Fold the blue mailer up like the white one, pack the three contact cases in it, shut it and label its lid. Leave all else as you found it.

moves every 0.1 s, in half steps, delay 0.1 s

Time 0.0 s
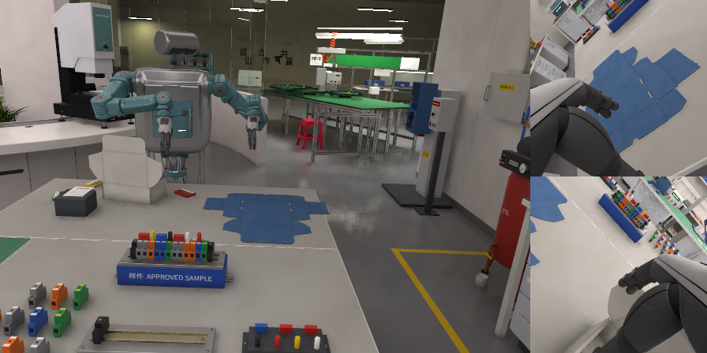C517 R397605666500600500512500401096t515488623i521606624m504606625e321565693 L486606720500600500487500599096t515512623i521394624m504394625e493591807

hold
B500502500
B501508499
B503517498
B505525497
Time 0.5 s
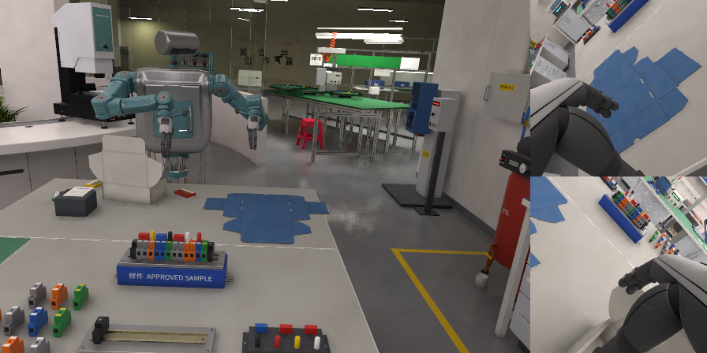C517 R399604666500600500512500401096t515488623i521606624m504606625e322565693 L488606719500600500488500599096t515512623i521394624m504394625e494591807

B506533496
B507540495
B508546494
B509552494
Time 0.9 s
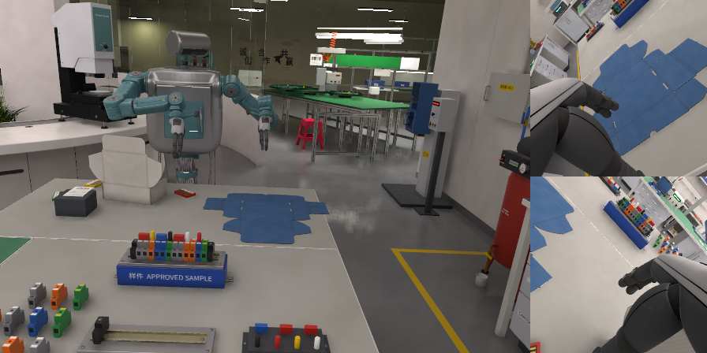C517 R416605664500600500510500401096t515488623i521606624m504606625e340565693 L506606717500600500489500599096t515512623i521394624m504394625e514591804

B510557493
B511561493
B512564493
B512566492
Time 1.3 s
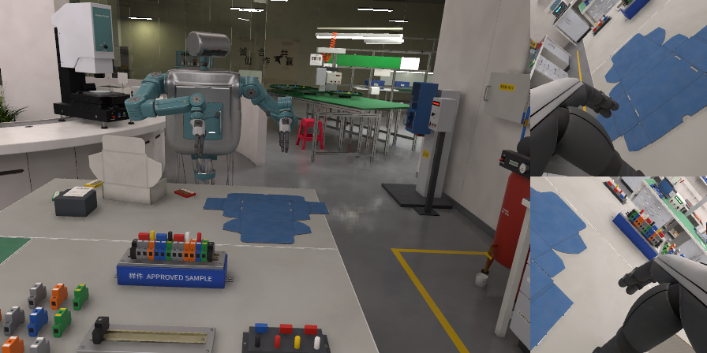C517 R440605662500600500508500400096t515488623i521606624m504606625e365565693 L532606712500600500491500600096t515512623i521394624m504394625e542591799

B512568491
B513568492
B513567492
B512565492
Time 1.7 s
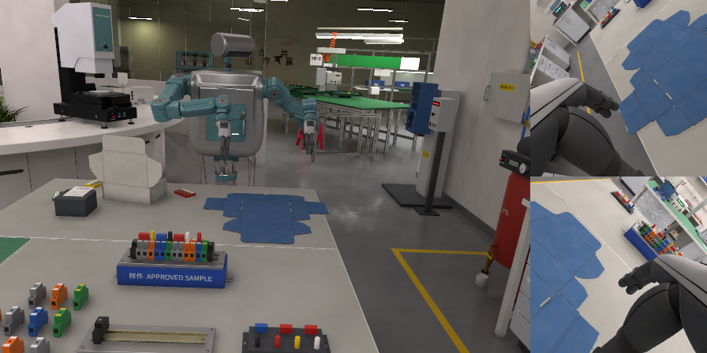C517 R465605659500600500506500400096t515488623i521606624m504606625e387565691 L557606707500600500493500600096t515512623i521394624m504394625e565591795

B511562492
B510558493
B509554494
B509549494
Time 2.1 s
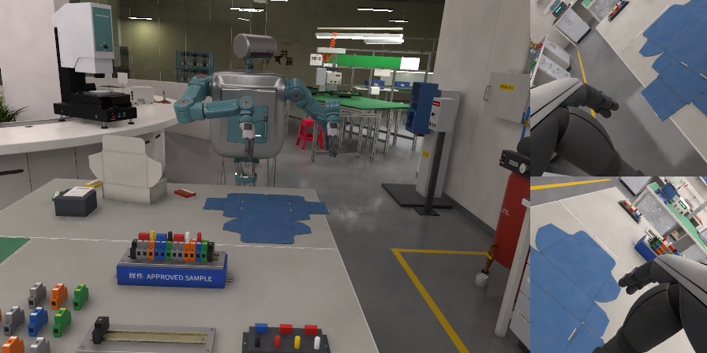C517 R492605655500600500504500400096t515488623i521606624m504606625e418565689 L586606701500600500496500600096t515512623i521394624m504394625e600591788

B508542495
B506535496
B505528497
B504520497
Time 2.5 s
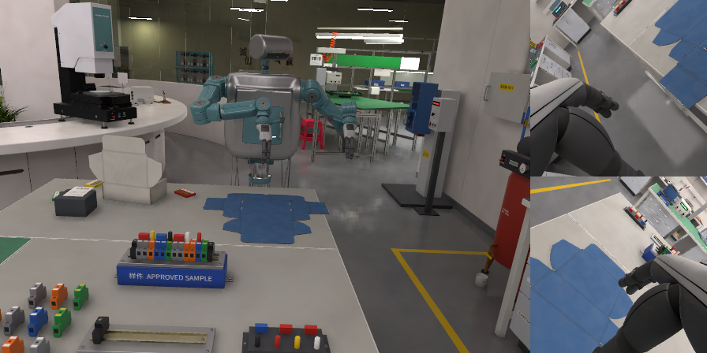C517 R506605653500600500502500400096t515488623i521606624m504606625e431565688 L600606697500600500497500600096t515512623i521394624m504394625e613591784

B502512498
hold
hold
hold
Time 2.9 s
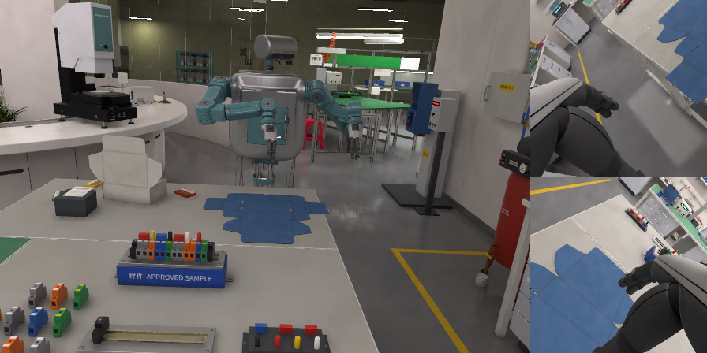C517 R509605652500600500502500400096t515488623i521606624m504606625e436565687 L604606696500600500498500600096t515512623i521394624m504394625e619591783

hold
hold
hold
hold
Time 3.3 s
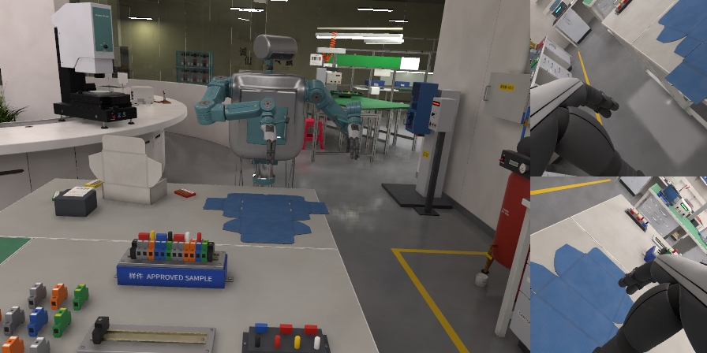C517 R509605652500600500502500400096t515488623i521606624m504606625e436565687 L604606696500600500498500600096t515512623i521394624m504394625e619591783

hold
Ri499500500m500492500
Ri497500500m500470494
Ri495500500m501447474
Ri495500500m502449453
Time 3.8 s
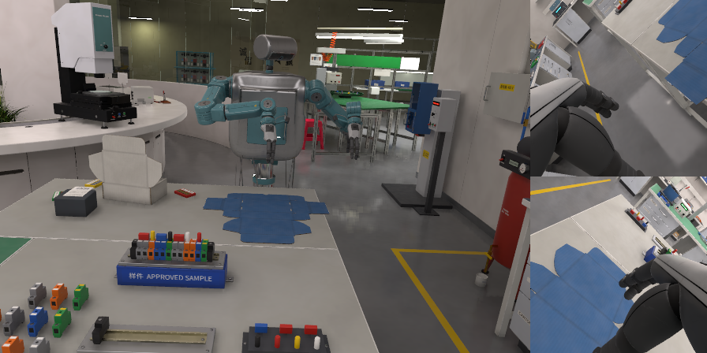C517 R509605652500600500502500400087t515488623i518605624m505574618e436565687 L604606696500600500498500600096t515512623i521394624m504394625e619591783

Rm502470457
Rm501490475
Rm501498491
hold
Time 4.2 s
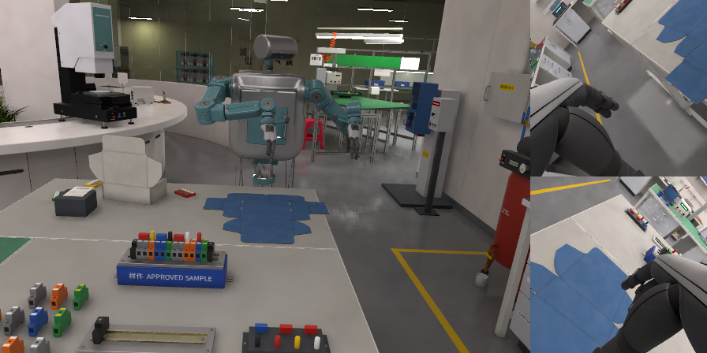C517 R509605652500600500502500400072t515488623i515605624m506544576e436565687 L604606696500600500498500600096t515512623i521394624m504394625e619591783

Rm500500499
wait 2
R498502501
R497506505504496502500
R493512511510488502500e489514506
R488516517515482503500e483524511
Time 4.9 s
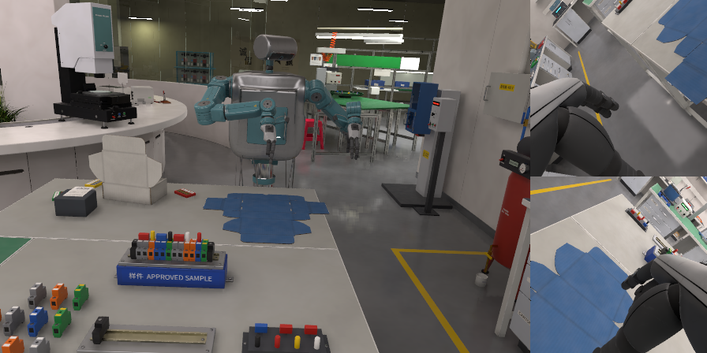C517 R509605653499600501503501400072t515488623i515605624m506544574e436565688 L604606696500600500498500600096t515512623i521394624m504394625e619591783

R483522524520476502500e477530513
R478526530522468502500e471534518
R473528537526462500500e466540525
R469526538526456497500e463544530
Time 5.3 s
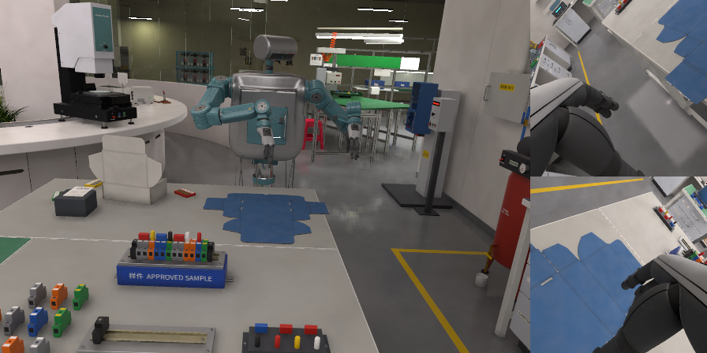C517 R505610658496599514521515403072t515488623i515605624m506544574e431572690 L604606696500600500498500600096t515512623i521394624m504394625e619591783

R463526540523452494500e458546534
R460524540518448491500e453546540
R456522541514446486500e452546546
R452520539509444482500e452544552
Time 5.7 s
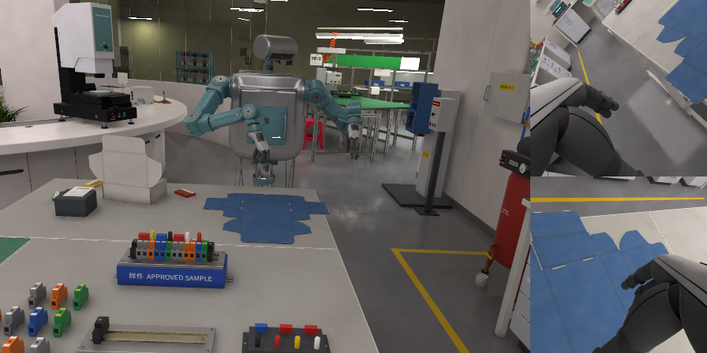C517 R497615668492595529557528423072t515488623i515605624m506544574e420584700 L604606696500600500498500600096t515512623i521394624m504394625e619591783

R446518535505444481500e450540556
R445514531498446478500e452532559
R444510530492450478500e452528559
R446508528487452477500e455522559
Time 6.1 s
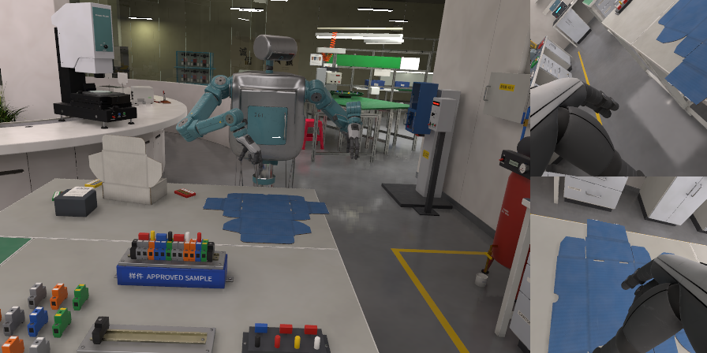C517 R487619675494596529584520449072t515488623i515605624m506544574e412590710 L604606696500600500498500600096t515512623i521394624m504394625e619591783

R448506524484456477500e458518557
R451504519481462479500e461510554
R457502517479466481500e465506549
R460498514479470484500e470502542
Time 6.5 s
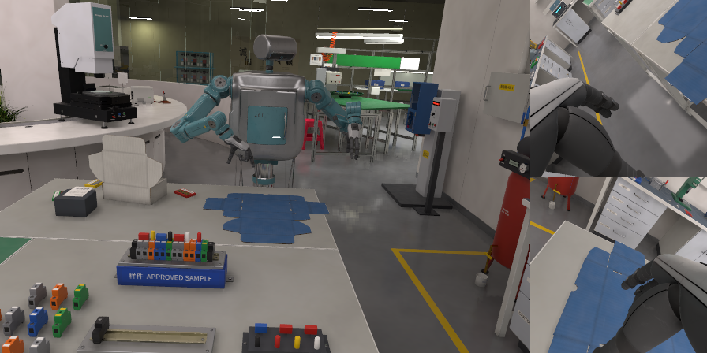C517 R475620680505599515598498480072t515488623i515605624m506544574e400594725 L604606696500600500498500600096t515512623i521394624m504394625e619591783

R466498512480476488500e475502536
R473498509482482491500e480500529
R479498506487486493500e486498521
R485498504492490496500
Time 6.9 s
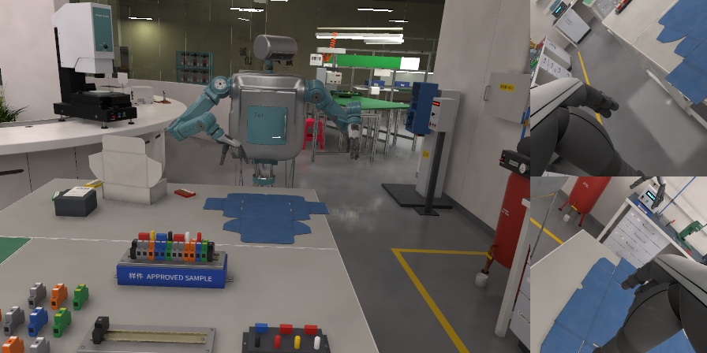C517 R468619682512599503599488498072t515488623i515605624m506544574e396594732 L604606696500600500498500600096t515512623i521394624m504394625e619591783

R494500502496494498500
hold
hold
hold
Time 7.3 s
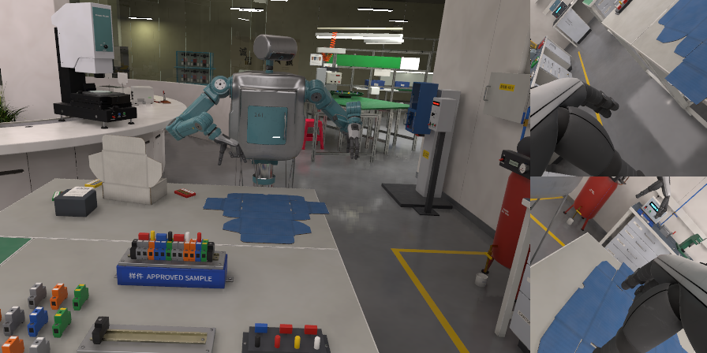C517 R467619682514599500599486502072t515488623i515605624m506544574e395594732 L604606696500600500498500600096t515512623i521394624m504394625e619591783

hold
L462506472500522500500
L422510448500544500500
L399512451500552500500
L389512464500552500500
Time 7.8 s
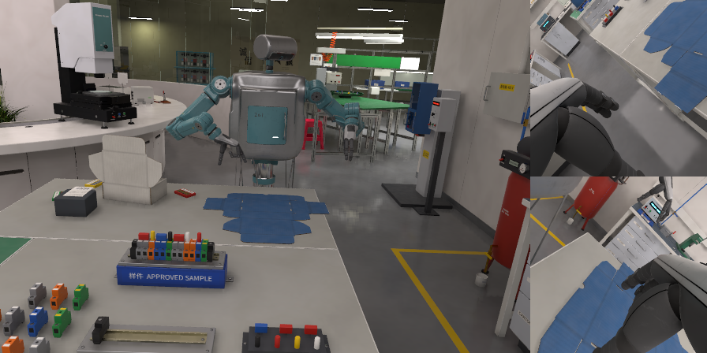C517 R467619682514599500599486502072t515488623i515605624m506544574e395594732 L593608689500600500518500598096t515512623i521394624m504394625e625588772

L387510465500552500500e510496407
L392510459498554501500e490512398
L395512453498554501500e470524396
L395512453498552501500e453530397
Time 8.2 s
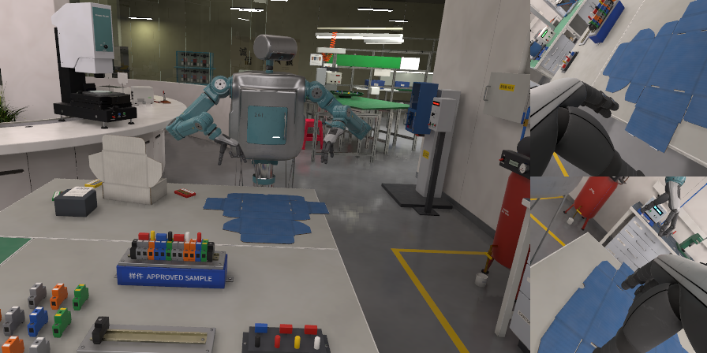C517 R467619682514599500599486502072t515488623i515605624m506544574e395594732 L573610683501600501549499587096t515512623i521394624m504394625e625588756

L394510454500552500500e438530398
L394510454501554502500e430526400
L395512453500552503500
L397512455498550501500
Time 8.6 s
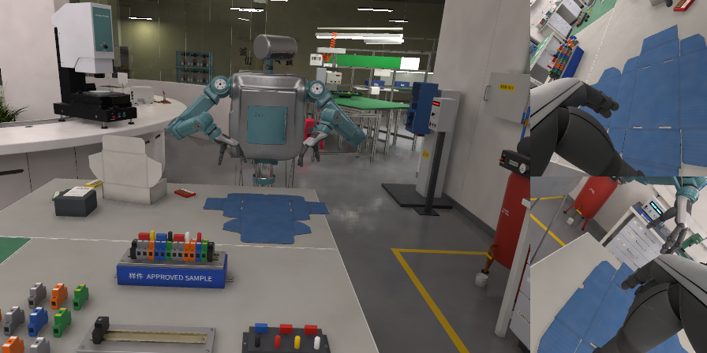C517 R467619682514599500599486502072t515488623i515605624m506544574e395594732 L551613673501600501579499562096t515512623i521394624m504394625e613594734

L397510455498552501500
L394510454500552500500
L397512455500552500500
L405510459498548501500
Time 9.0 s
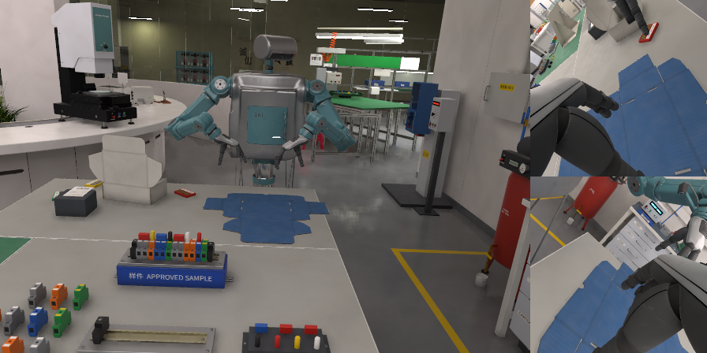C517 R467619682514599500599486502072t515488623i515605624m506544574e395594732 L525616661501600501597499523096t515512623i521394624m504394625e590593710

L443506474498528501500
L481502492
hold
L503500500498500501500
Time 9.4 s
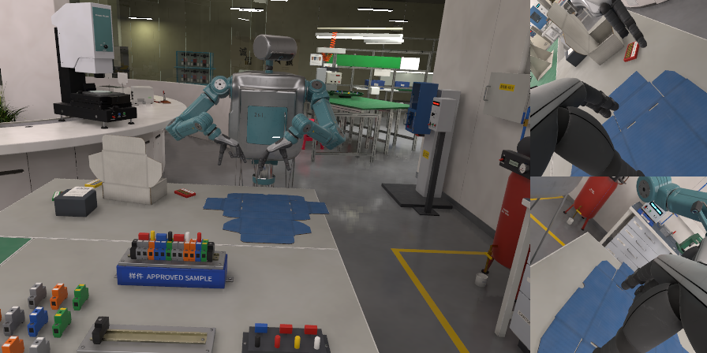C517 R467619682514599500599486502072t515488623i515605624m506544574e395594732 L515617657501600500600499505096t515512623i521394624m504394625e583590705

hold
hold
hold
hold
hold
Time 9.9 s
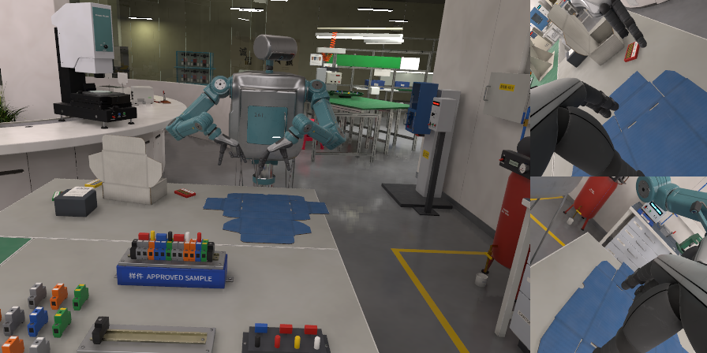C517 R467619682514599500599486502072t515488623i515605624m506544574e395594732 L515617657501600500600499505096t515512623i521394624m504394625e583590706

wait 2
L500502500
R500508500e496504498 L500510500e497510500
R500522500e492514496 L500524500502500499500e500524497
R499538498e489526496 L500538500e503538495
R499550498502500499500e489534496 L500550497e505546496
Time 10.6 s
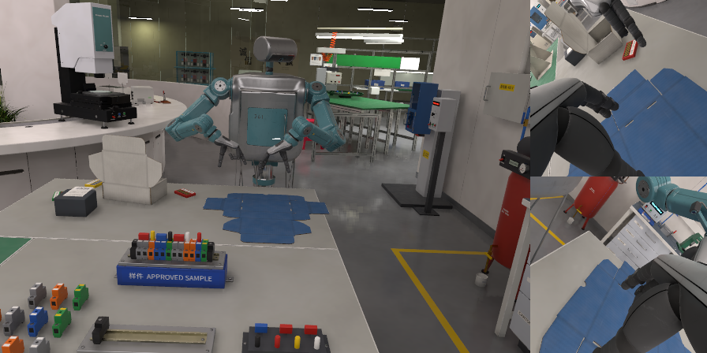C517 R467624682514599500599486502072t515488623i515605624m506544574e394597732 L515622657501600501600499505096t515512623i521394624m504394625e583595705

R500554500e490538498 L500554497e506548498
R500548500e492538496 L500548500e506546495
R501542502e493538495 L500542500e506546495
R500542500e493536495 L500542500e505546493
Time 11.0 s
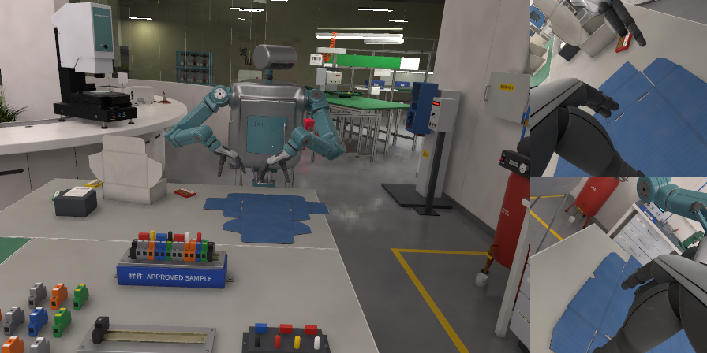C517 R467635682514599501599486502072t515488623i515605624m506544574e392605731 L515633657501600501600499505096t515512623i521394624m504394625e584605704

R500540500e491534495 L500540500e507544492
R500538500e489534493 L500538500e507542492
R500530500e490532490 L500528500e507540489
Re491518492 L500514500e507526489
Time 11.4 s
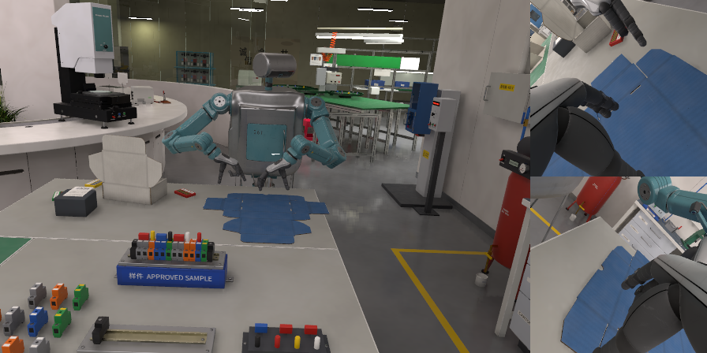C517 R467643682514599501599486502072t515488623i515605624m506544574e390612730 L515640657501600500600499505096t515512623i521394624m504394625e586615702

R500502500498500501500 L500502500
hold
hold
hold
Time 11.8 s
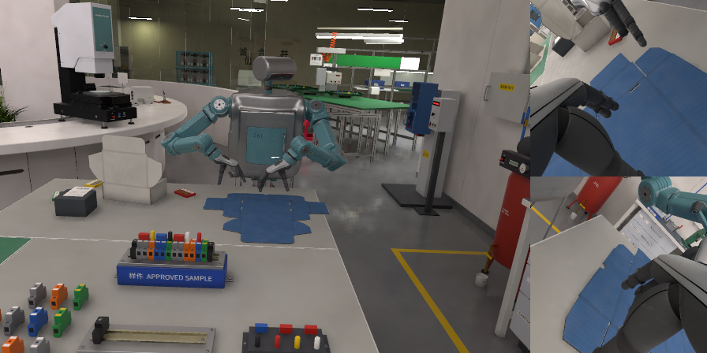C517 R467643682514599500599486502072t515488623i515605624m506544574e389613729 L515640657501600500600499505096t515512623i521394624m504394625e586615702

hold
hold
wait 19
R499532498 L500542497
R499560496502500499500 L501580494498500501500
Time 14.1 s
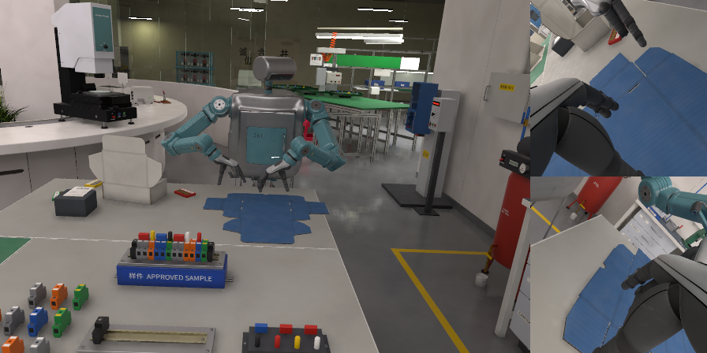C517 R467643682514599500599486502072t515488623i515605624m506544574e389613729 L515641657501600501600499505096t515512623i521394624m504394625e586615702

R500560497 L502576496
R499540496 L500550497
R499522498 L500534497
L500526500
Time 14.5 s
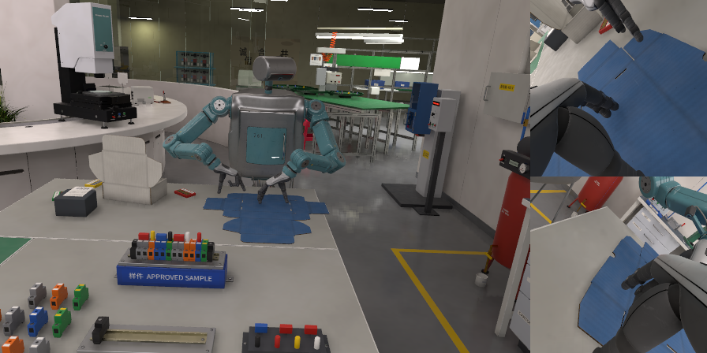C517 R467654681514599501599486502072t515488623i515605624m506544574e391616731 L515656656500600500600500505096t515512623i521394624m504394625e585620706

L500522500
L503528500
L503528500
Lm499498501
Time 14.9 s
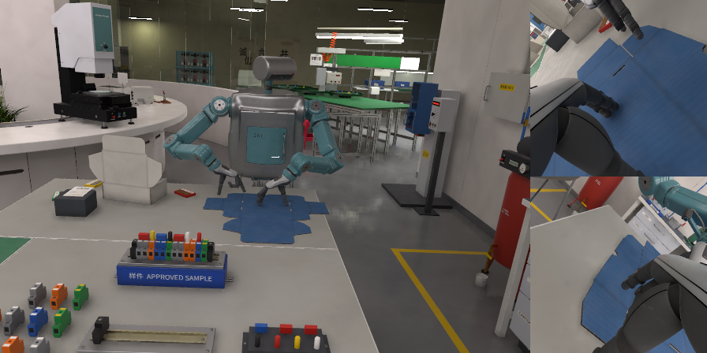C517 R467655682514599501599486502072t515488623i515605624m506544574e391616732 L515657655497600498600503505096t515513623i521394624m505395624e586621707

R500500497 L504526502
Lm498497502
R500500497
Lm498496502
R499502496 Lt500499500
Lm497496502
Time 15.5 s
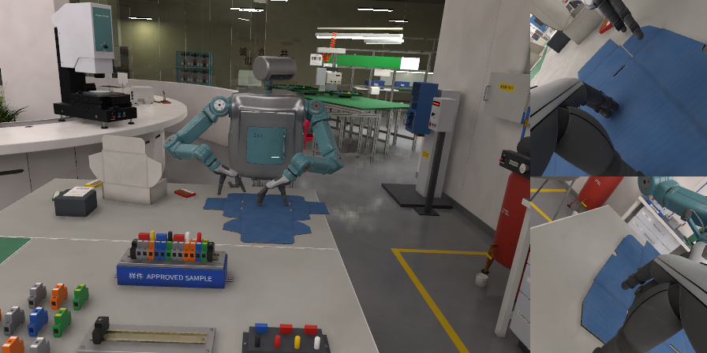C517 R467655682514599501599486502072t515488623i515605624m506544574e391616731 L515657655497600498600503505096t515513623i521394624m505395625e586621707

R499500496
R499500496 Lt500499501m497495502
L501528502m497495501
hold
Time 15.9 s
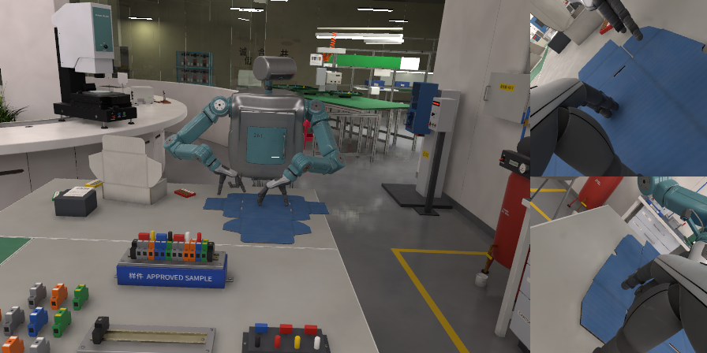C517 R467655681514599501599486502072t515488623i515605624m506544574e391616731 L515657655496600498600504505096t515513623i521394624m505395626e586621707

hold
Lt499498500
Lm496494500
hold
Lm496494500
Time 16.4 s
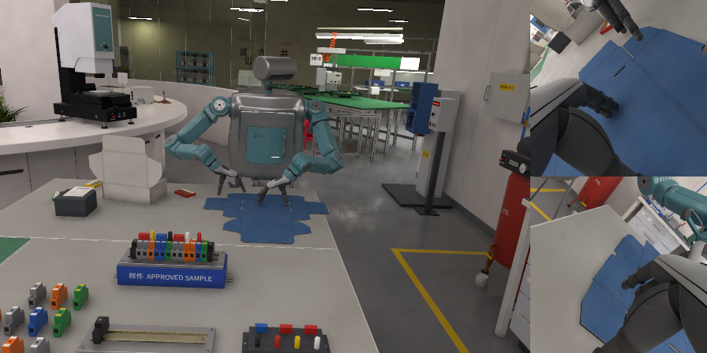C517 R467655681514599501599486502072t515488623i515605624m506544574e391616731 L515657655496600498600504505096t515512623i521394624m505395626e586621707

hold
hold
Lt500498500m496493499
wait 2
Lt500496501
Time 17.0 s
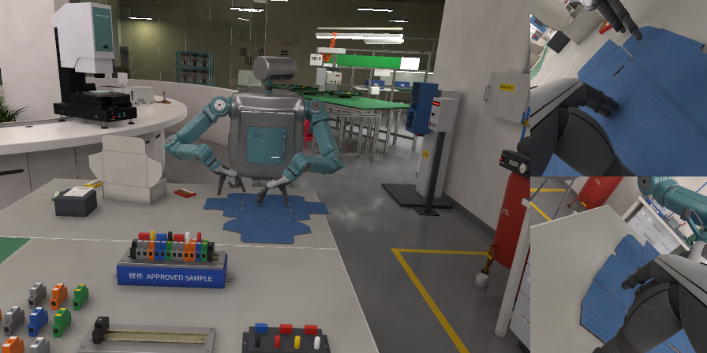C517 R467655681514599501599486502072t515488623i515605624m506544574e391616731 L515657655497600498600503505096t515513622i521394624m503392625e586621707

Lt501495501m498498501
Lt501494501m499499501
Lt501495501
Lm499501501
Lm499502502
hold
Lt500495501m499503502
Lm499503502
Lm500504502
Lm500505502
hold
Lm500506503
hold
Lm500507503
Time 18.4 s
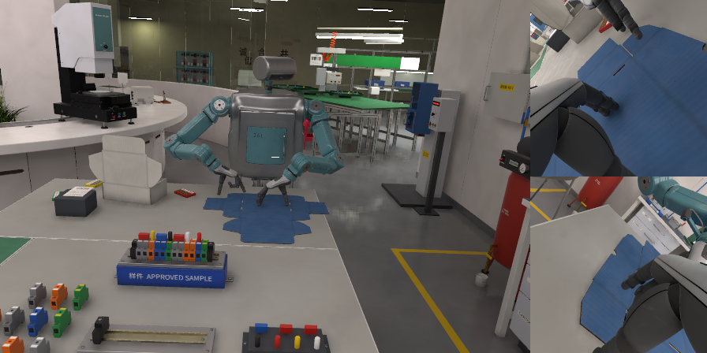C517 R467655681514599501599486502072t515488623i515605624m506544574e391616731 L515657655497600498600503505096t516512622i521394624m504391625e586621707

Lt499495501
Lm500507502
Lm500508502
Rt500501500i500495501
R500508497t500506502i500488502 L503526503m500508502
R500516497t500512501i500484498 L503524503m500509502
R500520497t500514500i500486494
R502520499t500513499i500488487
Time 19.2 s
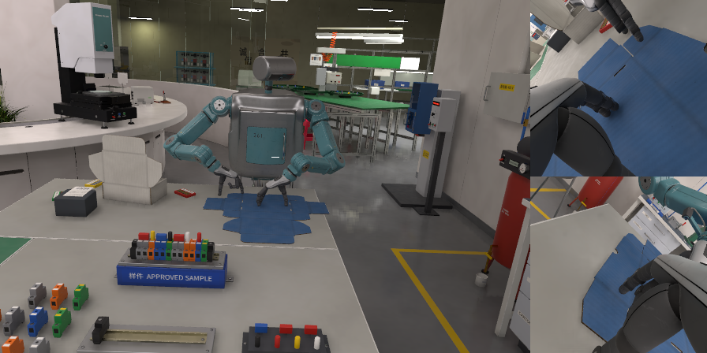C517 R467656681514599501599486502062t515491624i515593625m506544574e392617731 L515657655497600498600503505096t515512622i521394624m504392625e586621707

R503526500t500516495i500496492
R506532501t499516489i500497492 Lm501509503
R511534501t499515489i500500499
R517526502t500513500i501492496m500500499
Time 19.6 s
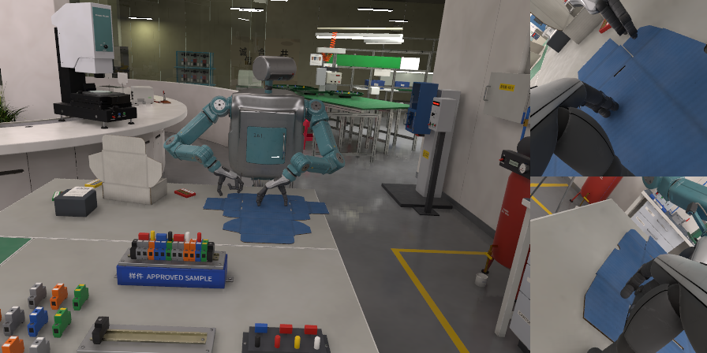C517 R466657681511599500599489501044t516504619i515582613m506544574e392617731 L515657655497600498600503505096t515511622i521394624m503393625e585621707

R518514501t501514501i502486495m500500497 Lt500496501
R521512501t502515501i502485494
Rt502510500i501493498m500500497 Lm501510502
R514514502t501498494i498511502m500500502 L507524502
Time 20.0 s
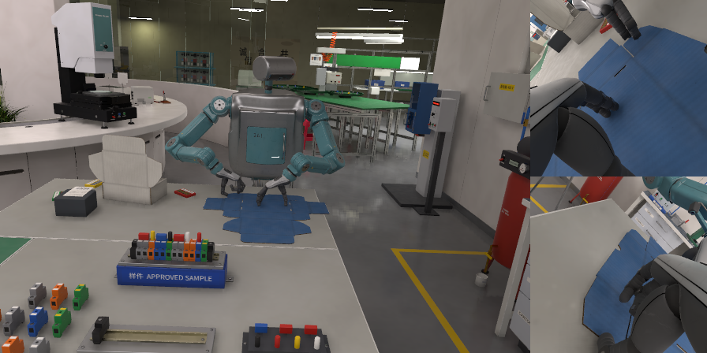C517 R469659681512599500599488501026t515516615i517569608m506544572e394618730 L515657655497600498600503505096t515511622i521394624m504393625e586621707

R511510501500500497500t501496495i498513504m500500503 Lt501496501
R510504500501500502500t500497495i498511502
R508490501501500507500t501500496 Lm501508502
R508482501500500513500i500501500
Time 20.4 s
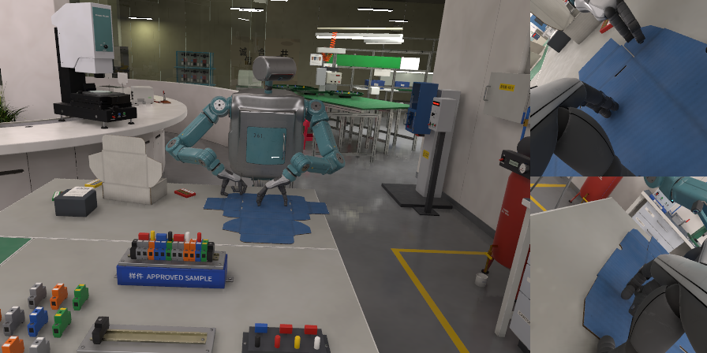C517 R471659681511599500599489501036t515511609i515580610m506544574e395619729 L515657655497600498600503505096t515511622i521394624m504394625e586621707

R514476502501500520500t500502498
R520472499500500526500
R530470499501500530500t500502499
R534472498501500533500
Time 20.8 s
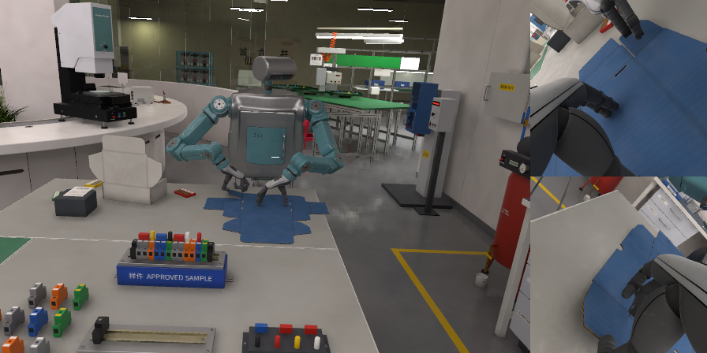C517 R472655681497600500600503501035t516512608i515580610m506544574e397618724 L515657655497600498600503505096t515511622i521394624m504394625e586621707

R509478498501500504500t500503499 Lt501497501m501508502
R469490497501500463500 Lt502497501
R448518496501500438500t499502500
R453546496500500433500t499500502
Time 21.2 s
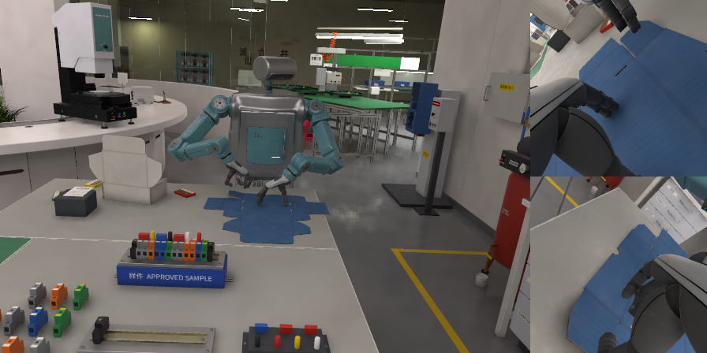C517 R473650681496600501600504502033t516514607i515580610m506544574e397617721 L515657655497600498600503505096t515510623i521394624m504394625e585621707

R478548495500502449500t499499502
R500532497499502470500
R522514498500500487500 Lm500507502
R534504498
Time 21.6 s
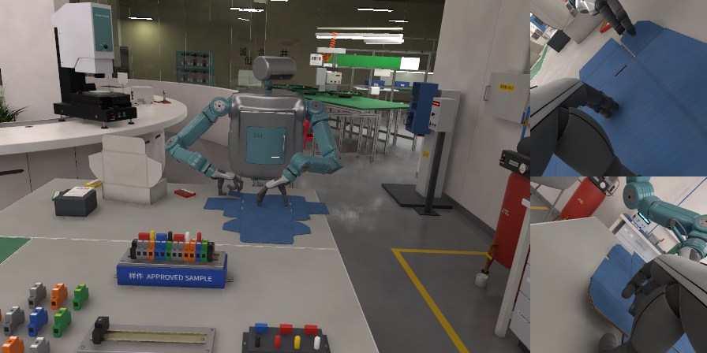C517 R469658681534594501594466501033t515514609i515580610m506544574e393620736 L515657655497600498600503505096t515510623i521394624m504394625e586621707

R533494499499500511500
R523482500499500527500
R522470498501500533500
R532460498501500530500
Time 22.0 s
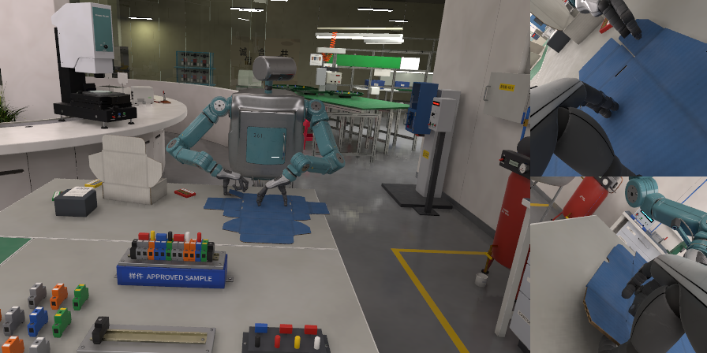C517 R475656681523597500597477501033t515513609i515580610m506544574e395619729 L515657655497600498600503505096t515510623i521394624m504394625e586621707

R546460499501500520500 Lm501506502
R556464499
R563478498t501500500
R568494499500500500500 Lm500506502
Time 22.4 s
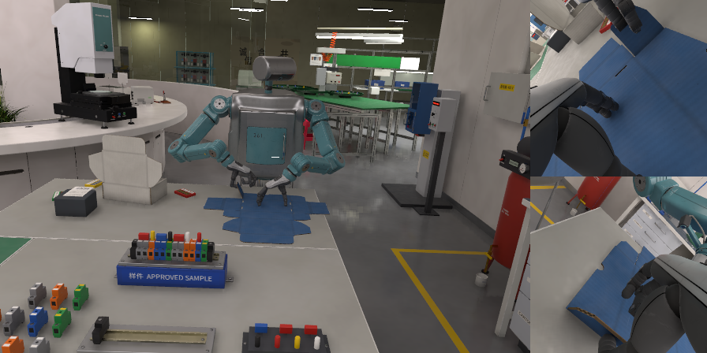C517 R483649681511599501599489501034t515513610i515580610m506544574e401620721 L515657655497600498600503505096t515510623i521394624m504394625e586621707

R564512500
R558524499
R548534500 Lt502498500
R536538500
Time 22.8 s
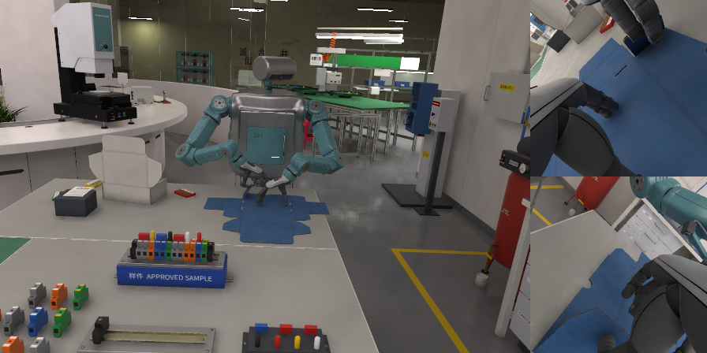C517 R498651681511599501599489501034t516513610i515580610m506544574e413625716 L515657655497600498600503505096t515510623i521394624m504394625e586621707

R523536500
R514528499 Lm500506502
R507518499t499501499
R503508497
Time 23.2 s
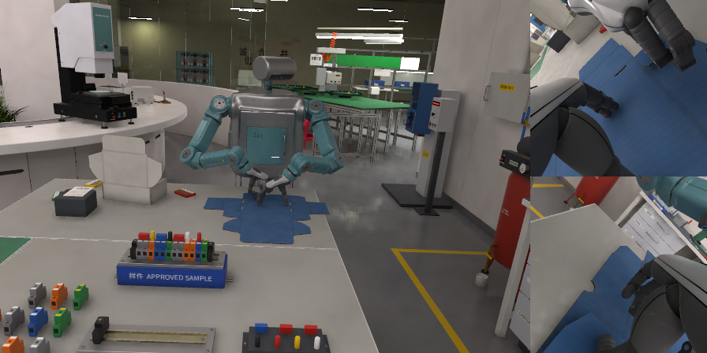C517 R502657681511599501599489501034t516513610i515580610m506544574e416627717 L515657655497600498600503505096t515510622i521394624m504394625e586621707

hold
hold
R487480497 Lt503498501
R468450498t500500501
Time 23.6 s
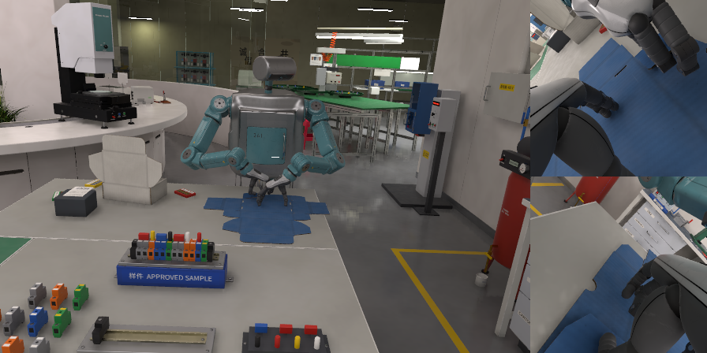C517 R502656681511599501599489501033t515514608i515580610m506544574e415626717 L515657655497600498600503505096t515510622i521394624m504394625e586621707

R441444496e456478502
R421460497
R438480499
R472492500
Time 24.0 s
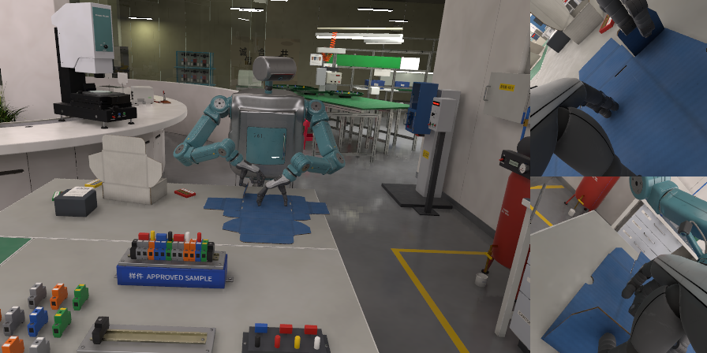C517 R488647681511599500599489501033t515514609i515580610m506544574e405621719 L515657655497600498600503505096t516510623i521394624m504394625e586621707

hold
R500502497 Lm500505501
hold
hold
Lm500505502
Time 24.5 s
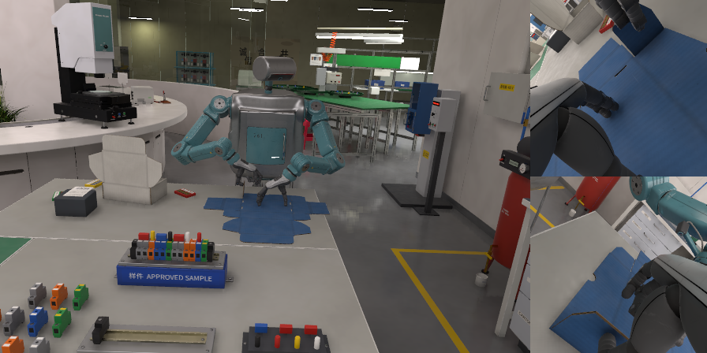C517 R487647681511599501599489501033t515514609i515580610m506544574e404621719 L515657655498600498600502505096t516510623i521394624m504394625e585621707

hold
hold
Lm500505502
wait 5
Lm500504503
hold
Lt502498500
R499500493
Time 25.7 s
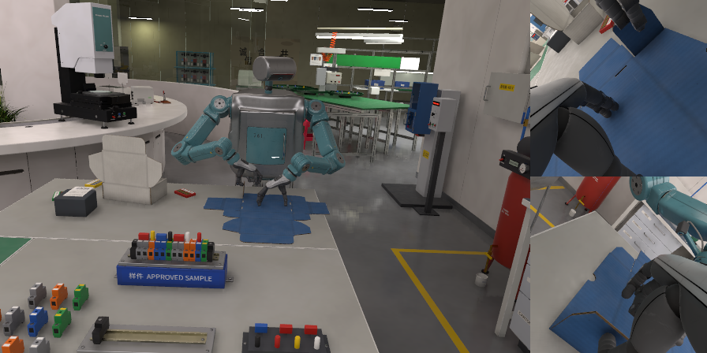C517 R488647681511599500599489501033t515514609i515580610m506544574e404621719 L515657655497600498600503505096t516510623i521394624m504394626e586621707

R490498459
R480496418
R471500397 Lm500505501
R464506395499502498500
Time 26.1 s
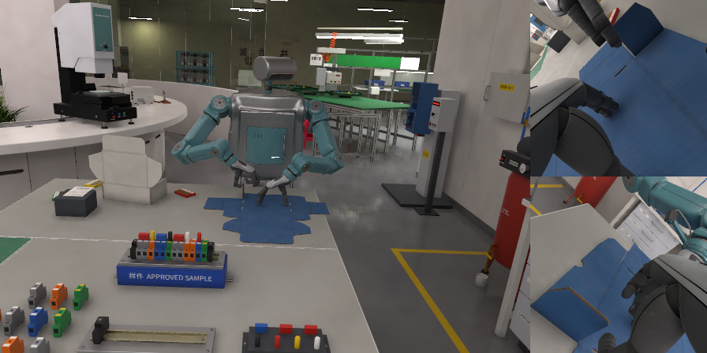C517 R484646667511599501599489501033t515514609i515580610m506544574e407618712 L515657655497600498600503505096t516510622i521394624m504393626e586621707

R460512399499502498500
R456514404500500497500
R456514404500500497500
R456516404
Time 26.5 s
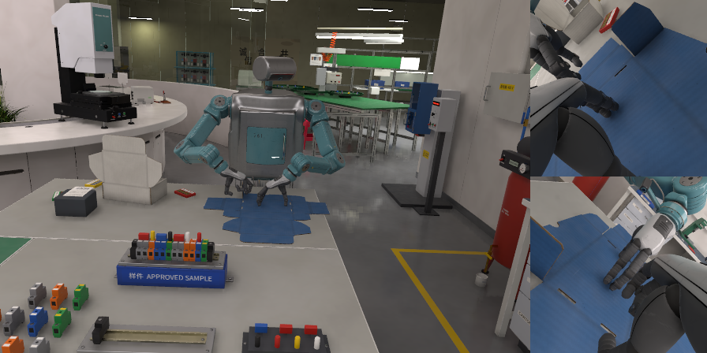C517 R475649646513599501599487501033t515514609i515580610m506544574e412614703 L515657655498600498600503505096t516510622i521394624m504393625e586621707

R460520409499502498500
R463524416
R476532448
R491538479 Lm499505502
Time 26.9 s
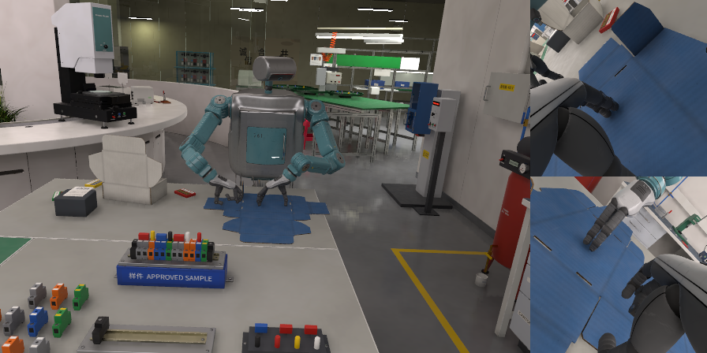C517 R468653631515599501599485500033t515514609i515580610m506544574e419609695 L515657655497600498600503505096t516510622i521394624m504393625e586621707

R499536496 L504524505
R500526497
R502518499500500500500
R503516497
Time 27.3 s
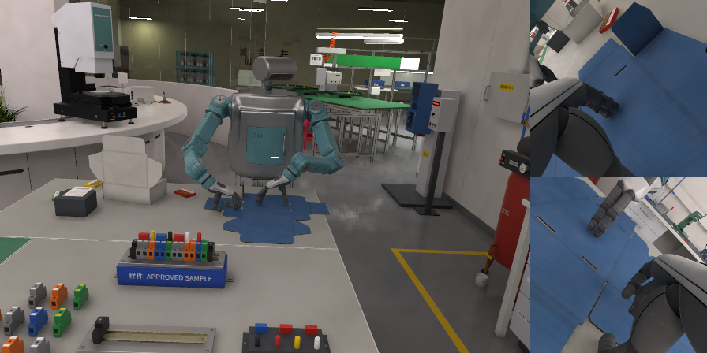C517 R468659630514599500599486500033t515514609i515580610m506544574e423609694 L515657655497600498600503505096t515510622i521394624m504394625e586621707

R509512498
R513506497
R517504499 Lm500505502
R517504499t500499500
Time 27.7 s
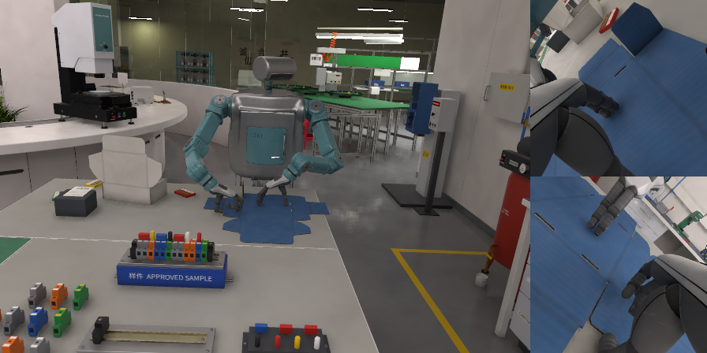C517 R470660630514599500599486500033t515514609i515580610m506544574e424609693 L515657655497600498600503505096t515510622i521394624m504394625e586621707

hold
R510504500
R508500501501500502500
R508496501501500504500t500502500
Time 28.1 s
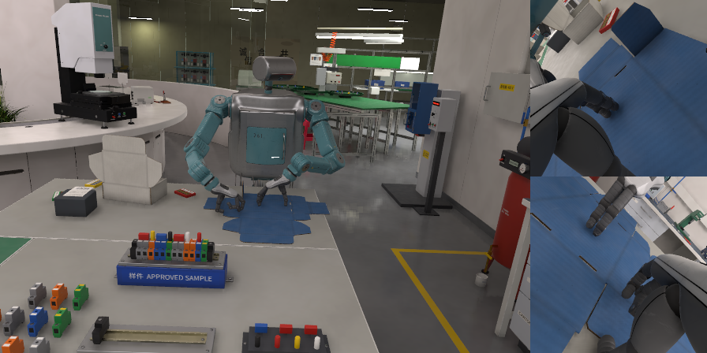C517 R471660630513599500599487500036t515511610i515580610m506544574e425609693 L515657655497600498600503505096t515510622i521394624m504394625e586621707

R510488500500498510500t500503500
R512480498500498516500
R517474499500500523500t500504499
R524472498501500527500
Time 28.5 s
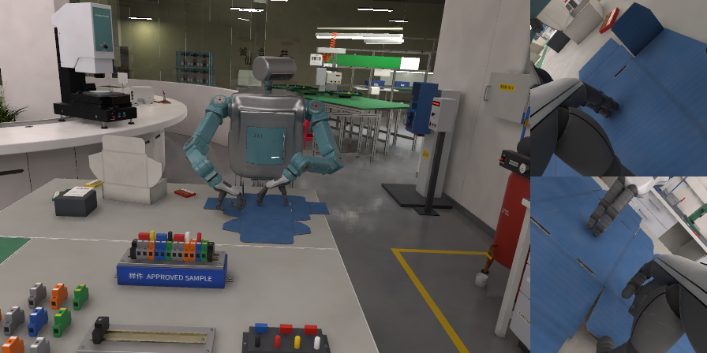C517 R472656630501600500600499500036t515511611i515580610m506544574e425607692 L515657655497600498600503505096t516510622i521394624m504394625e586621707

R534470498501500530500t500505498 Lm500504501
R536472500500500528500
R503482497500504497500t500505498
R465494495500510456500 Lt499497500
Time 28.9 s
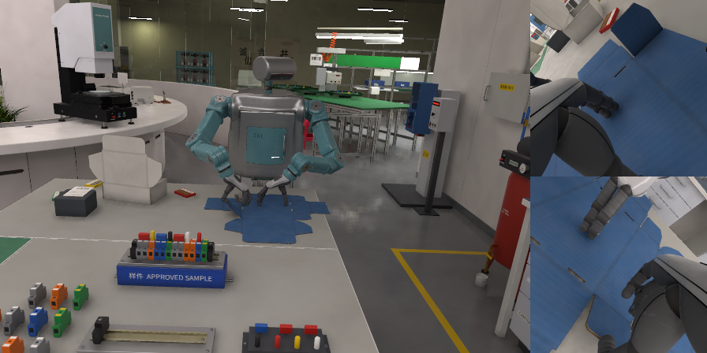C517 R476651629485599500599515500034t515513610i515580610m506544574e428603689 L515657655497600498600503505096t518510622i521394624m504395625e586621707

R447524494499514434500t500502499
R454550494496514434500t500498500 Lt498498500m500503502
R483548495496510454500t500498501 Lm500502502
R506528498497506474500t500498501 Lt498498500
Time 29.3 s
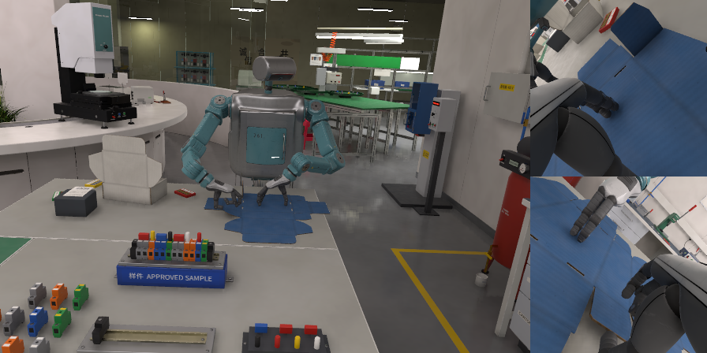C517 R468657629527596498596473491032t515515609i515580610m506544574e421611696 L515657655498600498600502505096t518510622i521394624m504395625e586621707

R526512497 Lt497498500
R534504498 Lm500502502
R529492497501498514500t500499500
R519482498504498527500 Lt497498500m499501502
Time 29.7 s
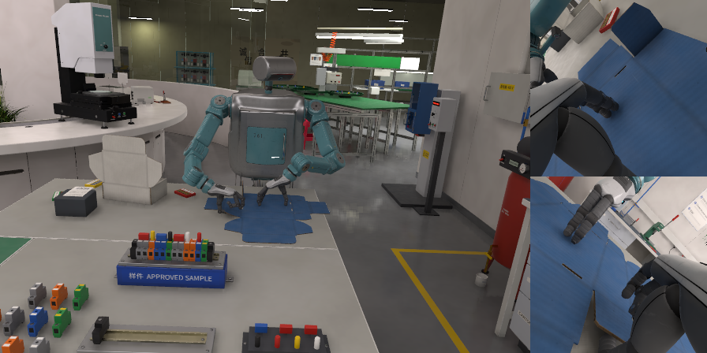C517 R475658629531595497595469490033t515514609i515580610m506544574e423613697 L515657655497600499600503505096t517510622i521394624m505395625e586621707

R523466497504500533500 Lt496498500
R534460498504500530500
R549460497502500519500e515474477
R559468496
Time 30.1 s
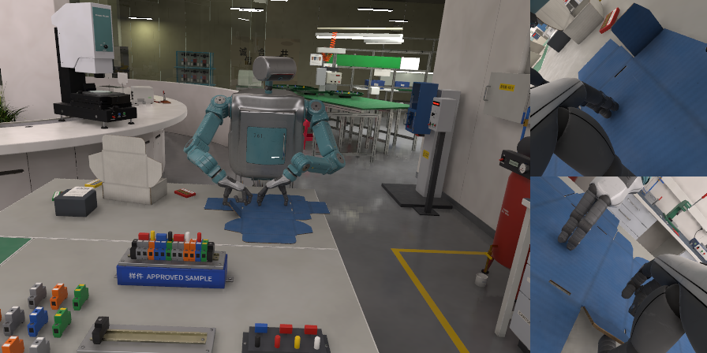C517 R479651628512599499599488490034t515513609i515580610m506544574e424610694 L515657655497600499600503505096t517509622i521394624m504395625e586621707

R564482497t500501500 Lm499500502
R566500499
R563516498
R557528498
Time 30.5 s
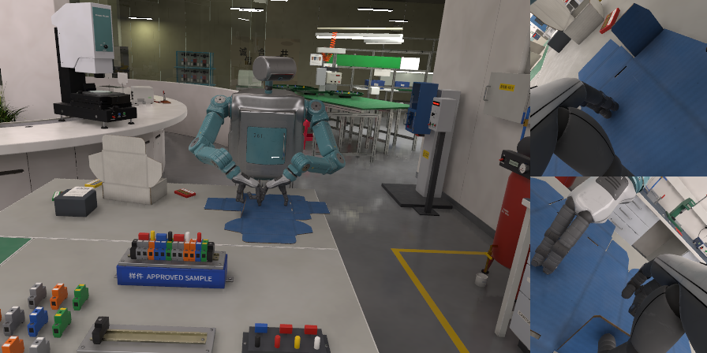C517 R493648629511599499599489490034t515513610i515580610m506544574e431607691 L515657655497600498600503505096t516509622i521394624m504395626e586621707

R544536498 Lt497498500m499499501
R533538496
R522536498
R514528499 Lm499499501
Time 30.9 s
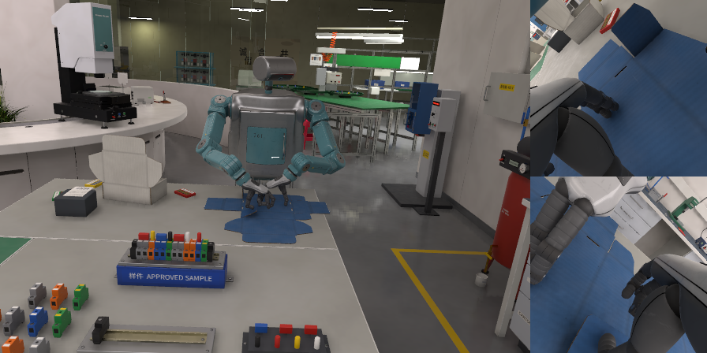C517 R502655628511599499599489490033t515513610i515580610m506544574e439608690 L515657655497600498600503505096t515509622i521394624m504394626e586621707

R504518499
R500508497
hold
R497502497 Lm499498501
R483476498500494500500
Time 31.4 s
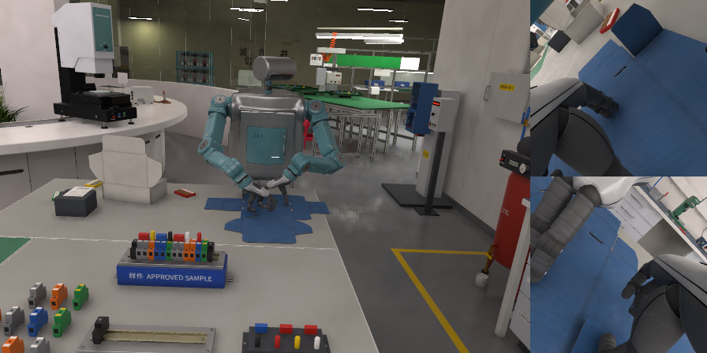C517 R503658629511599499599489490033t515514609i515580610m506544574e441609690 L515657655497600498600503505096t515509622i521394624m504394626e586621707

R462446500500490500500 Lt498499501
R436444500502492499500 Lm499498500
R420466500
R442484498
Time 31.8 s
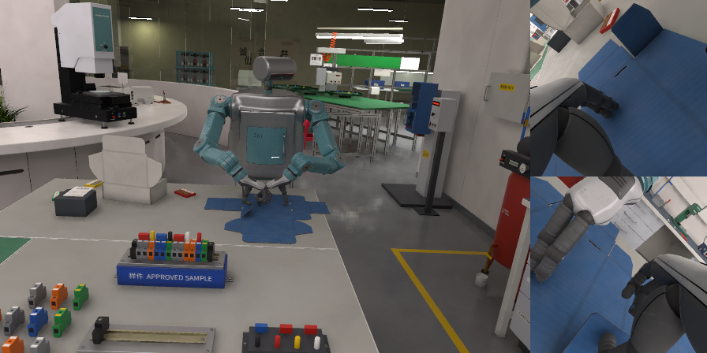C517 R493648629511599500599489495033t515514609i515580610m506544574e432607690 L515657655497600498600503505096t515509622i521394624m504395626e586621707

Lt499499500
R497502497 Lm499497501
Lm499497501
Lm499497501
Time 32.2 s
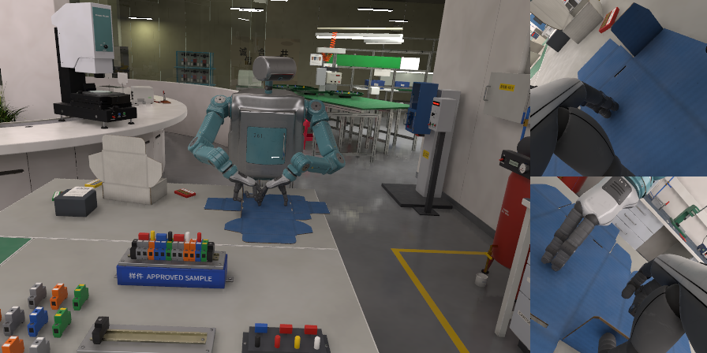C517 R488647629511599500599489495033t515514609i515580610m506544574e430607690 L515657655498600499600502505096t515509622i521394624m504394625e586621707

Lt499499500
Lm499496501
hold
hold
hold
hold
hold
Lt500499500
Lm499496500
hold
hold
hold
hold
hold
Lm499496501
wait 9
Lm498496500
hold
hold
hold
R490500542500494500500
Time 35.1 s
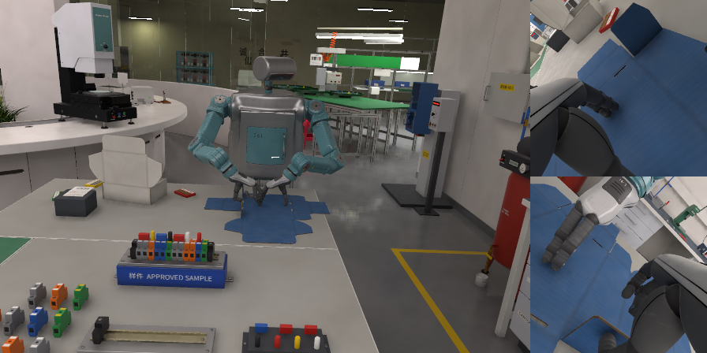C517 R488647629511599500599489495033t515514609i515580610m506544574e430607690 L515657655498600498600502505096t516508622i521394624m504394625e586621707

R477498583500488500500e430534546
R448502583500488500500 Lm498496500
R425508560502492499500
R410512542502496496500 Lt501500500
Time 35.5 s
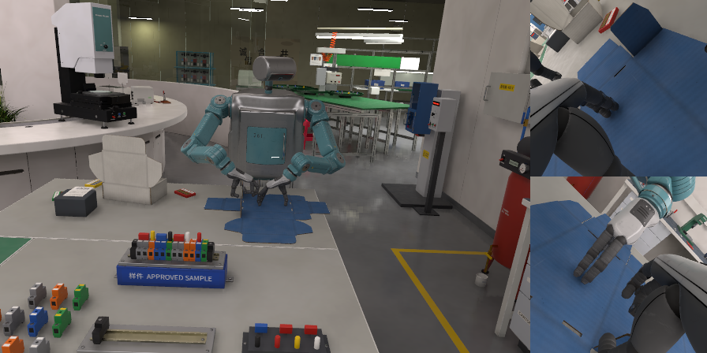C517 R481647643511599500599489501033t515514609i515580610m506544574e415612701 L515657655498600498600502505096t515508622i521394624m504394625e586621707

R403514532
R397516529500500497500
R396518527500500497500
R403520527
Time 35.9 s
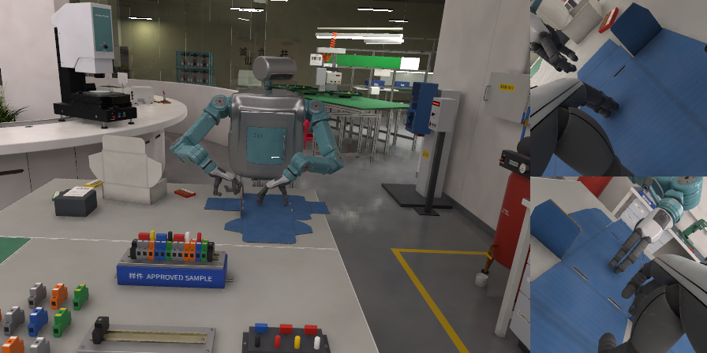C517 R463649650513599500599487502033t515514609i515580610m506544574e404613709 L515657655498600499600502505096t516508622i521394624m504394625e586621707

R418524522502500499500 Lm499495501
R450534512
R483538501
R499534498
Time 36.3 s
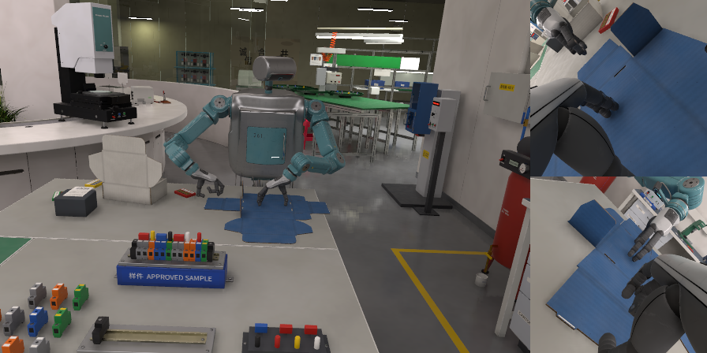C517 R446654655514599500599486502033t515514609i515580610m506544574e395612718 L515657655498600498600503505096t516508622i521394624m504394625e586621707

R503524497
R503518497
R503516497 Lm498495500
R509510498
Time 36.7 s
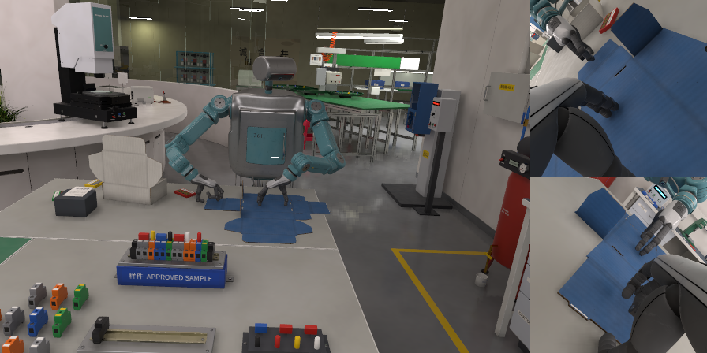C517 R446660655514599500599486502033t515514609i515580610m506544574e397614718 L515657655497600498600503505096t516508622i521394624m504394625e586621707

R513504497
R516504497t500499500
R514504499
R510504500502500499500 Lt501500500
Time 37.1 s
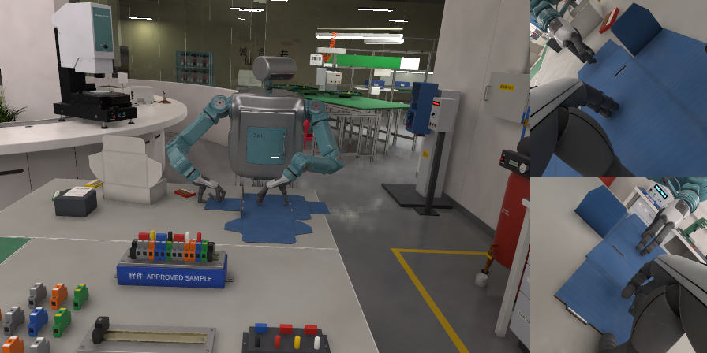C517 R449660655514599500599486502033t515514609i515580610m506544574e398614717 L515657655497600498600503505096t516508622i521394624m504394625e586621707

R507504499
R506500498501500502500 Lm498494500
R507494499499500506500
R509486498500500510500t500502500
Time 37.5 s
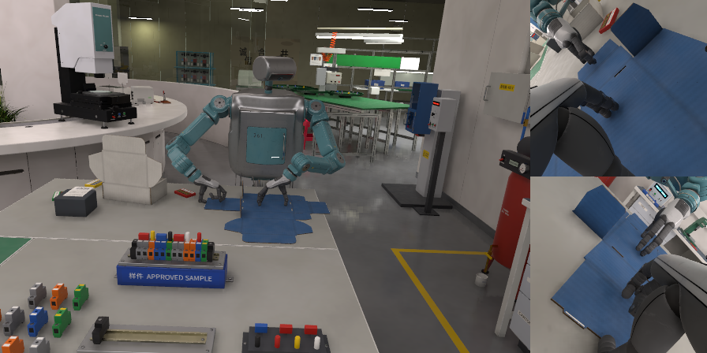C517 R449660655512599500599488502035t515511610i515580610m506544574e398614717 L515657655497600498600503505096t516509622i521394624m504394625e586621707

R510480500501500514500
R514474499501500520500t501503500
R522470498499500524500t501504499
R530468499501498527500 Lt502499501
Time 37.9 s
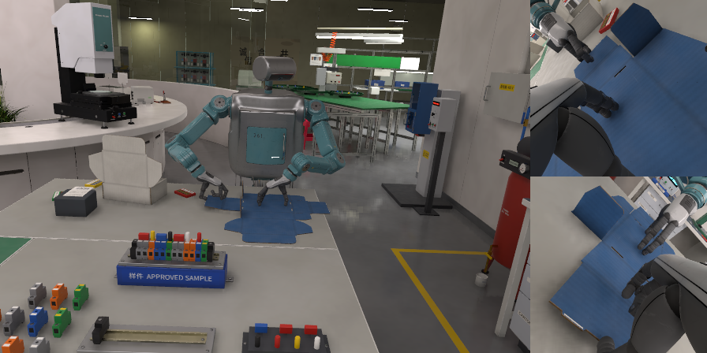C517 R450656655502600500600498502036t515511611i515580610m506544574e397612715 L515657655497600498600503505096t516509622i521394624m504394625e586621707

R538470500501498530500t500505498
R547472501501500533500t500506497
R542478502500500523500
R503486500502500480500t501507497 Lm499499500
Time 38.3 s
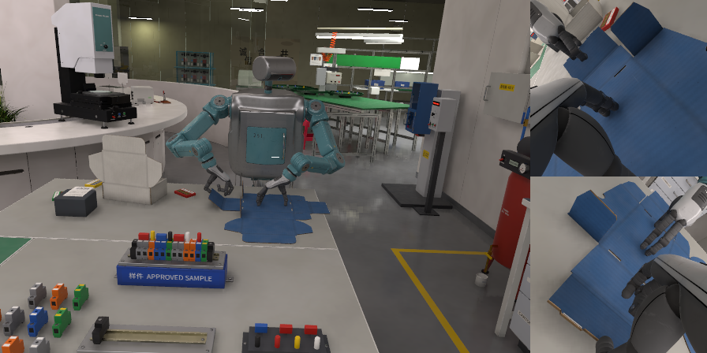C517 R456648655477597500597523502036t516511610i515580610m506544574e403608705 L515657655498600498600502505096t516509622i521394624m503390625e586621707

R455500498504498435500t501506497 Lm499500501
R429538495503500421500 Lm500502501
R438570493499502429500t499498501 Lt501499500m500503501
R471566495498502453500t499496502 Lm500503501
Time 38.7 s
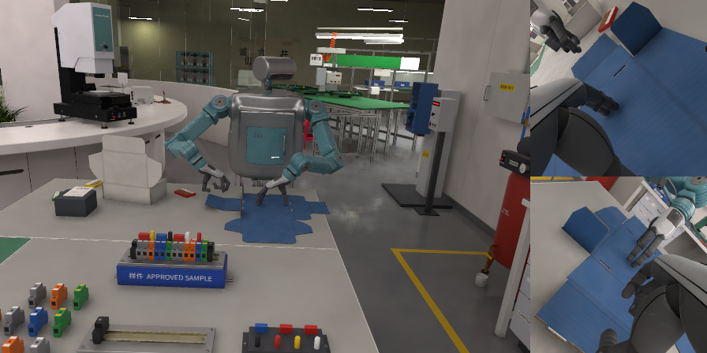C517 R450650655512599502599488503030t517517607i515580610m506544574e397611715 L515657655498600498600502505096t516509622i521394624m503389625e586621707

R499536498500502477500 Lm500504502
R507512499501500492500 Lm500505502
R504506499 Lm500506502
Lm500507502
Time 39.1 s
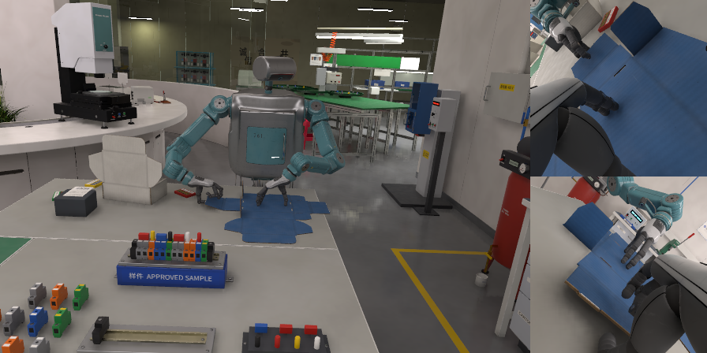C517 R448658655535594501594465502033t516514609i515580610m506544574e399616719 L515657655498600498600502505096t516509622i521394624m503389624e585621707

hold
Lm501508502
R502504499t499499501 Lm501509502
R514504499
R533502499500500503500 Lm501510503
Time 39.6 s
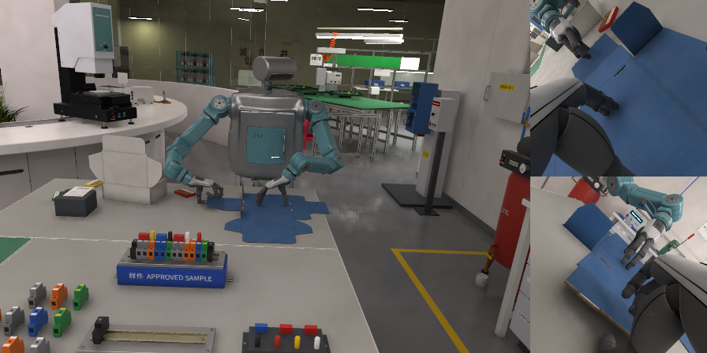C517 R448658654535594501594465502033t515513609i515580610m506544574e399616718 L515657655498600498600502505096t516510622i521394624m504390624e585621707

R536492500501500514500 Lm501511503
R531476501500500526500
R526450497499500521500 Lm501512503
R527430499t500501500 Lm501513503
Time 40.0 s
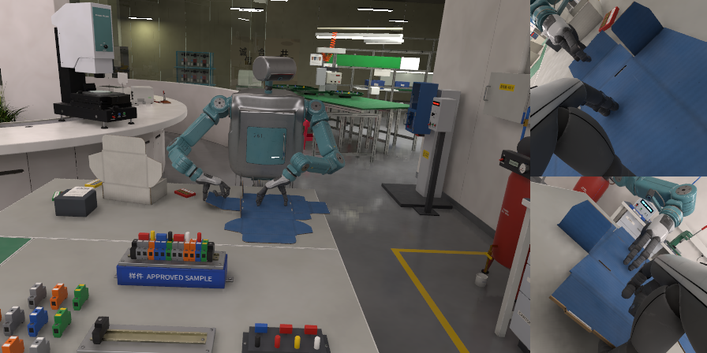C517 R456653655522598501598478502034t515513610i515580610m506544574e399615716 L515657655498600498600502505096t516510622i521394624m504390625e585621707

R534424498
R543424499t501501499 Lm501514503
R556430499
R564438500e519486467 Lm501515502
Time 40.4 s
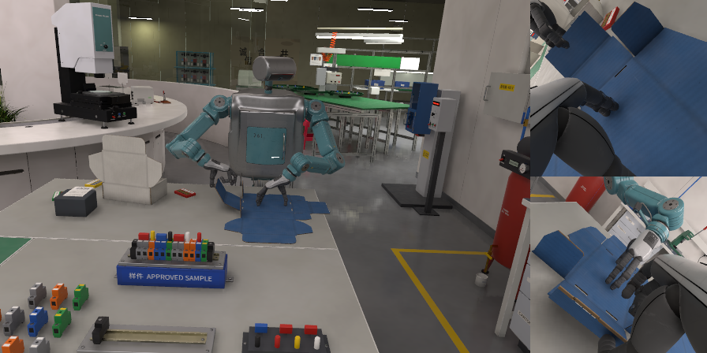C517 R463639655521598501598479502034t515513610i515580610m506544574e399612713 L515657655498600498600502505096t517510622i521394624m504391625e585621707

R574450499e527488463
R580460500 Lm501516502
R582472500
R580482500
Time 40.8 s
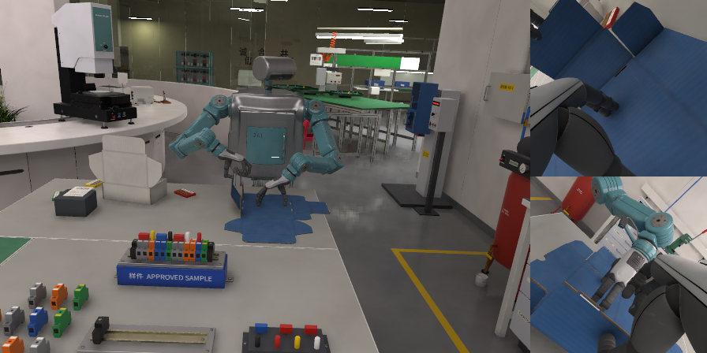C517 R479628655521598501598479502034t516513609i515580610m506544574e405610705 L514657655498600498600502505096t517510622i521394624m504392625e585621707

R564490500499500493500 Lt500497501m501516503
R546498499500500484500
R537508498500500477500 Lm501516503
R539518497500500474500 Lt500497500m501515502
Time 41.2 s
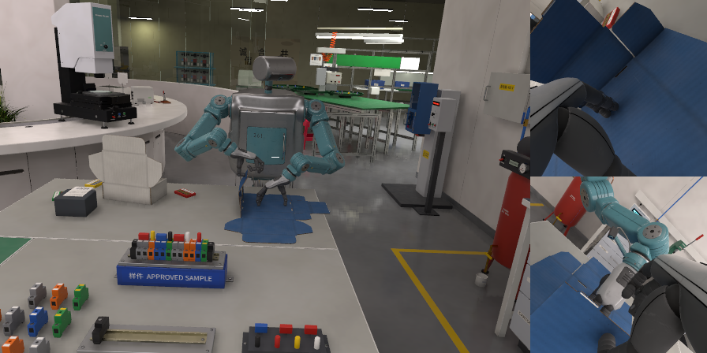C517 R492626655528596501596472502034t516513609i515580610m506544574e412612701 L514657655497600498600503505096t517510622i521394624m504394625e585621707

R537526498500500472500
R533530499500500472500
R524532498501500476500 Lt499498500m502511502
R517530499502500483500
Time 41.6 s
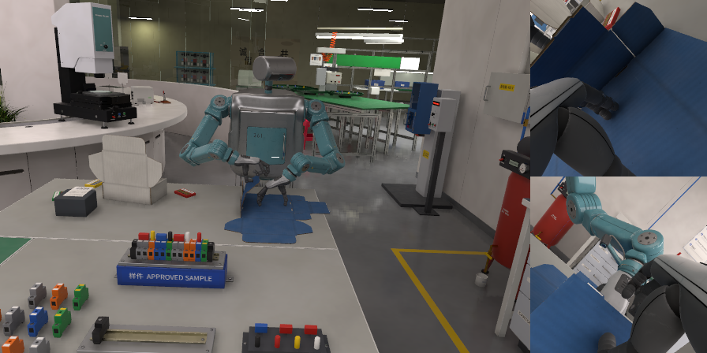C517 R500631656547588501588453502033t516514609i515580610m506544574e417619706 L515657655497600498600503505096t517510622i521394624m504398625e586621707

R510520500501500492500 Lm502509503
R503508497 Lm502508503
R496488498499500511500 Lm502507503
R489470499500500526500 L507520505m502506502
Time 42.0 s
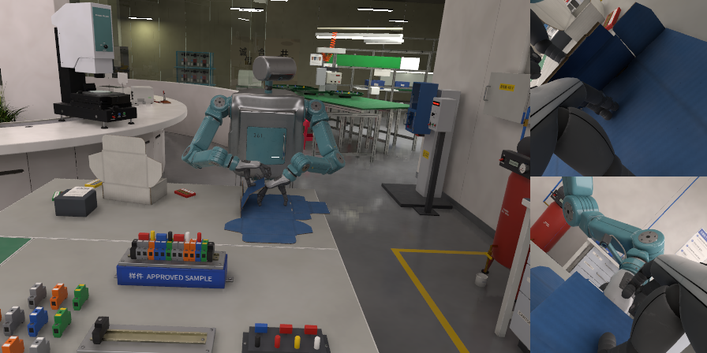C517 R501633656549587502587451502033t516514609i515580610m506544574e418621707 L515657655497600498600504506096t517509622i521394624m504398626e586621707

R473460496500500536500 L513482510m502505502
R456458497499500540500 L524440520504502492500m502505502
R438468499498500542500 L548436541501502502500t499503501m500499500
R426480501500500541500t499500501 L580472567501502507500t499504501m499493498
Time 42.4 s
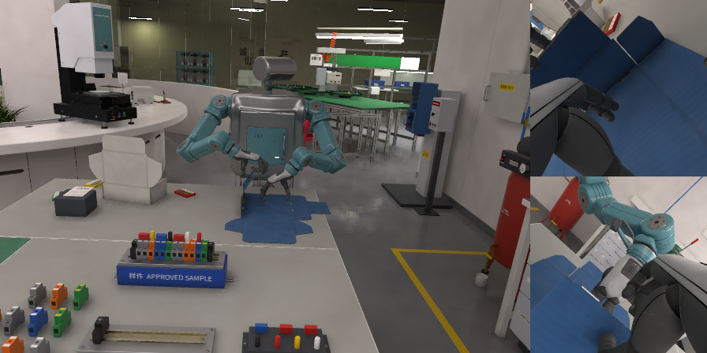C517 R491626655523597501597477502033t516514609i515580610m506544574e413610700 L520648659498600499600502505096t516509622i521394624m506402628e592619708

R466462499501502530500 L599498582502504512500m498492498
R523438500501502517500 L601500583502504512500
R577458503500502516500 L599502582502502512500
R604504501501504517500 L593502577502502512500m500499499
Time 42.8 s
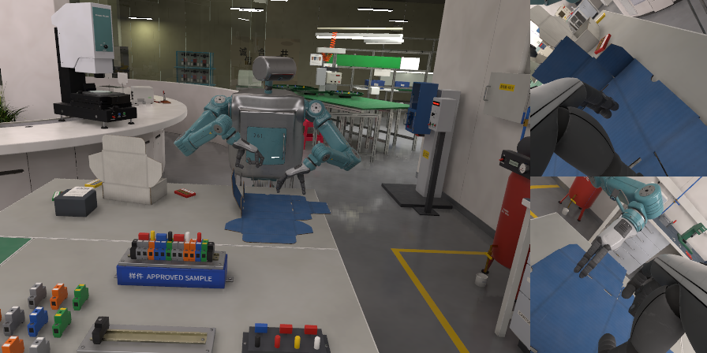C517 R493617655505600500600495501033t515513610i515580610m506544574e418602692 L541647677489599499599511503096t515512623i521394624m504394626e613618728

R581560502500504513500 L559502550501502507500
R537604501 L521502519
R506626501
R500620500 L499500498
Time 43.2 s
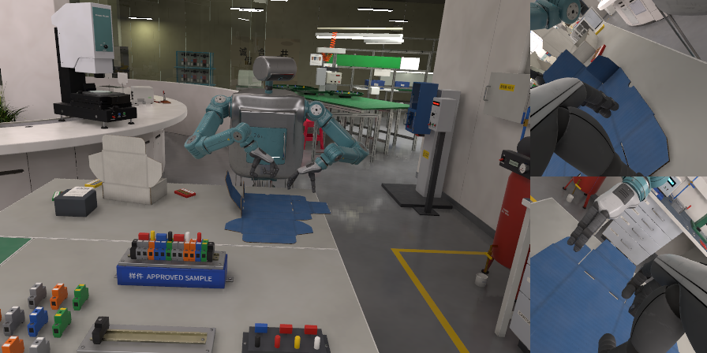C517 R503635655499600501600501499033t515513610i515580610m506544574e426608693 L548648683486599499599514503096t515512623i521394624m504394625e620615737

R503578500
R501530502
hold
hold
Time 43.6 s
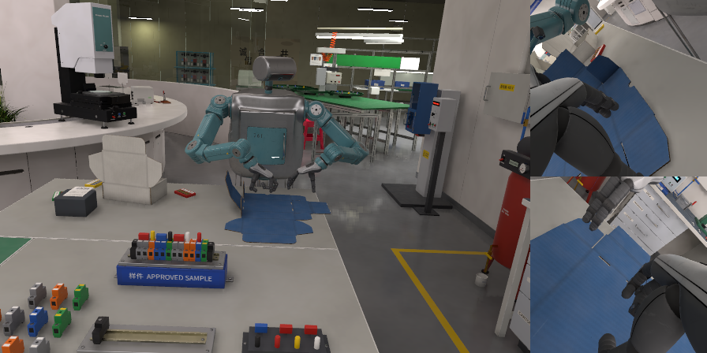C517 R503645656499600500600501499033t515513610i515580610m506544574e426612696 L548648683486599499599514503096t515512623i521394624m504394625e620615737

hold
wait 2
R500500503
hold
hold
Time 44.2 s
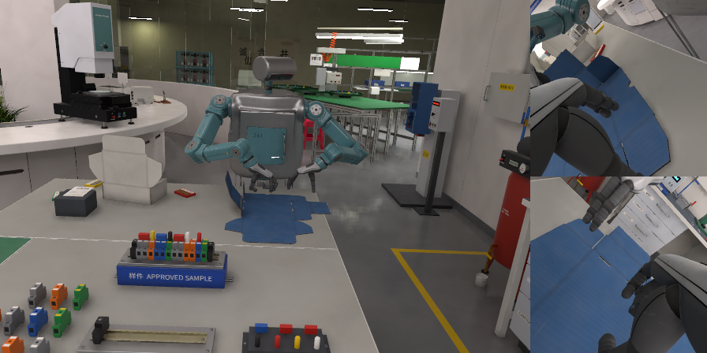C517 R503645656500600500600500499033t515513610i515580610m506544574e425612696 L548648683486599499599514503096t515512623i521394624m504394625e620615737

hold
Ri500501501
Rt501496506i499506508
Rt503488512i499515513
Rt500480513i500519512
Rt498481507i501514506
Rt500486501i502509500
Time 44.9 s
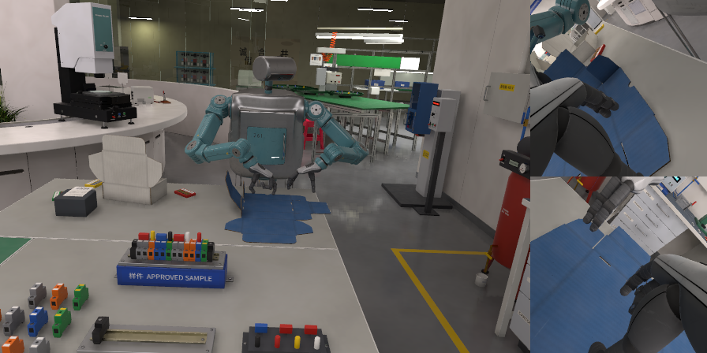C517 R503645656500600500600500499059t516498624i514600625m506544574e425612696 L548648683486599499599514503096t515512623i521394624m504394625e620615737

Rt500494499i501504499
Rt500497499
hold
hold
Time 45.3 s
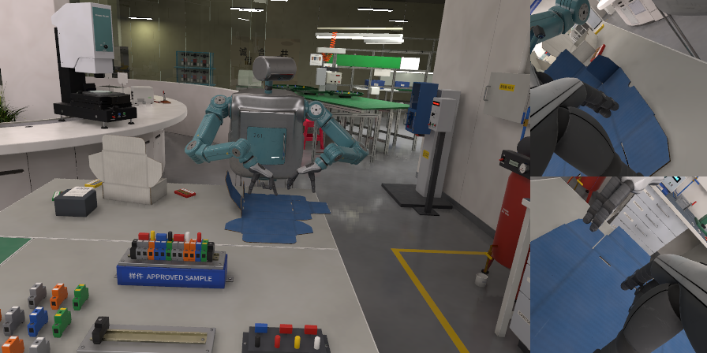C517 R503645656500600500600500499071t515489623i516605624m506544574e425612696 L548648683486599499599514503096t515512623i521394624m504394625e620615737

Lm500501500
Li498500500m500515500
Li496500500m500547485
Li495500499m501555465
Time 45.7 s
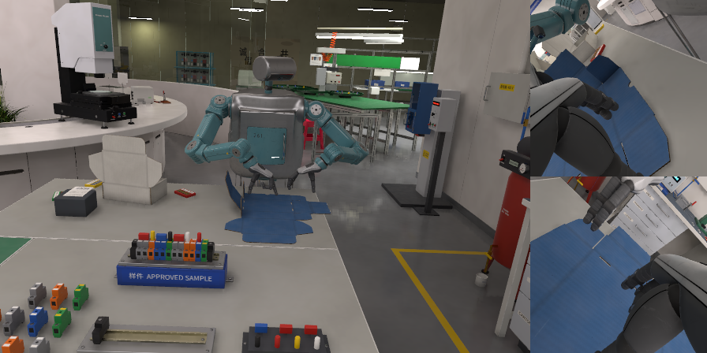C517 R503645656500600500600500499071t515488623i516606624m506544574e425612696 L548648683486599499599514503096t515512623i520394624m504403625e620615737

Lm502542453
Lm502518464
hold
Li499500500
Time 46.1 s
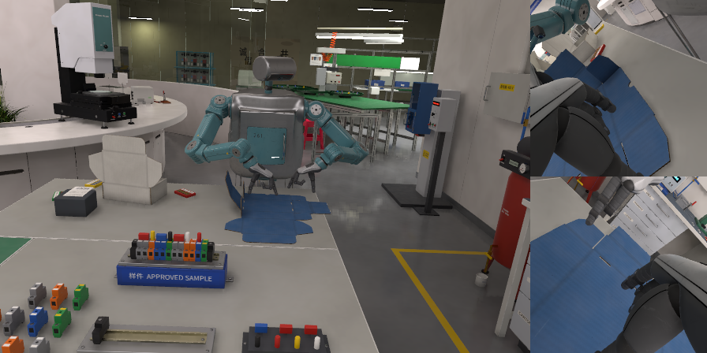C517 R503645656500600500600500499071t515488623i516606624m506544574e425612696 L548648683486599499599514503072t515512623i516394623m506456576e620615737

hold
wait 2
R503526500500502500500 L502510499t500490501i500512502
R506550501 L503518500t500485501i500518498
R506548501 L503518500500502500500t500485498i500517495
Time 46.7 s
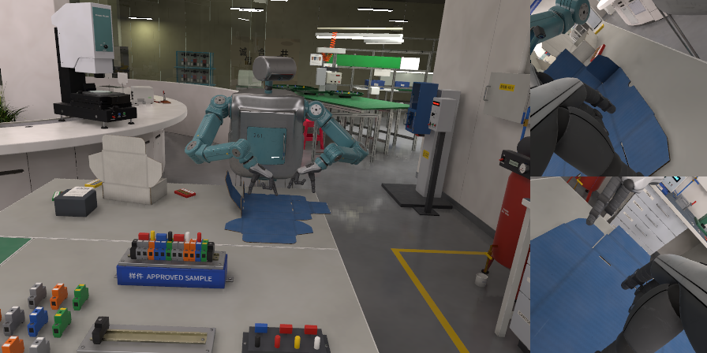C517 R504649656499600501600501498072t515488623i516606624m506544574e426614697 L548649683486599499599514503063t515507624i515401625m506456575e620615737

R503532500 L502512499t500488493i500513487
R502526499 L502510499t500489488i500505493
R500528500 L502510499t500497495i500504493
R500528500 L502512499t500497493i500501496
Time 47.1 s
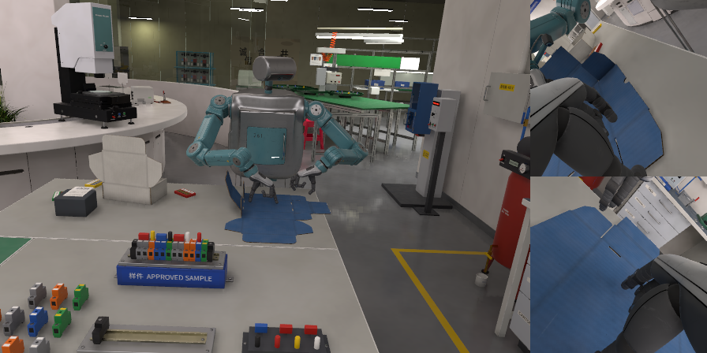C517 R504656656499600500600501498072t515488623i516606624m506544574e427616699 L549652683486599499599514502037t515489616i515418614m506456575e620616738

R500526500 L502512499t500498498i500502498m500500499
R498524501 L502508499t500492497i500505499m500500497
L502506499t500498499i500501500m500500499
L500506497t501495499i501504499m500500499
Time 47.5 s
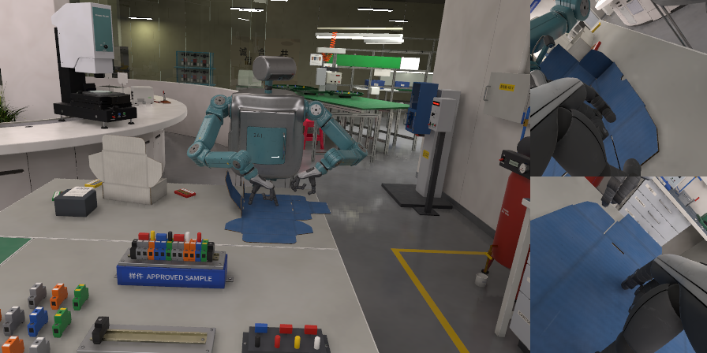C517 R505658656500600500600500498073t515487622i515605624m506544574e427617699 L549654683486599499599514502031t515485612i515422611m506456573e619616738

Rt500502501 L502506499t501493499i501507498m500500497
L502504499t500502498i500497500m500500501
Rt500503501 Li499495500
hold
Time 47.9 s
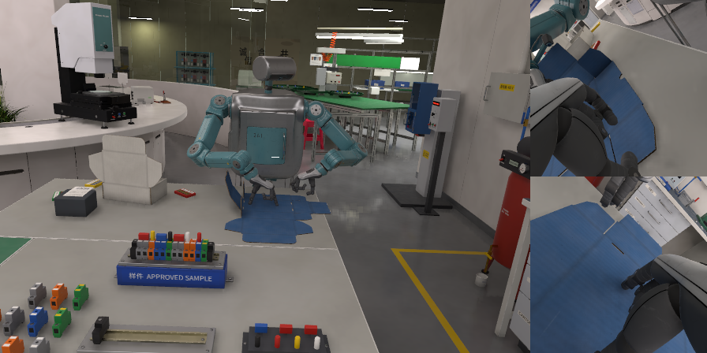C517 R505658656500600500600500498073t515486622i515605624m506544574e427617699 L549655683486599499599514502024t516481611i516426610m506456571e619616739

hold
Rt500504501
hold
Rt500505501 L501500494
Ri499501500
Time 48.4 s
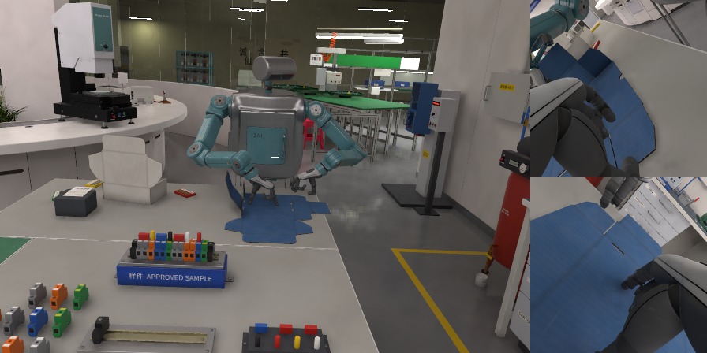C517 R505658656500600500600500498073t515486622i515605624m506544574e427617699 L549655683486599499599514502033t515486610i515420610m506456574e619616738

Rt500506501
hold
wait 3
Rt500506501
hold
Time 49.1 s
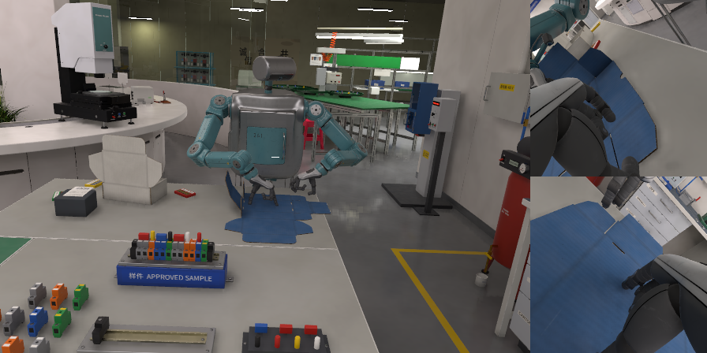C517 R504658656500600500600500499073t515487622i515606624m506544574e427617699 L549654683486599499599514502033t515486610i515420610m506456574e619617738

hold
L500502497
Ri501500500
Ri501500500
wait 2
Rt500506501i499500500
hold
L500508497
L499518498
L499522498
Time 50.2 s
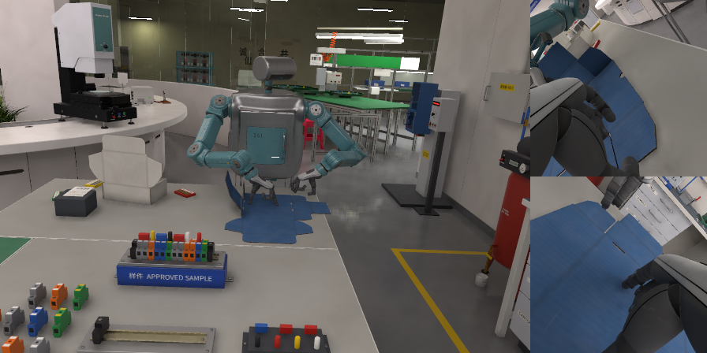C517 R504658656499600500600501499073t515487622i515607623m506544574e427617699 L549656683486599499599514502033t515486610i515420610m506456574e619617738

L499520498
Ri500498500 L499518498
L499516498
Rt499506501 L495510497
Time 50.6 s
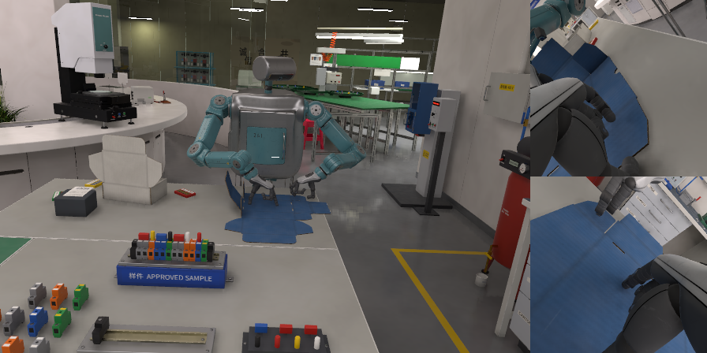C517 R504658656500600500600500499073t515487622i515607623m506544574e427617699 L548660683486599499599514502033t515486610i515420610m506456574e618618739

Rt499506501i499497501 L487506497
L483506498
L483504498
Ri500496502 L486504498
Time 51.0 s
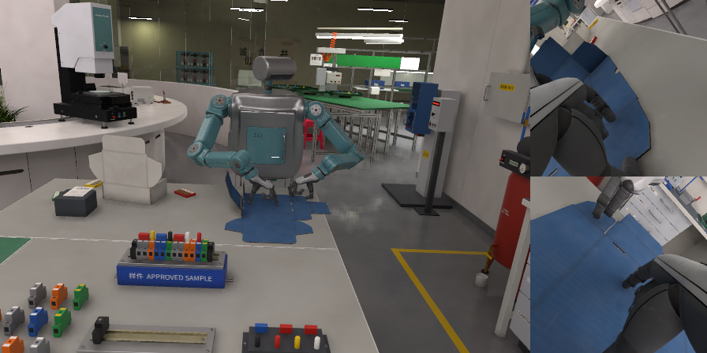C517 R504658656500600500600500499073t515487622i515607623m506544574e427617699 L546660683487599499599513502034t516488610i515420610m506456574e617619738

hold
L490502500501502502500
L490498500500500497500t499497499
Ri500497501 L489492499501500492500
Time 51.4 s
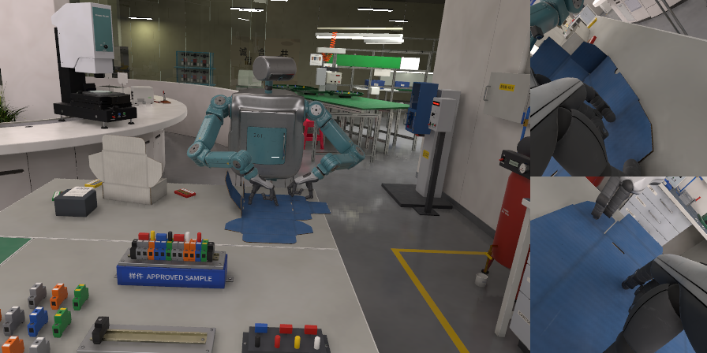C517 R505658656500600500600500499073t515487622i515606624m506544574e427617699 L546660683489599499599511502036t516489611i515420610m506456574e616619737

L487482500502500486500t499496498
L482474499502500480500t499495498
L474470500503500475500
L466470499502502470500t500494498
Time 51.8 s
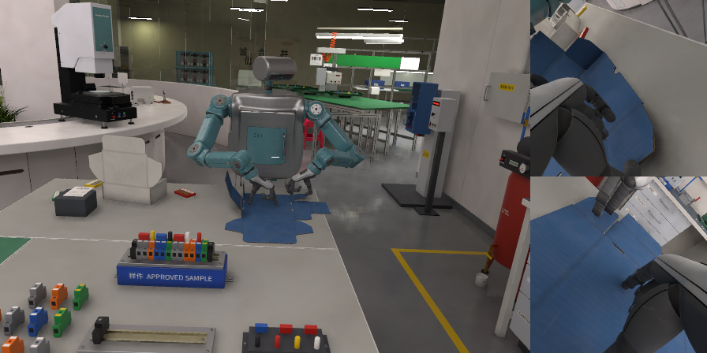C517 R505658656500600500600500499072t514487622i515606624m506544574e427617699 L544655683504600500600496502036t516489610i515420610m506456574e614619730

Ri500497501 L463472499499502470500t500494497
L492480496500500500500t499493497
Rt502506502 L532492498503500542500t498493497
L550522498500502564500t498494498e556496598
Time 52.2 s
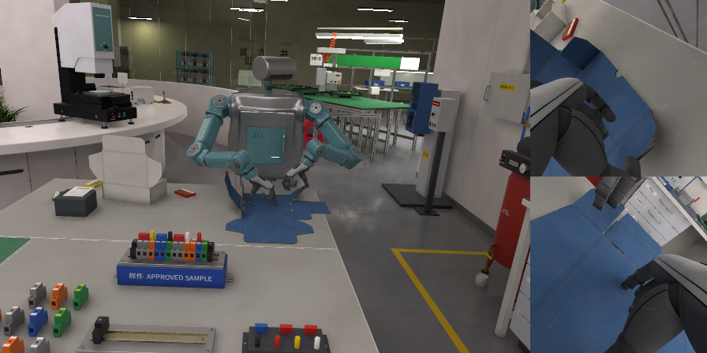C517 R504658656500600500600500499072t514487622i515605624m506544574e427617699 L544650683503600501600497501031t516484608i515420610m506456574e615617729

L543546496499500565500t499500501e528510595
L520548496499498550500t500503502e503518562
Rt503506501 L499530496500498528500t500504502
L478512498499500511500
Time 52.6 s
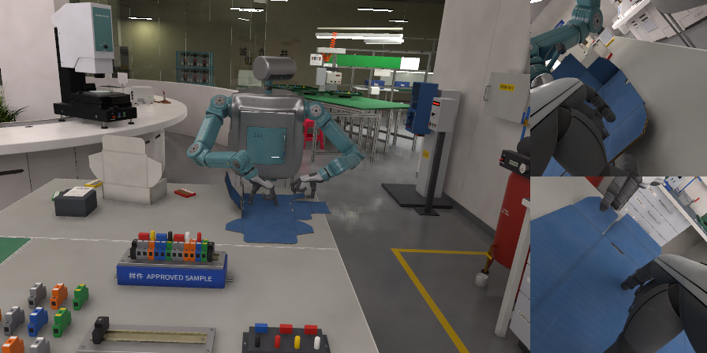C517 R505658656500600500600500499072t514487622i515605624m506544574e427617699 L547658683467594499594533502032t515485609i515420610m506456574e617620743

L466502496
Rt503505501i500498500 L469494499500500487500
L479482499501500473500
L479468496501500469500
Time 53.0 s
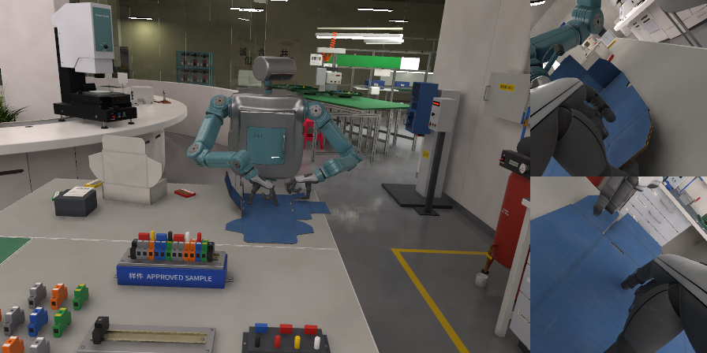C517 R504658656500600500600500499072t514487622i515606623m506544574e427617699 L542657683472596499596528501033t515486610i515420610m506456574e615622741

Rt504505502i500497501 L469460497501500469500
Rt504505501i500495501 L455460498499500480500
Ri500493502 L442466498
Ri500492502 L436480497502500499500
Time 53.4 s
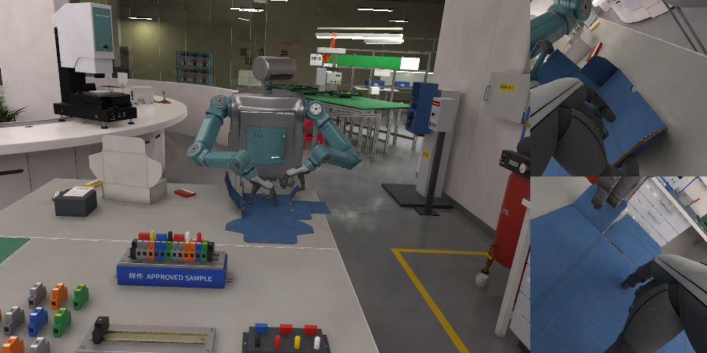C517 R505658656500600500600500499073t515487622i516605623m506544574e427617699 L535649682490599499599511501033t515487610i515420610m506456574e613620730

Ri500490503 L433496497t501500499
Ri500488503 L436514497
Ri500486504 L442526498
Ri500485504 L453534499
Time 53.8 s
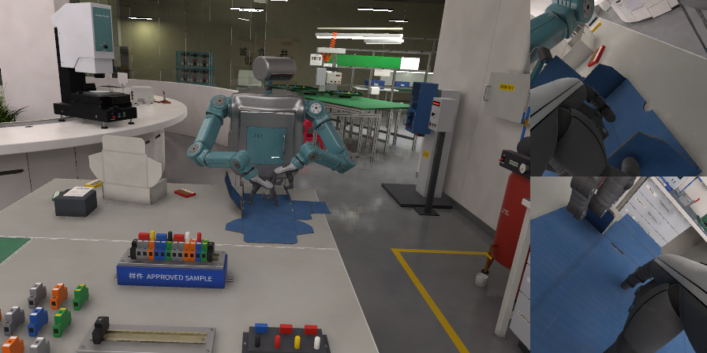C517 R505658656500600500600500499072t515487622i516604624m506544574e427617699 L519650682490600500599510501034t516487609i515420610m506456574e601625723

L466536499
Rt504505501 L478534498
L486528498
L493518498
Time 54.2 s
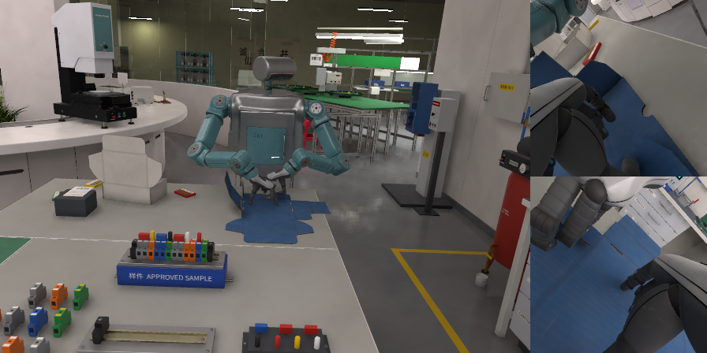C517 R505658656501600500600499499071t515487622i515603625m506544574e427617699 L514657682490599500599510501034t516487609i515420610m506456574e596628723

L499508498
Lt500499501
L502502499
L514478499
L534450498t499500501
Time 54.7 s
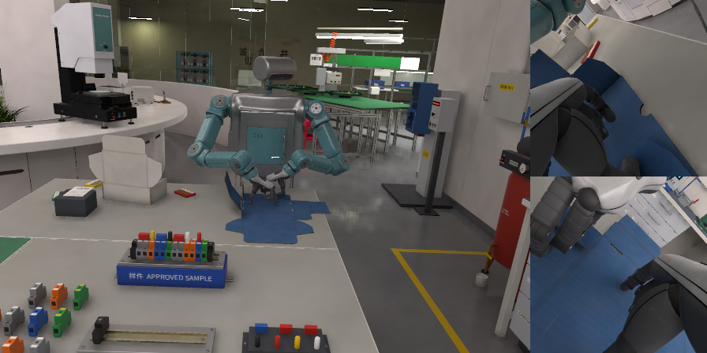C517 R505658656501600499600499499071t515487622i515603625m506544574e427617699 L514658682490600500599510502033t516487609i515420610m506456574e596628723

L562446497
Rt503505501 L580462500
L560480501
L524494498
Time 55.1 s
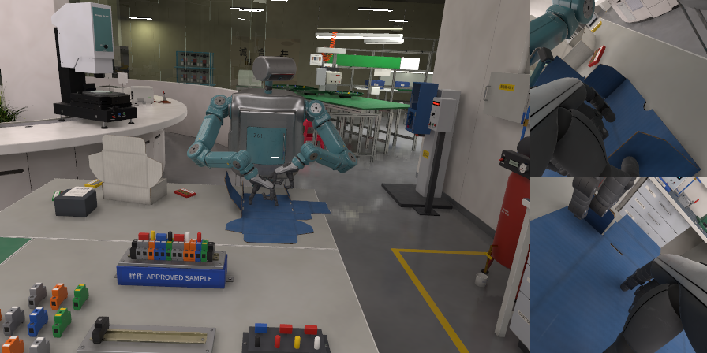C517 R505658656501600500600499499071t515487622i515603625m506544574e427617699 L527647682490599499599510502033t515486610i515420610m506456574e608622725

hold
hold
hold
hold
hold
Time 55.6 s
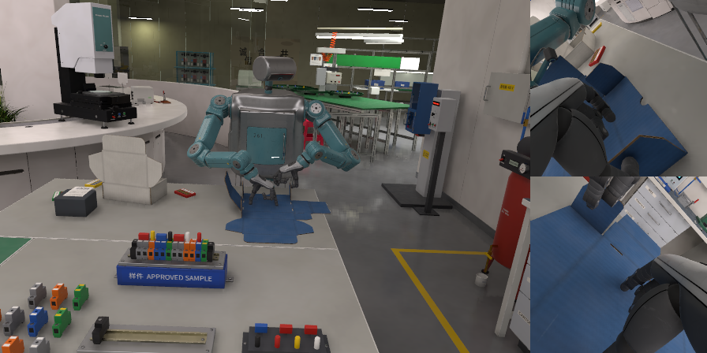C517 R505658656501600500600499499070t515488622i515602625m506544574e427617699 L528647682490599500599510502033t515486610i515420610m506456574e608621725

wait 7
Rt502505501
hold
hold
hold
hold
L512498454500498500500
L524496412
R494526502503502503500 L533500394501498502500e476488455
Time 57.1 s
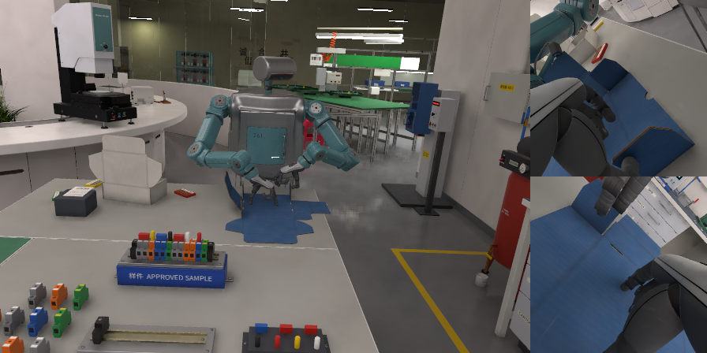C517 R505658656501600499600499499070t515488622i515602625m506544574e427617699 L530647676490599499599510502033t515486610i515420610m506456574e607621724

L538506400500498503500
L543512404
L546514401498500501500
L546514401
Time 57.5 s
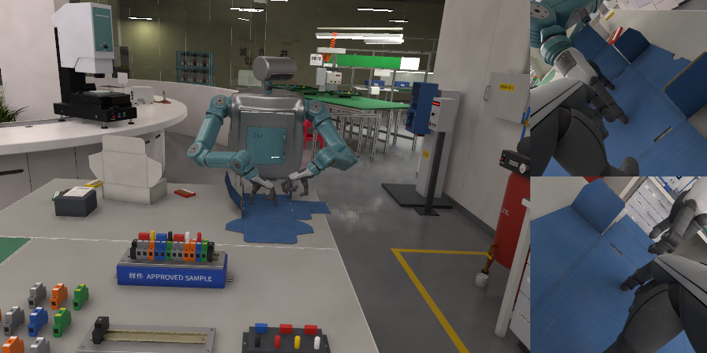C517 R505658656501600500600499499070t515488622i515602625m506544574e427617699 L539648655488599500599512503033t515486610i515420610m506456574e603618714

L544514405500500503500
L541520411
L537526419
L524532450
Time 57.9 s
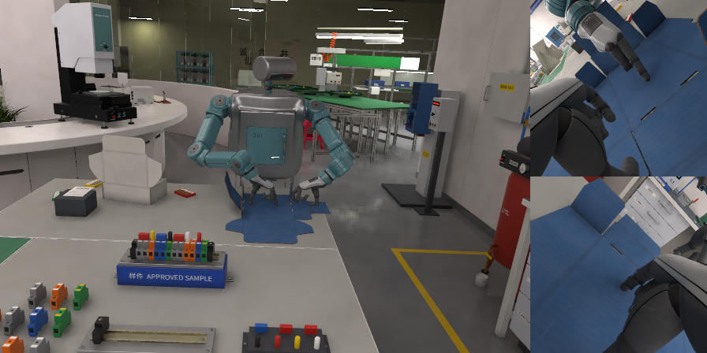C517 R505658656501600500600499499070t515488622i515602625m506544574e427617699 L548651636486599500599514502033t515486610i515420610m506456574e596611702

L509538480499498498500
L502534496
L499524498
L496518498
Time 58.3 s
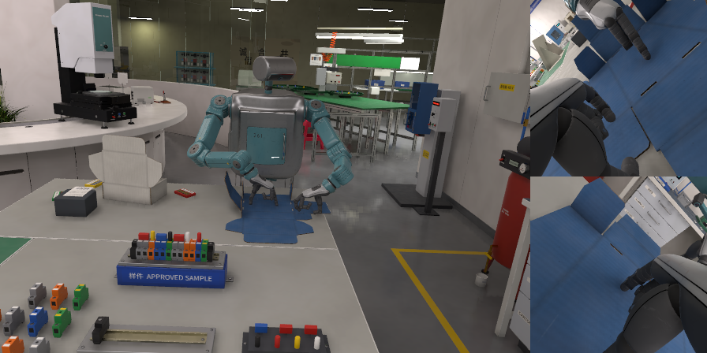C517 R505658656501600500600499499070t515488622i515602625m506544574e427617699 L550658632486599499599514503033t515486610i515420610m506456574e590609698

L496518498
L493512498
L487504497
L483504498
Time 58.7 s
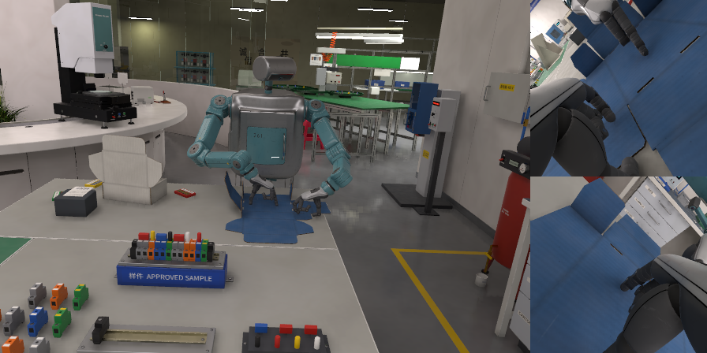C517 R505658656501600500600499499070t515488622i515602625m506544574e427617699 L548660631486599499599514503033t515487609i515420610m506456574e589609698

Ri501487503 L483504498
L486504498
hold
Ri501488502 L492502499502500499500t500498499
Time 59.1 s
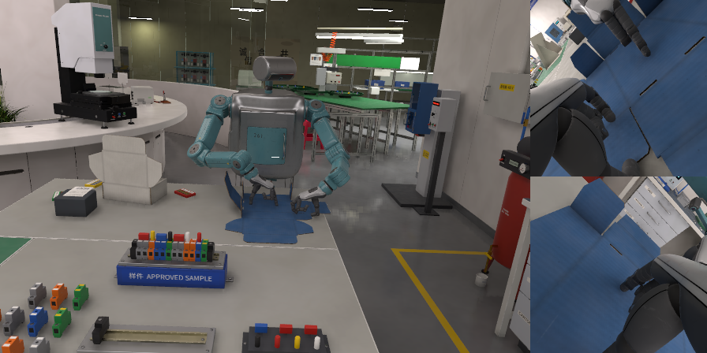C517 R505658656501600500600499498070t515488622i515602625m506544574e427617699 L547660631487599499599513504035t515489610i515420610m506456574e588609698

R494526502 L490496500502500496500
L489488499500502490500t501497499
L486480498500502484500
L480474498501500479500t501496498
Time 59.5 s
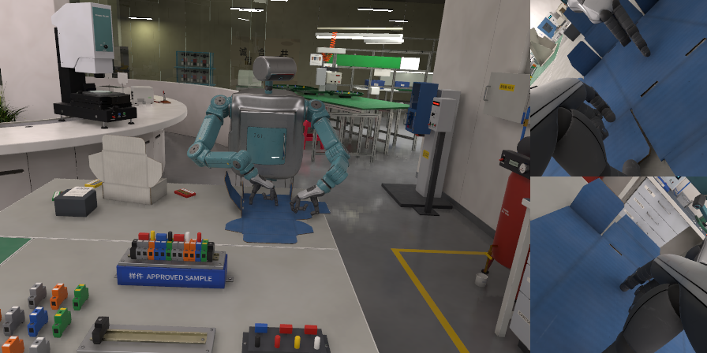C517 R505657656501600500600499498070t516488622i516601625m506544574e427617699 L546658631495600499600505503036t515489610i515420610m506456574e588608697

L473470499501500473500t501495498
L464468500502500468500
L466472499501498473500t501495498
L497484497500494510500t501495498
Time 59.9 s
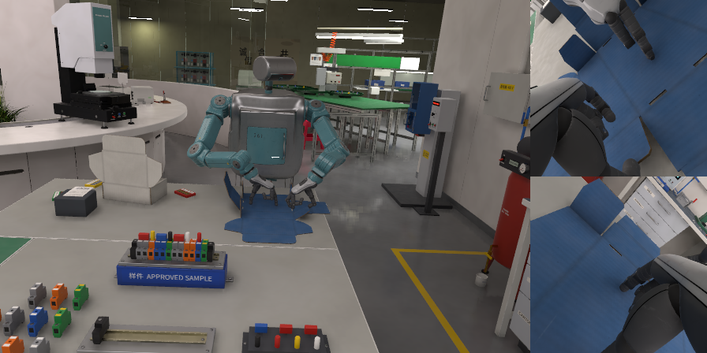C517 R505657656501600500600499498069t517488622i516601625m506544574e427617699 L543651631516599500599484504035t516488610i515420610m506456574e585604693

Rt500504501 L537500495499490547500t501495498
L553530496496488565500
L542550495495486563500t499501501
Rt499504500 L515546496495490545500t499503501
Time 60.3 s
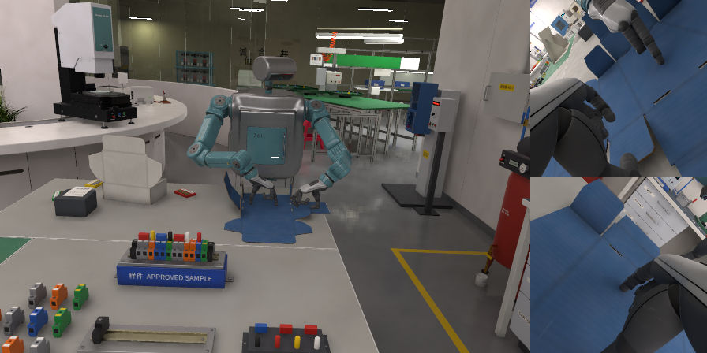C517 R505657656501600500600499498069t516488622i516600625m506544574e427617699 L549655630477597497596524512030t516484608i515420610m506456574e592611700

L492526496496496524500t499503501
L475510497499500508500
Rt499505501i500489502 L465502498
L472490497503500485500
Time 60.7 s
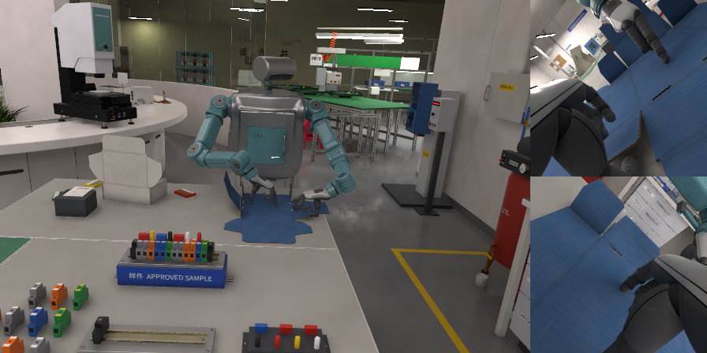C517 R505657656502600500600498498069t516488621i516600625m506544574e427617699 L544658630466594495593534513033t515486609i515420610m506456574e589614701

L480480498503500469500
Rt498505501 L476466496504500466500
L465460495503500472500
L451462496503500485500e485478479
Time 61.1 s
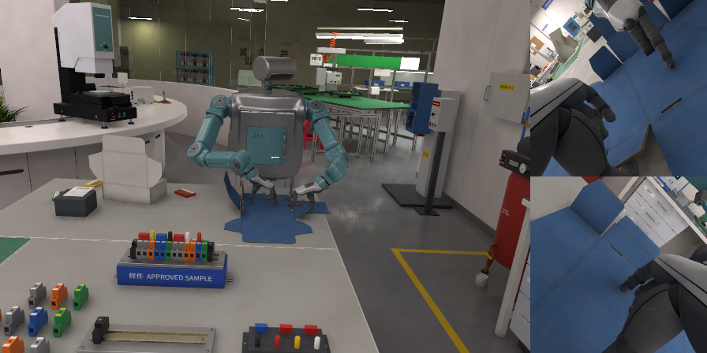C517 R505657656501600500600499498069t516488622i515600625m506544574e427617699 L539652630487599498598513513034t515487609i515420610m506456574e588610698

L441468496
L435484496
L432500496500500500500
L436516497
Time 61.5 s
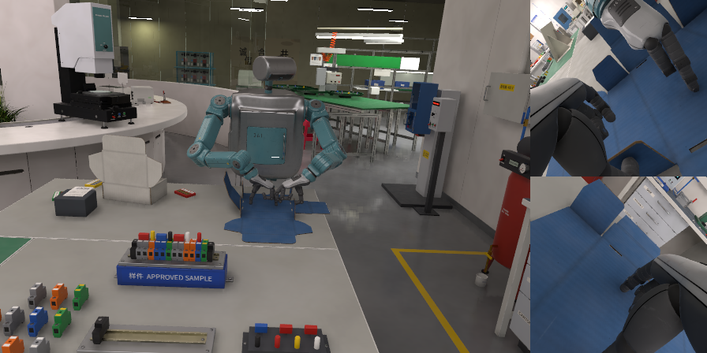C517 R505657656501600500600499498069t516488622i515600625m506544574e427617699 L526648630489599498598511514034t515487609i515420610m506456574e582608695

L443530497t500499500
L456538497
L469538497
Ri501489502 L480534498
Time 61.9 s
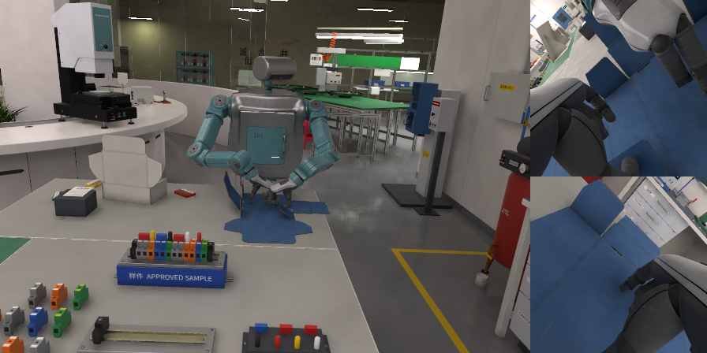C517 R505657656501600500600499498069t516488622i515600625m506544574e427617699 L517653629490599498599511514033t515486609i515420610m506456574e576609694

L487528497
L495518497
hold
hold
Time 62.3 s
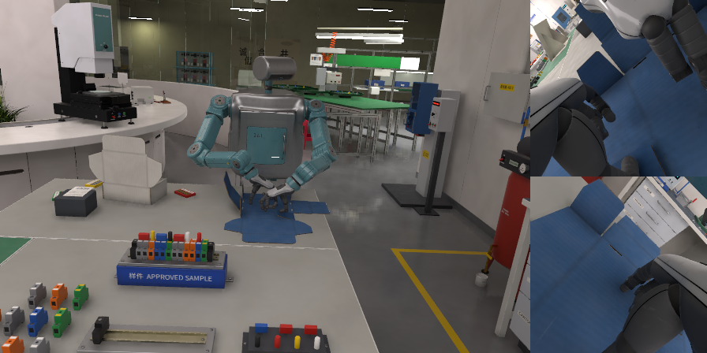C517 R505657656501600500600499498069t516488622i515600625m506544574e427617699 L515658629490599498599510514033t516486609i515420610m506456574e573610694

L503500497
L518472501500506500500t499501501
L540444501500510500500
L565446501500508500500
L578468501
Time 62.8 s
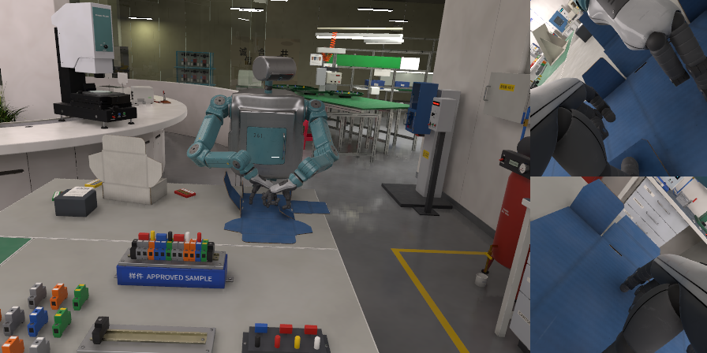C517 R505657656501600500600499498069t516488622i515600625m506544574e427617699 L520650630490599498599510509034t515487610i515420610m506456574e579608694

L554486500
Lt501500500
Ri502490502 L500502497
hold
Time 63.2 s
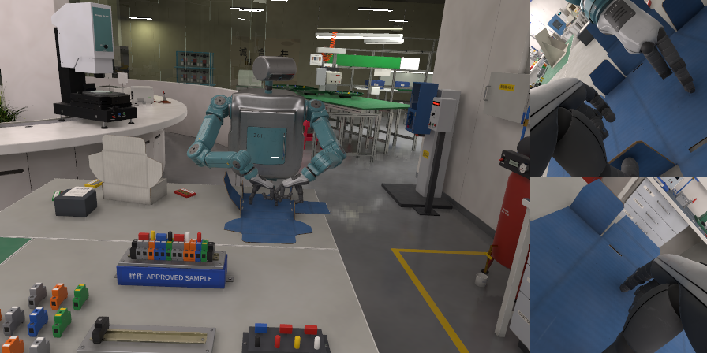C517 R505657656501600500600499498069t516488622i515600625m506544574e427617699 L529647630490599498599510509034t515487610i515420610m506456574e584608695

hold
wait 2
L500504497
Ri501489502
Rt497504500
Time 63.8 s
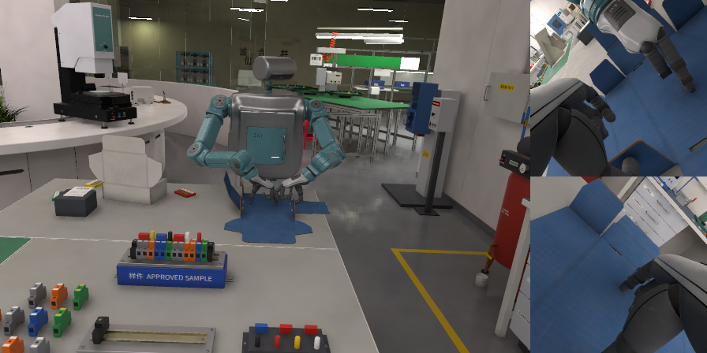C517 R505657656501600500600499498069t516488622i516601625m506544574e427617699 L529647630490599499599510509034t516487610i515420610m506456574e583608695

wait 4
Ri500489503
hold
hold
Ri501490502
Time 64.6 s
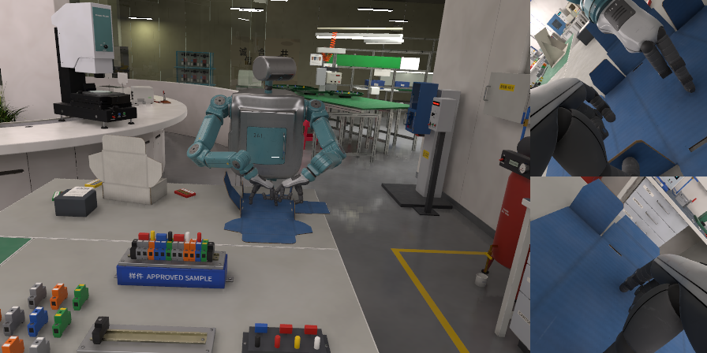C517 R505657656501600500600499498069t516488621i515600625m506544574e427617699 L529647630490599499599510509034t516487610i515420610m506456574e583608695

hold
hold
Ri501491502
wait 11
Ri501491502
hold
hold
hold
Ri501492502
hold
hold
hold
Rt498504501
Ri501492501
Ri501493501
hold
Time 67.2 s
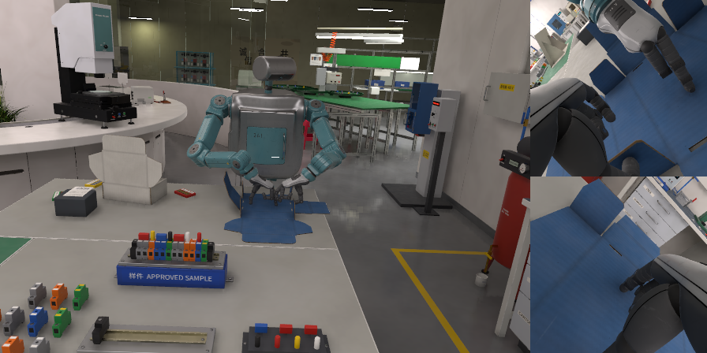C517 R505657656501600500600499498069t516488622i515601625m506544574e427617699 L529647630490599499599510509034t516487610i515420610m506456574e583608695

Ri501492502
hold
Ri501490502
Ri501490502
Ri501489502
hold
L505500522500504500500
L513498564500508500500
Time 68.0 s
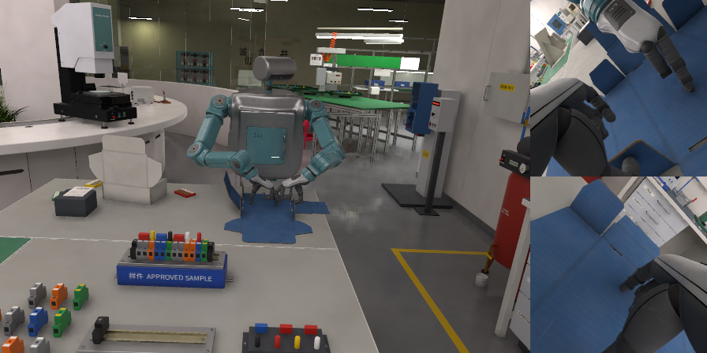C517 R505657656501600500600499498069t516488622i516600625m506544574e427617699 L530647632490599499599510507034t516487610i515420610m506456574e585609696

L534500583501510502500
L561506572e575520555
L580510551501504502500
L593514538503502503500
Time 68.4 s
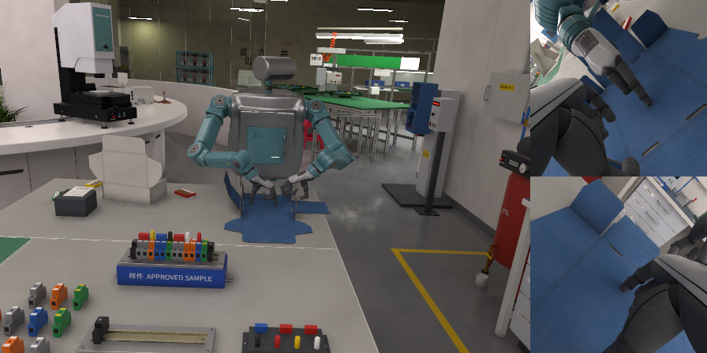C517 R505657656501600500600499498069t516488622i515600625m506544574e427617699 L541647647489599499599511503034t516487610i515420610m506456574e600614708

L600516532
L603516532501500502500
L599518531500500503500
L588522527
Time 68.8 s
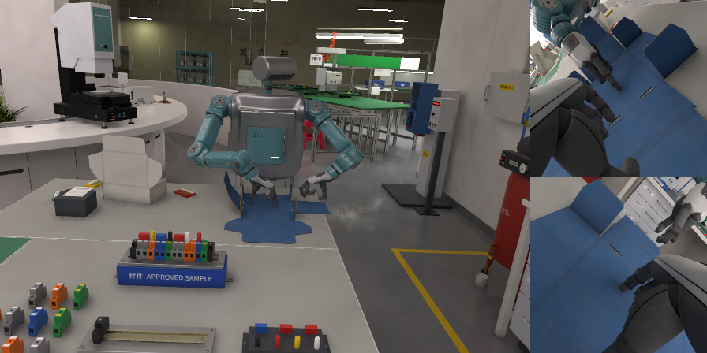C517 R505657656501600500600499498069t516488622i515600625m506544574e427617699 L562650655487599499599513503034t516487610i515420610m506456574e612613719

L563530518501502502500
L532538508
L508536501
L497526497
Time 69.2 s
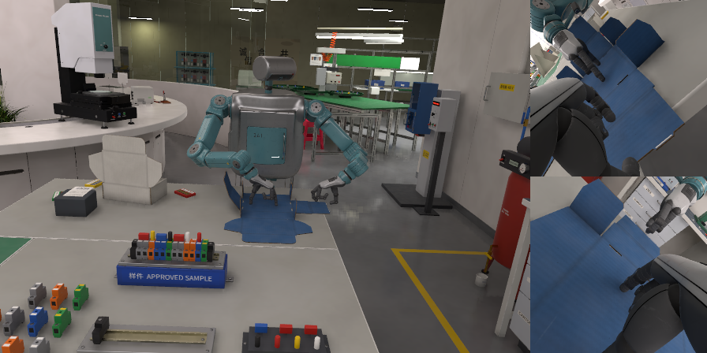C517 R505657656501600500600499498069t516488622i515600625m506544574e427617699 L571657658486599499599514502034t516487610i515420610m506456574e615614724

L497520497
L497518497
L493514498
L487508497
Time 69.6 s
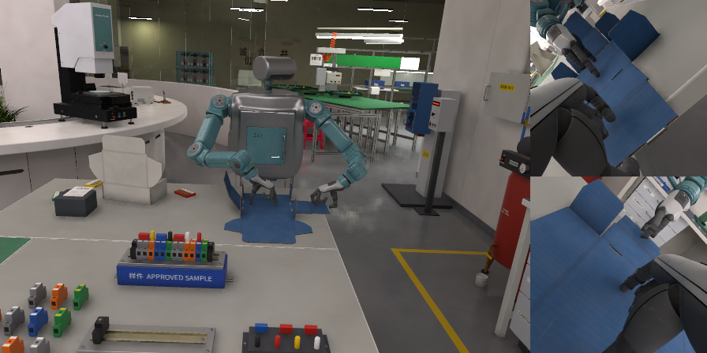C517 R505657656501600500600499498069t516488622i515600625m506544574e427617699 L570660658486599499599514502034t516487610i515420610m506456574e614615724

L485502497
L485500497
L486502498
Lt499498499
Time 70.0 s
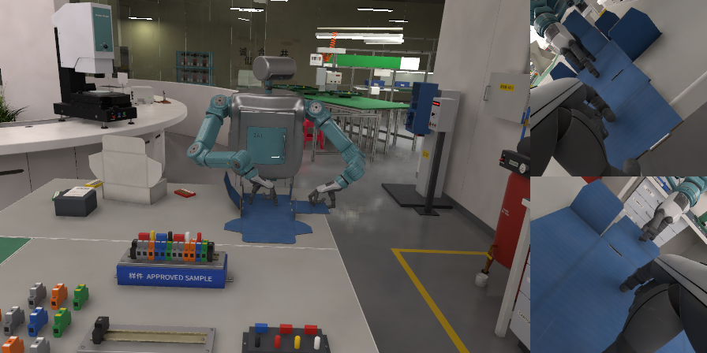C517 R505657656501600500600499498069t516488622i515600625m506544574e427617699 L568660658487599499599513502035t516489610i515420610m506456574e613615723

L492500499
L492494499500500497500
L490488498501500492500t499496498
L487484497502500486500
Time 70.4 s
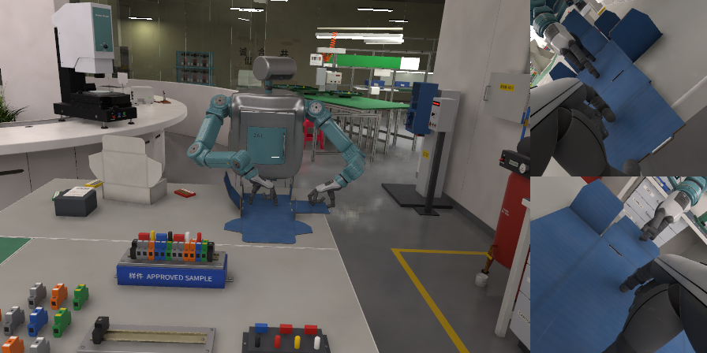C517 R505657656501600500600499498069t516488622i515600625m506544574e427617699 L568659658490599499599510502036t515489610i515420610m506456574e614615723

L485476497502500483500
L478470498501500479500t500495498
L470468498500500474500
L463468499500500472500t500494498
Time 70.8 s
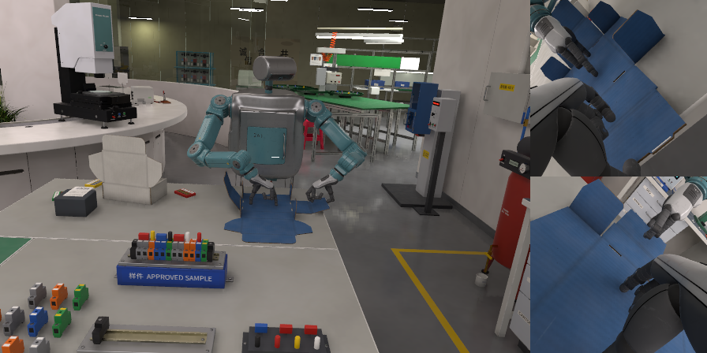C517 R505657656502600500600498498069t516488622i515600625m506544574e427617699 L566653658506600500600494503035t516489610i515420610m506456574e614612719

L455472498502500470500
L449478497502500468500t500494497
L473484499502502496500
L524490498501502546500t500494498
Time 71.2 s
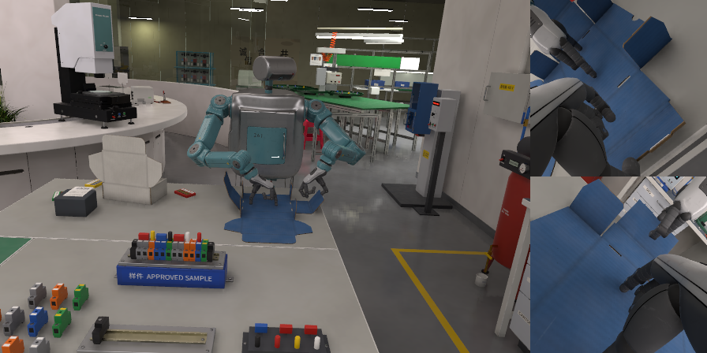C517 R505657656501600500600499498068t516488622i515600625m506544574e427617699 L559647657522597500597478502032t516486608i515420610m506456574e609609712

L564518497502500576500
L572560496500500577500t500498500
L546574496498498558500t500500501
L512550498498498535500t499503502
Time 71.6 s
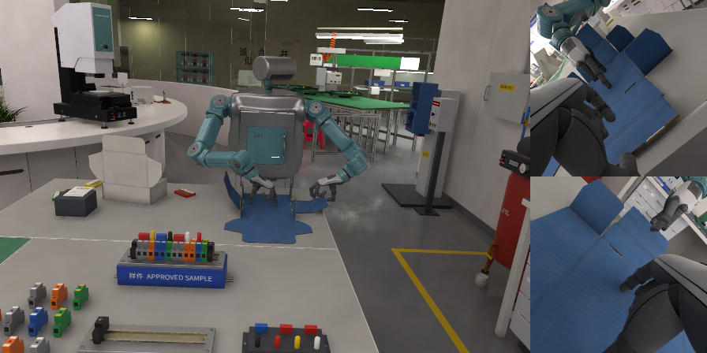C517 R505657656501600500600499498068t516489622i515600625m506544574e427617699 L569654657477597500597523502029t516482607i515420610m506456574e615613722

L485522497498500517500t499504502
L469508497
L465496498501500492500
L468482498501500476500t500501500
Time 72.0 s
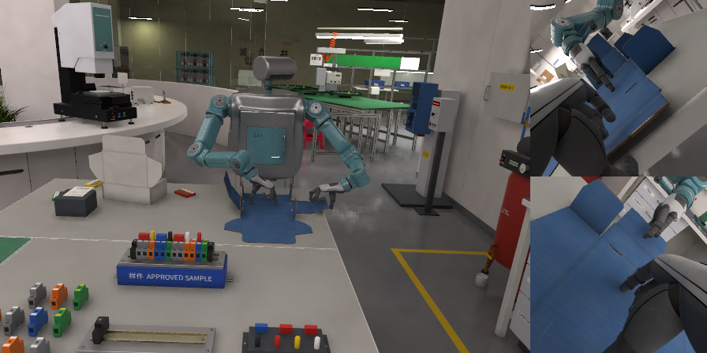C517 R505657656501600500600499498068t516489622i516600625m506544574e427617699 L564658657467595499594533502033t515486609i515420610m506456574e611617724

L473460499501500473500
L476438496
L469426497
L461424496500500500500
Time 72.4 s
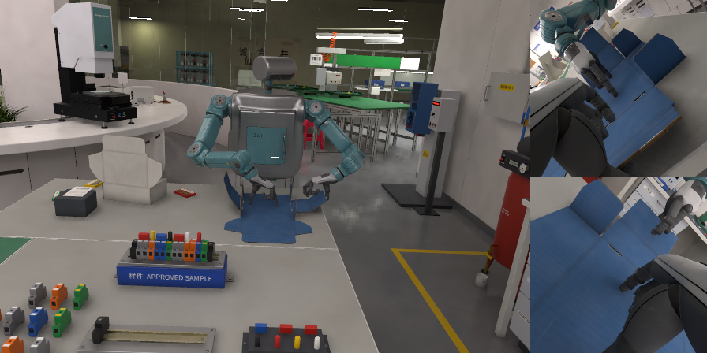C517 R505657656501600500600499498068t516489622i516600625m506544574e427617699 L558646657479598499598521502034t515487610i515420610m506456574e613614721

L480446498
L527486499500500500500
L557506498
L558500499
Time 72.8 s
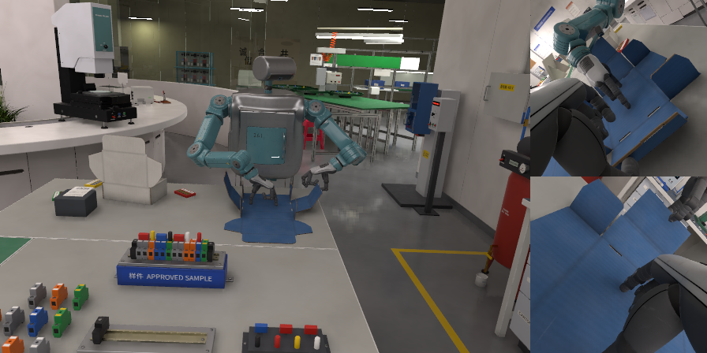C517 R505657656501600500600499498068t516489622i516600625m506544574e427617699 L560640657479598499598521502034t515487610i515420610m506456574e614612719

L539476520501498502500
L517454556504496502500
L500458567512488506500
L492486548524474517500e530494550
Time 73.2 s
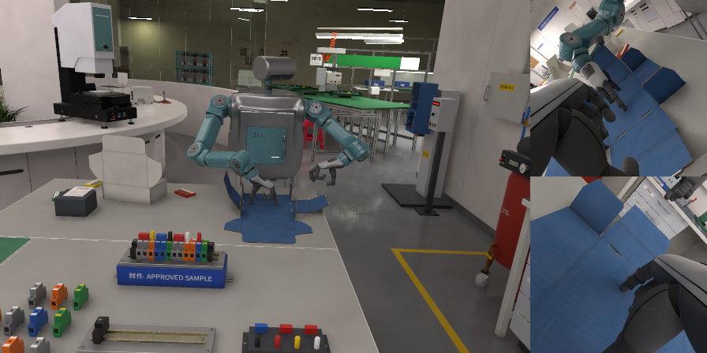C517 R505657656501600500600499498068t516489622i515600625m506544574e427617699 L566633667477597501597523507033t515487609i515420610m506456574e622608729

L489508527533464525500
L489514519536462525500
Rt499504500 L489516519536462525500
L489516519536462525500
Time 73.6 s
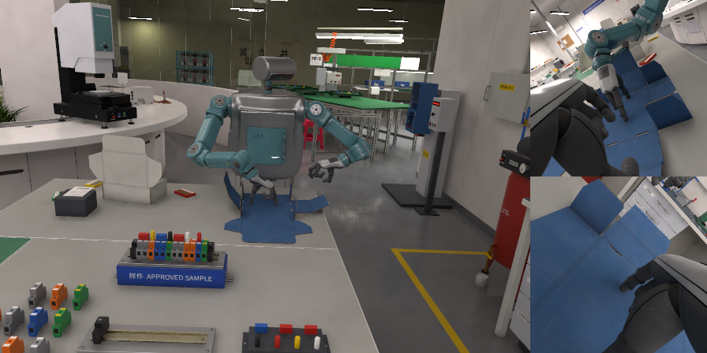C517 R505657656501600500600499498068t516489622i515600625m506544574e427617699 L563634672460591514588533535033t515487609i515420610m506456574e625609736

L491518520536462525500
L489518522536460525500
L489518522534460524500
L489516522534462524500
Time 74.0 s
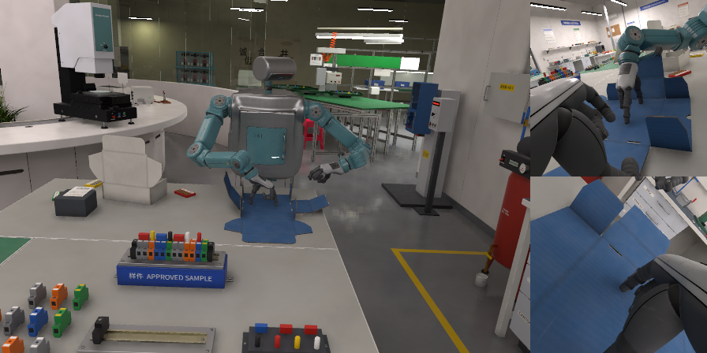C517 R505657656502600500600498498069t516488621i516600625m506544574e427617699 L560637678439576521566534567033t515487609i515420610m506456574e626611748

L489518522534462524500
L488518523536462525500
L489518524536460525500
Rt499505501 L489518524534460524500
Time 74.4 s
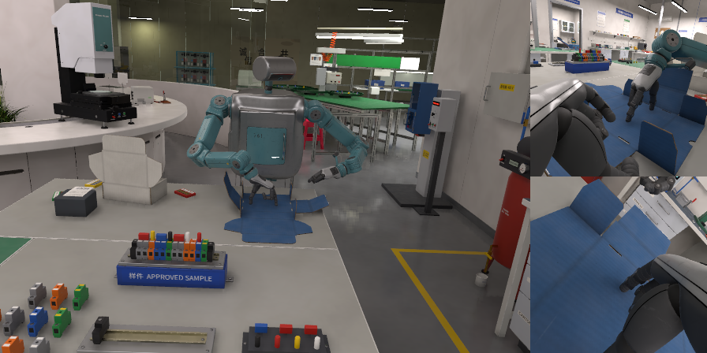C517 R505657656502600500600498498069t516488621i516600625m506544574e427617699 L557640683419555517533521592033t515487609i515420610m506456574e626611764

L486518524534462524500
L486518524533464525500
L491512518525472518500
L496506508512486508500
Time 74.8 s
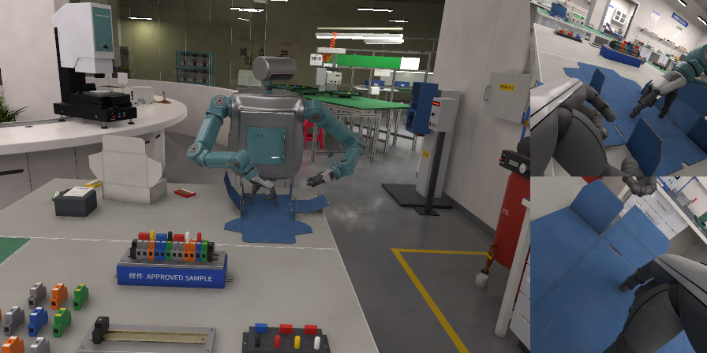C517 R505657656501600500600499498068t516489622i516600625m506544574e427617699 L554642688408539506508503600033t515487609i515420610m506456574e625610773

Rt499504501 L498502501504496502500e504492502
L500502497e505494496
L500502497e502498496
Le500500497
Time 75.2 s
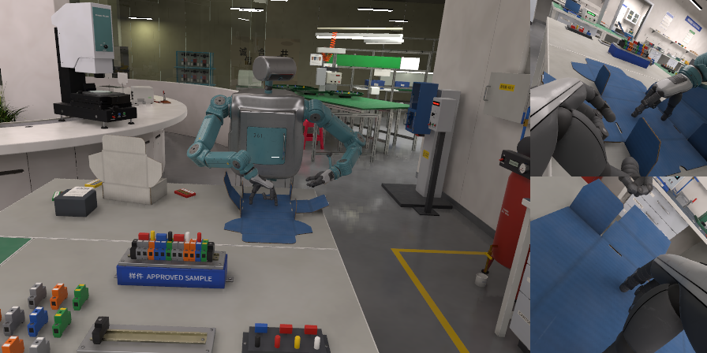C517 R505657656501600500600499498068t516489622i516600625m506544574e427617699 L554642688407537504504500600033t515487609i515420610m506456574e625609775

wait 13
Lt500500501i500499502
Lt501504507i499493508
Lt502512513i499484513
Lt501520513i500479511
Lt498520507i501484505
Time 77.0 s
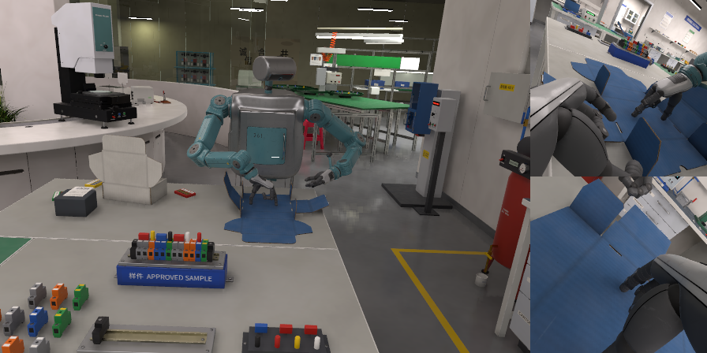C517 R505657656501600500600499498068t516489622i516600625m506544574e427617699 L554642688407537504505500600048t517495620i514407622m506456574e625609775

Lt501513501i502495501
Lt499506499i501498500
hold
hold
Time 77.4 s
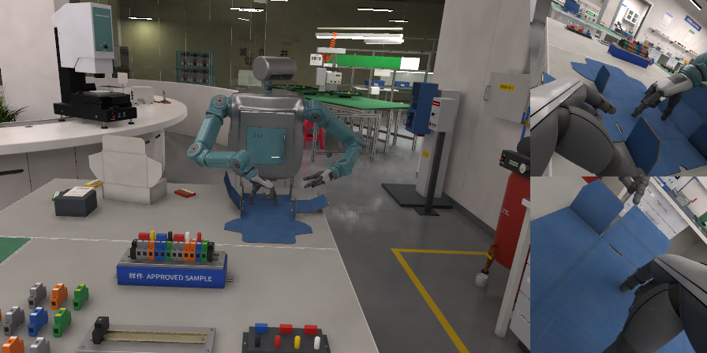C517 R505657656501600500600499498068t516489622i516600625m506544574e427617699 L554642688407537504505500600070t516511623i515396624m506456574e625609775

Ri500490502
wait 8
Ri501490502
hold
hold
hold
hold
hold
Rt500504500
hold
hold
hold
hold
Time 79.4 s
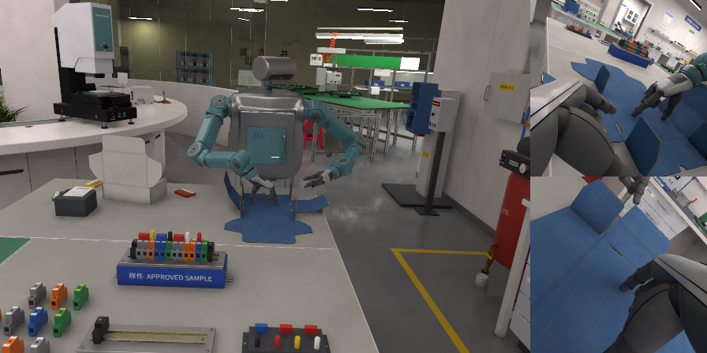C517 R505657656501600500600499498068t516489622i515600625m506544574e427617699 L554642688407537504505500600071t515512623i515396624m506456574e625609775

hold
hold
hold
hold
Rt500504501
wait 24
L482516494t500491502i500506501
L463530489
L459534487
L463530489t500497500
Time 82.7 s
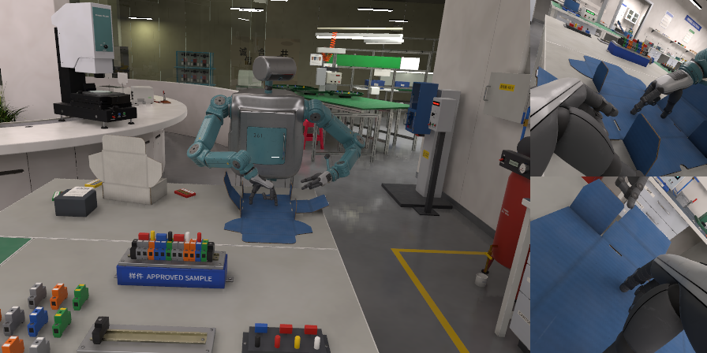C517 R505657656501600500600499498068t516489622i515600625m506544574e427617699 L550645687407537504505500600061t515506624i516404626m506456574e624612773

L470526491
L477520493
L482516494
L484512493
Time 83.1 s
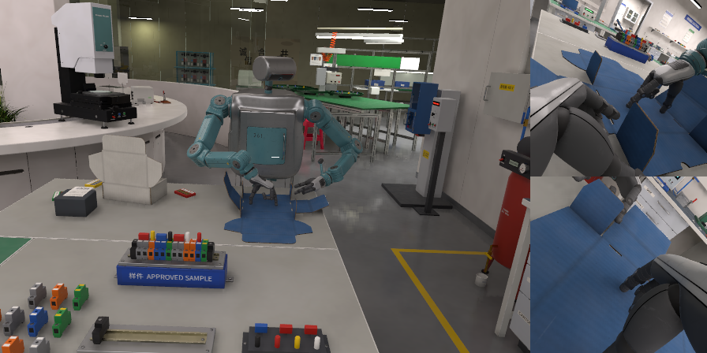C517 R505657656501600500600499498068t516489622i516600625m506544574e427617699 L543651686407537504505500600056t515503624i516407627m506456574e620617769

L475510492500500503500t500496501
L464510490t500488502i500503501m500500498
L458510490501500504500t500501500i500496498m500500501
L463506486501500504500t500502499m500500501
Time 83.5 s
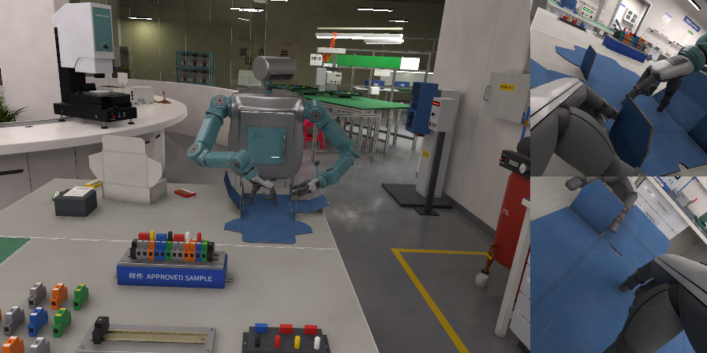C517 R505657656501600500600499498068t516489622i516600625m506544574e427617699 L536653684407536504505501600049t515497626i516408627m506456573e616622766

L477500478501500507500i500496498
L493492469501500507500t500499500i499500500
L502480470500500510500t500486501i500513502m500500498
L505472471500500513500t500478501i501519501m500500497
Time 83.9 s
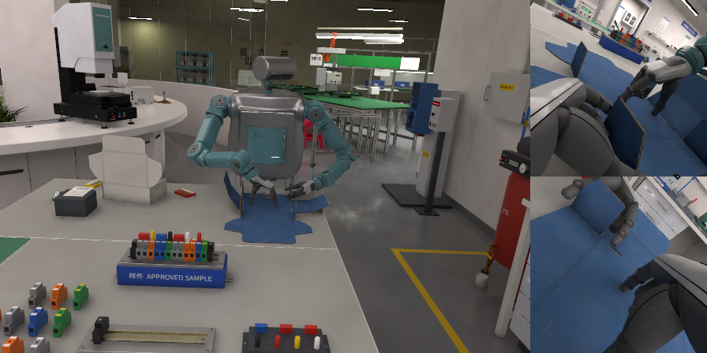C517 R505657656501600500600499498068t516489622i515600625m506544574e427617699 L532652680405531505505500600059t516504624i515404626m506456574e613625763

L504468463501500514500t500468500i501526500m500500497
L504464453501498517500t500473499i501518499m500500497
Ri504490503 L502466445500498516500t500474498i501515498m500500497
Ri505490503 L501472440499500511500t499483500i501508500m500500497
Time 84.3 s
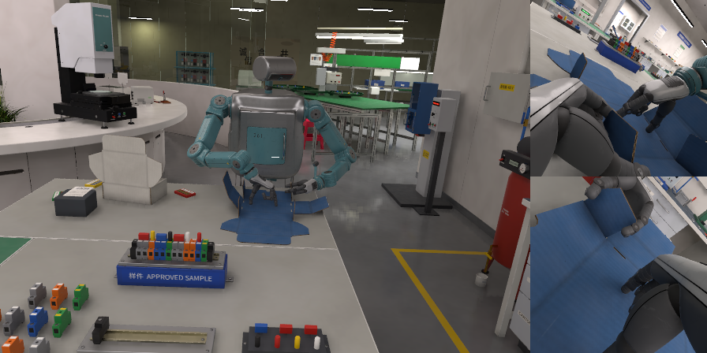C517 R505657655501600499600499497068t516489622i512600625m506544574e427617699 L532646675402521505505499600037t517492625i515422627m506456571e611627760

Ri506490503 L504488438499500506500t498495500i500495500m500500497e487508449
L506500434t495504500i499491500m500499503
Ri506491502 L504512435t493507499i499490499m500500506
Rt501503501i506491502 L501518448t490510499i499489499
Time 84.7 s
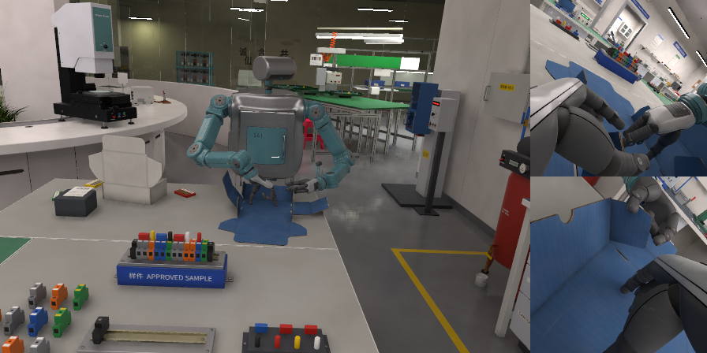C517 R505657655501600499600499497067t516489622i514599625m506544574e427617699 L533641661401515505505500600032t522487625i516424626m506456570e607629748

L501516473t488509498
Ri506491502 Lt486507499
Rt501503500 Lt485504499
R500502497500500500500 L500502497500500500500t484501499
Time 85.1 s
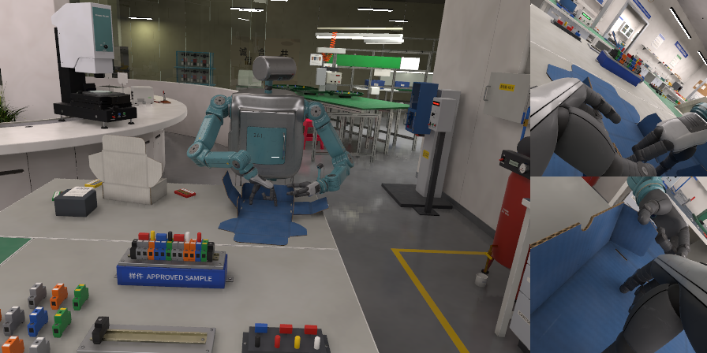C517 R505657655501600499600499497067t516489622i515599625m506544574e427617699 L533642656401515505505499600047t522497624i515414626m506456574e606630745

Lt482499499
Rt501501501 Lt484497499
Rt499497501 Lt485495499
Rt499496501i500496501 Lt486494499
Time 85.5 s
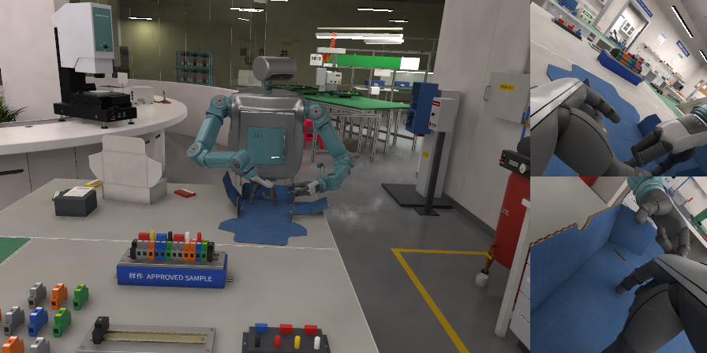C517 R505657655502600499600498496062t517492622i519594627m506544574e427617699 L533641655401515505505498600048t517498624i515414626m506456574e607629744

Rt499497500
R497508503t499499500i499496501 L501514502t487495498
R495522507502498506500i498497500 L502524499494500499500
R492524509505496509500i499498500 L503530497493500501500t487496498
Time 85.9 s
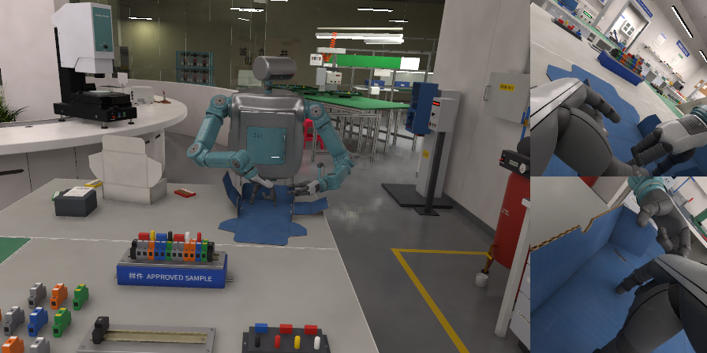C517 R505657655503600499600497497066t515488623i518594627m506544574e427617699 L533640655401515505504498600043t515493624i515414626m506456574e606629744

R492508509t500499500i499498500 L502530499
R495480504504504512500i500497501 Lt484500499
R500446500508526517500i501496501
R505422496514546520500i500505499 L499520508494502499500t481504498
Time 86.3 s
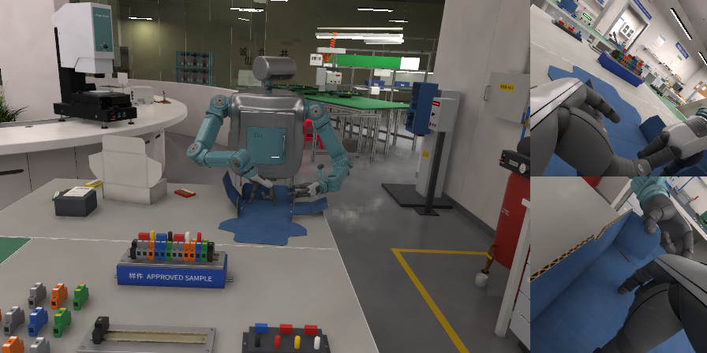C517 R504654656497600502600503494066t515487623i516593627m506544574e427615697 L533642654401515504504499600038t520488624i515414626m506456574e605630744

R507422499516556523500i499511497 Lt480505498
R513436503516556523500i499511497 Lt479506497
R521462514515556521500i499507498 Lt478506497
R528482521515556519500e540484483 Lt477506497
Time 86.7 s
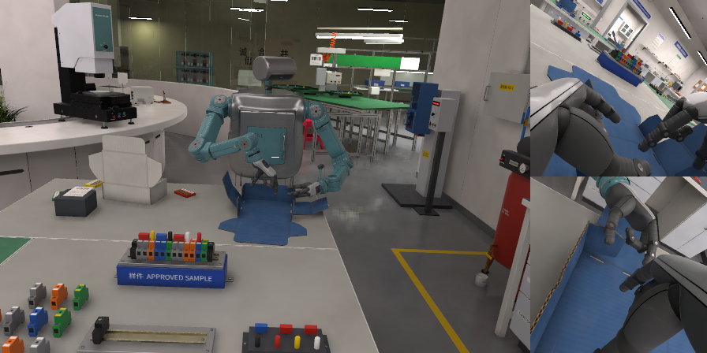C517 R506639657485598516588521457071t515487623i515604624m506544574e433609691 L533642654401515505505499600039t519490625i515414626m506456574e605630743

R530490525516556520500e535470477 Lt477506496
R530490525516556520500e532452466 Lt476506496
R530492525515556521500e532444466
R527492524515554521500e535442470
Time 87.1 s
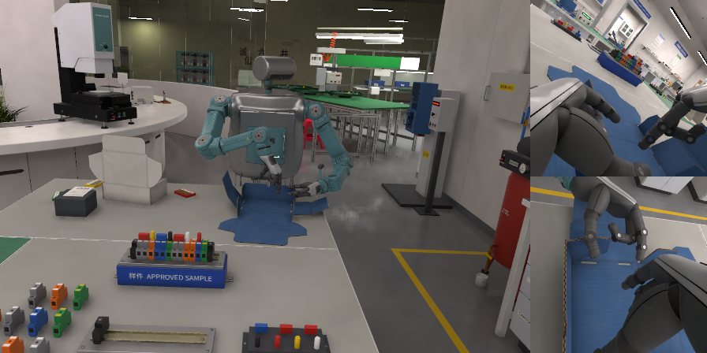C517 R512636664481592534559539429072t515487623i515605624m506544574e441600686 L533641654401515505505499600043t518493624i515414626m506456574e606630743

R527492524515554519500e538440474 L498524507
R525494521513548516500e535448480
R513496510508528509500e520468489 Lt476503496
R504498502503510503500
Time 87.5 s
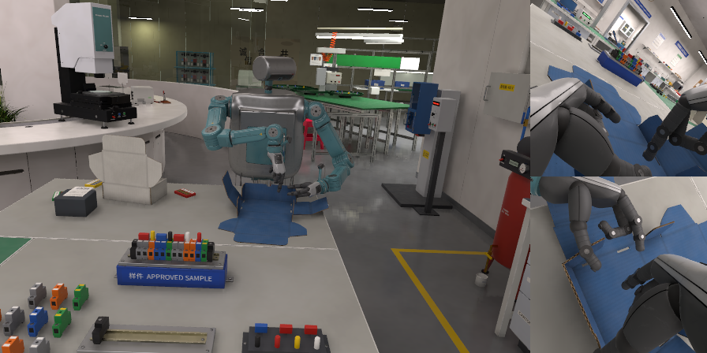C517 R517635669484586549526551418072t515487623i515605624m506544574e448590681 L533641654401515505505499600044t518494624i515414626m506456574e606630743

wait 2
Lt476502496
hold
R502502496 Lt476501496
R502504496
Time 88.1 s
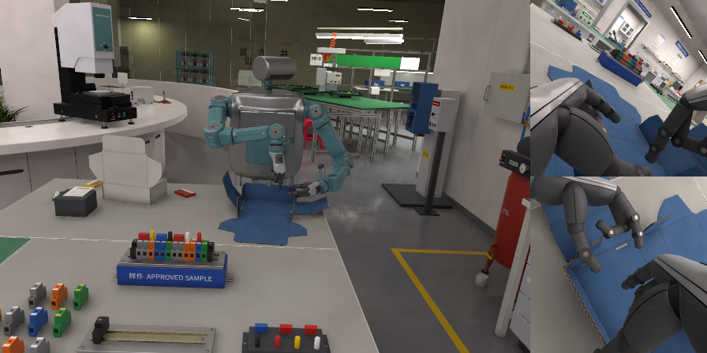C517 R517634669485586549524552418072t515487623i515605624m506544574e448590681 L533641654401516505505499600045t518495624i515414626m506456574e606629743

Lt476500496
hold
Lt476500496
hold
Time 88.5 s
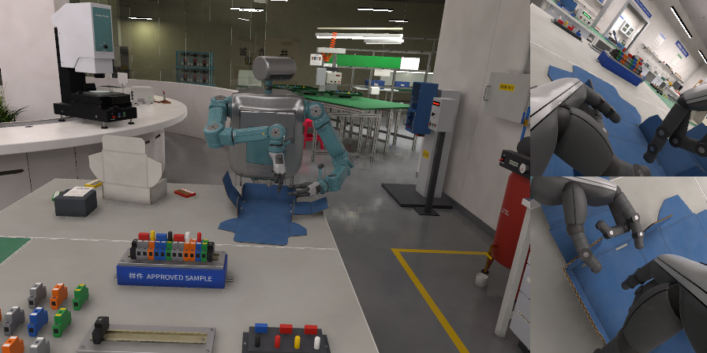C517 R517635669485586549524552418072t515487623i515605624m506544574e448590681 L533641654401516505505499600043t517493624i515414626m506456574e606629743

Lt477500496
hold
hold
Lt477501496
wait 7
Lt478502496
hold
hold
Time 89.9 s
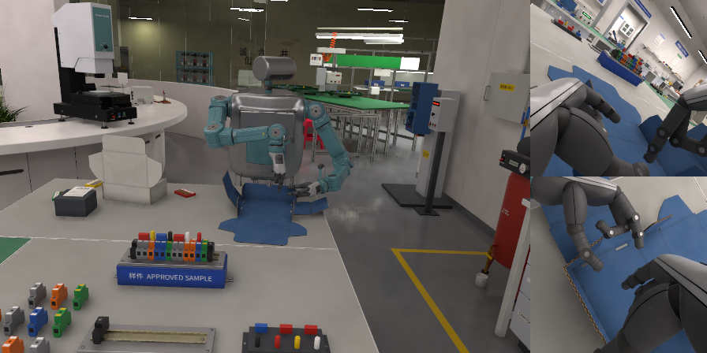C517 R517635669485586549524552418072t515487623i515605624m506544574e448590681 L533641654401516505505499600040t518490623i515414626m506456574e606629743

Lt478502496
Lt478501496
hold
Lt479501497
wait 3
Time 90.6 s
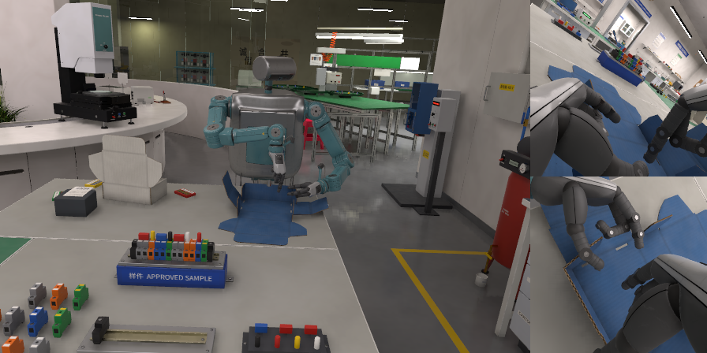C517 R517635669485586549524552418072t515487623i515605624m506544574e448590681 L533641654401516505505499600039t518489623i515414626m506456574e606629743

hold
hold
Lt479503497
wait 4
Lt479503496
hold
hold
hold
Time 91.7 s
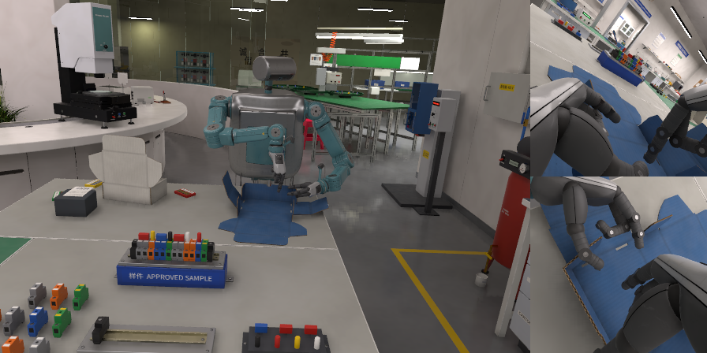C517 R517635669485586549524552418072t515487623i515605624m506544574e448590681 L533641654401516505505499600040t518490622i515414626m506456574e606629743

hold
Lt479503497
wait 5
Lt479503497
hold
hold
hold
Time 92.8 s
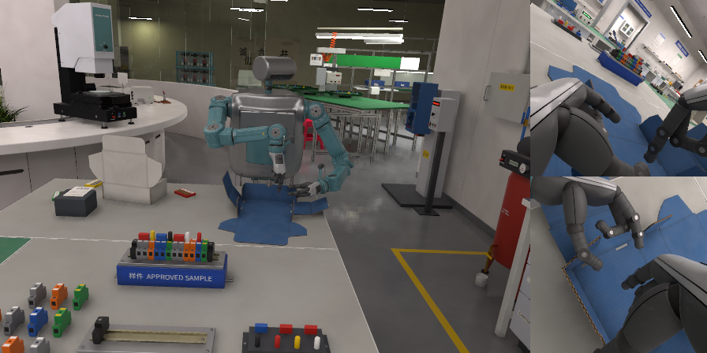C517 R517635669485586549524552418072t515487623i515605624m506544574e448590681 L533641654401516505505499600041t518492622i515414626m506456574e606629743

hold
hold
Lt479503497
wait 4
Lt479502497
hold
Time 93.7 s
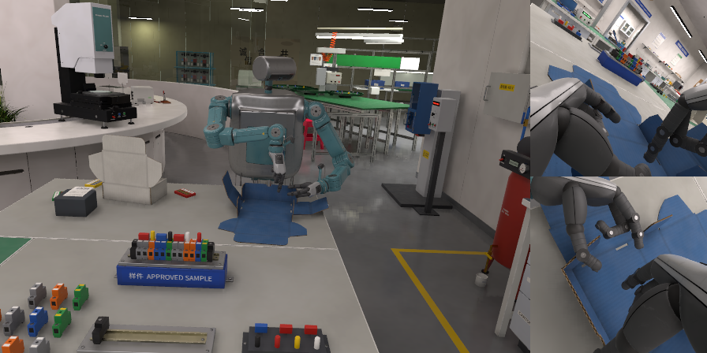C517 R517635669485586549524552418072t515487623i515605624m506544574e448590681 L533642654401516505505499600043t519493622i515414626m506456574e606629743

hold
Lt479502497
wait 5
Lt479501498
hold
R501508494500502500500 L495524504
R501520489500506500500 L494522499
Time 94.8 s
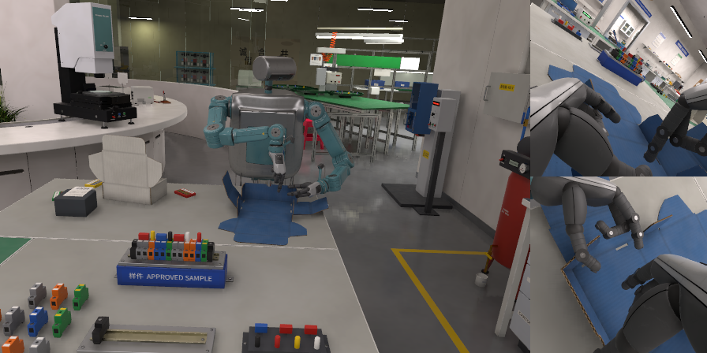C517 R517635669485586549524552418072t515487623i515605624m506544574e448590681 L533642654401516505505499600044t519495622i515414626m506456574e606629743

R502526483502508499500 L492522496
R502526483502510499500 L492522496
R503524485500508500500 L492522499t480500497
R503522487499506498500 L492520499
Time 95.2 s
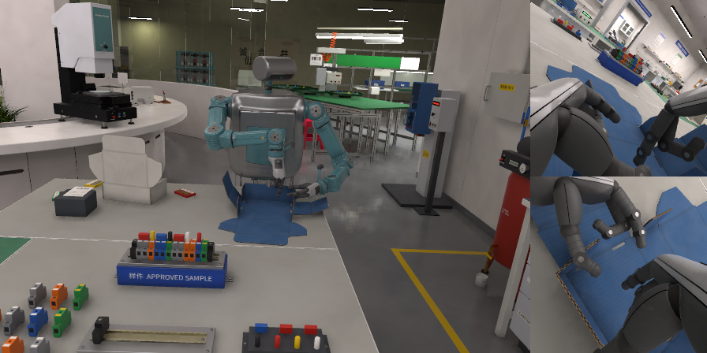C517 R518640666488585551518552417072t515487623i515605624m506544574e448592682 L532642652401516505505499600044t519494622i515414626m506456574e604630741

R501514492499504498500 L496520501
hold
R500502497
L498520507t482502498
hold
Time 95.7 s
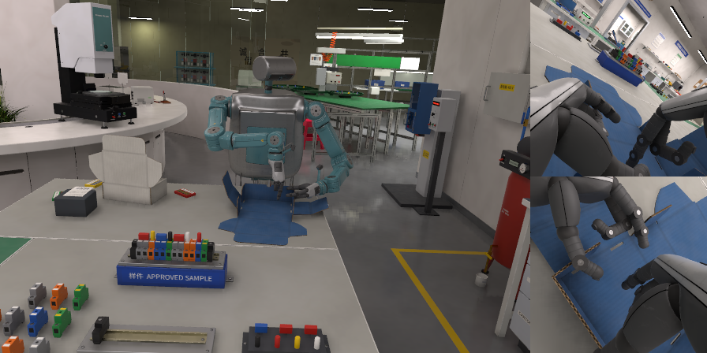C517 R518642665490586551517552416072t515487623i515605624m506544574e448593683 L532642651401516505505499600042t518493622i515414626m506456574e604630741

Lt483502498
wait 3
Lt484503498
hold
hold
Lt485503498
hold
hold
Lt485503498
hold
hold
Lt486504499
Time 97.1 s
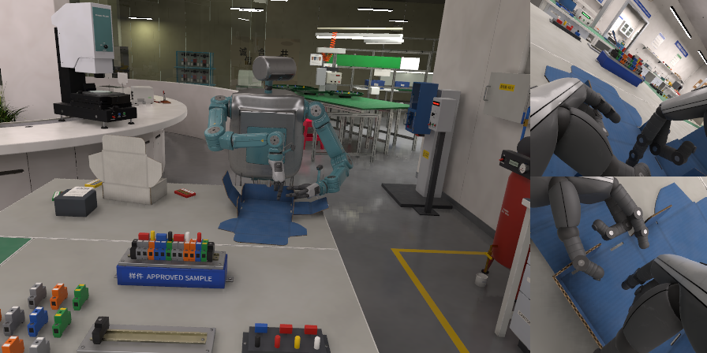C517 R518642665490586551517552416072t515487623i515605624m506544574e448593683 L532642651401516505505499600042t519492622i515414626m506456574e604630740

hold
Lt487504499
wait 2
Lt487503498
hold
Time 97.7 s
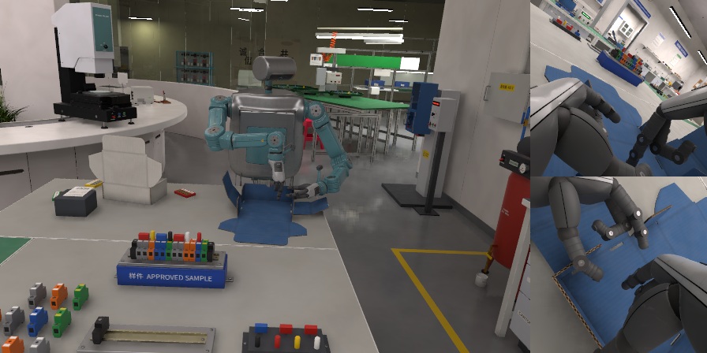C517 R518642665490586551517552416072t515487623i515605624m506544574e448593683 L532642651401516505505499600043t520493623i515414626m506456574e604630741

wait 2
Lt487504499
Lt486504499
Lt487504499
Lt486505499
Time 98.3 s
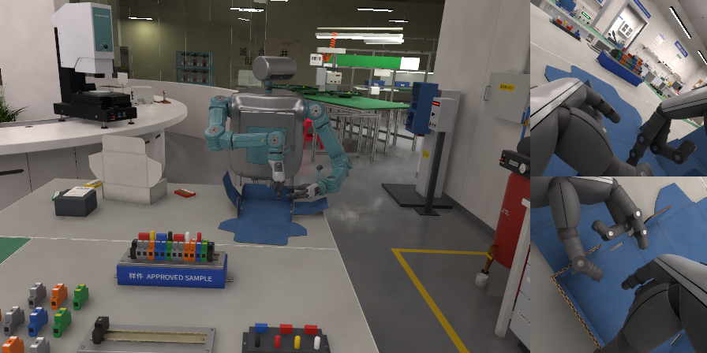C517 R518642665490586551517552416072t515487623i515605624m506544574e448593683 L532642651401515505505499600044t521494622i515414626m506456574e603630741

Lt485504499
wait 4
Lt485503498
hold
Lt485504498
hold
Lt486503499
hold
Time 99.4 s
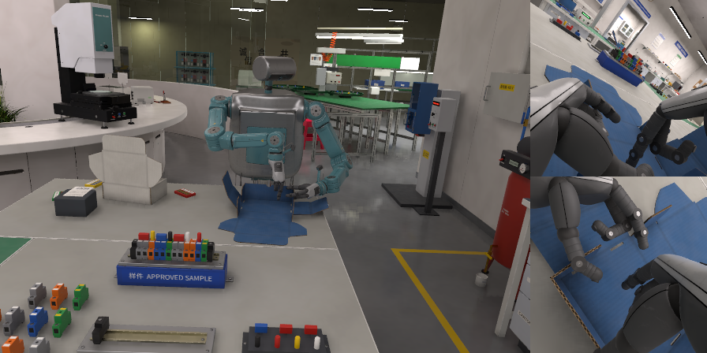C517 R518642665490586551517552416072t515487623i515605624m506544574e448593683 L532642651401515505505499600045t521495622i515414626m506456574e603630741

hold
Lt486503499
Lt485504499
hold
R500510497
R499528493
R500536490
R501532492
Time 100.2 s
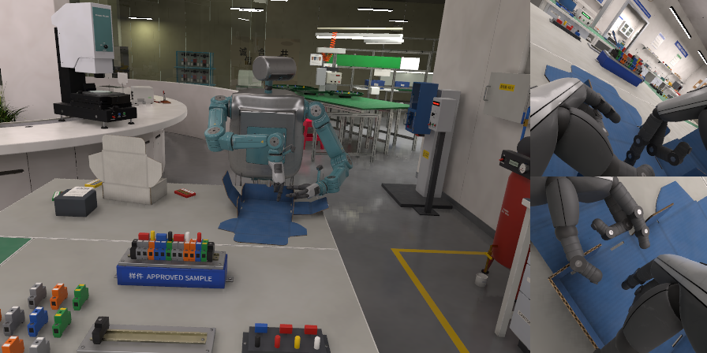C517 R518645664490586551517552416072t515487623i515605624m506544574e449594683 L532642651401515505505499600045t521496622i515414626m506456574e603630741

R500522497
R500518503
R499516506t500501500
R501516507
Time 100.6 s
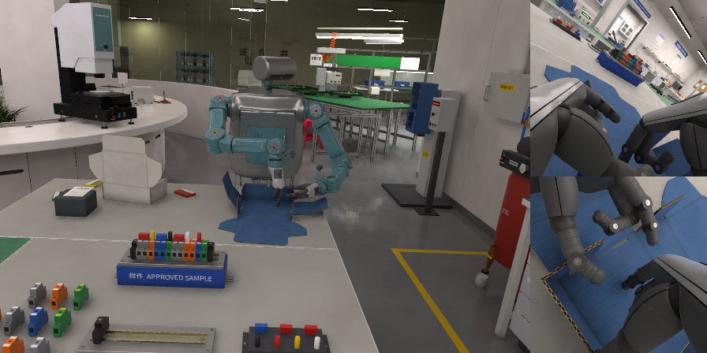C517 R518650664490586550517551416073t515486622i515605624m506544574e449597684 L532642651401516505505499600045t521496622i515414626m506456574e603630741

R501518507 L499508506
R499518506i502501500 L499492506
Rt501502501 L502482486503500500500
Rt501503501i503501500 L502482452514504502500t492503499
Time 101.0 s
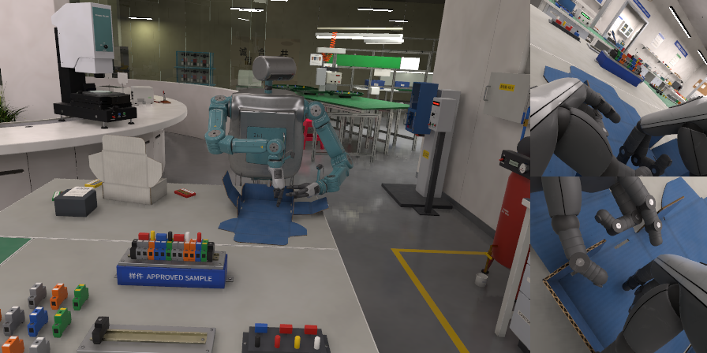C517 R518650664491587548517549415074t515485622i513605624m506544574e448597684 L531641652401516505505499600047t514497622i515414626m506456574e605629739

Rt501504502i504501500 L502484426522506502500t497501499
Rt500506502 L503484421524506501500t504497502
L501492422530504499500t506495503
Rt500507502i504502500 L498504422537502495500t506494503
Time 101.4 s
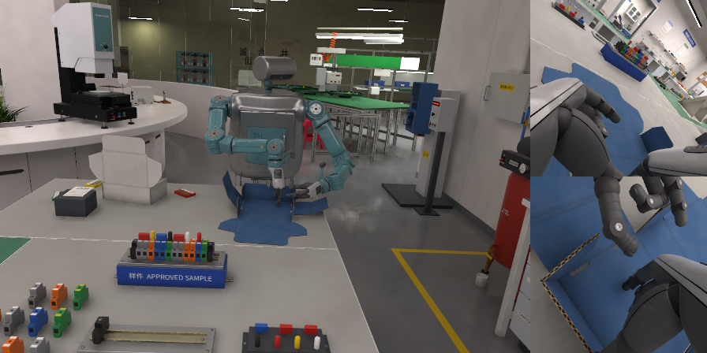C517 R518650664491587548517549414075t516484622i514605624m506544574e448597684 L532637637402513512510483598047t510498622i515414626m506456574e603623722

Rt500508502i505502500 L496514421543502493500t503497502
Rt500508502 L497522426544500490500t502498501
Rt500508502 L498534443545500492500
L502552468549498497500
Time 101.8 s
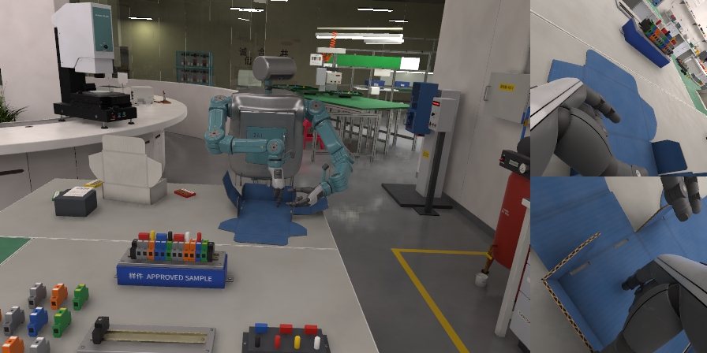C517 R518650664491587548517549414072t516487622i514605624m506544574e448597684 L531640622402513518510453588043t515493625i515414626m506456574e594614704

Ri505502499 L505548496540498499500
L503520523520498496500
Rt499505500 L504490540497498497500e557512542
Ri505503499 L503470549478500502500
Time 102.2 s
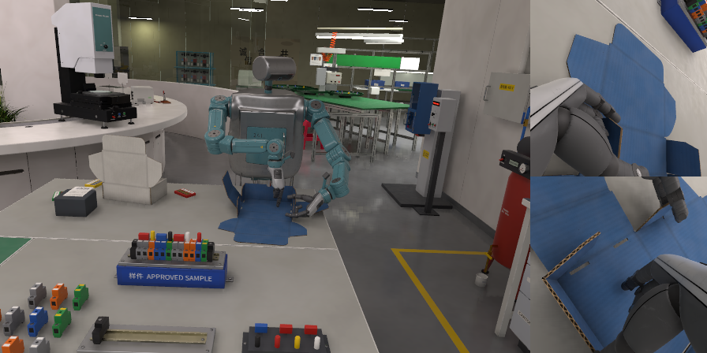C517 R518650664491587548517549414071t516488623i515604624m506544574e448597684 L531646623402510519508435575043t515493625i515413625m506456574e596614705

Ri505504499 L501466558467500504500
Ri504506498 L498472568461500503500
L502484576460502504500i499505500
Ri502509497 L503498580460502504500i499506500
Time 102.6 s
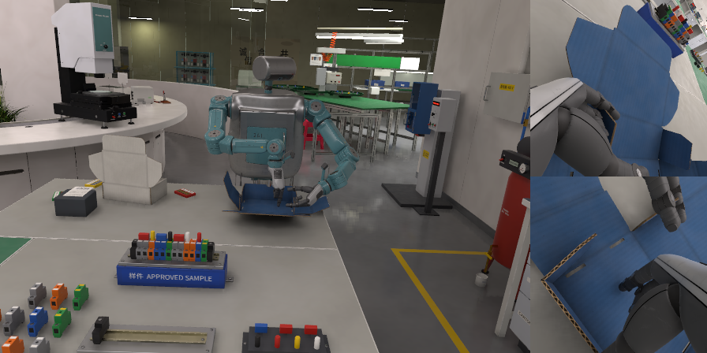C517 R518650664491587548517549415066t515491622i517601625m506544574e448597684 L531640633402513516508452587045t515493625i516409625m506456574e605617716

Ri501510497 L504514579464500503500i498507500m500501500
Ri501510496 L506530577470500504500
Ri501510496 L505536560473502504500i497505500
Ri501510496 L504534533473500504500
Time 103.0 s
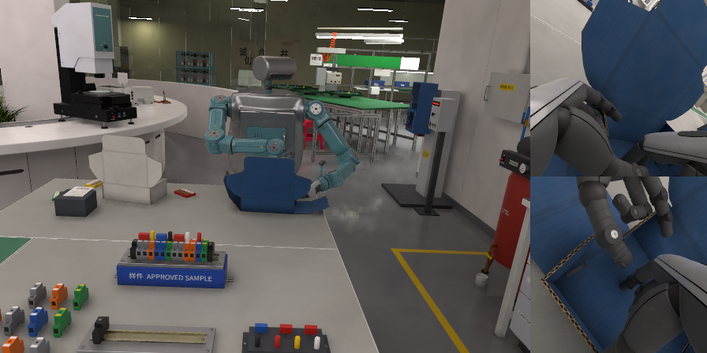C517 R518650664491587548517549414067t515491622i517603625m506544574e448597684 L532640649402515513509479597042t515493625i517414625m506457574e610624733

L500526510474500503500i496500500
Ri501510496 L498522501478500502500i496499500m500500501
L500520500486500501500i496499500
Lt493501499i497499500
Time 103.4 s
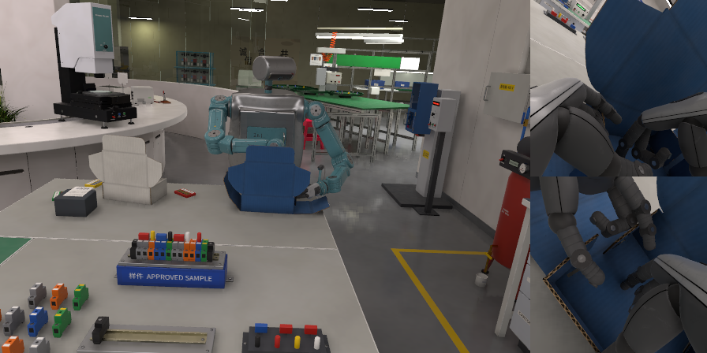C517 R518650664491587548518549415067t515492622i516604624m506544574e448597684 L532643654402516510510501599040t522492625i515416626m506457574e603631741

Ri500509497 Lt491502499i498499500m499499500
Rt501501500i500507497 Lt489503499i498499500
Ri500505498 Lt487503499
Rt501500501i500504499 Lt486504498i498499499
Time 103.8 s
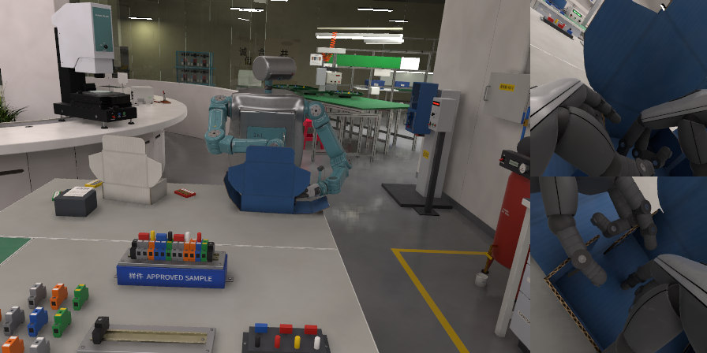C517 R518650664491587548518549415066t515492622i516604624m506544574e448597684 L532643653402516510510502599040t522491625i514415626m506456574e603631741

Ri500501501 Lt486504498
Ri500499501 L500520503t485504498i499499499
Lt485504498i499498499m501500500
Lt484505499
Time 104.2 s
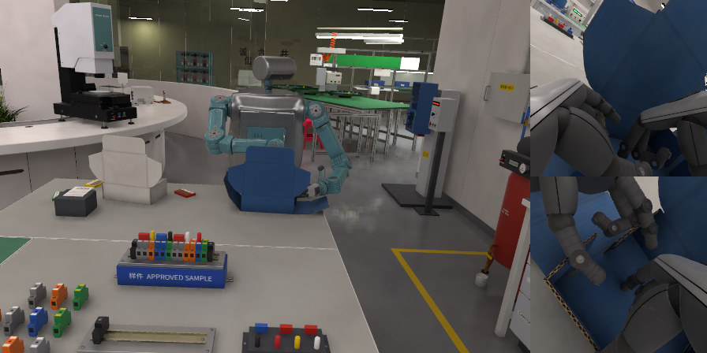C517 R518650664491587548518549415067t516491623i516602625m506544574e448597684 L532643653402516510510501599041t519491624i515414625m505456575e603630740

R495516504 Lt484505499
Rt500503500i499499500 Lt484505498
Rt500502500 Lt484504498
Rt500502500i499497500 Lt484504498i499500501
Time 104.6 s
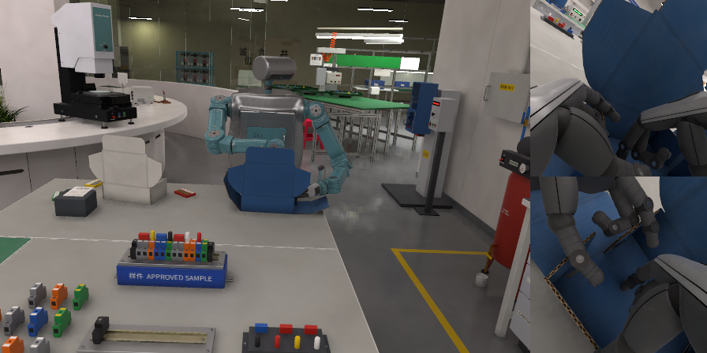C517 R518650664491587548518549415066t516491623i516602625m506544574e448597684 L532642653402516510510501599043t517493624i515413625m506456575e604630740

Rt500501500i500497501 Lt484505498
Ri500496501 Lt484504497m500501499
Ri500495501 Lt484504497
Ri499494501 Lt483504497
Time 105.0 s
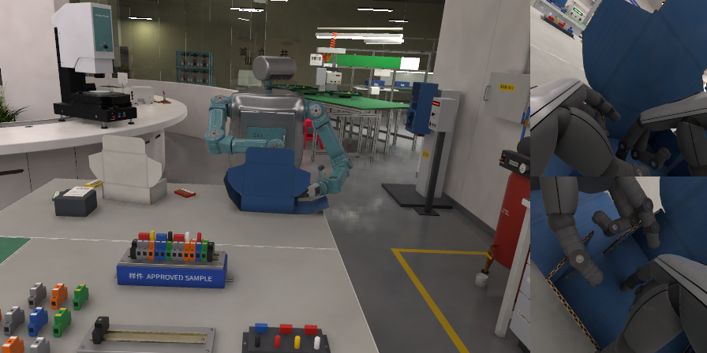C517 R518650664491587548518549414065t516493623i516601625m506544574e448597684 L532642653402516510510501599043t516493624i515412626m506457574e604630740

Ri499493502
Ri500493502 Li499501499
Li499502499
hold
hold
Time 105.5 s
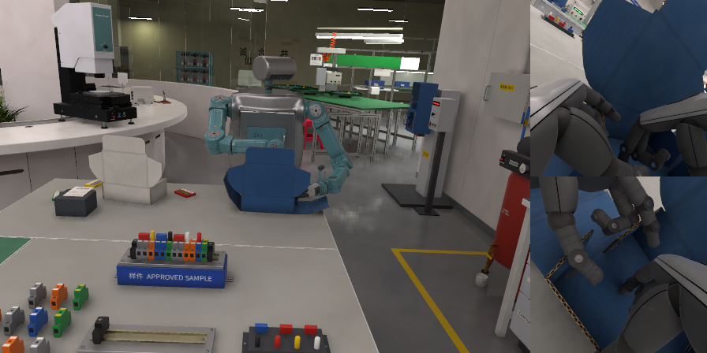C517 R518651664491587548518549415062t516492623i515594626m506544574e448597684 L532642653402516510510500599042t516493624i515414625m506457574e604630740

Rt499500500i500499500 Lm499500500
Lt484504497
Ri500502500 Lt485503497
Li498500500m500499501
Ri500503499
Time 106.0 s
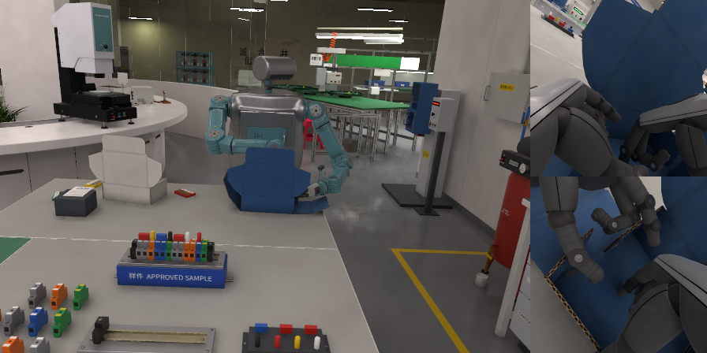C517 R518651664491587549518550415061t516492623i515592627m506544574e449597684 L532642653402516510510500599041t516492624i515414625m506457574e604630740

Ri500504499 Lt486503498i498500501
Ri500505499
Ri500506499 Lt487502498
hold
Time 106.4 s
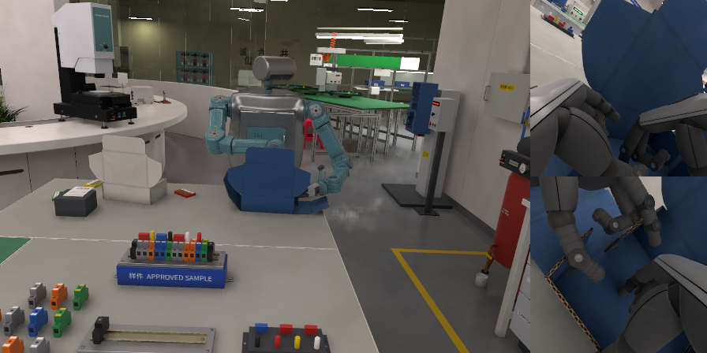C517 R518651664491587549518550415061t516492623i515593627m506544574e449597684 L532642653402516510510500599042t516491623i515412626m506456575e604630740

Lt487503498m501500500
Ri500507499 Lt488503498i499502499
Ri501507498
Rt500499500i501508498
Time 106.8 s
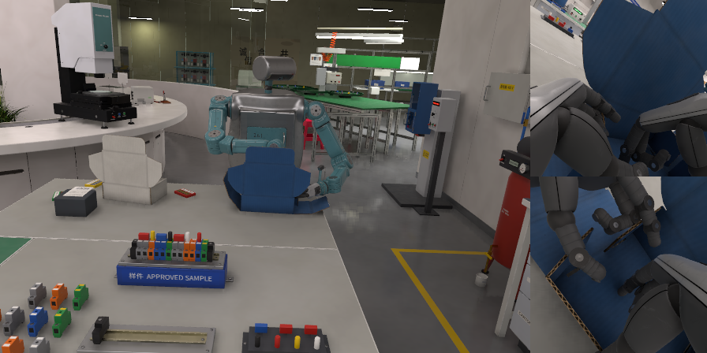C517 R518651664491587549518550415061t516492623i515593627m506544574e448597684 L532642653402516510510500599040t517490623i515413626m507456575e604630740

Rt500496501 Lt489503498
hold
Rt500498500
Lt489505499i499500500m499500500
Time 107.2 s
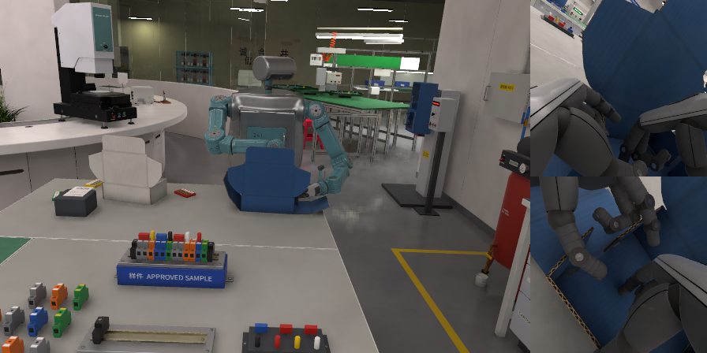C517 R518651664490587549518550415068t515486622i516594626m506544574e448597684 L532642653402516510510501599038t517488622i515414625m507456575e604630740

Lt489505499
Rt500503501 Lt490505499
Lt490505499m500501500
Rt500503501i501506499
Lt490505499
Lm500500499
Rt500503501 Lt491505499
Rt500504501
Lt491505499
hold
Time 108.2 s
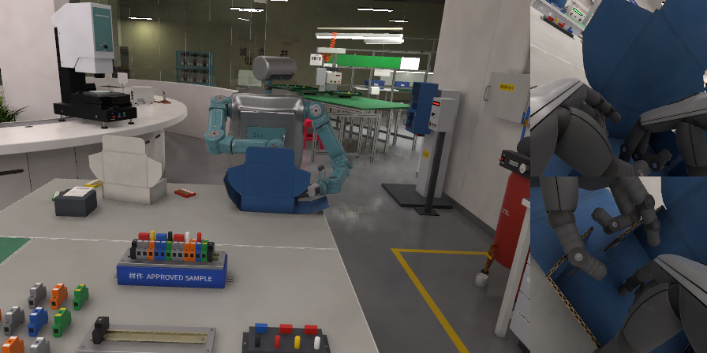C517 R518651664490587549518550415066t515488623i516594626m506544574e448597684 L532643653402516510510501599039t519490622i515414625m506457574e604630740

Rt499503501 Lt491505499
Lt491506499
hold
Li498500500
Lt491505499
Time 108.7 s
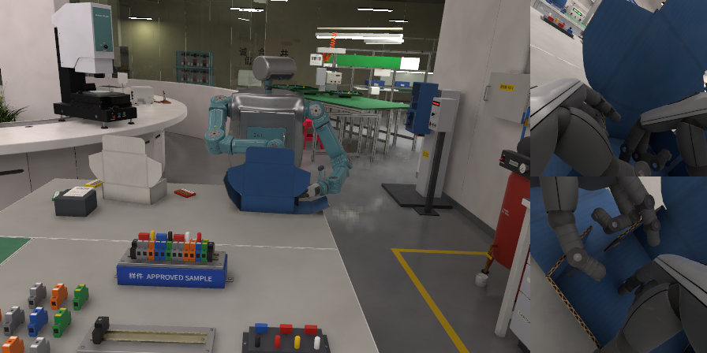C517 R518651664490587549518550415067t515487623i516594626m506544574e448597684 L532643653402516510510501599041t519491622i515414625m506457574e603630740

Rt500505501
Lm501500500
Lt491505499i498500500
Ri501505499
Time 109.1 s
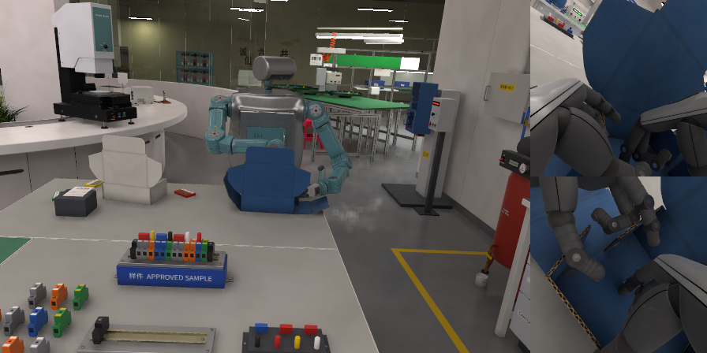C517 R518651664490587549517550415064t515489623i516594626m506544574e448597684 L532643653402516510510501599041t520492622i515413625m506457574e603630740

Rt500503500
hold
Rt500503501i501506499 Lt492504499
Rt500503501 Lm499499501
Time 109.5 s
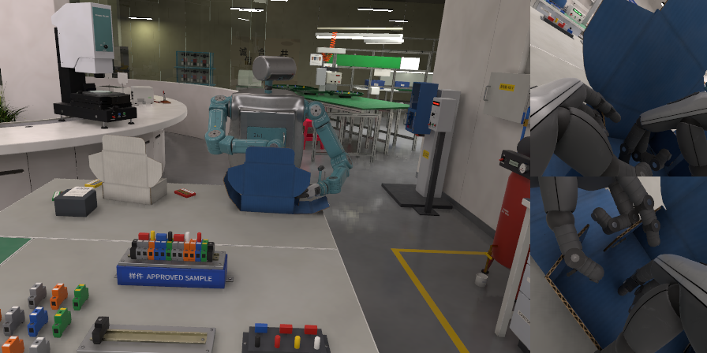C517 R518651664490587549517550415062t516491623i516594626m506544574e448597684 L532643653402516510510501599043t520493622i515413626m507457574e603630740

L497520505500496503500
R498510501t499502500 L495520504500492503500
R498488501 L495520504498488501500t492504499
R498458501t499506502i500500501 L494522505498488501500
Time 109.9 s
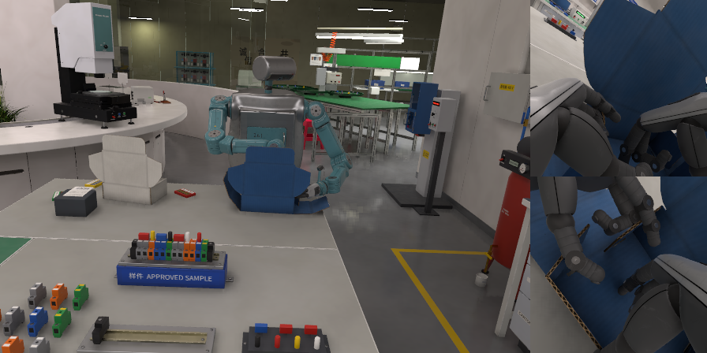C517 R518651665490586549517550415063t516491623i516595626m506544574e448597684 L532643653401516507507501600043t520493622i515413626m506456575e603630741

R500416497t500504502i499490501 L495522504500490500500
R500388497t500503501i499488500e500434477
R499380498t500499500e497410474 L498520504500498503500i498500499
R494384499500498500500i500494499e490402478 Lt491502500
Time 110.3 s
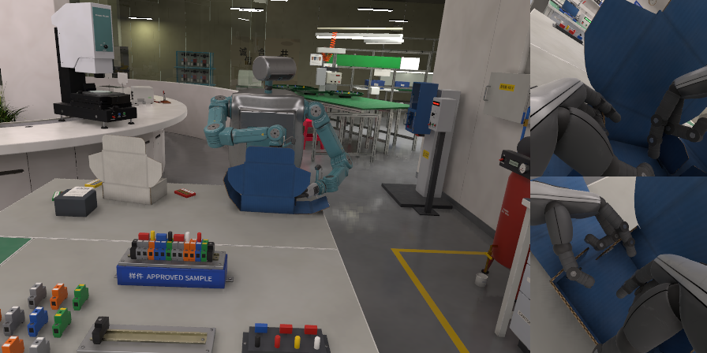C517 R518632665490586550517551416054t515496625i515587626m506544574e448589681 L531643653401517502502501600044t522494622i515413626m506456575e604631743

R461422496490484490500t500510501i500495500m500500499e438440491 Lm500501500
R418466494475468479500t500500499i499500500m500500501
R393494494469460471500t500504500i499499500m500500501 Lm500501499
R387502496468458470500t500505499i500499500m500500501e333542555 Lt491501500i497499500
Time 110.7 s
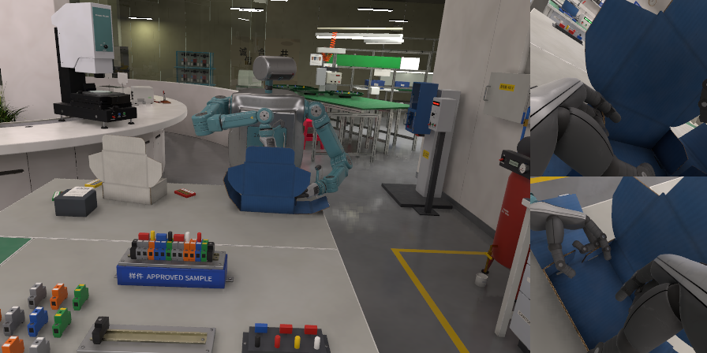C517 R506618663493592537535537414050t515499625i515584626m506544574e435577679 L531643653401516502502501600044t522495622i516414625m506456575e603631743

R388504495466458471500t500511500
R388504495466458471500t500510500
R388504495466458471500t500505500i500492499m500500499
R388506495468458470500t501516499i502481497m500500497
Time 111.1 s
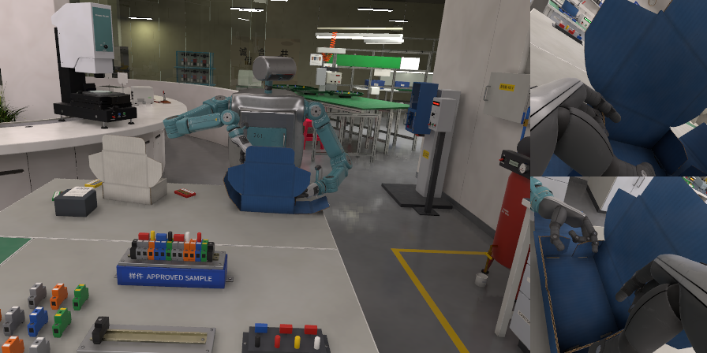C517 R483618662507599512566505425039t515508625i515582626m506544575e400584695 L531643653401516502502501600044t522494623i515413626m506457574e603631743

R395506494470460473500t500501500i500502500m500500499
R404504493470464475500t500500499i500508501m500500501
R411504492471468477500t500495500i499512501 Lt491501499
R416508491473470476500t500498500 Lm501500500
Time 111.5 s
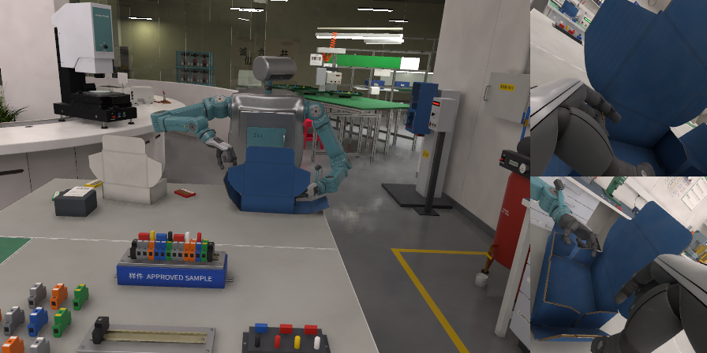C517 R460619660528596493583472451035t515512624i515581626m506544574e376582725 L531643653401516502502501600043t522494622i515413626m506457574e603631743

R418510491474472474500e481510559 Lt491500500
R433522497472482466500e490524554 Li497499499m500499500
R456542502474498454500 Lt491500500
R483566501478508454500
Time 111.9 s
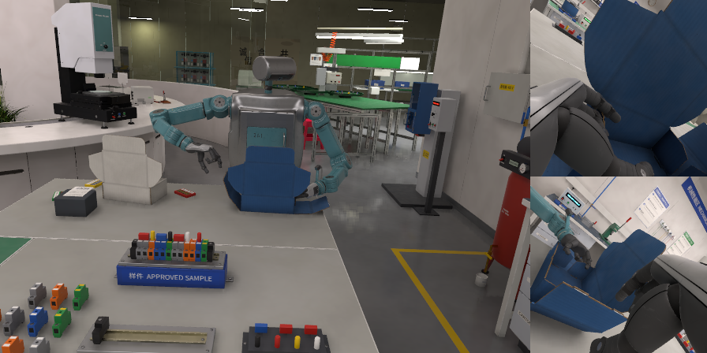C517 R446623659552583479577444469037t515511624i515582625m506544574e373586737 L531643653401516502502501600042t522492623i515413625m506456574e603631743

R509594498484506464500e535612528 L501520502
R520584499490504478500e543610519
R513546500497502490500
R504512499 Lt491501500i497499500
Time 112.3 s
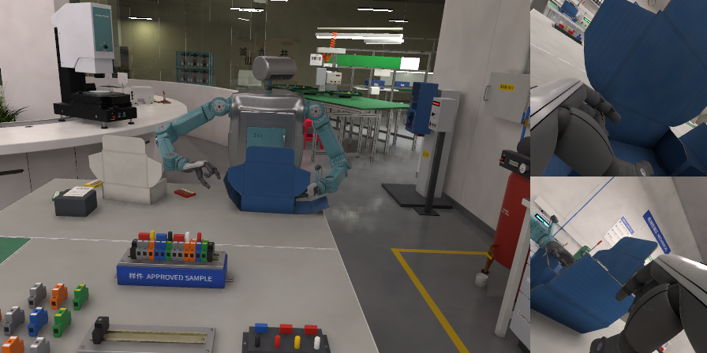C517 R448637659566569471563428472037t515511624i515582625m506544574e380604742 L531643653401516502502502600042t522492623i515413625m506456574e603631743

Lt491500500
Lm500501500
hold
hold
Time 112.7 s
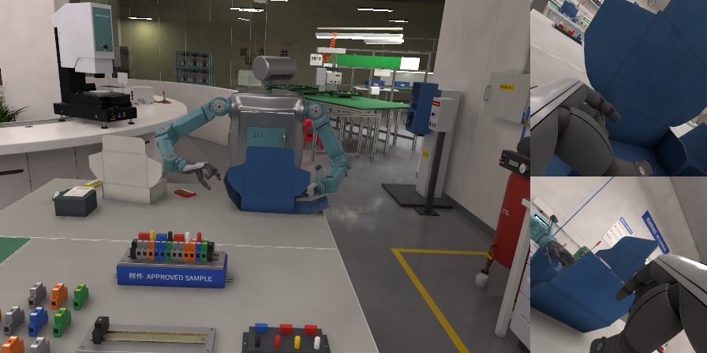C517 R448638659566569471563428472037t515511624i515582625m506544574e380604741 L531643653401516502502502600040t521490623i515413625m506457574e603631743

hold
R540504496499498498500e519530495 Lt492502500
R582506493497496497500e540558486
R599506489499494496500e545556476 Lt491502500
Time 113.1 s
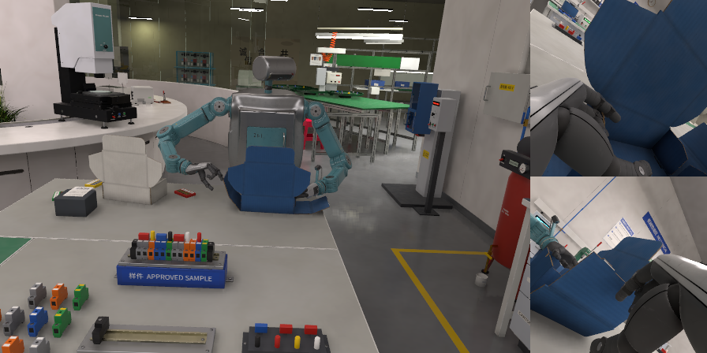C517 R457638658567568471563427473037t515511624i515582625m506544574e384610740 L531643653401516502502502600041t520491623i515413626m506457574e603631743

R598506491499494496500e540542467
R595508490499492498500
R589510492501488502500t500502500i500498500 Lt490502500m500499501
R565506491505486516500t500505500i500495500m500500499 L500518503
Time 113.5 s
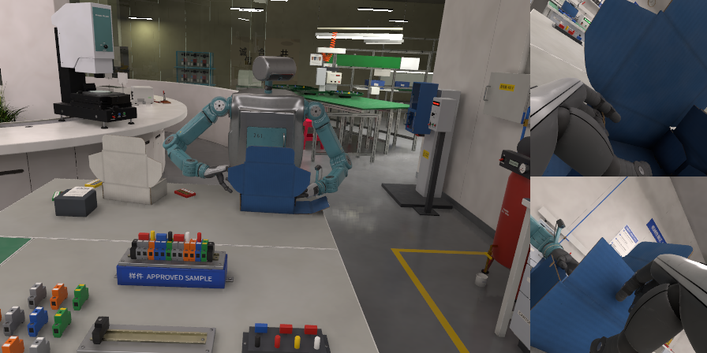C517 R477640657570567476564426478036t515512624i515581625m506544574e392617732 L531643653401516502502502600041t520491624i515413626m506457574e603631743

R542506495511484532500t501511499i501491499m500500497
R529506495513486541500t500501500i500501500m500499500 Lt490502499
R523508494511486542500t499500500i500499500m500500501 L501518502t490502499
R518508493510486541500t499498500
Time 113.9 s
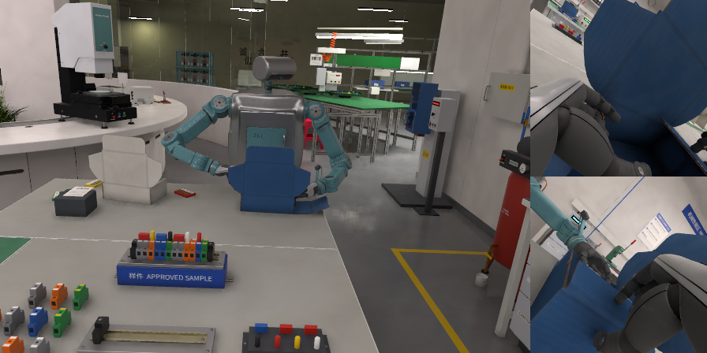C517 R483641656555583487580444480028t516517624i515578625m506543573e392610721 L531643653401516502502501600042t519492624i515413625m506456575e603631743

R513510494508488542500 Lt490502499i498500499
R512512493508488542500e524458440 Lm499500500
R512512493508488542500i500500501 Lt490502499
R511514494507490543500 Lt489502499
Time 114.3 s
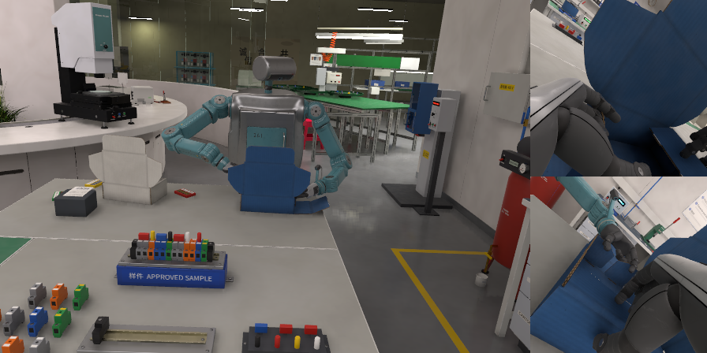C517 R485643656524597497596475487029t515517624i515577625m506544574e397599704 L531643653401516502502501600042t518492624i515414625m506456575e603631743

R509516495507492543500 Lm500500499
R508516494504492543500 Lt489503499
R508518494504492543500i501499500
R507526497504494546500 Li498499500
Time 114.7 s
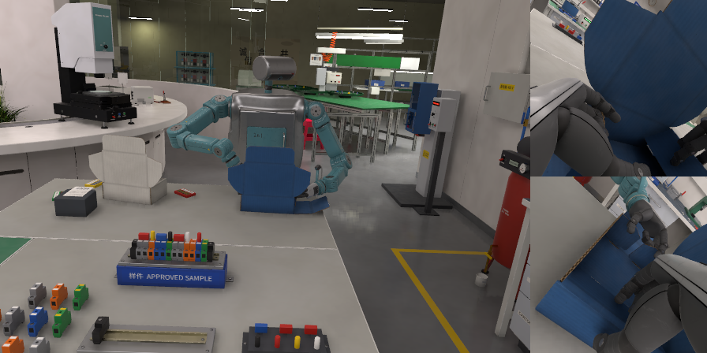C517 R485647655493600501599507493029t515517624i515578626m506544574e407594694 L531643653401516502502501600042t518493624i515414625m506456574e603631743

R507530499505498547500t500502500i500498499
R500524497502500534500t500503500i500496499 Lm501501500
R490514498502500519500t500507500i500492499m500500498 Li498499500
R485510497500500510500m500500497
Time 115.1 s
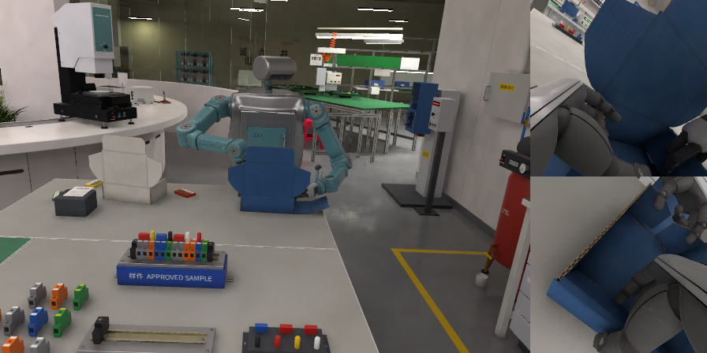C517 R484651655468595503595532494024t515520624i515574625m506544574e416592688 L531643653401516502502501600043t518493624i515413625m506457574e603631743

R487510497499500508500t500505499m500500497 Li498499500
R493506498499500506500t500504499i500493499m500500498
Lt490502500
hold
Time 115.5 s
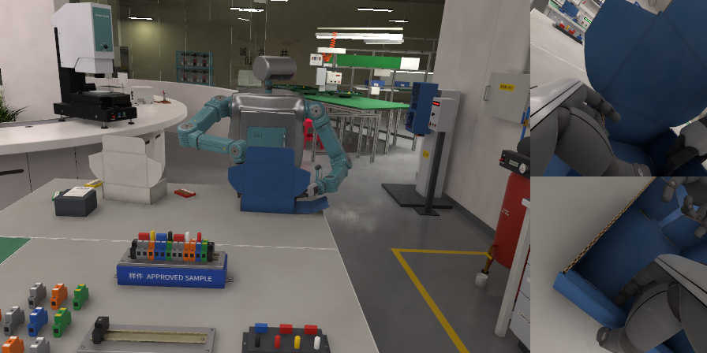C517 R483652655464593502593536494018t515525623i515573625m506544571e417592688 L531643653401516502502501600043t518494624i515413626m507457574e603631743

hold
hold
Lt490500499
Lm499499500
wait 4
Lt491501498
hold
hold
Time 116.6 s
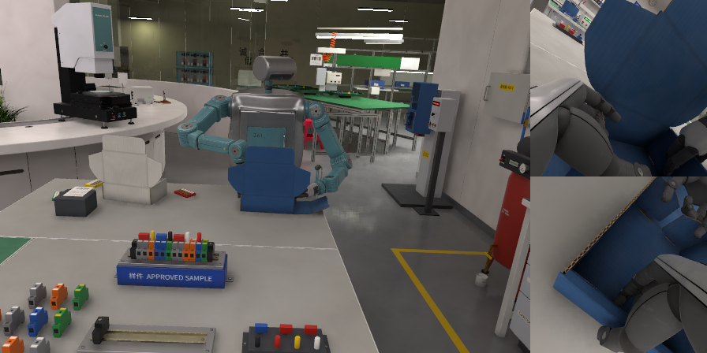C517 R483652655464593502593536494017t515526623i515573625m506544571e417592688 L531643653401516502502501600042t518492624i515413626m506456574e603631743

Li498500500
hold
Lm501501500
Li498501499
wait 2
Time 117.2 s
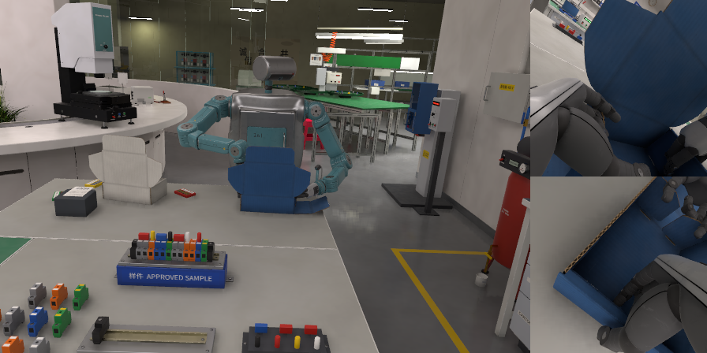C517 R483652655464593502593536494017t515526623i515572625m506544571e417592688 L531643653401516502502501600042t518492624i515414625m507457574e603631743

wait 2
Lm500499501
Li498499500
Lm499499501
Li498499500m499500500
Lt491502500
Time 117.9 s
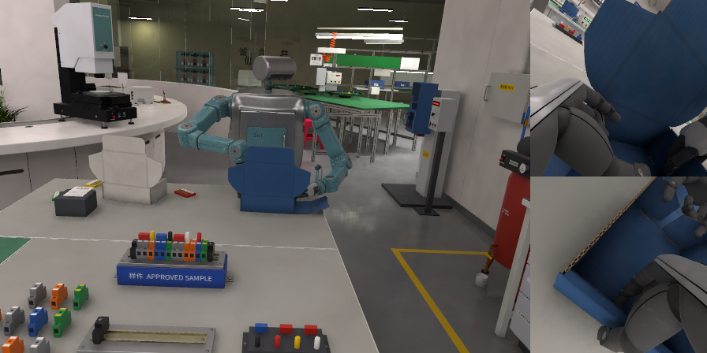C517 R483652655464593502593536494017t515526623i515572625m506544571e417592688 L531643653401516502502501600042t518492624i515413625m507456575e603631743

hold
hold
hold
Lt491501499
hold
Lm500500499
hold
hold
Lm501500500
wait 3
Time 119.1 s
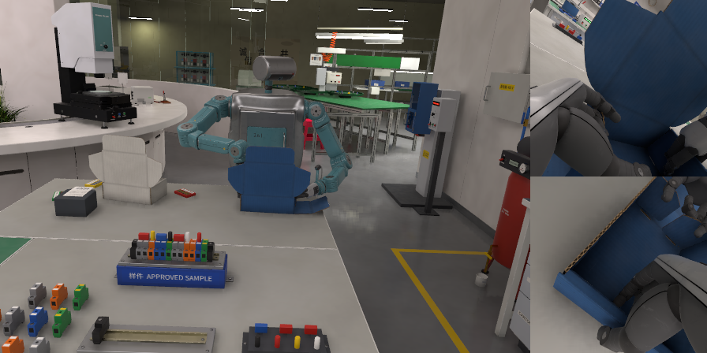C517 R483652655464593502593536494017t515526623i515572625m506544571e416592688 L531643653401516502502501600043t518493624i515413625m506457574e603631743

hold
hold
hold
Lm499501500
hold
Lt491502499
hold
hold
hold
Lm500499500
hold
hold
hold
hold
hold
hold
Lm501500500
hold
hold
R496504498
hold
hold
Lm499500501
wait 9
Lm500500499
Rm500500499
R496502498502500499500
R499500498m500500499
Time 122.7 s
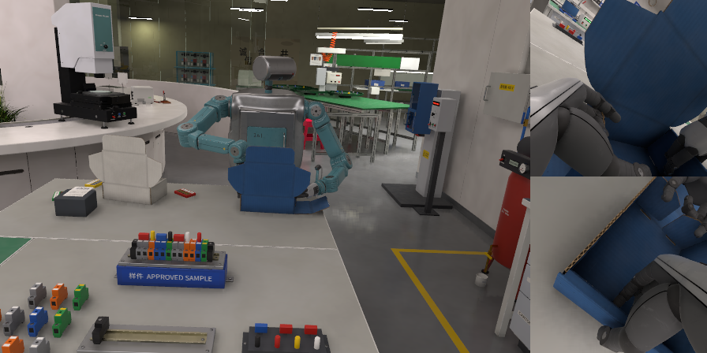C517 R483652655464593502593536494017t515526623i515572625m506544570e416592688 L531643653401516502502501600043t518493624i515413625m506456574e603631743

R499498498500500497500 Lt491502499
R500494497499500496500
R499484498498500488500t500502500i501494499 Lm501500500
R499476498499500483500i501494499
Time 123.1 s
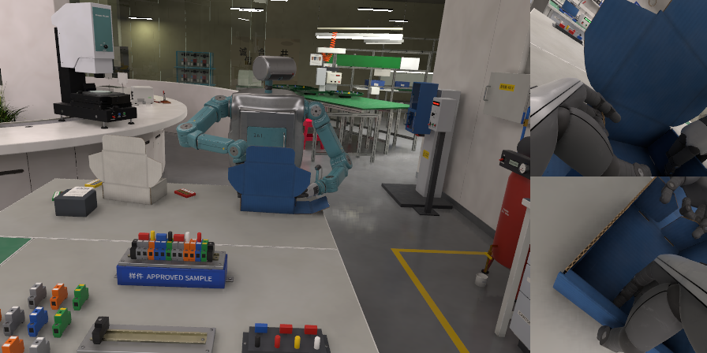C517 R483651655467594502594533494016t515526623i515570625m506544570e415592689 L531643653401516502502501600043t518493624i515413625m506456574e603631743

R497474500501500482500
R497478500500500474500t500502500i500495500
R487488500499500460500 Lt491502500
R482496499497500458500e443518544 Lm500500501
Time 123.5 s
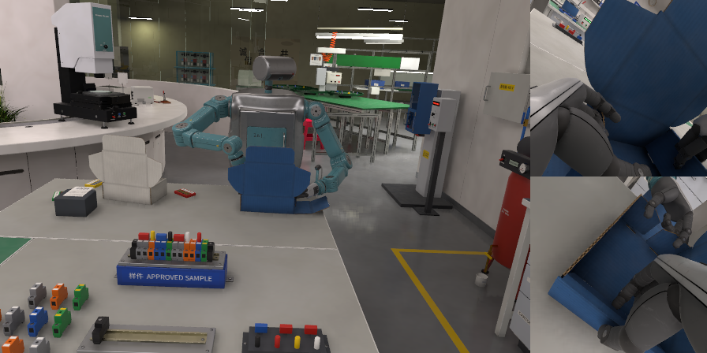C517 R483646655484599501599516494013t515528623i515568625m506544569e406593694 L531643653401516502502501600043t518493624i515413625m507456574e603631743

R487500497497500474500t500503500i500494499 Li497499499
Ri501493499 Lm499500501
Lm499500500
Rt500502500i501493499
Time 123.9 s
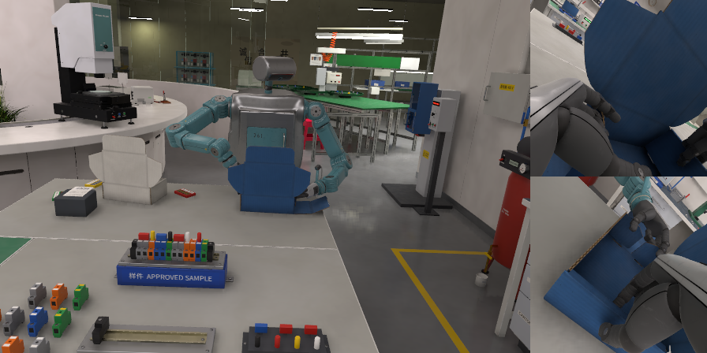C517 R482645655500600500600500494010t515530623i515567625m506544569e402595697 L531643653401516502502501600044t518494625i515413625m507456575e604631743

Rt500502500
Ri500493499 Li498499500
Rt500502499i501492498 L500502497500500500500
Lt492500499
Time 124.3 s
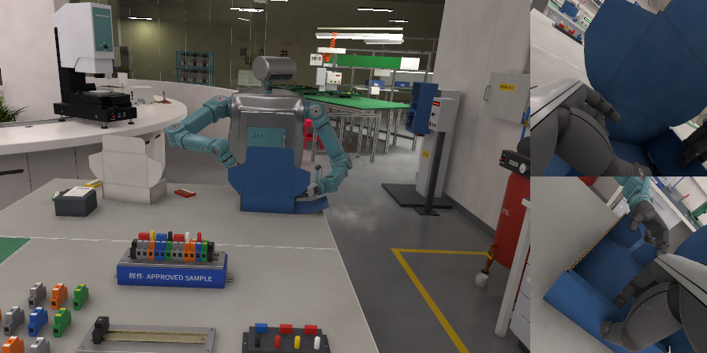C517 R482645655500600500600500494008t516532623i515566626m506544569e402595697 L531643653401516502502501600044t518494625i515413625m506456575e604631743

R499500498t500502500i501492498
Rt500503500i501492498 L501506502
Rt500504499i501491498m500500499 Lt496499499
Rt500505499i501491498m500500498 Lt497499499
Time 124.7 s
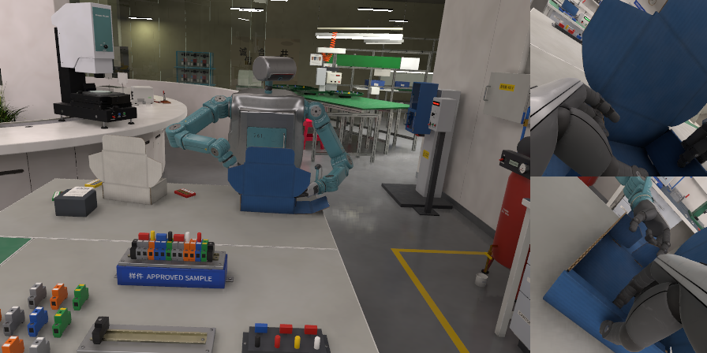C517 R482645655500600500600500494006t516533623i516564625m506544569e402595697 L531642653401516502502501600045t514494624i514412625m506456575e604631743

R497502500t500506498i501490497 Li499501500m500500499
Rt500507498i501489497m500500498 Lt498500499i500502500
Rt500508498i501488497 Lt498500500
R499500498t501508498i502488497m500501498 Lt498500500
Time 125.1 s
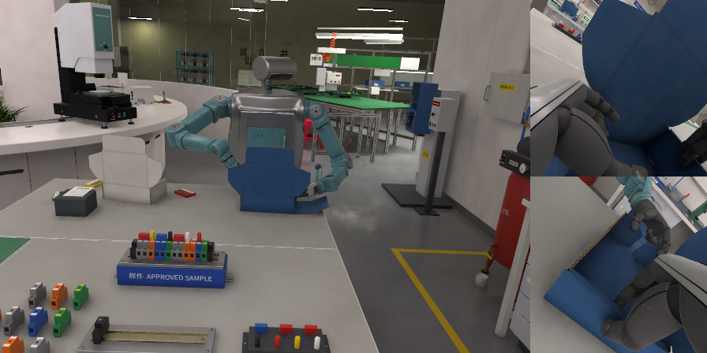C517 R482646655500600500600500494003t516535623i516562625m506544567e402595697 L531642653401516502502501600043t515493623i514413625m506456574e604631743

Rt501510497i502487496 Lt498500500i500501500
Rt501511496i502485495m500501498 Lt499500500
Rt501512496i502484495
Rt501513496i503483494 Lt500500501
R500504500t501512496i502485495m500500499 Li500501501m501500500
R500510500i502486495m500500499 Lt500499500
R500514500t501510497i502487496 Lm500500501
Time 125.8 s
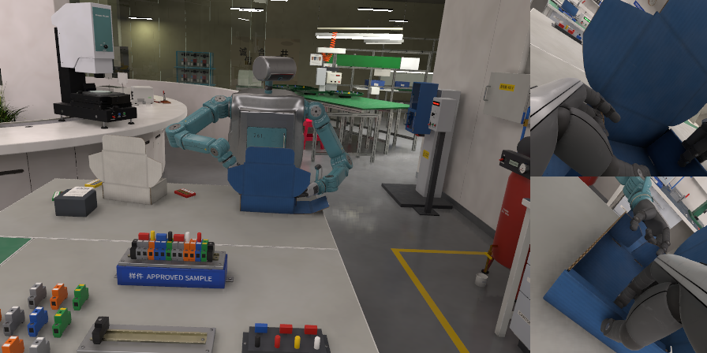C517 R482646655500600500600500494003t516535623i515561625m506545564e402595697 L531642653401516502502501600044t517493624i515413626m506456574e604631743

R497520500m500500499
R497524500t501510497i502488496
R497530500
R496534501t501510497 Li500502499
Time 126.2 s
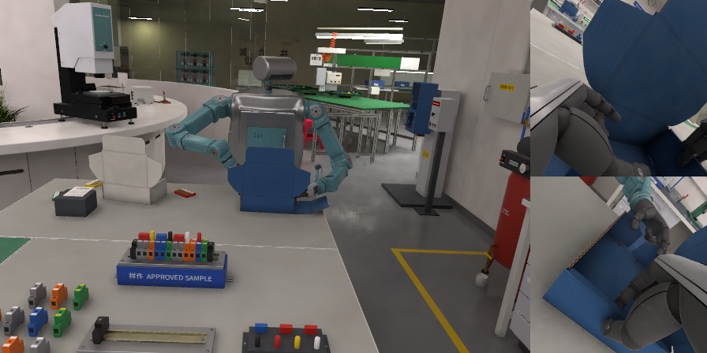C517 R482646654501600499600499494004t516534623i516560625m507545563e402595698 L531642653401516502502501600042t518492624i515413626m506456575e604631743

R496536501 Lt500501500
R494538502 Li500501499
R494538502
R494538502
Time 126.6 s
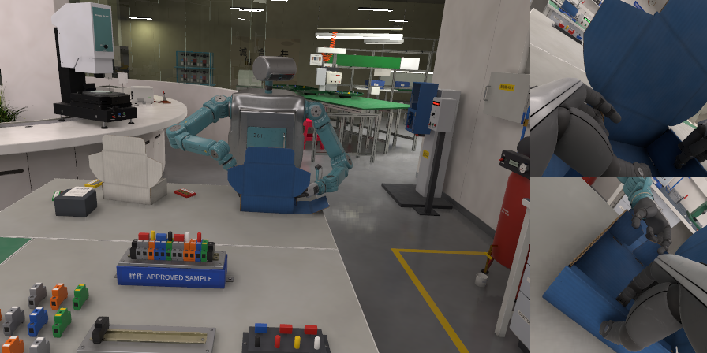C517 R482648654501600499600499494005t516532624i516560624m507545563e402596698 L531642653401516502502501600042t518492624i516415625m506456575e604631743

Li499499500m500500499
hold
hold
R491534502t501512497i502489497
R491538502t501511497
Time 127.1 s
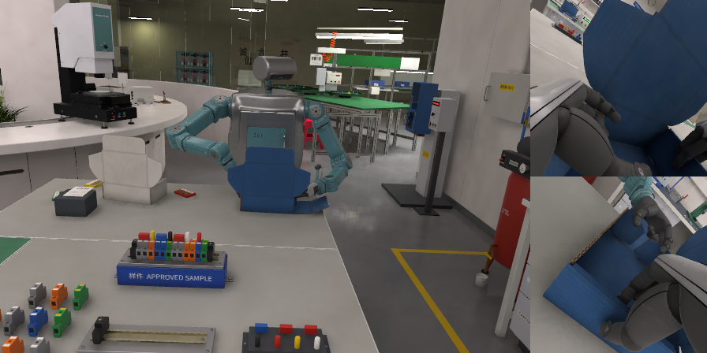C517 R483649654502600499600498494006t515531624i516561624m507545562e403597698 L531642653401516502502501600042t519493624i515414625m506456574e604631743

R491542502
R491544502 Lt498501501m500501500
Li499499501
R490542503
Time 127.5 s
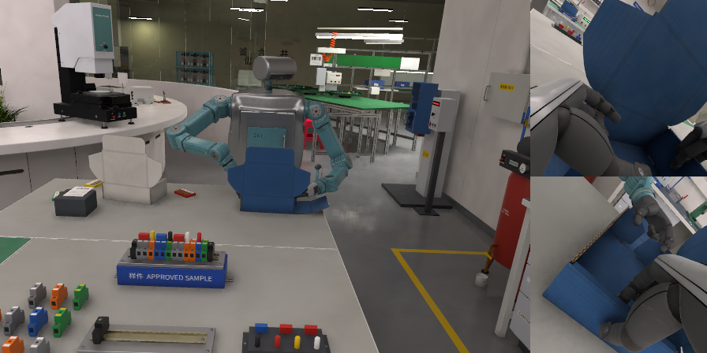C517 R483650654501600498600498494008t515530624i516560624m507546560e403597698 L531642653401516502502501600044t518494625i515412626m506457574e604631743

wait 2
Lt499499499
Li500502499
Rt501509498i501492498m500500502 Lm500499500
R490536503t500503499i500497499m500500501
R488530504t500499500i500501500 Li499501500
R487524503t500499500i500501500m500500501
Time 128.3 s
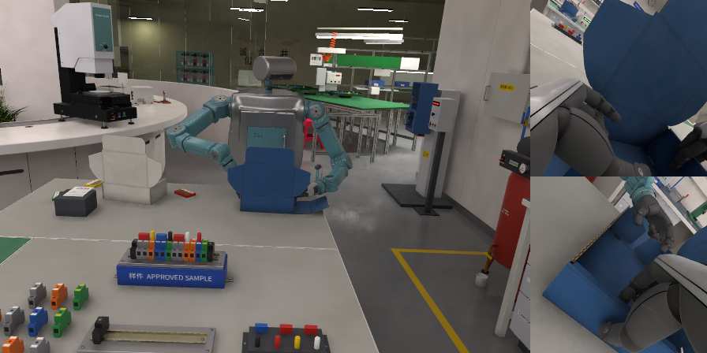C517 R483650654501600498600499494009t515529624i516561624m507546559e403597698 L531642653401516502502501600042t518492624i515414625m506456574e604631743

R487518503t500499500i500502500 Lt498501500
R487514503t500498500i500502500 Lt498501500i499500500m500500501
R490508503i500502500m500500502
Rm500499503
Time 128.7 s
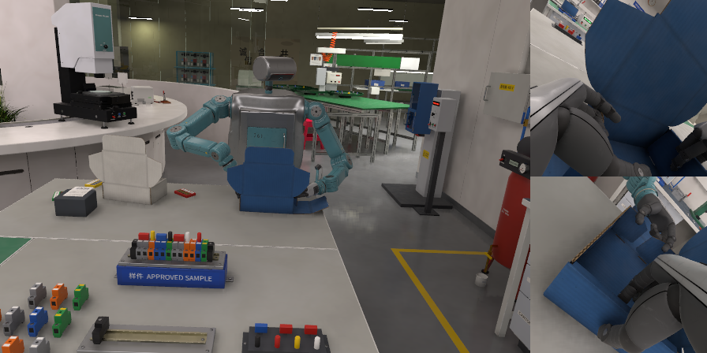C517 R482650654500600499600500494013t515527624i516564624m507546559e403597698 L531642653401516502502501600043t518493624i515414625m506456574e604631743

hold
hold
R497492503m500499503 Li499499500
R501476502503502503500 Lt499500500
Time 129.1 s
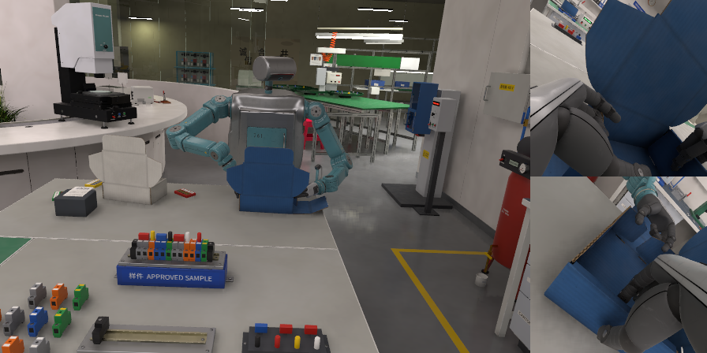C517 R482650654500600499600500494014t515526624i516565624m507546560e403597698 L531642653401516502502501600043t518493624i515414625m506456575e604631743

R510478500502500522500m500499501
R517492499503500542500t500497500i500501500
R514512499503500542500t500495500i500504500m500499505 Lt499499500
R504524499503500529500i500506501m500498507 Lm500500499
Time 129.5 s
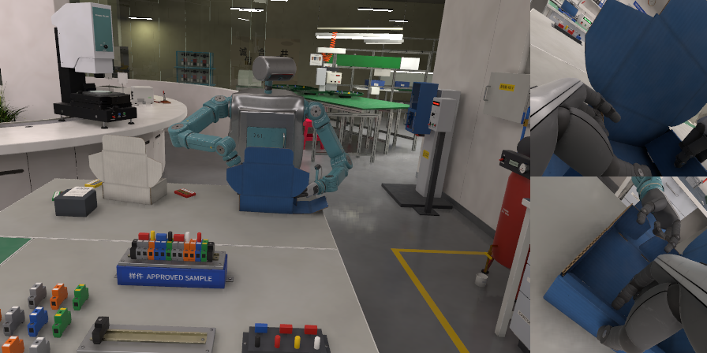C517 R483646655484599501599516494015t515525624i516567625m507545563e408593693 L531642653401516502502501600044t518494624i515413625m506456575e604631743

R497532500502500522500t500497500i500506501m500499509
R499530498501500520500t500503500i500503500m500500507
R500520500500500513500t500505500i499500500e518494491
Ri499500500
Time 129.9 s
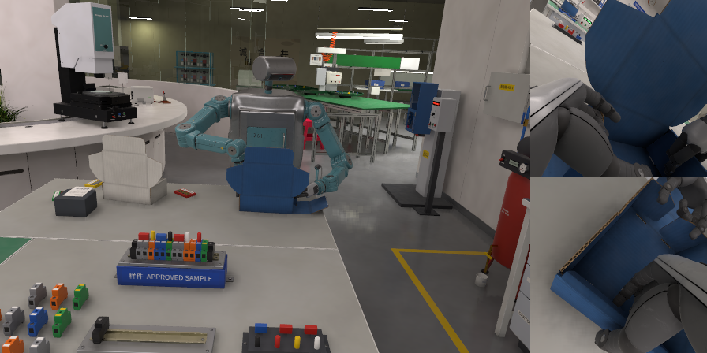C517 R483652655465594502593535494021t515522624i515574625m507543573e416592688 L531642653401516502502501600044t518494624i515413625m506456574e604631743

Rt500505499i500494499 Li499501499
Rt501515496i502482496m500500498 Lt498498500
Rt503525492i504472491m500500497 Li499501500m500501500
Rt503525491i504473490m500500497
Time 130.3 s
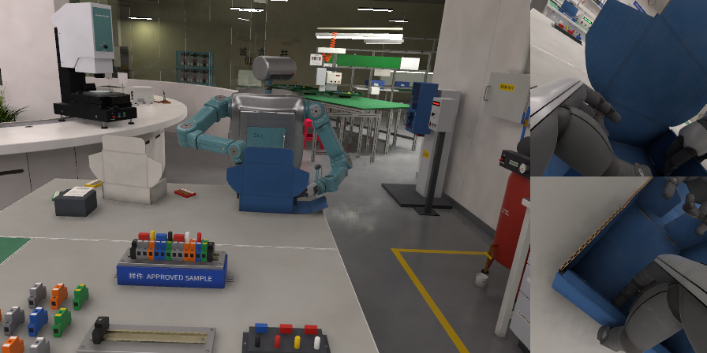C517 R482652655464593502593536494014t515528623i515570625m507543573e416591688 L531642653401516502502501600043t518493624i515414625m506456574e604631743

Rt502525491i504473490m500500497 Li499499500
Rt502525491i504477492m500500497
Rt502523491m500500497 Lt499499500
Rt502522491m500500497
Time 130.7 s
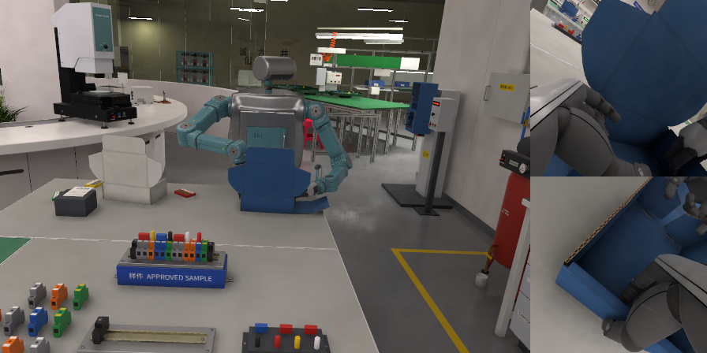C517 R482652655465593502593536494000t516536621i517556621m507543569e416591688 L531642653401516502502501600042t518493624i515413625m506457574e604631743

Rt502524490i502483493m500500497
Rm500500497
Rt502525490i503482493m500500497 Lm500499500
Li500501501
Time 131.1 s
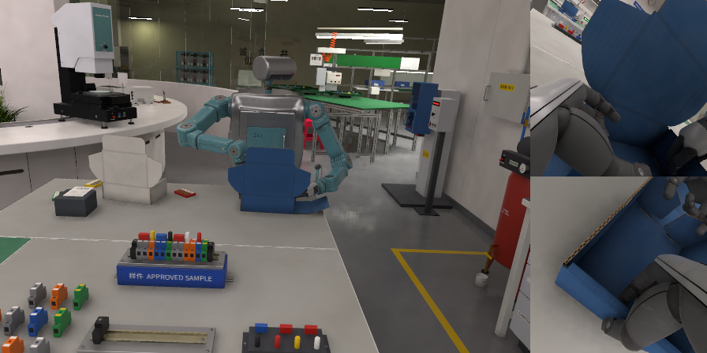C517 R482652655464593502593536494000t516536622i516556622m507544566e416591688 L531642653401516502502501600042t518492624i515413625m506457574e604631743

Rt502523491i503484493m500501497
R502506499t502520492i502487494
R502510499t502518494i502489496
R503514500t502516494i502491497
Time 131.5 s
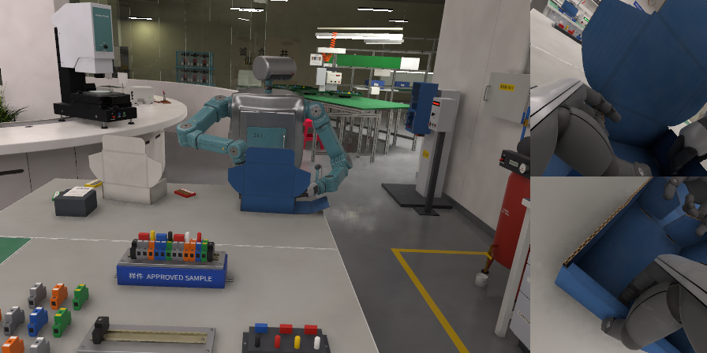C517 R482652655465594502593535494000t516536623i516556623m507545563e416591688 L531642653401516502502501600043t519492624i515413626m506456574e604631743

R503516500t501515494i501492497
R503518500t501515495i501494498
R503520500t501515495 Li499502499
Rt501515495i501497499
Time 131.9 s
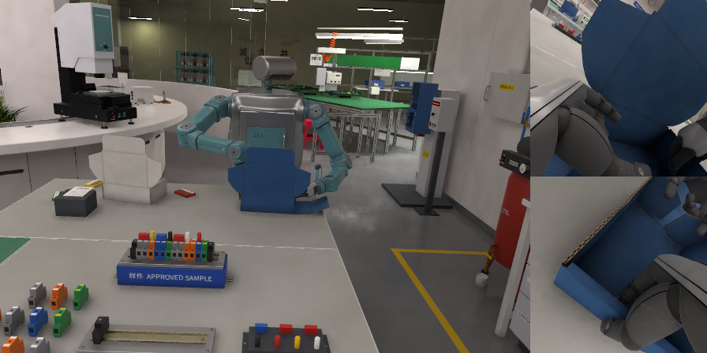C517 R483653655465594502593535494000t516534623i517554622m507545563e416592688 L531642653401516502502501600043t519492624i515413626m506456574e604631743

Ri500498500 Lm500501500
Lt498500501
Li499500500
Lt498500500
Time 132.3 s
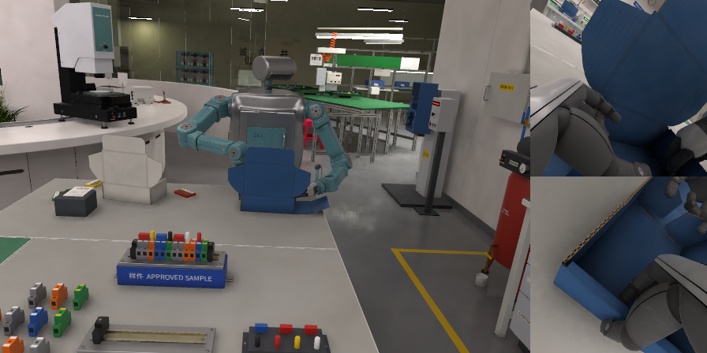C517 R483654654465594502593535494001t516534623i517555623m507545563e416592688 L531642653401516502502501600042t518493625i515414625m506457574e604631743

hold
Rt501512497i500498500
Rt500504499i500499500 Lt498500500
R503508500502500499500t500499500i500501500 Lm500499500
R504504499t500499500i500501500 Li500499500
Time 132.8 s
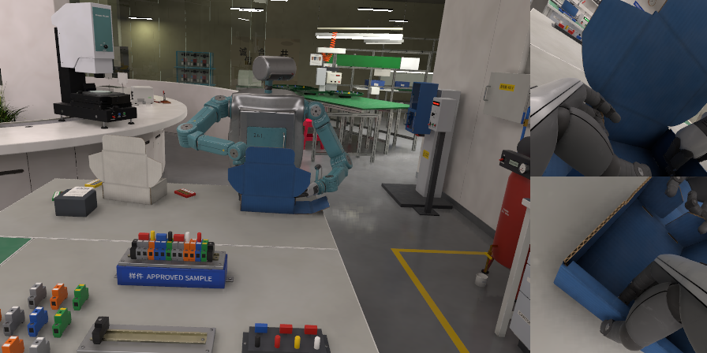C517 R483654655465594502593535494002t515533623i516555623m507545563e416592688 L531642653401516502502501600042t518493625i515414625m506457574e604631743

R504498499500500497500t500499500i500502500
R503484500499500493500t500499500i500503500
R500468500499500486500t500495500i499506501m500500502
R499460498498500481500t500494500i499508502
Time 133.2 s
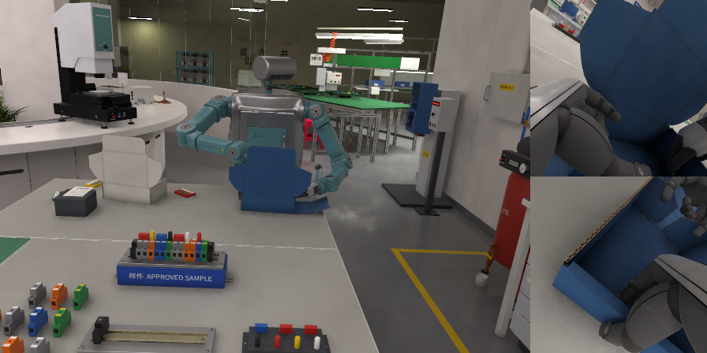C517 R484651655471596502596529494008t515529624i516559623m507545563e414592689 L531642653401516502502501600043t518493625i515414625m506456574e604631743

R497462500498500478500t500494500i499508502m500499507
R490478500499500467500t500497500i499506501m500497506
R483494501498500456500t500499501i499504501m499499507 Lt497500499
R483508501499500467500m499500505
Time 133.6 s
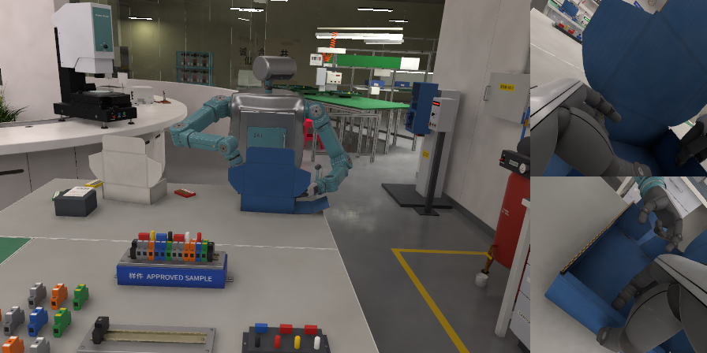C517 R483646655490599501599510494016t515524624i515567625m507543569e407592693 L531642653401516502502501600043t518493625i515414625m506456574e604631743

R492516499i500502500 Li499499501m500501500
R500520497m500500502 Lt498501500
R500524500m500501503
Li499500500
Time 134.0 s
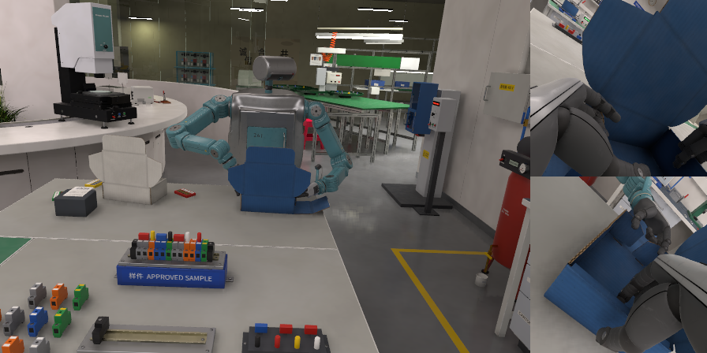C517 R482647655501600499600499494017t515524625i515569625m506543570e402596698 L531642653401516502502501600043t518493624i515412626m506457574e604631743

R496520501m500500505
Rm500500506
Rm500500507 Li500501499m500499500
hold
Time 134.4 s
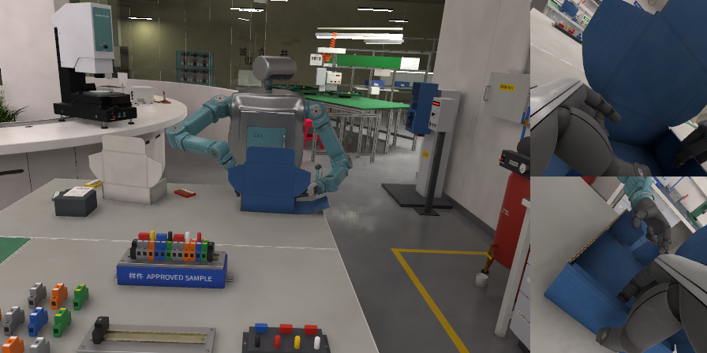C517 R482648655501600499600499494017t515524625i515569625m507543569e402596698 L531642653401516502502501600043t518493624i515413626m506457574e604631743

Rm500500508
Rm500501507
R496504501m499501508 L501504502500502500500
R494480502503502503500m499501508 L503504507500508500500
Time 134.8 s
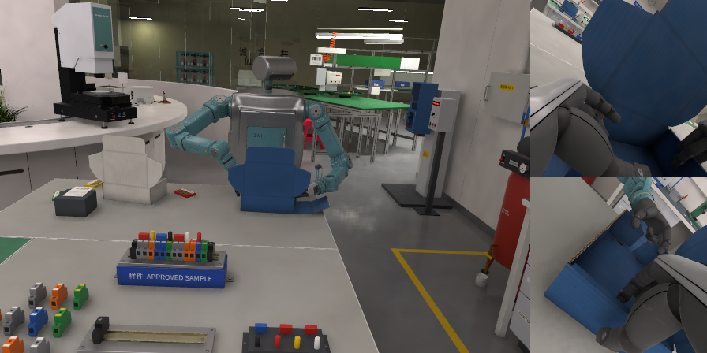C517 R482647655501600499600499494017t515524625i515569625m507542572e402596698 L531642653401516503503501600042t518493624i515414625m506456574e604631743

R497456503m499502508 L503492510500510500500i500499500
R500438503m500501502 L499468508
R524446504t500497500i500503500m500501497e508474481 L526458500498498494500t498499500i500501500
R566470506e539486466 L575468491498492481500t500487500i501513500m500500499
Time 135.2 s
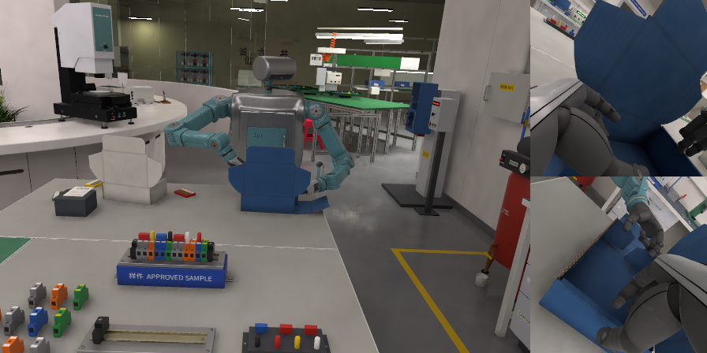C517 R483637655500600500600500493018t515524625i515570625m506544578e402591696 L533637655402518506507501600043t516493624i515413625m506456574e609627743

R592502508501500502500m500500497e560504462 L612484486499490473500t499498500i500503500m500501500
R584528509 L624494488497490471500t500494500i501506500
R558554505 L621504490499492473500t500503500i500497500m500500501
R534574501 L615516492500494472500t500501500
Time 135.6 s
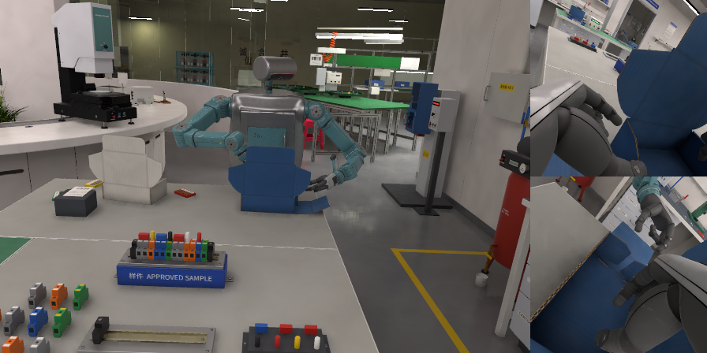C517 R499640657499600500600501493022t515521625i515573625m506544575e411593690 L555636653406535500500501600033t515487624i516420625m506457574e620618745

R520576499 L615528492500496472500
R510560500 L616532494500496474500e525468506
R506542501 L589550495501498479500
R503532500 L543584496500498487500
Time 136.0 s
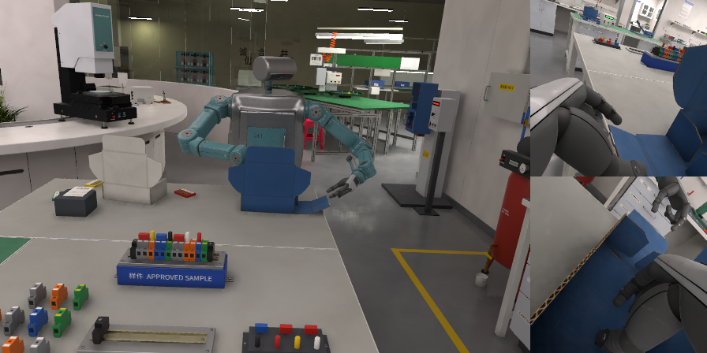C517 R503654657499600501600501493022t515521625i515573625m506544575e417600691 L580642651415553497497501600036t515488624i515418625m506456575e627610748

R500530500 L509586498
R500528500 L498548501
R497532500
R496532501
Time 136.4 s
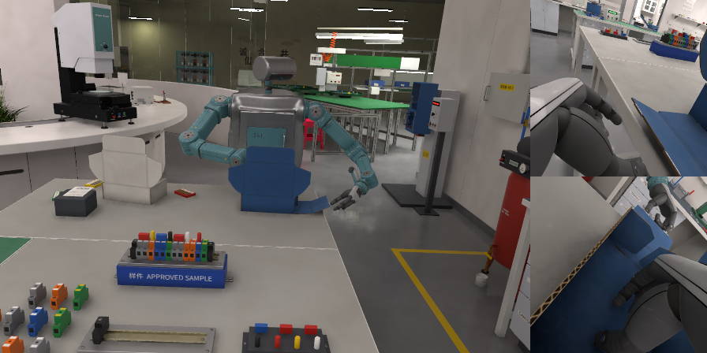C517 R503657657500600500600500493023t515519625i516571625m506544575e419602691 L583655652417556496497502600036t515488624i515418625m506456575e622615747

Rt500502500
Rt500503500i499503501
hold
Ri499504501
Rt500504499
Ri498505501 L502500496
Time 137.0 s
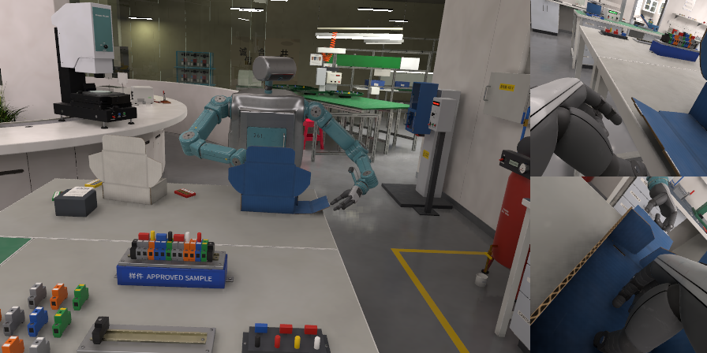C517 R504657657500600500600500493023t515519624i516570625m506544575e419602691 L583655651417556496497501600036t515488624i515418625m506456575e623615747

Rt499505500
Rt500503500i499503501 L502500496
Rt500507500i500497500m500500498
Rt501511499i501492499m500500497
Rm500500497 L497496497t500503500i500497500
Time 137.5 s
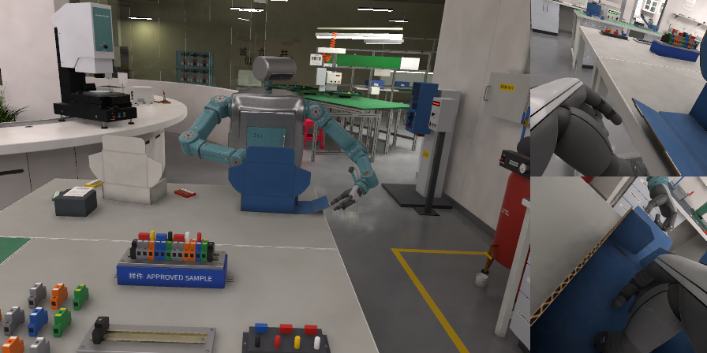C517 R504657657500600500600500493023t515519624i515570625m506544574e418602691 L583655651417556496497501600036t515488624i515418625m506456575e623615747

Rm500500497 L484466503503500500500t500509500i500492500
Rt500510499i500495499m500500497 L465440508504500502500t500510500i500490500
Rt500508499i500498500m500500497 L434450507502504506500
Rt500506499i500500501m500500497 L407478503502508509500
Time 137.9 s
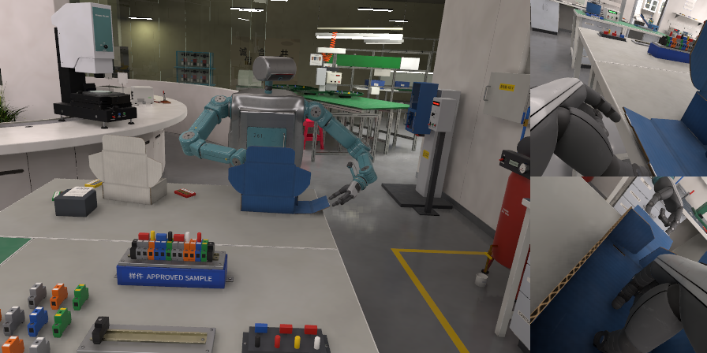C517 R504657657500600500600500493022t516519624i516568625m506544570e419602691 L579648652417555497497500600046t515495624i515411626m506456575e626611748

Rt500505499i500501500 L395494500501508507500
Rt500504500i500502501 L395500500499506506500
Ri500503501m500500501 L395508500e477518472
Rm500500502 L398514500
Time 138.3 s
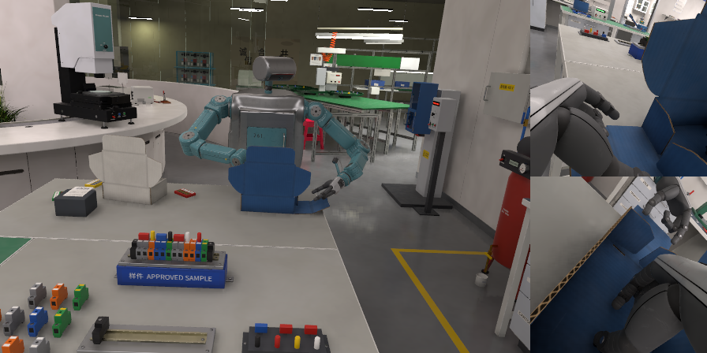C517 R504657657500600500600500493022t516519624i516568625m506544567e419602691 L555645653414551502502500600051t515499624i515408625m506456575e622615743

L412512499
Rm500500502 L430508500
Rt499503500m500500502 L442504498
Ri499503501m500500502 L443504500
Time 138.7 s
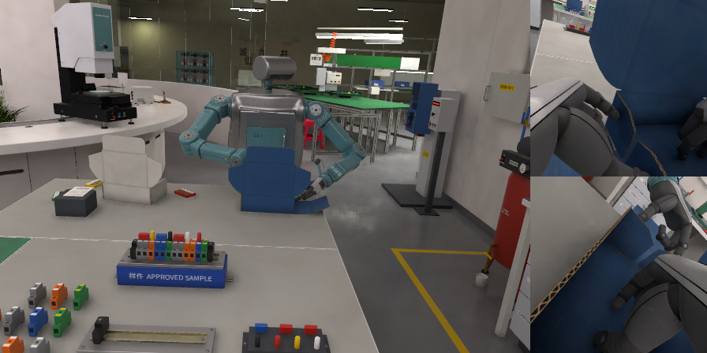C517 R504657656500600500600500493021t516519624i516568625m506544570e419602691 L538647654414551502502500600052t515499624i515407625m506456575e616620738

L448502499
Rt499503500i499504501m500500501 L455502498
Rm500500501 L465502498
L473502499
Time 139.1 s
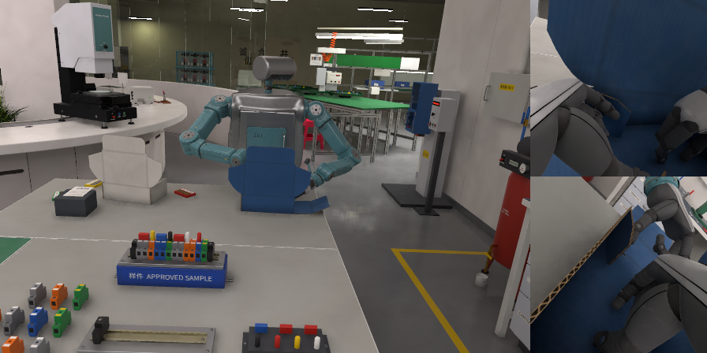C517 R504657657500600500600500493021t516519624i516568625m506543571e419602692 L527647654414551502502500600051t515498624i515408625m506456575e610625737

Rm500500501 L485502497
Rm500500501 L499502498
L522502498
L543502496t500501500
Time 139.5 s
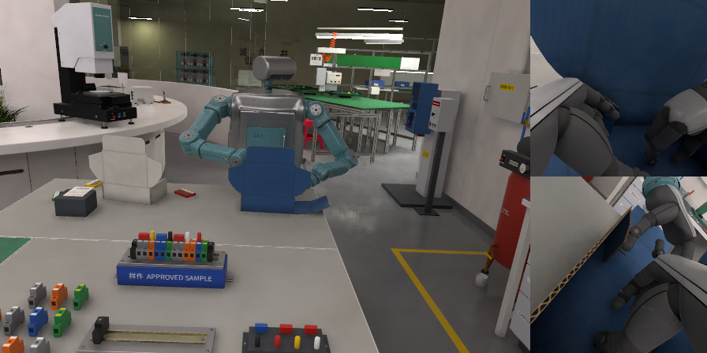C517 R504657657500600500600500493021t516519624i516568625m506543572e419602692 L525647654414551502502500600051t515498624i515408625m506456575e610625737

Rm500500501 L560502495i499500500
L570500495t500497500i499503500
L587496494t500495500i500508500
L603492494i500509500
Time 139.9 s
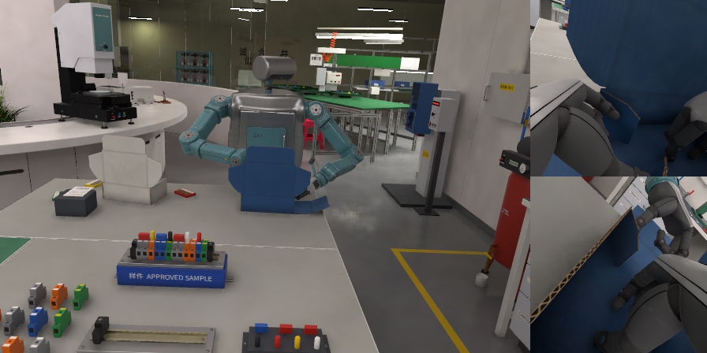C517 R503657657500600500600500493021t516519624i516568625m506543573e419602692 L538646654414551502502500600049t515497624i515410625m506456575e619617739

L610492493500498497500t500495500i500504500
L609494495502496496500t500495500i500503500
L606496494501494494500
L604498496501494494500t500495500i501506500m500500499
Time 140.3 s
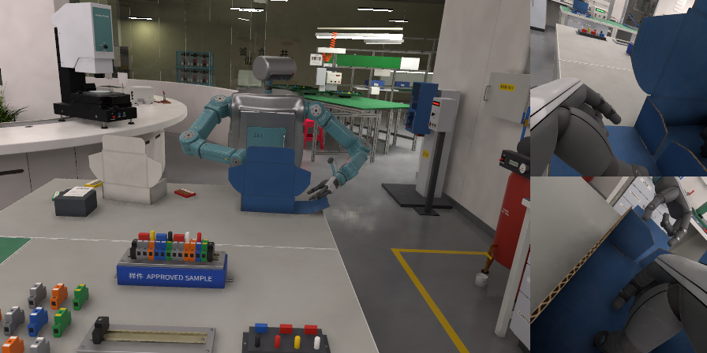C517 R503657657500600500600500493021t516519624i516568625m506543573e419602692 L559645653415552500500500600040t515492624i515416626m506456575e625611744

L604502496501494494500t501483499i502518498m500500497
L596512495501496494500t500498500i500503500m500500499
L557548495500498497500t500503500i500494500m500500501
L516580497
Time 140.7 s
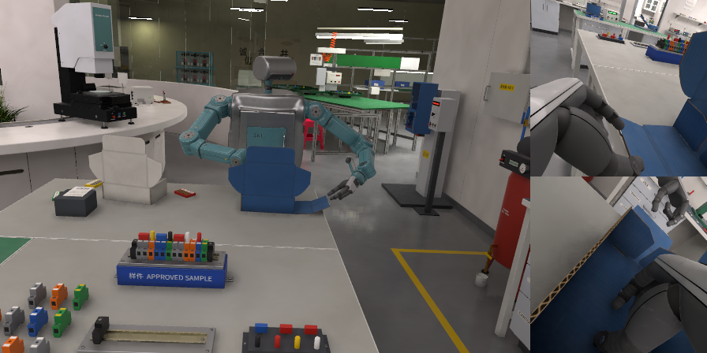C517 R504657657500600500600500493021t516519624i516568625m506543573e419602692 L583646653417556496496500600026t515483624i516426625m506456573e627609748

L496564498i500494500m500500501
hold
hold
hold
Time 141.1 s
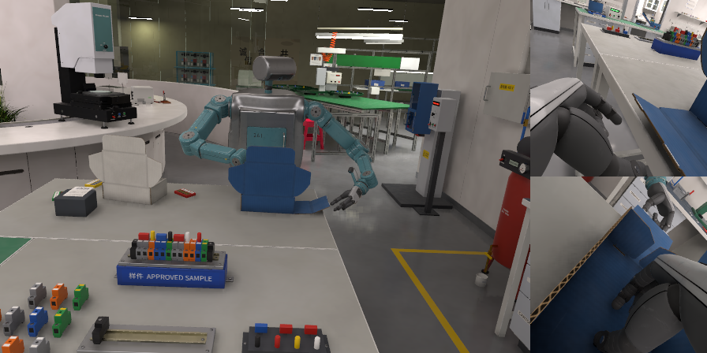C517 R504657657500600500600500493021t516519624i516568625m506543573e419602692 L583656653417556497496500600036t515488624i516418625m506456574e624614748

L470504498
L442506498
L430504500e502498496
L433496500499500498500e503496495
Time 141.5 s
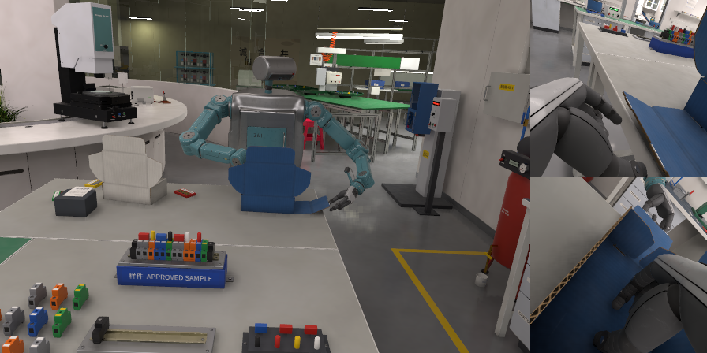C517 R503657657500600500600500493021t516519624i516568625m506543573e419602692 L575657653417556497496500600036t515488624i516418625m506456574e623614747

L453478502487508497500e503498500
L471458505475516494500e499502508
L477448506462524492500e493510511
L469448507456530490500
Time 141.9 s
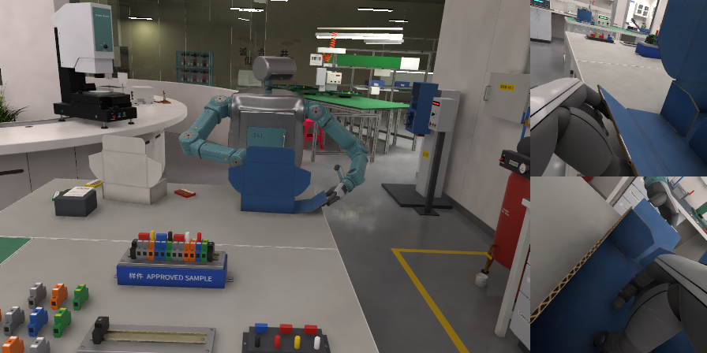C517 R504657657500600500600500493021t516519624i516568625m506543573e419602692 L566650654419559496504513599036t515488624i515417625m506456574e623615748

L459452507453532489500i500501500
L451456506453532489500
L447464504453532489500
L446474503452532488500i500501500
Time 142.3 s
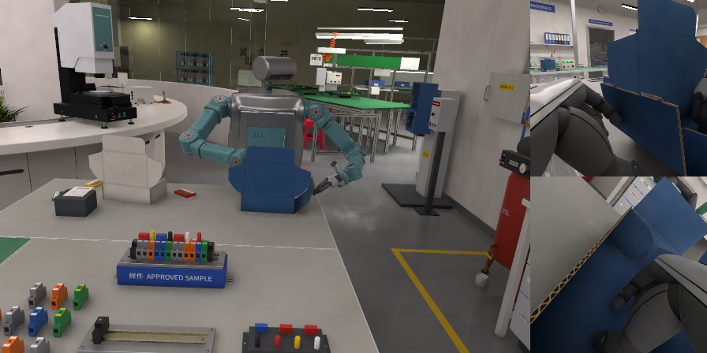C517 R504657657500600500600500493021t516519624i516568625m506543573e418602691 L557640656423564493528544585037t515489624i515417625m506456574e618620747

L447486501453532489500
L450496499453532489500
L456504497453532489500
L462510497453532489500
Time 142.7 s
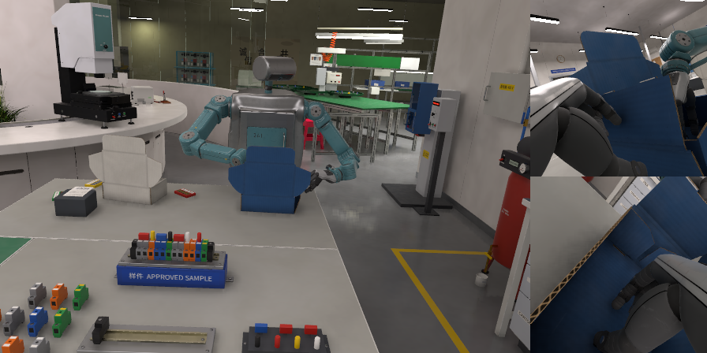C517 R504657657500600500600500493021t516519624i516568625m506543573e418602691 L546637656427567487550566556036t515489624i515418625m506456574e609627741

L465516498453532489500
L469518497457530485500t500498500i501502500
L471514495477524475500t500495500i501505500m500500499
L472510494497518464500t500489499i501511499m500500497
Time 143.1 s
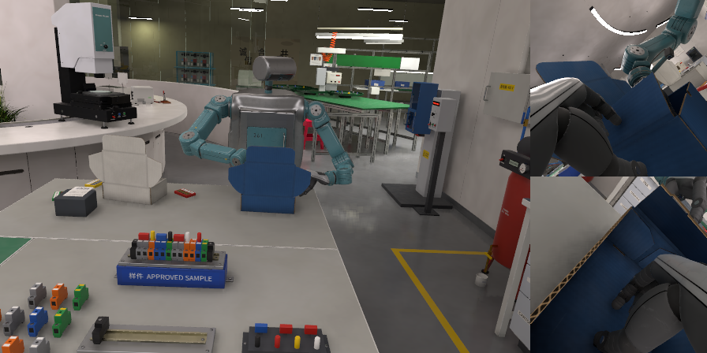C517 R504657657500600500600500493021t516519624i516568625m506543573e418602691 L540639656429567481563574523036t515489624i515418625m506456574e604629736

L474508493507516458500t500499500i501500500m500501500
L475508492510514458500t499500500i501501500m500500501
L481510492509512457500i500499501
L487510493506512457500
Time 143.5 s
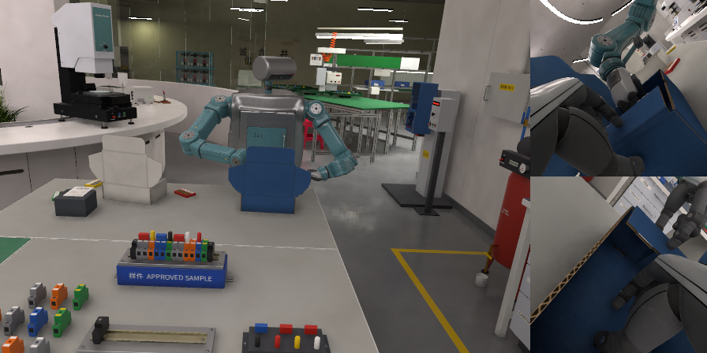C517 R504657657500600500600500493021t516519624i516568625m506543573e418602691 L534642655451587492586549514029t515484624i515422625m506457574e606621722

L489510493506512457500
L489512493506510459500
L491514492505510458500
L492516493502510458500
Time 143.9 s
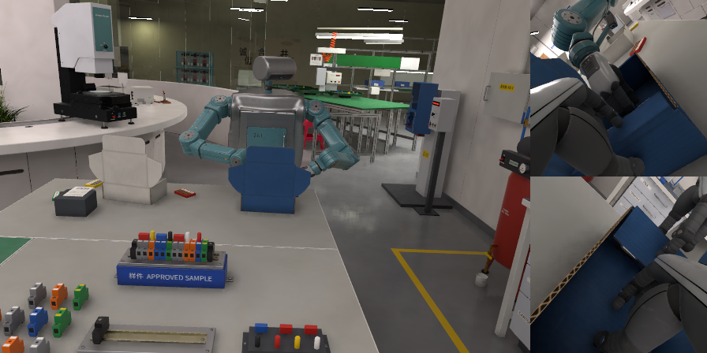C517 R504657657500600500600500493021t516519624i516568625m506543573e418602691 L533644655480598498598520508029t515484624i515423626m506456574e603615711

L492518493502508458500
L492520493502508458500
L492526496502506455500
L495530497501502453500t500497500
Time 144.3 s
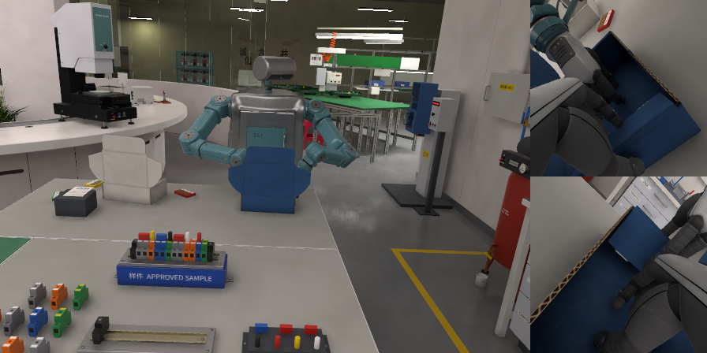C517 R504657657500600500600500493021t516519624i516568625m506543573e419602691 L533647654512599500599488501029t515484624i515423626m506456574e596610702

L502524496501500466500t501494499i501506499
L509516495501500482500t501493499i501508499m500500498
L513512494500500490500t501494499
L513510494501500492500t500495500i500506499m500500497
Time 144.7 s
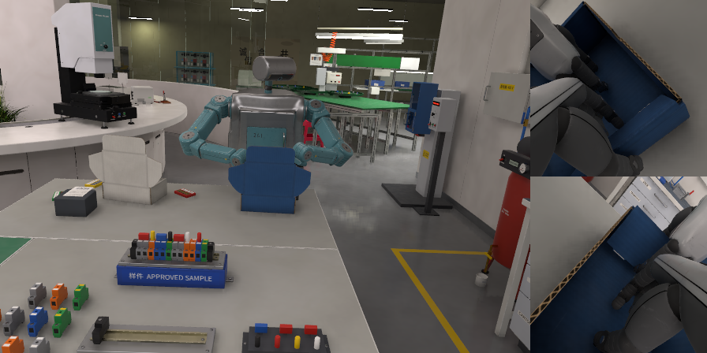C517 R503657657500600500600500493021t516519624i516568625m506543573e418602691 L534652654533594501594467501022t515479623i516427625m506456573e592608698

L510506497501500494500t500496500i500506499
hold
hold
hold
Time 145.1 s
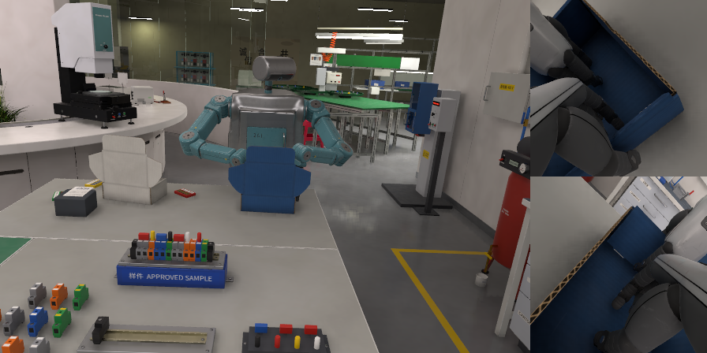C517 R503657657500600500600500493021t516519624i516568625m506543573e418602691 L535652654536593500593464501017t516475623i515427625m506456571e592608698

hold
R500502497500500500500 L500502497
hold
Ri500502500 Lt500498500i501506500
Lt500496500i500506500m500500499
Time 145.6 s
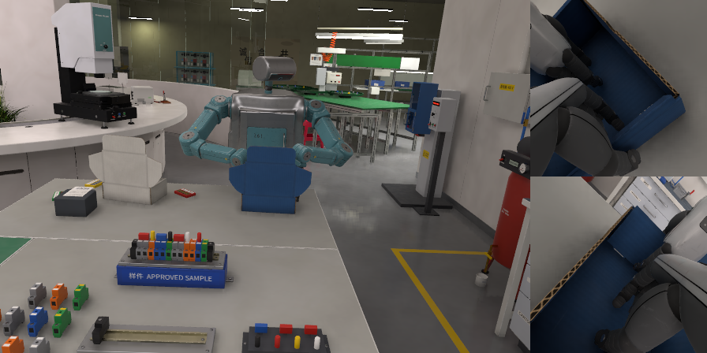C517 R504656656500600500600500493020t515522624i515570625m506543573e419602691 L536652653536593501593464501017t516475623i515429625m506456571e592608698

Lt500494499i500507499
R498508501t500499500i500502500m500500501 Lt501492499i501509498m500500499
R495522504501500502500 L500500500t500491499i501511498m500500499
R492532506 L501500502500500500500t500491498i501512497m500500499
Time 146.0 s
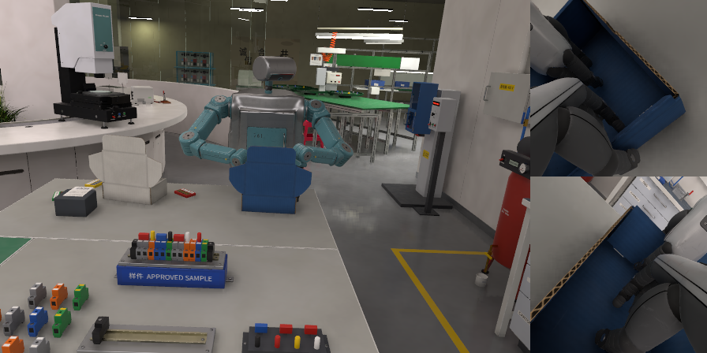C517 R504657656500600499600500493020t515522624i515571625m506543574e418602692 L536652654536593501593464501014t516473623i515431625m506456570e592608698

R492534506 Lt501490498i502512497m500500499
R492534506i500503501 Lt502489498i502514497m500500499
Lt502489497
Rt500498501 Lt502488497i502514497m500500499
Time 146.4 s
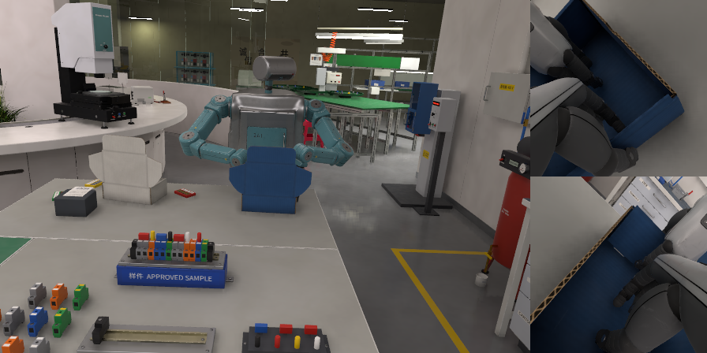C517 R504657656500600499600500493020t515522624i515571625m506543574e418602692 L536652654535594501594465501010t515471623i516433625m506457568e592608698

Lt502487496i502515495
hold
Ri500504501 Lt502485496i502517495m500499499
hold
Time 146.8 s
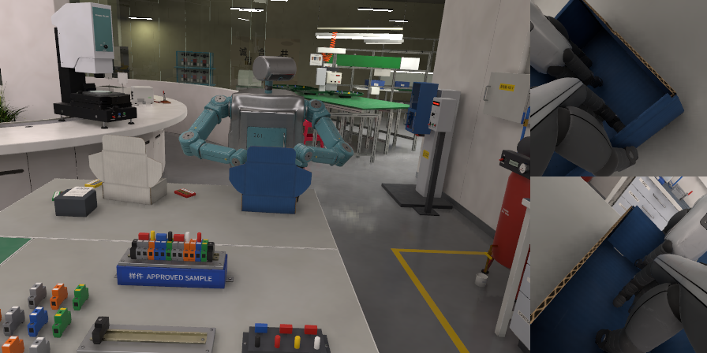C517 R504657656500600499600500493020t515522624i515571625m506543574e418602692 L536652654535594501594465501009t515470623i515435625m506457568e592608698

Rt501497501 Lt503483495i503517495m500499498
L503500500
L506500501t503482494i503519493
L506502501t503480493i503522492m500500499
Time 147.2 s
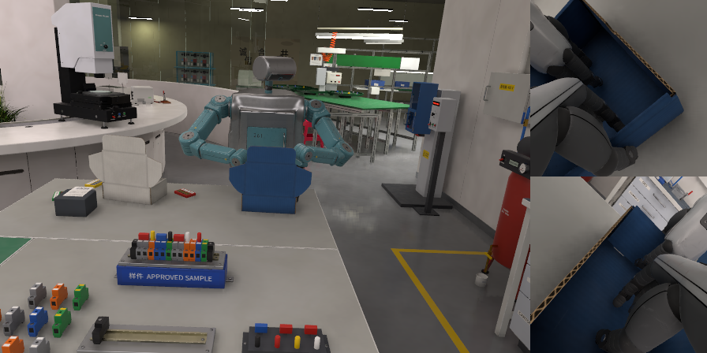C517 R503657656500600499600500493020t515522624i515572625m506543574e418602692 L536652654535594501594465501008t515469623i516435625m506455566e593608699

Lt503480493i503524491
Rt501496502i500505502
Ri499505502 Lt504479492i505526490m500500499
Ri499505501 Lt504478492i505527490
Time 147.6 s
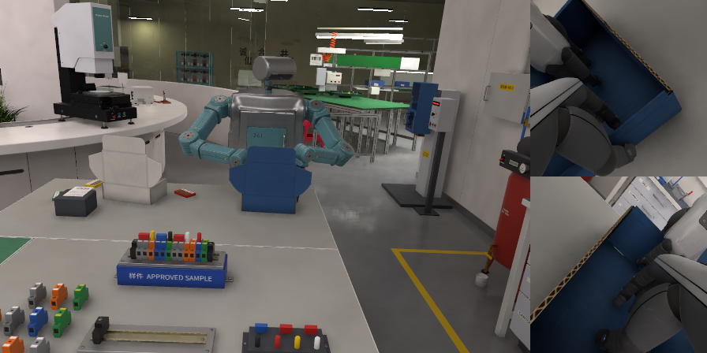C517 R503656656500600499600499493020t515522624i515572625m506543574e418602692 L537652654535594501594465501006t515466623i515435625m507455565e593608699

Rt501495501 Lt504477491i502527489m500500499
Lt503476490i495523489
Ri499506500 Lt505474489i499524488m500500499
Rt502494500
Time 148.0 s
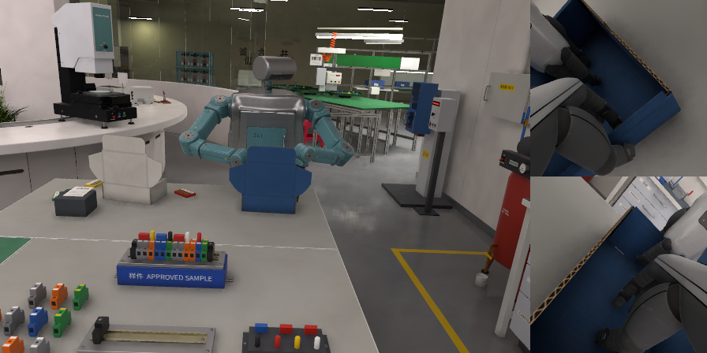C517 R504656656500600499600500493020t515523625i515571626m506543574e418602692 L537652654535594501594465501002t513465622i518441624m507455564e593608699

hold
Ri500506501 Lt508475489i502523489
Rt502494501i500507501
L499502496
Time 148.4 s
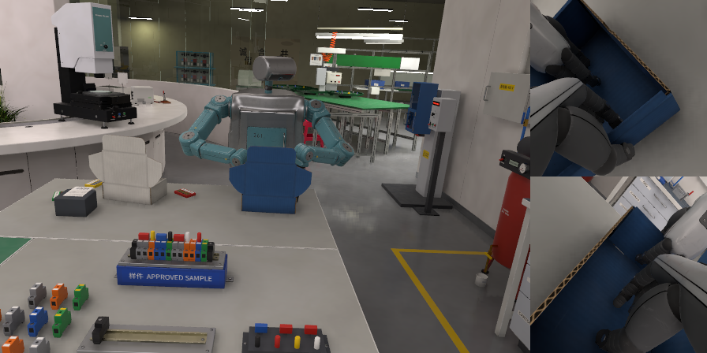C517 R504657656500600499600500493020t515522624i515571625m506543574e418602692 L537652654535594501594465501002t514465622i518441624m507455563e593608699

hold
Rt502493501i500508501 L497502497
hold
Lt509475489
Lt509476490i502523490
L497504497t508480492i501519492
Ri499509501 L497508497t509482494i501516494
Rt501492501 L497512497t508484494i501513495
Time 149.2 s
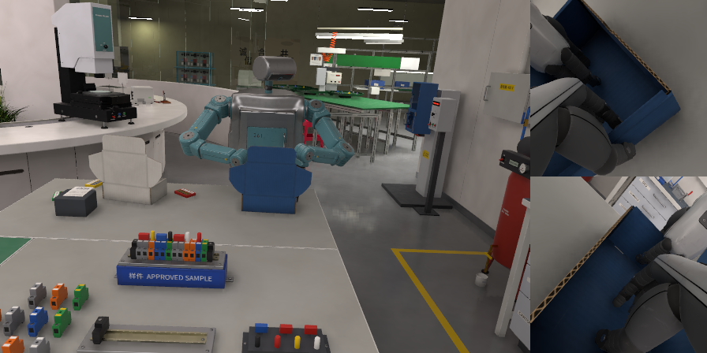C517 R504657656500600499600500493020t515522624i515572625m506543574e418602692 L537652654535594501594465501002t515465623i516442624m507455563e593608699

L497514497t508485495i502511496
L497518497i501510496
Rt502492502 L499518498t506485495i501508497
L499518498t504485495i500506498
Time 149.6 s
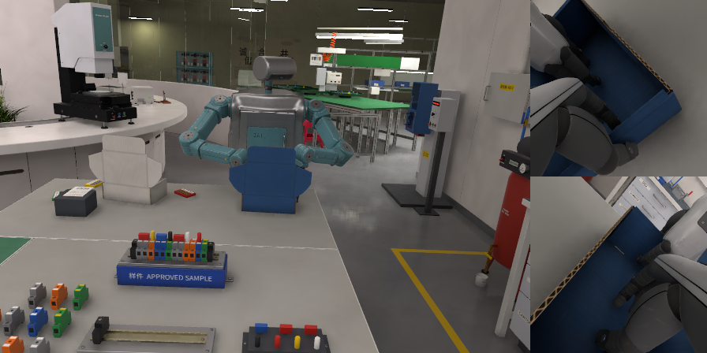C517 R504657656500600499600500493020t515522624i515572625m506543574e418602692 L537653654535594500594465501002t518467623i517444623m507455563e593608699

Rt502491502i499510502 Lt503486496i500505499
L499514498
Ri500509501
Li500504499
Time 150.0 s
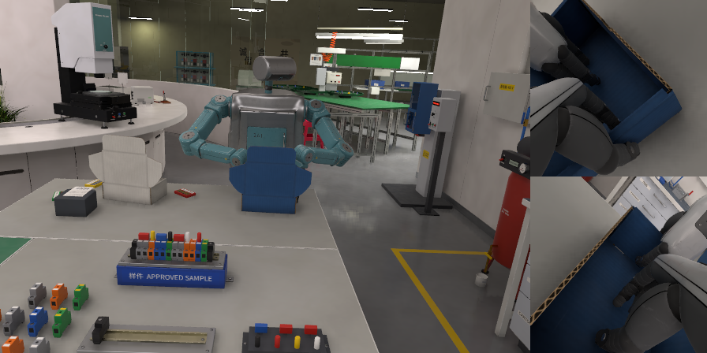C517 R504656656500600499600500493020t515522625i515572626m506543574e418602692 L537654654535594500594465501002t519468623i517445623m507455563e593609699

Li500503499
Rt503490500 Lt502487496
L499512498t501494499i500501500
L496510498500500500500t500501500i500500501
R492536506 L496508498t500501500i500499500
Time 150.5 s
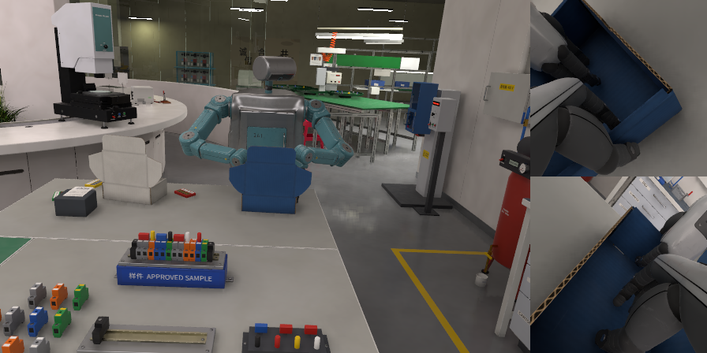C517 R504656656501600499600499493022t515521624i515573626m506543574e418602692 L537654654535594500594465501003t519468624i516444623m507455563e593609699

R492536506504500505500 L496506498501498502500t500501500i500499500
L497492500501498507500t500501500i500498500
Ri499508500 L499476498500500513500t500502499i500496500
L499464498500502516500i500497500
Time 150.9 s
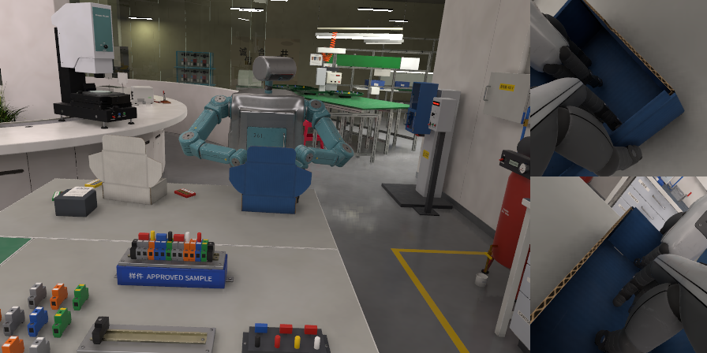C517 R504657656501600499600499493022t515521624i515573626m506543574e418602692 L536653654532595500595468502008t519472624i516442623m507455563e593609700

L502462499501500517500
Rt503491502 L509474498501500530500
L517490499502500544500t497501501i499494502m500501505
Ri499507501 L516500497502500537500t497495500i500501500m500501510
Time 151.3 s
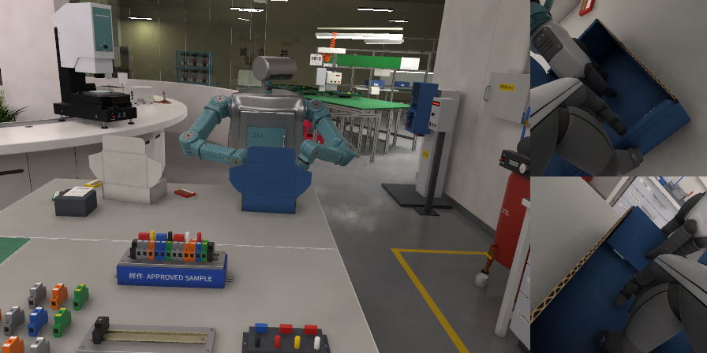C517 R504657656500600499600500493022t515521624i515574625m506543574e419602692 L536646654512599500599488501013t519475623i516437624m507455563e600610705

L510502497m500501507
L502504496500500503500t499495499i500506499m500500503
Ri499507502 Lt500497500m500499499
Lt500498500
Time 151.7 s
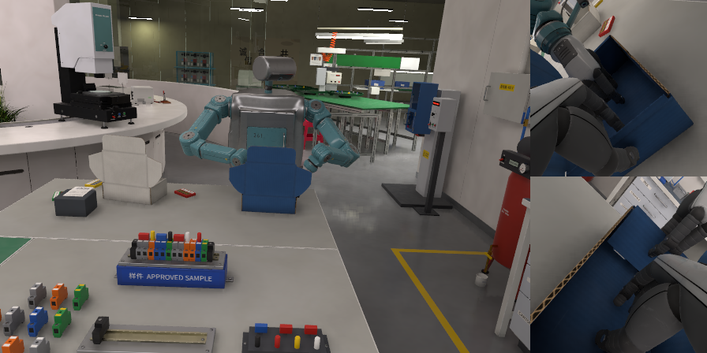C517 R504657656500600499600500493022t515522624i515574625m506543574e419602691 L537646654500600500600500501010t516471623i516434625m507457571e602611707

Rt503490501i499506501 Lt500498500i501505499
Ri499507501 Lt500497500i501506499m500500499
Rt504490501
Lt500496499i501507498
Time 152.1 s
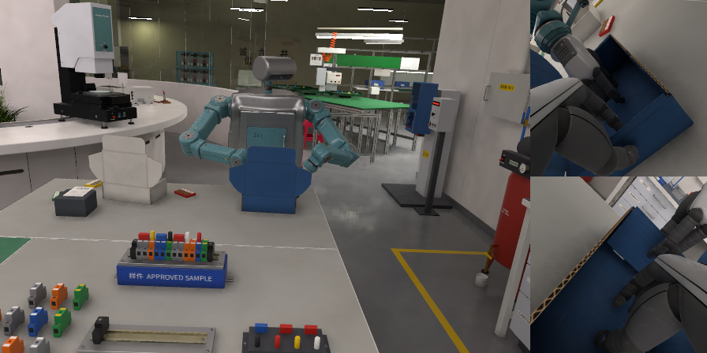C517 R504656656501600499600499493022t515521625i515572626m506543574e418602692 L537646654500600500600500501008t516469623i516435625m507456570e602611707

Rt504491501 Lt500495499i501509498m500500499
Lt500494499i501510498
Lt500493498m500500498
Lt500492497i501510497
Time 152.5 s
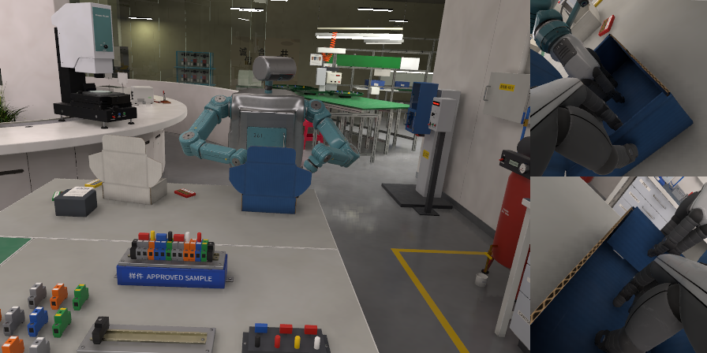C517 R504656656501600499600499493022t515521625i515572626m506543574e418602692 L537646654500600500600500501004t516467623i516439625m507456568e602611707

L500504497t500490497i501510497m500500498
L499510498i501510496m500499498
Ri499508500 L499514498t501490497i502511496m500499497
L500518497i502510497
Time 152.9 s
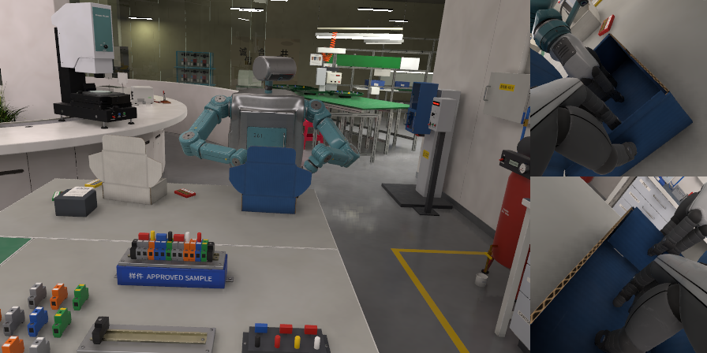C517 R504656656501600499600499493022t515521625i515572626m506543574e418602692 L537646654500600500600500501001t516465623i516442624m507456566e602612707

Ri500508500 L500522497i501508497m500500498
L500526500i501507498
Rt505491501i500507501 L500528500
L500530500t501491498i501505499
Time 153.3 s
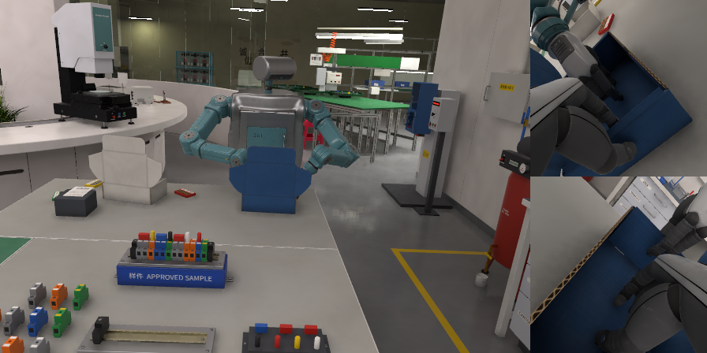C517 R504657656500600499600500493022t515521624i515573625m506543574e419602692 L537648654500600499600500501001t516465623i516444623m507455563e602612707

L502534499t500491498i501507498
Ri499506501 L503536500
L503536500
hold
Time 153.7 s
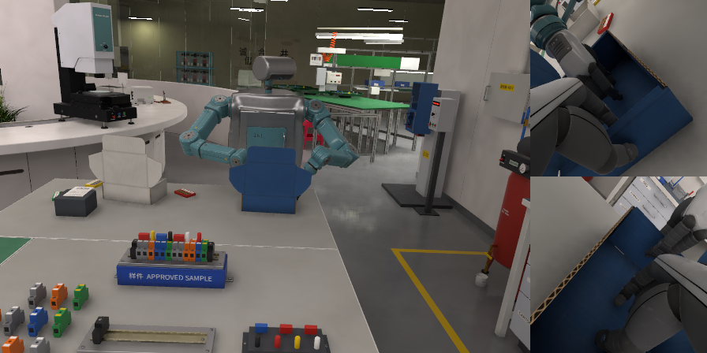C517 R504656656500600499600500493022t515522624i515573625m506543574e419602692 L537649653500600498600500501002t516468624i517446623m507454560e601612707

hold
Ri500505501 L506534501m500500503
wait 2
L506538501i500503499
L506542501t500489497
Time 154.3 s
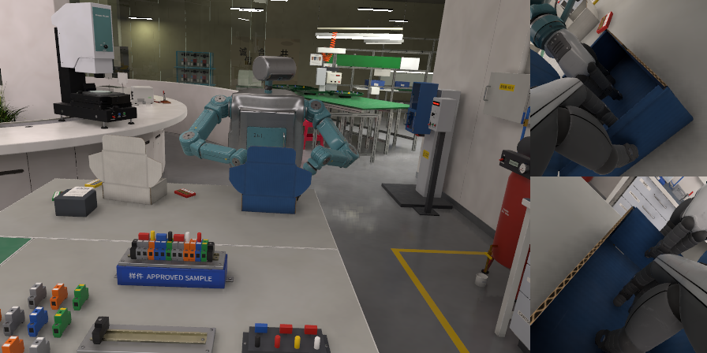C517 R504656656500600499600500493022t515521624i515573625m506543574e419602692 L537649653500600498600500501002t516468624i517447623m507454560e601612707

L507546502
L507548502t500489497i500502499
Rt506491501i500504501 L508548501
hold
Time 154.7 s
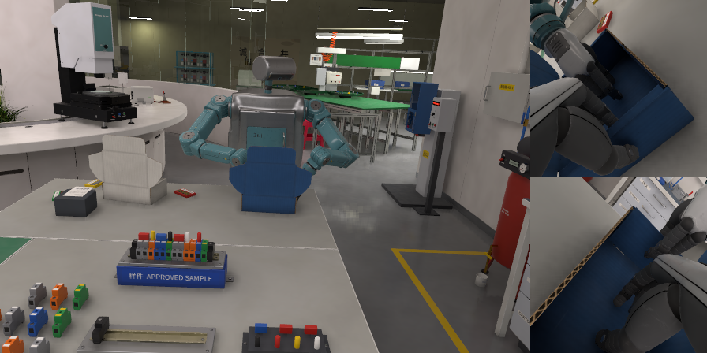C517 R504656656500600499600500493022t515521624i515573625m506543574e419602692 L536649653500600497600500501003t516470624i517448622m507455558e601613707

hold
Lm499500504
Li500501500
hold
Lt500491498m500500502
L511540501t500497500
L511534501t500501500i500499500m500500501
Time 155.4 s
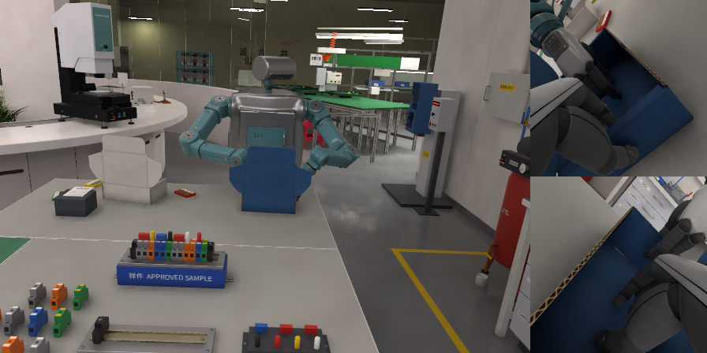C517 R504656656501600498600499493022t515521624i515573626m506543574e419602692 L536649653501600497600499501004t516470624i517448622m507455558e601613707

L511528501i500498500m500500501
Ri500503501 L513522500t501501499i500497500
L514518502t501501499i500497500
Ri499503500 L513514500t500503500i499495501m500500503
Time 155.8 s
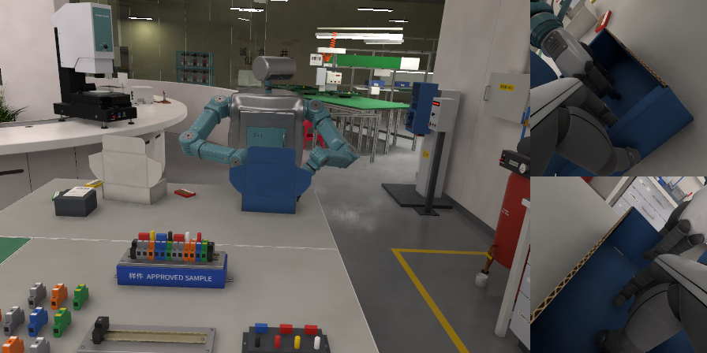C517 R504656656501600499600499493022t515521624i515573626m506543574e418602692 L536650653501600498600499501008t515473624i517445623m507455557e601613707

L513514500t500503500i500496500
Lt500502500i500497500m500501503
Lm500501503
Rt506492501 Lm500501503
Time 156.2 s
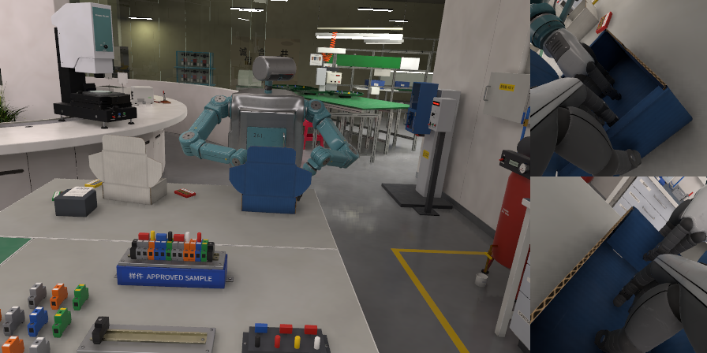C517 R504657656500600499600500493022t515521624i515573625m506543574e419602692 L537649654500600499600500501014t516476624i516439623m507454559e601612707

hold
L508514501i500502500m500501503
L506500501m500502503
L503484500503500497500i500503499m500502503
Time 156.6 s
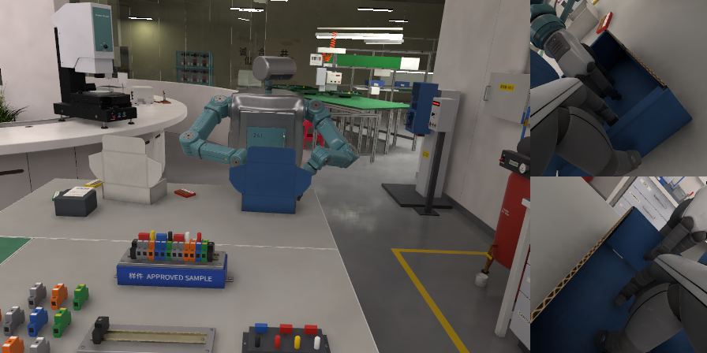C517 R504657656500600499600500494022t515521624i515573625m506543574e419602692 L537648654500600499600500501014t516476624i516437624m507455561e601612707

Rt506493501 L493484501502500478500i500504499
Rt506494501 L484494500502500458500t500503501i500499500m500500503
L487512497500498459500i499494501m500501506
L496526495500498472500i499490501m500500508
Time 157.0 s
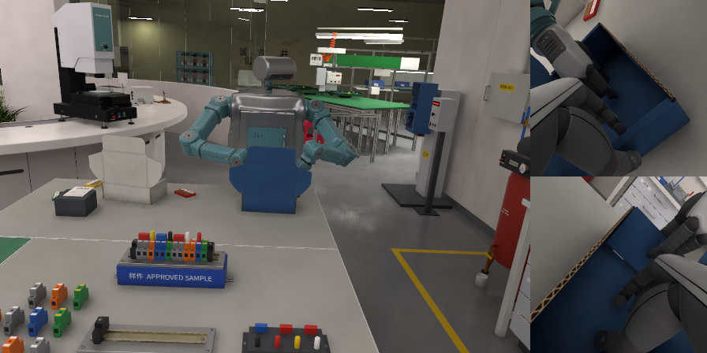C517 R504657656500600499600500494022t515521624i515573625m506543574e419602692 L536647654523597500597477501016t516478625i516436624m507457565e596608701

Ri500503501 L502532496501500479500t500501500i499490502
Rt507495501 L500530497501500482500t500494500i500495501m499499507
Rt506495501 L502520499500500487500t500492500
Lm500500503
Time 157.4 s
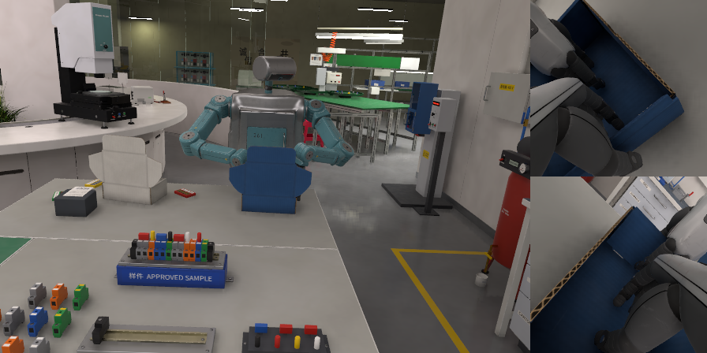C517 R504657656500600499600499493022t515521624i515573625m506543574e419602692 L537652654536593501593464502018t516475625i515427626m506456574e593608699

L499504498t500495499i501506499
Ri499503501 Lt501485495i502518496m500500498
Rt506496501 Lt502475490i503528491m500500497
Lt503474489i504526490m500500497
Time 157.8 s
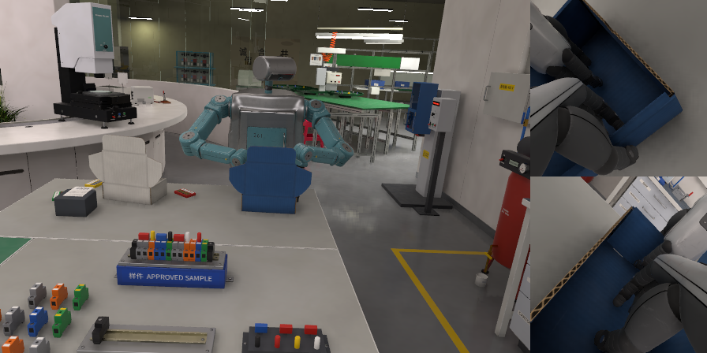C517 R504656656501600499600499493022t515520624i515572625m506543574e419602692 L537652654536593501593464502006t516468623i516436624m506456573e592608699

Lt503474489i503516494m500500497
Lt503475490m500500497
Rt506497501i499504501 Lt503475489m500500497
Lt503475489m500500497
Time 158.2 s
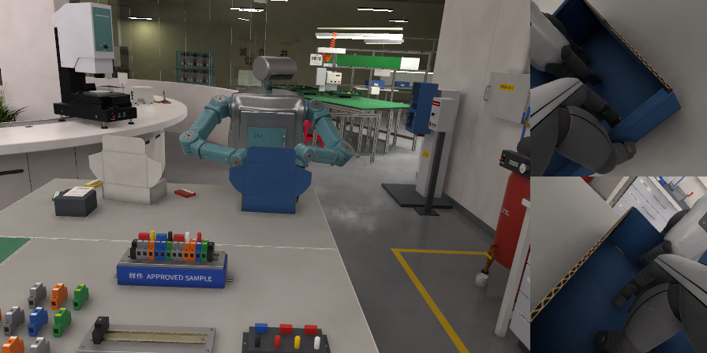C517 R504656656501600499600499494022t515520624i515572625m506543574e419602692 L537652654536593501593464502000t516464622i519444622m506456569e593608699

Lt503475489i501514494m500500497
Rt506498501 Lm500500497
Lm500500497
Li500514494
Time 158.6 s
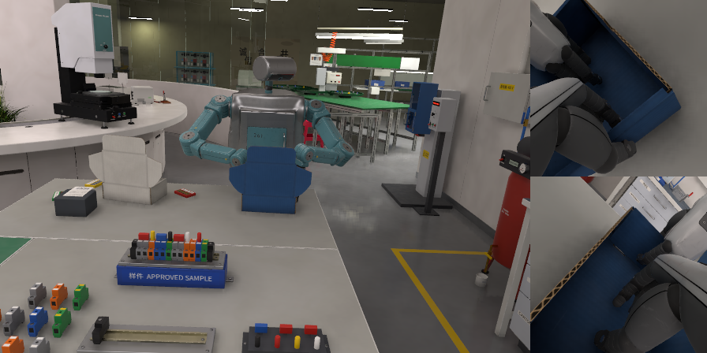C517 R504656656500600499600499494022t515521625i515572626m506543574e418602692 L537652654536593501593464502000t517464623i519444622m506456565e593608699

Ri499504500 Lt503478491i500512495m500499498
L492504499t503481493i500509497m500499498
Ri499504500 L492508499t503483494i501506498
L492512499t503484494i500505498
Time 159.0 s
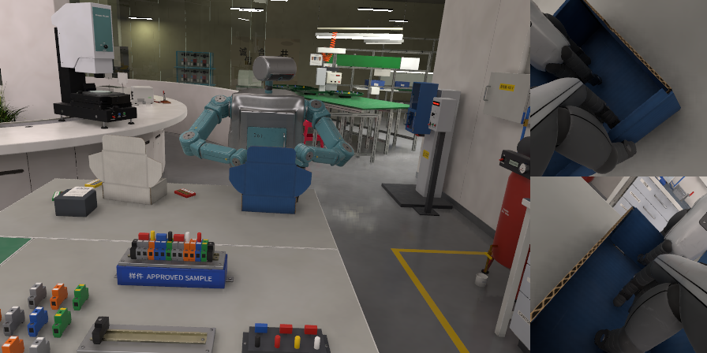C517 R504656656500600499600500494022t515521625i515573625m506543574e419602692 L537652654536593501593464502000t516464623i517444622m506455563e593608699

L494514499t503485495i500503499
Rt506497500 L494518499i500502500
L494520499t503486495i500501500
Ri499503501 Li500501500
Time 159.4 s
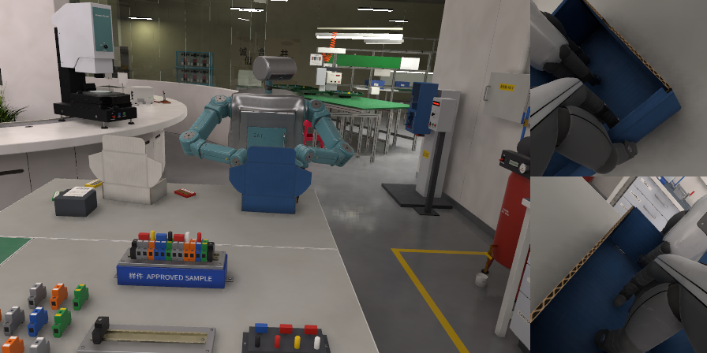C517 R504657656500600499600500494022t515521624i515573625m506543574e419602692 L537654654536593500593464502000t517465623i517444622m506455563e593609699

Lt502486495i500501500
hold
Rt505499501 Li499500500
Lt502485495i500501500
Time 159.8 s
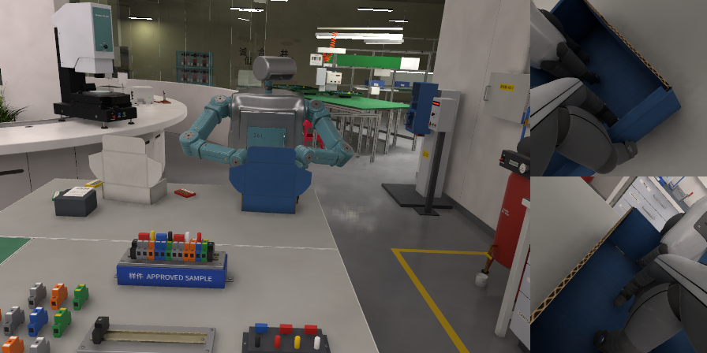C517 R504657656501600499600499493023t517520624i515573625m506543574e418602692 L537654654536593500593464502000t517465623i517444623m506455563e593609699

hold
Rt502500501 Lt501489497i500501500
Ri500503501 Lt500496499i500501500
Rt501501500 L492506499501502502500t500501500i500499500
Rt500501500 L492504499t500501500
Ri500502501 L492498499501500504500t501500500i500497500
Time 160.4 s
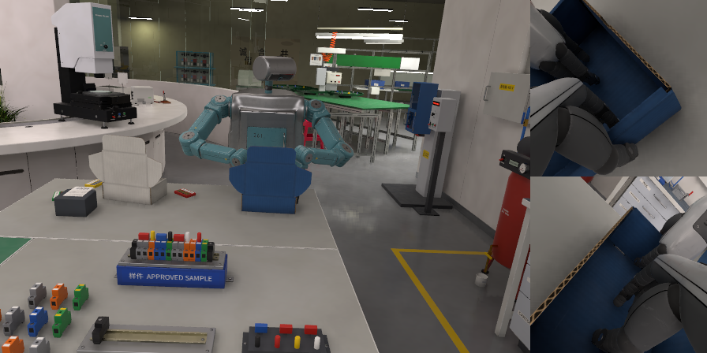C517 R504656656501600499600499493023t518520624i515573626m506543574e418602692 L537654654535594500594465501005t517469624i517443623m506455563e592609699

Rt499501500 L494484499500500510500t501500499i500497500
L496468498500500516500t501501499i500496500
Rt498502500 L499460498499500518500i500497500
L503464497499500521500
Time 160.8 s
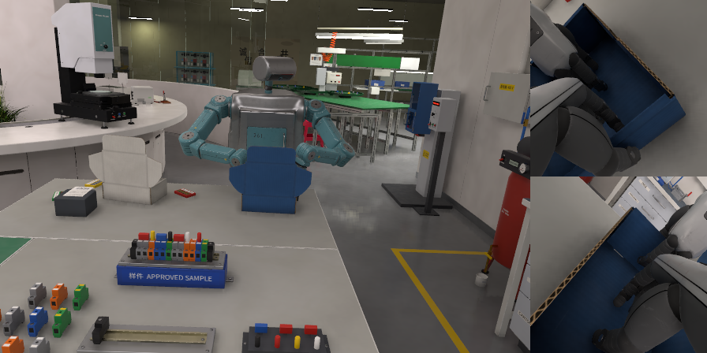C517 R504656656501600499600499493023t518520624i515573626m506543574e418602692 L536650654527596500596473501011t517473624i516438623m506455563e594609700

Rt497502500i501502500 L510478497502500534500t500497499
L517492496502500544500t498498500i499496501m500501512
Rt496502500i501501500 L515500496499500531500t499492499i500503500m500501510
Lt500489498i501509499m500500504
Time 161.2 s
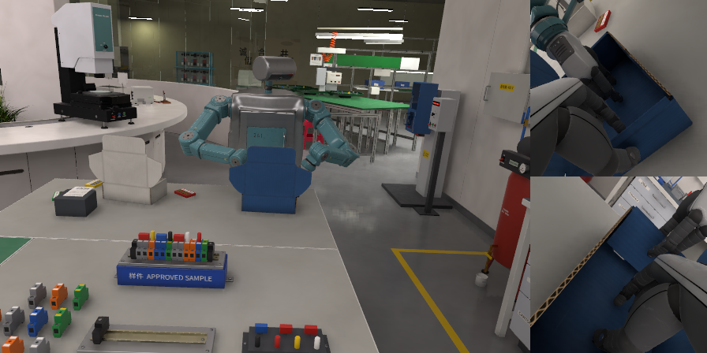C517 R503657656500600499600500492023t518521624i515574625m506543574e418602692 L537646654501600500600499501010t516471623i516433624m506457571e602611707

Rt495502500 Lt500496499i501505499
Lt499496499i500505499m500500497
Ri501499501 Lt500495499i500504499m500500498
Rt494503500 Lt500494499i500506499m500500498
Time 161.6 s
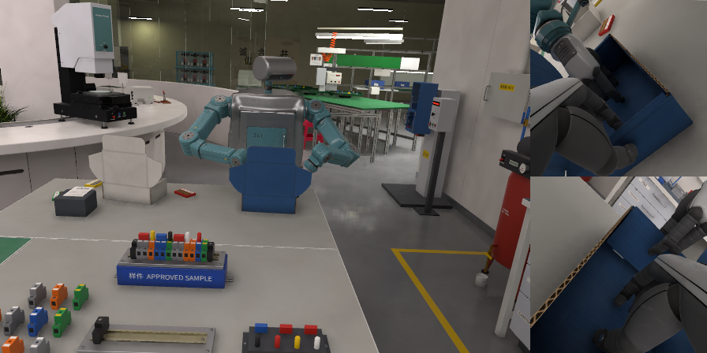C517 R504657657500600500600500492023t517520624i515574625m506543574e418602692 L537646654500600500600500501006t516467623i516437624m506456569e602611707

Lt500493499i501507499
Rt493504500 Lt500492498i501508498m500500498
Ri502499500 Lt500490497i501509497
Lt500489497i501509497
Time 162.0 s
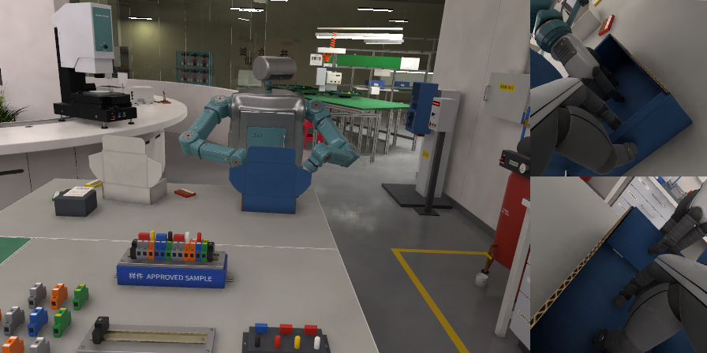C517 R504656657501600500600499492023t517521625i515573626m506543574e418602692 L537646654500600500600500501002t516466623i516440624m507456566e602611707

Rt492504499 L499502498501500502500t501488497i501509498m500499499
L497502497t501488496i501508497m500499498
L497502497t501486496i501510497
Rt492504499i501498500 Lt501485495i502511496m500500498
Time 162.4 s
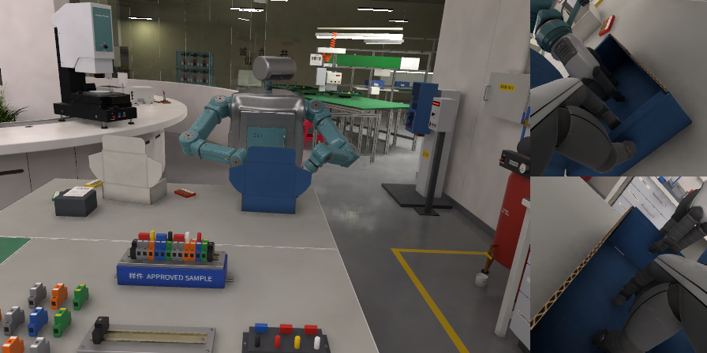C517 R504656657500600500600500492023t517520625i515573625m506543574e418602692 L538646654500600500600500501000t516464623i516443623m507455564e602611707

Rt491504499 Li502510497
Rt491505499 Lt501487496
L497508497t501488496i501508497
L497514497t501489496
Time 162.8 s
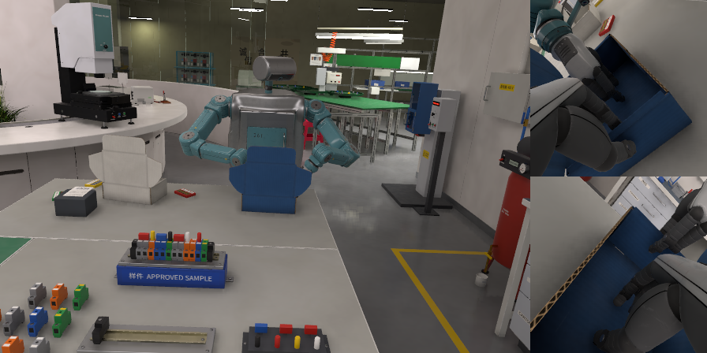C517 R504657657500600500600500492023t516520625i515573625m506543574e418602692 L538646654500600500600500501000t516463623i517443624m507455563e602611707

Rt491505499 L496520498t501490497i501507498
L496524498i501506498
Rt491505499i502497501 L497526497t501490497i501505499
L499528498i500504499
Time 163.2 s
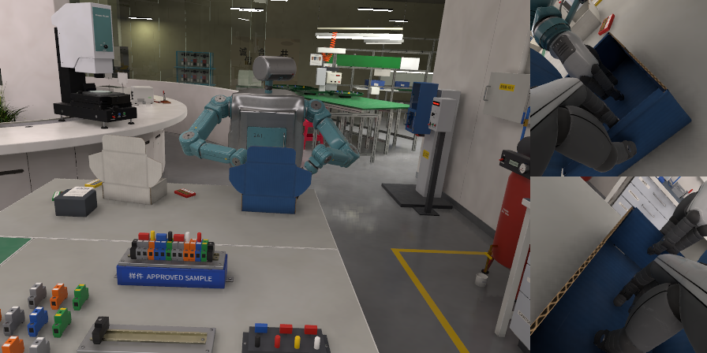C517 R504657657500600500600500492023t516521624i515573625m506543574e418602692 L538647654500600499600500502000t516464623i517444623m507455563e602612707

Rt492505499 L499528498t501490497
L499532498t500490497i501505498
Rt498502500 L500534500m500500501
Ri501498500 L502536499
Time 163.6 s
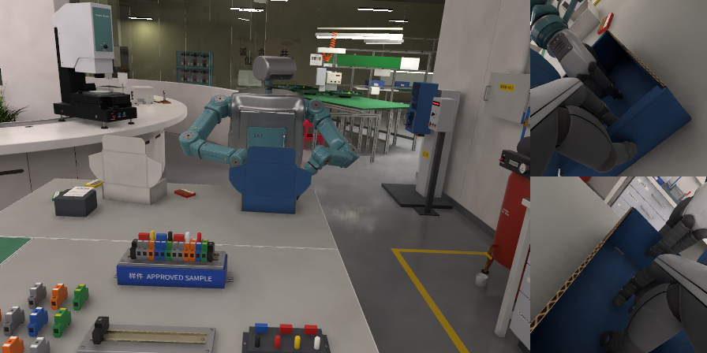C517 R504656657501600499600499492019t510524624i516572626m506543574e418603692 L537648654500600498600500501001t516466624i517446623m507454560e602612708

Rt500501500 L502536499
Rt501500500
Rt502499500i500498500
Rt503499500 Li500502499
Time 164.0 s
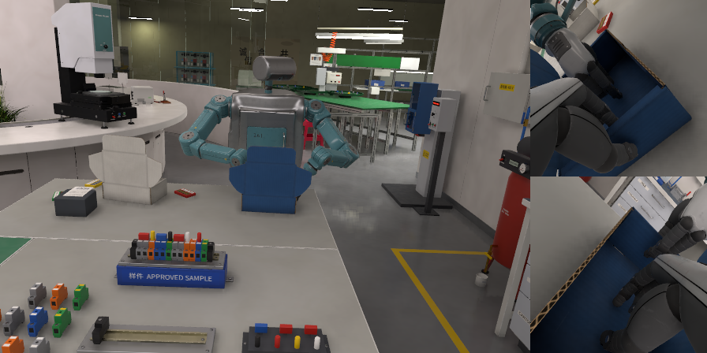C517 R504657657501600499600499492019t510524624i516572625m506543574e418603692 L537649654500600498600500501001t516467624i517447622m507454560e601613708

Rt504499501
Rt505498501
Rt506498501
Rt507498501 Lt500491498
Rt508497501 L504530499t500498499i500501500m500500501
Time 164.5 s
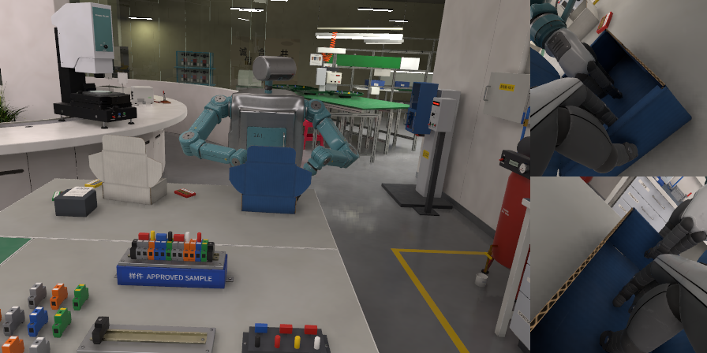C517 R504657657501600499600499493019t510523624i516572625m506543574e418603692 L537649654500600498600500501002t516467624i517447622m507454560e601613708

Rt509497501i500499500 L504528499t500501500i500499500
Rt510497501 L506524501t500501500i500498500m500500501
L507520499t500501500i500497500
Rt511496502i499500501 L507518499t500501500i500497501
Rt511496502 L507516499t500505500i499493502m500503504
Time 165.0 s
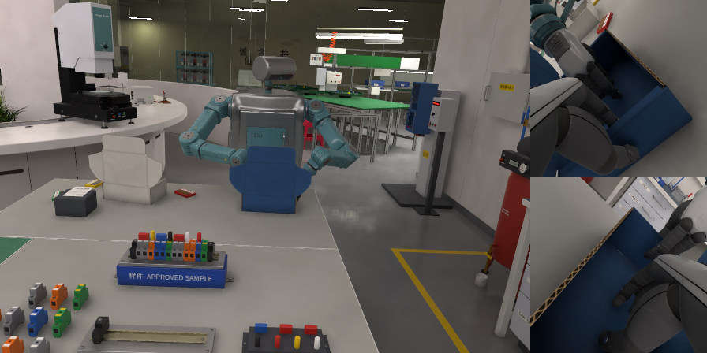C517 R504657656501600499600499494020t512523624i516572625m506543574e418602692 L537649654500600499600500501005t515470624i517445622m507454559e601613708

Rt510496501 Lt500505500i499491502m500502508
Li499491502m499501515
Ri499500500 Lt500501500i499494501m499501516
Li499496501m499499518
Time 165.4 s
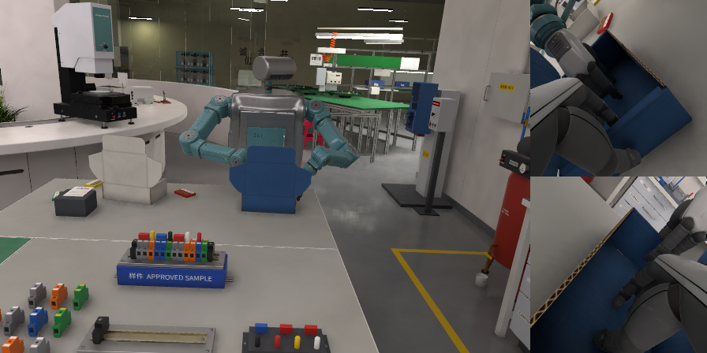C517 R504656657501600499600499494022t518520625i515572626m506543574e419602692 L537649654499600499600501501013t515475624i516436624m507456561e601612708

Rt503499501 L504518499m499498517
Ri499500500 L503496500m499497516
Rt501500501 L500470500m499495515
Rt500501500 L499450498m500495511
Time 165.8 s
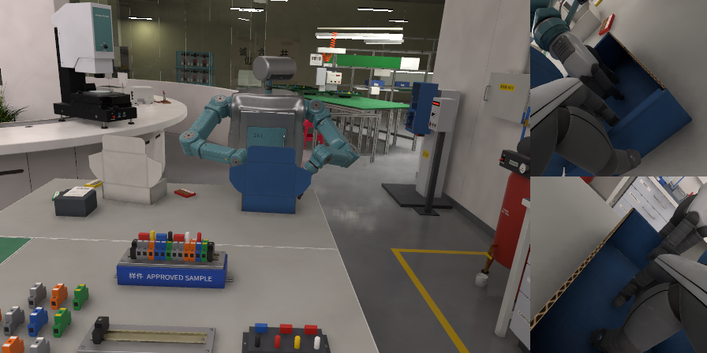C517 R504656657500600500600500493023t520519625i515572626m506543574e419602692 L538646654499600499600501501015t515475624i515432625m506457578e602611707

Rt499501500i499501500 L503440497504496502500t500503500i500497500m500500501
Rt499501500i500501500 L520456499518480513500t500508500i500491500m500502493
Rt498501500 L538474500531464526500t500510500i500490500m500502491
Rt497501500 L548484502537458530500
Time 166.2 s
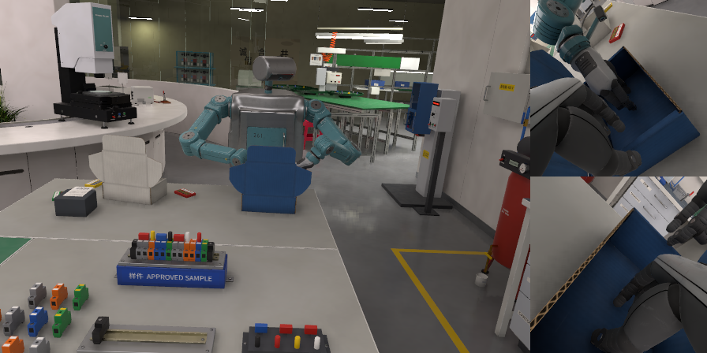C517 R504656657500600500600500493023t519520625i515573625m506543574e419602692 L540635655493599507599507511023t515479624i515427626m506456579e606609708

Rt496501500 L549486504538456531500
Rt495502500 L549488504538456531500
L549488504538456531500
Rt494502500 L548488502538456531500e537502552
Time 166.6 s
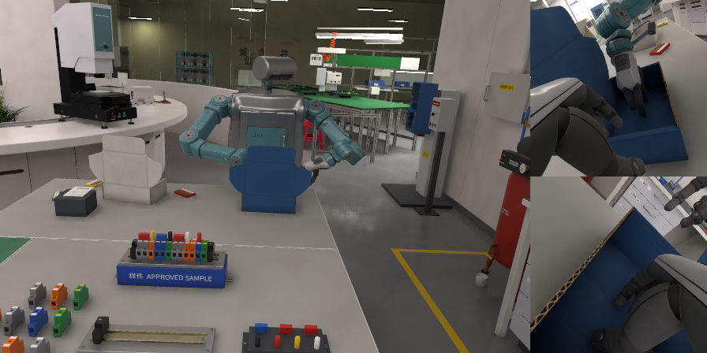C517 R504657657500600500600500493023t519520625i515573625m506543574e418602692 L549631657464590526586521546031t515485624i515422626m506456575e613611718

L544490498538456531500
Rt493503500 L537498475537456530500
Rt492503500 L528504455537458530500
L523508443535458531500
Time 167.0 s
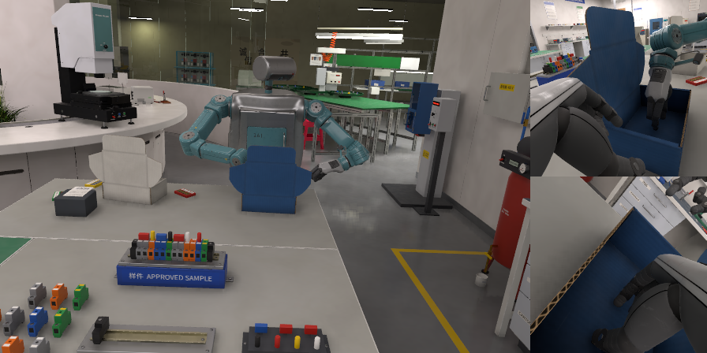C517 R504657657500600500600500492023t518520625i514573625m506543574e418602692 L557628656439572532564522574031t515485624i515422626m506456575e617612725

Rt491503499i501499500 L522510441535456531500
L522510441538456531500
Rt490503499 L517510438535458528500
Rt490504499 L502508419525468521500
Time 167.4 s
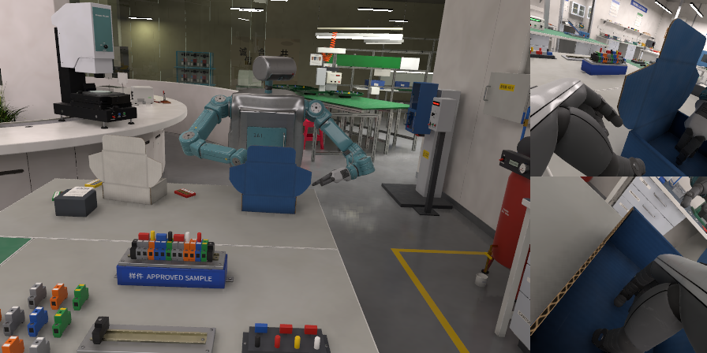C517 R504657657500600500600500492023t518520624i514573625m506543574e418602692 L561628643413544523529508595031t515485624i515422626m506456575e614615725

Rt489504499 L480504405516480513500
Ri502499501 L445504416508490507500
L421504440
Rt494503500 L424502469
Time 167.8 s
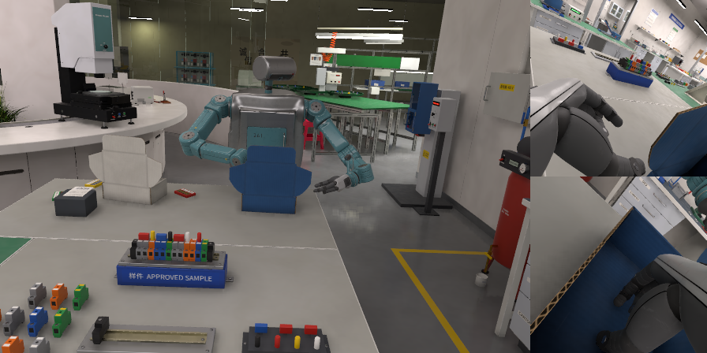C517 R504657657500600500600500492022t513521624i515573625m506543574e418602692 L556628627407533515516500599031t515485624i515421626m506456575e606615715

Rt497503500 L443500490
L463500499
Rt501502500 L480500501t507498501
Rt502502500i500504501 Lt509498501
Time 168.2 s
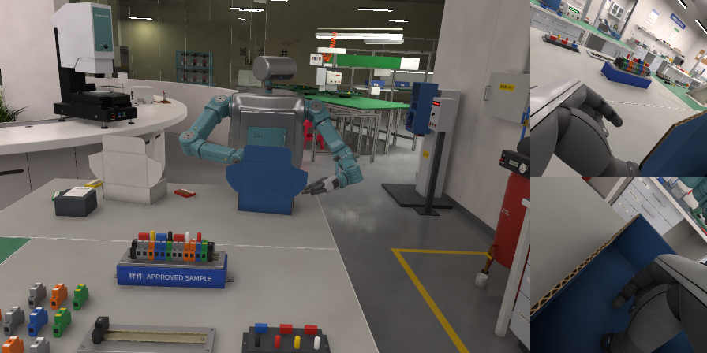C517 R504657656500600499600500492019t508522624i516569625m506543574e418602692 L546628623407534515516500599032t509486624i515422626m506456575e600616711

Rt504502501i500504502 Lt510498501
Rt505502501i500505502 L487500500500502500500t511498500
Rt506502501i499506502 L474500493500512500500t512498500
Rt507502500i499508501 L467500491500520500500t512499500
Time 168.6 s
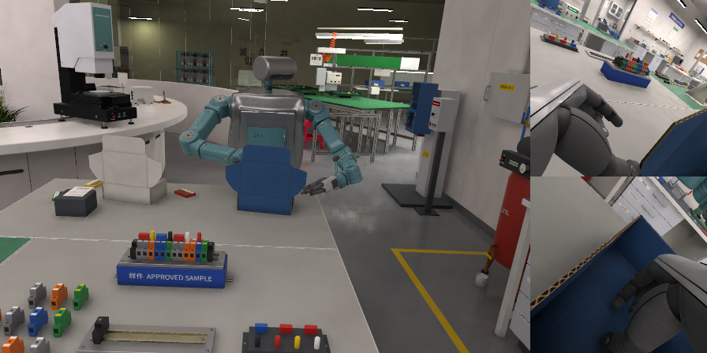C517 R503656656500600499600500493020t510521624i516568625m506543574e418602692 L544629622408534518519500598030t511484624i515422626m506456575e599615708

Rt507503500i499509501 L474500503
Rt508503500i499510501 L488500520t512499501
Rt508504500i499511501 L495502529
Rt509503500i499511501 L497504528500498500500e528514531
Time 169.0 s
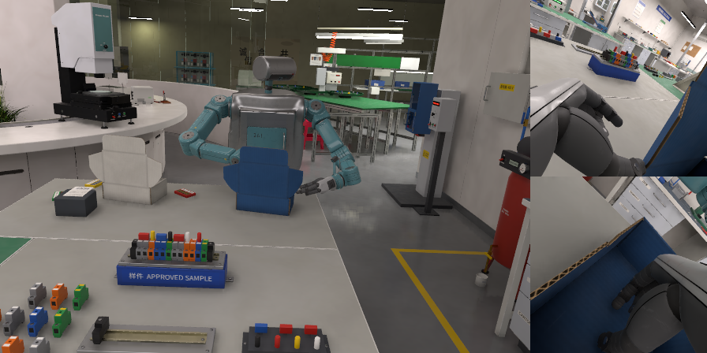C517 R503657656500600499600500493020t512521624i515569625m506543574e418602692 L541629626409534524525500597030t518484625i515422626m506456575e598616708

Ri499512501 L497506528t506499500e526512533
Rt508502500 L495508529500496500500
Ri499513501 L491508530t503501500
Ri499513502 L484510528503496500500t501502500
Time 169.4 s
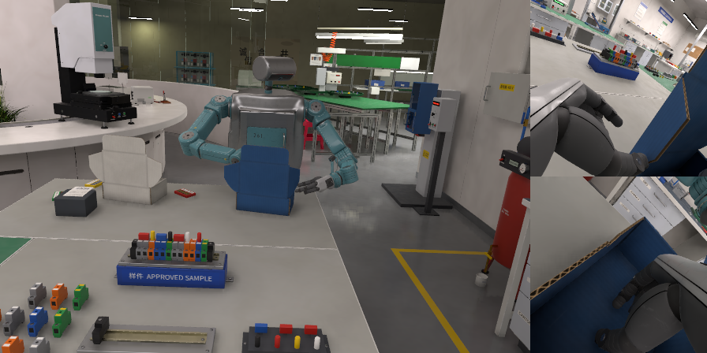C517 R503657656500600499600500493019t517522624i515570625m506543574e418602692 L540630632409534521523501597028t521482625i515422626m506456575e603619715

Ri499514502 L479506522503496500500t499503500
Rt502501501 L471502518500496500500t498503500
Rt501501501 L466496512500496500500t497504500
Rt501500501 L464494503t497503500
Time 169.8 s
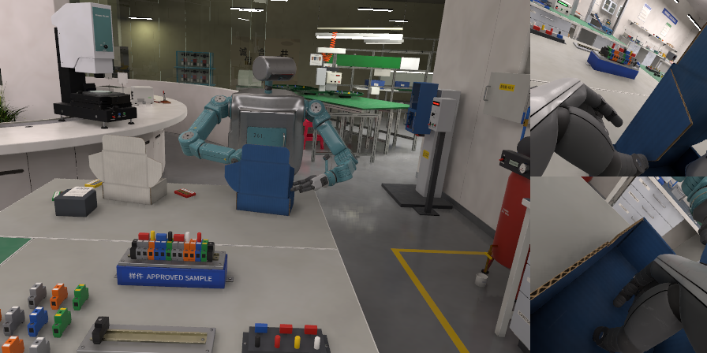C517 R503657656500600499600499493019t519523624i515572625m506543574e418602692 L534630636408534519520500598030t519484624i515422626m506456575e604621719

Rt500499500i500512501 L461492493t497503500
Rt499499500 L457492488t498497500
Rt499499500 L467496485t500492499i501508499m500501499
Rt498498501 L482500484t501490499i501509499m500500497
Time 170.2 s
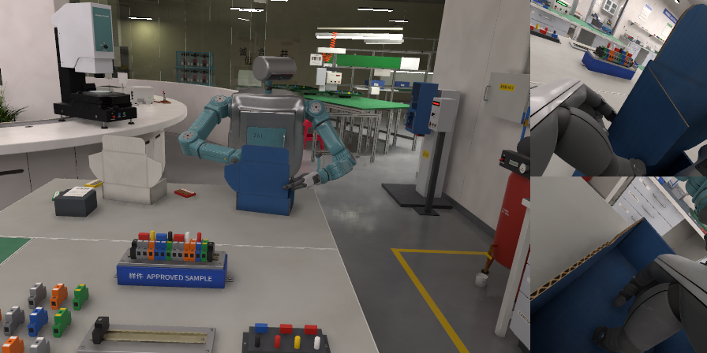C517 R503657656501600499600499493020t518523624i515572625m506543574e418602692 L527628635408534519520500598030t515484624i515423625m506456575e601621716

Rt497498501 L489502483500498500500t501490499i501509499m500500497
L493502485m500500497
Rt497498501 L498502488i500503500m500500498
Rt497498500 Lt500495500i500503500
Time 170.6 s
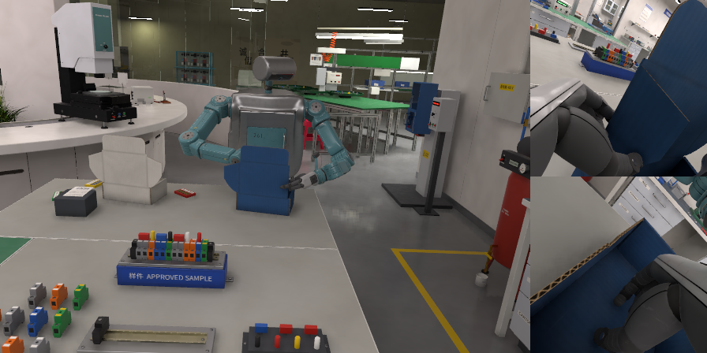C517 R503656656500600499600500492021t517522624i515574625m506543574e418602692 L525628633408534518519500598020t516478624i516430625m506456571e599621715

Rt496497500 L498500494t500494500
Ri501509501 Lt500494499i500504499
L497502493t500493499
Rt495497501 Li500504500
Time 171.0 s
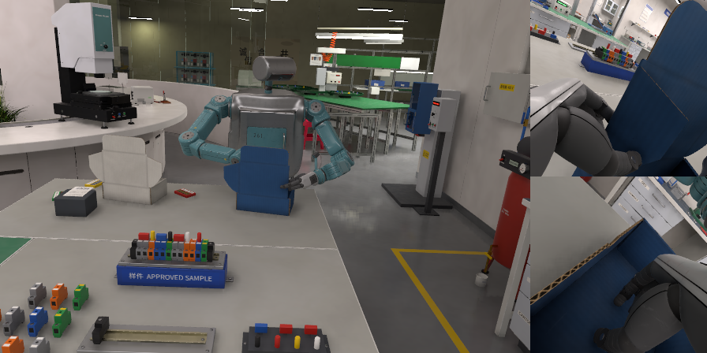C517 R503657656501600499600499492022t517522624i515574625m506543574e418602692 L525628632408534518519500598017t515476624i516432624m506456570e599621714

Ri501508502 L498502494
Rt494497501 Li500503500
Ri501506501 Lt500495499i500504499
Lt501494499i500504499m500500499
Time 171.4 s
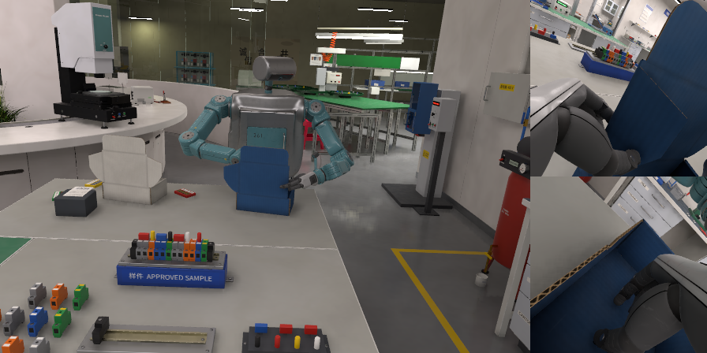C517 R503656656501600499600499492024t516521625i515576627m506543574e418602692 L524628632408534518519500598014t515474624i516433625m506456570e598621714

Rt494498500i501504500 Li500504499
Ri501503500 Lt501493499i501505499m500500498
Ri501502500 Lt501493499i501506499m500500498
Lt501492498i501507498m500500497
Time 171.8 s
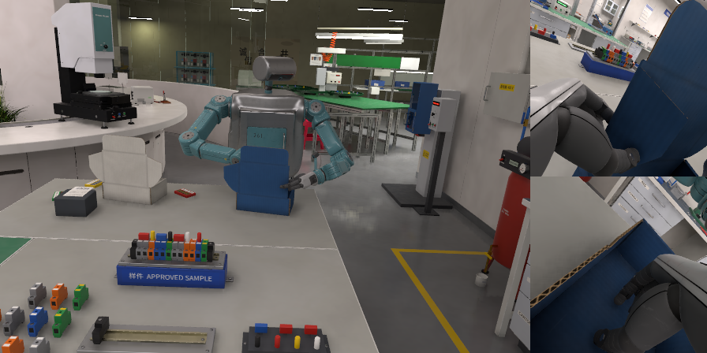C517 R504656656500600500600500492024t516521625i515576626m506543574e418602692 L524628632408534518519500598011t515472624i516435624m506456568e598621714

Rt493498499i501501500 Lt501491498i501508498
Ri501500500 Lt501491498i501509498m500499498
Lt501491498i501509498m500499498
Ri501499500 Lt501491498i501509498m500499498
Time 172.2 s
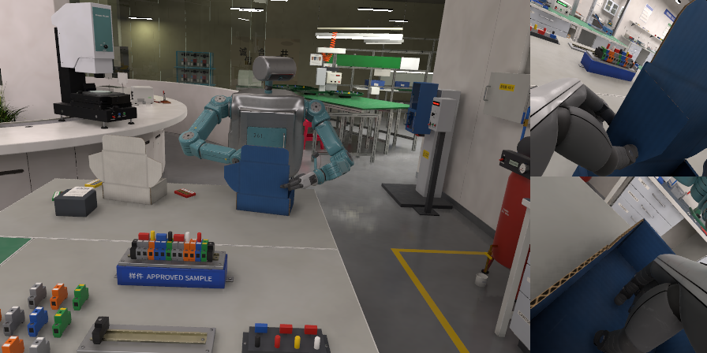C517 R504657657501600500600499492024t516520624i515576625m506543574e418602692 L524628632408534518519500598005t516468623i516438624m506456566e598621714

Ri502498500 Lt501491498i501509498m500500498
Rt493500500 Lt501491498
Ri502497501 Lt500491498i500509498m500500499
Rt493501500i502496501 Li501509497
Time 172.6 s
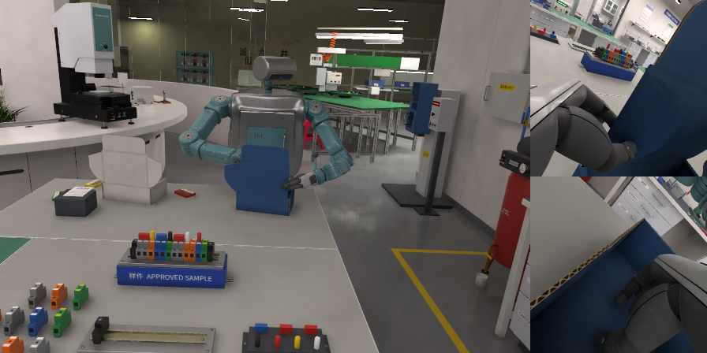C517 R504657657501600500600499492025t516520624i515576625m506543574e418602692 L524628631408534518519500598001t516464623i517442624m506456564e598621714

Lt500492498i501509497
Rt494502500i502496500 Lt501492497i502509497
Ri502495500 Lt501491497i502510497
Rt497503500 Lt501488496i502512496
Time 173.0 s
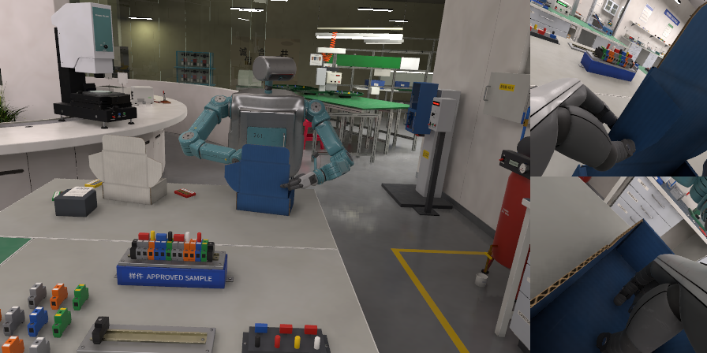C517 R504656656501600499600499492024t512520624i515575626m506543574e418602692 L524628631408534518519500598000t516461622i517444624m506455563e598621714

Rt498503500i502494500 Lt501486495i502515494
Lt501483493i502517492
Rt499503501i502493500 Lt501488496i502512495m500499499
Rt499504500 Lt501492497i502509497
Rt500504500i501492499
Li501509497
Rt501504500i501491499 Lt500496499i500505499
Rt501505500 Lt499500500i500500499
Rt502505500 Lt500501500i500499500
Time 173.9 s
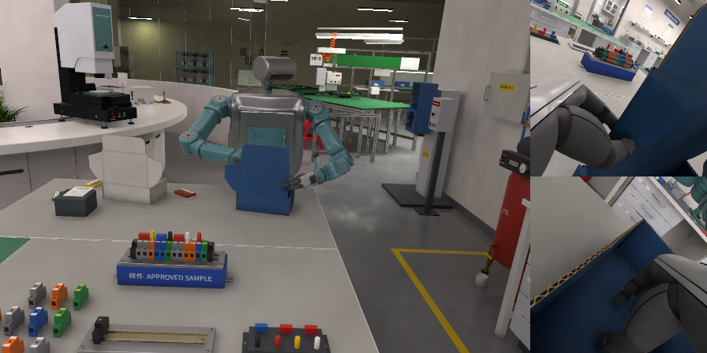C517 R504656656500600499600499492024t512520625i515575626m506543574e418602692 L524628631408534518519500598000t516461623i516444624m506455562e598621714

Ri501490499 Lt500501500i500499500
Rt503506500 Lt500501500i500499500
Lt500502499i500498499
Rt504506499i502489498 Lt500506500i500494500m500500503
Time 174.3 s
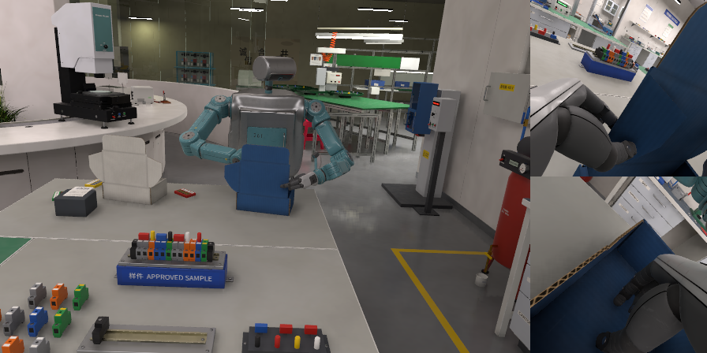C517 R504656656500600499600500493024t512519625i515574626m506543574e419602692 L525628632408534518519500598002t516465624i516441625m506455562e598621714

Rt504507499 Lt500508500i499492500m500502507
Rt505507499i502489498 Lt500508501i499494501m500502508
Lt500506501i499498501m500501504
Rt505507500 L501502502t500511501i500494501m500500502
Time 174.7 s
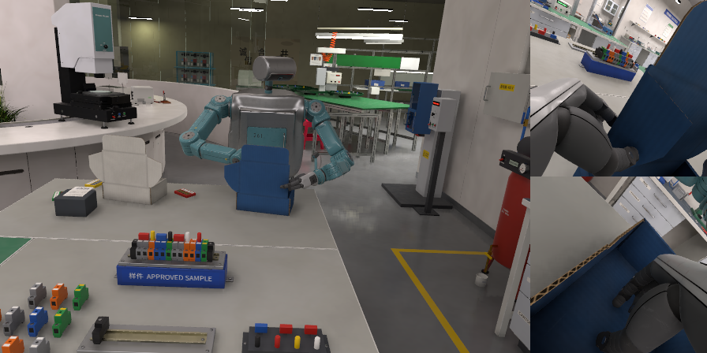C517 R504657656500600499600500493021t513520624i516570625m506543574e419602692 L525628631408534518519500598013t515473624i515433625m506457569e598621714

L505504506t500513500i500492500m500500502
Rt506507500i501494500 L515504506t500512500
Ri500498500 L531502503m500500502
R495518507t506505500i499500500 L550502498m500500503
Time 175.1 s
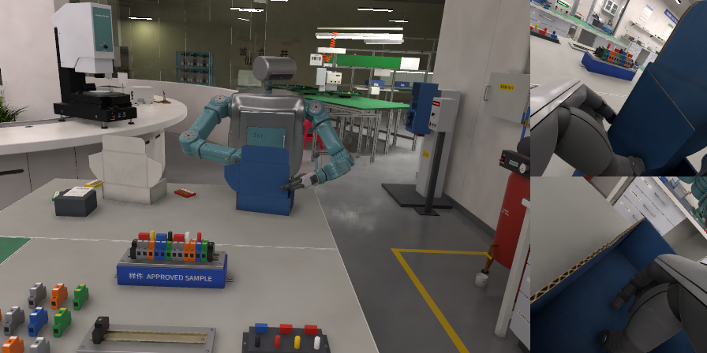C517 R503657656499600499600501493018t514522624i517566624m506543574e419602691 L527628633408534518519500598030t515487624i515426625m506457571e600621716

R493492508i499501501 L569504493t501496500
R495450507t506499500i499506501 L578500504499502496500t501493500i500502500
R500398500t499492501i499510501 L579498531496502485500t500493500
R490386500503504495500t497490500i500510500 L560496562493502472500t500495500
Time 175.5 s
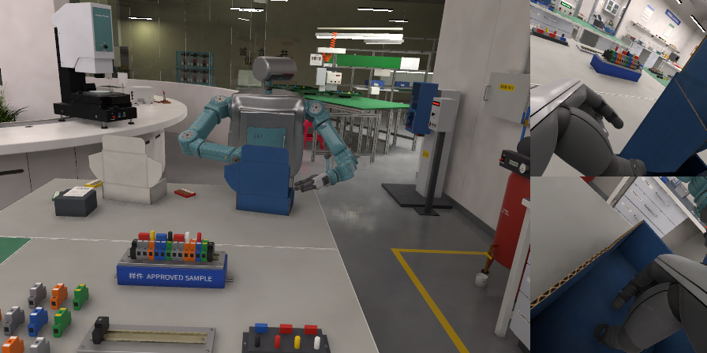C517 R503653657499600500600501493015t519526624i516568625m506543574e417600691 L539629633408535518519500598029t515485624i515425625m506457574e605619718

R471402503510514490500t496492500i500506500e458458503 L525496588489504458500i500503500e583454559
R445434506519526482500 L491494600486506447500t501489498i501512498m500500498e580442551
R425466509526536474500i500501500 L476494601485508443500t500499500i500501500m500500501e560444536
R411490510530542468500 L462498580485508443500i499497500
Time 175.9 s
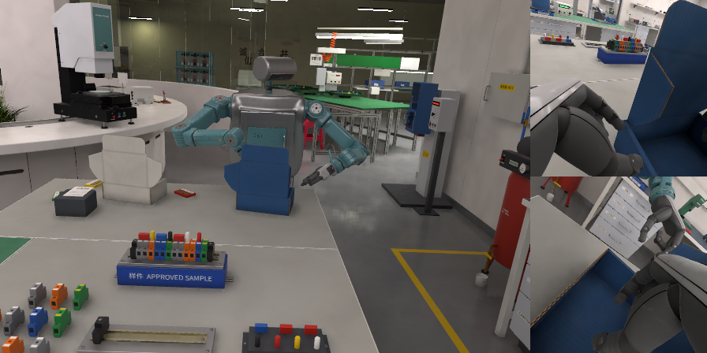C517 R495631658509599509598493479030t516516624i515578626m506543574e403593695 L546628652426566516522502597016t516476624i516433624m506457573e624608731

R405496510531544465500 L440504546486508444500t499504501i499494501
R404498511532544466500 L425506519486508444500
R406498511532544466500 L421506510485506443500
R412498509532544466500 L414510505484506446500
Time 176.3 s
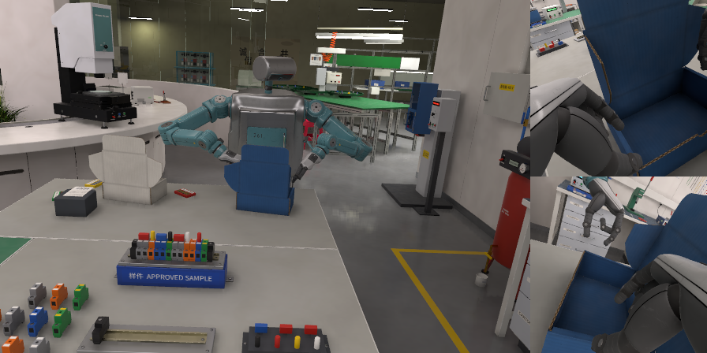C517 R476629661539589523581479446031t516515624i515578625m506543574e385594715 L534630661461591511529501596022t515479624i515428625m506457575e615609718

R418498507530542468500 L403516498487504452500
R431500491530542468500 L396526489489504460500
R452504469530544468500 L395536484491504469500
R466506455532544466500e497508515 L419558486494502479500
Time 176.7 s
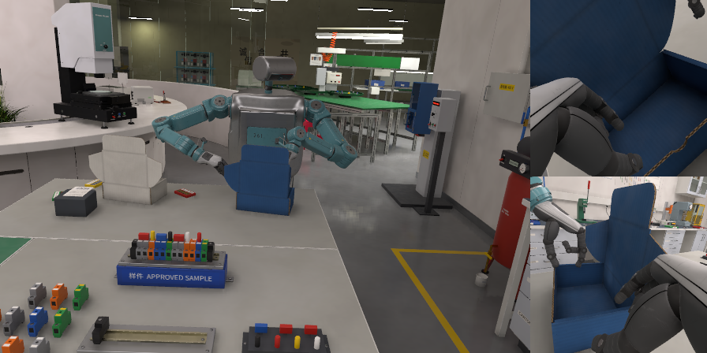C517 R462628661563573525558477421031t516515624i515578625m506543574e378592727 L517634661490599504531500595022t515479624i515428625m506457575e595612703

R470508450531544465500e500512510 L458586493497502490500
R473508450529544466500 L489592499
R475506453530544468500 L501572502500500500500
R482504440527538473500e516528495 L503548500
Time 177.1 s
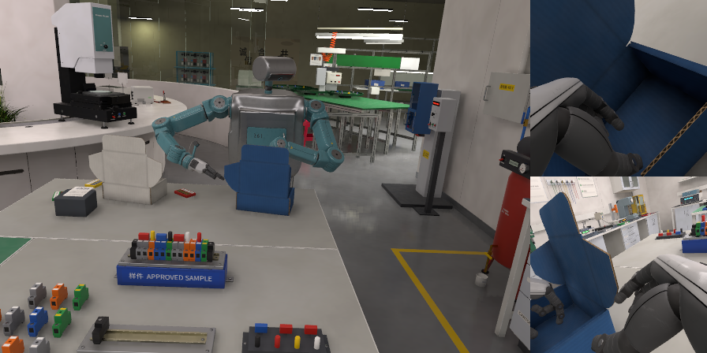C517 R455628649588547512519490402031t516515624i515578625m506543574e378595730 L507651659501600501533499594022t515479624i515428625m506457575e583618703

R493504415518526481500e532536464 L501534502
R521504408510514490500e544530436 L502526499
R557502421e548520428 L502524499
R573500447500502500500e541510439 L503524503t500499500
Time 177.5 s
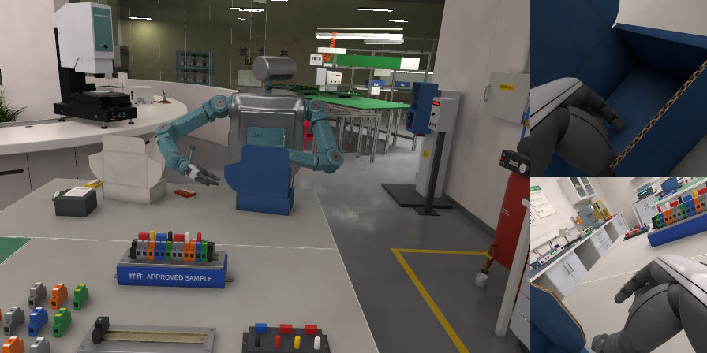C517 R456629634594534503503500400031t516515624i515578625m506543574e384601723 L506656658500600500532500595022t515480624i515429625m506457575e584619704

R565502473 L503524503i500498501
R542502489 Li500498501
Lt500498500i500497501
R503500497
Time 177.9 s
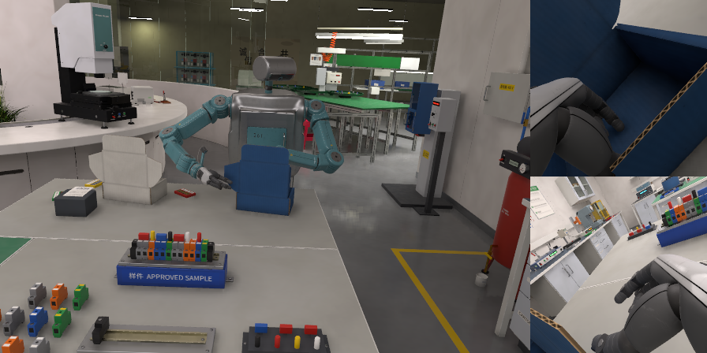C517 R469629627594534502502500400031t516515624i515578625m506543574e391602713 L506656658500600500532500595022t515480624i515430625m506457575e583619704

Li500496501
Lt501497500
hold
Li501495501
R497502497 Lt501496500
hold
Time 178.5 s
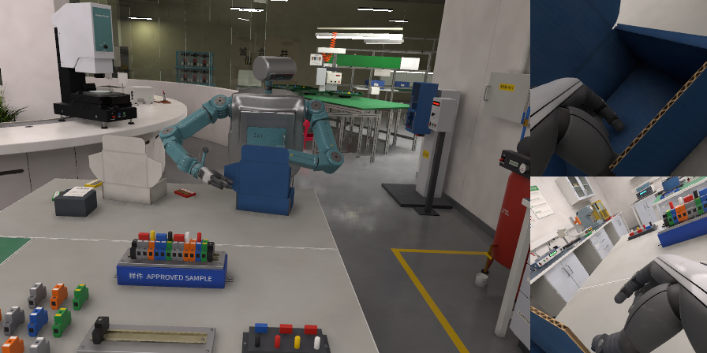C517 R469628627594534502502500400031t516515624i515578625m506543574e391602713 L506656658500600500532500595022t515480624i515429625m506457575e584619704

Li500495501
Li500494501
hold
R497502503 Lt501496500
R485502523500506500500
R474502541500512500500 Li500494501
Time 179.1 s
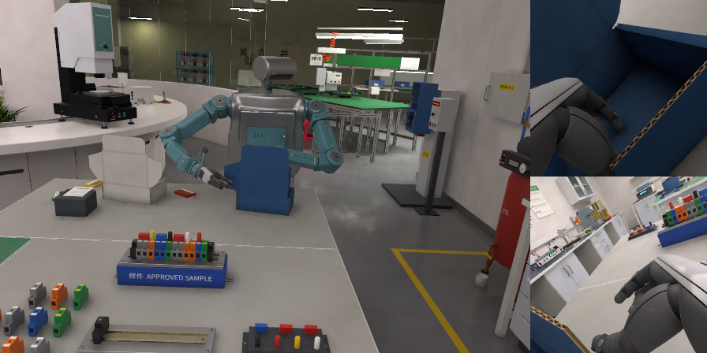C517 R468628628594534501501500400031t516515624i515578625m506543574e389602716 L506656659500600500532500595021t515480624i515429625m506457575e584619704

R483502542500510500500 Li500493501
R498504532 Lt501496500
R506506526502502499500
R507508525t499499500
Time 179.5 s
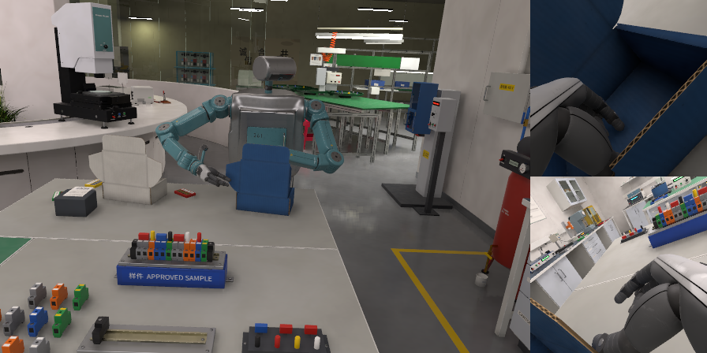C517 R466628636594534495495500400029t516516624i515578625m506543574e383599722 L506656659500600500532500595021t515479625i515428625m506457575e584619704

R510510525500502500500
R513512526500502500500t499496500 Li500493501
R517512525500502500500t499495500
R524510524500502500500t499493500 Li500492501
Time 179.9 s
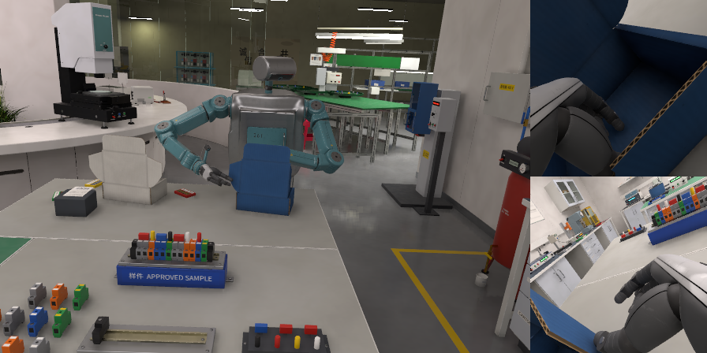C517 R468630642594534493493500400026t516520624i515578625m506543574e382597724 L506656659500600500532500595021t515479625i515428625m506457575e584619704

R532506518500502500500t498492501
R536502510500504500500t499492501 Lt501496499
R538496500t499493501
R539492491501504502500
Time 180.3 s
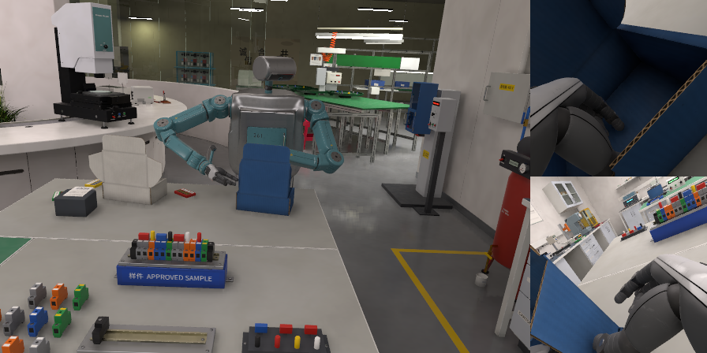C517 R474630645594534491490500400031t514515625i515578625m506543574e382591718 L506656659500600500532500595021t515479624i515428625m506457575e584619704

R536492481
R534494475t501502500i500497500
R527498476t502505500i500496500 Lt501496500i500491501
R515500477t502507500i500495500
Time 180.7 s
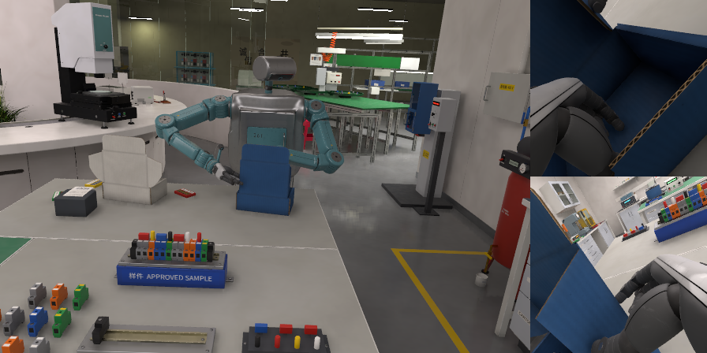C517 R481629642593534490489500401034t513511625i515578625m506543574e385588711 L506656659500600499532501595020t515478624i515428625m506457575e584620705

R508500481t502500500i500495500
R502500483t501505499i500494499m500500499
R500502487t501506499m500500498 Lt501499500
R500502490t501509499i500495499m500500497 Li500491501
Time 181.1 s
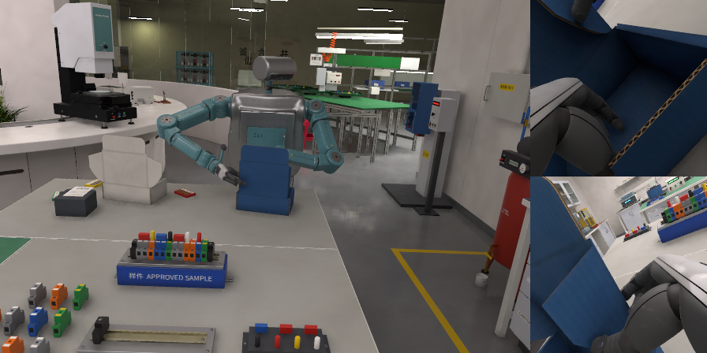C517 R483628639593534490489500401027t515514625i515570625m506543574e388588708 L506656659500600500532501595019t515477624i515428625m506457575e584620705

Rt501508499i501496499 Lt500500501
R501502494t500507499i500496499m500500498
R502502493t500507500i500497500 Lt500501501
R501502492
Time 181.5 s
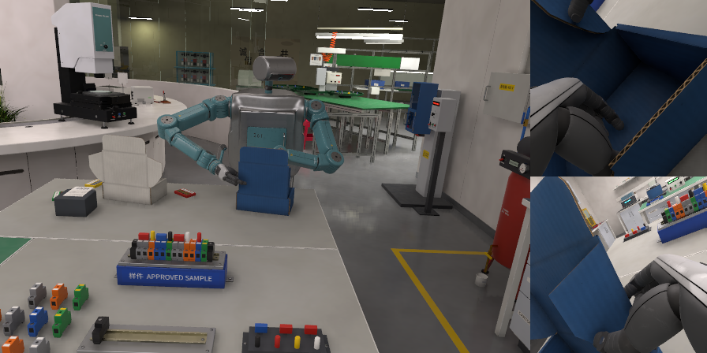C517 R483628638593534490489500401021t515519624i516566624m506543571e388588708 L506656659500600500533500595020t515477624i515427625m506457575e584620705

Rt500506499i500497500 Lt501502500
Rt500507499i500496500
Lt501502500i500494500
Ri500496499 Lt501502500i500495500
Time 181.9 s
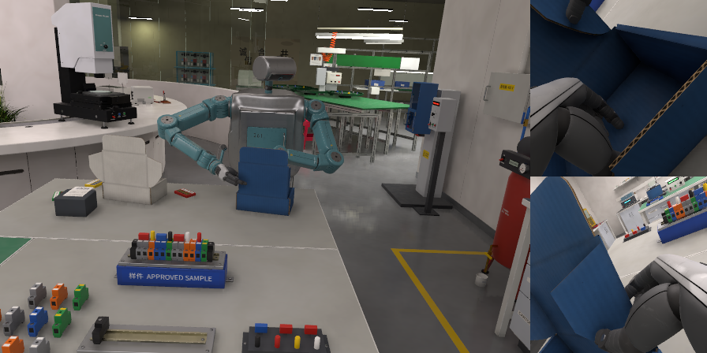C517 R484628638593534490489500401016t515522624i516564625m506543570e388588707 L506656659499600500533500595021t515477624i515426626m506457575e584620704

R500502497t500506499i500496499
Lt501501500i500497500
Rt501507499i501495499 Lt501494500i501506500m500500498
Rt501508499i501494499 L504524502t501486498i501513498m500500497
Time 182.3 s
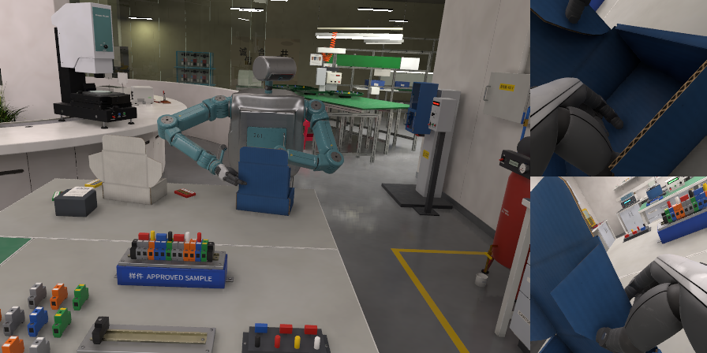C517 R484628638593534490489500401013t515524624i515562624m506543570e388588707 L506657658500600500533500595021t515478624i515425625m506457575e584620704

Rt501508499i501493499m500501499 Lt502478495i502521495m500500497
Rt501509498i501493498 Lt502479495m500500497
Rt501510498i501491498 Lt501504501i499491502m500500502
Rt501511497i501491497m500500499 Lt500514503m500500502
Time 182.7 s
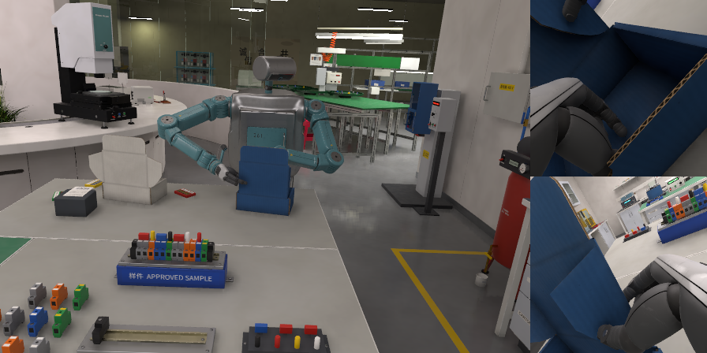C517 R484628638593534490489500401008t515528624i516559624m507544569e388588707 L506657659500600501533499594000t516464621i517444621m506457571e583620704

Ri501491497 Lt499520504
Rt501511498i502490497m500500499 Lt499521503i498486503m500500501
Rt501510498i502490497m500500499 Lt499520503i498486503
Rt501510497i502490496m500500499 Lt499519502i498486502
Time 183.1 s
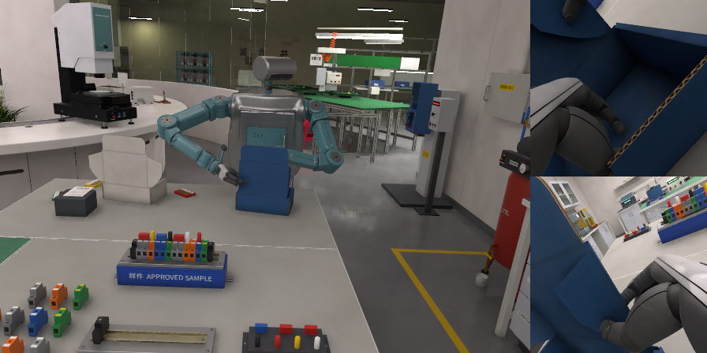C517 R484628637593534490489500401001t516534623i517554623m507544568e388588707 L506657658499600500533500595011t516472623i516435624m506457573e583619704

Rt501511497i502488496m500500498 Lt499517502i498486502
Rt501512496i502488495m500500498 Lt499515501
Rt500510497i501490496m500500497 Li499489501
Rt500509498i500492497
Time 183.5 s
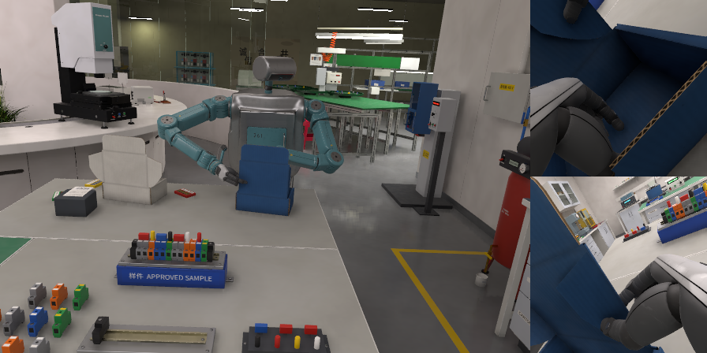C517 R484628637593534490489500401000t516535623i518552623m507544566e388588707 L506656658499600500533500595026t515483625i515427626m506457574e583619704

R500500500m500501498 Lt500507500i500492501
R500500500t501510497i502491497m500501498 Lt500504500i500494501
Lt500502500
Rt501510497i502489496 Lt501500500i500495500
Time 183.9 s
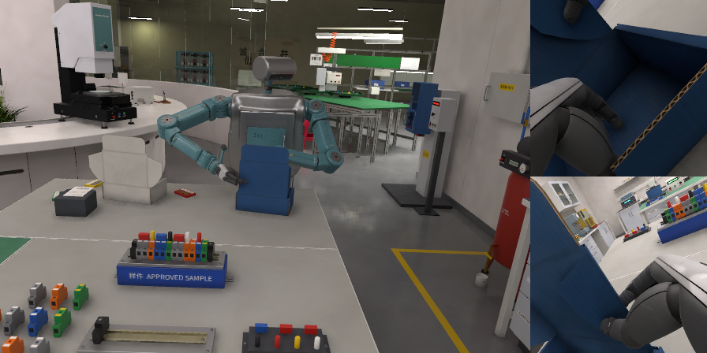C517 R484628638593534490489500401000t516535623i517552624m507545563e388588707 L506656658499600500533500595031t515487625i515424626m506457574e583619704

Lt500499500i500496500
Rt500505499i500494498 Lt500497500i500497500
Rt500501500i500501500 Lt500496500
Rt500499500 Lt501494500i500499501
Rt500499500i500502500 Lt501493500
Rt500498500i500502500 Lt501492500i501501501
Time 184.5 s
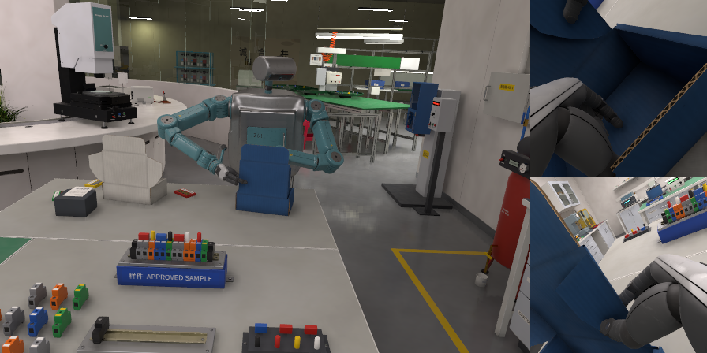C517 R484628638593534490489500401001t515533624i517554624m507545563e388588707 L506656658500600500533500595030t515486625i515424626m506457574e583619704

Rt500498500i500503500 Lt501491499
Rt501495499i500509500m500499504 Lt501490499i501502500
Rt501494500i499511501 Lt501490498i501503500
Rt501494500i499508501m500499508 Lt501491499
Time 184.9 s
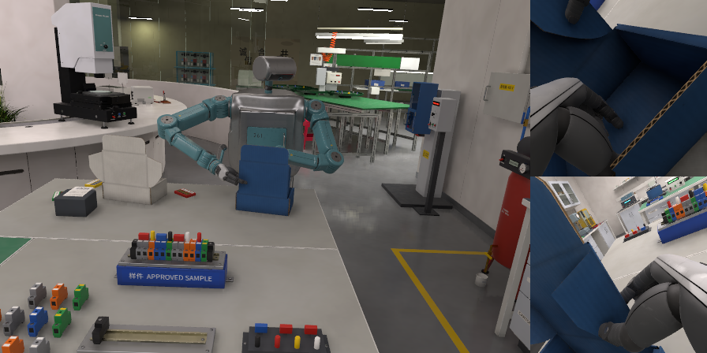C517 R484628638593534490489500401011t515527624i517563625m507544566e388588707 L506656658499600500533501595025t515481625i515424626m506457574e584619704

Rt500496500m500500505 Lt501492499i501504500
R500502500t500492500i499506500m500501504 Li501504500
R498504507t500488500i499509500m500500502 Li501505499
R487504513t500489500m499500502
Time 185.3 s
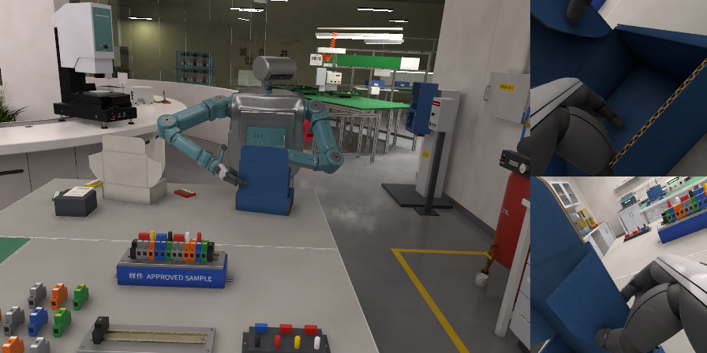C517 R483628639593534490489500401024t515518624i515571625m507544571e388588708 L506656658499600499532501595022t515478624i515424626m506457574e584620705

R471502515t501492500 Li500506499
R453502515t500496500m500500502 Lt500496500i501507500
R433500513t500503500 Lt500497500i501508500
R441502509t500507500 Li501509500
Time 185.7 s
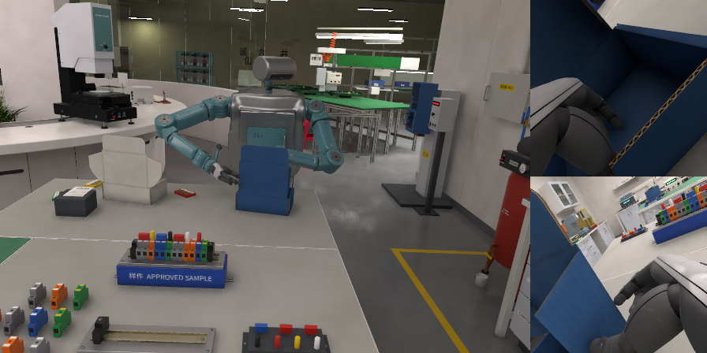C517 R476628642593535490489500401034t515511624i515575625m506544573e384588713 L506656658499600500533501595022t515477624i515424626m506457574e584619704

R470502504 Li501509499
Li501509499
Lt500497500i501510499
Li501509499
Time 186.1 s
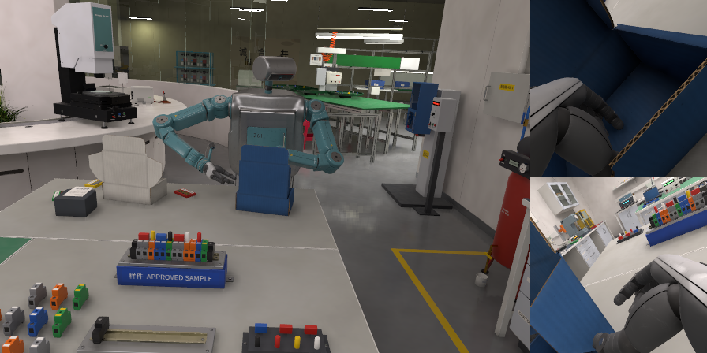C517 R470628643593535490489500401027t516518624i515575625m506544574e380590720 L506656658499600499533501595021t515478624i515426626m506457574e584619704

Lt500498500
Li501509498
R500502497
Li501507499
R500502497 Lt501500500i500499500
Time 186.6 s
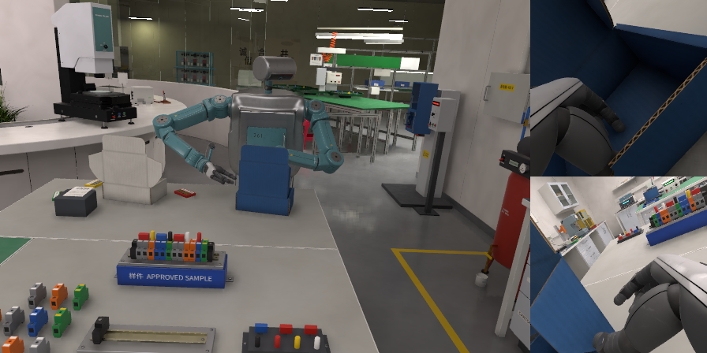C517 R470628643593535490489500401027t516518624i515575625m506544574e381590720 L506657658500600501533499595015t515476624i516434624m506457574e583619704

Li500494501
Lt500501500i499493501
Lt500502501i499492502
R500492497e501496504 L504514502i499491502e500506516
R502478499e503482503 L504500502t500503501i499489502e494502528
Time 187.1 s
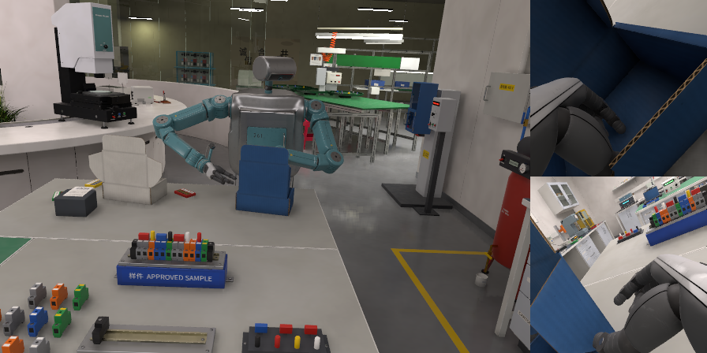C517 R470628643593535490489500401027t516518624i515575625m506544574e381590720 L506657659500600501533499595015t515476624i516434624m506457574e583619705

R500464500e503464503 L503480500t500504501i499488502e489492534
R500452500e503450500 L501458502497500500500t500504500i499491501e485482533
R500446500e502444499 L501446502t500501500i500501500e486474527
R500454500e503452500 L500452500i500504499e488470523
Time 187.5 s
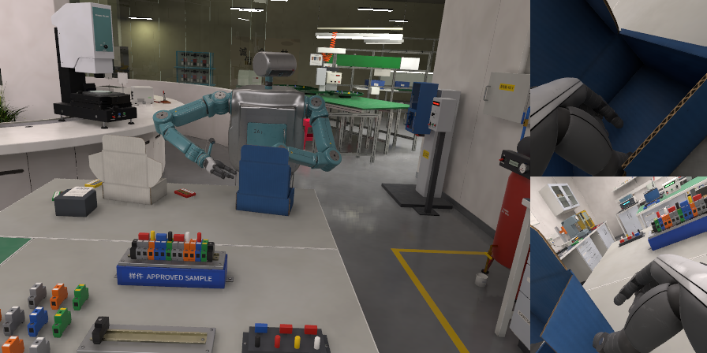C517 R470621642593534490489500401027t516518624i515575625m506544574e381583721 L507652659501600501533499595024t515479625i515423626m506457574e581618710

R500460500500500500500e504460505 L500460500i500505499e488468520
R500462500e504462505 L500462500e489466519
R501462502e505462503 L500462500e491466518
R500460500e505460503 L500460500e490466516
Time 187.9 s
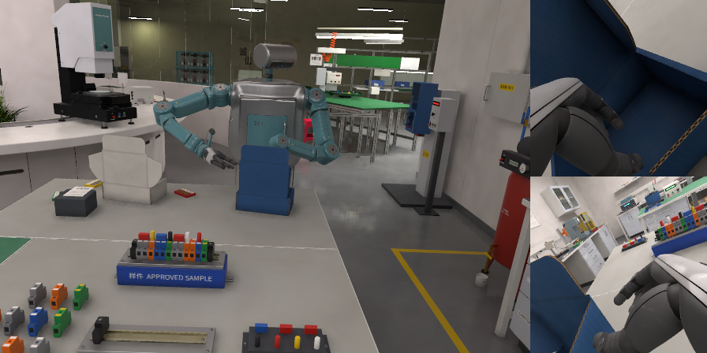C517 R470610643593534490489500401027t516518624i515575625m506544574e382571722 L507641659501600500533500595022t515479625i515427625m506457574e578609715

R500462500e504464505 L500462500e488466517
R500462500e504462505 L500460500e488466517
R500462500e505462503 L500460500e487468518
R500464500e505466503 L500464500e485468520
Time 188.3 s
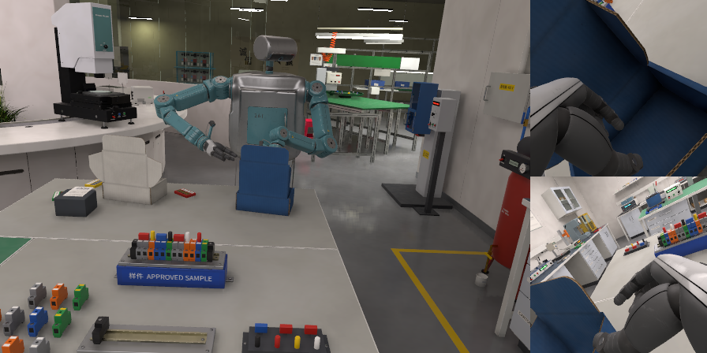C517 R470601643593534490489500401027t516518624i515575625m506544574e382563722 L507632659501600500533500595022t515479625i515427625m506457574e575601719

R500474500e508482509 L500474500501500502500e485470523
R502486499 Le485486520
hold
R499502498
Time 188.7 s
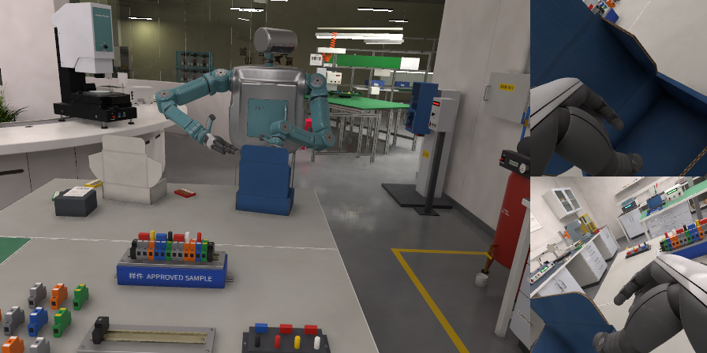C517 R470596643593534490489500401027t516518624i515575625m506544574e384560724 L507627659500600501533499595022t515479625i515427625m506457574e573598722

hold
hold
R477500526 L515484529
R455500552 L530470556
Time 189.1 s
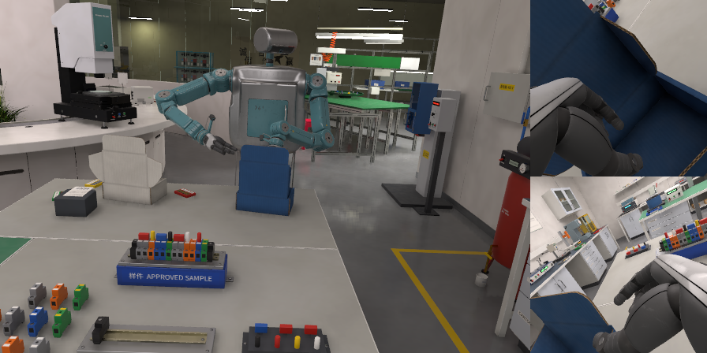C517 R470597643593534490489500401027t516518624i515575625m506544574e382562726 L507627659500600501533499595022t515479625i515427625m506457574e574599723

R448500560501500502500 L536466564
R463504543502502506500 L529470546500504500500
R479508525505502509500 L523476525500506500500
R480510516506504511500 L520478512498508501500
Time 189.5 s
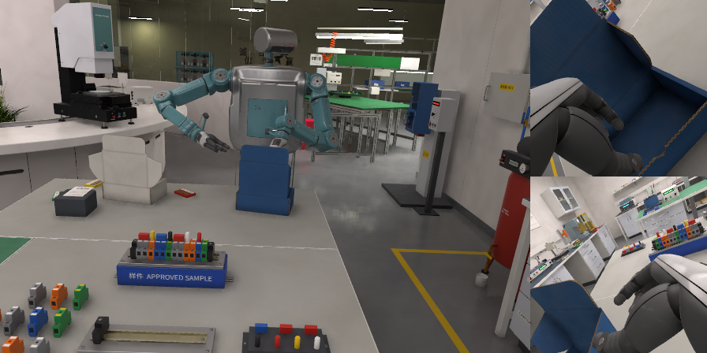C517 R460598653592537489488501401027t516518624i515575625m506544574e377558737 L513621670499600500534500594022t515479625i515427625m506457574e581600728

R477512516507504512500 L518478513498508501500
R474510519508506514500 L518478516498508501500
R475512517508506514500 L520478515500508503500
R474516516508504514500 L523474512498510504500
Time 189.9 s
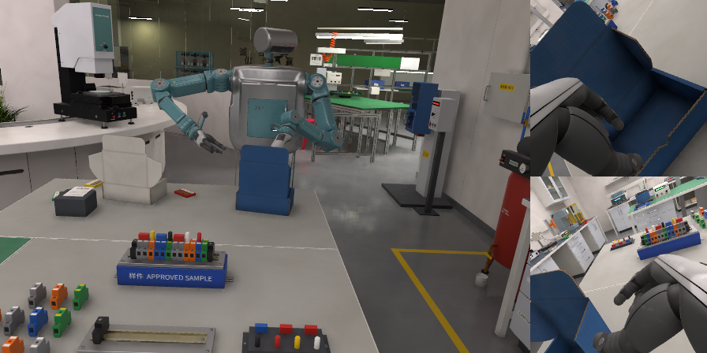C517 R455600657588546488484505401027t516518624i515575625m506544574e374545734 L517616673498600499540502592022t515479625i515427625m506457574e587599729

R474520519511504517500 L526468510497514505500
R471522518512508518500 L529464507495518504500
R470522517512508521500 L532462505495520504500
R471522515512508521500e501462494 L532460505497520505500
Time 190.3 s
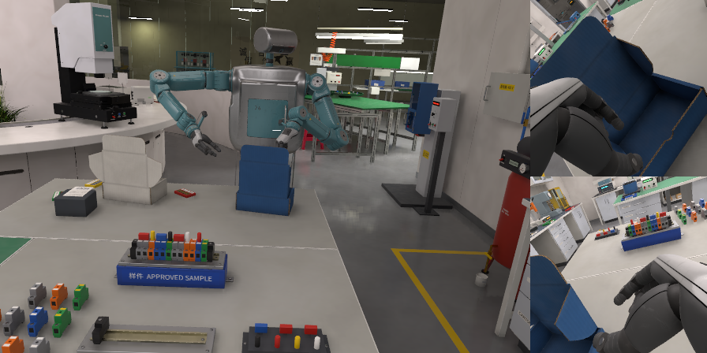C517 R449605660581557488478510403027t516518624i515575625m506544574e374535733 L523609675495600496550506587022t515479625i515427625m506457574e595596730

R479518512507504515500e502480496 L543446506493526508500
R489512506e500494500 L559426509490536510500
R498504501501500502500 L548438508492530509500
L522472502497514505500
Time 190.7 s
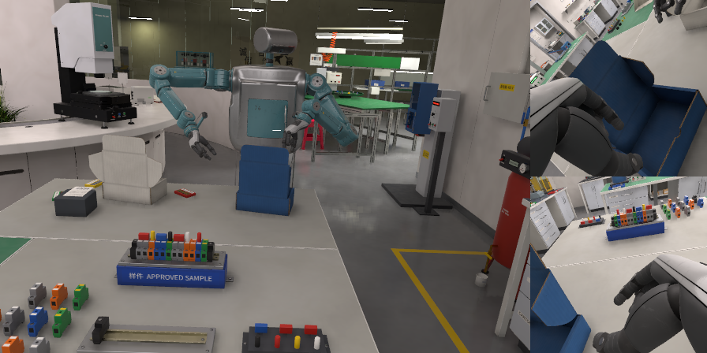C517 R445608662576564488475512404027t516518624i515575625m506544574e374533733 L533596677488599492566514574022t515479625i515427625m506457574e609587732

L503496500500504500500
R499500498
hold
hold
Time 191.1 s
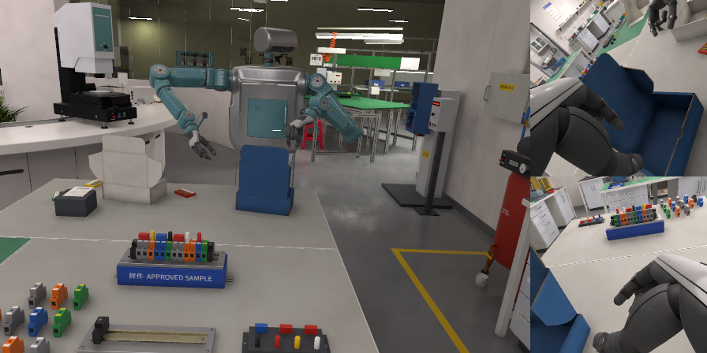C517 R445608662576564488475512404027t516518624i515575625m506544574e374533733 L534594677486599492569515571022t515479625i515427625m506457574e610587732

L501500502
R500498500 L500498503
hold
L501500502
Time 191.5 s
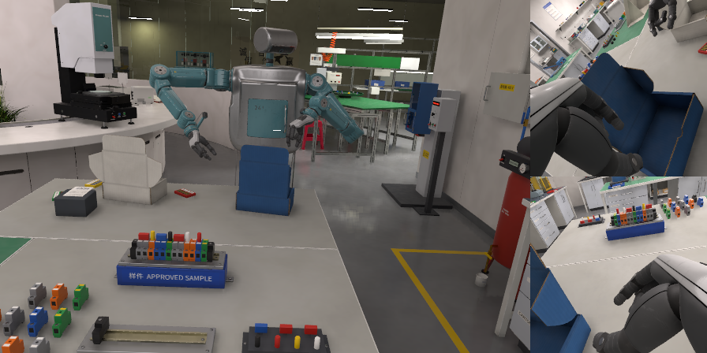C517 R445608662576564488475512404027t516518624i515575625m506544574e374532733 L534594677486599492569515571022t515479625i515427625m506457574e610587732

hold
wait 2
R504500502499498498500
R515498506499494496500
R524494511501490494500
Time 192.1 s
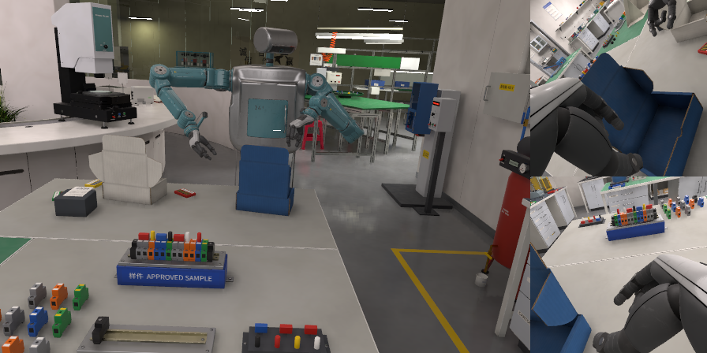C517 R446607663576563489476512404027t516518624i515575625m506544574e374533733 L534594678486599492569515571022t515479625i515427625m506457574e610587732

R537492517501484492500
R547492524501478489500
R555490530503474487500
R559490538506470488500
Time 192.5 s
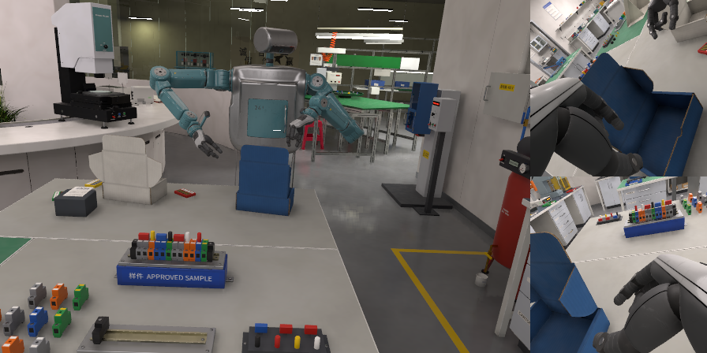C517 R455606667581558500490514402027t516518624i515575625m506544574e374536732 L534594678487599492569515571022t515479625i515427625m506457574e610587732

R560494546507466489500
R557498554508462491500e503528495
R549504561511462494500e505534496
R539514564514464502500e503534500
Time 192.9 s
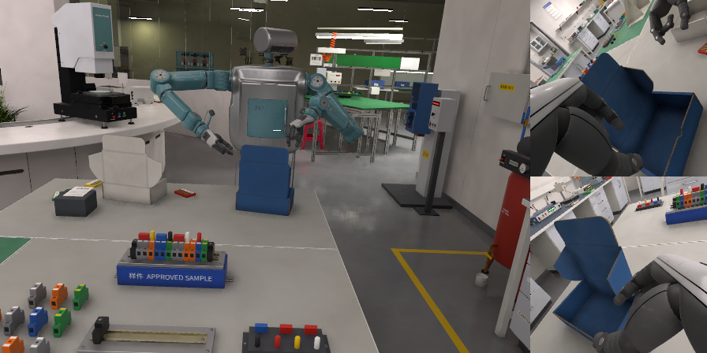C517 R467605679582552524516519403027t516518624i515575625m506544574e375541730 L534594677487599492569515571022t515479625i515427625m506457574e610587732

R530518563513466507500e504536502
R515528557513468516500e505540503
R500538548512474521500e504536505
R486546537510482528500e505538509
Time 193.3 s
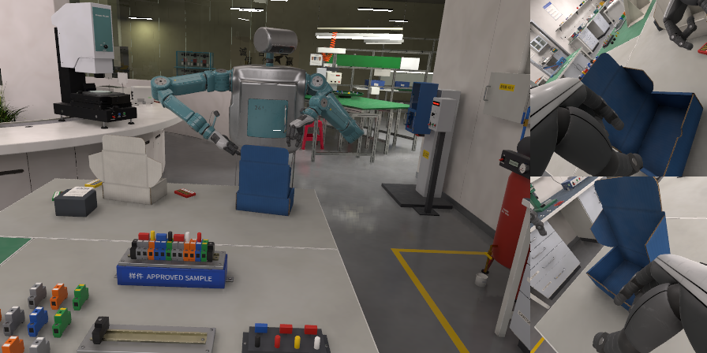C517 R472610693569554548537531412027t516518624i515575625m506544574e376549731 L534594678486599492569515571022t515479625i515427625m506457574e610587732

R473550524508490535500e504538512
R461554509505500542500e503538516
R447554494502510544500e504538520
R435550483499518547500e502534524
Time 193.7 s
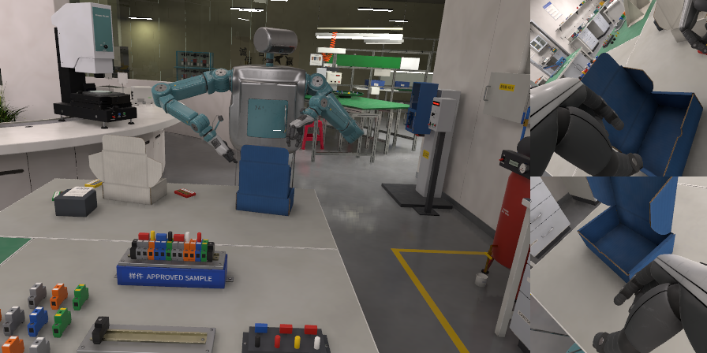C517 R466620697553565555533544416027t516518624i515575625m506544574e377555733 L534594678486599492569515571022t515479625i515427625m506457574e610587732

R425544473495526548500e502530524
R418538466491532546500e501528527
R411528463490538544500e501526527
R410520465487542541500e501522527
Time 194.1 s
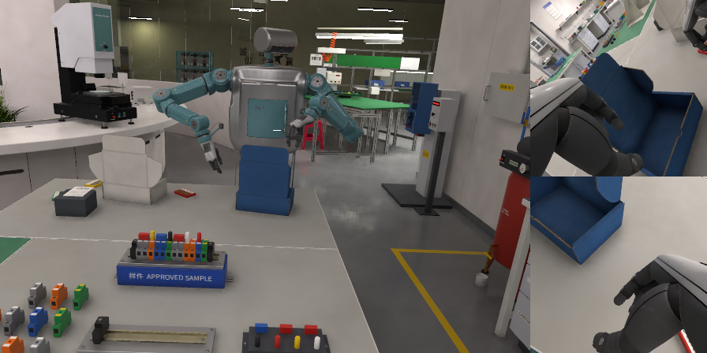C517 R447631691535583543496547412027t516518624i515575625m506544574e377563740 L534594678486599492569515571022t515479625i515427625m506457574e610587732

R410512468486542537500e501520527
R411502472486540534500e500516526
R417496477487538531500e500514523
R428494484486534527500e501510520
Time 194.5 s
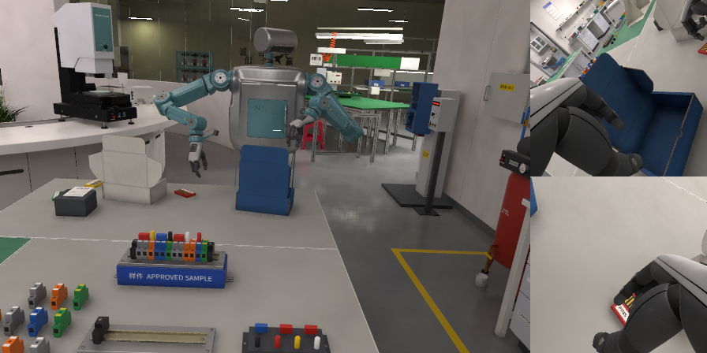C517 R430633684524593527462535414027t516518624i515575625m506544574e377566744 L534594678486599492569515571022t515479625i515427625m506457574e610587732

R442492488486528521500e501508517
R454492491490520516500e500506513
R468494495494514512500e502506509
R483498498498508507500
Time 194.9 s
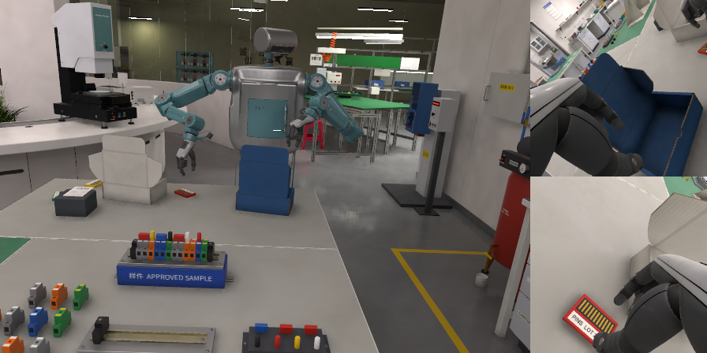C517 R415632680512598514439518423027t516518624i515575625m506544574e377568749 L534594678486599492569515571022t515479625i515427625m506457574e610587732

hold
R500500500
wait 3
Rt499496501i501506501m499500507
Rt499486502i502517502m498508528
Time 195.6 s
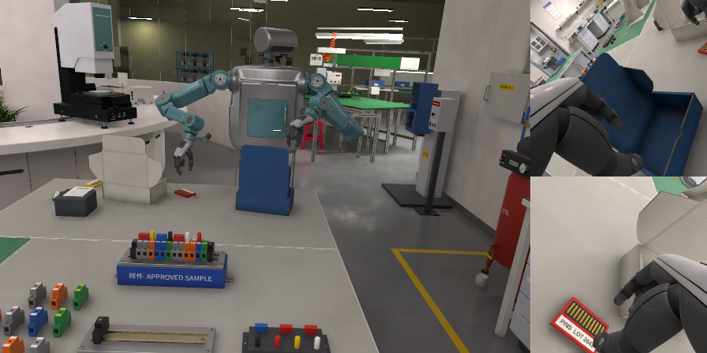C517 R413631680511599513437517424027t516518624i515575625m506544574e377568749 L534594678486599492569515571022t515479625i515427625m506457574e610587732

Rt500476500i504522500m498534546
Rt500476498i505522498m498558542
Rt500483497i504515497m499553522
Rm501528504
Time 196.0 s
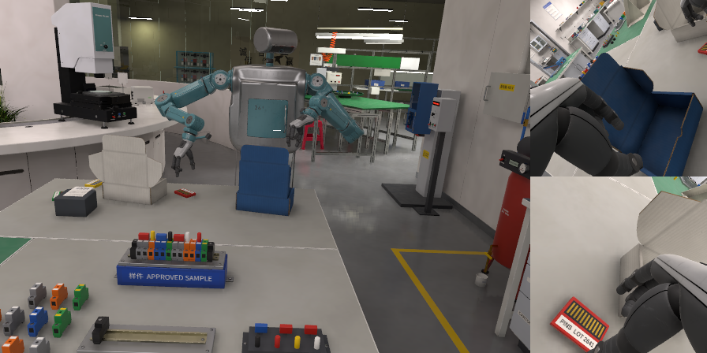C517 R413631680511599513437517424085t515493624i520601626m504585625e377568749 L534594678486599492569515571022t515479625i515427625m506457574e610587732

Rm500512499
hold
Rm500504500
hold
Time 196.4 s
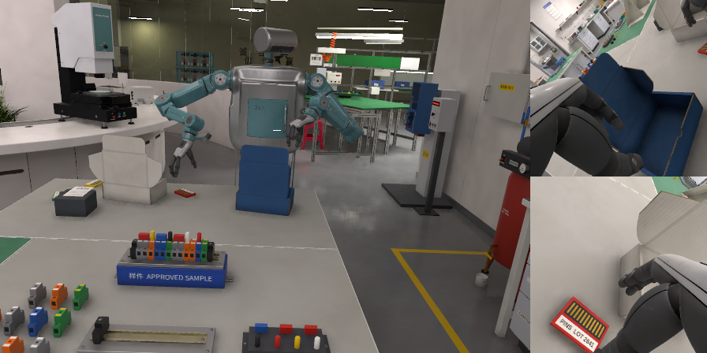C517 R413631680511599513437517424096t515488623i521605624m504606625e377568749 L534594678486599492569515571022t515479625i515427625m506457574e610587732

hold
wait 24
R498528501492500506500t500507501i500497501m500497500 L518478503498512504500
R497556503486500511500t500510501i500491501m500491500 L537456504493522508500
R500564503484500513500i500489501m500488500 L545446505492526509500
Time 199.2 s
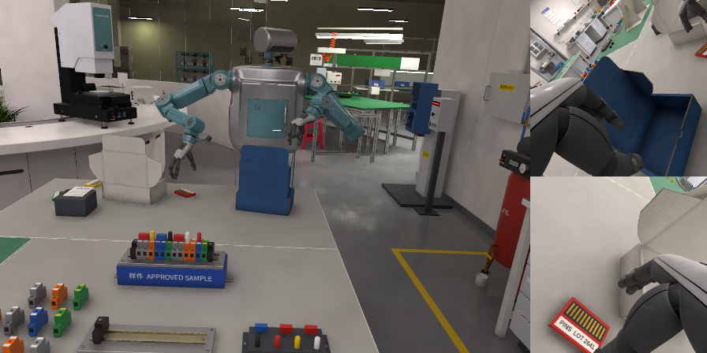C517 R413637680507599508436510423093t515494624i521601626m504603625e379571750 L538589678483598491574519565022t515479625i515427625m506457574e615583734

R498562501486500511500t500506500i500496499m500495500 L543446506493528508500
R498560501488500510500i500498499m500495500 L543446506493528508500e534470514
R498558501491500508500t500506501m500498500 L543448506493528508500
R498548501t500501500i500498500 L543448506493528508500
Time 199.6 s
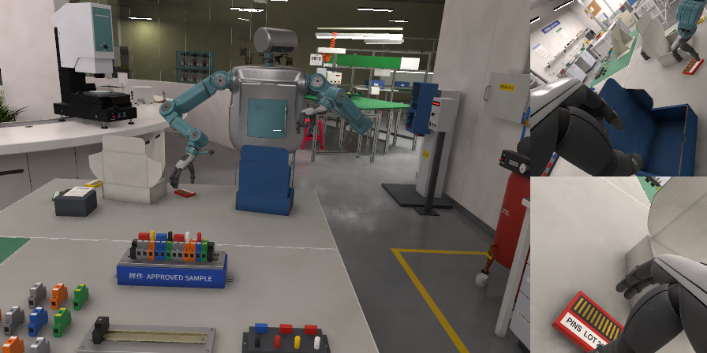C517 R412650680499600499436499423079t515500624i521594625m504594625e383579753 L547578679476596490584526547022t515479625i515427625m506457574e623576737

R500536500m500499500 L544448503493528508500
R502528499 L544448503493526508500
R500520500 L541452506493524508500
R500510500 L525470506497516505500
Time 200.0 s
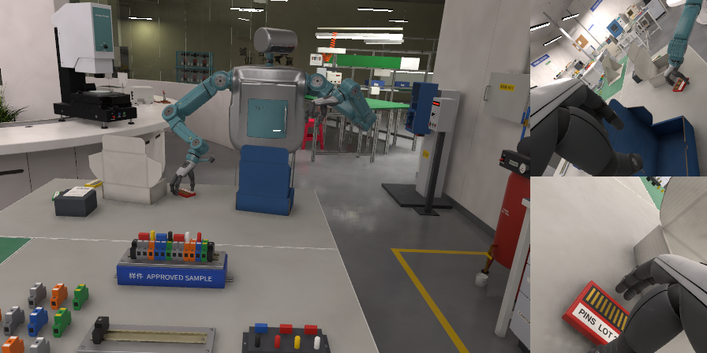C517 R412656680499600499436499423078t515500624i521593625m504594625e385582753 L555568680469594490589533531022t515479625i515427625m506457574e625572737

L508490501
hold
Rt500504500i500496500m500497500
Rt500506500i500494500m500495500
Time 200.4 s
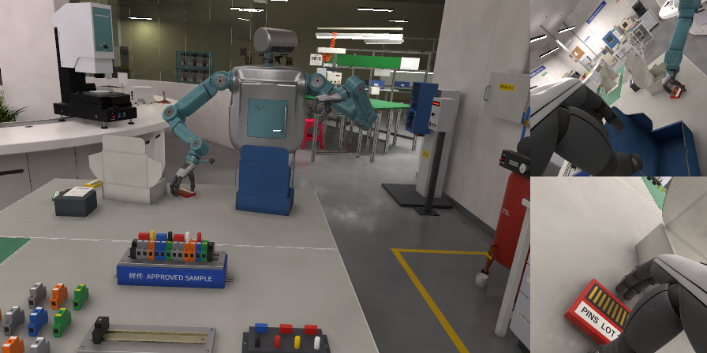C517 R412657680499600499436499423078t515500624i521593625m504593625e386582753 L557565680467594490590535526022t515479625i515427625m506457574e626571737

Rt500506500i500494500m500495500
Rt500506500i500494500m500495500
Rt500506500i500494500m500495500
Rt500506500i500494500m500495500
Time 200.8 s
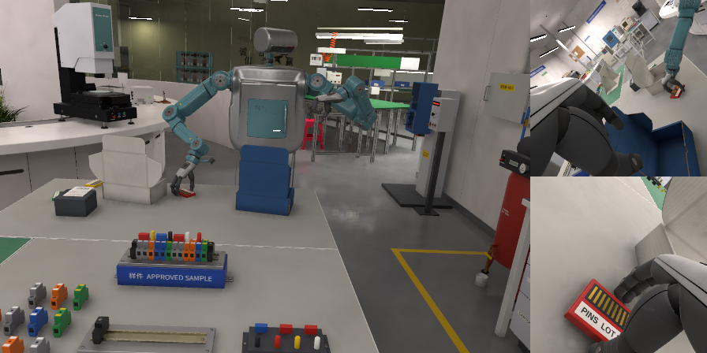C517 R412657680499600499436499423062t515508624i521584625m504586625e386582753 L557565680467594490590535526022t515479625i515427625m506457574e626571737

Rt500505500i500495500m500495500
Rt500505500i500495500m500495500
Rt500500501i500495500m500495500
Rt500499500i501500500m500495500
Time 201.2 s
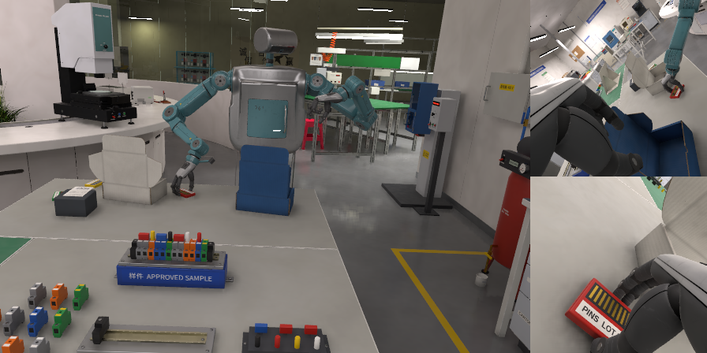C517 R412657680499600499436498423054t515511625i521579625m504580625e386582753 L557565680467594490590535526022t515479625i515427625m506457574e626571737

Rm500499500
R500500500t500507500i500498500
Rt501512499i500494499m500499499
Rt501515498i499491499m500497499
Rm500496499
Ri500490499m500494499
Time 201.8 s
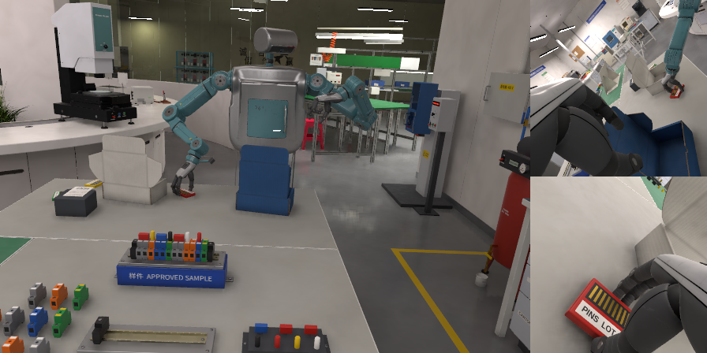C517 R412657680499600499436499423051t515513624i521579625m504580625e386582753 L557565680467594490590535526022t515479625i515427625m506457574e626571737

Rt500513499
hold
hold
hold
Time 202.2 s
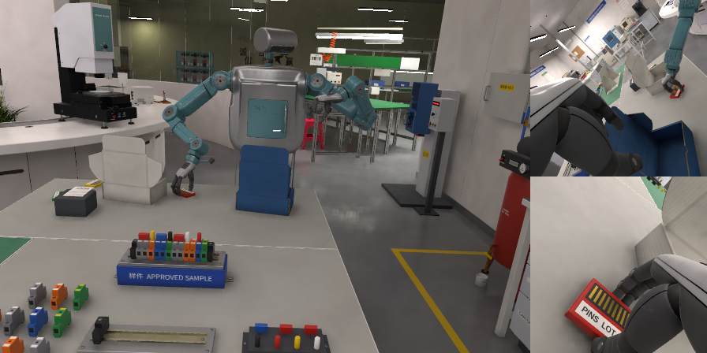C517 R412657680499600499436498423051t515513624i522579625m504579625e386582753 L557565680467594490590535526022t515479625i515427625m506457574e626571737

R500446500
R500394500e464446493
R507376502500498500500e462438487
R521388501500496500500
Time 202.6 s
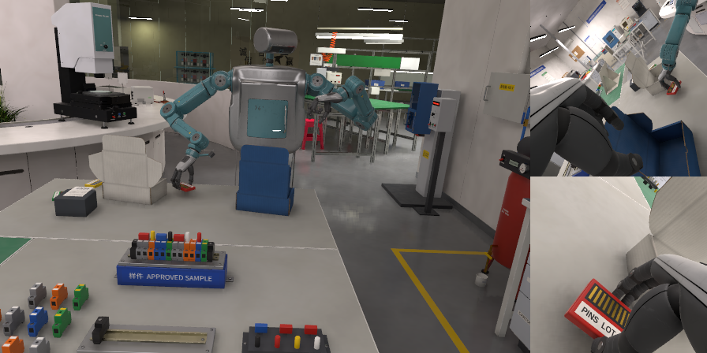C517 R412646680499600499436498423051t515513624i522579625m504579625e382577753 L557565680467594490590535526022t515479625i515427625m506457574e626571737

R562428497500486500500 L500500500
R601470495500478500500
R623494496502472499500
R626498494500470500500e564566456
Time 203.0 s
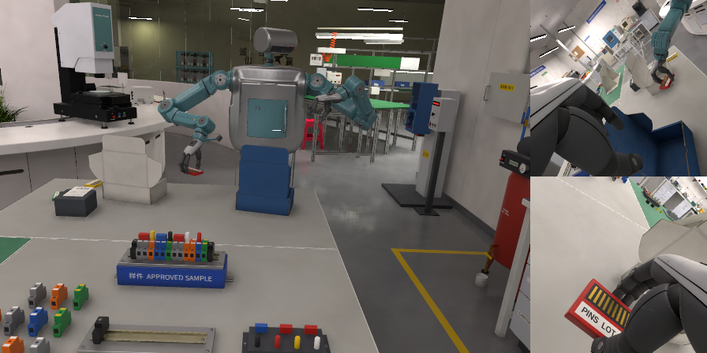C517 R428630680499600498446498416051t515513624i522579625m504579625e386581747 L557565680467594491590535526022t515479625i515427625m506457574e626571737

R626498494500472500500e569558452
R624498495500472500500e574552451
R624498495500472500500e578546453
R626500494500472500500e583540453
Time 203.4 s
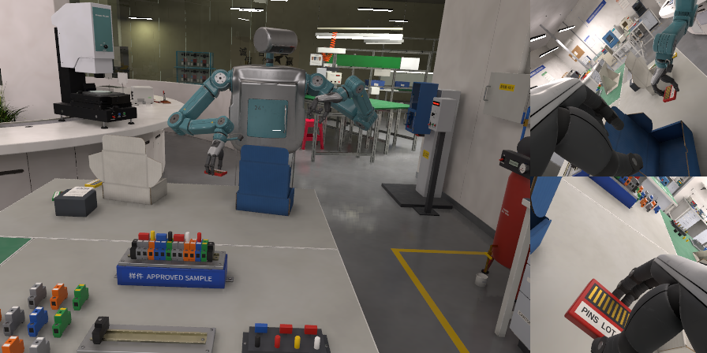C517 R455630679499600498465498406051t515513624i522579625m504579625e402592736 L557565680467594490590535526022t515479625i515427625m506457574e626571737

R624498488502474499500t502514498m500496499e588532453
R620500477502478499500e591524450
R613500458499486498500e595514446
R604502442e600504445
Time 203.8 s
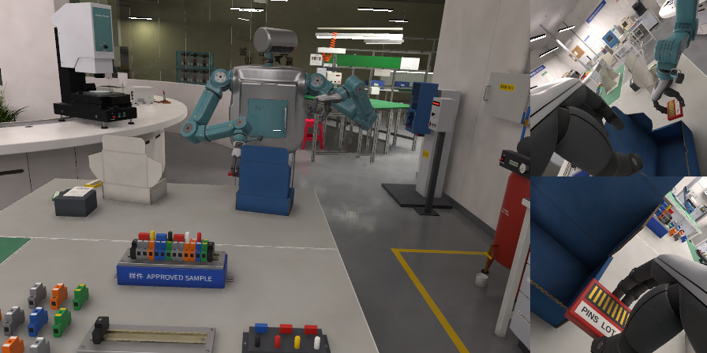C517 R481630675499600499482499402051t515513624i522579625m504579625e422598725 L557565681467594490590535526022t515479625i515427625m506457574e626571737

R601502434e602494448
R596500438e599486454
R576500451
R552500466
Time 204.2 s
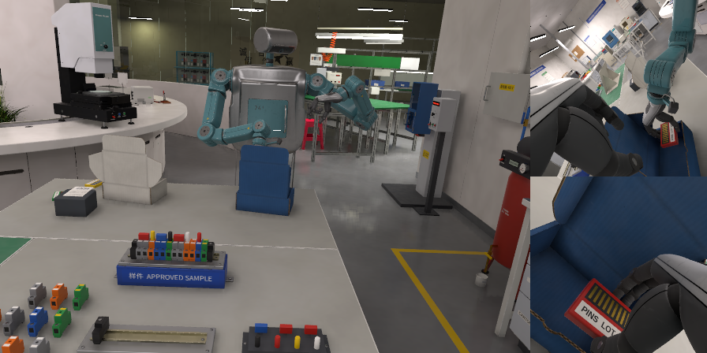C517 R500630663499600499483498402051t516513624i522579625m504579625e438596717 L557565680467594490590535526022t515479625i515427625m506457574e626571737

R523500481
hold
hold
hold
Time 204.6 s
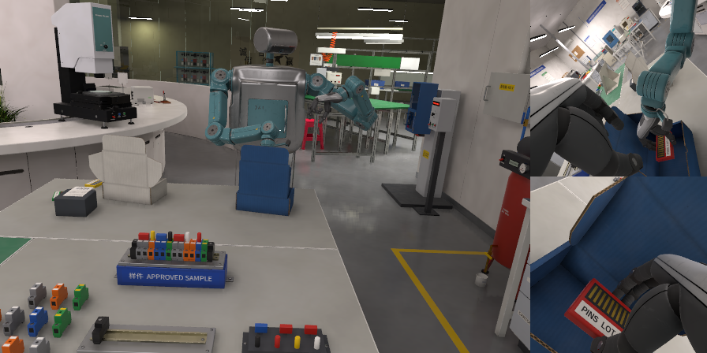C517 R507630659500600498483498402051t516513624i522579625m504579625e446595714 L557565680467594490590535526022t515479625i515427625m506457574e626571737

hold
hold
R500502500
hold
hold
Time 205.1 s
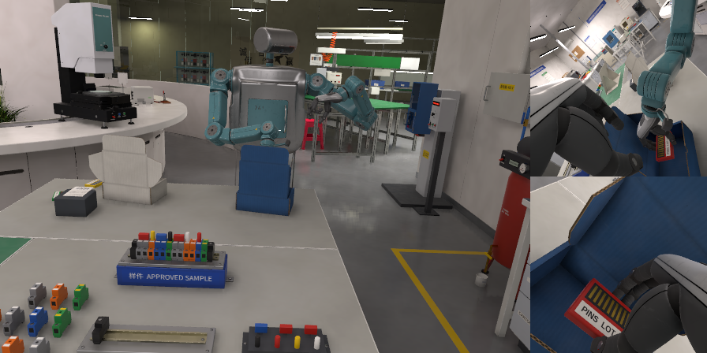C517 R507630659500600498483498402051t516513624i522579625m504579625e445595715 L557565680467594490590535526022t515479625i515427625m506457574e626571737

R498500501
hold
hold
R497540477t500514499i499491499m500496500
R493582457500502500500
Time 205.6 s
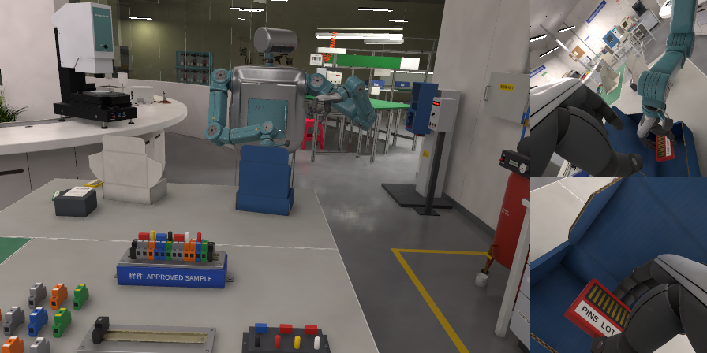C517 R507634657500600498483498402051t515513624i521579625m504579625e446595715 L557565681467594490590535526022t515479625i515427625m506457574e626571737

R495600465
R499598486500500500500
R500576497e512506508
R500552500
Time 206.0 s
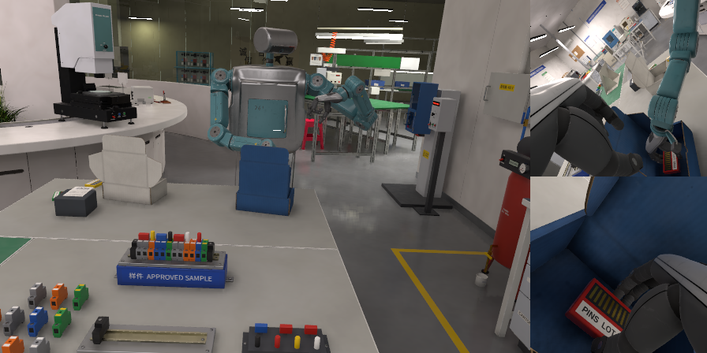C517 R506652652499600499482499402051t515513624i521579625m504579625e448596717 L557565680467594490590535526022t515479625i515427625m506457574e626571737

R500524500
R501508502
R500500500
hold
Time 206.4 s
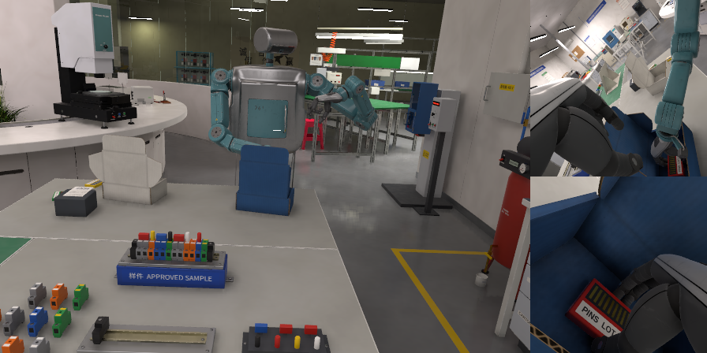C517 R506656652500600498482498402051t515513624i521579625m504579625e449597717 L557565680467594490590535526022t515479625i515427625m506457574e626571737

Rt500510499i500493499m500496499
Rt500504500i500498500m500499500
Rt500499500i500501500m500501500
Rt500499500i500501500m500502500
Rt500498500i500502500m500502500
Rt500498500i500502500m500503500
Rt500496500i500505500m500505500
Rt500497500m500504500
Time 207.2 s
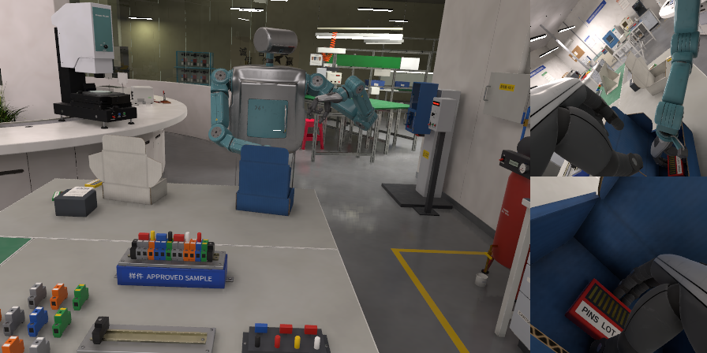C517 R506656652500600498482498402057t515510624i521582625m504583626e449597717 L557565680467594490590535526022t515479625i515427625m506457574e626571737

hold
hold
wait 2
R500492500
R500448500
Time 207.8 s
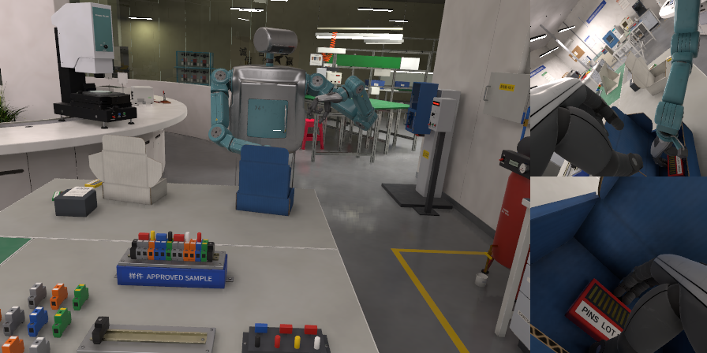C517 R506656652500600498482498402063t515507624i521585625m504586626e449597717 L557565680467594490590535526022t515479625i515427625m506457574e626571737

R500402503
R493390523e472490487
R486404547
R477434577
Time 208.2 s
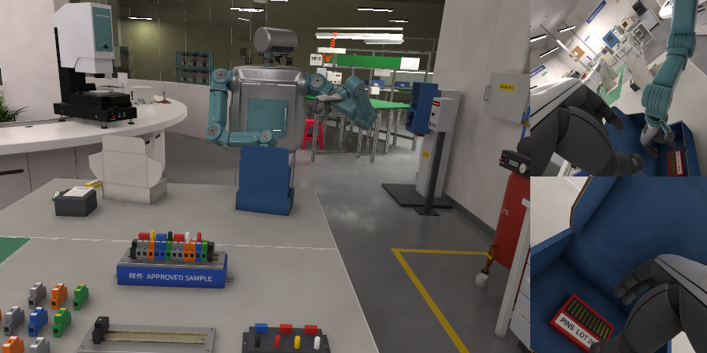C517 R505635657500600498482498402063t515507624i521586625m504586626e444595716 L557565680467594490590535526022t515479625i515427625m506457574e626571737

R467462599501496502500
R441480589501480502500e411512536
R413486565503460500500
R393492543504444502500
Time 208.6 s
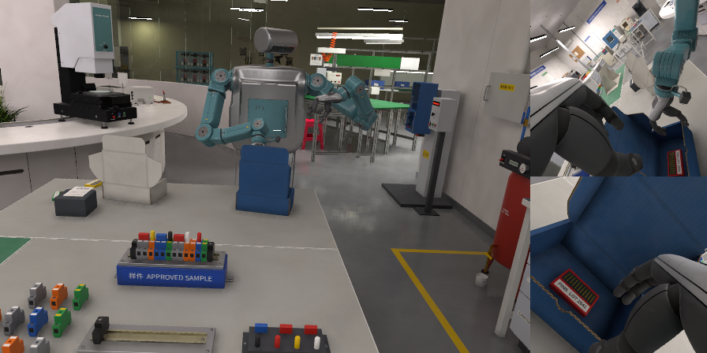C517 R495629673500600497492497400063t515507624i521586625m504586626e433598721 L557565681466594490590535526022t515479625i515427625m506457574e626571737

R384492532501436502500
R386492528501436502500
R388492526503436500500e350386546
R389492525503436500500
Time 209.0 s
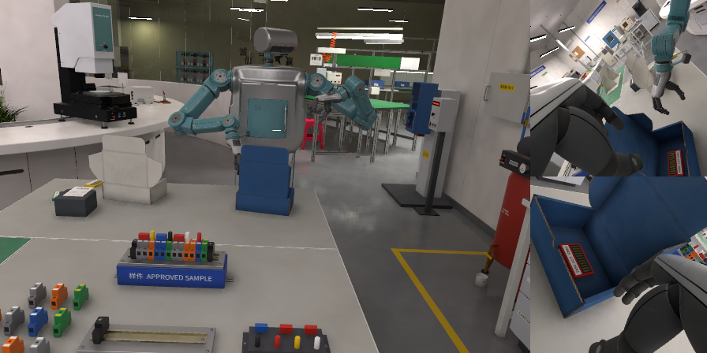C517 R468627681499600499543499410063t515507624i521586625m504586626e391580732 L557565681467594490590535526022t515479625i515427625m506457574e626571737

R397490522503442500500
R433492513502464499500
hold
hold
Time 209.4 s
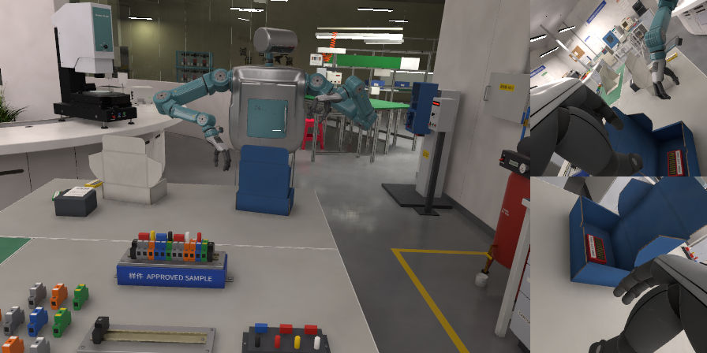C517 R454625684500600499566499425063t515507624i521586625m504586626e377563740 L557565681467594490590535526022t515479625i515427625m506457574e626571737

hold
hold
Lt500503500i500495501m500500504
Lt500513502i501488502m499498520
Lt500524500i503475500m498478542
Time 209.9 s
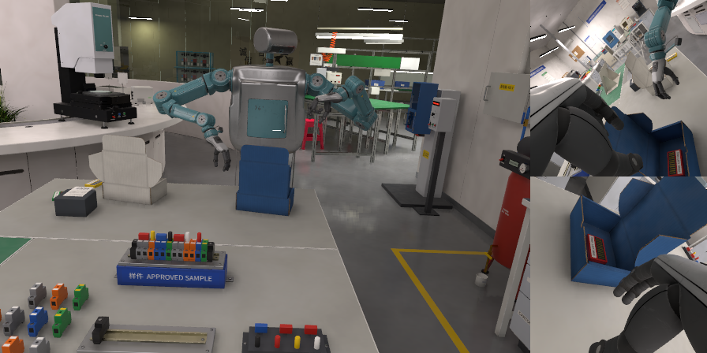C517 R454625684500600500566500425063t515507624i521586625m504586626e377563739 L557565681467594490590535526025t515481625i515424626m506457576e626571737

Lt500527498i505474498m496445545
Lt500521497i504484498m498447530
Li504491498m500463509
Li502496499m501481500
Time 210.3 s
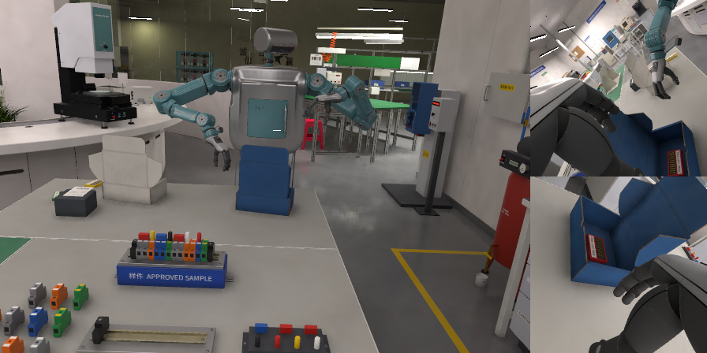C517 R454625684500600500566500425063t515507624i521586625m504586626e377563739 L557565680467594490590535526087t515507624i519398625m503413625e626571737

hold
hold
hold
B500497499
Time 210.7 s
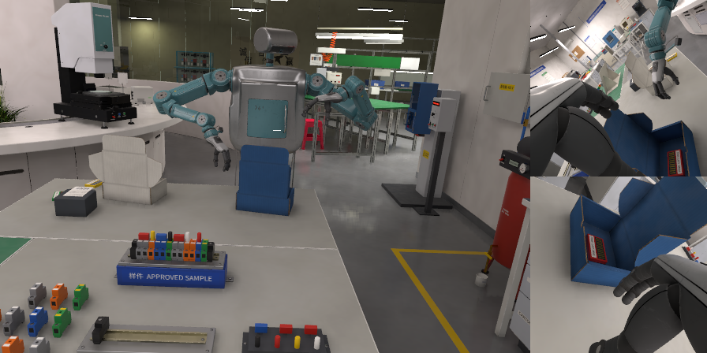C517 R454625684500600500566500425063t515507624i521586625m504586626e377563739 L557565680467594490590535526096t515512623i521394624m504394625e626571737

B502491497
B503484494
B504477492
B505470490
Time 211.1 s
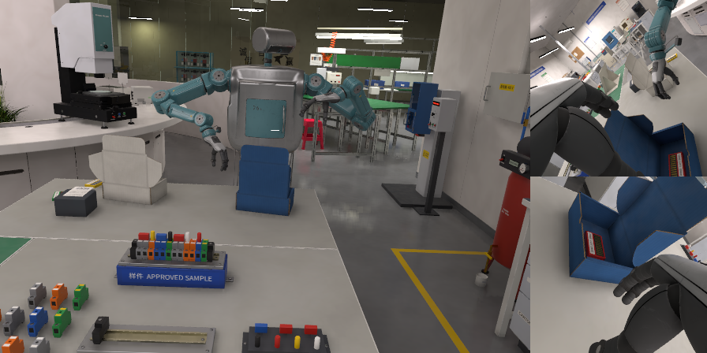C517 R448625683500600500565500424063t515507624i521586625m504586626e370563740 L551565679466594491590535525096t515512623i521394624m504394625e619571733

B506463488
B507457485
B508452483
B509447482
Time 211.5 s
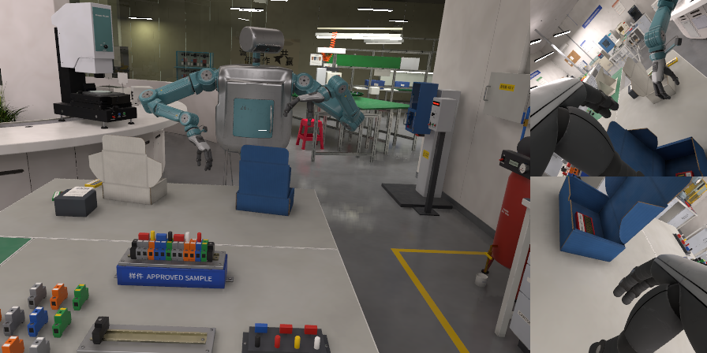C517 R431625683500600500562500422063t515507624i521586625m504586626e357563742 L534565675466594492591535522096t515512623i521394624m504394625e605571728

B510443481
B510439479
B511436478
B511434477
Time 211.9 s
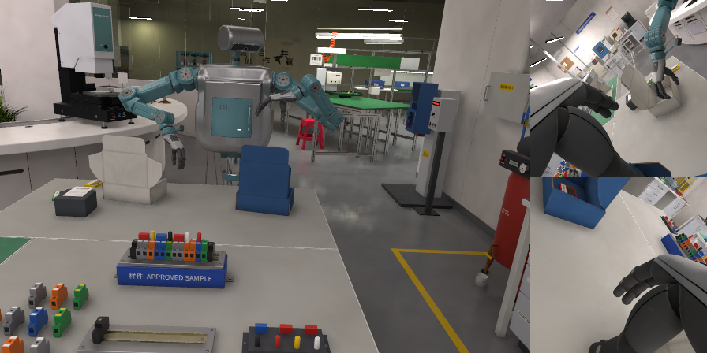C517 R396625683500600500557500418063t515507624i521586625m504586626e322563748 L498565668466594494592535516096t515512623i521394624m504394625e568571715

B511432476
B511431476
B511430476
B511431476
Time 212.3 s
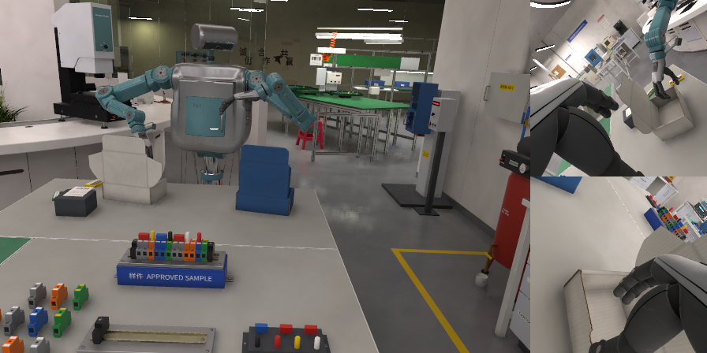C517 R364625685500600500551500414063t515507624i521586625m504586626e298563754 L465565664466594497593535510096t515512623i521394624m504394625e542571707

B511433477
B511435478
B510438479
B509441479
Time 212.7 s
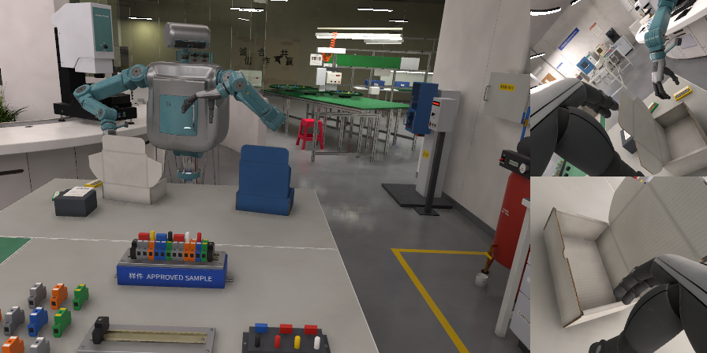C517 R324625692500600500544500410063t515507624i521586625m504586626e261563767 L423565662465594499594535502096t515512623i521394624m504394625e499571698

B509445481
B509450483
B508456485
B506461486
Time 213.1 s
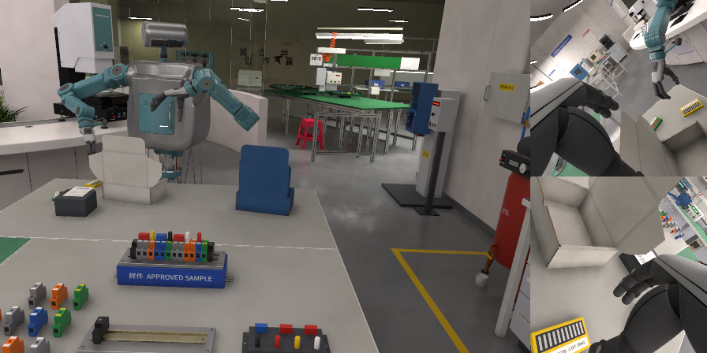C517 R298625697500600500540500408063t515507624i521586625m504586626e243563774 L396565663466594501594534498096t515512623i521394624m504394625e478571695

B505467488
B505474491
B504481494
B502488496
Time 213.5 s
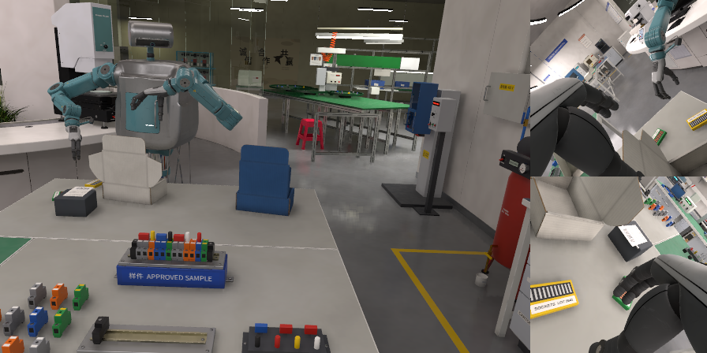C517 R280625702500600499536499407063t515507624i521586625m504586626e226563781 L375565664466594502594534494096t515512623i521394624m504394625e458571693

hold
hold
hold
hold
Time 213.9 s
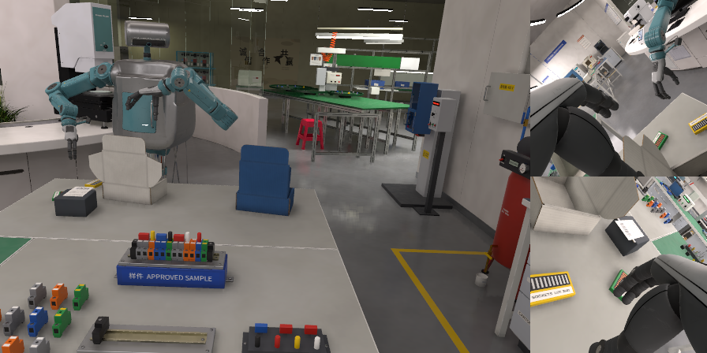C517 R278625703500600500535500407063t515507624i521586625m504586626e225563782 L373565664466594503594535493096t515512623i521394624m504394625e457571693

hold
hold
hold
hold
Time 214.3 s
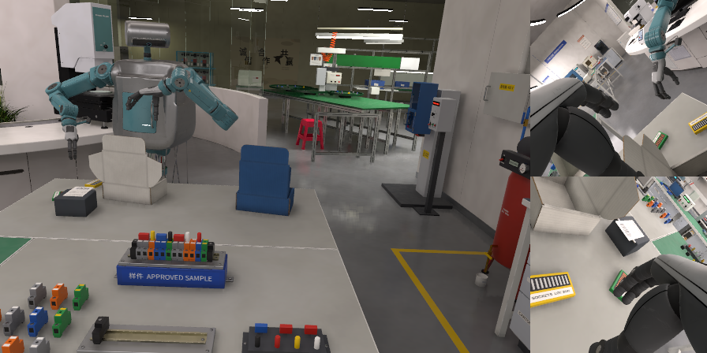C517 R278625703500600500535500407063t515507624i521586625m504586626e225563782 L373565664465594503594535493096t515512623i521394624m504394625e457571693

hold
hold
hold
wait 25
R504506451504500502500i500501500m500501500 L464532516499502493500t500495501i500504501m500501500
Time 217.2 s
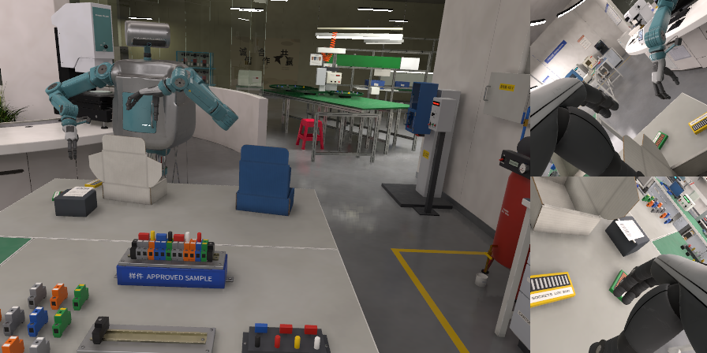C517 R278625703500600500535500407063t515507624i521586625m504586626e225563782 L373565664465594503594535493096t515512623i521394624m504394625e457571693

R508512398510502502500t500494500i500507500m500507500 L430564534499506486500t500491501i500509501m500507500
R509514374511502504500t500488500i500512500m500512500 L412578538496506483500m500512500
R510514376511502504500t501485500i500515500m500516500 L413578539496506483500t500494500i500506500
R511512380511502504500t500486499i500511500m500514500 L416576542497506484500t500496500i500504500m500505500
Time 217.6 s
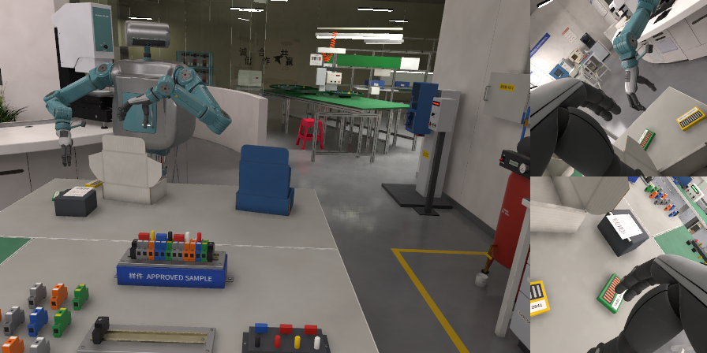C517 R279629680498600508534508406086t515496625i521598626m504597626e233573760 L357580672477597502597523489084t515503624i521404625m504404625e447577688

R511512380508502504500i500506499 L417574541496506485500t500496500m500501500
R509514380508502504500i500503499 L416576539495506484500t500491501i500506501m500502500
R506514390508504504500i500503499 L415578541496506483500t500499500i500501500m500501500
R504506432505502503500 L413578542497506484500
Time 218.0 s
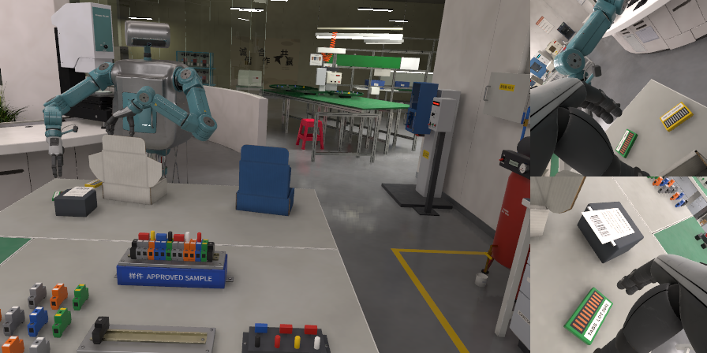C517 R281631658496599515533515407096t515489623i521602625m504606626e243575741 L342595679488599501598512485074t515497625i521408626m504406625e434582686

R502502478 L413576542497506484500e407534508
L416576542496506483500
L416574542496506485500
L416576539496506485500
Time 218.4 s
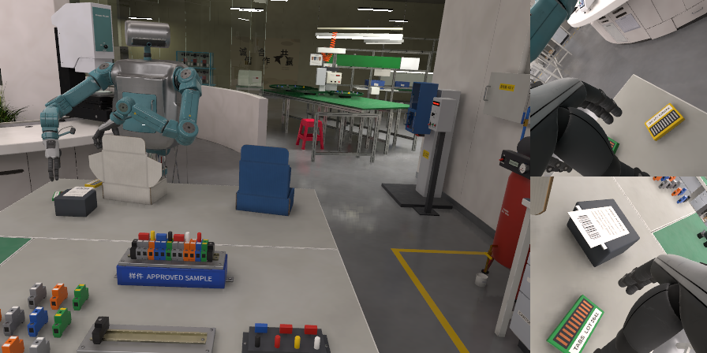C517 R282631652495599516532517407096t515488623i521606624m504606626e250574733 L324612688501600499598499480077t515499624i521407625m504407625e414589687

L416576539497506484500
L416576539497506484500
L422570537496506485500
L452544523
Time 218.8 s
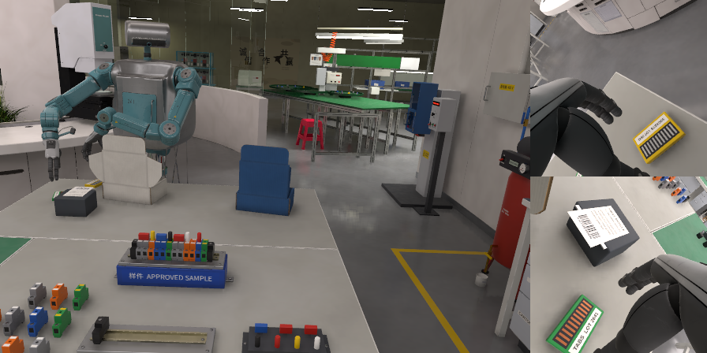C517 R282632652495599516532517407096t515488623i521606624m504606626e250574733 L304630697515599496596485475077t515499624i521407625m504407625e390591692

L483514508499502498500
hold
hold
R500526500492500496500 L500526500502498509500
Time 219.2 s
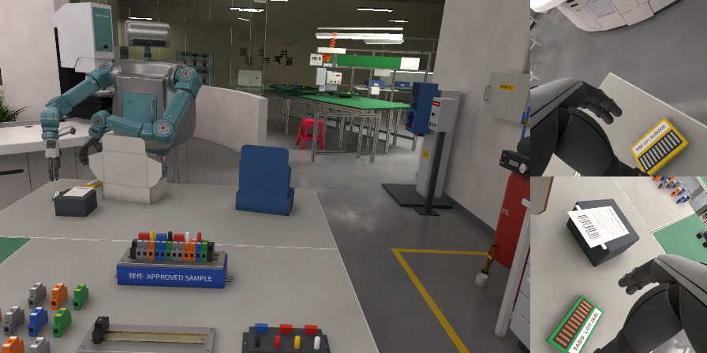C517 R282631652495599516532517407096t515488623i521606624m504606626e250574733 L302631698516599495595484474077t515499624i521407625m504407625e387591693

R501552502483498495500 L501554502505498516500
R503564503482498494500e500530528 L504566502507498518500
R503562503482498494500 L504562502505496519500
R500562503486498496500 L501560502504496515500
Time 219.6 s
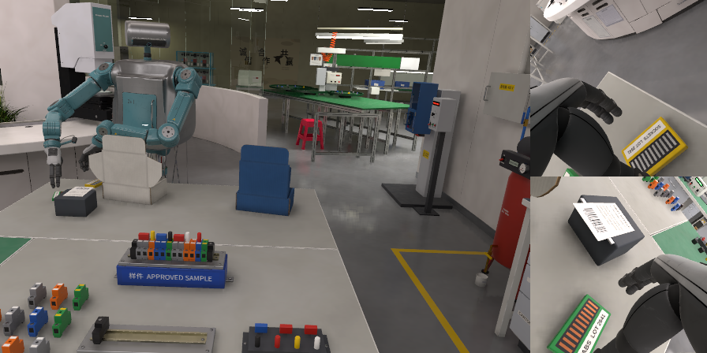C517 R283642652498600506534506406096t515488623i521606624m504606626e250579737 L302642698505600499597495475077t515499624i521407625m504407625e392595697

R500560503490498498500 L501558502503498510500
R501550502 L500548500
R502538499497500500500 L500538500
R502528499 L498526501
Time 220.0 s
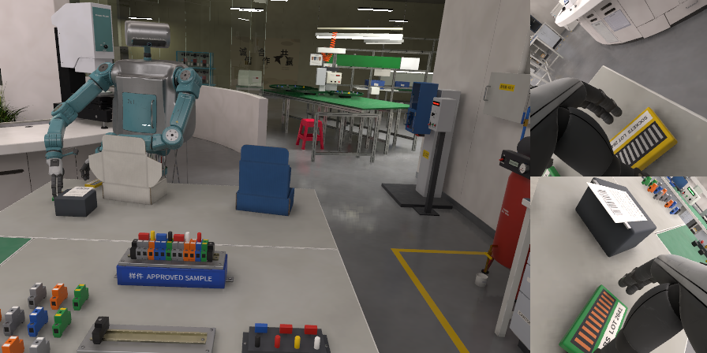C517 R283654652500600500535500406096t515488623i521606624m504606626e252584740 L302653699499600501597501476077t515499624i521407625m504407625e396599701

R498520501 L501520502
R500510500 L500512500
hold
hold
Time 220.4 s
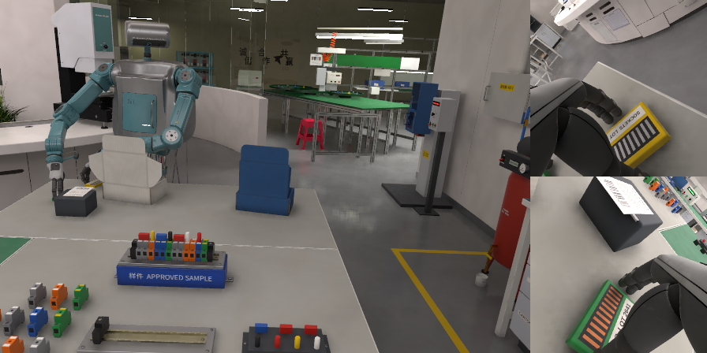C517 R283657652500600499535499406096t515488623i521606624m504606626e255585740 L302657699499600501597501476077t515499624i521407625m504407625e395600702

Rt500507502i500497501m500498500 Lt500496500i500503500m500503500
Rt500509501i500495501m500495499 Lt500494500i500506500m500505500
Rm500496500 Lt500494500m500505500
Rt500505500i500494500m500495500 Lt500494500i500506500m500505500
Rt500499500i500497500m500495500 Lt500495500i500506500m500505500
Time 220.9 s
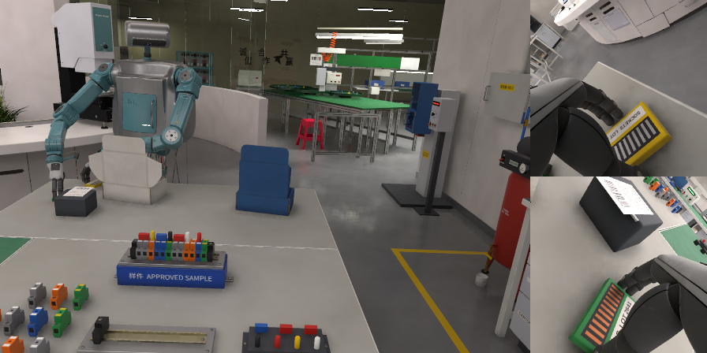C517 R283657652500600499535499406090t515496624i521601625m504602625e254585740 L302657699499600501597501476068t515494624i521412625m504411625e395600702

Rt500499500i500501500 Lt500495500i500506500m500505500
Ri500502500m500495500 Lt500495500i500505500m500505500
Rt500503500i500497500m500499500 Lt500496500i500505500m500505500
Rt500509501i500493501m500498500 Lt500496500i500505500m500505500
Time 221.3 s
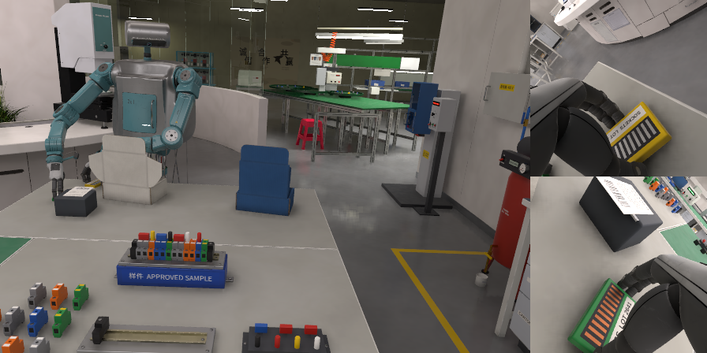C517 R283657652500600499535499406089t515495624i521601625m504598625e254585740 L302657699499600501597501476055t515488624i521419625m504417625e395600702

Rt500514502i500490501m500497500 Lt500501500i500499500m500505500
Rt500515502i500491501m500495500 Lt500499500i500501500m500500499
Rt500515501i499490501m500494500 Lt500493500i500504500m500501500
Lt500487499i500508499m500502499
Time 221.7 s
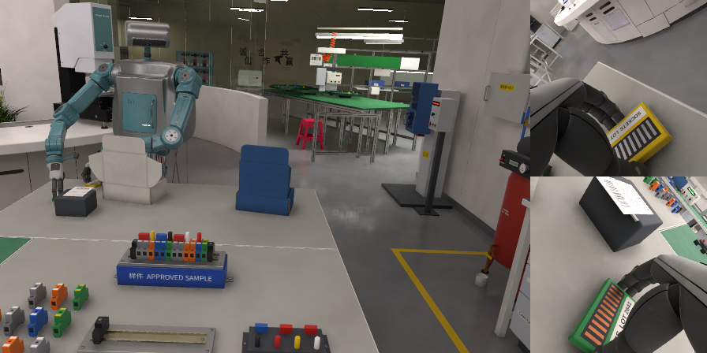C517 R283657652500600499535499406085t515497624i521597625m504598625e254585740 L302657699499600501597501476054t515489624i521420625m504420625e395600702

Lt501485498i500509499m500504499
hold
Li500509499m500505499
L500498500
hold
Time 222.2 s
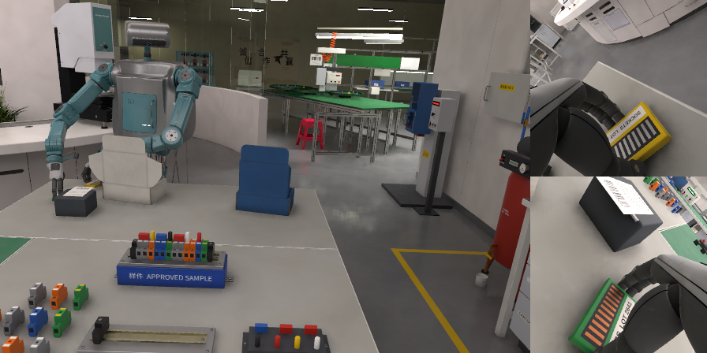C517 R283657652500600499535499406085t515497624i521597625m504597625e254585740 L302657699499600501597501476051t515487624i521421625m504420625e395600702

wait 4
R500498500
hold
R502498499
hold
hold
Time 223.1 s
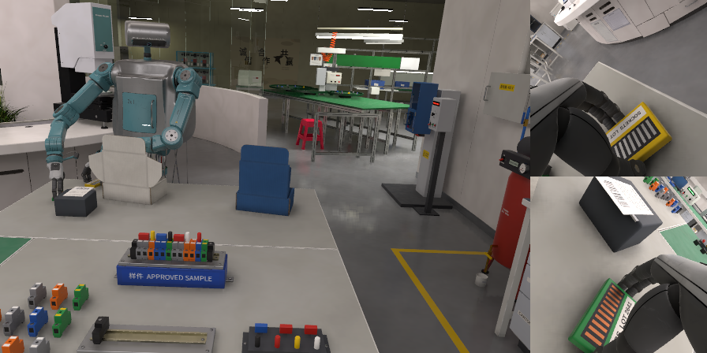C517 R283657652500600499535499406085t515497624i521597625m504597625e255585740 L302657699499600501597501476051t515487624i522421625m504420625e395599702

R500452500 L500448500
R500404503 L503396500
R496382508 L507378497498492501500
R495392522502498499500e451460516 L515394493500482500500
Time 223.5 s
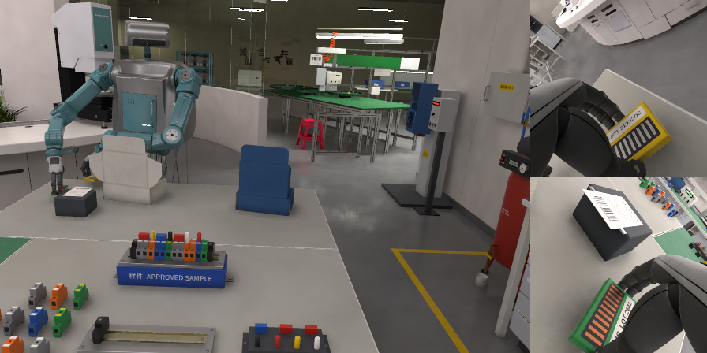C517 R283647652500600499535499406085t515497624i521597625m504597625e250583741 L302646699499600501597501476051t515487624i522421625m504420625e396598699

R488426556502492499500e444466542 L530434483500464500500
R483464593500484500500e438476573 L544470475500448500500
R478486613500482500500 L555490473502438499500
R476490617502482499500 L555494473500436500500
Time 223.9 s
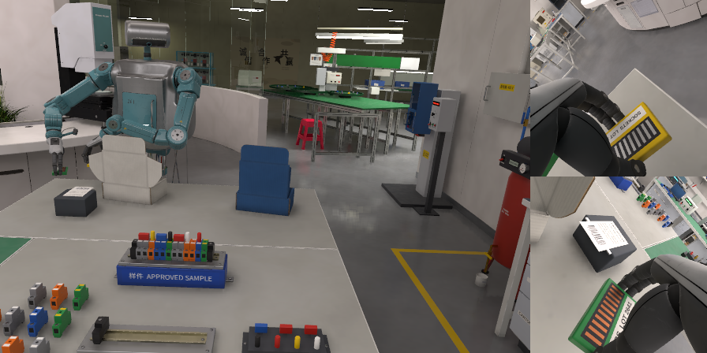C517 R281631663500600499540499408085t515497624i521597625m504597625e239576750 L308631695498600500600502501051t515487624i522421625m504420625e403599699

R476490614502482499500 L553494470500436500500
R476492614502482499500 L553494470500436500500
R477492611502482499500 L554494472499438498500
R479492602502484499500 L554494472499438498500
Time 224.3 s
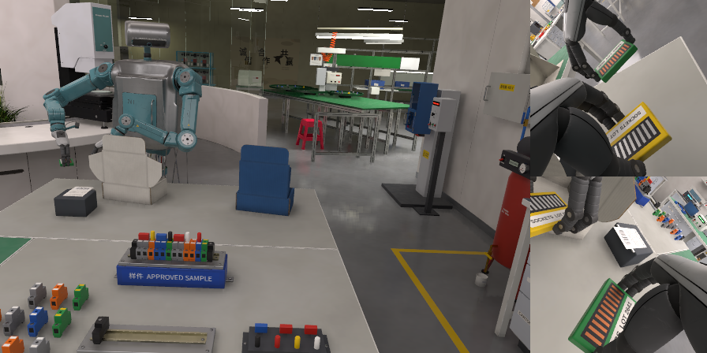C517 R275628691500600499553499415085t515497624i521597625m504597625e226565775 L322629688498600500585502552051t515487624i522421625m504420625e412605710

R487494564502490499500 L553492473500438500500
L553494473502438499500
R498502501 L551494471500438497500
L548494474499442498500
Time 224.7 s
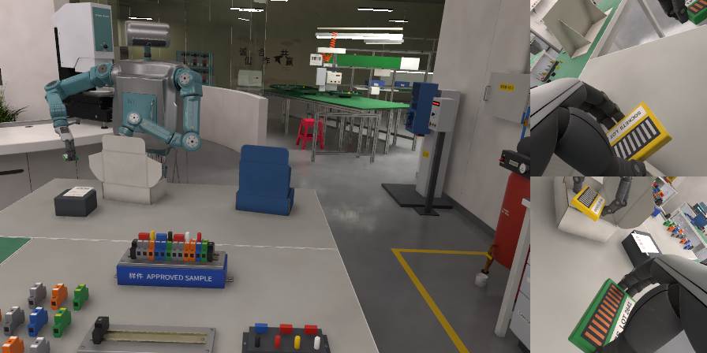C517 R273627702501600499558499418085t515497624i521597625m504597625e224560782 L332628683498600500558501581051t515487624i522421625m504420625e414607716

L530496486499464498500
hold
L499500498500498500500
L499500498500500500500
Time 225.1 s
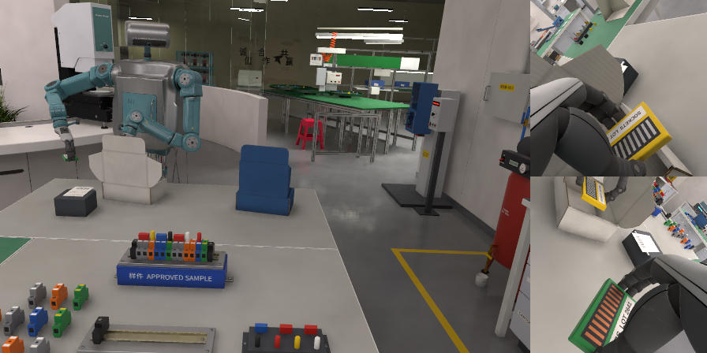C517 R273627702501600499558499418085t515497624i521597625m504597625e224560782 L339627680499600499533501594051t515487624i522421625m504420625e412608721

hold
B499503500
B497509501
B495516502
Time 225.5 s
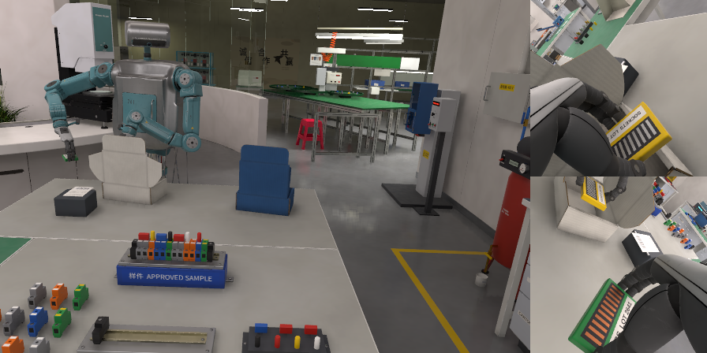C517 R273627702501600499558499418085t515497624i521597625m504597625e226560781 L339627680500600499533501594051t515487624i522421625m504420625e414608721

L503500500 B494522503
B492527504
B490533505
B489539506
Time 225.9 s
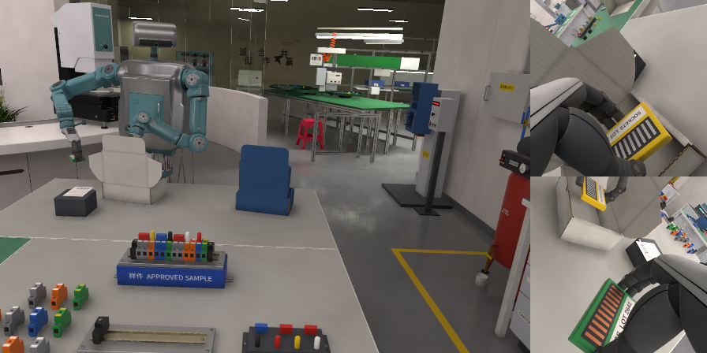C517 R285627700501600499559499419085t515497624i521597625m504597625e238560779 L351627679500600499532501595051t515487624i522421625m504420625e427608721

B487544506
B485548507
B484552508
B483556508
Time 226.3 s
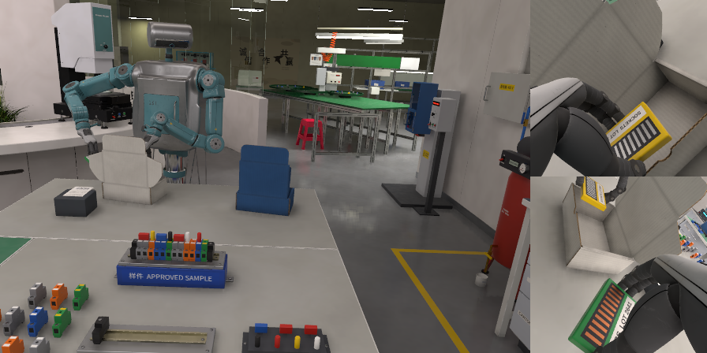C517 R307627698501600499560499420085t515497624i521597625m504597625e260560776 L374627678500600499530501595051t515487624i522421625m504420625e450608721

B482559508
B482562509
B481565509
B480566509
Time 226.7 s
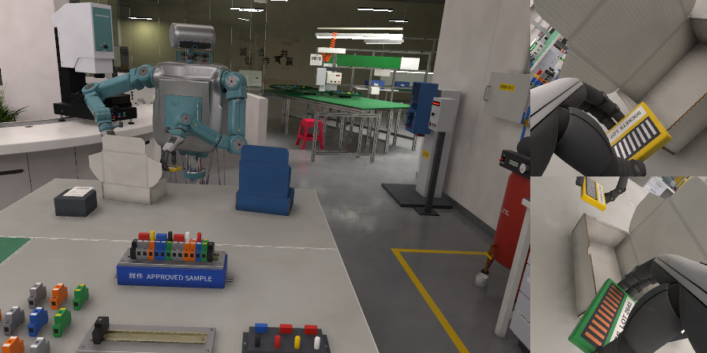C517 R333627696501600499562499422085t515497624i521597625m504597625e281560773 L401627678500600499528501596051t515487624i522421625m504420625e472608722

B479567510
Lt502486499i499510499m500505500 B479568510
B480568510
B480568509
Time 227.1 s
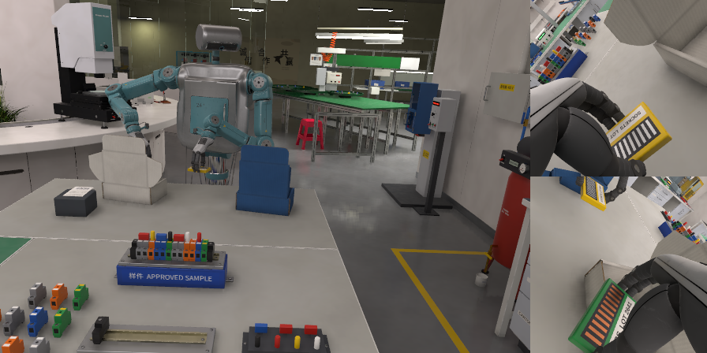C517 R371627694501600499565499424085t515497624i521597625m504597625e320560769 L439627678500600499525501597051t516487624i521421625m504420625e513608725

B480567509
B480565509
Rt499515501i501491501 B481562509
B482559509
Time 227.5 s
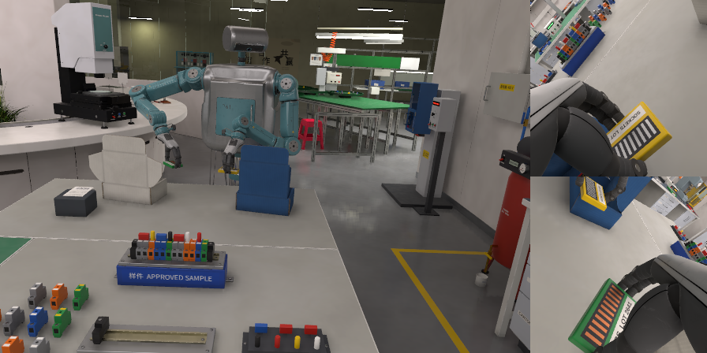C517 R404627694501600499567499426085t515497624i521597625m504597625e350560767 L472627679499600499522501597051t516487624i521421625m504421626e544608729

B483556508
B484553507
B486549507
B487544507
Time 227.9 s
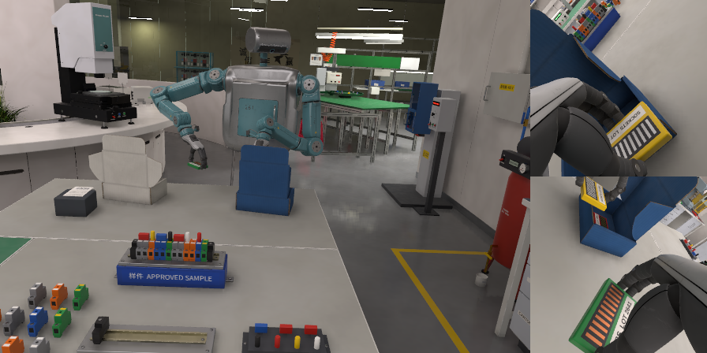C517 R432627694501600499569499427085t514497624i522597625m504598625e375560766 L500627681499600499520501598051t516487624i521421625m504421626e570608732

B488539506
Rt501515501i499491501 B490533504
Lt500486498 B492528504
B494522503
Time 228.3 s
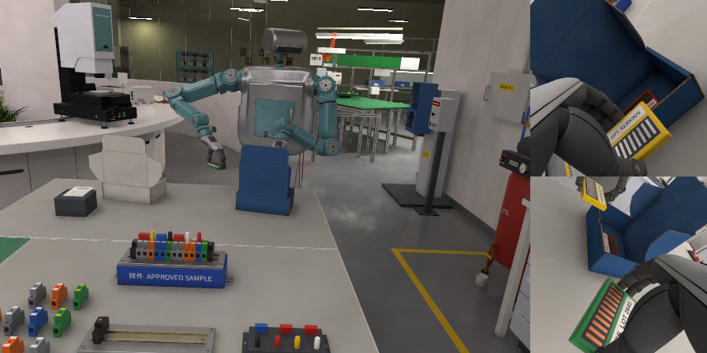C517 R450627694501600499570499428085t514497624i522597625m504598625e391560765 L519627683499600499518501598051t516487624i521421625m504421626e587608735

B495516502
Rt502515502 B497510501
hold
hold
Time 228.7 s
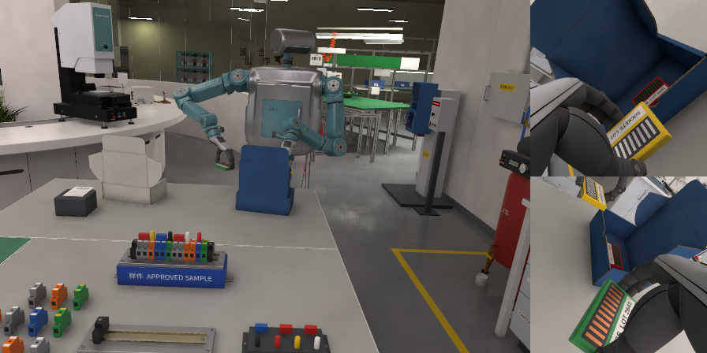C517 R457627695501600499570499429085t515497624i521597625m504597625e396560765 L526627684499600499518501598051t516487624i521421625m504421626e592608736

hold
hold
R501498502
hold
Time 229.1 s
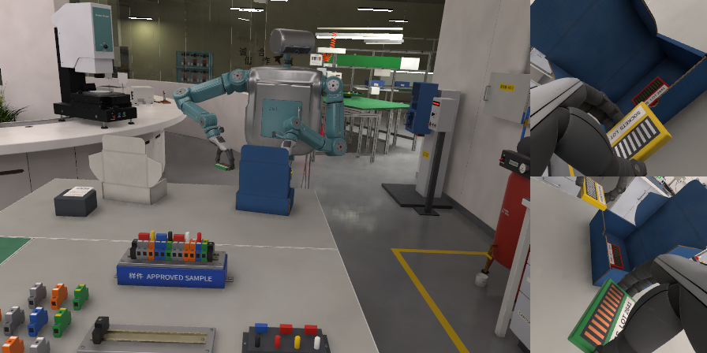C517 R457627694501600499570499429085t515497624i521597625m504597625e396560765 L526627684500600499518501598051t516487624i521421625m504421626e591608736

hold
L470504460
L440508420
L428510404
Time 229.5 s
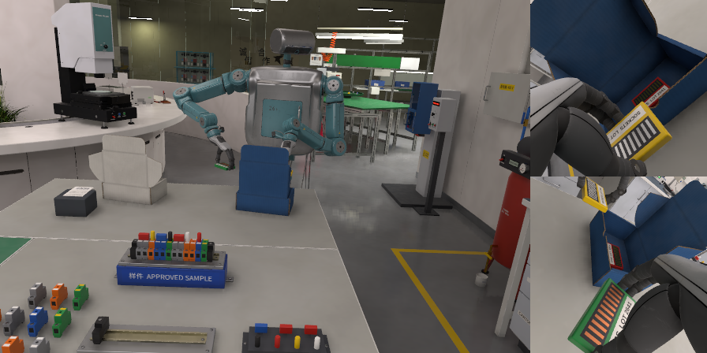C517 R457627695501600499570499429085t515497624i521597625m504597625e396560765 L523627680500600499518501598051t516487624i521421625m504421626e589608734

L432514406t499486498i500509499
L444532414
L457556421
L475582443
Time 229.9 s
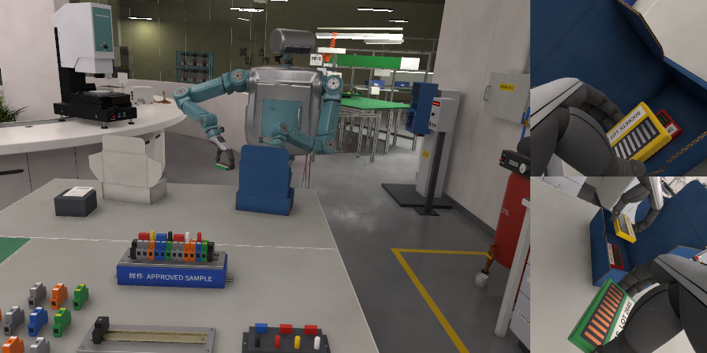C517 R457627695501600499570499429085t515497624i521597625m504597625e396560765 L510632661500600499518501598051t515487624i521421625m504420626e574603722

L491596469e499492486
Rt500514501 L498584488e512494486
L502558496e508496491
L503530500
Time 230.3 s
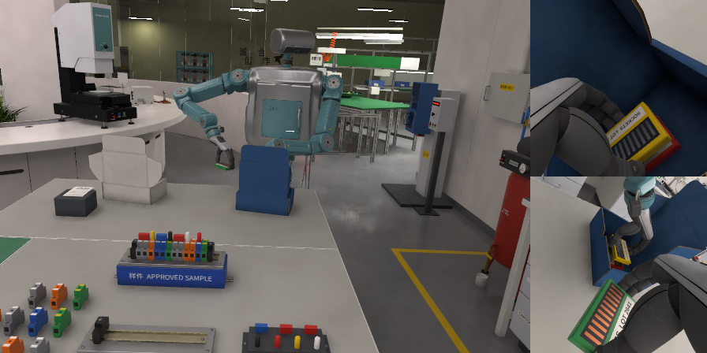C517 R457627695501600499570499429085t515497624i521597625m504597625e396560765 L506649653500600499518501598051t514487624i521421625m504420626e572600718

hold
hold
Lt502486499i499509499
L500500500t501489499i499507499m500503499
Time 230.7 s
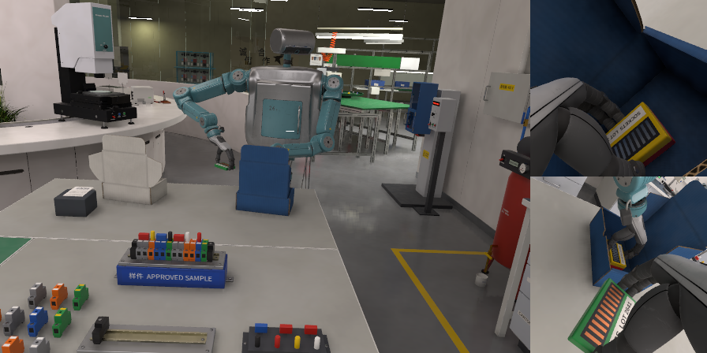C517 R457627695501600499570499429085t515497624i521597625m504597625e396560765 L506653653500600499518501598051t514487624i521421625m504420626e573600718

Lt500496500i500502500m500501500
Lt499500500i501500500m500499500
Lt500501500i501499500m500499500
Lt500502500i500498500m500498500
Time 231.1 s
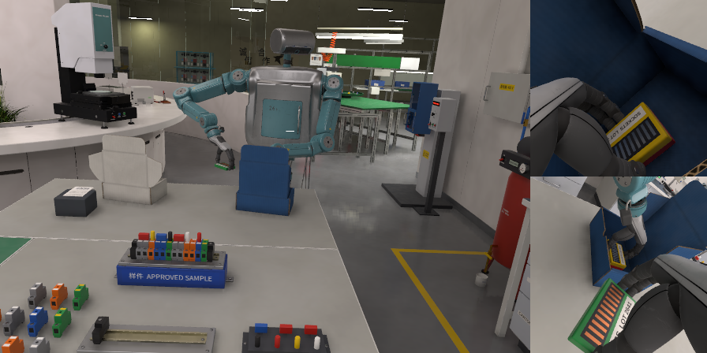C517 R457627695501600499570499429085t515497624i521597625m504597625e396560765 L506653653500600499518501598054t514489624i521420625m504419626e572600718

Lt500502500i500497500m500497500
Lt500505500i500495500m500495500
Lt500503500i500496500
Lt501502500
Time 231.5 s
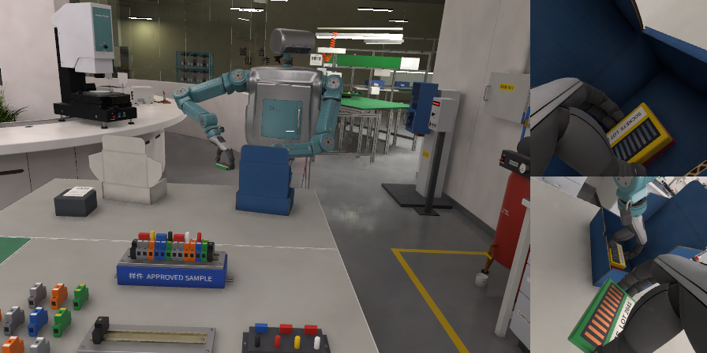C517 R457627695501600499570499429085t515497624i521597625m504597625e396560765 L506653653500600499518501598061t514492624i521416625m504415626e572600718

hold
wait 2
L500492500
L500448500
R507500497 L504404505
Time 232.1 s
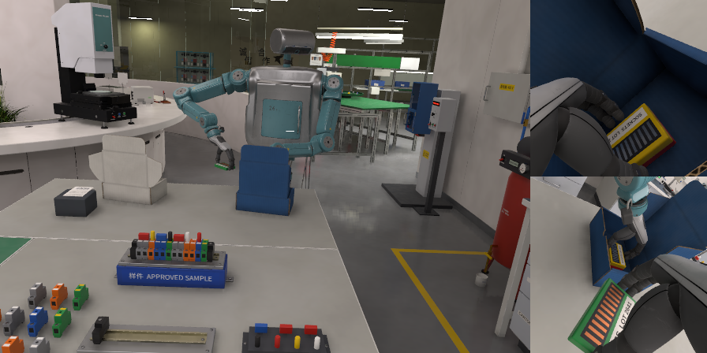C517 R457627695501600499570499429085t515497624i521597625m504597625e396560765 L506648653500600499518501598063t515492624i521415625m504414626e573600717

R544502475 L519400526
R582504449 L539422551
R603506437 L561450572502502499500e561522528
R606506437 L574470576502506499500e579522534
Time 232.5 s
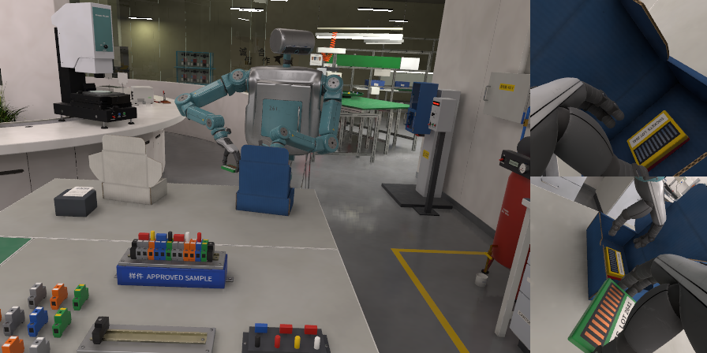C517 R471628686501600500570499429085t515497624i521597625m504597625e404571754 L514631662499600498518502598063t515492624i521415625m504414626e581603720

R602504438 L592484544500526500500e613506522
R595504436 L607492501497548500500t500502500i500497500m500498500e645482504
R589504426 L614496475496560501500t500508500i500491500m500492500e656456493
R582506416t499514501 L612498466497562503500t500513500i500486500m500487500
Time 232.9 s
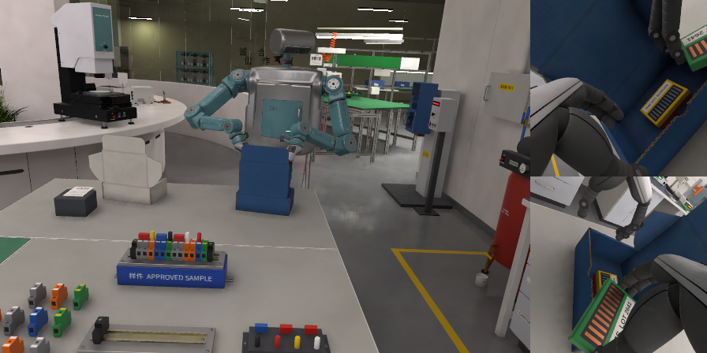C517 R492629672501600500570499429085t515497624i521597625m504597625e420581736 L535629665499600496546504589068t515495624i521411626m504411626e609600722

R575516414498500501500 L611498462498562504500t500516499i500484499m500483500
R564534417 L603498453498562504500t500513498
R544562436 L568502422497554505500i500495499
R519586459 L531506392495544507500
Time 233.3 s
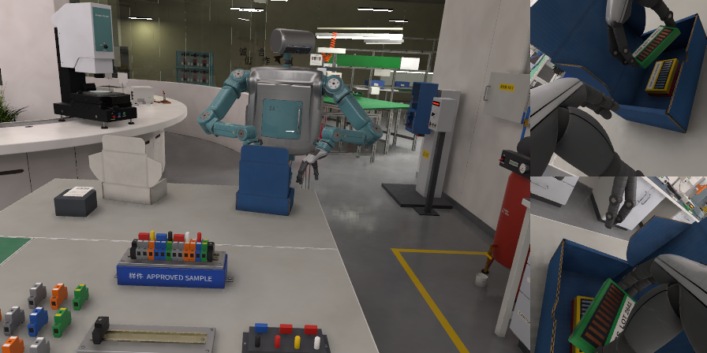C517 R506636655500600500570500429085t514497624i521597625m504597625e439583723 L555628654494600495579508560096t515511623i522395624m504395626e631584718

R501582482 L509508380496540508500
R496560495 L501506386498536507500
R498532501 L500504410497528505500
R498512501 L501504440497520503500
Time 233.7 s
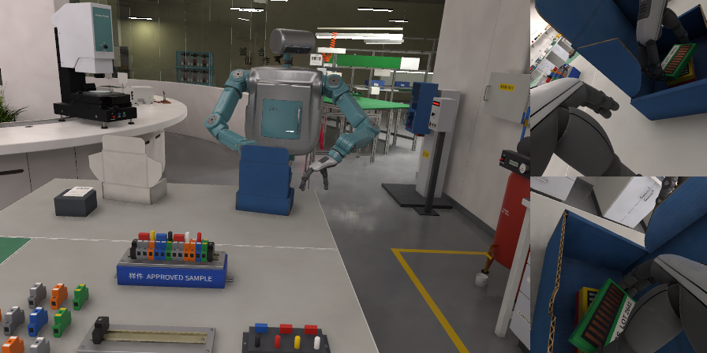C517 R506649652500600500570500429085t514497624i521597625m504597625e444586723 L556630631488599496592513538096t515513623i522395624m504394626e618580702

L502504470497510503500
L500502490497504500500
hold
hold
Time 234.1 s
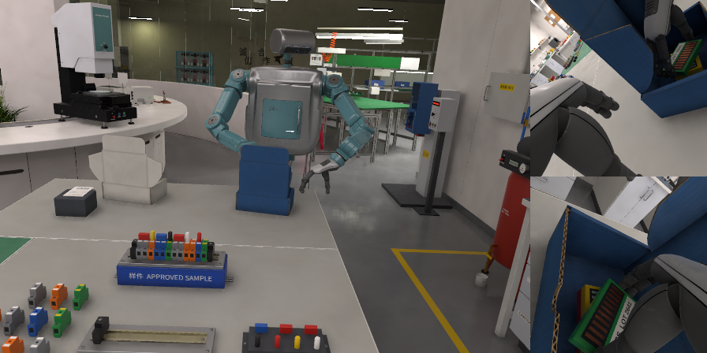C517 R506650653500600499570499429085t514497624i521597625m504597625e444587723 L556630627487599495593514533096t515513623i522395624m504394626e614579699

Rt501514502
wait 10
Rt502514501
hold
hold
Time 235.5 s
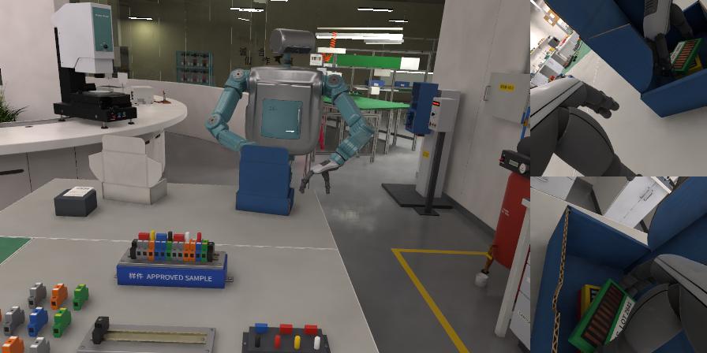C517 R506650653500600499570499429085t515497624i521597625m504597625e444587724 L556630627487599495593514533096t515513623i522395624m504394626e614579699

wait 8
Rt499514501
hold
hold
hold
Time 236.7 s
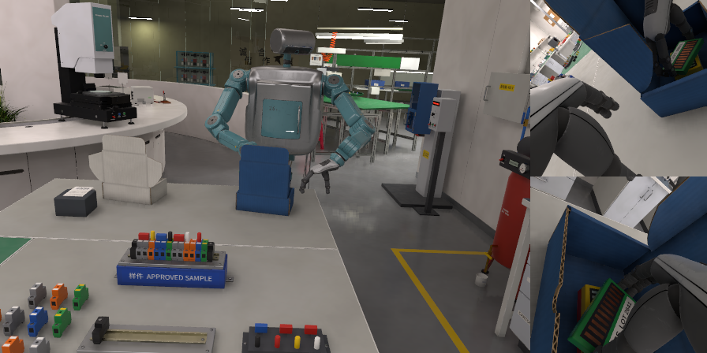C517 R506650653500600499570499429085t515497624i521597625m504597625e444587724 L556630627487599495593514533096t515513623i522395624m504394626e614579699

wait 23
Rt500507501i500495501m500497500
Rt501500500i500499500m500499500
Rt500499500i500501500m500501500
Rt500499500i500502500m500502500
Rt500499500i500503500m500503500
Rt500498500i500503500m500503500
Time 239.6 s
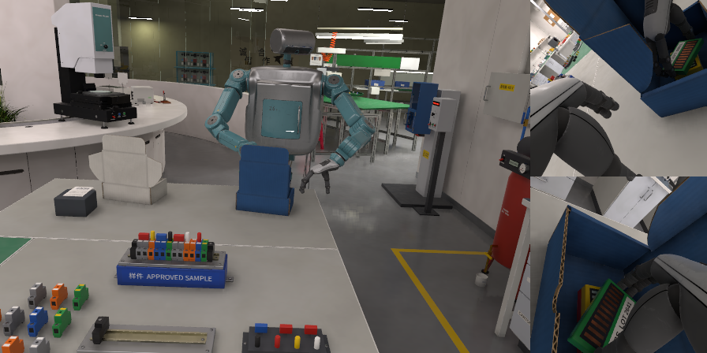C517 R506650653500600499570499429090t515494624i521599625m504599625e444587724 L556630627487599495593514533096t515513623i522395624m504394626e614579699

Rt500496500i500503500m500504500
Rt500497500i500502500
Rm500501500
hold
hold
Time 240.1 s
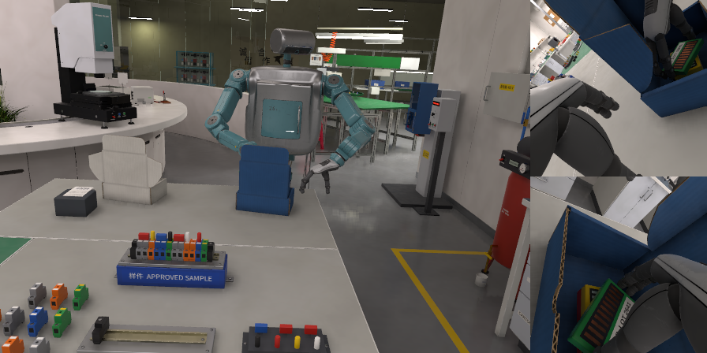C517 R506650653500600499570499429096t515491624i521603625m504603625e444587723 L556630627487599495593514533096t515513623i522395624m504394626e614579699

hold
R500470500
R500420500
R494392521e451470496
R484400557e433476516
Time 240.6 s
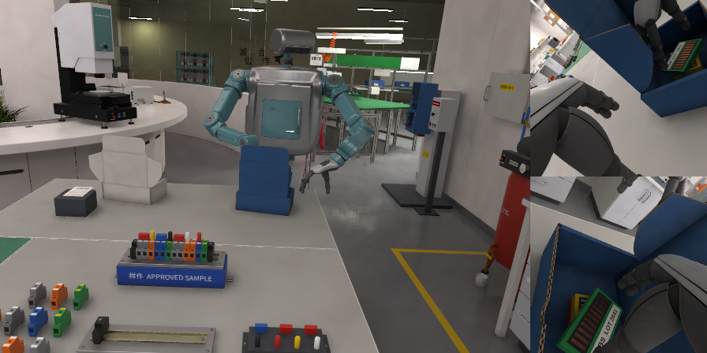C517 R506636654500600499570499429096t515491624i521603625m504603625e438583723 L556630627487599495593514533096t515513623i522395624m504394626e614579699

R478414574502508499500t500507500i500493500m500494500
R480418568502520499500t500513500i500487500m500488500
R485416543503536500500t500513500i500487500m500488500
R492414512503550500500t500512500i500488500m500488500
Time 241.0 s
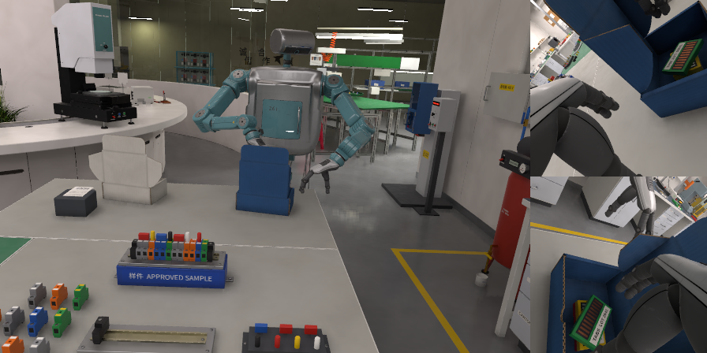C517 R502620666501600499563499422078t515500624i521592625m504594625e429581727 L556630627487599495593514533096t515513623i522395624m504394626e614579699

R497412490503560500500t500513500i500487500m500488500
R497410484501564502500t500513500i500487500m500488500
R499410486501564502500t500512500i500489500m500488500
R499412486500564500500t500508500i500495500m500495500
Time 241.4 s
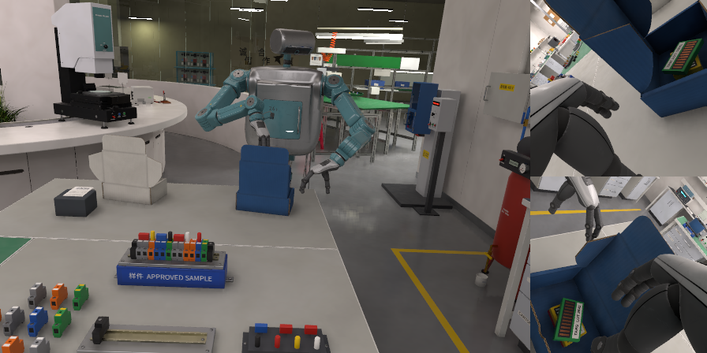C517 R501598665500600500518500402045t515516624i521575625m504578625e436577719 L556630627487599495593514533096t515513623i522395624m504394626e614579699

R496416473500558500500t500502500i500497500m500495500
R493422449501546502500t500502500e540436445
R487436423501530502500i500497500m500498500e520416448
R481456400t500501500i500499500m500499500e504412461
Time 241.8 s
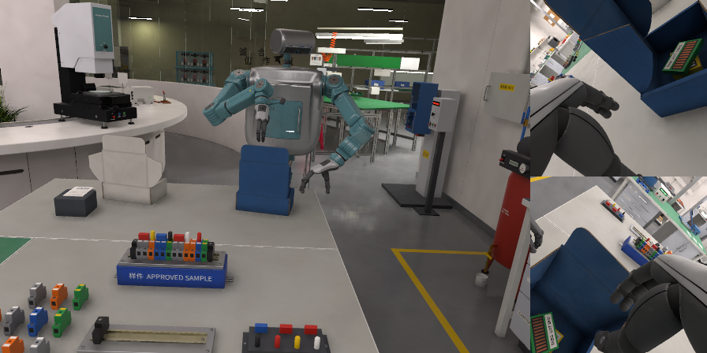C517 R499582654500600500483500401037t515520624i521572625m504573625e444565708 L556630627487599495593514533096t515513623i522395624m504394626e614579699

R481478403t500503500i500498500m500499500e499428473
R485498424t500501500i500501500e500454484
R492510455
R498508481
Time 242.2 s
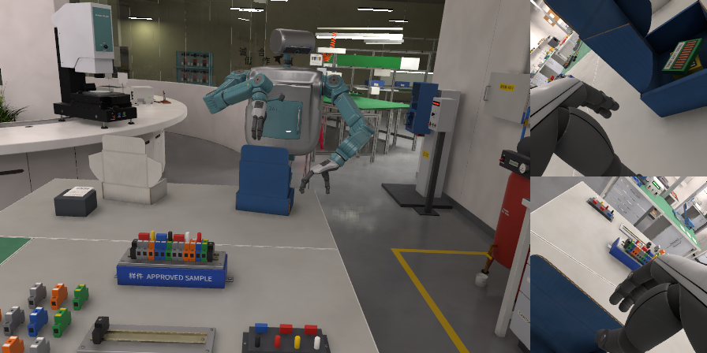C517 R496580638500600501482501402035t515522624i521572625m504572625e445554704 L556630627487599495593514533096t515513623i522395624m504394626e614579699

hold
hold
hold
hold
hold
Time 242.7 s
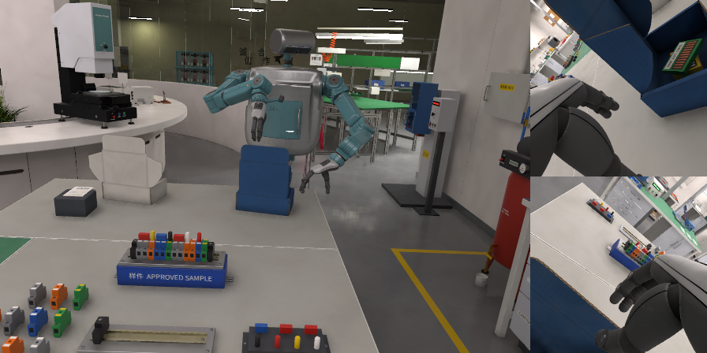C517 R496580638500600500482500402036t515522624i521572625m504572625e445554704 L556630627487599495593514533096t515513623i522395624m504394626e614579699

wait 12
R500528500
R499556498
R499558498
R500540500
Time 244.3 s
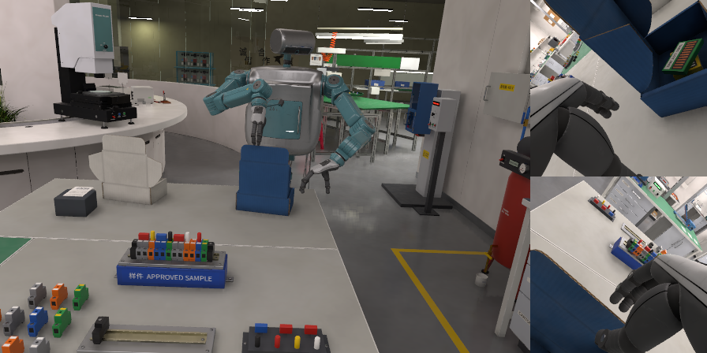C517 R496588638500600500482500402036t515522624i521572625m504572625e444559706 L556630627487599495593514533096t515513623i522395624m504394626e614579699

R500520500
hold
R500500500
Rt500503500i500498500m500498500
Rt500505500i500495500m500495500
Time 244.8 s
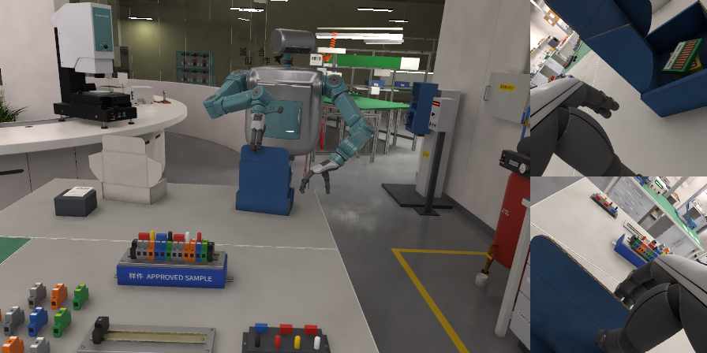C517 R496591637500600500482500402036t515522624i521572625m504572625e444560706 L556630627487599495593514533096t515513623i522395624m504394626e614579699

hold
Rt500504500i500495500m500495500
Rt500504500i500495500m500495500
Rt500504500i500495500m500495500
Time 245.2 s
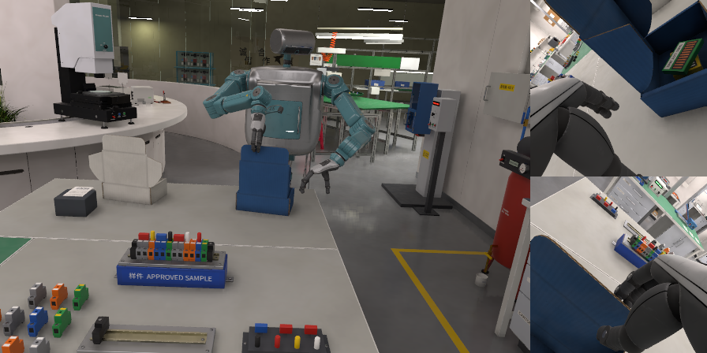C517 R496591638500600500482500402025t515527624i521567625m504567625e444560706 L556630627487599495593514533096t515513623i522395624m504394626e614579699

Rt500504500i500495500m500495500
Rt500504500i500495500m500495500
Rt500504500i500495500m500495500
Rt500504500i500495500m500495500
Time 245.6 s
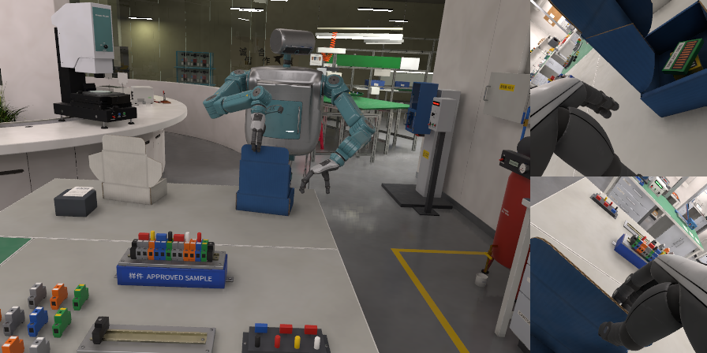C517 R496591637500600500482500402014t515532624i521561625m504560625e444560706 L556630627487599495593514533096t515513623i522395624m504394626e614579699

Rt500504500i500495500m500495500
Rt500504500i500494500m500495500
Rt500505500i500494500m500495500
Rt500505500i500495500m500495500
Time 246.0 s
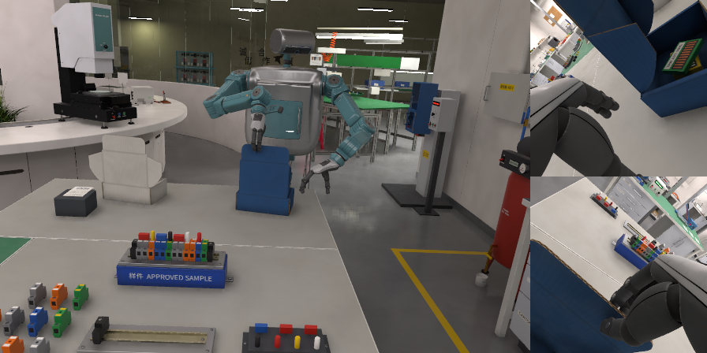C517 R496591637500600500482500402003t516536624i521555626m504555626e444560706 L556630627487599495593514533096t515513623i522395624m504394626e614579699

Rt499503500i500498500
Rt500509497i499493497m500497498
Rt502519492i498487494m501494496
Rt503527488i498484492m501492495
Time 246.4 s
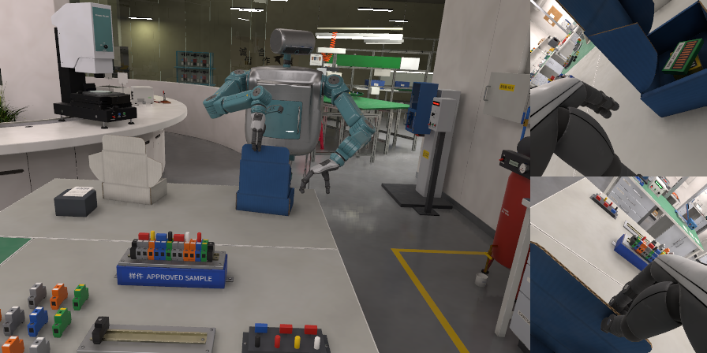C517 R496591637500600500482500402000t515537625i521551626m504552625e444560706 L556630627487599495593514533096t515513623i522395624m504394626e614579699

Ri499486492m501494496
Rt503528487i498484492m500492496
Rm500493497
Rt504527488i500482492
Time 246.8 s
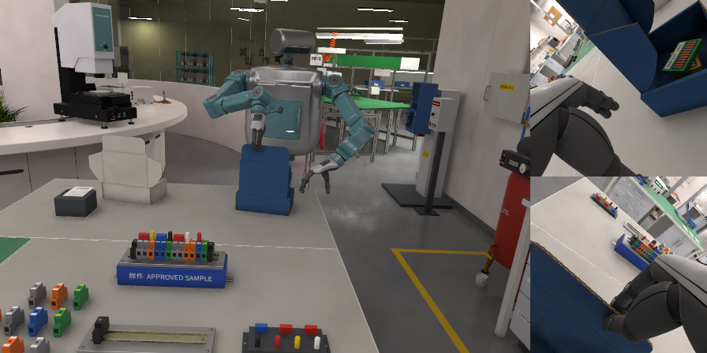C517 R496591637500600500482500402000t515539624i521551625m504551625e444561706 L556630627487599495593514533096t515513623i522395624m504394626e614579699

hold
R501500502496500501500
R500502510475502504500
R502504522452502508500
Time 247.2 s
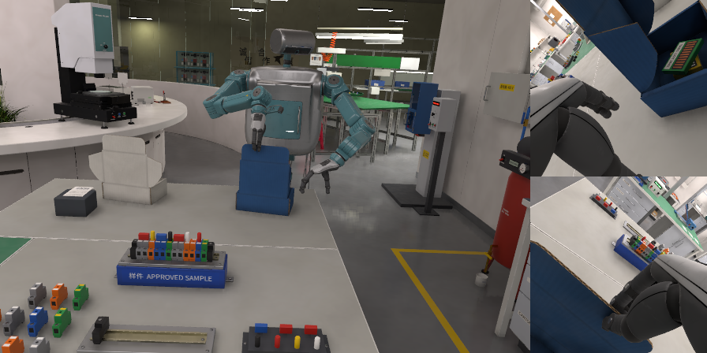C517 R496591637500600499482499402000t515539624i520551626m504551625e444561707 L556630627487599495593514533096t515513623i522395624m504394626e614579699

R504508533435500511500e462542536
R505514537427500515500t503526488m500491495e467548539
R507520538427500515500e480552539
R506528536433500513500e493552536
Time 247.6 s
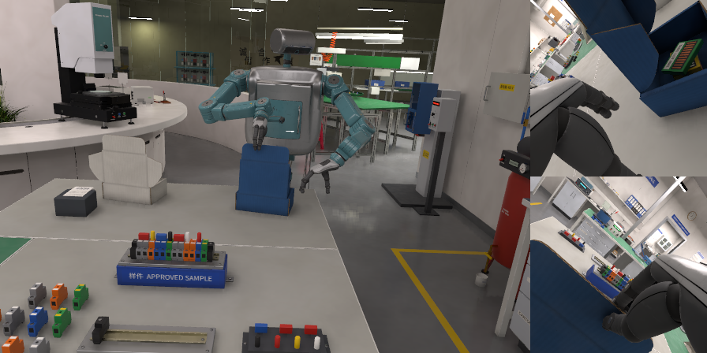C517 R497592643491586451484450415000t515540624i520552626m504552626e436572715 L556630627487599495593514533096t515513623i522395624m504394626e614579699

R505534532442500511500e502548534
R504540527448500509500e508544529
R503544523456500510500t504524490i499480491
R502550519465500508500
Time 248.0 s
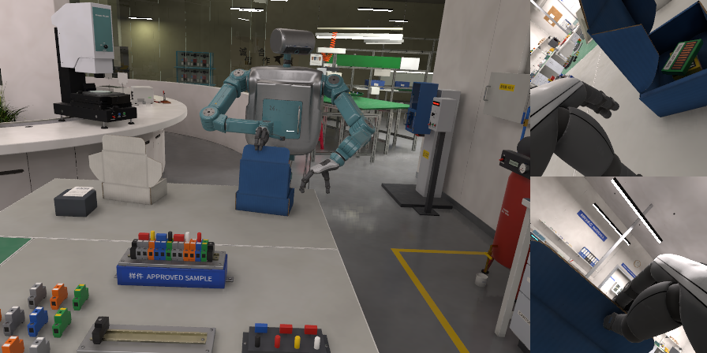C517 R498596649486557419489418444000t514541624i520553626m503553626e437580721 L556630627487599495593514533096t515513623i522395624m504394626e614579699

R502552512472500507500
R502552509477500506500 L502500499
R503548503481500505500
R500544497487500503500t503526488i496482491m501491496
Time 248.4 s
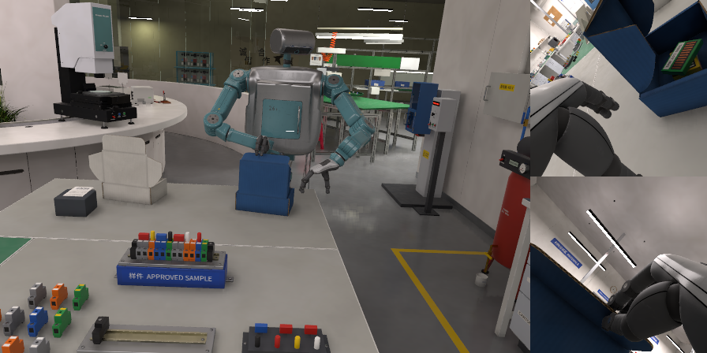C517 R498604651483538409493408462000t516539625i523551626m503552625e442586724 L556630627487599495593514533096t515513623i522395624m504394626e614579699

R500532497
R500520497
R500502497513500497500
R500486497522500495500t502521492i497486494m501492497e480482491
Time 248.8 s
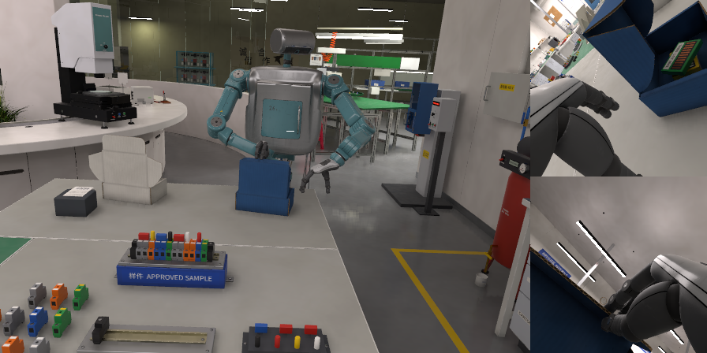C517 R498606651483532407494405468000t515538625i523552626m503553625e443587725 L556630627487599495593514533096t515513623i522395624m504394626e614579699

R499474493532500495500t501507498i499495498m501497499
R497466487538500493500t500499500i501501500m500501500
R497464484536498494500t500498500i501502500m500503500
R499470486529498495500t500498500i501502500m499503500
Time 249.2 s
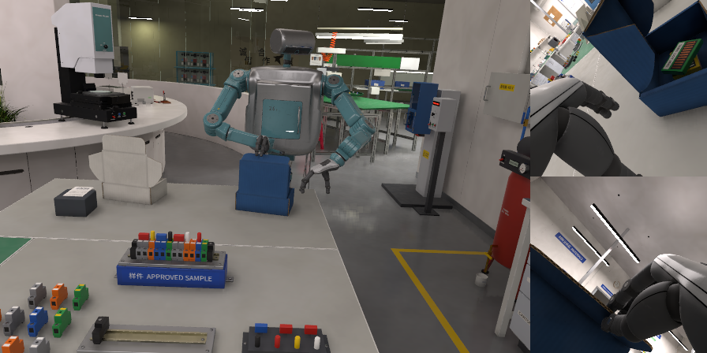C517 R498601650484549415491413451000t515538625i522552626m503553625e439583723 L556630627487599495593514533096t515513623i522395624m504394626e614579699

R500482490517500496500t500498500i500502500m500503500
Rt500495500i500508500m500506500
Rt500490500i500512499m501510500
R498500501500500500500t500486500i498519499m501514500
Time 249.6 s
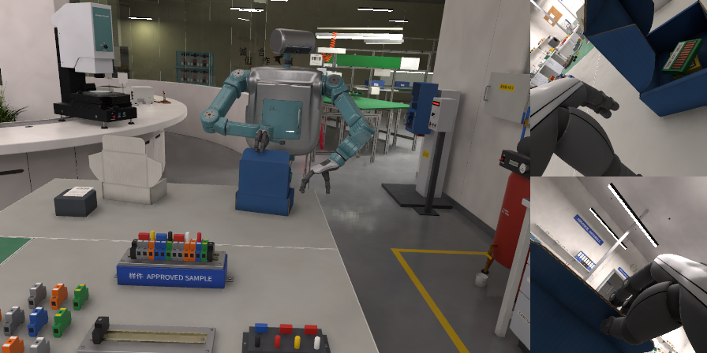C517 R498597648486562422489421439010t515534625i523558626m503559625e437580721 L556630627487599495593514533096t515513623i522395624m504394626e614579699

Ri498513499m501512500
Ri499507500
Ri500501500
hold
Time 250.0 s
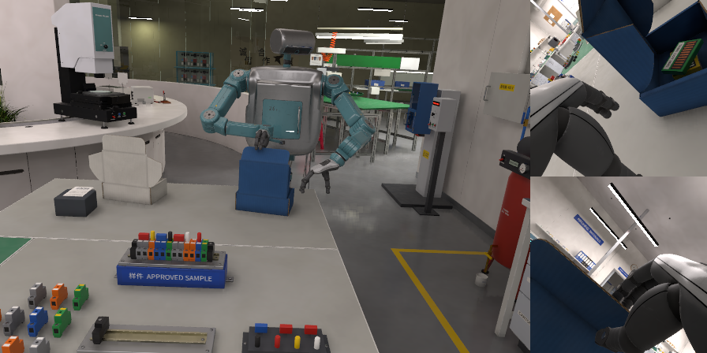C517 R498597648486562422489421439036t515521625i521573625m504572625e437580721 L556630627487599495593514533096t515513623i522395624m504394626e614579699

Ri500499500
hold
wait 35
R504478520509500498500t500498499i500502500m500503500
R507456538520502496500t500492499i500508500m500508500e495484491
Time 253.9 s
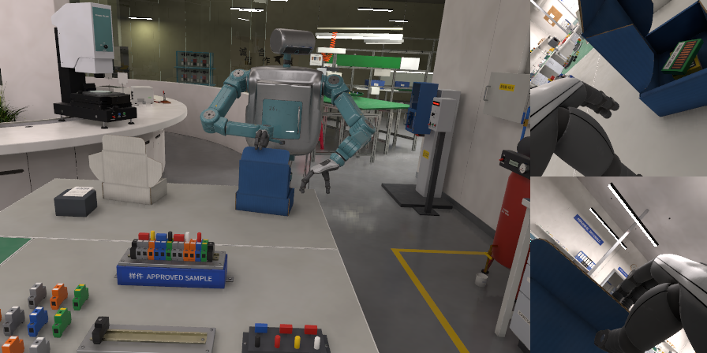C517 R498596650486563424488423438037t515520625i521573625m504573625e437580721 L556630627487599495593514533096t515513623i522395624m504394626e614579699

R506450533529502495500t500487500i500513500m500513500e501476482
R503454516533502494500
R499462496536502494500
R496468483536500494500
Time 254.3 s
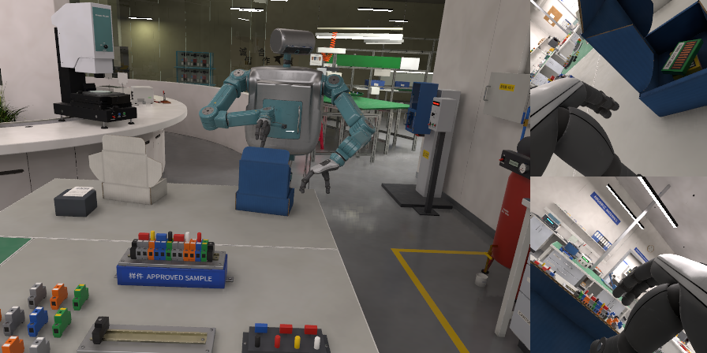C517 R499587655488580441484440421062t515508625i521585625m504585625e437575717 L556630627487599495593514533096t515513623i522395624m504394626e614579699

R495472478535500492500
R497474477535500492500
R496478473537500491500e513466474
R494484467538500493500
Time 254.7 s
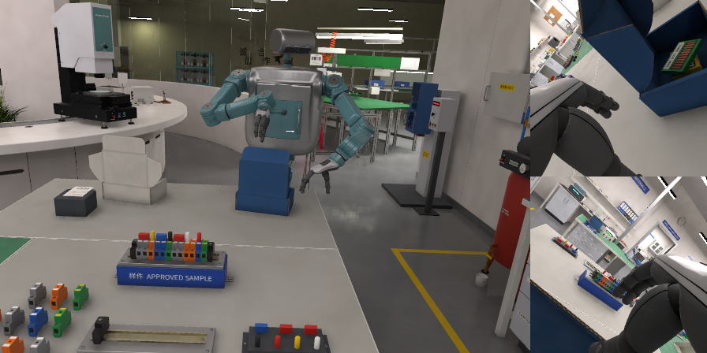C517 R498582650493593465482464409063t515507625i521585625m504586625e440569712 L556630627487599495593514533096t515513623i522395624m504394626e614579699

R490494456538500493500
R489504445537500491500
R488514440535500492500
R490524446531500493500
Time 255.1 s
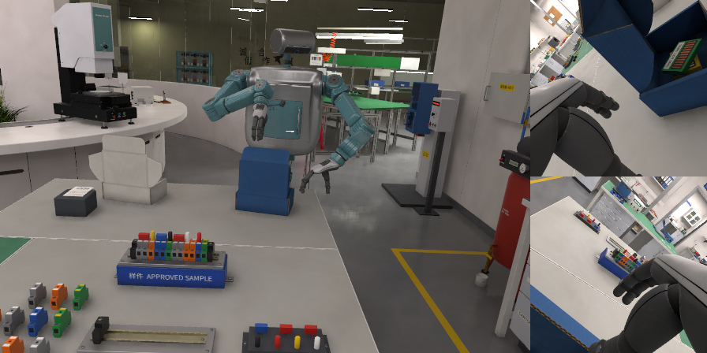C517 R496582640498600492481492402063t515507625i521585625m504586625e445563707 L556630627487599495593514533096t515513623i522395624m504394626e614579699

R494536467517500496500
R496542488
R499538498
R500530503t500498500i500503500m500503500
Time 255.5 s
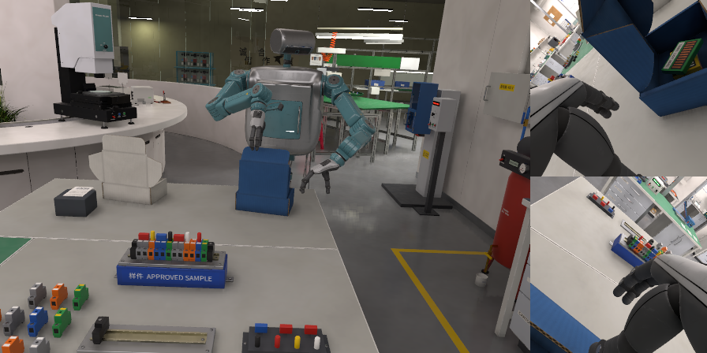C517 R495590636500600500481500402063t515507625i521585625m504586625e447564707 L556630627487599495593514533096t515513623i522395624m504394626e614579699

R503538516500500500500
R506550533t500497500
R510552551t500495499i500504500m500503500e480534524
R512546562i500503500
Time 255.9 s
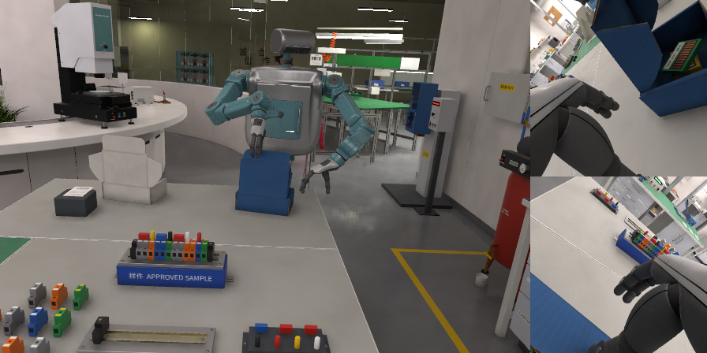C517 R497599643500600500481500402069t515505624i522589625m504589625e445570710 L556630627487599495593514533096t515513623i522395624m504394626e614579699

R513552567t500493499i500505500m500505500
R513560567t500495500i500501500m500502500 L491500502
R513566561t500491500i500505500m500505500 L447504507
R511570555t500495500i500501500m500502500 L397510516
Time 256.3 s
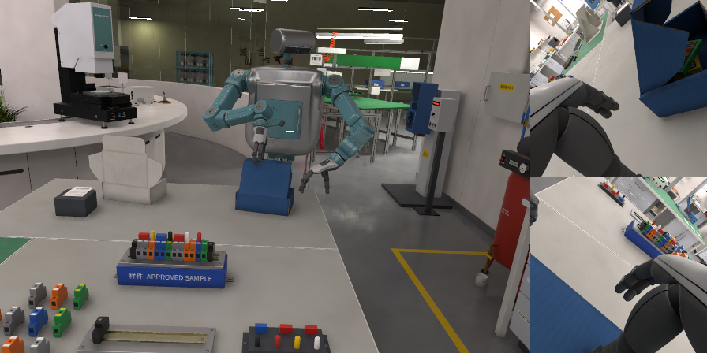C517 R499610655500600500481500402078t515499624i522592625m504593625e442576716 L554630627487599495593514533096t515513623i522395624m504394626e614579699

R508568542t500493500i499504500m500504500 L373510518500502500500
R505560532 L383508517
R504536517 L428506512
R502512506t501501500i500501500 L475502504
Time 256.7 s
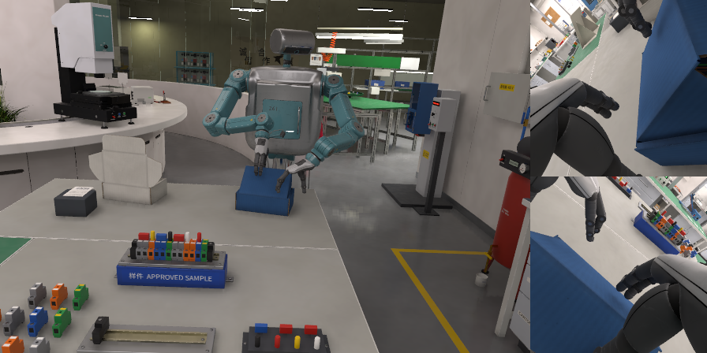C517 R500623664500600500481500402090t515491624i521597625m504596625e441584722 L530632631487599496594514532096t515513623i522395624m504394626e602582696

R501502502t501502500
Rt501503500
Rt501504500
hold
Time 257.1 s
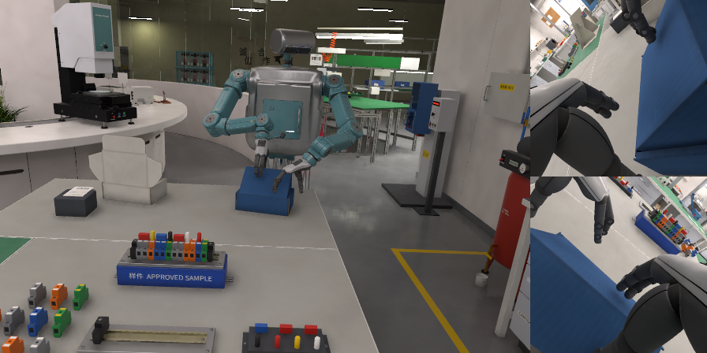C517 R501623664500600500481500402090t515492624i521598625m504597625e441585723 L529632631487599495594514532096t515513623i522395624m504394626e600582696

Rt501504501
Rt501504501
Rt501505501
hold
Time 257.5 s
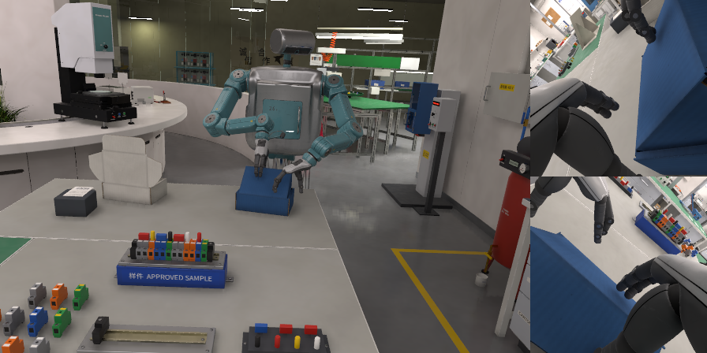C517 R501623664500600500481500402088t515494624i521598625m504597625e441585723 L529632631487599495594514532096t515513623i522395624m504394626e600582696

hold
Rt501504501
hold
hold
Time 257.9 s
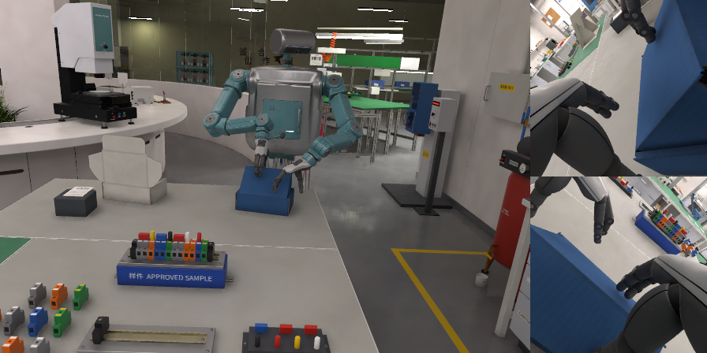C517 R501623664500600500481500402086t515496624i521598625m504597625e441585723 L529632631487599495594514532096t515513623i522395624m504394626e600582696

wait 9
Rt500502501
hold
hold
hold
hold
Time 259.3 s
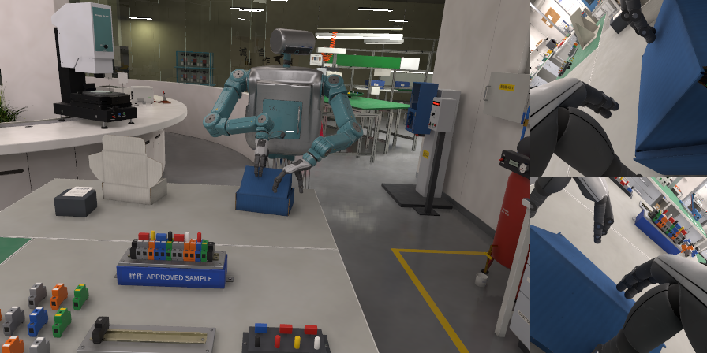C517 R501623664500600500481500402086t515496625i521598625m504597625e441585723 L529632631487599495594514532096t515513623i522395624m504394626e600582696

Rt501502500
hold
hold
Rt501502500
hold
Rt501502500
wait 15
R499498496 L489526509
R499496496 L480550516
R501504502t501502501e497496500 L477554516
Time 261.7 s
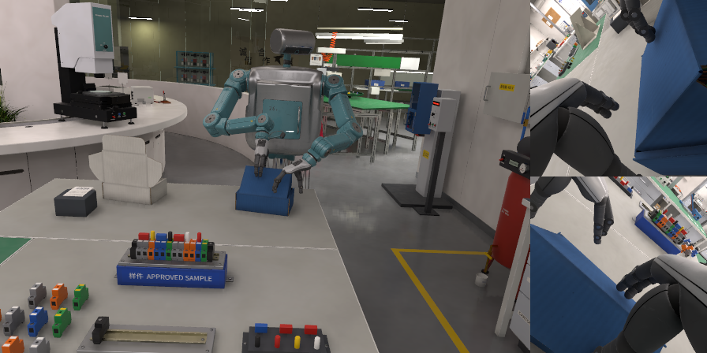C517 R501623664500600500481500402086t515496624i521598625m504597625e441585723 L528634632487599495594514532096t515513623i522395624m504394626e599583696

R502516509 L480542514
R503528510 L485530510
R502534509 L491522508
R501526502t501501500 L495514507
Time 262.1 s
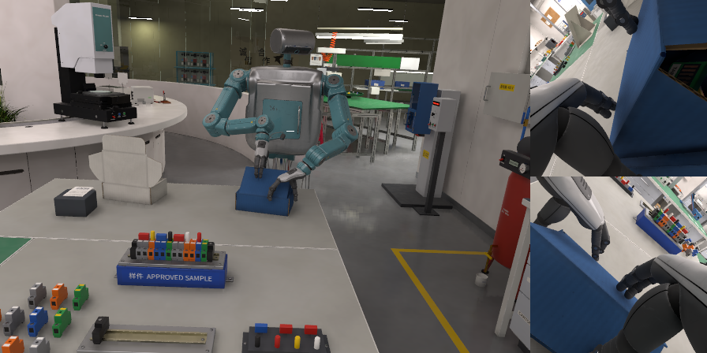C517 R501626665500600500481500402085t515497625i521598625m504597625e441585724 L524643634487599495594514533096t515513623i520394624m504394626e595586698

R498516494
R497506487497500500500t500502500
R496500485 Li503502501
R496496483496500501500
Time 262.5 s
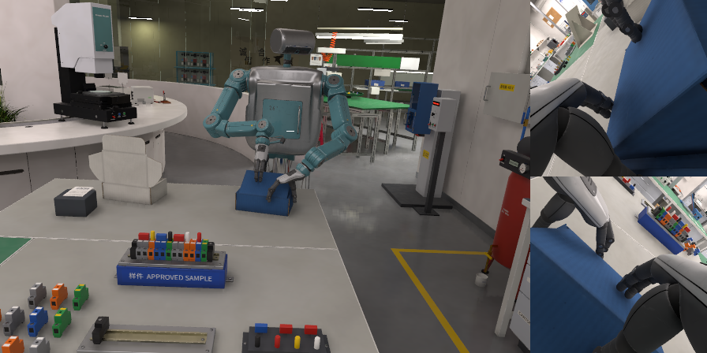C517 R501629664500600499481499402088t516494624i521598625m504597625e441586725 L523644634486599495593515533096t515513623i519393624m504394626e594587699

R496492480494500502500t500505501 Li503503501
R496492480493500501500 Li504503501
R495492481491500502500t499506501
R493494482490500503500t500507501
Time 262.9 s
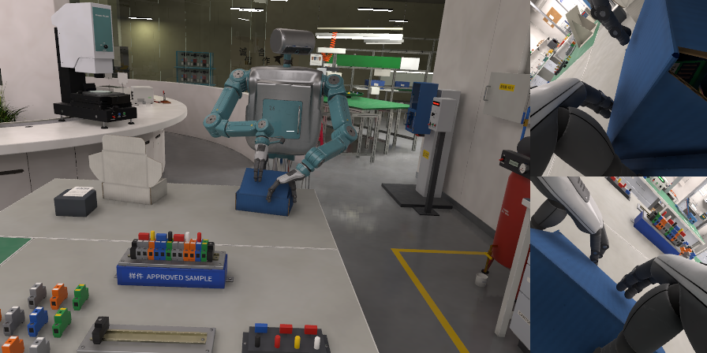C517 R500628661499600496481496402089t515493624i521598625m504597625e442586724 L523644634486599495593515533096t515512623i520393624m504394626e594587699

R495498484488500502500 Li504503501
R496506488490500500500t500508501
R498512494491500502500t500508502 Li504504502
R499514498491500502500
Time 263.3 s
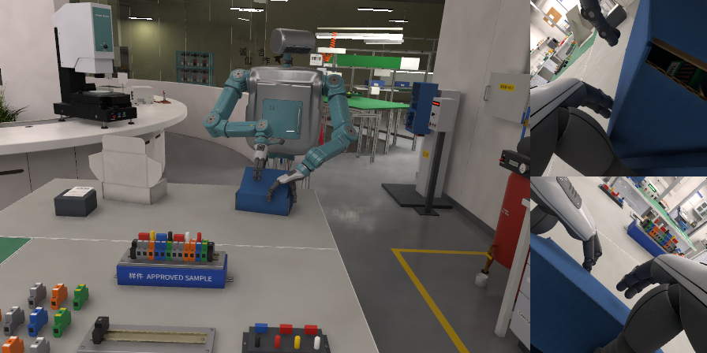C517 R499628657498599489481489402087t515495624i521598625m504597625e442586725 L523644634486599495593515533096t515512623i521394624m504394626e594587699

R501516502493500501500
R499520506493500501500t500507501
R501524507494500502500t500507501e498508507
R501526507e499506506
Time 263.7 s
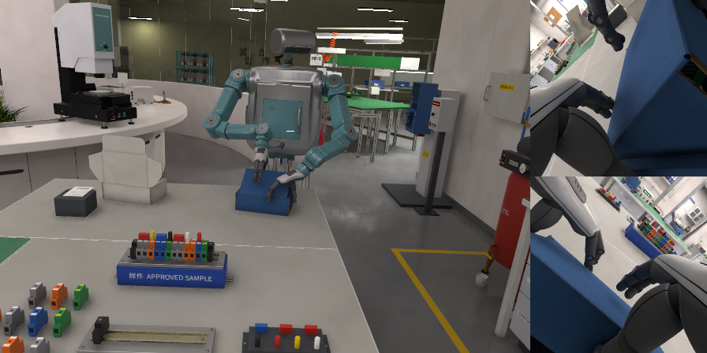C517 R500630658497599485481484403086t515496625i521598625m504597625e441588726 L523644634486599495593515533096t515512623i521393624m504394626e594587699

R501526507 Li503504501
R500526510
R502520512t501505500 Li503504501
R505494529
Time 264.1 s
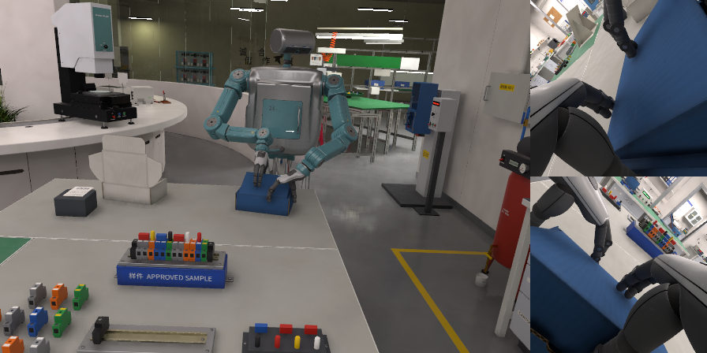C517 R500636660497598483481483403085t515498625i521598625m504598625e442590728 L523644634486599495593515533096t515512623i521395624m504394626e594587699

R509470549504500499500
R515462563519500495500t501502501i500498501
R517472563533500494500t500496500e502494493 Li500502500
R514496543527500496500t500495499 Li498498500
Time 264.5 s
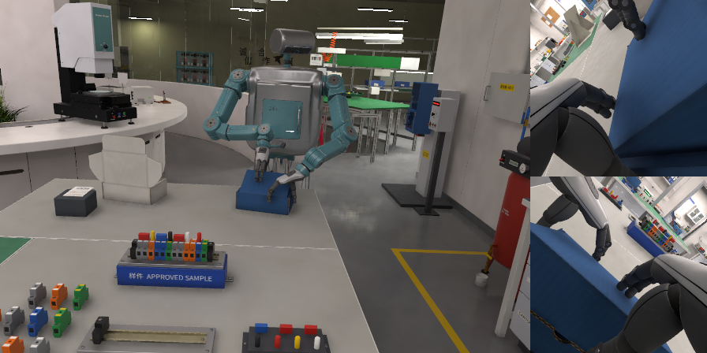C517 R502630671499600491481491402082t515501625i521599625m504598625e441590729 L523645635487599495594514532096t515512623i524398625m504394626e594587699

R506518521t500496499 Li497496499
R502528512i500497500
R502528509m501498501
R499526506
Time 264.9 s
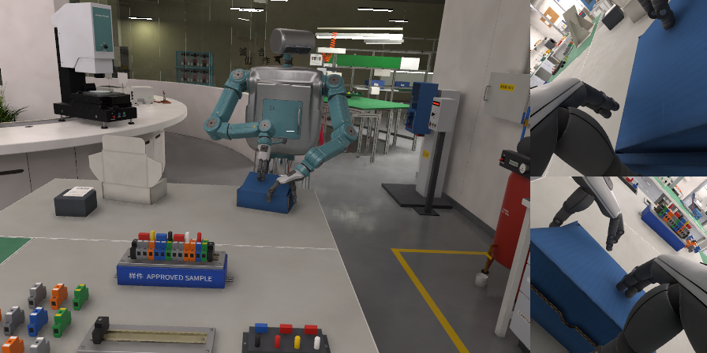C517 R504633676500600499481499402086t515497624i521597625m504599625e441591730 L523645635487599495594514532096t515512623i521396625m504394626e594587699

R500524503i501499500m500497501
R500522503i500501500m500497500
R500518503m500497500
R500514500
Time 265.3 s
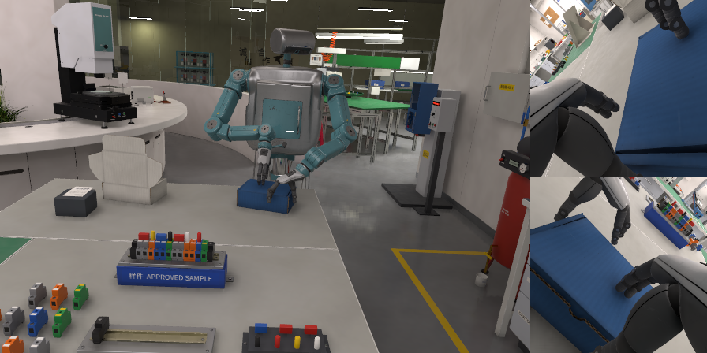C517 R504637676500600500481500402085t515497624i521596625m505598626e442592731 L523645635487599495594514532096t515512623i521397625m504394626e594587699

R500510500m500497500
R500506500
L500500500
hold
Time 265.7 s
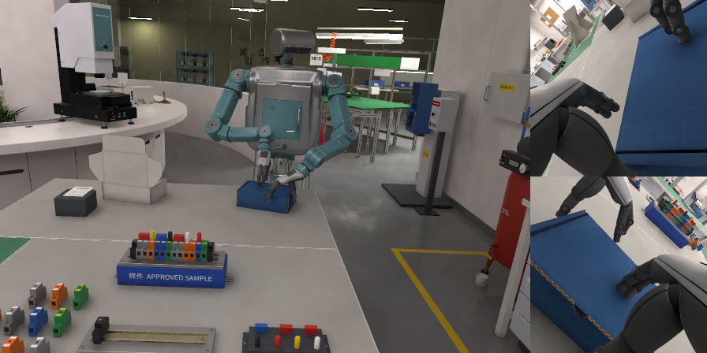C517 R504639676500600499481499402085t515497624i521597625m504597625e442593732 L523645635487599495594514532096t515512623i521396625m504394626e594587699

Rm499499501
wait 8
Rm500499500
hold
hold
Rm500500501
hold
hold
Rm501500501
hold
hold
hold
hold
hold
hold
Rm500501500
hold
hold
hold
hold
hold
Rm499501500
hold
hold
hold
hold
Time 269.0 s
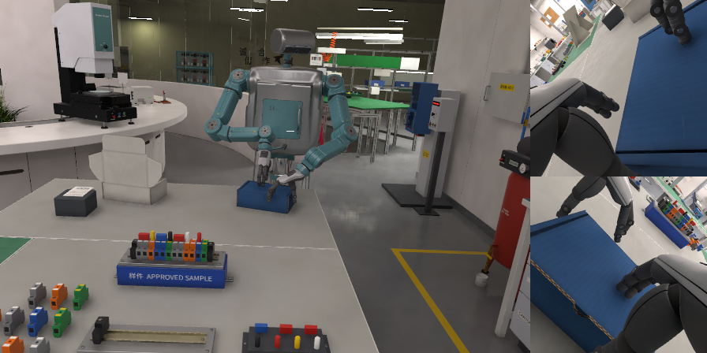C517 R504638677500600499481499402085t515497624i521597625m504597625e442593732 L523645635487599495594514532096t515512623i521396625m504394626e594587699

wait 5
Rm500500501
hold
Rm501500501
hold
hold
hold
R495460504502498499500 L510450497
R485422510502492499500t500503500i500497500m500498500e471474483 L524404498
R452430526502476499500t500509500i500492500m500492499 L543408525502494499500
R420468547503462500500t500513500i500488500m499489499 L556444557505486496500t500491502i500503501m500502500
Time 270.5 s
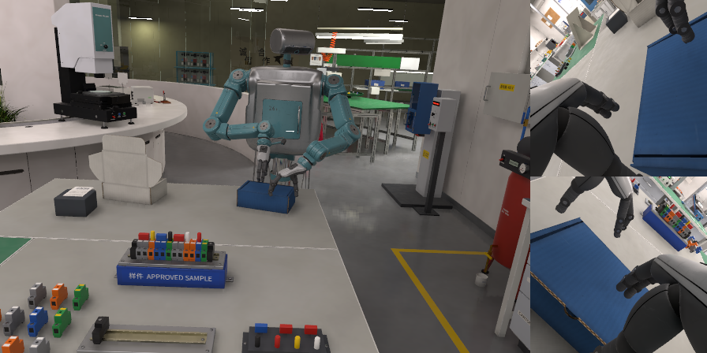C517 R501628678500600499486499401082t515498624i521595625m505596626e434588731 L527632635487599495593514533096t515512623i521396625m504394626e604584699

R404490557500454500500t500512500i500489500m500488500 L567472580505482493500t500489502i500505501m500504500
R403496558500454500500t500512500i500489500m500488500 L571488592505480493500
R404496557500454500500t500511500i500488500m500488500 L575496596505480493500t500494500m500504499
R406498555503454500500t500510500i500488500m500488500e401402590 L575496596505480493500t500496500i500498499m500504500
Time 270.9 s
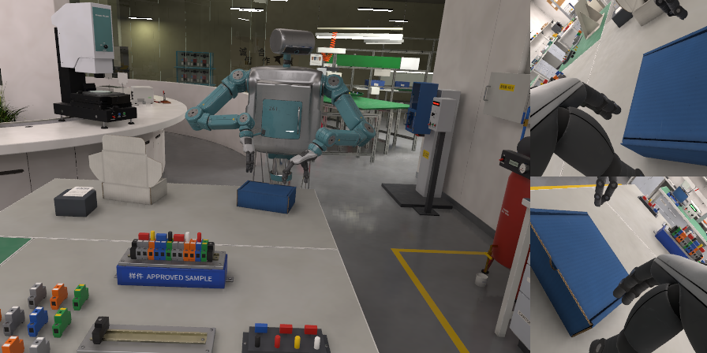C517 R481626690500600499519499402053t515513624i521581626m504581625e408575749 L541626653492600496589509546086t515502625i521404627m504398626e625584711

R406498555503454500500t500501500i500498500m500499500e418394589 L574496595505480493500t500496500i500496498m500505500
R411498552500458500500t500510499i500494499m500497500e440400585 L574496595505480493500t500495500i500491498m500505500
R444498532499474498500t500502500i500498500m500497500 L574498595505480493500t500495500m500505500
R480498511t499500500i500499500m500499500 L567496590505482493500t500496500m500505500
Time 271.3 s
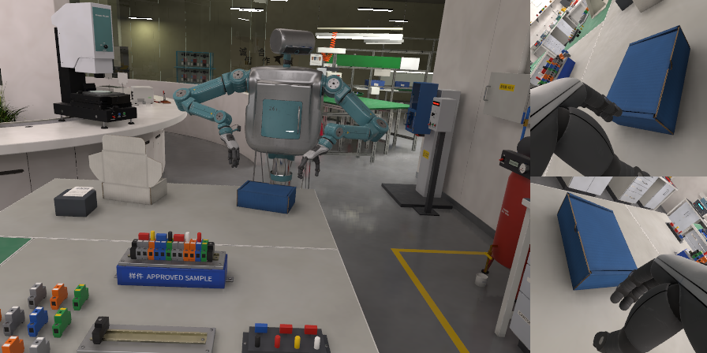C517 R462625701500600500548500412036t515522624i521572625m504575625e394556766 L557625673497600498581503559079t515497624i521402627m504404625e642577727

Rt500508498i500493499m500496499 L541498554503488495500t500496500m500505500
Rt500499500i500499500m499500500 L514500517t500496500m500505500
Rt501507499i500496499m500497499 Lt500496500m500505500
Rt500496501i500503501m500500501 Lt500496500m500505500
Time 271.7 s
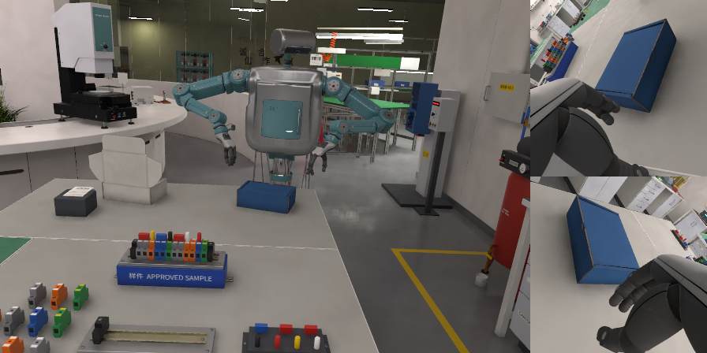C517 R462625702500600500550499413028t515526623i521568625m504571625e394556766 L565625683500600500576500565074t515493624i521398626m504409625e648572732

Lt500496500m500505500
Lm500505500
Lt500497500m500505500
Lt500497500m500505500
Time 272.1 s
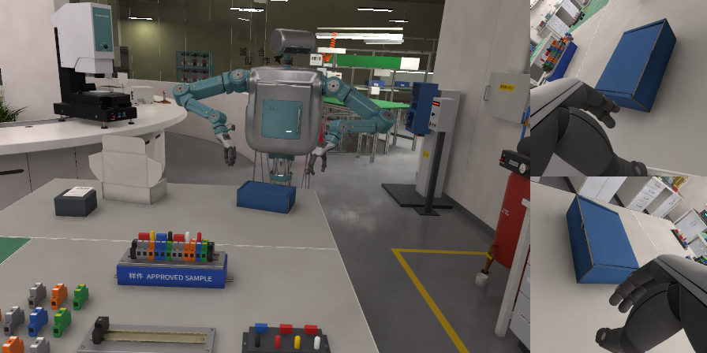C517 R461625701500600500550500413033t515523624i521570626m504571626e394556766 L565625683500600500577500564066t515488624i521398625m504416625e647573732

Lm500505500
Lt500497500m500505500
Lm500505500
Lt500498500m500505500
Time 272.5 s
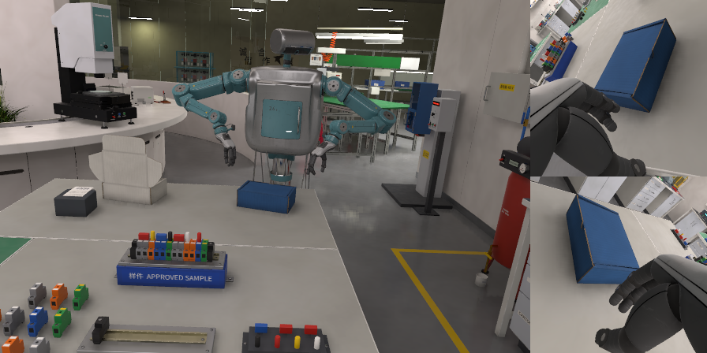C517 R461625701500600500550500413033t515522624i521570626m504571626e394556766 L565625683500600500577500564060t515485624i521398625m504422625e647573732

Lt500498500m500505500
Lt500498500m500505500
Lt500497500m500505500
Lm500505500
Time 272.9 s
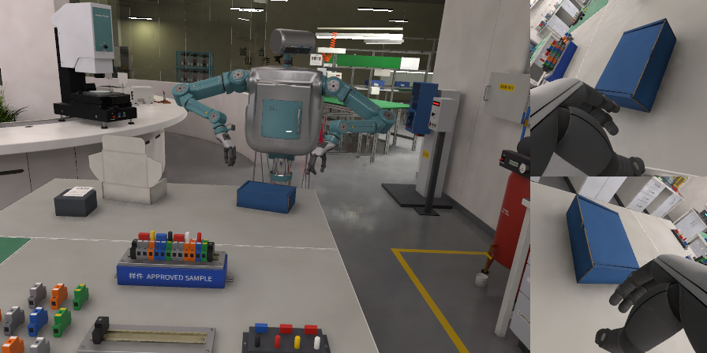C517 R461625701500600500550500413033t515522624i521570626m504571626e394556766 L565625683500600500577500564055t515483624i521398625m504428625e647573732

Lt500498500m500505500 B500497500
Lt500497500m500505500 B501493501
L498500501m500505500 B502487502
Lt500497500m500505500 B502482502
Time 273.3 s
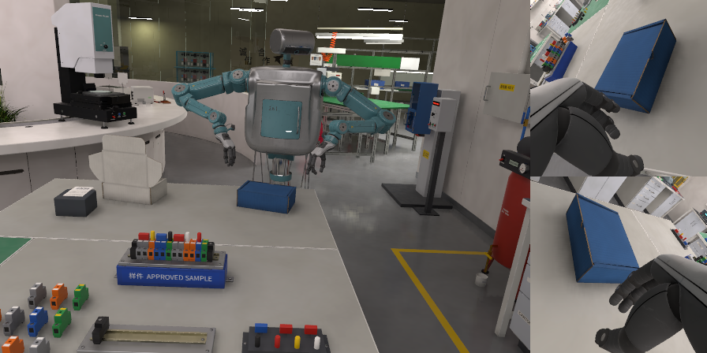C517 R460625701500600500550500413033t515522624i521570626m504571626e391556765 L563625683500600500576500565049t515480624i521398625m504435625e645573732

Lt500497500m500505500 B503476503
Lt500497500m500505500 B503471504
Lt500497500m500505500 B504466504
Lt500497500m500505500 B505461505
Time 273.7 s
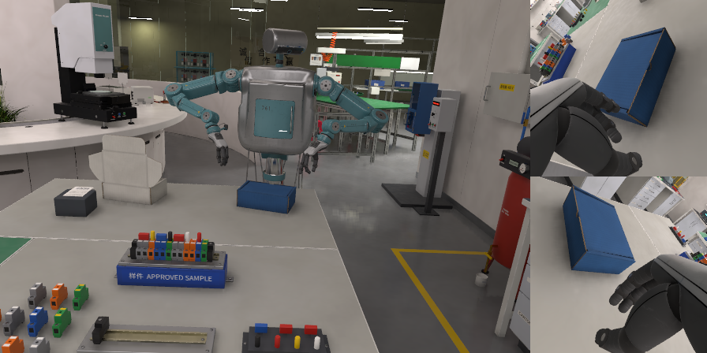C517 R449625701500600500551500414033t515522624i521570626m504571626e379556765 L553625684500600500576500565042t515477625i521398625m504441626e633573734

Lt500497500m500506500 B505457506
Lt500497500m500506500 B506453506
Lt500496500m500505500 B506449506
B507445507
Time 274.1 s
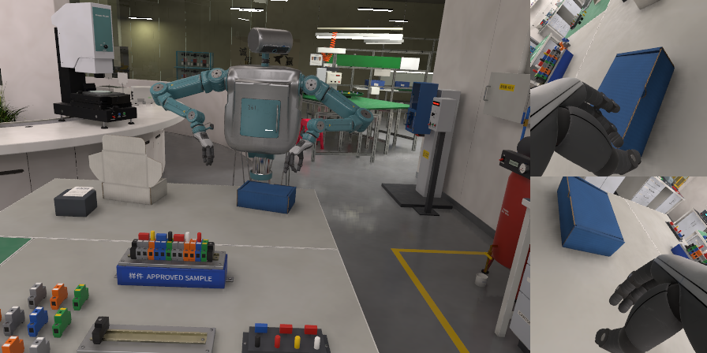C517 R430625701500600500552500415033t515522624i521570626m504571626e358556763 L534625686500600500575500567036t515474625i521398625m504448626e612573737

Lt500496500 B507442508
Lt500496500 B507439508
B508436508
Lt500497500 B508433508
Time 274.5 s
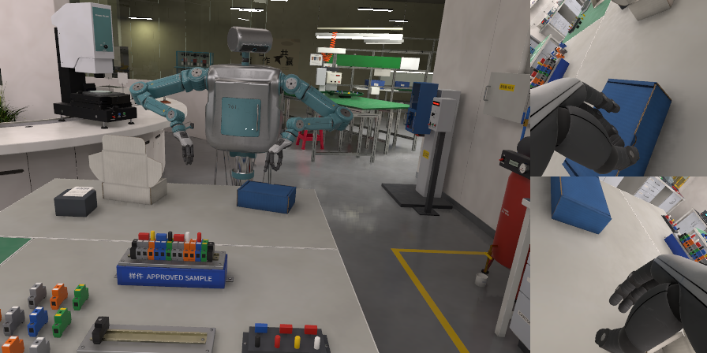C517 R409625700500600500554500416033t515522624i521570626m504571626e339556761 L513625687500600500573500568031t516470625i521398625m504450626e593573740

Lt499496500 B508431509
B509430509
Lt500496500 B509429509
Lt500496500 B509429509
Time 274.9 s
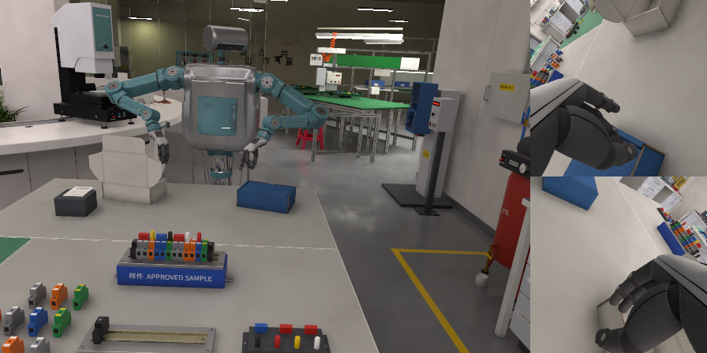C517 R376625698500600500557500418033t515522624i521570626m504571626e300556756 L481625688500600500571500570026t515465625i521398625m504450626e555573744

Lt500496500 B509428509
Lt500496500 B509428509
Lt500496500 B509429509
Lt500496500 B509430509
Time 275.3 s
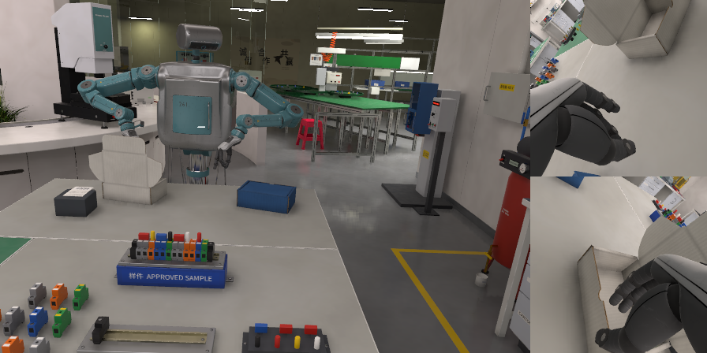C517 R346625695500600500559500419033t515522624i521570626m504571626e269556751 L451625688500600500569500572021t515461625i521398625m504450626e524573746

Lt500497499i500502501m500501499 B508431509
Lt500498500i500499500m500500499 B508433509
Li500502500 B508435508
Li500502500 B508438508
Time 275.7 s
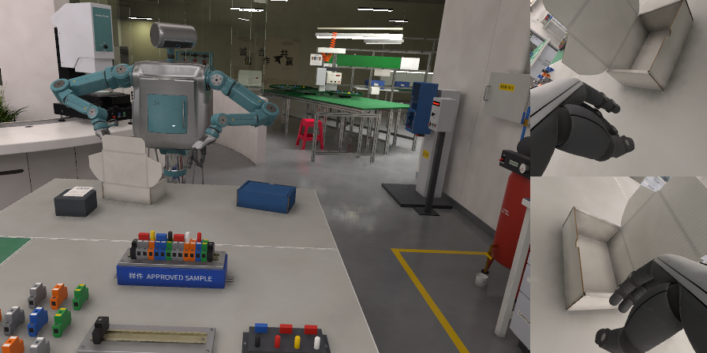C517 R318625692500600500561500421033t515522624i521570626m504571626e239556745 L423625688500600500567500574019t515458625i521398626m504449625e495573747

B507441508
B507444507
B506447506
Lm500501500 B506451506
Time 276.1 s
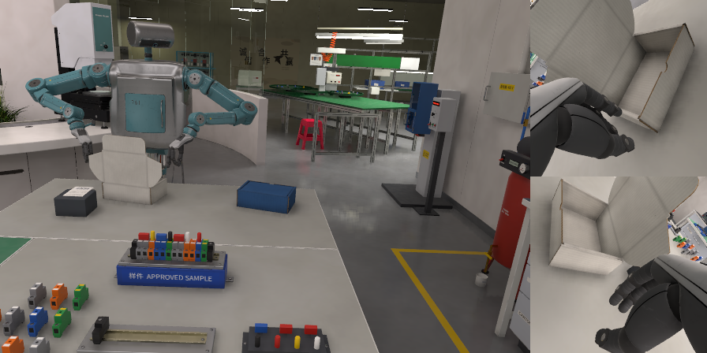C517 R294625688500600500563500422033t515522624i521570626m504571626e214556740 L398625686500600500565500576015t515457625i521405627m504449625e470573747

B505456506
Lt500497498i500494498 B505460505
Lt501492496i500497499m500502498 B504465505
Lt501488495i500501500m500504498 B504470504
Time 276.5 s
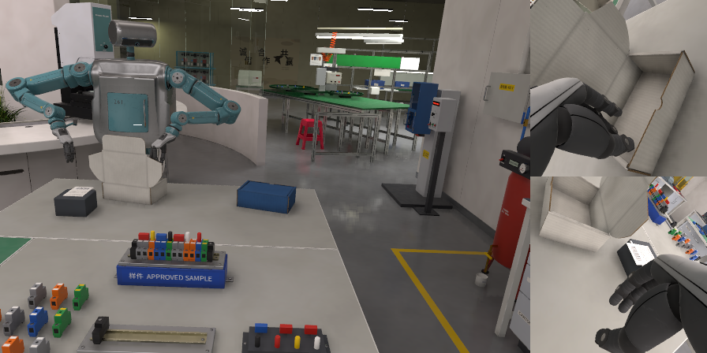C517 R276625685500600500564500423033t515522624i521570626m504571626e197556736 L381625685500600500564500577014t516456624i520404627m504449625e452573748

B503475503
Lt500496498i500497499m500502499 B502480502
Lt499503501i501492498m501500500 B502485502
Lt499500500i501495499m500501499 B501491501
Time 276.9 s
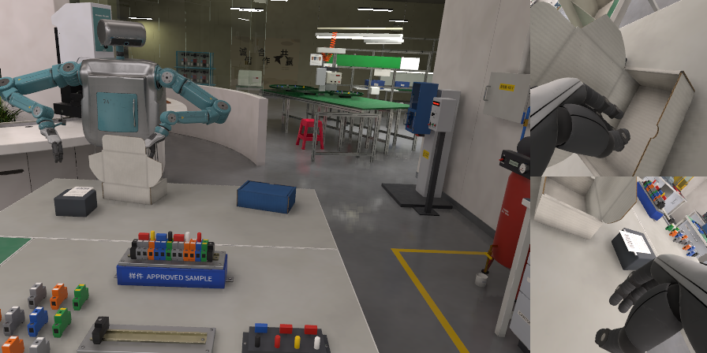C517 R266625683500600500565500424033t515522624i521570626m504571626e188556734 L371625684500600500563500577002t517447620i520409628m504452624e443573747

Lt499497499i500498499
Lt499503501i500494498m500499500
Lt498505502i500492498m500499501
Lt499501500i500495499m500501500
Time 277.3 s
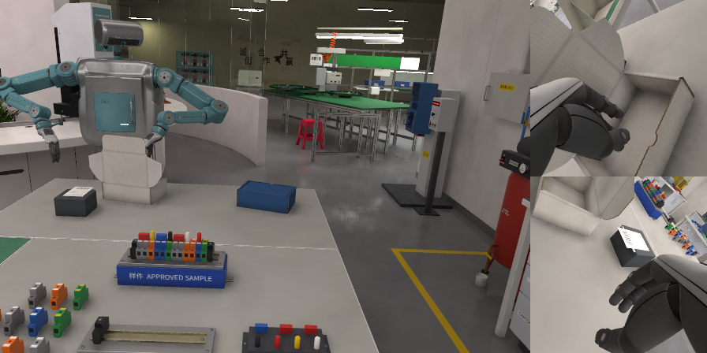C517 R265625683500600500565500424033t515522624i521570626m504571626e187556734 L370625684500600500563500577004t517448621i521407628m504451624e442573747

Lt499504502i500494499m500499501
Lt499505502i500495499
hold
hold
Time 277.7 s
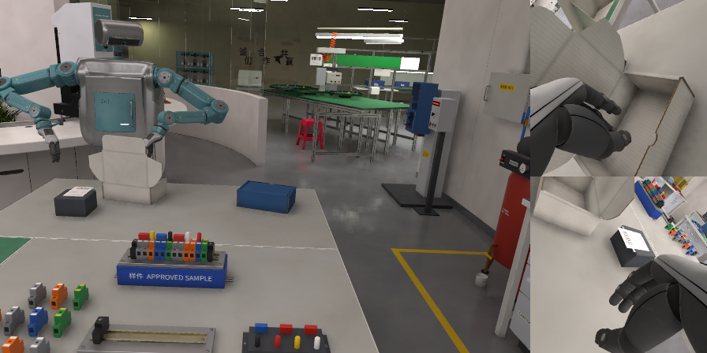C517 R265625683500600500565500424033t515522624i521570626m504571626e187556734 L370625684500600500563500577010t517451622i521400626m504452624e442573747

hold
hold
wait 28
R506500495499498498500
R521502485494494492500
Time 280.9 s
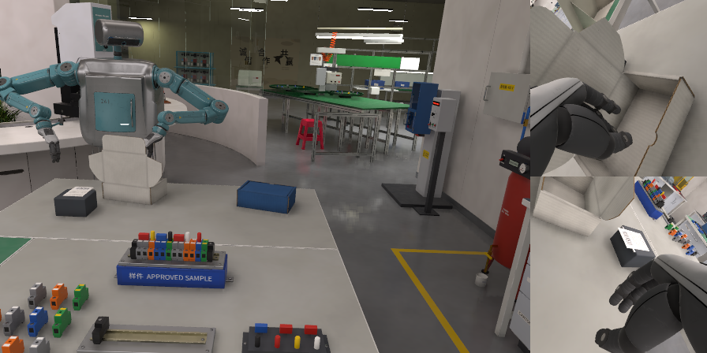C517 R265625683500600500565499424033t515522624i521570626m504571626e187556733 L370625684500600500563500577011t517452623i521400626m504452624e442573747

R543502470487490484500e514532489
R564500459480486478500e523550487
R582496449475484472500e533566486
R593492443470484465500e544578490
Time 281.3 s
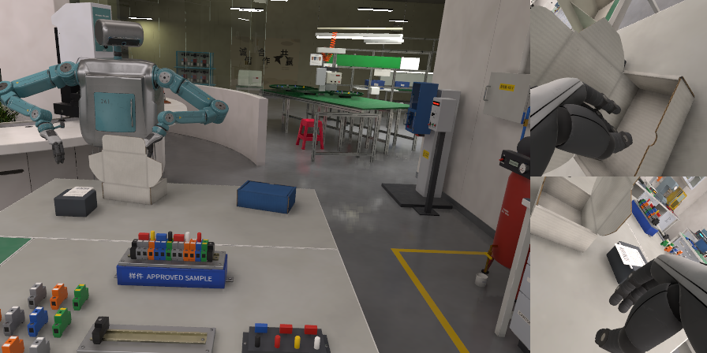C517 R276625676514599489570483431034t515522624i521571626m504571626e192566730 L370625684500600500563500577011t517452623i521400626m504452624e442573747

R596488438463488460500e554590500
R591486437459494456500e563598514
R575488440458502454500e574604531
R551496446458510457500
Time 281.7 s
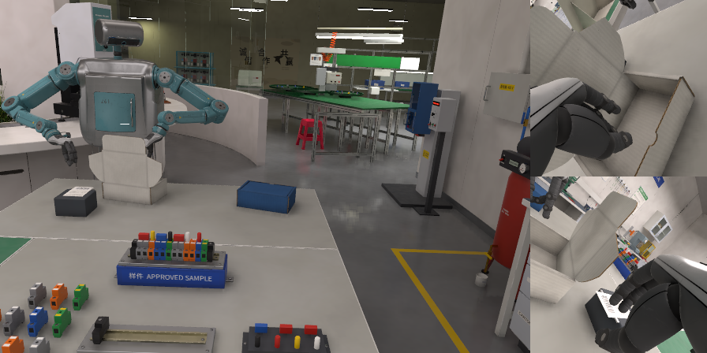C517 R297622662543584467564446445034t515522624i521571626m504571626e205586732 L370625684500600500563500577011t517452623i521400626m504452624e442573747

R525508457460520463500
R502522470465528469500
R480538485473532476500
R469550499479534484500
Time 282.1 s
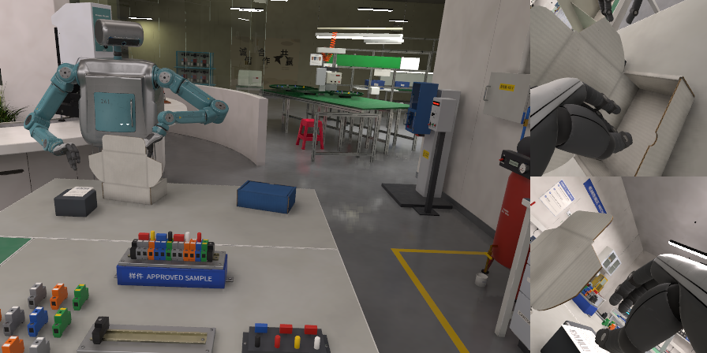C517 R302624652554559440539419456034t515522624i521571626m504571626e223603747 L370625684500600500563500577011t517452623i521400626m504452624e442573747

R464556513484534490500
R466554522489530493500
R473544524493524498500
R483530517497516500500
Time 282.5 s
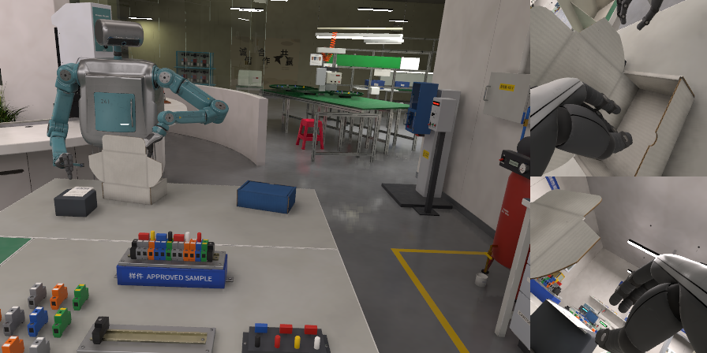C517 R294635655543548423523412458034t515522624i521571626m504571626e236608760 L370625684500600500563500577011t517452623i521400626m504452624e442573747

R492516509
hold
R500500500500500500500
hold
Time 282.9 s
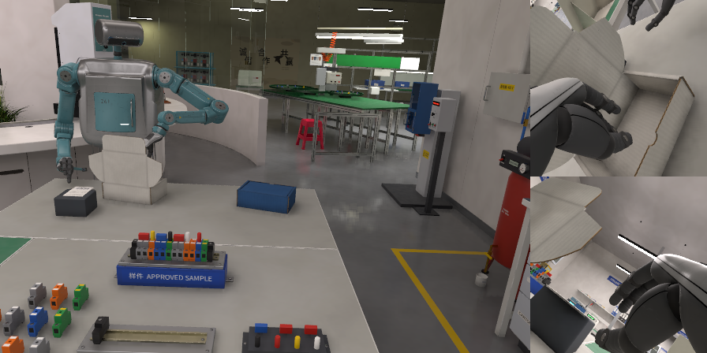C517 R292637657539547421521412458034t515522624i521571626m504571626e238608762 L370625684500600500563500577011t517452623i521400626m504452624e442573747

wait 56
R539508471
R576514441
R586516425
R572514427
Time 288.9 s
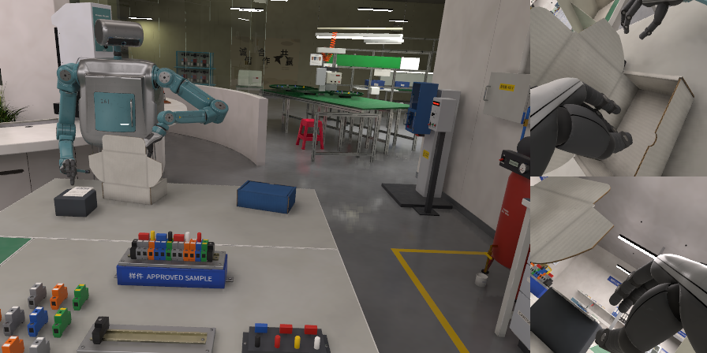C517 R300639651539547421520412458034t515522624i521571626m504571626e245610756 L370625684500600500563500577011t517452623i521400626m504452624e442573747

R549508440
R528502455t500503500i500496500m500496500
R513500474t500505500i500494500m500494500
Rt500505500i500493500m500494500
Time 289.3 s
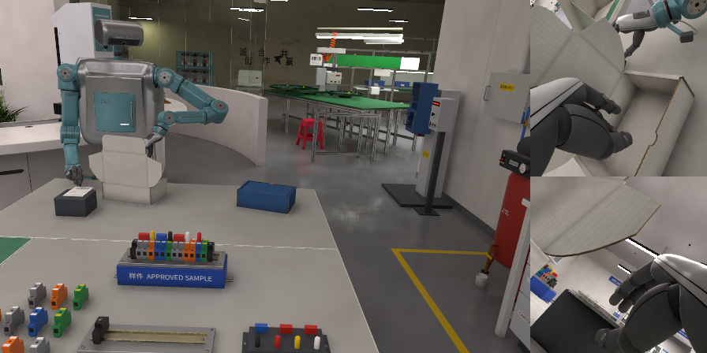C517 R311641637539547421521412458032t515523624i521570626m504571626e256610741 L370625684500600500563500577011t517452623i521400626m504452624e442573747

Rt500505500i500493499m500494499
Rt500504500i500493499m500494499
Rt500504500i500494500m500494500
Rt500504500m500495500
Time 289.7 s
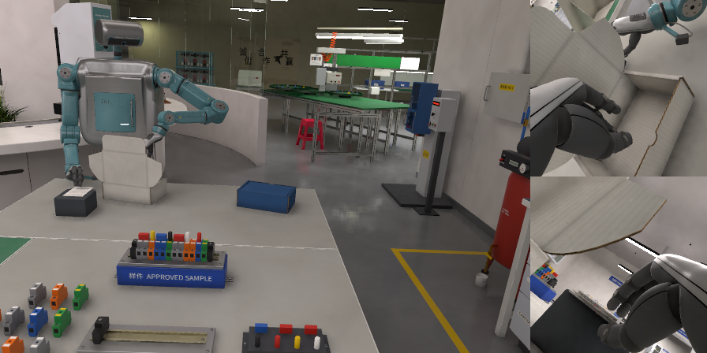C517 R312641636539547421521412458016t515529624i521560625m504562625e257609740 L370625684500600500563500577011t517452623i521400626m504452624e442573747

Rt500504500i500496500m500495500
Rt500504500i500494500m500495500
Rt500505500i500494500m500495500
Rt500505500i500495500m500495500
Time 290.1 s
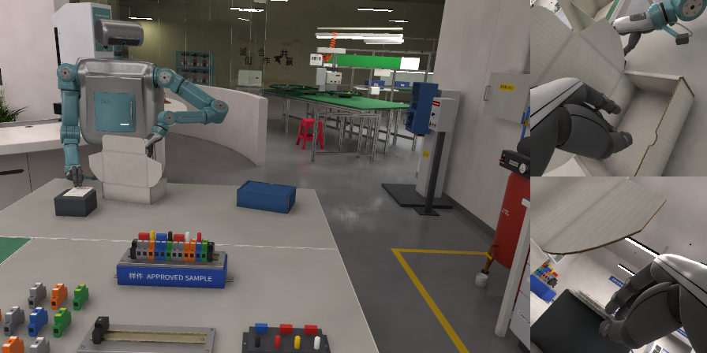C517 R312641636539547421521412458006t516534624i521555626m504556625e257610740 L370625684500600500563500577011t517452623i521400626m504452624e442573747

Rt500505500m500496500
Rt500501500i500497499m500499500
Rt500507497i500494497m500498498
Rt501513495i499490496m500496497
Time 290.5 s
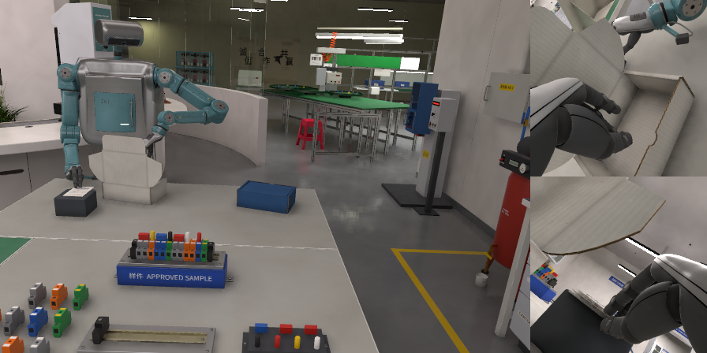C517 R312641637539547421521412458001t515536625i521552626m504553626e257610740 L370625684500600500563500577011t517452623i521400626m504452624e442573747

Rt501516494i499489495m500495497
Rt501514495m501494497
hold
hold
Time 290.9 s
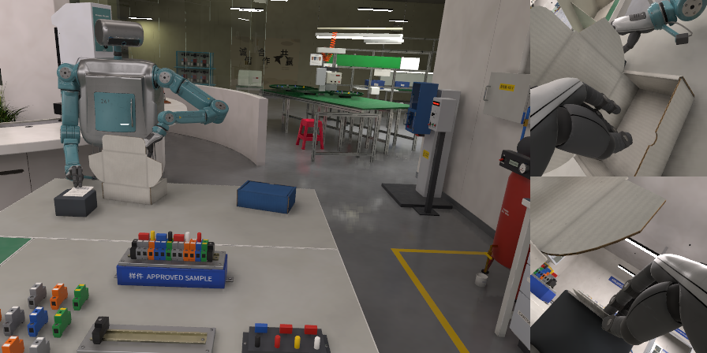C517 R312640636539547421520412458000t515539624i521551625m504553625e257609740 L370625684500600500563500577011t517452623i521400626m504452624e442573747

hold
Rt501512496
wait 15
Rt502512496m500494497
hold
hold
hold
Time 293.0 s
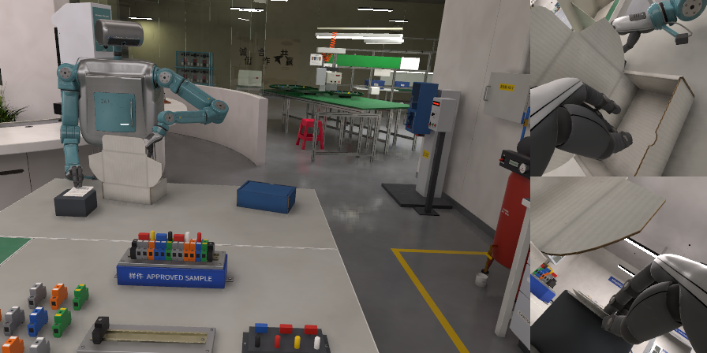C517 R312640636539547421520411458000t516539624i521551625m505553625e257609740 L370625684500600500563500577011t517452623i521400626m504452624e442573747

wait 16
Rt503512496m500493497
hold
hold
hold
hold
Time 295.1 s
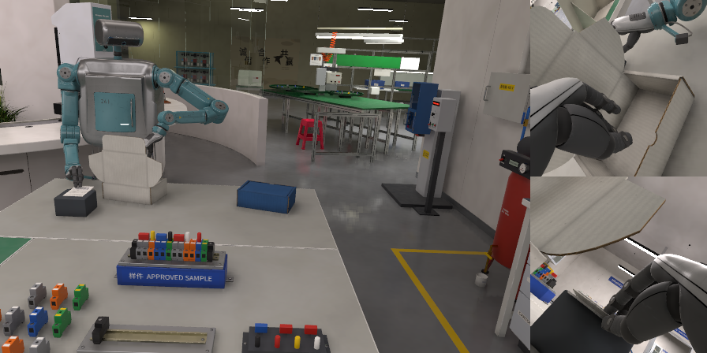C517 R312640636539546421520411458000t516539624i521551625m504552625e257609740 L370625684500600500563500577011t517452623i521400626m504452624e442573747

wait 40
Rm500493496
hold
hold
R500504513
R497504525
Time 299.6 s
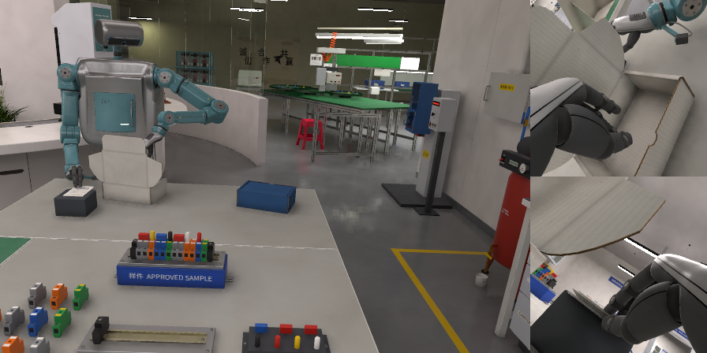C517 R312640636539546421520411458000t516539624i521551625m504552625e257609740 L370625684500600500563500577011t517452623i521400626m504452624e442573747

R493502539
R487492541
R477460526
R466426512
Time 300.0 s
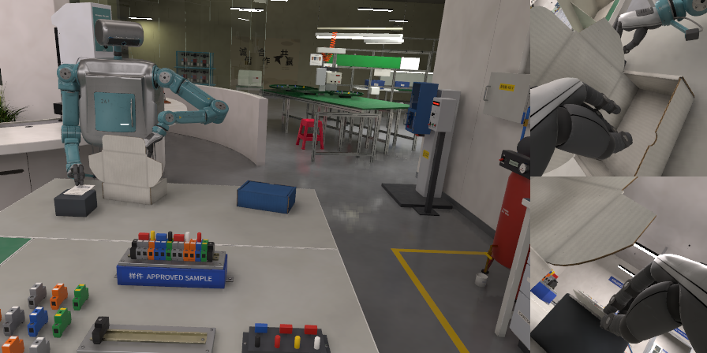C517 R310639643539547421521412458000t518539624i521550625m504550623e253611749 L370625684500600500563500577011t517452623i521400626m504452624e442573747

R457412507t500513495
R448418509
R432434508
R425446512
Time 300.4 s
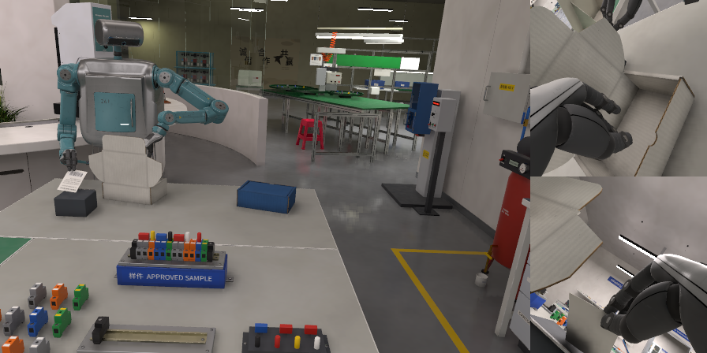C517 R300621645539547421521412457000t518539624i521550625m504549623e241609756 L370625684500600500563500577011t517452623i521400626m504452624e442573747

R434454530
R452458552
R474464573t499513495i499490496m501497499
R492468586
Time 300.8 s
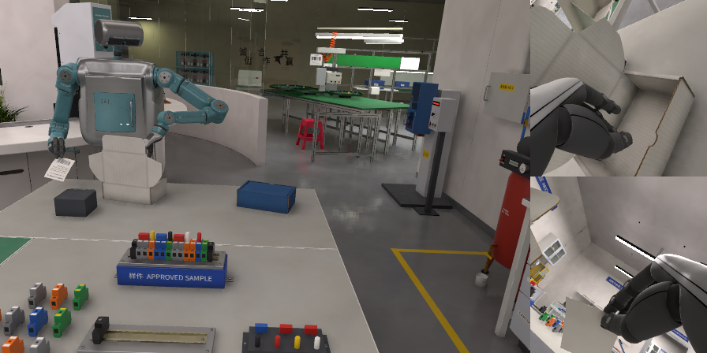C517 R287612653539547421521412457000t518539624i521550625m504549623e230605767 L370625684500600500563500577011t517452623i521400626m504452624e442573747

R501470594
R502470598
R501470597
R502472591
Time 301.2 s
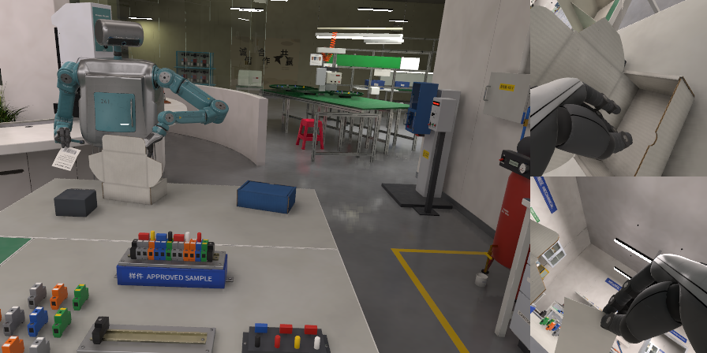C517 R287605674539547421521412457000t518539624i522550625m505550624e230599787 L370625684500600500563500577011t517452623i521400626m504452624e442573747

R501478571
R502484550
R500492526
hold
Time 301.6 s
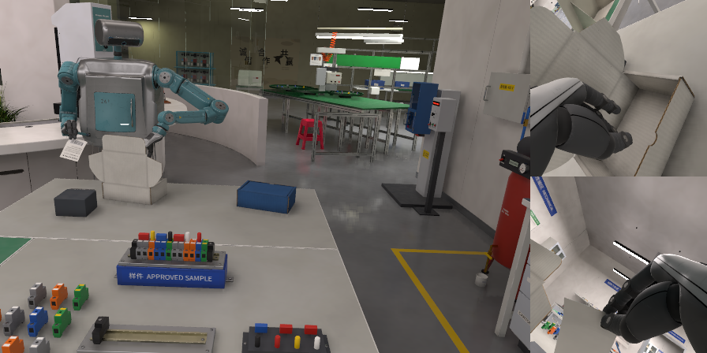C517 R287600687539547421521412458000t518539624i522550625m505550624e229592798 L370625684500600500563500577011t517452623i521400626m504452624e442573747

hold
hold
hold
Rt498513495
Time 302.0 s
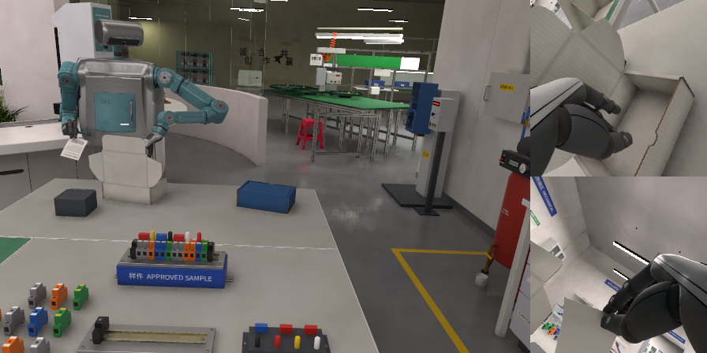C517 R287600688539547421521412458000t518539624i522550625m505550624e229592798 L370625684500600500563500577011t517452623i521400626m504452624e442573747

hold
hold
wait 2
R500500500500502500500 B499503500
B499507499
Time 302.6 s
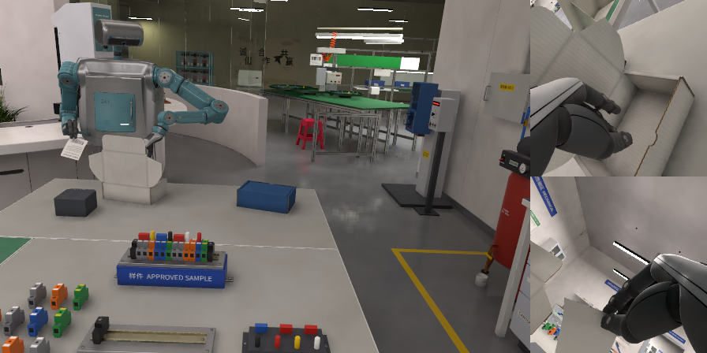C517 R287600688539547421521412458000t517539624i522550625m505550624e230592798 L370625684500600500563500577011t517452623i521400626m504452624e442573747

B498512498
B497517497
B496522496
B495526495
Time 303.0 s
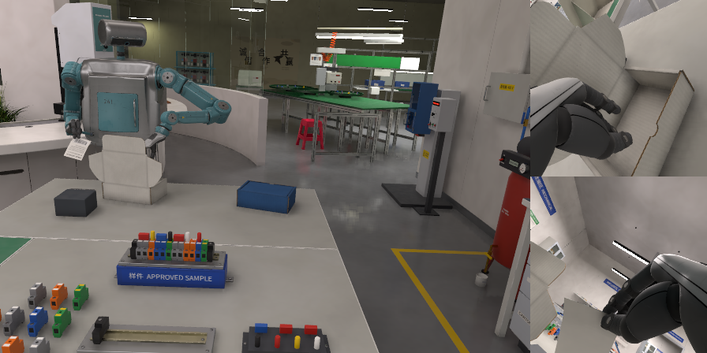C517 R292601689538547420520412457000t517539624i522550625m505550624e237592800 L375625685500600500564500577011t517452623i521400626m504452624e449573748

B494531495
Rt497513495m500498499 B494535494
B493539493
B493543493
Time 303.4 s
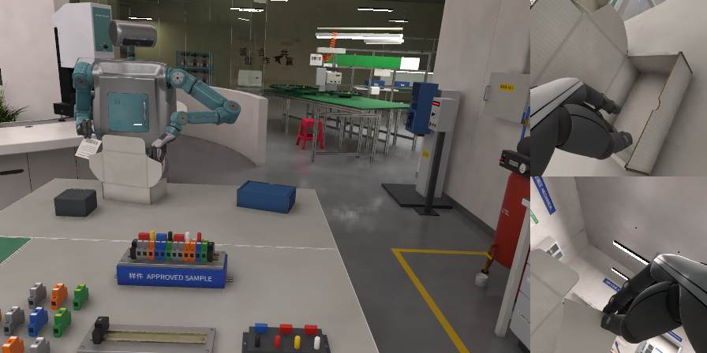C517 R305600692536547420519412457000t517539624i522550625m505550624e253592805 L388625687500600500565500576011t517452623i521400626m504452624e464573748

B492547492
B491550491
B490553491
B490556491
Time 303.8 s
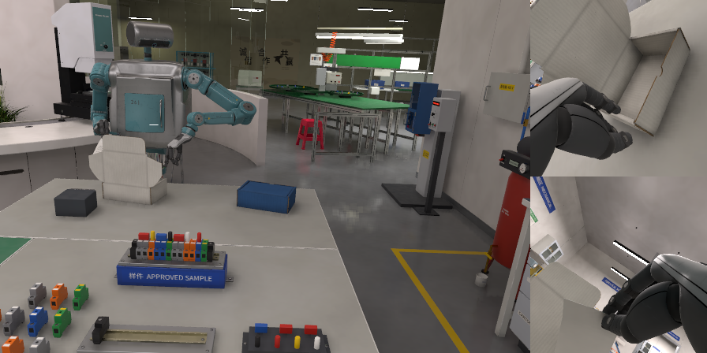C517 R325600696534547419518412457000t517539624i522550625m505551624e276592811 L407625689500600500567500574011t517452623i521400626m504452624e486573748

B490560490
B489562489
B489564489
B489566488
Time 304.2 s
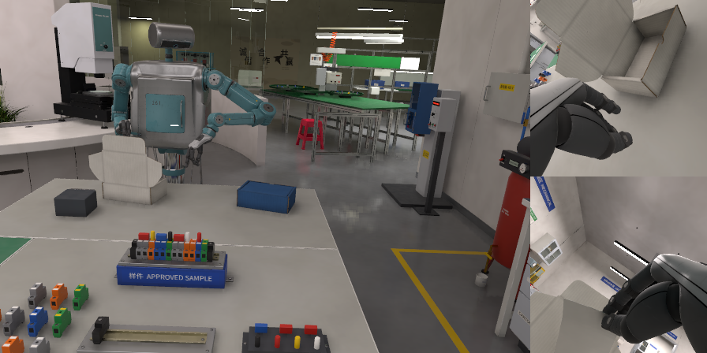C517 R346601701532547418517412456000t517539624i522550625m505551624e298592815 L428625690500600500569500572011t517452623i521400626m504452624e505573748

B488569488
B488570488
B488571488
B488571488
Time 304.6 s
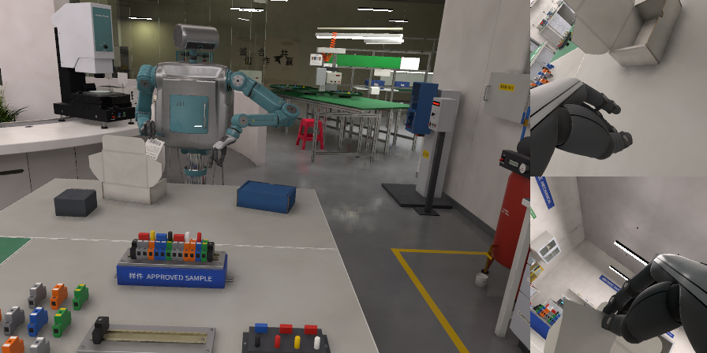C517 R378600706529547416515412456000t517539624i522550625m505551624e338592823 L460625692500600500572500569011t517452623i521400626m504452624e543573746

B487572488
B487572487
B488572487
B488572488
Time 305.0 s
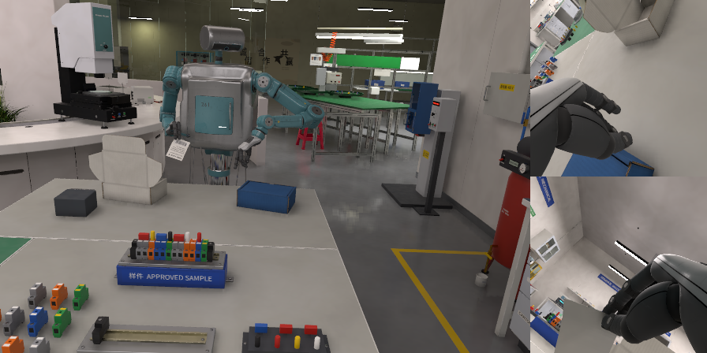C517 R407600709525547415513412455000t517539624i522550625m505551624e373592828 L489625692500600500575500566011t517452623i521400626m504452624e574573743

B488571488
B488570488
B488568488
B488566489
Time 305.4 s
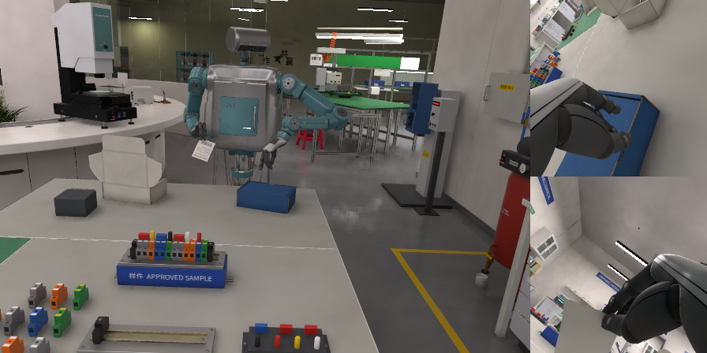C517 R437600711522547415512412454000t517539624i522550625m505551624e406592831 L517625692500600500577500564011t517452623i521400626m504452624e604573739

B489565489
R500500500 B489563489
B489560490
B490557490
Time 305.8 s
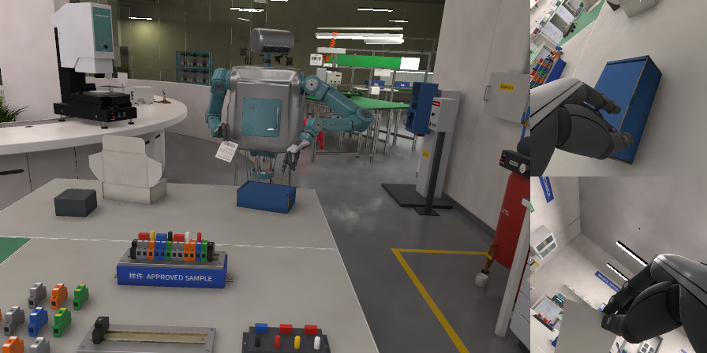C517 R463600712519547414510412454000t517539624i522550625m505551624e436592833 L543625690500600500579500561011t517452623i521400626m504452624e631573734

B491554491
B491550491
B492547492
B492543493
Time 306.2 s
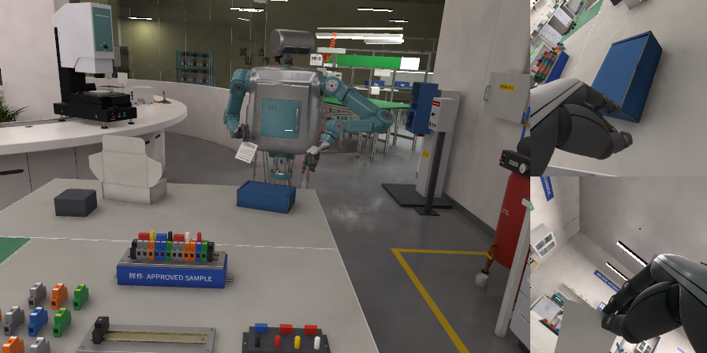C517 R485600712517547413509412454000t517539624i522550625m505551624e461592834 L564625688500600500581500559011t517452623i521400626m504452624e653573730

B493539493
B494535494
B494531495
B495527495
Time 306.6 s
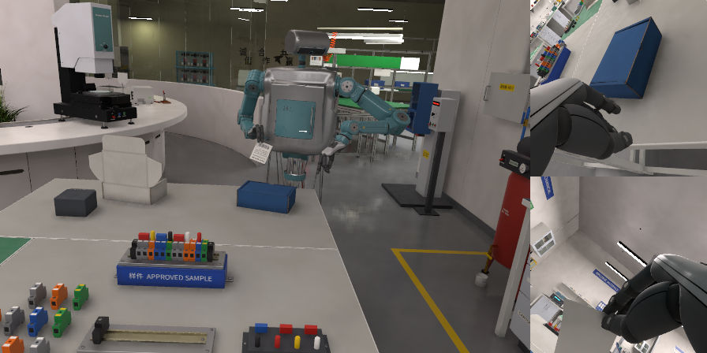C517 R499600712515547413508412454000t517539624i522550625m505551624e474592834 L578625686500600500582500557011t517452623i521400626m504452624e665573727

B496522496
B497517497
B498513498
B499508499
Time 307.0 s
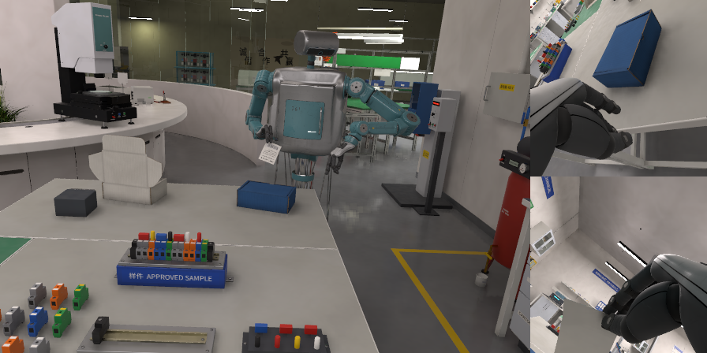C517 R510600712514547413507412454000t517539624i522550625m505551624e487592834 L588625685500600500583500556011t517452623i521400626m504452624e676573725

hold
hold
hold
hold
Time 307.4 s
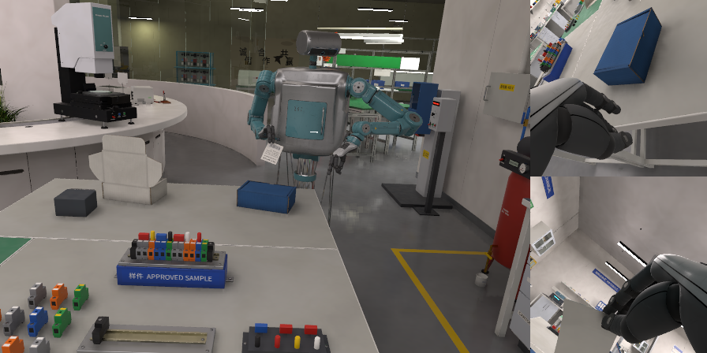C517 R511600712514547413507412454000t517539624i522550625m505551624e487592834 L589625685500600500583500556011t517452623i521400626m504452624e676573725

hold
hold
hold
hold
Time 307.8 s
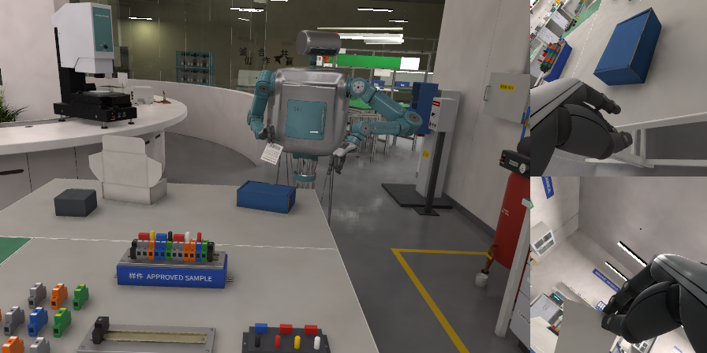C517 R511600712514547413507412454000t517539624i522550625m505551624e487592834 L589625685500600500583500556011t517452623i521400626m504452624e676573725

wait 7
Rt498514494
hold
hold
hold
hold
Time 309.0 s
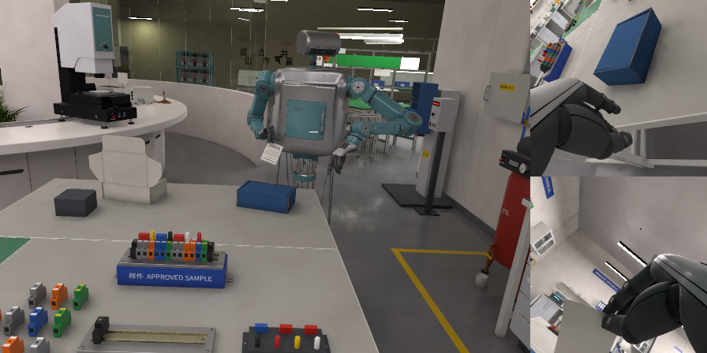C517 R511600712514547413507412454000t516539623i522550625m505551624e488592834 L589625685500600500583500556011t517452623i521400626m504452624e676573725

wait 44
Ri498490496m500498499
hold
hold
hold
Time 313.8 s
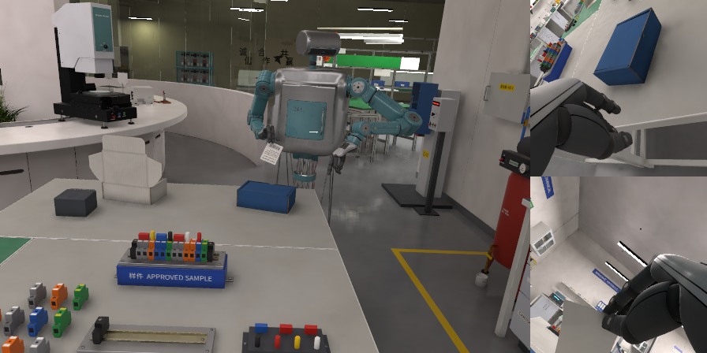C517 R511600712514547413507412454000t516540623i521549625m505551624e488592834 L589625685500600500583500556011t517452623i521400626m504452624e676573725

hold
hold
hold
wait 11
R495512468498502494500 L456502474496506508500
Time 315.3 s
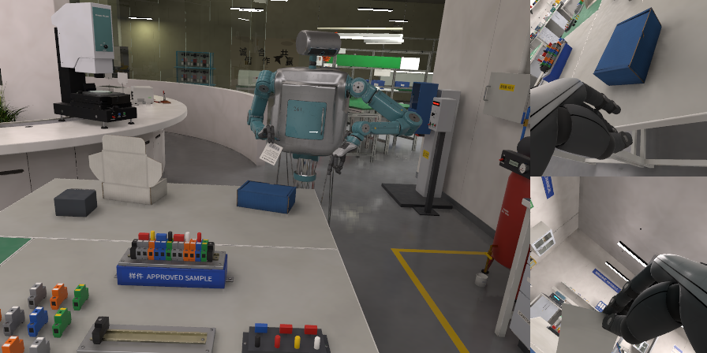C517 R511600712514547413507412454000t516540623i521549625m505551624e488592834 L589625685500600500583500556011t517452623i521400626m504452624e676573725

R488522438497502490500 L413504447493512516500
R486528422497502487500 L392504433492516519500
R485528424496504485500 L393502435491516520500
R488526428496504485500 L396502438489514519500
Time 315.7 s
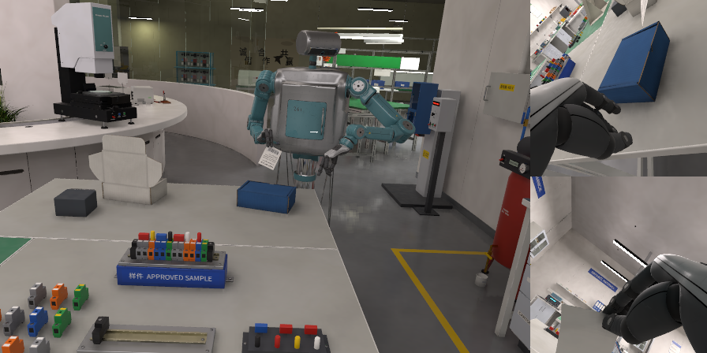C517 R509604701516544412501411455000t516540623i521549625m505551624e488599824 L574626675491600496586509550011t517452623i521400626m504452624e665583719

R488526428497504487500 L397504439489514519500
R487526426497504487500 L396504438491514520500
R487526426496504488500 L394504436491514520500
R486526429496504488500 L397504436491514520500
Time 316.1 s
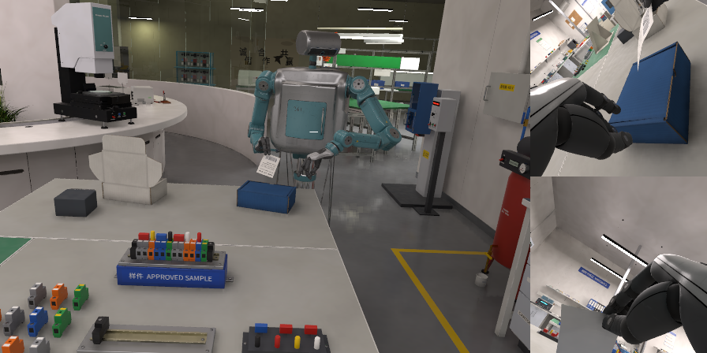C517 R506611683518539410489410458000t516540623i521549625m505551624e490608804 L548626660475596491589527538011t517452623i521400626m504451624e642590706

R489524435497502487500 L403504440489514519500
R491520448498502491500 L424504453491510515500
R493514462498502494500 L448502467496506511500
R496506483 L476500483498502507500
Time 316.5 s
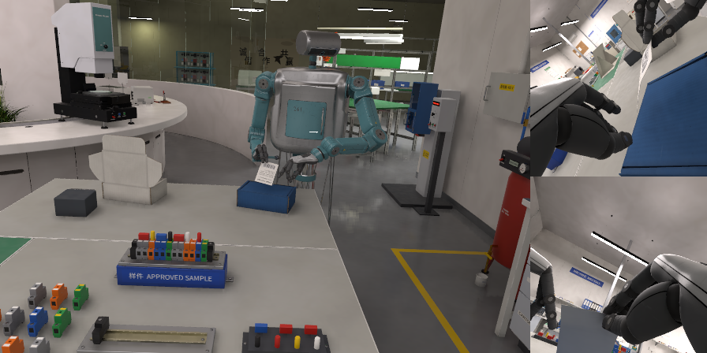C517 R504615671519536409482410461000t516540623i521549625m505551624e491610794 L530627649464592488588538528011t517452623i521400626m504451624e628589700

hold
R501500502
hold
hold
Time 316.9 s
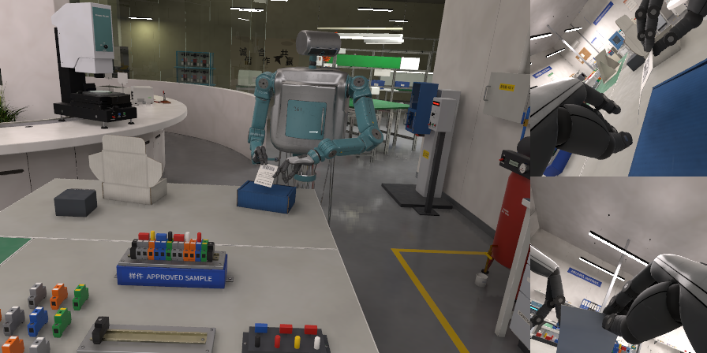C517 R504616669519535408480410462000t516540623i521549625m505551624e491610791 L527627647461591488587541527011t517452623i521400626m504451624e625589699

hold
R500500500
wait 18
Rt500514495
R500502500
R503516500 L493502501
R506530501 L487504503
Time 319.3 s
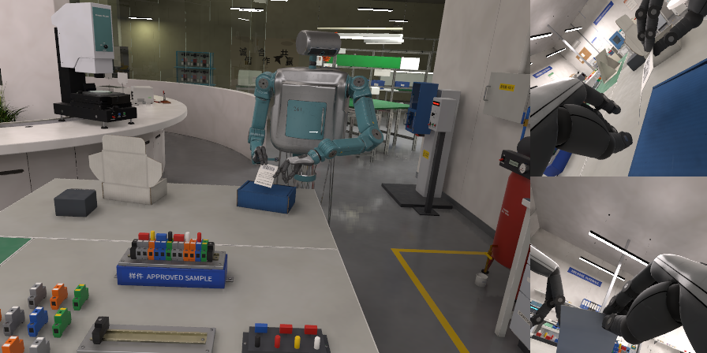C517 R504616669519535408481410461000t516540624i521549625m505551624e491610791 L527627647461591488587541527011t517452623i521400626m504451624e625589700

R505538506 L487504503
R504540512 L490504503
R503542516 L490502503
R504540517 L490502503
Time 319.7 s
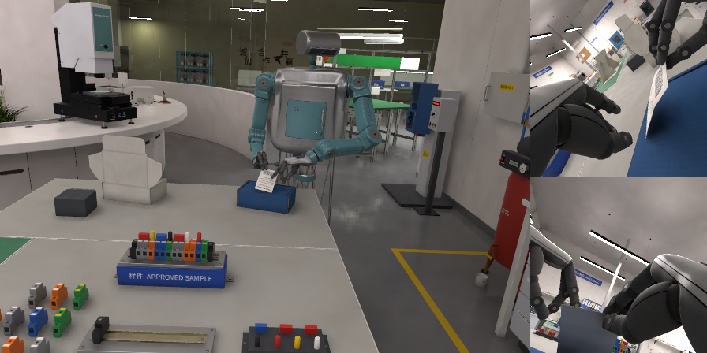C517 R505624670519535408481410462000t516540624i521549625m505551624e492610791 L525628648461591488587541527011t517452623i521400626m504451624e622589700

R504536515 L490502503
R503530510 L485504504
R502524506 L453514512
R503518503 L415524522
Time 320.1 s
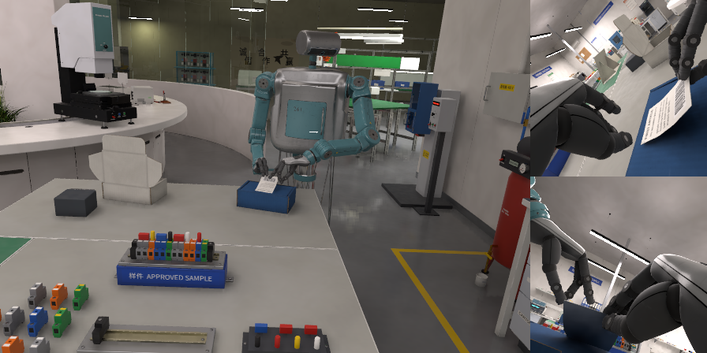C517 R505631673519535408481410462000t516540624i521549625m505551624e492610791 L522628648461591488587541527011t517452623i521400626m504451624e621589700

R498510501 L418532522
L449534516
L479530506
L496522501
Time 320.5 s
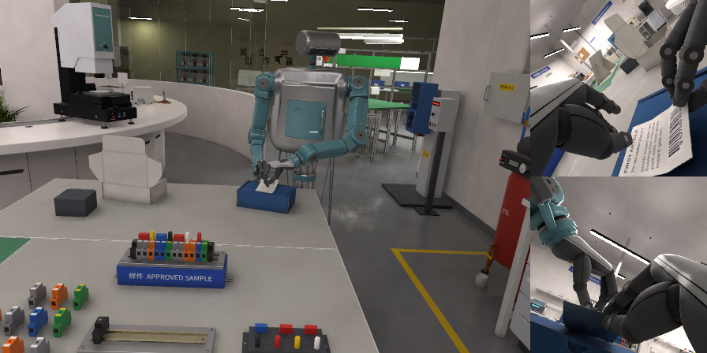C517 R505633674519535408480410462000t516540624i521549625m505551625e492610790 L507635652461591488587541527011t517452623i521400626m504451624e607590701

L500518500
L500516500
L500510500
Lt499498499i500501500m500499500
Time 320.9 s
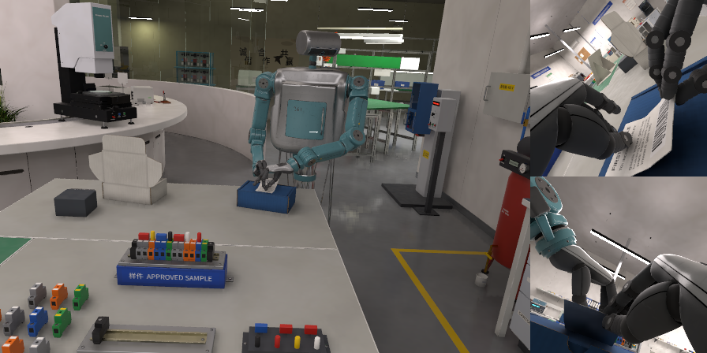C517 R505633674519535408481410462000t516540624i521549625m505551625e492610790 L507638652461591488587541527010t517452622i521400626m504452624e605591702

Lt499494497i500505501m500502499
Lt499494497
Li500501500
Lt499497499
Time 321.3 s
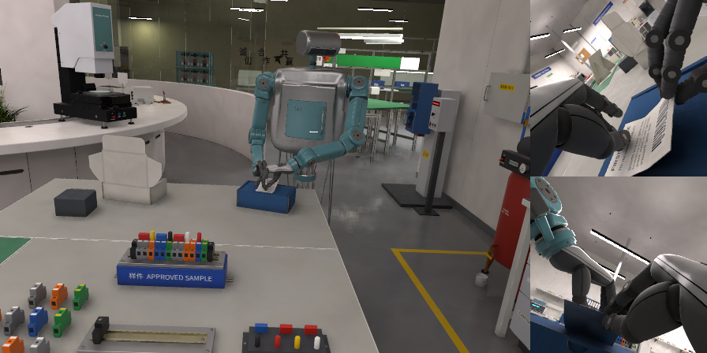C517 R505633674519535408481410462000t516540624i521549625m505551625e492610790 L506638652460591488587541527002t517448620i520409628m504452623e605591702

hold
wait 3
Lt499505502i501491498m500499501
Lt498508503i501489498
hold
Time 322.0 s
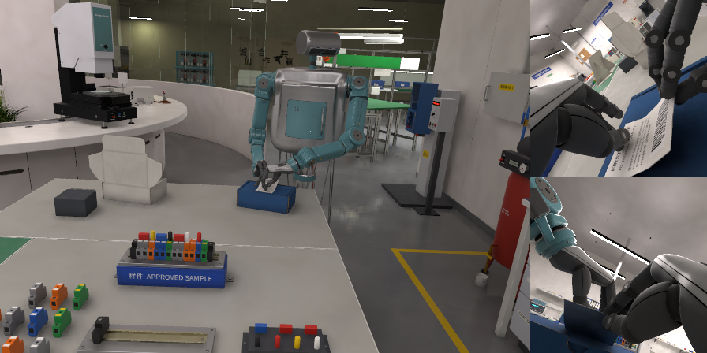C517 R505633674519535408481410462000t516540624i521549625m505551625e492610790 L506638652460591488587541527004t517448621i521407628m504452623e605591702

hold
hold
Rt501512495i499492497 Lt499500500i500502501m500500501
Rt500505499i500497499m500499500 Lt500495498i499506501m500501500
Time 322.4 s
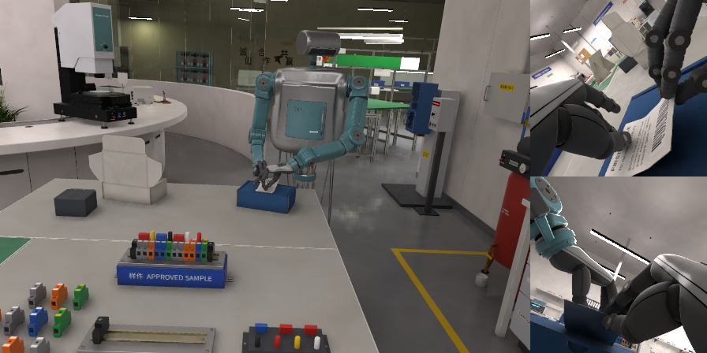C517 R505633674519535408481410462000t516540624i521550625m505551625e492610790 L506638652460591488587541527010t517451622i521399626m504452623e605591702

Rt500499500i500501500m500501500 Lt500494498
Rt500499500 Li500503501m500501500
Rt500498500i500502500m500502500 Li500499500
Rt500498500i500502500m500503500 Lt499499499
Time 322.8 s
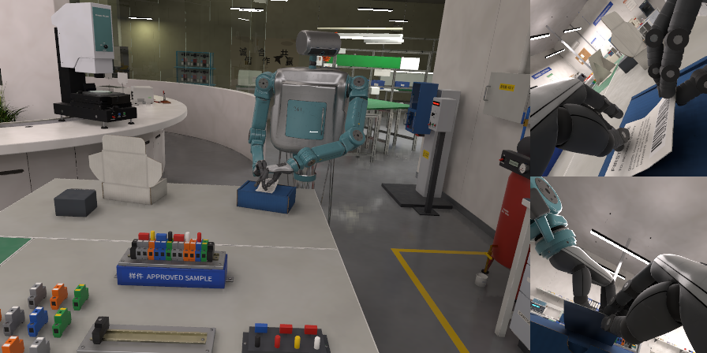C517 R505633674519535408481410462000t516538624i521551625m505553625e492610790 L506638652460591487587541527001t517446620i521408628m504452623e605591702

Rt500495500i500505500m500506500
Rt499492500i500511500m500508500
Rt499491500i500509500 L500500500500500500500
Rt499492500
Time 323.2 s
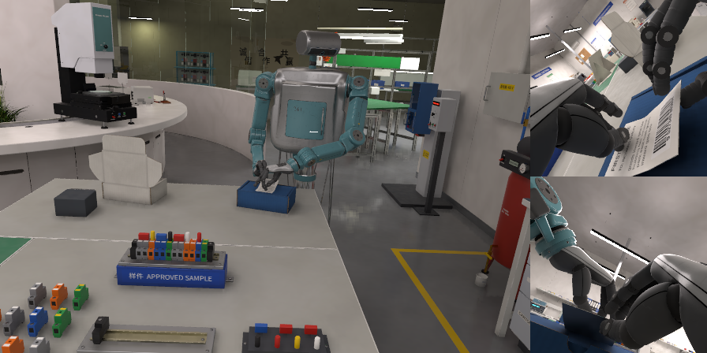C517 R505633674519535408481410462015t515530624i521560625m505560625e492610790 L506638652461591487587541527002t517446620i521406628m504452623e605591702

hold
Rt500497500i500501500
hold
Rt500500501
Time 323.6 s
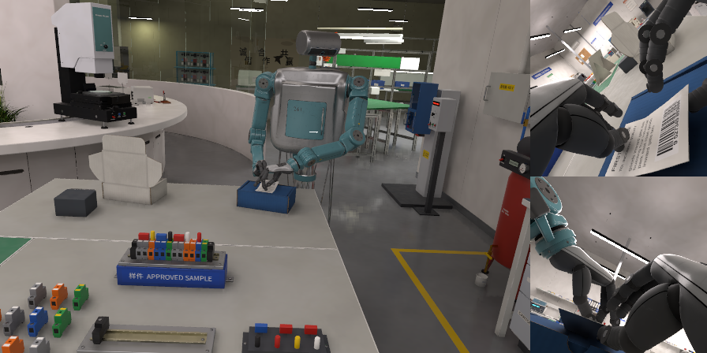C517 R505633674519535408481410461021t515525624i521562625m505562625e492610790 L506638652460591487587542527001t517446620i521406628m504453623e605591702

Rt500501500 L502504499
Rt500502500 L502506499502500499500
R502502506t501503500 L503508500
R504504512
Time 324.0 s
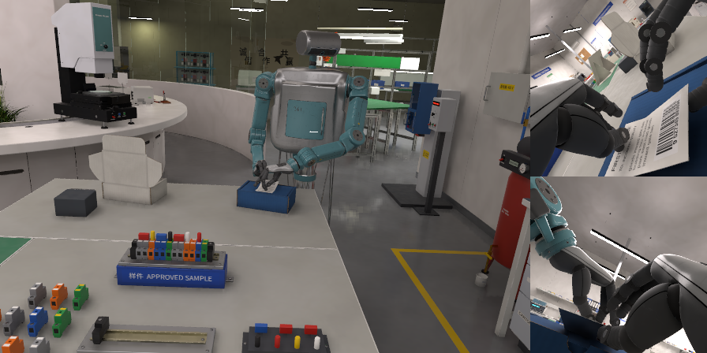C517 R506633674519535408481410462020t515526624i521562625m505562625e492610791 L506638652461591488587541527001t517446620i521406628m504453623e604591702

R505502519t501503500
R506500523t501503500m499501501 L503508500
R505502522
R505502519
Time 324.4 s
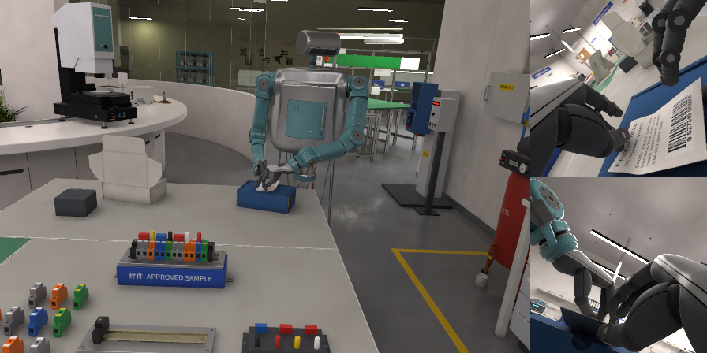C517 R507634678519535408481410462018t515529625i521562625m504562626e493610794 L507639652461591488587541527001t517446620i521406628m504453623e605591702

R506502521
R506502523
R503502516
hold
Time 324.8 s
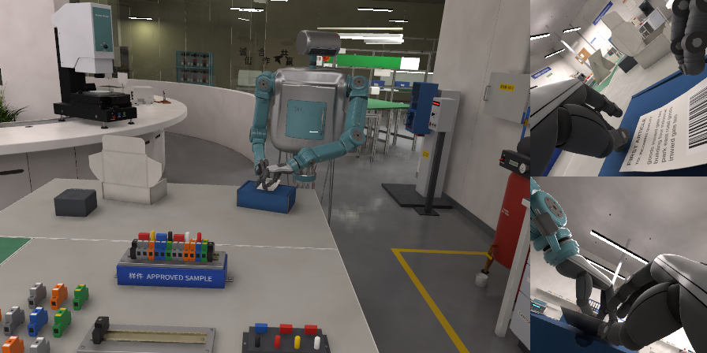C517 R508634682519535408481410461017t516530625i521562625m504563626e493610798 L507639652461591488587541527001t517446620i521406628m504453623e604591702

Rt500500499
hold
hold
Rt499499500
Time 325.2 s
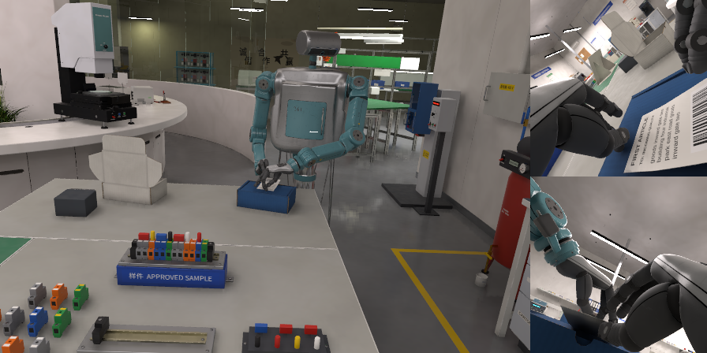C517 R508634682519535408481410462017t516530624i521562625m504563626e493610798 L507639652461591488587541527001t517446620i521406628m504453623e604591702

hold
hold
hold
hold
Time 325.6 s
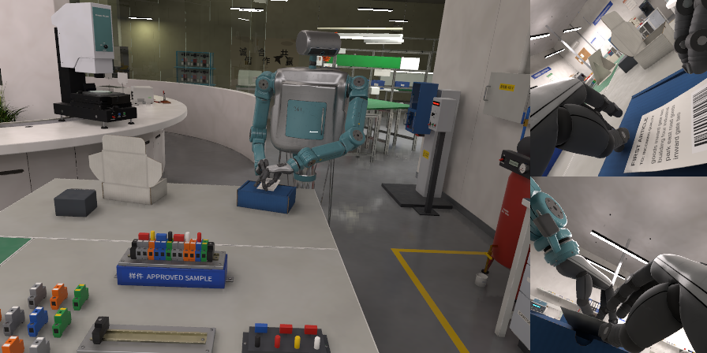C517 R508634682519535408481410462018t515530624i521562625m504563626e493610798 L507639652461591488587541527001t517446620i521406628m504453623e604591702

hold
Rt500499501
hold
hold
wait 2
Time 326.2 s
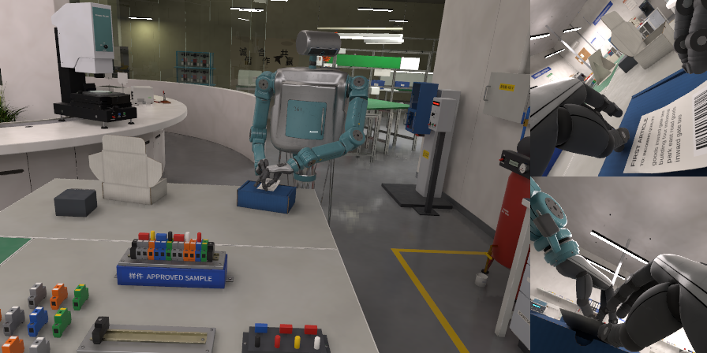C517 R508634682519535408481410462019t515528625i521562625m504563626e493610798 L507639652461591488587541527001t517446620i521406628m504453623e604591702

hold
hold
hold
Rt501501499
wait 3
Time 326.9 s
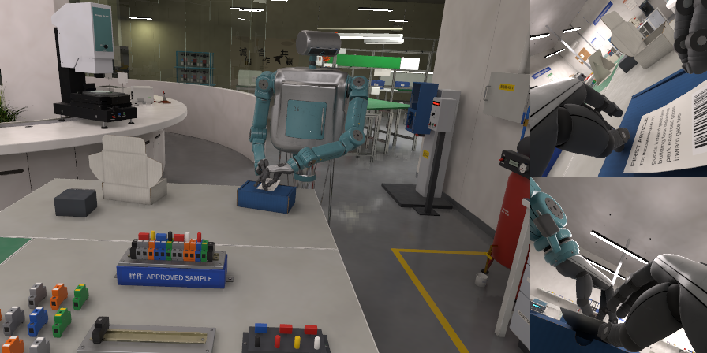C517 R508634682519535408481410462018t515530624i521562625m504563626e493610798 L507639652461591488587541527001t517446620i521406628m504453623e604591702

hold
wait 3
Rt499500501
hold
hold
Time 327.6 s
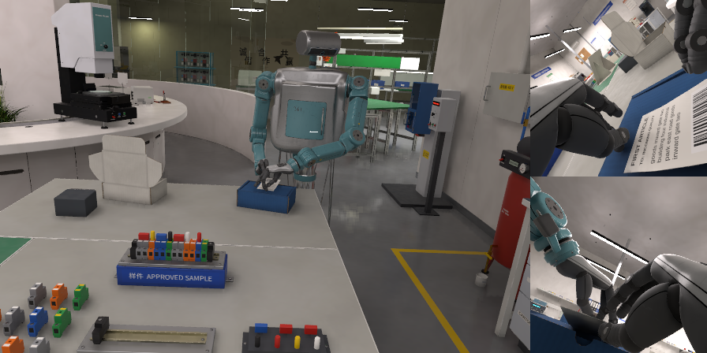C517 R508634682519535408481410462018t515529624i521562625m504563626e493610798 L507639652461591488587541527001t517446620i521406628m504453623e604591702

hold
hold
hold
hold
Rt500503499i500499500m500497499 L520478496
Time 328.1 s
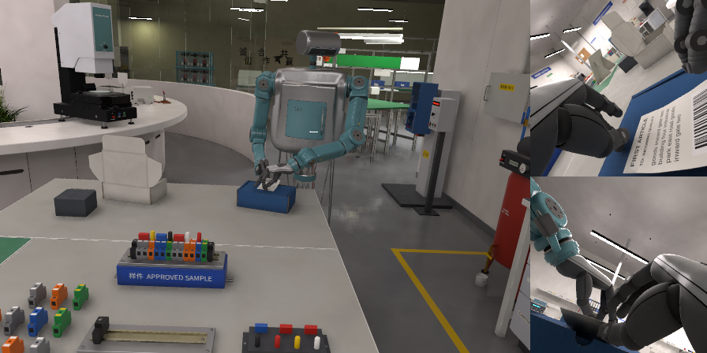C517 R508634682519535408481410462018t515529625i521562625m504563626e493610798 L507639652461591488587541527001t517446620i521406628m504453623e604591702

Rt500507499i500496500m500494499 L541454490502500496500t499498499i500501500
Rt500506500m500494500 L557450485502500499500t499504502i500507501m500497501
Ri500495500m500495500 L566466483t498518504i501517500m500492501
Rt500504500i500495500m500495500 L566478483t499526504i501517498m500480502
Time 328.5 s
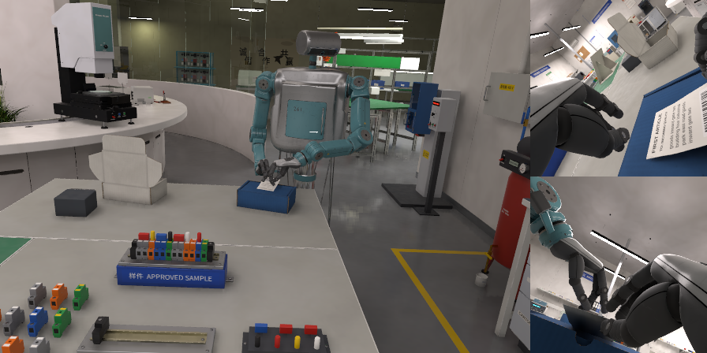C517 R508634682519535408481410462007t515535625i521558625m504556625e493610798 L518630649462592488587540527002t517450621i521414629m504450624e616590700

R499496498t500505500i500495500m500495500 L559480484t499530503i500506497m500468503
R498476494502500499500t500505500i500495500m500495500 L544486488t499527501m500477501
R497454487i500495500 L529490492i500495499m500486499
R494446479t501505498i500497499m501499499 L515494496m500496499
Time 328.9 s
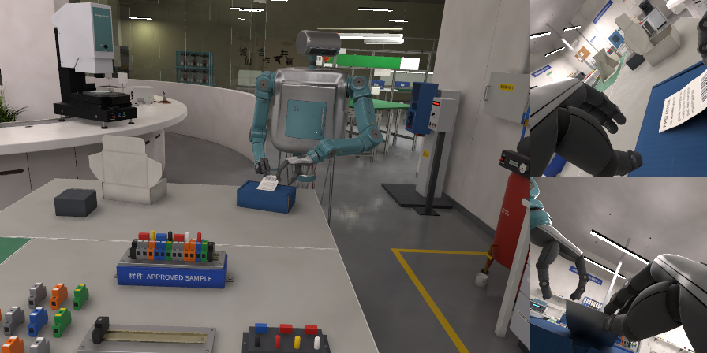C517 R507629681519536409480410461000t515539625i521553626m504551626e493609799 L528627647462592488587540527047t515483624i521421626m504422626e625589699

R493448475t501511496i499494497m501498498 Li500499500
R492452468t502516493i499492495m501496497
R491456463t502514494 L500502500t500494500i500503500m500503500
R489468460t501514494i499490496m500494497 Li500505500m500505500
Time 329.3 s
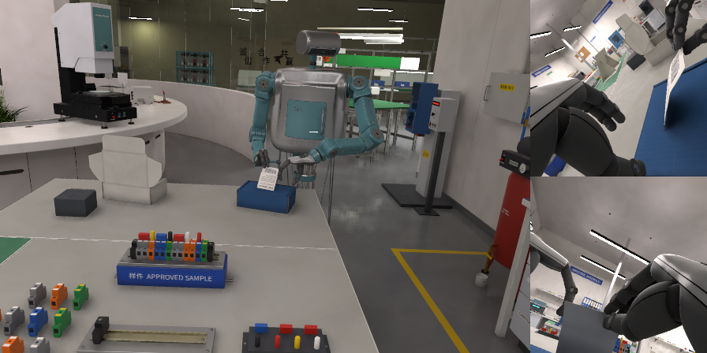C517 R506620675519536409480410461000t515541624i521552625m505552625e492610798 L528626647462592489587540527051t515486624i521420626m504420625e626588699

R490482462t501514495 Li500505500m500505500
R493492475i499491497 L500500500t500496500i500505500m500505500
Lt500496500i500505500m500505500
R500500500 Li500505500m500505500
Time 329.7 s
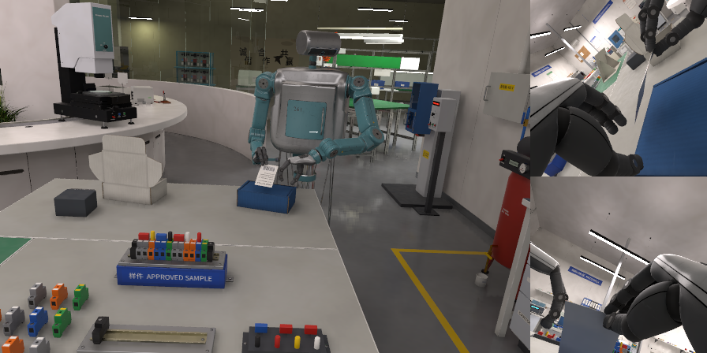C517 R504616669519536409480410461000t515541624i521552625m504551625e492610791 L529627646462592489587540527037t515479624i521427626m504427625e626589699

Lt500496500i500505500m500505500
Lt500496500i500506500m500505500
Lt500496500i500506500m500505500
Lt500496500i500506500m500505500
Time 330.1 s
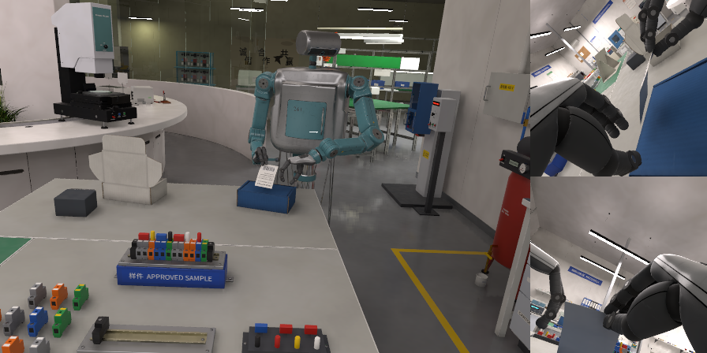C517 R504616669519536409480410461000t515541624i521552625m504551625e492610791 L529627646462592489587540527027t515475624i521433626m504433625e626589699

Lt500496500i500506500m500505500
Lt500496500i500506500m500505500
Lt500495500i500506500m500505500
Lt500495500i500506500m500505500
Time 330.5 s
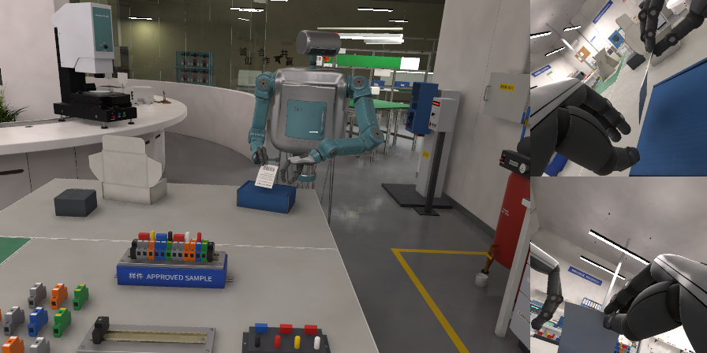C517 R504616669519536409480410461000t515541624i521552625m504551625e492610791 L529627646462592489587540527015t516470624i521441626m504439626e626589699

Lt500495500i500506500m500505500
Lt499495500i500506500m500506500
Lt499495500i500506500m500506500
R500502500 Lt500495500m500505500
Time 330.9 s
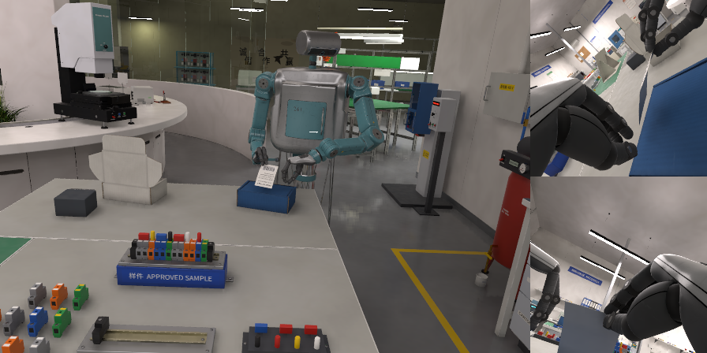C517 R504616669519536409480410461000t515541624i521552625m504551625e492610791 L529627647462592489587540527002t515464625i521447626m504446626e626589699

R501514502 L494502502t500495500
R505526503 L488504504t500495500
R506536508 L485504507t500497499i500501499m500502499
R504540512 L485504507t501496498
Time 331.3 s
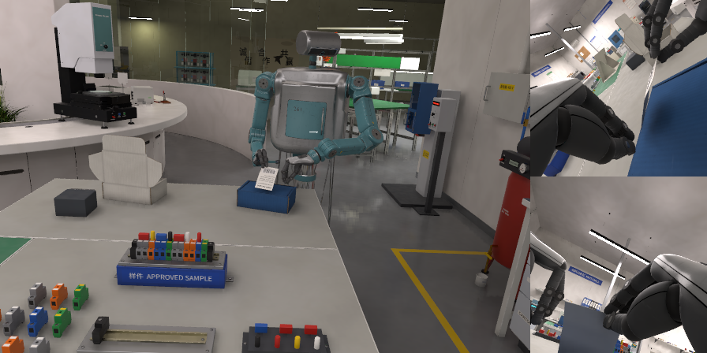C517 R505620669519536409480410461000t515541624i521552625m504551625e492610791 L527627647462592489587540527000t515461625i521450625m504449626e625589699

R503540516 L487506506498500501500
R504538517 L487506506t501495499i500501500
R504536515 L488504507t501494499
R504532512 L485504507
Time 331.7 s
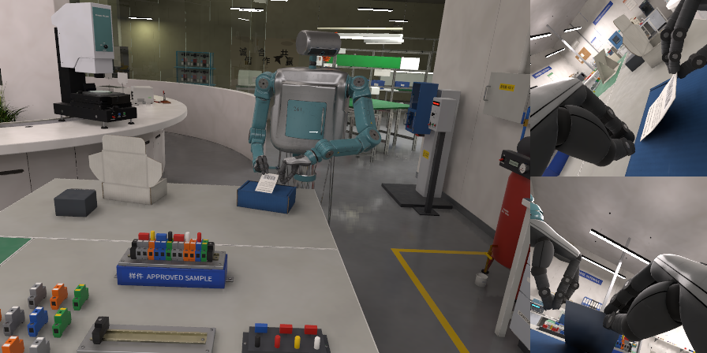C517 R506629673519535408480410461000t515541624i521552625m504551625e492610792 L524628649461591488587541527000t515461625i521451625m504450625e622590700

R502526506 L452514513
R501518504 L415524522t501496499
R498510501 L418532522i500502499
L449534516t500497499i500501499
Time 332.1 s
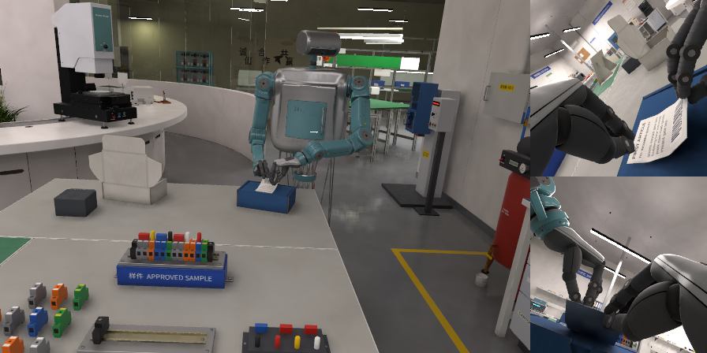C517 R506634674519535408480410461000t515541624i521552625m504551625e492610791 L510633652461591488587540527000t515460625i521450625m504450625e610591701

R502500499 L479530506
L494522502t500498499
L499516498i500499500
L500518500t501494497i500502499m500501499
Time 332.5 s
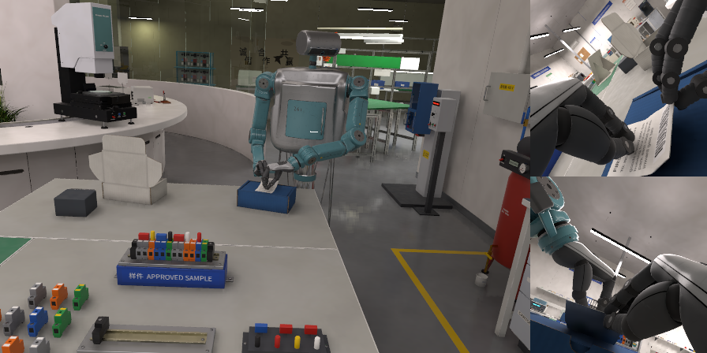C517 R506634674519536408480410461000t515541624i521552625m504551625e492610791 L507637653461591488587541527000t514460624i521452625m504450625e606591702

L500518500t502487495i499506497m500504498
Lt502486494i499508496
Li499507496
Lt502488495
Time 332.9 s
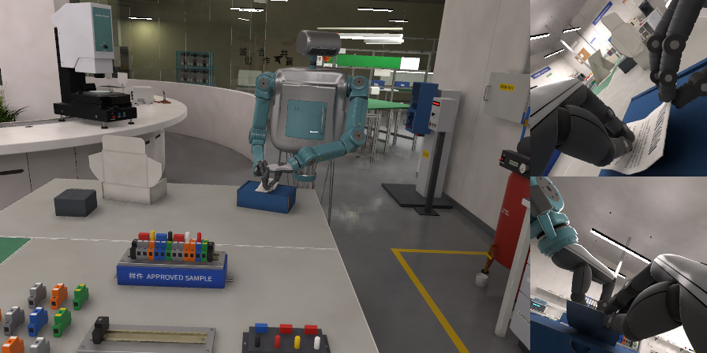C517 R506634674519535408480410461000t515541624i521552625m504551625e492610791 L507638653461591488587541527000t513457623i521452625m504451624e605591702

Rt501511496i500492497m500496499 Lt502489495i500506497
Rt500504499i500497499m500498500 Li500505497
Rt500499500i500501500m500501500 Lt502490495i500505497
Rt500499500 Li499504497
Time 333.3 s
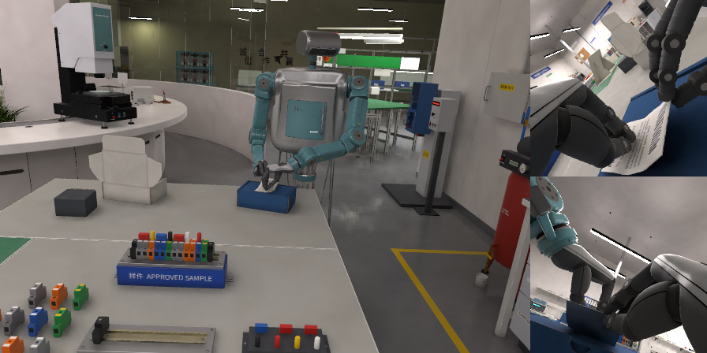C517 R506634674519535408480410461000t515540624i521552625m504551625e492610791 L507638653461591488587541527000t513457622i523453624m504451624e605591702

Rt500498500i500502500m500502500 Lt501491496i499503498
Rt500498500i500503500m500503500 Lt501491496i499503498
Rt500495500i500506500m500507500 Li500503498
Rt500492500i500508500m500508500 Li500502498
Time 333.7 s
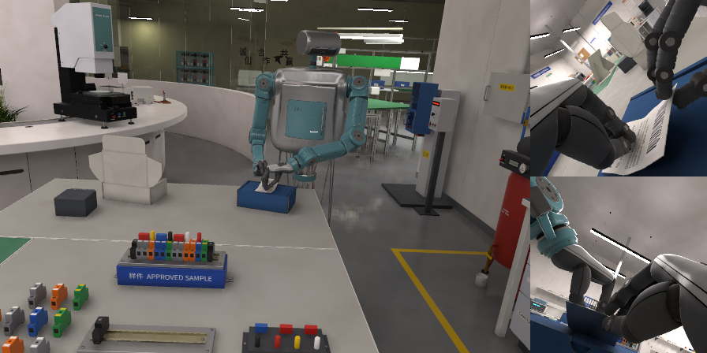C517 R506634674519536409480410461003t515537624i521556625m504555625e492610791 L507638653461591488587541527000t513457621i523454624m504451624e605591703

Rt501491500 Li500502498
Rt501492499 Lt500492496i500501498
R500500500 Lm500503499
R502500509t501498500m500501500 Lt501492497i499502498
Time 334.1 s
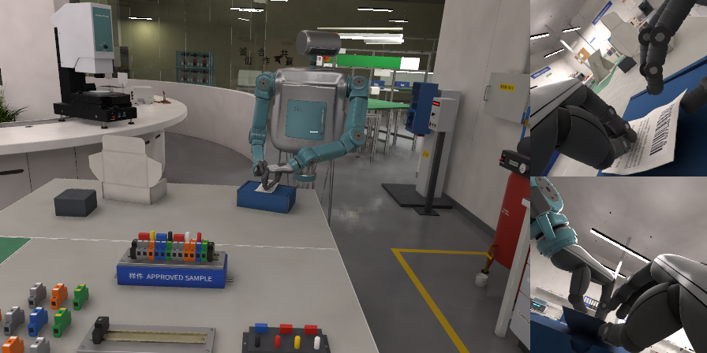C517 R506634674519536409480410461019t515527624i521562625m504561625e492610791 L507638653461591488587541527000t513456620i524453624m504451624e605591703

R504502517 Lt501491497i498503499
R505502522t501502500 Lt502491497
R506502523t501503500 Li497505498m501503499
R506502523t501503500 Lt502491497i497506497
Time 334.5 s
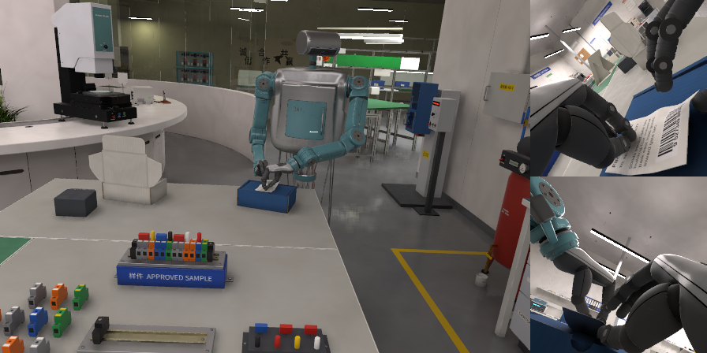C517 R507634677519535408480410461020t515527624i521562625m504562625e493610794 L507638653461591488587541527000t514455621i524452624m504452624e605591703

R506502523t501503500 L504508499i497509497m501504499
R505502522t500503500 Lt502490497i498507497m500503499
R504502517
R503502510 Lt503490497
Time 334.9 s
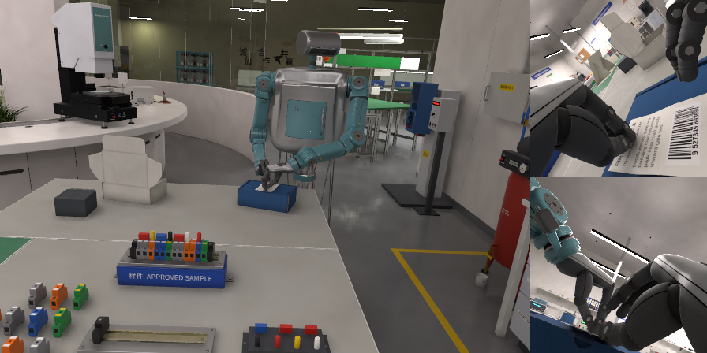C517 R508634682519536409480410461016t516531624i521562625m504562625e493610797 L507638653461591488587541527000t513455621i523453624m504451624e605591703

R501500504 Lm501504498
Lt504490497i497506497
hold
Li498506497
Re483498495
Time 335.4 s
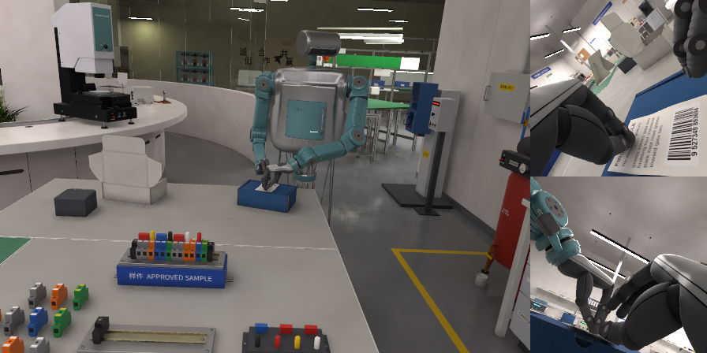C517 R509634683519535408480410461016t516531624i521562625m504562625e493609799 L507638653461591488587541527000t512454622i520454624m504450625e605591703

Re464496493
Re454496488
R500500497e452494485
Re451492481
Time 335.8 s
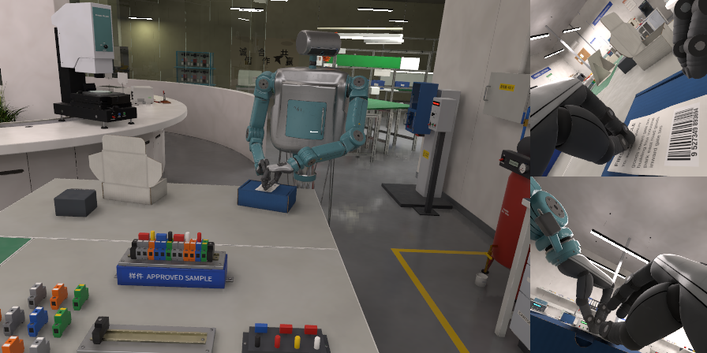C517 R509634683519535408480410461016t516531624i521562625m504562625e487609797 L507638653461591488587541527000t512454622i521454624m504449625e605591703

Re450490479
Re451488475
Re452486472
Re454484468
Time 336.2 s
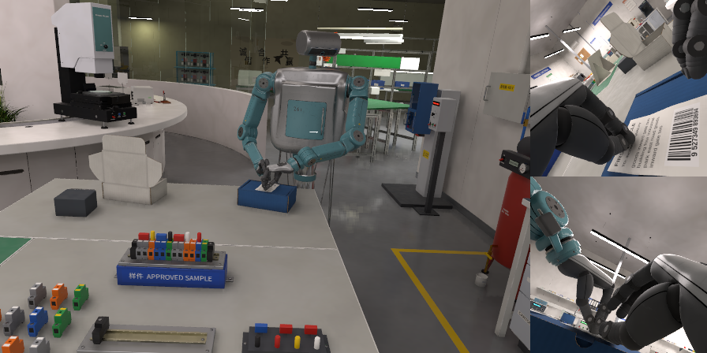C517 R509634683519535408480410461016t516531624i521562625m504562625e475606791 L507638653461591488587541527000t512454622i521454624m504449625e605591703

R499500496508504504500t500504500i500496500m500496500e465488479
R506496488526516510500m500495500
R512492483540524514500t500504500i500496500m500495500e547516539
R512488483543524515500t500504500i500495500m500495500e574520541
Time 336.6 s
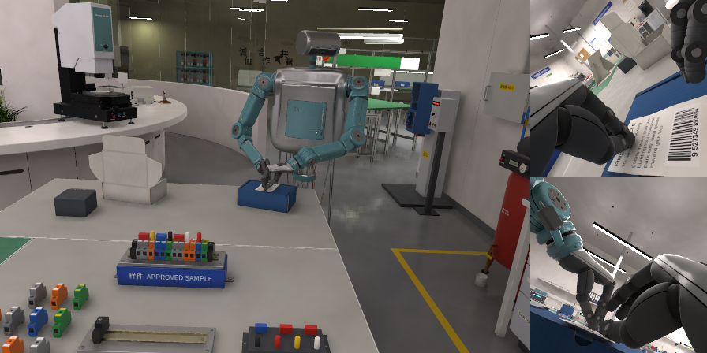C517 R509634682513544411481413455010t516534624i521559625m504559625e472605790 L507638653461591488587541527000t512454622i521454624m504449625e605591703

R508486481543522515500t499504500m500495500e572518519
R508488478544524516500t499504500i500495500m500495500e558516486
R509494472544522516500t500504500i500495500m500496500e542514456
R501504453533514512500t500504500m500497500e520508432
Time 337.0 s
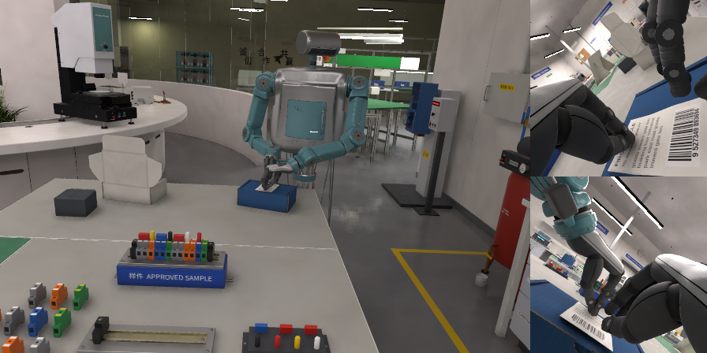C517 R510632678490572431478431431000t515539624i521554626m504553625e488610791 L507638653461591488587541527000t512454622i521454624m504449625e605591703

R488512438519508508500t500502499i500498499e504502425
R484520446t501507498i500495498m500497499e489496439
R491524469t501513496i499491497m500496498e484494461
R494522487t501511496i499492497e489496483
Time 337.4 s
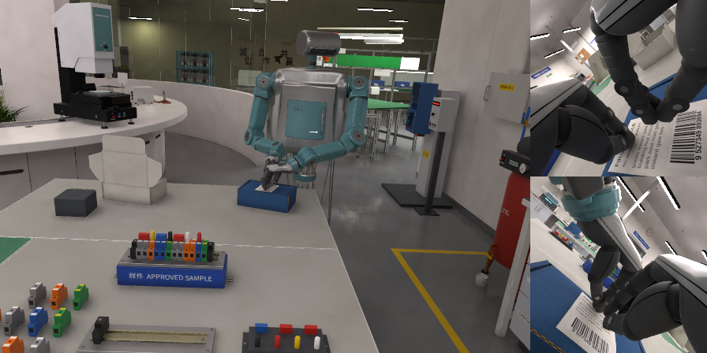C517 R508635667483579441478439424000t515542624i521551625m504550625e487609778 L507638653461591488587541527000t512454622i521454624m504449625e605591703

R497520497t500503499i500497499m501500500e496498495
R501518502t501502499i500497499
R501518504i500497499
R503516510t501504499i499495498m500498499
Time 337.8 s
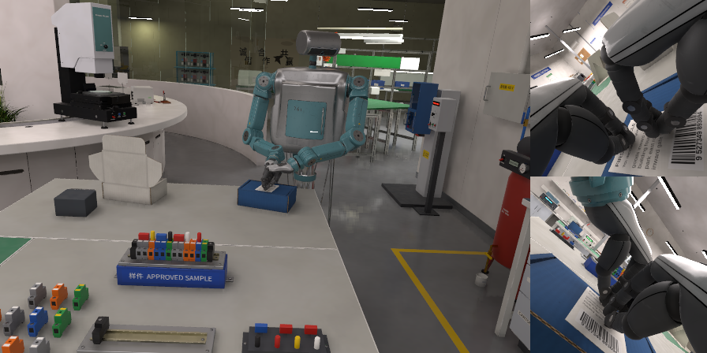C517 R508638667483579441478438425000t515544623i522553626m505551625e487609778 L507638653461591488587541527000t512454622i521454624m504449625e605591703

R505514519t501508497i499490496m500495498
R507512525t501510496i499488495m500494497
R507510525t501509496
R506510523t501508496e507504525
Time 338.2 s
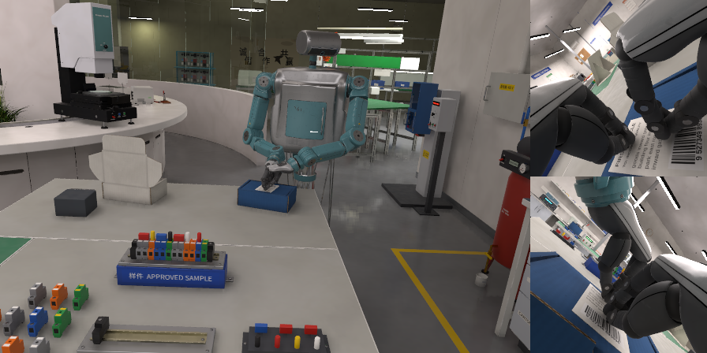C517 R509639670483579441478438425000t515547622i522553626m504551626e487609780 L507638653461591488587541527000t512454622i521454624m504449625e605591703

R507508525t500500499i498495498m500498499e511504527
R507508525t500499500m500497499e510502525
R505508522
R501508514t501501500i499493498
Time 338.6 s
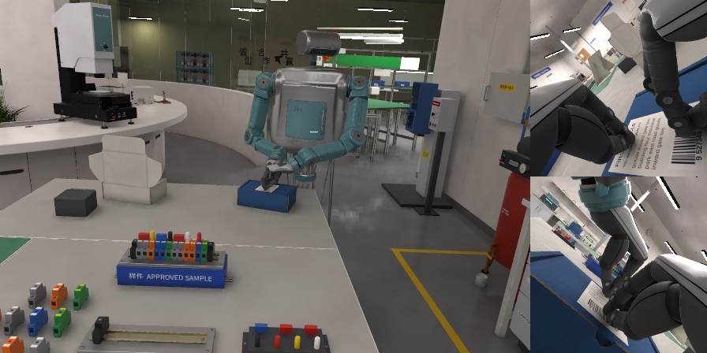C517 R511639675483579441478438425000t515547622i522553626m504551626e488610786 L507638653461591488587541527000t512454622i521454624m504449625e605591703

R501508507t501502499m500497498
Rt501503499i499491497
Rt501501501i498493498
R500498503t501500501i498494498m500498499 L504498499t504492497i499505497m501505497
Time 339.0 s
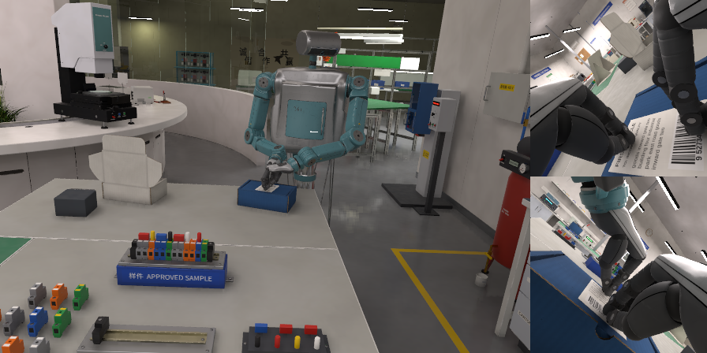C517 R511639676483579441478438425000t515547621i523553626m504550625e488610787 L507638653461591488587541527000t512454622i521454624m504449625e605591703

R496458508t501490503i500504500m500508501 L510458502t504504501i500494501m500494500
R491422520t500473503i501522502m499522503 L520420512t503525503i501474503m499478502
R479420553t501470502i501532500m500533501 L548418531t502535503i502465502m500467502
R467440583t500472500i499530499m501524499 L574442551t502532502i500468500m500476500
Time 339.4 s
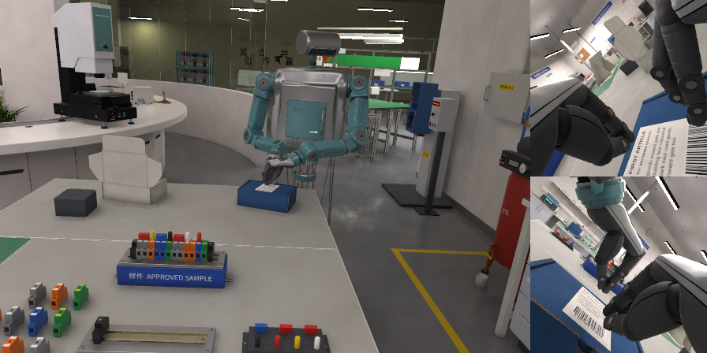C517 R510631678483579441477439424005t515536625i522555627m503558626e486610788 L509630654461591488587541527000t513460623i521448626m504442626e610591702

R460454597m501514498 L588456558t501519499i499481498m501486498
R458460598i499508498m501507499 L590460561t501508499m500494498
R458464598 L589464559m500496499
R462468587m500502500 L580468554m500498500
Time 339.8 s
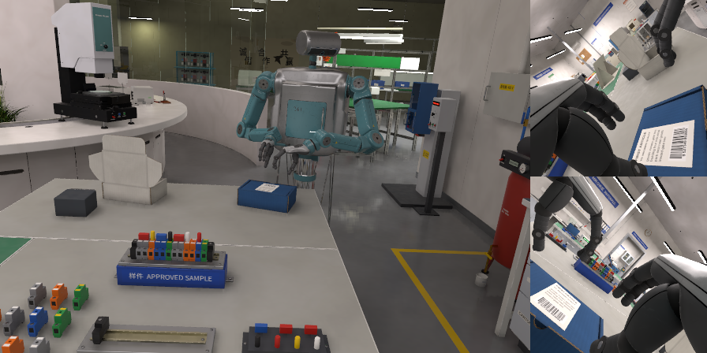C517 R502620697483579441478439424059t515510625i521585626m504584626e475604805 L526619666461591487587541527059t515491624i521416626m504416625e630594707

R477482552 L548482534i500499500
R493494516
hold
R499502498
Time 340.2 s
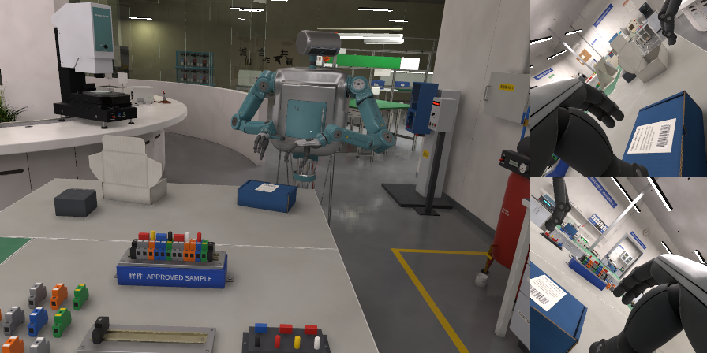C517 R497615709483579441478439424062t515508625i521586626m504586625e468596816 L537614673461591488587541527062t515492624i521415626m504414625e642593711

hold
hold
hold
hold
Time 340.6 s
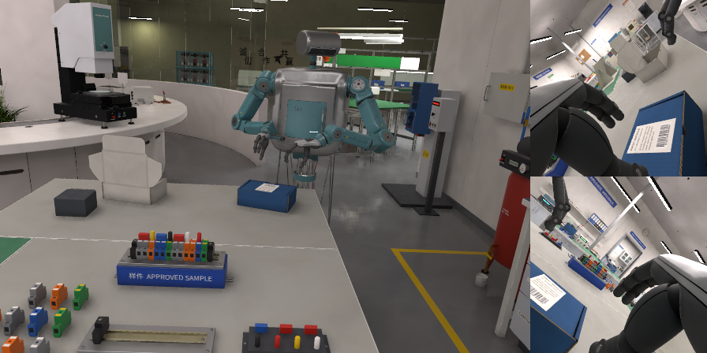C517 R497615709483579441478439424062t515508625i521586626m504586625e468596816 L536614673461591488587541527062t515492624i521415626m504414625e642593711

hold
hold
hold
hold
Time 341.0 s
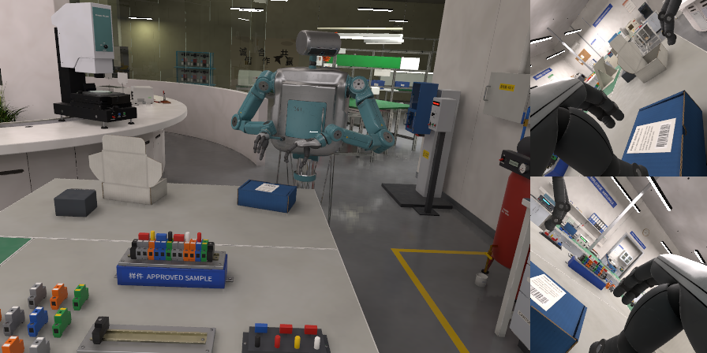C517 R497615709483579441478439424062t515508625i521586626m504586625e468596816 L536614673461591488587541527062t515492624i521415626m504414625e642593711

hold
hold
hold
hold
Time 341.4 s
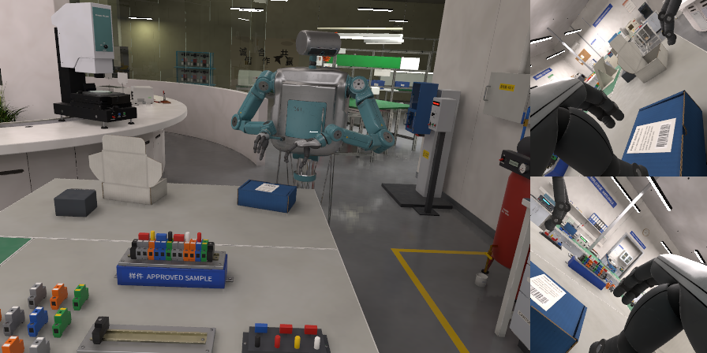C517 R497615709483579441478439424062t515508625i521586626m504586625e468596816 L536614673461591488587541527062t515492624i521415626m504414625e642593711

done
